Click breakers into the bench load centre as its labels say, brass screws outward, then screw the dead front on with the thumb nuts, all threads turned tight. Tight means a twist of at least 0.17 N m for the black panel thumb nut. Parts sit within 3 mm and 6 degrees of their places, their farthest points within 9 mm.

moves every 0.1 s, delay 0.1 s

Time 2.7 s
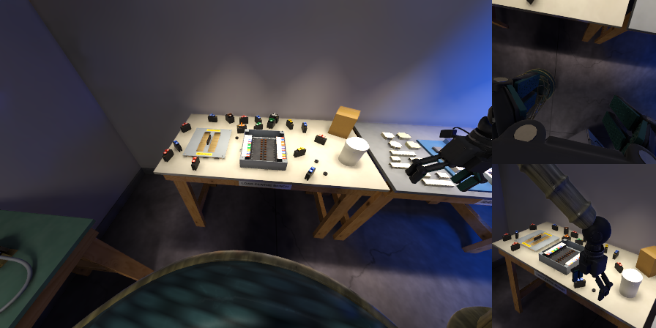C546 R641603324500600500597500478112e559466283 E514546

hold
B500500503
B501500510
B501500519
R499500501 B501500529
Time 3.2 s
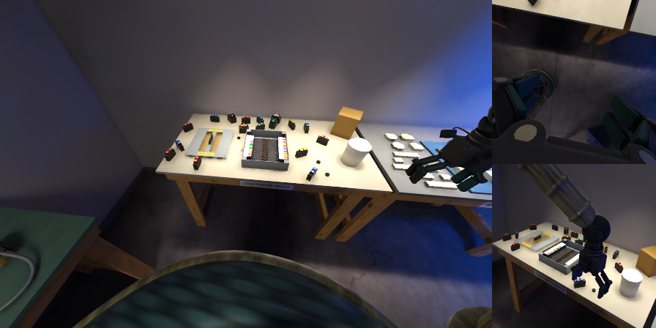C546 R641603324500600500597500478112e559466283 E514546

R498500502 B502500538
B503500547
B503500554
B503500561
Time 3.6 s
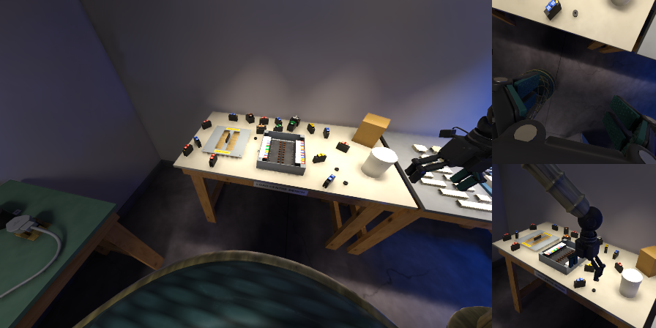C546 R641603324500600500597500478112e559467283 E514546

R498499500 B503500567
R498499500 B504500572
B504500576
R499500501 B504500578
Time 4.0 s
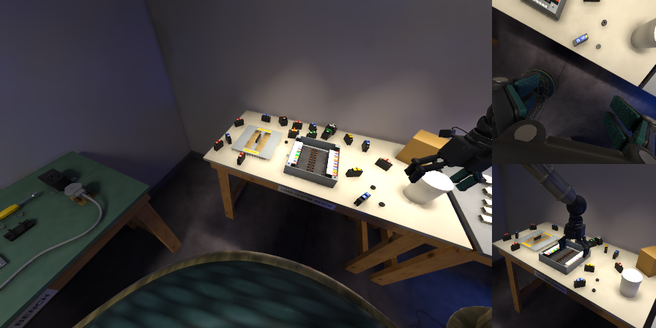C546 R641603324500600500597500477112e559467283 E514546

B504500579
R499499500 B505500579
B505500579
B504500576
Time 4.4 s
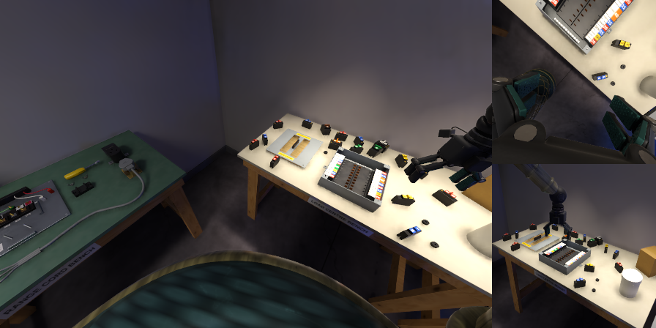C546 R641603324500600500597500477112e559467283 E514546

B504500573
B504500568
B503500562
R500500499 B503500555
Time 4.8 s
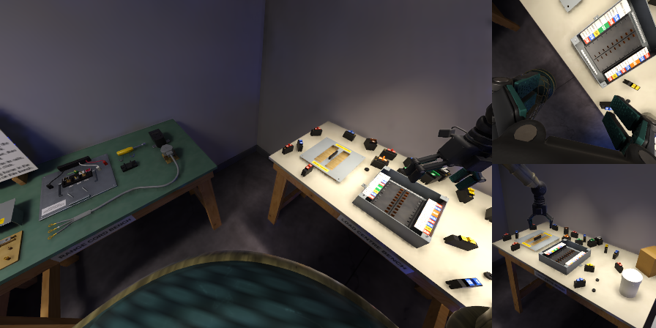C546 R641603324500600499597500478112e559467283 E514546

B503500548
B502500540
R500499499 B502500531
R500499498 B501500521
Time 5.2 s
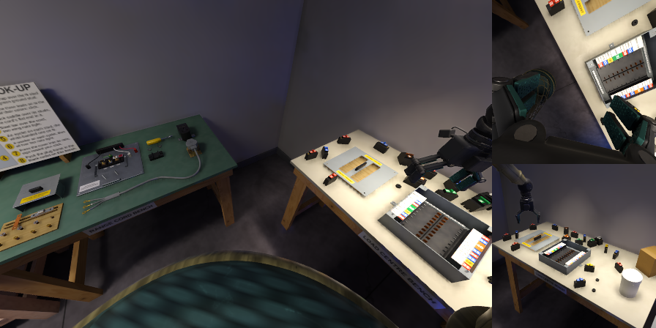C546 R641603324500600499597499478112e559467283 E514546

R501500498 B501500512
B502500502
R501500499 B508500492
B518500482
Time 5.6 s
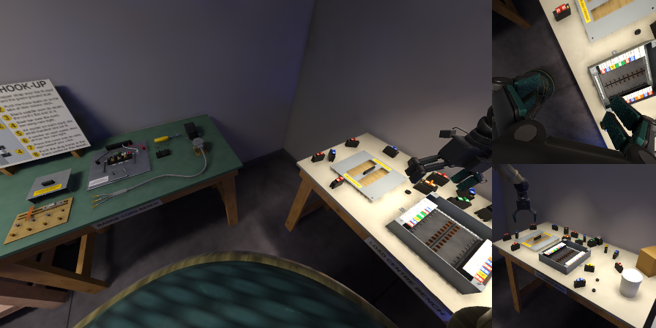C546 R641603324500600500597499478112e560467284 E514546

B528499474
R502502503 B537499466
R502501501 B545499460
B551498453
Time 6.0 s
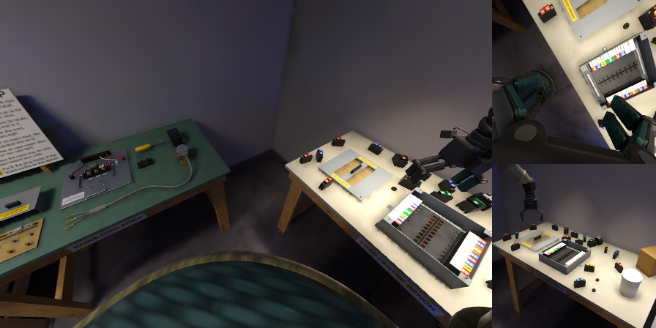C546 R641603323500600500597500478112e560466283 E514546

B556497447
B560497445
B562497445
B562497444
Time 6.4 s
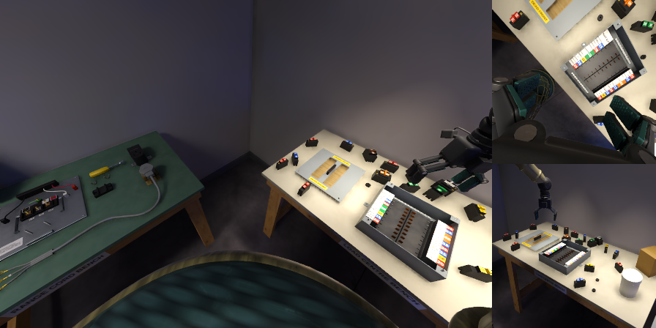C546 R641603323500600500597500478112e560466283 E514546

B561497445
B557497448
B552498452
B546498459
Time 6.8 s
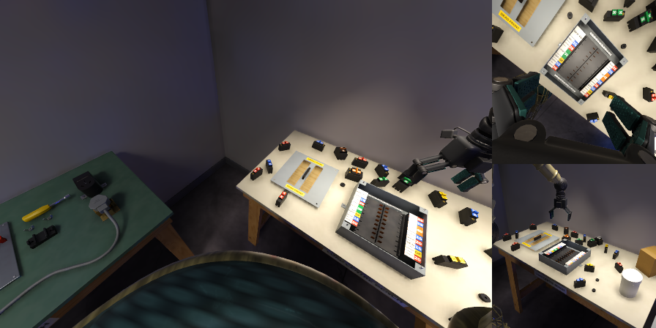C546 R641604323500600500597500478112e559466282 E514546

B538499465
B529499474
B519499481
R498498498 B509499491
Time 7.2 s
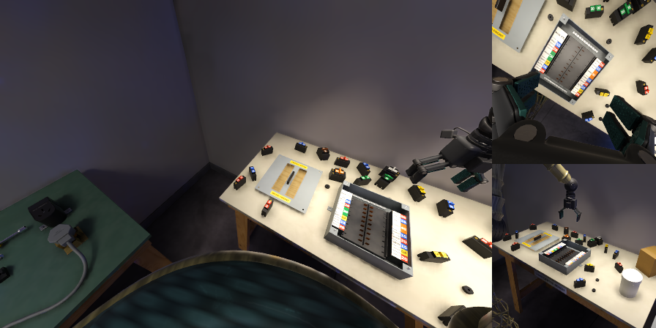C546 R641604323500600500597500478112e559466282 E514546

hold
hold
hold
R500501501
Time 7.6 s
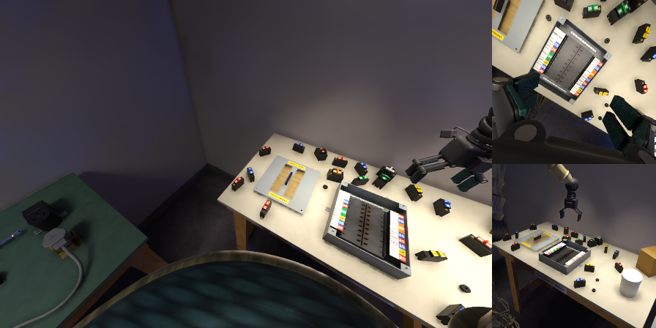C546 R641603323500600500597500477112e560466283 E514546

hold
hold
hold
hold
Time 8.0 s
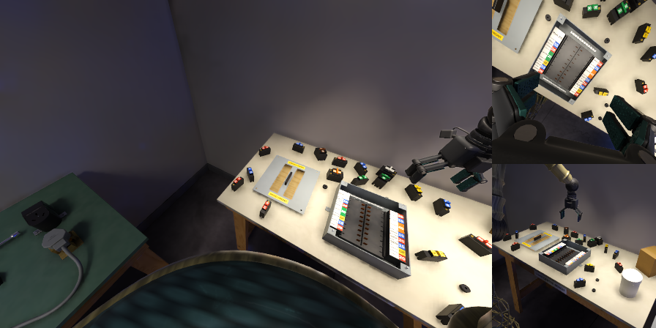C546 R641603324500600500597500478112e560466283 E514546

hold
B500500500
E488500
E462500
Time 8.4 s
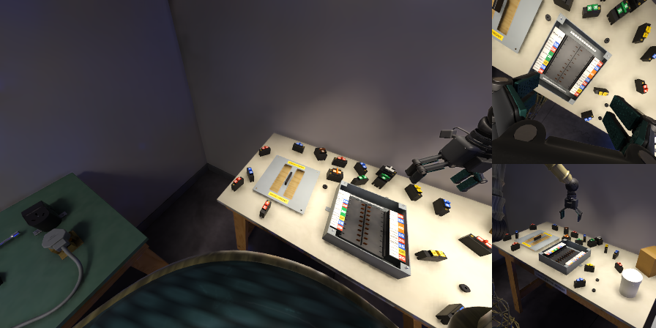C546 R640604325500600500598500478112e559466284 E513546

E429500
E405500
E399500
E414500
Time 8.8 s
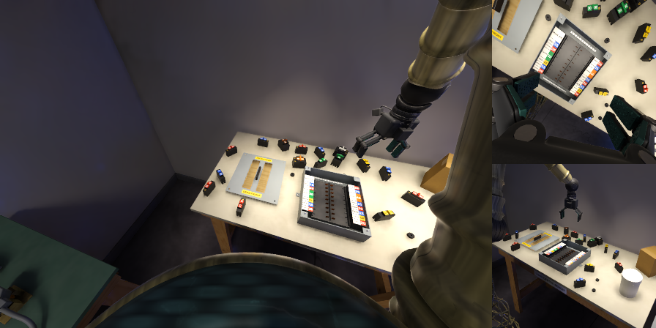C546 R590603372500600500598500518112e531466302 E490546

E445500
hold
hold
hold
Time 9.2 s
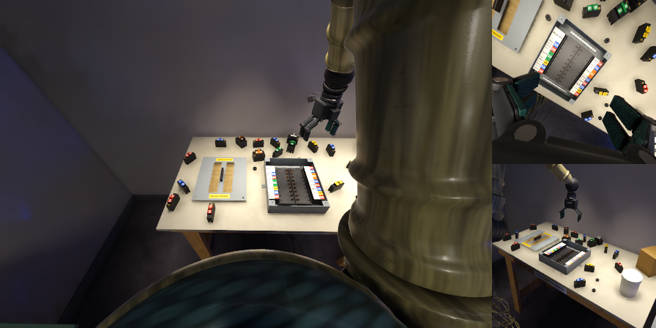C546 R569603383500600500595500532112e521466306 E482546

hold
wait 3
R498501501
R495504504499499500500e502502505
R490508508497498500500e505504511
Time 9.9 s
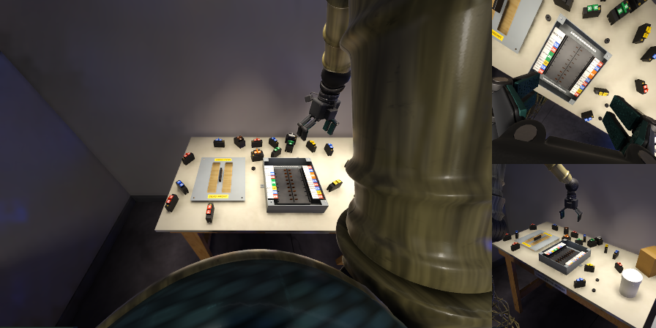C546 R568604385500600499595500532112e521467307 E482546

R485513513495496500500e507507516
R480518517494495500500e509510521
R474521520493495500500e511513525
R469524524493494500500e514515529
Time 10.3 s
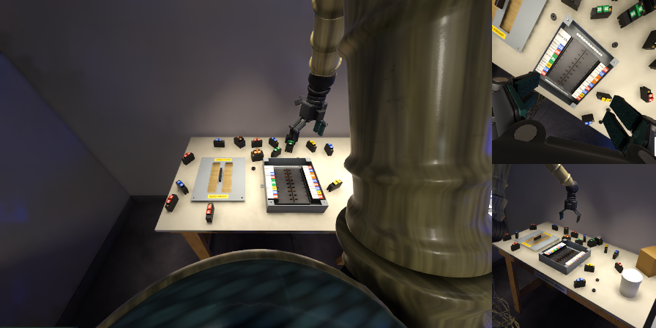C546 R559612392501600490592503539112e524471316 E482546

R465527526493494499500e517518532
R462528528494494499500e519521534
R459529531495494500500e521525536
R457528533496495500500e523528537
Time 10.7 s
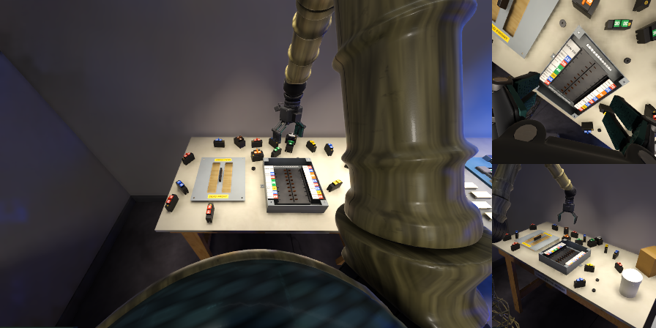C546 R542624404504598480588506547112e531481332 E482546

R456526534497496500500e524531537
R456524536499497500500e526534536
R458521538e528536535
R461517540502500500500e528537533
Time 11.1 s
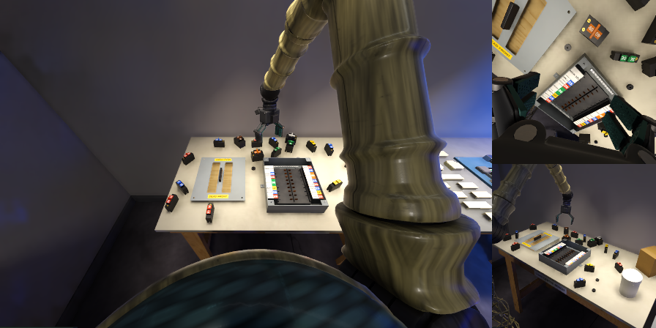C546 R523635420506597477586507551112e542496348 E482546

R467512542504502501500e529538530
R473509543506505501500e529538526
R480505544507508501500e529537523
R488501543507509501500e528536520
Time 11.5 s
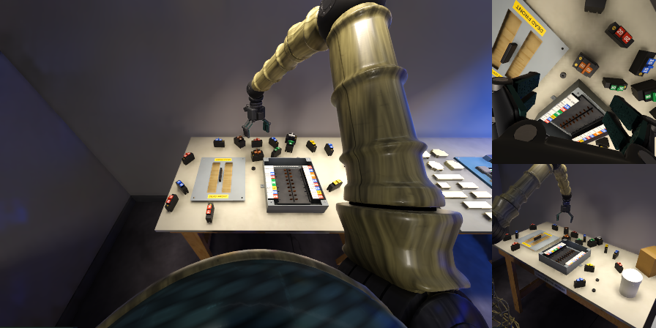C546 R511639439504599483589504545112e553513360 E482546

R496499542507510502500e527534517
R503498540507511501500e525532514
R508497537507512501500e524528511
R511497532507511501500e521525509
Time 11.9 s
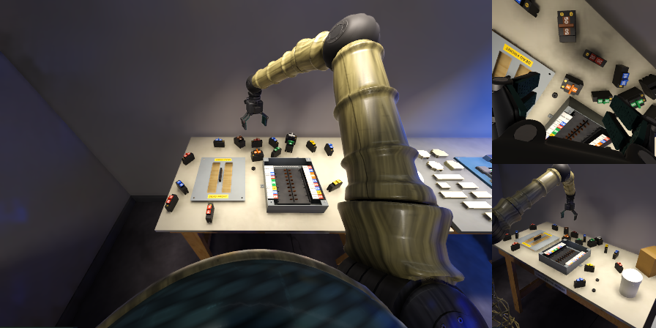C546 R512638459501600493596501528112e563528367 E482546

R513496528506510501500e518521506
R513497522505509500500e515517504
R512498517504507500500e511513504
R508498511502505500500e506508502
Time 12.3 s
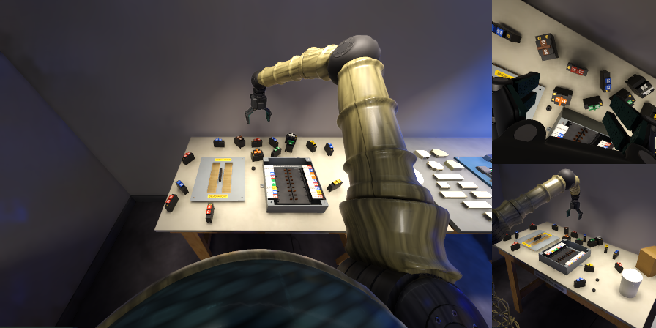C546 R517637468500600499599500517112e569536369 E482546

R504499505501503500500e503504501
Re503502500
hold
R500499499
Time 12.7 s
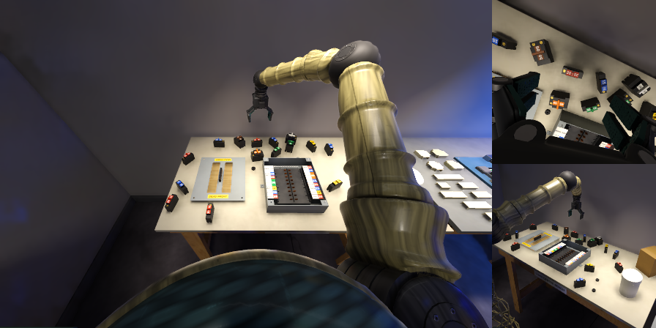C546 R518637469500600500599500514112e570537369 E482546

hold
hold
hold
R498499499
hold
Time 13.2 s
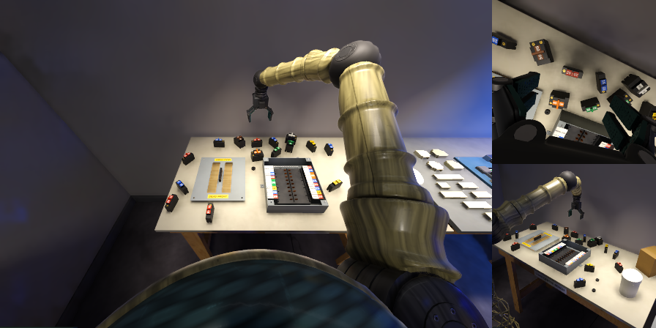C546 R518637469500600500599500514112e570537369 E482546

R499499499
hold
hold
R500505498500500500487
R500511496500500500465
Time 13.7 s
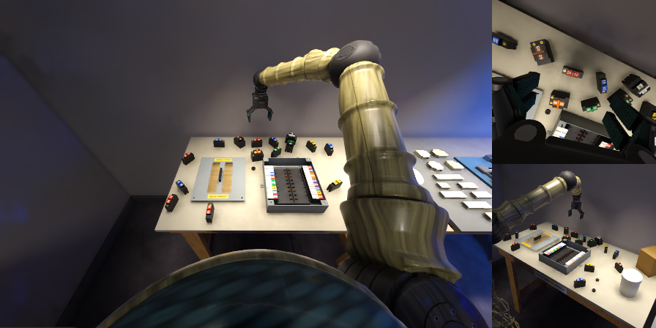C546 R518638469500600500599500514109e570537369 E482546

R500518494
R500522494501500500469
R501528494
R501532494500500500490
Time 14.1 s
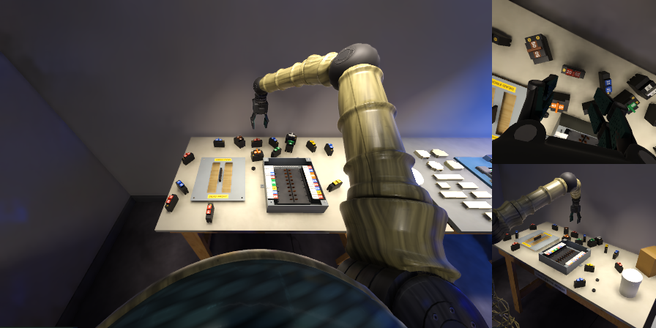C546 R518648467500600500599500514059e571540370 E482546

R500532496
R499528498e500517505
R499520499e501513503
R501512500
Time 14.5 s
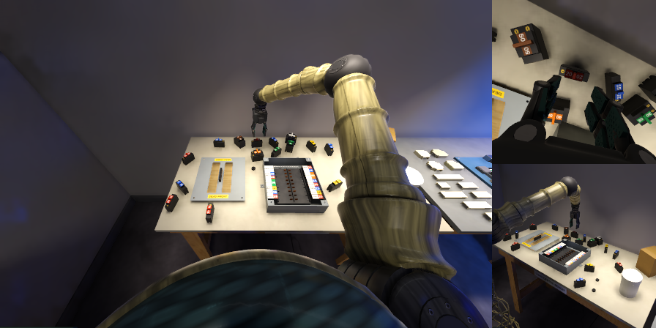C546 R519660465500600500599500514056e570546372 E482546

R500505500
R499501499
hold
hold
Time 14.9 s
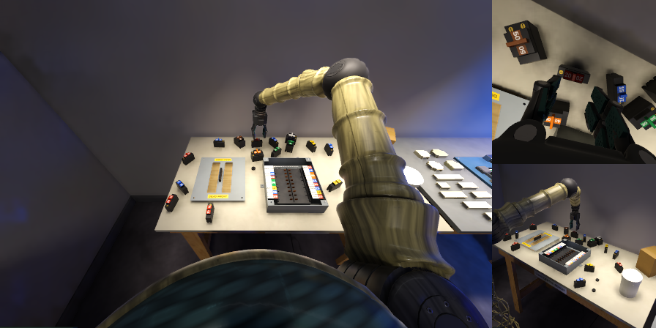C546 R519661466500600500599500514056e570547372 E482546

R498505500
R497511501500499500500
R496518503500498500500
R495521503
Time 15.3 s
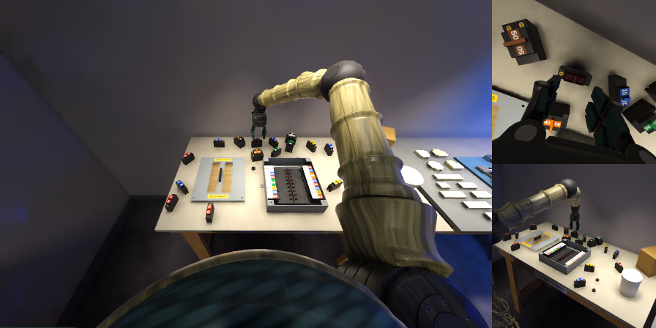C546 R518666466500600500599500515056e568550374 E482546

R497520501
R499515500
R499511499
R499507500
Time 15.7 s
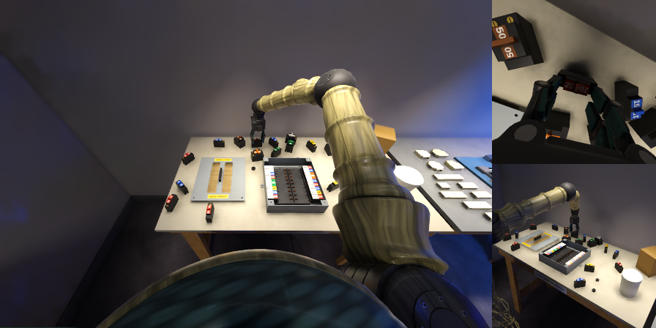C546 R517674467500600500599500516056e566555375 E482546

R499505500
R500505499
hold
hold
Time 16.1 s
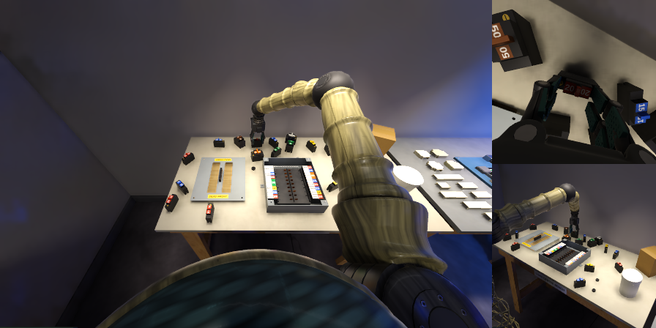C546 R517675467500600500599500516056e566556375 E482546

R500502499500499500476
hold
hold
hold
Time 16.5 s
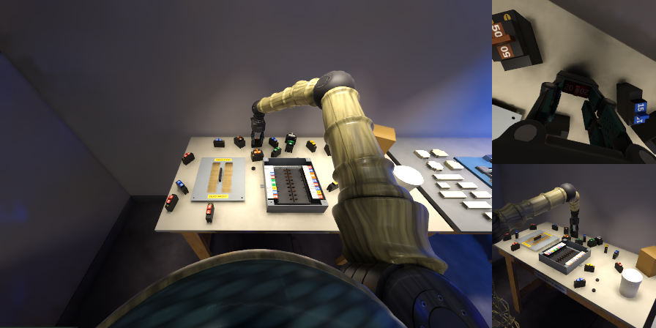C546 R517675467499600501599501517042e566556375 E482546

hold
hold
R499499500
R500492500
R500477500e504488498
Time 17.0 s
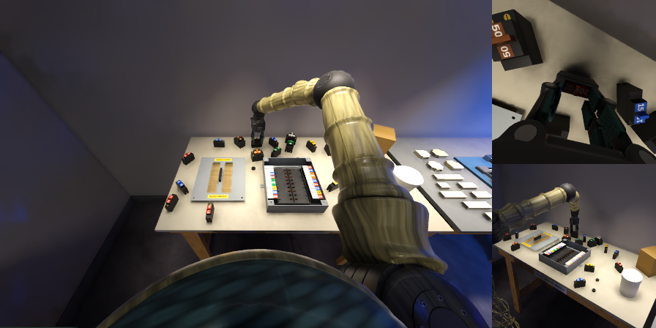C546 R517674467500600500599500517042e566555375 E482546

R499459499e508477494
R501450493500501500500e512469491
R506449483e519462487
R512461470500502499500e528460482
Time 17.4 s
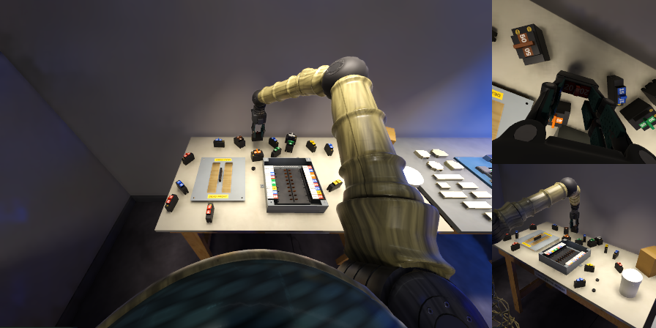C546 R518654464500600501599500516042e572542371 E482546

R519480455500503499500
R523493446499503500500
R524496443499503500500e539470476
R523497442499503500500e537473475
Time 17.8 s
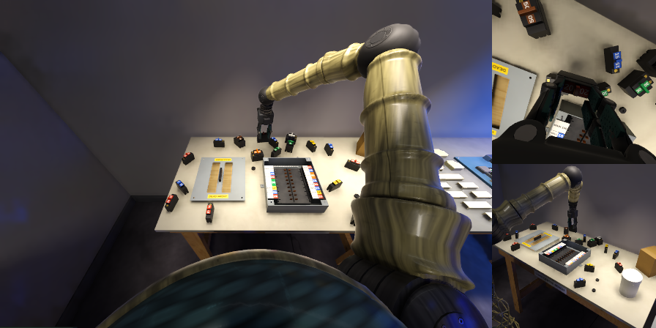C546 R528649439500600502599500511042e588526360 E482546

R522497442499503500500e533475474
R522497443499503500500e531477473
R523497443499503500500e530478473
R523497443499504499500e529479472
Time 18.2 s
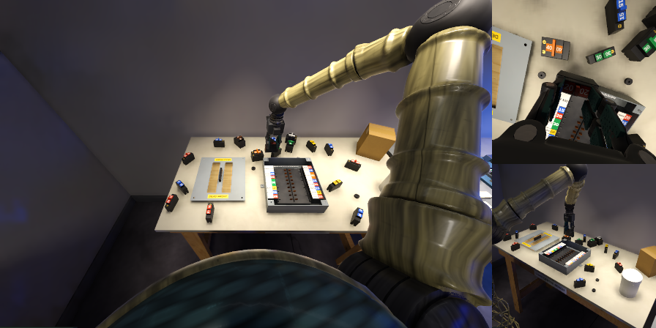C546 R537648417499600501600500507042e602515348 E482546

R523497443499504499500e527481471
R523497443499503500500e526482469
R522497443499503500500e525483469
R519506453e516491480
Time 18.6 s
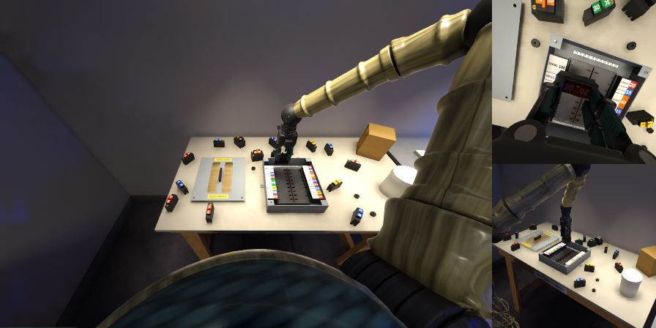C546 R548646390499600501600501501042e614506335 E482546

R512521471499501499500e503500498
R505532486499501499500e494509512
R501535496
R500528500
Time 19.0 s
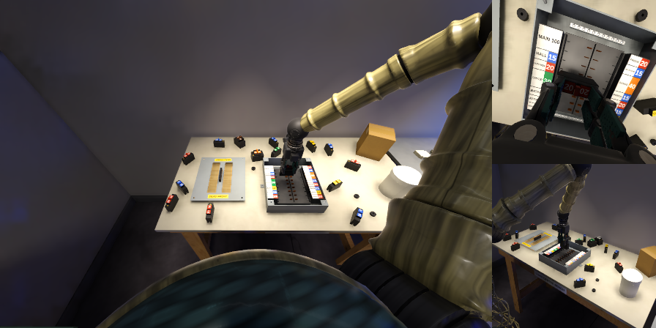C546 R551658384500600500600500500042e613509337 E482546

R500518499
R500509498
R499503499
R499500500
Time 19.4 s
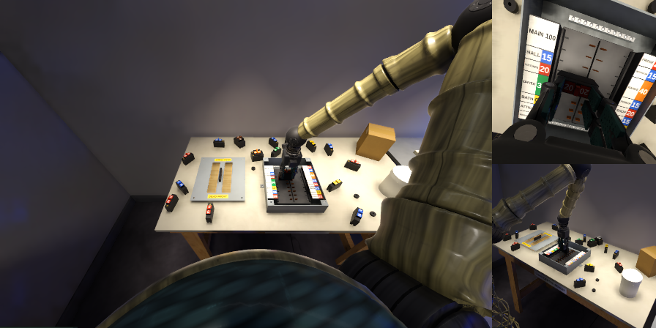C546 R551664384500600500600500500042e610511341 E482546

hold
hold
R499499500
R497501500
R495502501
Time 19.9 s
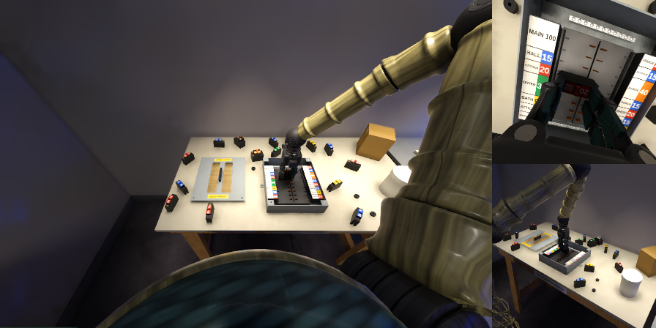C546 R550664384500600500600500500042e609511342 E482546

R495502502
R496502501
R496502501e500504503
R496502501
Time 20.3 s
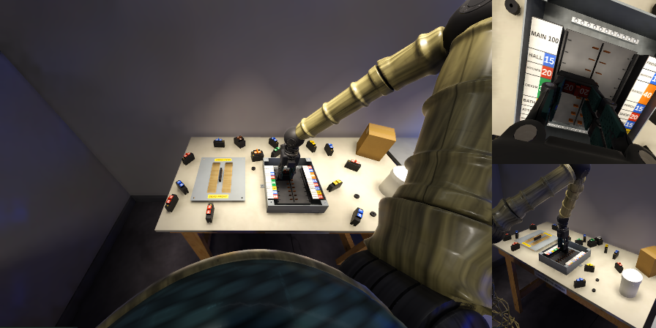C546 R549666385500600500600500500042e608512343 E482546

R498503501
R499504500
R500504499
R500504499
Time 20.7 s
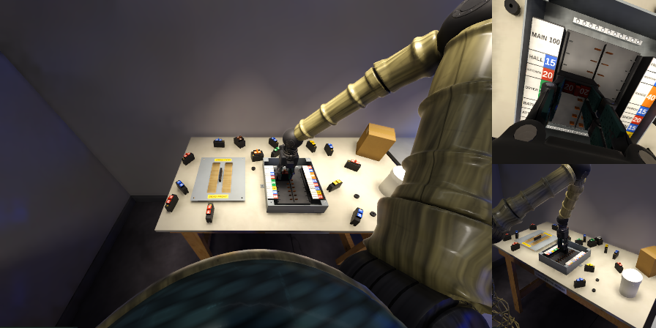C546 R548667385500600500600500500042e607513344 E482546

R499504500
R499505500
R500505500
R500506499
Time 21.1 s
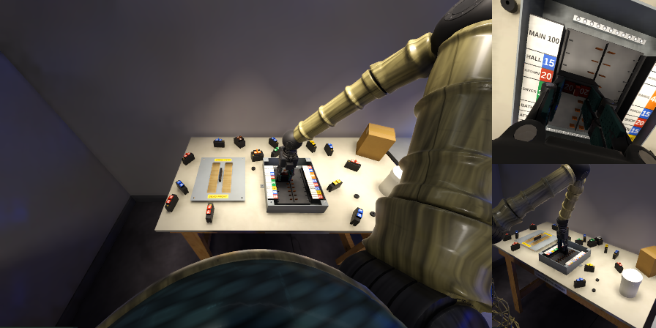C546 R548669386500600500600500500042e606514346 E482546

R500508499
R500510500
R500512500
R499513500
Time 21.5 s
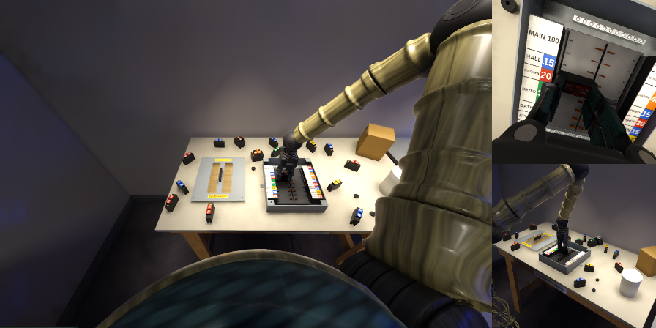C546 R548670386499600501600501500042e606514346 E482546

R499516499
R499518499
R499520500e492511511
R499522500
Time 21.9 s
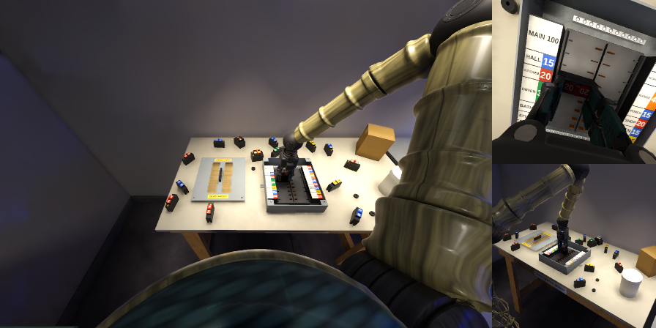C546 R548670387499600502600501500042e607515347 E482546

R499525500
R500502503500500500500
R499502503
R499502503
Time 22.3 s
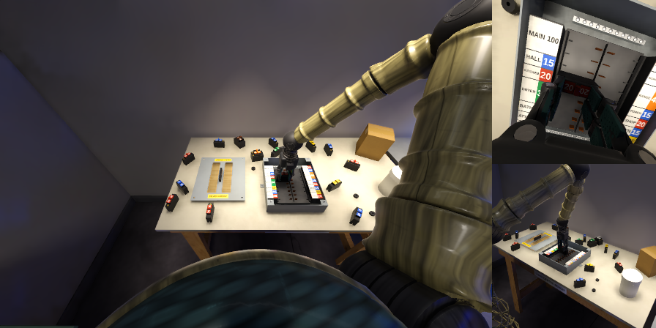C546 R548669385499600501600501500042e607513345 E482546

hold
hold
R499501503
R499500503
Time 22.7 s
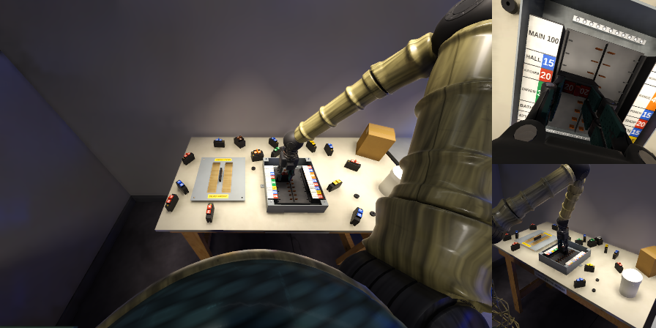C546 R548669386499600501600501500042e607514346 E482546

R499498503
R499497503500500500514e504501499
Re502502500
hold
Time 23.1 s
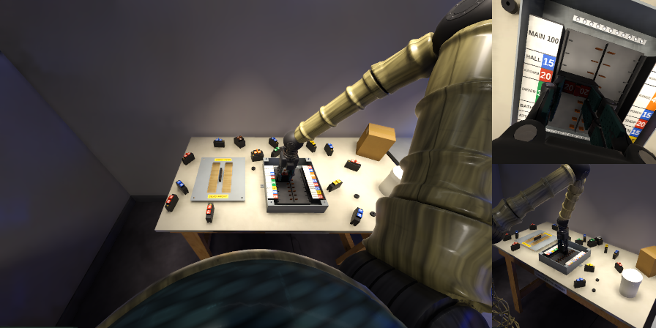C546 R548669386499600501600501500052e608514345 E482546

R499500500
R499496500
R499489499
R494482499500501500500e503491492
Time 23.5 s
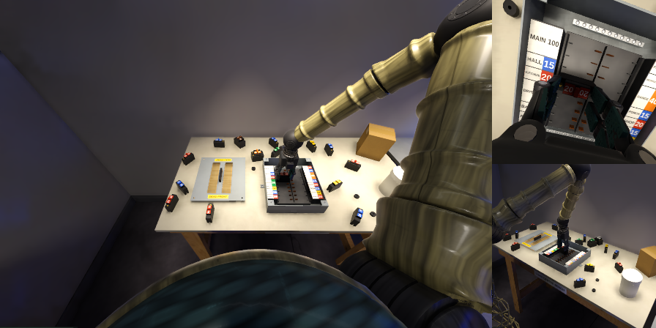C546 R548667386499600501600501500056e608513344 E482546

R484475499500503500500e497487493
R469476499500505500500e483484499
R453488498500507499500e461488512
R442499497500509499500e446492520
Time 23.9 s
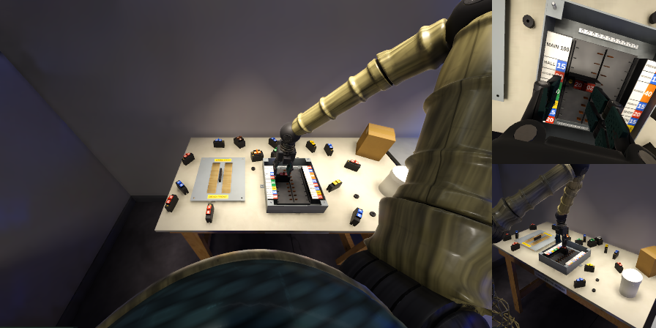C546 R535658386499600502600501493056e599507344 E482546

R438503498500510500500e442494521
R439502498500509501500e444496518
R440501497501509501500e445498515
R441501497501510501500e446500512
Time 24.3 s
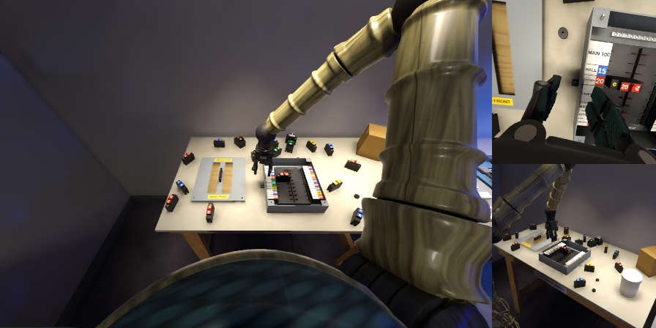C546 R512659385500600501598500480056e573505352 E482546

R440501498500510501500e447501509
R439501498500509501500e448503507
R440501497500509501500e449505505
R441501497500510501500e450506503
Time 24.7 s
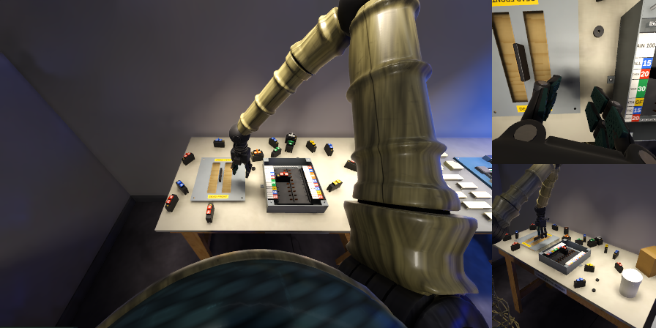C546 R486660383500600501594500466056e550506355 E482546

R441501497501510501500e451507502
R440501498501509500500e452508501
R440501497500509500500e453510499
R440501497500510501500e454511497
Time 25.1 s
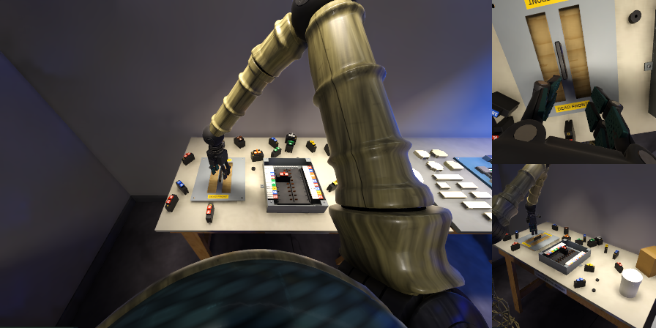C546 R456660382501600502587500451056e527510356 E482546

R441501497501510501500e456512496
R442501498501509501500
R444502497500509501500
R450501498500508501500e464513494
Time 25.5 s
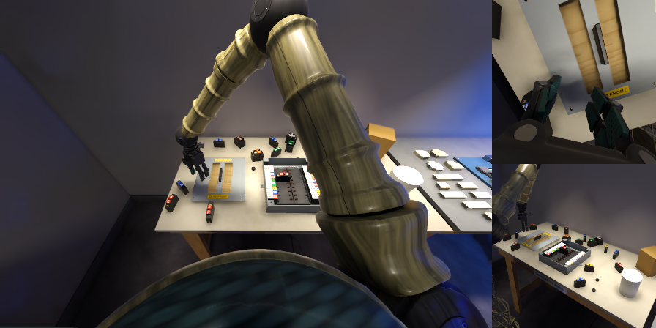C546 R433661381501600502580500440056e507515353 E482546

R459500498501506501500e472512495
R469500498501505501500
R480500499500503501500
R489500500500502501500
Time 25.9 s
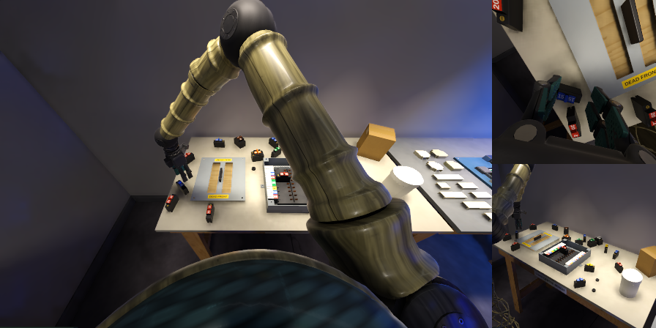C546 R417661380501600502574501432056e498520351 E482546

hold
R499500500
hold
hold
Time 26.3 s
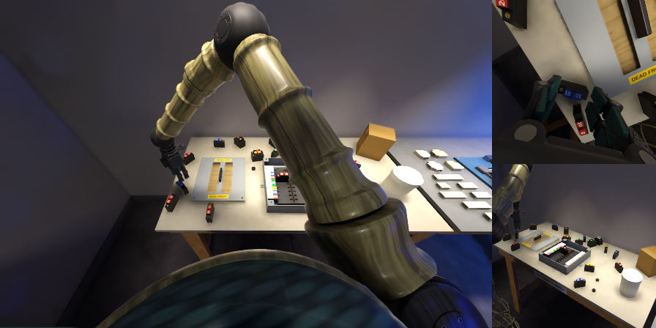C546 R415661380500600502573501432056e497520351 E482546

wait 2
R501501500
R502501501
hold
R500500500
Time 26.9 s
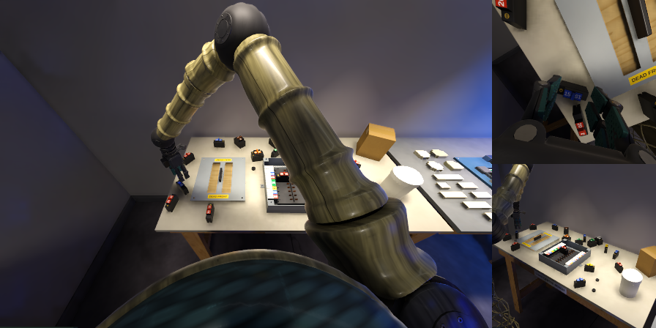C546 R415662381500600502573501432056e497520351 E482546

hold
hold
R499506498
R499514496499499500500
R499522496e495516506
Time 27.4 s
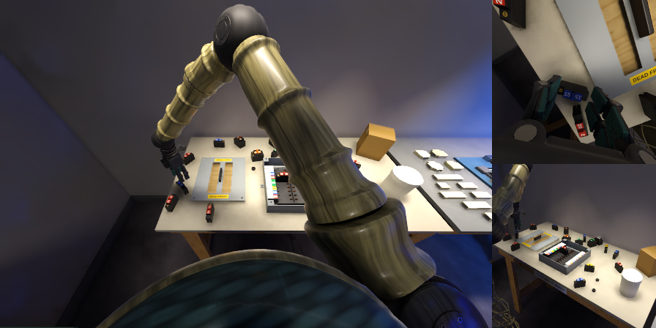C546 R415665380500600501573501432056e496522352 E482546

R499526498499499500500e494519507
R500523498e494516505
R500515499
R500507499
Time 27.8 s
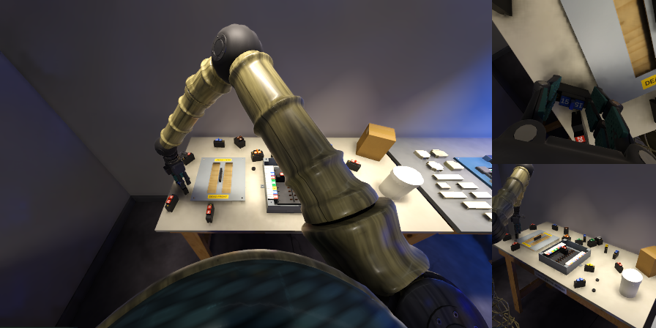C546 R415674379500600500574500433056e493529354 E482546

R500501500500500500476
hold
R500500500
hold
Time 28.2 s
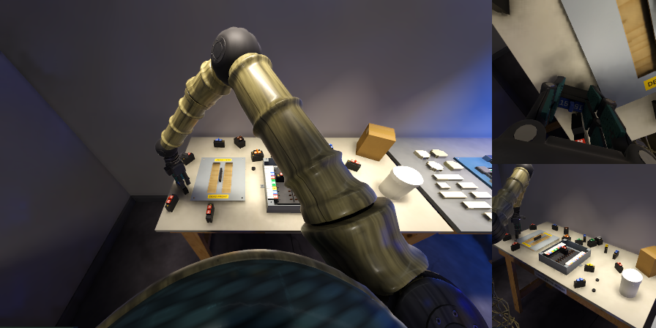C546 R415674379500600500574500433042e493529354 E482546

hold
R500495499
R500487499
R500473500
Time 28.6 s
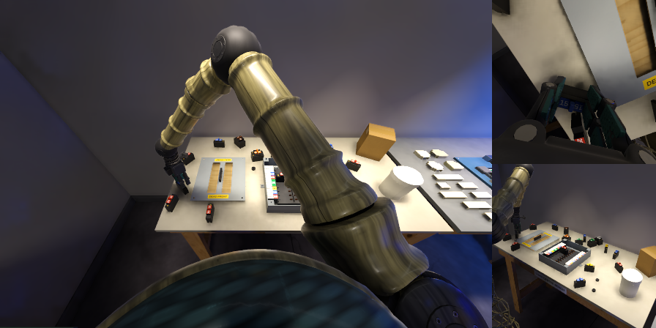C546 R415672379500600500574500433042e494527353 E482546

R501460499e514476495
R508453501500499500500e523471496
R518454503500497500500e530469496
R535469505499494500500e537475501
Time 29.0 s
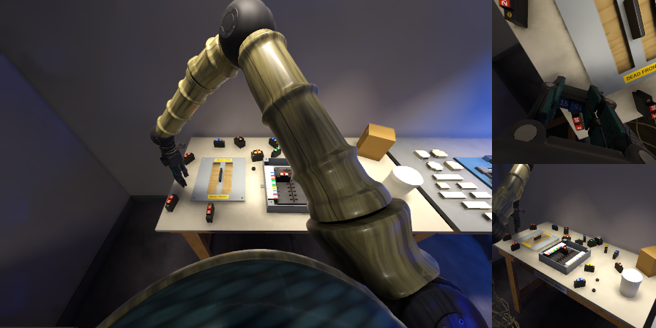C546 R420652380500600501576501435042e503515351 E482546

R550486508499492500500e544483506
R557496510499491500500e547488509
R558498510500491499500e547491508
R557497509500491499500e548491506
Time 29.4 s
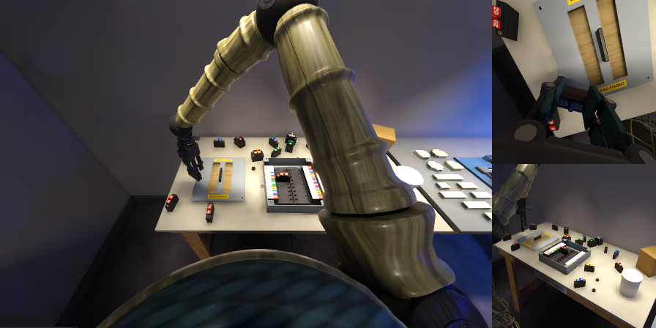C546 R442650384500600500583500445042e523508354 E482546

R557498508500491499500e548493504
R557498508500491499500e549494503
R558498508499491499500e550496501
R558498509499491500500e551497500
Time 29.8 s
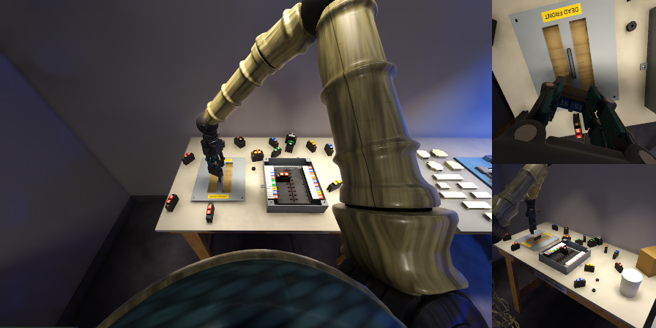C546 R467649387500600500590500457042e545505355 E482546

R557498509500491500500e551498498
R557497508500491499500e551500496
R557497508500491499500e552502494
R557497509500491499500e552503492
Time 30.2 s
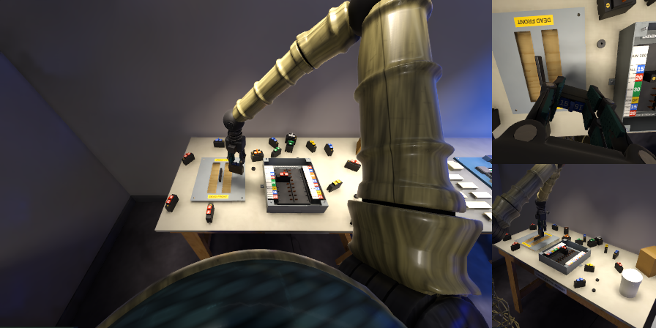C546 R496648392500600501596500472042e569505353 E482546

R557498509499491499500e552505490
R557498509499490499500e552506488
R557497508500491500500e551507486
R557497509500491500500e550507483
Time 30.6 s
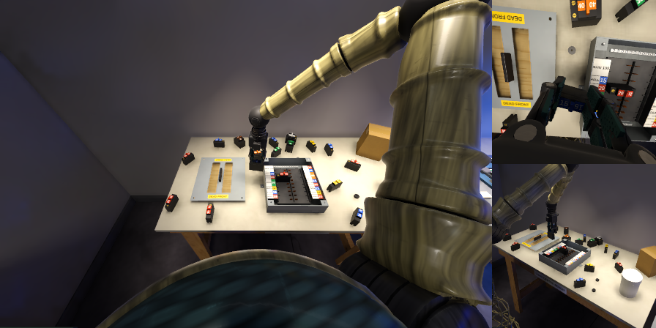C546 R521647396499600500599501486042e593508348 E482546

R557498508500491499500e549510482
R555499508500491499500e547512481
R552501508500492499500e542513482
R538512506500494499500
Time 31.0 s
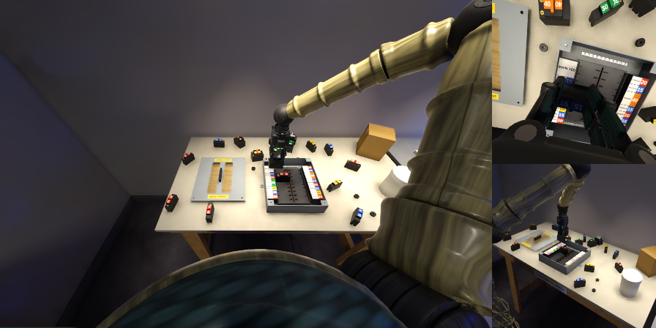C546 R542647399500600500600500499042e615513340 E482546

R519526503500497499500
R505532502500499499500
R499531501e493513514
R499523499e495512511
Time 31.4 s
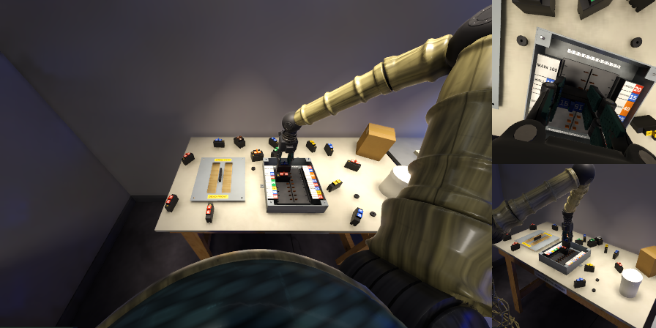C546 R548660400500600500600500502042e615520344 E482546

R501514498e497506506
R500507499e498505504
hold
hold
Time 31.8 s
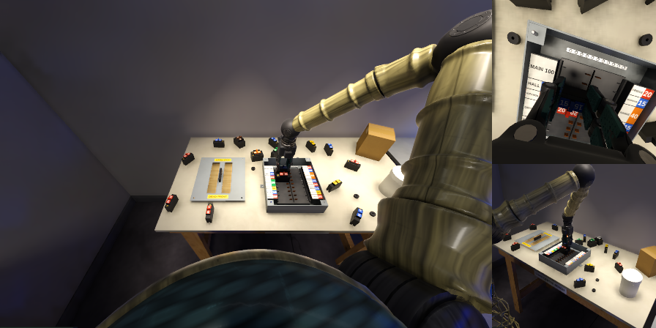C546 R548665400500600500600500501042e614522346 E482546

hold
hold
hold
R500499499
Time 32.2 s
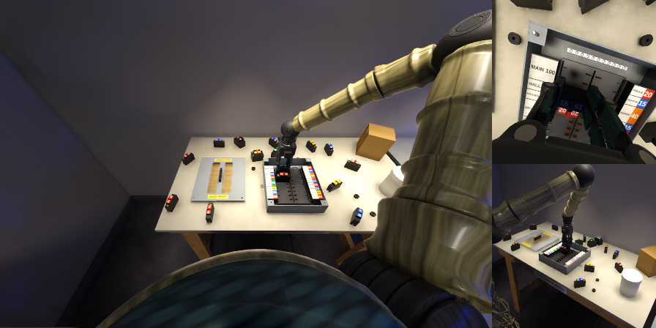C546 R548664400500600500600500501042e613522346 E482546

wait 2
R499499499
R499500499
R500502498
R500502497
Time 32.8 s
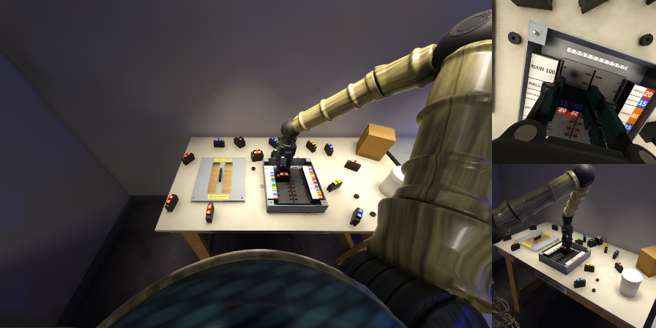C546 R548665400500600500600500501042e614522346 E482546

R500502497
R500503498
R500504499
R499504500
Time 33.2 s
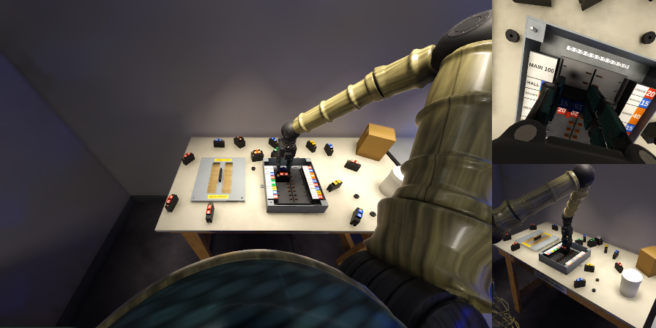C546 R548666399500600501600500501042e613522346 E482546

R499504500
R499504499
R499504499
R499504499
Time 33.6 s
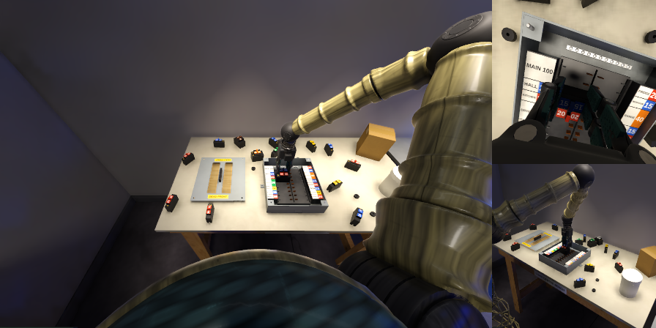C546 R548669399500600500600500501042e612523347 E482546

R499504500
R500505499
R500508499
R500510499
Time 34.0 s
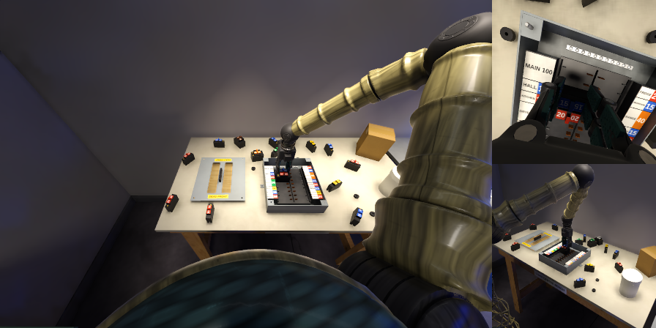C546 R548669399500600501600500501042e612523348 E482546

R500512500
R500514500
R500516499e497509506
R500518499e498509506
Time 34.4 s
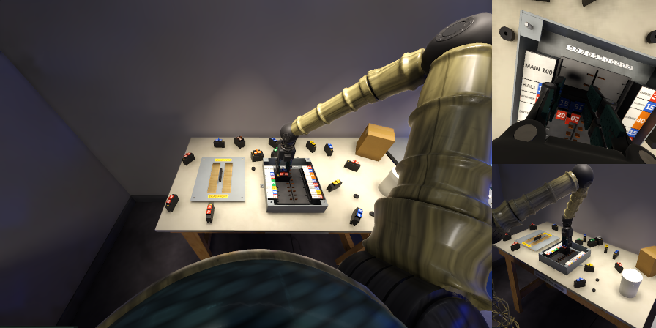C546 R548670400500600500600500502042e612524349 E482546

R499520499e494508508
R499522499e493509508
R499524499e492509509
R499502503500500500500
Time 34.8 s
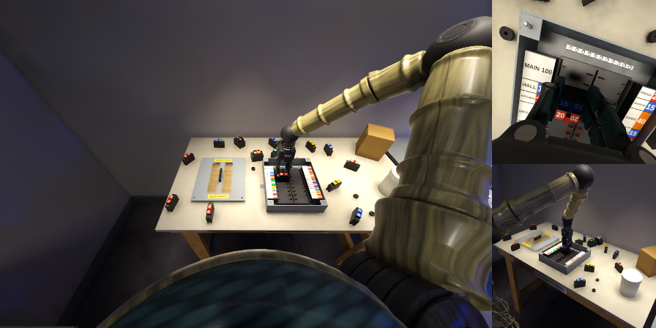C546 R548670401500600500600500502042e612525350 E482546

hold
hold
hold
R499500503
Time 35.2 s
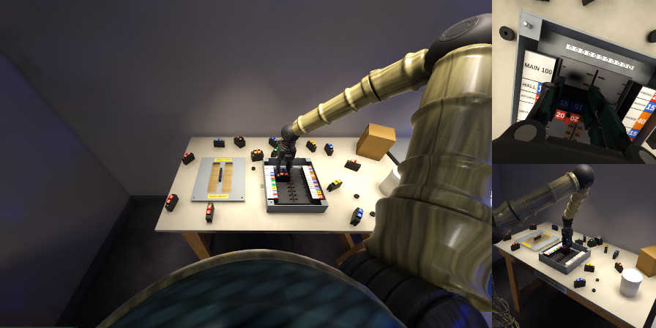C546 R548669400500600499600500501042e612524349 E482546

hold
R499500500500500500500
hold
hold
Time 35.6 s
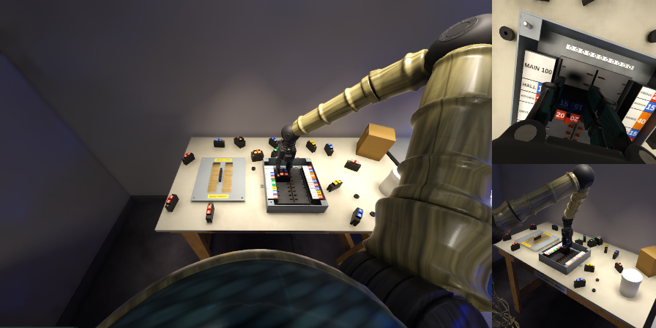C546 R548670399500600499600500501042e612524348 E482546

hold
hold
R499499500
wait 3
R499500500500500500514
hold
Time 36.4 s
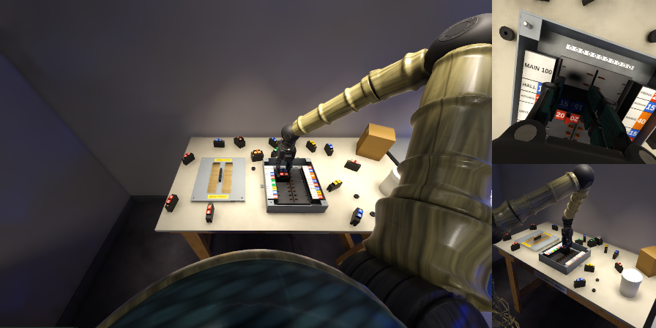C546 R548669399500600499600500502050e612524348 E482546

R500500499
R500500499
R500497500
R499491501
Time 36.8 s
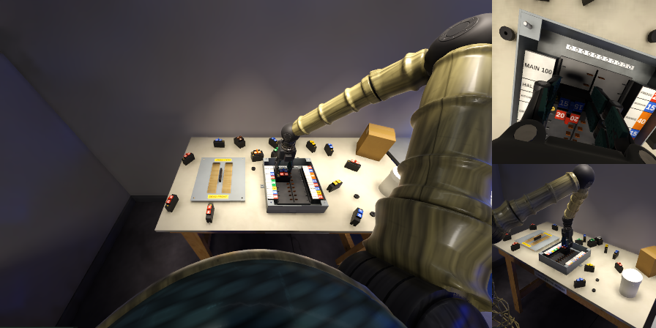C546 R548669399500600499600500501056e612523347 E482546

R496483504
R489475508e498491496
R478475515e489493503
R464487524e472499516
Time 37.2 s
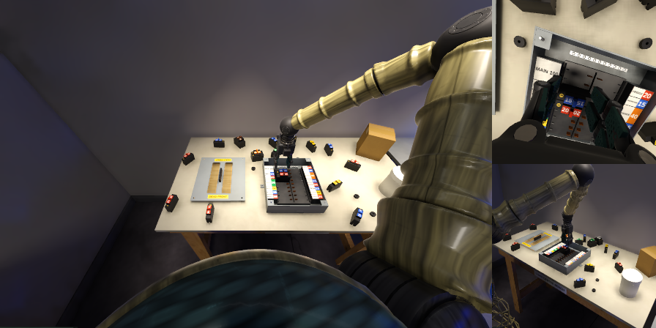C546 R543660403500600500600500502056e610520347 E482546

R453498531500501500500e459507526
R450502534e456510527
R451501534500501500500e456511525
R452501532e457513523
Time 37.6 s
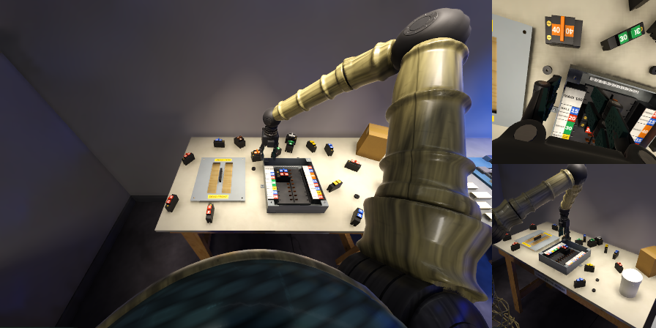C546 R523660417500600499600500500056e592524358 E482546

R451501532501501501500e458515521
R451502533e458517519
R451502533501501500500e457519518
R451502533501501500500e456520516
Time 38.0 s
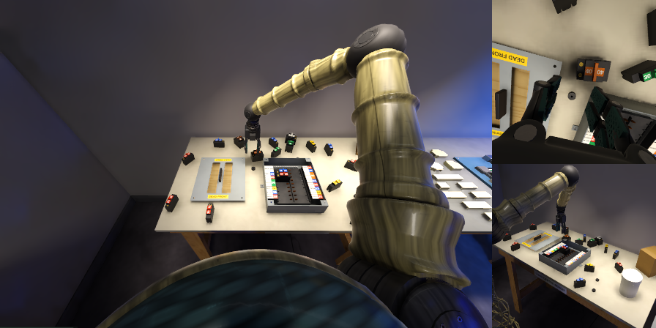C546 R501661432500600499600500499056e572531367 E482546

R452501533e455521514
R452501533501501501500e455524513
R451501533e454526511
R452501533e452528509
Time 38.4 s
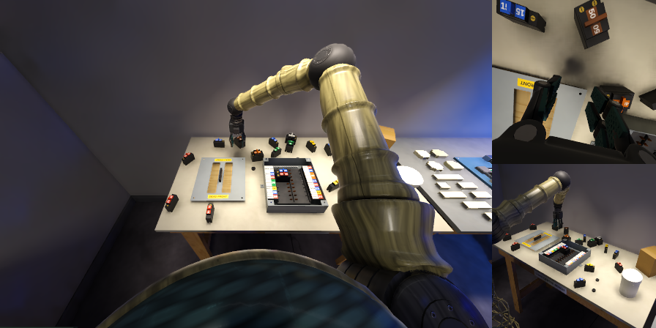C546 R480661447500600498600500498056e552542373 E482546

R453501533501501500500e451532507
R454501532e450535504
R458502529e452536501
R466501524
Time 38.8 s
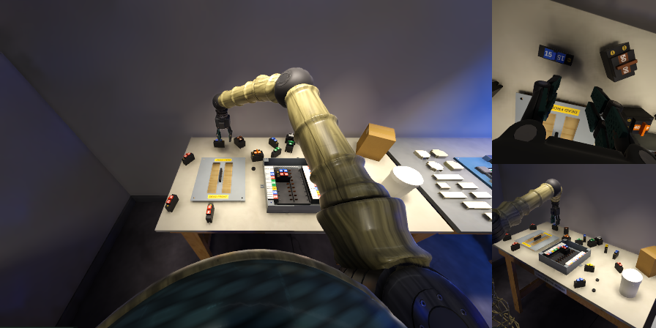C546 R460662460500600498600500497056e530558375 E482546

R474500518502501500500
R483500513
R491499508
hold
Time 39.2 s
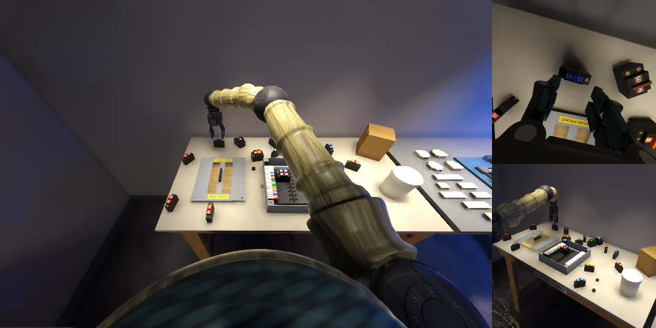C546 R451662466500600499600500496056e518567374 E482546

R500499501
hold
hold
hold
R500508500
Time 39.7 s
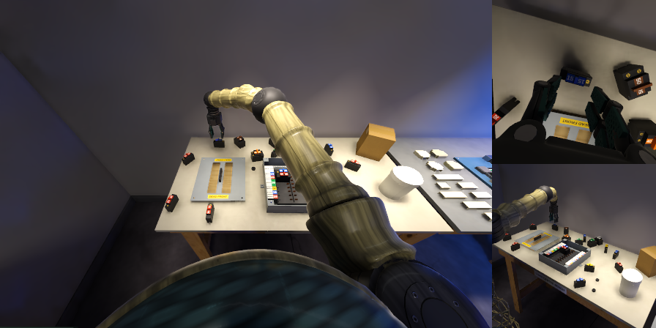C546 R451662466500600500600500496056e518567373 E482546

R500516501
R500524501
R499527500
R499522499
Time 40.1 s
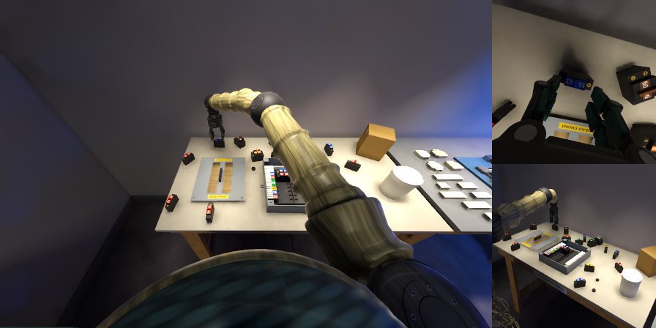C546 R451670467500600499600500496056e515574373 E482546

R499512500
R500504500
R500501499500500500476
hold
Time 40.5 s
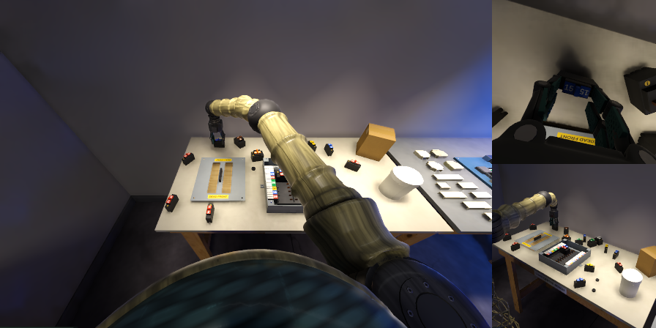C546 R451675467500600500600500496056e515577373 E482546

hold
hold
R500499500
R500493500
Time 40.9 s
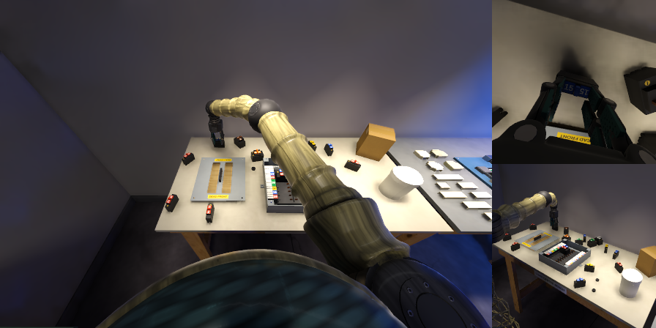C546 R451675467500600500600500496042e515576373 E482546

R500484500
R500469499e507479501
R501457498e513472501
R508452495e521461500
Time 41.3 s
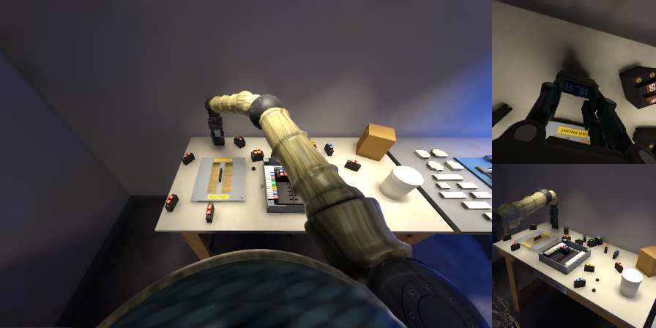C546 R451666467500600500600500496042e518568373 E482546

R519456489
R533471481
R546488474499499500500
R552497470
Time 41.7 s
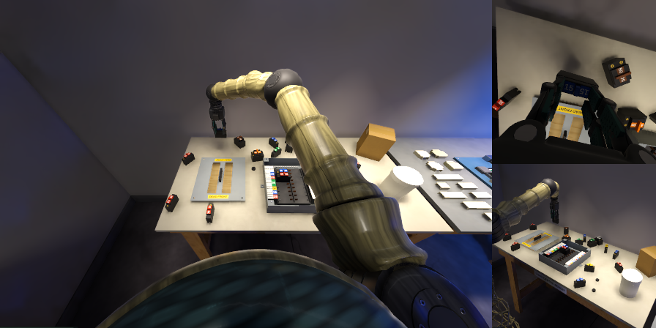C546 R462650461500600500600500496042e536547373 E482546

R552498469499499500500e557468494
R551498469e555472491
R551498469e552475489
R551498469e550478487
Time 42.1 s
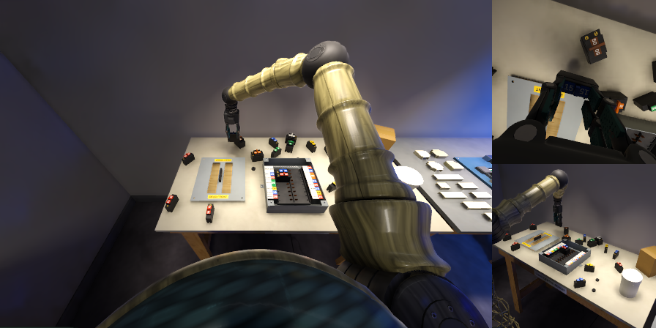C546 R484650447500600500600500498042e560533369 E482546

R551498470e548480485
R551498470499499500500e548482483
R551498469e547483481
R551498469e547486480
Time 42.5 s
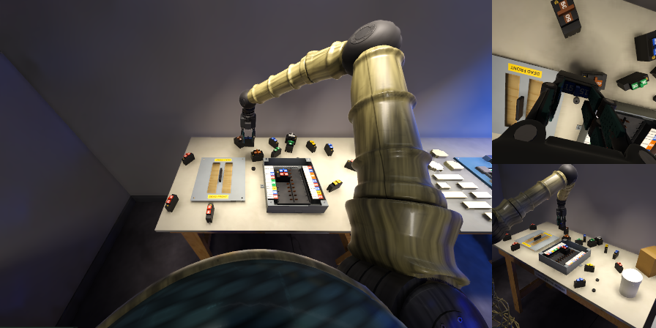C546 R509648432499600500600501499042e582524362 E482546

R551498469499499499500e546489479
R551498470e546490476
R551499470e546492474
R551499469e547494472
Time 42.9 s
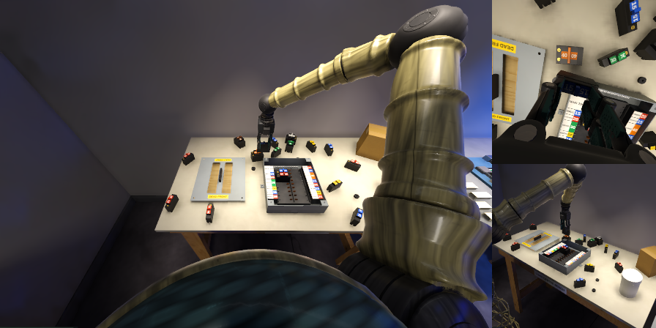C546 R528647421499600500600501500042e603520351 E482546

R551498469e547496470
R552498469500499499500e547498468
R551498469e546501466
R549500470e544504465
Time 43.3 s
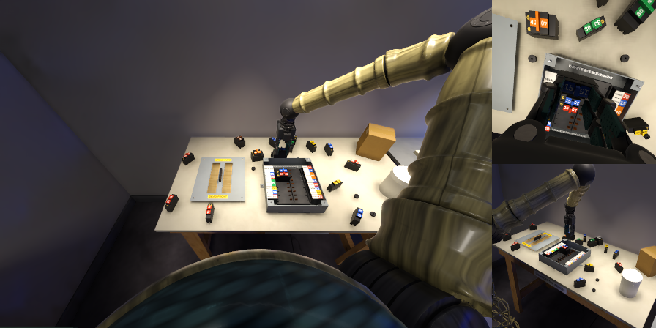C546 R551647407499600501600501501042e624519336 E482546

R546504472e540507467
R532516481499499499500e524510483
R516529491e506512502
R505534498e496512512
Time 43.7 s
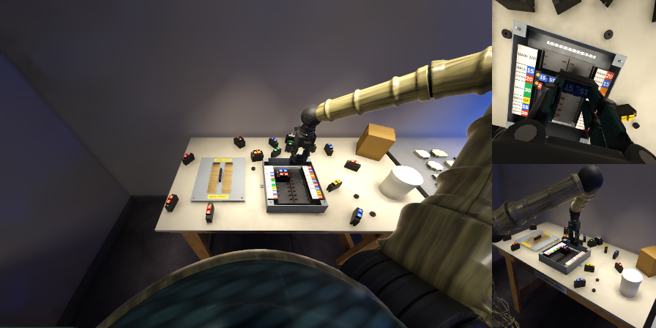C546 R566651398499600500600501502042e635524330 E482546

R501531501e494511514
R500522499e495508511
R501513498e497505506
R500505499e499503502
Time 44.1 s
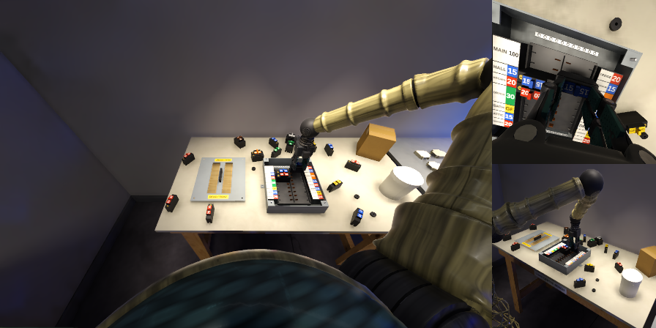C546 R568664397500600500600500502042e633527334 E482546

R499501500
R499499500
hold
hold
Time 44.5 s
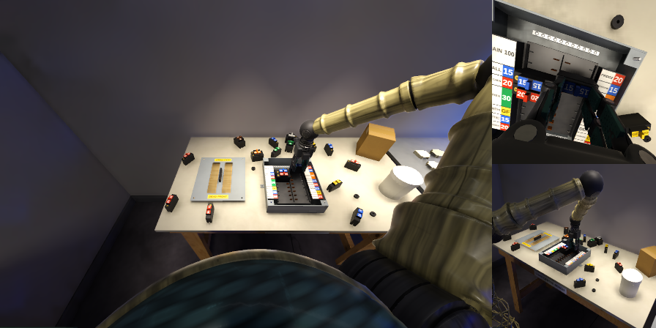C546 R568664397500600500600500502042e633528334 E482546

hold
R499499500
R498499500
hold
hold
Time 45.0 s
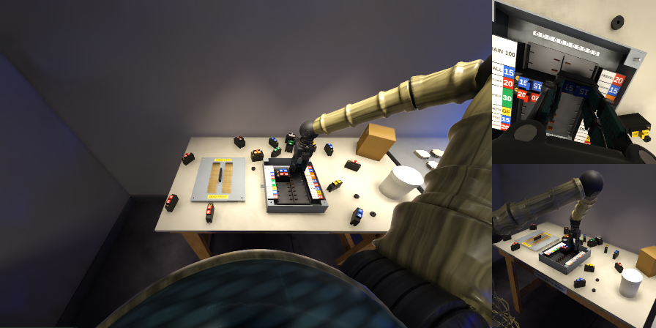C546 R568664397500600500600500502042e633527334 E482546

hold
R499500500
R499501501
R499502501500501500500
R499503501
R500504500
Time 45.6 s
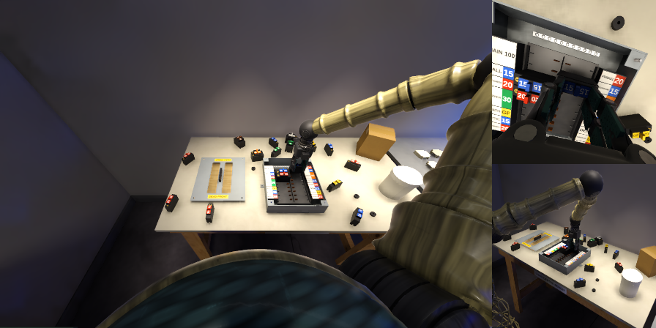C546 R568666398500600500600500501042e632528335 E482546

R500504500
R499504500
R499504499
R499504499
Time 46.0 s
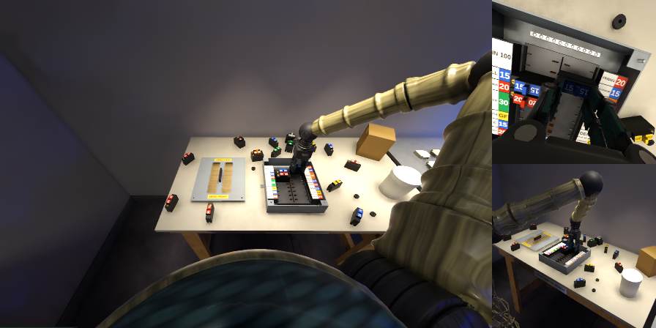C546 R568668398500600500600500501042e631529336 E482546

R499505499
R499505500
R499505500
R500507499
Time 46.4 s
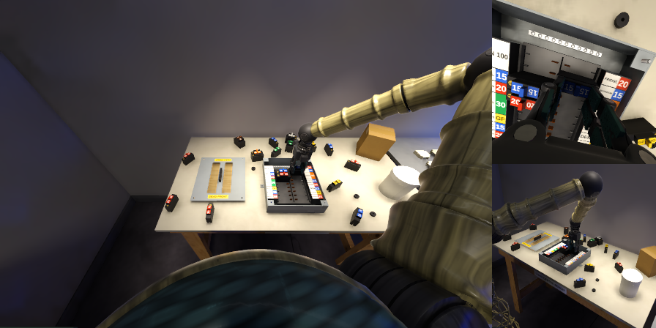C546 R568669398500600500600500501042e630529337 E482546

R500509499e500506503
R500512500e499508505
R500514500
R500516500
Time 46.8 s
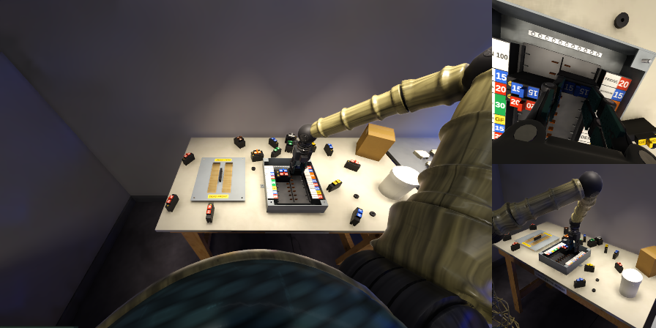C546 R568670399499600501600501501042e631530338 E482546

R500518499
R500520499
R500523499
R499523500
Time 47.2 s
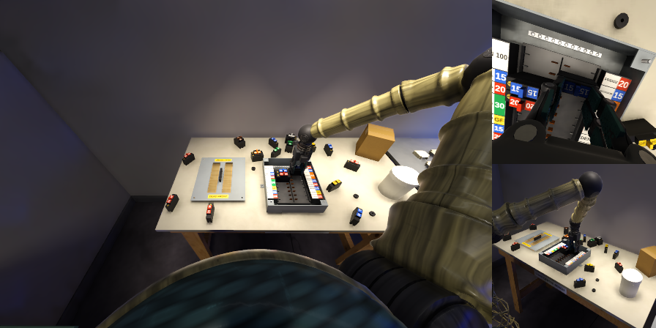C546 R568670400499600502600501501042e631530339 E482546

R500502503500500500500
hold
hold
hold
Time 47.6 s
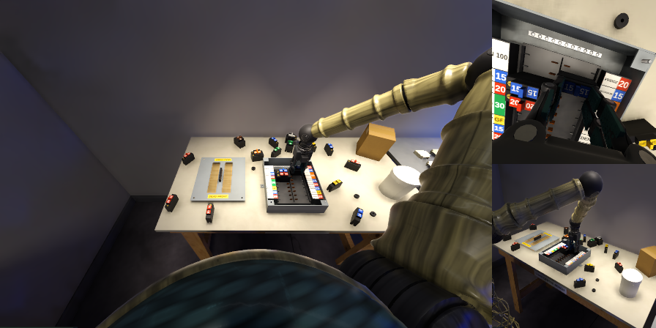C546 R568669398499600501600501501042e630529337 E482546

hold
R500500503
hold
R499501503
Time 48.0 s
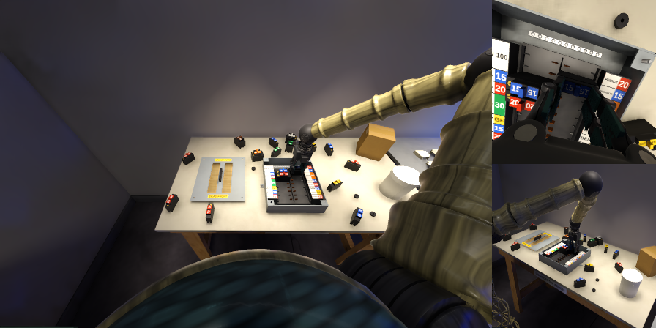C546 R568669398499600501600501501042e631529337 E482546

R499498503500500500514
R499497503
Re501501500
hold
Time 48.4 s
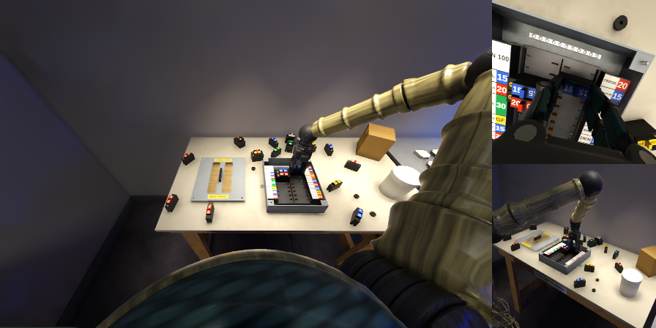C546 R568669399499600501600501501056e631529336 E482546

hold
R499495499
R499487500
R500479508500501500500e504494493
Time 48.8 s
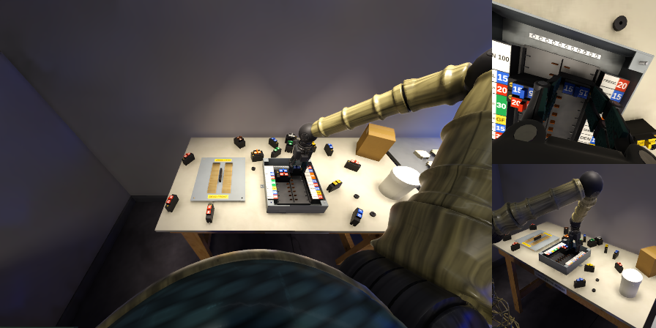C546 R567668399499600501600501501056e631528335 E482546

R502474520500502500500e501496496
R504480536500504500500e493500506
R505492552500506500500e484508519
R506501560500507499500e479514527
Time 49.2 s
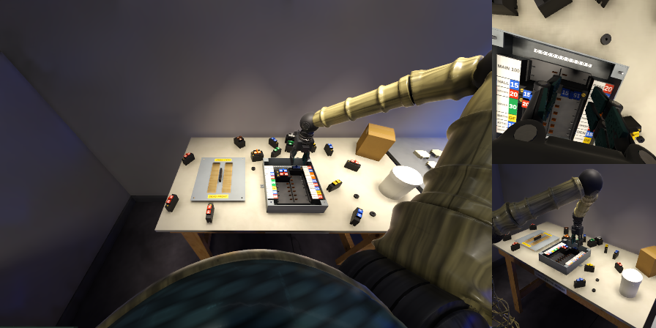C546 R569658415499600501600501495056e629528339 E482546

R506503561500507500500e476516528
R507502561501507500500e474517528
R507501560501507500500e473520528
R506502560501507500500e471522528
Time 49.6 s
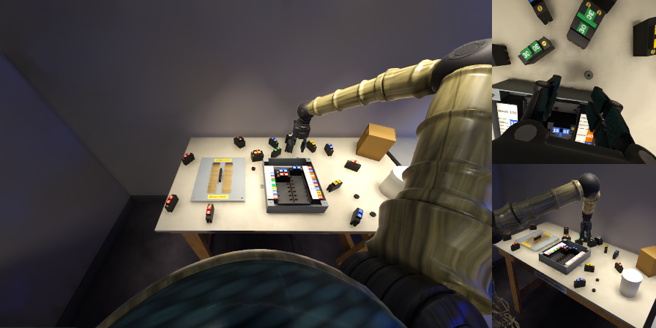C546 R572660438500600501599500485056e617536351 E482546

R506503561501507500500e469526528
R506502561501507500500e467529528
R506502558502506499500e465532527
R505502551502506499500
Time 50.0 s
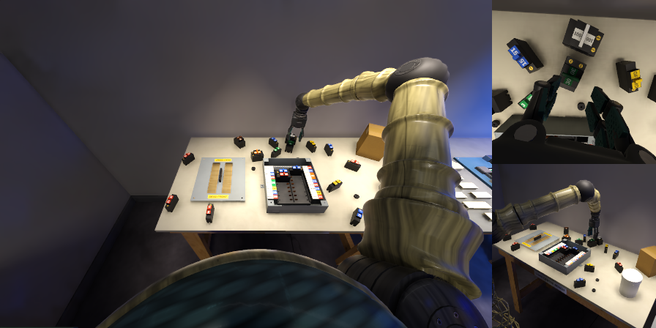C546 R575661465499600500597501475056e602549363 E482546

R504501542501505500500
R502500531501503500500
R501501520502502499500
R501500510
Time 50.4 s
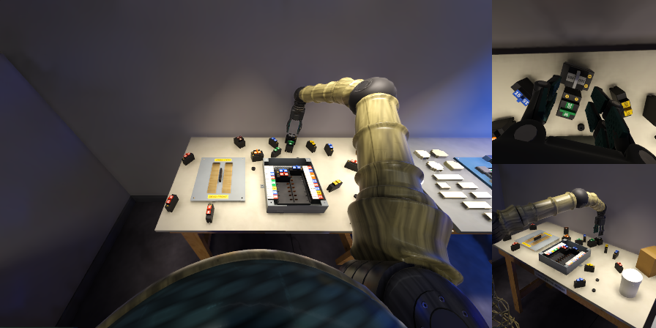C546 R577662482499600500595501469056e591561370 E482546

hold
hold
hold
R499499500500501500500
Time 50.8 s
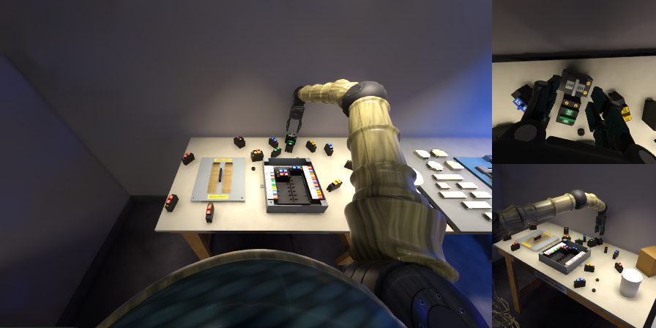C546 R578662483500600502595500468056e590561370 E482546

hold
R499501499
R500508498500499500500
R501517497499499500500
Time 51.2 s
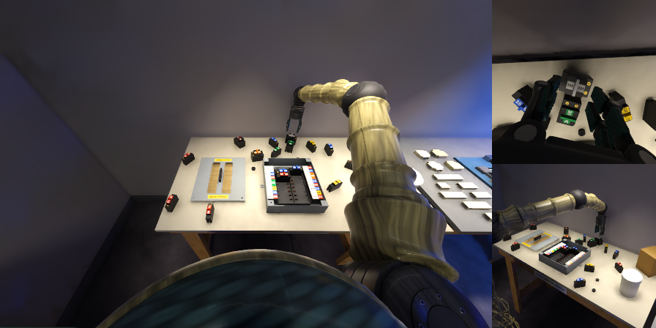C546 R577662483500600501595501468056e590562371 E482546

R501524497
R500527498499500500500
R499520499
R499512499
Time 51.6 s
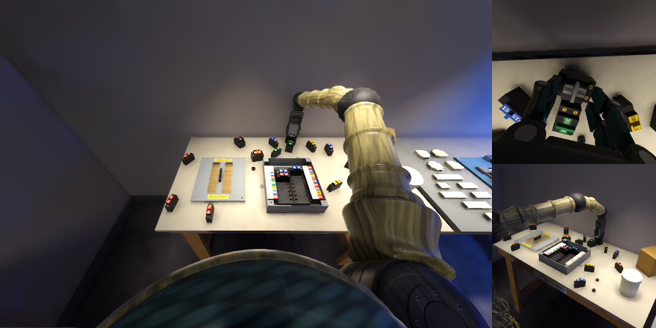C546 R578673482500600499595500468056e588569372 E482546

R500504499
R500500498500500500476
R500499499
hold
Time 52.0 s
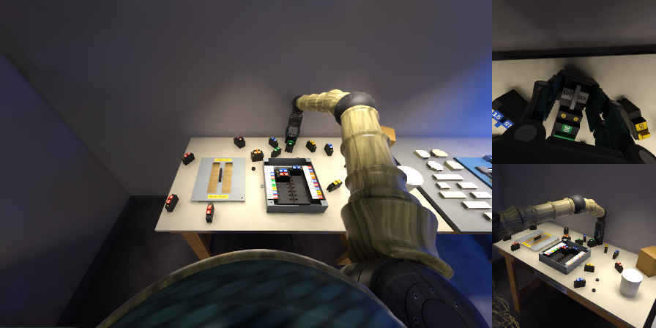C546 R578675482500600500595500468048e587570372 E482546

hold
R499498500
R499492500
R499482499e506489497
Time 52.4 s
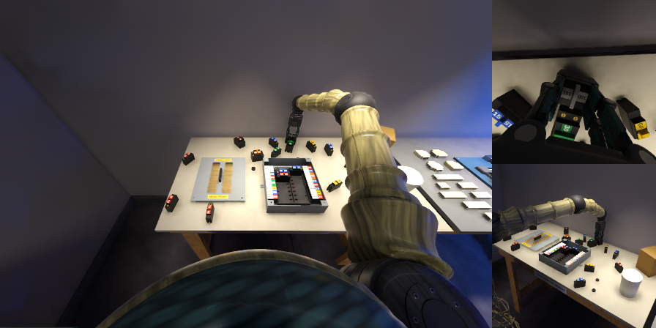C546 R578674482500600499595500468042e587569372 E482546

R500467499e509480495
R499455498500499500500e509473494
R496451493500493500500e511467492
R494457488500486500500e516468489
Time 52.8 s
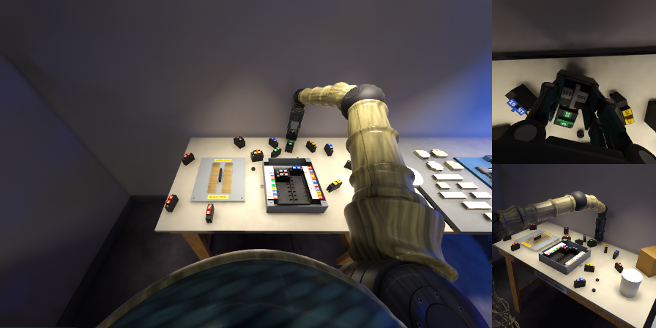C546 R578660482500600500596500470042e592558369 E482546

R493473482500477500500
R491489477499470500500
R491496475499468500500
R489498475499467500500
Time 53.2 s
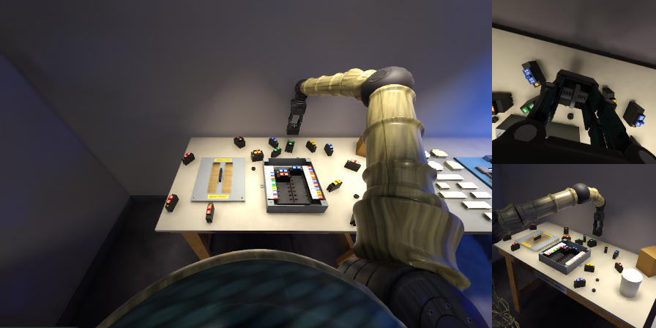C546 R574650472500600500599500514042e601548363 E482546

R489498474499467500500e522493488
R489497474499468500500
R490497475500468501500
R490498475500467501500
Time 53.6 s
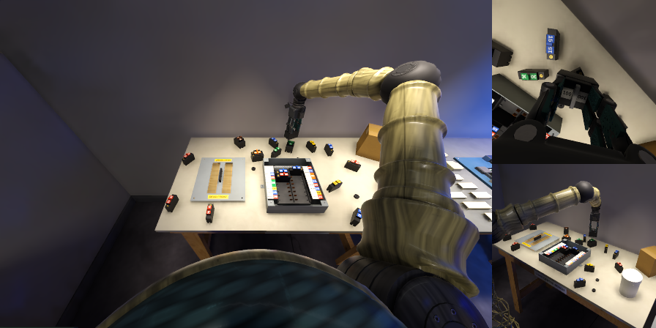C546 R570650463500600500583500555042e610545358 E482546

R490497475499468500500e518497489
R490497475499468500500
R489497475499467501500
R489497475499468501500
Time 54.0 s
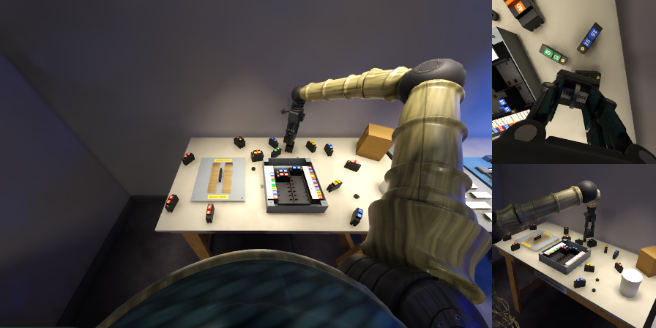C546 R566649452500600500546500589042e617543353 E482546

R489498475500468500500e515501490
R490498475500467500500e515502490
R490498475499467500500e514502491
R490497475499468500500e513501491
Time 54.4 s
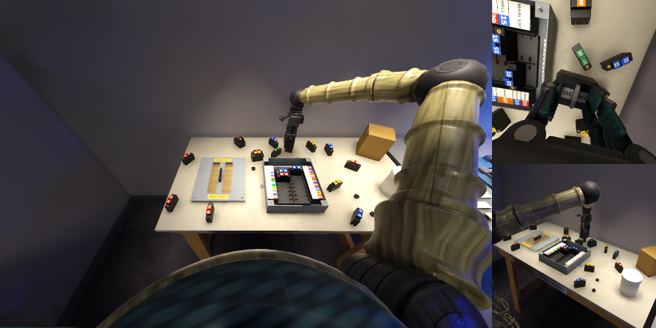C546 R561648441500600501497499600042e624543348 E482546

R489497475499468500500e512501491
R489497475499468500500
R489498475499468500500
R490498475499467501500
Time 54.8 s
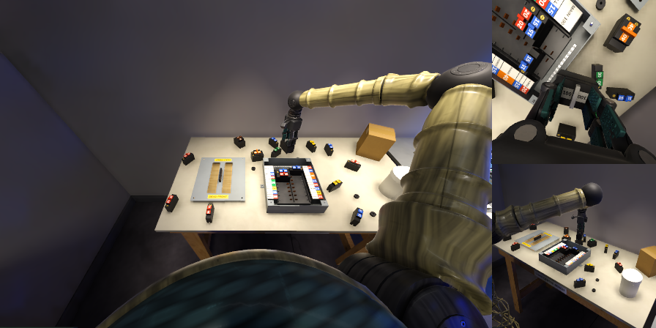C546 R556647428501600500444500583042e629543345 E482546

R490498475499467501500e512505492
R490498475500468500500e512506492
R489498475500468500500
R489497475499468500500
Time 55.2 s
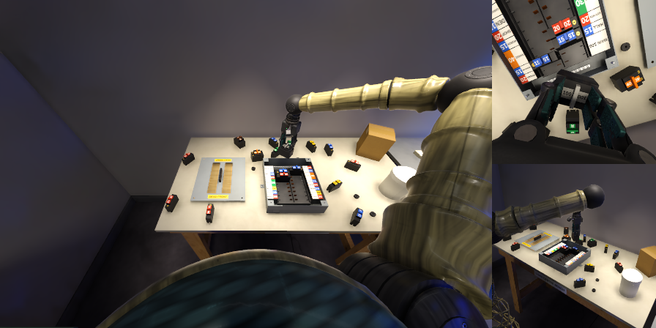C546 R553647419500600501414500551042e634544341 E482546

R489499475499467500500
R490503477499469500500e507505496
R493516483499478500500
R496529490499488500500
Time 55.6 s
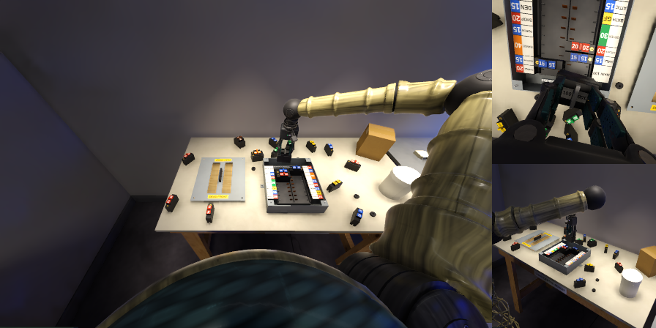C546 R549648409500600500400500506042e636546340 E482546

R498533496500495500500
R499529498
R500521498e499510504
R500512499
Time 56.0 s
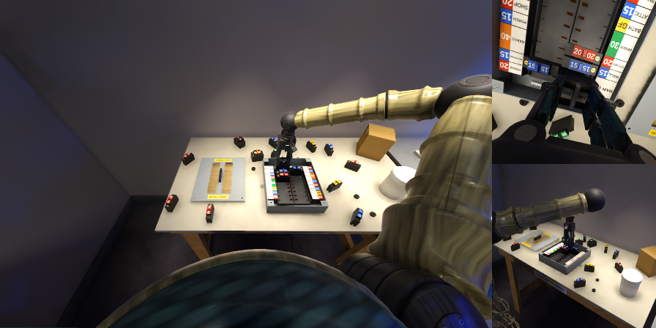C546 R548662406501600500400501499042e634550343 E482546

R499505499
hold
hold
hold
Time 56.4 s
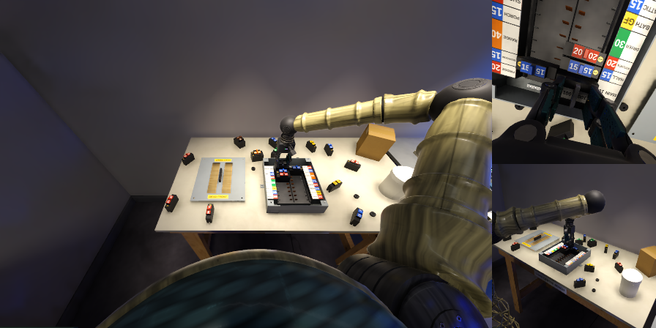C546 R548664407500600500400500499042e634551343 E482546

hold
hold
R500499500
hold
R500499499
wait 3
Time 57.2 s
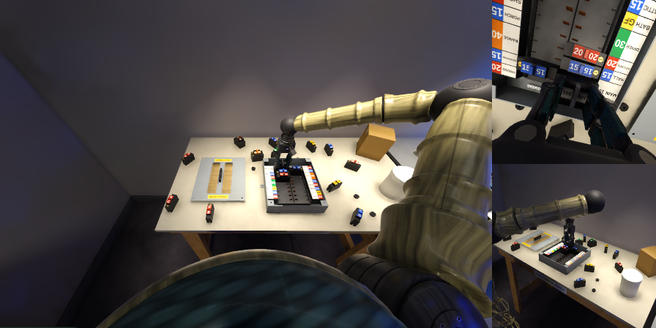C546 R548665407500600500400500499042e634551343 E482546

R499500499
R499501499
R499502498
R500502498
R500503498
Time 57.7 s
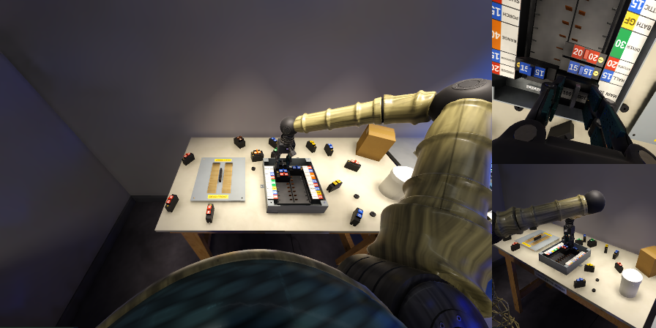C546 R548666406500600500400500499042e633551343 E482546

R499504499
R499504499
R499504499
R499504499
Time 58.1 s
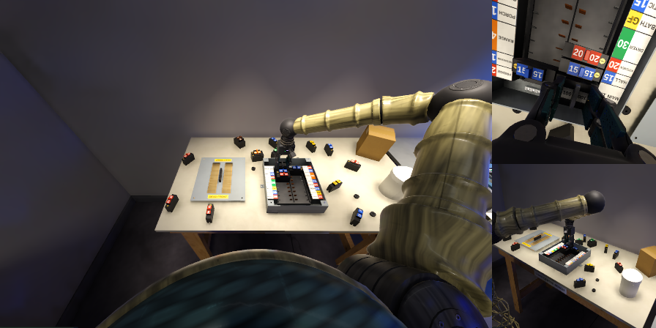C546 R548668406500600500400500499042e633552344 E482546

R499504500
R500504500
R500505500
R500507500
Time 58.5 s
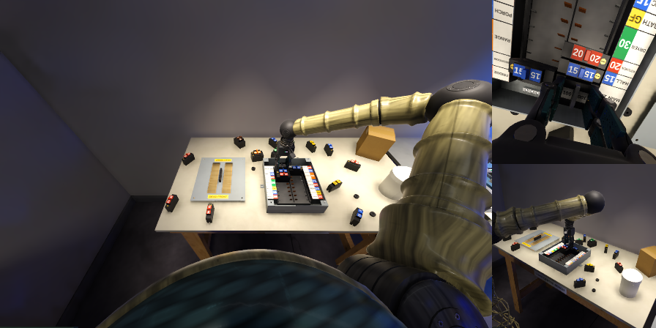C546 R548669406500600500400500499042e633552345 E482546

R500509500
R500512500
R500514500
R500516500
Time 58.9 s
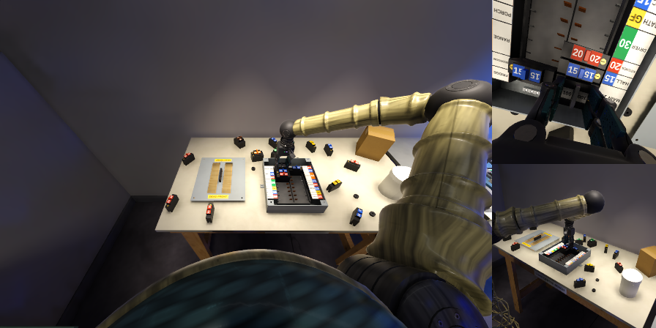C546 R548669407500600501400500499042e632552346 E482546

R500518500
R500520501
R499522501
R499523501
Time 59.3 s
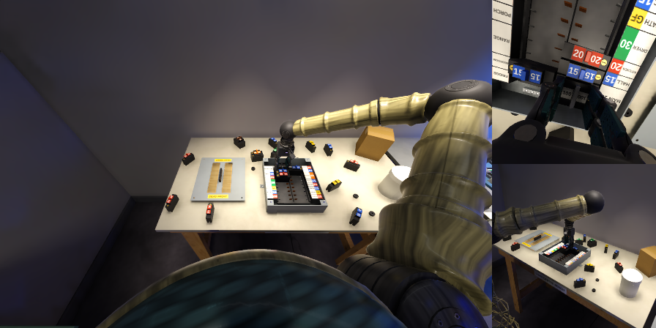C546 R548670407500600501400500499042e632552347 E482546

hold
hold
R499518501
R499512501e500506502
R499506501
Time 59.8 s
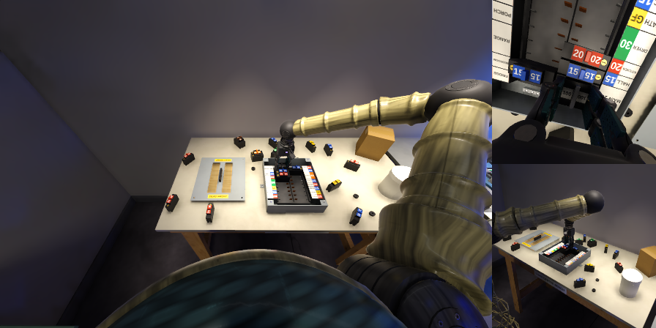C546 R548669407500600501400500499042e633552345 E482546

R499501501499500500514
hold
R498500501
R500497499
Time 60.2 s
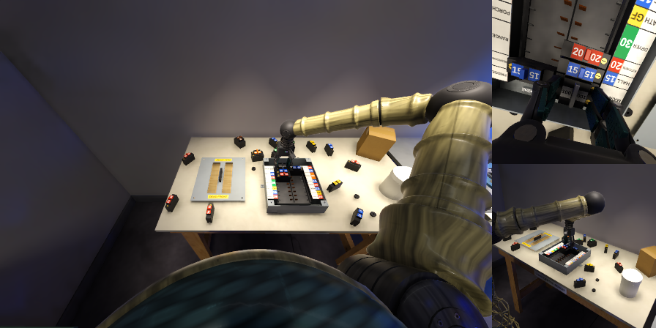C546 R548670406500600500400500499056e633552344 E482546

R501497498
R501493499
R499487501
R493478506
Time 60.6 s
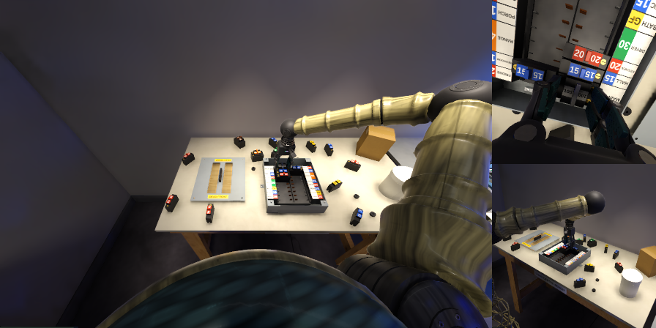C546 R548666406500600500400500499056e633551343 E482546

R485475512500498500500
R474485525500496500500e474493519
R465499535500495500500e462500529
R461505540500495500500e455501532
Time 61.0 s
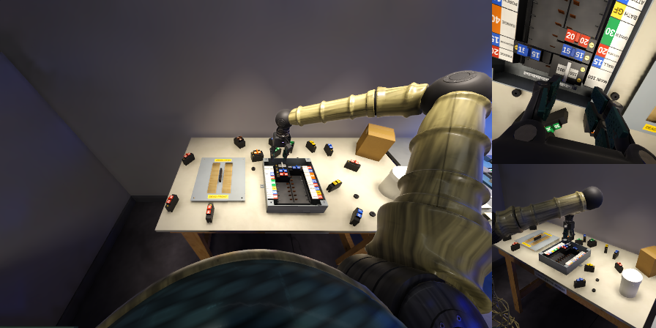C546 R538660417500600500400500494056e623548351 E482546

R462504540500495500500e454502530
R464503537500495500500e457505526
R467503532501495500500e461507522
R473502527501496500500e468507517
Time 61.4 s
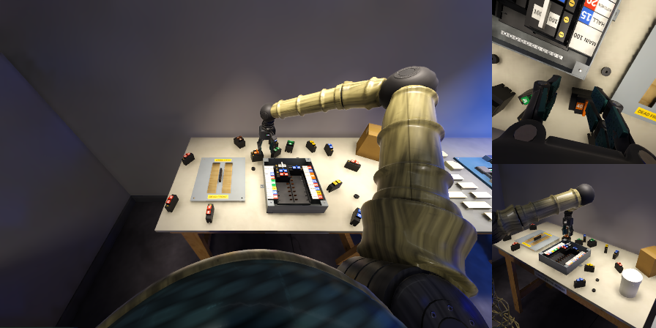C546 R523662433500600499401500487056e604550363 E482546

R478502523501497500500
R486502516501497501500
R491501509
R496499504
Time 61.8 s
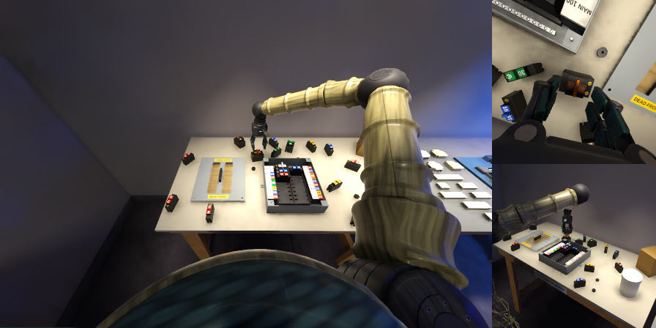C546 R516663440500600500401500483056e595552367 E482546

R498499500
hold
hold
R500500500
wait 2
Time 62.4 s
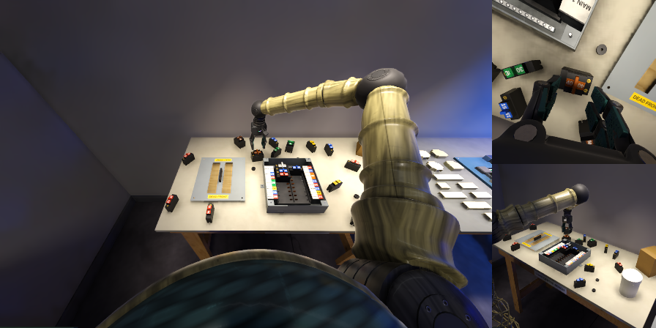C546 R516662440500600500401500483056e595552367 E482546

R500500500
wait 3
R499507498500499499500
R499516498500497499500
R498523498500497500500
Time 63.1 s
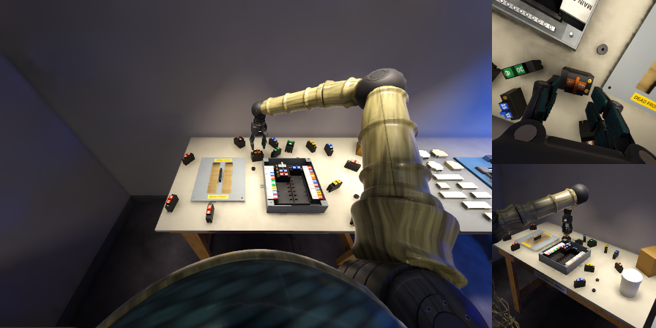C546 R515665440500600500402500482056e594553368 E482546

R499526498e498515504
R500520499
R500513499
hold
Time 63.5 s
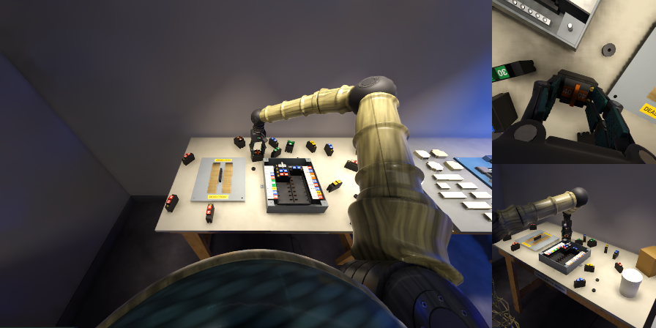C546 R515675440500600500402500480056e592558369 E482546

R499501499500499500476
hold
hold
hold
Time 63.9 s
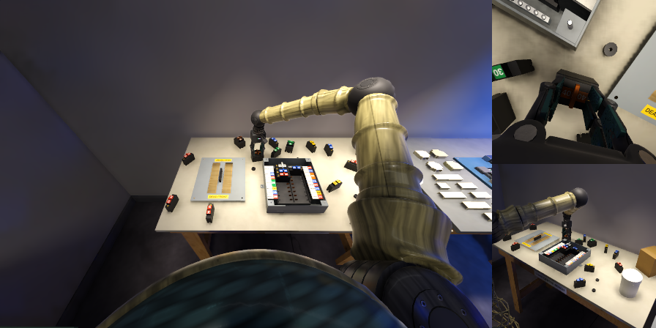C546 R515675440500600500402500479042e593558369 E482546

R500501500
R500495500
R500485500
R499468499
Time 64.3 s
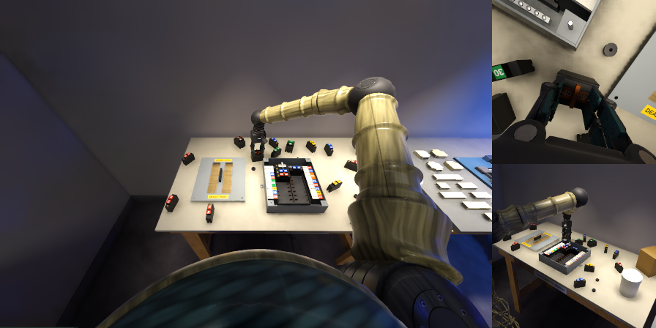C546 R515674440500600500402500479042e593557368 E482546

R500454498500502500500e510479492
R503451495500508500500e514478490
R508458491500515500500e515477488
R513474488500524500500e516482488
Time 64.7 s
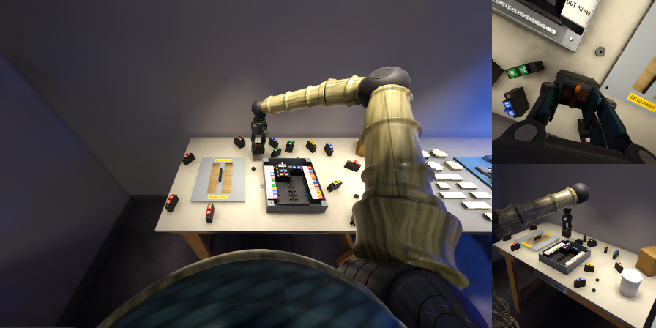C546 R517653438500600500400500491042e599547364 E482546

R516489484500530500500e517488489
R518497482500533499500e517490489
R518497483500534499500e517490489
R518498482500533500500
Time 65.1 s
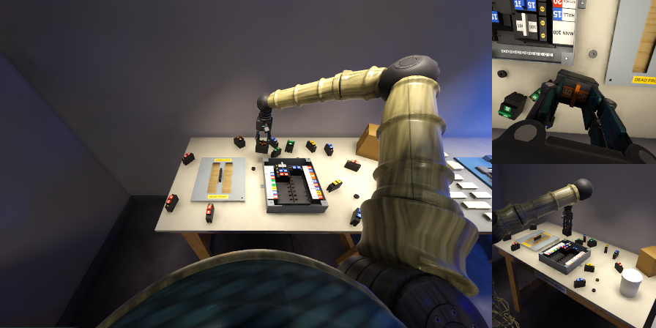C546 R524650432500600501406500533031e607542359 E482546

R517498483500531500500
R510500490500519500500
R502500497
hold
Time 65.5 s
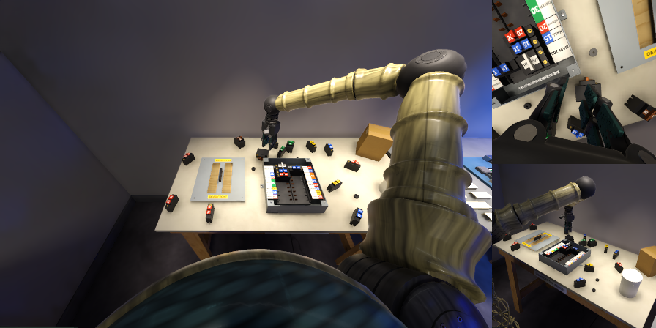C546 R529650426499600501423499564032e611539356 E482546

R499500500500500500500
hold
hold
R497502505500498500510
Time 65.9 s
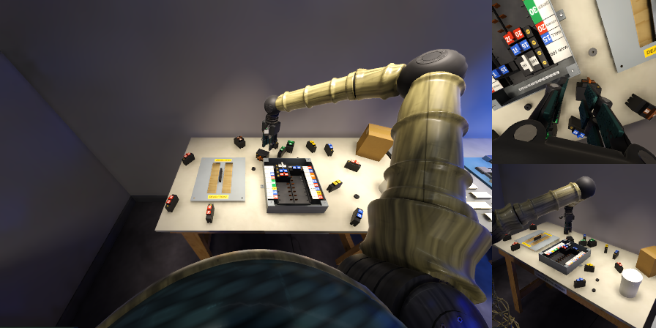C546 R529650426499600501423499564032e611539355 E482546

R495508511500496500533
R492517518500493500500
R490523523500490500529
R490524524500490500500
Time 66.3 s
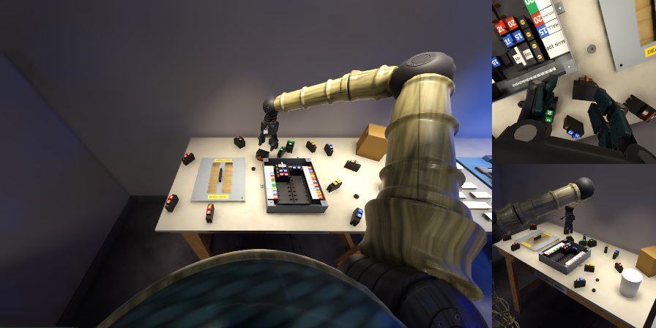C546 R527655432499600500418499558068e605544361 E482546

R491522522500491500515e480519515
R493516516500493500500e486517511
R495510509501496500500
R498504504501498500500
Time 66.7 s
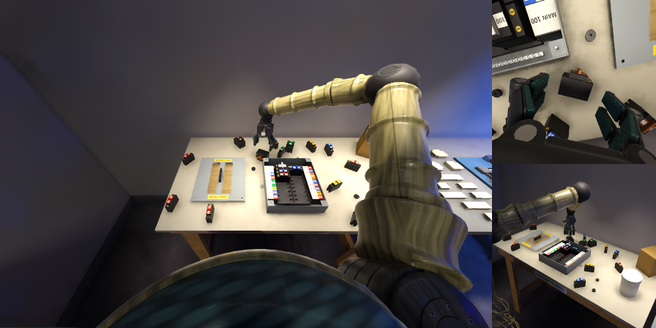C546 R524664441500600499412500548091e598550365 E482546

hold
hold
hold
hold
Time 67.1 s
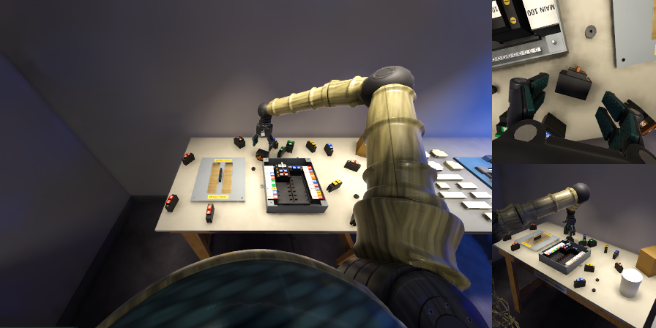C546 R524665442500600500411500547091e598550365 E482546

hold
R499500499
R498499499
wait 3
R500506500
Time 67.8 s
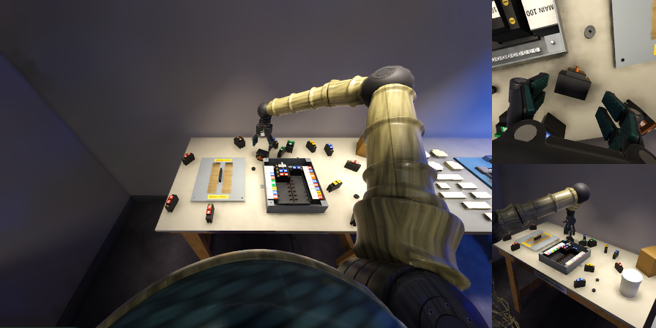C546 R523665442500600500411500547091e598550365 E482546

R500512500
R499516500
R499517500
R499516499
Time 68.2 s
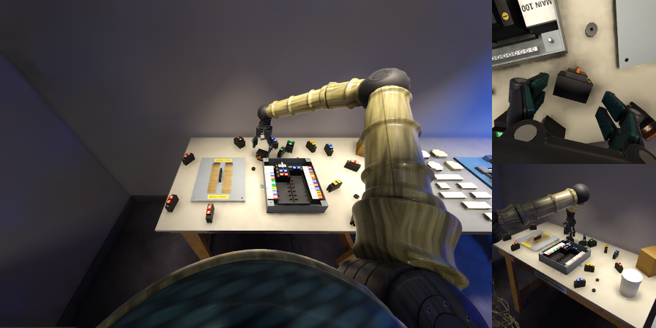C546 R523670442500600500411500547091e596553367 E482546

R499515499
R500513499e499508502
R500512499e500509502
R500510500
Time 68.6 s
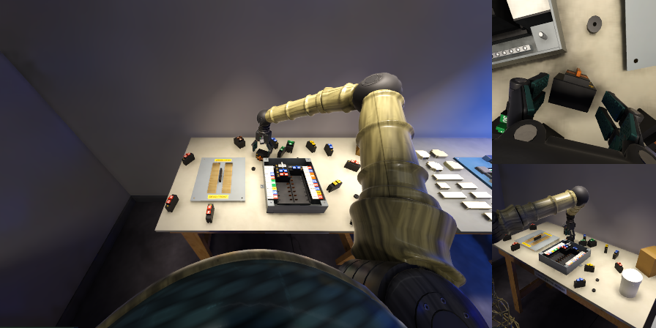C546 R523677442500600500411500546091e595557368 E482546

R500508500
R499504500
hold
hold
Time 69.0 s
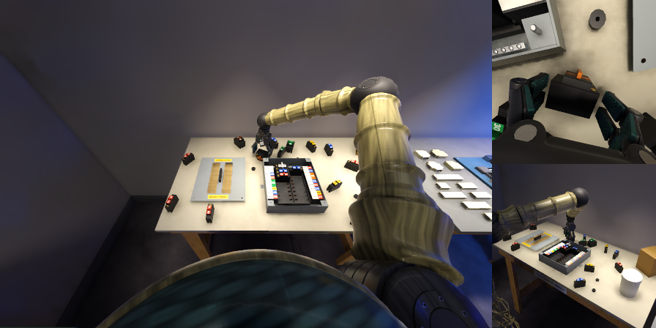C546 R523680442500600500411500547091e594558368 E482546

R500499499
R500499499500500500471
hold
hold
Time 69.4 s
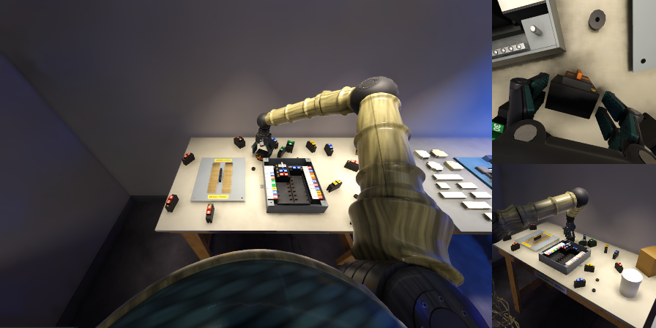C546 R523680442500600500411500547077e594558368 E482546

hold
hold
hold
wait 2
R500491500
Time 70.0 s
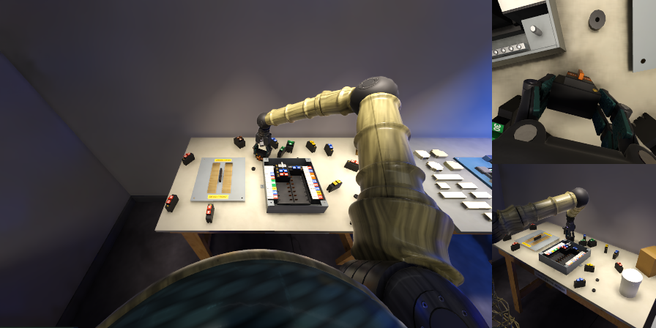C546 R523680442500600500411500547074e594558368 E482546

R500481500
R499465499e508485494
R496454499
R483454507
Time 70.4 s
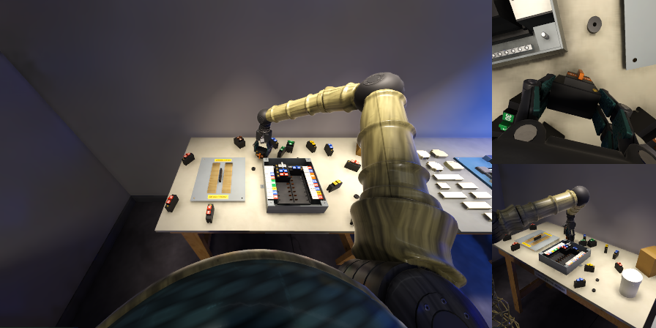C546 R523669442499600500412499547074e597551366 E482546

R469465514
R463491517
R468513515e469514514
R482525509
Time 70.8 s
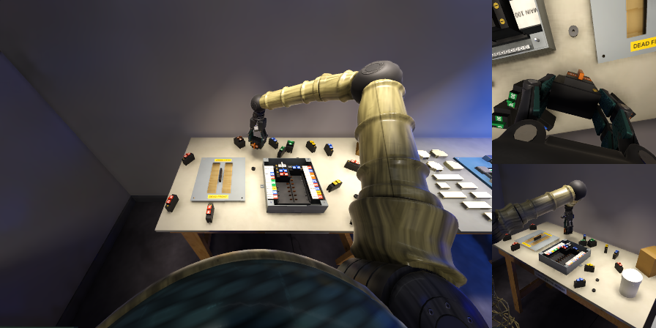C546 R511659448500600499411500547074e585551370 E482546

R495527503
R501528499
R500527498
R499521500
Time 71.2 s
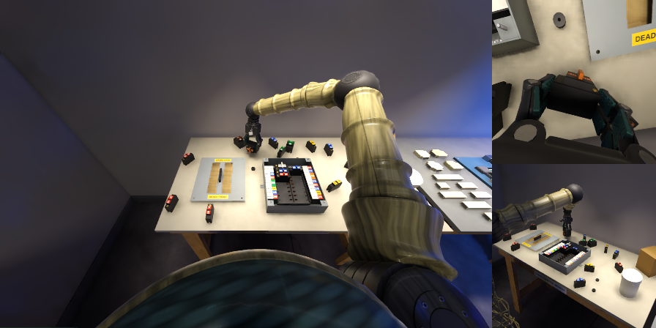C546 R508672449500600500412500547074e580557372 E482546

R499514500e499511502
R500507499
hold
hold
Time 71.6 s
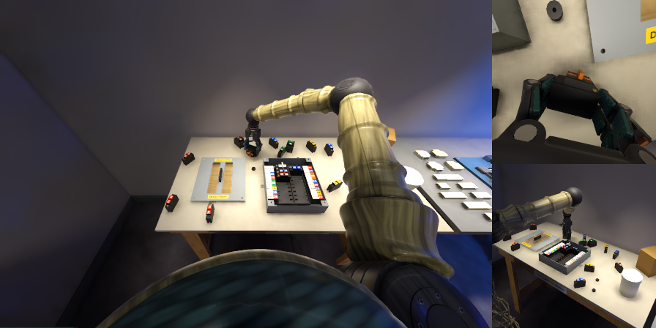C546 R508677449500600500411500547074e580560373 E482546

hold
hold
hold
R500500500
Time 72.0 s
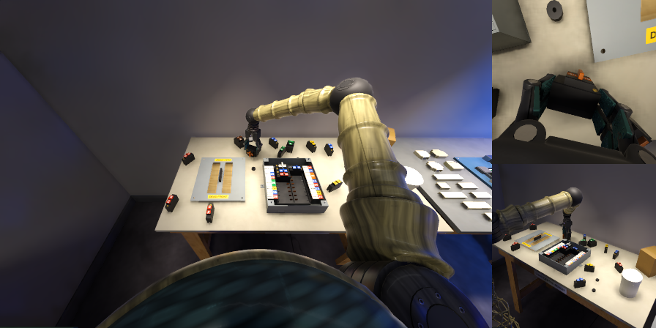C546 R508677449500600500411500547074e580560373 E482546

R500501500
R499502499
R499503499
R499503499
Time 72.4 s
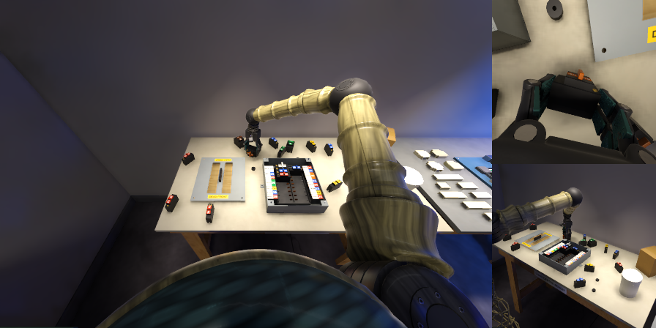C546 R508678449500600500411500547074e580561373 E482546

R500503499
R500503499
R500503500
R499499500
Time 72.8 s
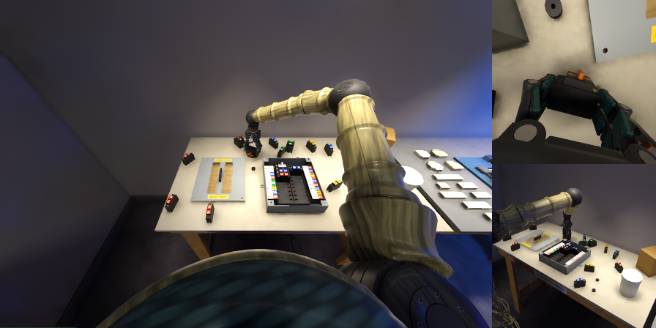C546 R508680449500600500411500547074e579561374 E482546

R499498499
hold
hold
hold
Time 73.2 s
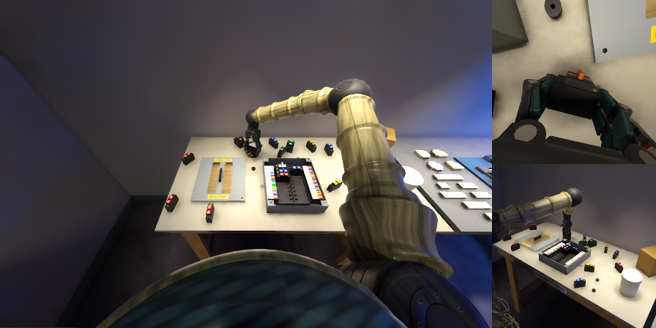C546 R508679449500600500411500547074e580561373 E482546

hold
R500499500500500500518
R500499500
hold
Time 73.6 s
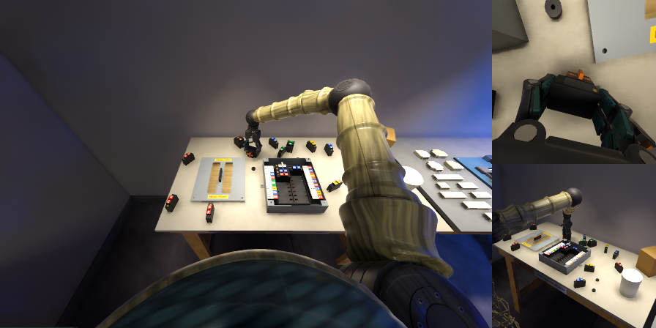C546 R508679449500600500412500547081e580561373 E482546

hold
hold
R499495500
R500489500
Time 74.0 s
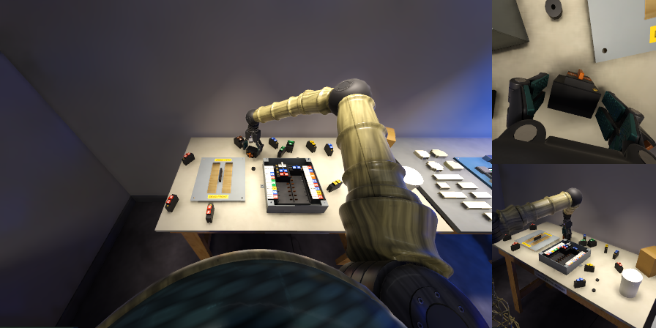C546 R508679449500600500411500547092e580560373 E482546

R500479499
R500469499
R500466500
R501470500e508487495
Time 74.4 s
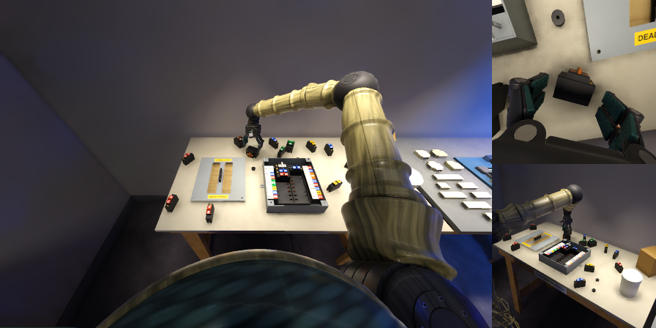C546 R508667449499600500411499547092e582553372 E482546

R501478500
R500485501
R500492500
hold
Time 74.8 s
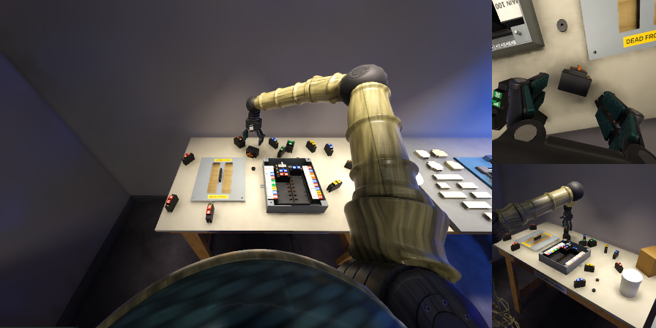C546 R509660449499600500411500547092e584550370 E482546

R499499499
hold
hold
R499497499503500498500
R498494497508500496500
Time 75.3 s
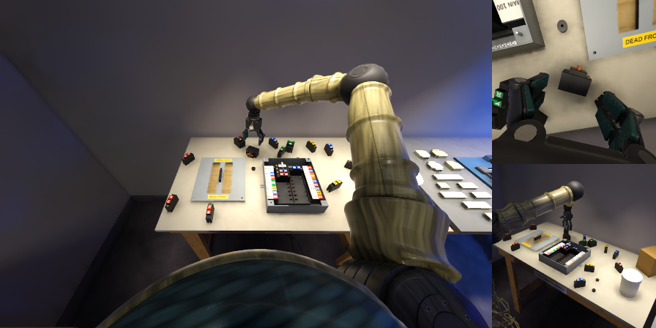C546 R509659449501600502411500546092e583549370 E482546

R496493495512500494500
R495495493514500492500
R494497493516500491500e484475496
R495498494516500491500e481476497
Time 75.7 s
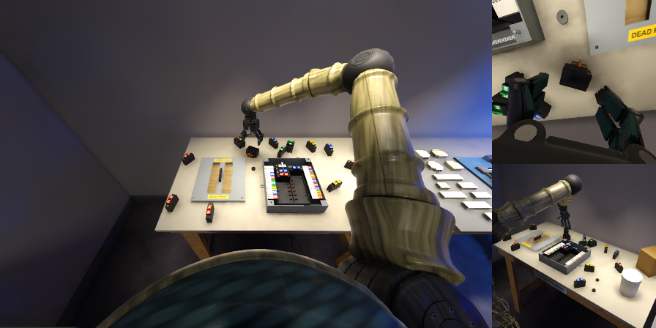C546 R507657447511597522411499546092e579539368 E482546

R496499494516500491500e476477497
R495498493517500491500e473478497
R494498492517500491500e470483498
R494499493516500491503e468486499
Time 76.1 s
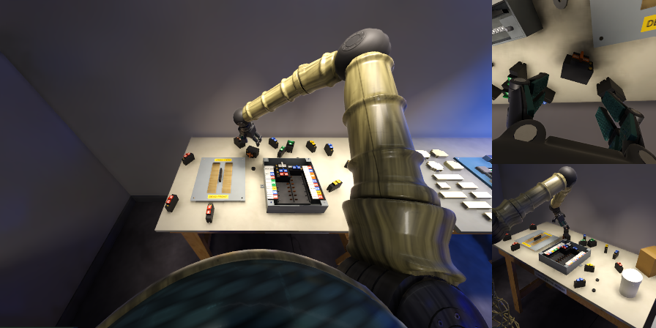C546 R505657444523586545411499546092e568529367 E482546

R495502494516500491500e466492501
R496506495516500491500e465499503
R496514497513500493500e469508505
R498521500509500495500e476517508
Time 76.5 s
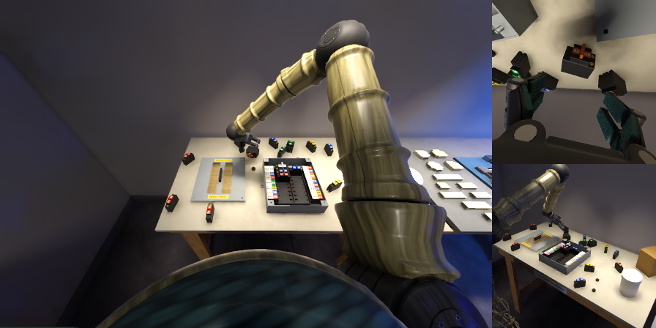C546 R503660442532571563411500546095e554529368 E482546

R501524503505500497500e485520508
R504523505e492519507
R505519507e497516506
R504515508e498514505
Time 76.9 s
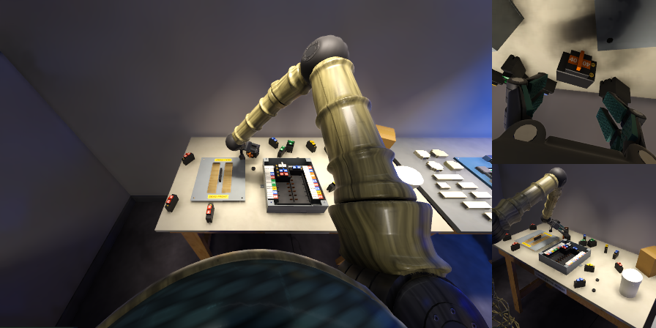C546 R504670444534567566411500546095e550537371 E482546

R504513508e499512504
R504511508e500510503
R504508507e500508503
R504507506e500507502
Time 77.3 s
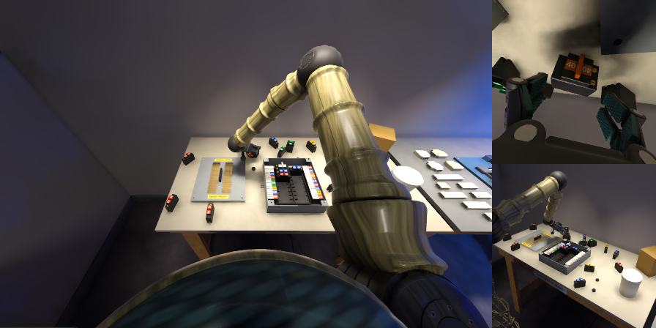C546 R506676447534567566411500546095e549541372 E482546

R502504504e500504501
Re501503501
hold
hold
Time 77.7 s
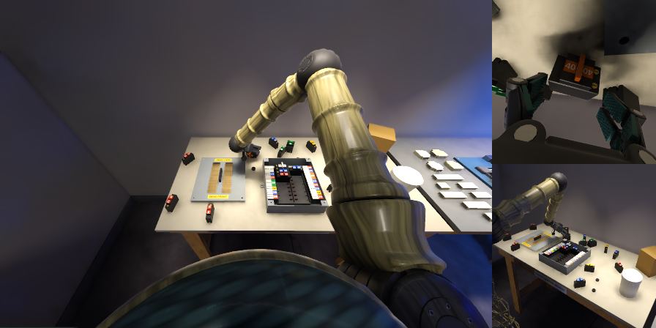C546 R507677448534567566411500546095e550542373 E482546

hold
hold
R500499500500500500468
hold
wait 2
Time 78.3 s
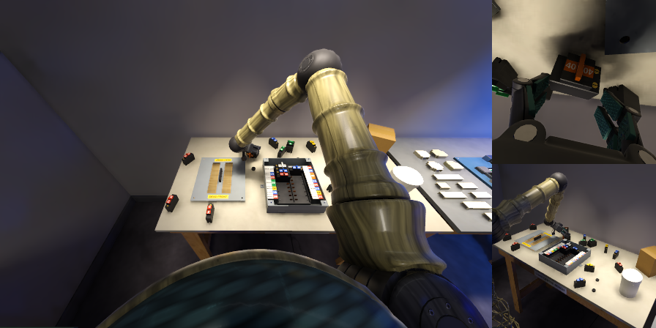C546 R507677448534567566411500546074e550542373 E482546

hold
hold
hold
hold
R500493499
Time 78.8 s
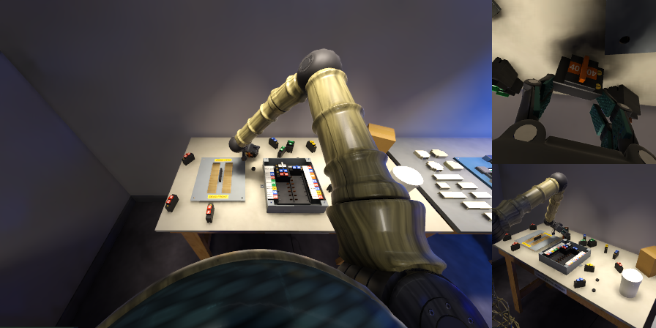C546 R507677448534567566411500546073e550542373 E482546

R500484499
R500475500
R500470499e507480493
R499467499e509479492
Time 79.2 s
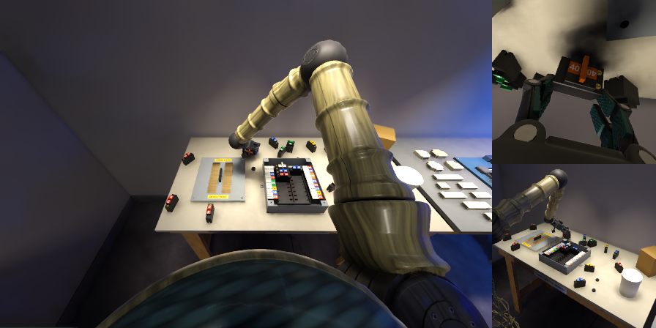C546 R507667448534567566411500546073e552535370 E482546

R499468499e509479492
R500471499495501502500e514481492
R501475500491501504500
R501483499487500507500
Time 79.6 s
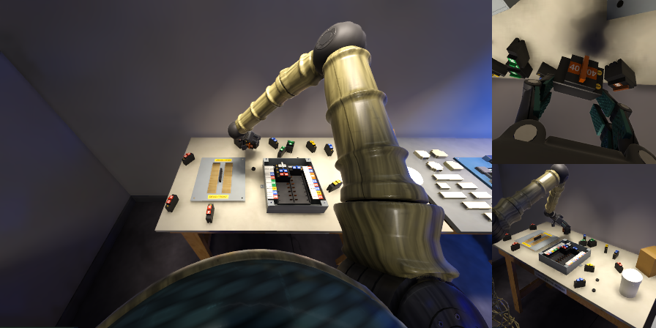C546 R507655448533572561412500547073e558526367 E482546

R501491499485500508500
R502497499484500509500
R501499499484500509500
R500500499484500509500e527515502
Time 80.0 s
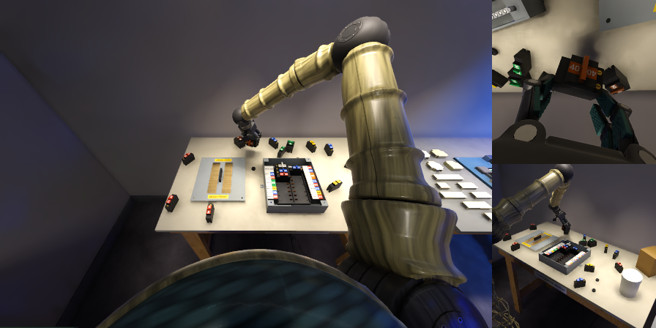C546 R507652448522588542411500546073e569527366 E482546

R501500499484500508500
R501501498484500509500
R501501498484500509500
R501500498484500509500
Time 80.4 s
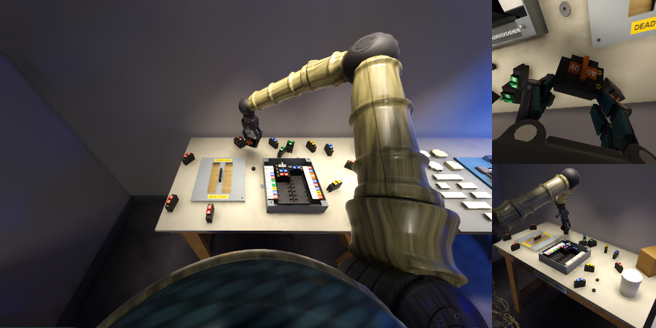C546 R508652447510598519411500546073e579535367 E482546

R500500498484500508500
R500499498484500509500
R500499498484500509500
R501500498484500509500
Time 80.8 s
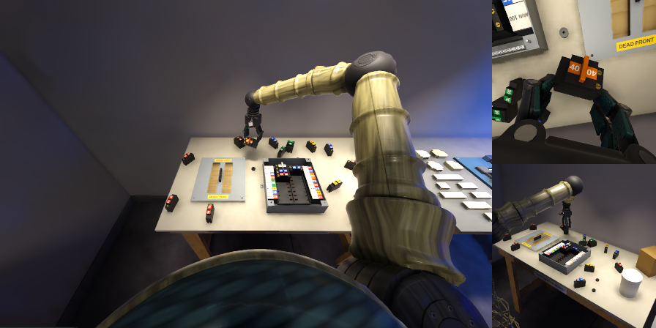C546 R508652447497600495411500546073e584545369 E482546

R501500499484500508500e503528506
R500499499484500508500
R500499498484500508500
R500500498484500509500
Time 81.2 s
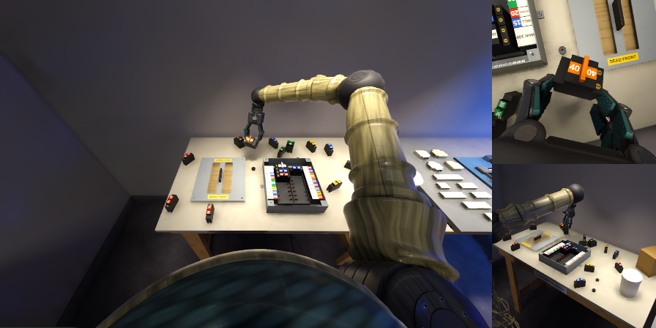C546 R509652447485594471411500546073e583557371 E482546

R500500498484500509500
R500502498485500508500
R500505499485500508500
R500512499486500507500
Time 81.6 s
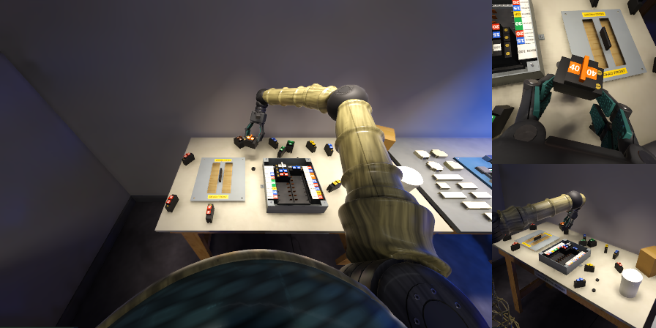C546 R509654446473582450411499546073e578569374 E482546

R500518499488500505500
R500521499493500503500
R499522499
R499521498
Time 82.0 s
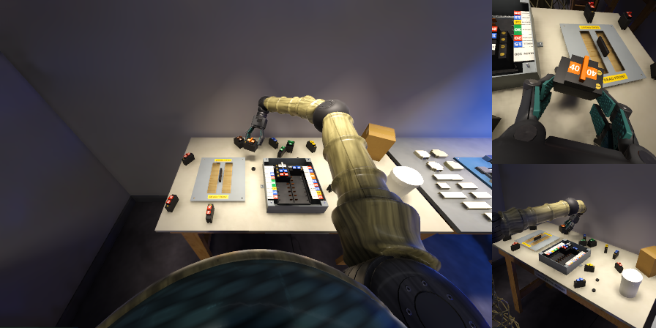C546 R509663446469574440411500546073e572580376 E482546

R500521498
R500521499
R499521500
R499521500
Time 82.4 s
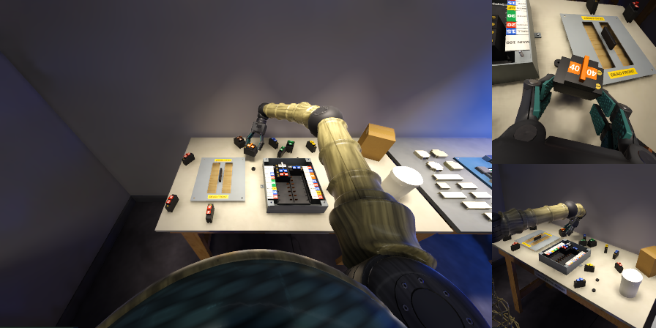C546 R509673446469574441411500546073e569586376 E482546

R499521499
R500517499
R500513499
hold
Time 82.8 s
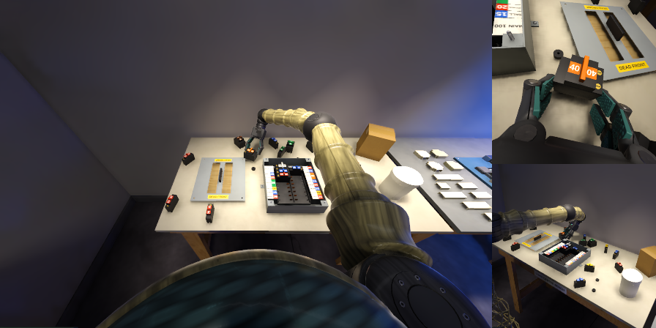C546 R509680446468573440411499546073e566591377 E482546

hold
R499504500
hold
hold
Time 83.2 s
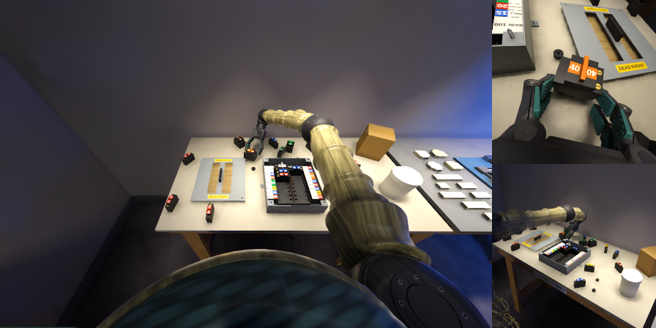C546 R509680446468573440411499546073e565592377 E482546

R499505500
R499507500
R499508500
R499499500501500499500
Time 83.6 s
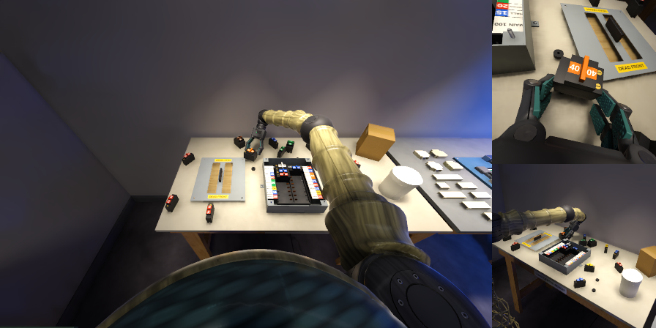C546 R509680447468573439411499546073e565593377 E482546

hold
hold
hold
hold
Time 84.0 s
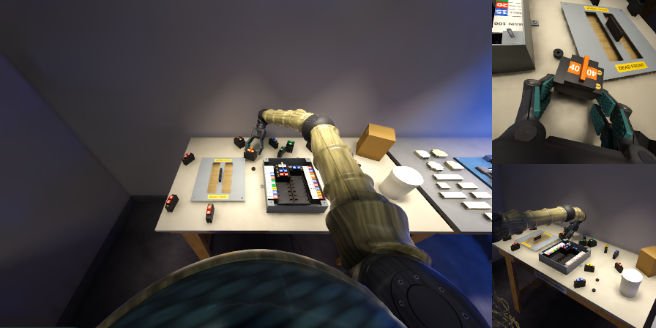C546 R509680446468574440411499546073e566591377 E482546

R499499499500500499500
R500499499501501499521
R500499499501501499500
hold
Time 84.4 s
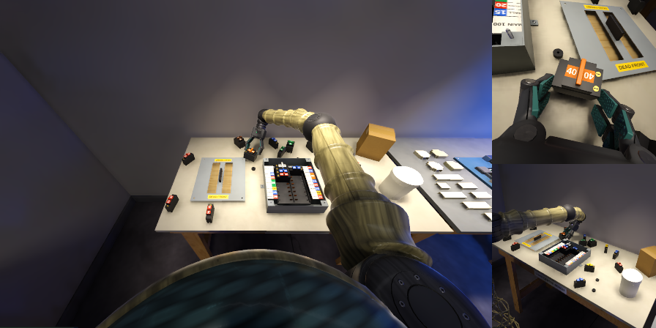C546 R509680446469574441412500547095e567590376 E482546

hold
R499498500
R501493502
R502487504
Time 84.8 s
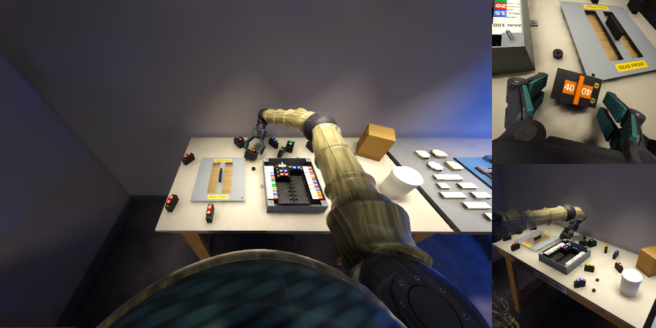C546 R510679446469574441412500547094e567590376 E482546

R503481506501500499500
R503477506504500498492
R501477502508500495500
R499478497512500493489
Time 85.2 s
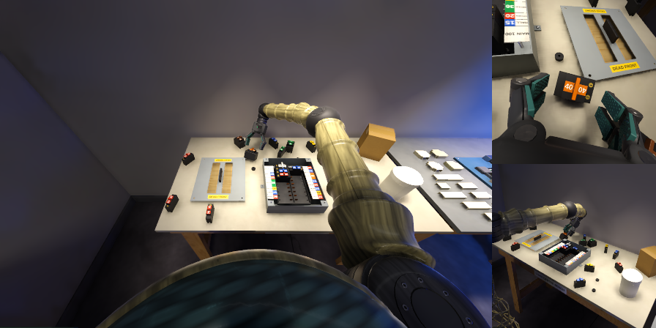C546 R511670449472579446412500547086e571581376 E482546

R497481493515499492500
R496485491515500492495
R495488491515500492500
R496488491515500492494e517466491
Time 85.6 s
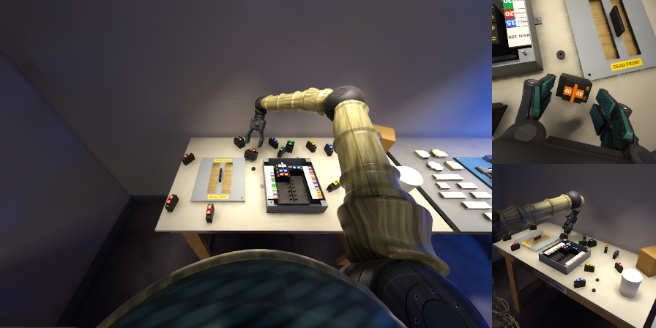C546 R509663446482592465411500546074e580562373 E482546

R496487491515500492500
R496488491515500492494
R495487491515500492500
R495488491514500492497
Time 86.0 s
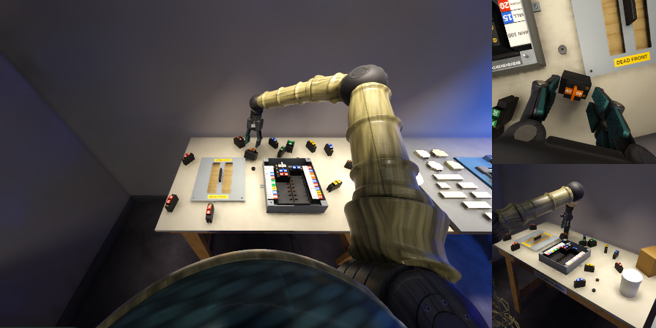C546 R507658442493599488411500546060e584547369 E482546

R496490493512500493500
R497493495509500495500
hold
R500499499
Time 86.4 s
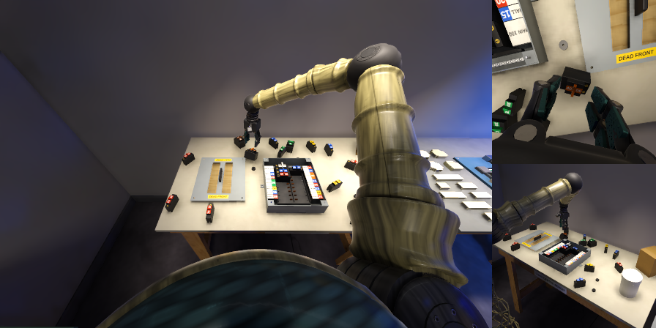C546 R506655439500600501411500547056e582538367 E482546

hold
hold
R500503503496499502500
R501507507491499504500
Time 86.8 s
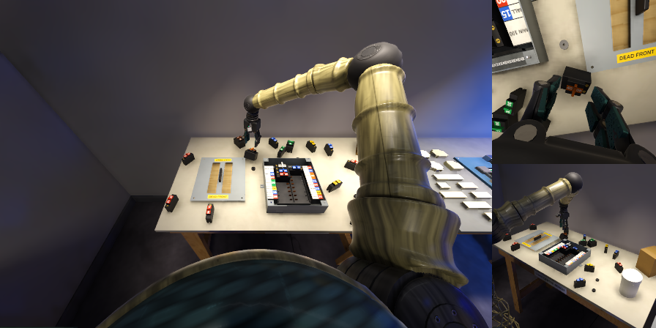C546 R506655440499600499411500546056e583539368 E482546

R503511510487499506500
R503513512485498507503
R504513512484498508500
R503512511484498508500
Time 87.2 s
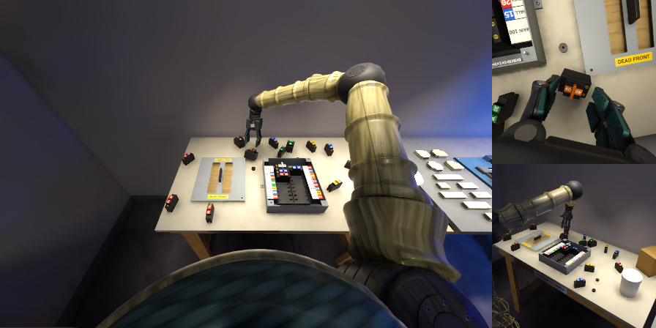C546 R508660445490597477410501544059e580554372 E482546

R502509508488499507500
R501507506491499505500
R501503503
hold
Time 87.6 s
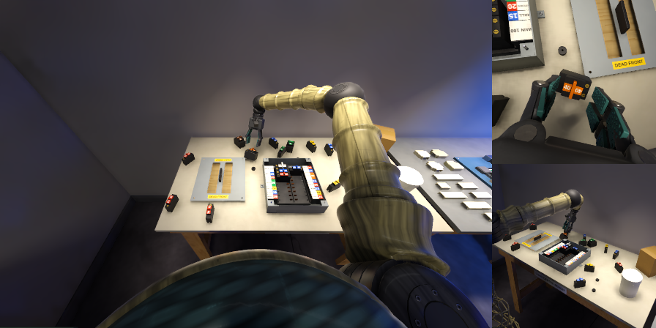C546 R509664448484591463409501542059e576565374 E482546

hold
hold
hold
R500508499499501501500
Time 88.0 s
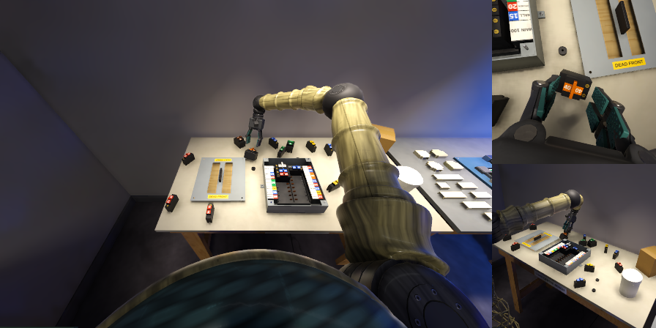C546 R509664448483591463409501542059e576564374 E482546

R500515498499501502500
R499519495499501502500
R497519494e504513500
R497516493e502511501
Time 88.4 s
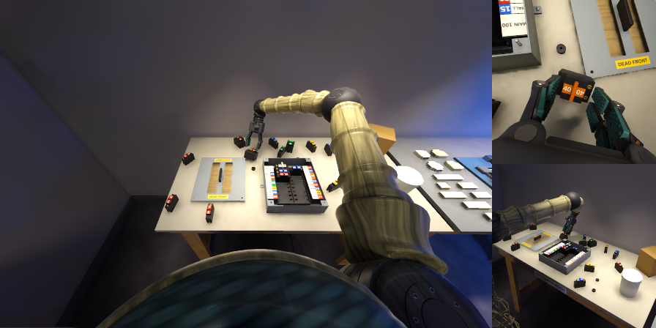C546 R508672446481590462410499543059e577570375 E482546

R497510495
R498505497
R499501499500500501473
hold
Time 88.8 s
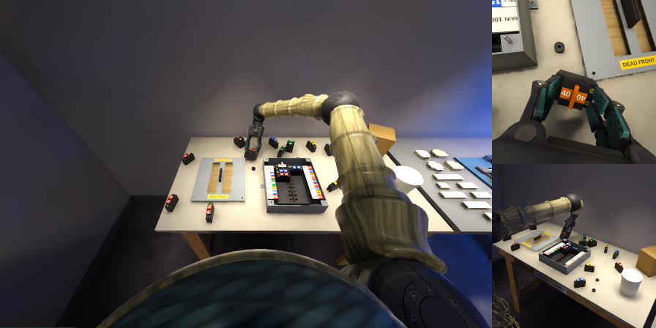C546 R508674445480590462410499543050e577571375 E482546

hold
hold
hold
hold
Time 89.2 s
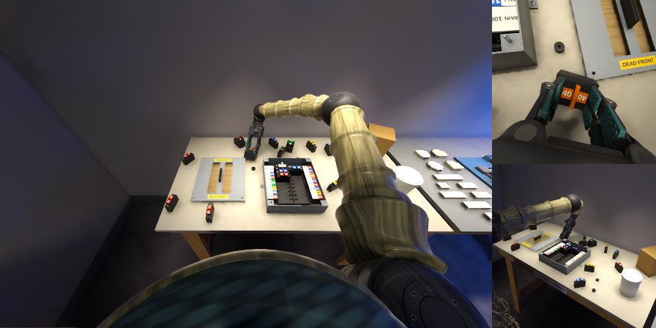C546 R508674445480590462410498543042e577571375 E482546

R500498499
R500493500
R501486502501500499500
R501477502506500497500
R501471502511500494500
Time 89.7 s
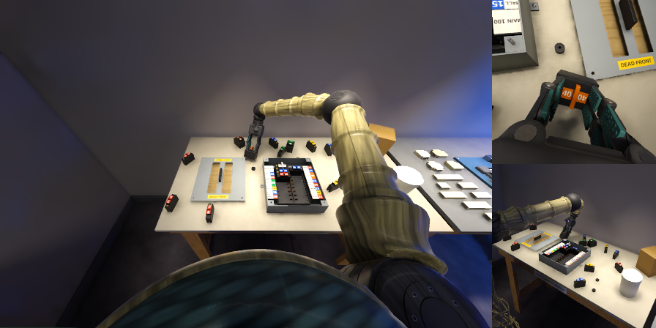C546 R508671445481591463410499543042e579566374 E482546

R500468501514500492500
R500468500515500492500
R501469500515501491500e508460489
R504471499515504491500
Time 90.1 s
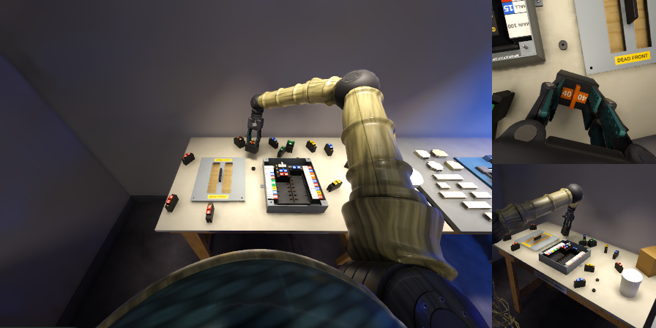C546 R509657446492598484410499543042e583548370 E482546

R511477491511514493500
R519484482507525495500
R524491477503531497500
R525495475500533499500e520480485
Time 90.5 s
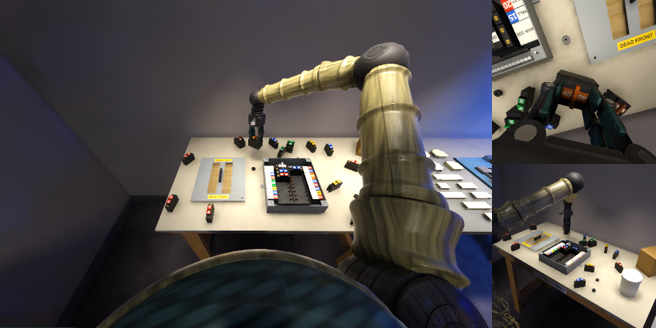C546 R515649441500600500425500566042e589533363 E482546

R525498475500533500500e521483485
R525499476500533499500e519482485
R525497475499534499500
R525497474499534500500
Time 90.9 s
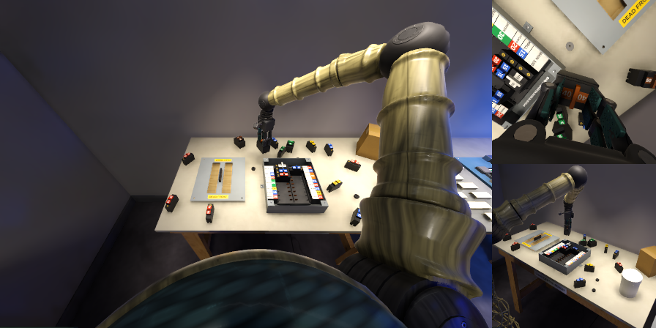C546 R526649430500600500467500594042e597525356 E482546

R525497475500534500500
R525498475500534499500e514481483
R525498475500534499500e513482483
R525498475500534500500e511481482
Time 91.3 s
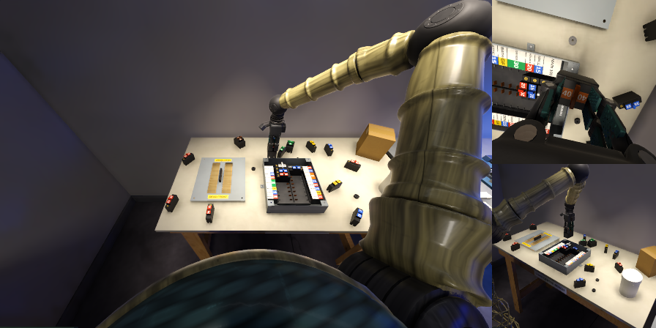C546 R539648418500600500525500597042e604516348 E482546

R524497475500533500500e509480482
R525497475500533499500e507480482
R525497475500534499500e505480482
R524497475500534500500
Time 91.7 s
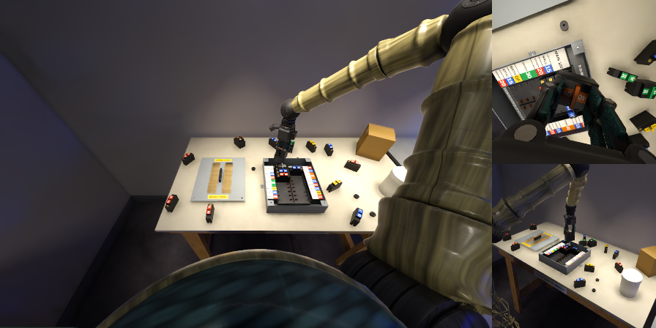C546 R550647407500600500570500572042e608507340 E482546

R524497475499533500500
R525498475499533499500
R525498475500533499500e495478484
R523500477500532499500e494481486
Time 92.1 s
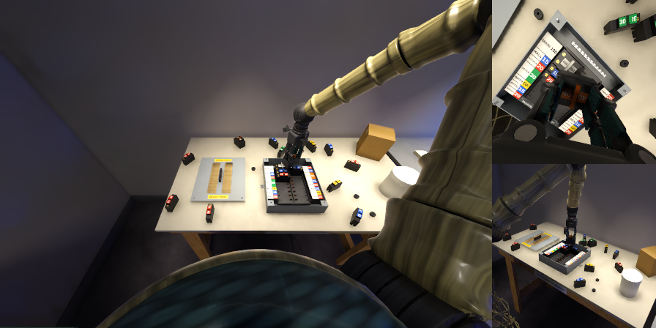C546 R560647397499600500594501534042e607498332 E482546

R518513482500525499500e490492498
R512526489500516499500e487503512
R505533496
R501532500500502500500
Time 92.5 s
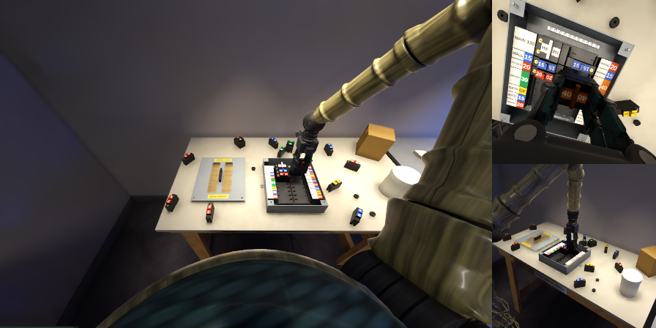C546 R568655391500600500600500502042e603498335 E482546

R500523500500500500500
R500513499
R499505499
hold
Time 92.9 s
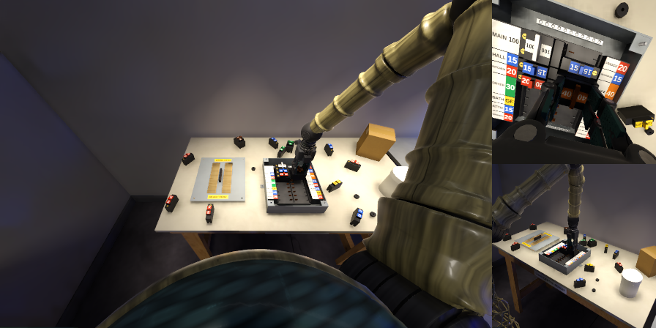C546 R568664391500600499600500501042e600502340 E482546

hold
hold
hold
R500501500
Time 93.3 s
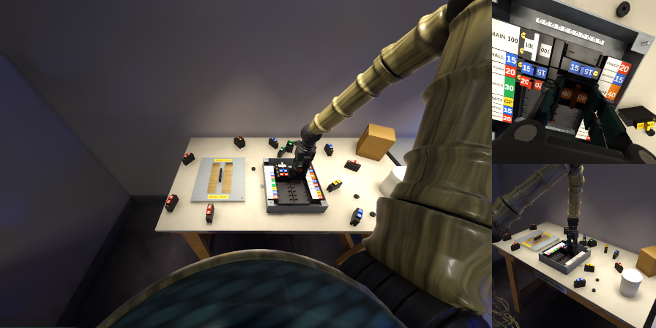C546 R568664391500600500600500501042e600502340 E482546

R499503500
R499504501
R500503501
R500504500
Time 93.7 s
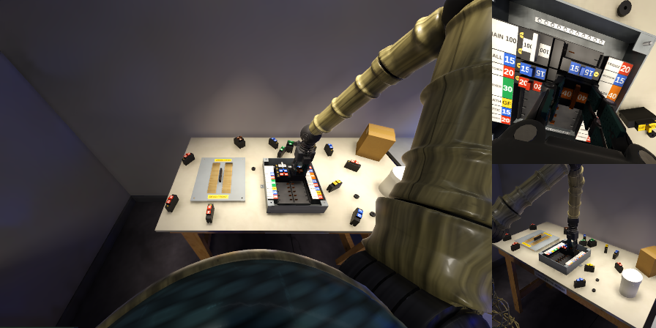C546 R568666391500600499600500501042e599503341 E482546

R500504499
R499504499
R499504500
R499504500
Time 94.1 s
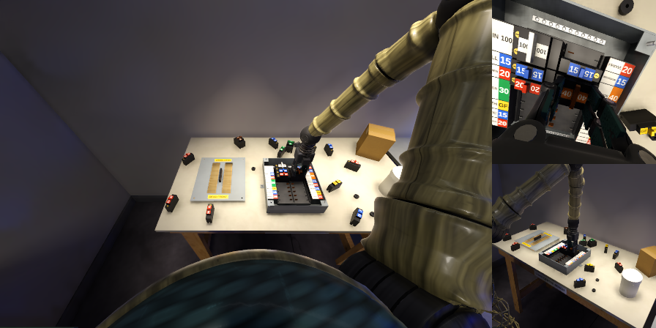C546 R568669391500600500600500501042e598505343 E482546

R500504499
R500504499
R499505499e501504503
R499507499e500506504
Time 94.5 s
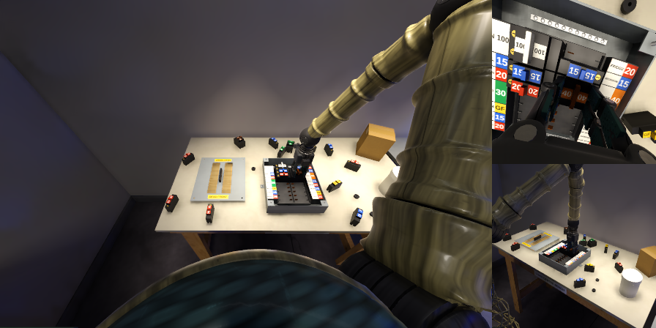C546 R568670391500600500600500501042e598505344 E482546

R500509499e499507505
R500511500e498508506
R500514499e497509508
R500516499e496510509
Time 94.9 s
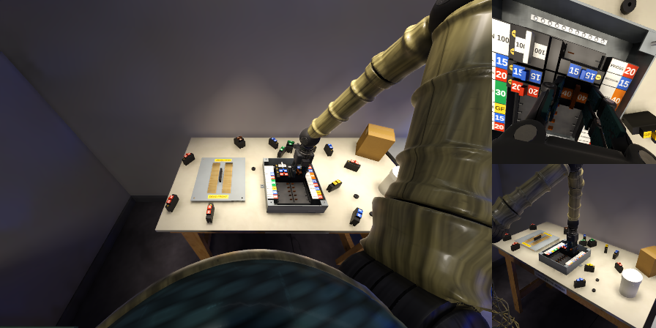C546 R568670392500600500600500501042e598506345 E482546

R500517499e495510510
R500520499e492511512
R500522499e491512513
R500502503500500500500
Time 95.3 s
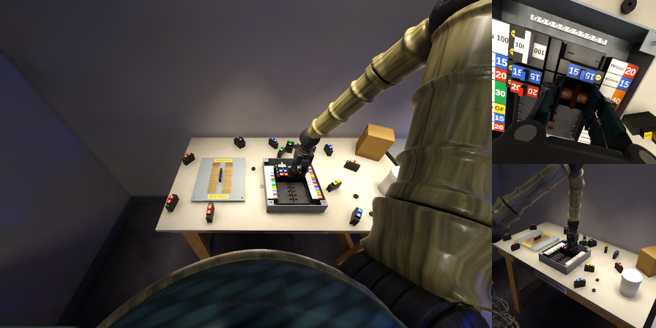C546 R568670393499600500600501501042e599507346 E482546

hold
hold
hold
hold
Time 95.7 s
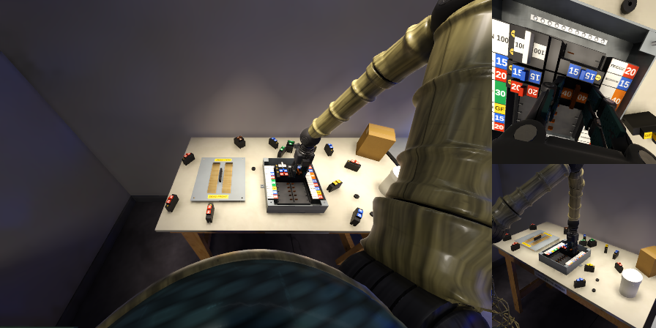C546 R568670392499600500600501501042e598506345 E482546

hold
R500498503
R500496503500500500514
R500495503
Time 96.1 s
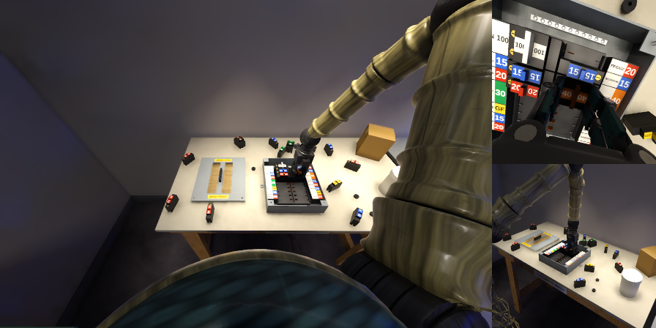C546 R568670391499600500600501501042e598505344 E482546

hold
hold
R499499499
R499492499
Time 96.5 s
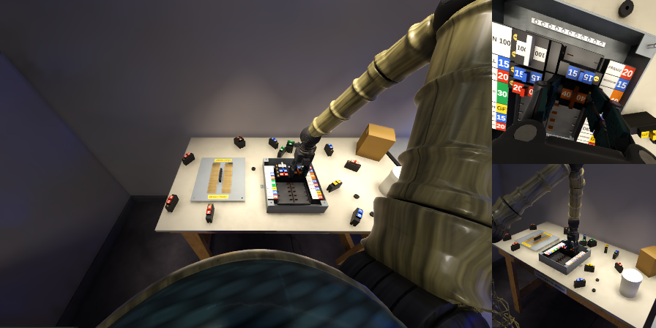C546 R568669392499600500600501501056e599505343 E482546

R499484501500501500500
R500476509500507500500e508490489
R501474518500515500500e505492491
R501484531500524500500e494498503
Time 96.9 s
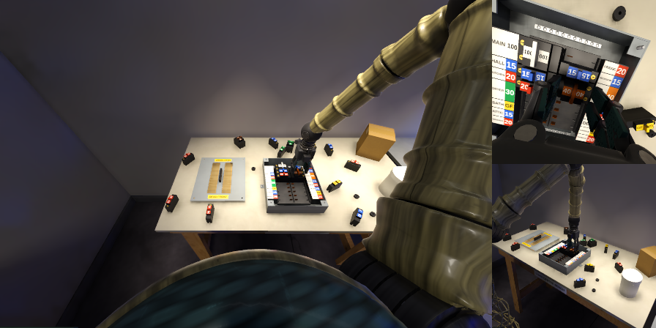C546 R568661395499600500600501493056e601501339 E482546

R501496541500530500500e484507515
R500502545500533500500e481511520
R501502545500533500500e479513520
R502501543501533500500e478513520
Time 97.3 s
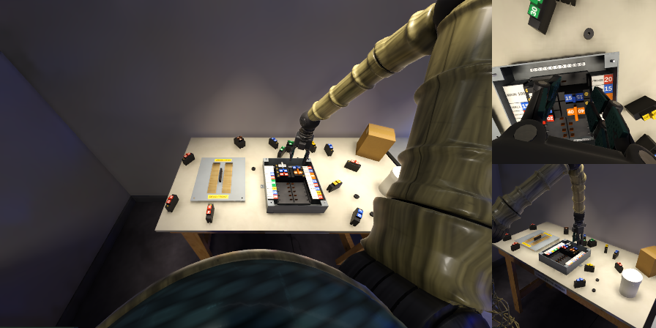C546 R569659413499600500586501449056e593505346 E482546

R501501542501533500500e478514520
R501501543501533500500e477515520
R501502544501533499500e476517520
R501502543501533499500
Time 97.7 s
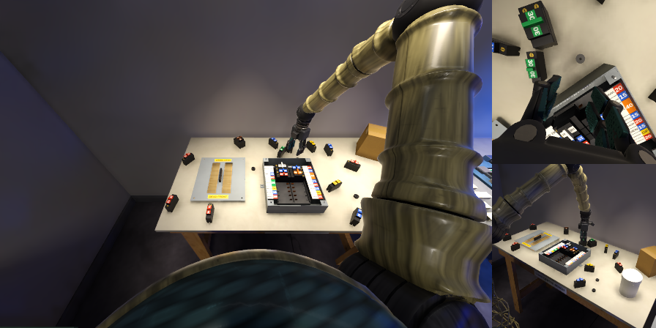C546 R570660432499600500550500414056e583513355 E482546

R501501543501533500497
R501501543501533500500
R501501542501532500500
R501501537501528500500
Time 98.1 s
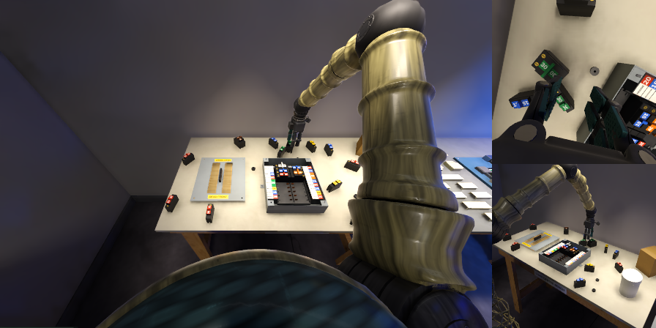C546 R571661454500600500495500400053e572523363 E482546

R502501530501524499500
R501500521501517499500e491516509
R500500513501510500500e497510505
R500500505e498504502
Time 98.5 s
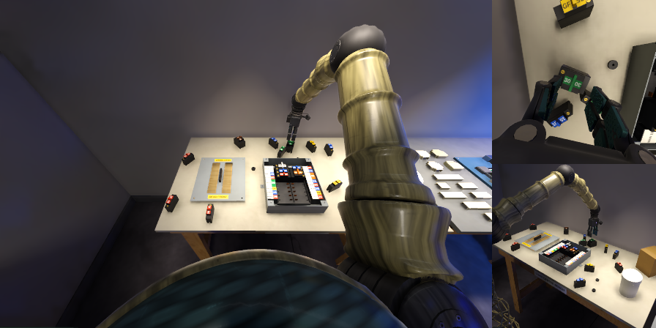C546 R571661464500600500469500405053e567531368 E482546

R500499501501501500500e500500500
hold
R499499499
hold
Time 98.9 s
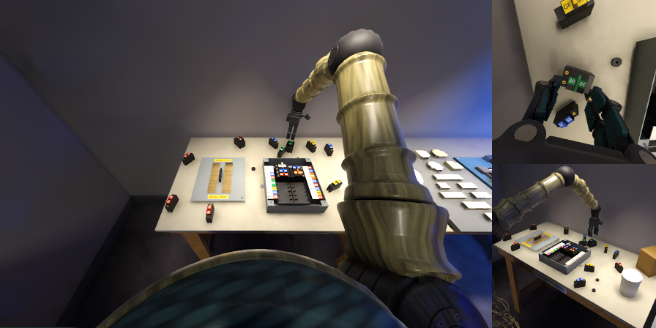C546 R571661465500600501467501406053e567531368 E482546

hold
R500500499
R501500499
hold
hold
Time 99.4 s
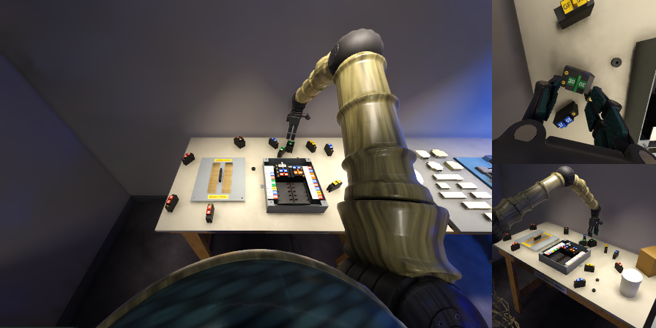C546 R572662465500600501467501405053e567531368 E482546

hold
R499504499
R500510498499501500500
R501518497499502500500
R502523496
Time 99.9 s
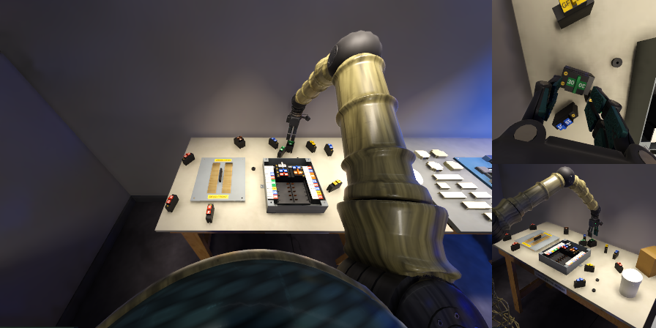C546 R572665464500600500466500406053e567534369 E482546

R501523497
R500519498
R499513499
R499507500
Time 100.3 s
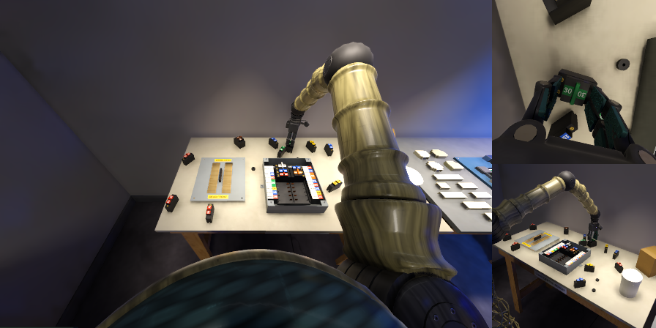C546 R573674463500600500466500406053e567540371 E482546

R499503499
R500501499500501500479
R500499499
hold
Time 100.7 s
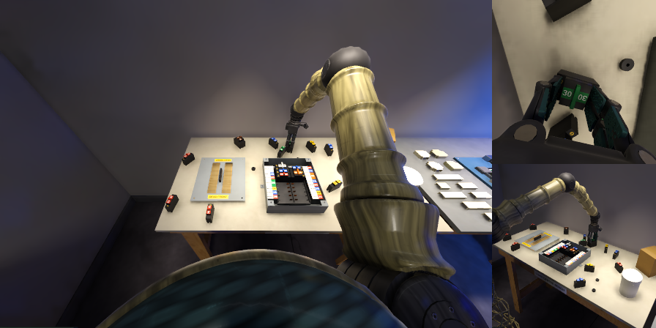C546 R572676463500600500465500406042e567540371 E482546

hold
R499498500
R499492499
R500482499
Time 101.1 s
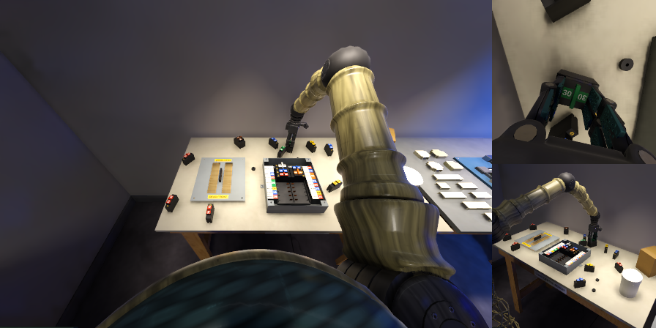C546 R572675463500600500465500406042e566539371 E482546

R500467499e503478492
R499453499500499499500e503470489
R497445494500497499500
R495446487500492500500
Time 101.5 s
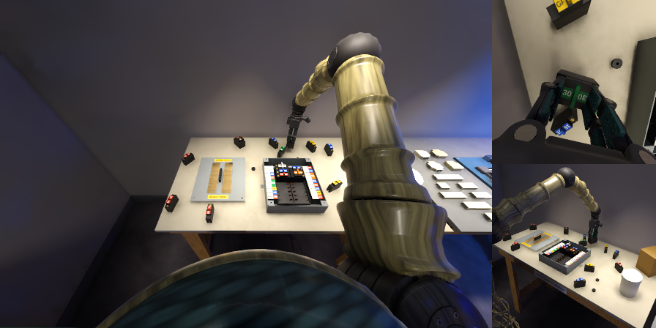C546 R572660463500600500466500406042e567527365 E482546

R492463471499482500500
R488483455499472500500
R486496449499467500500e518466476
R485498448499466500500e520471477
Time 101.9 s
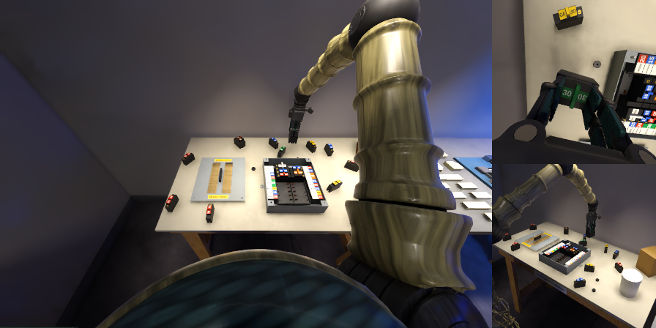C546 R568647448500600501498501400042e573509355 E482546

R485499448499466500500e518474478
R485499447499466500500e517476478
R485499447499466500500e517479479
R485499447499466500500e516481480
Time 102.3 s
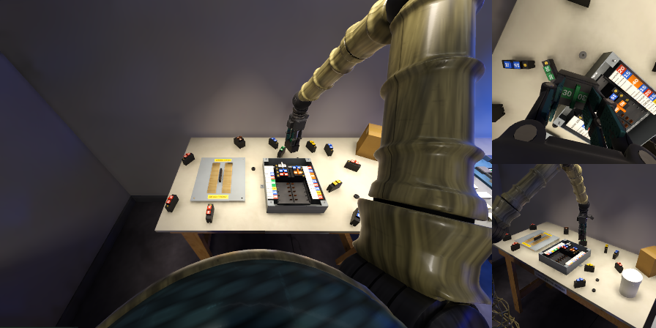C546 R562647425500600501548500412042e580498345 E482546

R485499448499467500500e514483481
R485499449499467500500e513484481
R485499448499466500500e512485482
R485499448499467500500e511487483
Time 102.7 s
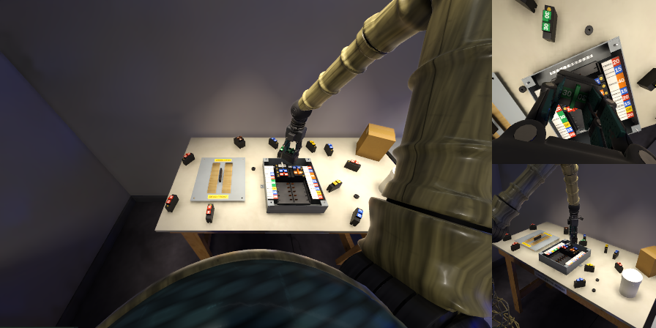C546 R555647402500600501585500448042e585490336 E482546

R485499449499467500500e509488485
R486502452499469500500e505491489
R489515465499477500500e496500502
R494528481499487500500e487510517
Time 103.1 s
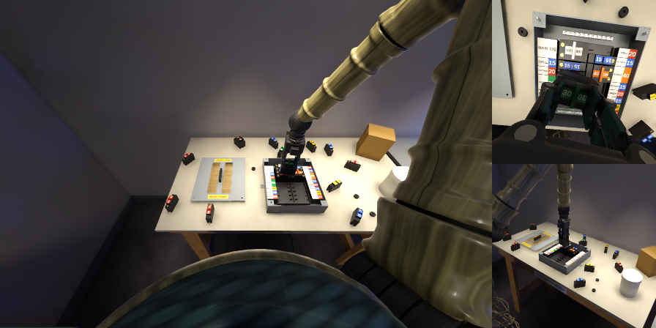C546 R549648381500600501600500493042e586487333 E482546

R497534493499495500500e484516524
R499532500500499500500e483517523
R500523500e486513518
R500513499e490508511
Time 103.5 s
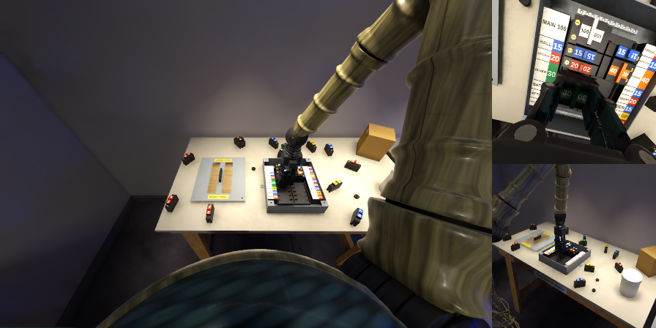C546 R548662378500600500600500501042e579494341 E482546

R499505499e494503505
Re498501502
R500499500
hold
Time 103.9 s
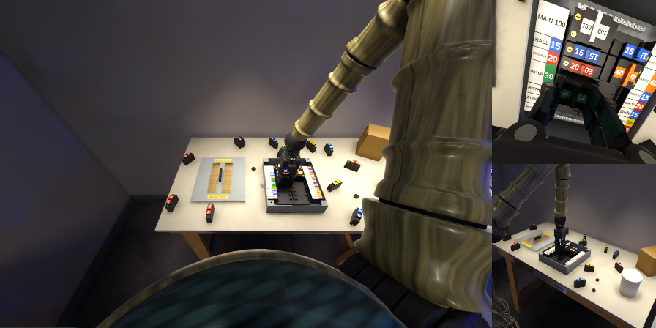C546 R548664378500600500600500501042e577495343 E482546

hold
R499501500
R499503501500499500500
R500503502
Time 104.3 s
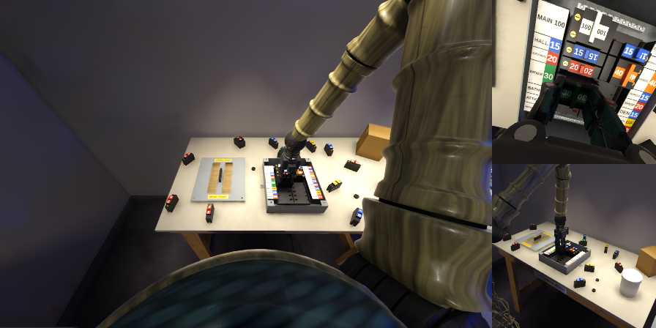C546 R548665378500600500600500501042e577496344 E482546

R501503502
R500504501
R499504500
R499504499
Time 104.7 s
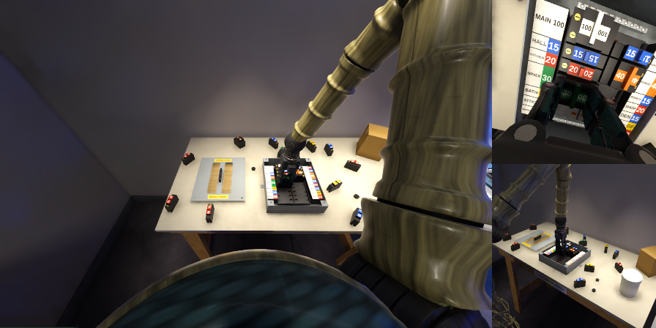C546 R548667379500600500600500502042e576497345 E482546

R500504499
R500504499
R500505500
R499505500
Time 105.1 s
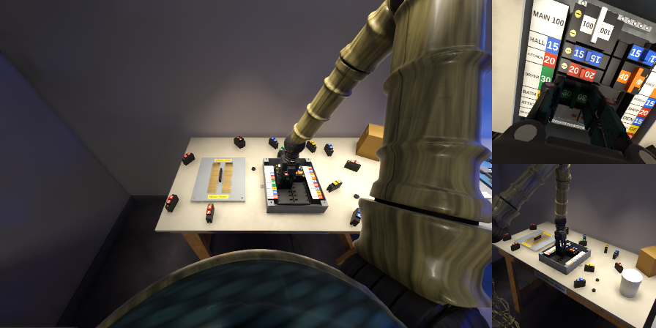C546 R548670379500600500600500502042e574498347 E482546

R500504499
R500506499
R500509500
R500511500
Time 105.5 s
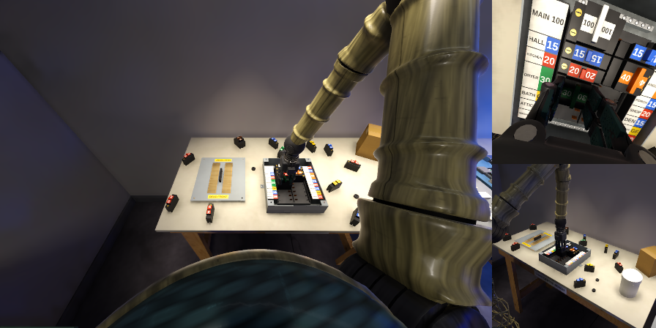C546 R548670379500600500600500502042e574499348 E482546

R500513500
R500516500
R500518500
R500520500
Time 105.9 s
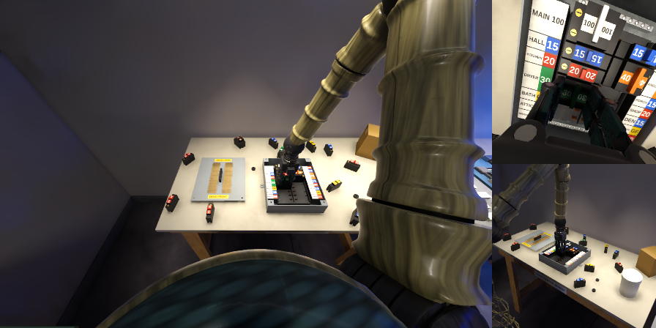C546 R549670380499600500600501501042e576499349 E482546

R500521500
R500522500
R499501503500500500500
hold
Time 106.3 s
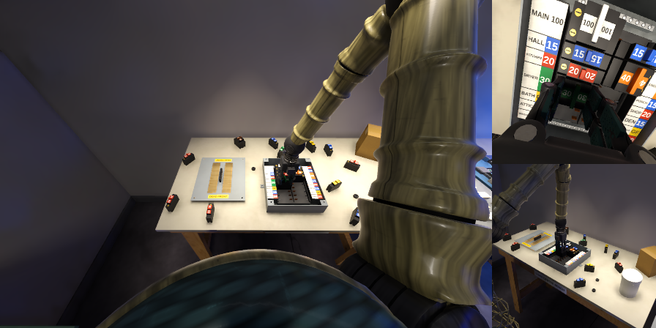C546 R548670379499600500600501501042e575499348 E482546

hold
R499501503
hold
hold
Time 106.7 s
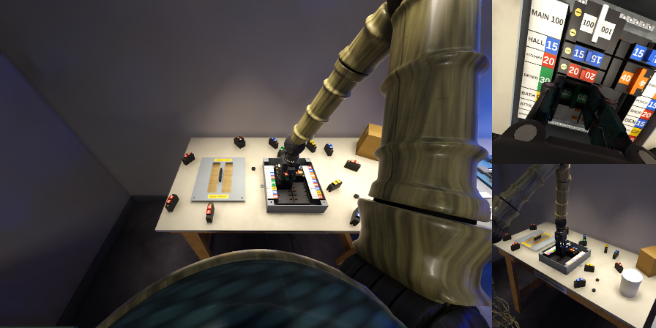C546 R549670379499600500600501501042e575499348 E482546

R500500501500500500500
hold
hold
hold
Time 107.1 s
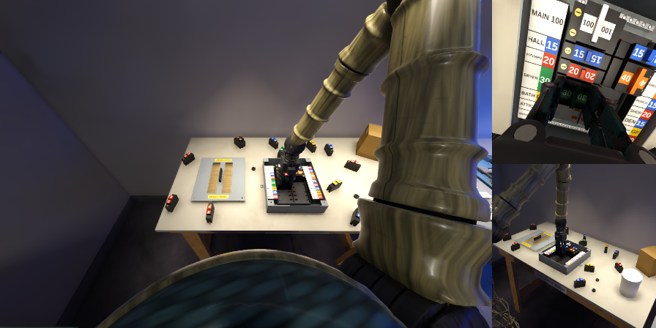C546 R549670379499600500600501501042e575499347 E482546

R500499500
hold
hold
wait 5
R500499499500500500514
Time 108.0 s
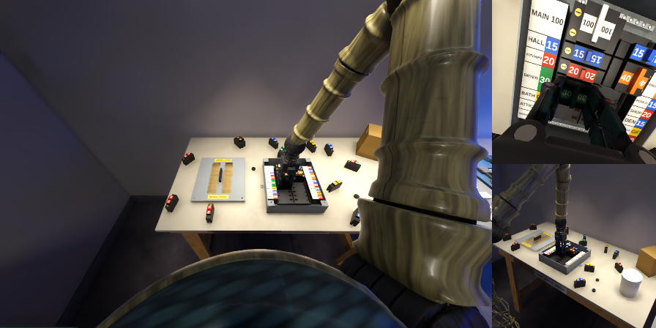C546 R549670379499600500600501501042e575499347 E482546

hold
R500500500
hold
hold
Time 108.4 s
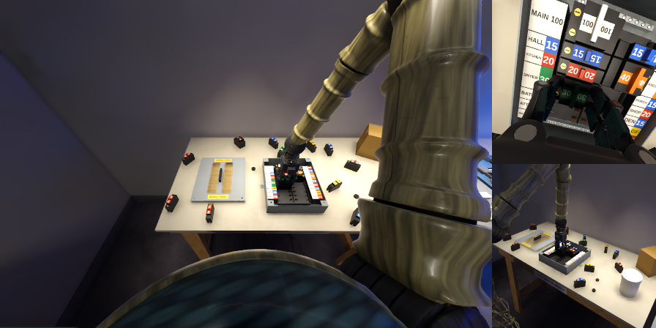C546 R549670379499600500600501501056e575499347 E482546

R499494500
R499487501
R494479504500499500500
R485472506500497500500
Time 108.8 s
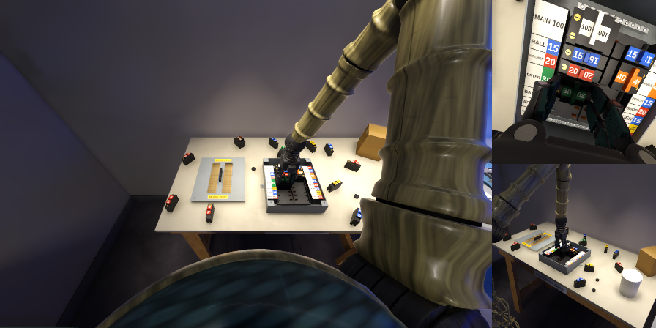C546 R548665380499600500600501502056e578496344 E482546

R470477511500494500500e500493494
R453490517500491500500e485504508
R444500521499490500500e474512517
R442502522499490500500e472514519
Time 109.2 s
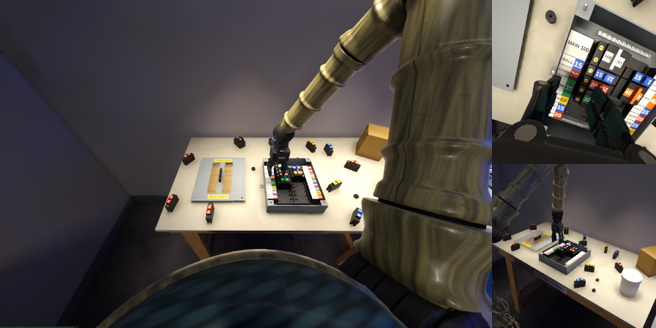C546 R527659388499600499599501516056e572496345 E482546

R443501520500489500500e473515518
R444501519501489500500e473516517
R444501520501489501500
R442501521500489501500
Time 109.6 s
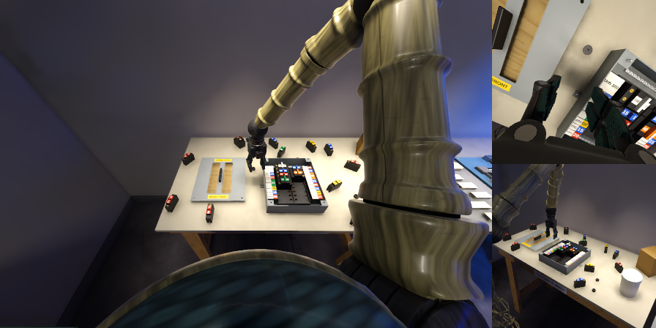C546 R505659396500600500595500530056e559503354 E482546

R443502522500489501500
R443502521500489501500
R444501520501489501500e471523514
R444501520501490501500e471524513
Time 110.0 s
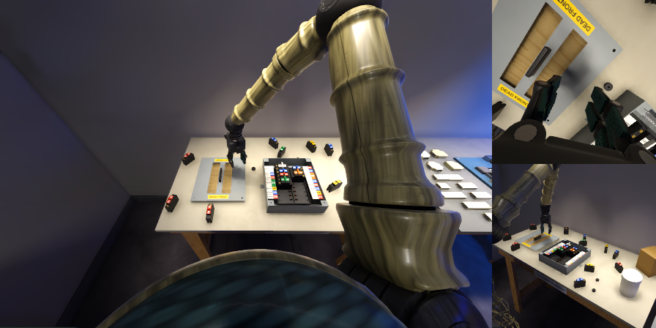C546 R480660405500600499589501546056e546512360 E482546

R444501520500490501500e469525512
R443502521500489500500e467527511
R443502521501489500500e466528510
R444501520501489501500
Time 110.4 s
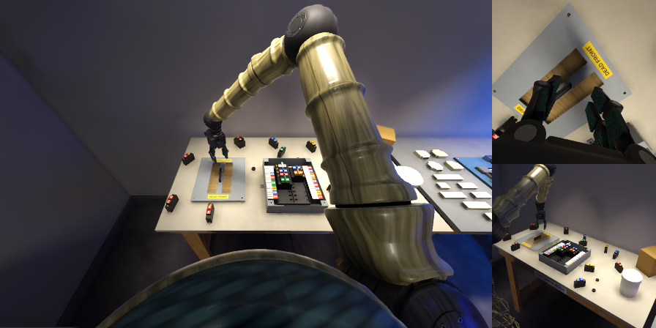C546 R455661414500600499580500560056e531525365 E482546

R444501520501489501500
R444502521501489501500
R445502521500490501500
R447501520500490501500e463536501
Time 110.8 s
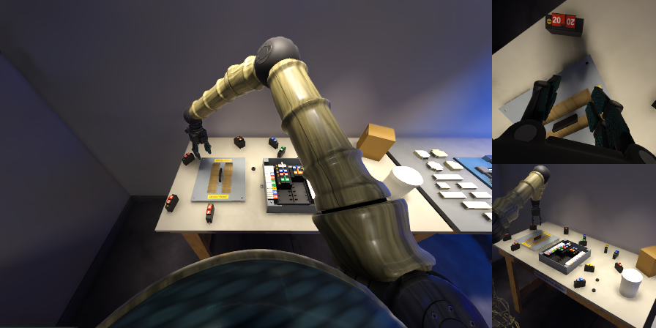C546 R430661423500600498569501572056e514539367 E482546

R454501517501491500500e466533499
R463501514502493500500
R473501510501495501500
R483500506501496501500
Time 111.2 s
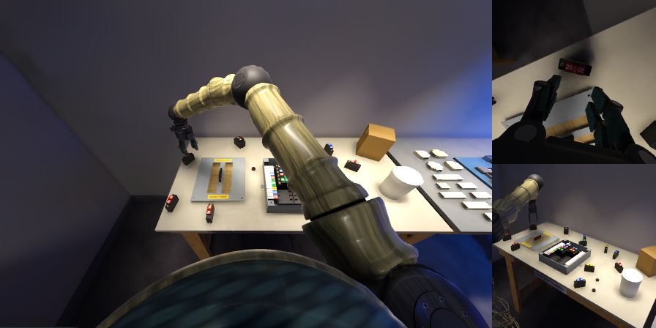C546 R413662429500600498561501579056e501552365 E482546

R491500504
hold
hold
hold
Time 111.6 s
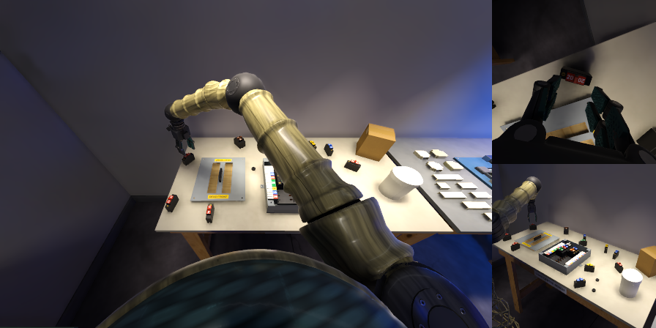C546 R410662430499600499559501581056e498554365 E482546

hold
hold
R500499501
hold
hold
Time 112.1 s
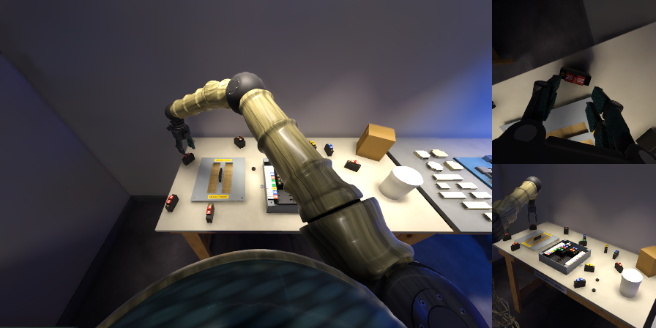C546 R411662430499600500559501580056e498554365 E482546

R500501500
R499508500500499500500
R498517499
R498524499500499499500
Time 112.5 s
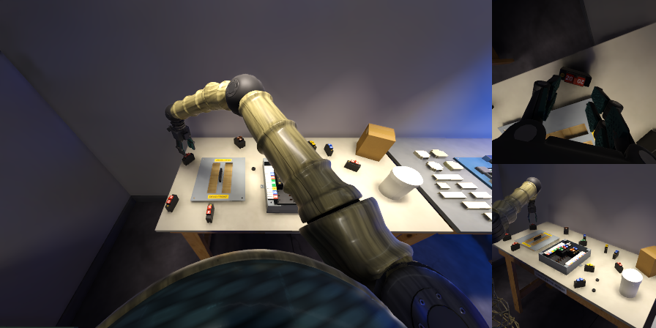C546 R410665430499600499559501581056e497557365 E482546

R499527500501499499500
R499523499
R500513500
R500505500
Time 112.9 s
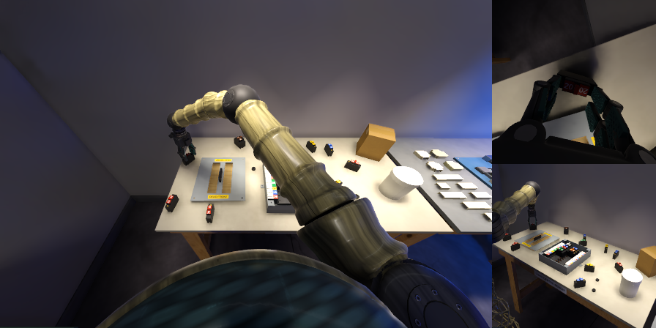C546 R410675430500600500558500581056e495563365 E482546

R500501500500500500476
hold
hold
hold
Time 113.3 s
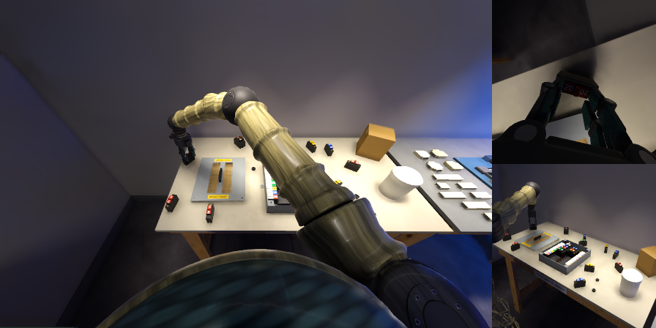C546 R410675430500600500558500581042e495563365 E482546

R500499499
R500492499
R500482500e505490501
R500467500e508482501
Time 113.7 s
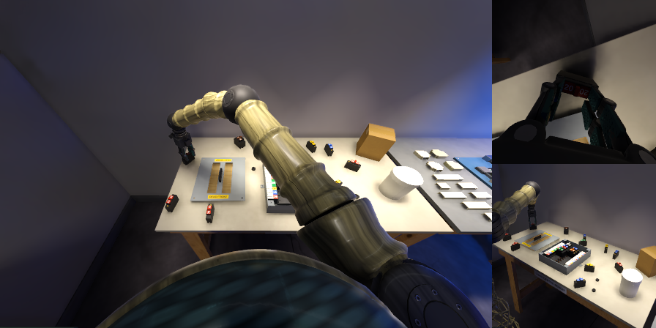C546 R410672430500600500558500581042e496561365 E482546

R503456499500499500500
R514452498500494500500
R527458496499489500500
R544474496499483500500
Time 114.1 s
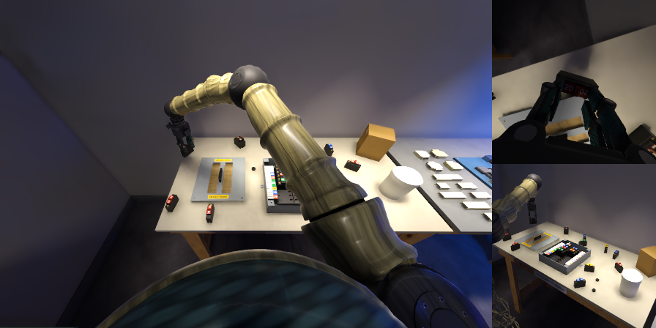C546 R418651429500600501548499588042e505545365 E482546

R557491495499478500500e555475510
R562499494499476500500e561481510
R562499494499476500500e560484507
R562499493499476499500e558486504
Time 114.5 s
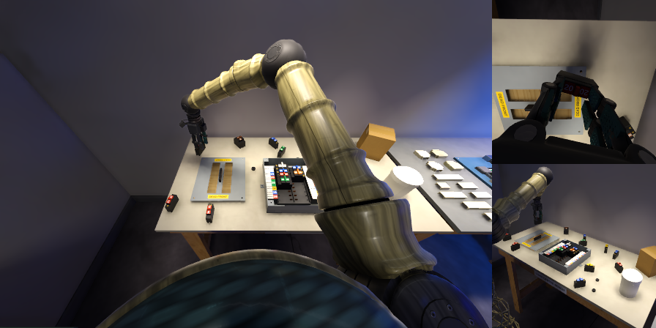C546 R441650427499600501518500598042e530535368 E482546

R561498492499475499500e558489502
R561499493499475499500e558492500
R562499494499476499500e558494497
R562500493499476500500e559496495
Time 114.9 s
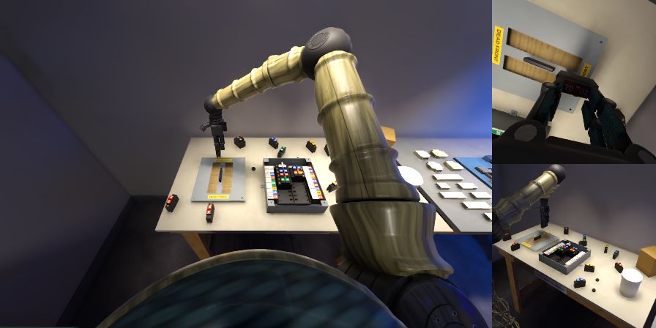C546 R468649424500600500480500598042e556530368 E482546

R561498493499476500500e559498493
R561498493499476499500e559500490
R561498493499476499500e558502488
R561499493499476500500e558503485
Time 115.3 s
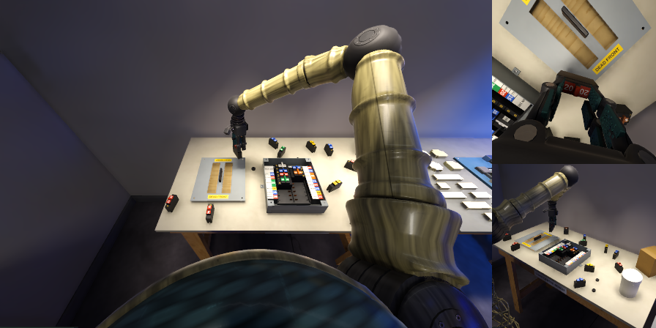C546 R495648421500600500446500584042e582530364 E482546

R561499493499476500500e557505482
R561498493500475499500e556507480
R561498492500476499500e554509478
R560498492499476499500e553510476
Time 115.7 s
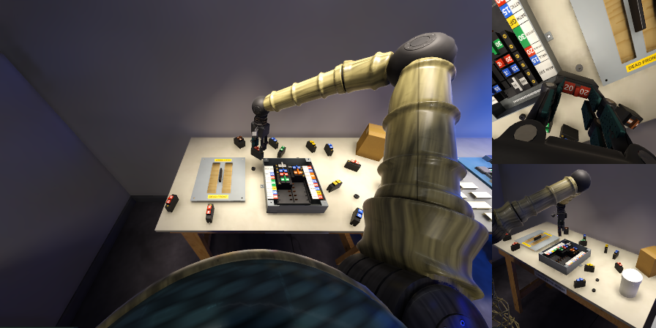C546 R522648418500600501419499558042e607533355 E482546

R560499492499476499500e552512473
R560498493499476500500e550514471
R561498493499476500500e549516469
R560498493499477500500e546517468
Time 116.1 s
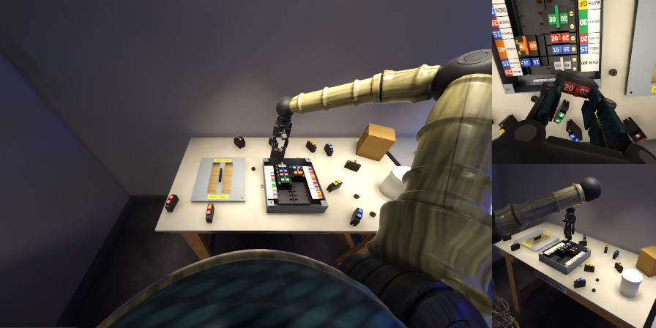C546 R549647415499600500403499525042e630539342 E482546

R555501493500478499500e540520470
R539514495500484499500
R522526497499491499500
R509532499499496499500
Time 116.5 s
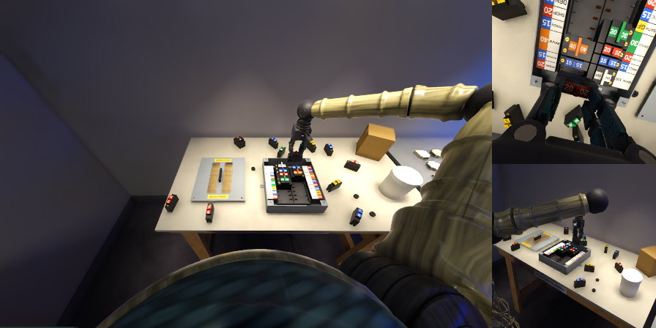C546 R566653413499600500400499500042e642547334 E482546

R501531500
R499524499
R499514498501500500500
R500506499
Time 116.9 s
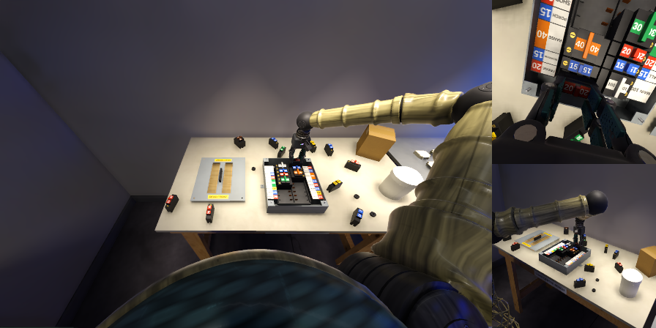C546 R568664413500600500400500499042e641549336 E482546

hold
hold
hold
hold
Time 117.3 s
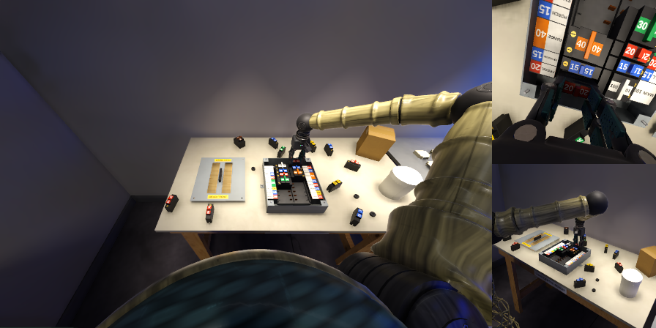C546 R568665413500600500400500499042e641549336 E482546

hold
R499499499
R498499499
hold
hold
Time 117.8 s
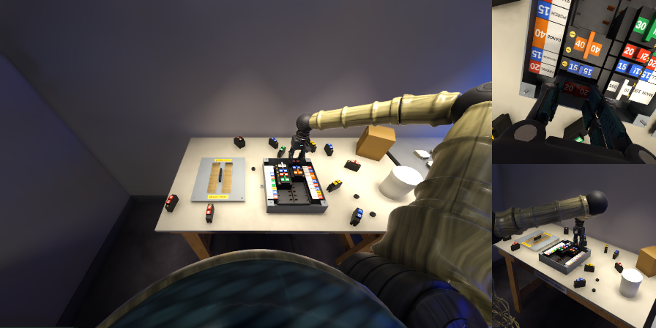C546 R567665413500600500400500499042e640549336 E482546

hold
R500499499
R500501498
R500503496e503504499
R500503496e503505499
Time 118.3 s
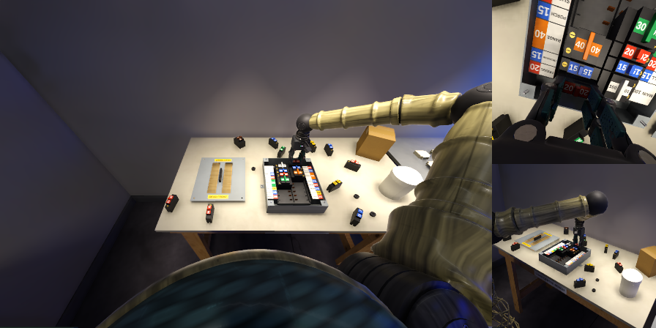C546 R567665412500600500400500499042e641550336 E482546

R500503497
R500504498
R499505499
R499505499
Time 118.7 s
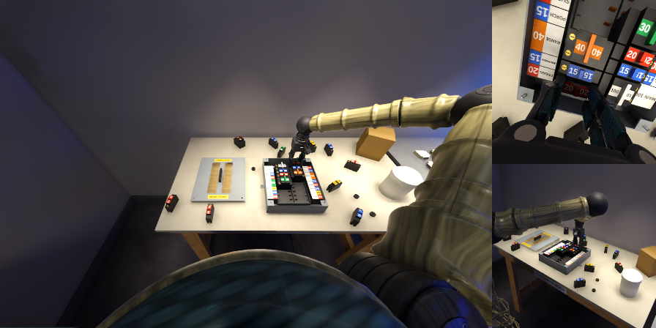C546 R568667411500600500400500499042e641551336 E482546

R499504499
R500504499
R500504500
R499505499
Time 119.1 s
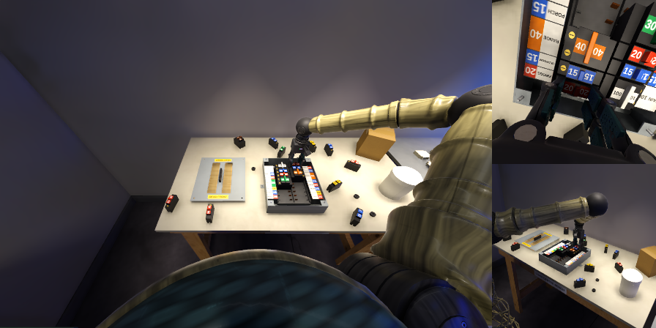C546 R568669411499600500400499499042e641551337 E482546

R499506499
R500509499
R500511500
R500513499
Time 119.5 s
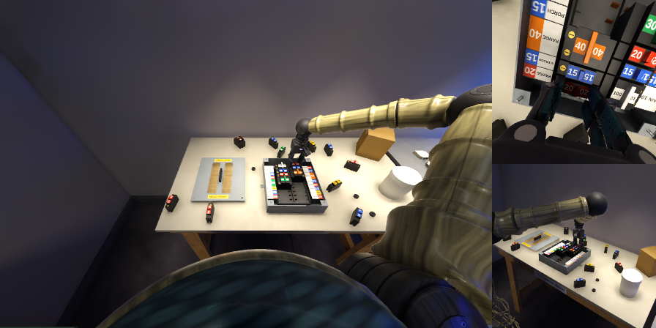C546 R568670412500600500400500499042e640552338 E482546

R500515499
R500517499
R500519499
R500521499
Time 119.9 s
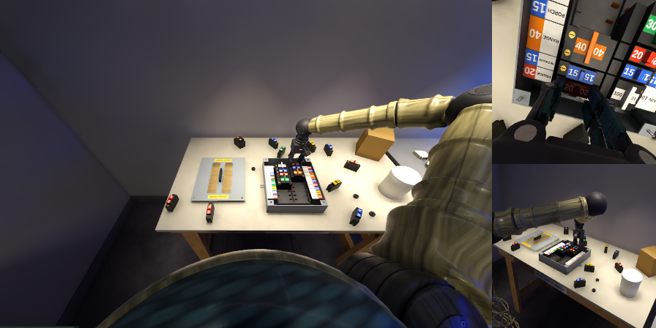C546 R568670413499600500400499499042e640552339 E482546

R500522499
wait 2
R499517499
R499511499
R499505499e501502500
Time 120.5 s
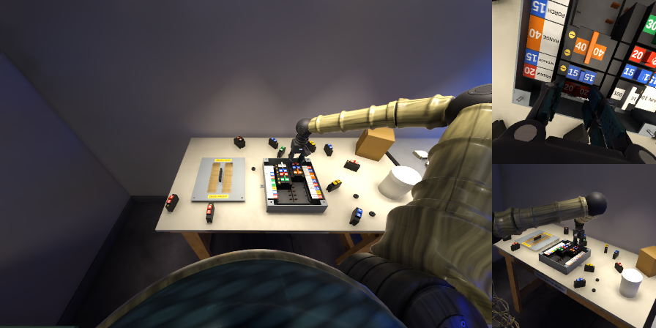C546 R568670412499600500400499499042e640551338 E482546

R499501499500500499514e502503499
R499500499e499499501
R499500500
hold
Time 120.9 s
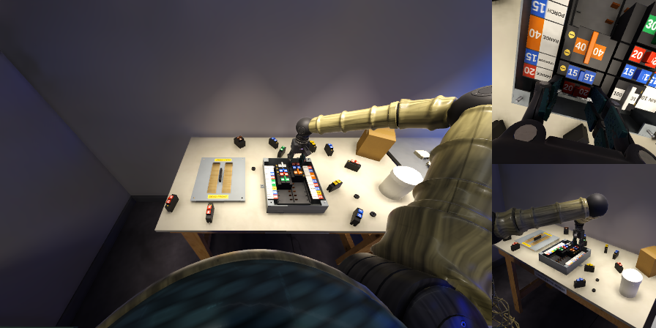C546 R568670411500600500400500499056e640551337 E482546

R499498499
R500492499
R499485501500501500500
R495477509500505500500
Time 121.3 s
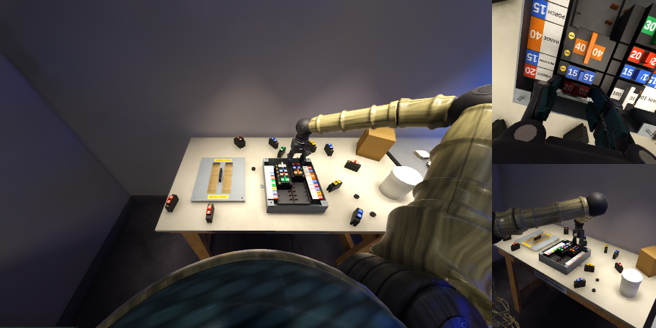C546 R568668411500600500400500499056e641550336 E482546

R490474519500509500500
R484483535500516500500e475491521
R479496547500522500500e462495533
R476504553500525499500e454498537
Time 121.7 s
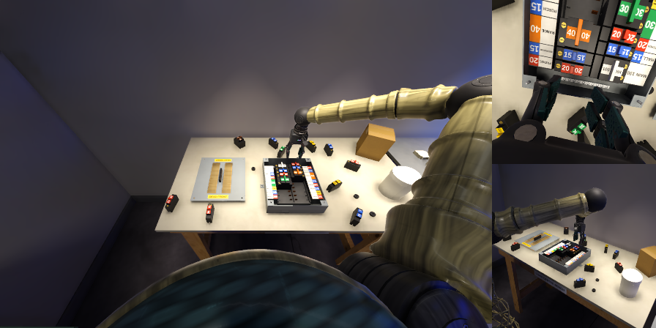C546 R563659423499600500402500518056e630546345 E482546

R476504553501525499500e453501535
R476502552501525500500e453504533
R477502551501525500500e452508531
R478502549502524500500e454511528
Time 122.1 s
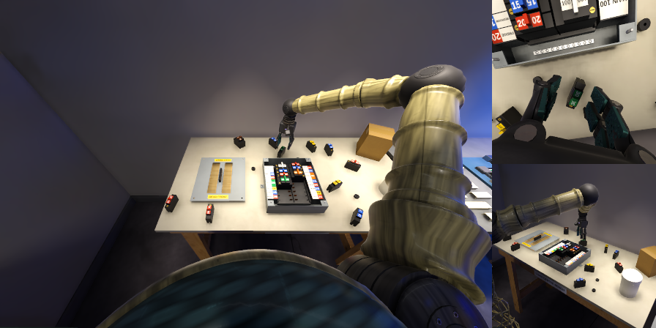C546 R553661446500600499416500554056e609548360 E482546

R480503546502522500500e457513524
R483502538501518500500e463513519
R487501529501514499500e470512514
R491500520502510499500
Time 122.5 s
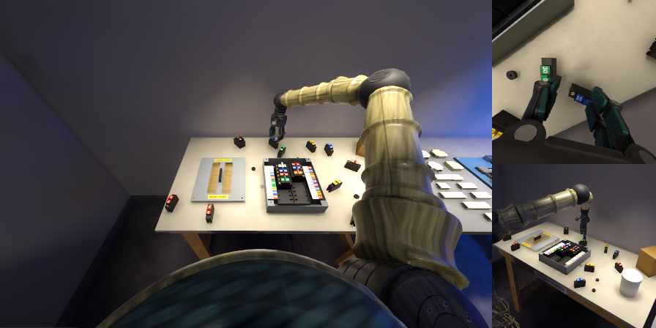C546 R544662466500600499438501578056e592554368 E482546

R494500512501506500500
R497500506501503500500
R499501501501501500500
R500500499
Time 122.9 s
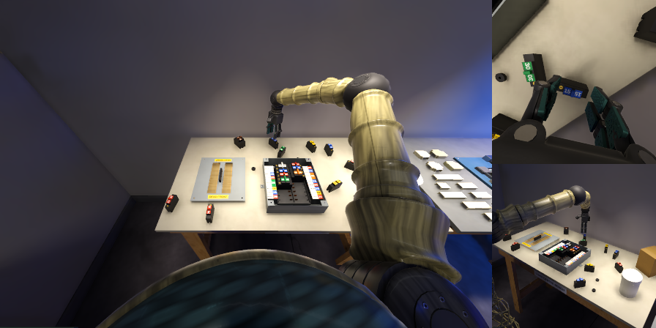C546 R542662470500600500442500582056e588556370 E482546

hold
R500500499
R499508499
R499516500500499500500
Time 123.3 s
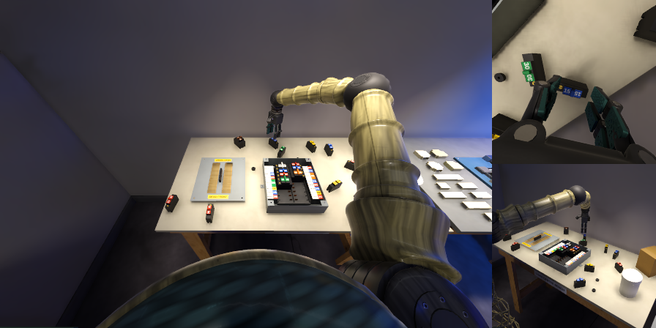C546 R543663470500600500442500582056e588556370 E482546

R499523500
R499525500
R500521499
R500512499
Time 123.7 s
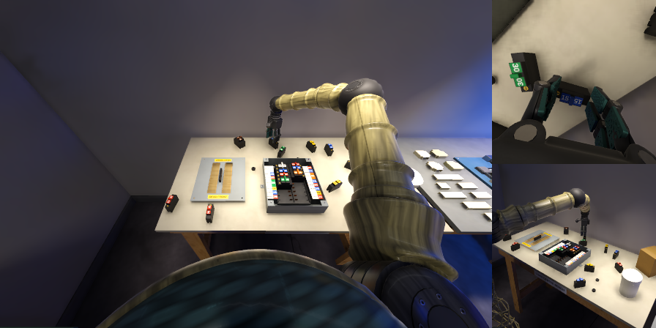C546 R542673470500600500442500581056e586562372 E482546

R499505499
R499501499500500500476
hold
hold
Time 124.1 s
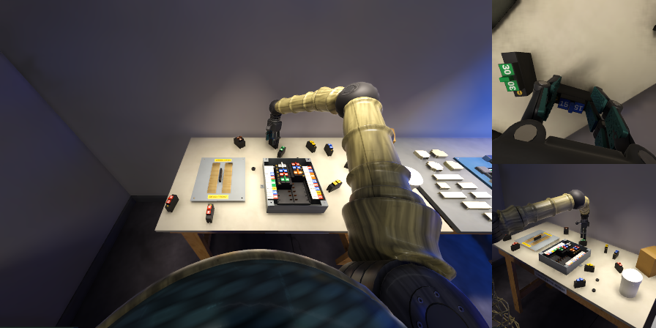C546 R542675470500600500442500581053e586563372 E482546

hold
hold
hold
R500499500
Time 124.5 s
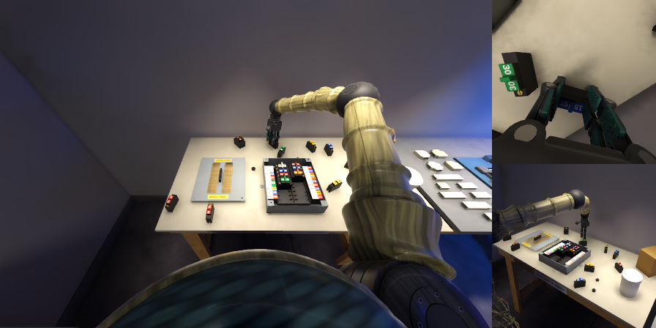C546 R542675470500600500442500581042e586563372 E482546

R500493500
R499484500
R499470499e507485496
R500458497500499500500e510478493
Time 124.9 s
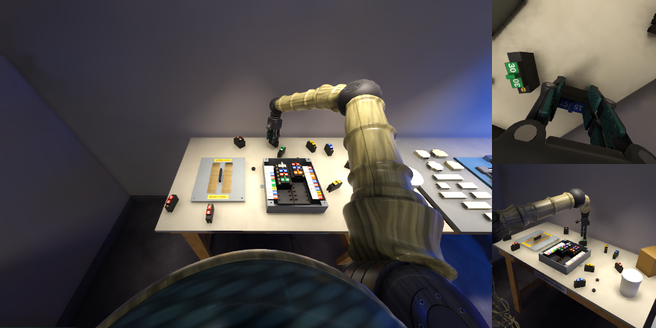C546 R542669470500600500442500581042e587559371 E482546

R502451491500497500500e516471489
R504453481500495500500e523470486
R509469465500490500500
R514487450499485500500
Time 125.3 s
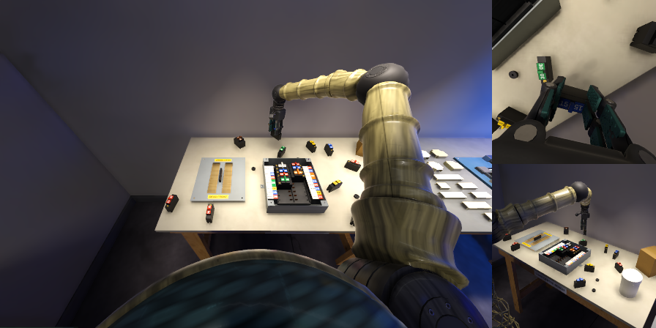C546 R545650462500600501435499576042e599546364 E482546

R516496443499483500500e547483472
R516497443499483500500e546489472
R516498443499483499500e545493470
R515497443498483500500e543496469
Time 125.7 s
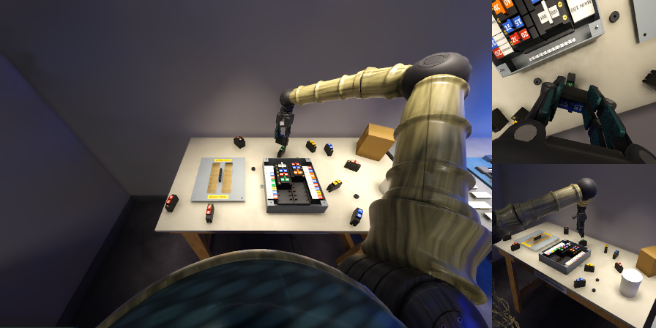C546 R552649437500600501417499556042e619540351 E482546

R515497443498484500500e541499469
R515497444499484500500e541503467
R515498443499483500500e541507465
R515498443499483499500e540512465
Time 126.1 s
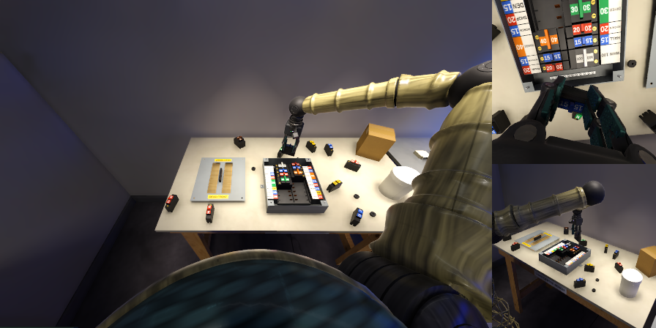C546 R558647412500600501406499534042e638540336 E482546

R515497443499483499500e541518462
R515498443498483500500
R515500444498484500500
R514504449499485500500
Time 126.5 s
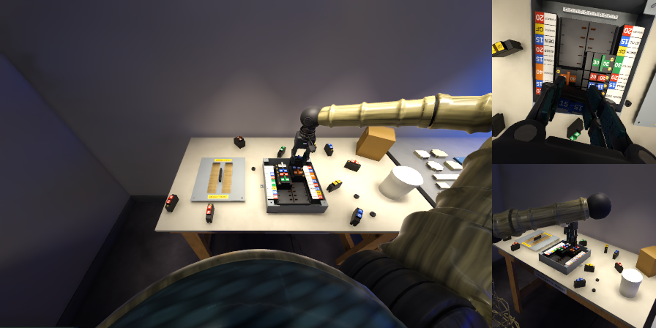C546 R565647388499600501400499509042e656551318 E482546

R509516466499490499500
R504529484499495499500e505514497
R500533495e496506507
R499531499e495502509
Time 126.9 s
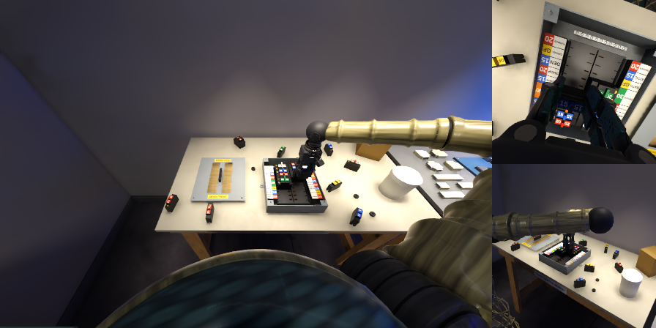C546 R568657378500600500400500499042e660558313 E482546

R500521499500500500500
R500513498
R500506499
hold
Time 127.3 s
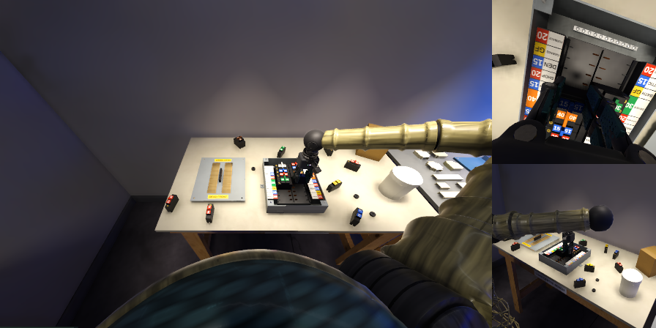C546 R568664378500600500400500499042e658558316 E482546

hold
hold
hold
R498501500
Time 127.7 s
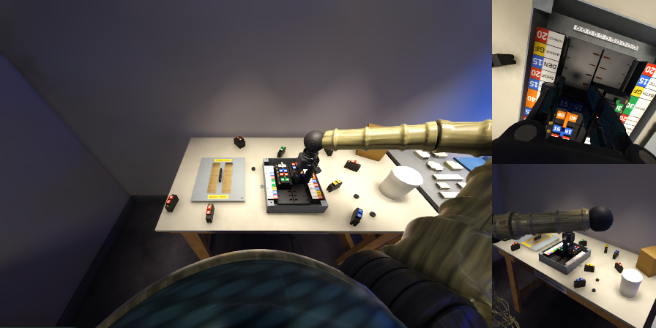C546 R568664378500600500400500499042e659558316 E482546

R498503501
R498503502
R498503501
R499503500
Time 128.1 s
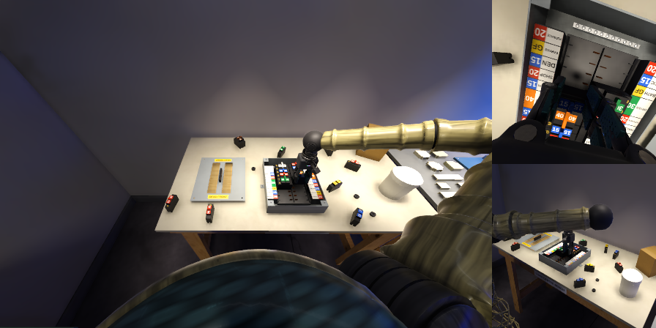C546 R567666379500600500400500499042e657557318 E482546

R499504500
R499504500
R499504500
R499504499
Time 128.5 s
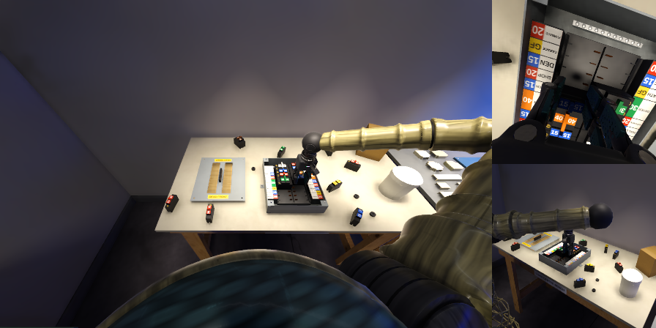C546 R567668379500600500400500499042e656557319 E482546

R500504499
R500504499
R499504499
R499506500
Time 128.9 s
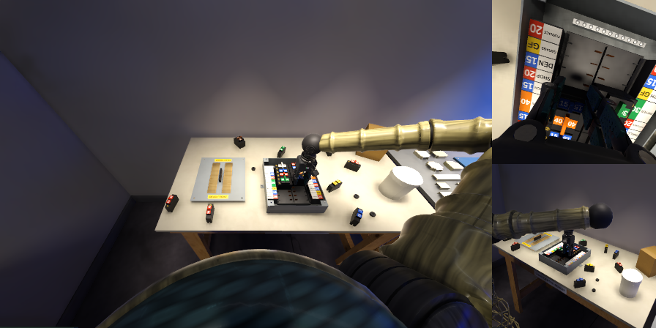C546 R567669379500600501400500499042e656557320 E482546

R499509500
R500511500
R500513500
R500515500
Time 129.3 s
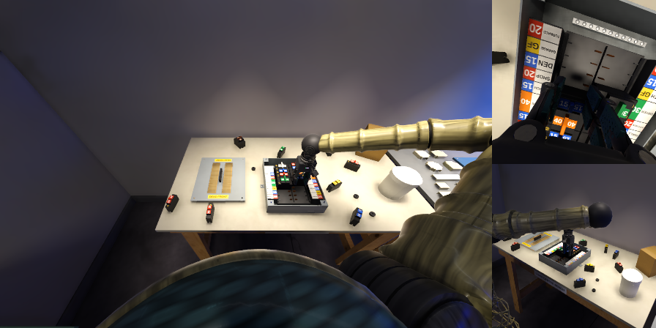C546 R567670380500600501400500499042e656556321 E482546

R500517500
R500519500
R499521499
Re493503510
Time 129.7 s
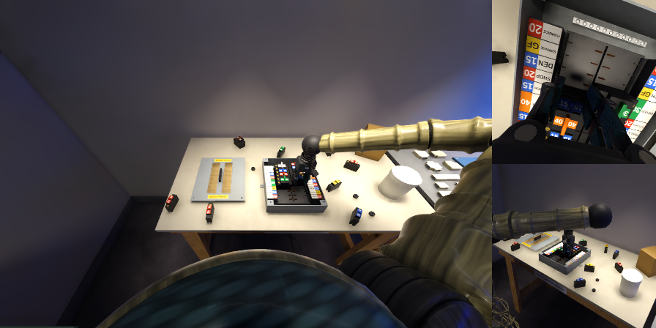C546 R567670381499600502400499499042e656557321 E482546

R500502503500500500500
hold
hold
hold
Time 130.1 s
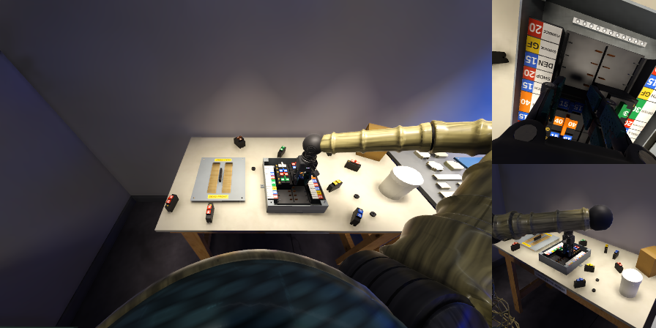C546 R567669380499600501400499499042e657558319 E482546

R499499503
hold
R500500500500500500500
hold
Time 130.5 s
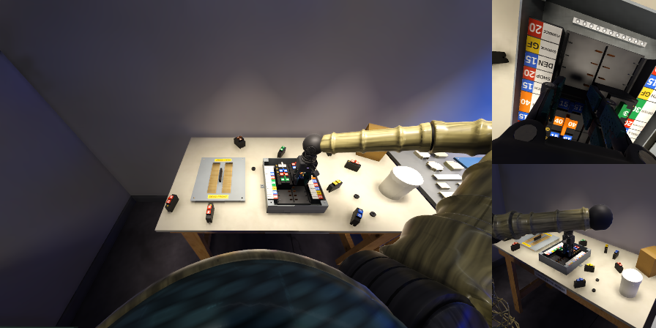C546 R568669379499600501400499499042e657558318 E482546

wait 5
R500499500
hold
R500500500500500500514
hold
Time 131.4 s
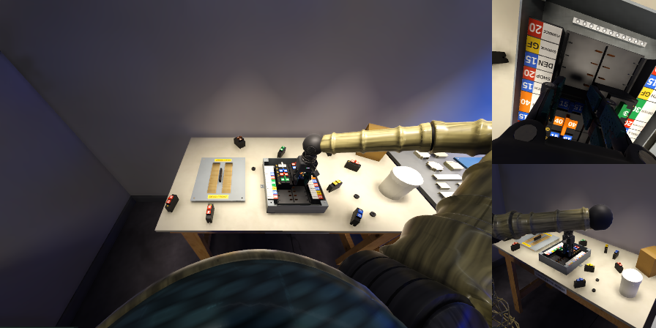C546 R568669379499600501400499499042e657558318 E482546

hold
hold
R499497500
R499490501
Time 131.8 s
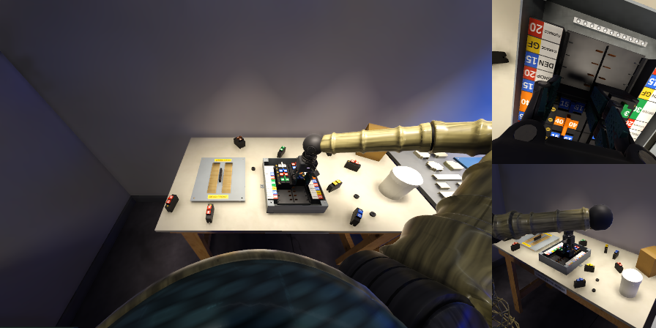C546 R568669379499600501400499499056e657558318 E482546

R496484501500501500500
R487477498500504499500
R474476497500508499500
R457485495500512500500e472473529
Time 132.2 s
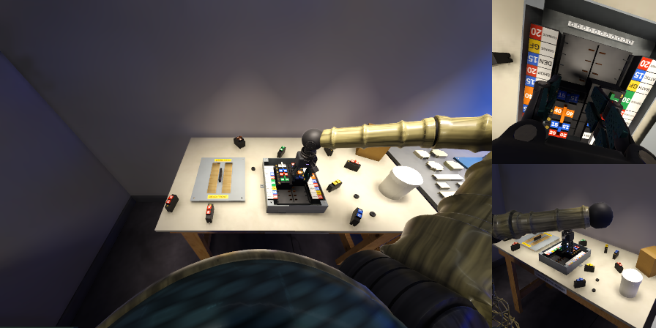C546 R562660379499600502400499506056e654552320 E482546

R445496492500516500500e460472541
R440501491501517500500e453473545
R440501492501518500500e450477543
R442501491500518501500e448481540
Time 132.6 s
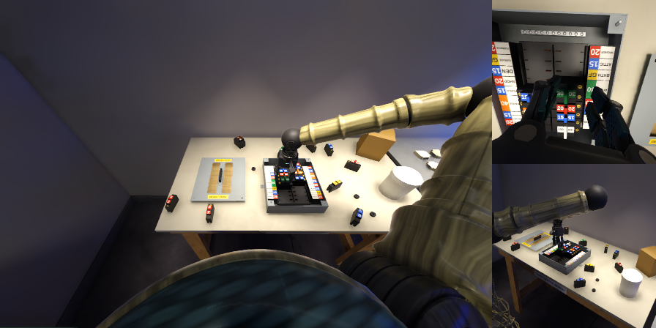C546 R538660375501600502405500531056e635540339 E482546

R443501491500517501500e447485537
R442501492501517501500e445488534
R441501492501518501500e444490531
R441501491500518501500e443492528
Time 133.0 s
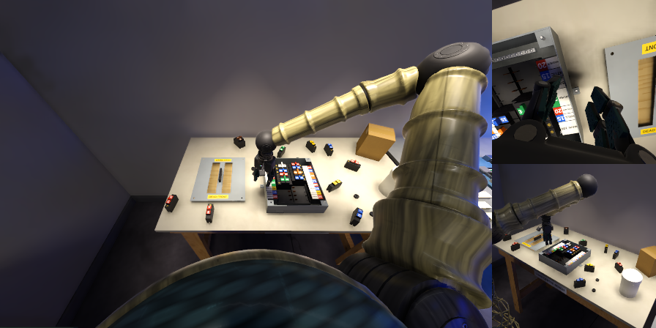C546 R513660371501600502416500555056e610534354 E482546

R441500491500518501500e442494525
R442501492501517501500e443496522
R442501492501517501500e443498519
R442501492500518501500e442499516
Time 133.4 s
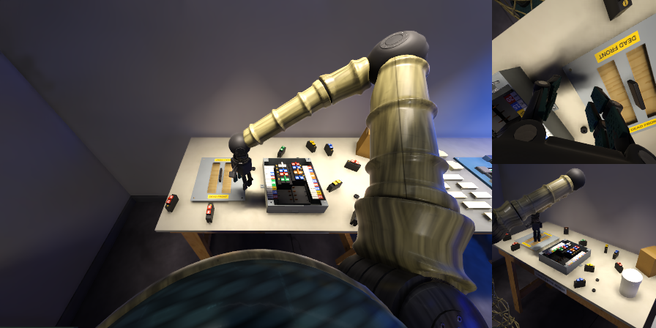C546 R487661367501600502434499575056e583532364 E482546

R442501491500518501500e443500513
R442500492501517501500e443500510
R442501492501517501500e443502507
R442501492501517501500e444503504
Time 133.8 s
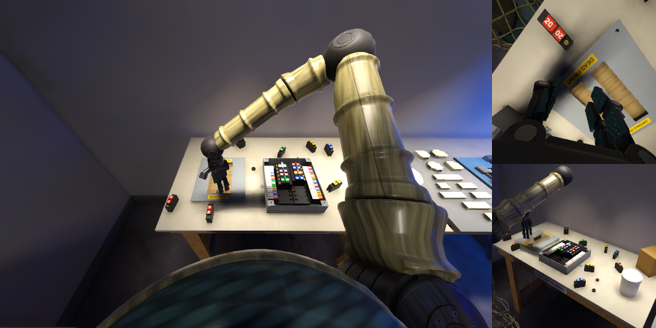C546 R458661363501600501460499592056e557532369 E482546

R443501491500518501500e445504502
R443501491500518501500e446504499
R443500492501517501500e447505497
R443501492501517501500e448507495
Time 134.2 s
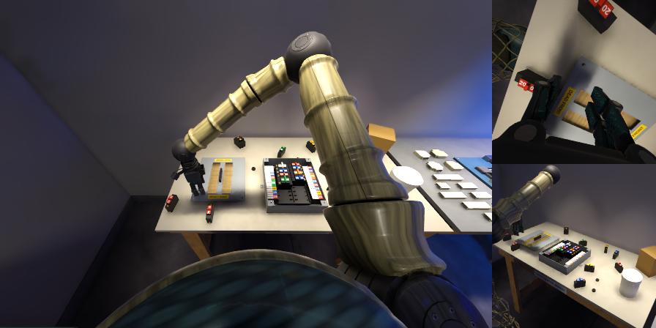C546 R436662360502600501483499598056e532534369 E482546

R444501491500517501500e450507493
R447501492500516501500e453507491
R452500493501515501500e459508491
R460500494501512500500
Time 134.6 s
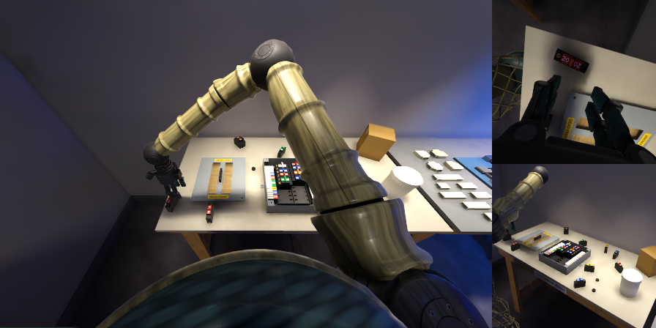C546 R413662356502600500508499600056e511537365 E482546

R470500496500509500500
R480500497500506501500
R489500498501504501500
R495500499
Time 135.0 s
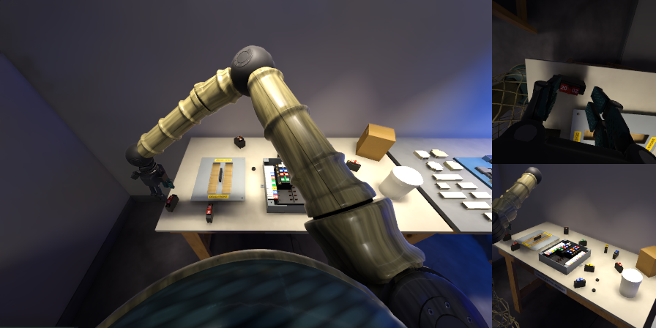C546 R403663354502600500518499598056e502539362 E482546

hold
hold
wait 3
R501500500
hold
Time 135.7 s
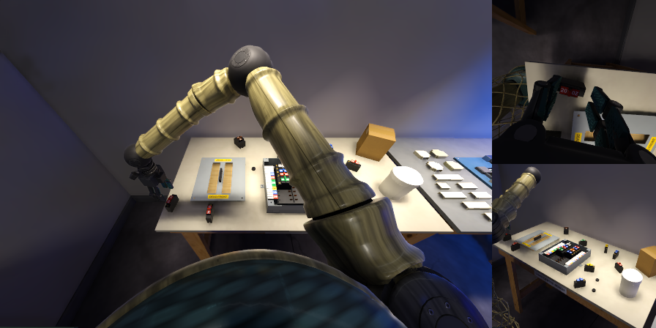C546 R403662355502600501519499598056e502538362 E482546

hold
R500507498499499501500e501508503
R499516497499498501500e499513504
R499523497e496516504
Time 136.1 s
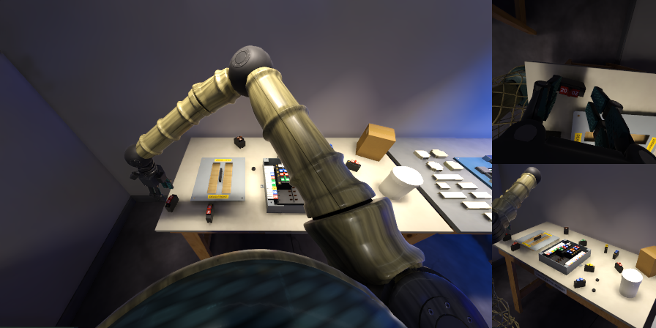C546 R403666354501600500517500599056e502541363 E482546

R499525498500499501500
R499520499
R500512499
R500505499
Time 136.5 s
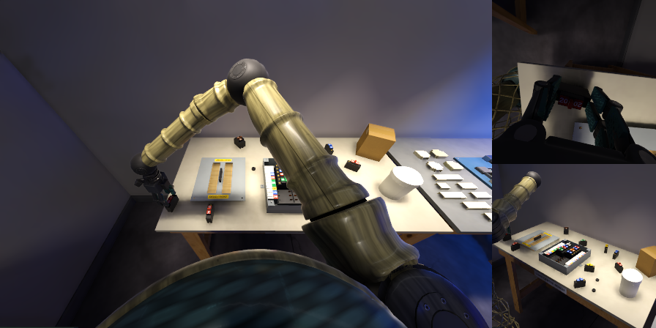C546 R402674353500600500516500599056e500547363 E482546

R500502499500500500476
R500500500
hold
hold
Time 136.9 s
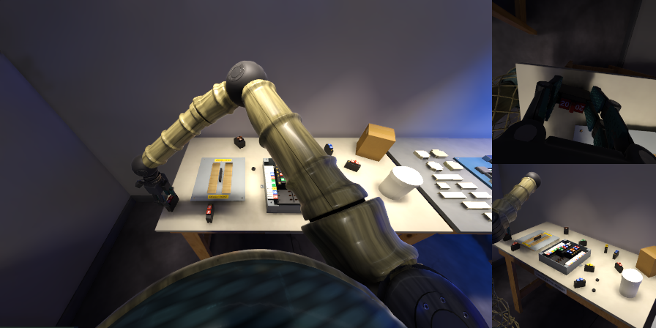C546 R402675354500600500516500599042e499547364 E482546

hold
hold
R500500500
R500494500
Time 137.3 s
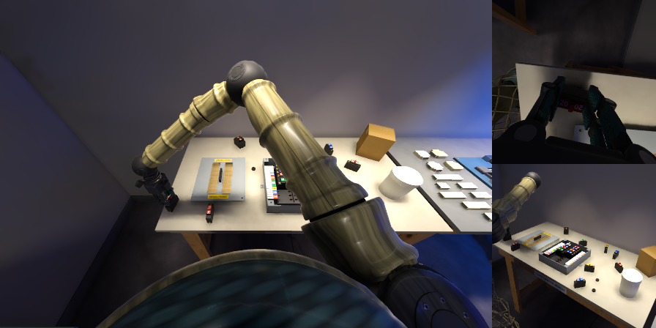C546 R402674353500600500516500599042e499547363 E482546

R500484500
R500468499e510483499
R502457499500499500500e515477499
R512453501500496500500e523474500
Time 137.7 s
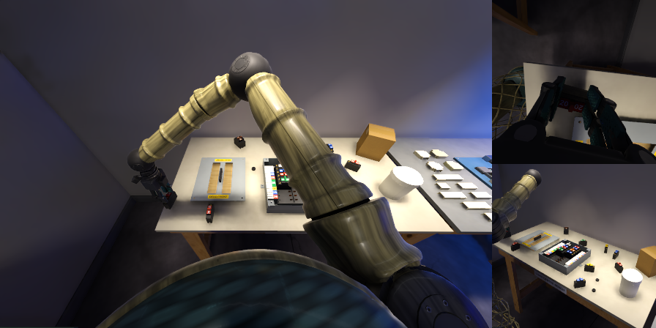C546 R403662353500600500516500599042e503539363 E482546

R524457503499493500500
R541473505499488499500
R554490506499484499500e550488509
R560498506499482500500e556495511
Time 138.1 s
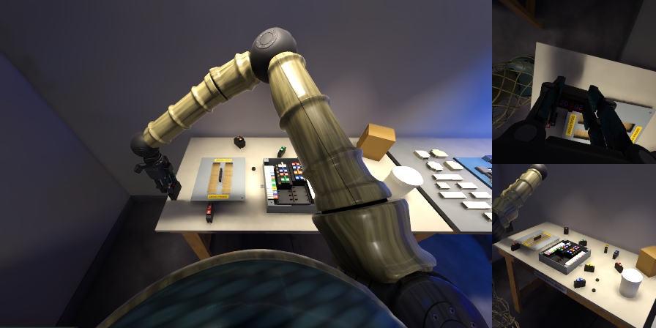C546 R419650355500600500498500600042e522530365 E482546

R560499507499482500500e557496509
R560498507499482499500e557497506
R560499506500482499500e557498503
R560499506500482499500e558499500
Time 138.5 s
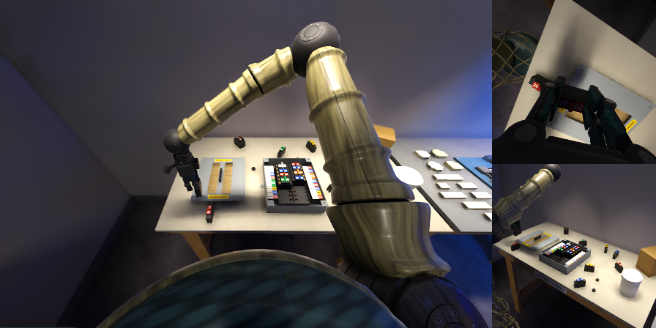C546 R449649359499600500468500595042e548528368 E482546

R560499506500483499500e558500497
R560498506499482499500e560501494
R560498506499482499500e561503491
R560498507500482499500e561504488
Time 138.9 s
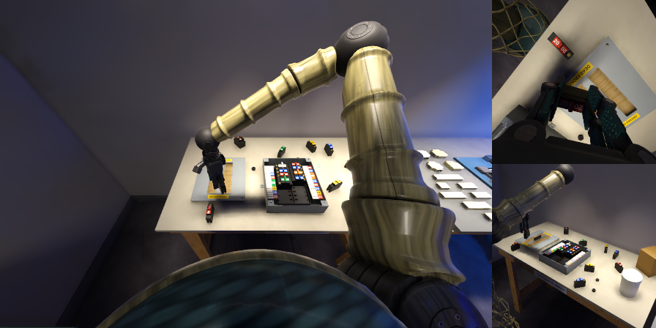C546 R472648361499600500446500584042e575528365 E482546

R560499506500482499500e561505485
R560499506499482499500e561507482
R560499506499482499500e562509478
R560498506500482499500e562511474
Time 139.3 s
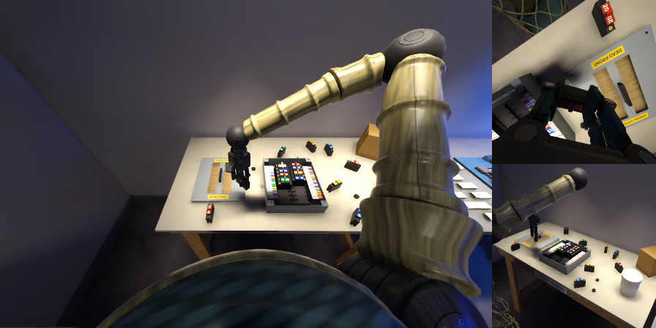C546 R498648364499600499425500566042e603532357 E482546

R560498506500482499500e561513470
R560499506500482499500e560516467
R560498506500482498500e557519464
R560498506499483499500e556522460
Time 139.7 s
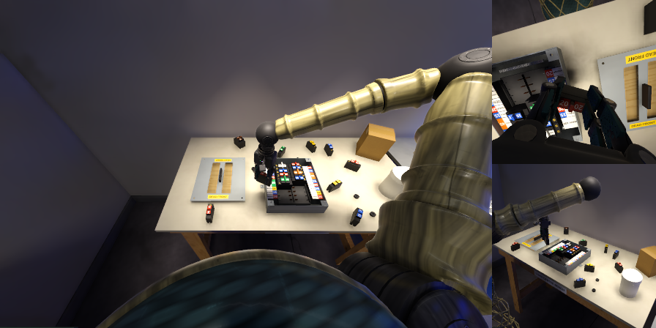C546 R524647367500600500410500543042e630539342 E482546

R560499506499482499500e556526456
R560499506500482499500e552532454
R560498506500482499500e549537452
R558499506499482499500e543542452
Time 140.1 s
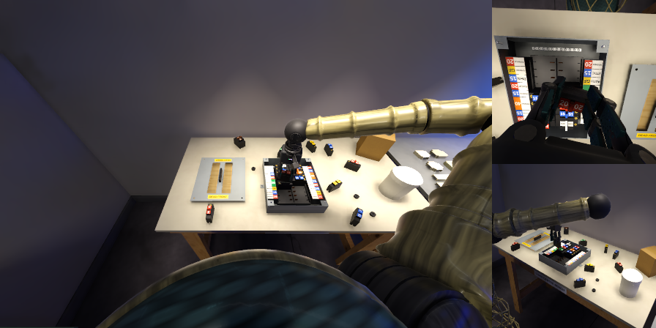C546 R550646370499600500401499517042e654553321 E482546

R554503505499484499500
R539515504500489499500
R521528503500494498500
R508533502500497498500
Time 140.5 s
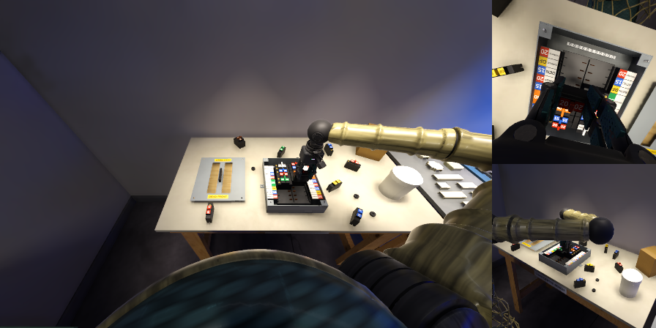C546 R567653372500600500400500500042e664568308 E482546

R500530501
R498522499
R499514499
R500506499
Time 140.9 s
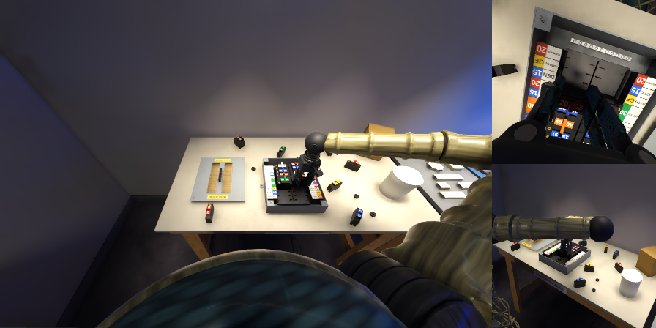C546 R568663372501600500400501499042e663566311 E482546

hold
hold
hold
hold
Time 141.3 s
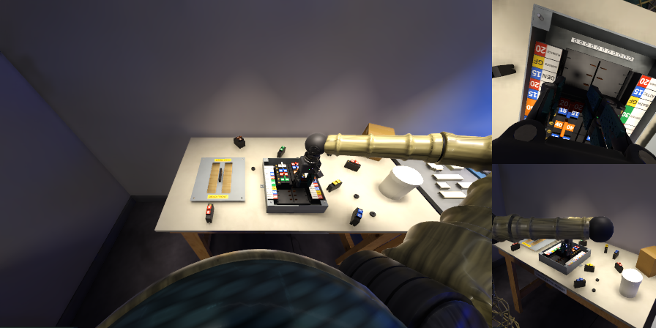C546 R568664372500600500400500499042e663567310 E482546

R498499499
R497499499
R497499499
hold
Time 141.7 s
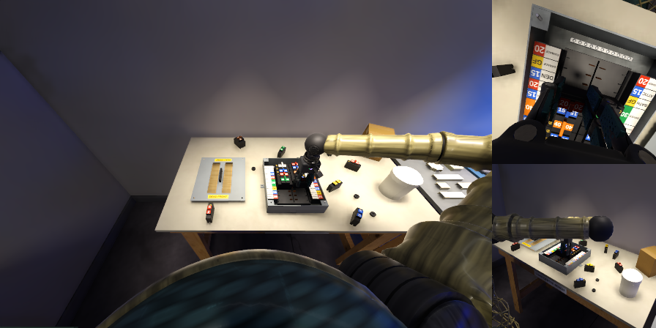C546 R568664372500600500400500499042e663566311 E482546

R499499500
hold
hold
hold
R500502500
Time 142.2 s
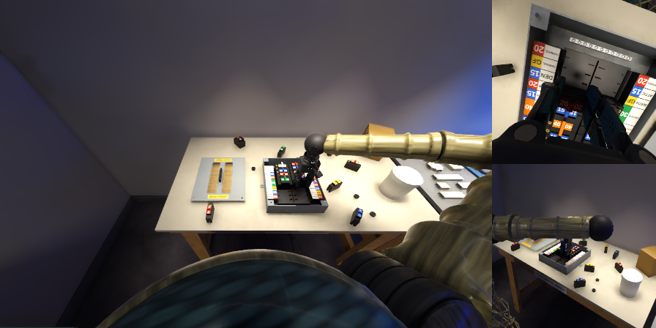C546 R567664372500600500400500499042e663566311 E482546

R500503501
R500503502
R499503502
R499504501
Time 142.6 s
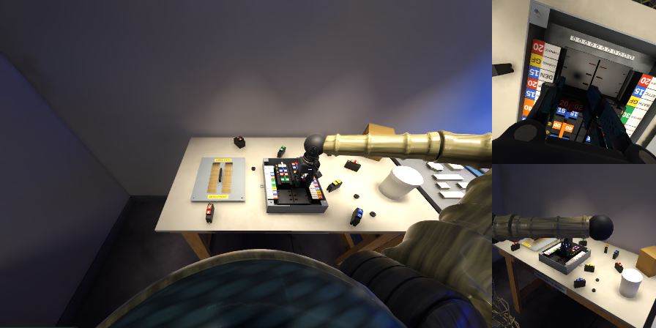C546 R567666373500600499400500499042e662566313 E482546

R499504500
R500504500
R500504500
R500504499
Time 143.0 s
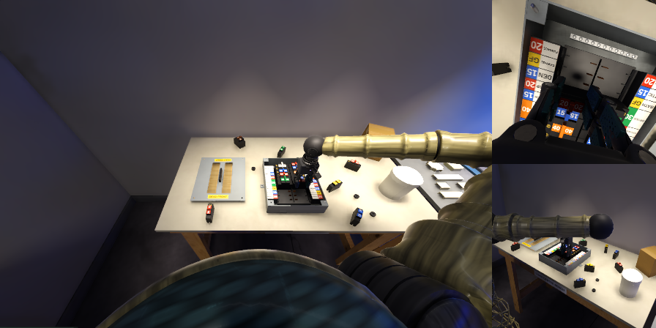C546 R568668373500600500400500499042e661565313 E482546

R499505499
R499505499
R500505499
R500507499
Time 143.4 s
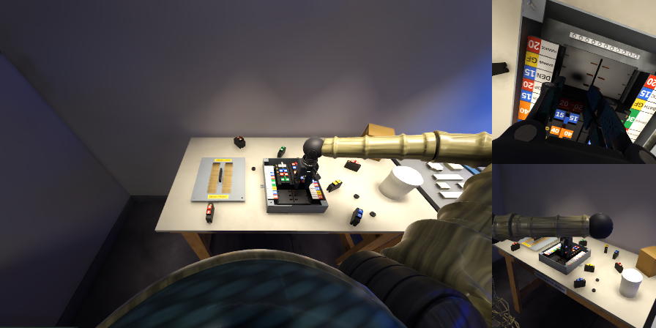C546 R567669373500600501400500499042e661565314 E482546

R500509499
R500511500
R500512499
R500515499
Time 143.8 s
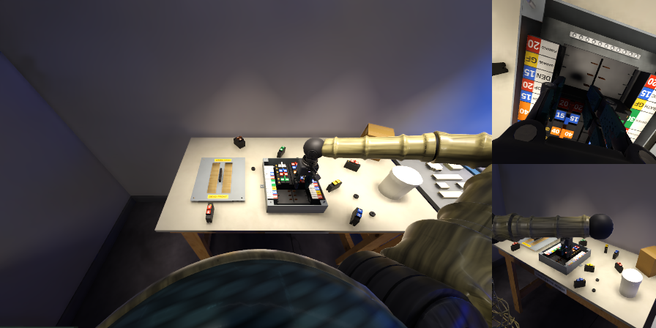C546 R567669374499600501400499499042e661566315 E482546

R499515499
R499517499
R499519499
hold
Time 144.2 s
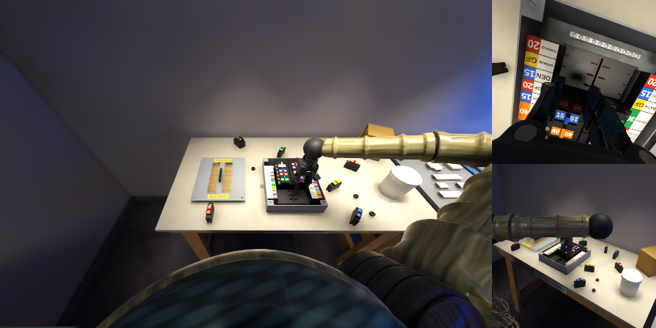C546 R567670374499600501400499499042e661565315 E482546

hold
R499514499
R499508499e497500505
R499502499
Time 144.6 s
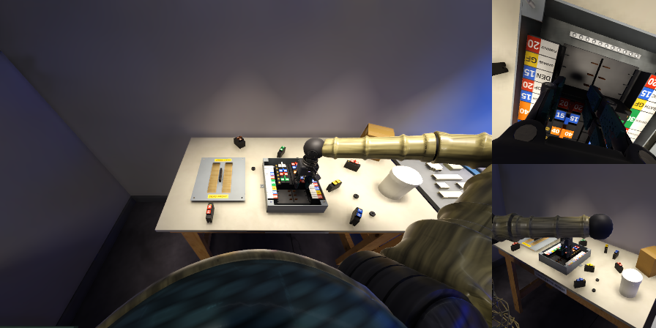C546 R568669374499600501400499499042e662566313 E482546

R499500499498500499514
R499499499
hold
hold
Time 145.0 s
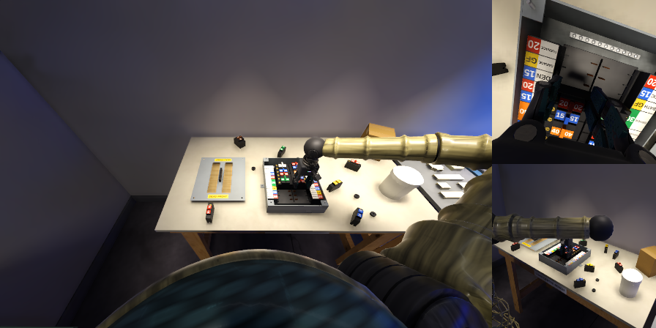C546 R568669373500600500400500499056e662566313 E482546

R499499500
R500494500
R500488500
R499479499
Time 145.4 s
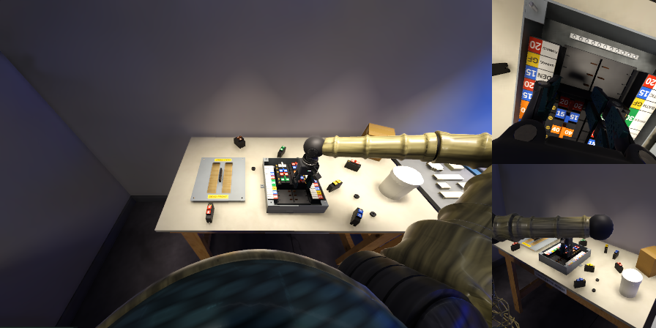C546 R568666373500600500400500499056e662566312 E482546

R499473499
R499472499
R499475499
R499482500
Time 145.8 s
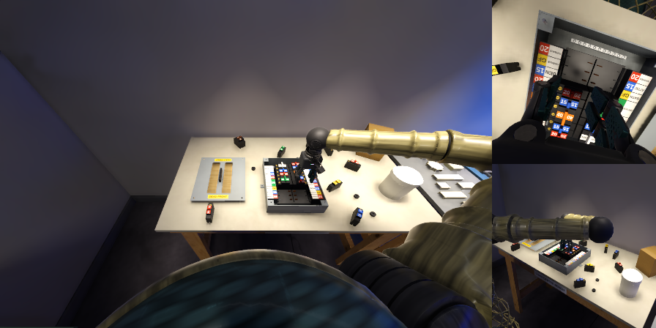C546 R568655373500600500400500499056e664567309 E482546

R499489500
R499495500
hold
hold
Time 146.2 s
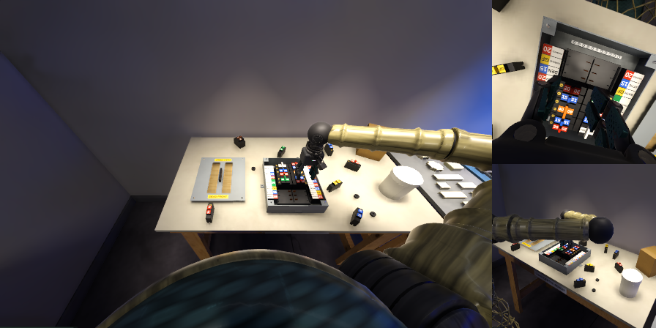C546 R567652373500600500400500499056e665567308 E482546

hold
hold
R500500500
R501500500
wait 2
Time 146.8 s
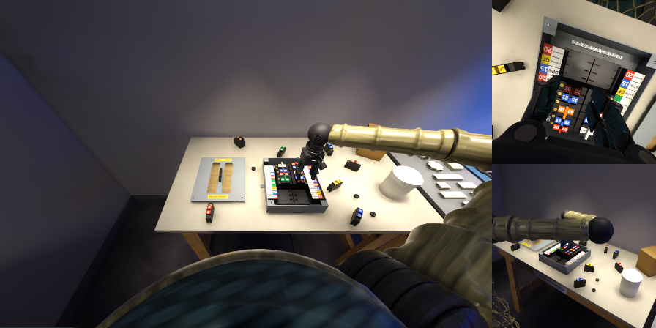C546 R568652373500600500400500499056e665567308 E482546

hold
B501500497
B502500487
B504500472
R501498499 B506500458
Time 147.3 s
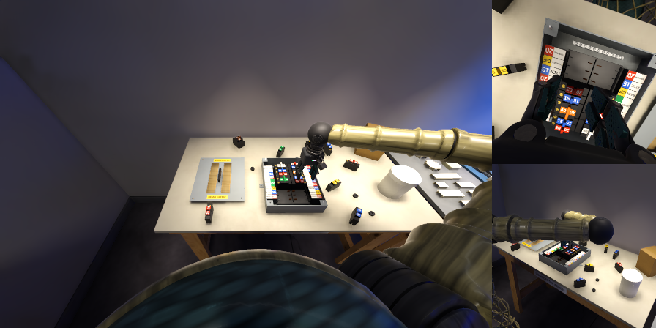C546 R568652373500600500400500499056e666567306 E482546

R502498498 B507500446
B508499437
B509499431
R500499499 B510499429
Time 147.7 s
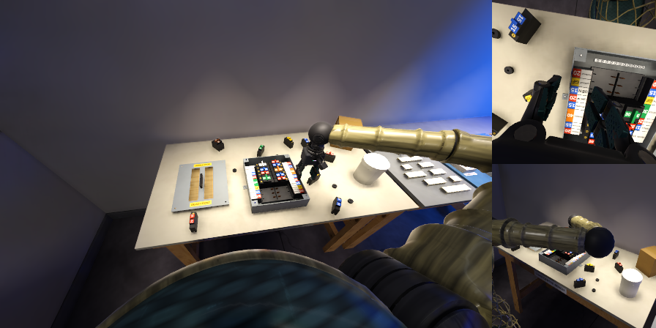C546 R568652373500600500400500499056e667568303 E482546

B510499430
B509499435
B508499442
R498499500 B506500452
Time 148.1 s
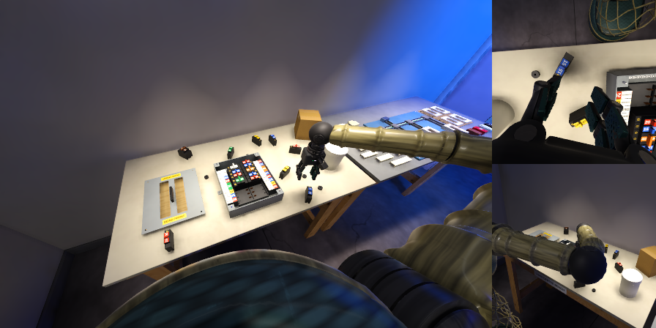C546 R568652373500600500400500499056e665568307 E482546

B504500465
B503500478
R498500500
R497502501
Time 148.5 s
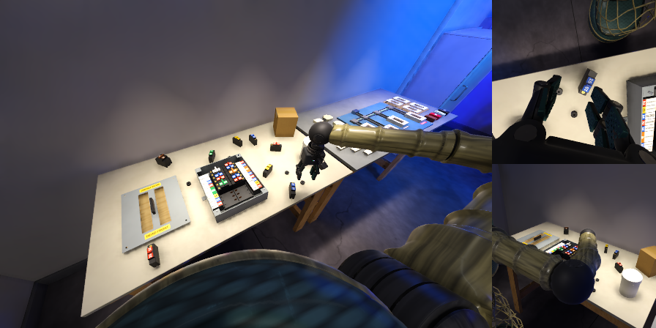C546 R568651373500600500400500499056e665568307 E482546

hold
hold
hold
hold
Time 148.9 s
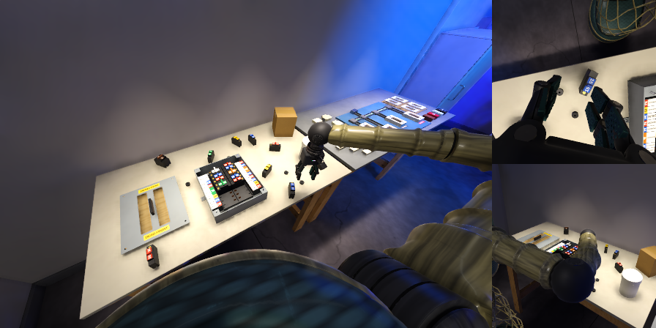C546 R568652373500600500400500499056e665567308 E482546

hold
R495499505500501500500
R489499512500502500500
R481501522500504500500
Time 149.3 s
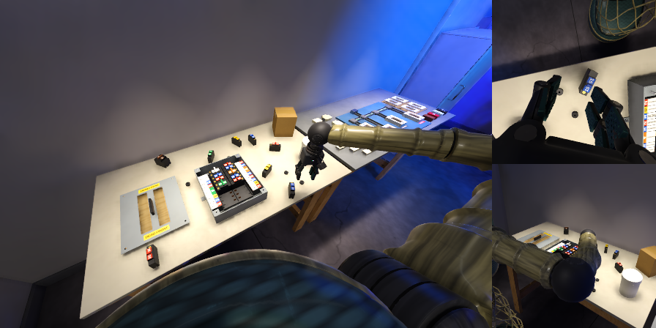C546 R566652375500600500400500500056e662563312 E482546

R474502532500506500500
R468503539501508500500e458465547
R464503543501508500500e454472548
R463503544501508500500e452479546
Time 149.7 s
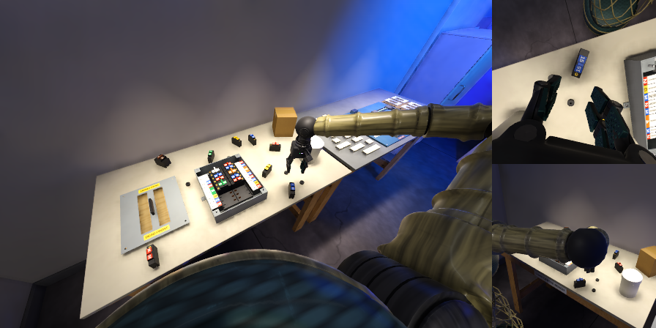C546 R553654392501600499401501511056e645548331 E482546

R463503545501509500500e452484542
R463503545501509501500e453490538
R463503545501509501500e454495535
R463503545501509500500e452499534
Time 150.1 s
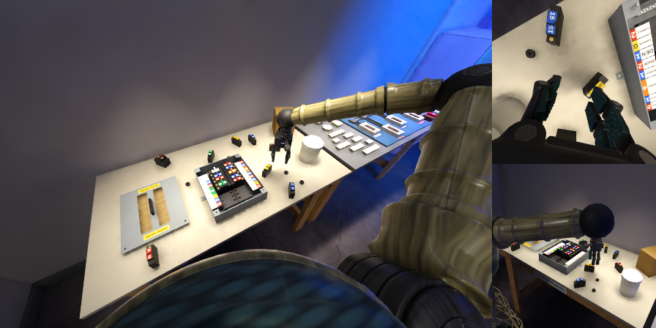C546 R539655409500600499403501523056e623542349 E482546

R463503545501508500500e453502531
R463503545501508501500e454505528
R463503545501509501500e453507526
R464503545502509500500e453510524
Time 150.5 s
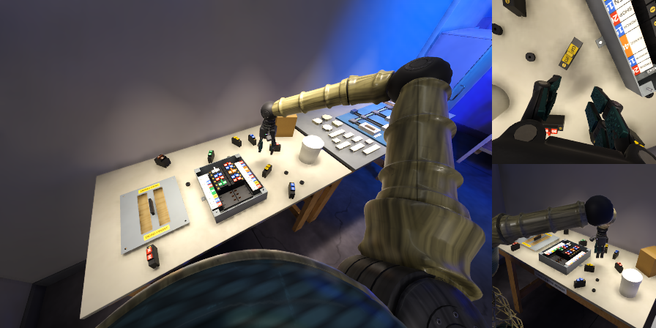C546 R521657432500600499407501537056e601545362 E482546

R464503545502508500500
R464503545501508500500
R464503544501509500500
R463503545501509500500e449523516
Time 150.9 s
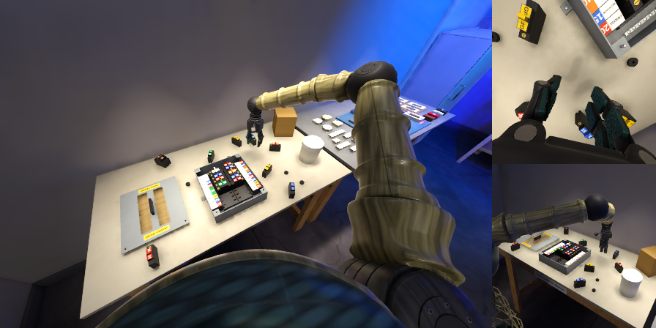C546 R505659451500600499413501549056e578551372 E482546

R464503545502508500500
R466503542502508500500
R468502539501508501500
R474502533501507500500
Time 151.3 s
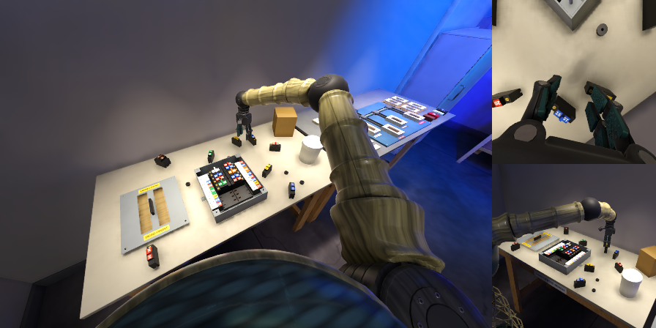C546 R491661468500600499418501558056e554563377 E482546

R479501526502505500500
R486500519502503500500
R493500512501502500500
R497500506
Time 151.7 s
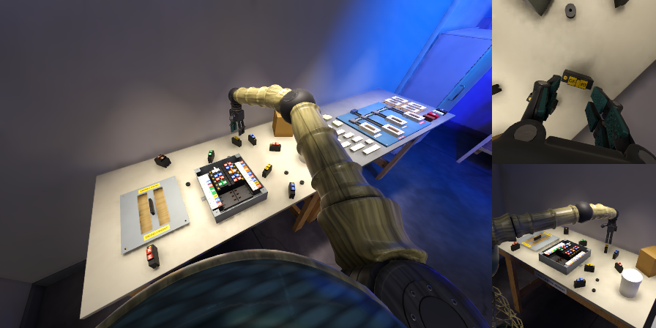C546 R483662478500600499422500563056e539572377 E482546

hold
hold
hold
hold
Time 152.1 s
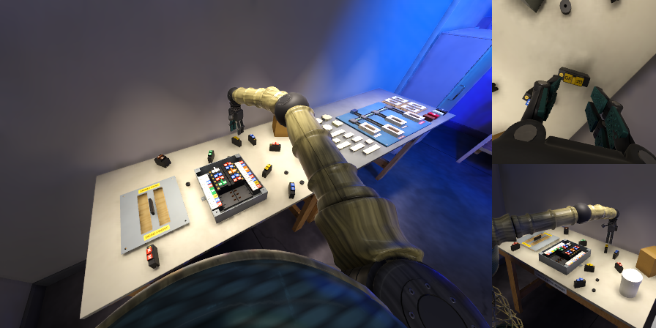C546 R482662480500600500423500564056e538573377 E482546

hold
R501498499
hold
hold
hold
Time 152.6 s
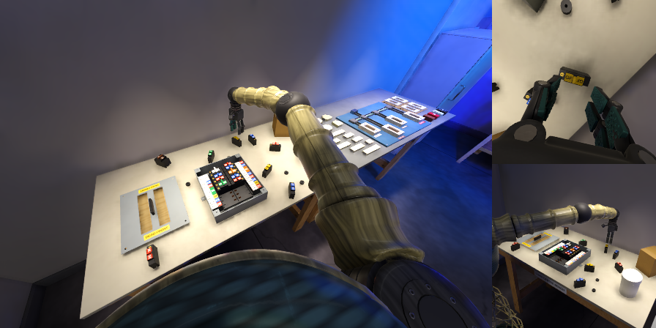C546 R483661479500600500423500564056e538572377 E482546

hold
R500504499
R501510499
R501518498
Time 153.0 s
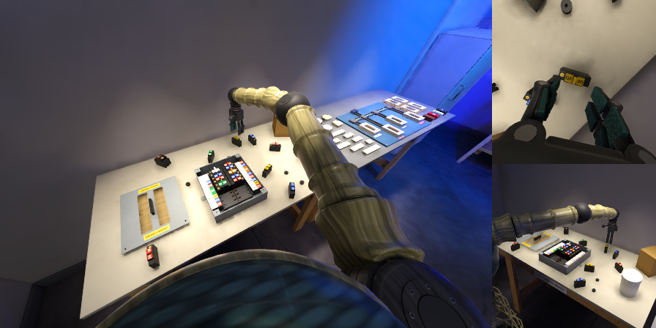C546 R483664479500600500423500564056e538573378 E482546

R501522498500499500500e501515501
R500522499
R500519500
R499513500
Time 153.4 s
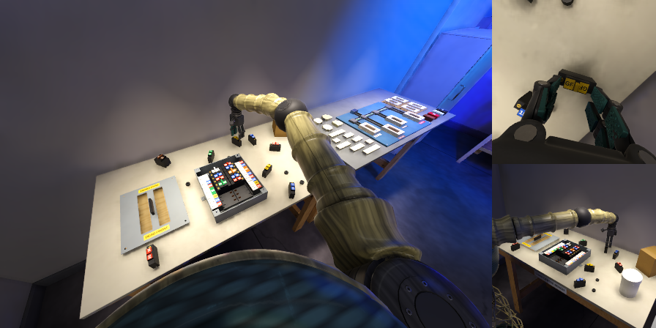C546 R483673479500600500422500563056e537579377 E482546

R499507499
R500503499
R501500500500500500476
hold
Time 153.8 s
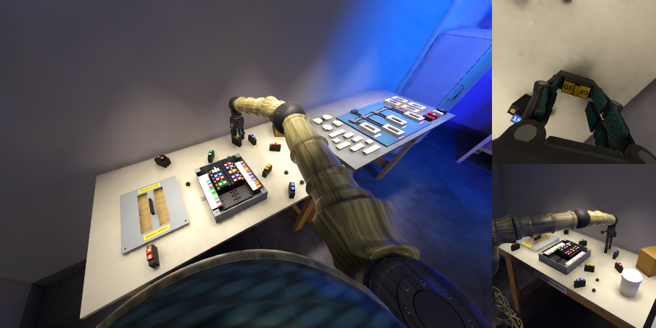C546 R483675479500600500422500563055e537581378 E482546

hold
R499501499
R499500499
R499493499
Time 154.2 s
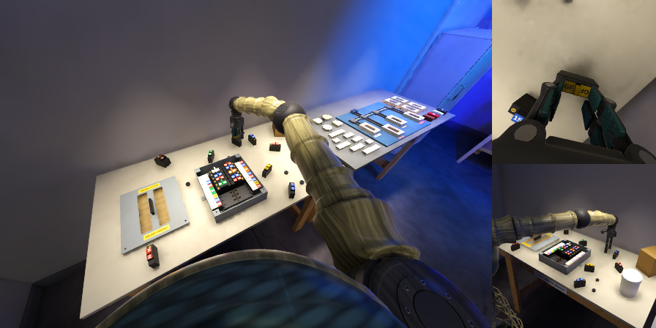C546 R483675479500600500422500563042e537581377 E482546

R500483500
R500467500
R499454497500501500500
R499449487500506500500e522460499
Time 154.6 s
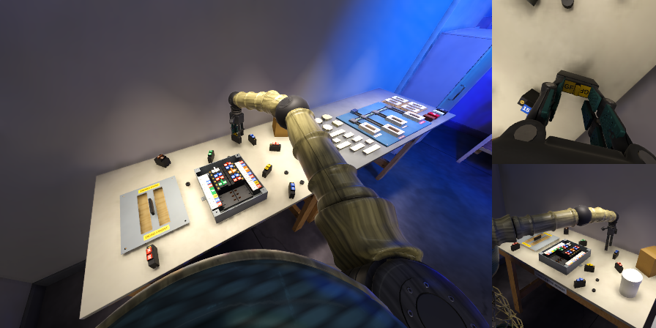C546 R483662478500600500423500563043e540571377 E482546

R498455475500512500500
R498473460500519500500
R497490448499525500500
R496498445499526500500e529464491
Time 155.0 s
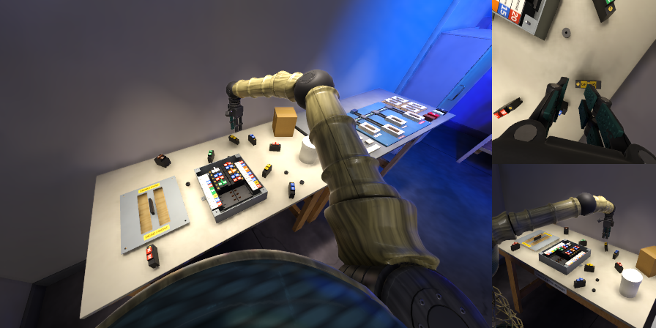C546 R482649462500600501442499582032e554551375 E482546

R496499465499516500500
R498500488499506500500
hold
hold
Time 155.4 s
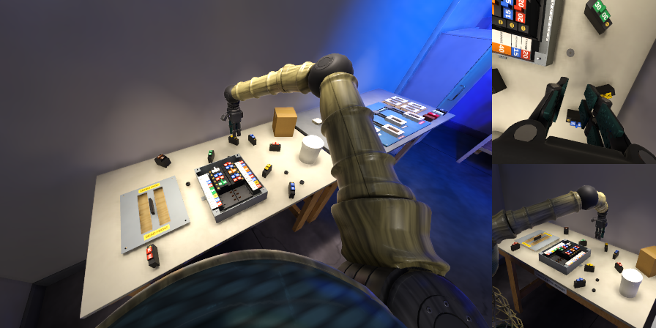C546 R481649453500600501455499589032e559545373 E482546

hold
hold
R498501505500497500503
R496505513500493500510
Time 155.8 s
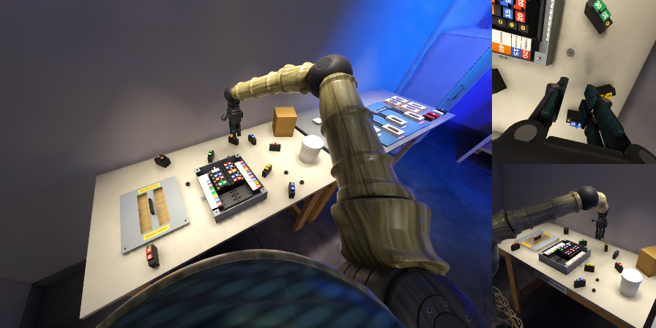C546 R481650456500600500452500588039e558546374 E482546

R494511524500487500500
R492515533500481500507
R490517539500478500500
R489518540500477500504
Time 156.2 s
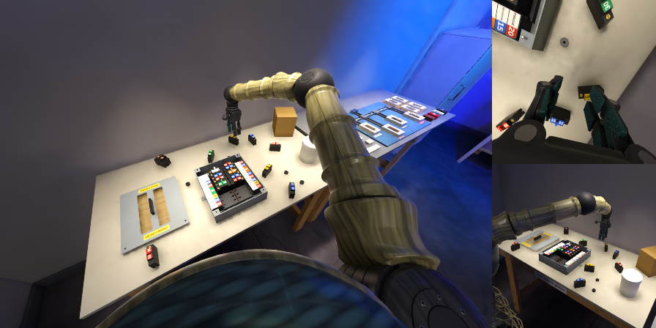C546 R478655468500600499432500574050e546560376 E482546

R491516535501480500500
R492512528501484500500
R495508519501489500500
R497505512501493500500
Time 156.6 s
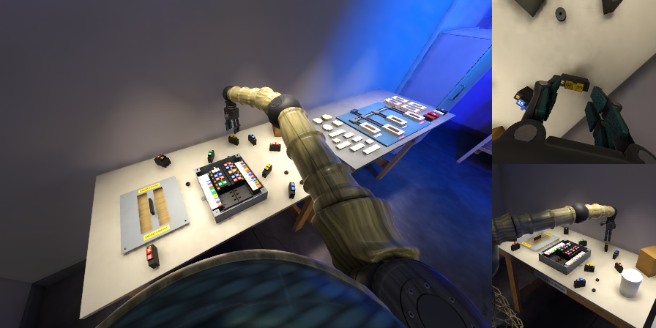C546 R475661481500600499416500555055e528577376 E482546

R499502506501496500500
hold
hold
hold
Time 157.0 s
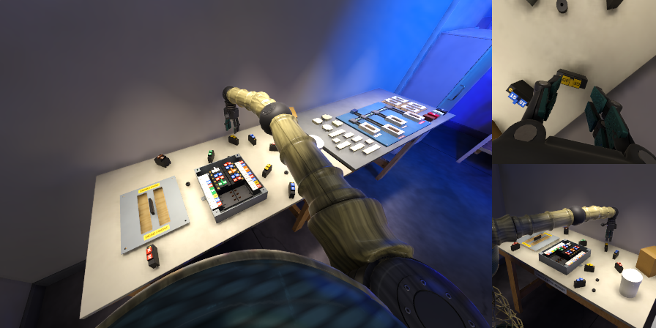C546 R475662482500600500414500552055e525580376 E482546

hold
hold
R498499500
hold
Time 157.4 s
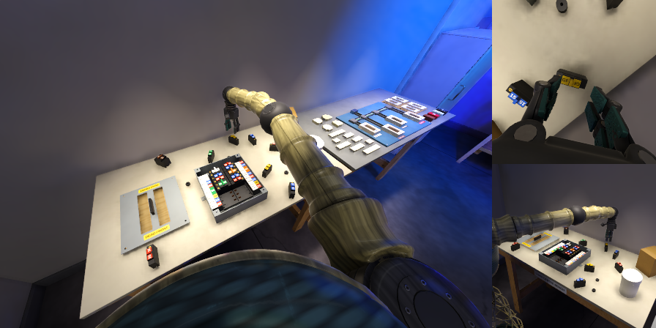C546 R475661483500600500415500552055e525580376 E482546

hold
hold
R502504499
R505510500
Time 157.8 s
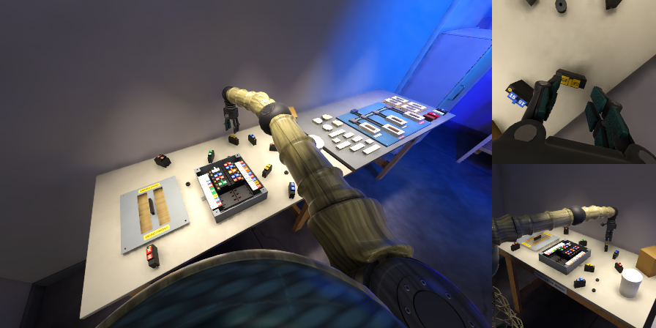C546 R475662482500600500415500552055e525580376 E482546

R507517500
R507521500
R504521500
R501518500
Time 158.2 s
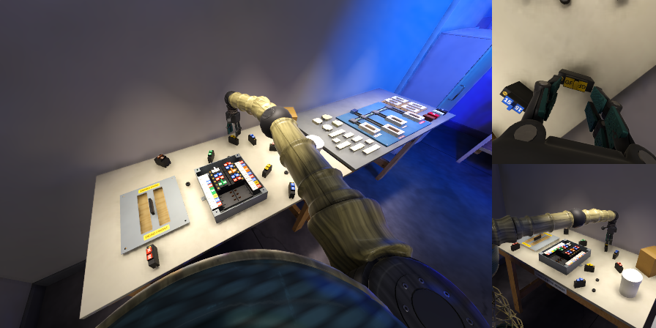C546 R478671483500600500415500552055e525586375 E482546

R499513499
R499508500
hold
R501501499501500500478
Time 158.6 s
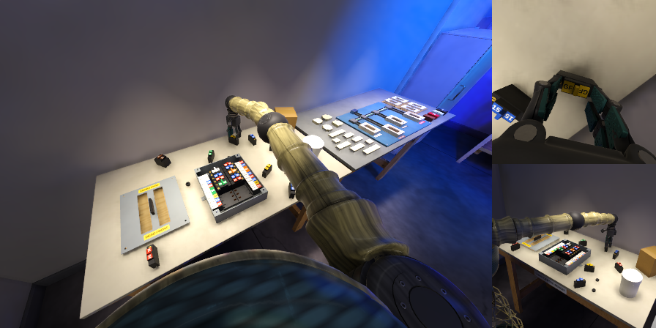C546 R478675483500600500415500552055e523589375 E482546

hold
hold
R499501500
R499499500
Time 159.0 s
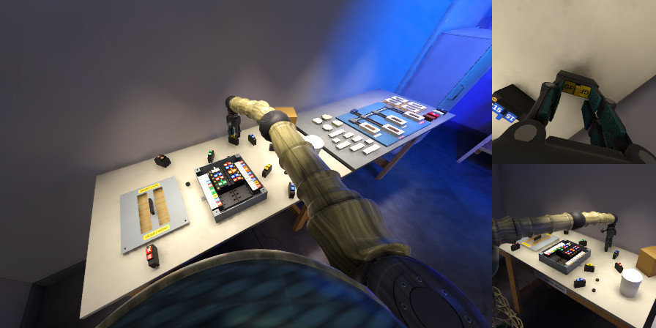C546 R478675483500600500415500552042e525588375 E482546

R499494500
R500485500
R500469500e509482502
R499457498
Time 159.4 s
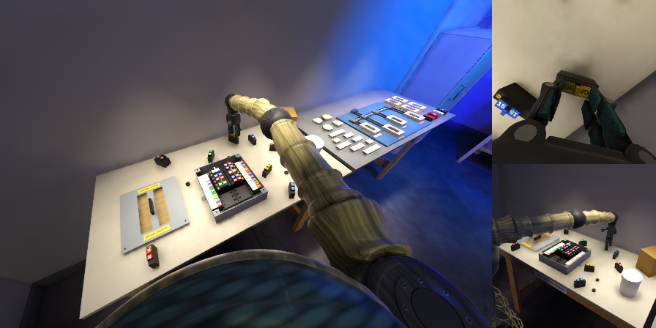C546 R478669482500600501414500552042e527583376 E482546

R500451491499504500500
R500453482499509500500
R500469471500514500500
R500487460500519500500
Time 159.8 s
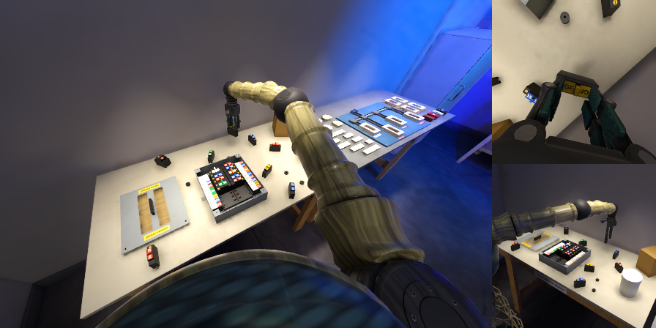C546 R477650473500600501424499565042e541563377 E482546

R499496453499523500500e538463494
R498498447499527500500e533465493
R498498443499529500500e528464491
R498497441499529500500e523463489
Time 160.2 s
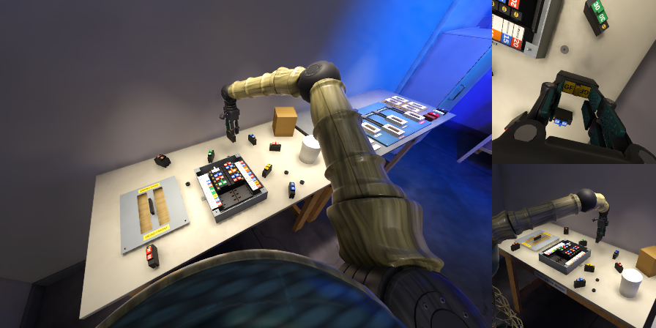C546 R477649449500600501456499590042e556545373 E482546

R498497440499529500500e517464488
R498498441499529500500e512465487
R498498442499529500500e507466486
R498498442499529500500e503466485
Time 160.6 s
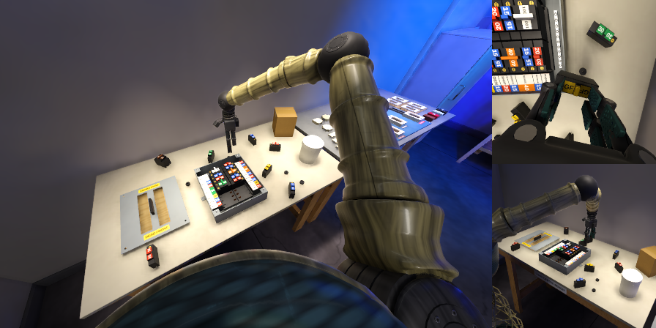C546 R476648427500600501493499600042e562529367 E482546

R498497441499529500500e498465484
R498497441499529500500e494465483
R497498441500530499500e489465482
R497498442500530499500
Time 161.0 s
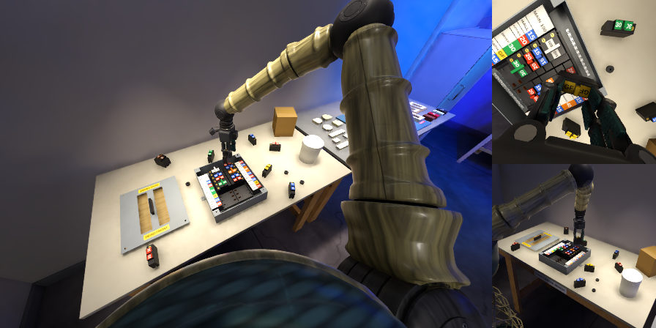C546 R475647401500600501537499593042e559513360 E482546

R498498443499529500500
R498498442499529500500
R498498442500528500500e472465475
R497499445500527500500e469468474
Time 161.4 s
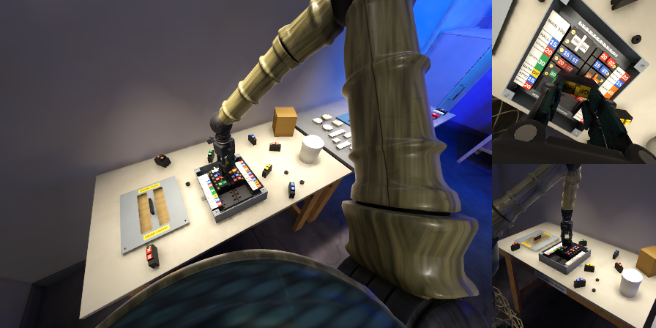C546 R475646376500600501573499569042e548497349 E482546

R497507455500523500500e466478479
R498521472499514500500e467496492
R499530488499507500500e470509504
R500533498e474515510
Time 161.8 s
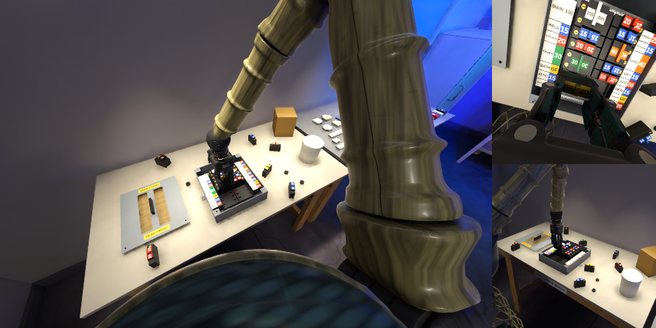C546 R475654362500600500587500549042e534493345 E482546

R500528500e479514509
R500519499
R500510499
hold
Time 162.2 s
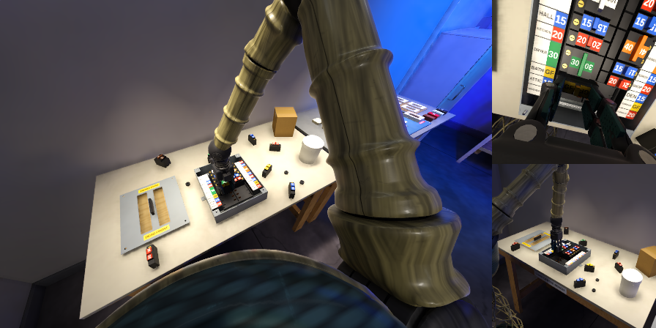C546 R475663362500600500587500549042e527498347 E482546

hold
hold
hold
R499501499
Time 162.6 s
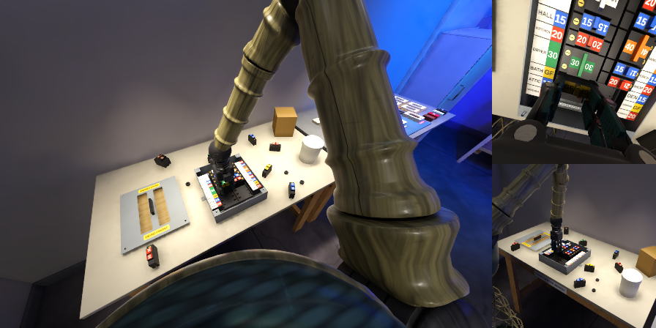C546 R474663362500600500587500549042e527498347 E482546

R499503499
R500505500
R500505500
R500505500
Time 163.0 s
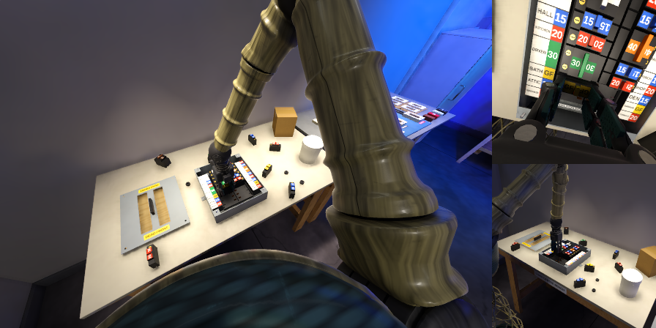C546 R474665362500600500587500549042e525499348 E482546

R500505500
R500505500
R500505500
R500504500
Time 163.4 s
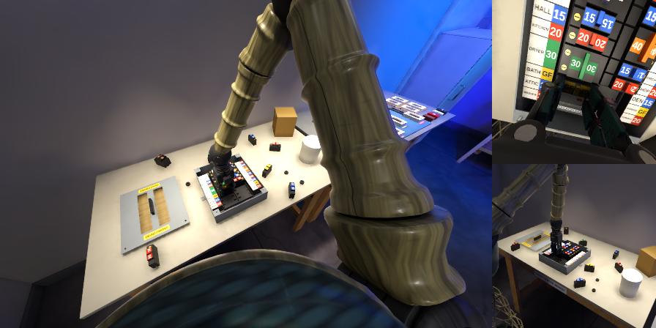C546 R474668362500600500587500549042e523501348 E482546

R500504499
R500504499
R500505500
R499506500
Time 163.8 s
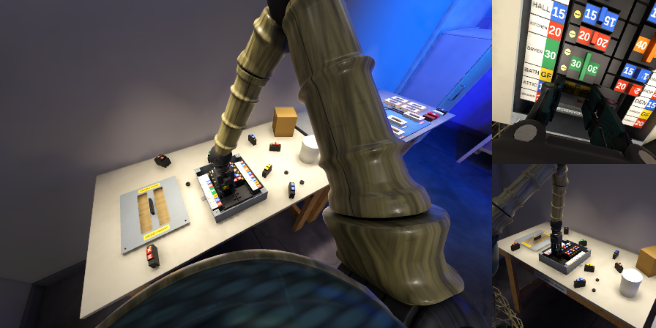C546 R474669362500600500587500549042e522502349 E482546

R499508500
R500511500
R500512500
R500514500
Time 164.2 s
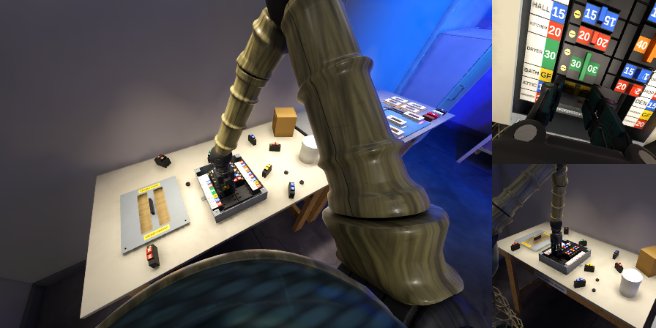C546 R474670362499600500587501549042e521502349 E482546

R500517500
R500519500
R499521500
R499523500e485515506
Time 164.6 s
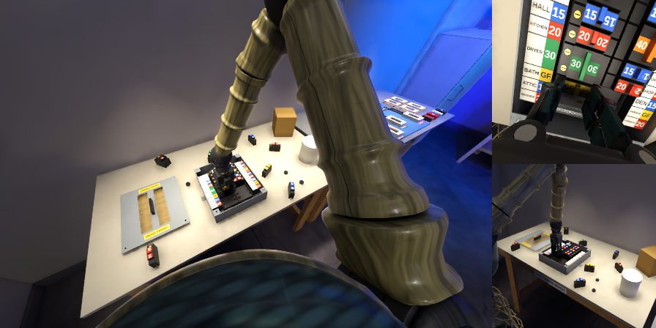C546 R474670363499600501587501549042e520502350 E482546

Re486516507
R499501501499500499500
hold
hold
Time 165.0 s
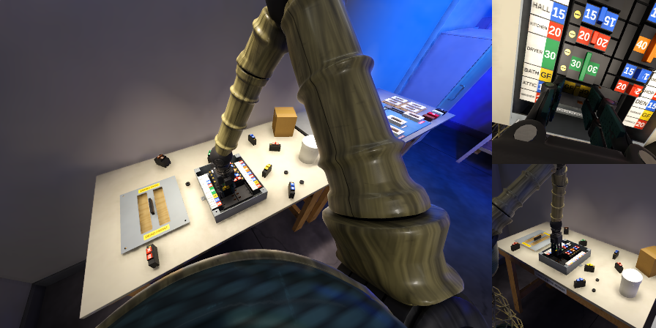C546 R475669361499600500587501549042e522501348 E482546

hold
hold
hold
R499500501500500500500
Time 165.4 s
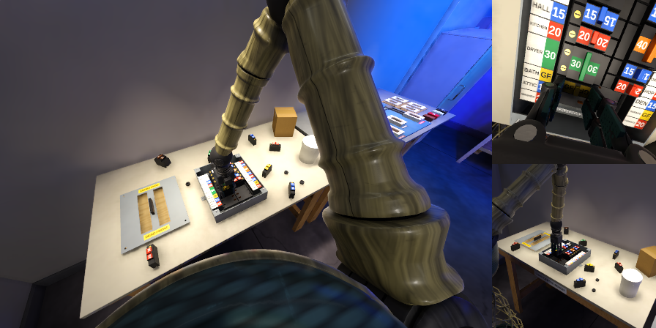C546 R475669362499600500587501549042e522501349 E482546

hold
hold
hold
R500500500
hold
hold
hold
R500500500500500500514
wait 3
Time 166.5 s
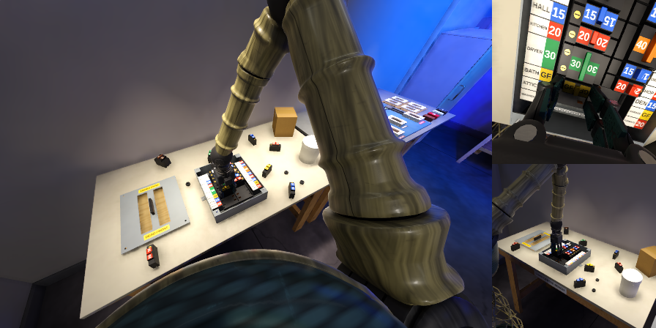C546 R475669362499600500587501549056e522501349 E482546

R499499500
R499493499500500499500
R501486499
R508477500500498499500
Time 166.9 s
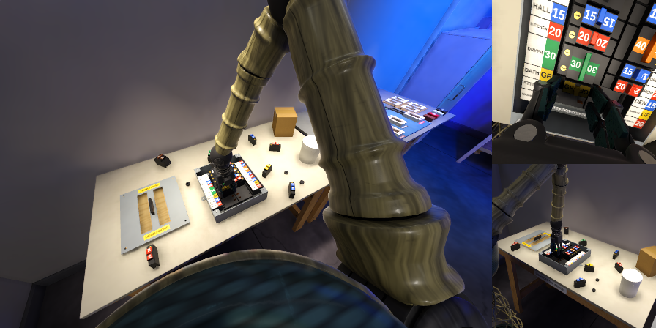C546 R475666362500600500587500549056e524499347 E482546

R519473502500494499500
R537482504500489500500e550490500
R552496506499485500500
R558502508499483500500
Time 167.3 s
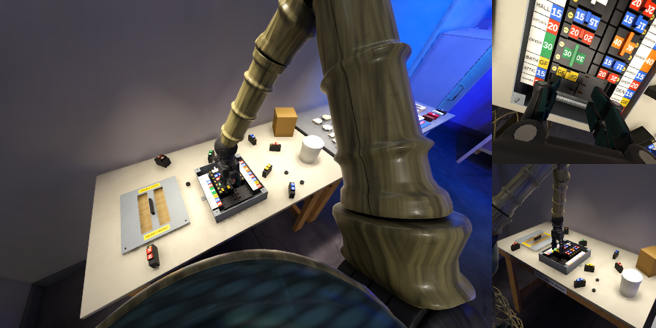C546 R486659363500600501580500559056e544495347 E482546

R558503508500483499500e555502502
R557502506500483499500e557504500
R558502505500483499500e558505496
R559502507500483499500
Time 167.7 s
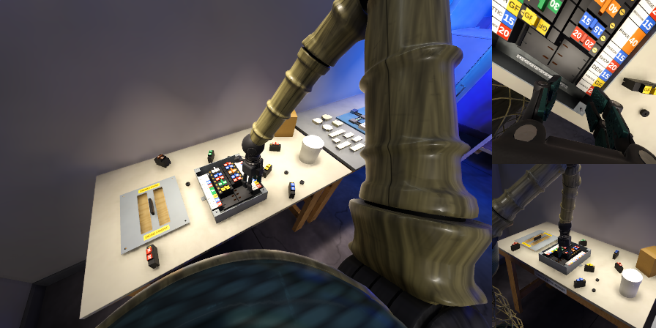C546 R512660367500600500562500579056e570497347 E482546

R558502507499483499500
R558502507499482499500e561510487
R558502506500483499500e561511483
R555502506500484499500e556511481
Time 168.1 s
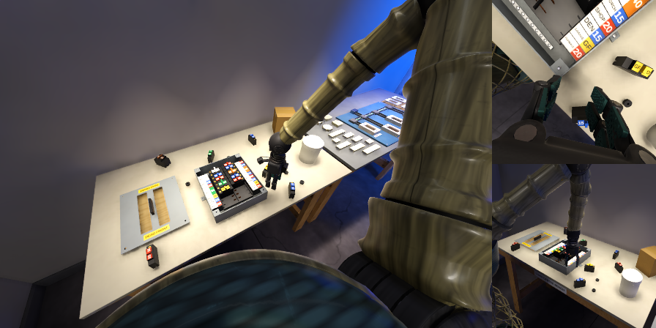C546 R537661370499600500538500592056e598501340 E482546

R551502505500485499500e549511480
R542501505500487499500e539509482
R532500505500490499500e529507485
R522500503500493499500
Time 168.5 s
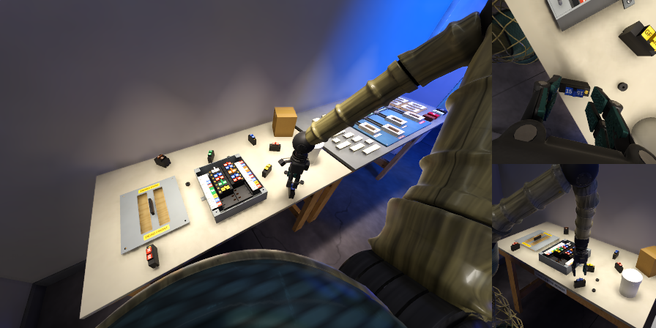C546 R558662372499600500518500598056e617506332 E482546

R514500502500496499500
R506499501500498499500
hold
hold
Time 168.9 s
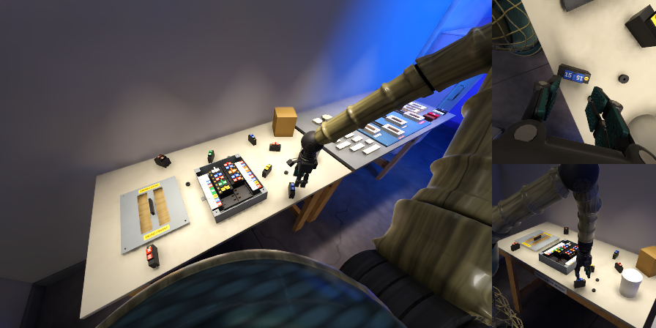C546 R563662373500600500512500599056e620507330 E482546

hold
R497507498
R495516497501499500500
R494523498e487510518
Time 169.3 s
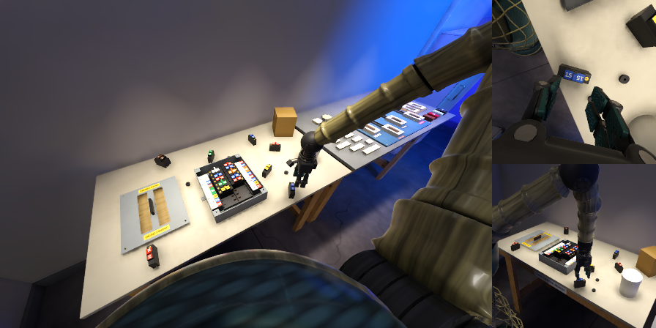C546 R562664373500600500512500599056e617508334 E482546

R495525498500499500500e488514519
R498520499e491512515
R499513499e495508510
R499506499e498504505
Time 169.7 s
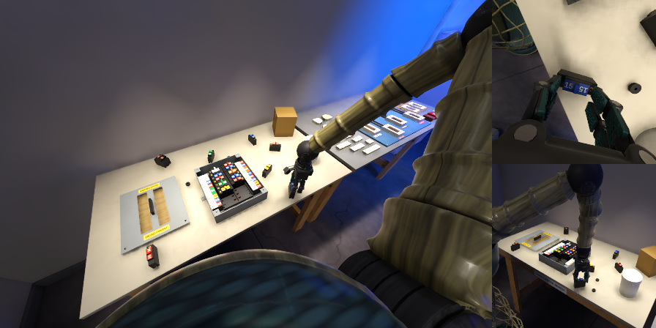C546 R561674372500600500511500599056e613512340 E482546

R499501500500500500476e499501501
R500500500e499500500
Re499500500
hold
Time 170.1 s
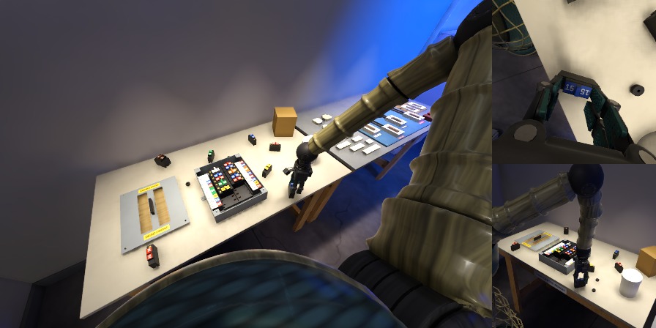C546 R561674372500600500511500599042e613513340 E482546

R500500500
R500494500
R500485500
R499470500e511484480
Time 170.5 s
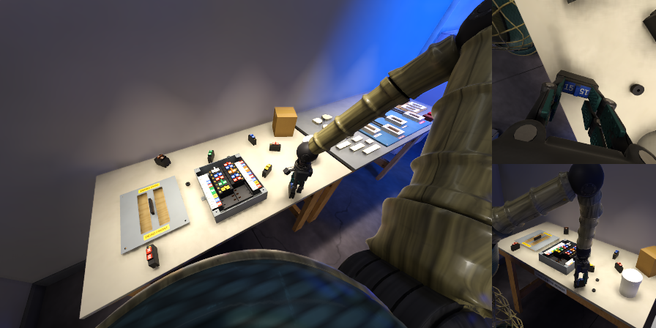C546 R561672372500600500511500599042e614510338 E482546

R497458499500501500500e516480472
R490452498500504500500e509476472
R479454499500508500500e497475479
R462470500500514500500e473478499
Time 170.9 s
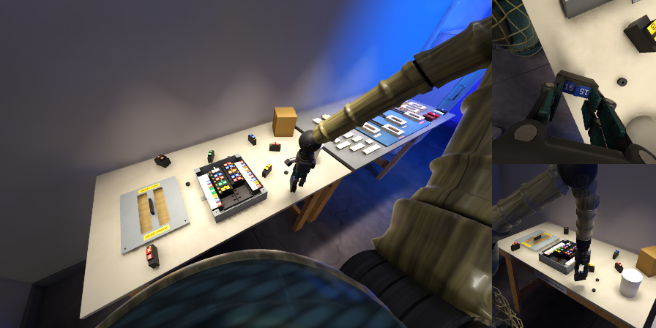C546 R558655372500600501515499599042e616500327 E482546

R447487500500520500500e451482518
R440495500500522500500e441485524
R440496500500523500500e439487521
R442496499501523501500e439488517
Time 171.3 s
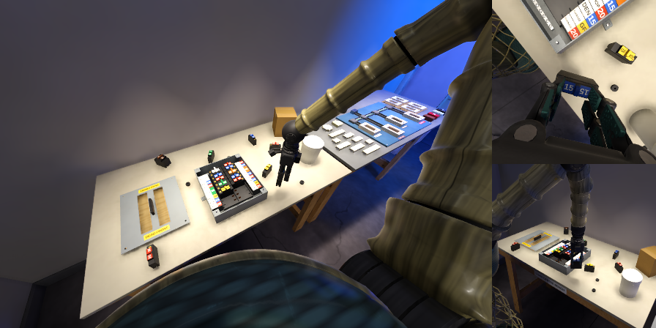C546 R533648371501600500548499588042e592492335 E482546

R442496498501523501500e440490513
R441496499500523501500
R440496500500523501500
R442497500501522501500
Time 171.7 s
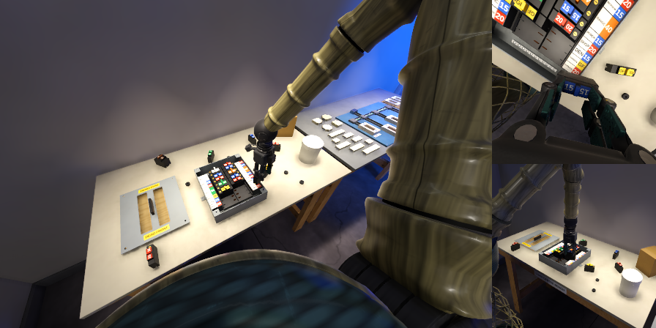C546 R511647371501600500572499569042e564488340 E482546

R449502499501520501500e448500504
R466515499500513501500
R484528501500506501500
R495533502
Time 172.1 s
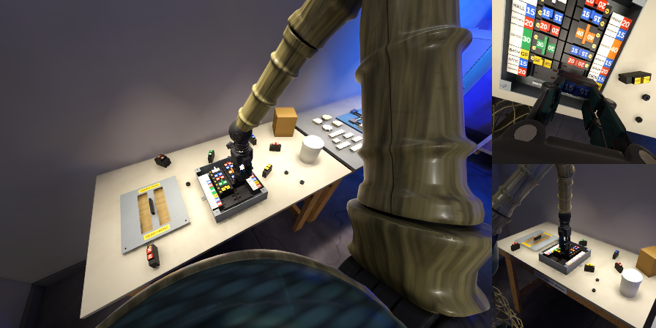C546 R493651371501600500587499550042e545491344 E482546

R499530501
R500522500
R500513499
R500506499
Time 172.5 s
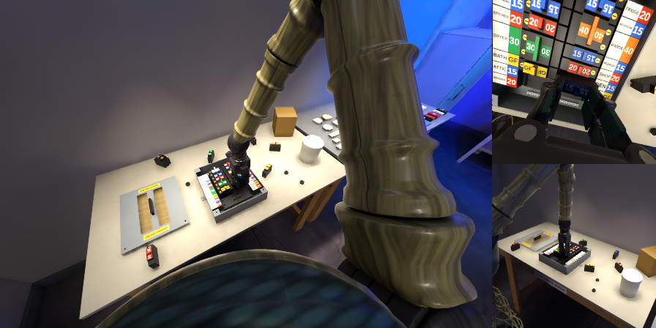C546 R492663371501600500587500549042e537496348 E482546

hold
hold
hold
hold
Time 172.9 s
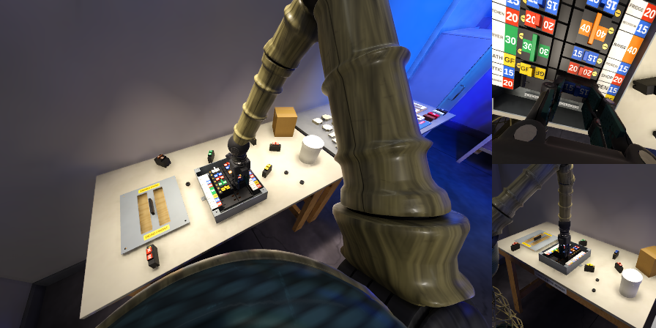C546 R492664371501600500587500549042e536497348 E482546

R499501500
R499503501
R499504502
R499504502
R500504501
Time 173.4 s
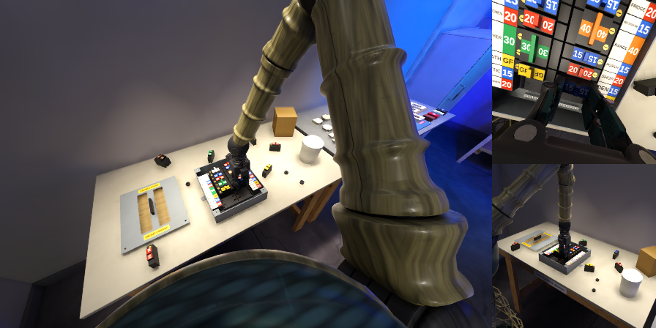C546 R492666371501600500587500549042e535498349 E482546

R500504500501501500500
R500504500
R499504499
R499504500
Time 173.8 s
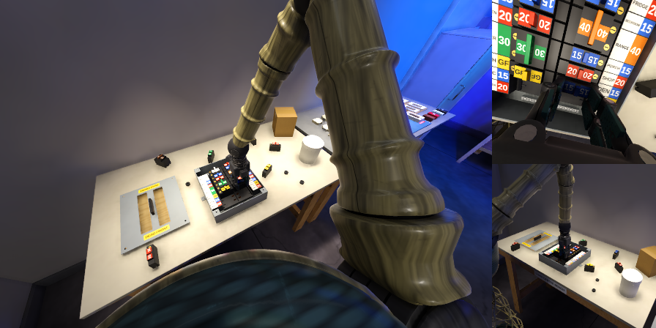C546 R492668372501600500587499548042e532499349 E482546

R500505500
R501505500e502505504
R501506501500500500500e500505504
R501507501
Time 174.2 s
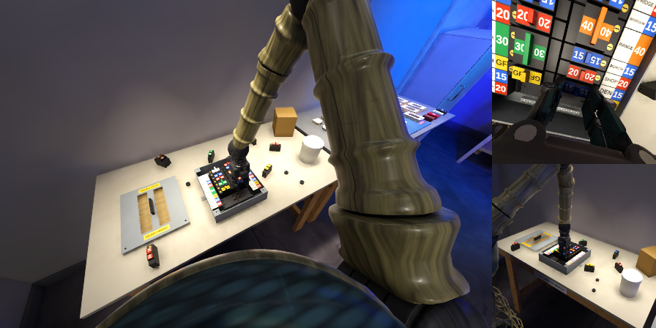C546 R492669372500600500587500549042e534501351 E482546

R501509500
R500512500
R500514500
R501516501
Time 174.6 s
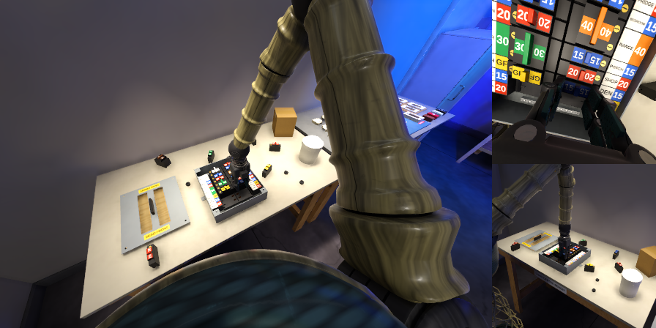C546 R491670372500600501587500549042e531501351 E482546

R501518501
R501520501
R501521501
R501522501
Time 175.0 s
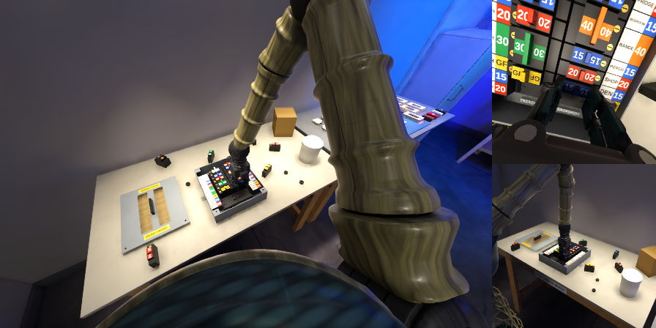C546 R491670373499600501587501549042e532501352 E482546

hold
R500501502499500499500
hold
hold
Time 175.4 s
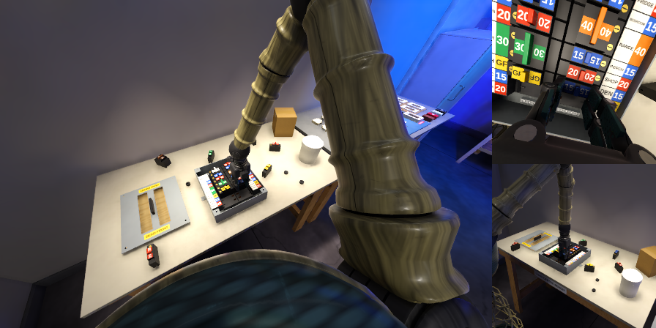C546 R492669371499600500587501549042e533500350 E482546

hold
hold
hold
R500500501500500500500
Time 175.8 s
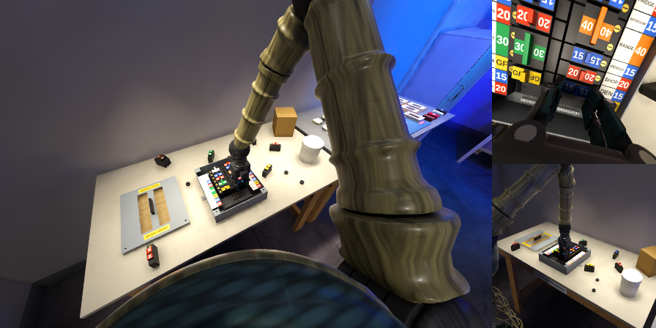C546 R491669372499600500587501549042e533500351 E482546

hold
hold
hold
R500500500
hold
hold
hold
R500499500
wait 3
R500500500500500500514
hold
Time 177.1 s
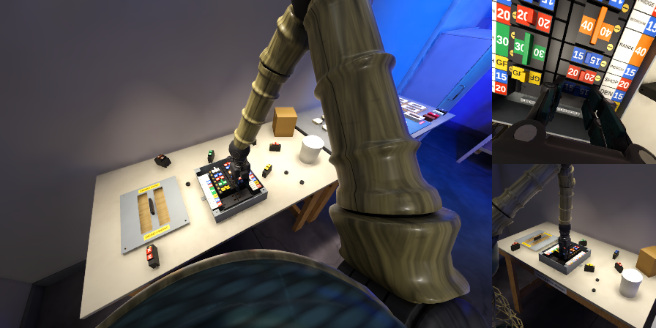C546 R491670371499600500587501549042e533500350 E482546

hold
hold
hold
R500495499500500499500
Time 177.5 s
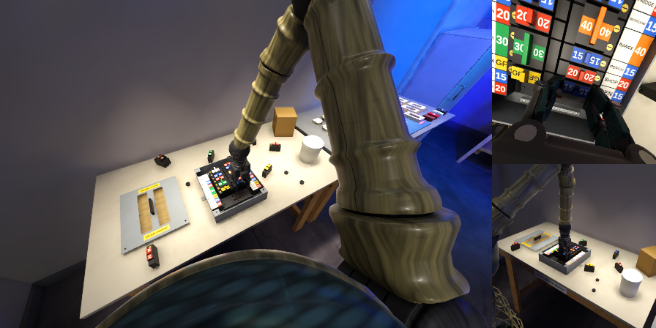C546 R492669371499600500587501549056e533500350 E482546

R500488500500500498500
R505479504500498499500
R513472510500496500500
R526479520500492500500
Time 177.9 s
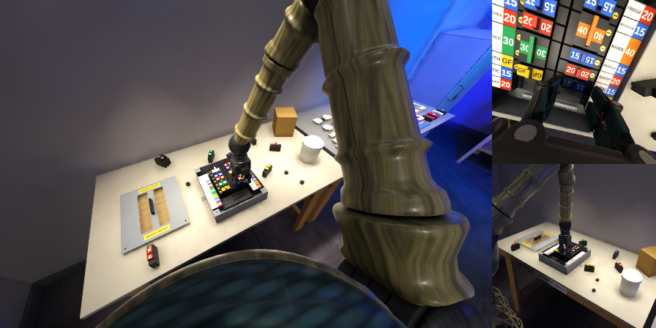C546 R494661374500600500586500551056e542496348 E482546

R539494530499488500500e558510509
R545503537499486500500e563520513
R547505538500486500500e560522510
R545504536500486499500e554521506
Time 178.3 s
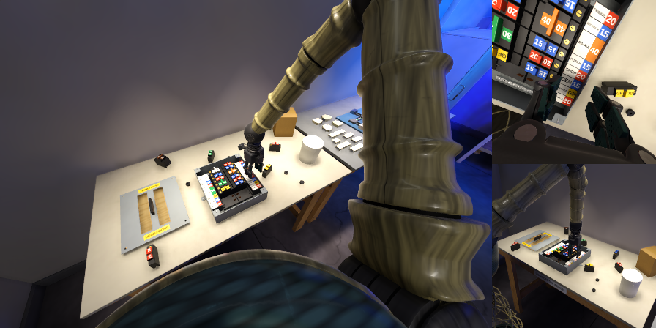C546 R512660388500600500574500568056e568502351 E482546

R542503533500486499500e548521504
R535502528500488500500e539518501
R528502523501491500500e529514500
R521502517501494499500
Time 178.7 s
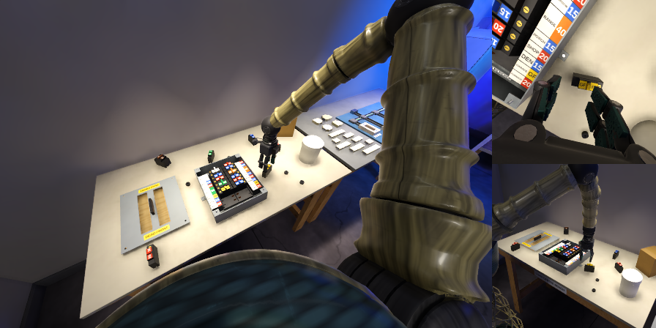C546 R528661402500600500560500580056e587511352 E482546

R513501511500496499500
R506500505500498500500
R501499502501499500500
hold
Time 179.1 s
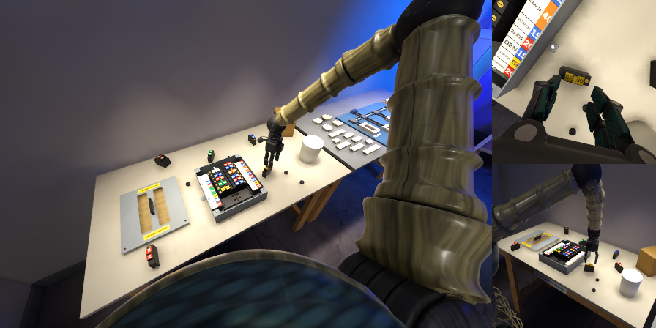C546 R532662405500600500557500582056e590513352 E482546

hold
R498508499
R497516498500499500500
R497523498
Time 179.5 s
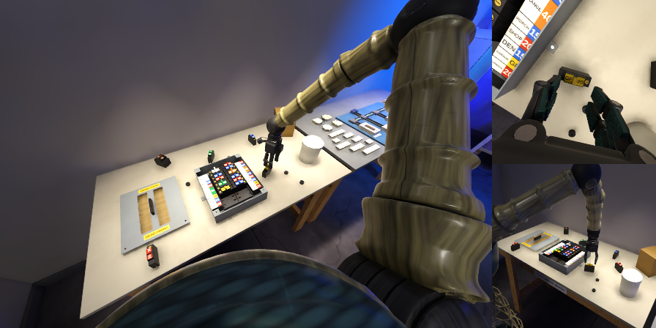C546 R532665405500600500556500583056e588514354 E482546

R498526499e492516512
R499521499
R499513500500500500500
R499505500
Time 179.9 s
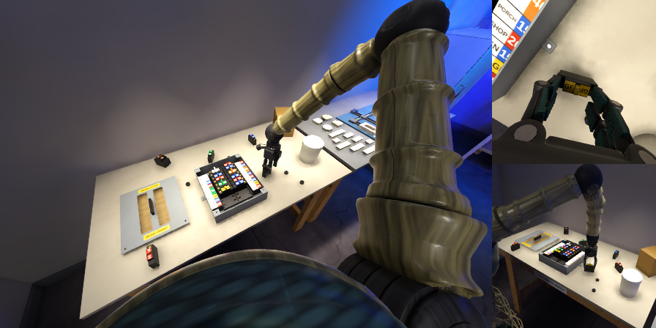C546 R531675404500600500556500583056e585519358 E482546

R499500499500500500476
hold
R500500500
hold
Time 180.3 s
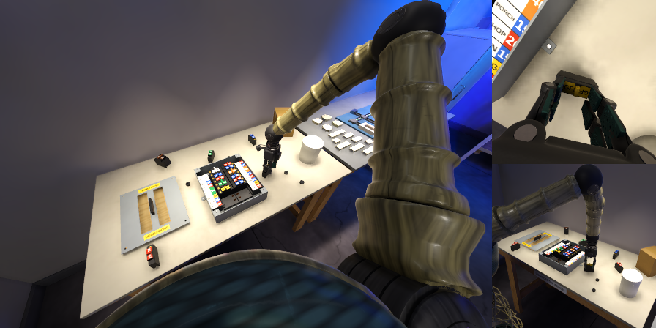C546 R531675405500600500556500583042e585520358 E482546

R500500500
R500494500
R500485500
R499471500
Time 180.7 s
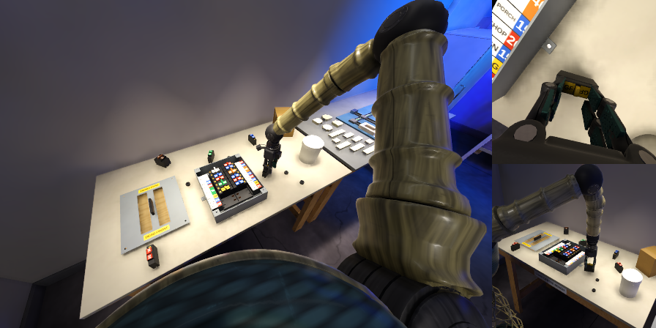C546 R531672404500600500556500583042e586518357 E482546

R498460498e513479483
R494453493500501500500e513475479
R488453487500504500500e505471478
R476468475500509500500e487471484
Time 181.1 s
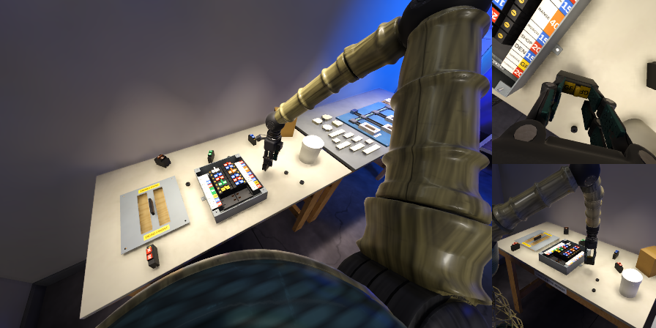C546 R529653402500600500558500581042e590506348 E482546

R465485464500512500500e469473491
R460493459499513499500e458474493
R460494459499514500500e456476492
R461495458500514500500e455477491
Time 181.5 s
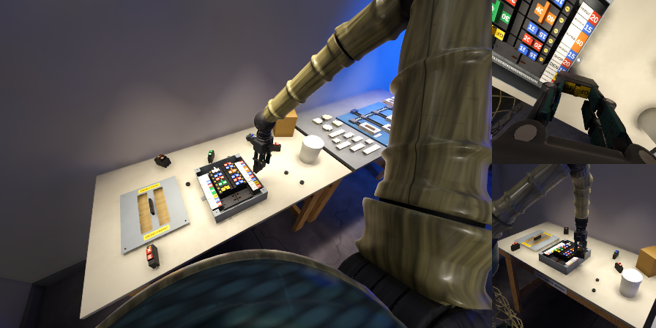C546 R513648385501600500573500568042e573494344 E482546

R462495459500514500500
R463497461500514501500
R466503465500512501500
R477516476500508500500
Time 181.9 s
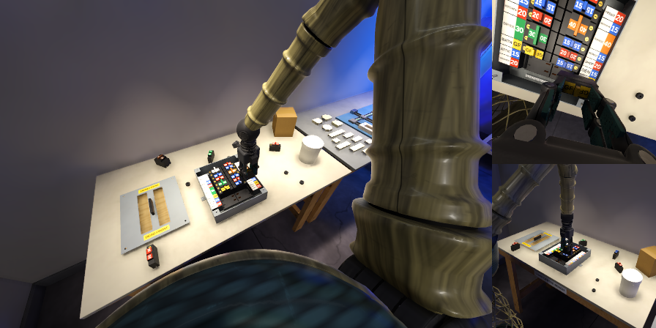C546 R496648366501600500586499551042e551486339 E482546

R489528490
R497532499e477518516
R500529501500500501500
R501521500
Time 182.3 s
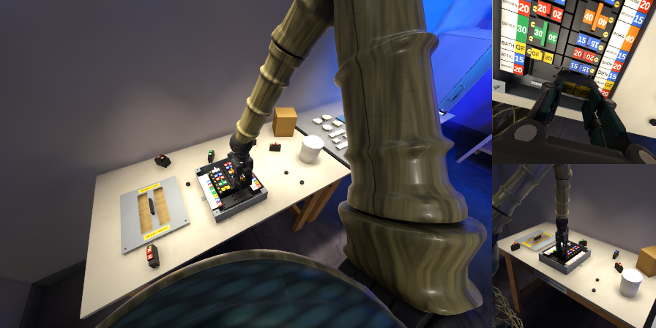C546 R495660365500600499587500549042e537492343 E482546

R500513499
R499505499
hold
hold
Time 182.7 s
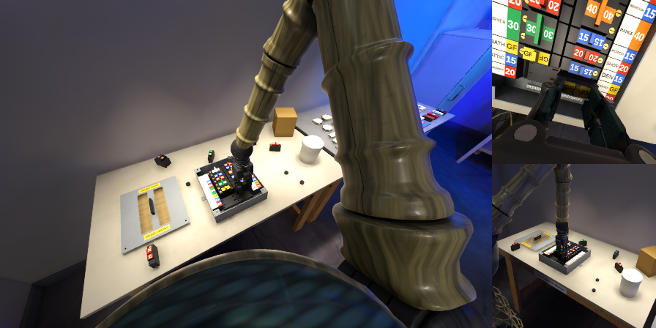C546 R495664365500600500587500549042e534494345 E482546

hold
hold
R499500500
R499503501
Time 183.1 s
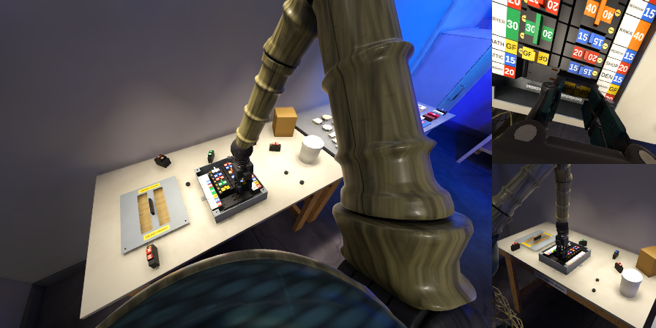C546 R495664365500600500587500549042e534494345 E482546

R499505502
R499504502
R499504502
R499504500
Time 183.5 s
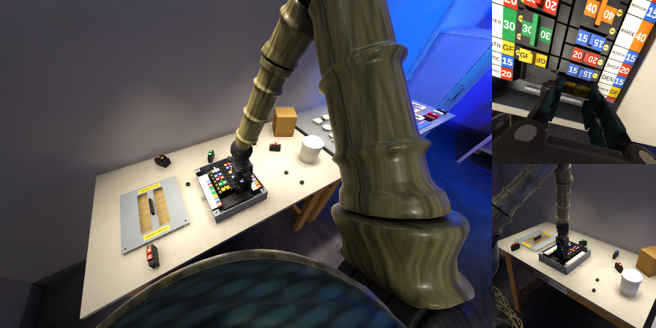C546 R494666366500600500587500549042e533496347 E482546

R500504500
R500505500
R500505500
R500505500
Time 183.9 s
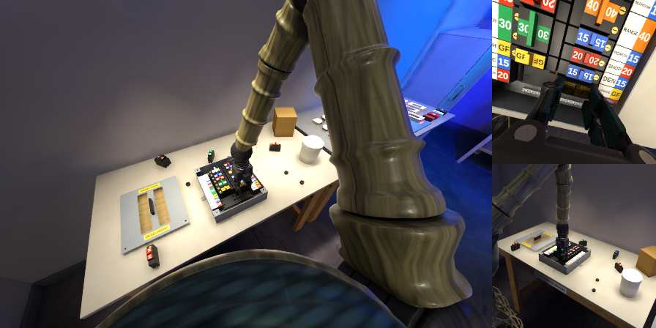C546 R494669366500600500587500549042e530497347 E482546

R500504500
R501505500
R501507500
R500508500
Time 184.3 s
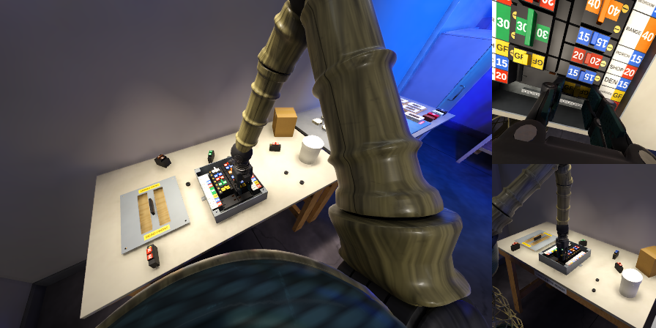C546 R494670366499600500587501549042e530498349 E482546

R500510500
R500513500
R501515501
R501516500
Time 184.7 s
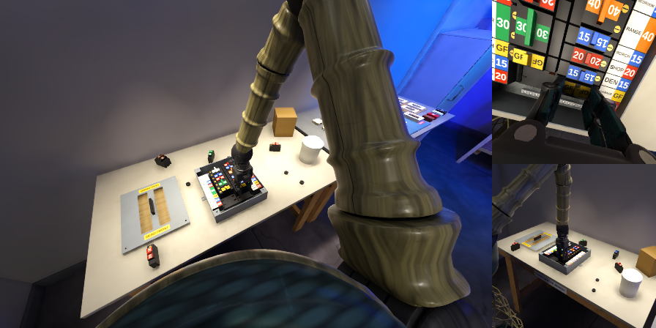C546 R494670367499600500587501549042e529498349 E482546

R501519500
R501521500
R501522500
hold
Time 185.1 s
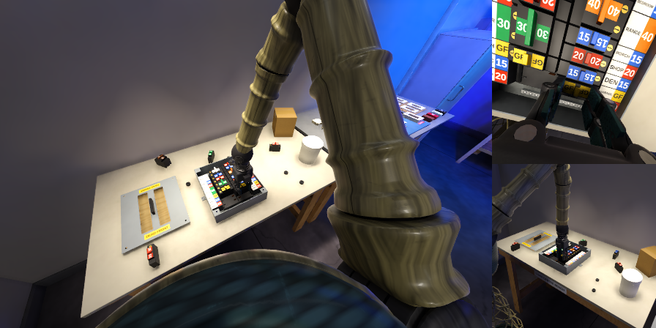C546 R494670367498600501587501549042e528498349 E482546

R500500501499500499500
hold
hold
hold
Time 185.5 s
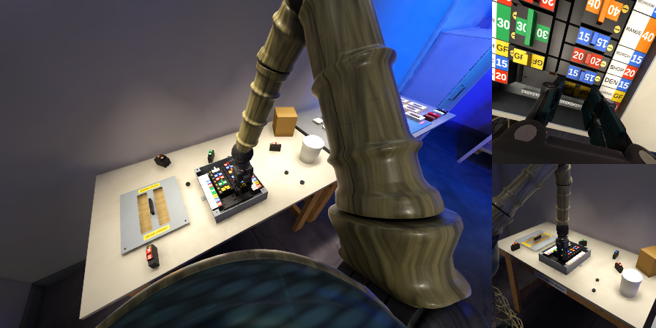C546 R494669366499600500587501549042e529498347 E482546

hold
hold
R500500500499500498514
hold
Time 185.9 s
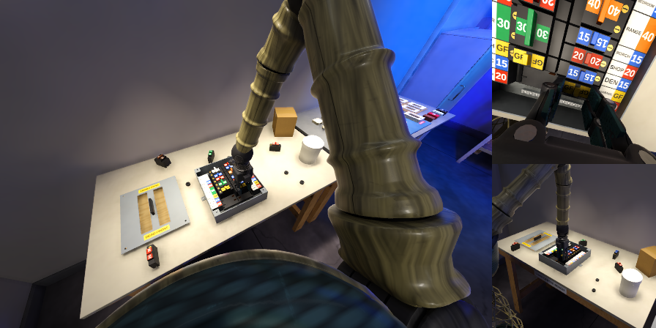C546 R494669366500600500587501549046e530498348 E482546

hold
hold
R500496499
R500489499
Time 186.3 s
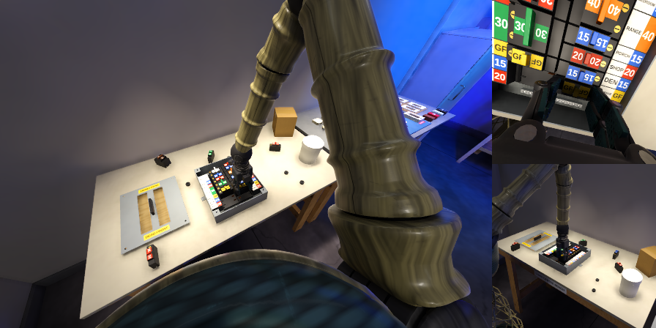C546 R494669366500600499587500549056e530498348 E482546

R501480505500498500500
R503473514500495500500
R505477529500489500500
R507490545500482500500e554519518
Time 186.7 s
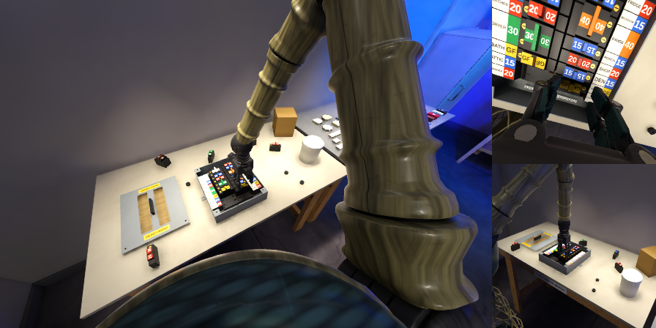C546 R495659373500600500582500557056e544494347 E482546

R509500556499478500500e553532526
R510503560499477500500e544535524
R509503559500477500500e536535521
R507502556500477500500e530536518
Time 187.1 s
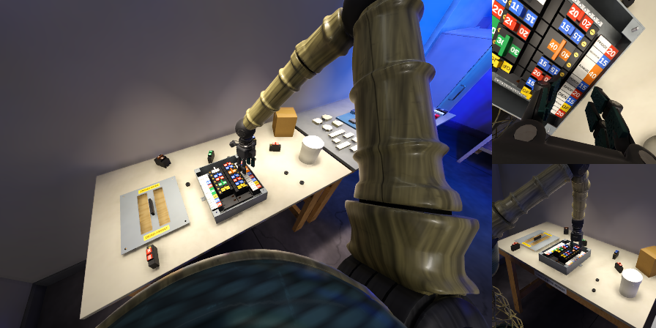C546 R499660398501600499558500581056e564510357 E482546

R507501556500477500500e524535517
R508502558501477500500e518535516
R508503559501477501500
R508503558500477501500
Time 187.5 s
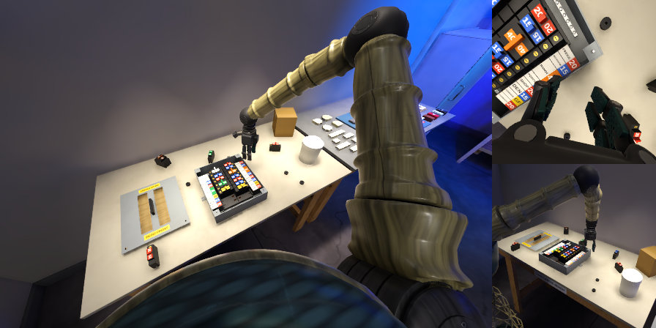C546 R503660424500600499526501597056e573526364 E482546

R508501557501477500500
R507501557501477500500
R506502557501477500500e494538514
R506502559501477501500
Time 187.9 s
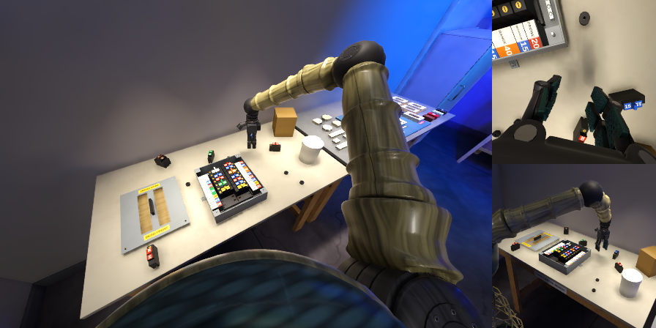C546 R507661450501600499491501600056e573542371 E482546

R507502557501477501500
R506502553501478500500
R503501546501481500500
R501501538502485500500
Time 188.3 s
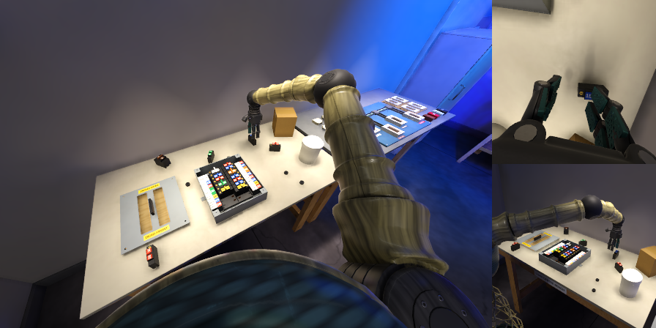C546 R511662473500600498460502592056e563559376 E482546

R500501528502489500500
R500500518501492500500
R499500510501495500500
R498500504
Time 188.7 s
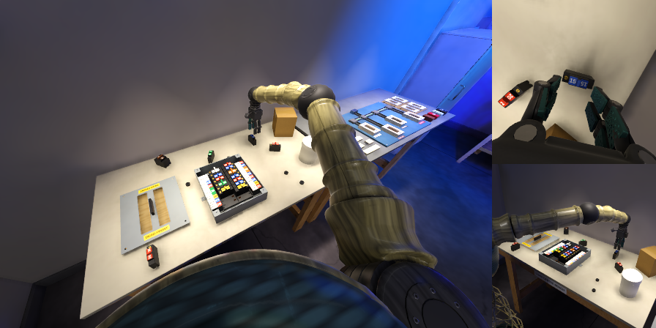C546 R512662483500600499448501586056e556567377 E482546

hold
hold
hold
hold
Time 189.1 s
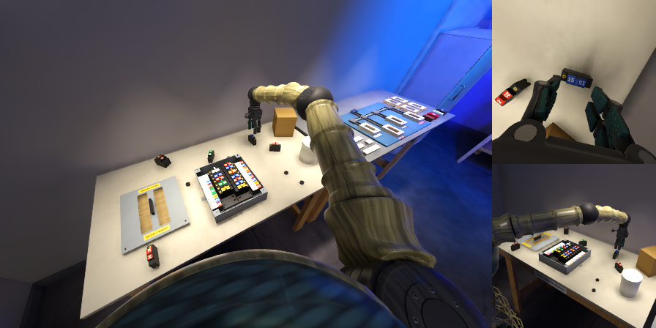C546 R512662483500600500448500585056e556567377 E482546

hold
R499500499
hold
R500500500
R500500500
hold
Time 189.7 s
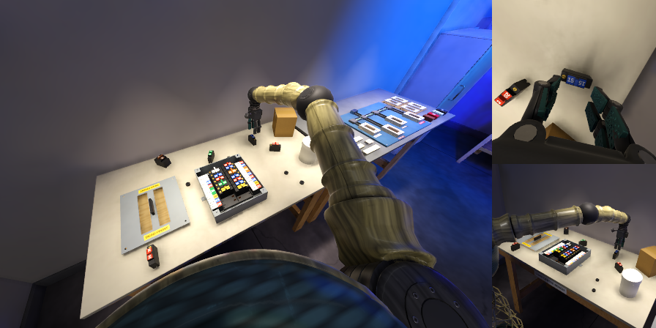C546 R512663483500600500448500585056e555567377 E482546

R499501499
R500507500
R500515501
R500523502
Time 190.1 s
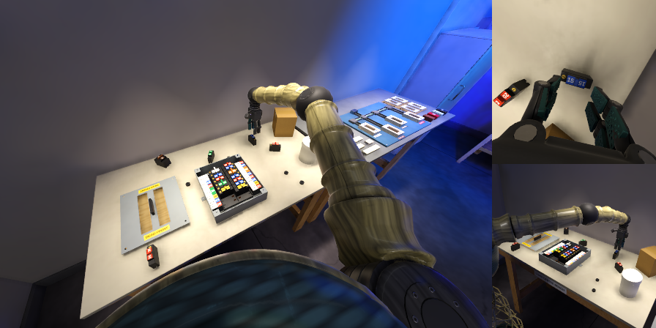C546 R512665483500600500448500586056e554570378 E482546

R500526501e498520501
R500521500
R501512500
R500504500
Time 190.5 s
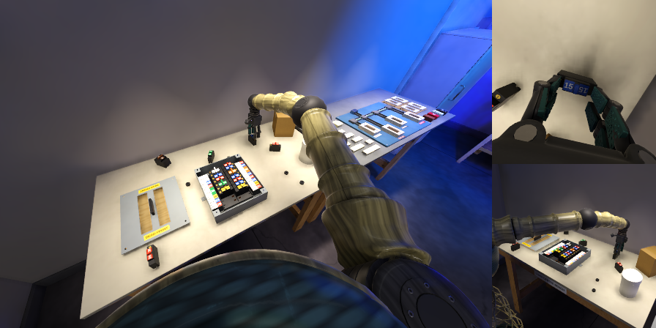C546 R512675484500600500448500585056e553577378 E482546

R499501499501499500476
hold
R500500499500500500500
hold
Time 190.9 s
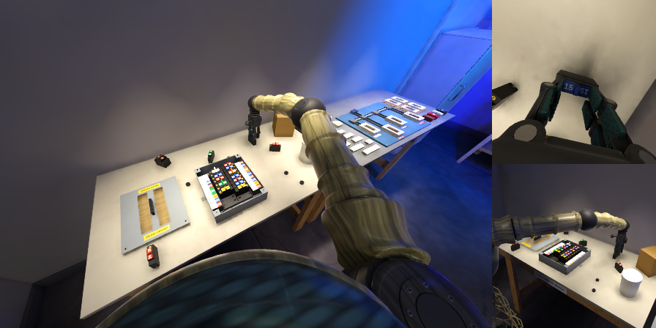C546 R512675484500600500447500585042e553577378 E482546

R500499500
R500493500
R500484500
R500470499
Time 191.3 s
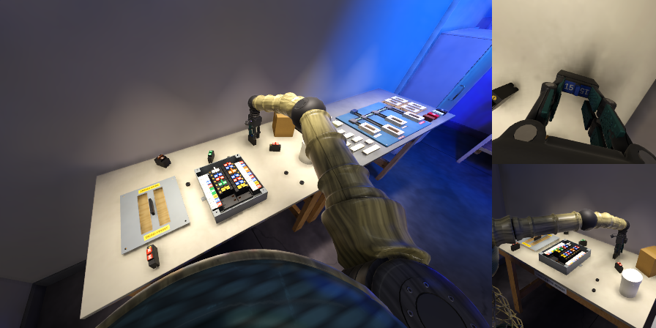C546 R512674484500600500448500585042e554575378 E482546

R499458498500501500500
R497451491500503500500
R494453481500506500500
R491468465499512500500e528456490
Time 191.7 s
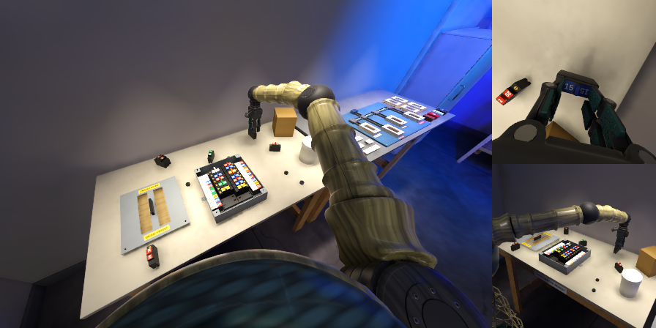C546 R511656481500600501451499587042e560558376 E482546

R488486451499518500500e530460488
R485496445500520500500e526462487
R484498444499520500500e518463487
R484498444499520500500e511465487
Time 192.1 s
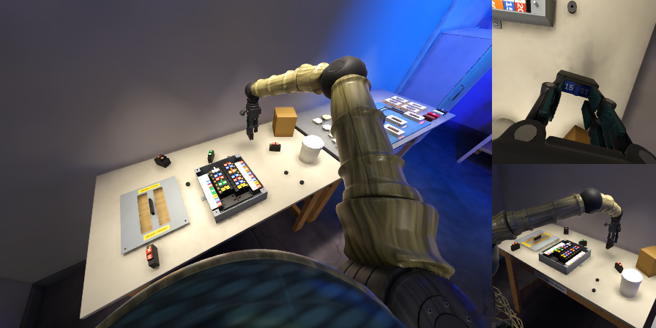C546 R505650460500600502475498597042e571540370 E482546

R484497443499520500500e507467487
R484497443499520500500e504468486
R485498444499520500500e499469487
R485498444499521500500e495469487
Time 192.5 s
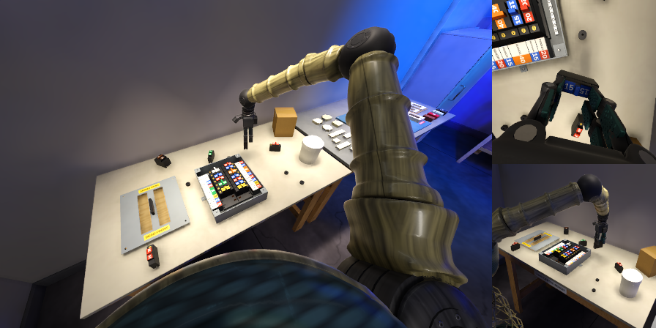C546 R499649435500600501505499600042e573525364 E482546

R484498444499521500500e491469486
R483498443499520500500e486469485
R484497443500520500500e483469485
R484497444500520500500e479469484
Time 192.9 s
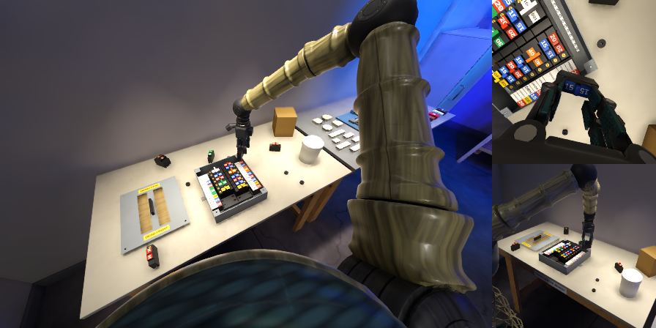C546 R493648411500600501536499593042e568510357 E482546

R484498444499520500500e474469483
R484498444499520500500e470470482
R484498444500520500500e466470480
R483498444500520500500e463471477
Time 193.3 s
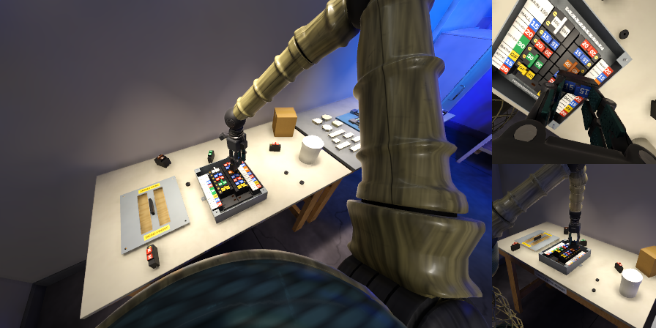C546 R486647386500600501562500578042e554497348 E482546

R484497445500520500500e460473475
R485499447499519500500
R486503451499518500500
R490516467500512500500
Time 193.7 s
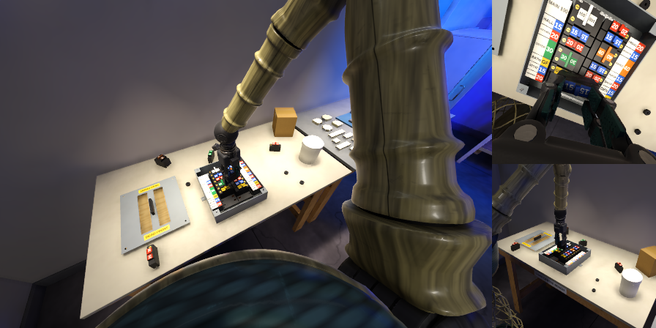C546 R480647362500600500583500556042e535485337 E482546

R494528485500505500500
R497534496499502500500
R499531501
R500522501e482514508
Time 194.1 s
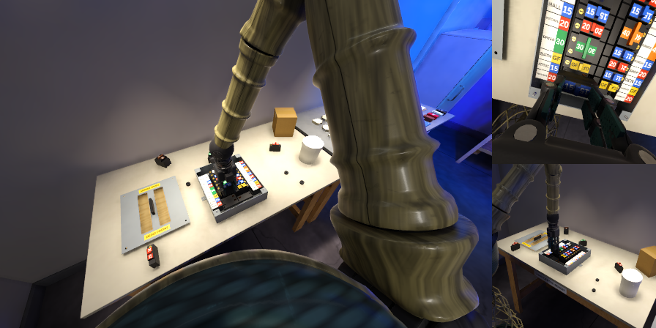C546 R478659355501600500587500549042e520491339 E482546

R500513499e489509505
Re494504501
R500501499
hold
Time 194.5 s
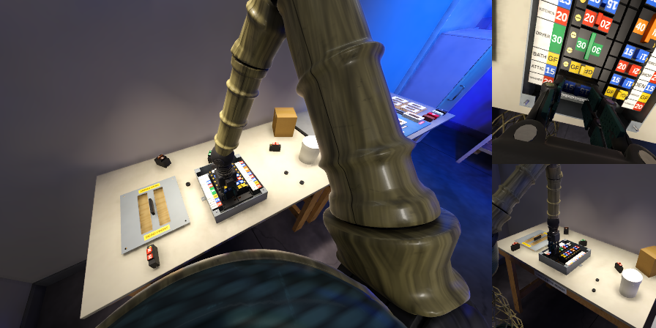C546 R478664356500600500587500549042e517493341 E482546

hold
hold
R499501500
R499503501
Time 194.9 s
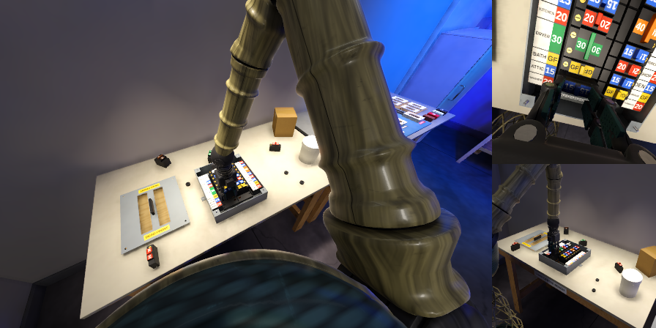C546 R478664355500600500587500549042e517494341 E482546

R500504502
R500503502
R499503501
R499503501
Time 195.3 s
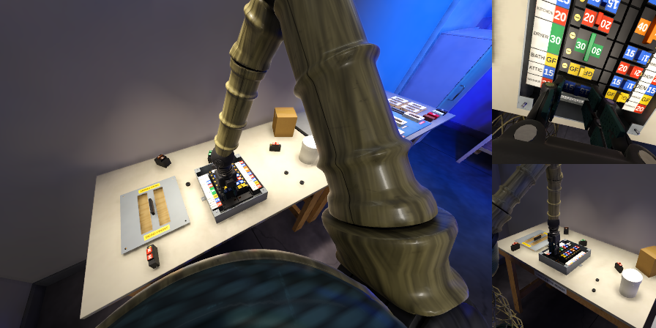C546 R478666356500600500587500549042e516495341 E482546

R500503500
R500504500
R500505500
R500505500
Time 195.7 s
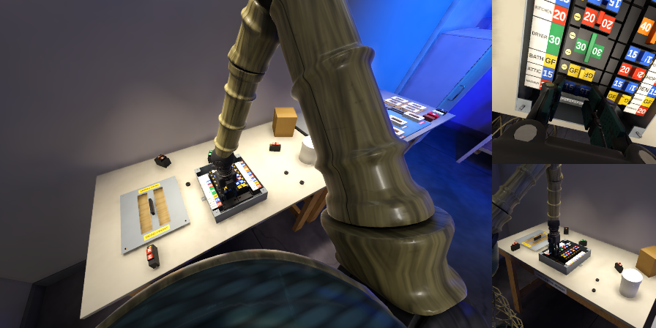C546 R477668356500600500587500549042e514497342 E482546

R500504500
R500504500
R500504500501501500500
R500505500
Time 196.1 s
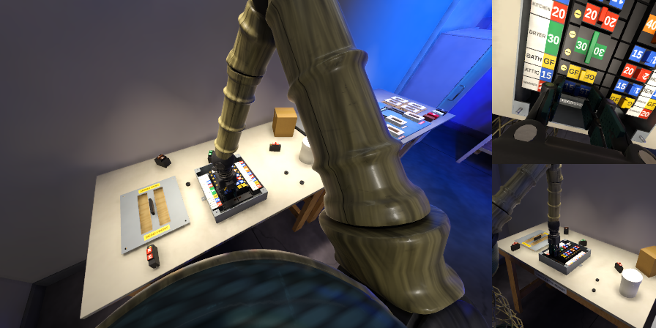C546 R477669356500600500587500549042e513497343 E482546

R500507500
R500509500
R500511500
R500513500
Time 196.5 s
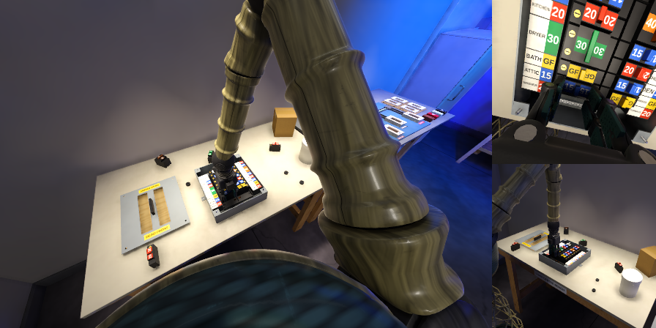C546 R478670357499600500588501548042e512498343 E482546

R499515500
R499517500
R499520500
R499521500
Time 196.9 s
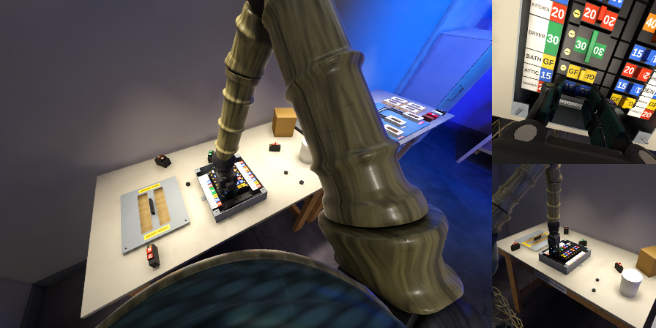C546 R477670357499600501588501548042e511498343 E482546

R500522500
R499501502500500500500
R499500501499500499500
hold
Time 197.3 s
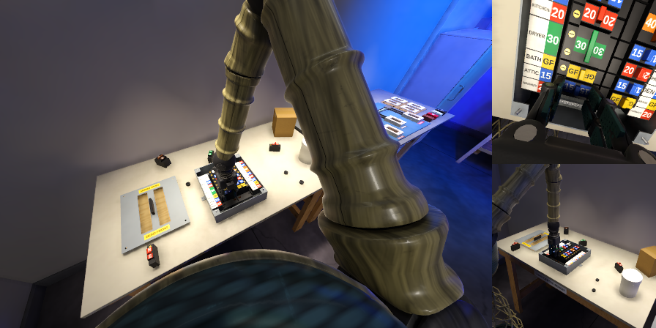C546 R478669356499600500588501548042e512497341 E482546

hold
hold
hold
R500500500500500500500
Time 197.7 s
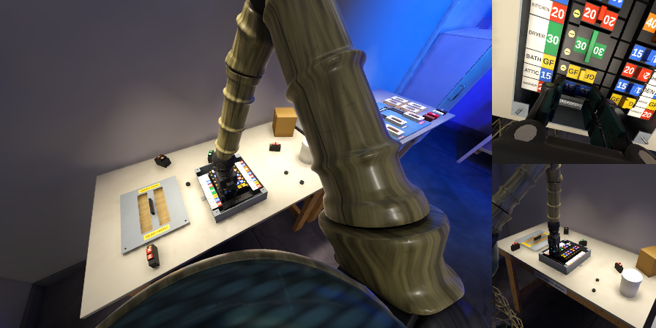C546 R478670356499600500588501548042e512497342 E482546

hold
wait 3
R500500500500500500514
hold
hold
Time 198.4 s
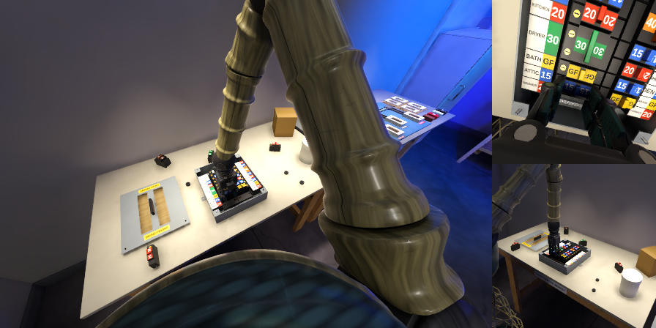C546 R478670356499600500588501548056e512497342 E482546

hold
R499496500500500499500
R499489499500500498500
R496481496500497499500
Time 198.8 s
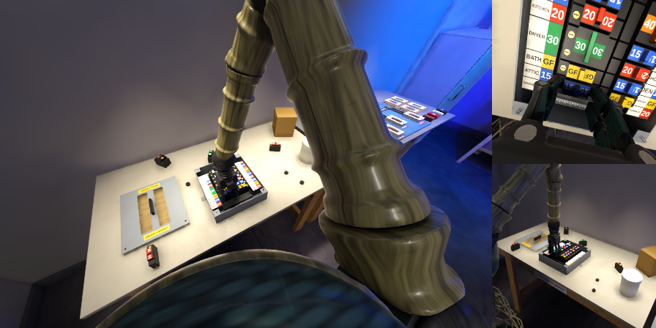C546 R477666356500600500587500549056e513496341 E482546

R489473490500493500500
R479476481500486500500
R466490469499478499500e488497491
R456501462499473499500e474505493
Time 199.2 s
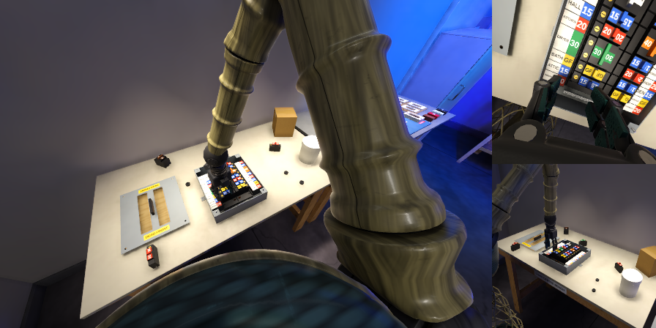C546 R468659348500600500575500566056e513490336 E482546

R454504461500471500500e469507493
R455503460500471500500
R456502459499471500500
R456502460499471500500
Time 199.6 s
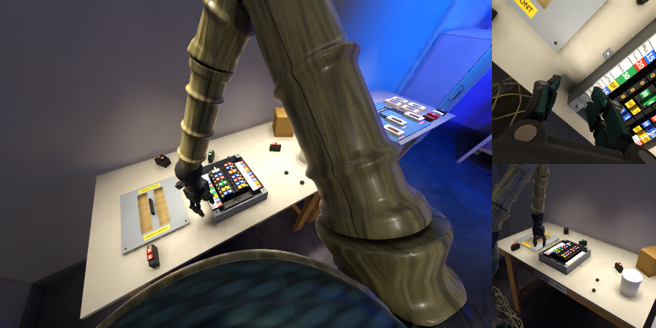C546 R446660328501600501534499594056e499493332 E482546

R455503461499471501500e475514497
R455503461499471501500e476516499
R455503460499471500500e475517499
R457503461500473500500e474518498
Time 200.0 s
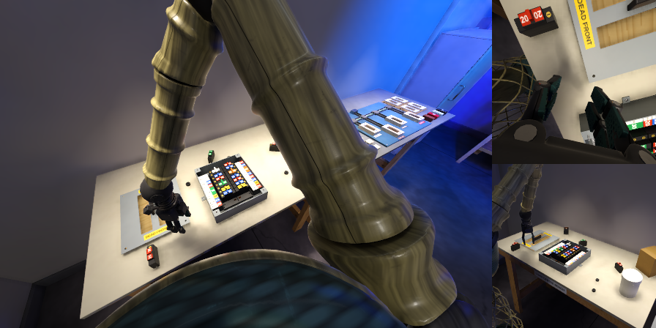C546 R429661313501600500495500600056e487500330 E482546

R460502464500475501500
R465502469499477501500
R471502475499481500500e488523510
R480501481499486500500e495524516
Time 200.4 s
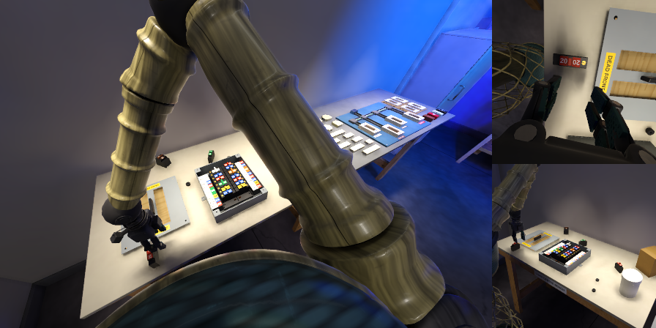C546 R414662299501600501462500592056e479509331 E482546

R487501488500491501500e497515510
R493500494500495501500e497506502
R497500497
hold
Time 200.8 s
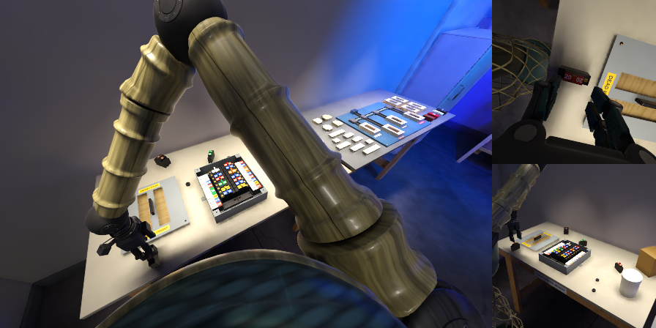C546 R409662295500600501453500588056e477513333 E482546

hold
hold
hold
hold
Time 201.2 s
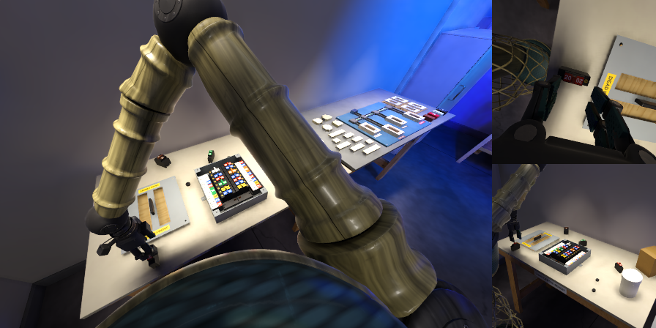C546 R410662295500600500453500588056e477513333 E482546

hold
R501499500
hold
R500500500
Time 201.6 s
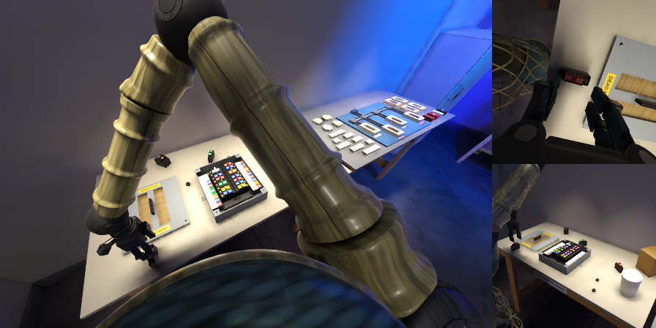C546 R410662295500600500453500588056e477512333 E482546

hold
R500501500
R500508499e500512509
R500516497500499500500e500525518
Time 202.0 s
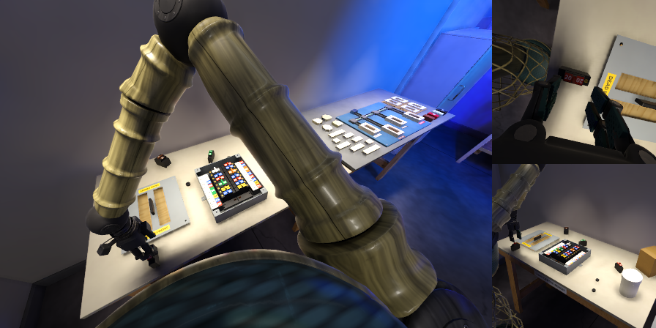C546 R410664295500600500453500588056e477514335 E482546

R500523497e500535523
R500526498e497533519
R500521498e496525512
R500513499e499516508
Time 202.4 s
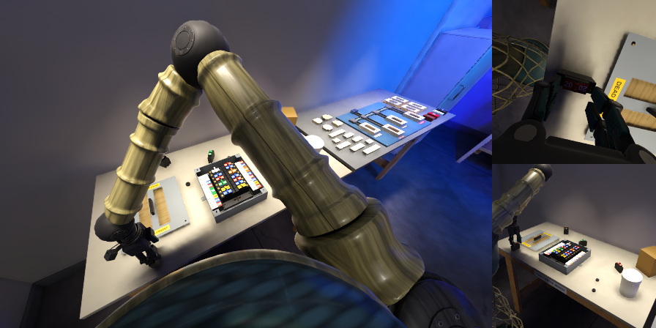C546 R410673294500600500452500588056e476528342 E482546

R500506499
R500501500500500500476
hold
hold
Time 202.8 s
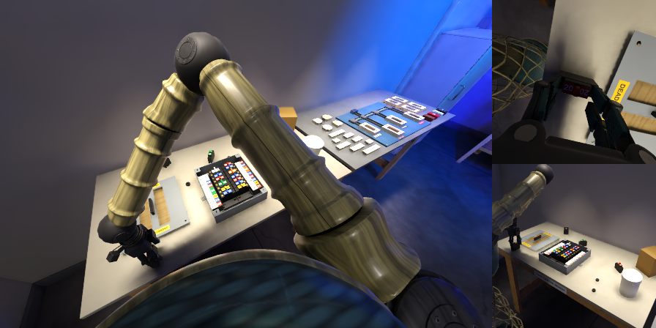C546 R409674294500600500453500588044e477530344 E482546

hold
hold
hold
R500501500
R500495500
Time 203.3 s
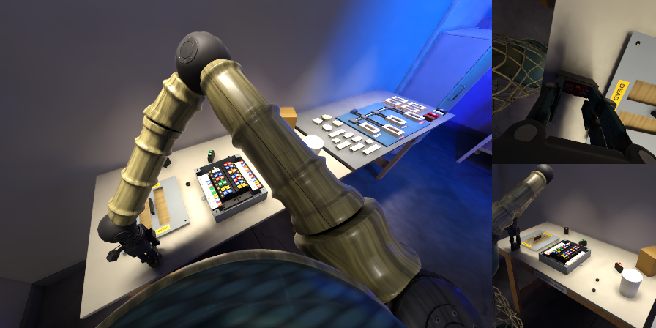C546 R409674294500600500453500588042e477530344 E482546

R500486500
R500470499e513484501
R502458500e522477503
R510453506499504500500e530471504
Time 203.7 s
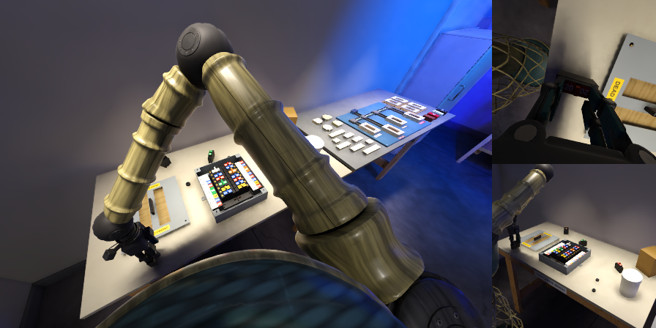C546 R410665294500600500452500588042e483523344 E482546

R519456513499509500500e538470506
R531472523500516500500e541474508
R542489531500521500500e543479509
R547496535500523500500e544482509
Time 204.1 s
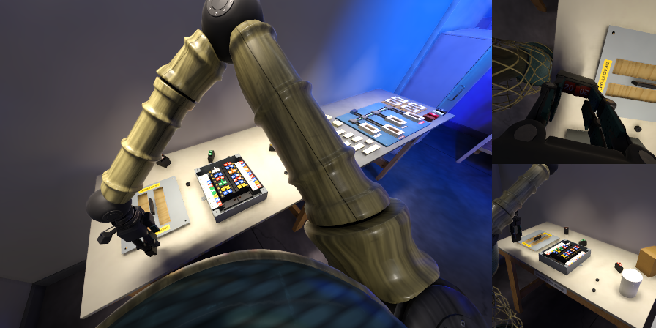C546 R420650302500600500469500595042e500511347 E482546

R547497536500524500500e544483507
R547497535500524499500e544484505
R548497534500524499500e544485503
R547497534501524500500e545486502
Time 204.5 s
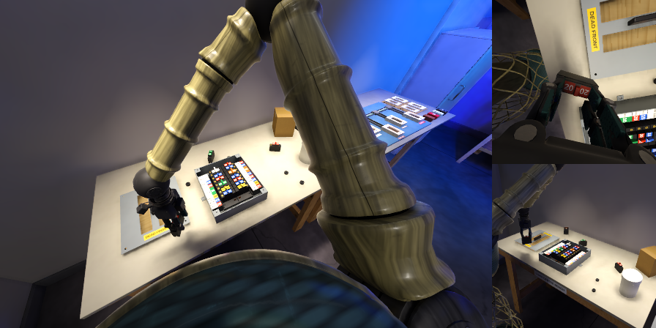C546 R441649317500600499505501600042e520503350 E482546

R547497535501524500500e545488501
R547497535500524499500e546489500
R548497534500524499500e546491499
R547497535501524499500e546491497
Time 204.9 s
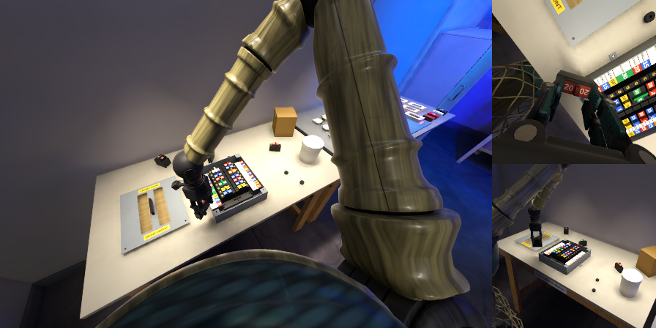C546 R462648333500600499541501591042e542499350 E482546

R547497535501523500500e545493495
R547497534500523500500e545494494
R547497534500524499500e544496493
R546498534501523499500e540498492
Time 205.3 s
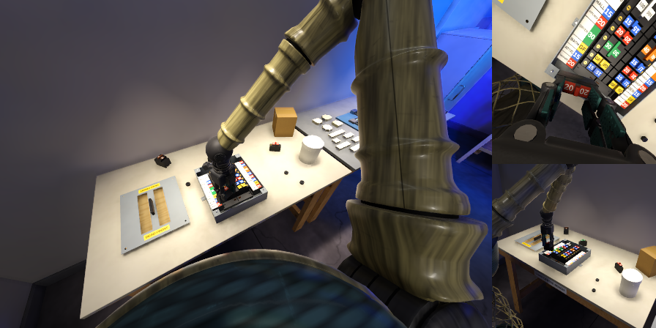C546 R482647348499600499571501571042e563497348 E482546

R541503530501521499500e533500494
R527515521501514499500
R513528511500507499500
R503533505
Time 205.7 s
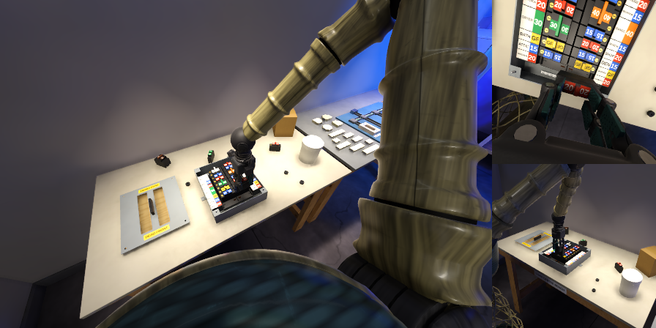C546 R497653359500600499587501549042e569500349 E482546

R499530502e478514514
R499522500e484511511
R500514499e490507507
R500506500e495503503
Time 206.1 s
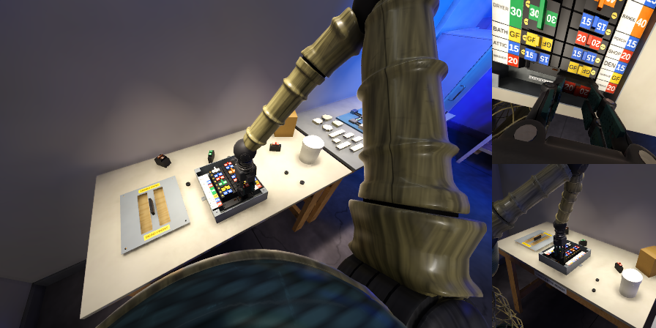C546 R498663360500600499587500549042e563505354 E482546

Re498500501
R499499500501500500500
hold
hold
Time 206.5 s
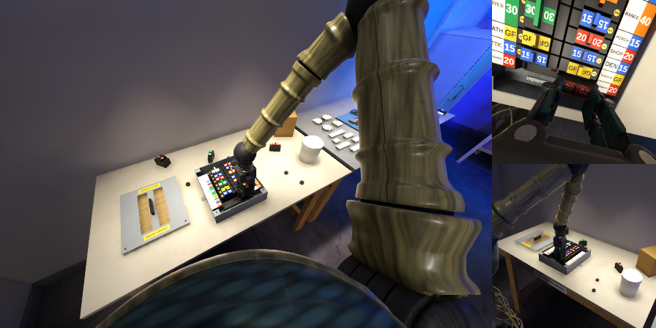C546 R498664360500600500587500549042e561505354 E482546

hold
R500501500
R499502500500499500500
R498502500
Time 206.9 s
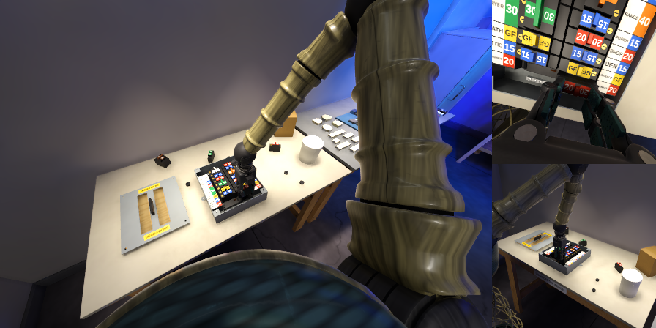C546 R498665360500600500587500549042e561505354 E482546

R498502500
R499504500e500505502
R500505500
R500504500
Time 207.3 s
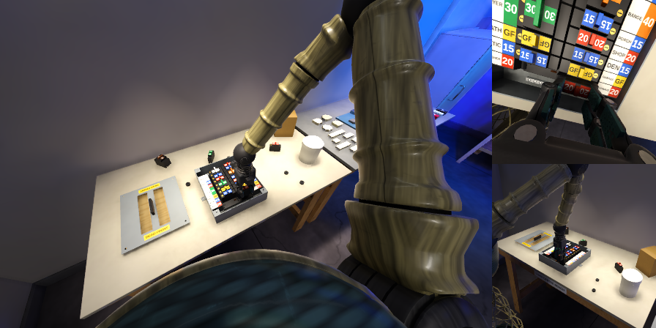C546 R497666360500600500587500549042e560506355 E482546

R500504500
R500505499
R500505499
R500505500
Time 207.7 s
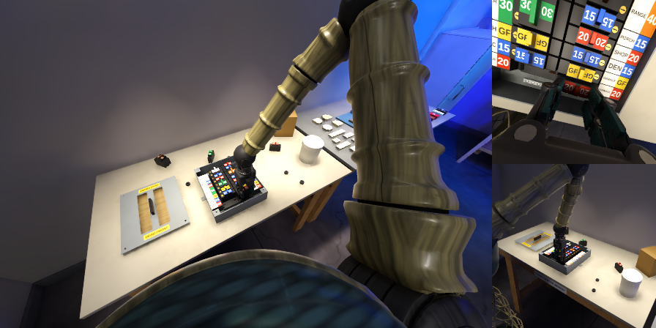C546 R497668360500600500587500549042e559507356 E482546

R500505500
R500506500
R500509500
R500511500
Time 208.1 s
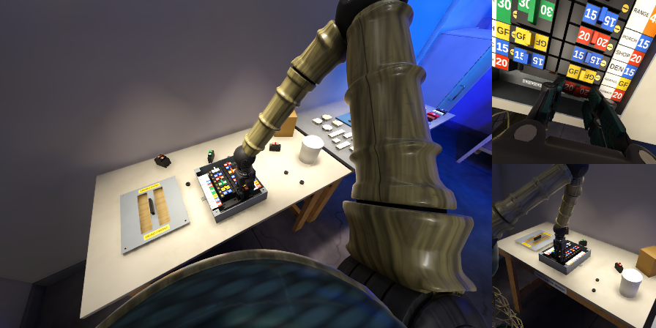C546 R497669361499600500587501549042e558508357 E482546

R500513500
R501515500
R501517500
R501519500
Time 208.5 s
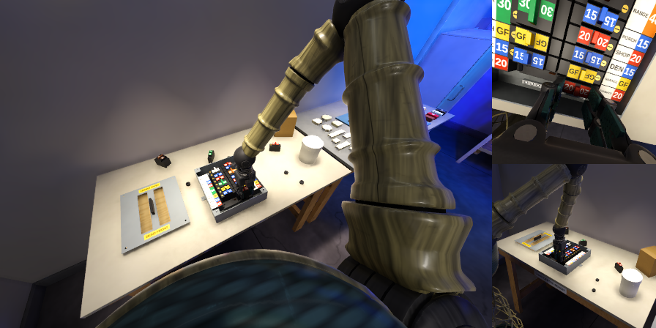C546 R497669361499600501587501549042e558508357 E482546

R501521499
Re489515510
R499501503500500500500
hold
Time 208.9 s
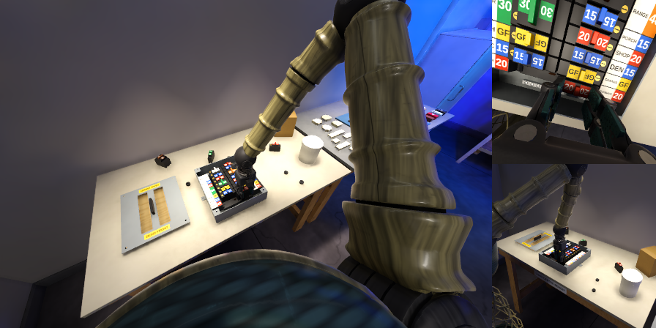C546 R497670361498600501587501549042e558508357 E482546

hold
hold
hold
hold
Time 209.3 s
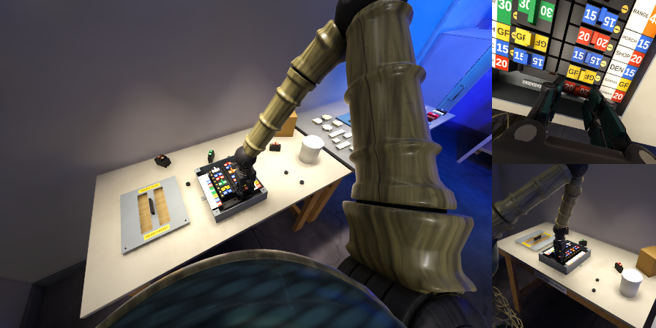C546 R497669361498600501587501549042e558507357 E482546

R500500500500500500500
hold
hold
hold
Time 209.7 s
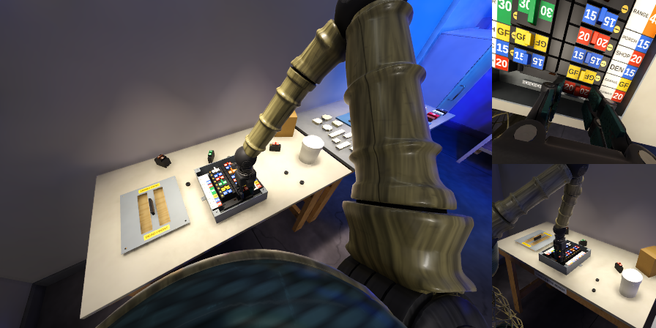C546 R497670360498600501587501549042e558507356 E482546

hold
R500500501500500500514
hold
hold
hold
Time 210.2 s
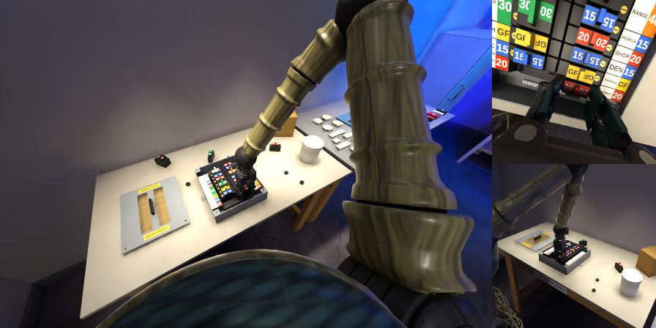C546 R497669361498600501587501549056e558507356 E482546

R499496500
R499489500
R502480505500501500500
R506472513500502500500e531490489
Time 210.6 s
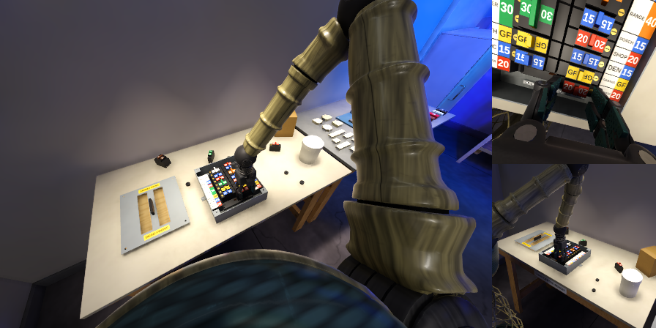C546 R497666361498600501587501549056e561505354 E482546

R514476526500505500500e539497492
R523490541500508500500e538509498
R527500551499509500500e535516503
R528503554499510500500e531519505
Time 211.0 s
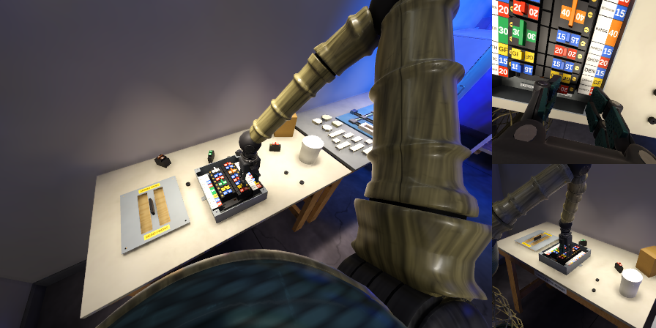C546 R504658375498600501591501541056e578507353 E482546

R527502554500510500500e526518504
R527501552501509499500e522518504
R528501552501509499500
R527502553501510500500
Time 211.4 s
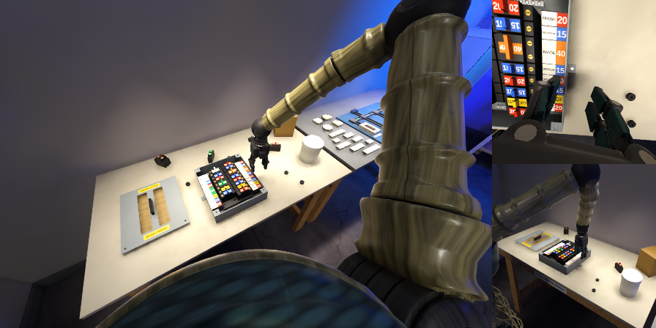C546 R517659399498600501596501528056e589516355 E482546

R527502553501510500500e512519506
R527502553501510500500e511520507
R527501552501510500500e507521508
R527501553501509499500e503521509
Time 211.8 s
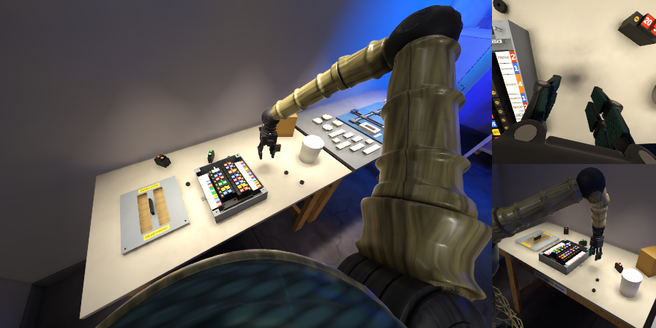C546 R531660426498600501599502510056e594525358 E482546

R526502552501509499500e500522510
R523501550501509500500
R522501544501508500500
R518501536501507500500
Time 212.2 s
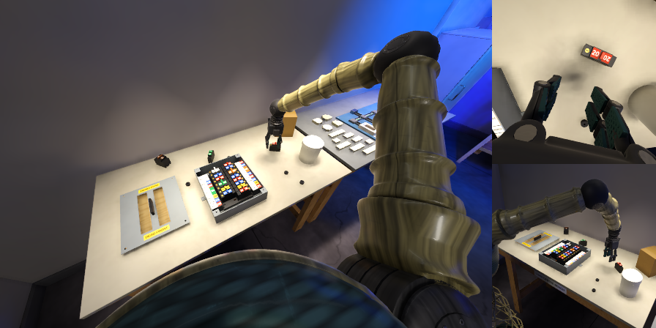C546 R541661446499600501600501499056e593535362 E482546

R512500527501505500500
R507500517501503499500
R503499509501502499500
R501500503
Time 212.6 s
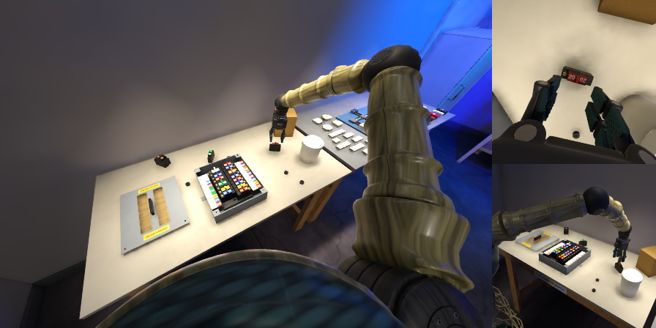C546 R546662456499600501600501492056e591539364 E482546

R500499500
hold
hold
hold
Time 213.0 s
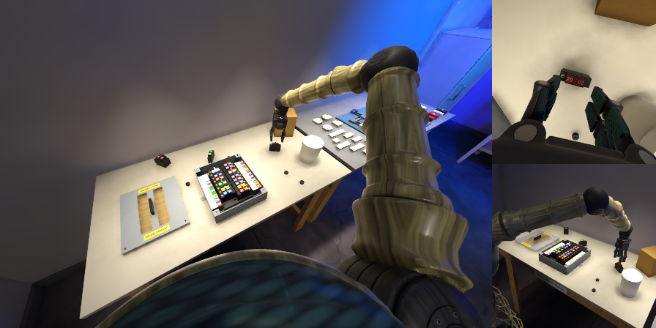C546 R547662457499600502600501491056e591539365 E482546

hold
R498499499
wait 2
R499499500
hold
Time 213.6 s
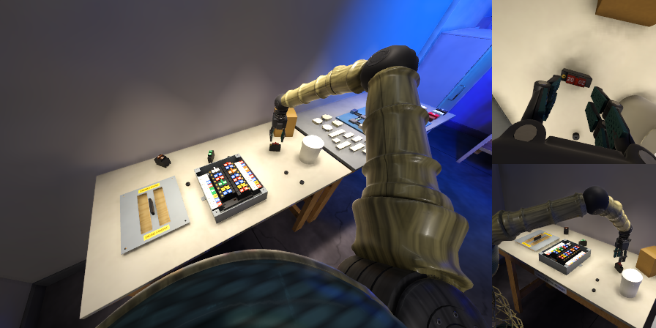C546 R546661457499600502600501491056e591539365 E482546

R500501499
R500508499e502507502
R500516499499499500500
R500524500
R499527500499499499500
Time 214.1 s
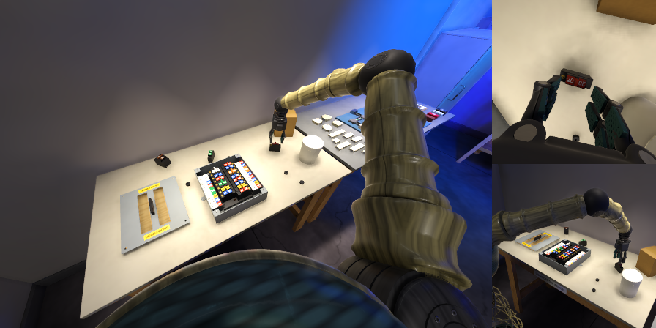C546 R546667457499600501600501492056e590544367 E482546

R499521499
R499512499
R499504499
R500501498500500500476
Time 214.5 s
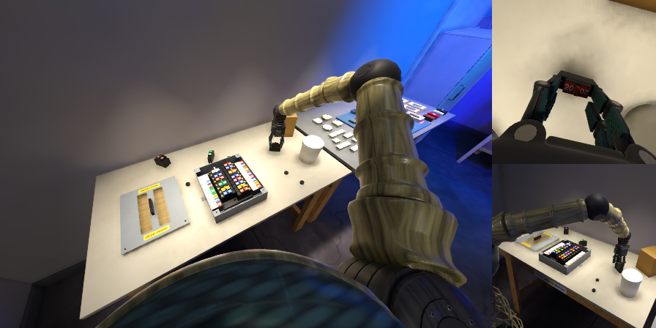C546 R546675457500600500600500493056e588547368 E482546

R500500499
hold
hold
R499499500
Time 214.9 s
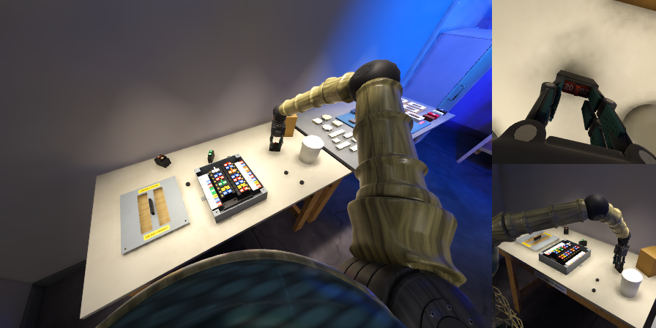C546 R546675457500600500600500493042e588547368 E482546

R499493500
R499484500e506492495
R499469499
R499456497
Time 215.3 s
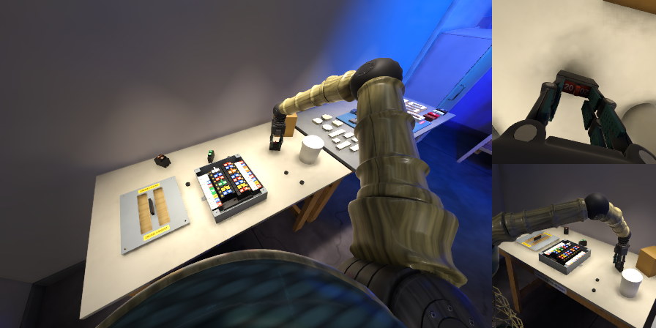C546 R546670456500600500600500493042e590543366 E482546

R494450490500499500500
R488454480500497500500e511468484
R479470467500495500500e510472485
R472488455499493500500e505475487
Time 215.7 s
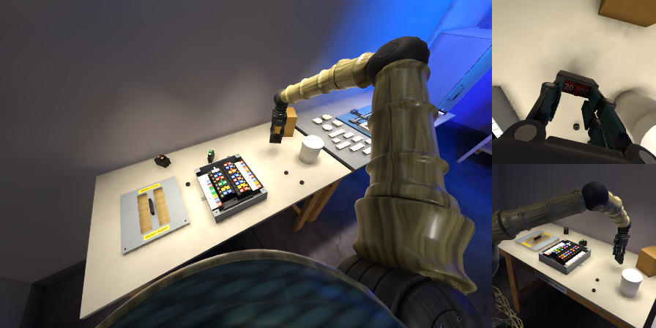C546 R541650448500600501600500497042e594530360 E482546

R469497450499492500500e500477489
R468498450499492500500e498479490
R468497450500492500500e495480491
R468497449500492500500e493480492
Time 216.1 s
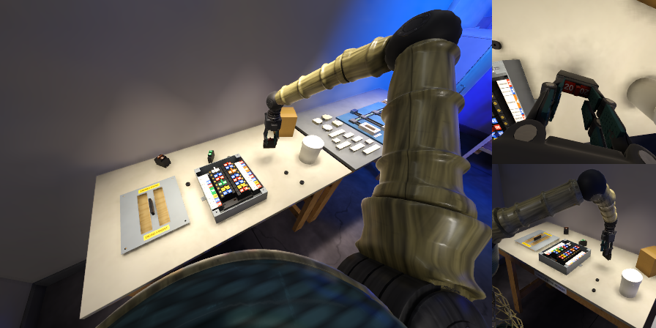C546 R529649429500600501600500508042e593519355 E482546

R468498449499492500500e491481493
R468498450499492500500e488482494
R468498450499492500500e486483494
R468497449499492500500e483483495
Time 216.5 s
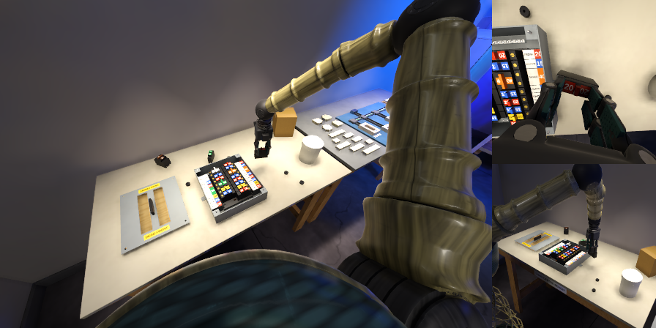C546 R516648407500600501598500520042e588511352 E482546

R468497450500492500500e481483495
R468498450500492500500e478484496
R468498450499492500500e476485496
R468497450499492500500e473485496
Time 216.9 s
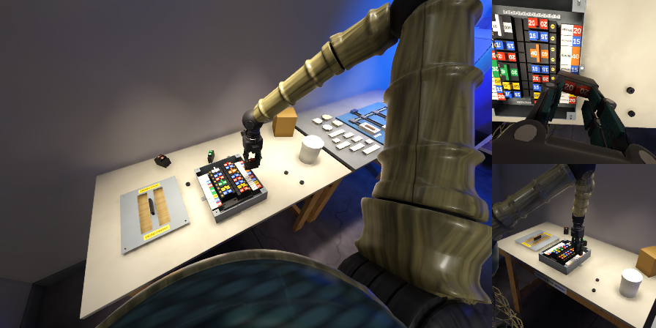C546 R502647384500600501595500532042e578503350 E482546

R468498450500492500500e470486496
R468498450500492501500
R468498451499492501500
R471501455499493500500e464490497
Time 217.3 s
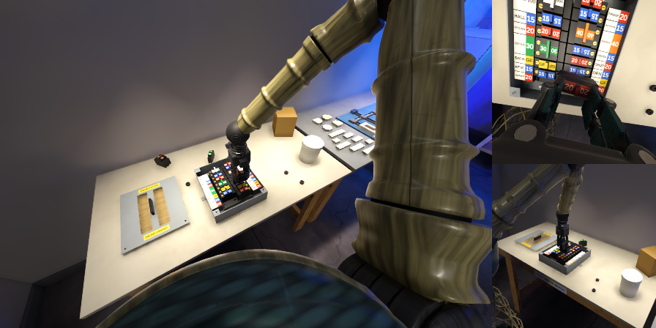C546 R488646362500600501590500543042e562496347 E482546

R479515469500495500500e465500503
R488528483e466510509
R495533494499499501500
R499531500
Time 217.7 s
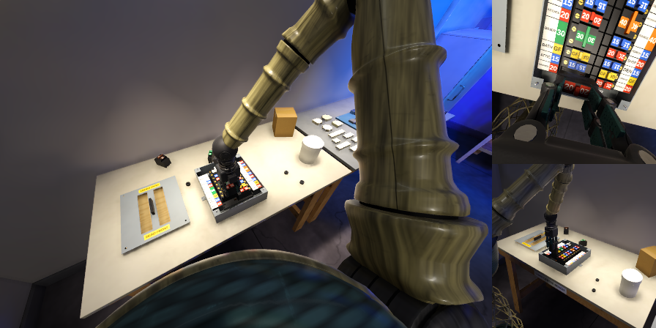C546 R481654350500600500587500549042e548498350 E482546

R500523501
R500514500
R500506499
hold
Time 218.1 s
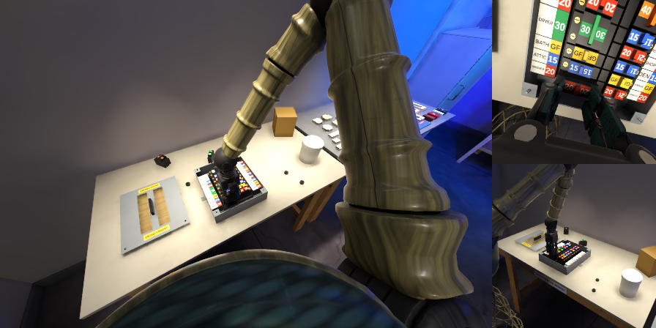C546 R481664350500600500587501549042e541502352 E482546

hold
hold
hold
R499501500
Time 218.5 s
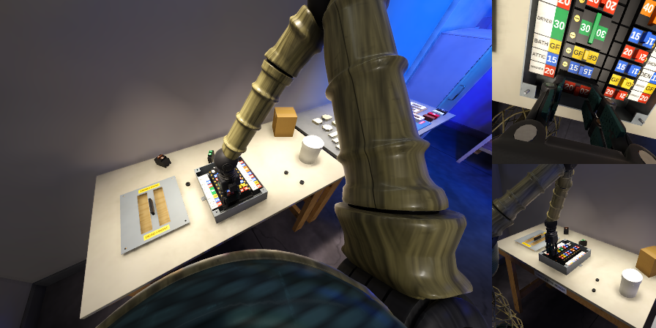C546 R481664350499600500587501549042e541502352 E482546

R499503501e498503502
R499504502e497503502
R498504502e497504503
R498505501e496504503
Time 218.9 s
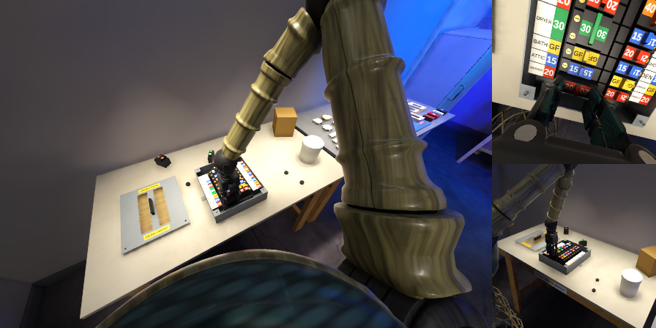C546 R480665351499600500587501549042e540503353 E482546

R499505500e495503501
R500505500501499500500e496503501
R500504500e496503501
R500504500
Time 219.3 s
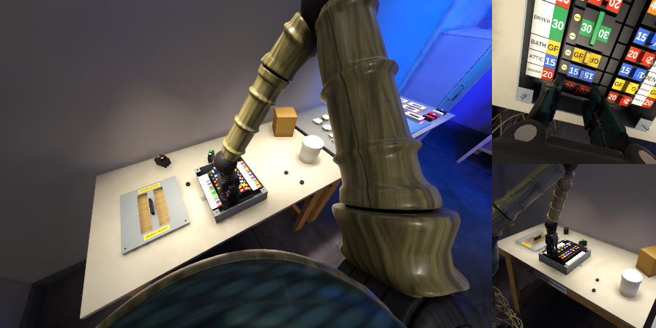C546 R480668351500600500587500550042e538505354 E482546

R499505500
R499505500
R500504500
R500506500
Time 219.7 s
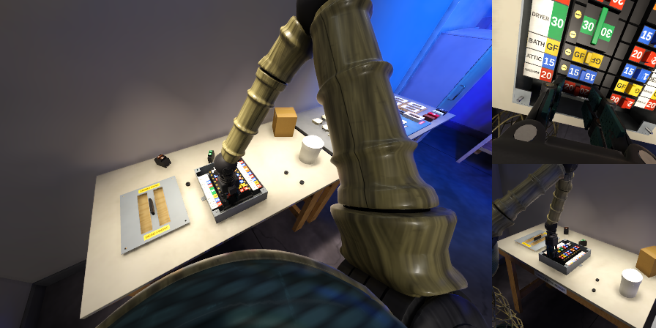C546 R480669351500600500587500549042e537505355 E482546

R500509501
R499511501
R500513501
R499514501
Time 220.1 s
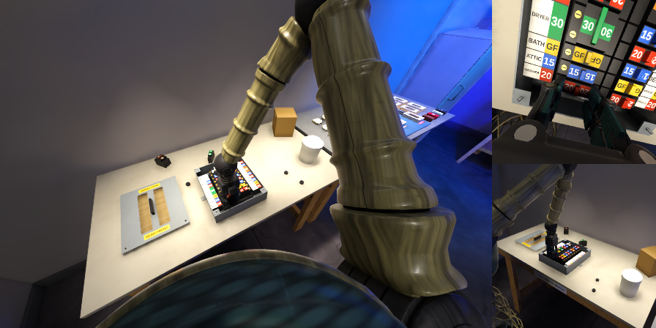C546 R480670351499600501587501549042e536506355 E482546

R499516500
R499519500
R499521500
R499522500
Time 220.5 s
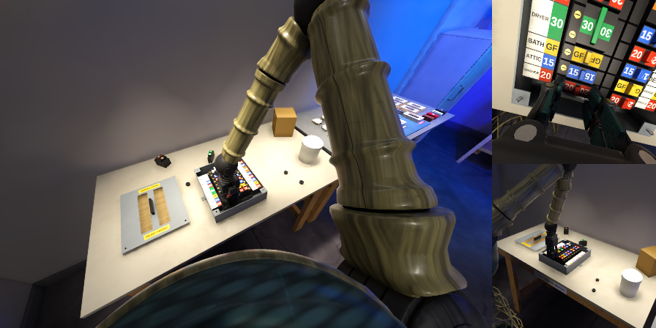C546 R480670352498600501587501549042e535505355 E482546

R499501502500500500500
R499500501499500499500
hold
hold
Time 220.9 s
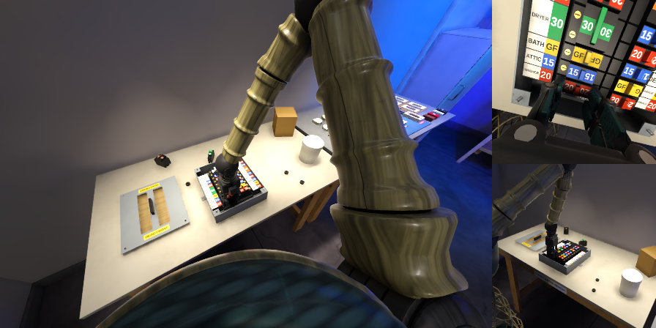C546 R481669350498600501587501549042e536504353 E482546

hold
hold
R499500500500500500500
hold
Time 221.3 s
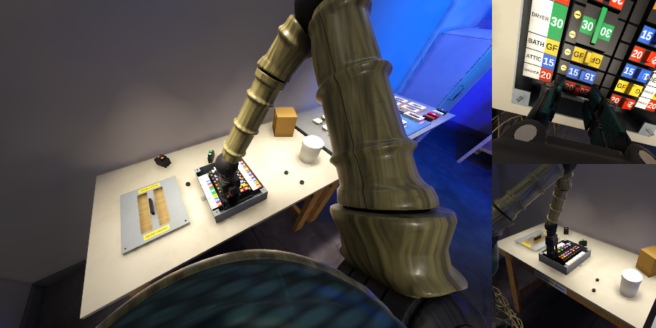C546 R480669351498600501587501549042e536504354 E482546

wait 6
R500500500500500500514
hold
hold
hold
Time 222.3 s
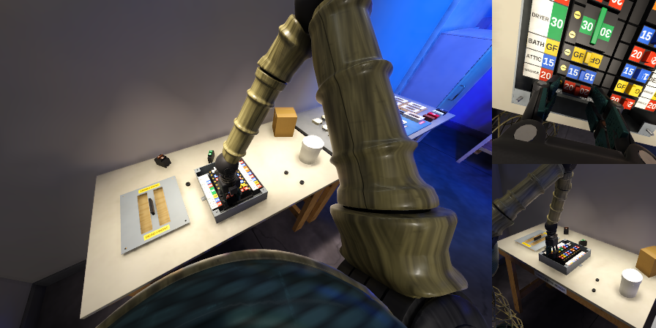C546 R480669351498600501587501549056e536504354 E482546

hold
R499495499500500499500
R499488499499500498500
R492480499
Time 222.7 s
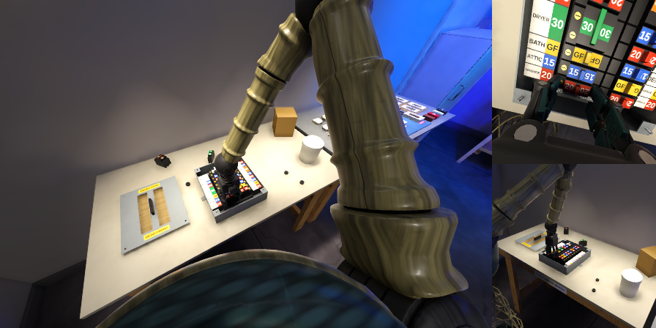C546 R480667351500600500587500549056e538503353 E482546

R481473499500500500496e510490494
R465478498e495496497
R448490498e473506501
R439499498500500500497e460513503
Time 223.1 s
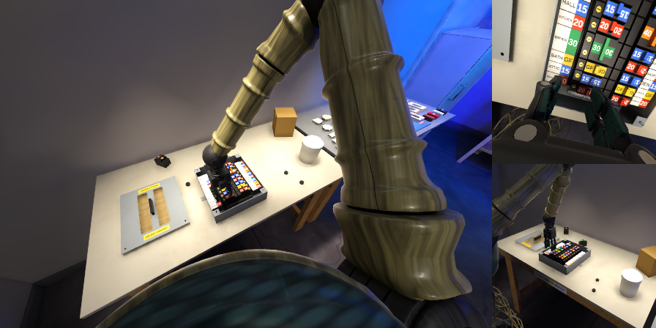C546 R465658350500600500587500549052e533502352 E482546

R437501498500500500494e459515503
R438501497e460516501
R440500496500500501497e460517500
R439500497e461518499
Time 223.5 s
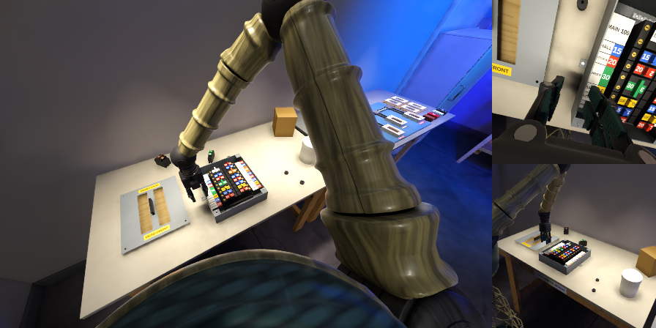C546 R438658349500600500587500549043e516509352 E482546

R438501498500500501496e461519498
R438501498e461521497
R439500497500500501497e461521495
R441500497e461522493
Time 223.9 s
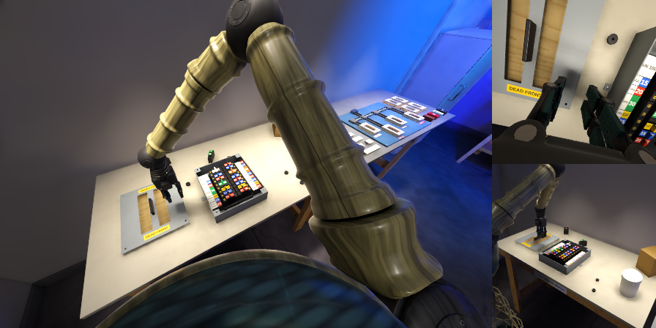C546 R411659348500600500587500549036e499518351 E482546

R442500498e463522492
R449500498e467520492
R458500498e473517493
R470500499e481513494
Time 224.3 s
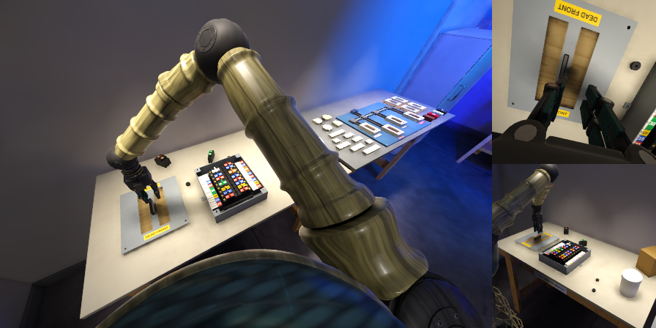C546 R389659347501600500587500549036e484527348 E482546

R481500499500501501497e487509496
R490500500e494504498
Re498501499
hold
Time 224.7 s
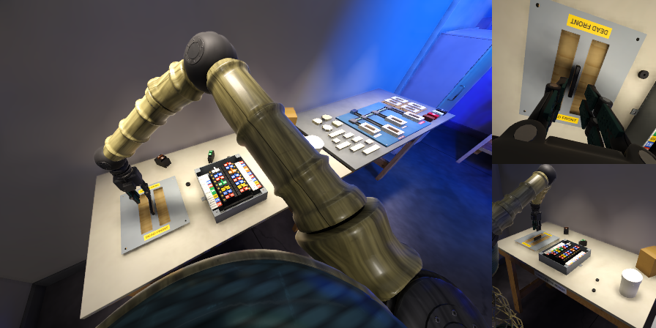C546 R383659347500600500588500548033e480530346 E482546

hold
hold
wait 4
R501500501
hold
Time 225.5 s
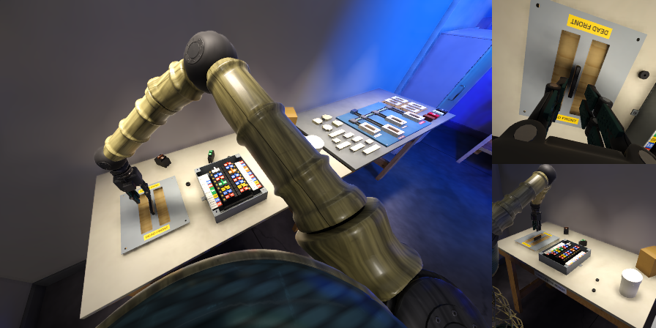C546 R383659347500600500587500548033e480530346 E482546

hold
R500501499
R500507499501499500500
R500516500501499500495
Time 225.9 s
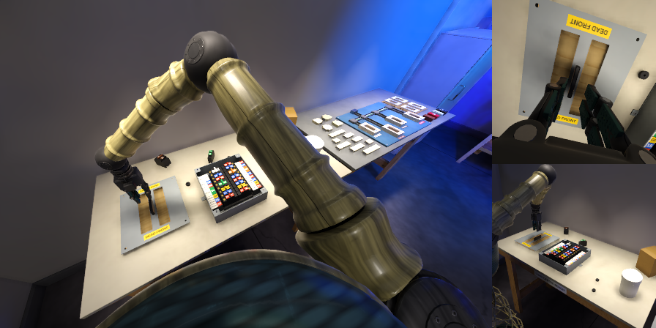C546 R383661347500600500587500549033e480530346 E482546

R500526500e492517503
R500532500500499500500e491522504
R500532500e491521502
R500528500e491518501
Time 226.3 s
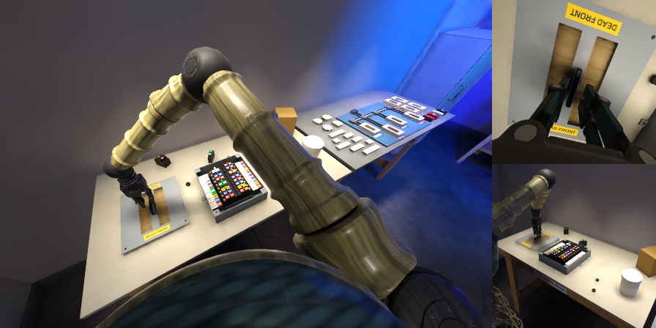C546 R383673347500600500587500550028e476539347 E482546

R500520499e493513500
R500512499e496508500
R501506500
hold
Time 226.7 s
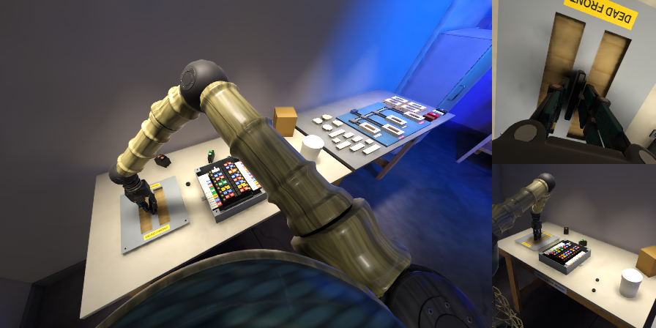C546 R383679347500600500587500550028e474543348 E482546

hold
R500500499500500500472
hold
R500500500
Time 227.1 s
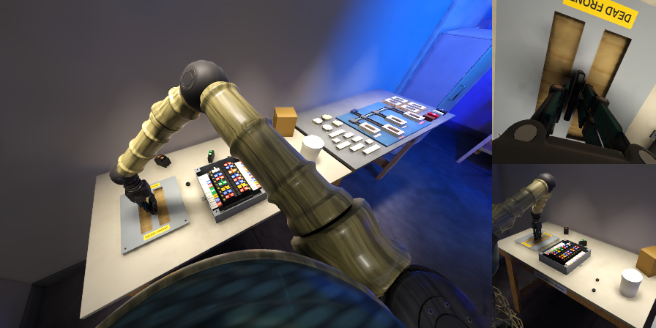C546 R384679347500600500587500550011e474543348 E482546

hold
R500499500
R500494500
R500487500
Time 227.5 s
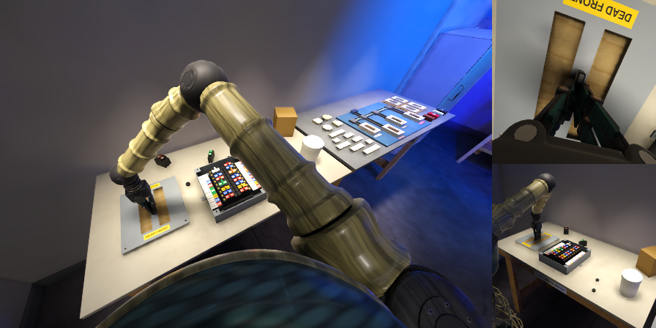C546 R384678347500600500587500550011e475542347 E482546

R500476500
R500466500e509480499
R500460500e511478499
R502460500e512477499
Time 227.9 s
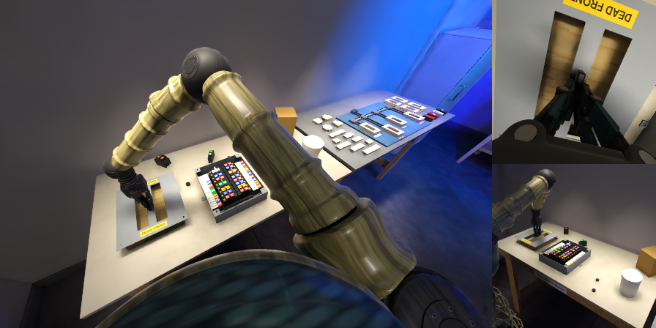C546 R383666347500600501587500550011e478534347 E482546

R512465503e518477502
R524472509e525477505
R537483513e531480509
R545493516e534484512
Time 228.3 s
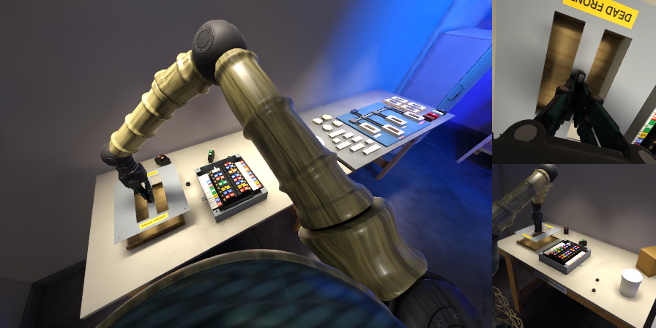C546 R393654351500600501586500550011e489524349 E482546

R547499517e535487512
R547500517500501499500e535489511
R546498516e535489510
R547498517e536489509
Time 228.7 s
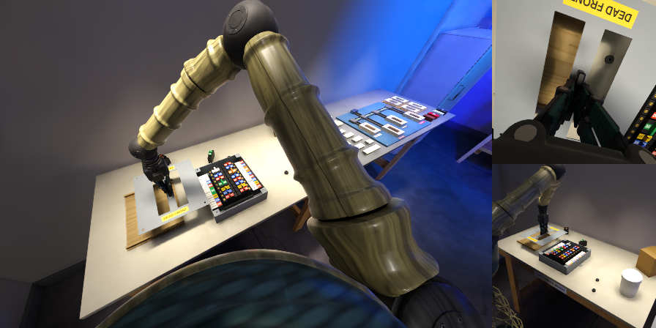C546 R414654358500600501587500550011e505518354 E482546

R547498517e537491509
R547499517e537492507
R547498517e537492506
R547498516e538493505
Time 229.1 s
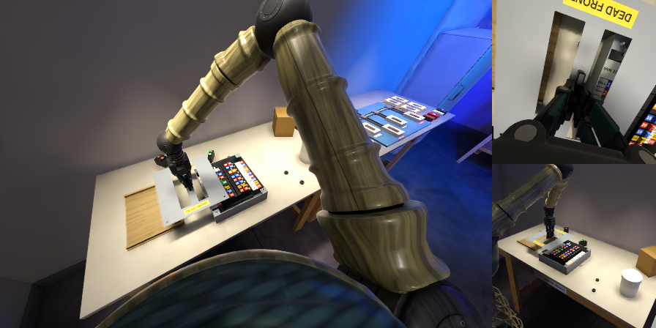C546 R435655366500600501587500550011e522514357 E482546

R546498516e537494504
R547499516e538496504
R547498516e540497503
R546498516e539497501
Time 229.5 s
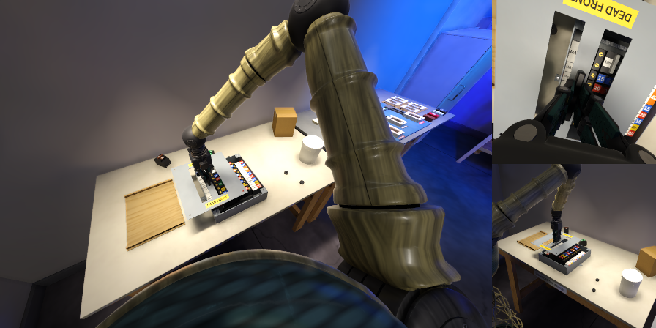C546 R455655373500600501587500550011e540512359 E482546

R542498514e535498500
R535498512e530498499
R528502510e522501500
R521505507e515504501
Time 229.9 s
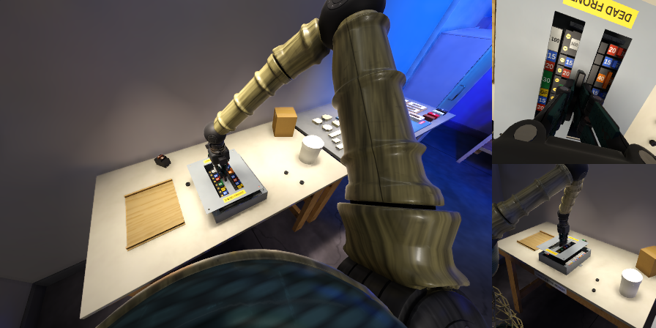C546 R471655379499600501587500550011e554512359 E482546

R512507504
R504506502
R501503501
hold
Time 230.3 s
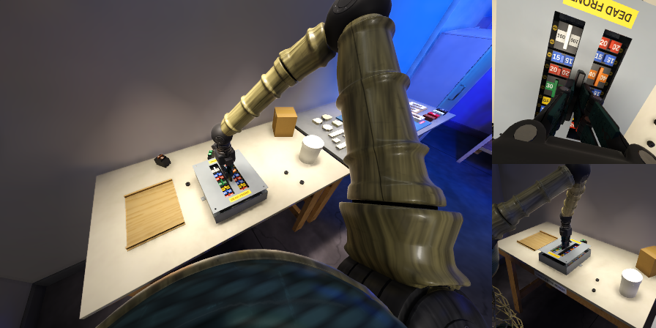C546 R475658380500600501587500550011e556513360 E482546

hold
R500498499
hold
R499498499
hold
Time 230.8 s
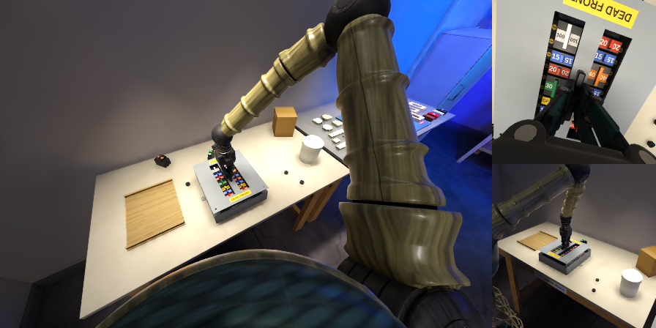C546 R475658380500600501587500550011e555513360 E482546

hold
hold
R500503500
R499507500499500499500
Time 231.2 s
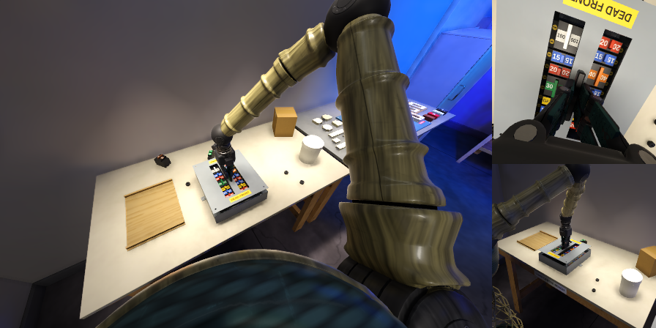C546 R475659380500600501587500550011e555513360 E482546

R499508500
R499508500
R500507500
R500506499
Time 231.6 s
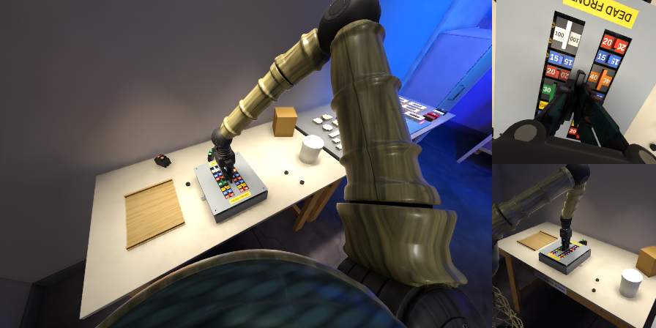C546 R475663381500600500587500549011e553516362 E482546

R500506499
R499505500
R500504500e501505503
R500504499
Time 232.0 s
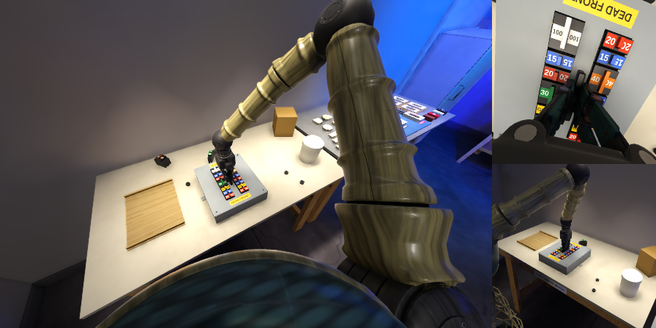C546 R475666381500600500587500549011e552518363 E482546

hold
hold
R499499500
R499499500500500500500
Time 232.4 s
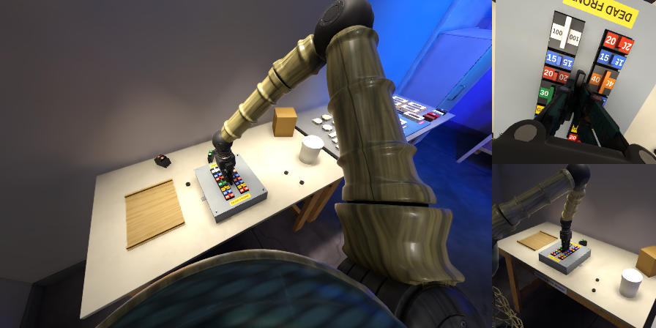C546 R475666381500600500587500549011e552518363 E482546

hold
hold
R500500500500500500517
hold
hold
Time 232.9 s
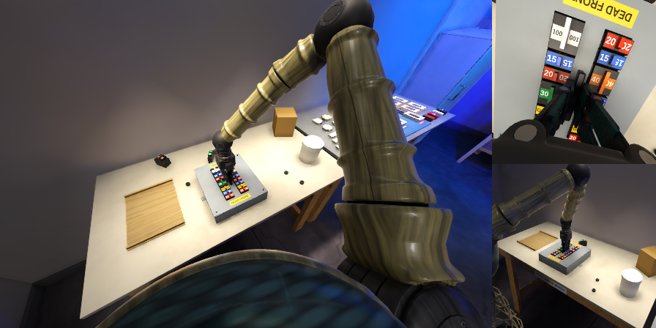C546 R475666381500600500587500549027e552518363 E482546

hold
hold
R500494499
R501488498
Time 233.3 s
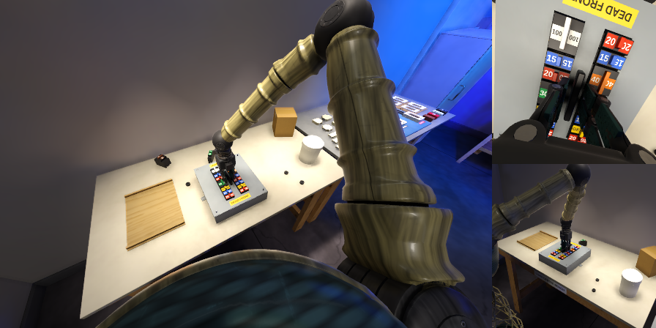C546 R475666381500600500587500549029e552517362 E482546

R511481499499494499500
R524476501499487499503e537492493
R541482503500479500500e553497493
R556494505500472500500e562505492
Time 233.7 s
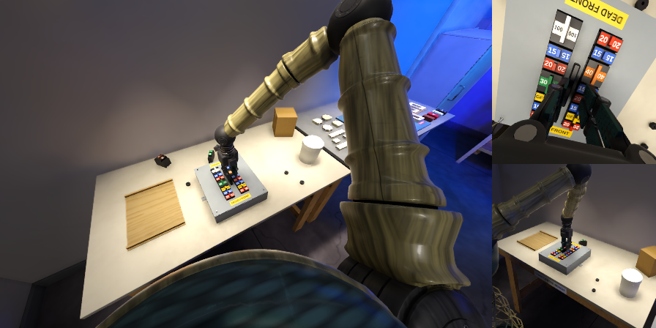C546 R482657381500600500579500561032e568514360 E482546

R562502505499468500500e565511491
R561502505499467500500e565512487
R561501504499467499500e564513484
R562502503499467499504e562515480
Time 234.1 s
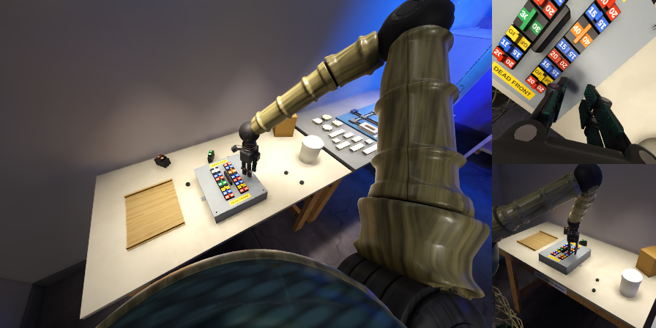C546 R509657383500600500541500591032e597519354 E482546

R561501505500468499500e560515476
R562502505500468499505e559517473
R562501505499467499500e558518470
R561501504499467499500e555520467
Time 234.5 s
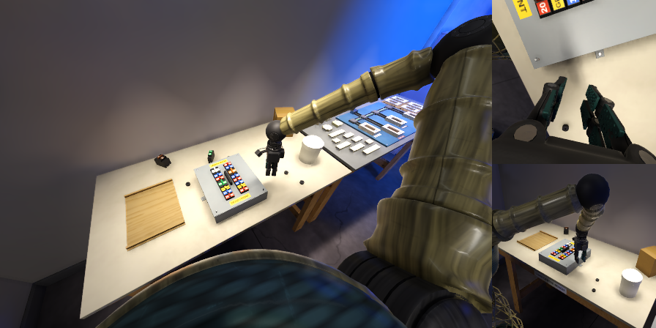C546 R536658386500600500493500600037e624527341 E482546

R561501504500467499500e552522464
R561502505500468499503e550524462
R558505505499469499500e543526465
R553509504499472499500e536526469
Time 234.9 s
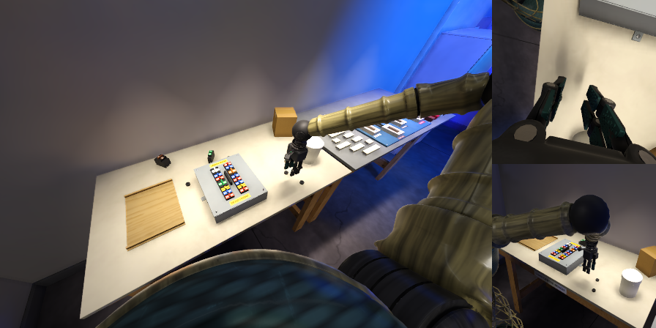C546 R566659389499600500441499581040e646539325 E482546

R537519503500480499500e521521483
R519528502500489499500e505514500
R506526501
R500517501
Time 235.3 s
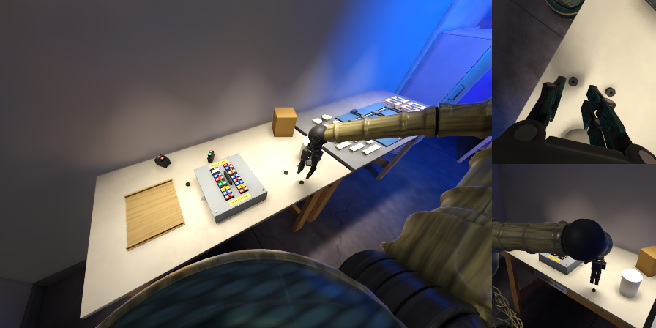C546 R576669389499600500426500567040e651546322 E482546

R498507499
hold
R499499499
hold
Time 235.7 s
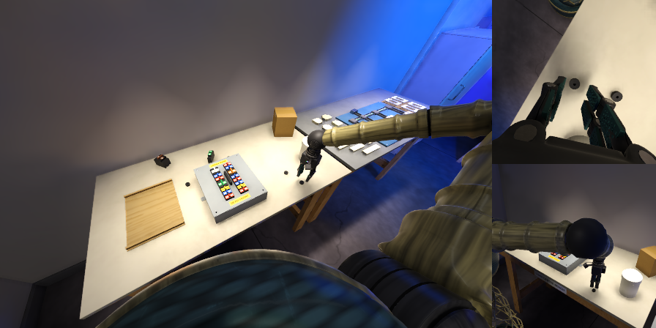C546 R577672389500600500426500567040e651546324 E482546

hold
hold
hold
R498500500
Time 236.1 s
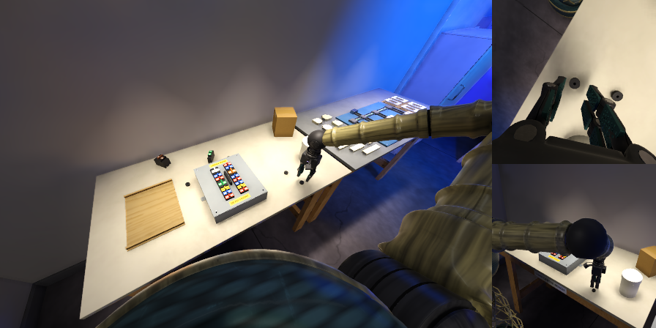C546 R576672389500600500426500567040e650546323 E482546

hold
hold
hold
R500499499
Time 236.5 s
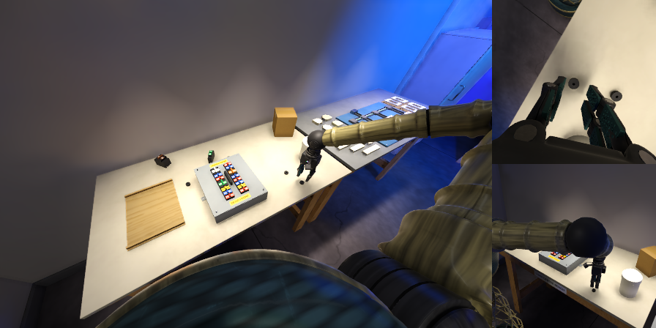C546 R576672390500600500426500567040e650546324 E482546

R499501499
R499506498
R499512498
R499519498
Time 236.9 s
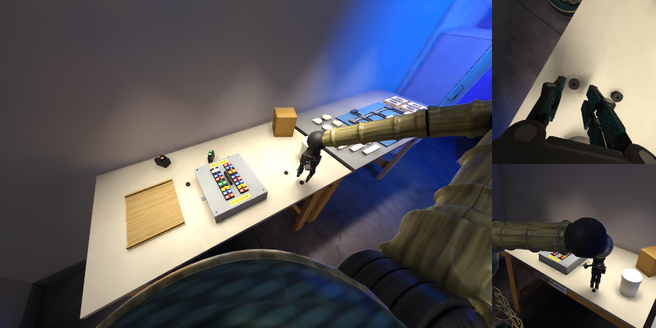C546 R577674389500600500426500567040e650546325 E482546

R499522498e494507510
R499520499e495508509
R499516500
R499510500
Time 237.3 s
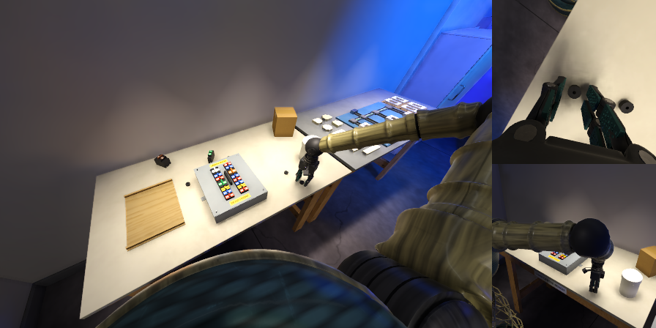C546 R576683389500600500426500567040e646549329 E482546

R499506499501500500471
hold
hold
hold
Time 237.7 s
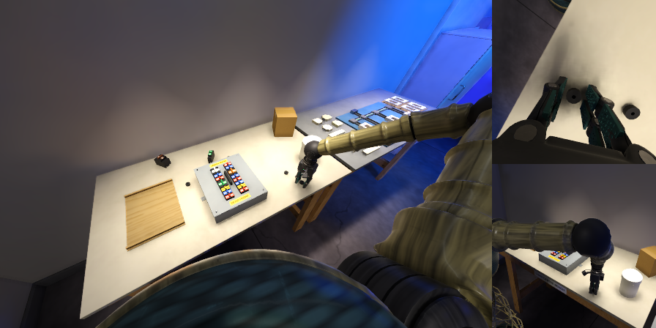C546 R576686389500600501426500567021e646549330 E482546

hold
hold
R499497499
R500490499
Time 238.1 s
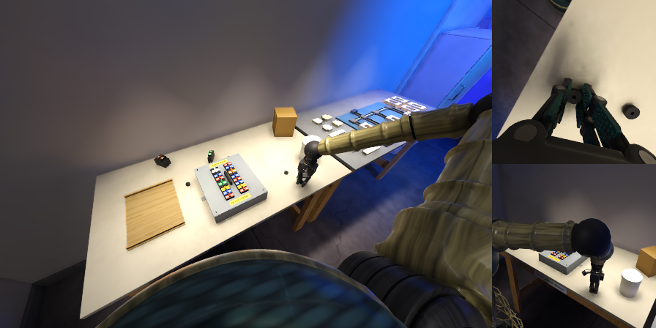C546 R576686389500600501426500567019e646549330 E482546

R500479500e508496489
R499464500e512493483
R498453499499499500500e513490479
R494446497499495500500e512488478
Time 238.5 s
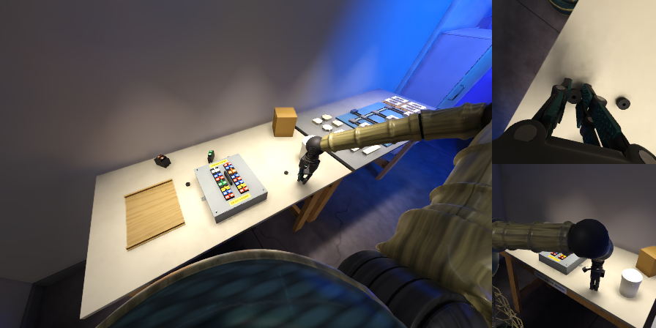C546 R576674389500600501426499567019e651546322 E482546

R486451493499488499500e506486485
R472469487499475499500e494484501
R461487483499464499500e485483514
R457497481499460500500
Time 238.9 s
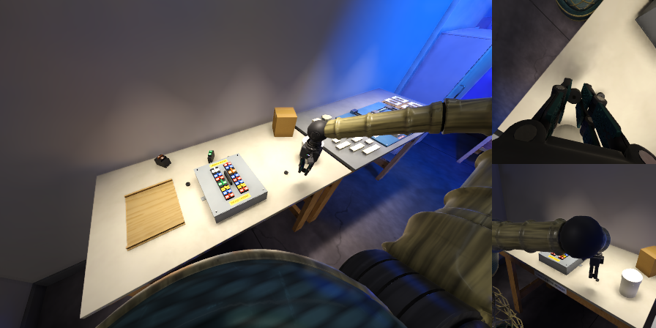C546 R568657385500600501410500544019e649540322 E482546

R457500481499459501500
R457500480500459501500e475488523
R457500480500460501500e474490523
R457501480499460501500e472490524
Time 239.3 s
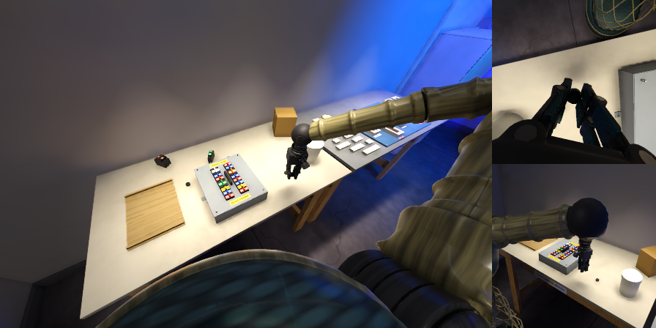C546 R549657376500600501401501484019e638533332 E482546

R457501481499459501500e469490524
R458501481499460500500e468491524
R460500482499463500500e468492523
R466500485499469501500e472494519
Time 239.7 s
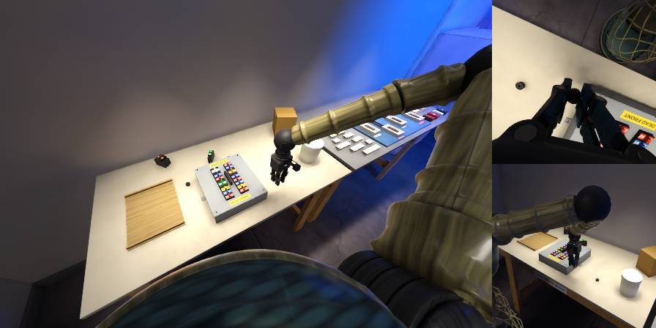C546 R531657367501600500428501430019e623529343 E482546

R474500488499476501500e478496514
R483501491500483501500
R490500495500490501500
hold
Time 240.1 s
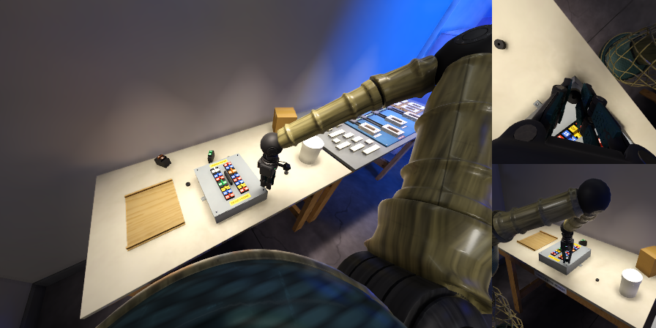C546 R522657363500600500455500411019e616527347 E482546

R498500500500499500500
R499500500
hold
R499501500500499500500
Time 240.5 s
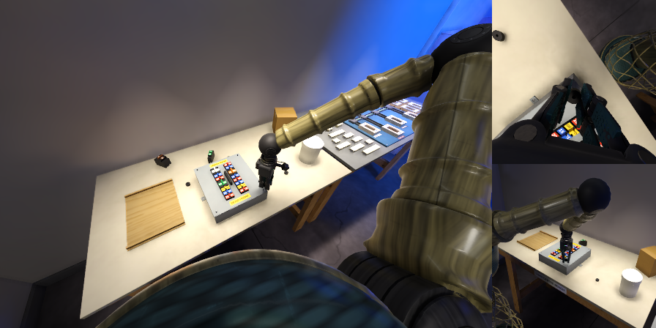C546 R521657363500600500457500410019e616527347 E482546

R498506501500496500500
R497510502500494500500
R496514503500492500500
R495515503500492500500
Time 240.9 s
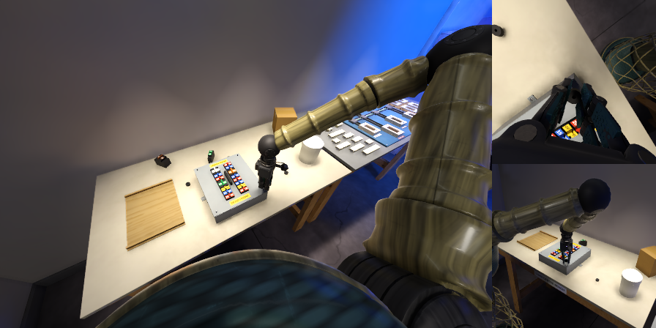C546 R520660363500600500463500407019e613529350 E482546

R497513501e495508507
R499509500
R500506499
R500506499
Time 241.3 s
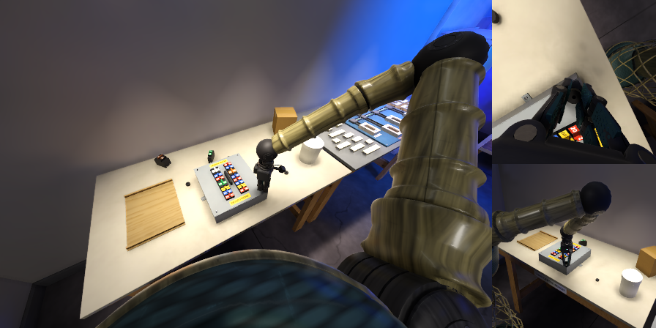C546 R519665364500600500468500405019e611531352 E482546

R500508499
R500509499
hold
hold
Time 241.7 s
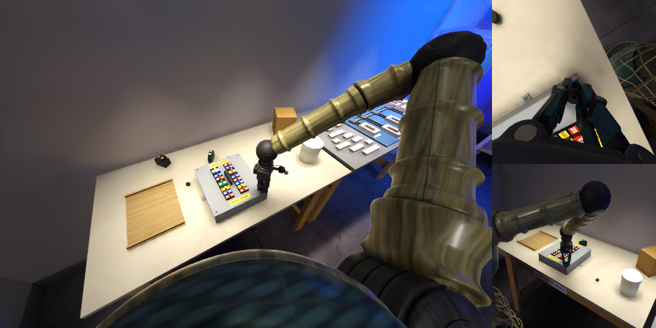C546 R519665364500600501468501405019e610531353 E482546

R500505500
R501501500
R501500499
R501499499
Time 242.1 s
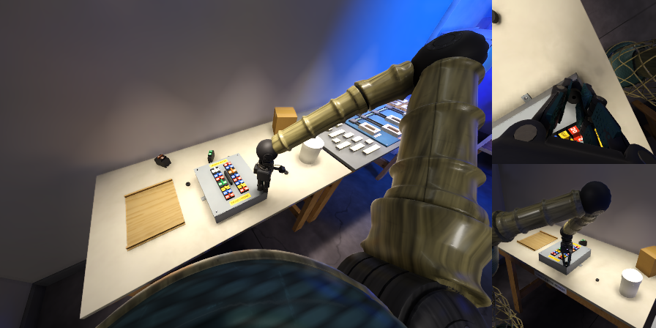C546 R519665364500600500468500405019e611530352 E482546

R501501499
R500504500
R500506500
R500505500e500505503
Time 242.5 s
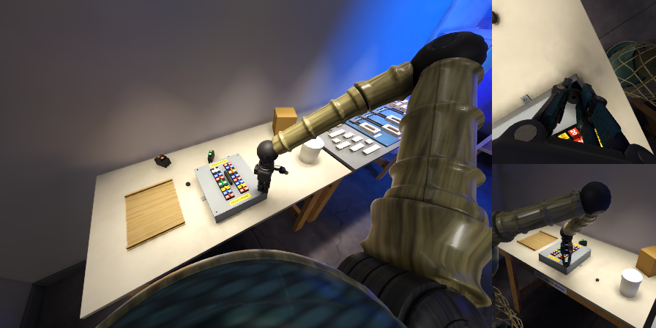C546 R519667364499600500468500405019e611531353 E482546

R500503500
hold
hold
R500502499500509500500
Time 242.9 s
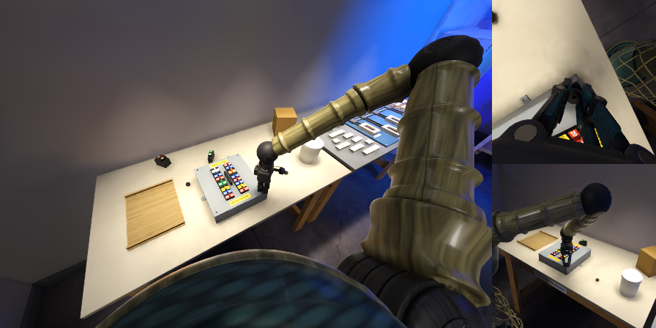C546 R519667364499600500466500406019e611532353 E482546

R500502499501521500500
R500502499501535500500e500503501
R500502500501546500500
R500502500501550500500e501503501
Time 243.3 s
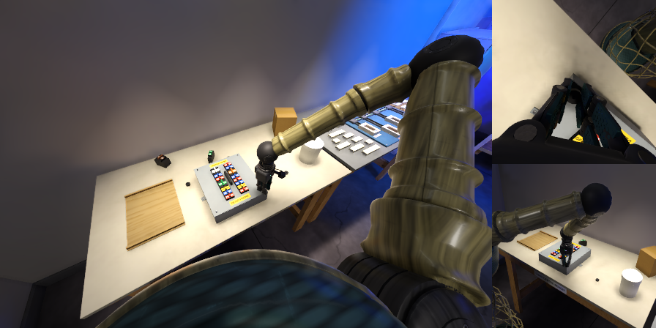C546 R519667364499600500427499432019e611532353 E482546

R500502500501551500500e501504501
R500502499501551500500e501503501
R500502499501551500500e500503501
R500502499501552499500e500503501
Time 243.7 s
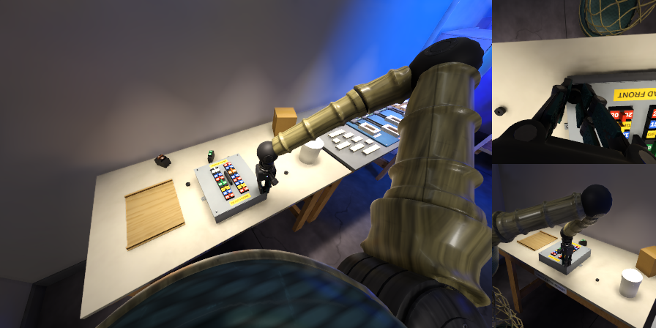C546 R519667364499600500400499502019e612534353 E482546

R500502499501552499500
R500502499502551499500e498502502
R500502499501551499500
R500502500501551500500e501503501
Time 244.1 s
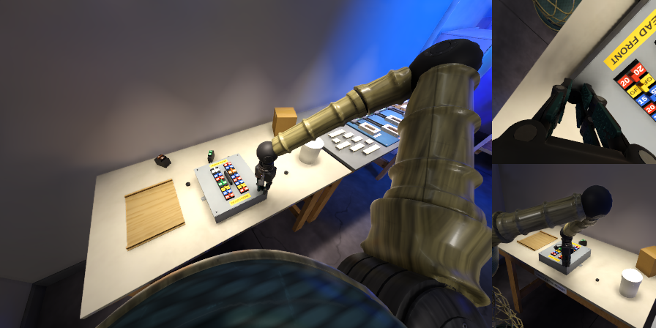C546 R519667364500600500430500572019e612534353 E482546

R500502499501552500500e501504501
R500502499501552500500e501504501
R500502499501551500500e501503501
R500502499501551500500e501503501
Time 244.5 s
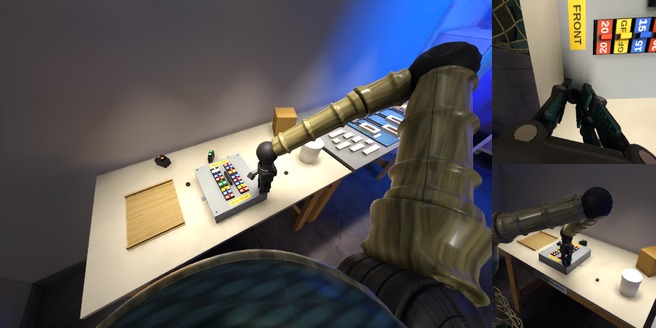C546 R519667364500600500501500600019e613535353 E482546

R500502499501552500500e501503501
R500502499501552499500e501503501
R500502499501552499500
R500502499502551499500e500503501
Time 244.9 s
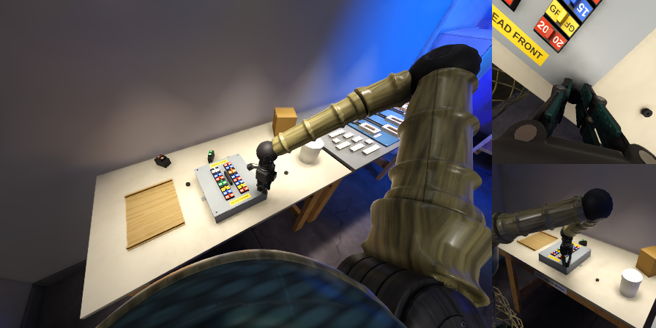C546 R519667364500600499571501570019e614536353 E482546

R500502499502551499500
R500502499501552499500e501503501
R500501499501552499500
R500501499501551500500e501502501
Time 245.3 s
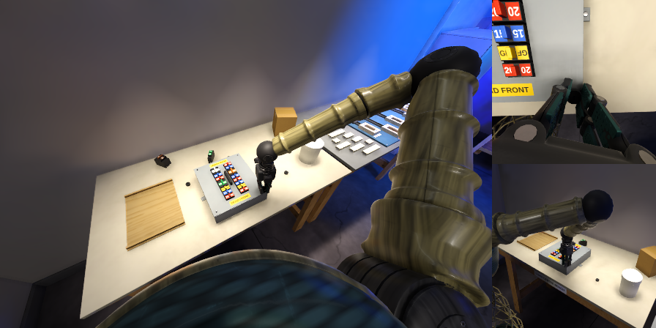C546 R519667364500600499600500500019e615537353 E482546

R500501499501551499500e501504501
R500501499501552499500
R500501499501552500500e501502500
R500501499501551499500e503503500
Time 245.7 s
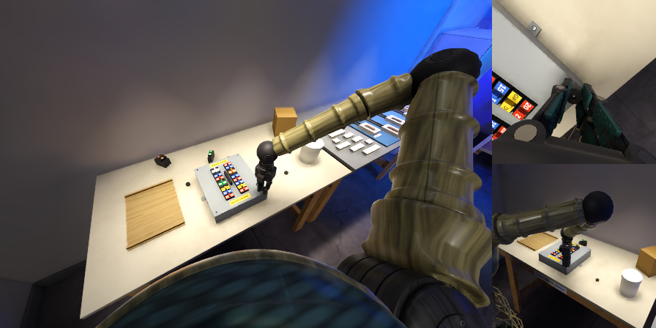C546 R519667364499600499571500430019e616538353 E482546

R500501499501546499500
R500501499501538500500e500502500
R500501499501524500500
R500501499501510499500
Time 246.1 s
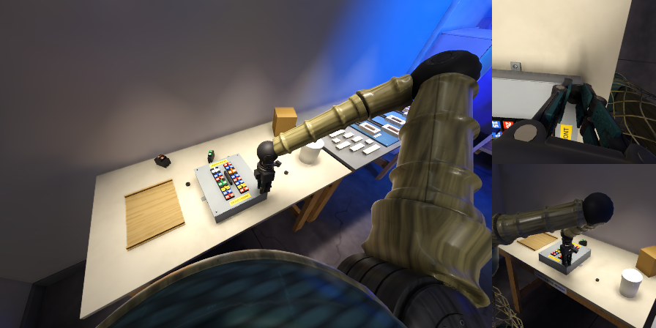C546 R519667364499600499523499403019e616539352 E482546

hold
hold
R500500500500500500500
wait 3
R500501499500499500515
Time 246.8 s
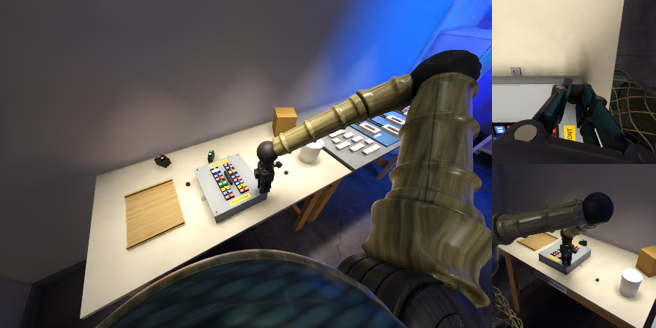C546 R519667364499600499522499402019e616539353 E482546

R500501499500495500500
R500501500500478500500
R499499500500460500500e498498501
R499499499500452499500
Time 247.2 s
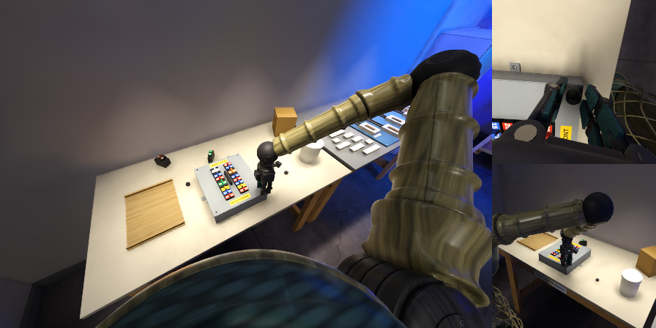C546 R519668364499600499544500410035e615538353 E482546

R500499499499451499500e497498501
R499499500499451500500
R499499500499451500500e499499500
R500499500499450500500
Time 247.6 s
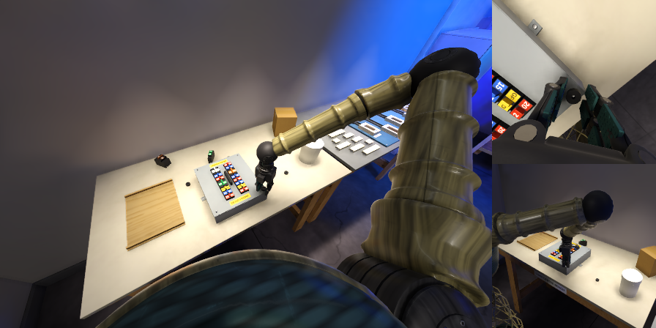C546 R519667364500600500594500465035e614537353 E482546

R500500500499450500500e499498500
R499499500500449500500
R499499499500449500500e498498500
R500499499499448499500e500499500
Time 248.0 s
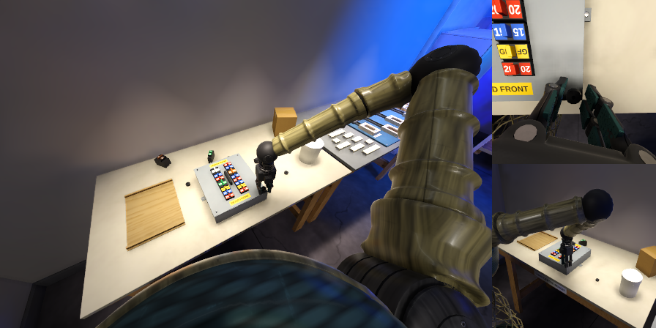C546 R519667364500600500592500540035e614536353 E482546

R500500500499448499500
R500500500499449500500e498498500
R499499500499449500500
R500499500499449500500e500499500
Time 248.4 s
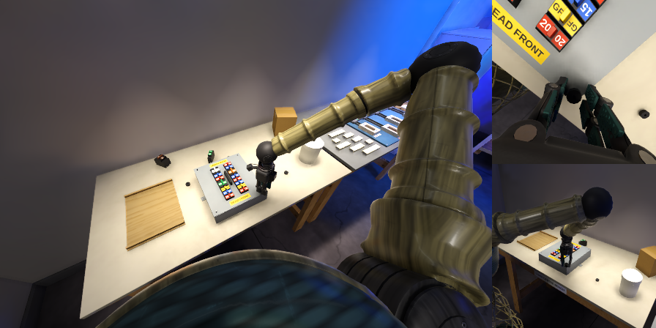C546 R520667364500600500536500593035e613535353 E482546

R500499500500448500500
R499499500500449500500e500499500
R499499500499451500500
R499500499499451500500e498499500
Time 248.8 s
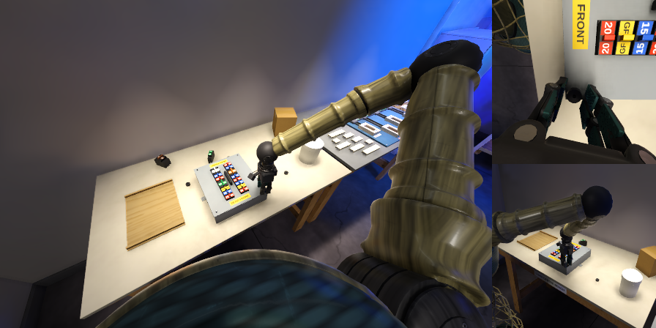C546 R519667364500600500460500592035e613534353 E482546

R499499499499451500500e500499499
R500499499499451500500
R500499500500451500500e500499500
R500499500500451500500
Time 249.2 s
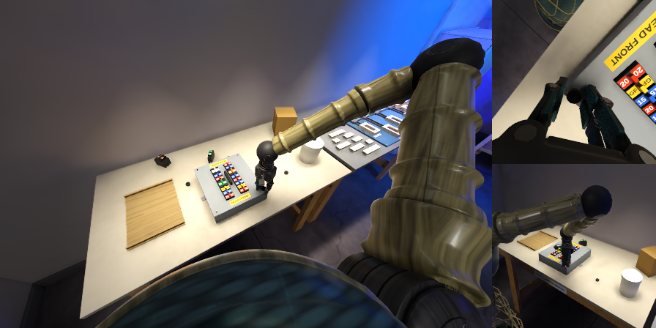C546 R519666364500600500408500540035e612533353 E482546

R500500500499451499500e500498500
R500500500499451499500
R499499500499451500500e500499500
R499499500499451500500
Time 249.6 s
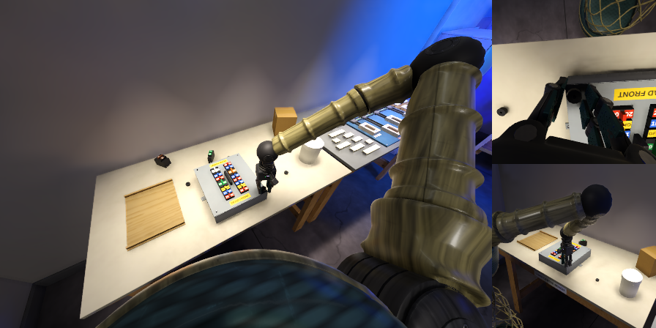C546 R519666364500600500410500457035e612533352 E482546

R500499499500451500500e500500500
R500499499500453500500
R500499500499459500500e501500499
R499500500499468500500
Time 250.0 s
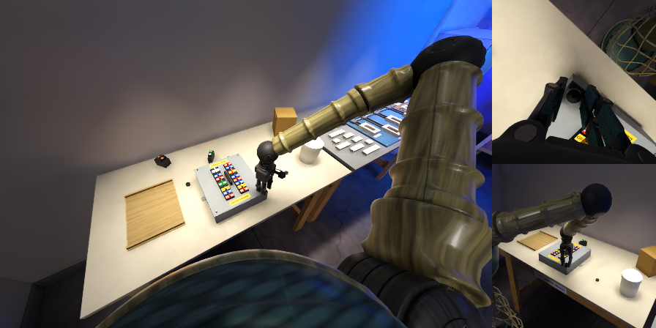C546 R519666364500600500452500412035e612532352 E482546

R499500500500483500500
hold
hold
R499499499500501500477
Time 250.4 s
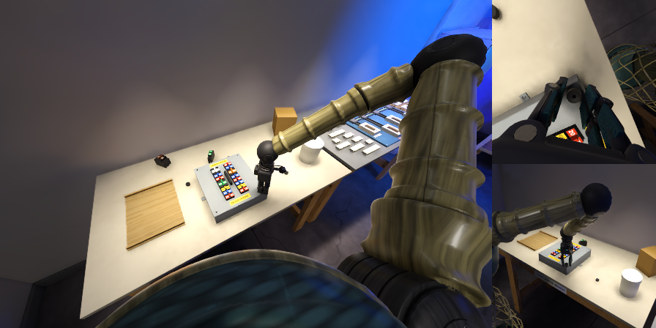C546 R519666364499600500472500404035e612532352 E482546

R499500500500505500500
R500500500500522500500e502502500
R500500500501540500500e503503500
R500500500501548500500
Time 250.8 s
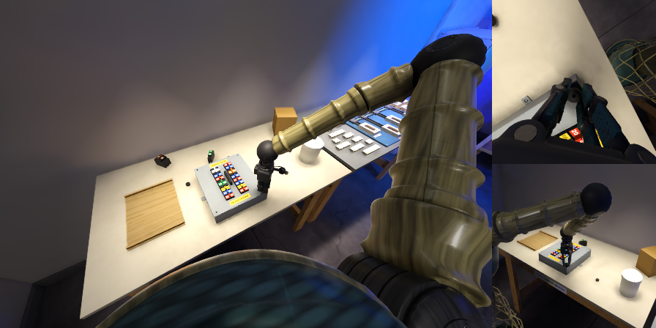C546 R519666364499600500451500413021e612532352 E482546

R500500500501549500500e500501500
R500500500501549500500
R500500500501549500500e501502500
R500500500501549500500
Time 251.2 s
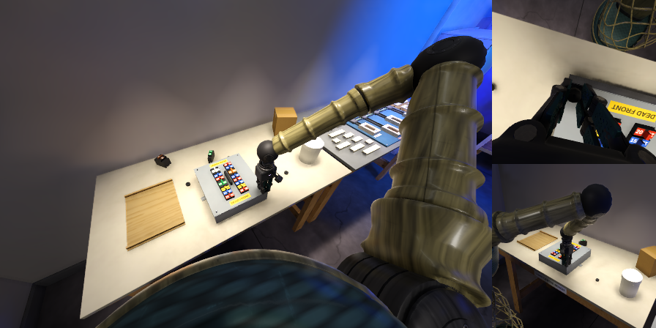C546 R519666364499600500405499470020e612533352 E482546

R500500500501549500500e500501500
R500500500501549499500e500502501
R500500500501549499500
R500500500501549499500e499501501
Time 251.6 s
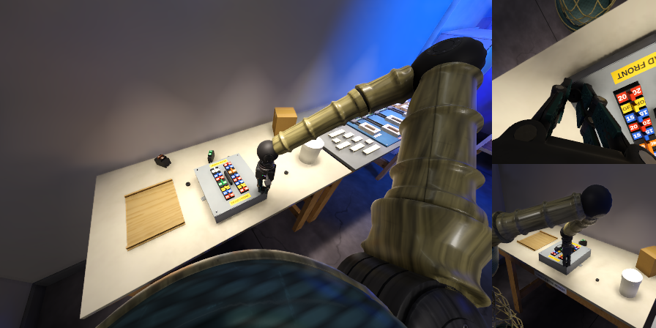C546 R519666364499600500414500551020e612533352 E482546

R500500499501549499500
R500500499501550500500e500501501
R500500499501550500500e501502501
R500500499501551500500e501503501
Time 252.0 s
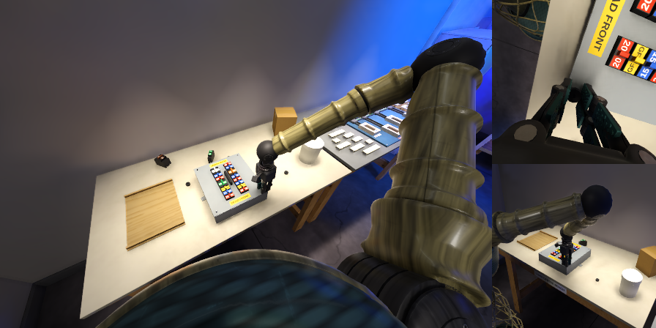C546 R519666364500600500464500593020e613534352 E482546

R500500499501552500500e501502500
R500500499501551500500e500502500
R500500499501552500500e501502500
R500500499501552500500e501502500
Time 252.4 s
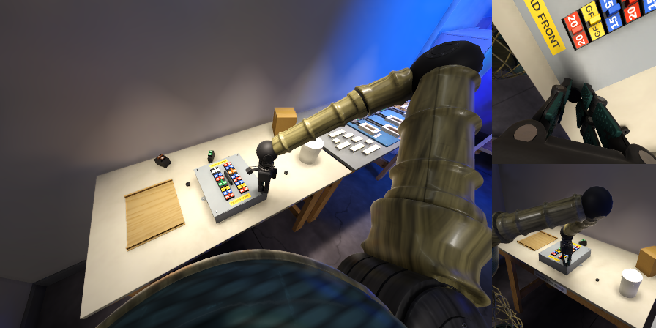C546 R519666364500600499541501591020e614535352 E482546

R500501499502551499500e499502501
R500501499502551499500
R500501499501552500500e501501500
R500501499501552500500e502503500
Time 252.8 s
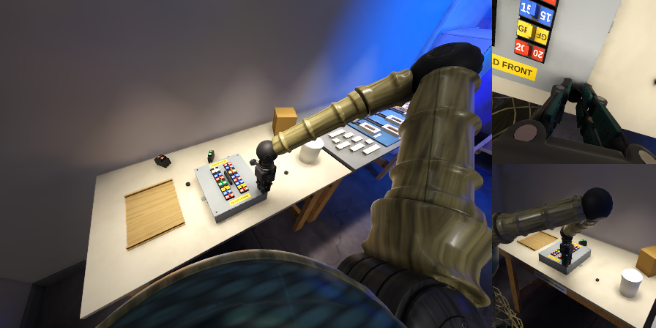C546 R519666364500600499594500535020e614535352 E482546

R500501499501550499500
R500501499501549499500e500502501
R500501499501549500500
R500501499501549500500e501502500
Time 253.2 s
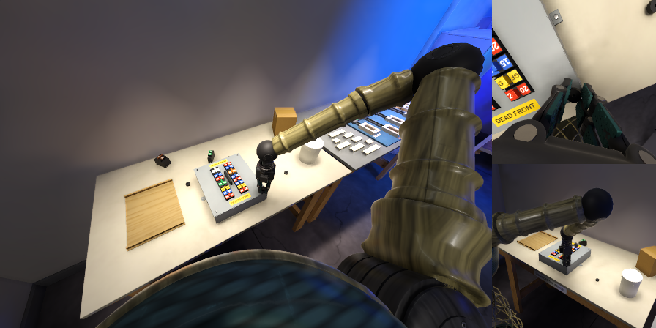C546 R519666364500600499592500460020e615536352 E482546

R500501499501549499500
R500501499501547500500e501502500
R500501499501541500500
R500501499500532500500e502502500
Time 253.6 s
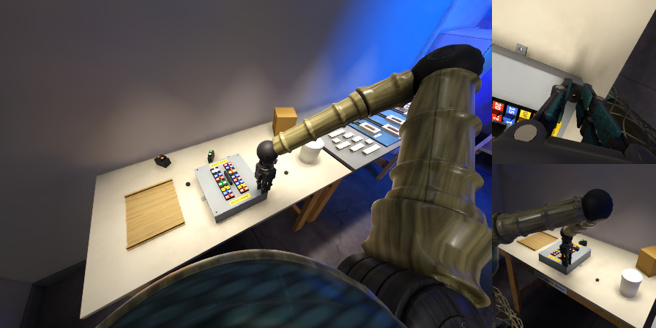C546 R519666364500600500543500410020e615537352 E482546

R500501499500517500500
hold
hold
R500500500500500500500
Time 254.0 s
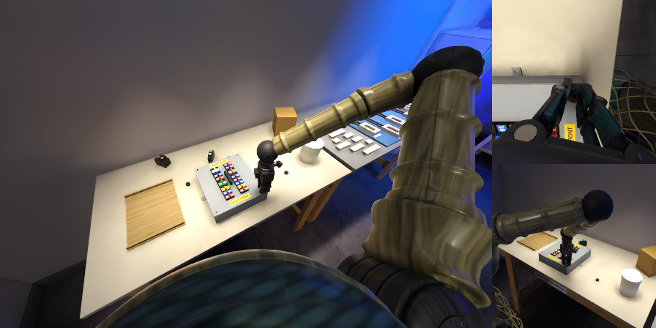C546 R519666364499600499521499402020e615537352 E482546

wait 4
R500500500500500500500
hold
hold
hold
R500500499500498500514
R500501499501494500500
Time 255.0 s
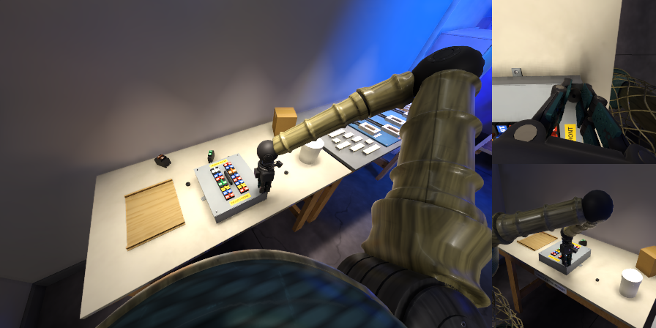C546 R519666364499600499522499402025e615537352 E482546

R500501500500477500500
R499500500499460500500e498499501
R499499500500453500500e499500500
R500499499500451500500e498500500
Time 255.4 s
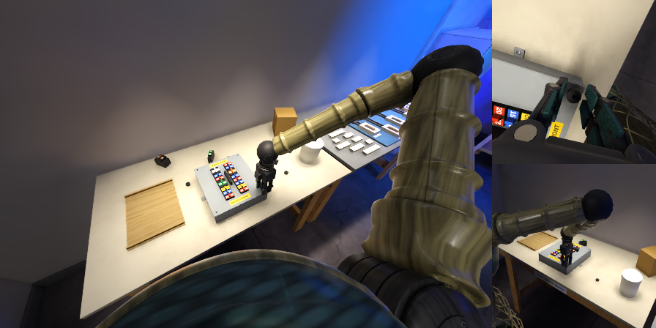C546 R519667364499600500567500426034e615536352 E482546

R500500499499451499500
R499500500499451499500e498497501
R499500500499450500500
R500500500499449500500e500500500
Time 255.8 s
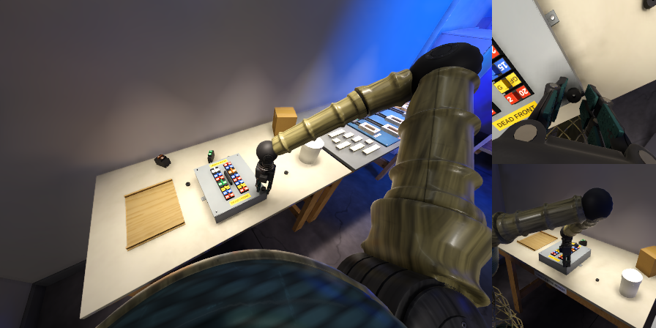C546 R519667364500600499600500492034e614535353 E482546

R500499500500448500500
R500500499500449500500e499499500
R499500499499449500500e499500500
R499500500499449499500e499499501
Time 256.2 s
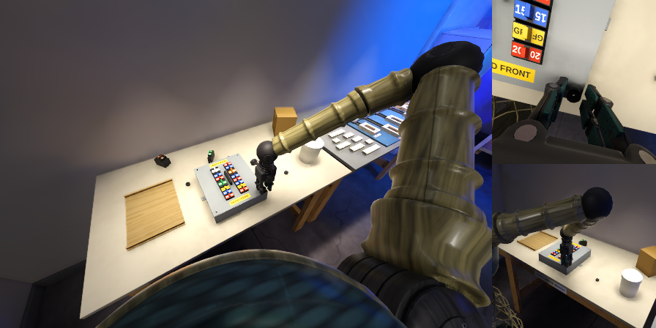C546 R519667364500600500576500565034e613535353 E482546

R500499500499448500500
R500499500499448500500e499498500
R499500500500449500500
R499500500500449500500e499499500
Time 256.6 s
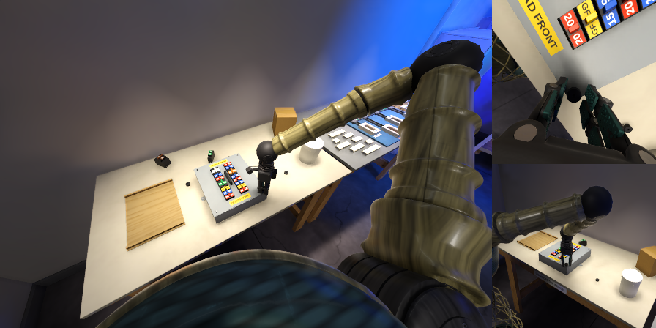C546 R519667364500600500507500600034e612534353 E482546

R499499499499449500500e501500499
R500500499499450499500
R500500500499451500500e499499500
R499500500499451500500
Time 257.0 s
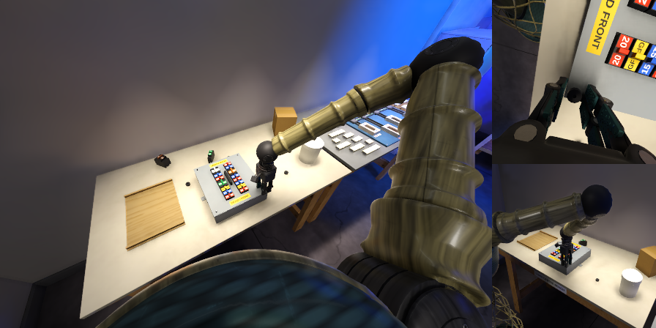C546 R519667364500600500436500577034e612533353 E482546

R500500500500451500500e499500500
R500499500500451500500e502500499
R500499499499451500500
R500500499499451499500e500498500
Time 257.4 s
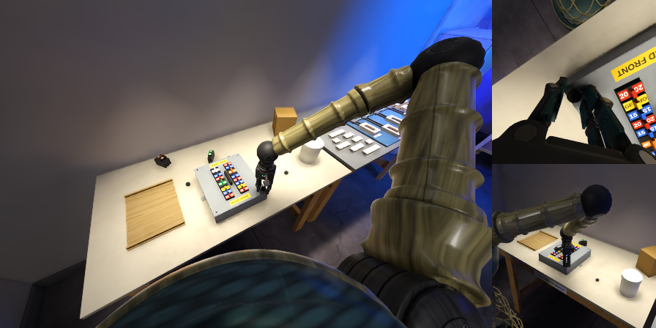C546 R519667364500600500400500503034e612533353 E482546

R499500500500451499500
R499500500499451500500e500499500
R499499500499451500500
R500499500499451500500e500501500
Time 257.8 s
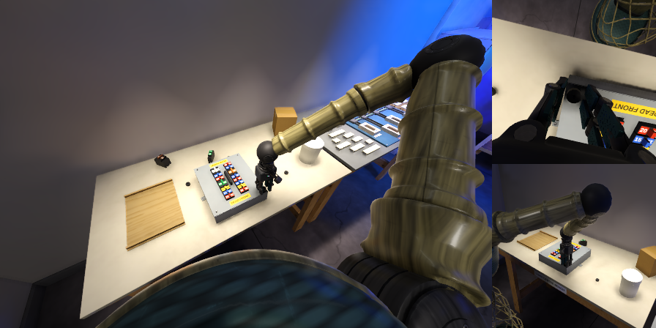C546 R519667364500600500419500441034e611532353 E482546

R500499500499453500500
R500500500499459500500e501500500
R499500499500468500500
R499500499500483500500
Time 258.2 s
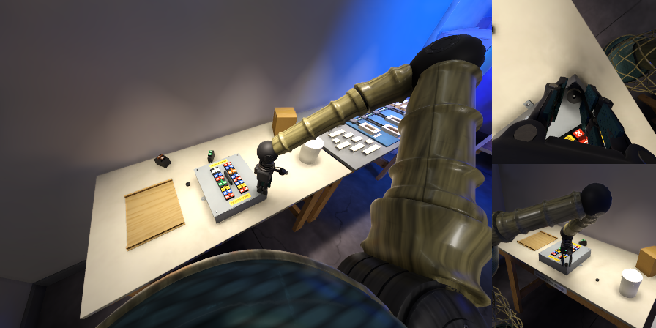C546 R519667364500600500468500405034e611532353 E482546

R499500500500495500500
hold
hold
R500499500500501500477
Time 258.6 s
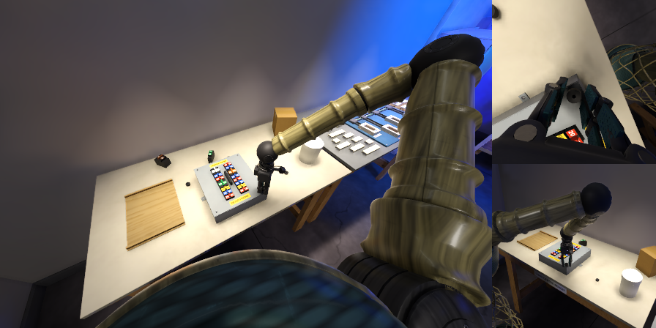C546 R519667364500600500472500404034e611532353 E482546

R500499499500505500500
R500500499500522500500e502502499
R500500500501540500500e501504500
R500500500501548500500
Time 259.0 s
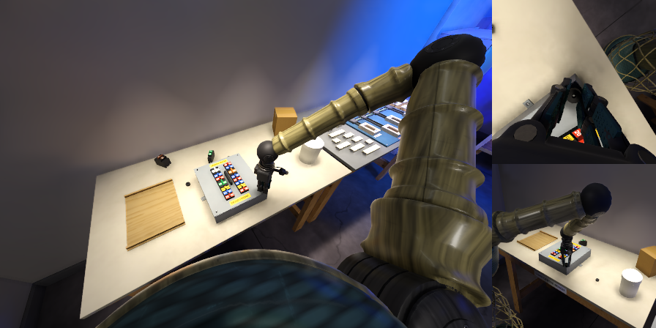C546 R519666364499600500443500418021e612532353 E482546

R500500500501549500500e500501500
R500500500501549500500
R500500500501549500500e501501500
R500500500501549499500e499502502
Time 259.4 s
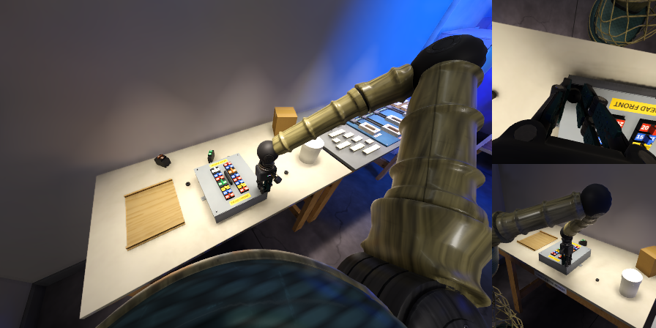C546 R519666364499600500402499479021e612532353 E482546

R500500500501549500500
R500500500501549500500e500501500
R500500500502549499500e499502501
R500500500502549499500
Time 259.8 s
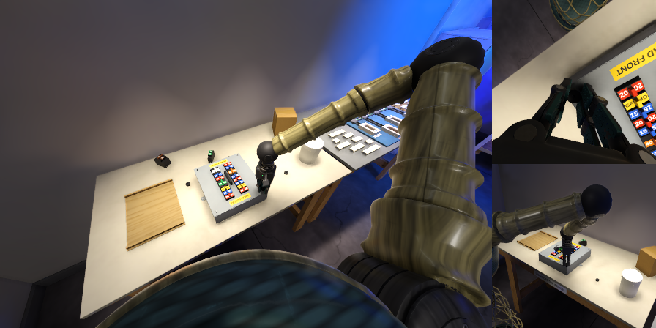C546 R519667364500600500414500551021e612533353 E482546

R500500500501549500500e500501500
R500500500501550500500e502503500
R500500500502551500500e501502500
R500500499502551500500e500501500
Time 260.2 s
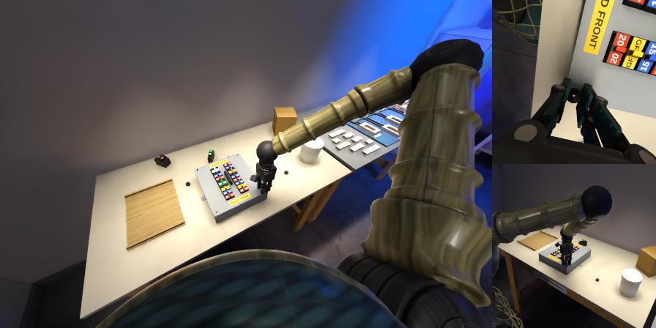C546 R519667364500600499474501597021e613534353 E482546

R500500499502551499500e502500500
R500500499502551499500
R500500499502551499500e500501501
R500500499501552499500
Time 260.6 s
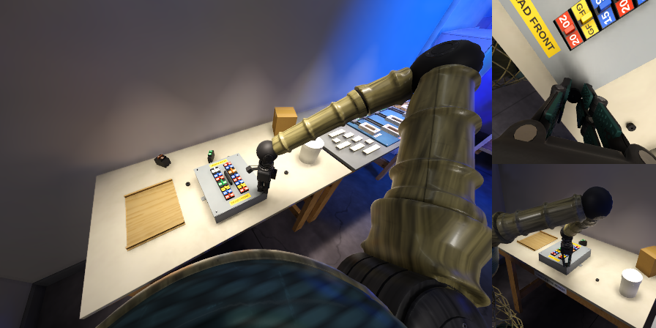C546 R519667364500600499550501587021e613535353 E482546

R500500499501552499500e500501501
R500500499501551499500
R500500499501551499500e501500500
R500500499501552499500
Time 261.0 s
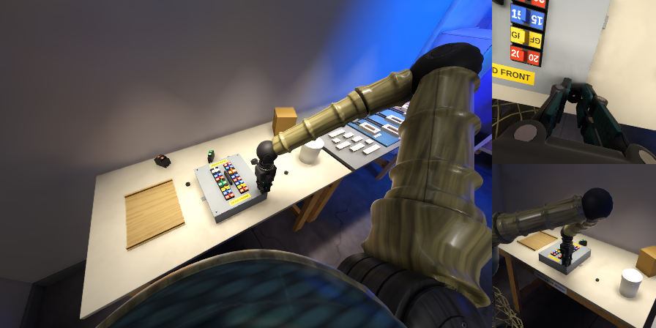C546 R519667364500600499597501526021e614536352 E482546

R500500499501552499500e499502501
R500500499501551499500
R500500499501550499500e500502501
R500500499501549499500
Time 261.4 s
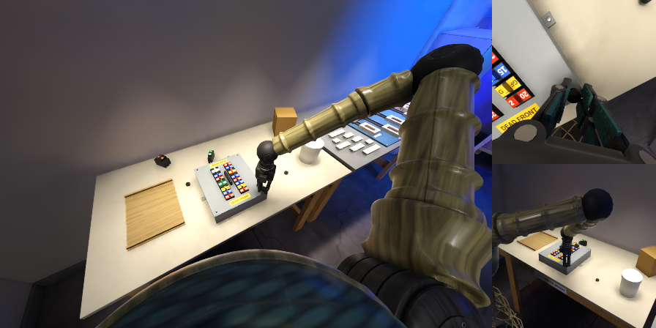C546 R519667364500600499587500450021e615537352 E482546

R500501499501549500500e501502500
R500501499501547500500e501503500
R500501499501540499500
R499500499501530499500e499502501
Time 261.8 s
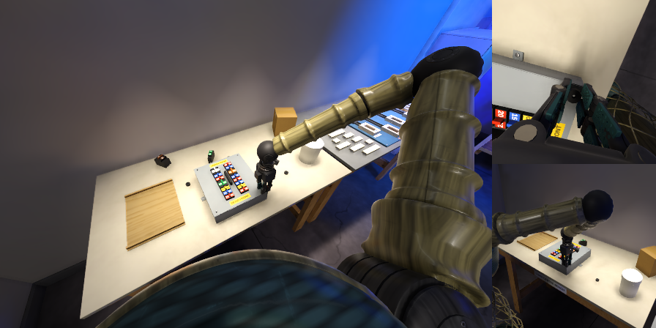C546 R519667364499600499535499406021e615537352 E482546

R499500499501516499500
hold
R500500499501500500500
hold
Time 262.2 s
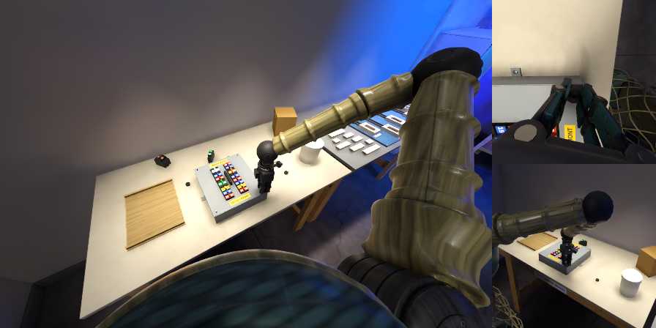C546 R519667364499600499521499402021e616538352 E482546

hold
R499500499501499500513
R499500499501494500500
R500500500500477500500
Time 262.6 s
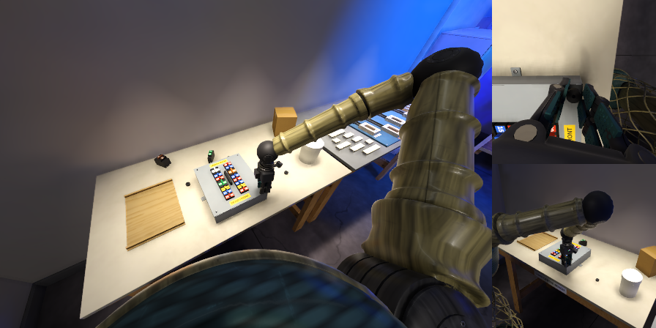C546 R519667364499600499530500405034e615537352 E482546

R500500500500460500500e498498500
R499500500500453500500e497500501
R499500500499452499500e497499502
R500499500499451499500
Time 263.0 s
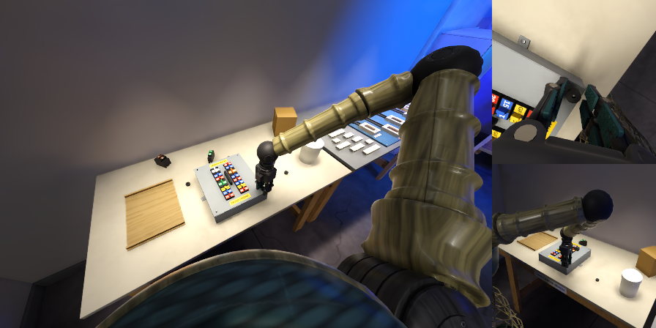C546 R519667364500600499580500439034e614537353 E482546

R500499500499451500500e498499500
R499499499499450500500
R500500499500449500500e499499500
R500500500500449500500
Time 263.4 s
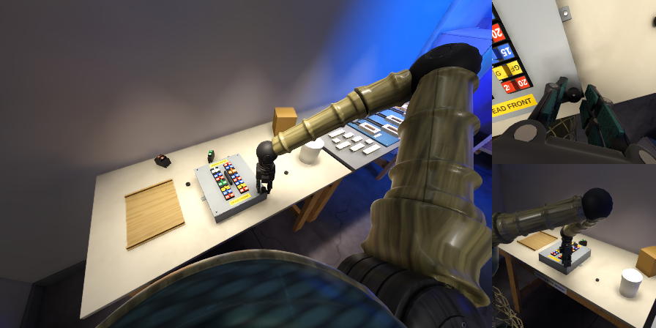C546 R519667364500600500598500521034e614536353 E482546

R500500500499449500500e499499500
R499499500499448500500e499500500
R499500500499448500500
R500500500499449500500e498498500
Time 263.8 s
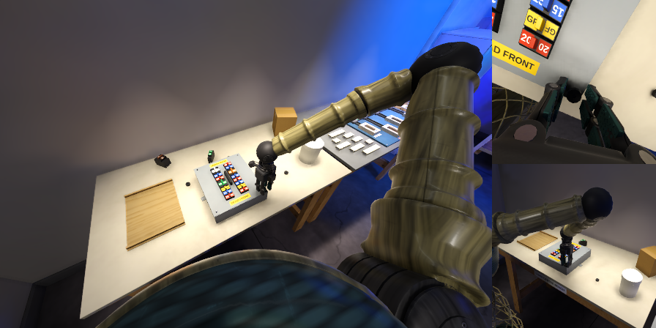C546 R519667364500600500561500579034e613535353 E482546

R499499500500449500500e500500500
R499499499500449500500
R500500499499448499500e497498501
R500500500499449499500
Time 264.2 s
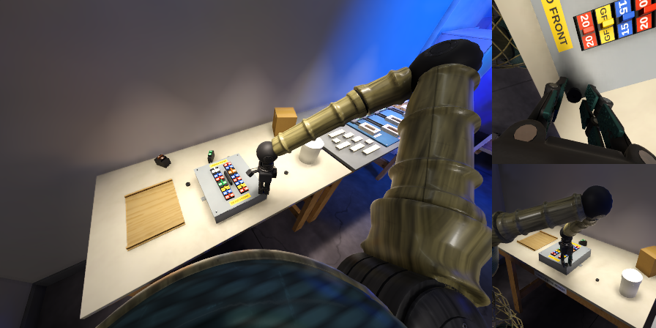C546 R519667364501600500488500599034e612534353 E482546

R499500500499450500500e499499500
R499499500499451500500e500500500
R500500499499452500500
R500500500500451500500e500499499
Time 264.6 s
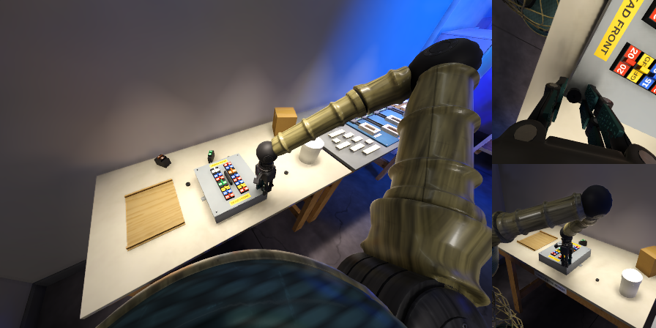C546 R519667364500600500423500564034e611533353 E482546

R500500500500451500500
R500500499499451500500e499500500
R499499499499451500500
R499499500499451500500e500499500
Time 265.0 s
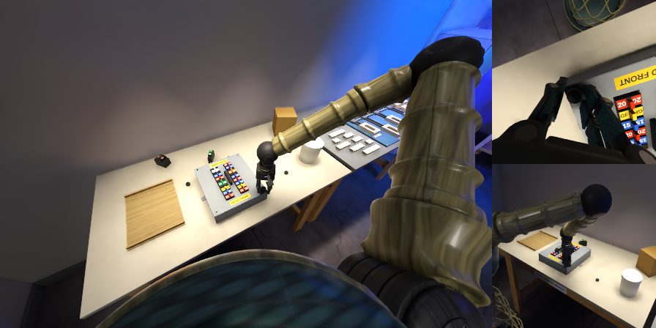C546 R519667364500600500400500494034e611532353 E482546

R499500500499451500500
R500500500500451500500e501500499
R500499500500451500500
R500499500499453500500e499501500
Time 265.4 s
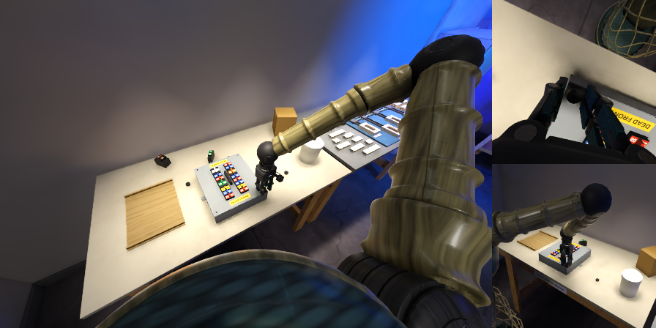C546 R519667364499600500431500427034e611532353 E482546

R499499500499459499500
R499500500500468500500e499500500
R499500500500483500500
hold
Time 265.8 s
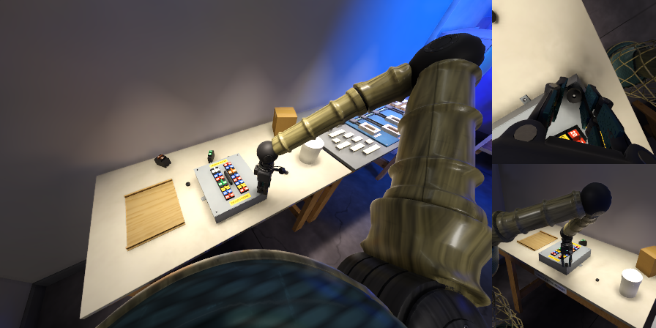C546 R519667364500600500472500404034e611532353 E482546

hold
hold
R499500499500501500477
R500500499500505500500
R500499500500522500500e502502500
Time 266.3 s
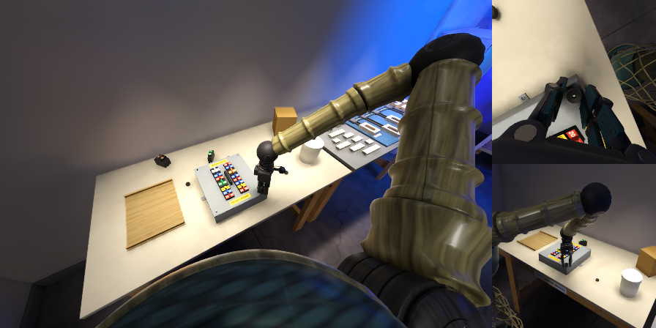C546 R519667364500600500471500404025e611531353 E482546

R500499500501540500500
R500499500501548500500e501502500
R500499500501549500500
R500499500501549500500e502501499
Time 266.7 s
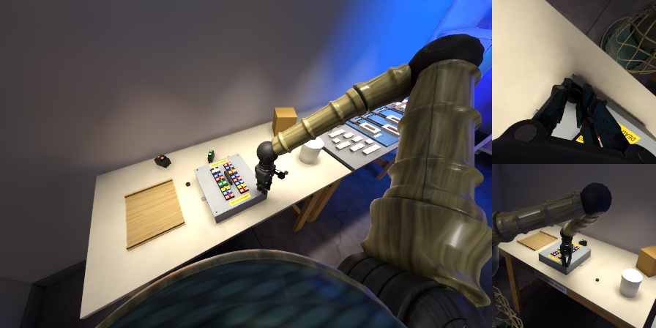C546 R519667364499600500417499445020e611532353 E482546

R500499500501549500500
R500499500502549500500e501501500
R500499500502549499500
R500499500501549499500e499501501
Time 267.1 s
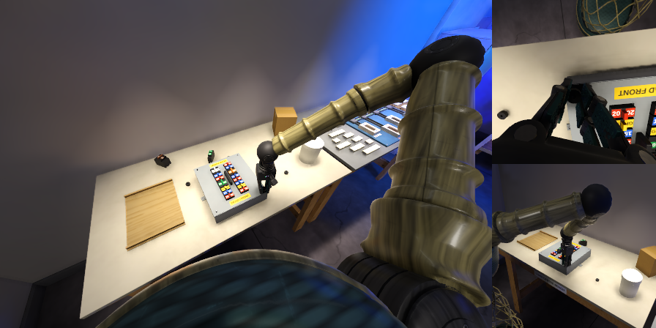C546 R519667364499600500401500516020e611533353 E482546

R500499500501549500500
R500500500501549500500e501502500
R500500500501549499500e500502501
R500500500502549499500e499502501
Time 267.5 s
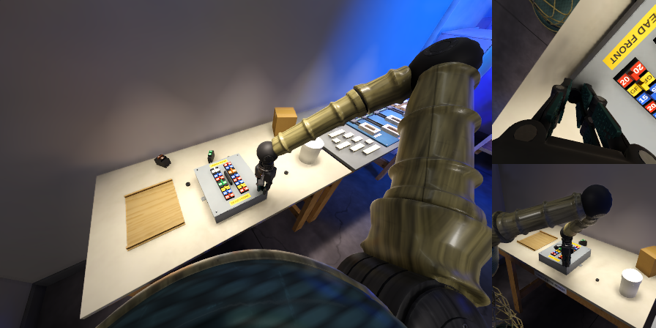C546 R519667364500600500432500573020e612534353 E482546

R500500500502550499500
R500500500501551500500e501501500
R500500500501552500500e502503500
R500500499502551500500e502502500
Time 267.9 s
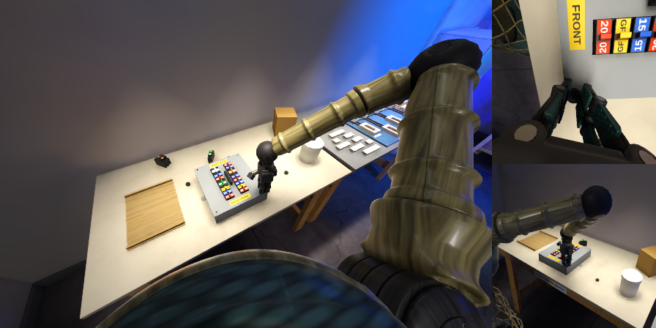C546 R519667364500600499502501600020e613535353 E482546

R500500499502551500500
R500500499501552499500e501501500
R500500499501552499500
R500500499501551499500e500502501
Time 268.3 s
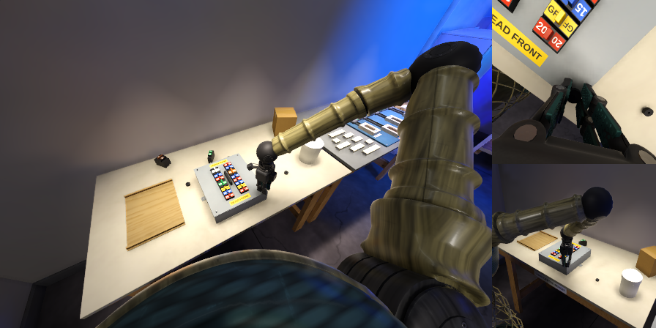C546 R519667364500600499579501561020e613535353 E482546

R500500499501551499500
R500500499501552499500e501501500
R500500499501552499500e501503500
R500500499501551499500
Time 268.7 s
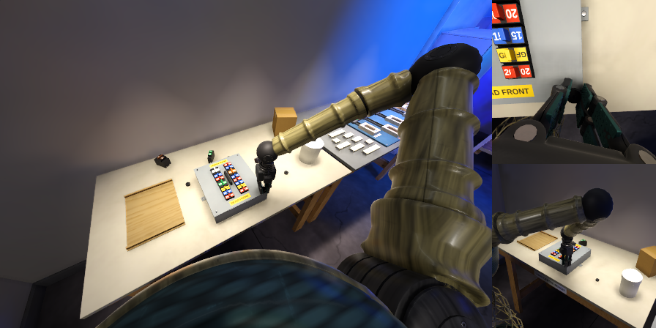C546 R519667364499600499599500487020e615536352 E482546

R500500499501550499500e500501501
R500500499501549499500
R500500499501549499500e499502501
R500500499501547499500
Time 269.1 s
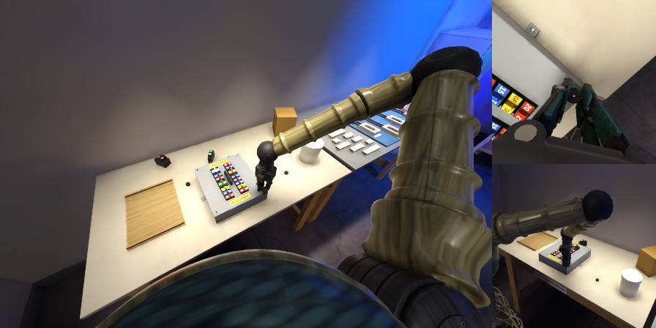C546 R519667364499600499570500429020e615537353 E482546

R500500499501540499500e501502500
R500500499501530499500
R500500499501516500500
hold
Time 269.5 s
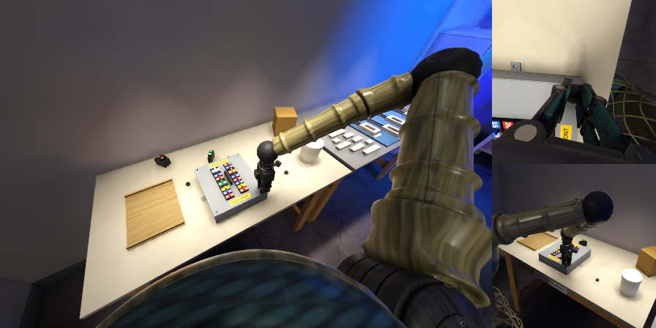C546 R519667364499600499524499403020e615538352 E482546

hold
R500500499501499500514
R500500499501494500500
R500500499500477500500e500499500
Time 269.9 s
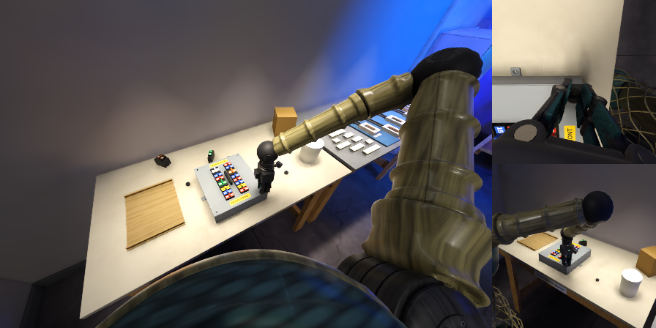C546 R519667364499600499523500403030e615537352 E482546

R499499500500460499500e498499501
R499499500500453499500
R499500500499451500500e498498501
R499500500499451500500
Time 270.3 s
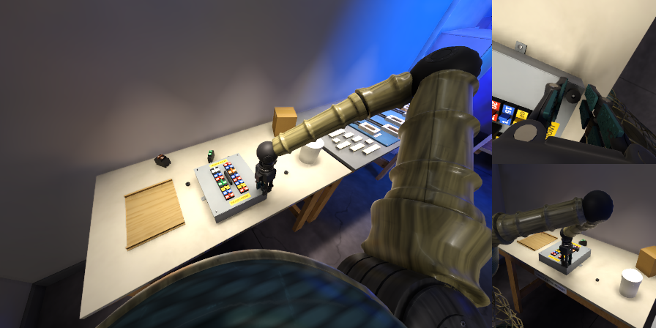C546 R519667364500600500580500440034e615537353 E482546

R500500500499451500500e498498500
R500499500499450500500e500499499
R500499500499449500500e499499500
R500499500500449500500e499498500
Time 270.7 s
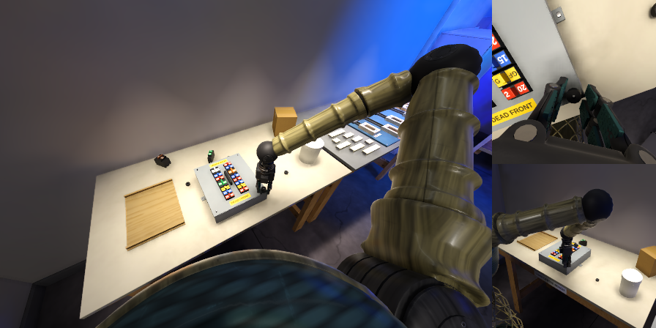C546 R519667364500600499599500512034e614536353 E482546

R499500499500449499500e497498501
R499500499499448499500
R499500500499448500500e499497500
R500499500499448500500e500500500
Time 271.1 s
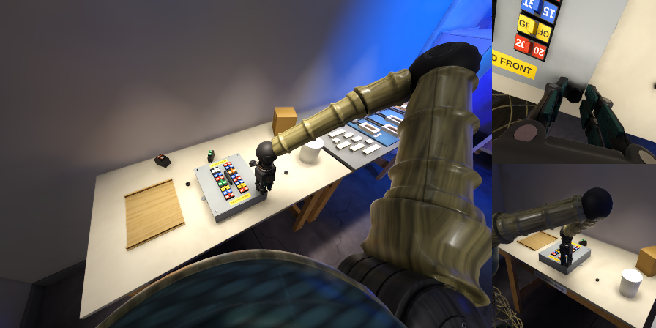C546 R519667364501600500569500572034e613535353 E482546

R500500500499448500500
R500500500499449500500e498498500
R499499500500449500500
R499499499500449500500e499499500
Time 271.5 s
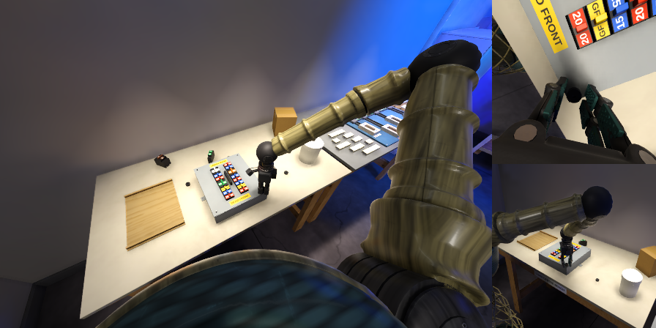C546 R519667364500600500497500600034e612534353 E482546

R499500499499450500500
R500500500499451500500e499499500
R500500500500451500500e500500499
R500500499499451500500e501500499
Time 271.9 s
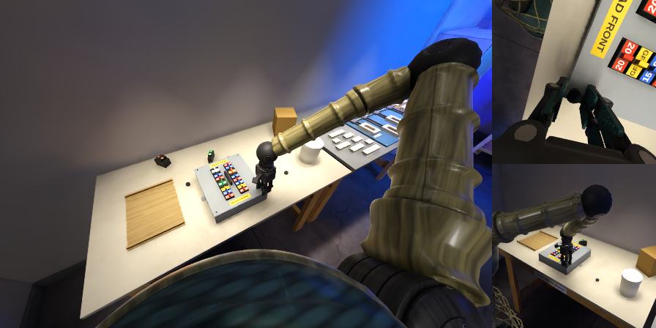C546 R519667364500600501422499563034e612533353 E482546

R500499499499452499500
R499499500500451499500e497498501
R499500500500451500500
R500500500499451500500e501500499
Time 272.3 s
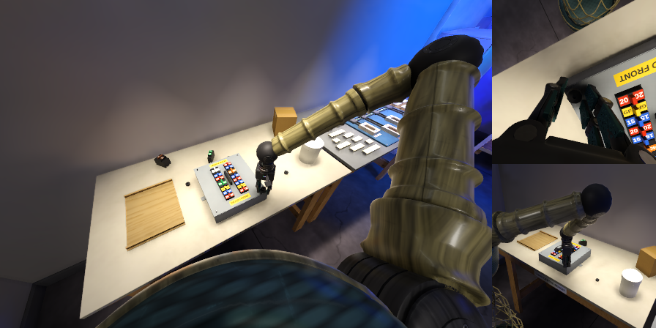C546 R519667364500600501400500503034e611532353 E482546

R500500500499451500500
R499500500499451500500e500499500
R499499500499451500500
R499499500499453500500e500499500
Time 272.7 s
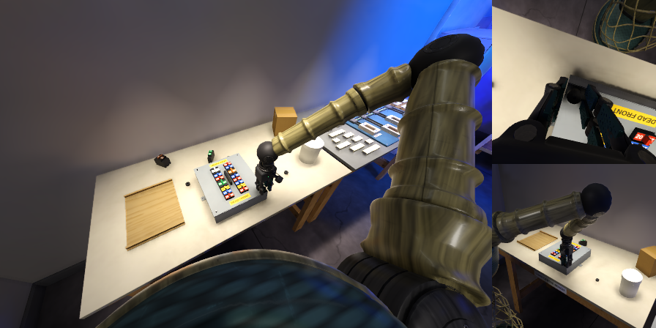C546 R519667364499600500425500434034e611532353 E482546

R500499500500459500500
R500500499500468500500e500500500
R500500499500483500500
R500500500500495500500
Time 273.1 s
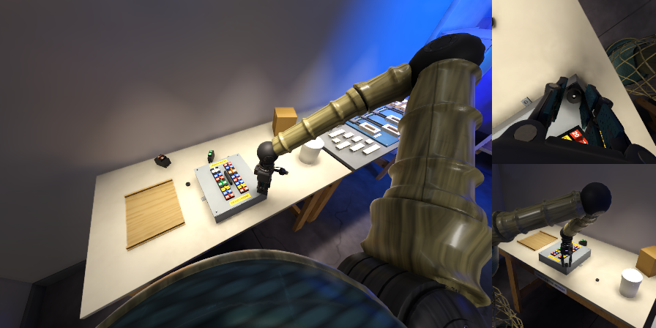C546 R519667364499600500471500404034e611532353 E482546

hold
hold
R499500500500501499477
R499500500500505499500
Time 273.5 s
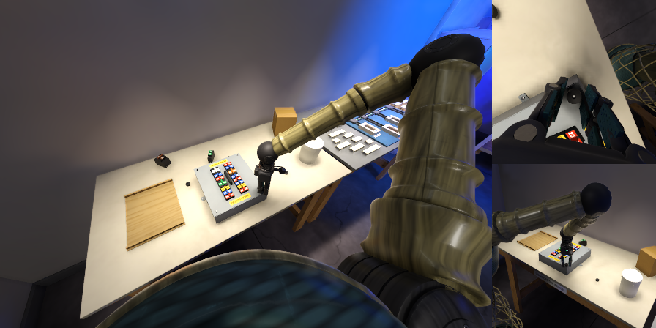C546 R519667364500600500472500404031e610532353 E482546

R499499500500522500500e502502500
R500499500501540501500
R500499500501548500500e503500499
R500499500501549500500
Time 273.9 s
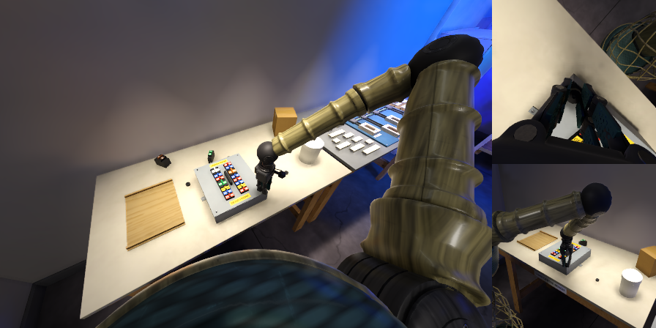C546 R519667364499600500429499430020e611532353 E482546

R500499500501549500500e503501499
R500499500501549500500e501502500
R500499500502549499500e500501501
R500499500502549499500
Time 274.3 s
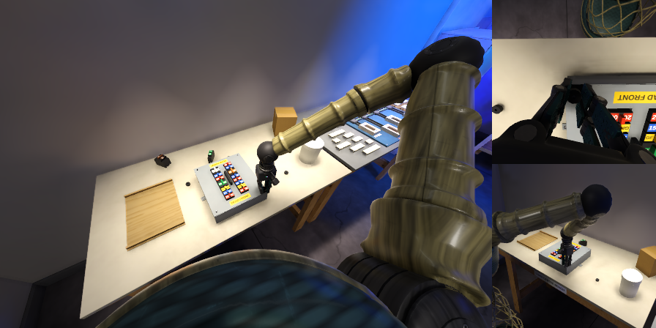C546 R519668364499600500400499506020e612533353 E482546

R500499500501549499500e498500501
R500499500501549499500
R500499500501549499500e501500500
R500500500501549499500
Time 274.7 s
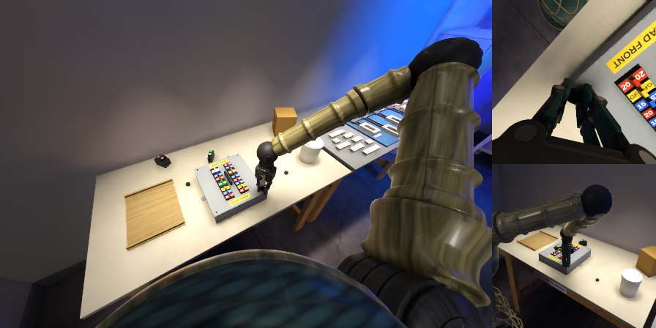C546 R519667364500600500425500566020e612534353 E482546

R500500500501550499500e500501501
R500500500501550499500
R500500500501551500500e501502500
R500500499502551500500e502503500
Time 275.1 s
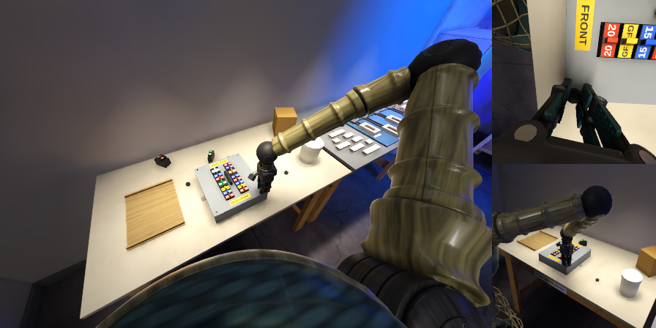C546 R519668364500600499492501600020e612534353 E482546

R500500499502552499500e500503501
R500500499501552500500
R500500499501551500500e501502500
R500500499501551500500
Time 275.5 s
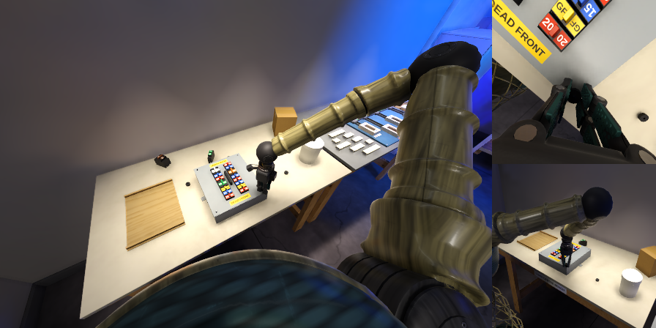C546 R519668364500600499566500576020e613535353 E482546

R500500499502551500500e501503500
R500500499502551499500
R500500499501552499500e501502500
R500500499501552499500
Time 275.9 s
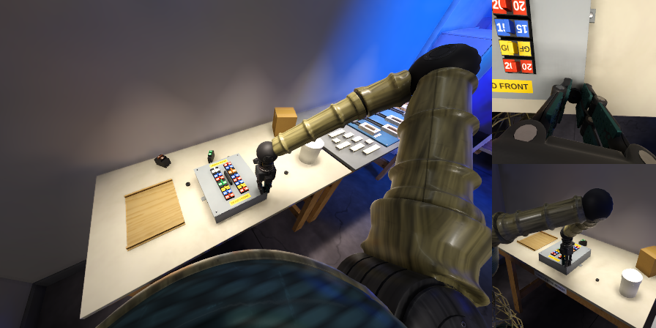C546 R519667364500600499600500498020e614536353 E482546

R500500499501552500500e502502500
R500500500500493500500e501501500
hold
hold
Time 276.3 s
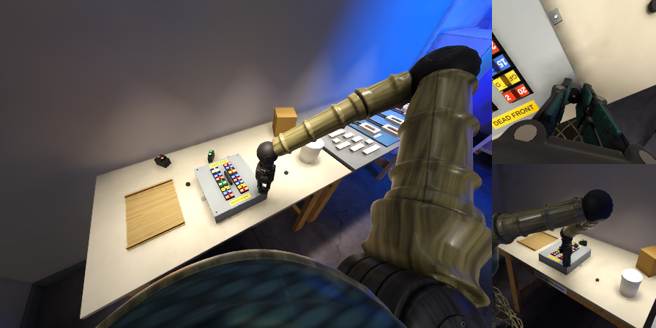C546 R519667364499600500600500490020e614537353 E482546

hold
hold
R500499500500505500500
R500499500500511500500
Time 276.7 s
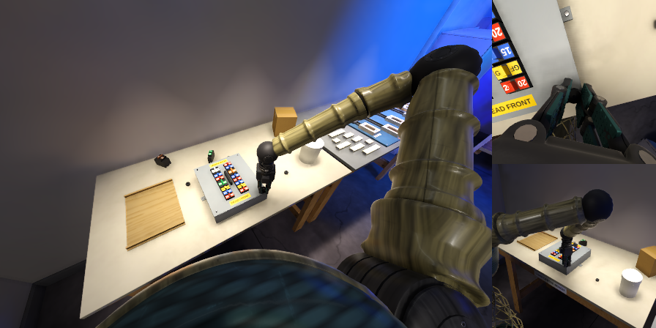C546 R519667364499600500600501491020e614536353 E482546

R500499499500514500500
R500499500500514499500
hold
R499499500500504500500
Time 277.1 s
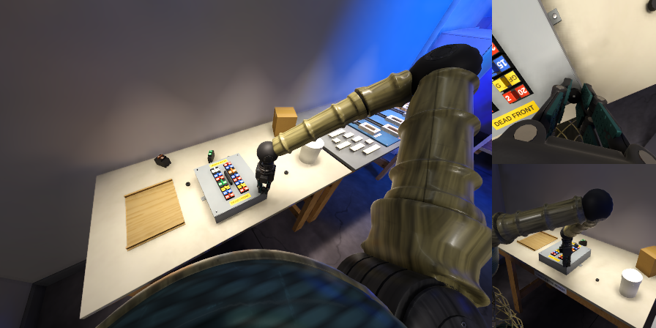C546 R519667364499600499597500475020e614536353 E482546

hold
hold
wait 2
R500499499500501499516
hold
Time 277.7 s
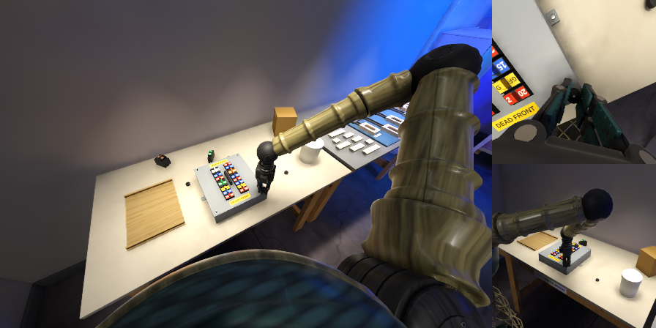C546 R519667364499600499597501474020e614536353 E482546

hold
R499500500500500500500
R499496500e504501498
R500488500e506499495
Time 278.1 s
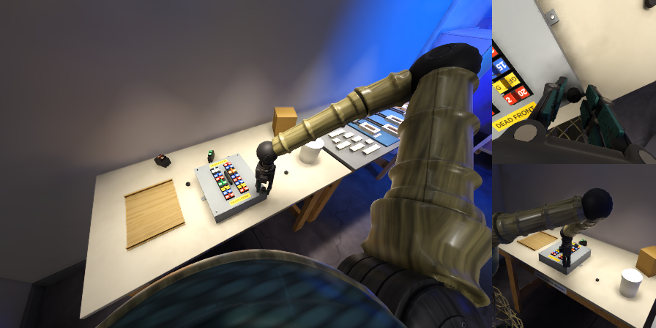C546 R519667364500600499596500474036e614536353 E482546

R503479503500495500500
R507472508500487500500
R514476515499478500500e519496484
R520489523499468500500e522505486
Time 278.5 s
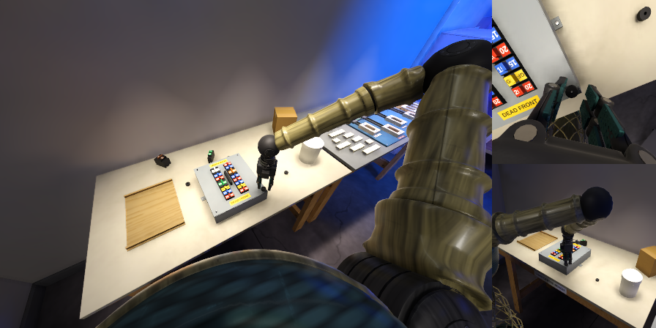C546 R522657367500600500599500487036e621533347 E482546

R524500527499463500500e519510490
R525502528500461499500e518510491
R525502527500461499503e516511492
R524501526500461500500e515511492
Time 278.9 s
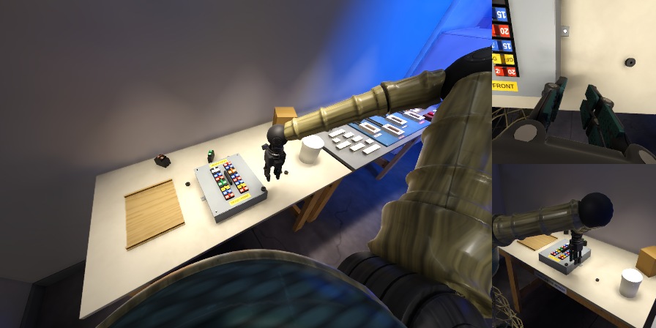C546 R532657379500600499591500542037e629538342 E482546

R524501527500461500500e514510492
R525502528500461500500e512510493
R524502528500460499500e510511495
R524501527500460499500
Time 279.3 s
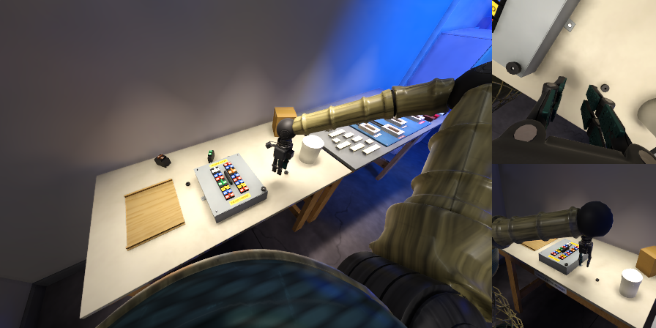C546 R543657391500600500551500586039e635542339 E482546

R524502527500461500500
R523505527500461500500e507509497
R522511525500463500500e505513500
R515521518500475500500
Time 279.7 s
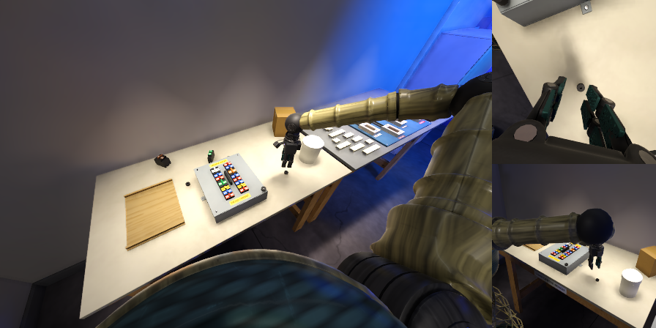C546 R554659404500600500494500600039e638547338 E482546

R507528509501487500500
R502524502501494499500
R499515500
R499507499
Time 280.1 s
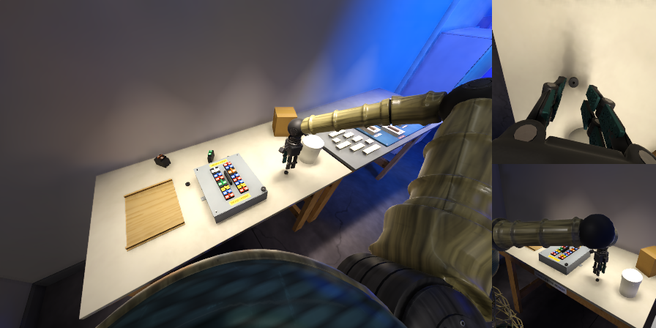C546 R557670407501600500475500597039e635550341 E482546

hold
hold
hold
hold
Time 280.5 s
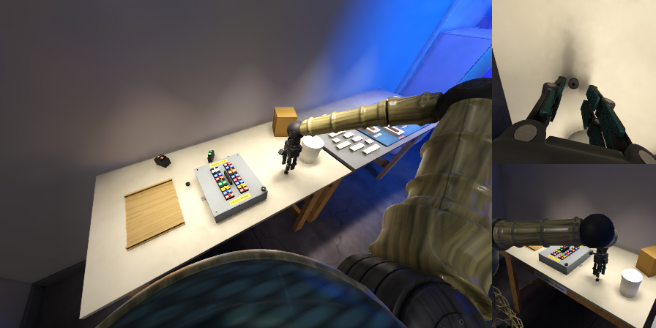C546 R557671407501600501475500597039e635550342 E482546

hold
R499498499
R499497499
hold
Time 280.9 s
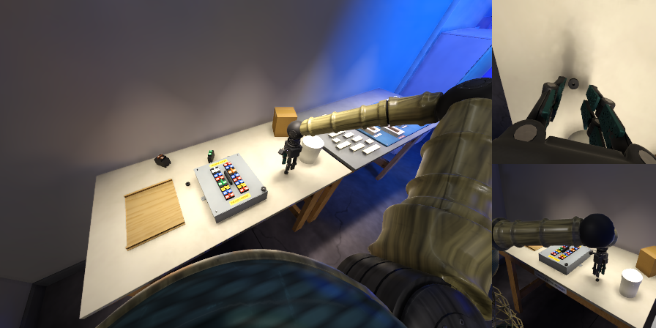C546 R557671407501600501475500597039e635550341 E482546

hold
hold
R499505499
R499512499500500501500e499507503
R498519499e498511505
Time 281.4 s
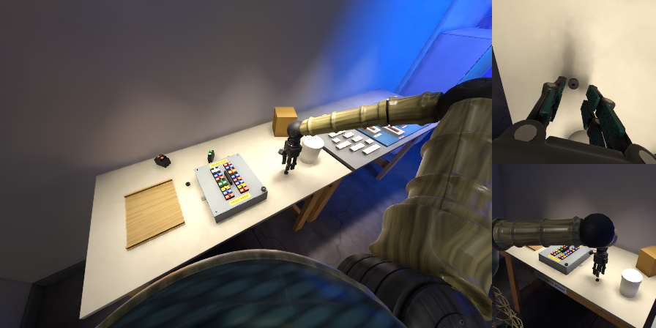C546 R557672407501600500475500597039e635551342 E482546

R498524499
R499523499
R499519499
R499513499
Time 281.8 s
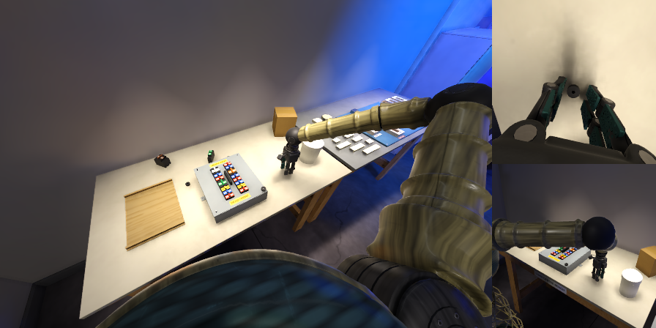C546 R557682407500600500475500597039e632554345 E482546

R499508500500500500472
hold
R500501499
hold
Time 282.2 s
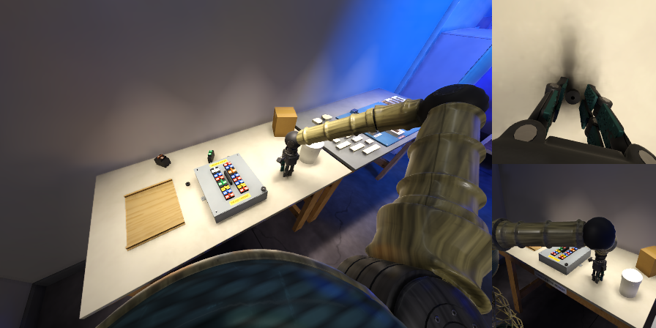C546 R557685407500600500475500597020e631555346 E482546

hold
hold
R499498500
R499492500
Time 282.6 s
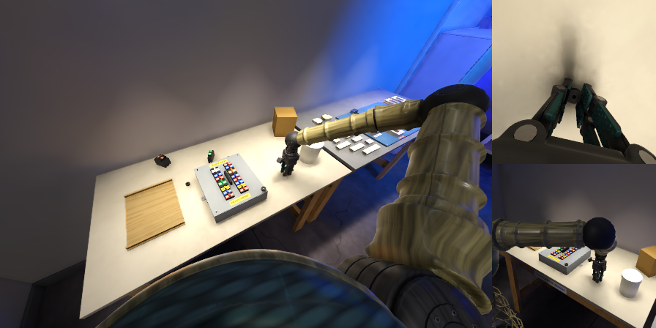C546 R557685407500600500475500597020e631555346 E482546

R499484499
R500470499e510491489
R499457500e514490485
R496448500499498500500e512486485
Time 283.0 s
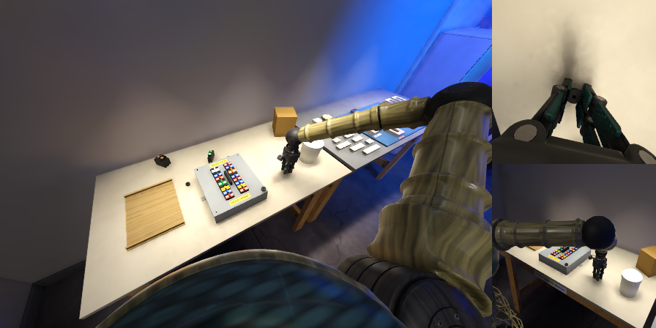C546 R557676407500600501475499597020e636551342 E482546

R491447501499494500500e506483489
R475461506499481500500e488483505
R460479510500468500500e472486520
R451493513500463499500e463491528
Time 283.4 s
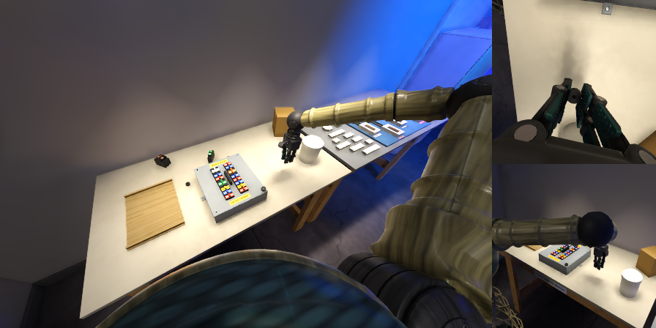C546 R549657409499600500456500590020e631544343 E482546

R450499513500461500500e463496528
R451500512500461501500e462499527
R452499512500461501500e462501525
R451500512500460501500e462504524
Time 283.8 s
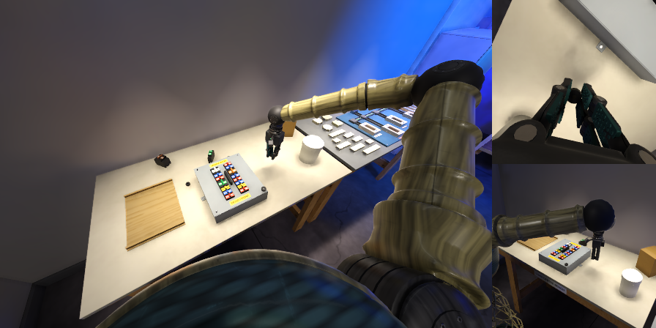C546 R528656414500600500413500550020e614543355 E482546

R450500512500461501500e463505522
R451500512500461501500e462506521
R452500511500461500500e462507519
R454500511500462500500e461509518
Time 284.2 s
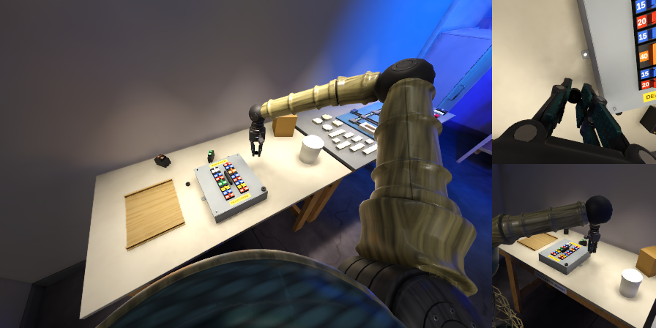C546 R507656419500600499400500492020e597546365 E482546

R456500511500465501500e465509515
R463500509500470501500e470508512
R471500507500476501500e476507509
R480500504500483501500e483505506
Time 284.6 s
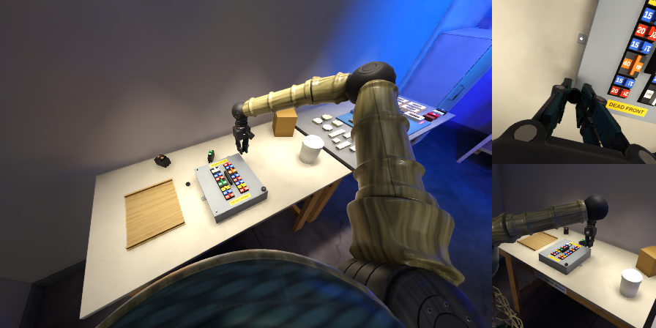C546 R489656424500600499417500445020e583550370 E482546

R487499502501490500500e491503503
R494500501501495500500e497502501
hold
hold
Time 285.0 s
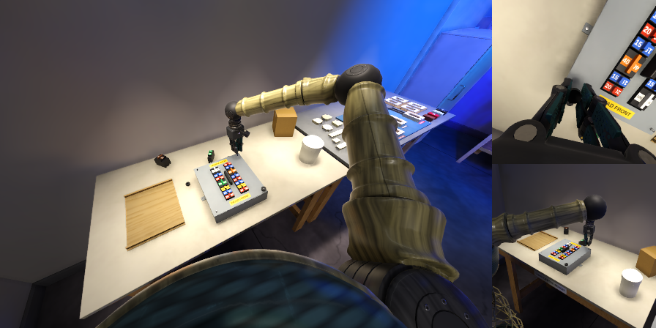C546 R484656425500600500425500434020e580550371 E482546

hold
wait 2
R501500500
hold
hold
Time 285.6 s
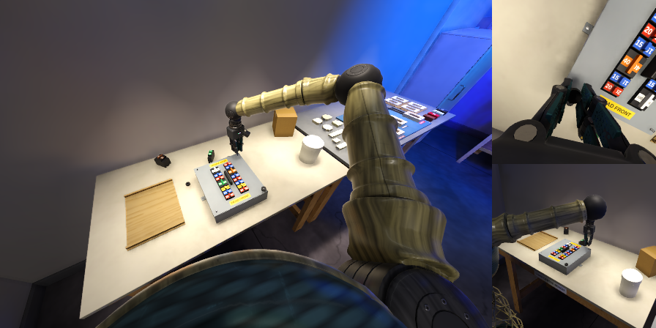C546 R485656425500600500425500434020e580550371 E482546

hold
R499504501500497500500
R499509503500493500500
R500513505500491500500
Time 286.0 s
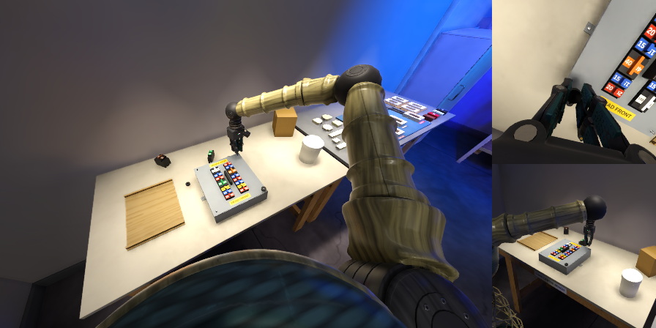C546 R485658426500600500429500430020e580552372 E482546

R500515506500490500500
R500514503500493500500
R500510501
R500506500
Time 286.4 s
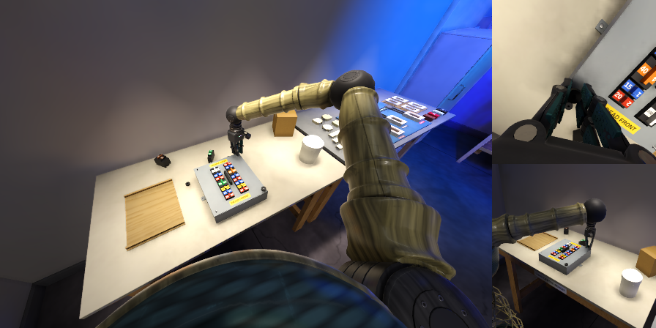C546 R485665428500600500436500423020e578555373 E482546

R500505499
R499505499
R499505499
R500503500
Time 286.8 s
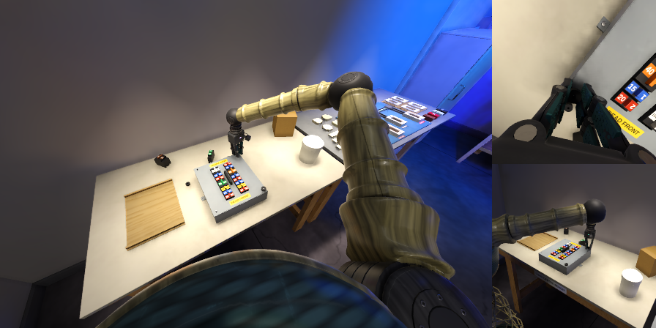C546 R485667428500600500436500423020e578556373 E482546

R500501499
hold
hold
R499501499500510500500e501502500
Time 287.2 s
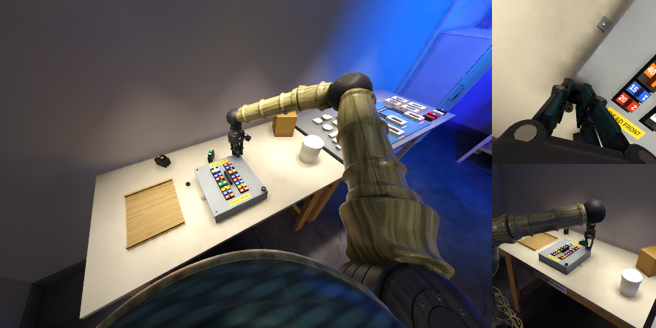C546 R485667428500600500436500423020e578556373 E482546

R499501499500521500500
R499501499500534500500
R499501499501546500500e486479499
R499500499501551500500
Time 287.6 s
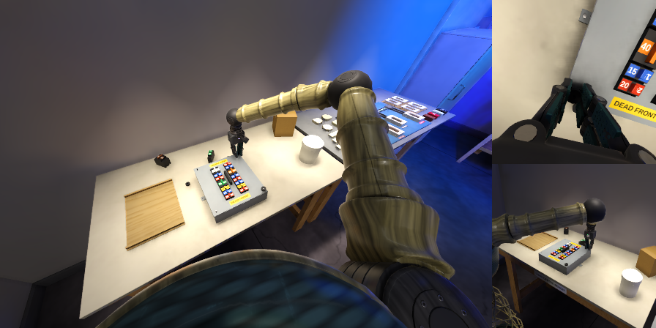C546 R485667428499600500407499463020e575552373 E482546

R499500499501552499500
R499500499501552499500e489488499
R499500499501552500500
R499500499501552500500
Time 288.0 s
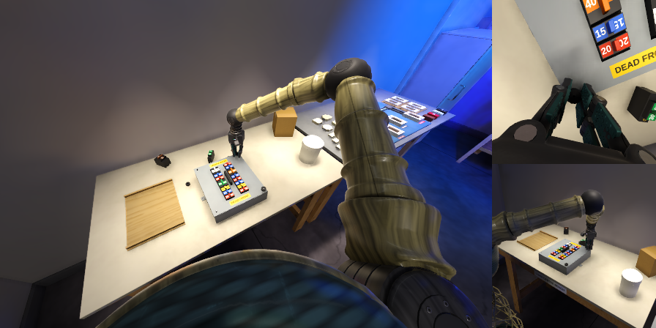C546 R485667428499600500408499540019e571546372 E482546

R499500499500551499500e487486498
R498500500500552499500
R498500500501553500500e485485497
R498499500501553500500
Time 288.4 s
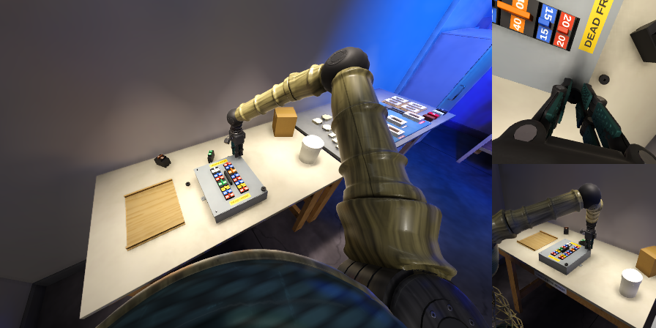C546 R485667428499600500465500594019e565539371 E482546

R498499500501554499500e482483496
R498499500501554499500
R498499500501554500500
R498499500501554500500
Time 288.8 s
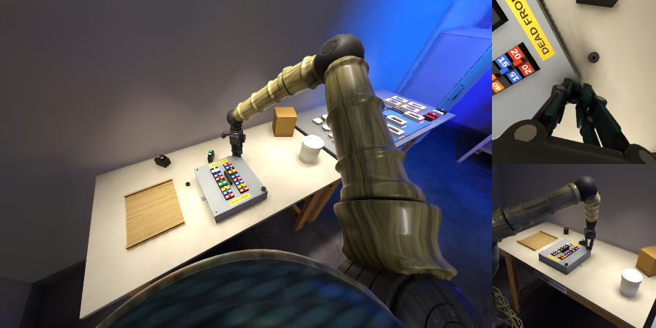C546 R485667428500600500545500589019e556532369 E482546

R498499500501554500500e476483494
R498499500501554500500
R498498500501554499500
R498498500501553499500e470485492
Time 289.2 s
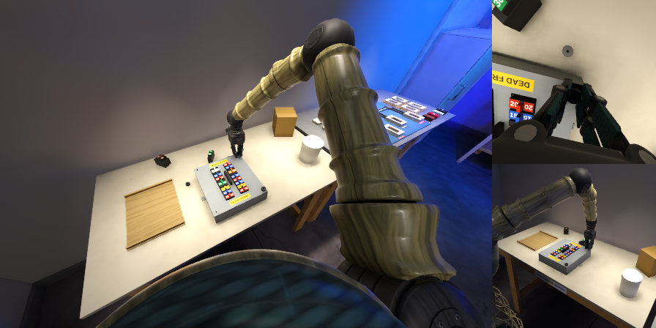C546 R485668427500600500596501527019e545525366 E482546

R497498500501553499500
R497498500501554499500
R497498500501554499500e466488489
R497498500501554499500
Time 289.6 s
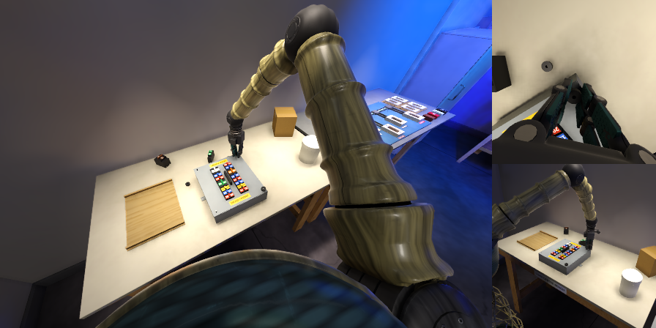C546 R485667428500600499585500448019e532520363 E482546

R497498500501554499500
R497497500501554499500e465492489
R496497499501553499500
R496497499501548499500
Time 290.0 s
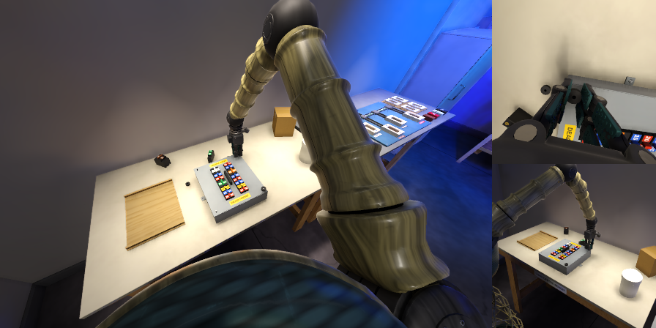C546 R485668427500600500519500402019e518517358 E482546

R496497499500539500500
R496497499500524500500
R496497499501510500500
R496497499500502500500
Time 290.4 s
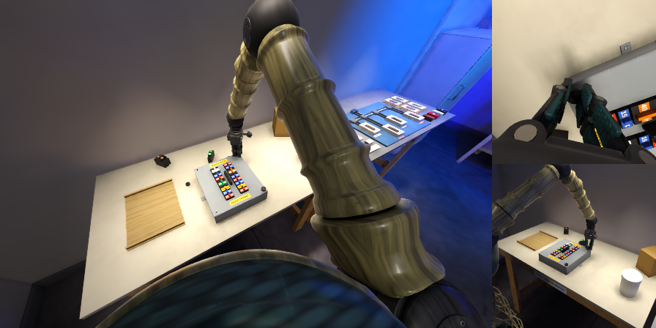C546 R486668427500600500479500402019e511517355 E482546

hold
R499499499500500500500
hold
hold
hold
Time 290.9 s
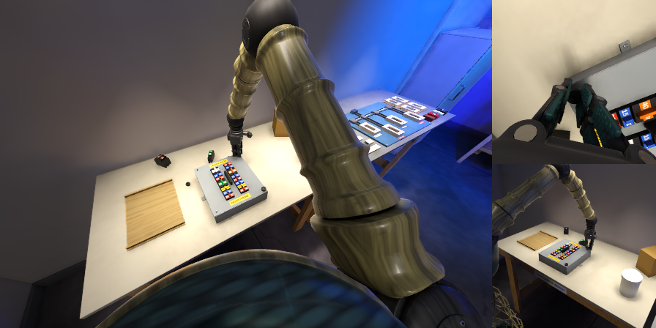C546 R486668428500600500478500402019e511517356 E482546

hold
R500500500500500500500
hold
hold
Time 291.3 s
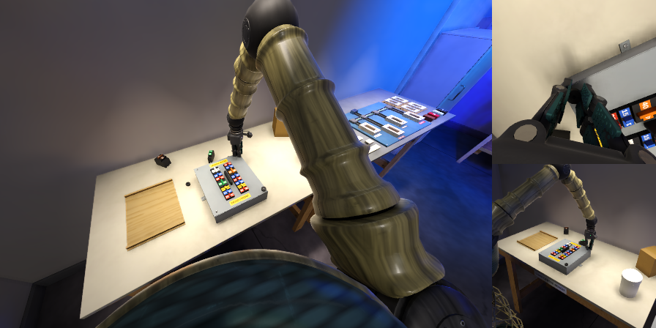C546 R486668428500600500478500402019e511517356 E482546

hold
R498498499500498500515
R496497499500493500500
R496496499500475500500
R499497499500455500500
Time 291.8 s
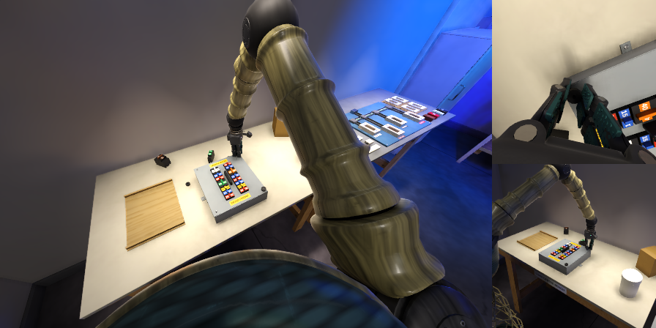C546 R485667427500600500488500401035e513516356 E482546

R502499500500447500500e533502511
R502501501500446500500
R501500501499446500500
R500499499499446500500e535508511
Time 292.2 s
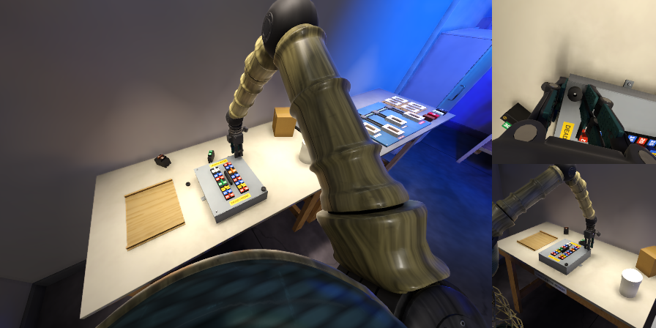C546 R485667428500600500563500422035e526518360 E482546

R499499499500446500500
R500500499500446500500
R501500500499446500500e533513510
R500500500499446500500
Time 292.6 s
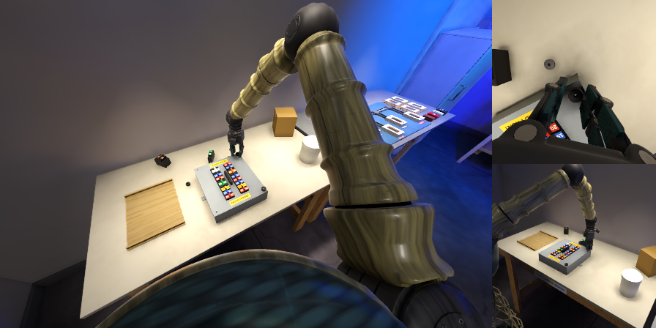C546 R485667428500600500600500505035e541523365 E482546

R501500500499446500500e531515508
R500499500500446500500
R500500500500446501500e528517507
R499500499499446500500
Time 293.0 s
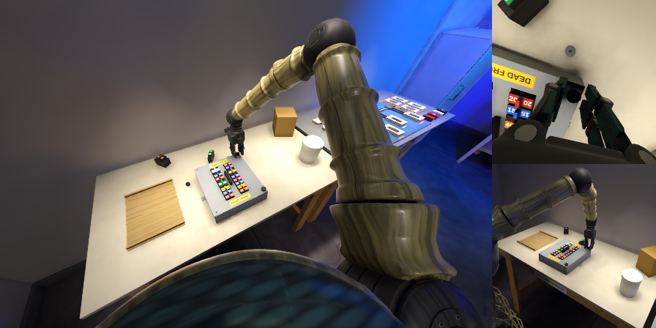C546 R485667428500600501563500577035e554529368 E482546

R500500499499446500500e524518506
R500500500499446500500
R500500500499446500500e520517504
R499500499499446500500
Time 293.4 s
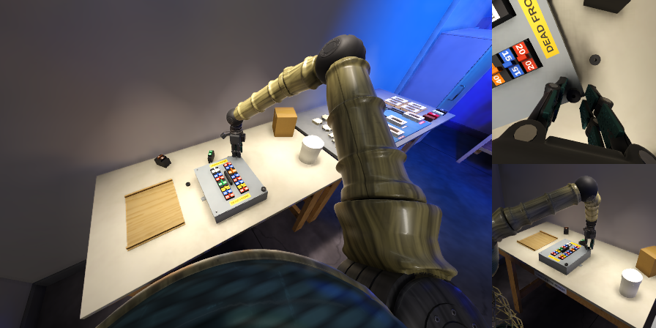C546 R485667428500600500496500600035e563537370 E482546

R500499499500447501500e517516503
R500499499500448501500
R500500500499449500500e514515502
R500500500499449500500
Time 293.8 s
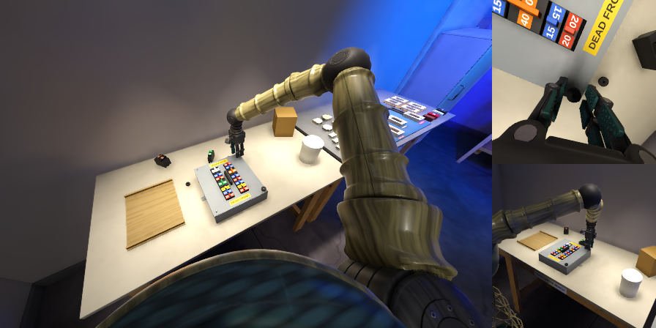C546 R485666428499600500425500566035e569543372 E482546

R499501499499448500500e511514502
R499499499500448500500
R500499500500448500500e509511501
R500499499499448500500
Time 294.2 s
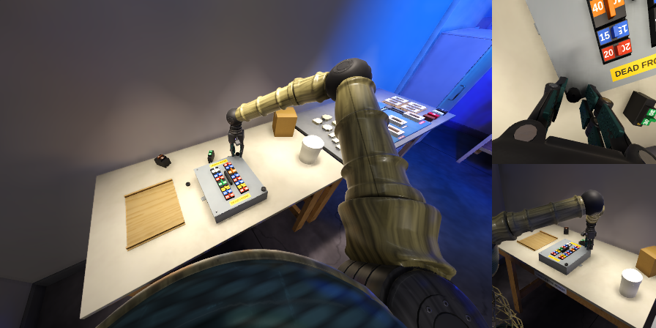C546 R485666428500600500400500493035e574549372 E482546

R500501499499454500500e507511501
R499500500499462500500
R500499500500475500500
hold
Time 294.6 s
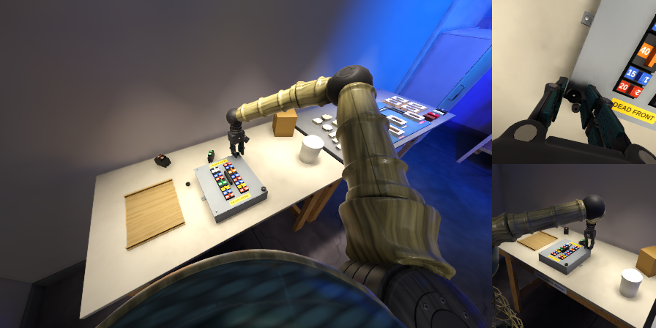C546 R485666428500600500425500434035e575552372 E482546

R499500499500498500500
hold
R499500500500500500477
R500500500500501500500
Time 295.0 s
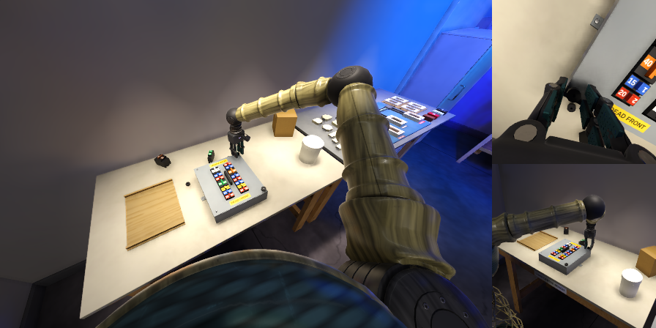C546 R485666428500600500428500431035e575552373 E482546

R500500499500502500500
R500499499500515500500e500499500
R500499499500535500500
R500499499501548500500e495491499
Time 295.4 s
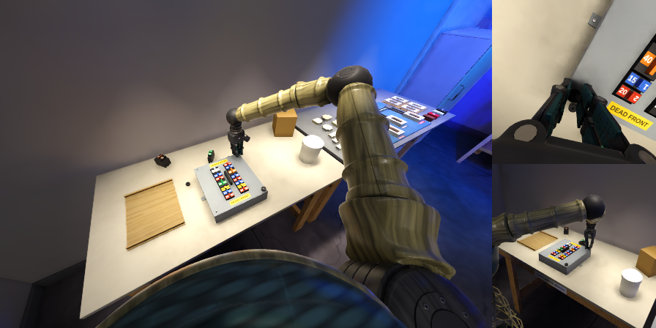C546 R485666428500600499417500445020e575551372 E482546

R500499499501551500500
R500499500501551500500
R499499500501551500500e491488499
R499499500501551500500
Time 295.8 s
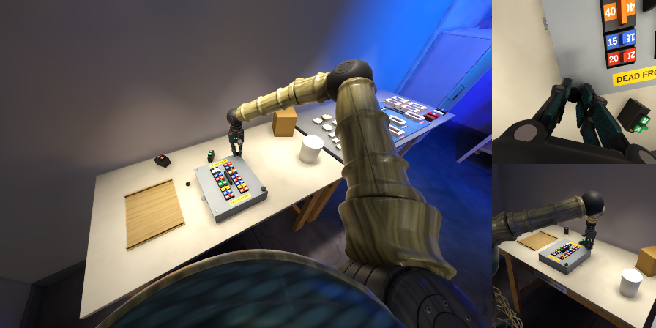C546 R485666428499600499402500518020e572546372 E482546

R500499500501551499500e489487498
R500499500501551499500
R499499500501552499500
R499499500501553499500e485484497
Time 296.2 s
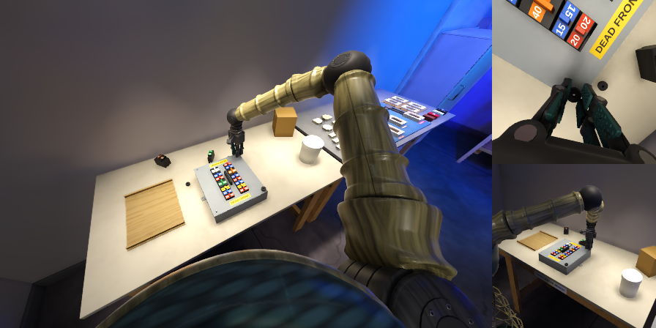C546 R485666428499600500443500582020e566540371 E482546

R499499500501554499500
R499499500501554500500
R499499500501553500500e481482495
R499499500501553499500
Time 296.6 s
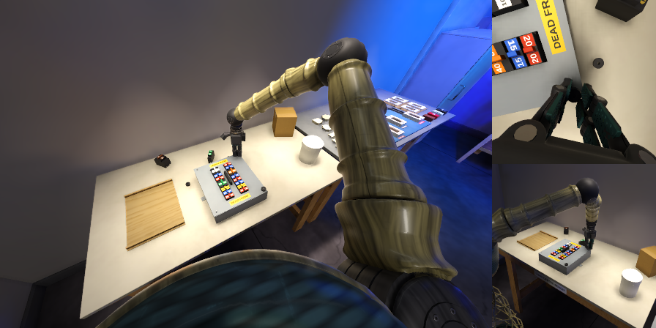C546 R485667428499600500522500598020e559533370 E482546

R499499500501554499500e477483494
R499498500501553499500
R499498500501553499500
R499498500501553499500e472484493
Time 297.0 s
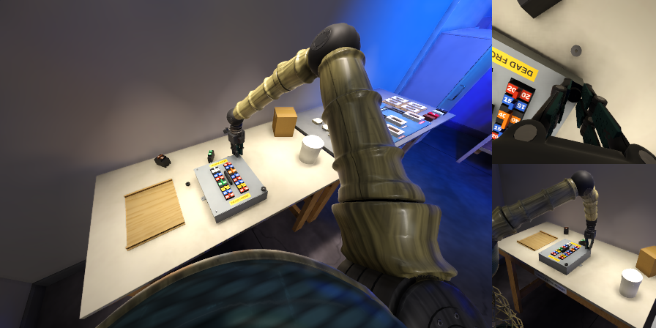C546 R485666427499600500586501551020e548526367 E482546

R498498500501553499500
R498498500501554499500
R498498500501554499500e467486490
R498498500501553499500
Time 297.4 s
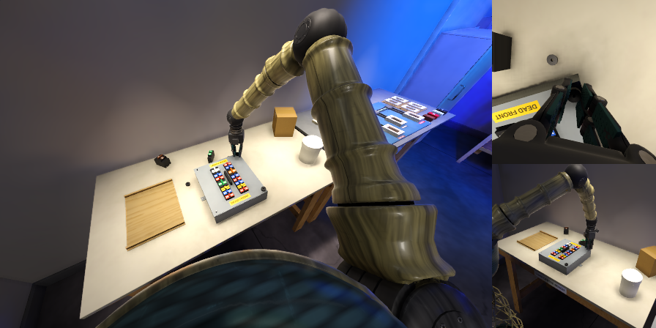C546 R485667428499600500592500462020e536521363 E482546

R498498500501553499500
R497498499501553499500e466491489
R497498499501553499500
R497498499500553499500
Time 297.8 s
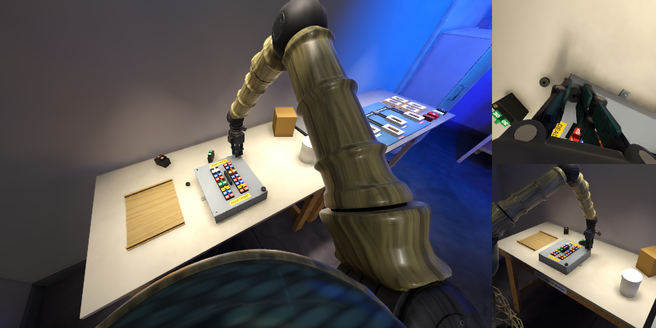C546 R485667428500600500545500410020e522517359 E482546

R497498499500553499500
R496498499500553499500e468498488
R496497499500554500500
R496497499500551500500
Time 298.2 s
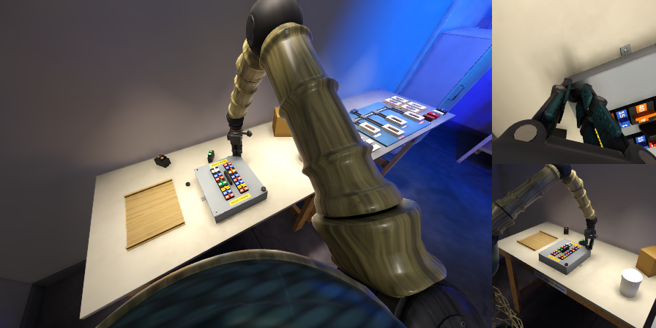C546 R486667427500600499455500411020e508516354 E482546

R495496499500542500500
R495497499500530500500
R495497499500515500500
R495496499
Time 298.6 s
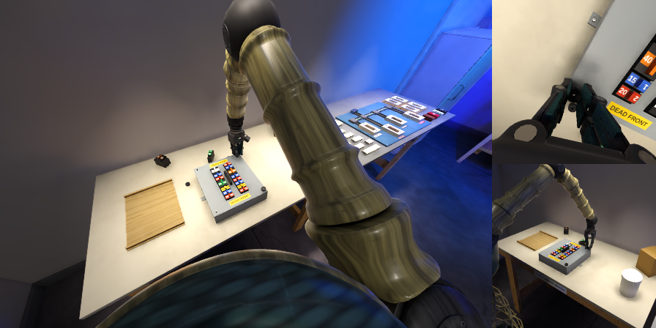C546 R486667428500600499420500440020e500517351 E482546

hold
hold
R499499499500500500500
hold
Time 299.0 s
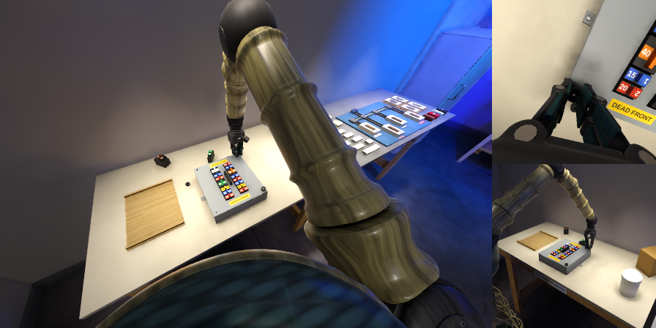C546 R486667428501600499419500441020e499517351 E482546

hold
hold
R500500500500500500500
hold
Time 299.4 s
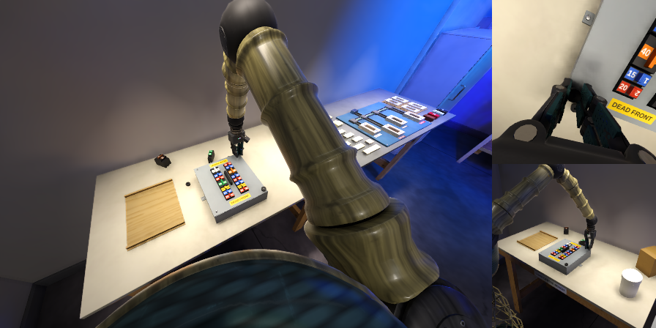C546 R486667428500600499418500442020e500518351 E482546

hold
hold
R500500500500500500500
hold
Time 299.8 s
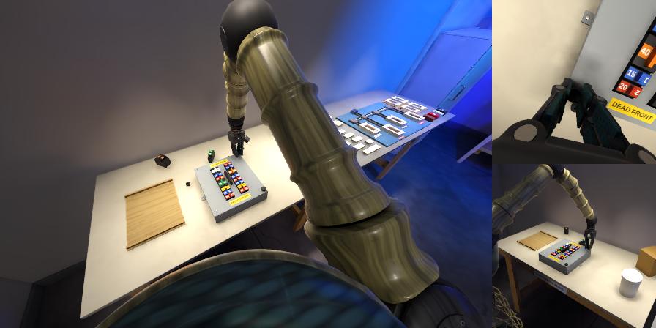C546 R486667428500600499418500442020e500518351 E482546

hold
hold
R500500500500499500514
R498499499500497500500
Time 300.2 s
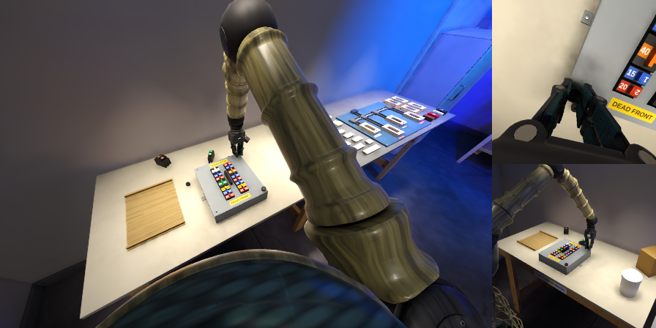C546 R486667428500600499418499443022e500518351 E482546

R496498499501492500500
R497499498501474500500
R499499498500456500500
R501500500499448500500e532498512
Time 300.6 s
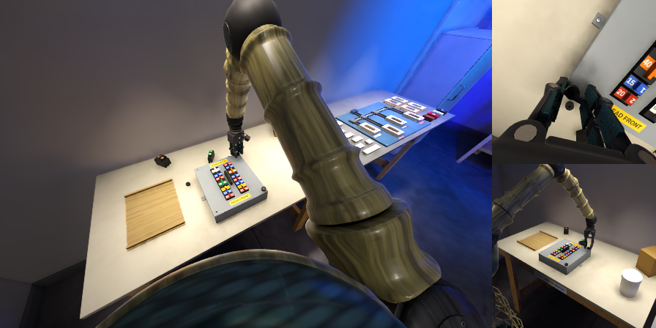C546 R485666428500600500445500416034e505516353 E482546

R501500501500447500500
R501500500500447500500
R500500499499447500500e533502511
R499500499499447500500
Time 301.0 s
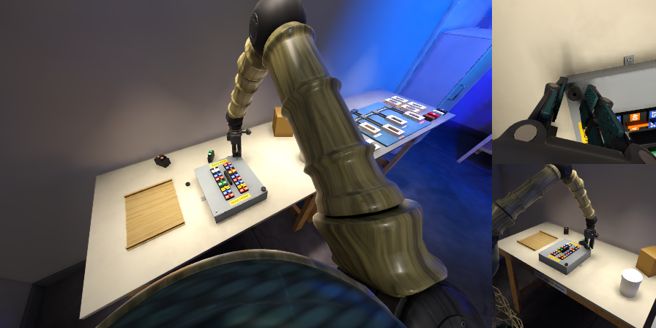C546 R485666428501600500524500403034e519516358 E482546

R500500500500447500500e533505511
R501500500500447500500
R501500500499448500500
R500500500499448500500e533511510
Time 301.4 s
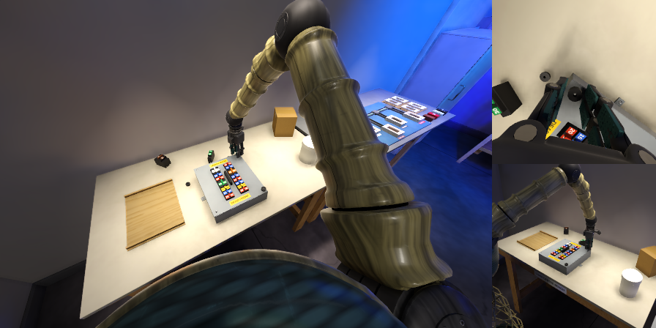C546 R485666428501600500592499460034e532519362 E482546

R500500500499447500500
R501500500499447500500
R500500500500447501500e530513508
R500500499500447501500
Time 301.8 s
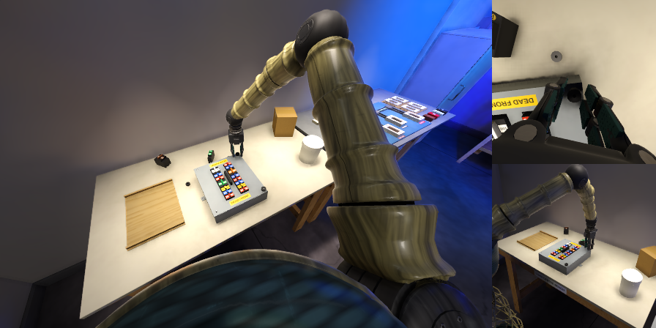C546 R485666428500600500595500530034e546525366 E482546

R500500499499447500500e528516507
R500500500499447500500
R500500501500447500500e524517506
R500501499500447500500
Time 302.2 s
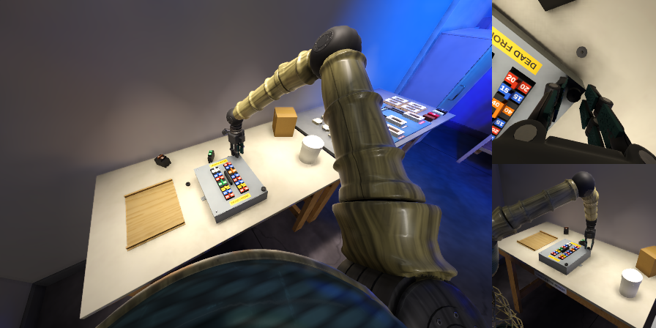C546 R485667428500600500534500594034e557532369 E482546

R500500499499447500500e522517504
R499500499499448500500
R500501500499447500500
R499500499499447500500e516516503
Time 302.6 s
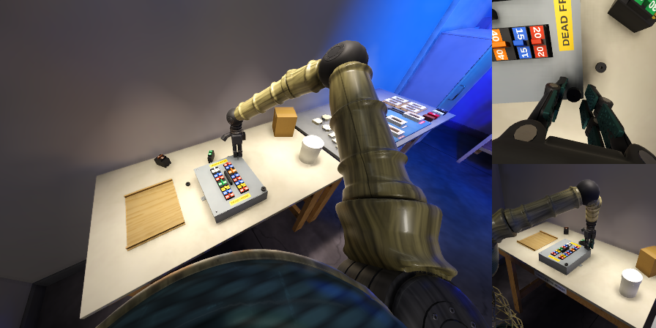C546 R485666428500600500465500593034e565539371 E482546

R500500499499447500500
R500500499500448501500e514514502
R500500500500449501500
R499500500499449500500e510514502
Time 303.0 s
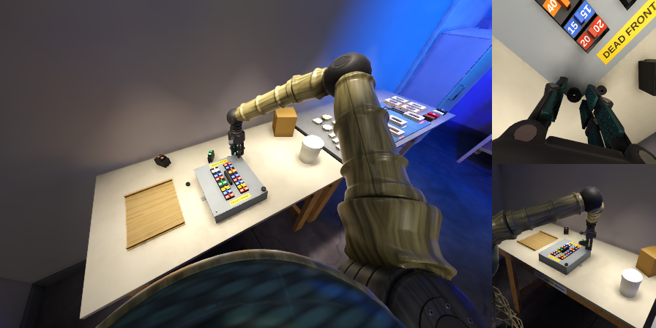C546 R485666428499600500408499540034e571545372 E482546

R499500499499449500500
R500500499499449500500e509512501
R500499500500450500500
R500500500500456500500e507510501
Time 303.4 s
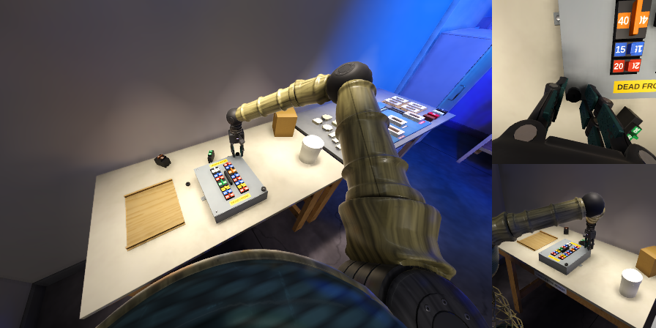C546 R485666428500600500407500464034e574550372 E482546

R499500499499463500500
R499500499499477500500
R500500499500491500500
hold
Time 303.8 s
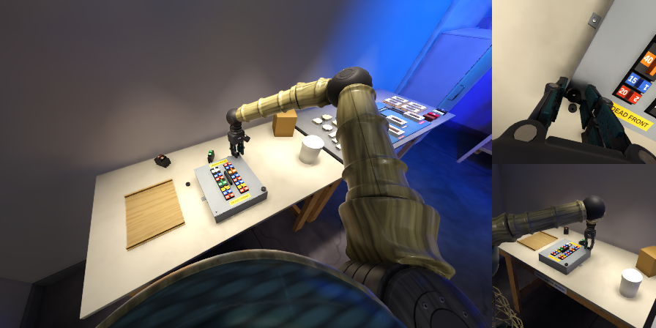C546 R485666427500600500426500433034e576553373 E482546

hold
R499500500
hold
hold
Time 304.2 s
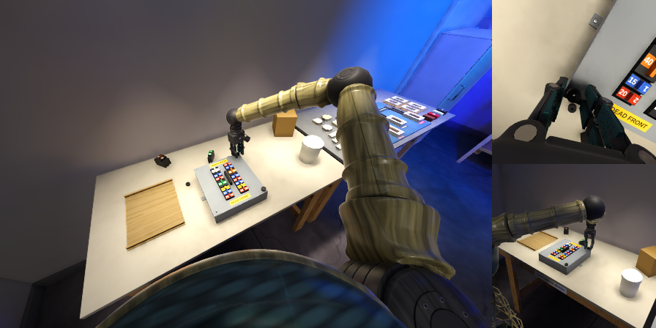C546 R485667428500600500426500433034e576553373 E482546

R498500500
hold
hold
hold
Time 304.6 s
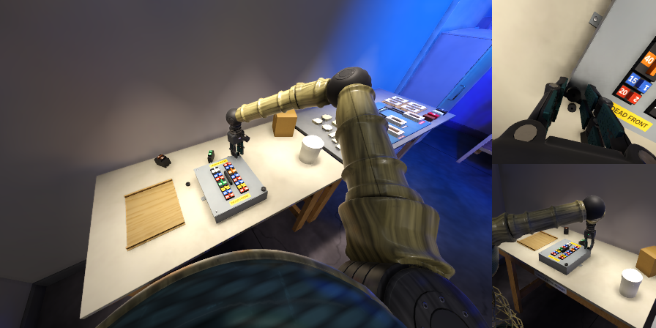C546 R484667428500600500426500433034e575553373 E482546

R500500499500501500477
R500500499500505500500
R500500500500523500500e498498500
R498500500501542500500
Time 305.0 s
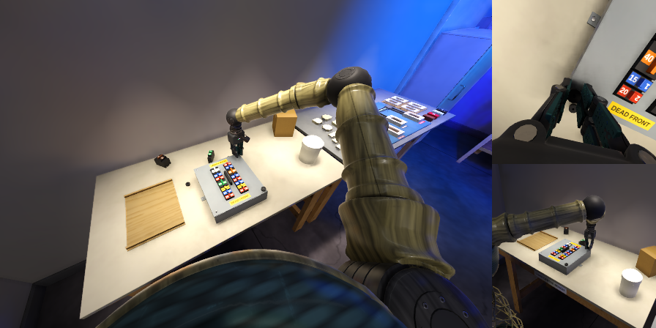C546 R485667428500600499416500445021e575552373 E482546

R498500500501550500500e483478498
R498499500501551500500
R498499500501552500500
R498499500501552500500
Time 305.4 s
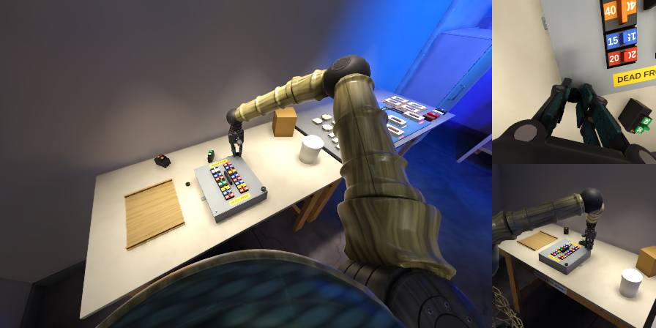C546 R485667428499600499402500520020e569544372 E482546

R497498500501552499500e485484497
R497498500501554499500
R498499500501554499500
R498499500501554499500e481483496
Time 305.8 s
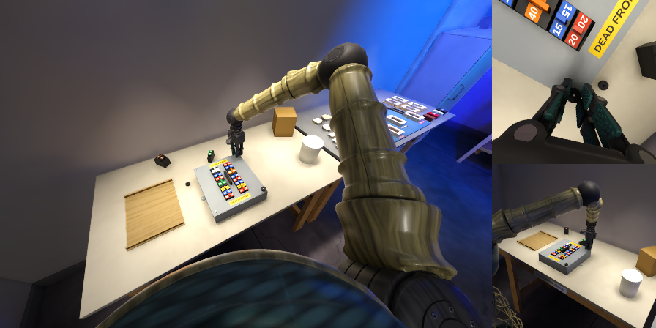C546 R485667428499600499447500585020e562537370 E482546

R498499500501554499500
R498499500501554500500
R497499500501554500500e476483494
R497499500501555499500
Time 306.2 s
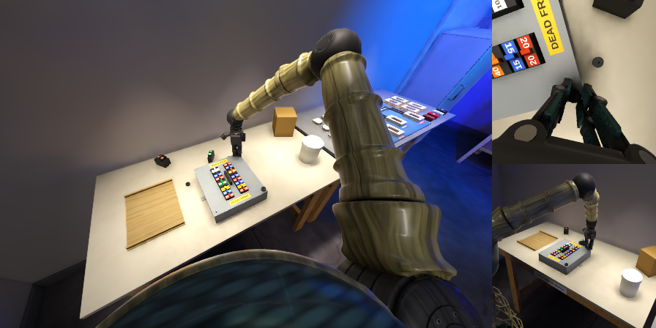C546 R485667428499600499537501593020e553530368 E482546

R497498500501554499500
R497498500501554500500e472483492
R497498500502554500500
R497498500502554499500e468486491
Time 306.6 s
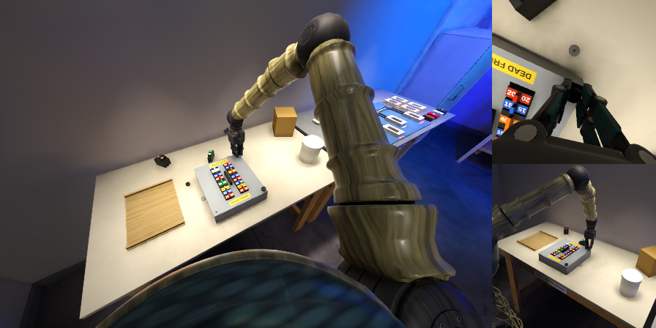C546 R485667428499600500589501545020e541523365 E482546

R496498500501554499500
R496498500501554499500
R496498500501554499500
R496498500501554499500
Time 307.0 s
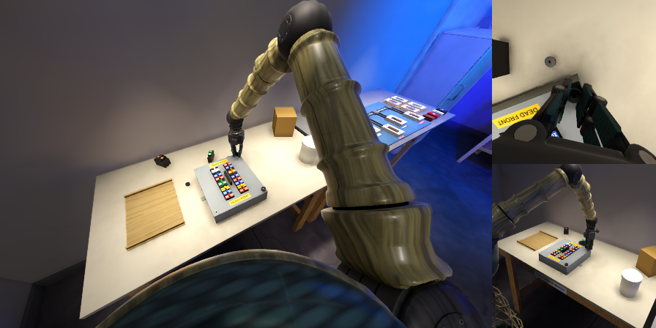C546 R485667428500600500593500464020e527519361 E482546

R496498500501554499500
R494497500501553499500
R494497500501553500500e467497488
R494497500501554500500e469498488
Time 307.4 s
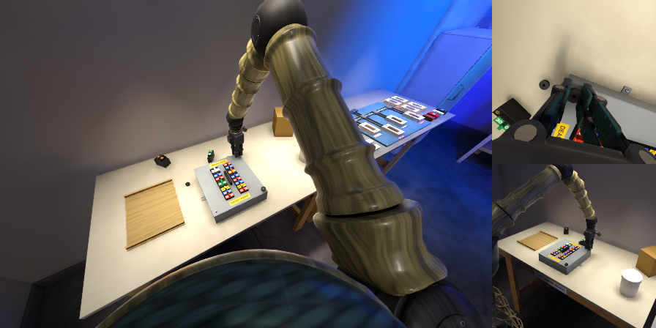C546 R485667428500600500537499407020e512517356 E482546

R494497499501554500500e467500488
R493497499501554500500e466502487
R493497499500554500500
R493497499500554500500
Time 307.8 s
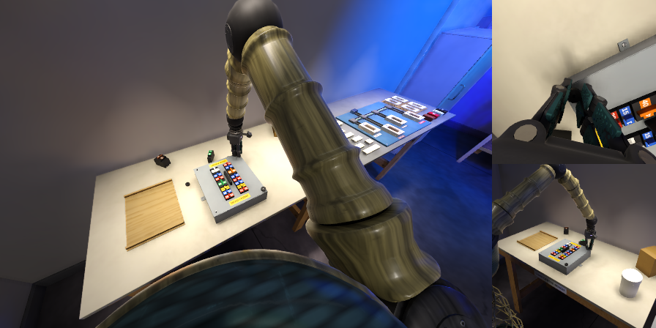C546 R485667428501600499456500410020e499518351 E482546

R492497499501547500500e476503490
R492497499501537500500
R492497499501523501500
R492497499501509501500
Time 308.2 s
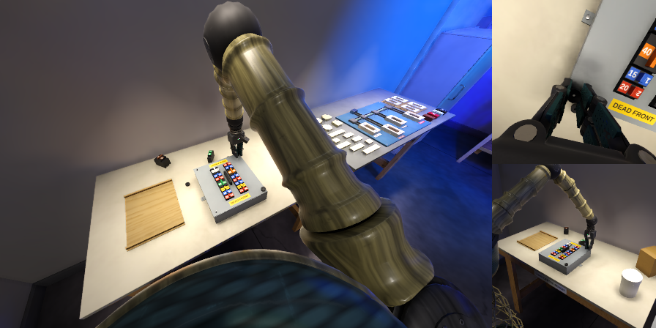C546 R485668428501600499415500448020e490520348 E482546

hold
hold
R498499499500500500500
hold
hold
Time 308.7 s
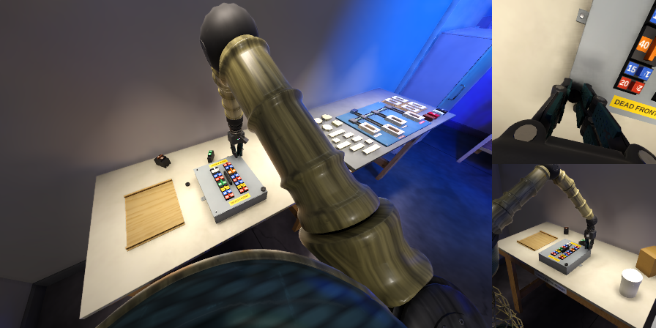C546 R486668428501600499413501450020e490520348 E482546

hold
R500500500500500500500
hold
hold
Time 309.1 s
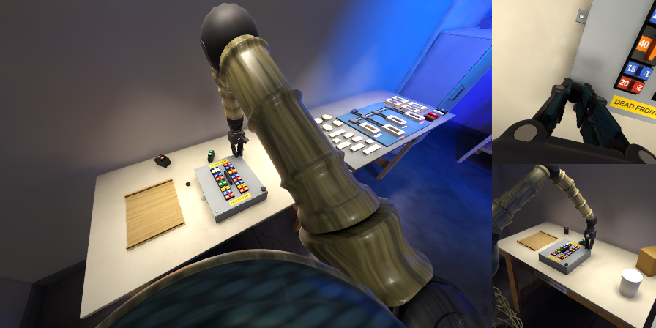C546 R487668428501600499413501451020e491520348 E482546

hold
R500500500500500500500
hold
hold
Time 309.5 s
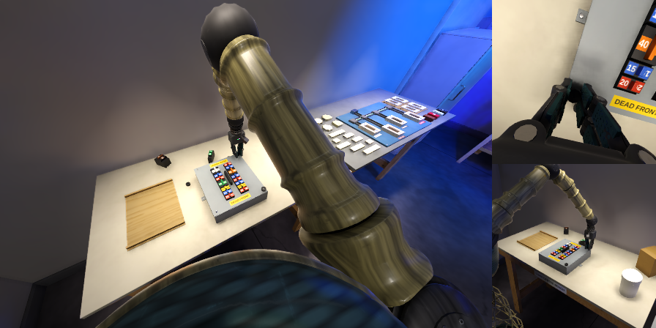C546 R487668428501600499413500451020e491520348 E482546

hold
R500500500500500500514
R497498500500498500500
R494497499501493501500
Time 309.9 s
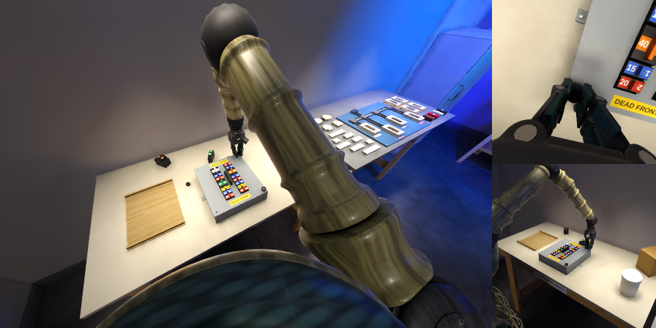C546 R485667428501600499414500448034e491520348 E482546

R495498499501475501500
R498497499500456500500
R499498500500447500500
R500500500499445500500e535495514
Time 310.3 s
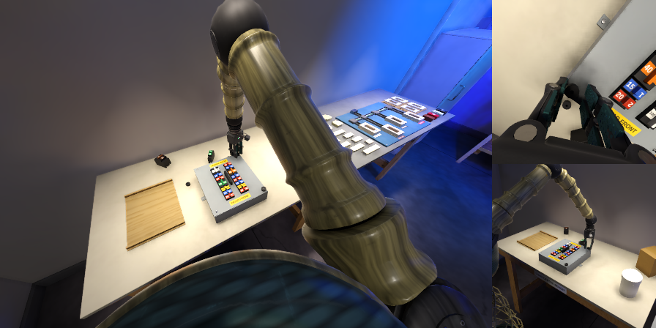C546 R484667428501600500455501411034e499517351 E482546

R501501500499446500500
R501500500500446501500
R501499499500446500500
R501499500500446500500
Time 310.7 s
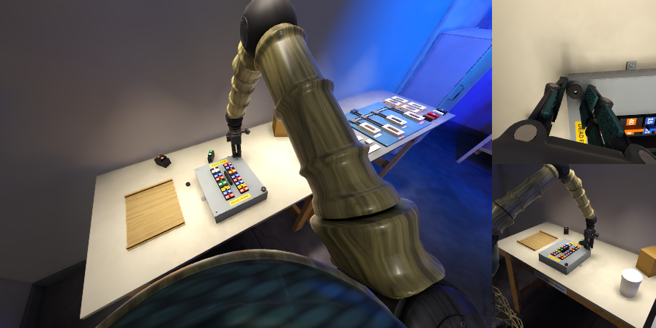C546 R484667428501600500536500407034e513516356 E482546

R500500500499446500500e535504512
R501502500499447500500
R501500500500447500500
R501500500500446500500e534508511
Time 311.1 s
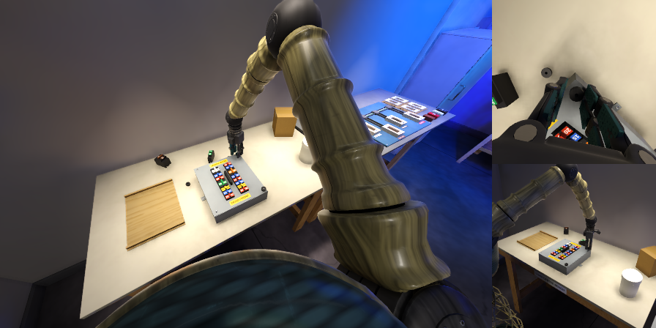C546 R484667427500600500593500463034e527518360 E482546

R500500499499446500500
R500499500499446500500
R500499500499446500500
R500500500499446500500e532515509
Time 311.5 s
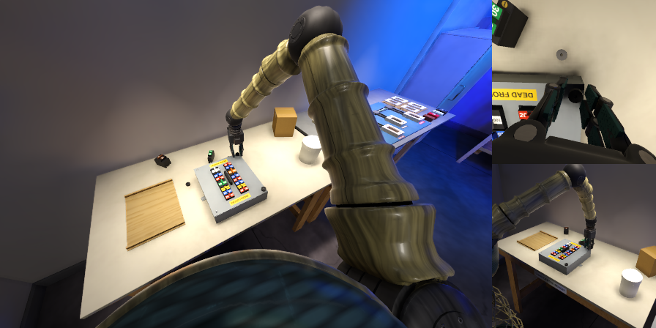C546 R484667428500600500584500554034e541523365 E482546

R500500500500447501500
R500500500500447501500
R500501499499446500500e526517507
R499500499499446500500
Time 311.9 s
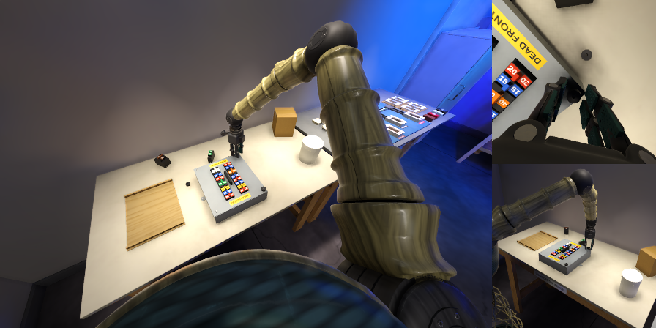C546 R484667428500600500528500596034e554530369 E482546

R500501499499446500500e523518505
R500500499500446500500
R500500500500446500500e520517504
R499499500499446500500
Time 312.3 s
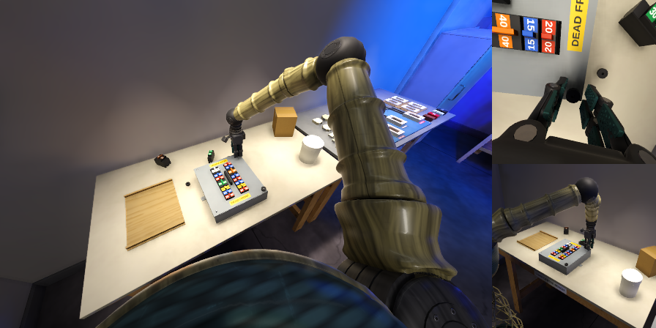C546 R484666428500600500448500585034e563537371 E482546

R500501500499447500500
R500501499499448500500e514516503
R499500499499449501500
R500500499499449501500
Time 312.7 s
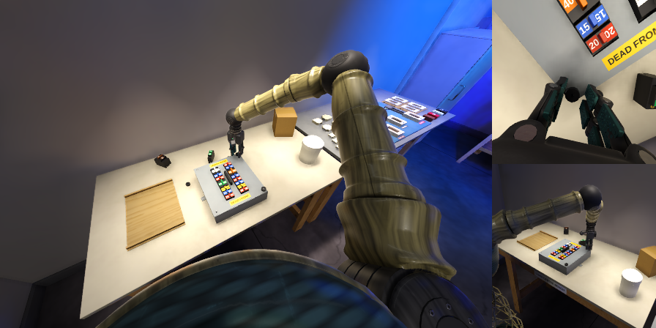C546 R484667428500600499402500522034e569544372 E482546

R500499500500448500500e512512501
R500500499500448500500
R500500499499455500500
R499500500499463500500e505509501
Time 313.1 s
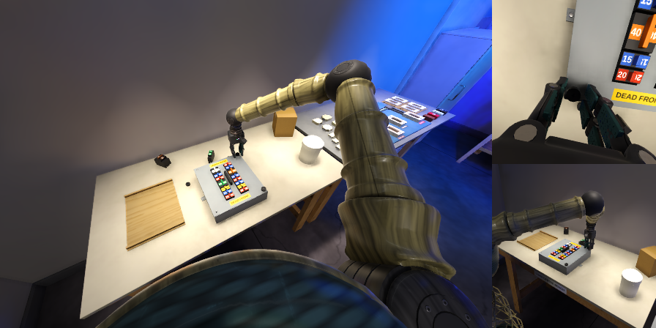C546 R484667428500600499414500449034e573549372 E482546

R499500500500477500500
R499500499500491500500
hold
hold
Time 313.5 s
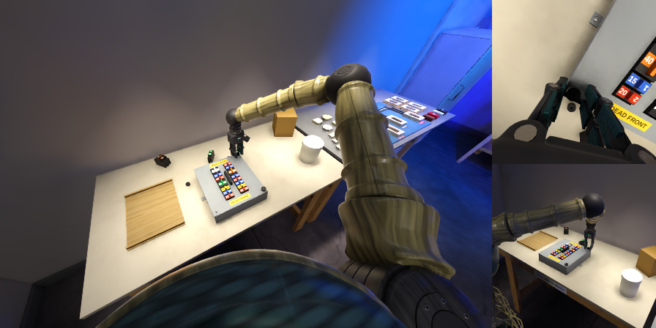C546 R484667428500600500427500432034e574551373 E482546

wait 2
R501500500
R501501500
R501501499
hold
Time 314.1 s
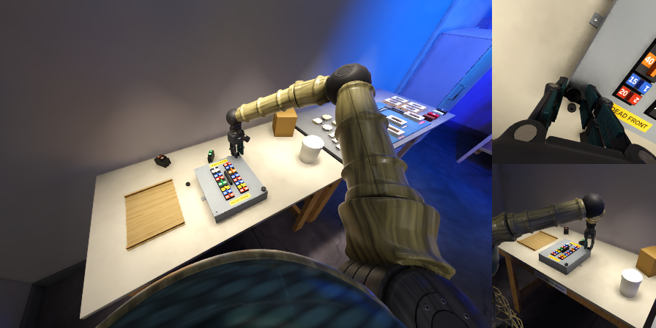C546 R485667428500600500427500432034e574551373 E482546

hold
R500499500500500500477
R500499500500501500500
R499500500500505500500
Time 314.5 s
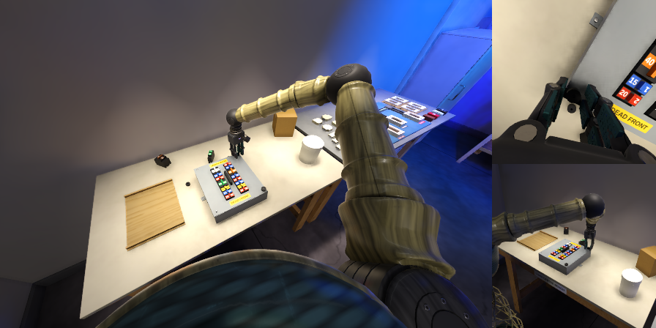C546 R485667428500600499426500432022e574551373 E482546

R499500500501523500500
R499500500501542500500e495492499
R499500500501551500500
R499500500501552500500e491489499
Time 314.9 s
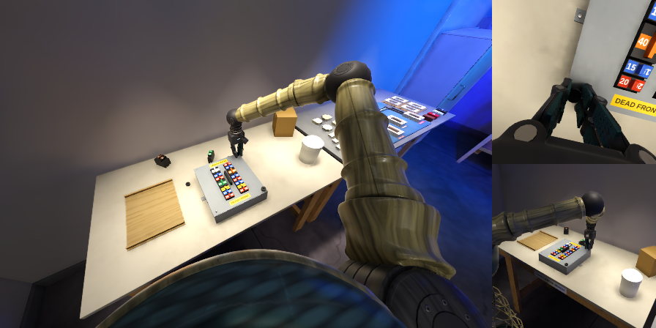C546 R485667428500600500404500471020e572547372 E482546

R499500500501551500500
R499499500501552499500
R499499500501552499500e487486498
R499499500501552499500
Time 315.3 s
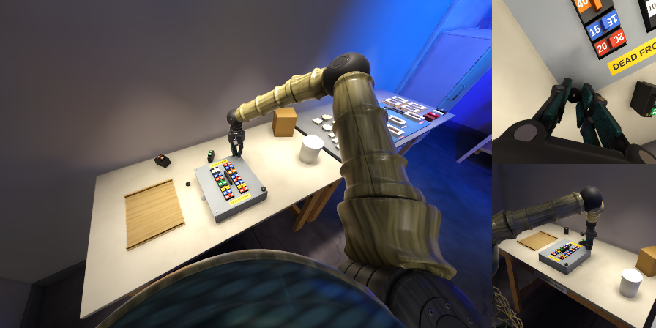C546 R485667428499600500412500548020e567542372 E482546

R499499500501552500500
R499499500501552499500e483485497
R498499500501552499500
R498499500501551500500
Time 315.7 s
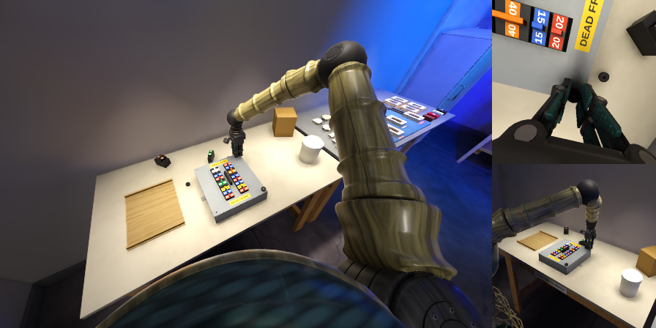C546 R485667428500600500473500596020e560535370 E482546

R498499500501552500500
R498499500501552500500e478484495
R498499500501551500500
R498499500501552500500
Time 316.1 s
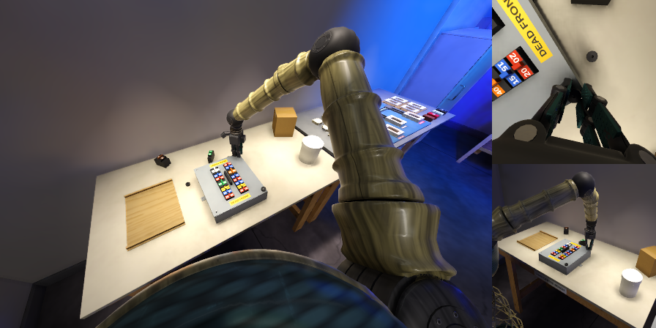C546 R485668428499600500549500587020e551529368 E482546

R498499500501552499500e472485492
R498499500501552499500
R498498500501552499500
R497498500501552499500
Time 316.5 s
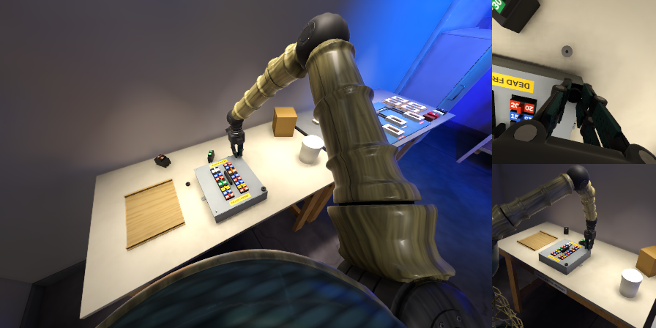C546 R485667428500600500597501525020e539522365 E482546

R497498500501552499500e468488490
R497498500501551499500
R497498500501552499500
R496498499501552499500
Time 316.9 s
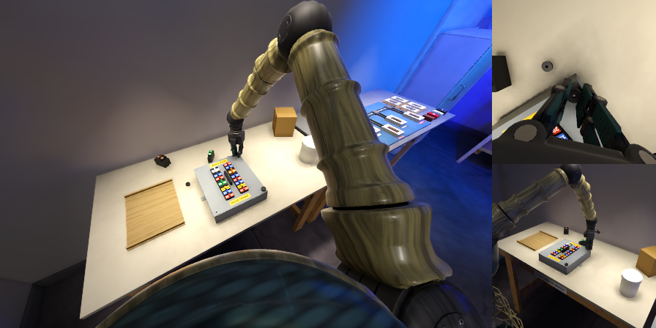C546 R485668428500600500580500440020e525518361 E482546

R496498499501552499500e466495489
R496498499500551499500
R496498499500551500500
R495498499500552500500
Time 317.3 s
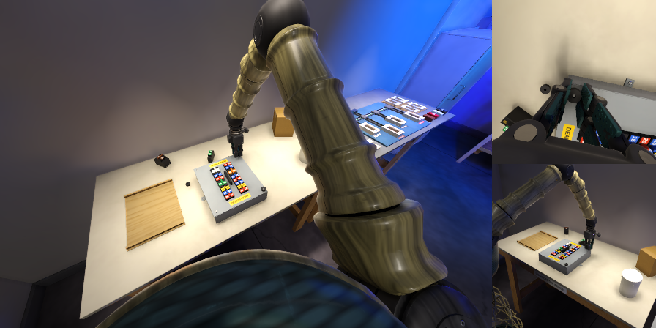C546 R485668427500600500513500401020e512517356 E482546

R495498499500552500500
R495498499500551500500e469502488
R494498499500551500500e470504488
R494498499500550500500e470505488
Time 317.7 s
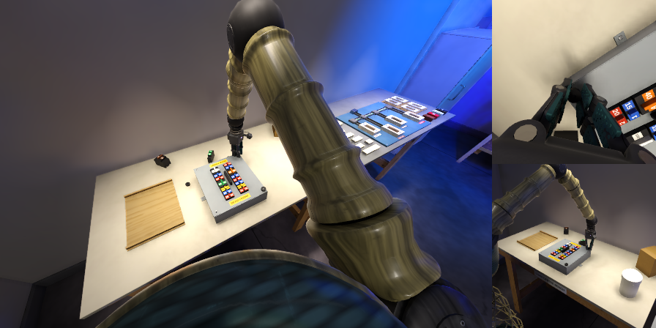C546 R486668428500600499447499415020e499518351 E482546

R494498499500543500500e473505489
R494498499500533500500e479504491
R494498499500519500500e488502494
Re495500497
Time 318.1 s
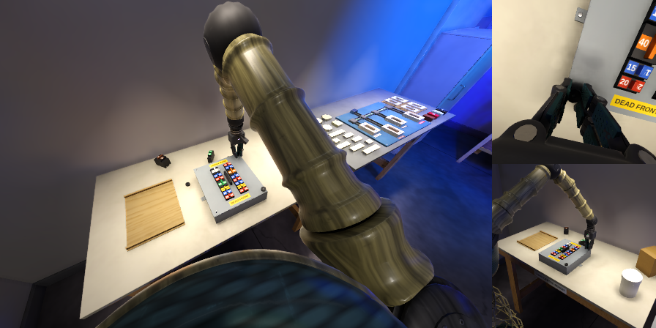C546 R486668428500600499408500461020e490520348 E482546

hold
hold
R499499499500500500500
hold
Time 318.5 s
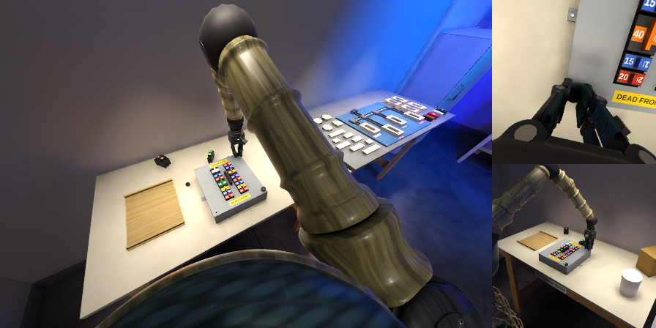C546 R486668428500600499407500462020e490521348 E482546

hold
hold
R500500500500500500500
hold
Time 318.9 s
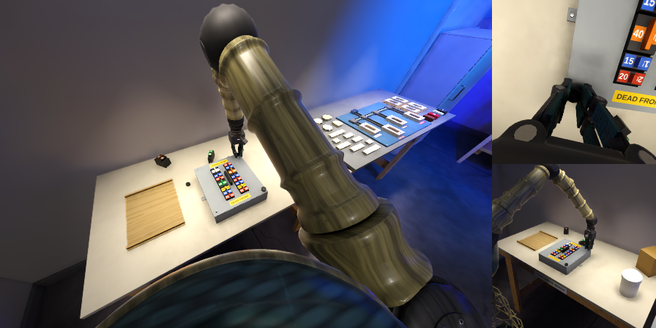C546 R486668428500600499407500463020e490521348 E482546

hold
hold
R500499499500499500514
R497499499500498500500
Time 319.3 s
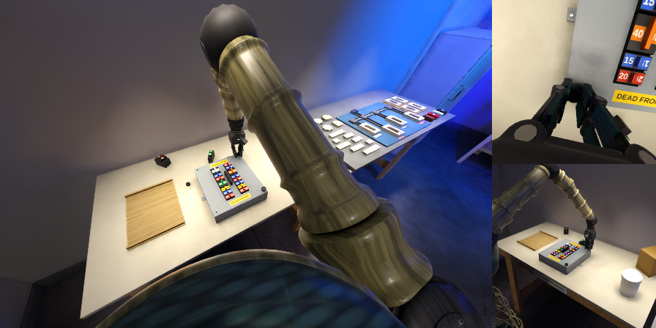C546 R487668428500600499407500463023e490520348 E482546

R495499499500493500500
R496499499500476500500
R499500499500459500500
R500498500500452500500
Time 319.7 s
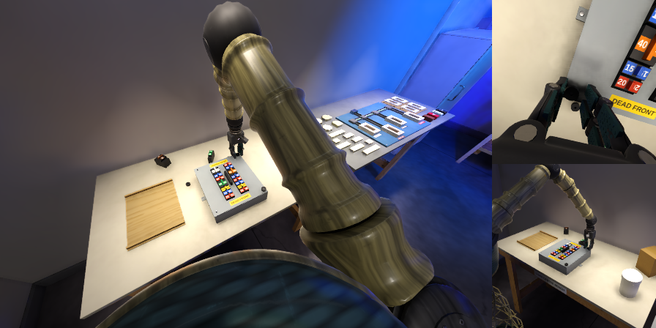C546 R485668428501600500426500433034e495519349 E482546

R500498500500450500500e531493511
R500498500500451500500
R500500499500451500500
R500500500499450500500
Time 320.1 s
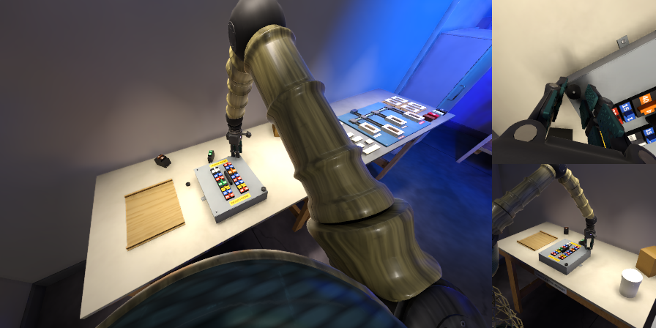C546 R485667428501600500492500400034e507517354 E482546

R501500500499451500500
R501500500500451501500e533501512
R502502500500451501500
R502502500500451500500
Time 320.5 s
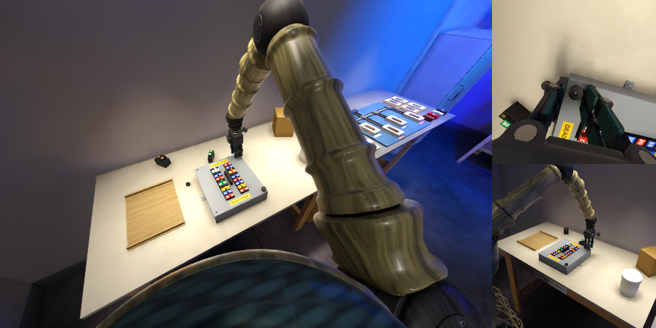C546 R485668428500600500563500423034e520517359 E482546

R501501500499451500500e530507510
R499500500499451500500e532508510
R500500500500451500500
R500497499500451500500
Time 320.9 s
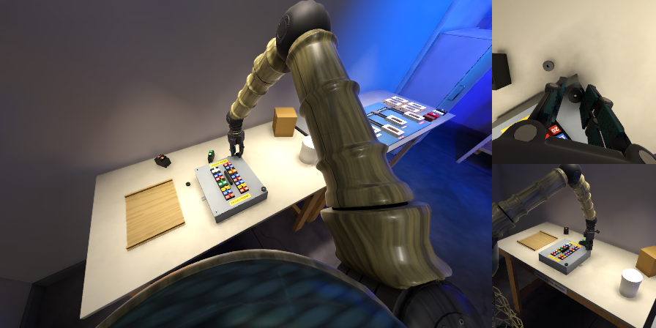C546 R485668428500600500599500487034e533520363 E482546

R500500499499450500500e531511509
R500502500499450500500
R501502500500452500500
R499498500500458500500e524510505
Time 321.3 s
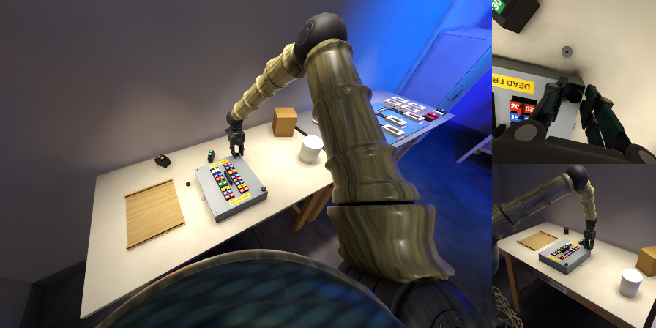C546 R485668428500600500581500559034e545525366 E482546

R500499499500468500500
R500500499500482500500
hold
R500500500
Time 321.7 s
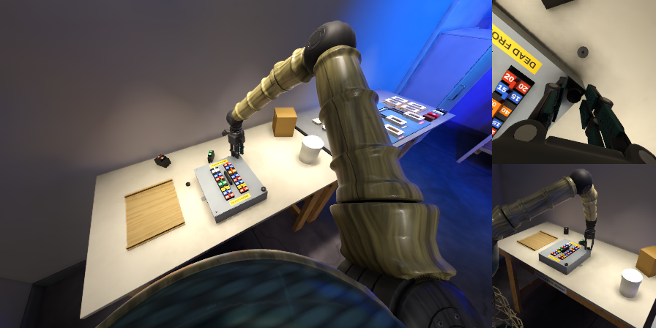C546 R485668427500600500558500581034e550528368 E482546

R500500500
R500500500500500500477
R500500500500501500500
R499497500500505500500
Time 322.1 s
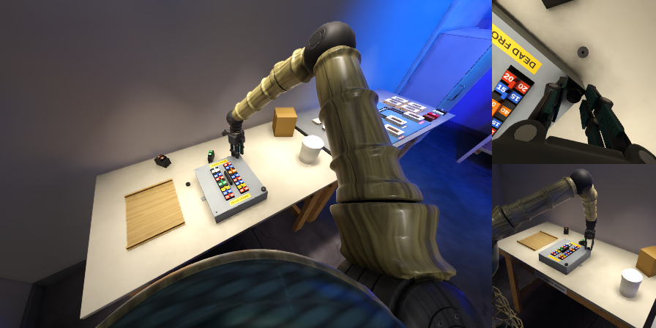C546 R485668428500600500559500581021e550528368 E482546

R499497500500522500500
R498497500501540500500
R498497500501548500500e476486493
R499499500501550500500
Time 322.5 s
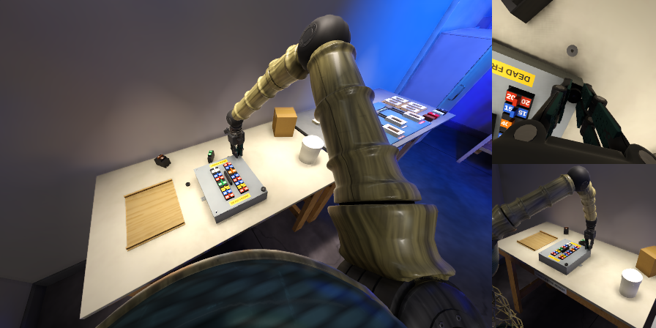C546 R485668428500600500591500542020e543524366 E482546

R498497499501550500500
R497497499501549500500
R497497499501549500500e470490490
R497497499500549499500
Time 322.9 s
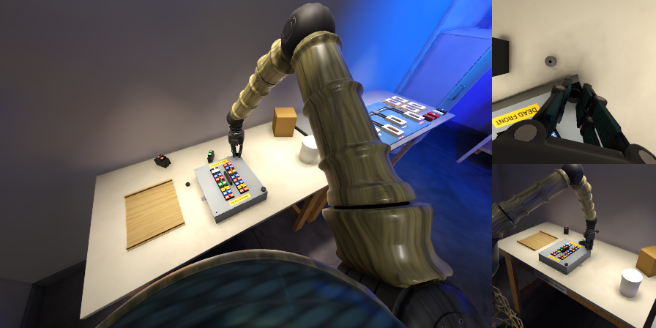C546 R485668427500600500595500468020e530520362 E482546

R497497499500549499500
R496497499501550500500
R496496499501550500500e470495490
R496496499500549500500e472496490
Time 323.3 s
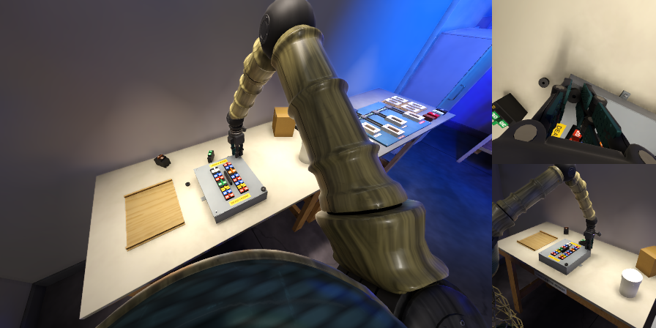C546 R485668427500600500538500407020e517517358 E482546

R495496499500549500500e470498489
R495496499500549500500e470499489
R495496499500550500500e470500488
R499499499500496500500e502500501
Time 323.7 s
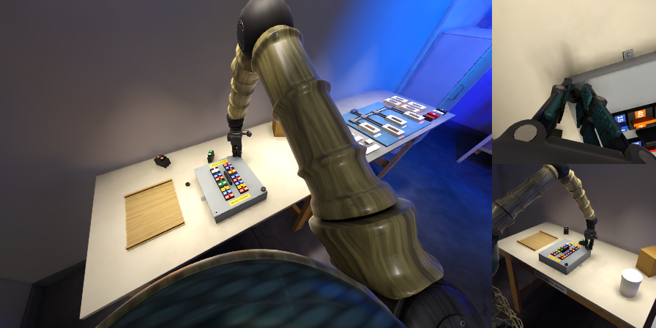C546 R486668427500600499475499403020e505517353 E482546

Re514499505
hold
hold
hold
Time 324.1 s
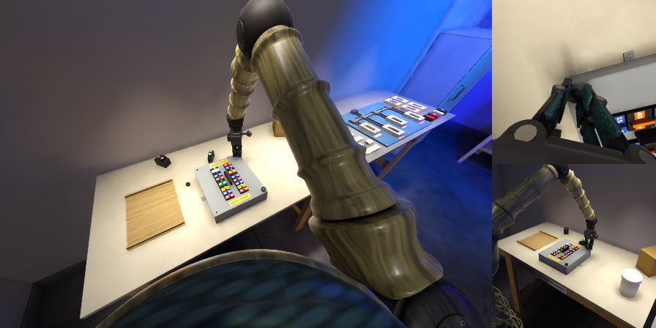C546 R486668428501600500495500400020e508517355 E482546

R499498499500498500516
hold
R498499499
R499501499
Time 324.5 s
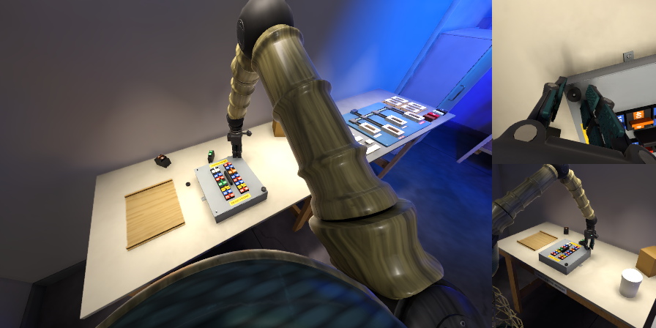C546 R486668428501600500496500400036e508517355 E482546

hold
R501494500
R500485500
R499476500500495500500
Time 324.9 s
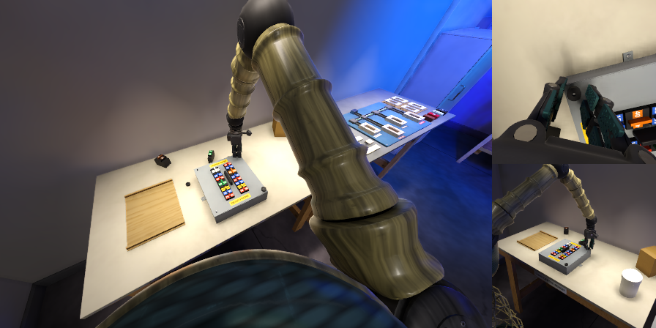C546 R485664428501600500498500400036e509515354 E482546

R497470500500489500500
R495477503500478500500
R493490505499467500500e521499506
R491499506499463500500
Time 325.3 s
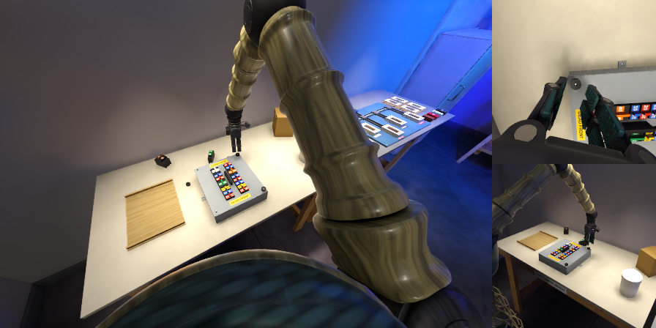C546 R483656429501600500529500404036e515510353 E482546

R491502506499462501503
R491501505500462501500
R491500504500462500500
R491501504500462500500e518511511
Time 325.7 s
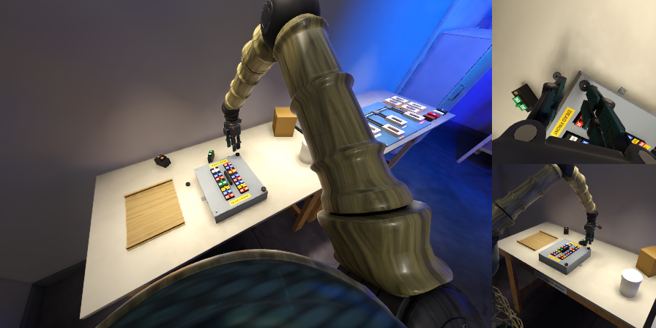C546 R479656431500600499577499437039e522514357 E482546

R491502506500462500500e519512512
R492502506500462500500
R491501505499462501500
R491501505499461501500
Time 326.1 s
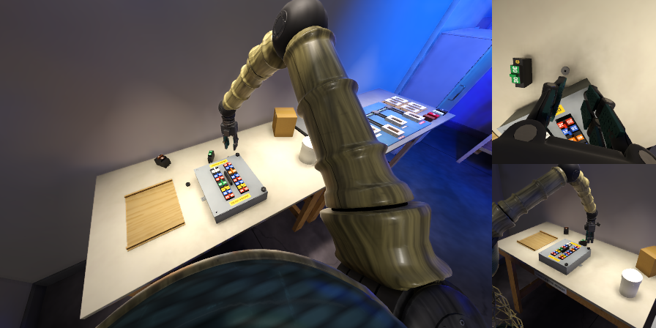C546 R475657433500600499600500491039e529520362 E482546

R491501505500462500500
R491502505500462500500e513515508
R491502505500462500500e514516509
R492507505500462501500
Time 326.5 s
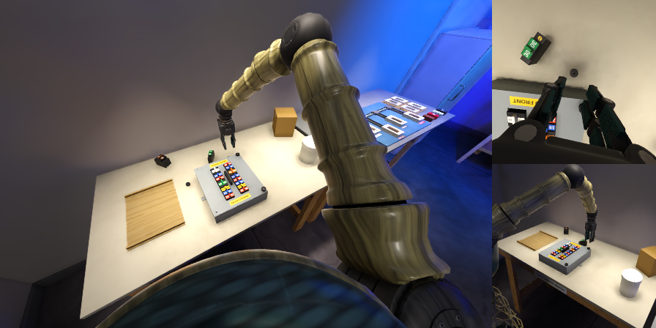C546 R471658436501600500588500548039e535526366 E482546

R492512505500464501500
R493521503500474500500
R496527502500486500500
R498524500500494500500
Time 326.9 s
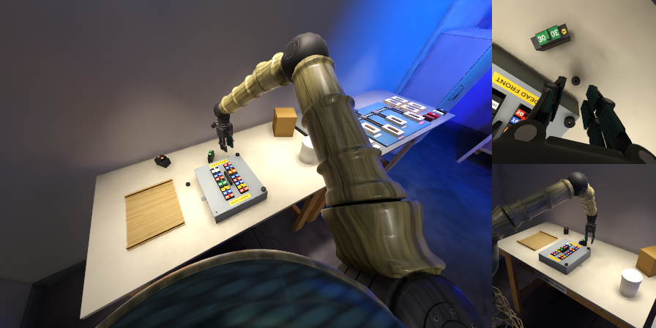C546 R469667438500600499562500578039e536536370 E482546

R499516500
R500507499
hold
hold
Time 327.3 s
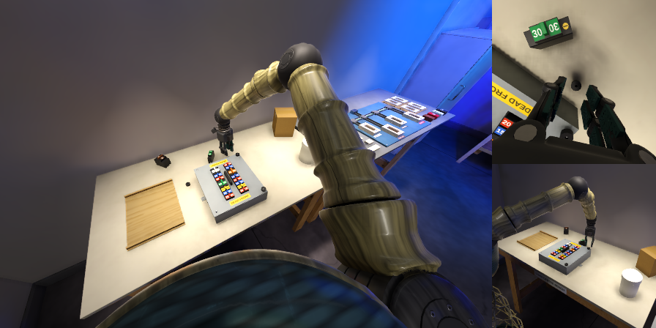C546 R469671438500600500561500579039e535539371 E482546

hold
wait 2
R500499500
R500498500
hold
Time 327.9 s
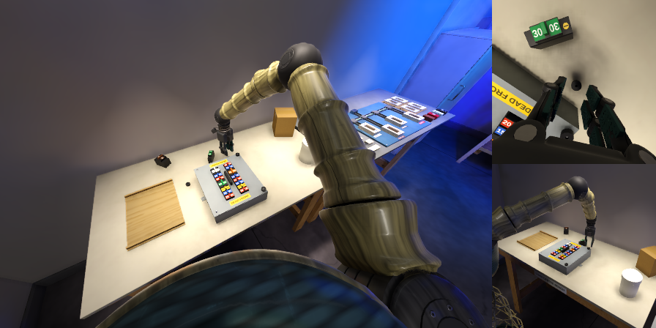C546 R469671438500600500561500579039e535538371 E482546

hold
hold
R500506500
R501512501
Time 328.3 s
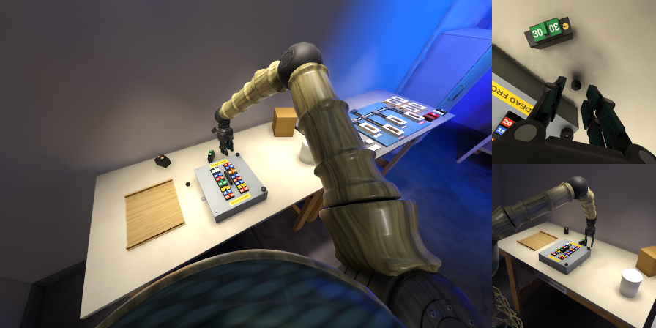C546 R469672438500600500561500579039e535539371 E482546

R502520502e502516505
R502525503e501519506
R502525502500500501500
R501520501
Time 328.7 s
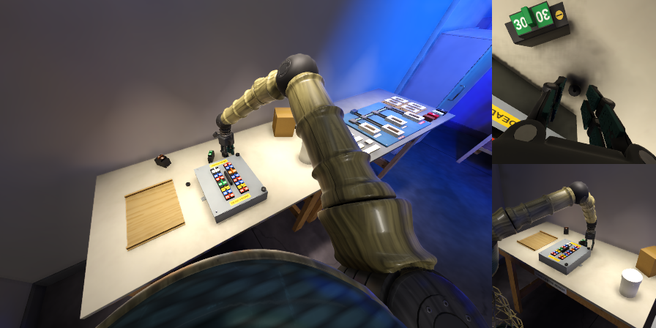C546 R470682439500600500561500579039e535547373 E482546

R500514499
R499509499501500500472
hold
hold
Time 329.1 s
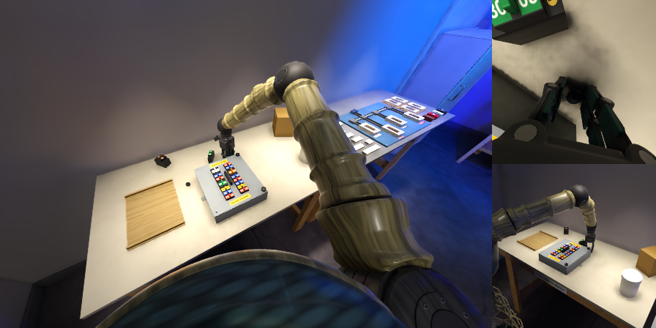C546 R470686439500600500561500579023e534550374 E482546

hold
R500499499
R500493499
R500484500
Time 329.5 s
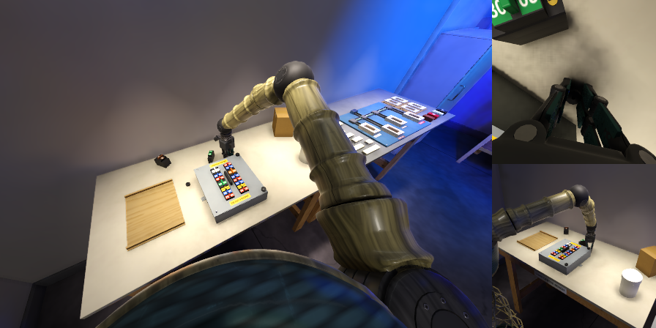C546 R470685439500600500561500579022e534549373 E482546

R500470500
R500459499
R499450498499498500500e512470492
R497448496499494500500e513471491
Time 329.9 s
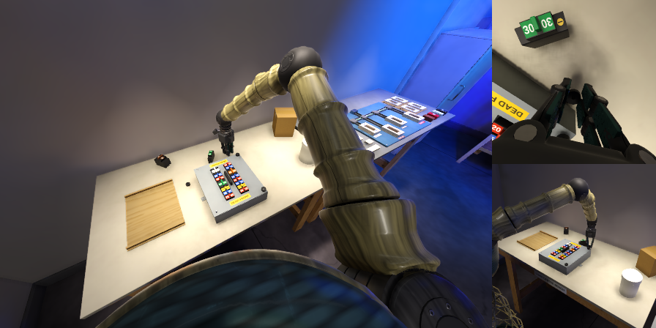C546 R470668438499600500560500580022e537537371 E482546

R492461491499482500500e511479493
R487477484499470499500e508490497
R483491482500463499500
R482499481499462500500
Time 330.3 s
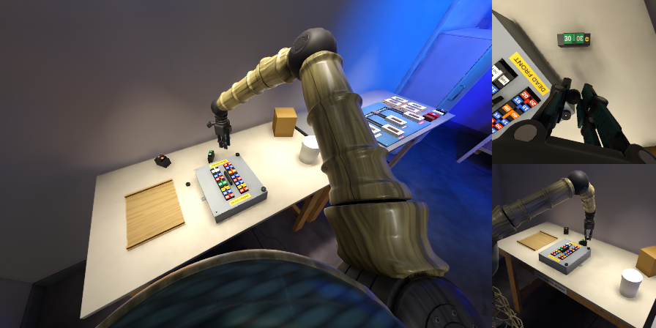C546 R464656433500600500524500597022e541531369 E482546

R483501480499462500500
R483501480500462500500e504507503
R483500481500461501500
R483501481499461501500
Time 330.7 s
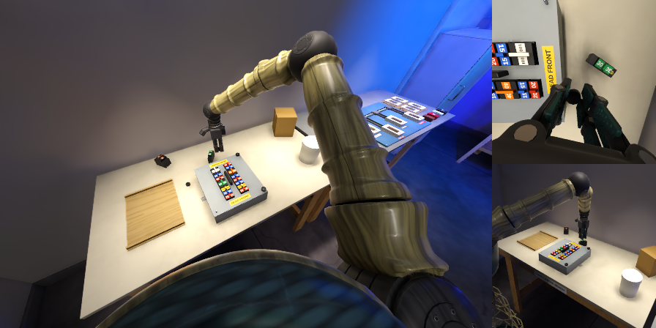C546 R456656423500600500458500591022e542533370 E482546

R482500481499462500500
R482501480499462500500e499508503
R482501480499461500500e500509503
R483500480500462500500e499508503
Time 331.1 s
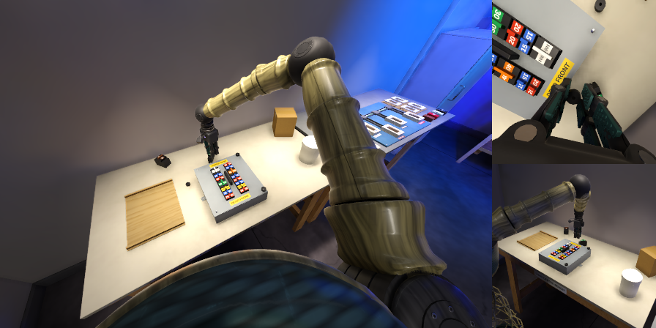C546 R449657416500600500419500558022e542537371 E482546

R483500480500462500500e498507502
R483500480499462500500e496508502
R483501481499461500500e496508502
R482500481499461500500e495508502
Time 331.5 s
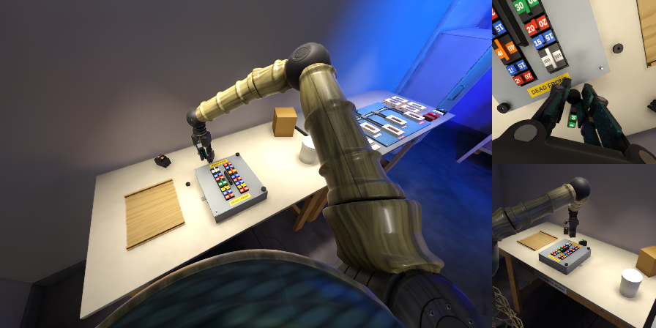C546 R441657406500600500400500495022e540539372 E482546

R482500480499461500500e495508502
R483501481500462500500e494508502
R484501482500465501500e495508502
R486500484499469500500e495506501
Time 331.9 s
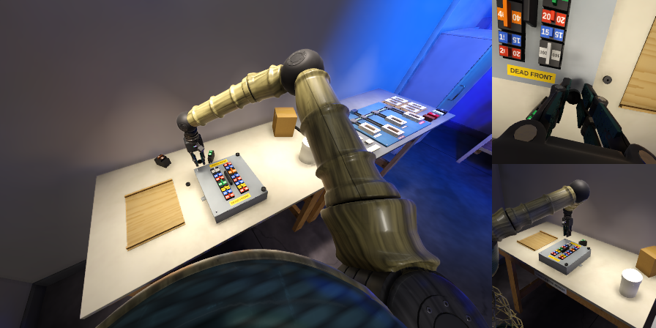C546 R434657398500600500415500448022e537543372 E482546

R490499488499477500500e495505501
R494500493500485500500e497504501
R497500496500493500500
hold
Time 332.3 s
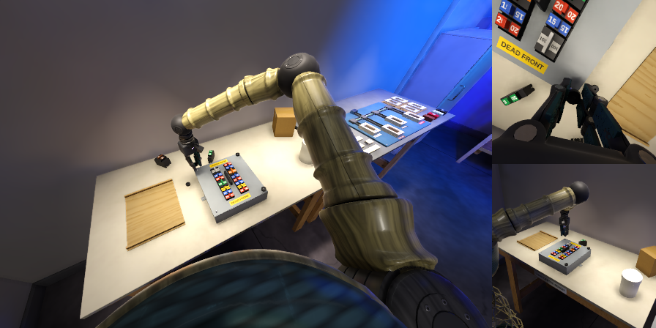C546 R431657395500600500431500428022e536545373 E482546

hold
R500500500500500500500
R500501500500499500500
R500504502500493500500
R500507503500486500500
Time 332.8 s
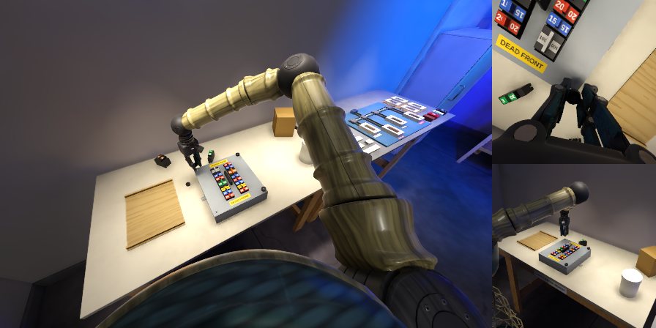C546 R431658395500600500434500425022e536545373 E482546

R500510504500479500500
R500513505500475500500e501516504
R500514504500482500500
R500513502500492500500
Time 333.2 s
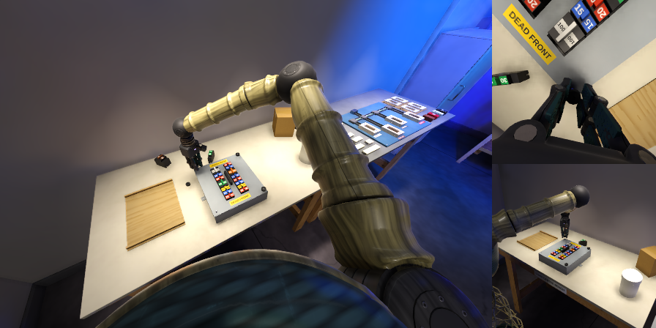C546 R431663397500600500460500408022e536551374 E482546

R499509500
R499507499
R500505500
R500505500
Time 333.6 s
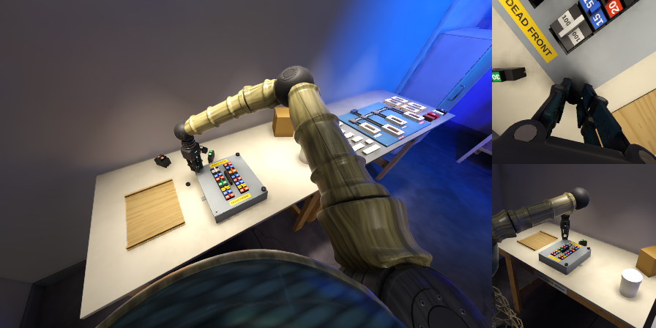C546 R431666397500600500462500408022e535553375 E482546

hold
hold
R500502500500509500500
R500502500500521500500e498497499
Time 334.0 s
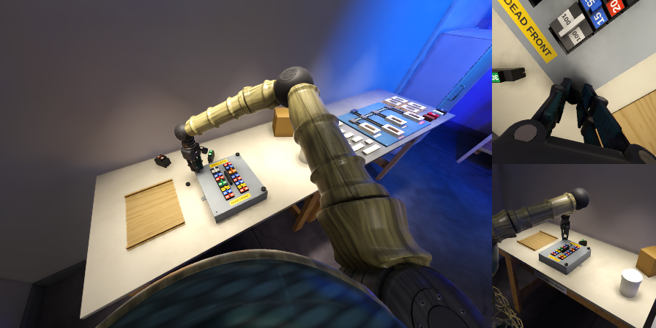C546 R431667397500600500457500410022e535553375 E482546

R500502500501534500500
R500502500501545500500e494490497
R500502500501551500500
R500502500501552500500e492488496
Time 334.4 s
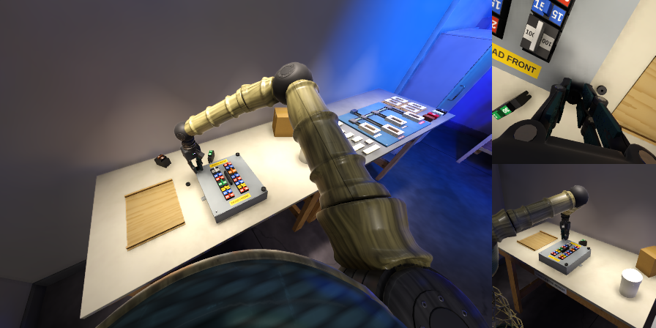C546 R431667397500600499408499461022e532549373 E482546

R501502501501552500500
R501502501501553500500e489487495
R501502501501554499500
R502501501501554499500e486484493
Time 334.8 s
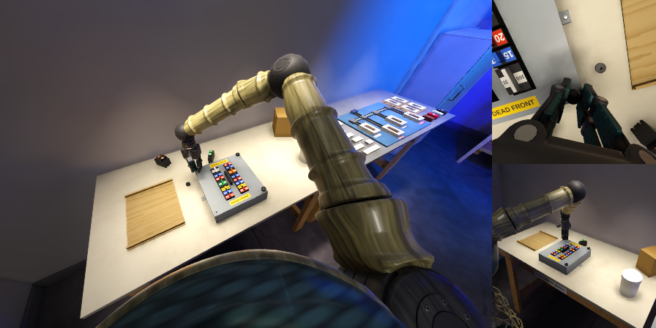C546 R431667397499600499404500530022e528543371 E482546

R502501500501554499500
R502501500501554499500e484482491
R502501500501554499500
R503501500501554499500
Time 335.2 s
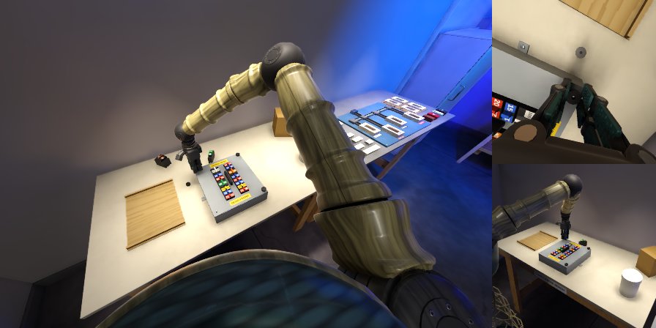C546 R430667397499600499456500590022e521536368 E482546

R503501499501554499500e480481487
R503501499501554499500
R503501498501554499500e476481485
R503500498501554498500
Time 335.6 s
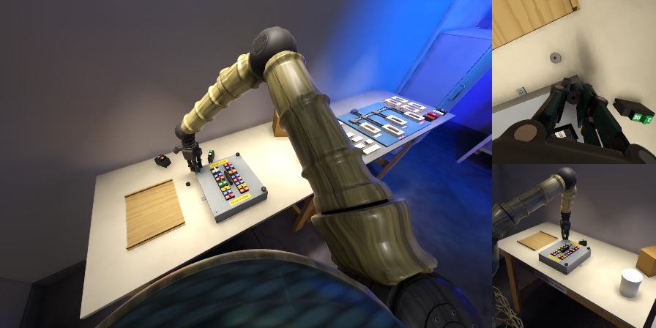C546 R430667398498600500535501594022e513528362 E482546

R502500497501554498500
R502500497501554499500e472485481
R502500496500554499500
R501500496500554499500
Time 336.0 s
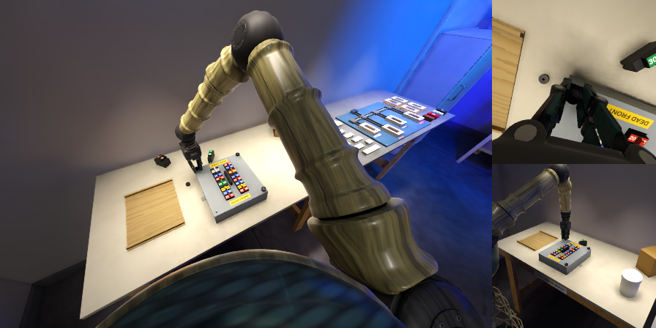C546 R431667398498600500592501539022e502522354 E482546

R501500496500554499500
R500500496500554499500e471492480
R499500496499554499500
R499499496499554499500
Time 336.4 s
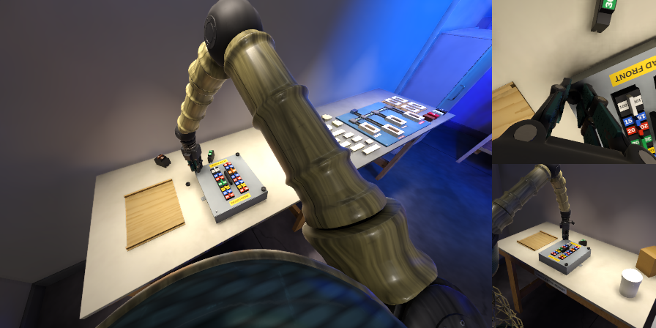C546 R431667398499600501591501459022e490518346 E482546

R498499496500553499500
R497499496500553500500
R497499496500551500500e475499481
R497499496500549500500e485500488
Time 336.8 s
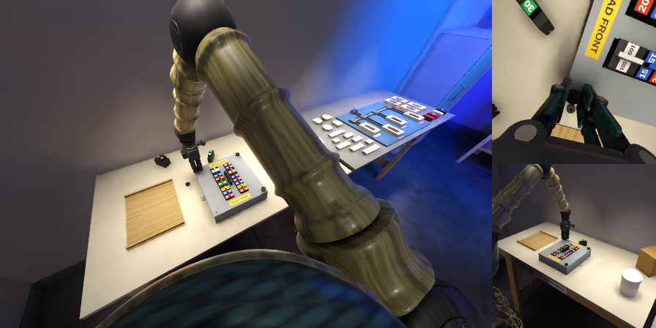C546 R432667398500600501535501406022e478517336 E482546

R497499497500547500500e494500495
R497499497500547501500e497500498
R496499498500545501500e498500498
R496499498500540501500e499500499
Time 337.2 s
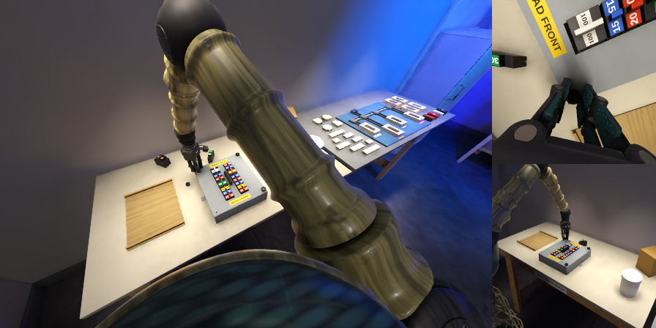C546 R432667398501600500459500409022e475517335 E482546

R496499498500531501500e501499500
R497499498500516501500e501499501
hold
hold
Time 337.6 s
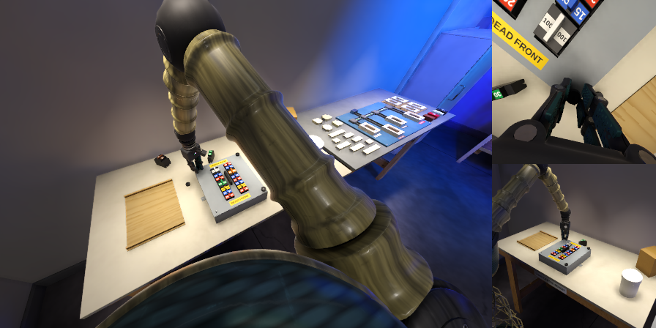C546 R432668397501600500441500419022e476517335 E482546

R499500499500500500500
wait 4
R500500500
hold
hold
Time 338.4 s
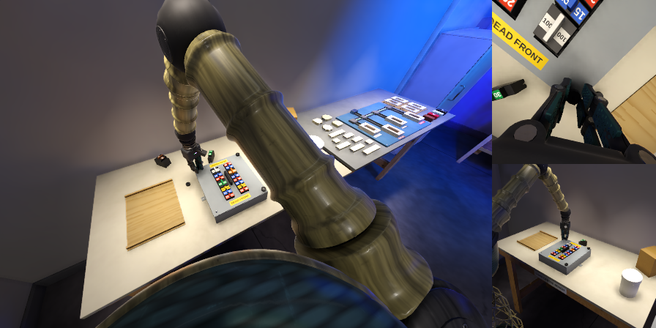C546 R432668398501600500441500419022e476517335 E482546

hold
R498499499500499500512
R497499499500495500500
R498498499500477501500
R498498499500457501500
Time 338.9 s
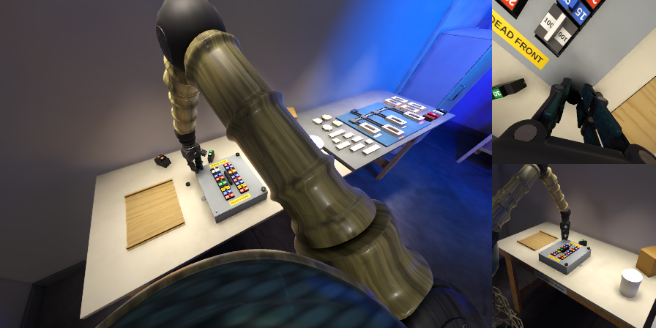C546 R432668397501600500448500415022e478517337 E482546

R498498499500448500500e526500520
R498498499500446500500
R500499500500447500500
R501500500499447500500e530506522
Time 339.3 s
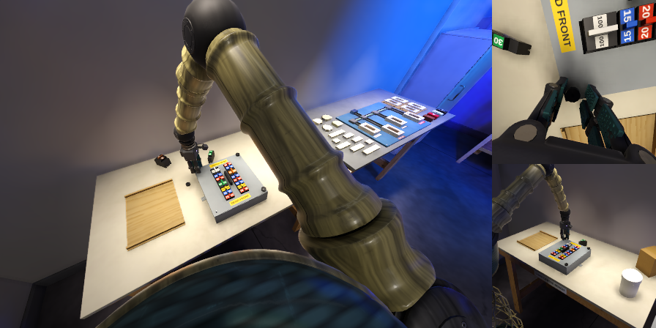C546 R431667397501600501533500406034e488517345 E482546

R501500500499447500500
R501500501499447500500
R500500500499447500500e529511520
R500500499499447500500
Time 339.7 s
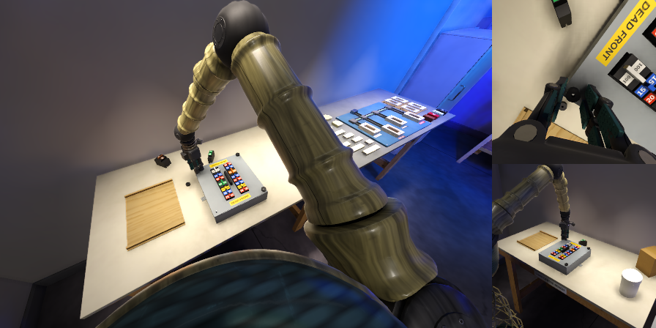C546 R431667397500600500587500450034e501521354 E482546

R501500500499447500500e528514519
R501499501499447500500
R500500500500447500500e525516516
R499500499500447500500
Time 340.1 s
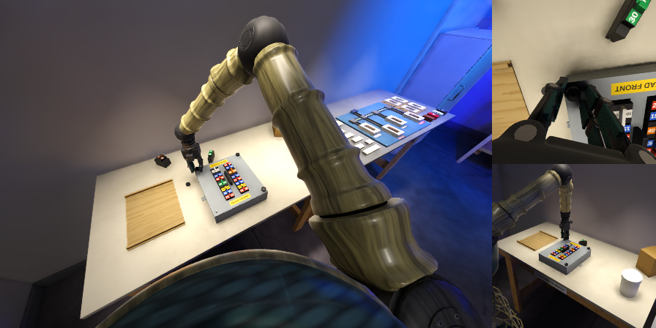C546 R431667397500600500595500530034e512528362 E482546

R500500499499447500500
R500499500499447500500e522518514
R500500500499447500500
R500501500499447500500e518518511
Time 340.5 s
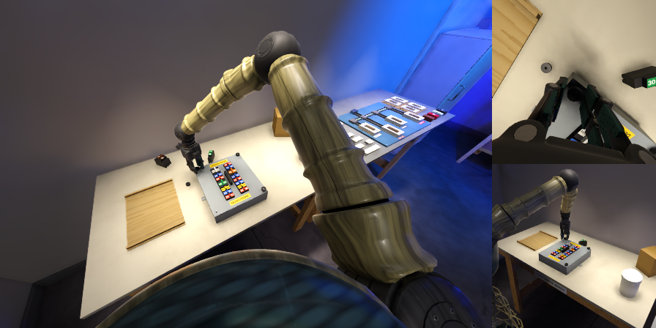C546 R431667397500600500544500590034e522535367 E482546

R500500500499447500500
R500500499500447500500e516517509
R500500499500447500500
R500500499499447500500e513517507
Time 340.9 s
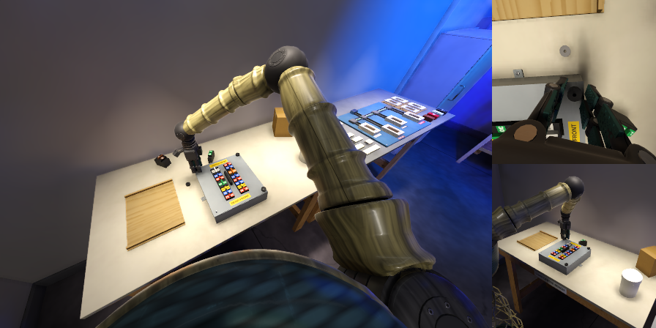C546 R431667397500600500464500593034e528543371 E482546

R500499500499448500500
R500500500499449500500e511514505
R500500500500449500500
R500500499500450500500e508515505
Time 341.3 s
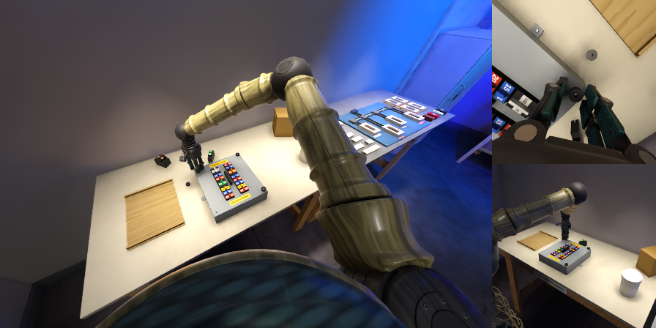C546 R431666397500600500408500540034e533549373 E482546

R500500499499449500500
R500500500499449500500e507512504
R499500500499449500500
R500500499500450500500e506511503
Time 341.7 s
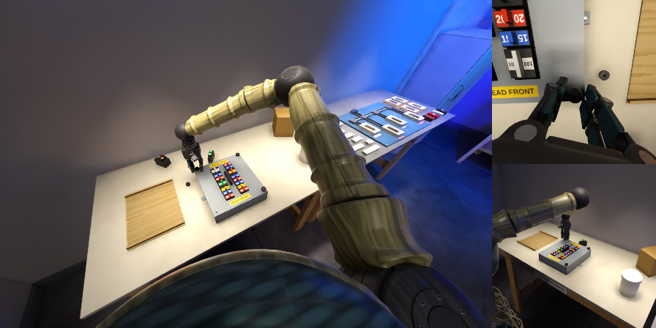C546 R431667397500600500407500464034e536554375 E482546

R500499499500455500500
R500500500499462500500e504508502
R500499500499475500500
R500500500500490500500
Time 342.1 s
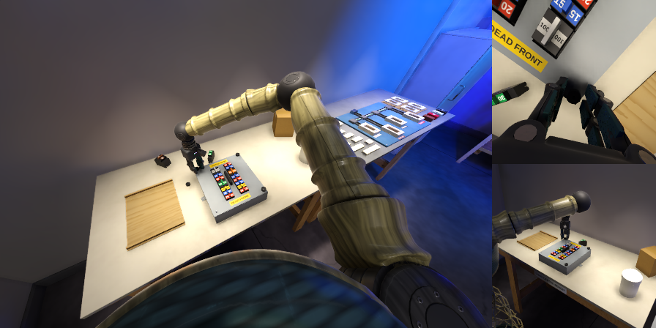C546 R431666397500600500446500416034e538558376 E482546

hold
hold
R500500499500500500500
R500500500
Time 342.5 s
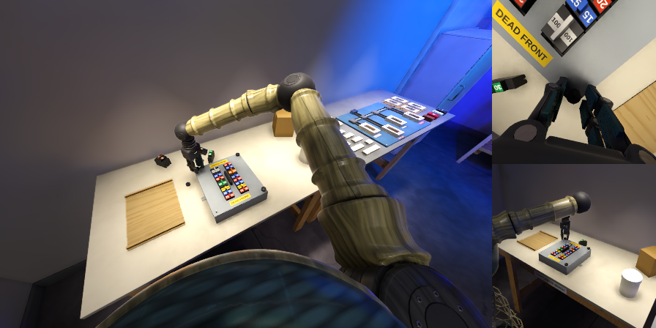C546 R431666397500600500450500413034e538558376 E482546

R500500500500500500477
R500499500500501500500
R500499499500507500500
R500500500500525500500e498496499
R501500499500542499500e496494499
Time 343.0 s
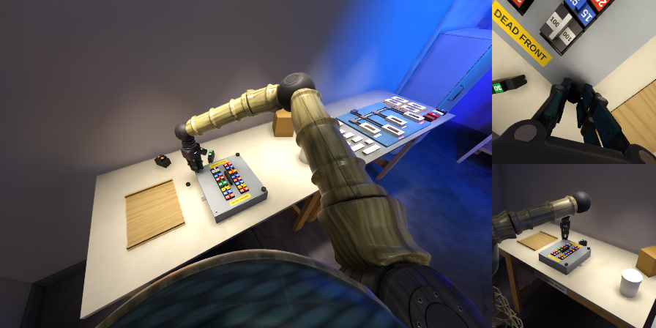C546 R431666397500600500442500419020e538557375 E482546

R502500499501549499500
R502500499501551500500e495488497
R502500499501552500500e495490498
R502500499501551499500
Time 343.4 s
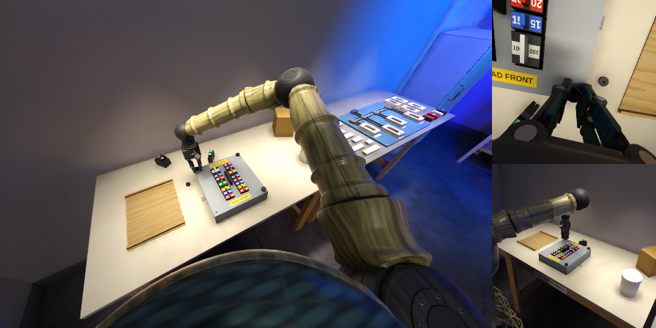C546 R431666397499600500402499479020e535552375 E482546

R502500499500551499500e492487496
R502499499500551499500e493488496
R502499499501552499500
R502499499501553499500e490485495
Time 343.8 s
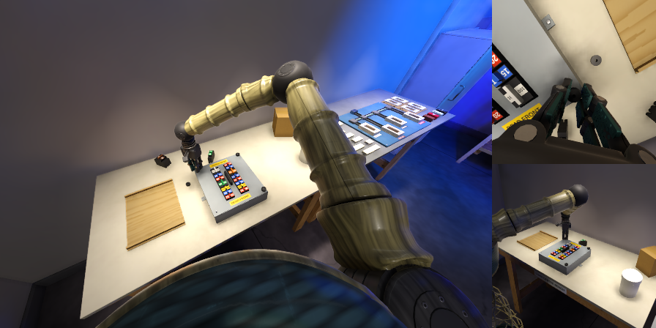C546 R431666397499600500415500553020e531547372 E482546

R502499499501554499500
R502499499501554500500e488483493
R502499499501554500500
R502499499501554499500e485483492
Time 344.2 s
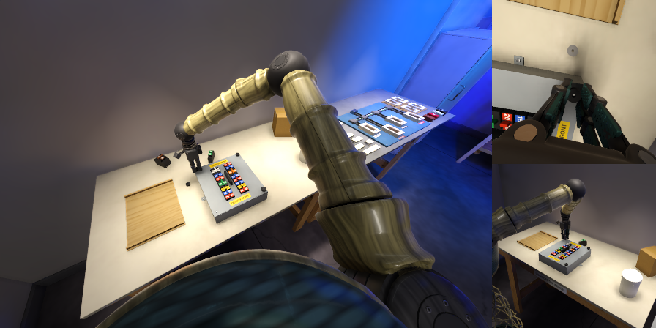C546 R431666397499600500480500598020e526540370 E482546

R502499499501554499500
R502499499501554499500
R502499499501554499500e481482488
R502499499501553499500
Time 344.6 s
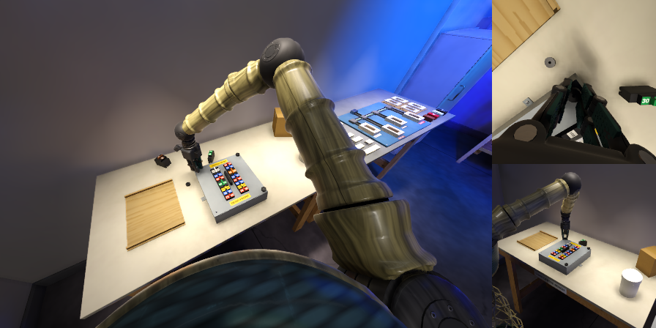C546 R431667397499600500557501582020e519533366 E482546

R502499499501553499500
R501499498501554499500e476481485
R501499498501554499500
R501499498500553499500
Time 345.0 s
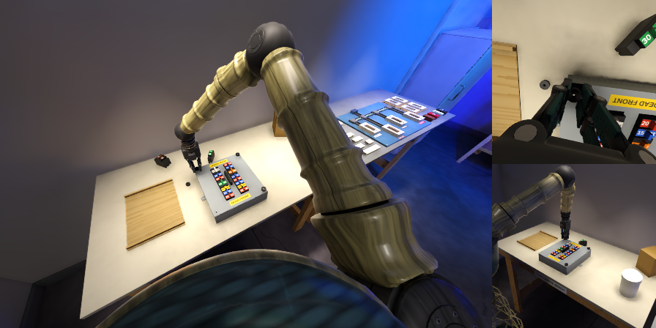C546 R431667397499600500599501515020e510526360 E482546

R501498498500554499500
R501498498501554499500e473486481
R500498498501554499500
R500498498500553500500
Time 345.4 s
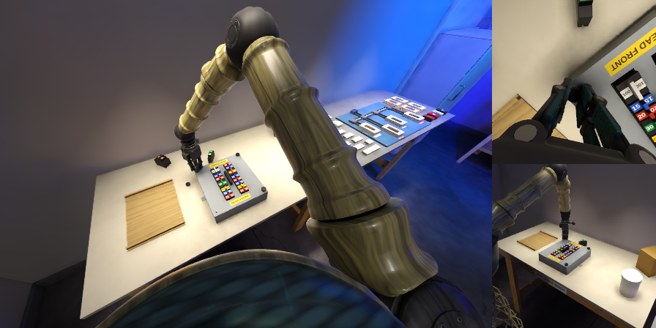C546 R431667397500600500579500439020e498520352 E482546

R500498498500553500500
R500498498500554500500e473492479
R500498498501554499500
R499498497501553499500e473495479
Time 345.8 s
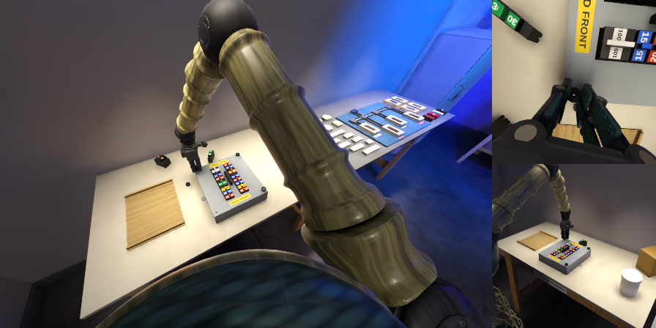C546 R431667398500600500510500400020e486517342 E482546

R499498497500547500500
R499498497500538500500
R499498498500524500500
R499498497500510500500
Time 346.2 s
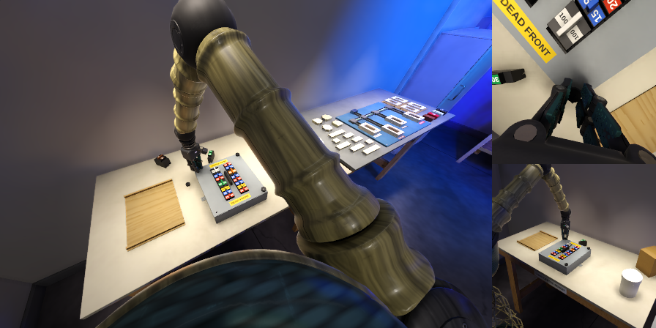C546 R431667398500600500449500414020e479517337 E482546

hold
hold
R500499499
hold
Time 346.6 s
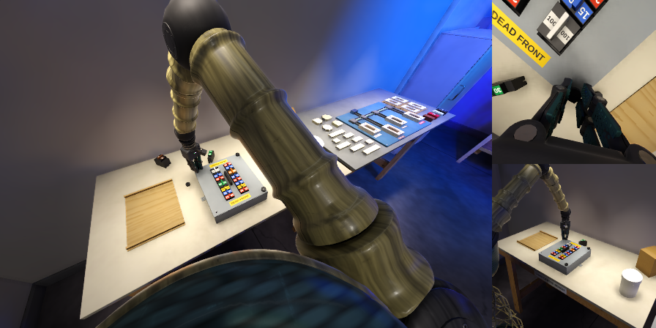C546 R431667397500600500445500417020e478517336 E482546

hold
hold
R500500500
hold
hold
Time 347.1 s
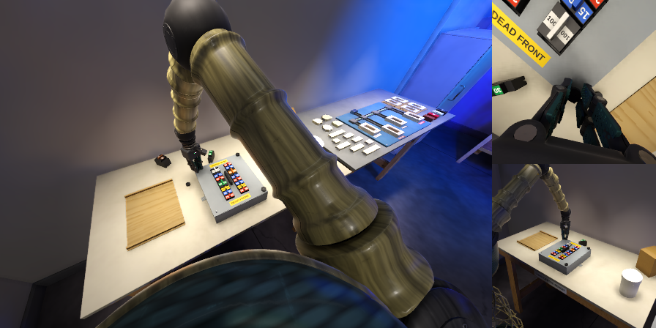C546 R432667398500600500445500417020e478517337 E482546

hold
R499498498500499500514
R499497497500495500500
R499497498500476500500
R500499500500456500500
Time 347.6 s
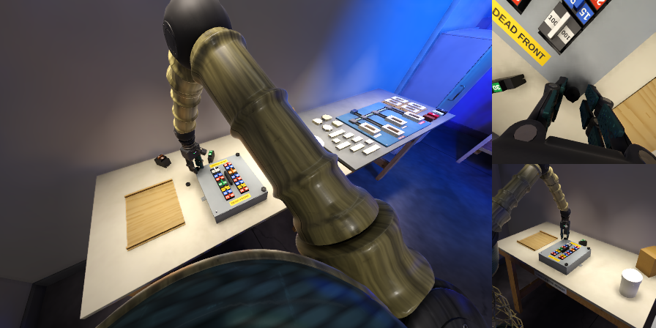C546 R431666397500600500459500409034e480516338 E482546

R501501501500449500500e527502521
R501501500500447500500
R501500500499447500500
R500499500499447500500e529508522
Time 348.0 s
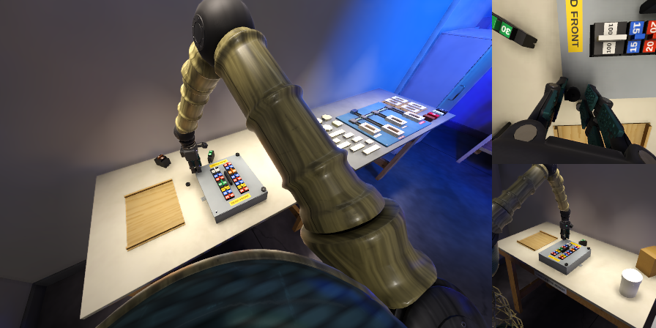C546 R431667397500600500538500407034e491518346 E482546

R500500500500447500500
R500500500500447500500e528510520
R500500500499447500500
R500500500499447500500
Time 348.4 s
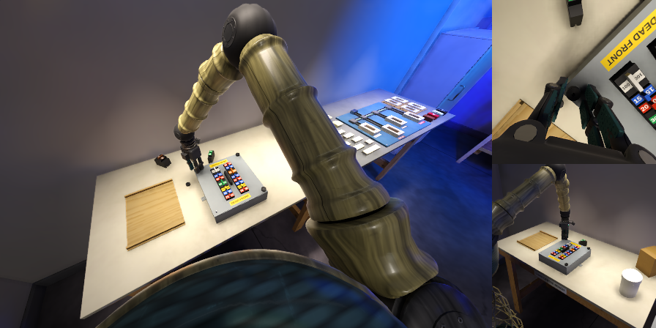C546 R431666397500600500593500464034e504522355 E482546

R500500500499447500500e525514517
R500501499499447500500e526516517
R501500500500448500500e525517516
R501500500500448500500
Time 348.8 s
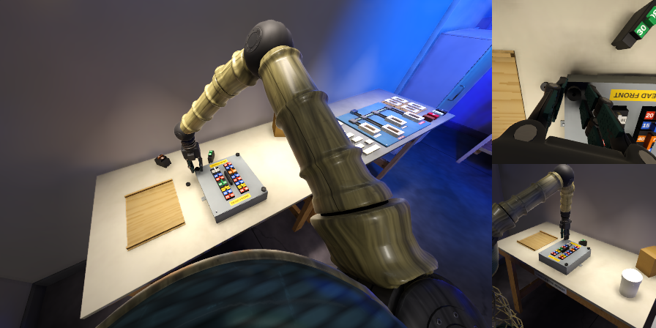C546 R431666397500600500590500543034e515529363 E482546

R500500500499447500500
R499501499499447500500e519519513
R499500500500447500500
R501500500500447500500e516518510
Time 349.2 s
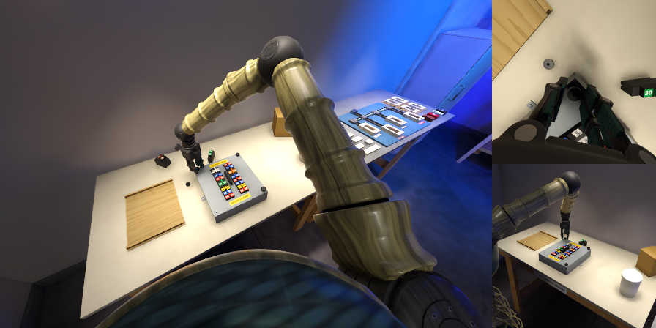C546 R431667397500600500530500595034e523536368 E482546

R500500499499447500500
R500501499499447500500e515519509
R500500500500447500500
R500501500500447500500e512516507
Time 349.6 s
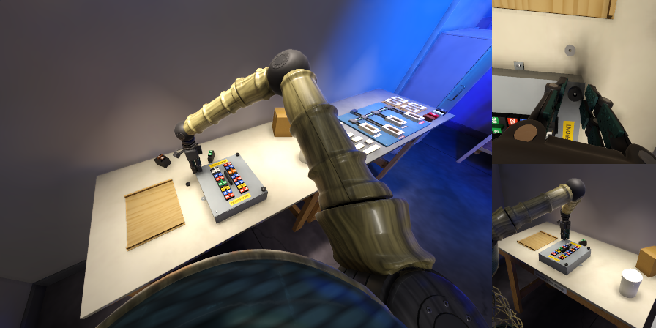C546 R431667397500600500451500587034e529544371 E482546

R500500500499448500500
R500500499499449499500e509515505
R499499499500449500500
R500501499499450500500e508513504
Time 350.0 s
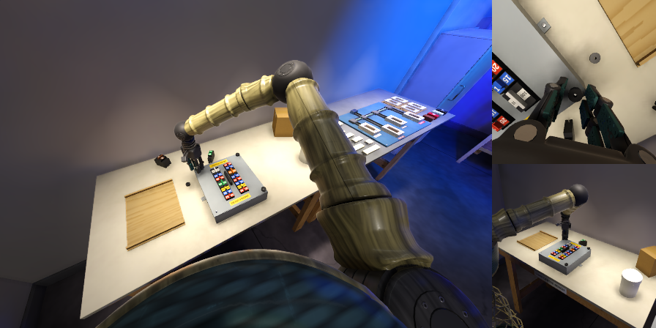C546 R431667397500600500404500526034e533550374 E482546

R500500500499450500500
R500500500499449500500e507512503
R500500500500449500500
R500500500500450500500e506511503
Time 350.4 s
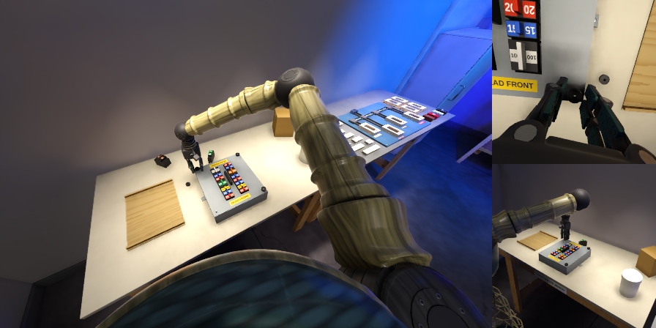C546 R431666397500600500413500451034e536555375 E482546

R500500499499455500500
R500501499499462500500e504509502
R500500500500475500500
R500499500500490500500
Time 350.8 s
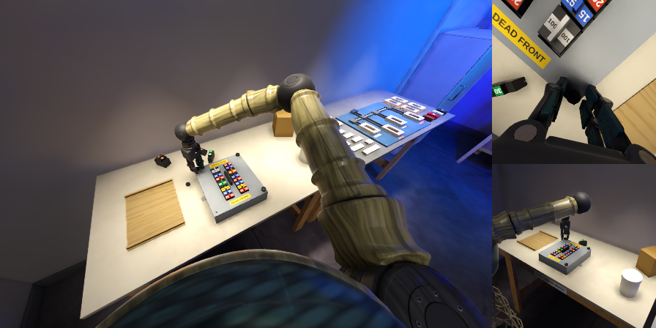C546 R431667397500600500452500412034e538558376 E482546

R499499499
hold
hold
hold
R500500500
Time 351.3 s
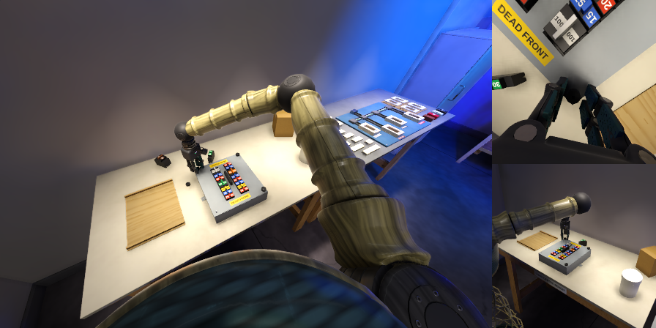C546 R431667397500600500454500411034e538558376 E482546

R499501500
hold
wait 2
R500499499500501500477
R500500499500505500500
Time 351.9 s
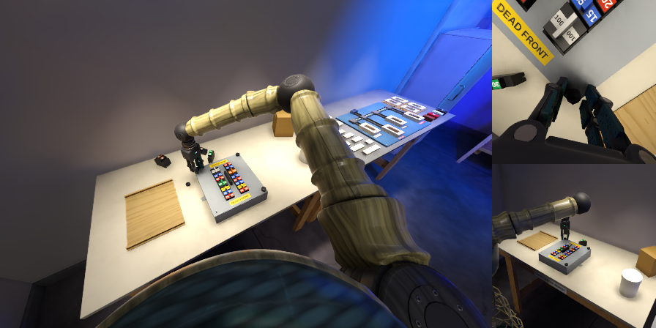C546 R431667397500600500453500412034e538559376 E482546

R500500500501522500500e499497500
R500500499501541500500
R501500499500549500500e496491498
R501500499500551500500
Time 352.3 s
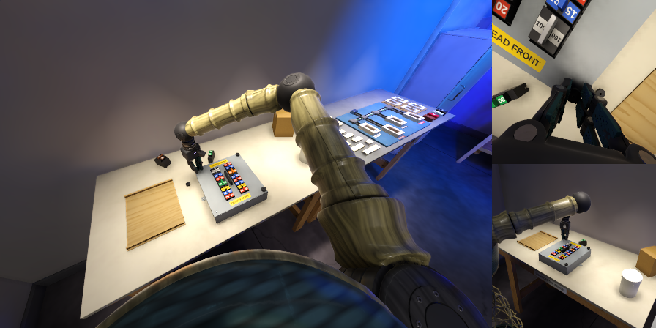C546 R431667397500600500421500439020e537556375 E482546

R501500499501551499500e494489497
R501500499501551499500
R501500499501550500500e494489497
R502500499501551500500
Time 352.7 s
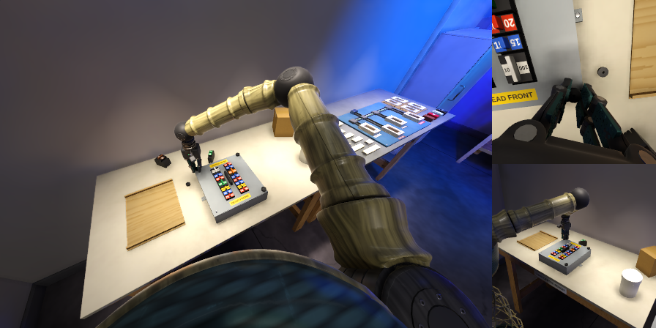C546 R431667397499600500401500511020e534551374 E482546

R502500499500552500500e492487496
R502500499500553500500e491487496
R501500499501553499500e490486495
R501500499501553499500
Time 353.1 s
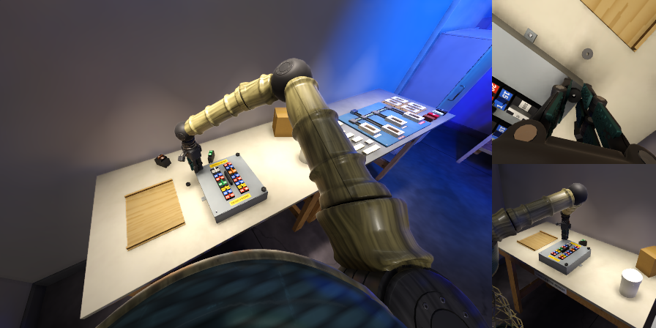C546 R431667397499600500438500579020e530546372 E482546

R502500499501553500500
R502499499501553500500e487484493
R502499499501553499500
R501499499501554499500
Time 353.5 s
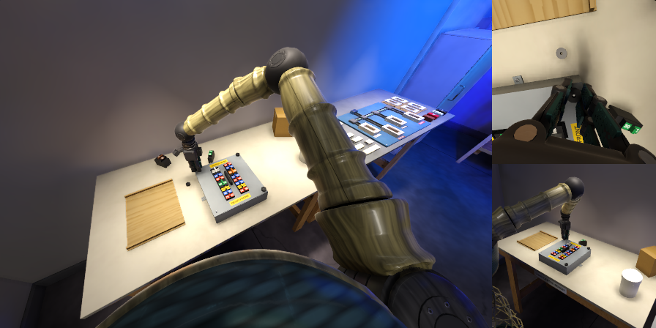C546 R431667397499600500514500599020e524538369 E482546

R501499499501554499500e482482490
R501499499501553499500
R501499499501553499500
R501499498501553499500e477481486
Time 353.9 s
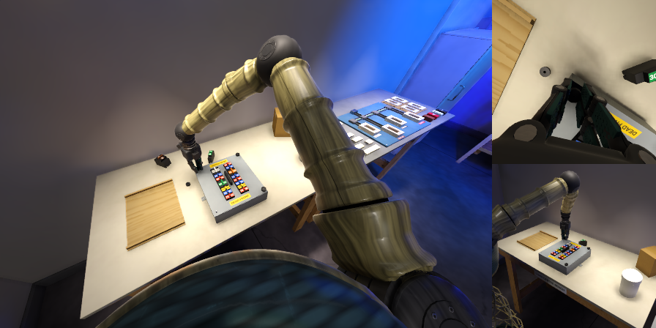C546 R431667397499600500581501558020e516531364 E482546

R501499498501554499500
R501499498501553499500
R500499498501553499500e474484483
R500499498500553499500
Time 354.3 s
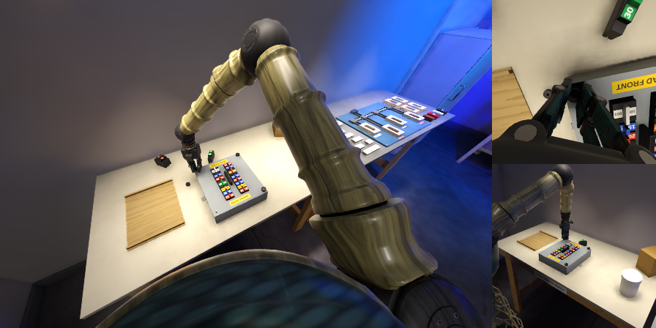C546 R431667397500600500598501481020e506524357 E482546

R500499498500553500500
R500499498500554500500
R500498498501553499500e472489480
R499498498501553499500
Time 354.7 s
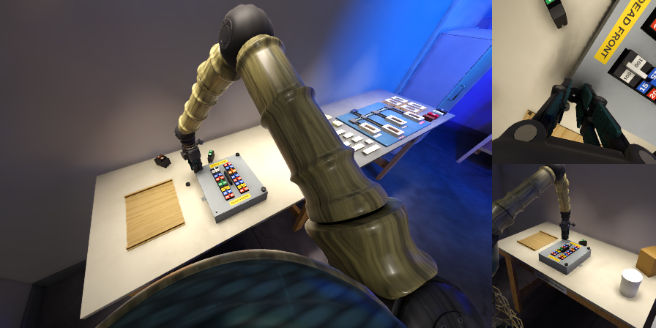C546 R431667398500600500545500411020e495519349 E482546

R499498498500553500500
R499498497500553500500
R499498497500547500500e476496481
R499498497500538500500
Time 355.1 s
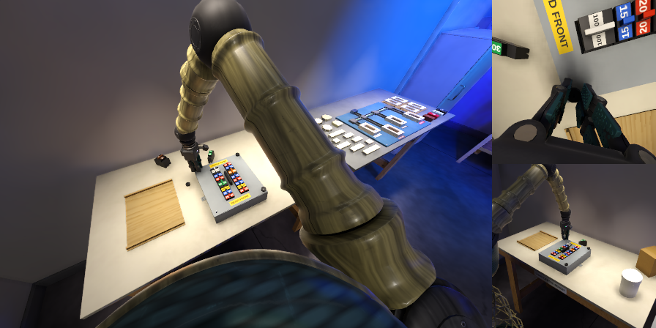C546 R431667398500600500469500405020e484517341 E482546

R499498498500525500500
R499498498500510500500
R499498498500502500500
hold
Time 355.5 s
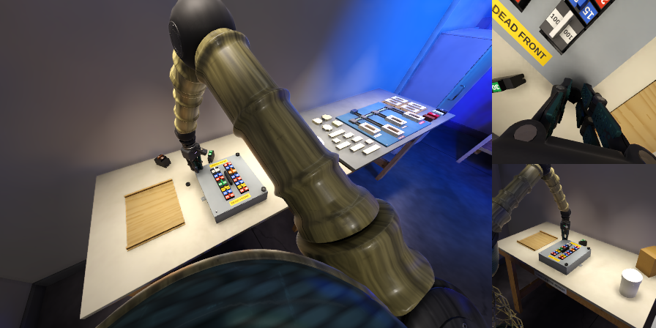C546 R431667398500600500448500414020e480517338 E482546

R500499499500500500500
hold
hold
hold
hold
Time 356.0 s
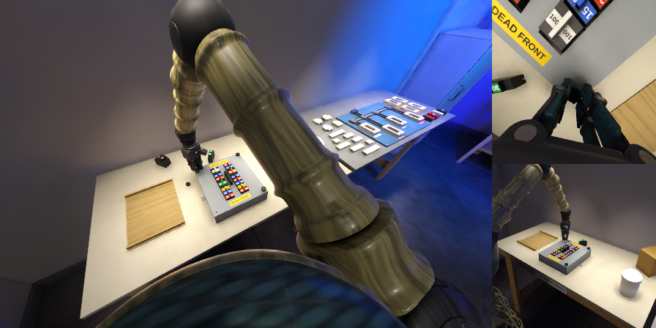C546 R431667398500600499448499415020e480517338 E482546

R499499498500498500514
R498499497501494500500
R498499497501476500500
R500499499500457499500e520502516
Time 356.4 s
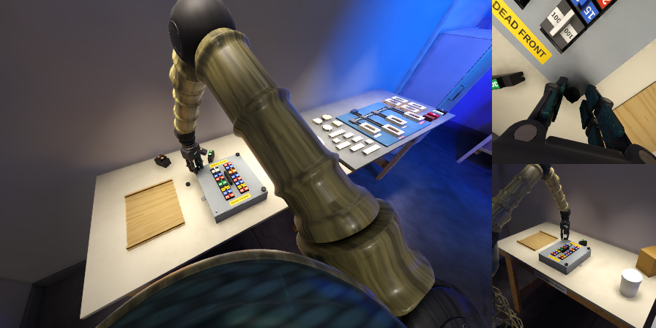C546 R431667397500600500464500407034e481517339 E482546

R501500501499449499500
R501501502499448500500
R501500501500447500500e528506521
R501500499500447500500
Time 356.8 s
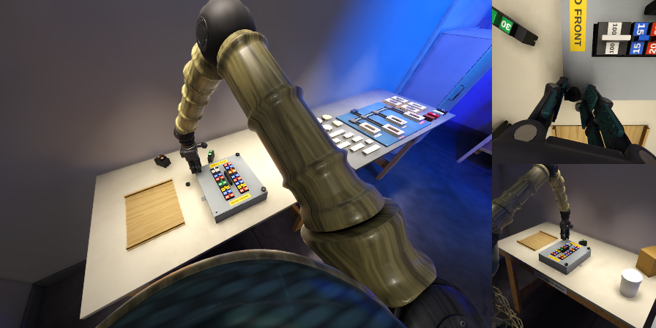C546 R431667397501600500541500409034e493519348 E482546

R500500500499448500500
R500500500499448500500e528511519
R501500500499448500500
R501500500499448500500e527514518
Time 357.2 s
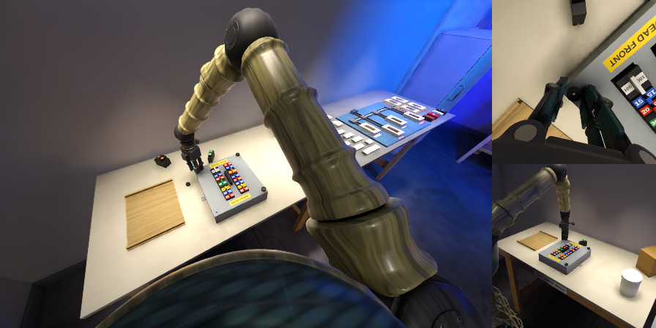C546 R431667397500600500594500467034e504523356 E482546

R500500500499447500500
R500500500500448500500e525516516
R500500500500447500500
R500501500499447500500
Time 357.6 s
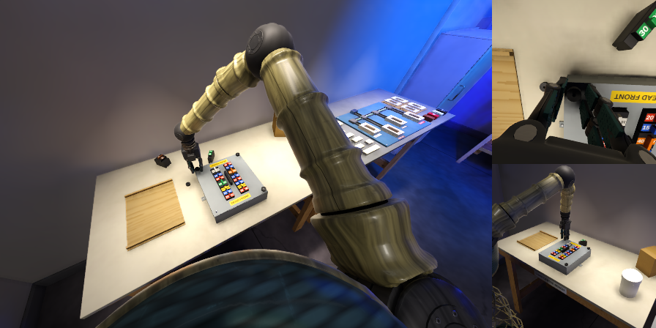C546 R431667397500600501589500546034e515530363 E482546

R500501500499448500500e521518513
R500500500499448500500
R500500499499448500500e518517510
R500500499500448500500
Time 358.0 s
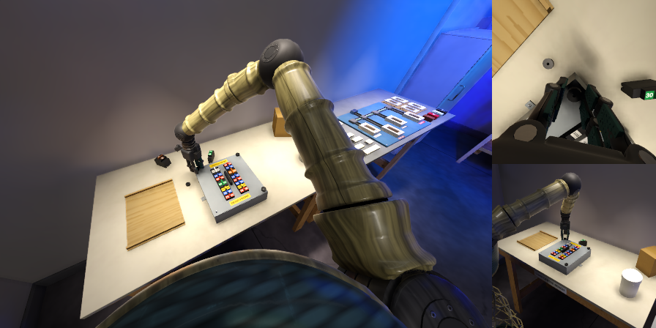C546 R431667397500600500528500596034e523538369 E482546

R500501499500447500500e515518509
R499500500499447500500
R501501500499447500500e513517507
R500500500499447500500
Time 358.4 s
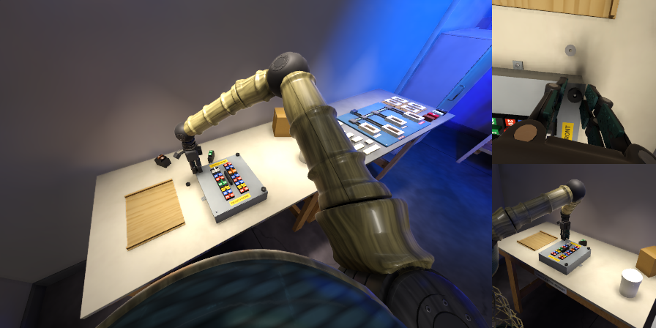C546 R431667397500600500450500587034e529545372 E482546

R500500499499447500500e511515506
R500499500500448500500
R500500499500449500500e509513504
R500500499499449500500
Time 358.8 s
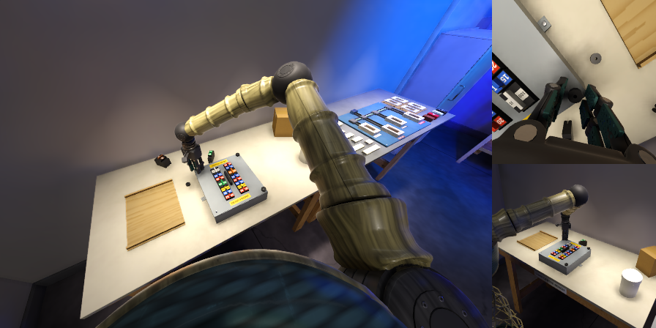C546 R431667397500600500403500525034e534551374 E482546

R500500500499449500500e507513504
R499500500499450500500
R500501499500450500500e506512503
R500500499500450500500
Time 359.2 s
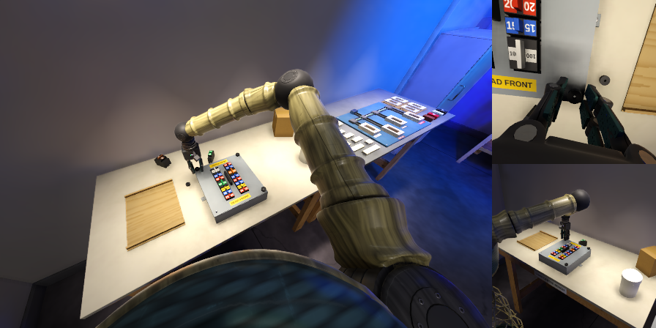C546 R431667397500600500419500442034e537556375 E482546

R500500500499455500500e505510502
R500499500499464500500
R500501500500477500500
R499500499500491500500
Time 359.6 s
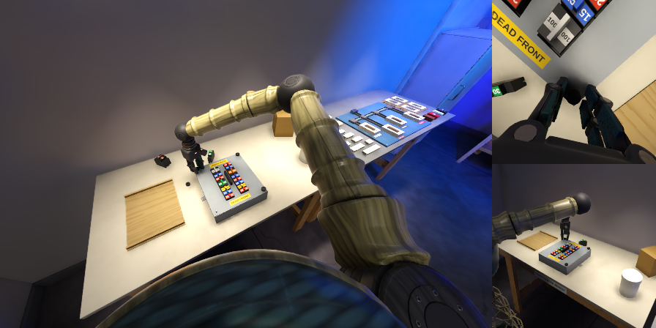C546 R431667397500600500452500412034e538559376 E482546

hold
R500500500500500500500
R500500500
hold
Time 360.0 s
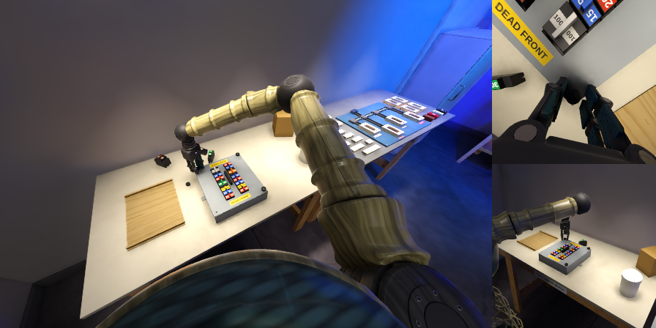C546 R431667397500600500454500411034e538559376 E482546

hold
hold
R500499500
R500499500
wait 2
R499499499500501500477
R500499499500505500500
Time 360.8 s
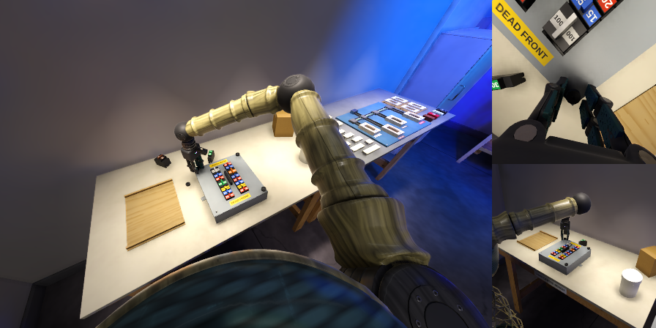C546 R431667397500600500453500412034e538559376 E482546

R500500500501522500500e499498500
R500500499501541500500
R501500498500549500500e496491498
R501500498500551500500e496492498
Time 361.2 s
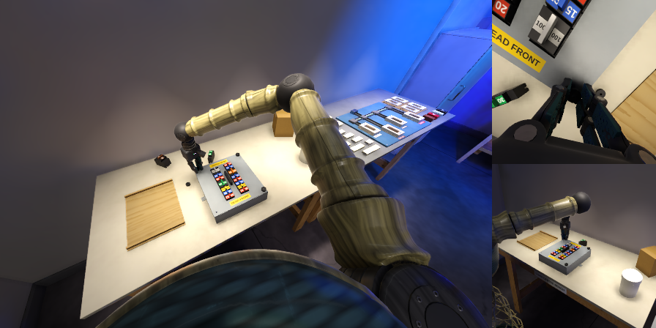C546 R431667397500600500416500446020e537556375 E482546

R501500499500551500500
R501500499500551500500e494489497
R501500499501551500500e495489497
R501500499501552499500
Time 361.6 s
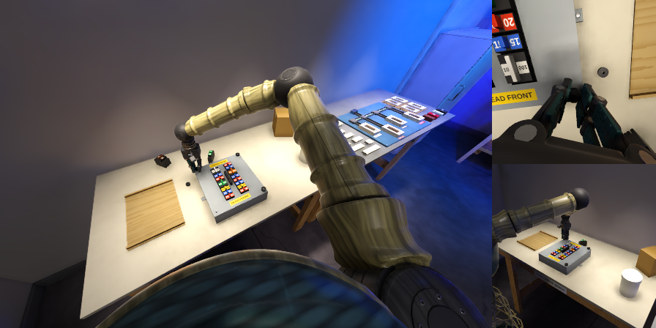C546 R431667397499600500401500511020e534552374 E482546

R501500499501553499500e492487496
R501500499501553500500
R501499499501553500500e490485495
R501499499501553500500
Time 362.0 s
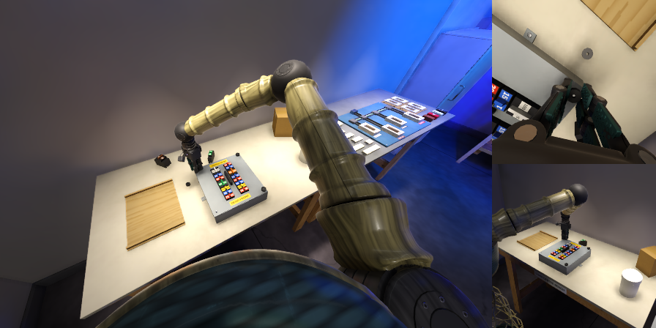C546 R431667397499600500439500579020e530546372 E482546

R501499498501553500500e488483493
R501499498501553499500
R501499498501554499500e485482491
R501499498501553499500
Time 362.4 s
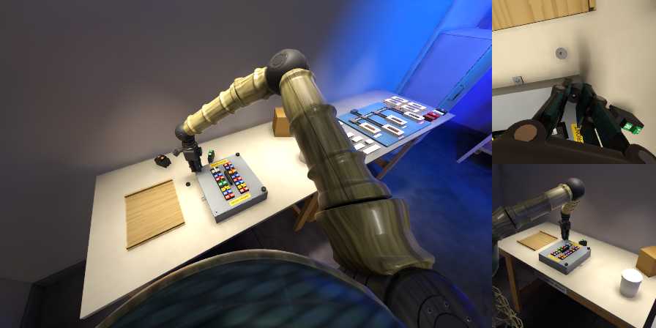C546 R431667397499600500525500597020e525539369 E482546

R501499498501553499500
R501499498501553499500e481481489
R501499498501553499500
R501499498501554499500
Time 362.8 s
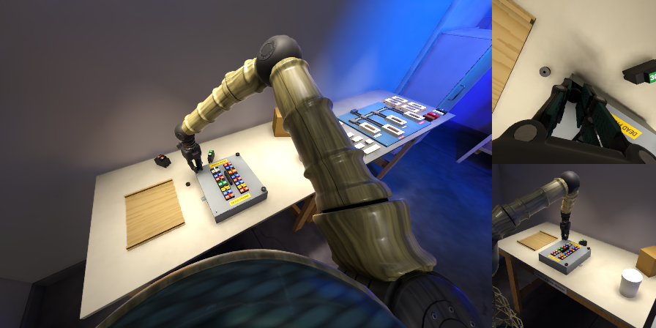C546 R431668397499600500581501558020e517532365 E482546

R501499498501553499500e477482485
R500499498501553499500
R500499498500553500500
R500499498501553500500e474485482
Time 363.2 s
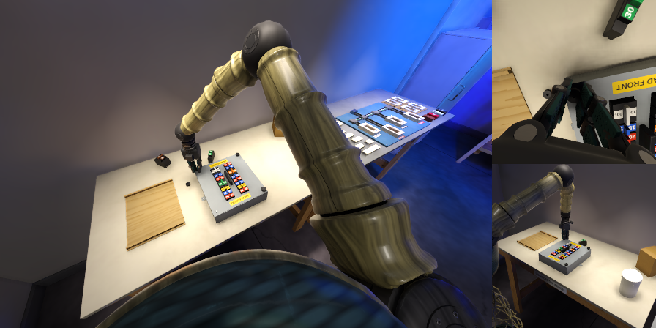C546 R431668397499600500596501471020e506525358 E482546

R500498498501553499500
R500498498500553499500
R499498497500553500500e473489480
R499498497500553500500
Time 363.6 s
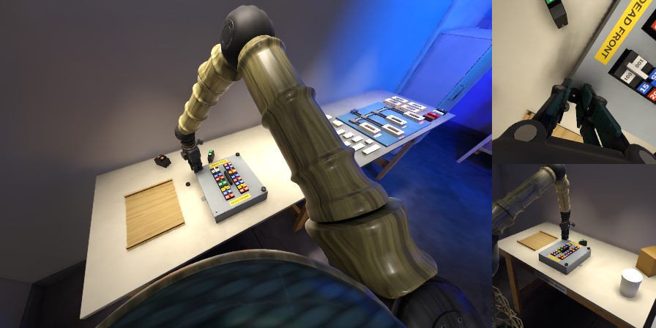C546 R431668397500600500554500416020e496520350 E482546

R499498497500553500500e472492479
R499498497500553499500e473494480
R499498497500547499500
R498498497500538499500
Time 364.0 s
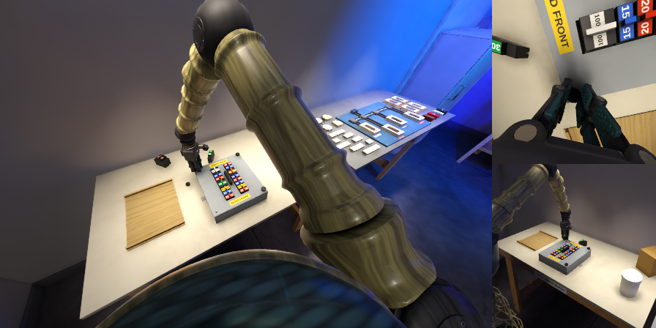C546 R431668397500600500478500402020e485517342 E482546

R498498497500523500500
R498498497500509500500
hold
hold
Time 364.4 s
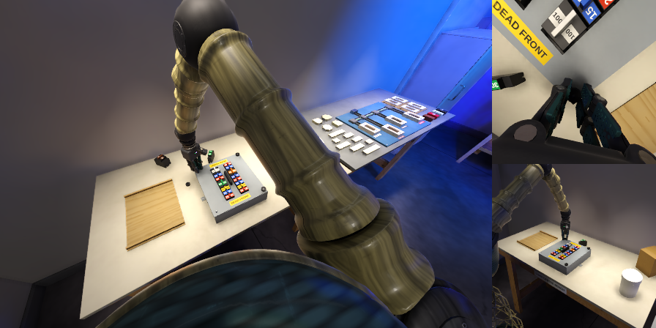C546 R431668397500600500451500413020e481517339 E482546

R500499499
hold
hold
hold
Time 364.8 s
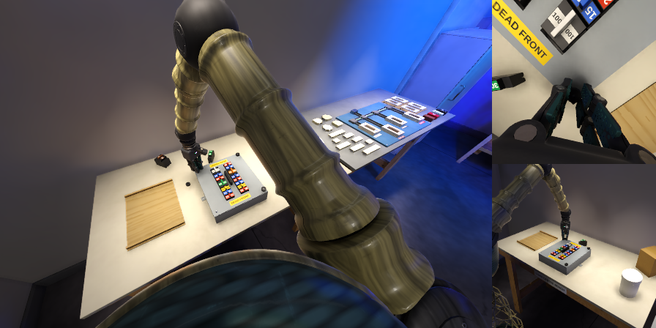C546 R432668398500600499451499413020e481517340 E482546

R500500500500500500500
hold
hold
hold
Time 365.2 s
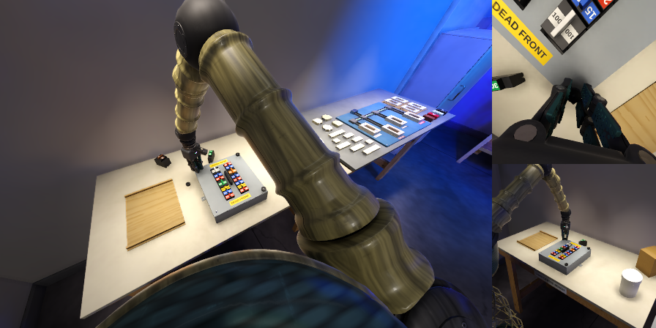C546 R432668398500600499451499413020e482517340 E482546

R499499498501499500514
R499498497501495500500
R499498498500478500500
R500499500500460499500
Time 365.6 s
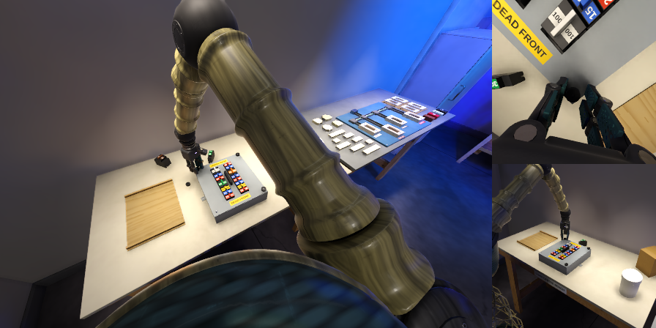C546 R431667397500600500458500409034e483517341 E482546

R501501501500452500500e524504519
R500500500499451500500
R501500500500452500500e527507520
R500500499500452500500
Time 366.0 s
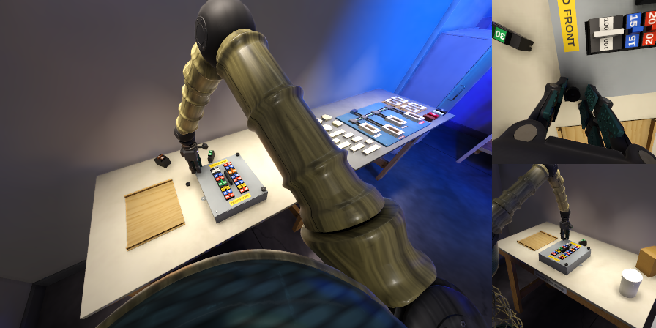C546 R431667397500600500529500404034e493519348 E482546

R500500500499451500500
R500500501499451500500e525510518
R501501500500452500500e526511518
R500500500500452500500
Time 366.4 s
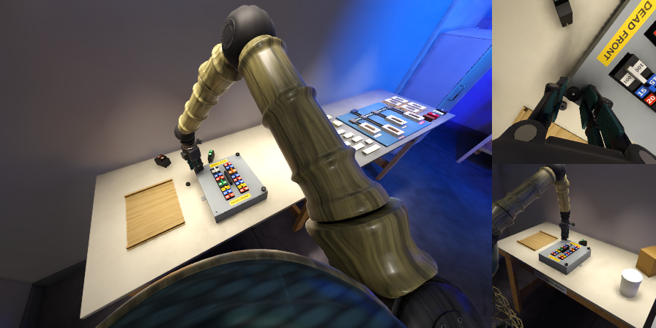C546 R431667397500600500586500450034e504523356 E482546

R500500499499451500500
R500500500499451500500e523515516
R500500500500452500500e523516515
R500500500500452500500
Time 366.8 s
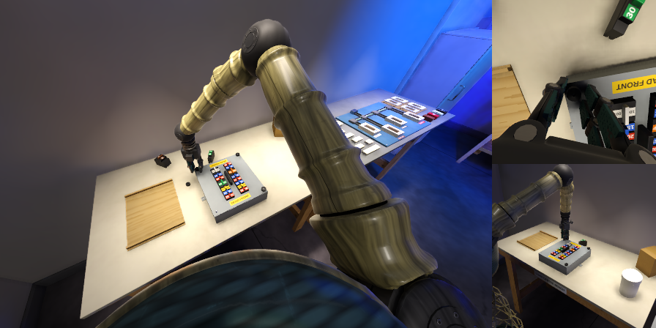C546 R431667397500600500598500522034e514530363 E482546

R500500500499451500500e519517512
R500500499499451500500
R500500499500452500500e516516510
R500500500500453500500
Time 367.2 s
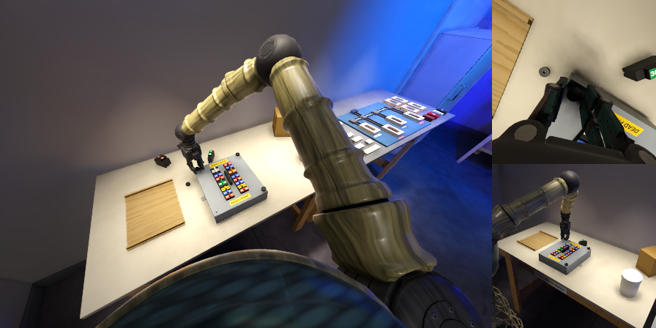C546 R431667397500600500556500583034e522536368 E482546

R500500500499458500500e513515508
R500501500499467499500
R500501499500481500500
R500500499
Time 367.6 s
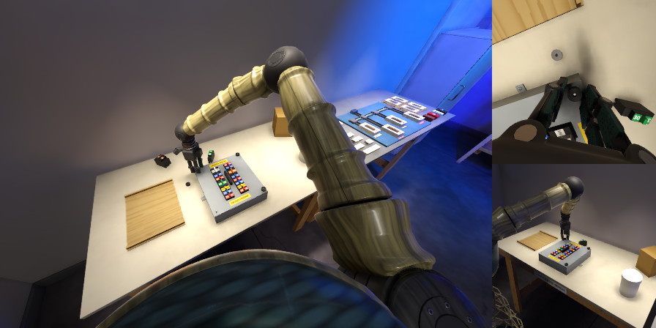C546 R431667397500600500503500600034e526541370 E482546

hold
hold
R500500500500501500477
R499500500500506500500e500500500
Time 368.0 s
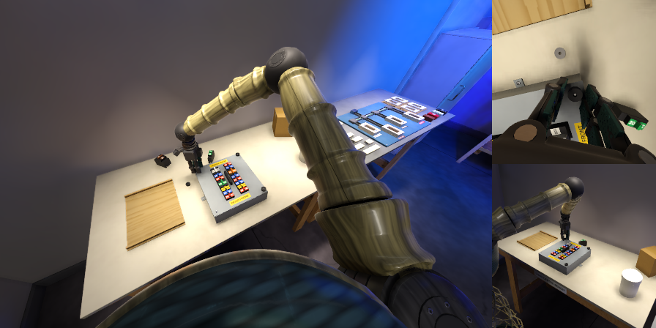C546 R431667397500600500501500600034e526541370 E482546

R499500499500523500500
R500500498501540500500e489488494
R500500499501548500500
R500499499501550500500
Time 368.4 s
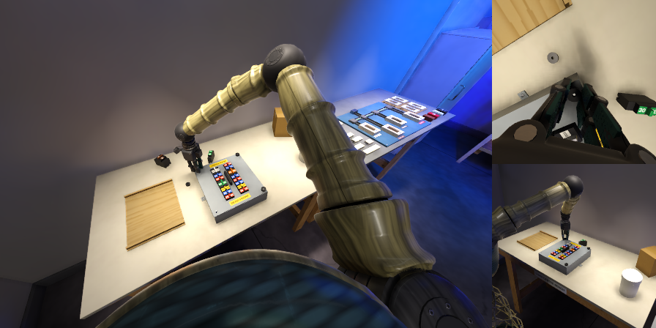C546 R431668397499600500542500591022e522537368 E482546

R500499499501550500500e482483489
R500499500501549500500
R500499500501549500500
R500499500501549499500e478484486
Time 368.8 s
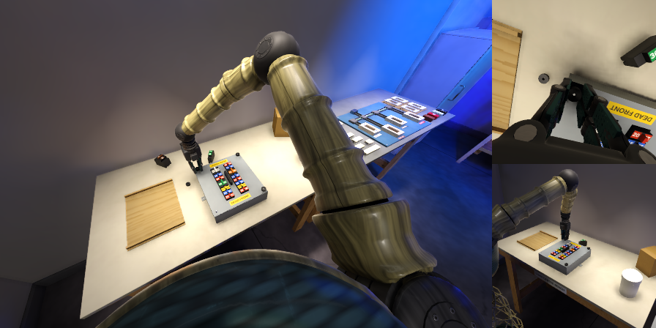C546 R431668397499600500593501536022e514529363 E482546

R500499500501549499500
R500499500501550499500
R500499500501550499500e475485483
R500499500501549499500
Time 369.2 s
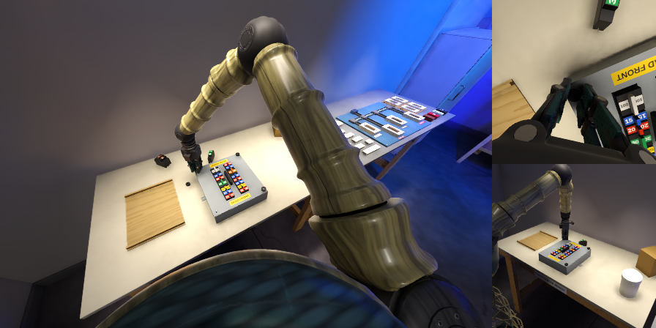C546 R431668397499600500592500462022e505524357 E482546

R501499500501549499500
R501499499501550499500e474489481
R501499499501550499500
R500500500500496500500
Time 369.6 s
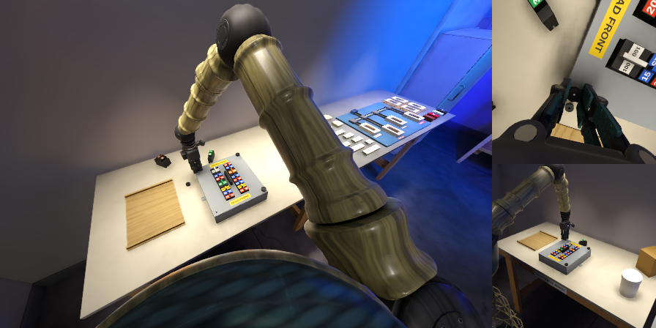C546 R431668397500600500542500409022e494519349 E482546

hold
hold
hold
hold
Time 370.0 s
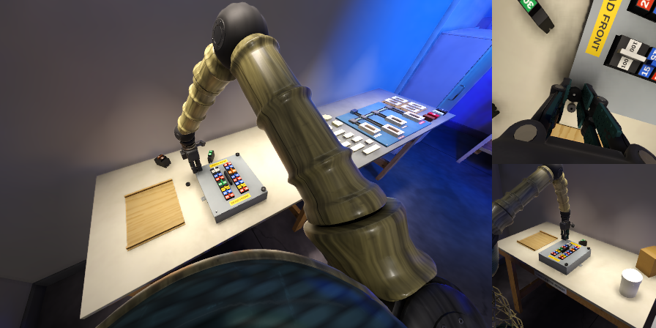C546 R431668397499600500552500414022e496520351 E482546

R500499499500501500500
R500498499500504500500
R500498499500507500500
R500498499500507500500
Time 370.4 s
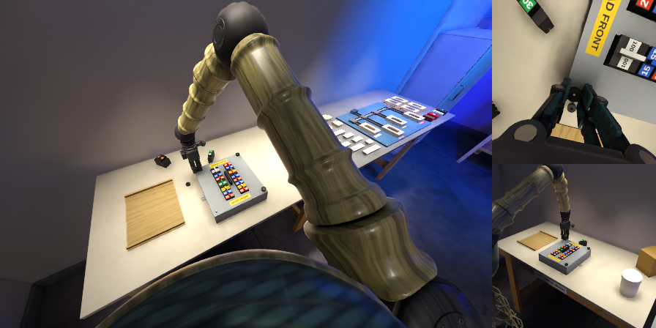C546 R431668397499600500549500413022e495520350 E482546

R500498499500505500500
hold
hold
R500499499500500500500
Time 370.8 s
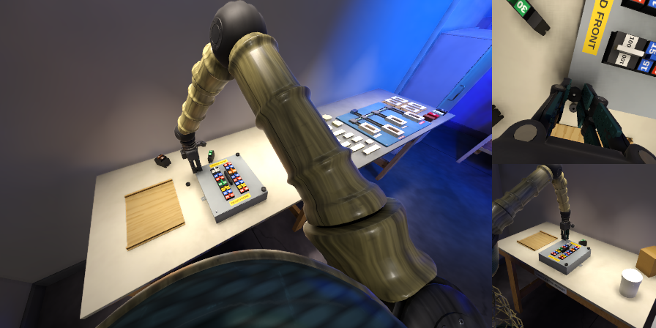C546 R431668397499600500545500411022e495520350 E482546

hold
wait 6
R500500499500500500514
hold
hold
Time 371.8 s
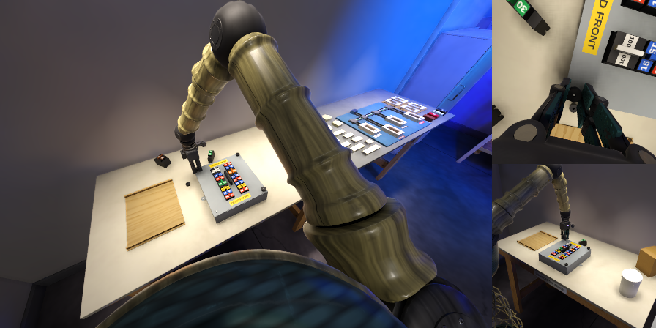C546 R431668397499600500545500411037e495520350 E482546

hold
R500497500
R500489500500501500500
R500481500500499500500
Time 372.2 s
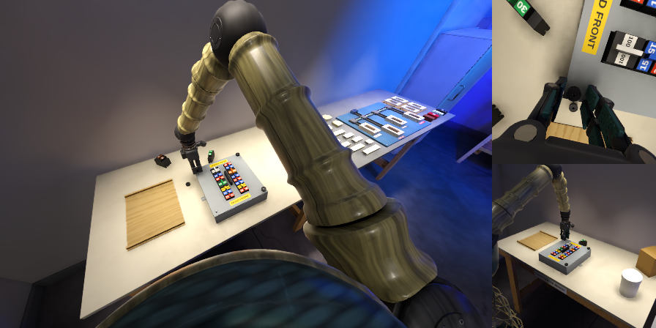C546 R431666397499600500544500410036e495518349 E482546

R498474498500491500500
R496474496500481500500
R495483495500470500500e517496506
R494495494499463499500e518506513
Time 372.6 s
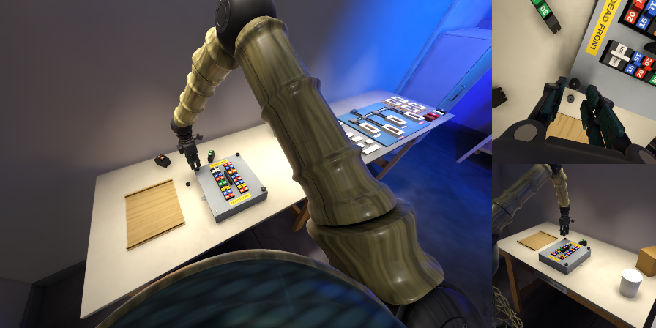C546 R429656396499600500567501426036e501513349 E482546

R493502494499460499500e515511514
R492502494500459500500e513511513
R492501492500459500500e513512512
R493501492500460500500e512512512
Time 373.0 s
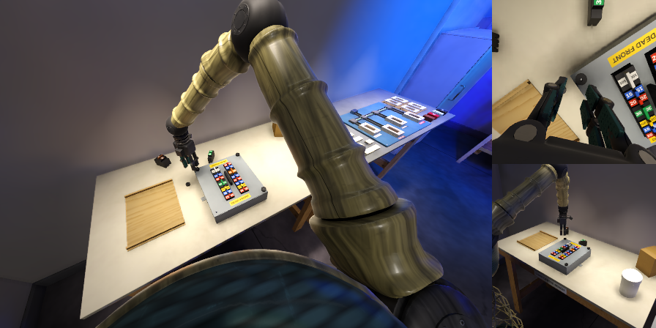C546 R426657393500600500598500480036e507518355 E482546

R493501493499460500500e511513511
R493502494499460500503e511514511
R492502493500460500500e510514511
R493501493500460500500e509514510
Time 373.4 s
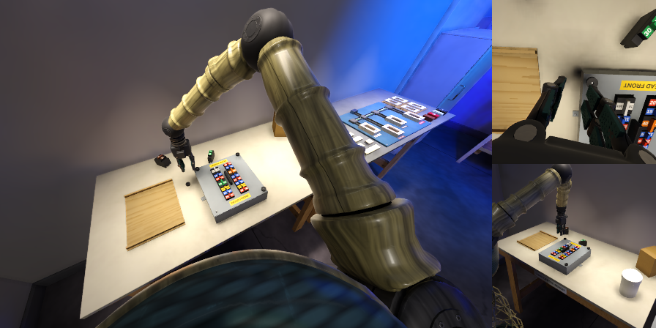C546 R423657390500600500591500540039e512524359 E482546

R493501492500460500500e508514509
R492501492500459500500e507515509
R492502493499459500500e506515509
R493503494499460500500e505515508
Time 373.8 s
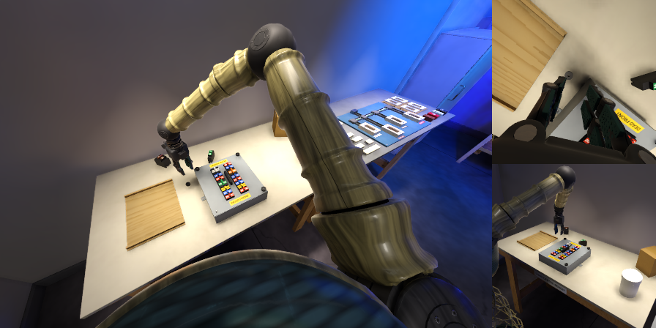C546 R419658387500600500550500586039e515530363 E482546

R493507493500460500500e503518508
R493512493500463500500e501520508
R495523495500474500500e497522507
R497529498500485500500
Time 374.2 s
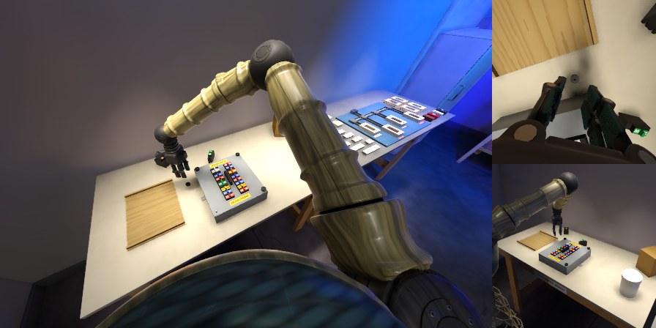C546 R416663384500600500500500600039e515539367 E482546

R499524499
R500514500500499500500
R500506499
hold
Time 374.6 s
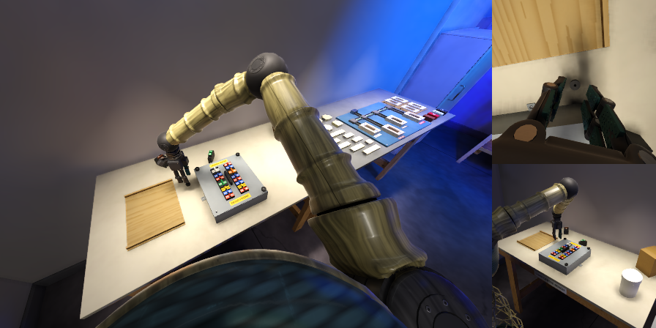C546 R416671384500600500495500600039e513544368 E482546

hold
R500501500
R500505501
R500511501
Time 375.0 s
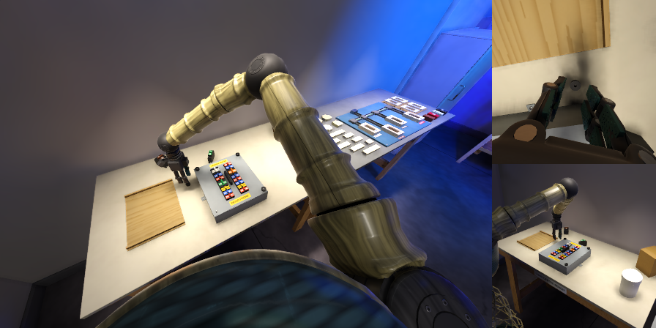C546 R416672384500600500495500600039e512544368 E482546

R500519501e497514503
R500524502e496517504
R500523502e495515502
R500520500e495512501
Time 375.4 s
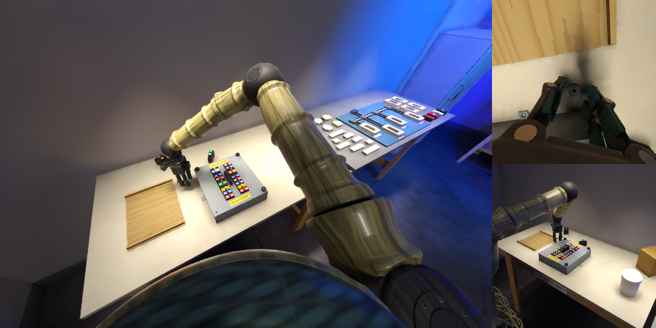C546 R416681385500600500495500600039e510551369 E482546

R500514500e497509501
R500508500501500500472
R500504500
hold
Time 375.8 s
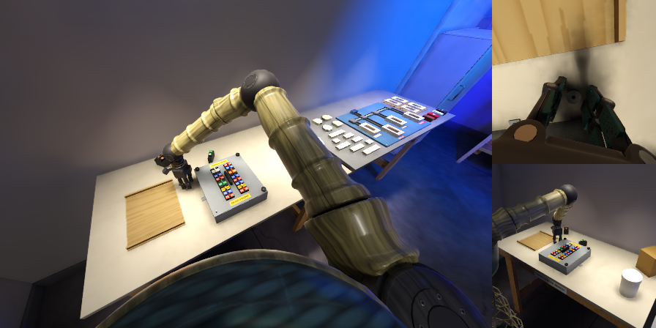C546 R416686385500600500495500600023e509554369 E482546

hold
hold
hold
R500498500
R500492500
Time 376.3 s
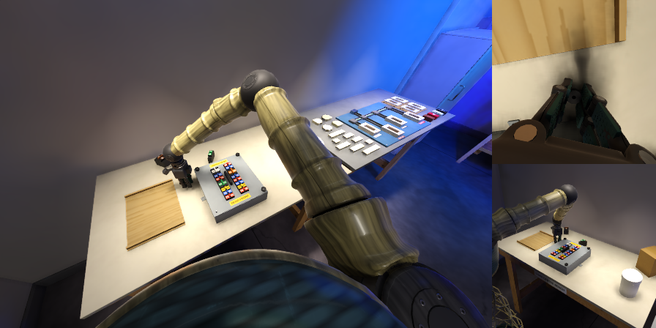C546 R416686385500600500495500600020e509553369 E482546

R500483499
R500469499e510482499
R500457499499499500500
R502448498499497500500
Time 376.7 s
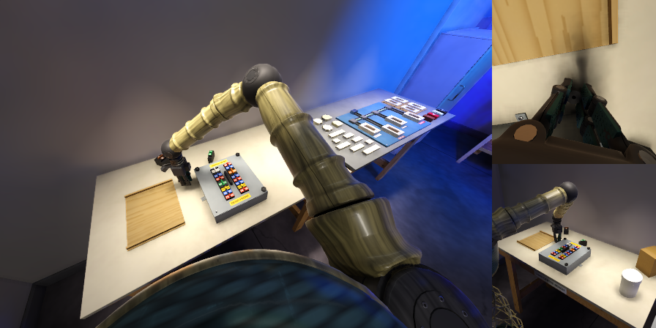C546 R416676385500600501495499600020e513545368 E482546

R504448495499492500500e518469495
R512462488500480500500e524479499
R519481481499467499500e527490503
R523494479499461499500e526497505
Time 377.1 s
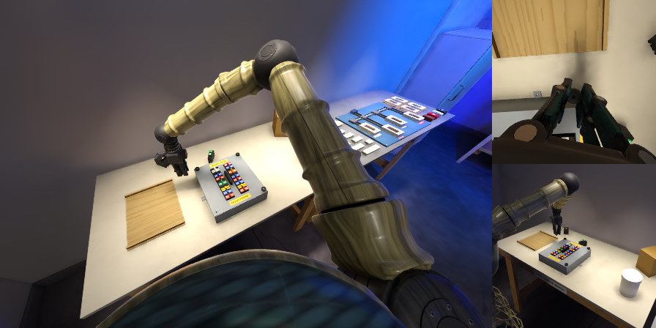C546 R420657381499600501472499596020e523535368 E482546

R523499478499460499500e526501506
R522501477499461500500e525502505
R522501477499460500500e524502504
R522500477499460499500e523503504
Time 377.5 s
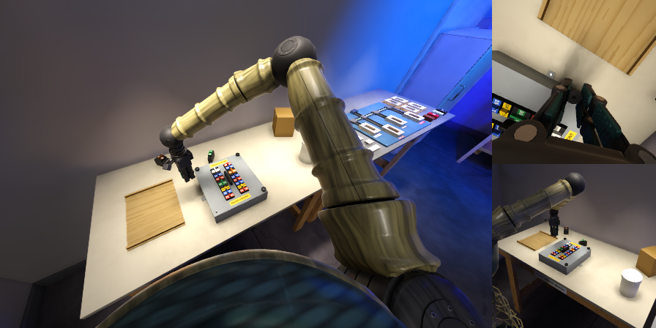C546 R430656371499600500422499563020e534535369 E482546

R523501478499461499500e521502503
R523501478499461499500e522502503
R522500477499460500500e522503503
R522500477499460500500e520502502
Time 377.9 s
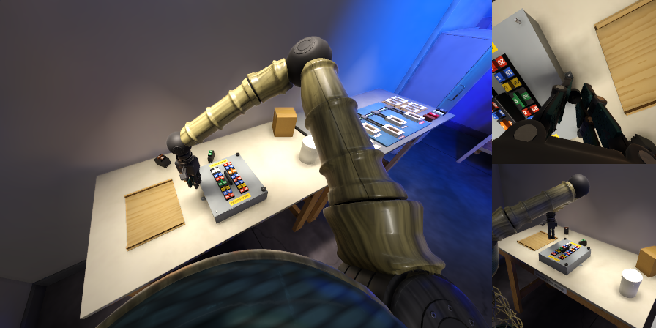C546 R440656361500600500400500507020e544536371 E482546

R522501478499460499500e519502501
R522501478499460499500e519503501
R522501477499461499500e519502501
R523500477499461500500e518501500
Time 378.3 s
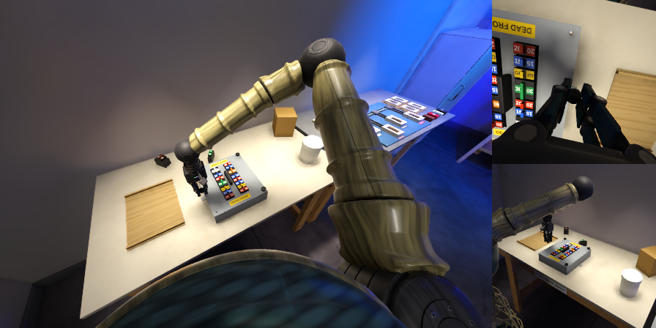C546 R450656351500600500415500448020e552537371 E482546

R523500477500460500500e517500500
R522500477500460499500e515499499
R521501478499461499500e514500499
R520501480499464499500e514501499
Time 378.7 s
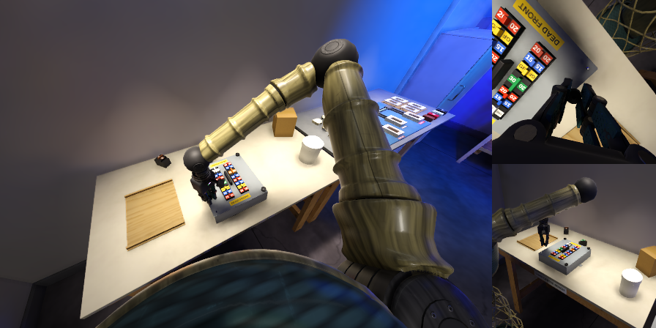C546 R460657341500600500460500408020e559536371 E482546

R517500483499469499500e512500499
R512500487499477499500e506499499
R507500492499486500500e505499499
R503500496500493500500e503500500
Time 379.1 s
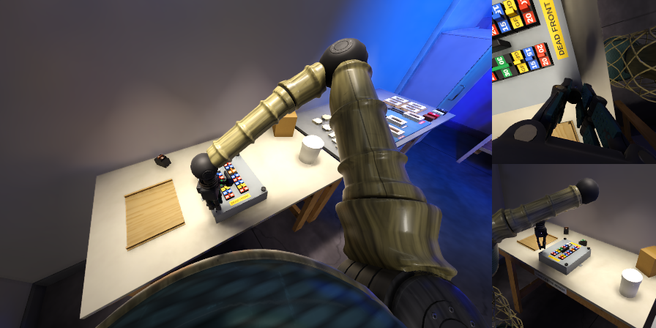C546 R467657334500600500501500400020e563536370 E482546

hold
hold
hold
hold
R498504500500497500500
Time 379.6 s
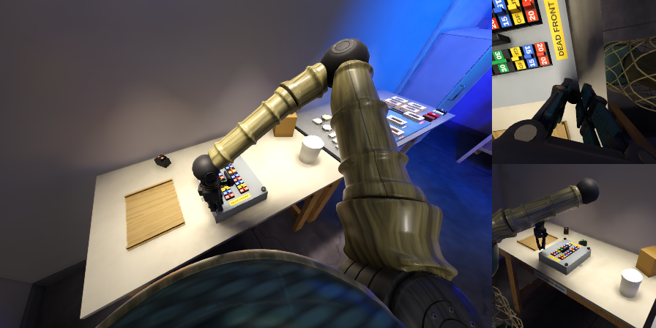C546 R468657334500600500505500400020e563536370 E482546

R496509500500494500500
R495513500500492500500
R495515500500491500500
R497514500500494500500e493511504
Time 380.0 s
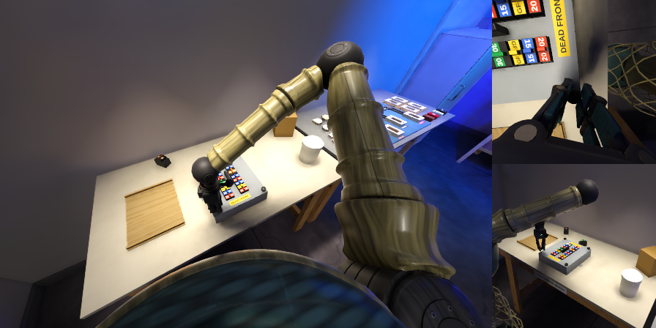C546 R466661334500600500515500401020e559539371 E482546

R499511500
R500507500
R500506500500500500500
R499506499
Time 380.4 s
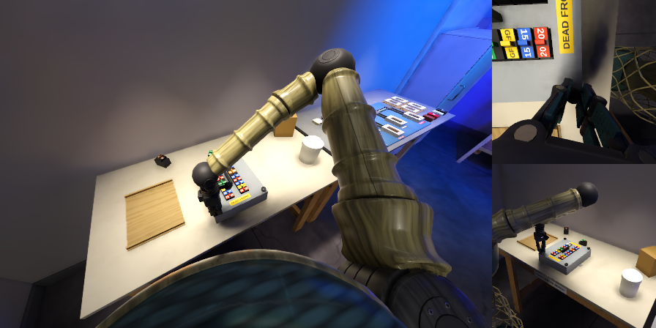C546 R465666334500600500518500402020e558542373 E482546

R500505500
R500503500
hold
hold
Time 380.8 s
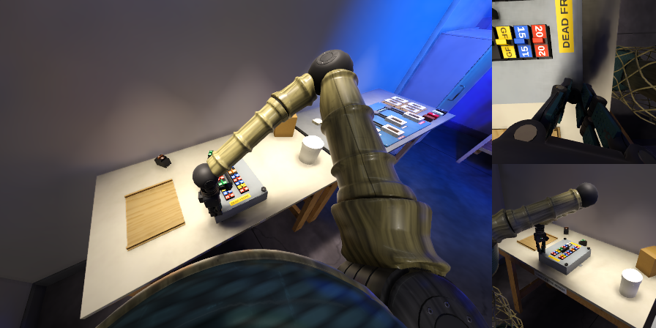C546 R465667334500600500518500402020e557543373 E482546

Re496496499
Re488483495
Re481474492
Re478471490
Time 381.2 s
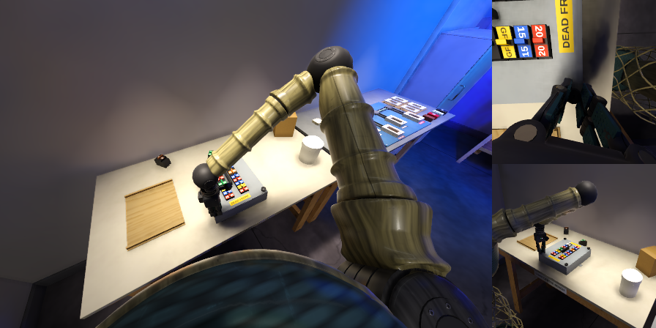C546 R465667334500600500518500402019e553536371 E482546

Re476471489
Re476472488
R500501500e474472486
Re473472485
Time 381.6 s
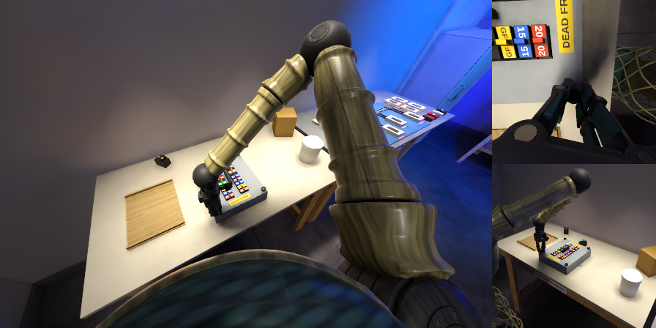C546 R465667334500600499518499402019e543523365 E482546

Re473474484
R500501500501505500500e477480487
R500501500501514500500
R500501500501527500500
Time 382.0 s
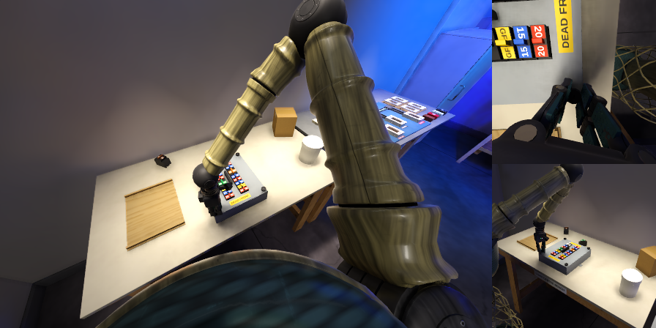C546 R466667334500600499508499400019e535515361 E482546

R500501500501540500500
R499501500501548500500e491494495
R499501500501551501500
R500501500502551501500e489492493
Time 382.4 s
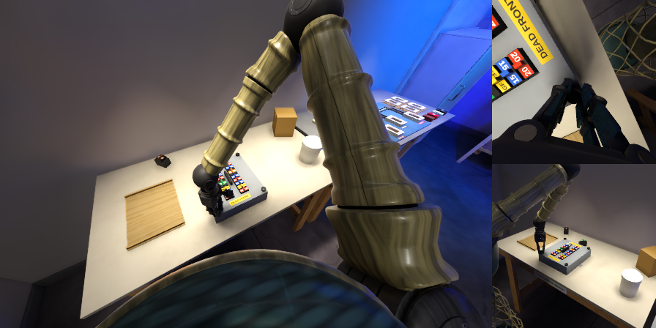C546 R465667334500600499444499417019e532512358 E482546

R499501500502551500500
R499501500501551500500
R499501500501551501500e486490491
R499501501501551500500
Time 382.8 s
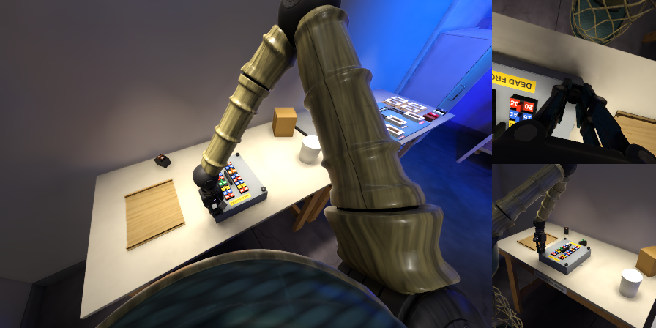C546 R465667334500600499404500471019e527508355 E482546

R499501501501551500500e483489488
R499500501502551501500e481487486
R499500500502552500500
R499500500501553500500
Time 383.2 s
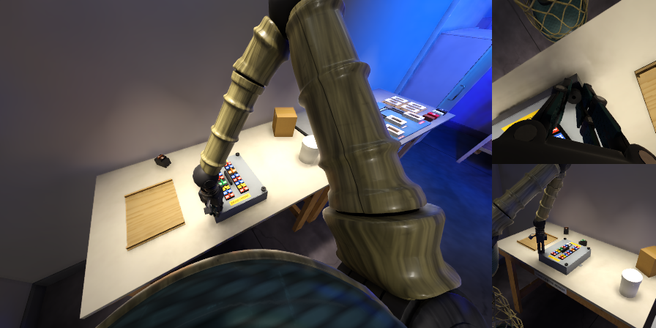C546 R465667334500600499411500547019e520503350 E482546

R499500500501553501500
R499500500502553500500e468484475
R499500500502553500500
R499500500501553501500
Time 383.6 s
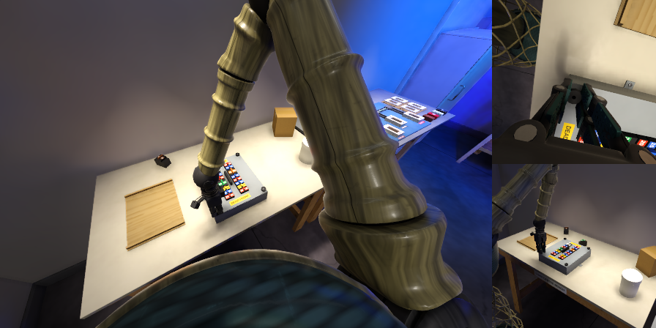C546 R465667334500600499483501599019e508497340 E482546

R499500500501551501500e467488472
R499500500502547500500e471491476
R499500500501548500500
R499499500501551500500
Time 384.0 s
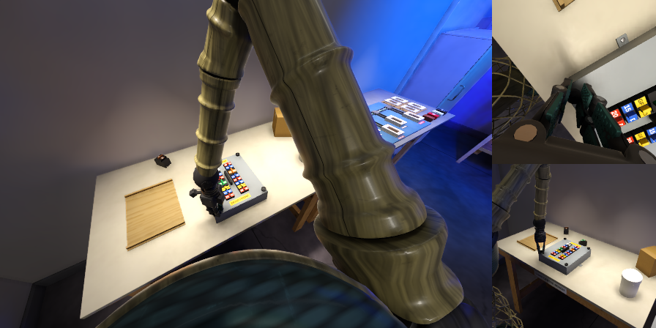C546 R466667334500600499547501588019e498494332 E482546

R499499499501552500500
R499499499501553500500
R499499499501553500500
R499499498501553500500
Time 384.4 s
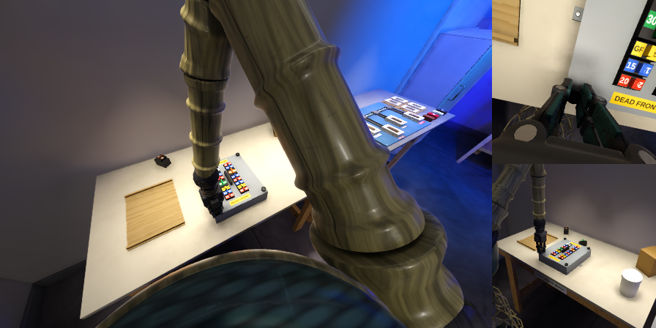C546 R466668334500600499599500516019e489492324 E482546

R499499498501551500500e487498487
R499499498501549500500e492499492
R499499498501548500500e497499496
R499499498501548500500e499499498
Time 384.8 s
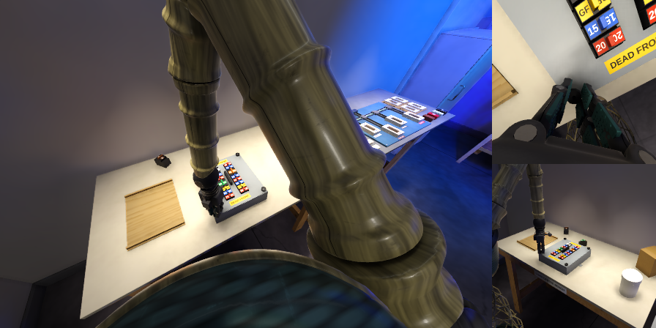C546 R466668334500600500587500451019e486492321 E482546

R499499498501548500500e499499498
R498499498500548500500e499499498
R498499498501546501500e500499499
R499499498501541501500
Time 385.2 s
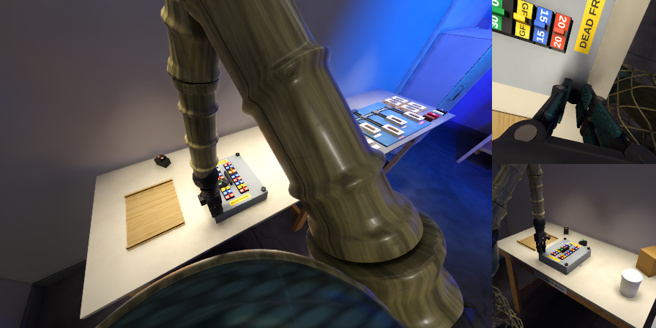C546 R466668334500600500524500403019e486492321 E482546

R499499498500532500500e500499499
R498499498500517500500
hold
hold
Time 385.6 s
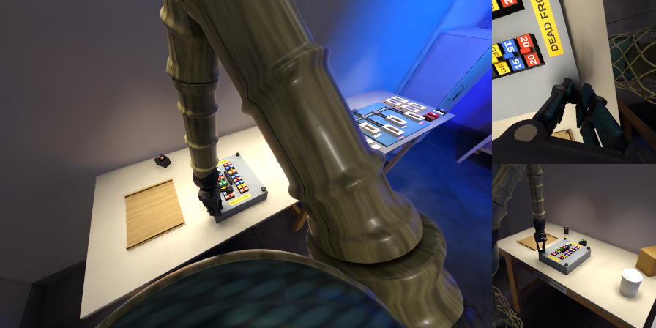C546 R466667334501600500494500400019e485492320 E482546

R500500499500500500500
hold
hold
hold
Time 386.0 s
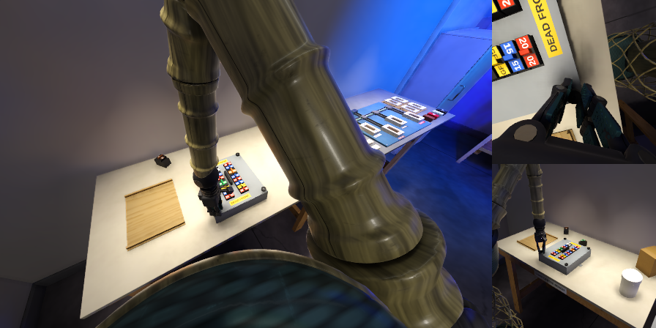C546 R466668334501600500493500400019e486492321 E482546

R500500500500500500500
hold
hold
hold
R499499499500498500515
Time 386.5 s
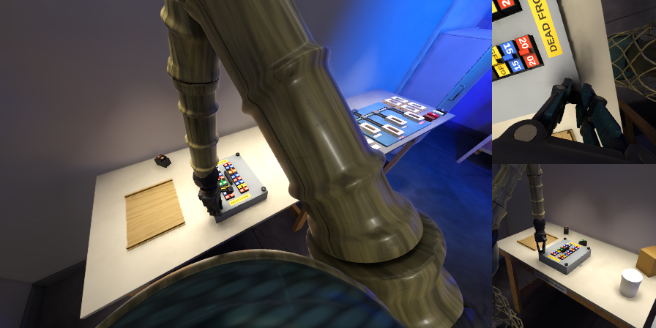C546 R466668334500600500493500400019e486492321 E482546

R499499498500494500500
R499499498500475500500
R500499500500456500500
R500499501500448500500
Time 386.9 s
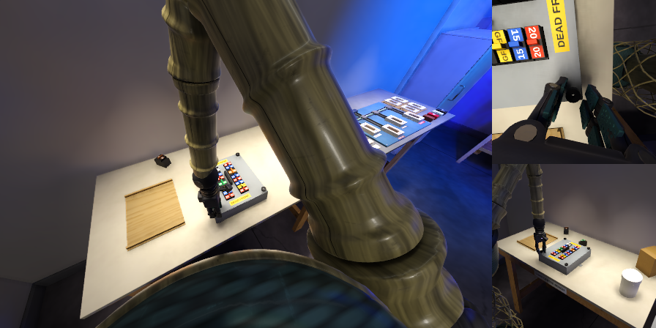C546 R466667334500600500529500404035e488492322 E482546

R500500501500446500500e516501514
R500500501500446500500
R500499501500447499500
R500499500500447499500e523505521
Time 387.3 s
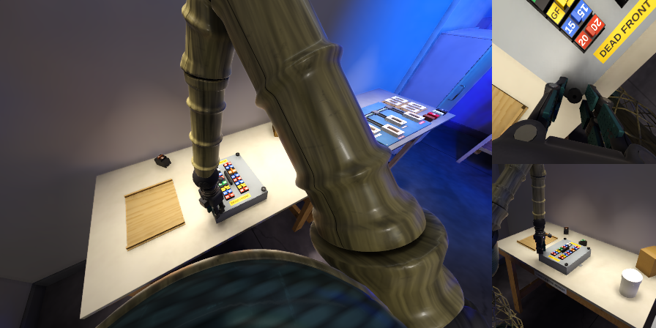C546 R465667334500600500590500457035e495493328 E482546

R500500500499447499500
R500500501499447499500
R501500501499447500500e530511525
R500500499500447500500e531513525
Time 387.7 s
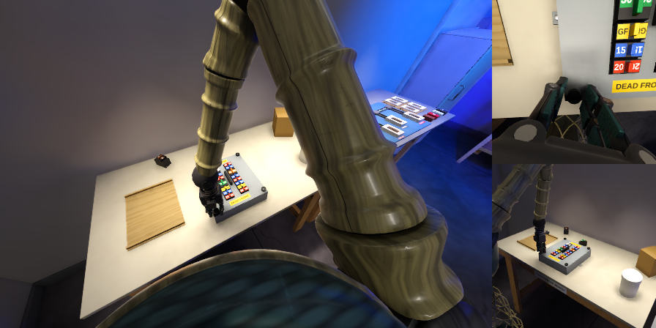C546 R465667334500600500589500547035e508497340 E482546

R500500499500447499500
R500500500500447499500e528515522
R500500500499447499500
R500500500499448499500
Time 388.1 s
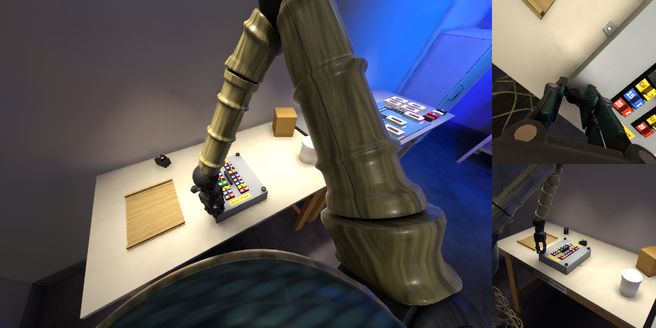C546 R465667334500600500527500596035e520503349 E482546

R500499500499448500500e519512514
R499499499499448500500e519512513
R500500499500449499500e515512511
R500500500500449499500
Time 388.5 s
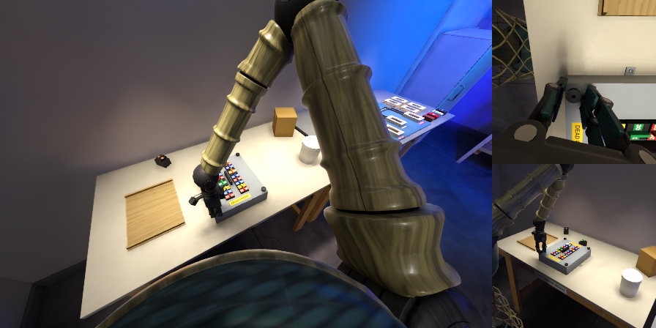C546 R465667334500600500459500591035e528508355 E482546

R500500500499449499500
R500500499499449500500e512509508
R500499499499449500500e512509508
R500499500500449500500e510508506
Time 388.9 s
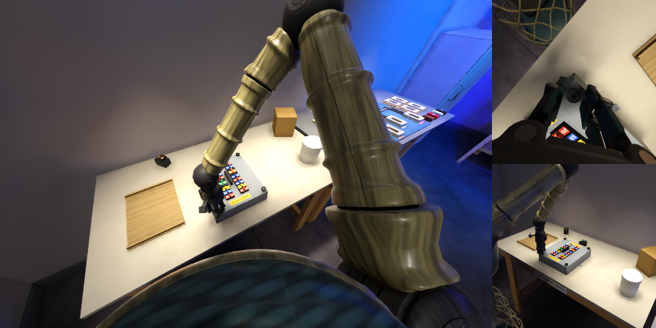C546 R466667334500600500407500536035e533512358 E482546

R500500500500449499500
R500500500499449499500e508508505
R499499500499449499500
R500500500499449500500e508507505
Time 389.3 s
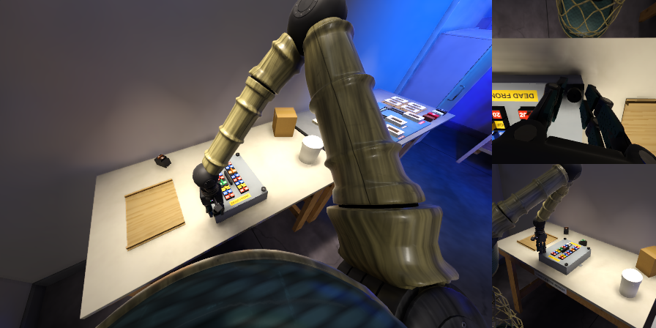C546 R466666334500600500409500459035e536515360 E482546

R500500499499448500500e508507505
R500500499500449499500e505506504
R499499500500449499500
R499499500499451500500e506505503
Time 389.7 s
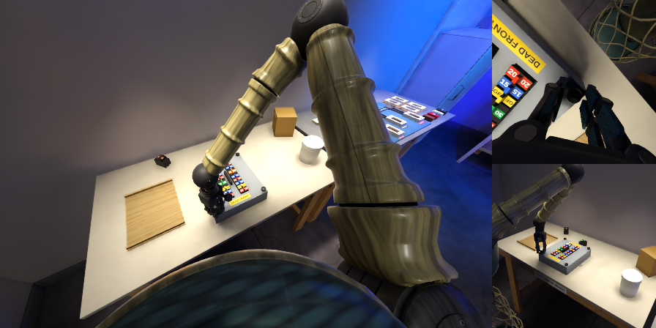C546 R465666334500600500465500406035e538517362 E482546

R500500500499459500500
R501500500500470500500e504504502
R500500500500484500500
hold
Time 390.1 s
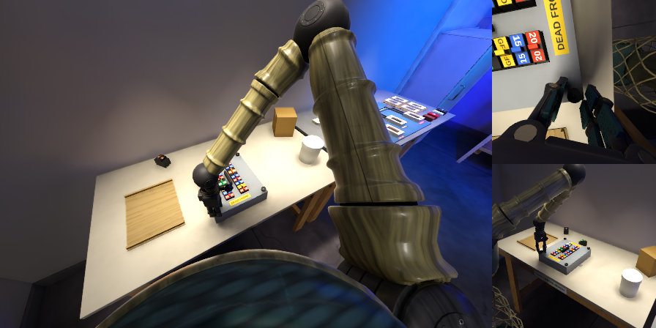C546 R465666334500600500511500401035e540519363 E482546

hold
hold
R500500499500501500477
R500499499500505500500
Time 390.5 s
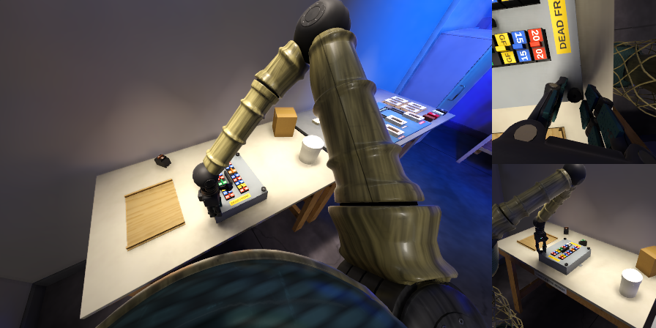C546 R465666334500600500510500401034e540519363 E482546

R500499500500523500500
R500500500501542500500e487488492
R500500500501550500500e477478485
R499500500501552500500
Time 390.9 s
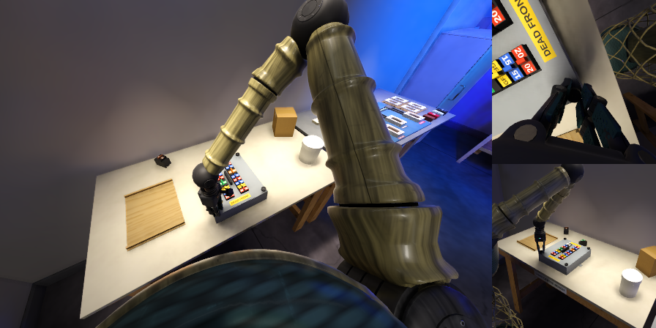C546 R465666334500600499458499409020e535514360 E482546

R499500500501552500500
R500500501501552501500e489490492
R500500501501552501500
R500500501502551500500e486489491
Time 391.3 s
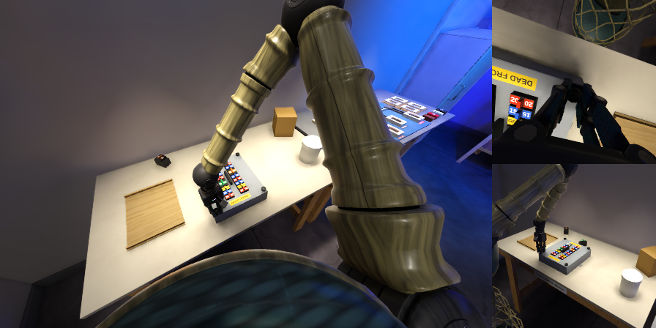C546 R465666334500600499403500476020e530509356 E482546

R500500501502551500500
R499500501501551501500
R499500501501551500500e481487486
R499500501502551500500e479486484
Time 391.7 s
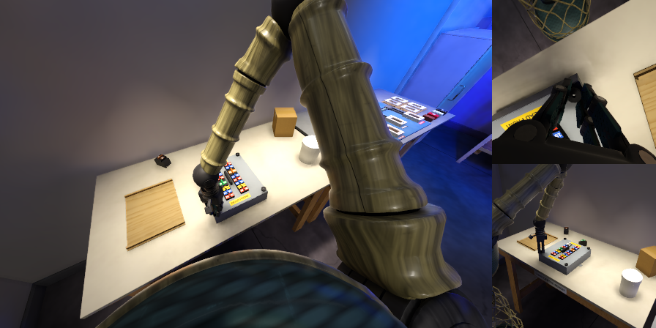C546 R465666334500600499414501552020e523504351 E482546

R499500501502552501500
R499499501502553501500
R499499500502554500500
R499499500502554500500e465483472
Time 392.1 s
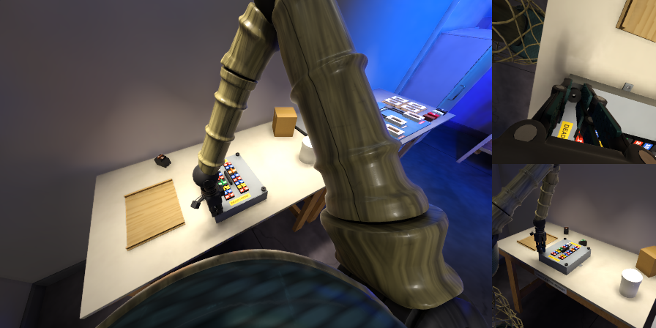C546 R465666334500600499469501595020e512498342 E482546

R499499500502552501500
R499499500501549501500
R499499500501549500500e472491475
R499499500501550500500e473492476
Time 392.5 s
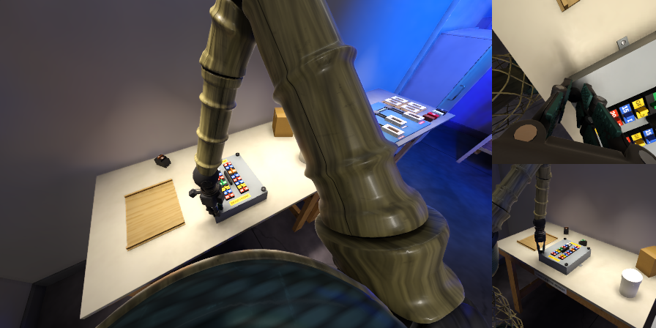C546 R466666334500600499545501589020e500493333 E482546

R499499499501552500500e474493477
R499499499501554500500
R499499499501554500500
R499499499501553500500e482497483
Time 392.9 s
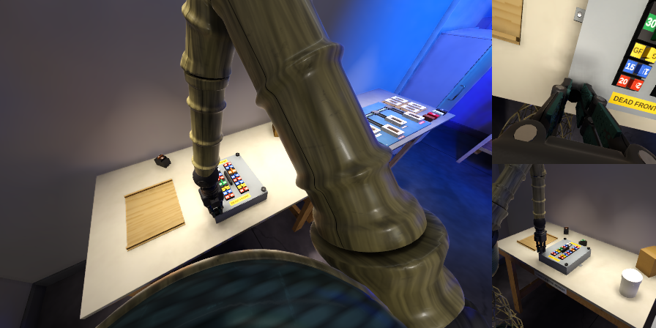C546 R466667334500600499596500529020e491492325 E482546

R499499498501553500500
R499499498501552500500e488499487
R499499498501550500500e494499493
R499499498501549500500e497500497
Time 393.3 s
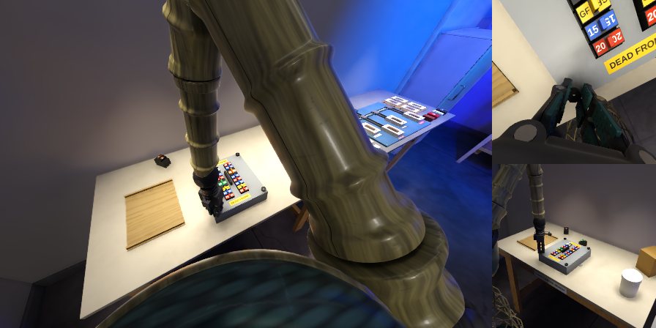C546 R466667334500600500587500451020e487491320 E482546

R499499498500548500500e499500499
R499499498500548500500e500500500
R499499498500549500500e501500500
R499499498500545500500e501500500
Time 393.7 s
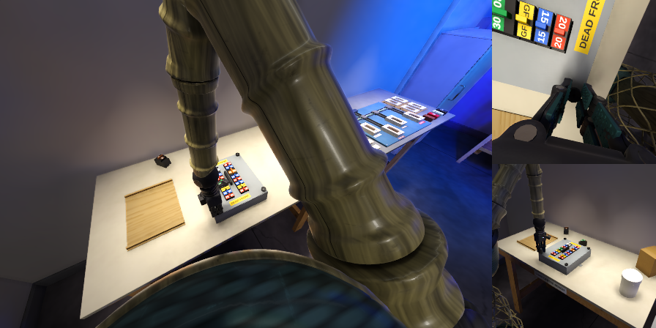C546 R466667334500600500531500405020e486491320 E482546

R499499498501538500500e501500500
R499499498501526500500
R499499498500511501500
hold
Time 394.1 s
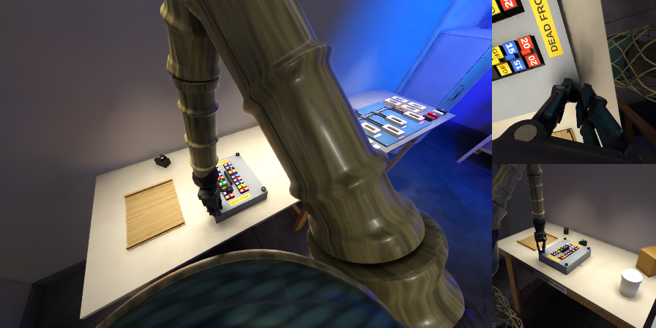C546 R466667334500600500491500400020e487491320 E482546

hold
R500500499500500500500
hold
hold
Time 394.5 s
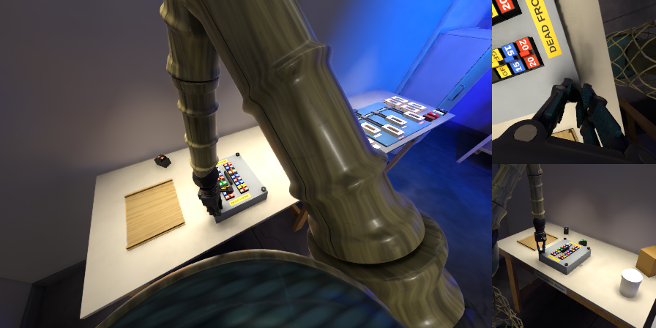C546 R466667334501600500490500400020e487491320 E482546

hold
R499499499500498500514
R499499498500493500500
R499499499500475500500
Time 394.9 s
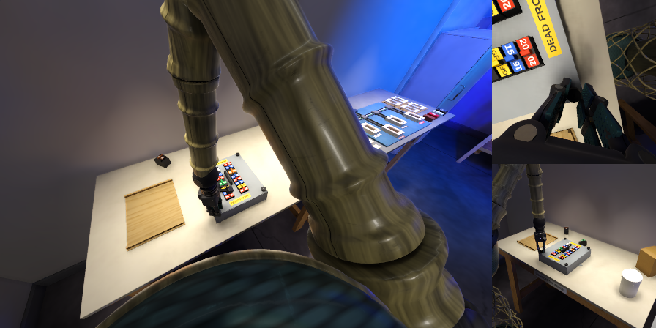C546 R466666334500600500495500400034e487491320 E482546

R500500500500456500500
R500501501500448500500e513502513
R501500501500446500500
R500499501500446500500
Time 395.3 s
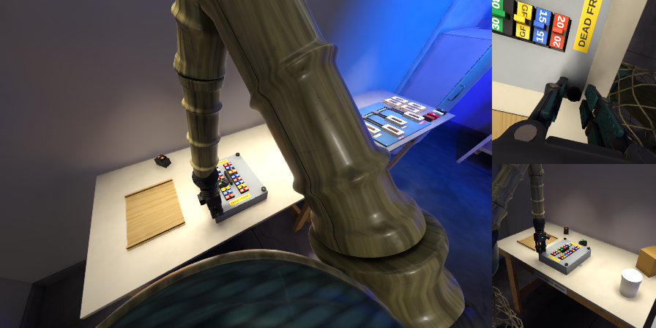C546 R466667334500600500564500423034e492492325 E482546

R500500500500446499500
R500500500499447499500e525507523
R500500500499447499500e531509528
R501500501500446500500e532511528
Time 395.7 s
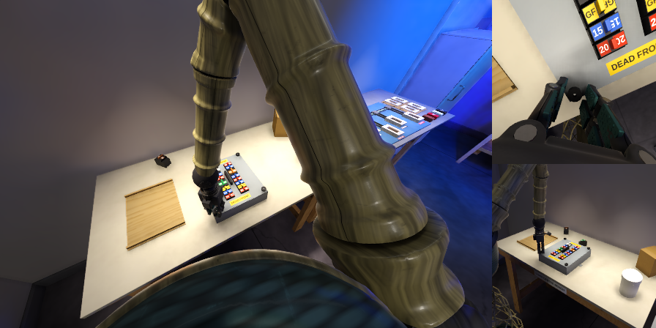C546 R466666334500600500600500506034e502494334 E482546

R501501500500446500500
R499500500500447499500e532515527
R499500499499447499500
R500500500499447499500
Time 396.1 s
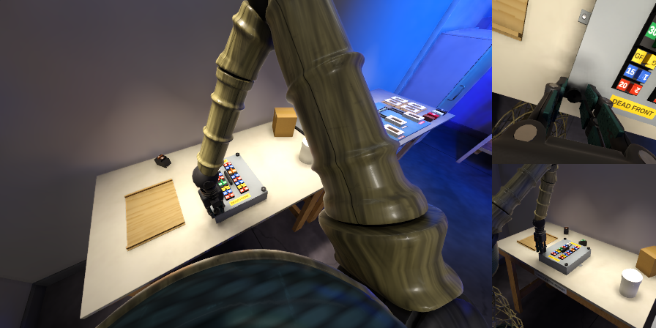C546 R465667334500600500571500570034e516500346 E482546

R501500501500448499500e522513517
R500500499500449500500
R500500499499449500500e518512513
R499500500499449499500e517513512
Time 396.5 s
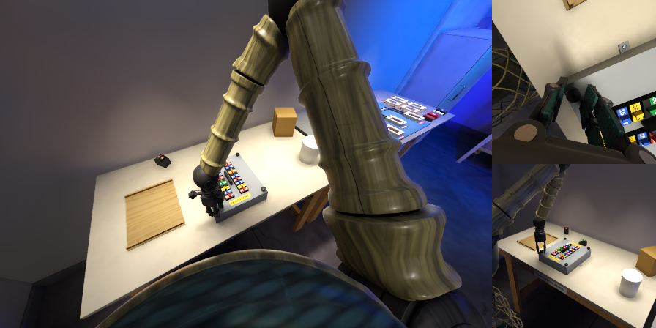C546 R466667334500600500500500600034e525506353 E482546

R500500500500449499500
R500500500500449499500e513510509
R499500499499449499500
R500500499499448499500e512510509
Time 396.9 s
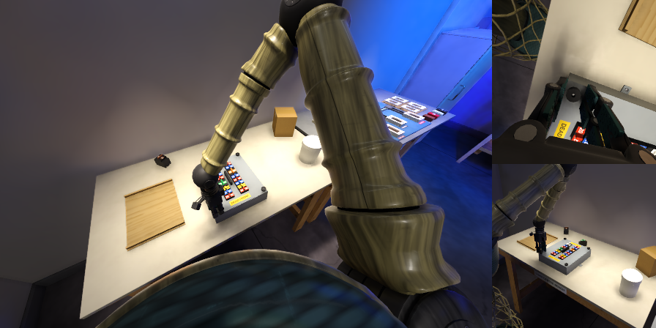C546 R465666334500600500429500571034e531510357 E482546

R500500500499448500500
R500500500499449500500e509507506
R500500500500450499500
R500500499500451499500e507507505
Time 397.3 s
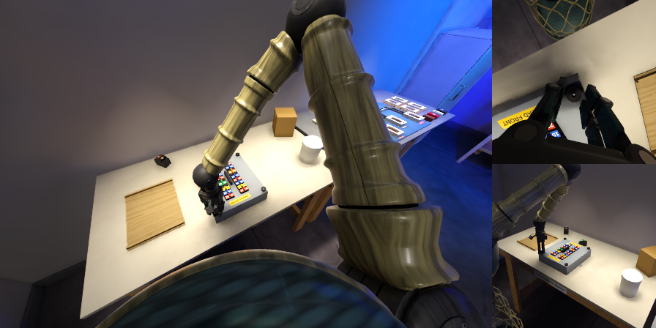C546 R465667334500600500400500500034e534514359 E482546

R499500499499451500500
R500500500499451500500e508506504
R501500500499451499500
R500500499499451499500e505506504
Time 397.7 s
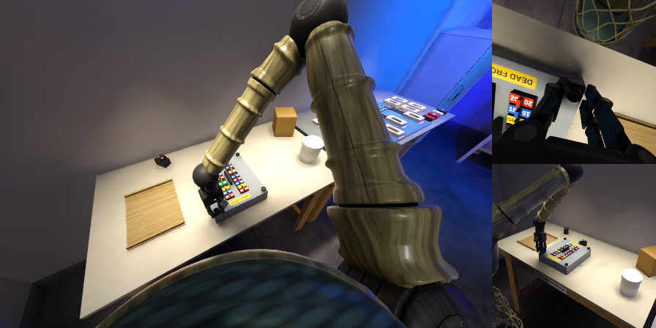C546 R465666334500600500427500432034e537516361 E482546

R499500500500451500500
R500500500500451500500e506505504
R500499500499456499500
R500500500499463499500e503503502
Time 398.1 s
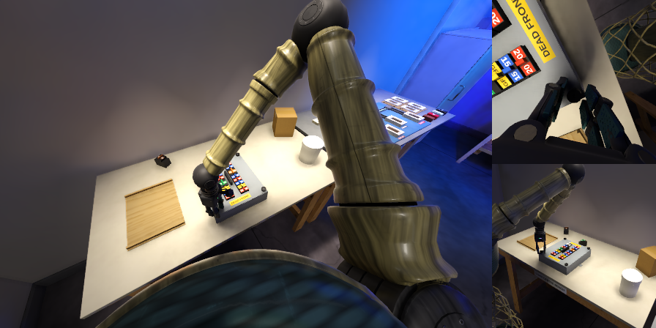C546 R465667334500600500490500400034e539519363 E482546

R499500500500477500500
R499500499500491500500
hold
hold
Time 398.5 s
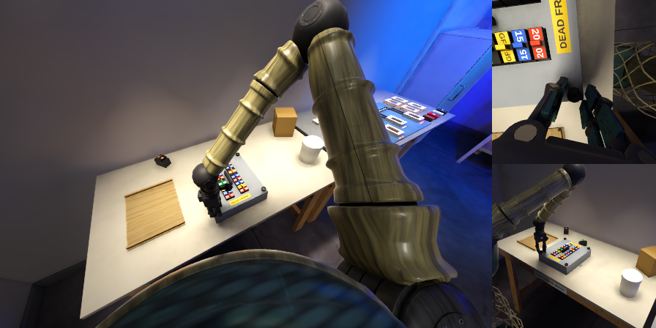C546 R465666334500600500512500401034e540519363 E482546

R500500500500502500477
R500500500500506500500
R500500500500523500500e500499500
R500500500501542501500e499498499
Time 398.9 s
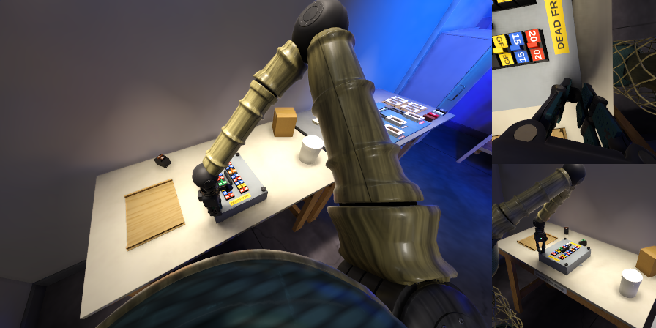C546 R465667334500600499495499400021e539519363 E482546

R500500500501550501500e483483489
R500499500501551500500e475476483
R499499500501551500500
R499499500501552500500
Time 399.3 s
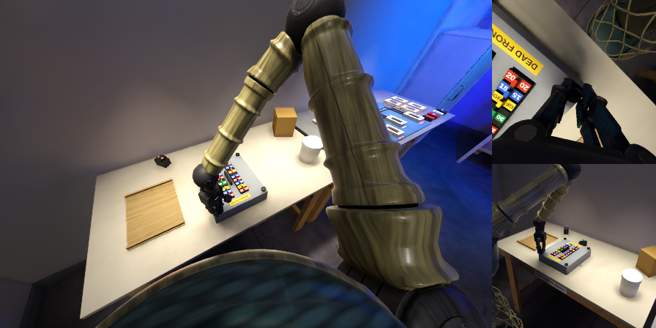C546 R466666334500600499427499432020e533512359 E482546

R500499500501552501500e486489491
R500499500502551500500e488490492
R500499500501551500500
R499499500501552500500e484488488
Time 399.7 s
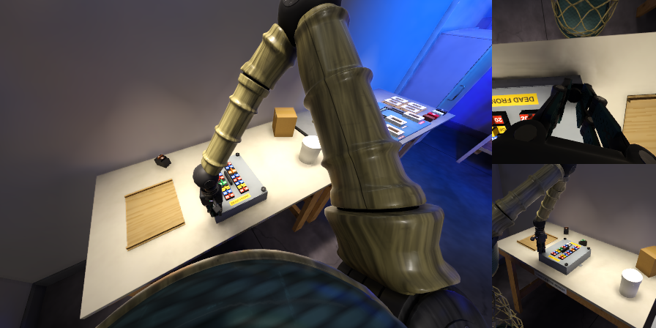C546 R466667334500600499400500504020e528508355 E482546

R499499500501551500500
R499499500501551500500e480486485
R499499500502552500500e478486484
R499499500502553500500
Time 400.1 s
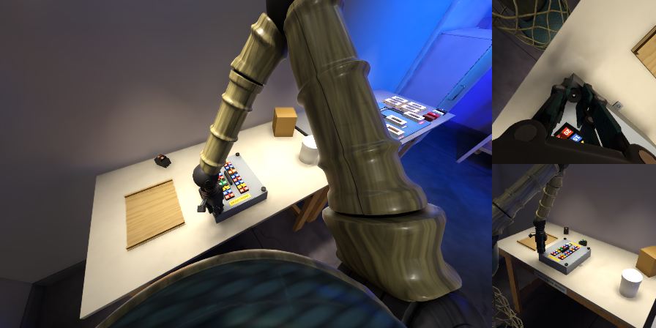C546 R465667334500600499433500574020e520503349 E482546

R499499500501554501500
R499499500501554501500
R499499500502553501500
R499499500502554500500
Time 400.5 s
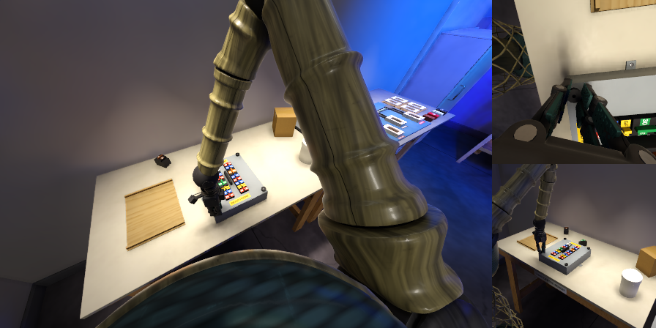C546 R465667334500600499509501600020e507496339 E482546

R499499500501553500500e471490474
R499499500501549500500e476492478
R499499500502547500500e475493478
R499499499502550500500
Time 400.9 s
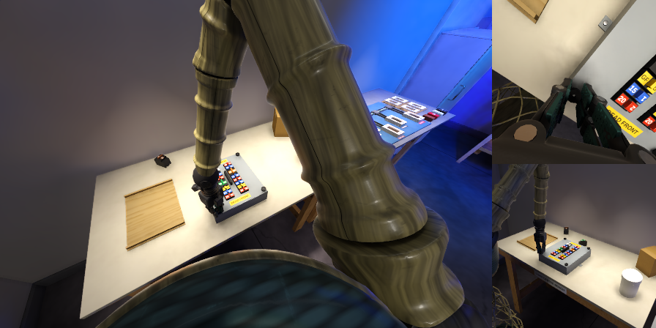C546 R465667334500600499576501565020e497493330 E482546

R499499499501553500500
R499499499501554500500
R499499499501553500500
R499499498501551500500
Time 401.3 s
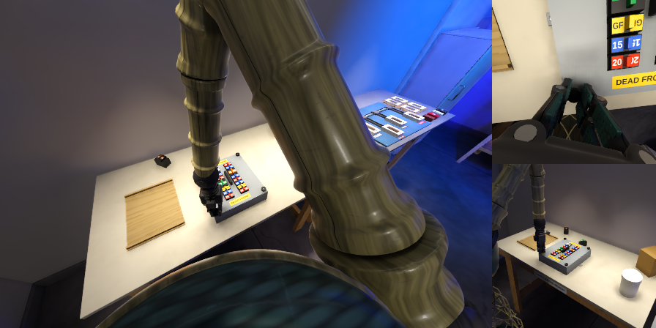C546 R466667334500600499599500489020e489492323 E482546

R499499498501549500500e489498489
R499499498501549500500e495499494
R499499498500549500500e498499498
R499499498500548500500e500500499
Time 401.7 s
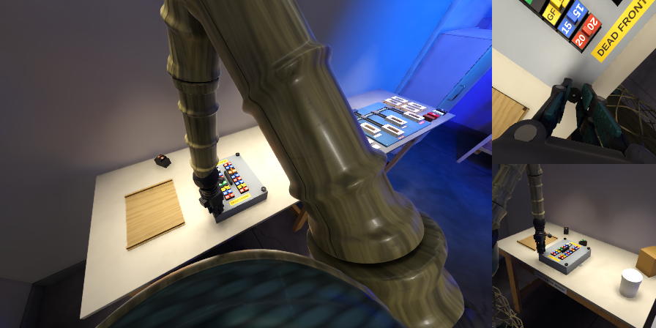C546 R466667334500600500564500423020e486492320 E482546

R499499498500548500500e501500500
R499499498501545500500e501499500
R499499498501538500500
R499499498500526501500e500499500
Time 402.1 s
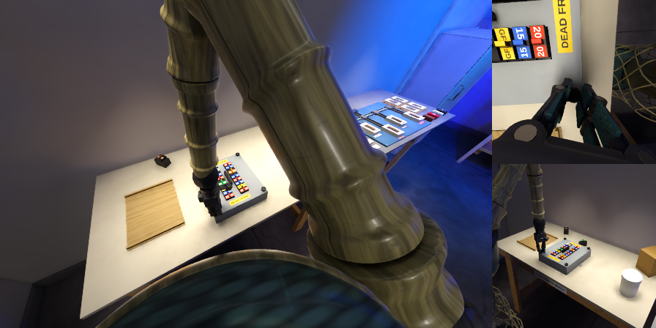C546 R466667334501600500502500400020e486492320 E482546

hold
R499499498500502500500
hold
hold
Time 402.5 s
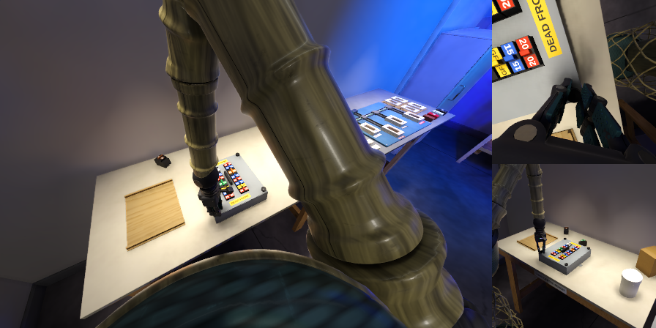C546 R466667334500600500491500400020e486492320 E482546

R500500499500500500500
hold
hold
hold
R499499499500498500514
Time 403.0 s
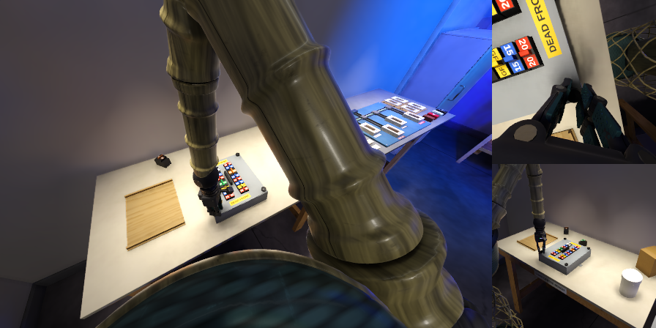C546 R466667334500600500491500400020e486492320 E482546

R499498498500493500500
R499498498500474500500
R500500500500456500500
R500500501500448500500
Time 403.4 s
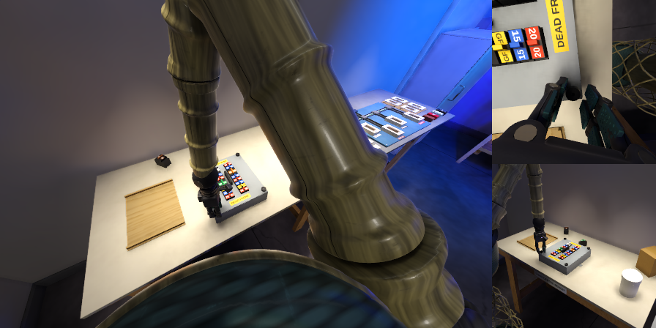C546 R466667334500600500528500404034e488492322 E482546

R500500501500446500500
R500500501500446499500e516502515
R500500500500447499500
R500500500499447500500
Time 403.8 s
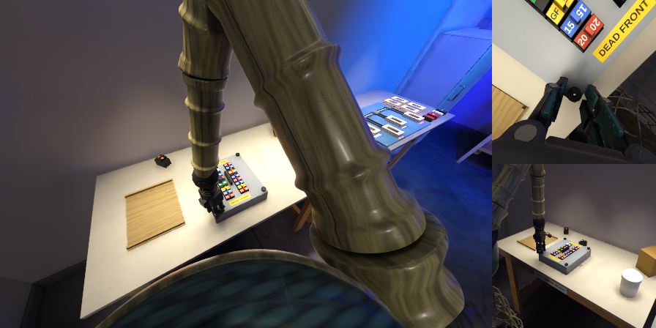C546 R465667334500600500590500456034e494492328 E482546

R501500501499447499500
R500500501500446499500e528508525
R500500500500446500500
R500500500499447500500
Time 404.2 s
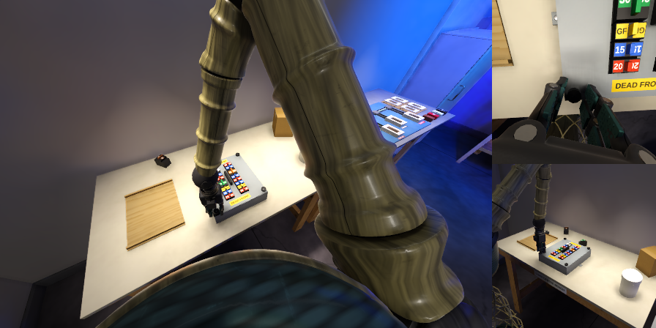C546 R465667334500600500593500537034e506496338 E482546

R500500500499447499500e533515527
R500500500500447499500e530516524
R500500500500446499500
R500500499499448499500e522513517
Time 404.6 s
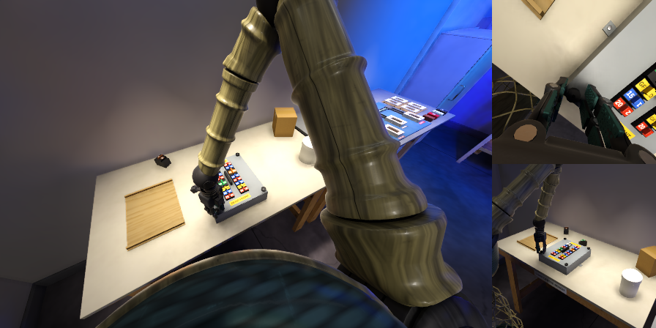C546 R465667334500600500527500596034e519502348 E482546

R499500499499449500500
R500500500499449500500e518512513
R500500500499448499500
R500500500500448499500e514511510
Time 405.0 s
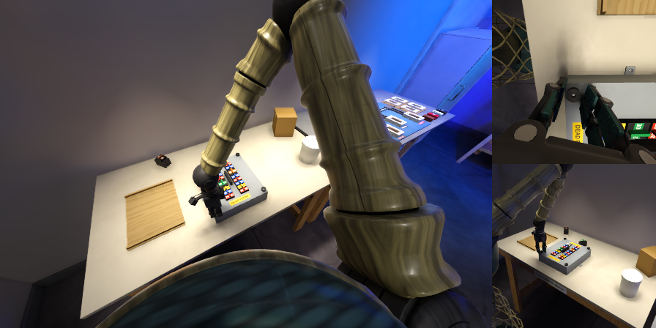C546 R465667334500600500459500591034e527508354 E482546

R499500499500449500500
R500500499499449500500e511509508
R500500500499449499500e510509508
R500500500500449499500
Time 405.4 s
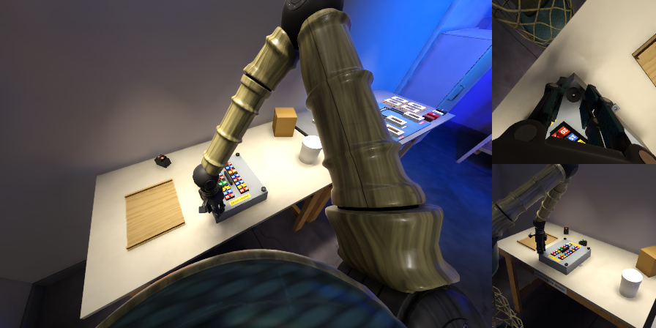C546 R465667334500600500404500526034e532512358 E482546

R500500500499449500500e509508506
R500500499499449499500e510509507
R500500499500449499500
R500500500499448500500e506506504
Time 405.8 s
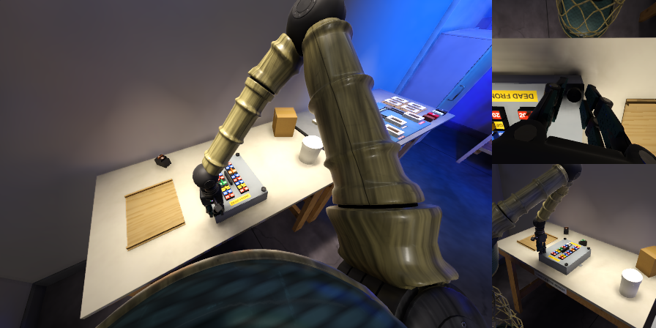C546 R465667334500600500409500459034e535515360 E482546

R500500500499448500500e509507505
R500500500500449500500e507507504
R500500500500449499500
R500500499499451499500e504505503
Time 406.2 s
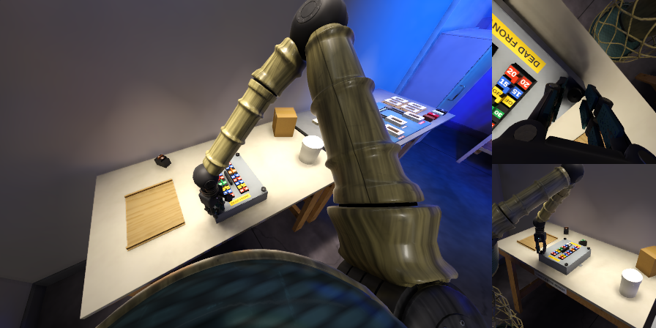C546 R465667334500600500465500406034e537517362 E482546

R499499499499459499500
R500500500500469500500e504504502
R500500500500484500500
hold
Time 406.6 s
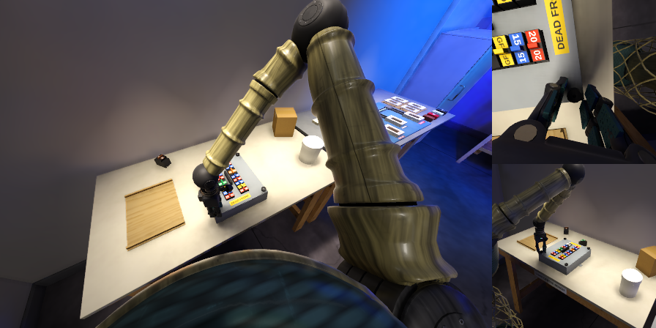C546 R466667334500600500511500401034e539519363 E482546

R499500500500500500500
R499500500
R500500500500500500477
R500500500500501500500
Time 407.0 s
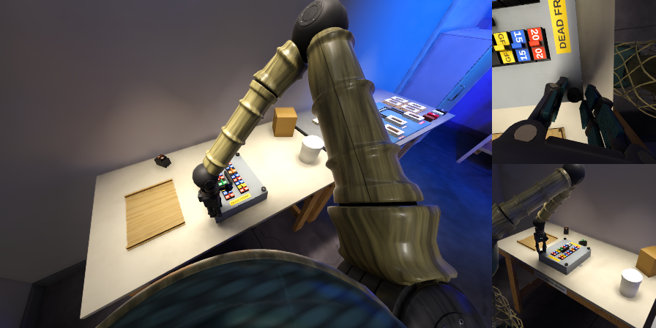C546 R465667334500600500511500401034e539519363 E482546

R500500500500508500500
R500499500500526500500e498497499
R500499500501543500500
R500499500501550501500e478478485
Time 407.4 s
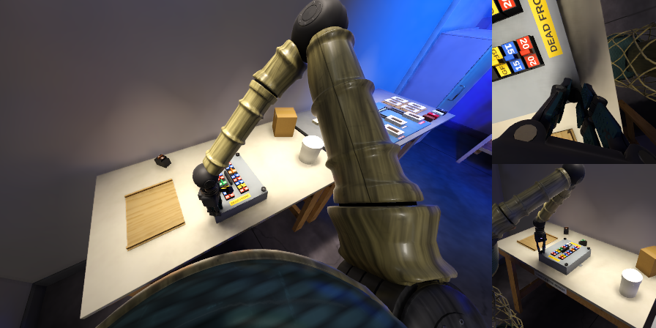C546 R465667334500600499474499403020e538518362 E482546

R500499500501551501500
R499499500501551500500
R500499500501551500500e486489491
R500499500502552500500
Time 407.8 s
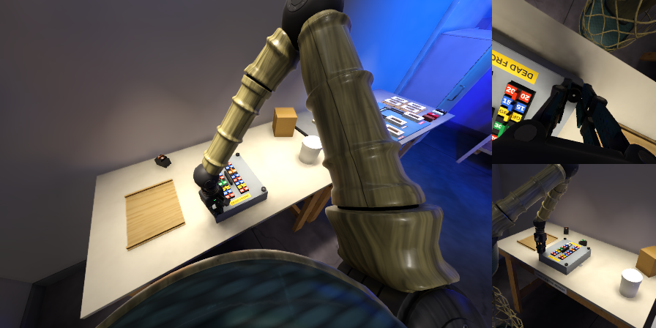C546 R466667334499600499414499450020e530510357 E482546

R500499500502552500500e485489490
R499499500501552500500
R499499501501551500500
R499499501501551500500
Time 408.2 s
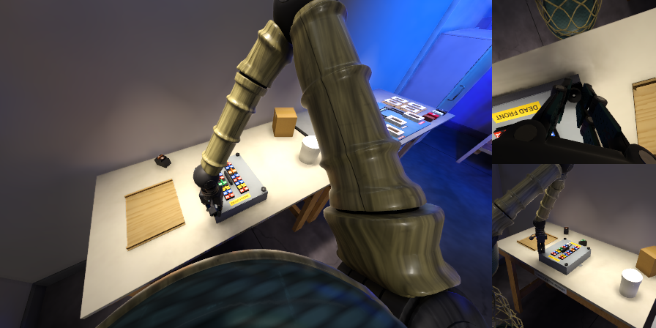C546 R465667334500600499403500526020e524506352 E482546

R499499500501552500500e480486484
R499499500501552500500
R499499500501553500500e473484479
R499499500502554501500
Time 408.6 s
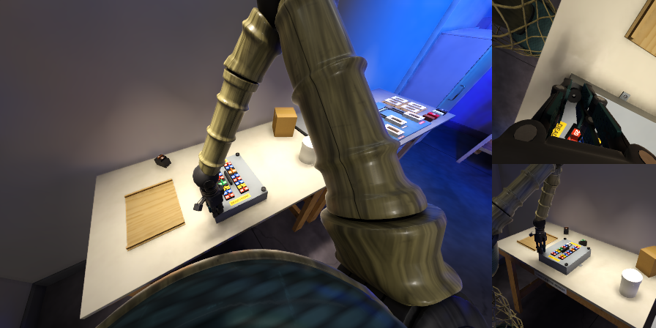C546 R465667334500600499461501592020e514500345 E482546

R499499500502554500500e465483471
R499499500501552500500
R499499500501548501500e473490476
R499499500501546500500
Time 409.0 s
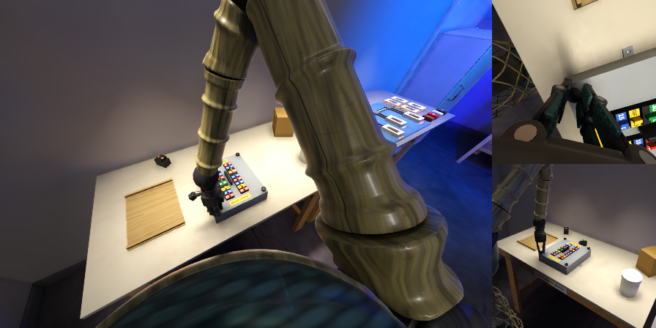C546 R466667334500600499528501596020e502495335 E482546

R499499500501549500500
R499499500502552500500
R499499499502553500500e476494478
R499499499501554500500
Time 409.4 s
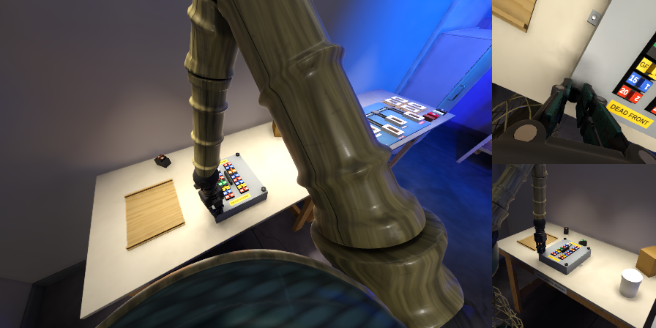C546 R466667334500600500588500548020e493493327 E482546

R499499499501554500500
R499499498501553500500
R499499498501552500500
R499499498501550500500e494499493
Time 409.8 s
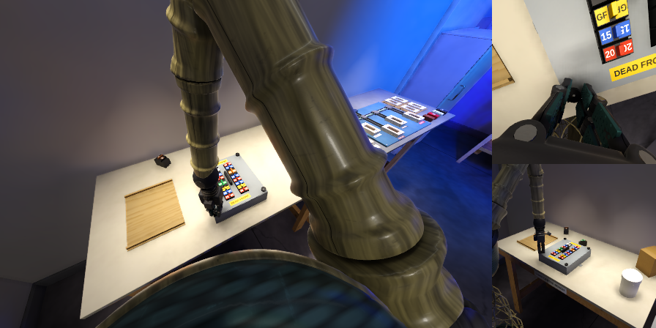C546 R466667334500600500595500469020e486492321 E482546

R499499498501549500500
R499499498500549500500e500499499
R499499498500549500500e503499503
R499499498501548501500e502499501
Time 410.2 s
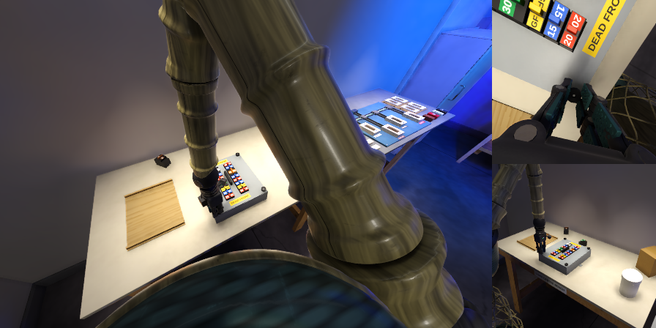C546 R466667334501600500547499412020e486492320 E482546

R499499498501544501500
R499499498501538500500e500499499
R499499498500526500500
R499499498500511501500
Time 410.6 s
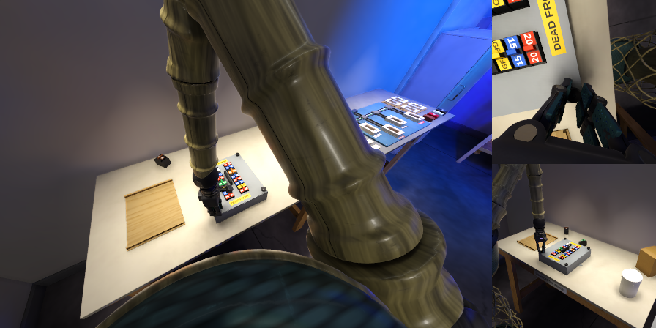C546 R466667334501600500493500400020e486492321 E482546

hold
hold
R500500499500500500500
hold
hold
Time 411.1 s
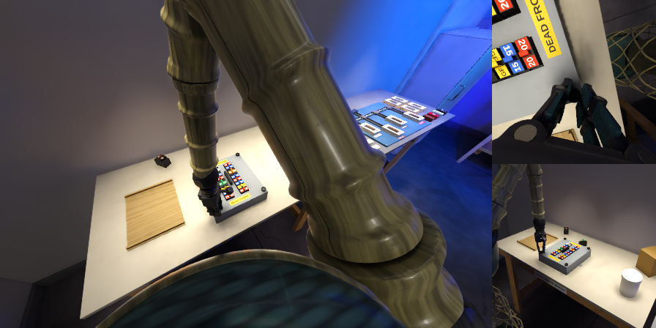C546 R466667334501600500490500401020e486492321 E482546

hold
R499499499500498500514
R499499498500494500500
R499499499500478500500
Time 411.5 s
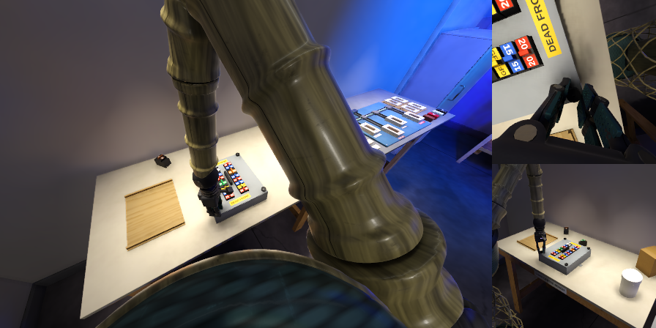C546 R466667334501600500494500400034e486492321 E482546

R500500500500461500500
R501500501500452500500
R501500501499449500500
R500500500499449500500
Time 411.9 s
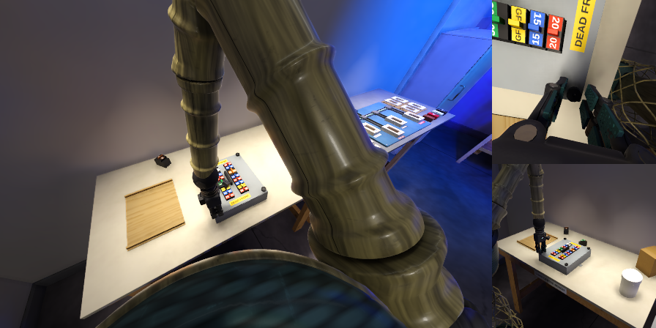C546 R466667334500600500566500425034e490492325 E482546

R500500500500449500500
R500500500500449499500
R499500500500448499500e522505520
R500500501500448499500
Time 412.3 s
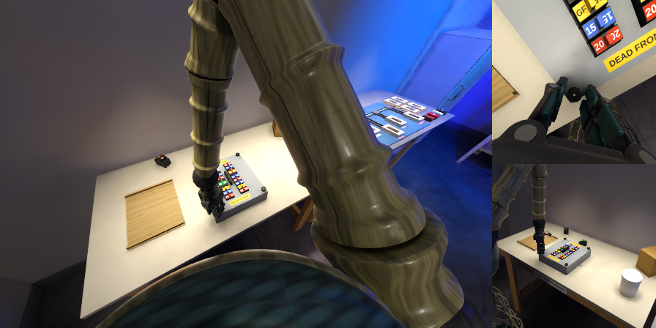C546 R466667334500600500599500485034e498494332 E482546

R501500501499449500500e530510526
R501500500499449500500e534512529
R500500500500449499500e532514527
R500500500500449499500
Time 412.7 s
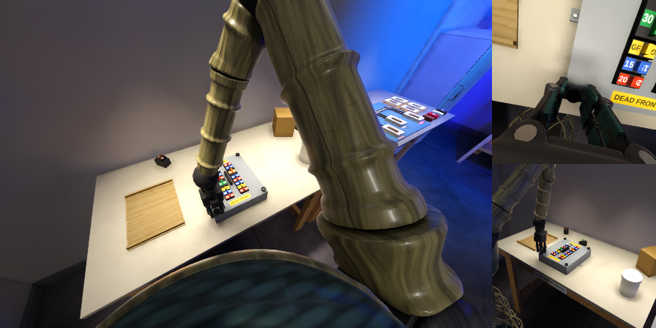C546 R465667334500600500574500567034e511499343 E482546

R499500500499449499500e526514521
R499500499499448500500e524514519
R500500499499449500500e521513516
R501500500500455499500
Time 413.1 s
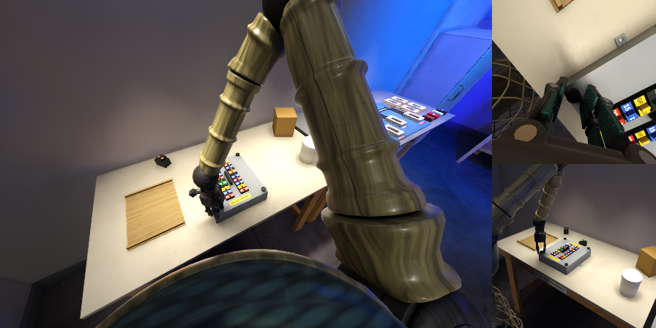C546 R465667334500600500514500599034e522505351 E482546

R500500500500464500500e511508508
R499500499500478500500
hold
hold
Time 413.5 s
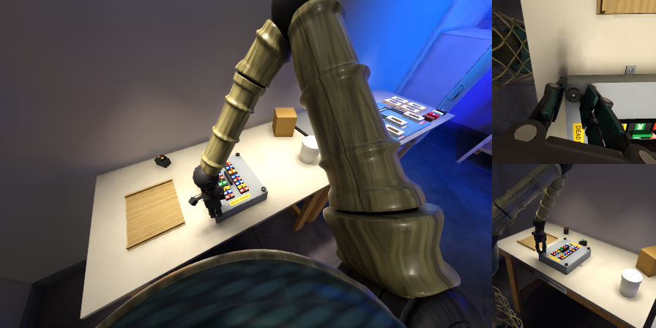C546 R465667334500600500479500598034e525507353 E482546

R500500500500501500477
R500500500500506500500
R500500500500524500500e495496496
R499500501501541500500
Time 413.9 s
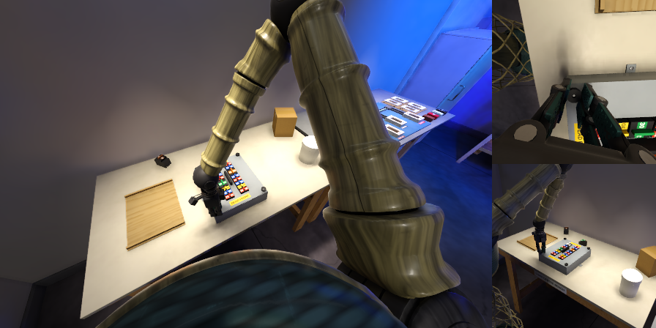C546 R465667334500600500495500600021e524506353 E482546

R499500501501550501500e483489487
R499500501501552501500
R499499501501552500500
R499499500501552500500e473486479
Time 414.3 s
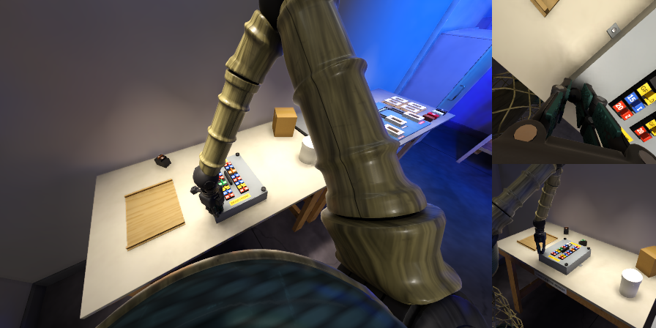C546 R465667334500600500565500576020e515501346 E482546

R499499500501552500500
R499499500501551500500
R499499500501551500500e467487472
R499499500501552500500e468489473
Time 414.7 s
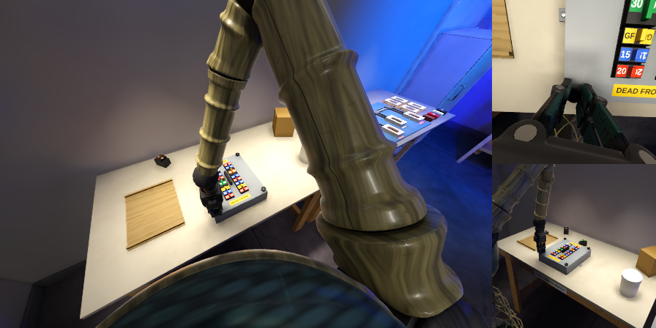C546 R466667334500600499600500508020e504496337 E482546

R500500500500496500500
R500500500500473500500
R500500500
hold
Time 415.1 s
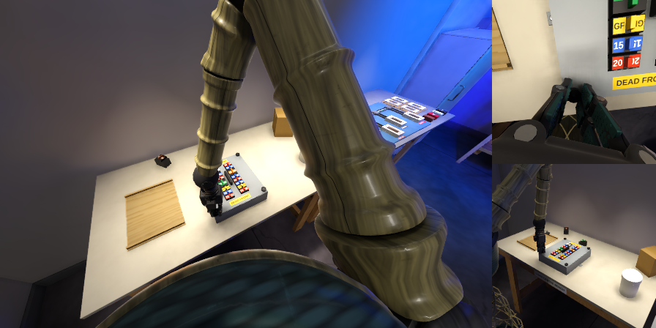C546 R465668334500600499599500511020e503496336 E482546

hold
R499500500500498500516
hold
R500500500500499500500
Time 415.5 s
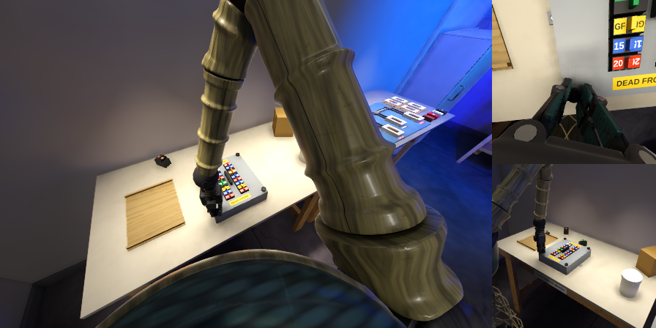C546 R465668334500600499599500512036e504496337 E482546

hold
R500499499
R500493499e510497501
R500486500e519493502
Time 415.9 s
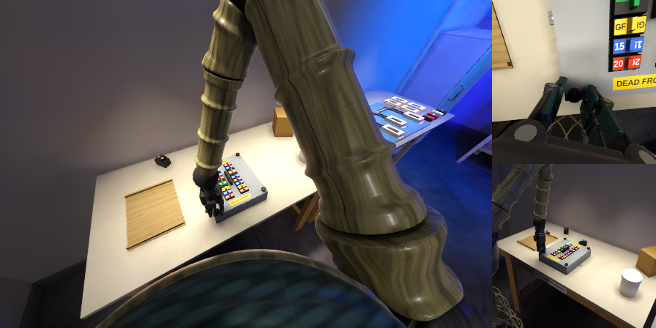C546 R466666334500600499599500512036e506495337 E482546

R501476499500500500503e529487501
R501466496500500500513e536481497
R503460490e538477491
R505458484500500500508e538475487
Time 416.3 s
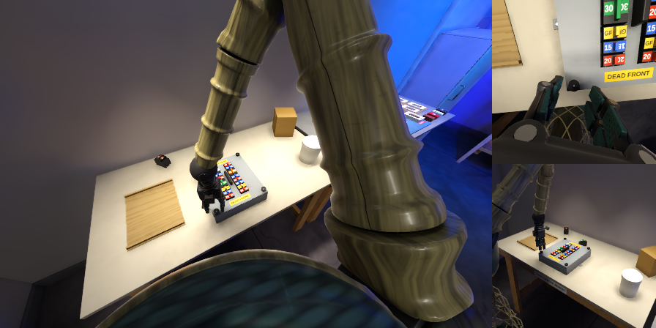C546 R466652332500600500599500512049e520487335 E482546

R505463482
R504471483
R503480488499500500503
R501487493
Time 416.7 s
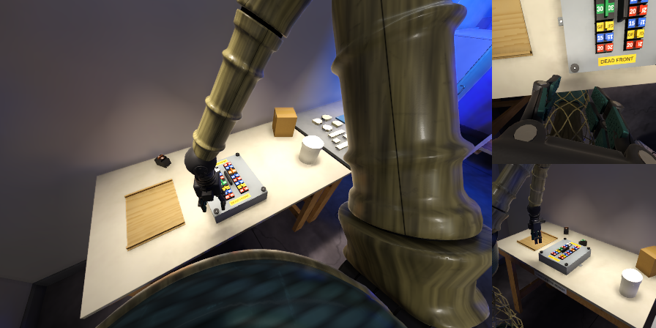C546 R468639325500600500599500512060e531479329 E482546

R501494497
hold
R500500499
hold
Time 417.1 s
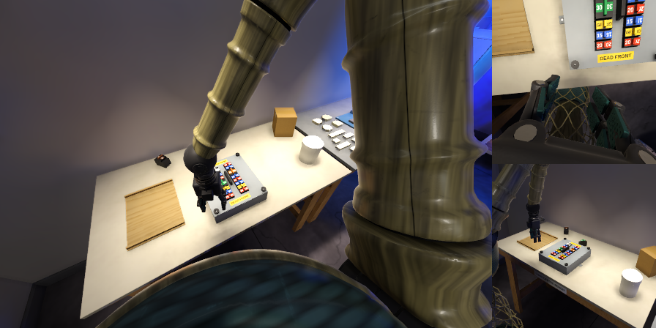C546 R469638324500600499599500512060e532478328 E482546

hold
hold
hold
hold
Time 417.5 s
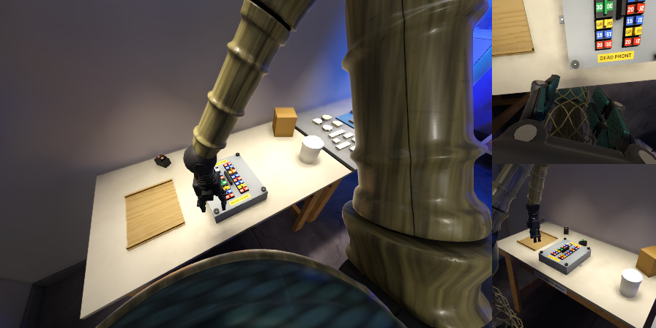C546 R469638324500600499599500512060e532478328 E482546

hold
hold
hold
hold
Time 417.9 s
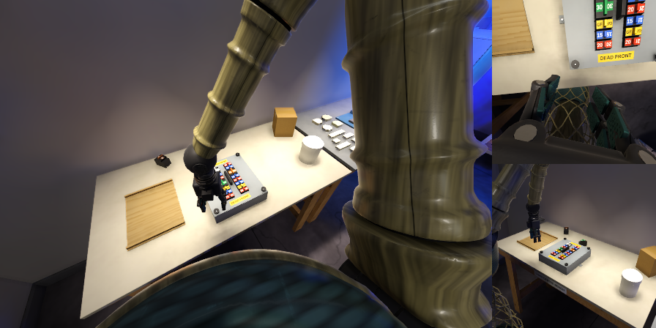C546 R469638324500600499599500512060e532478328 E482546

done
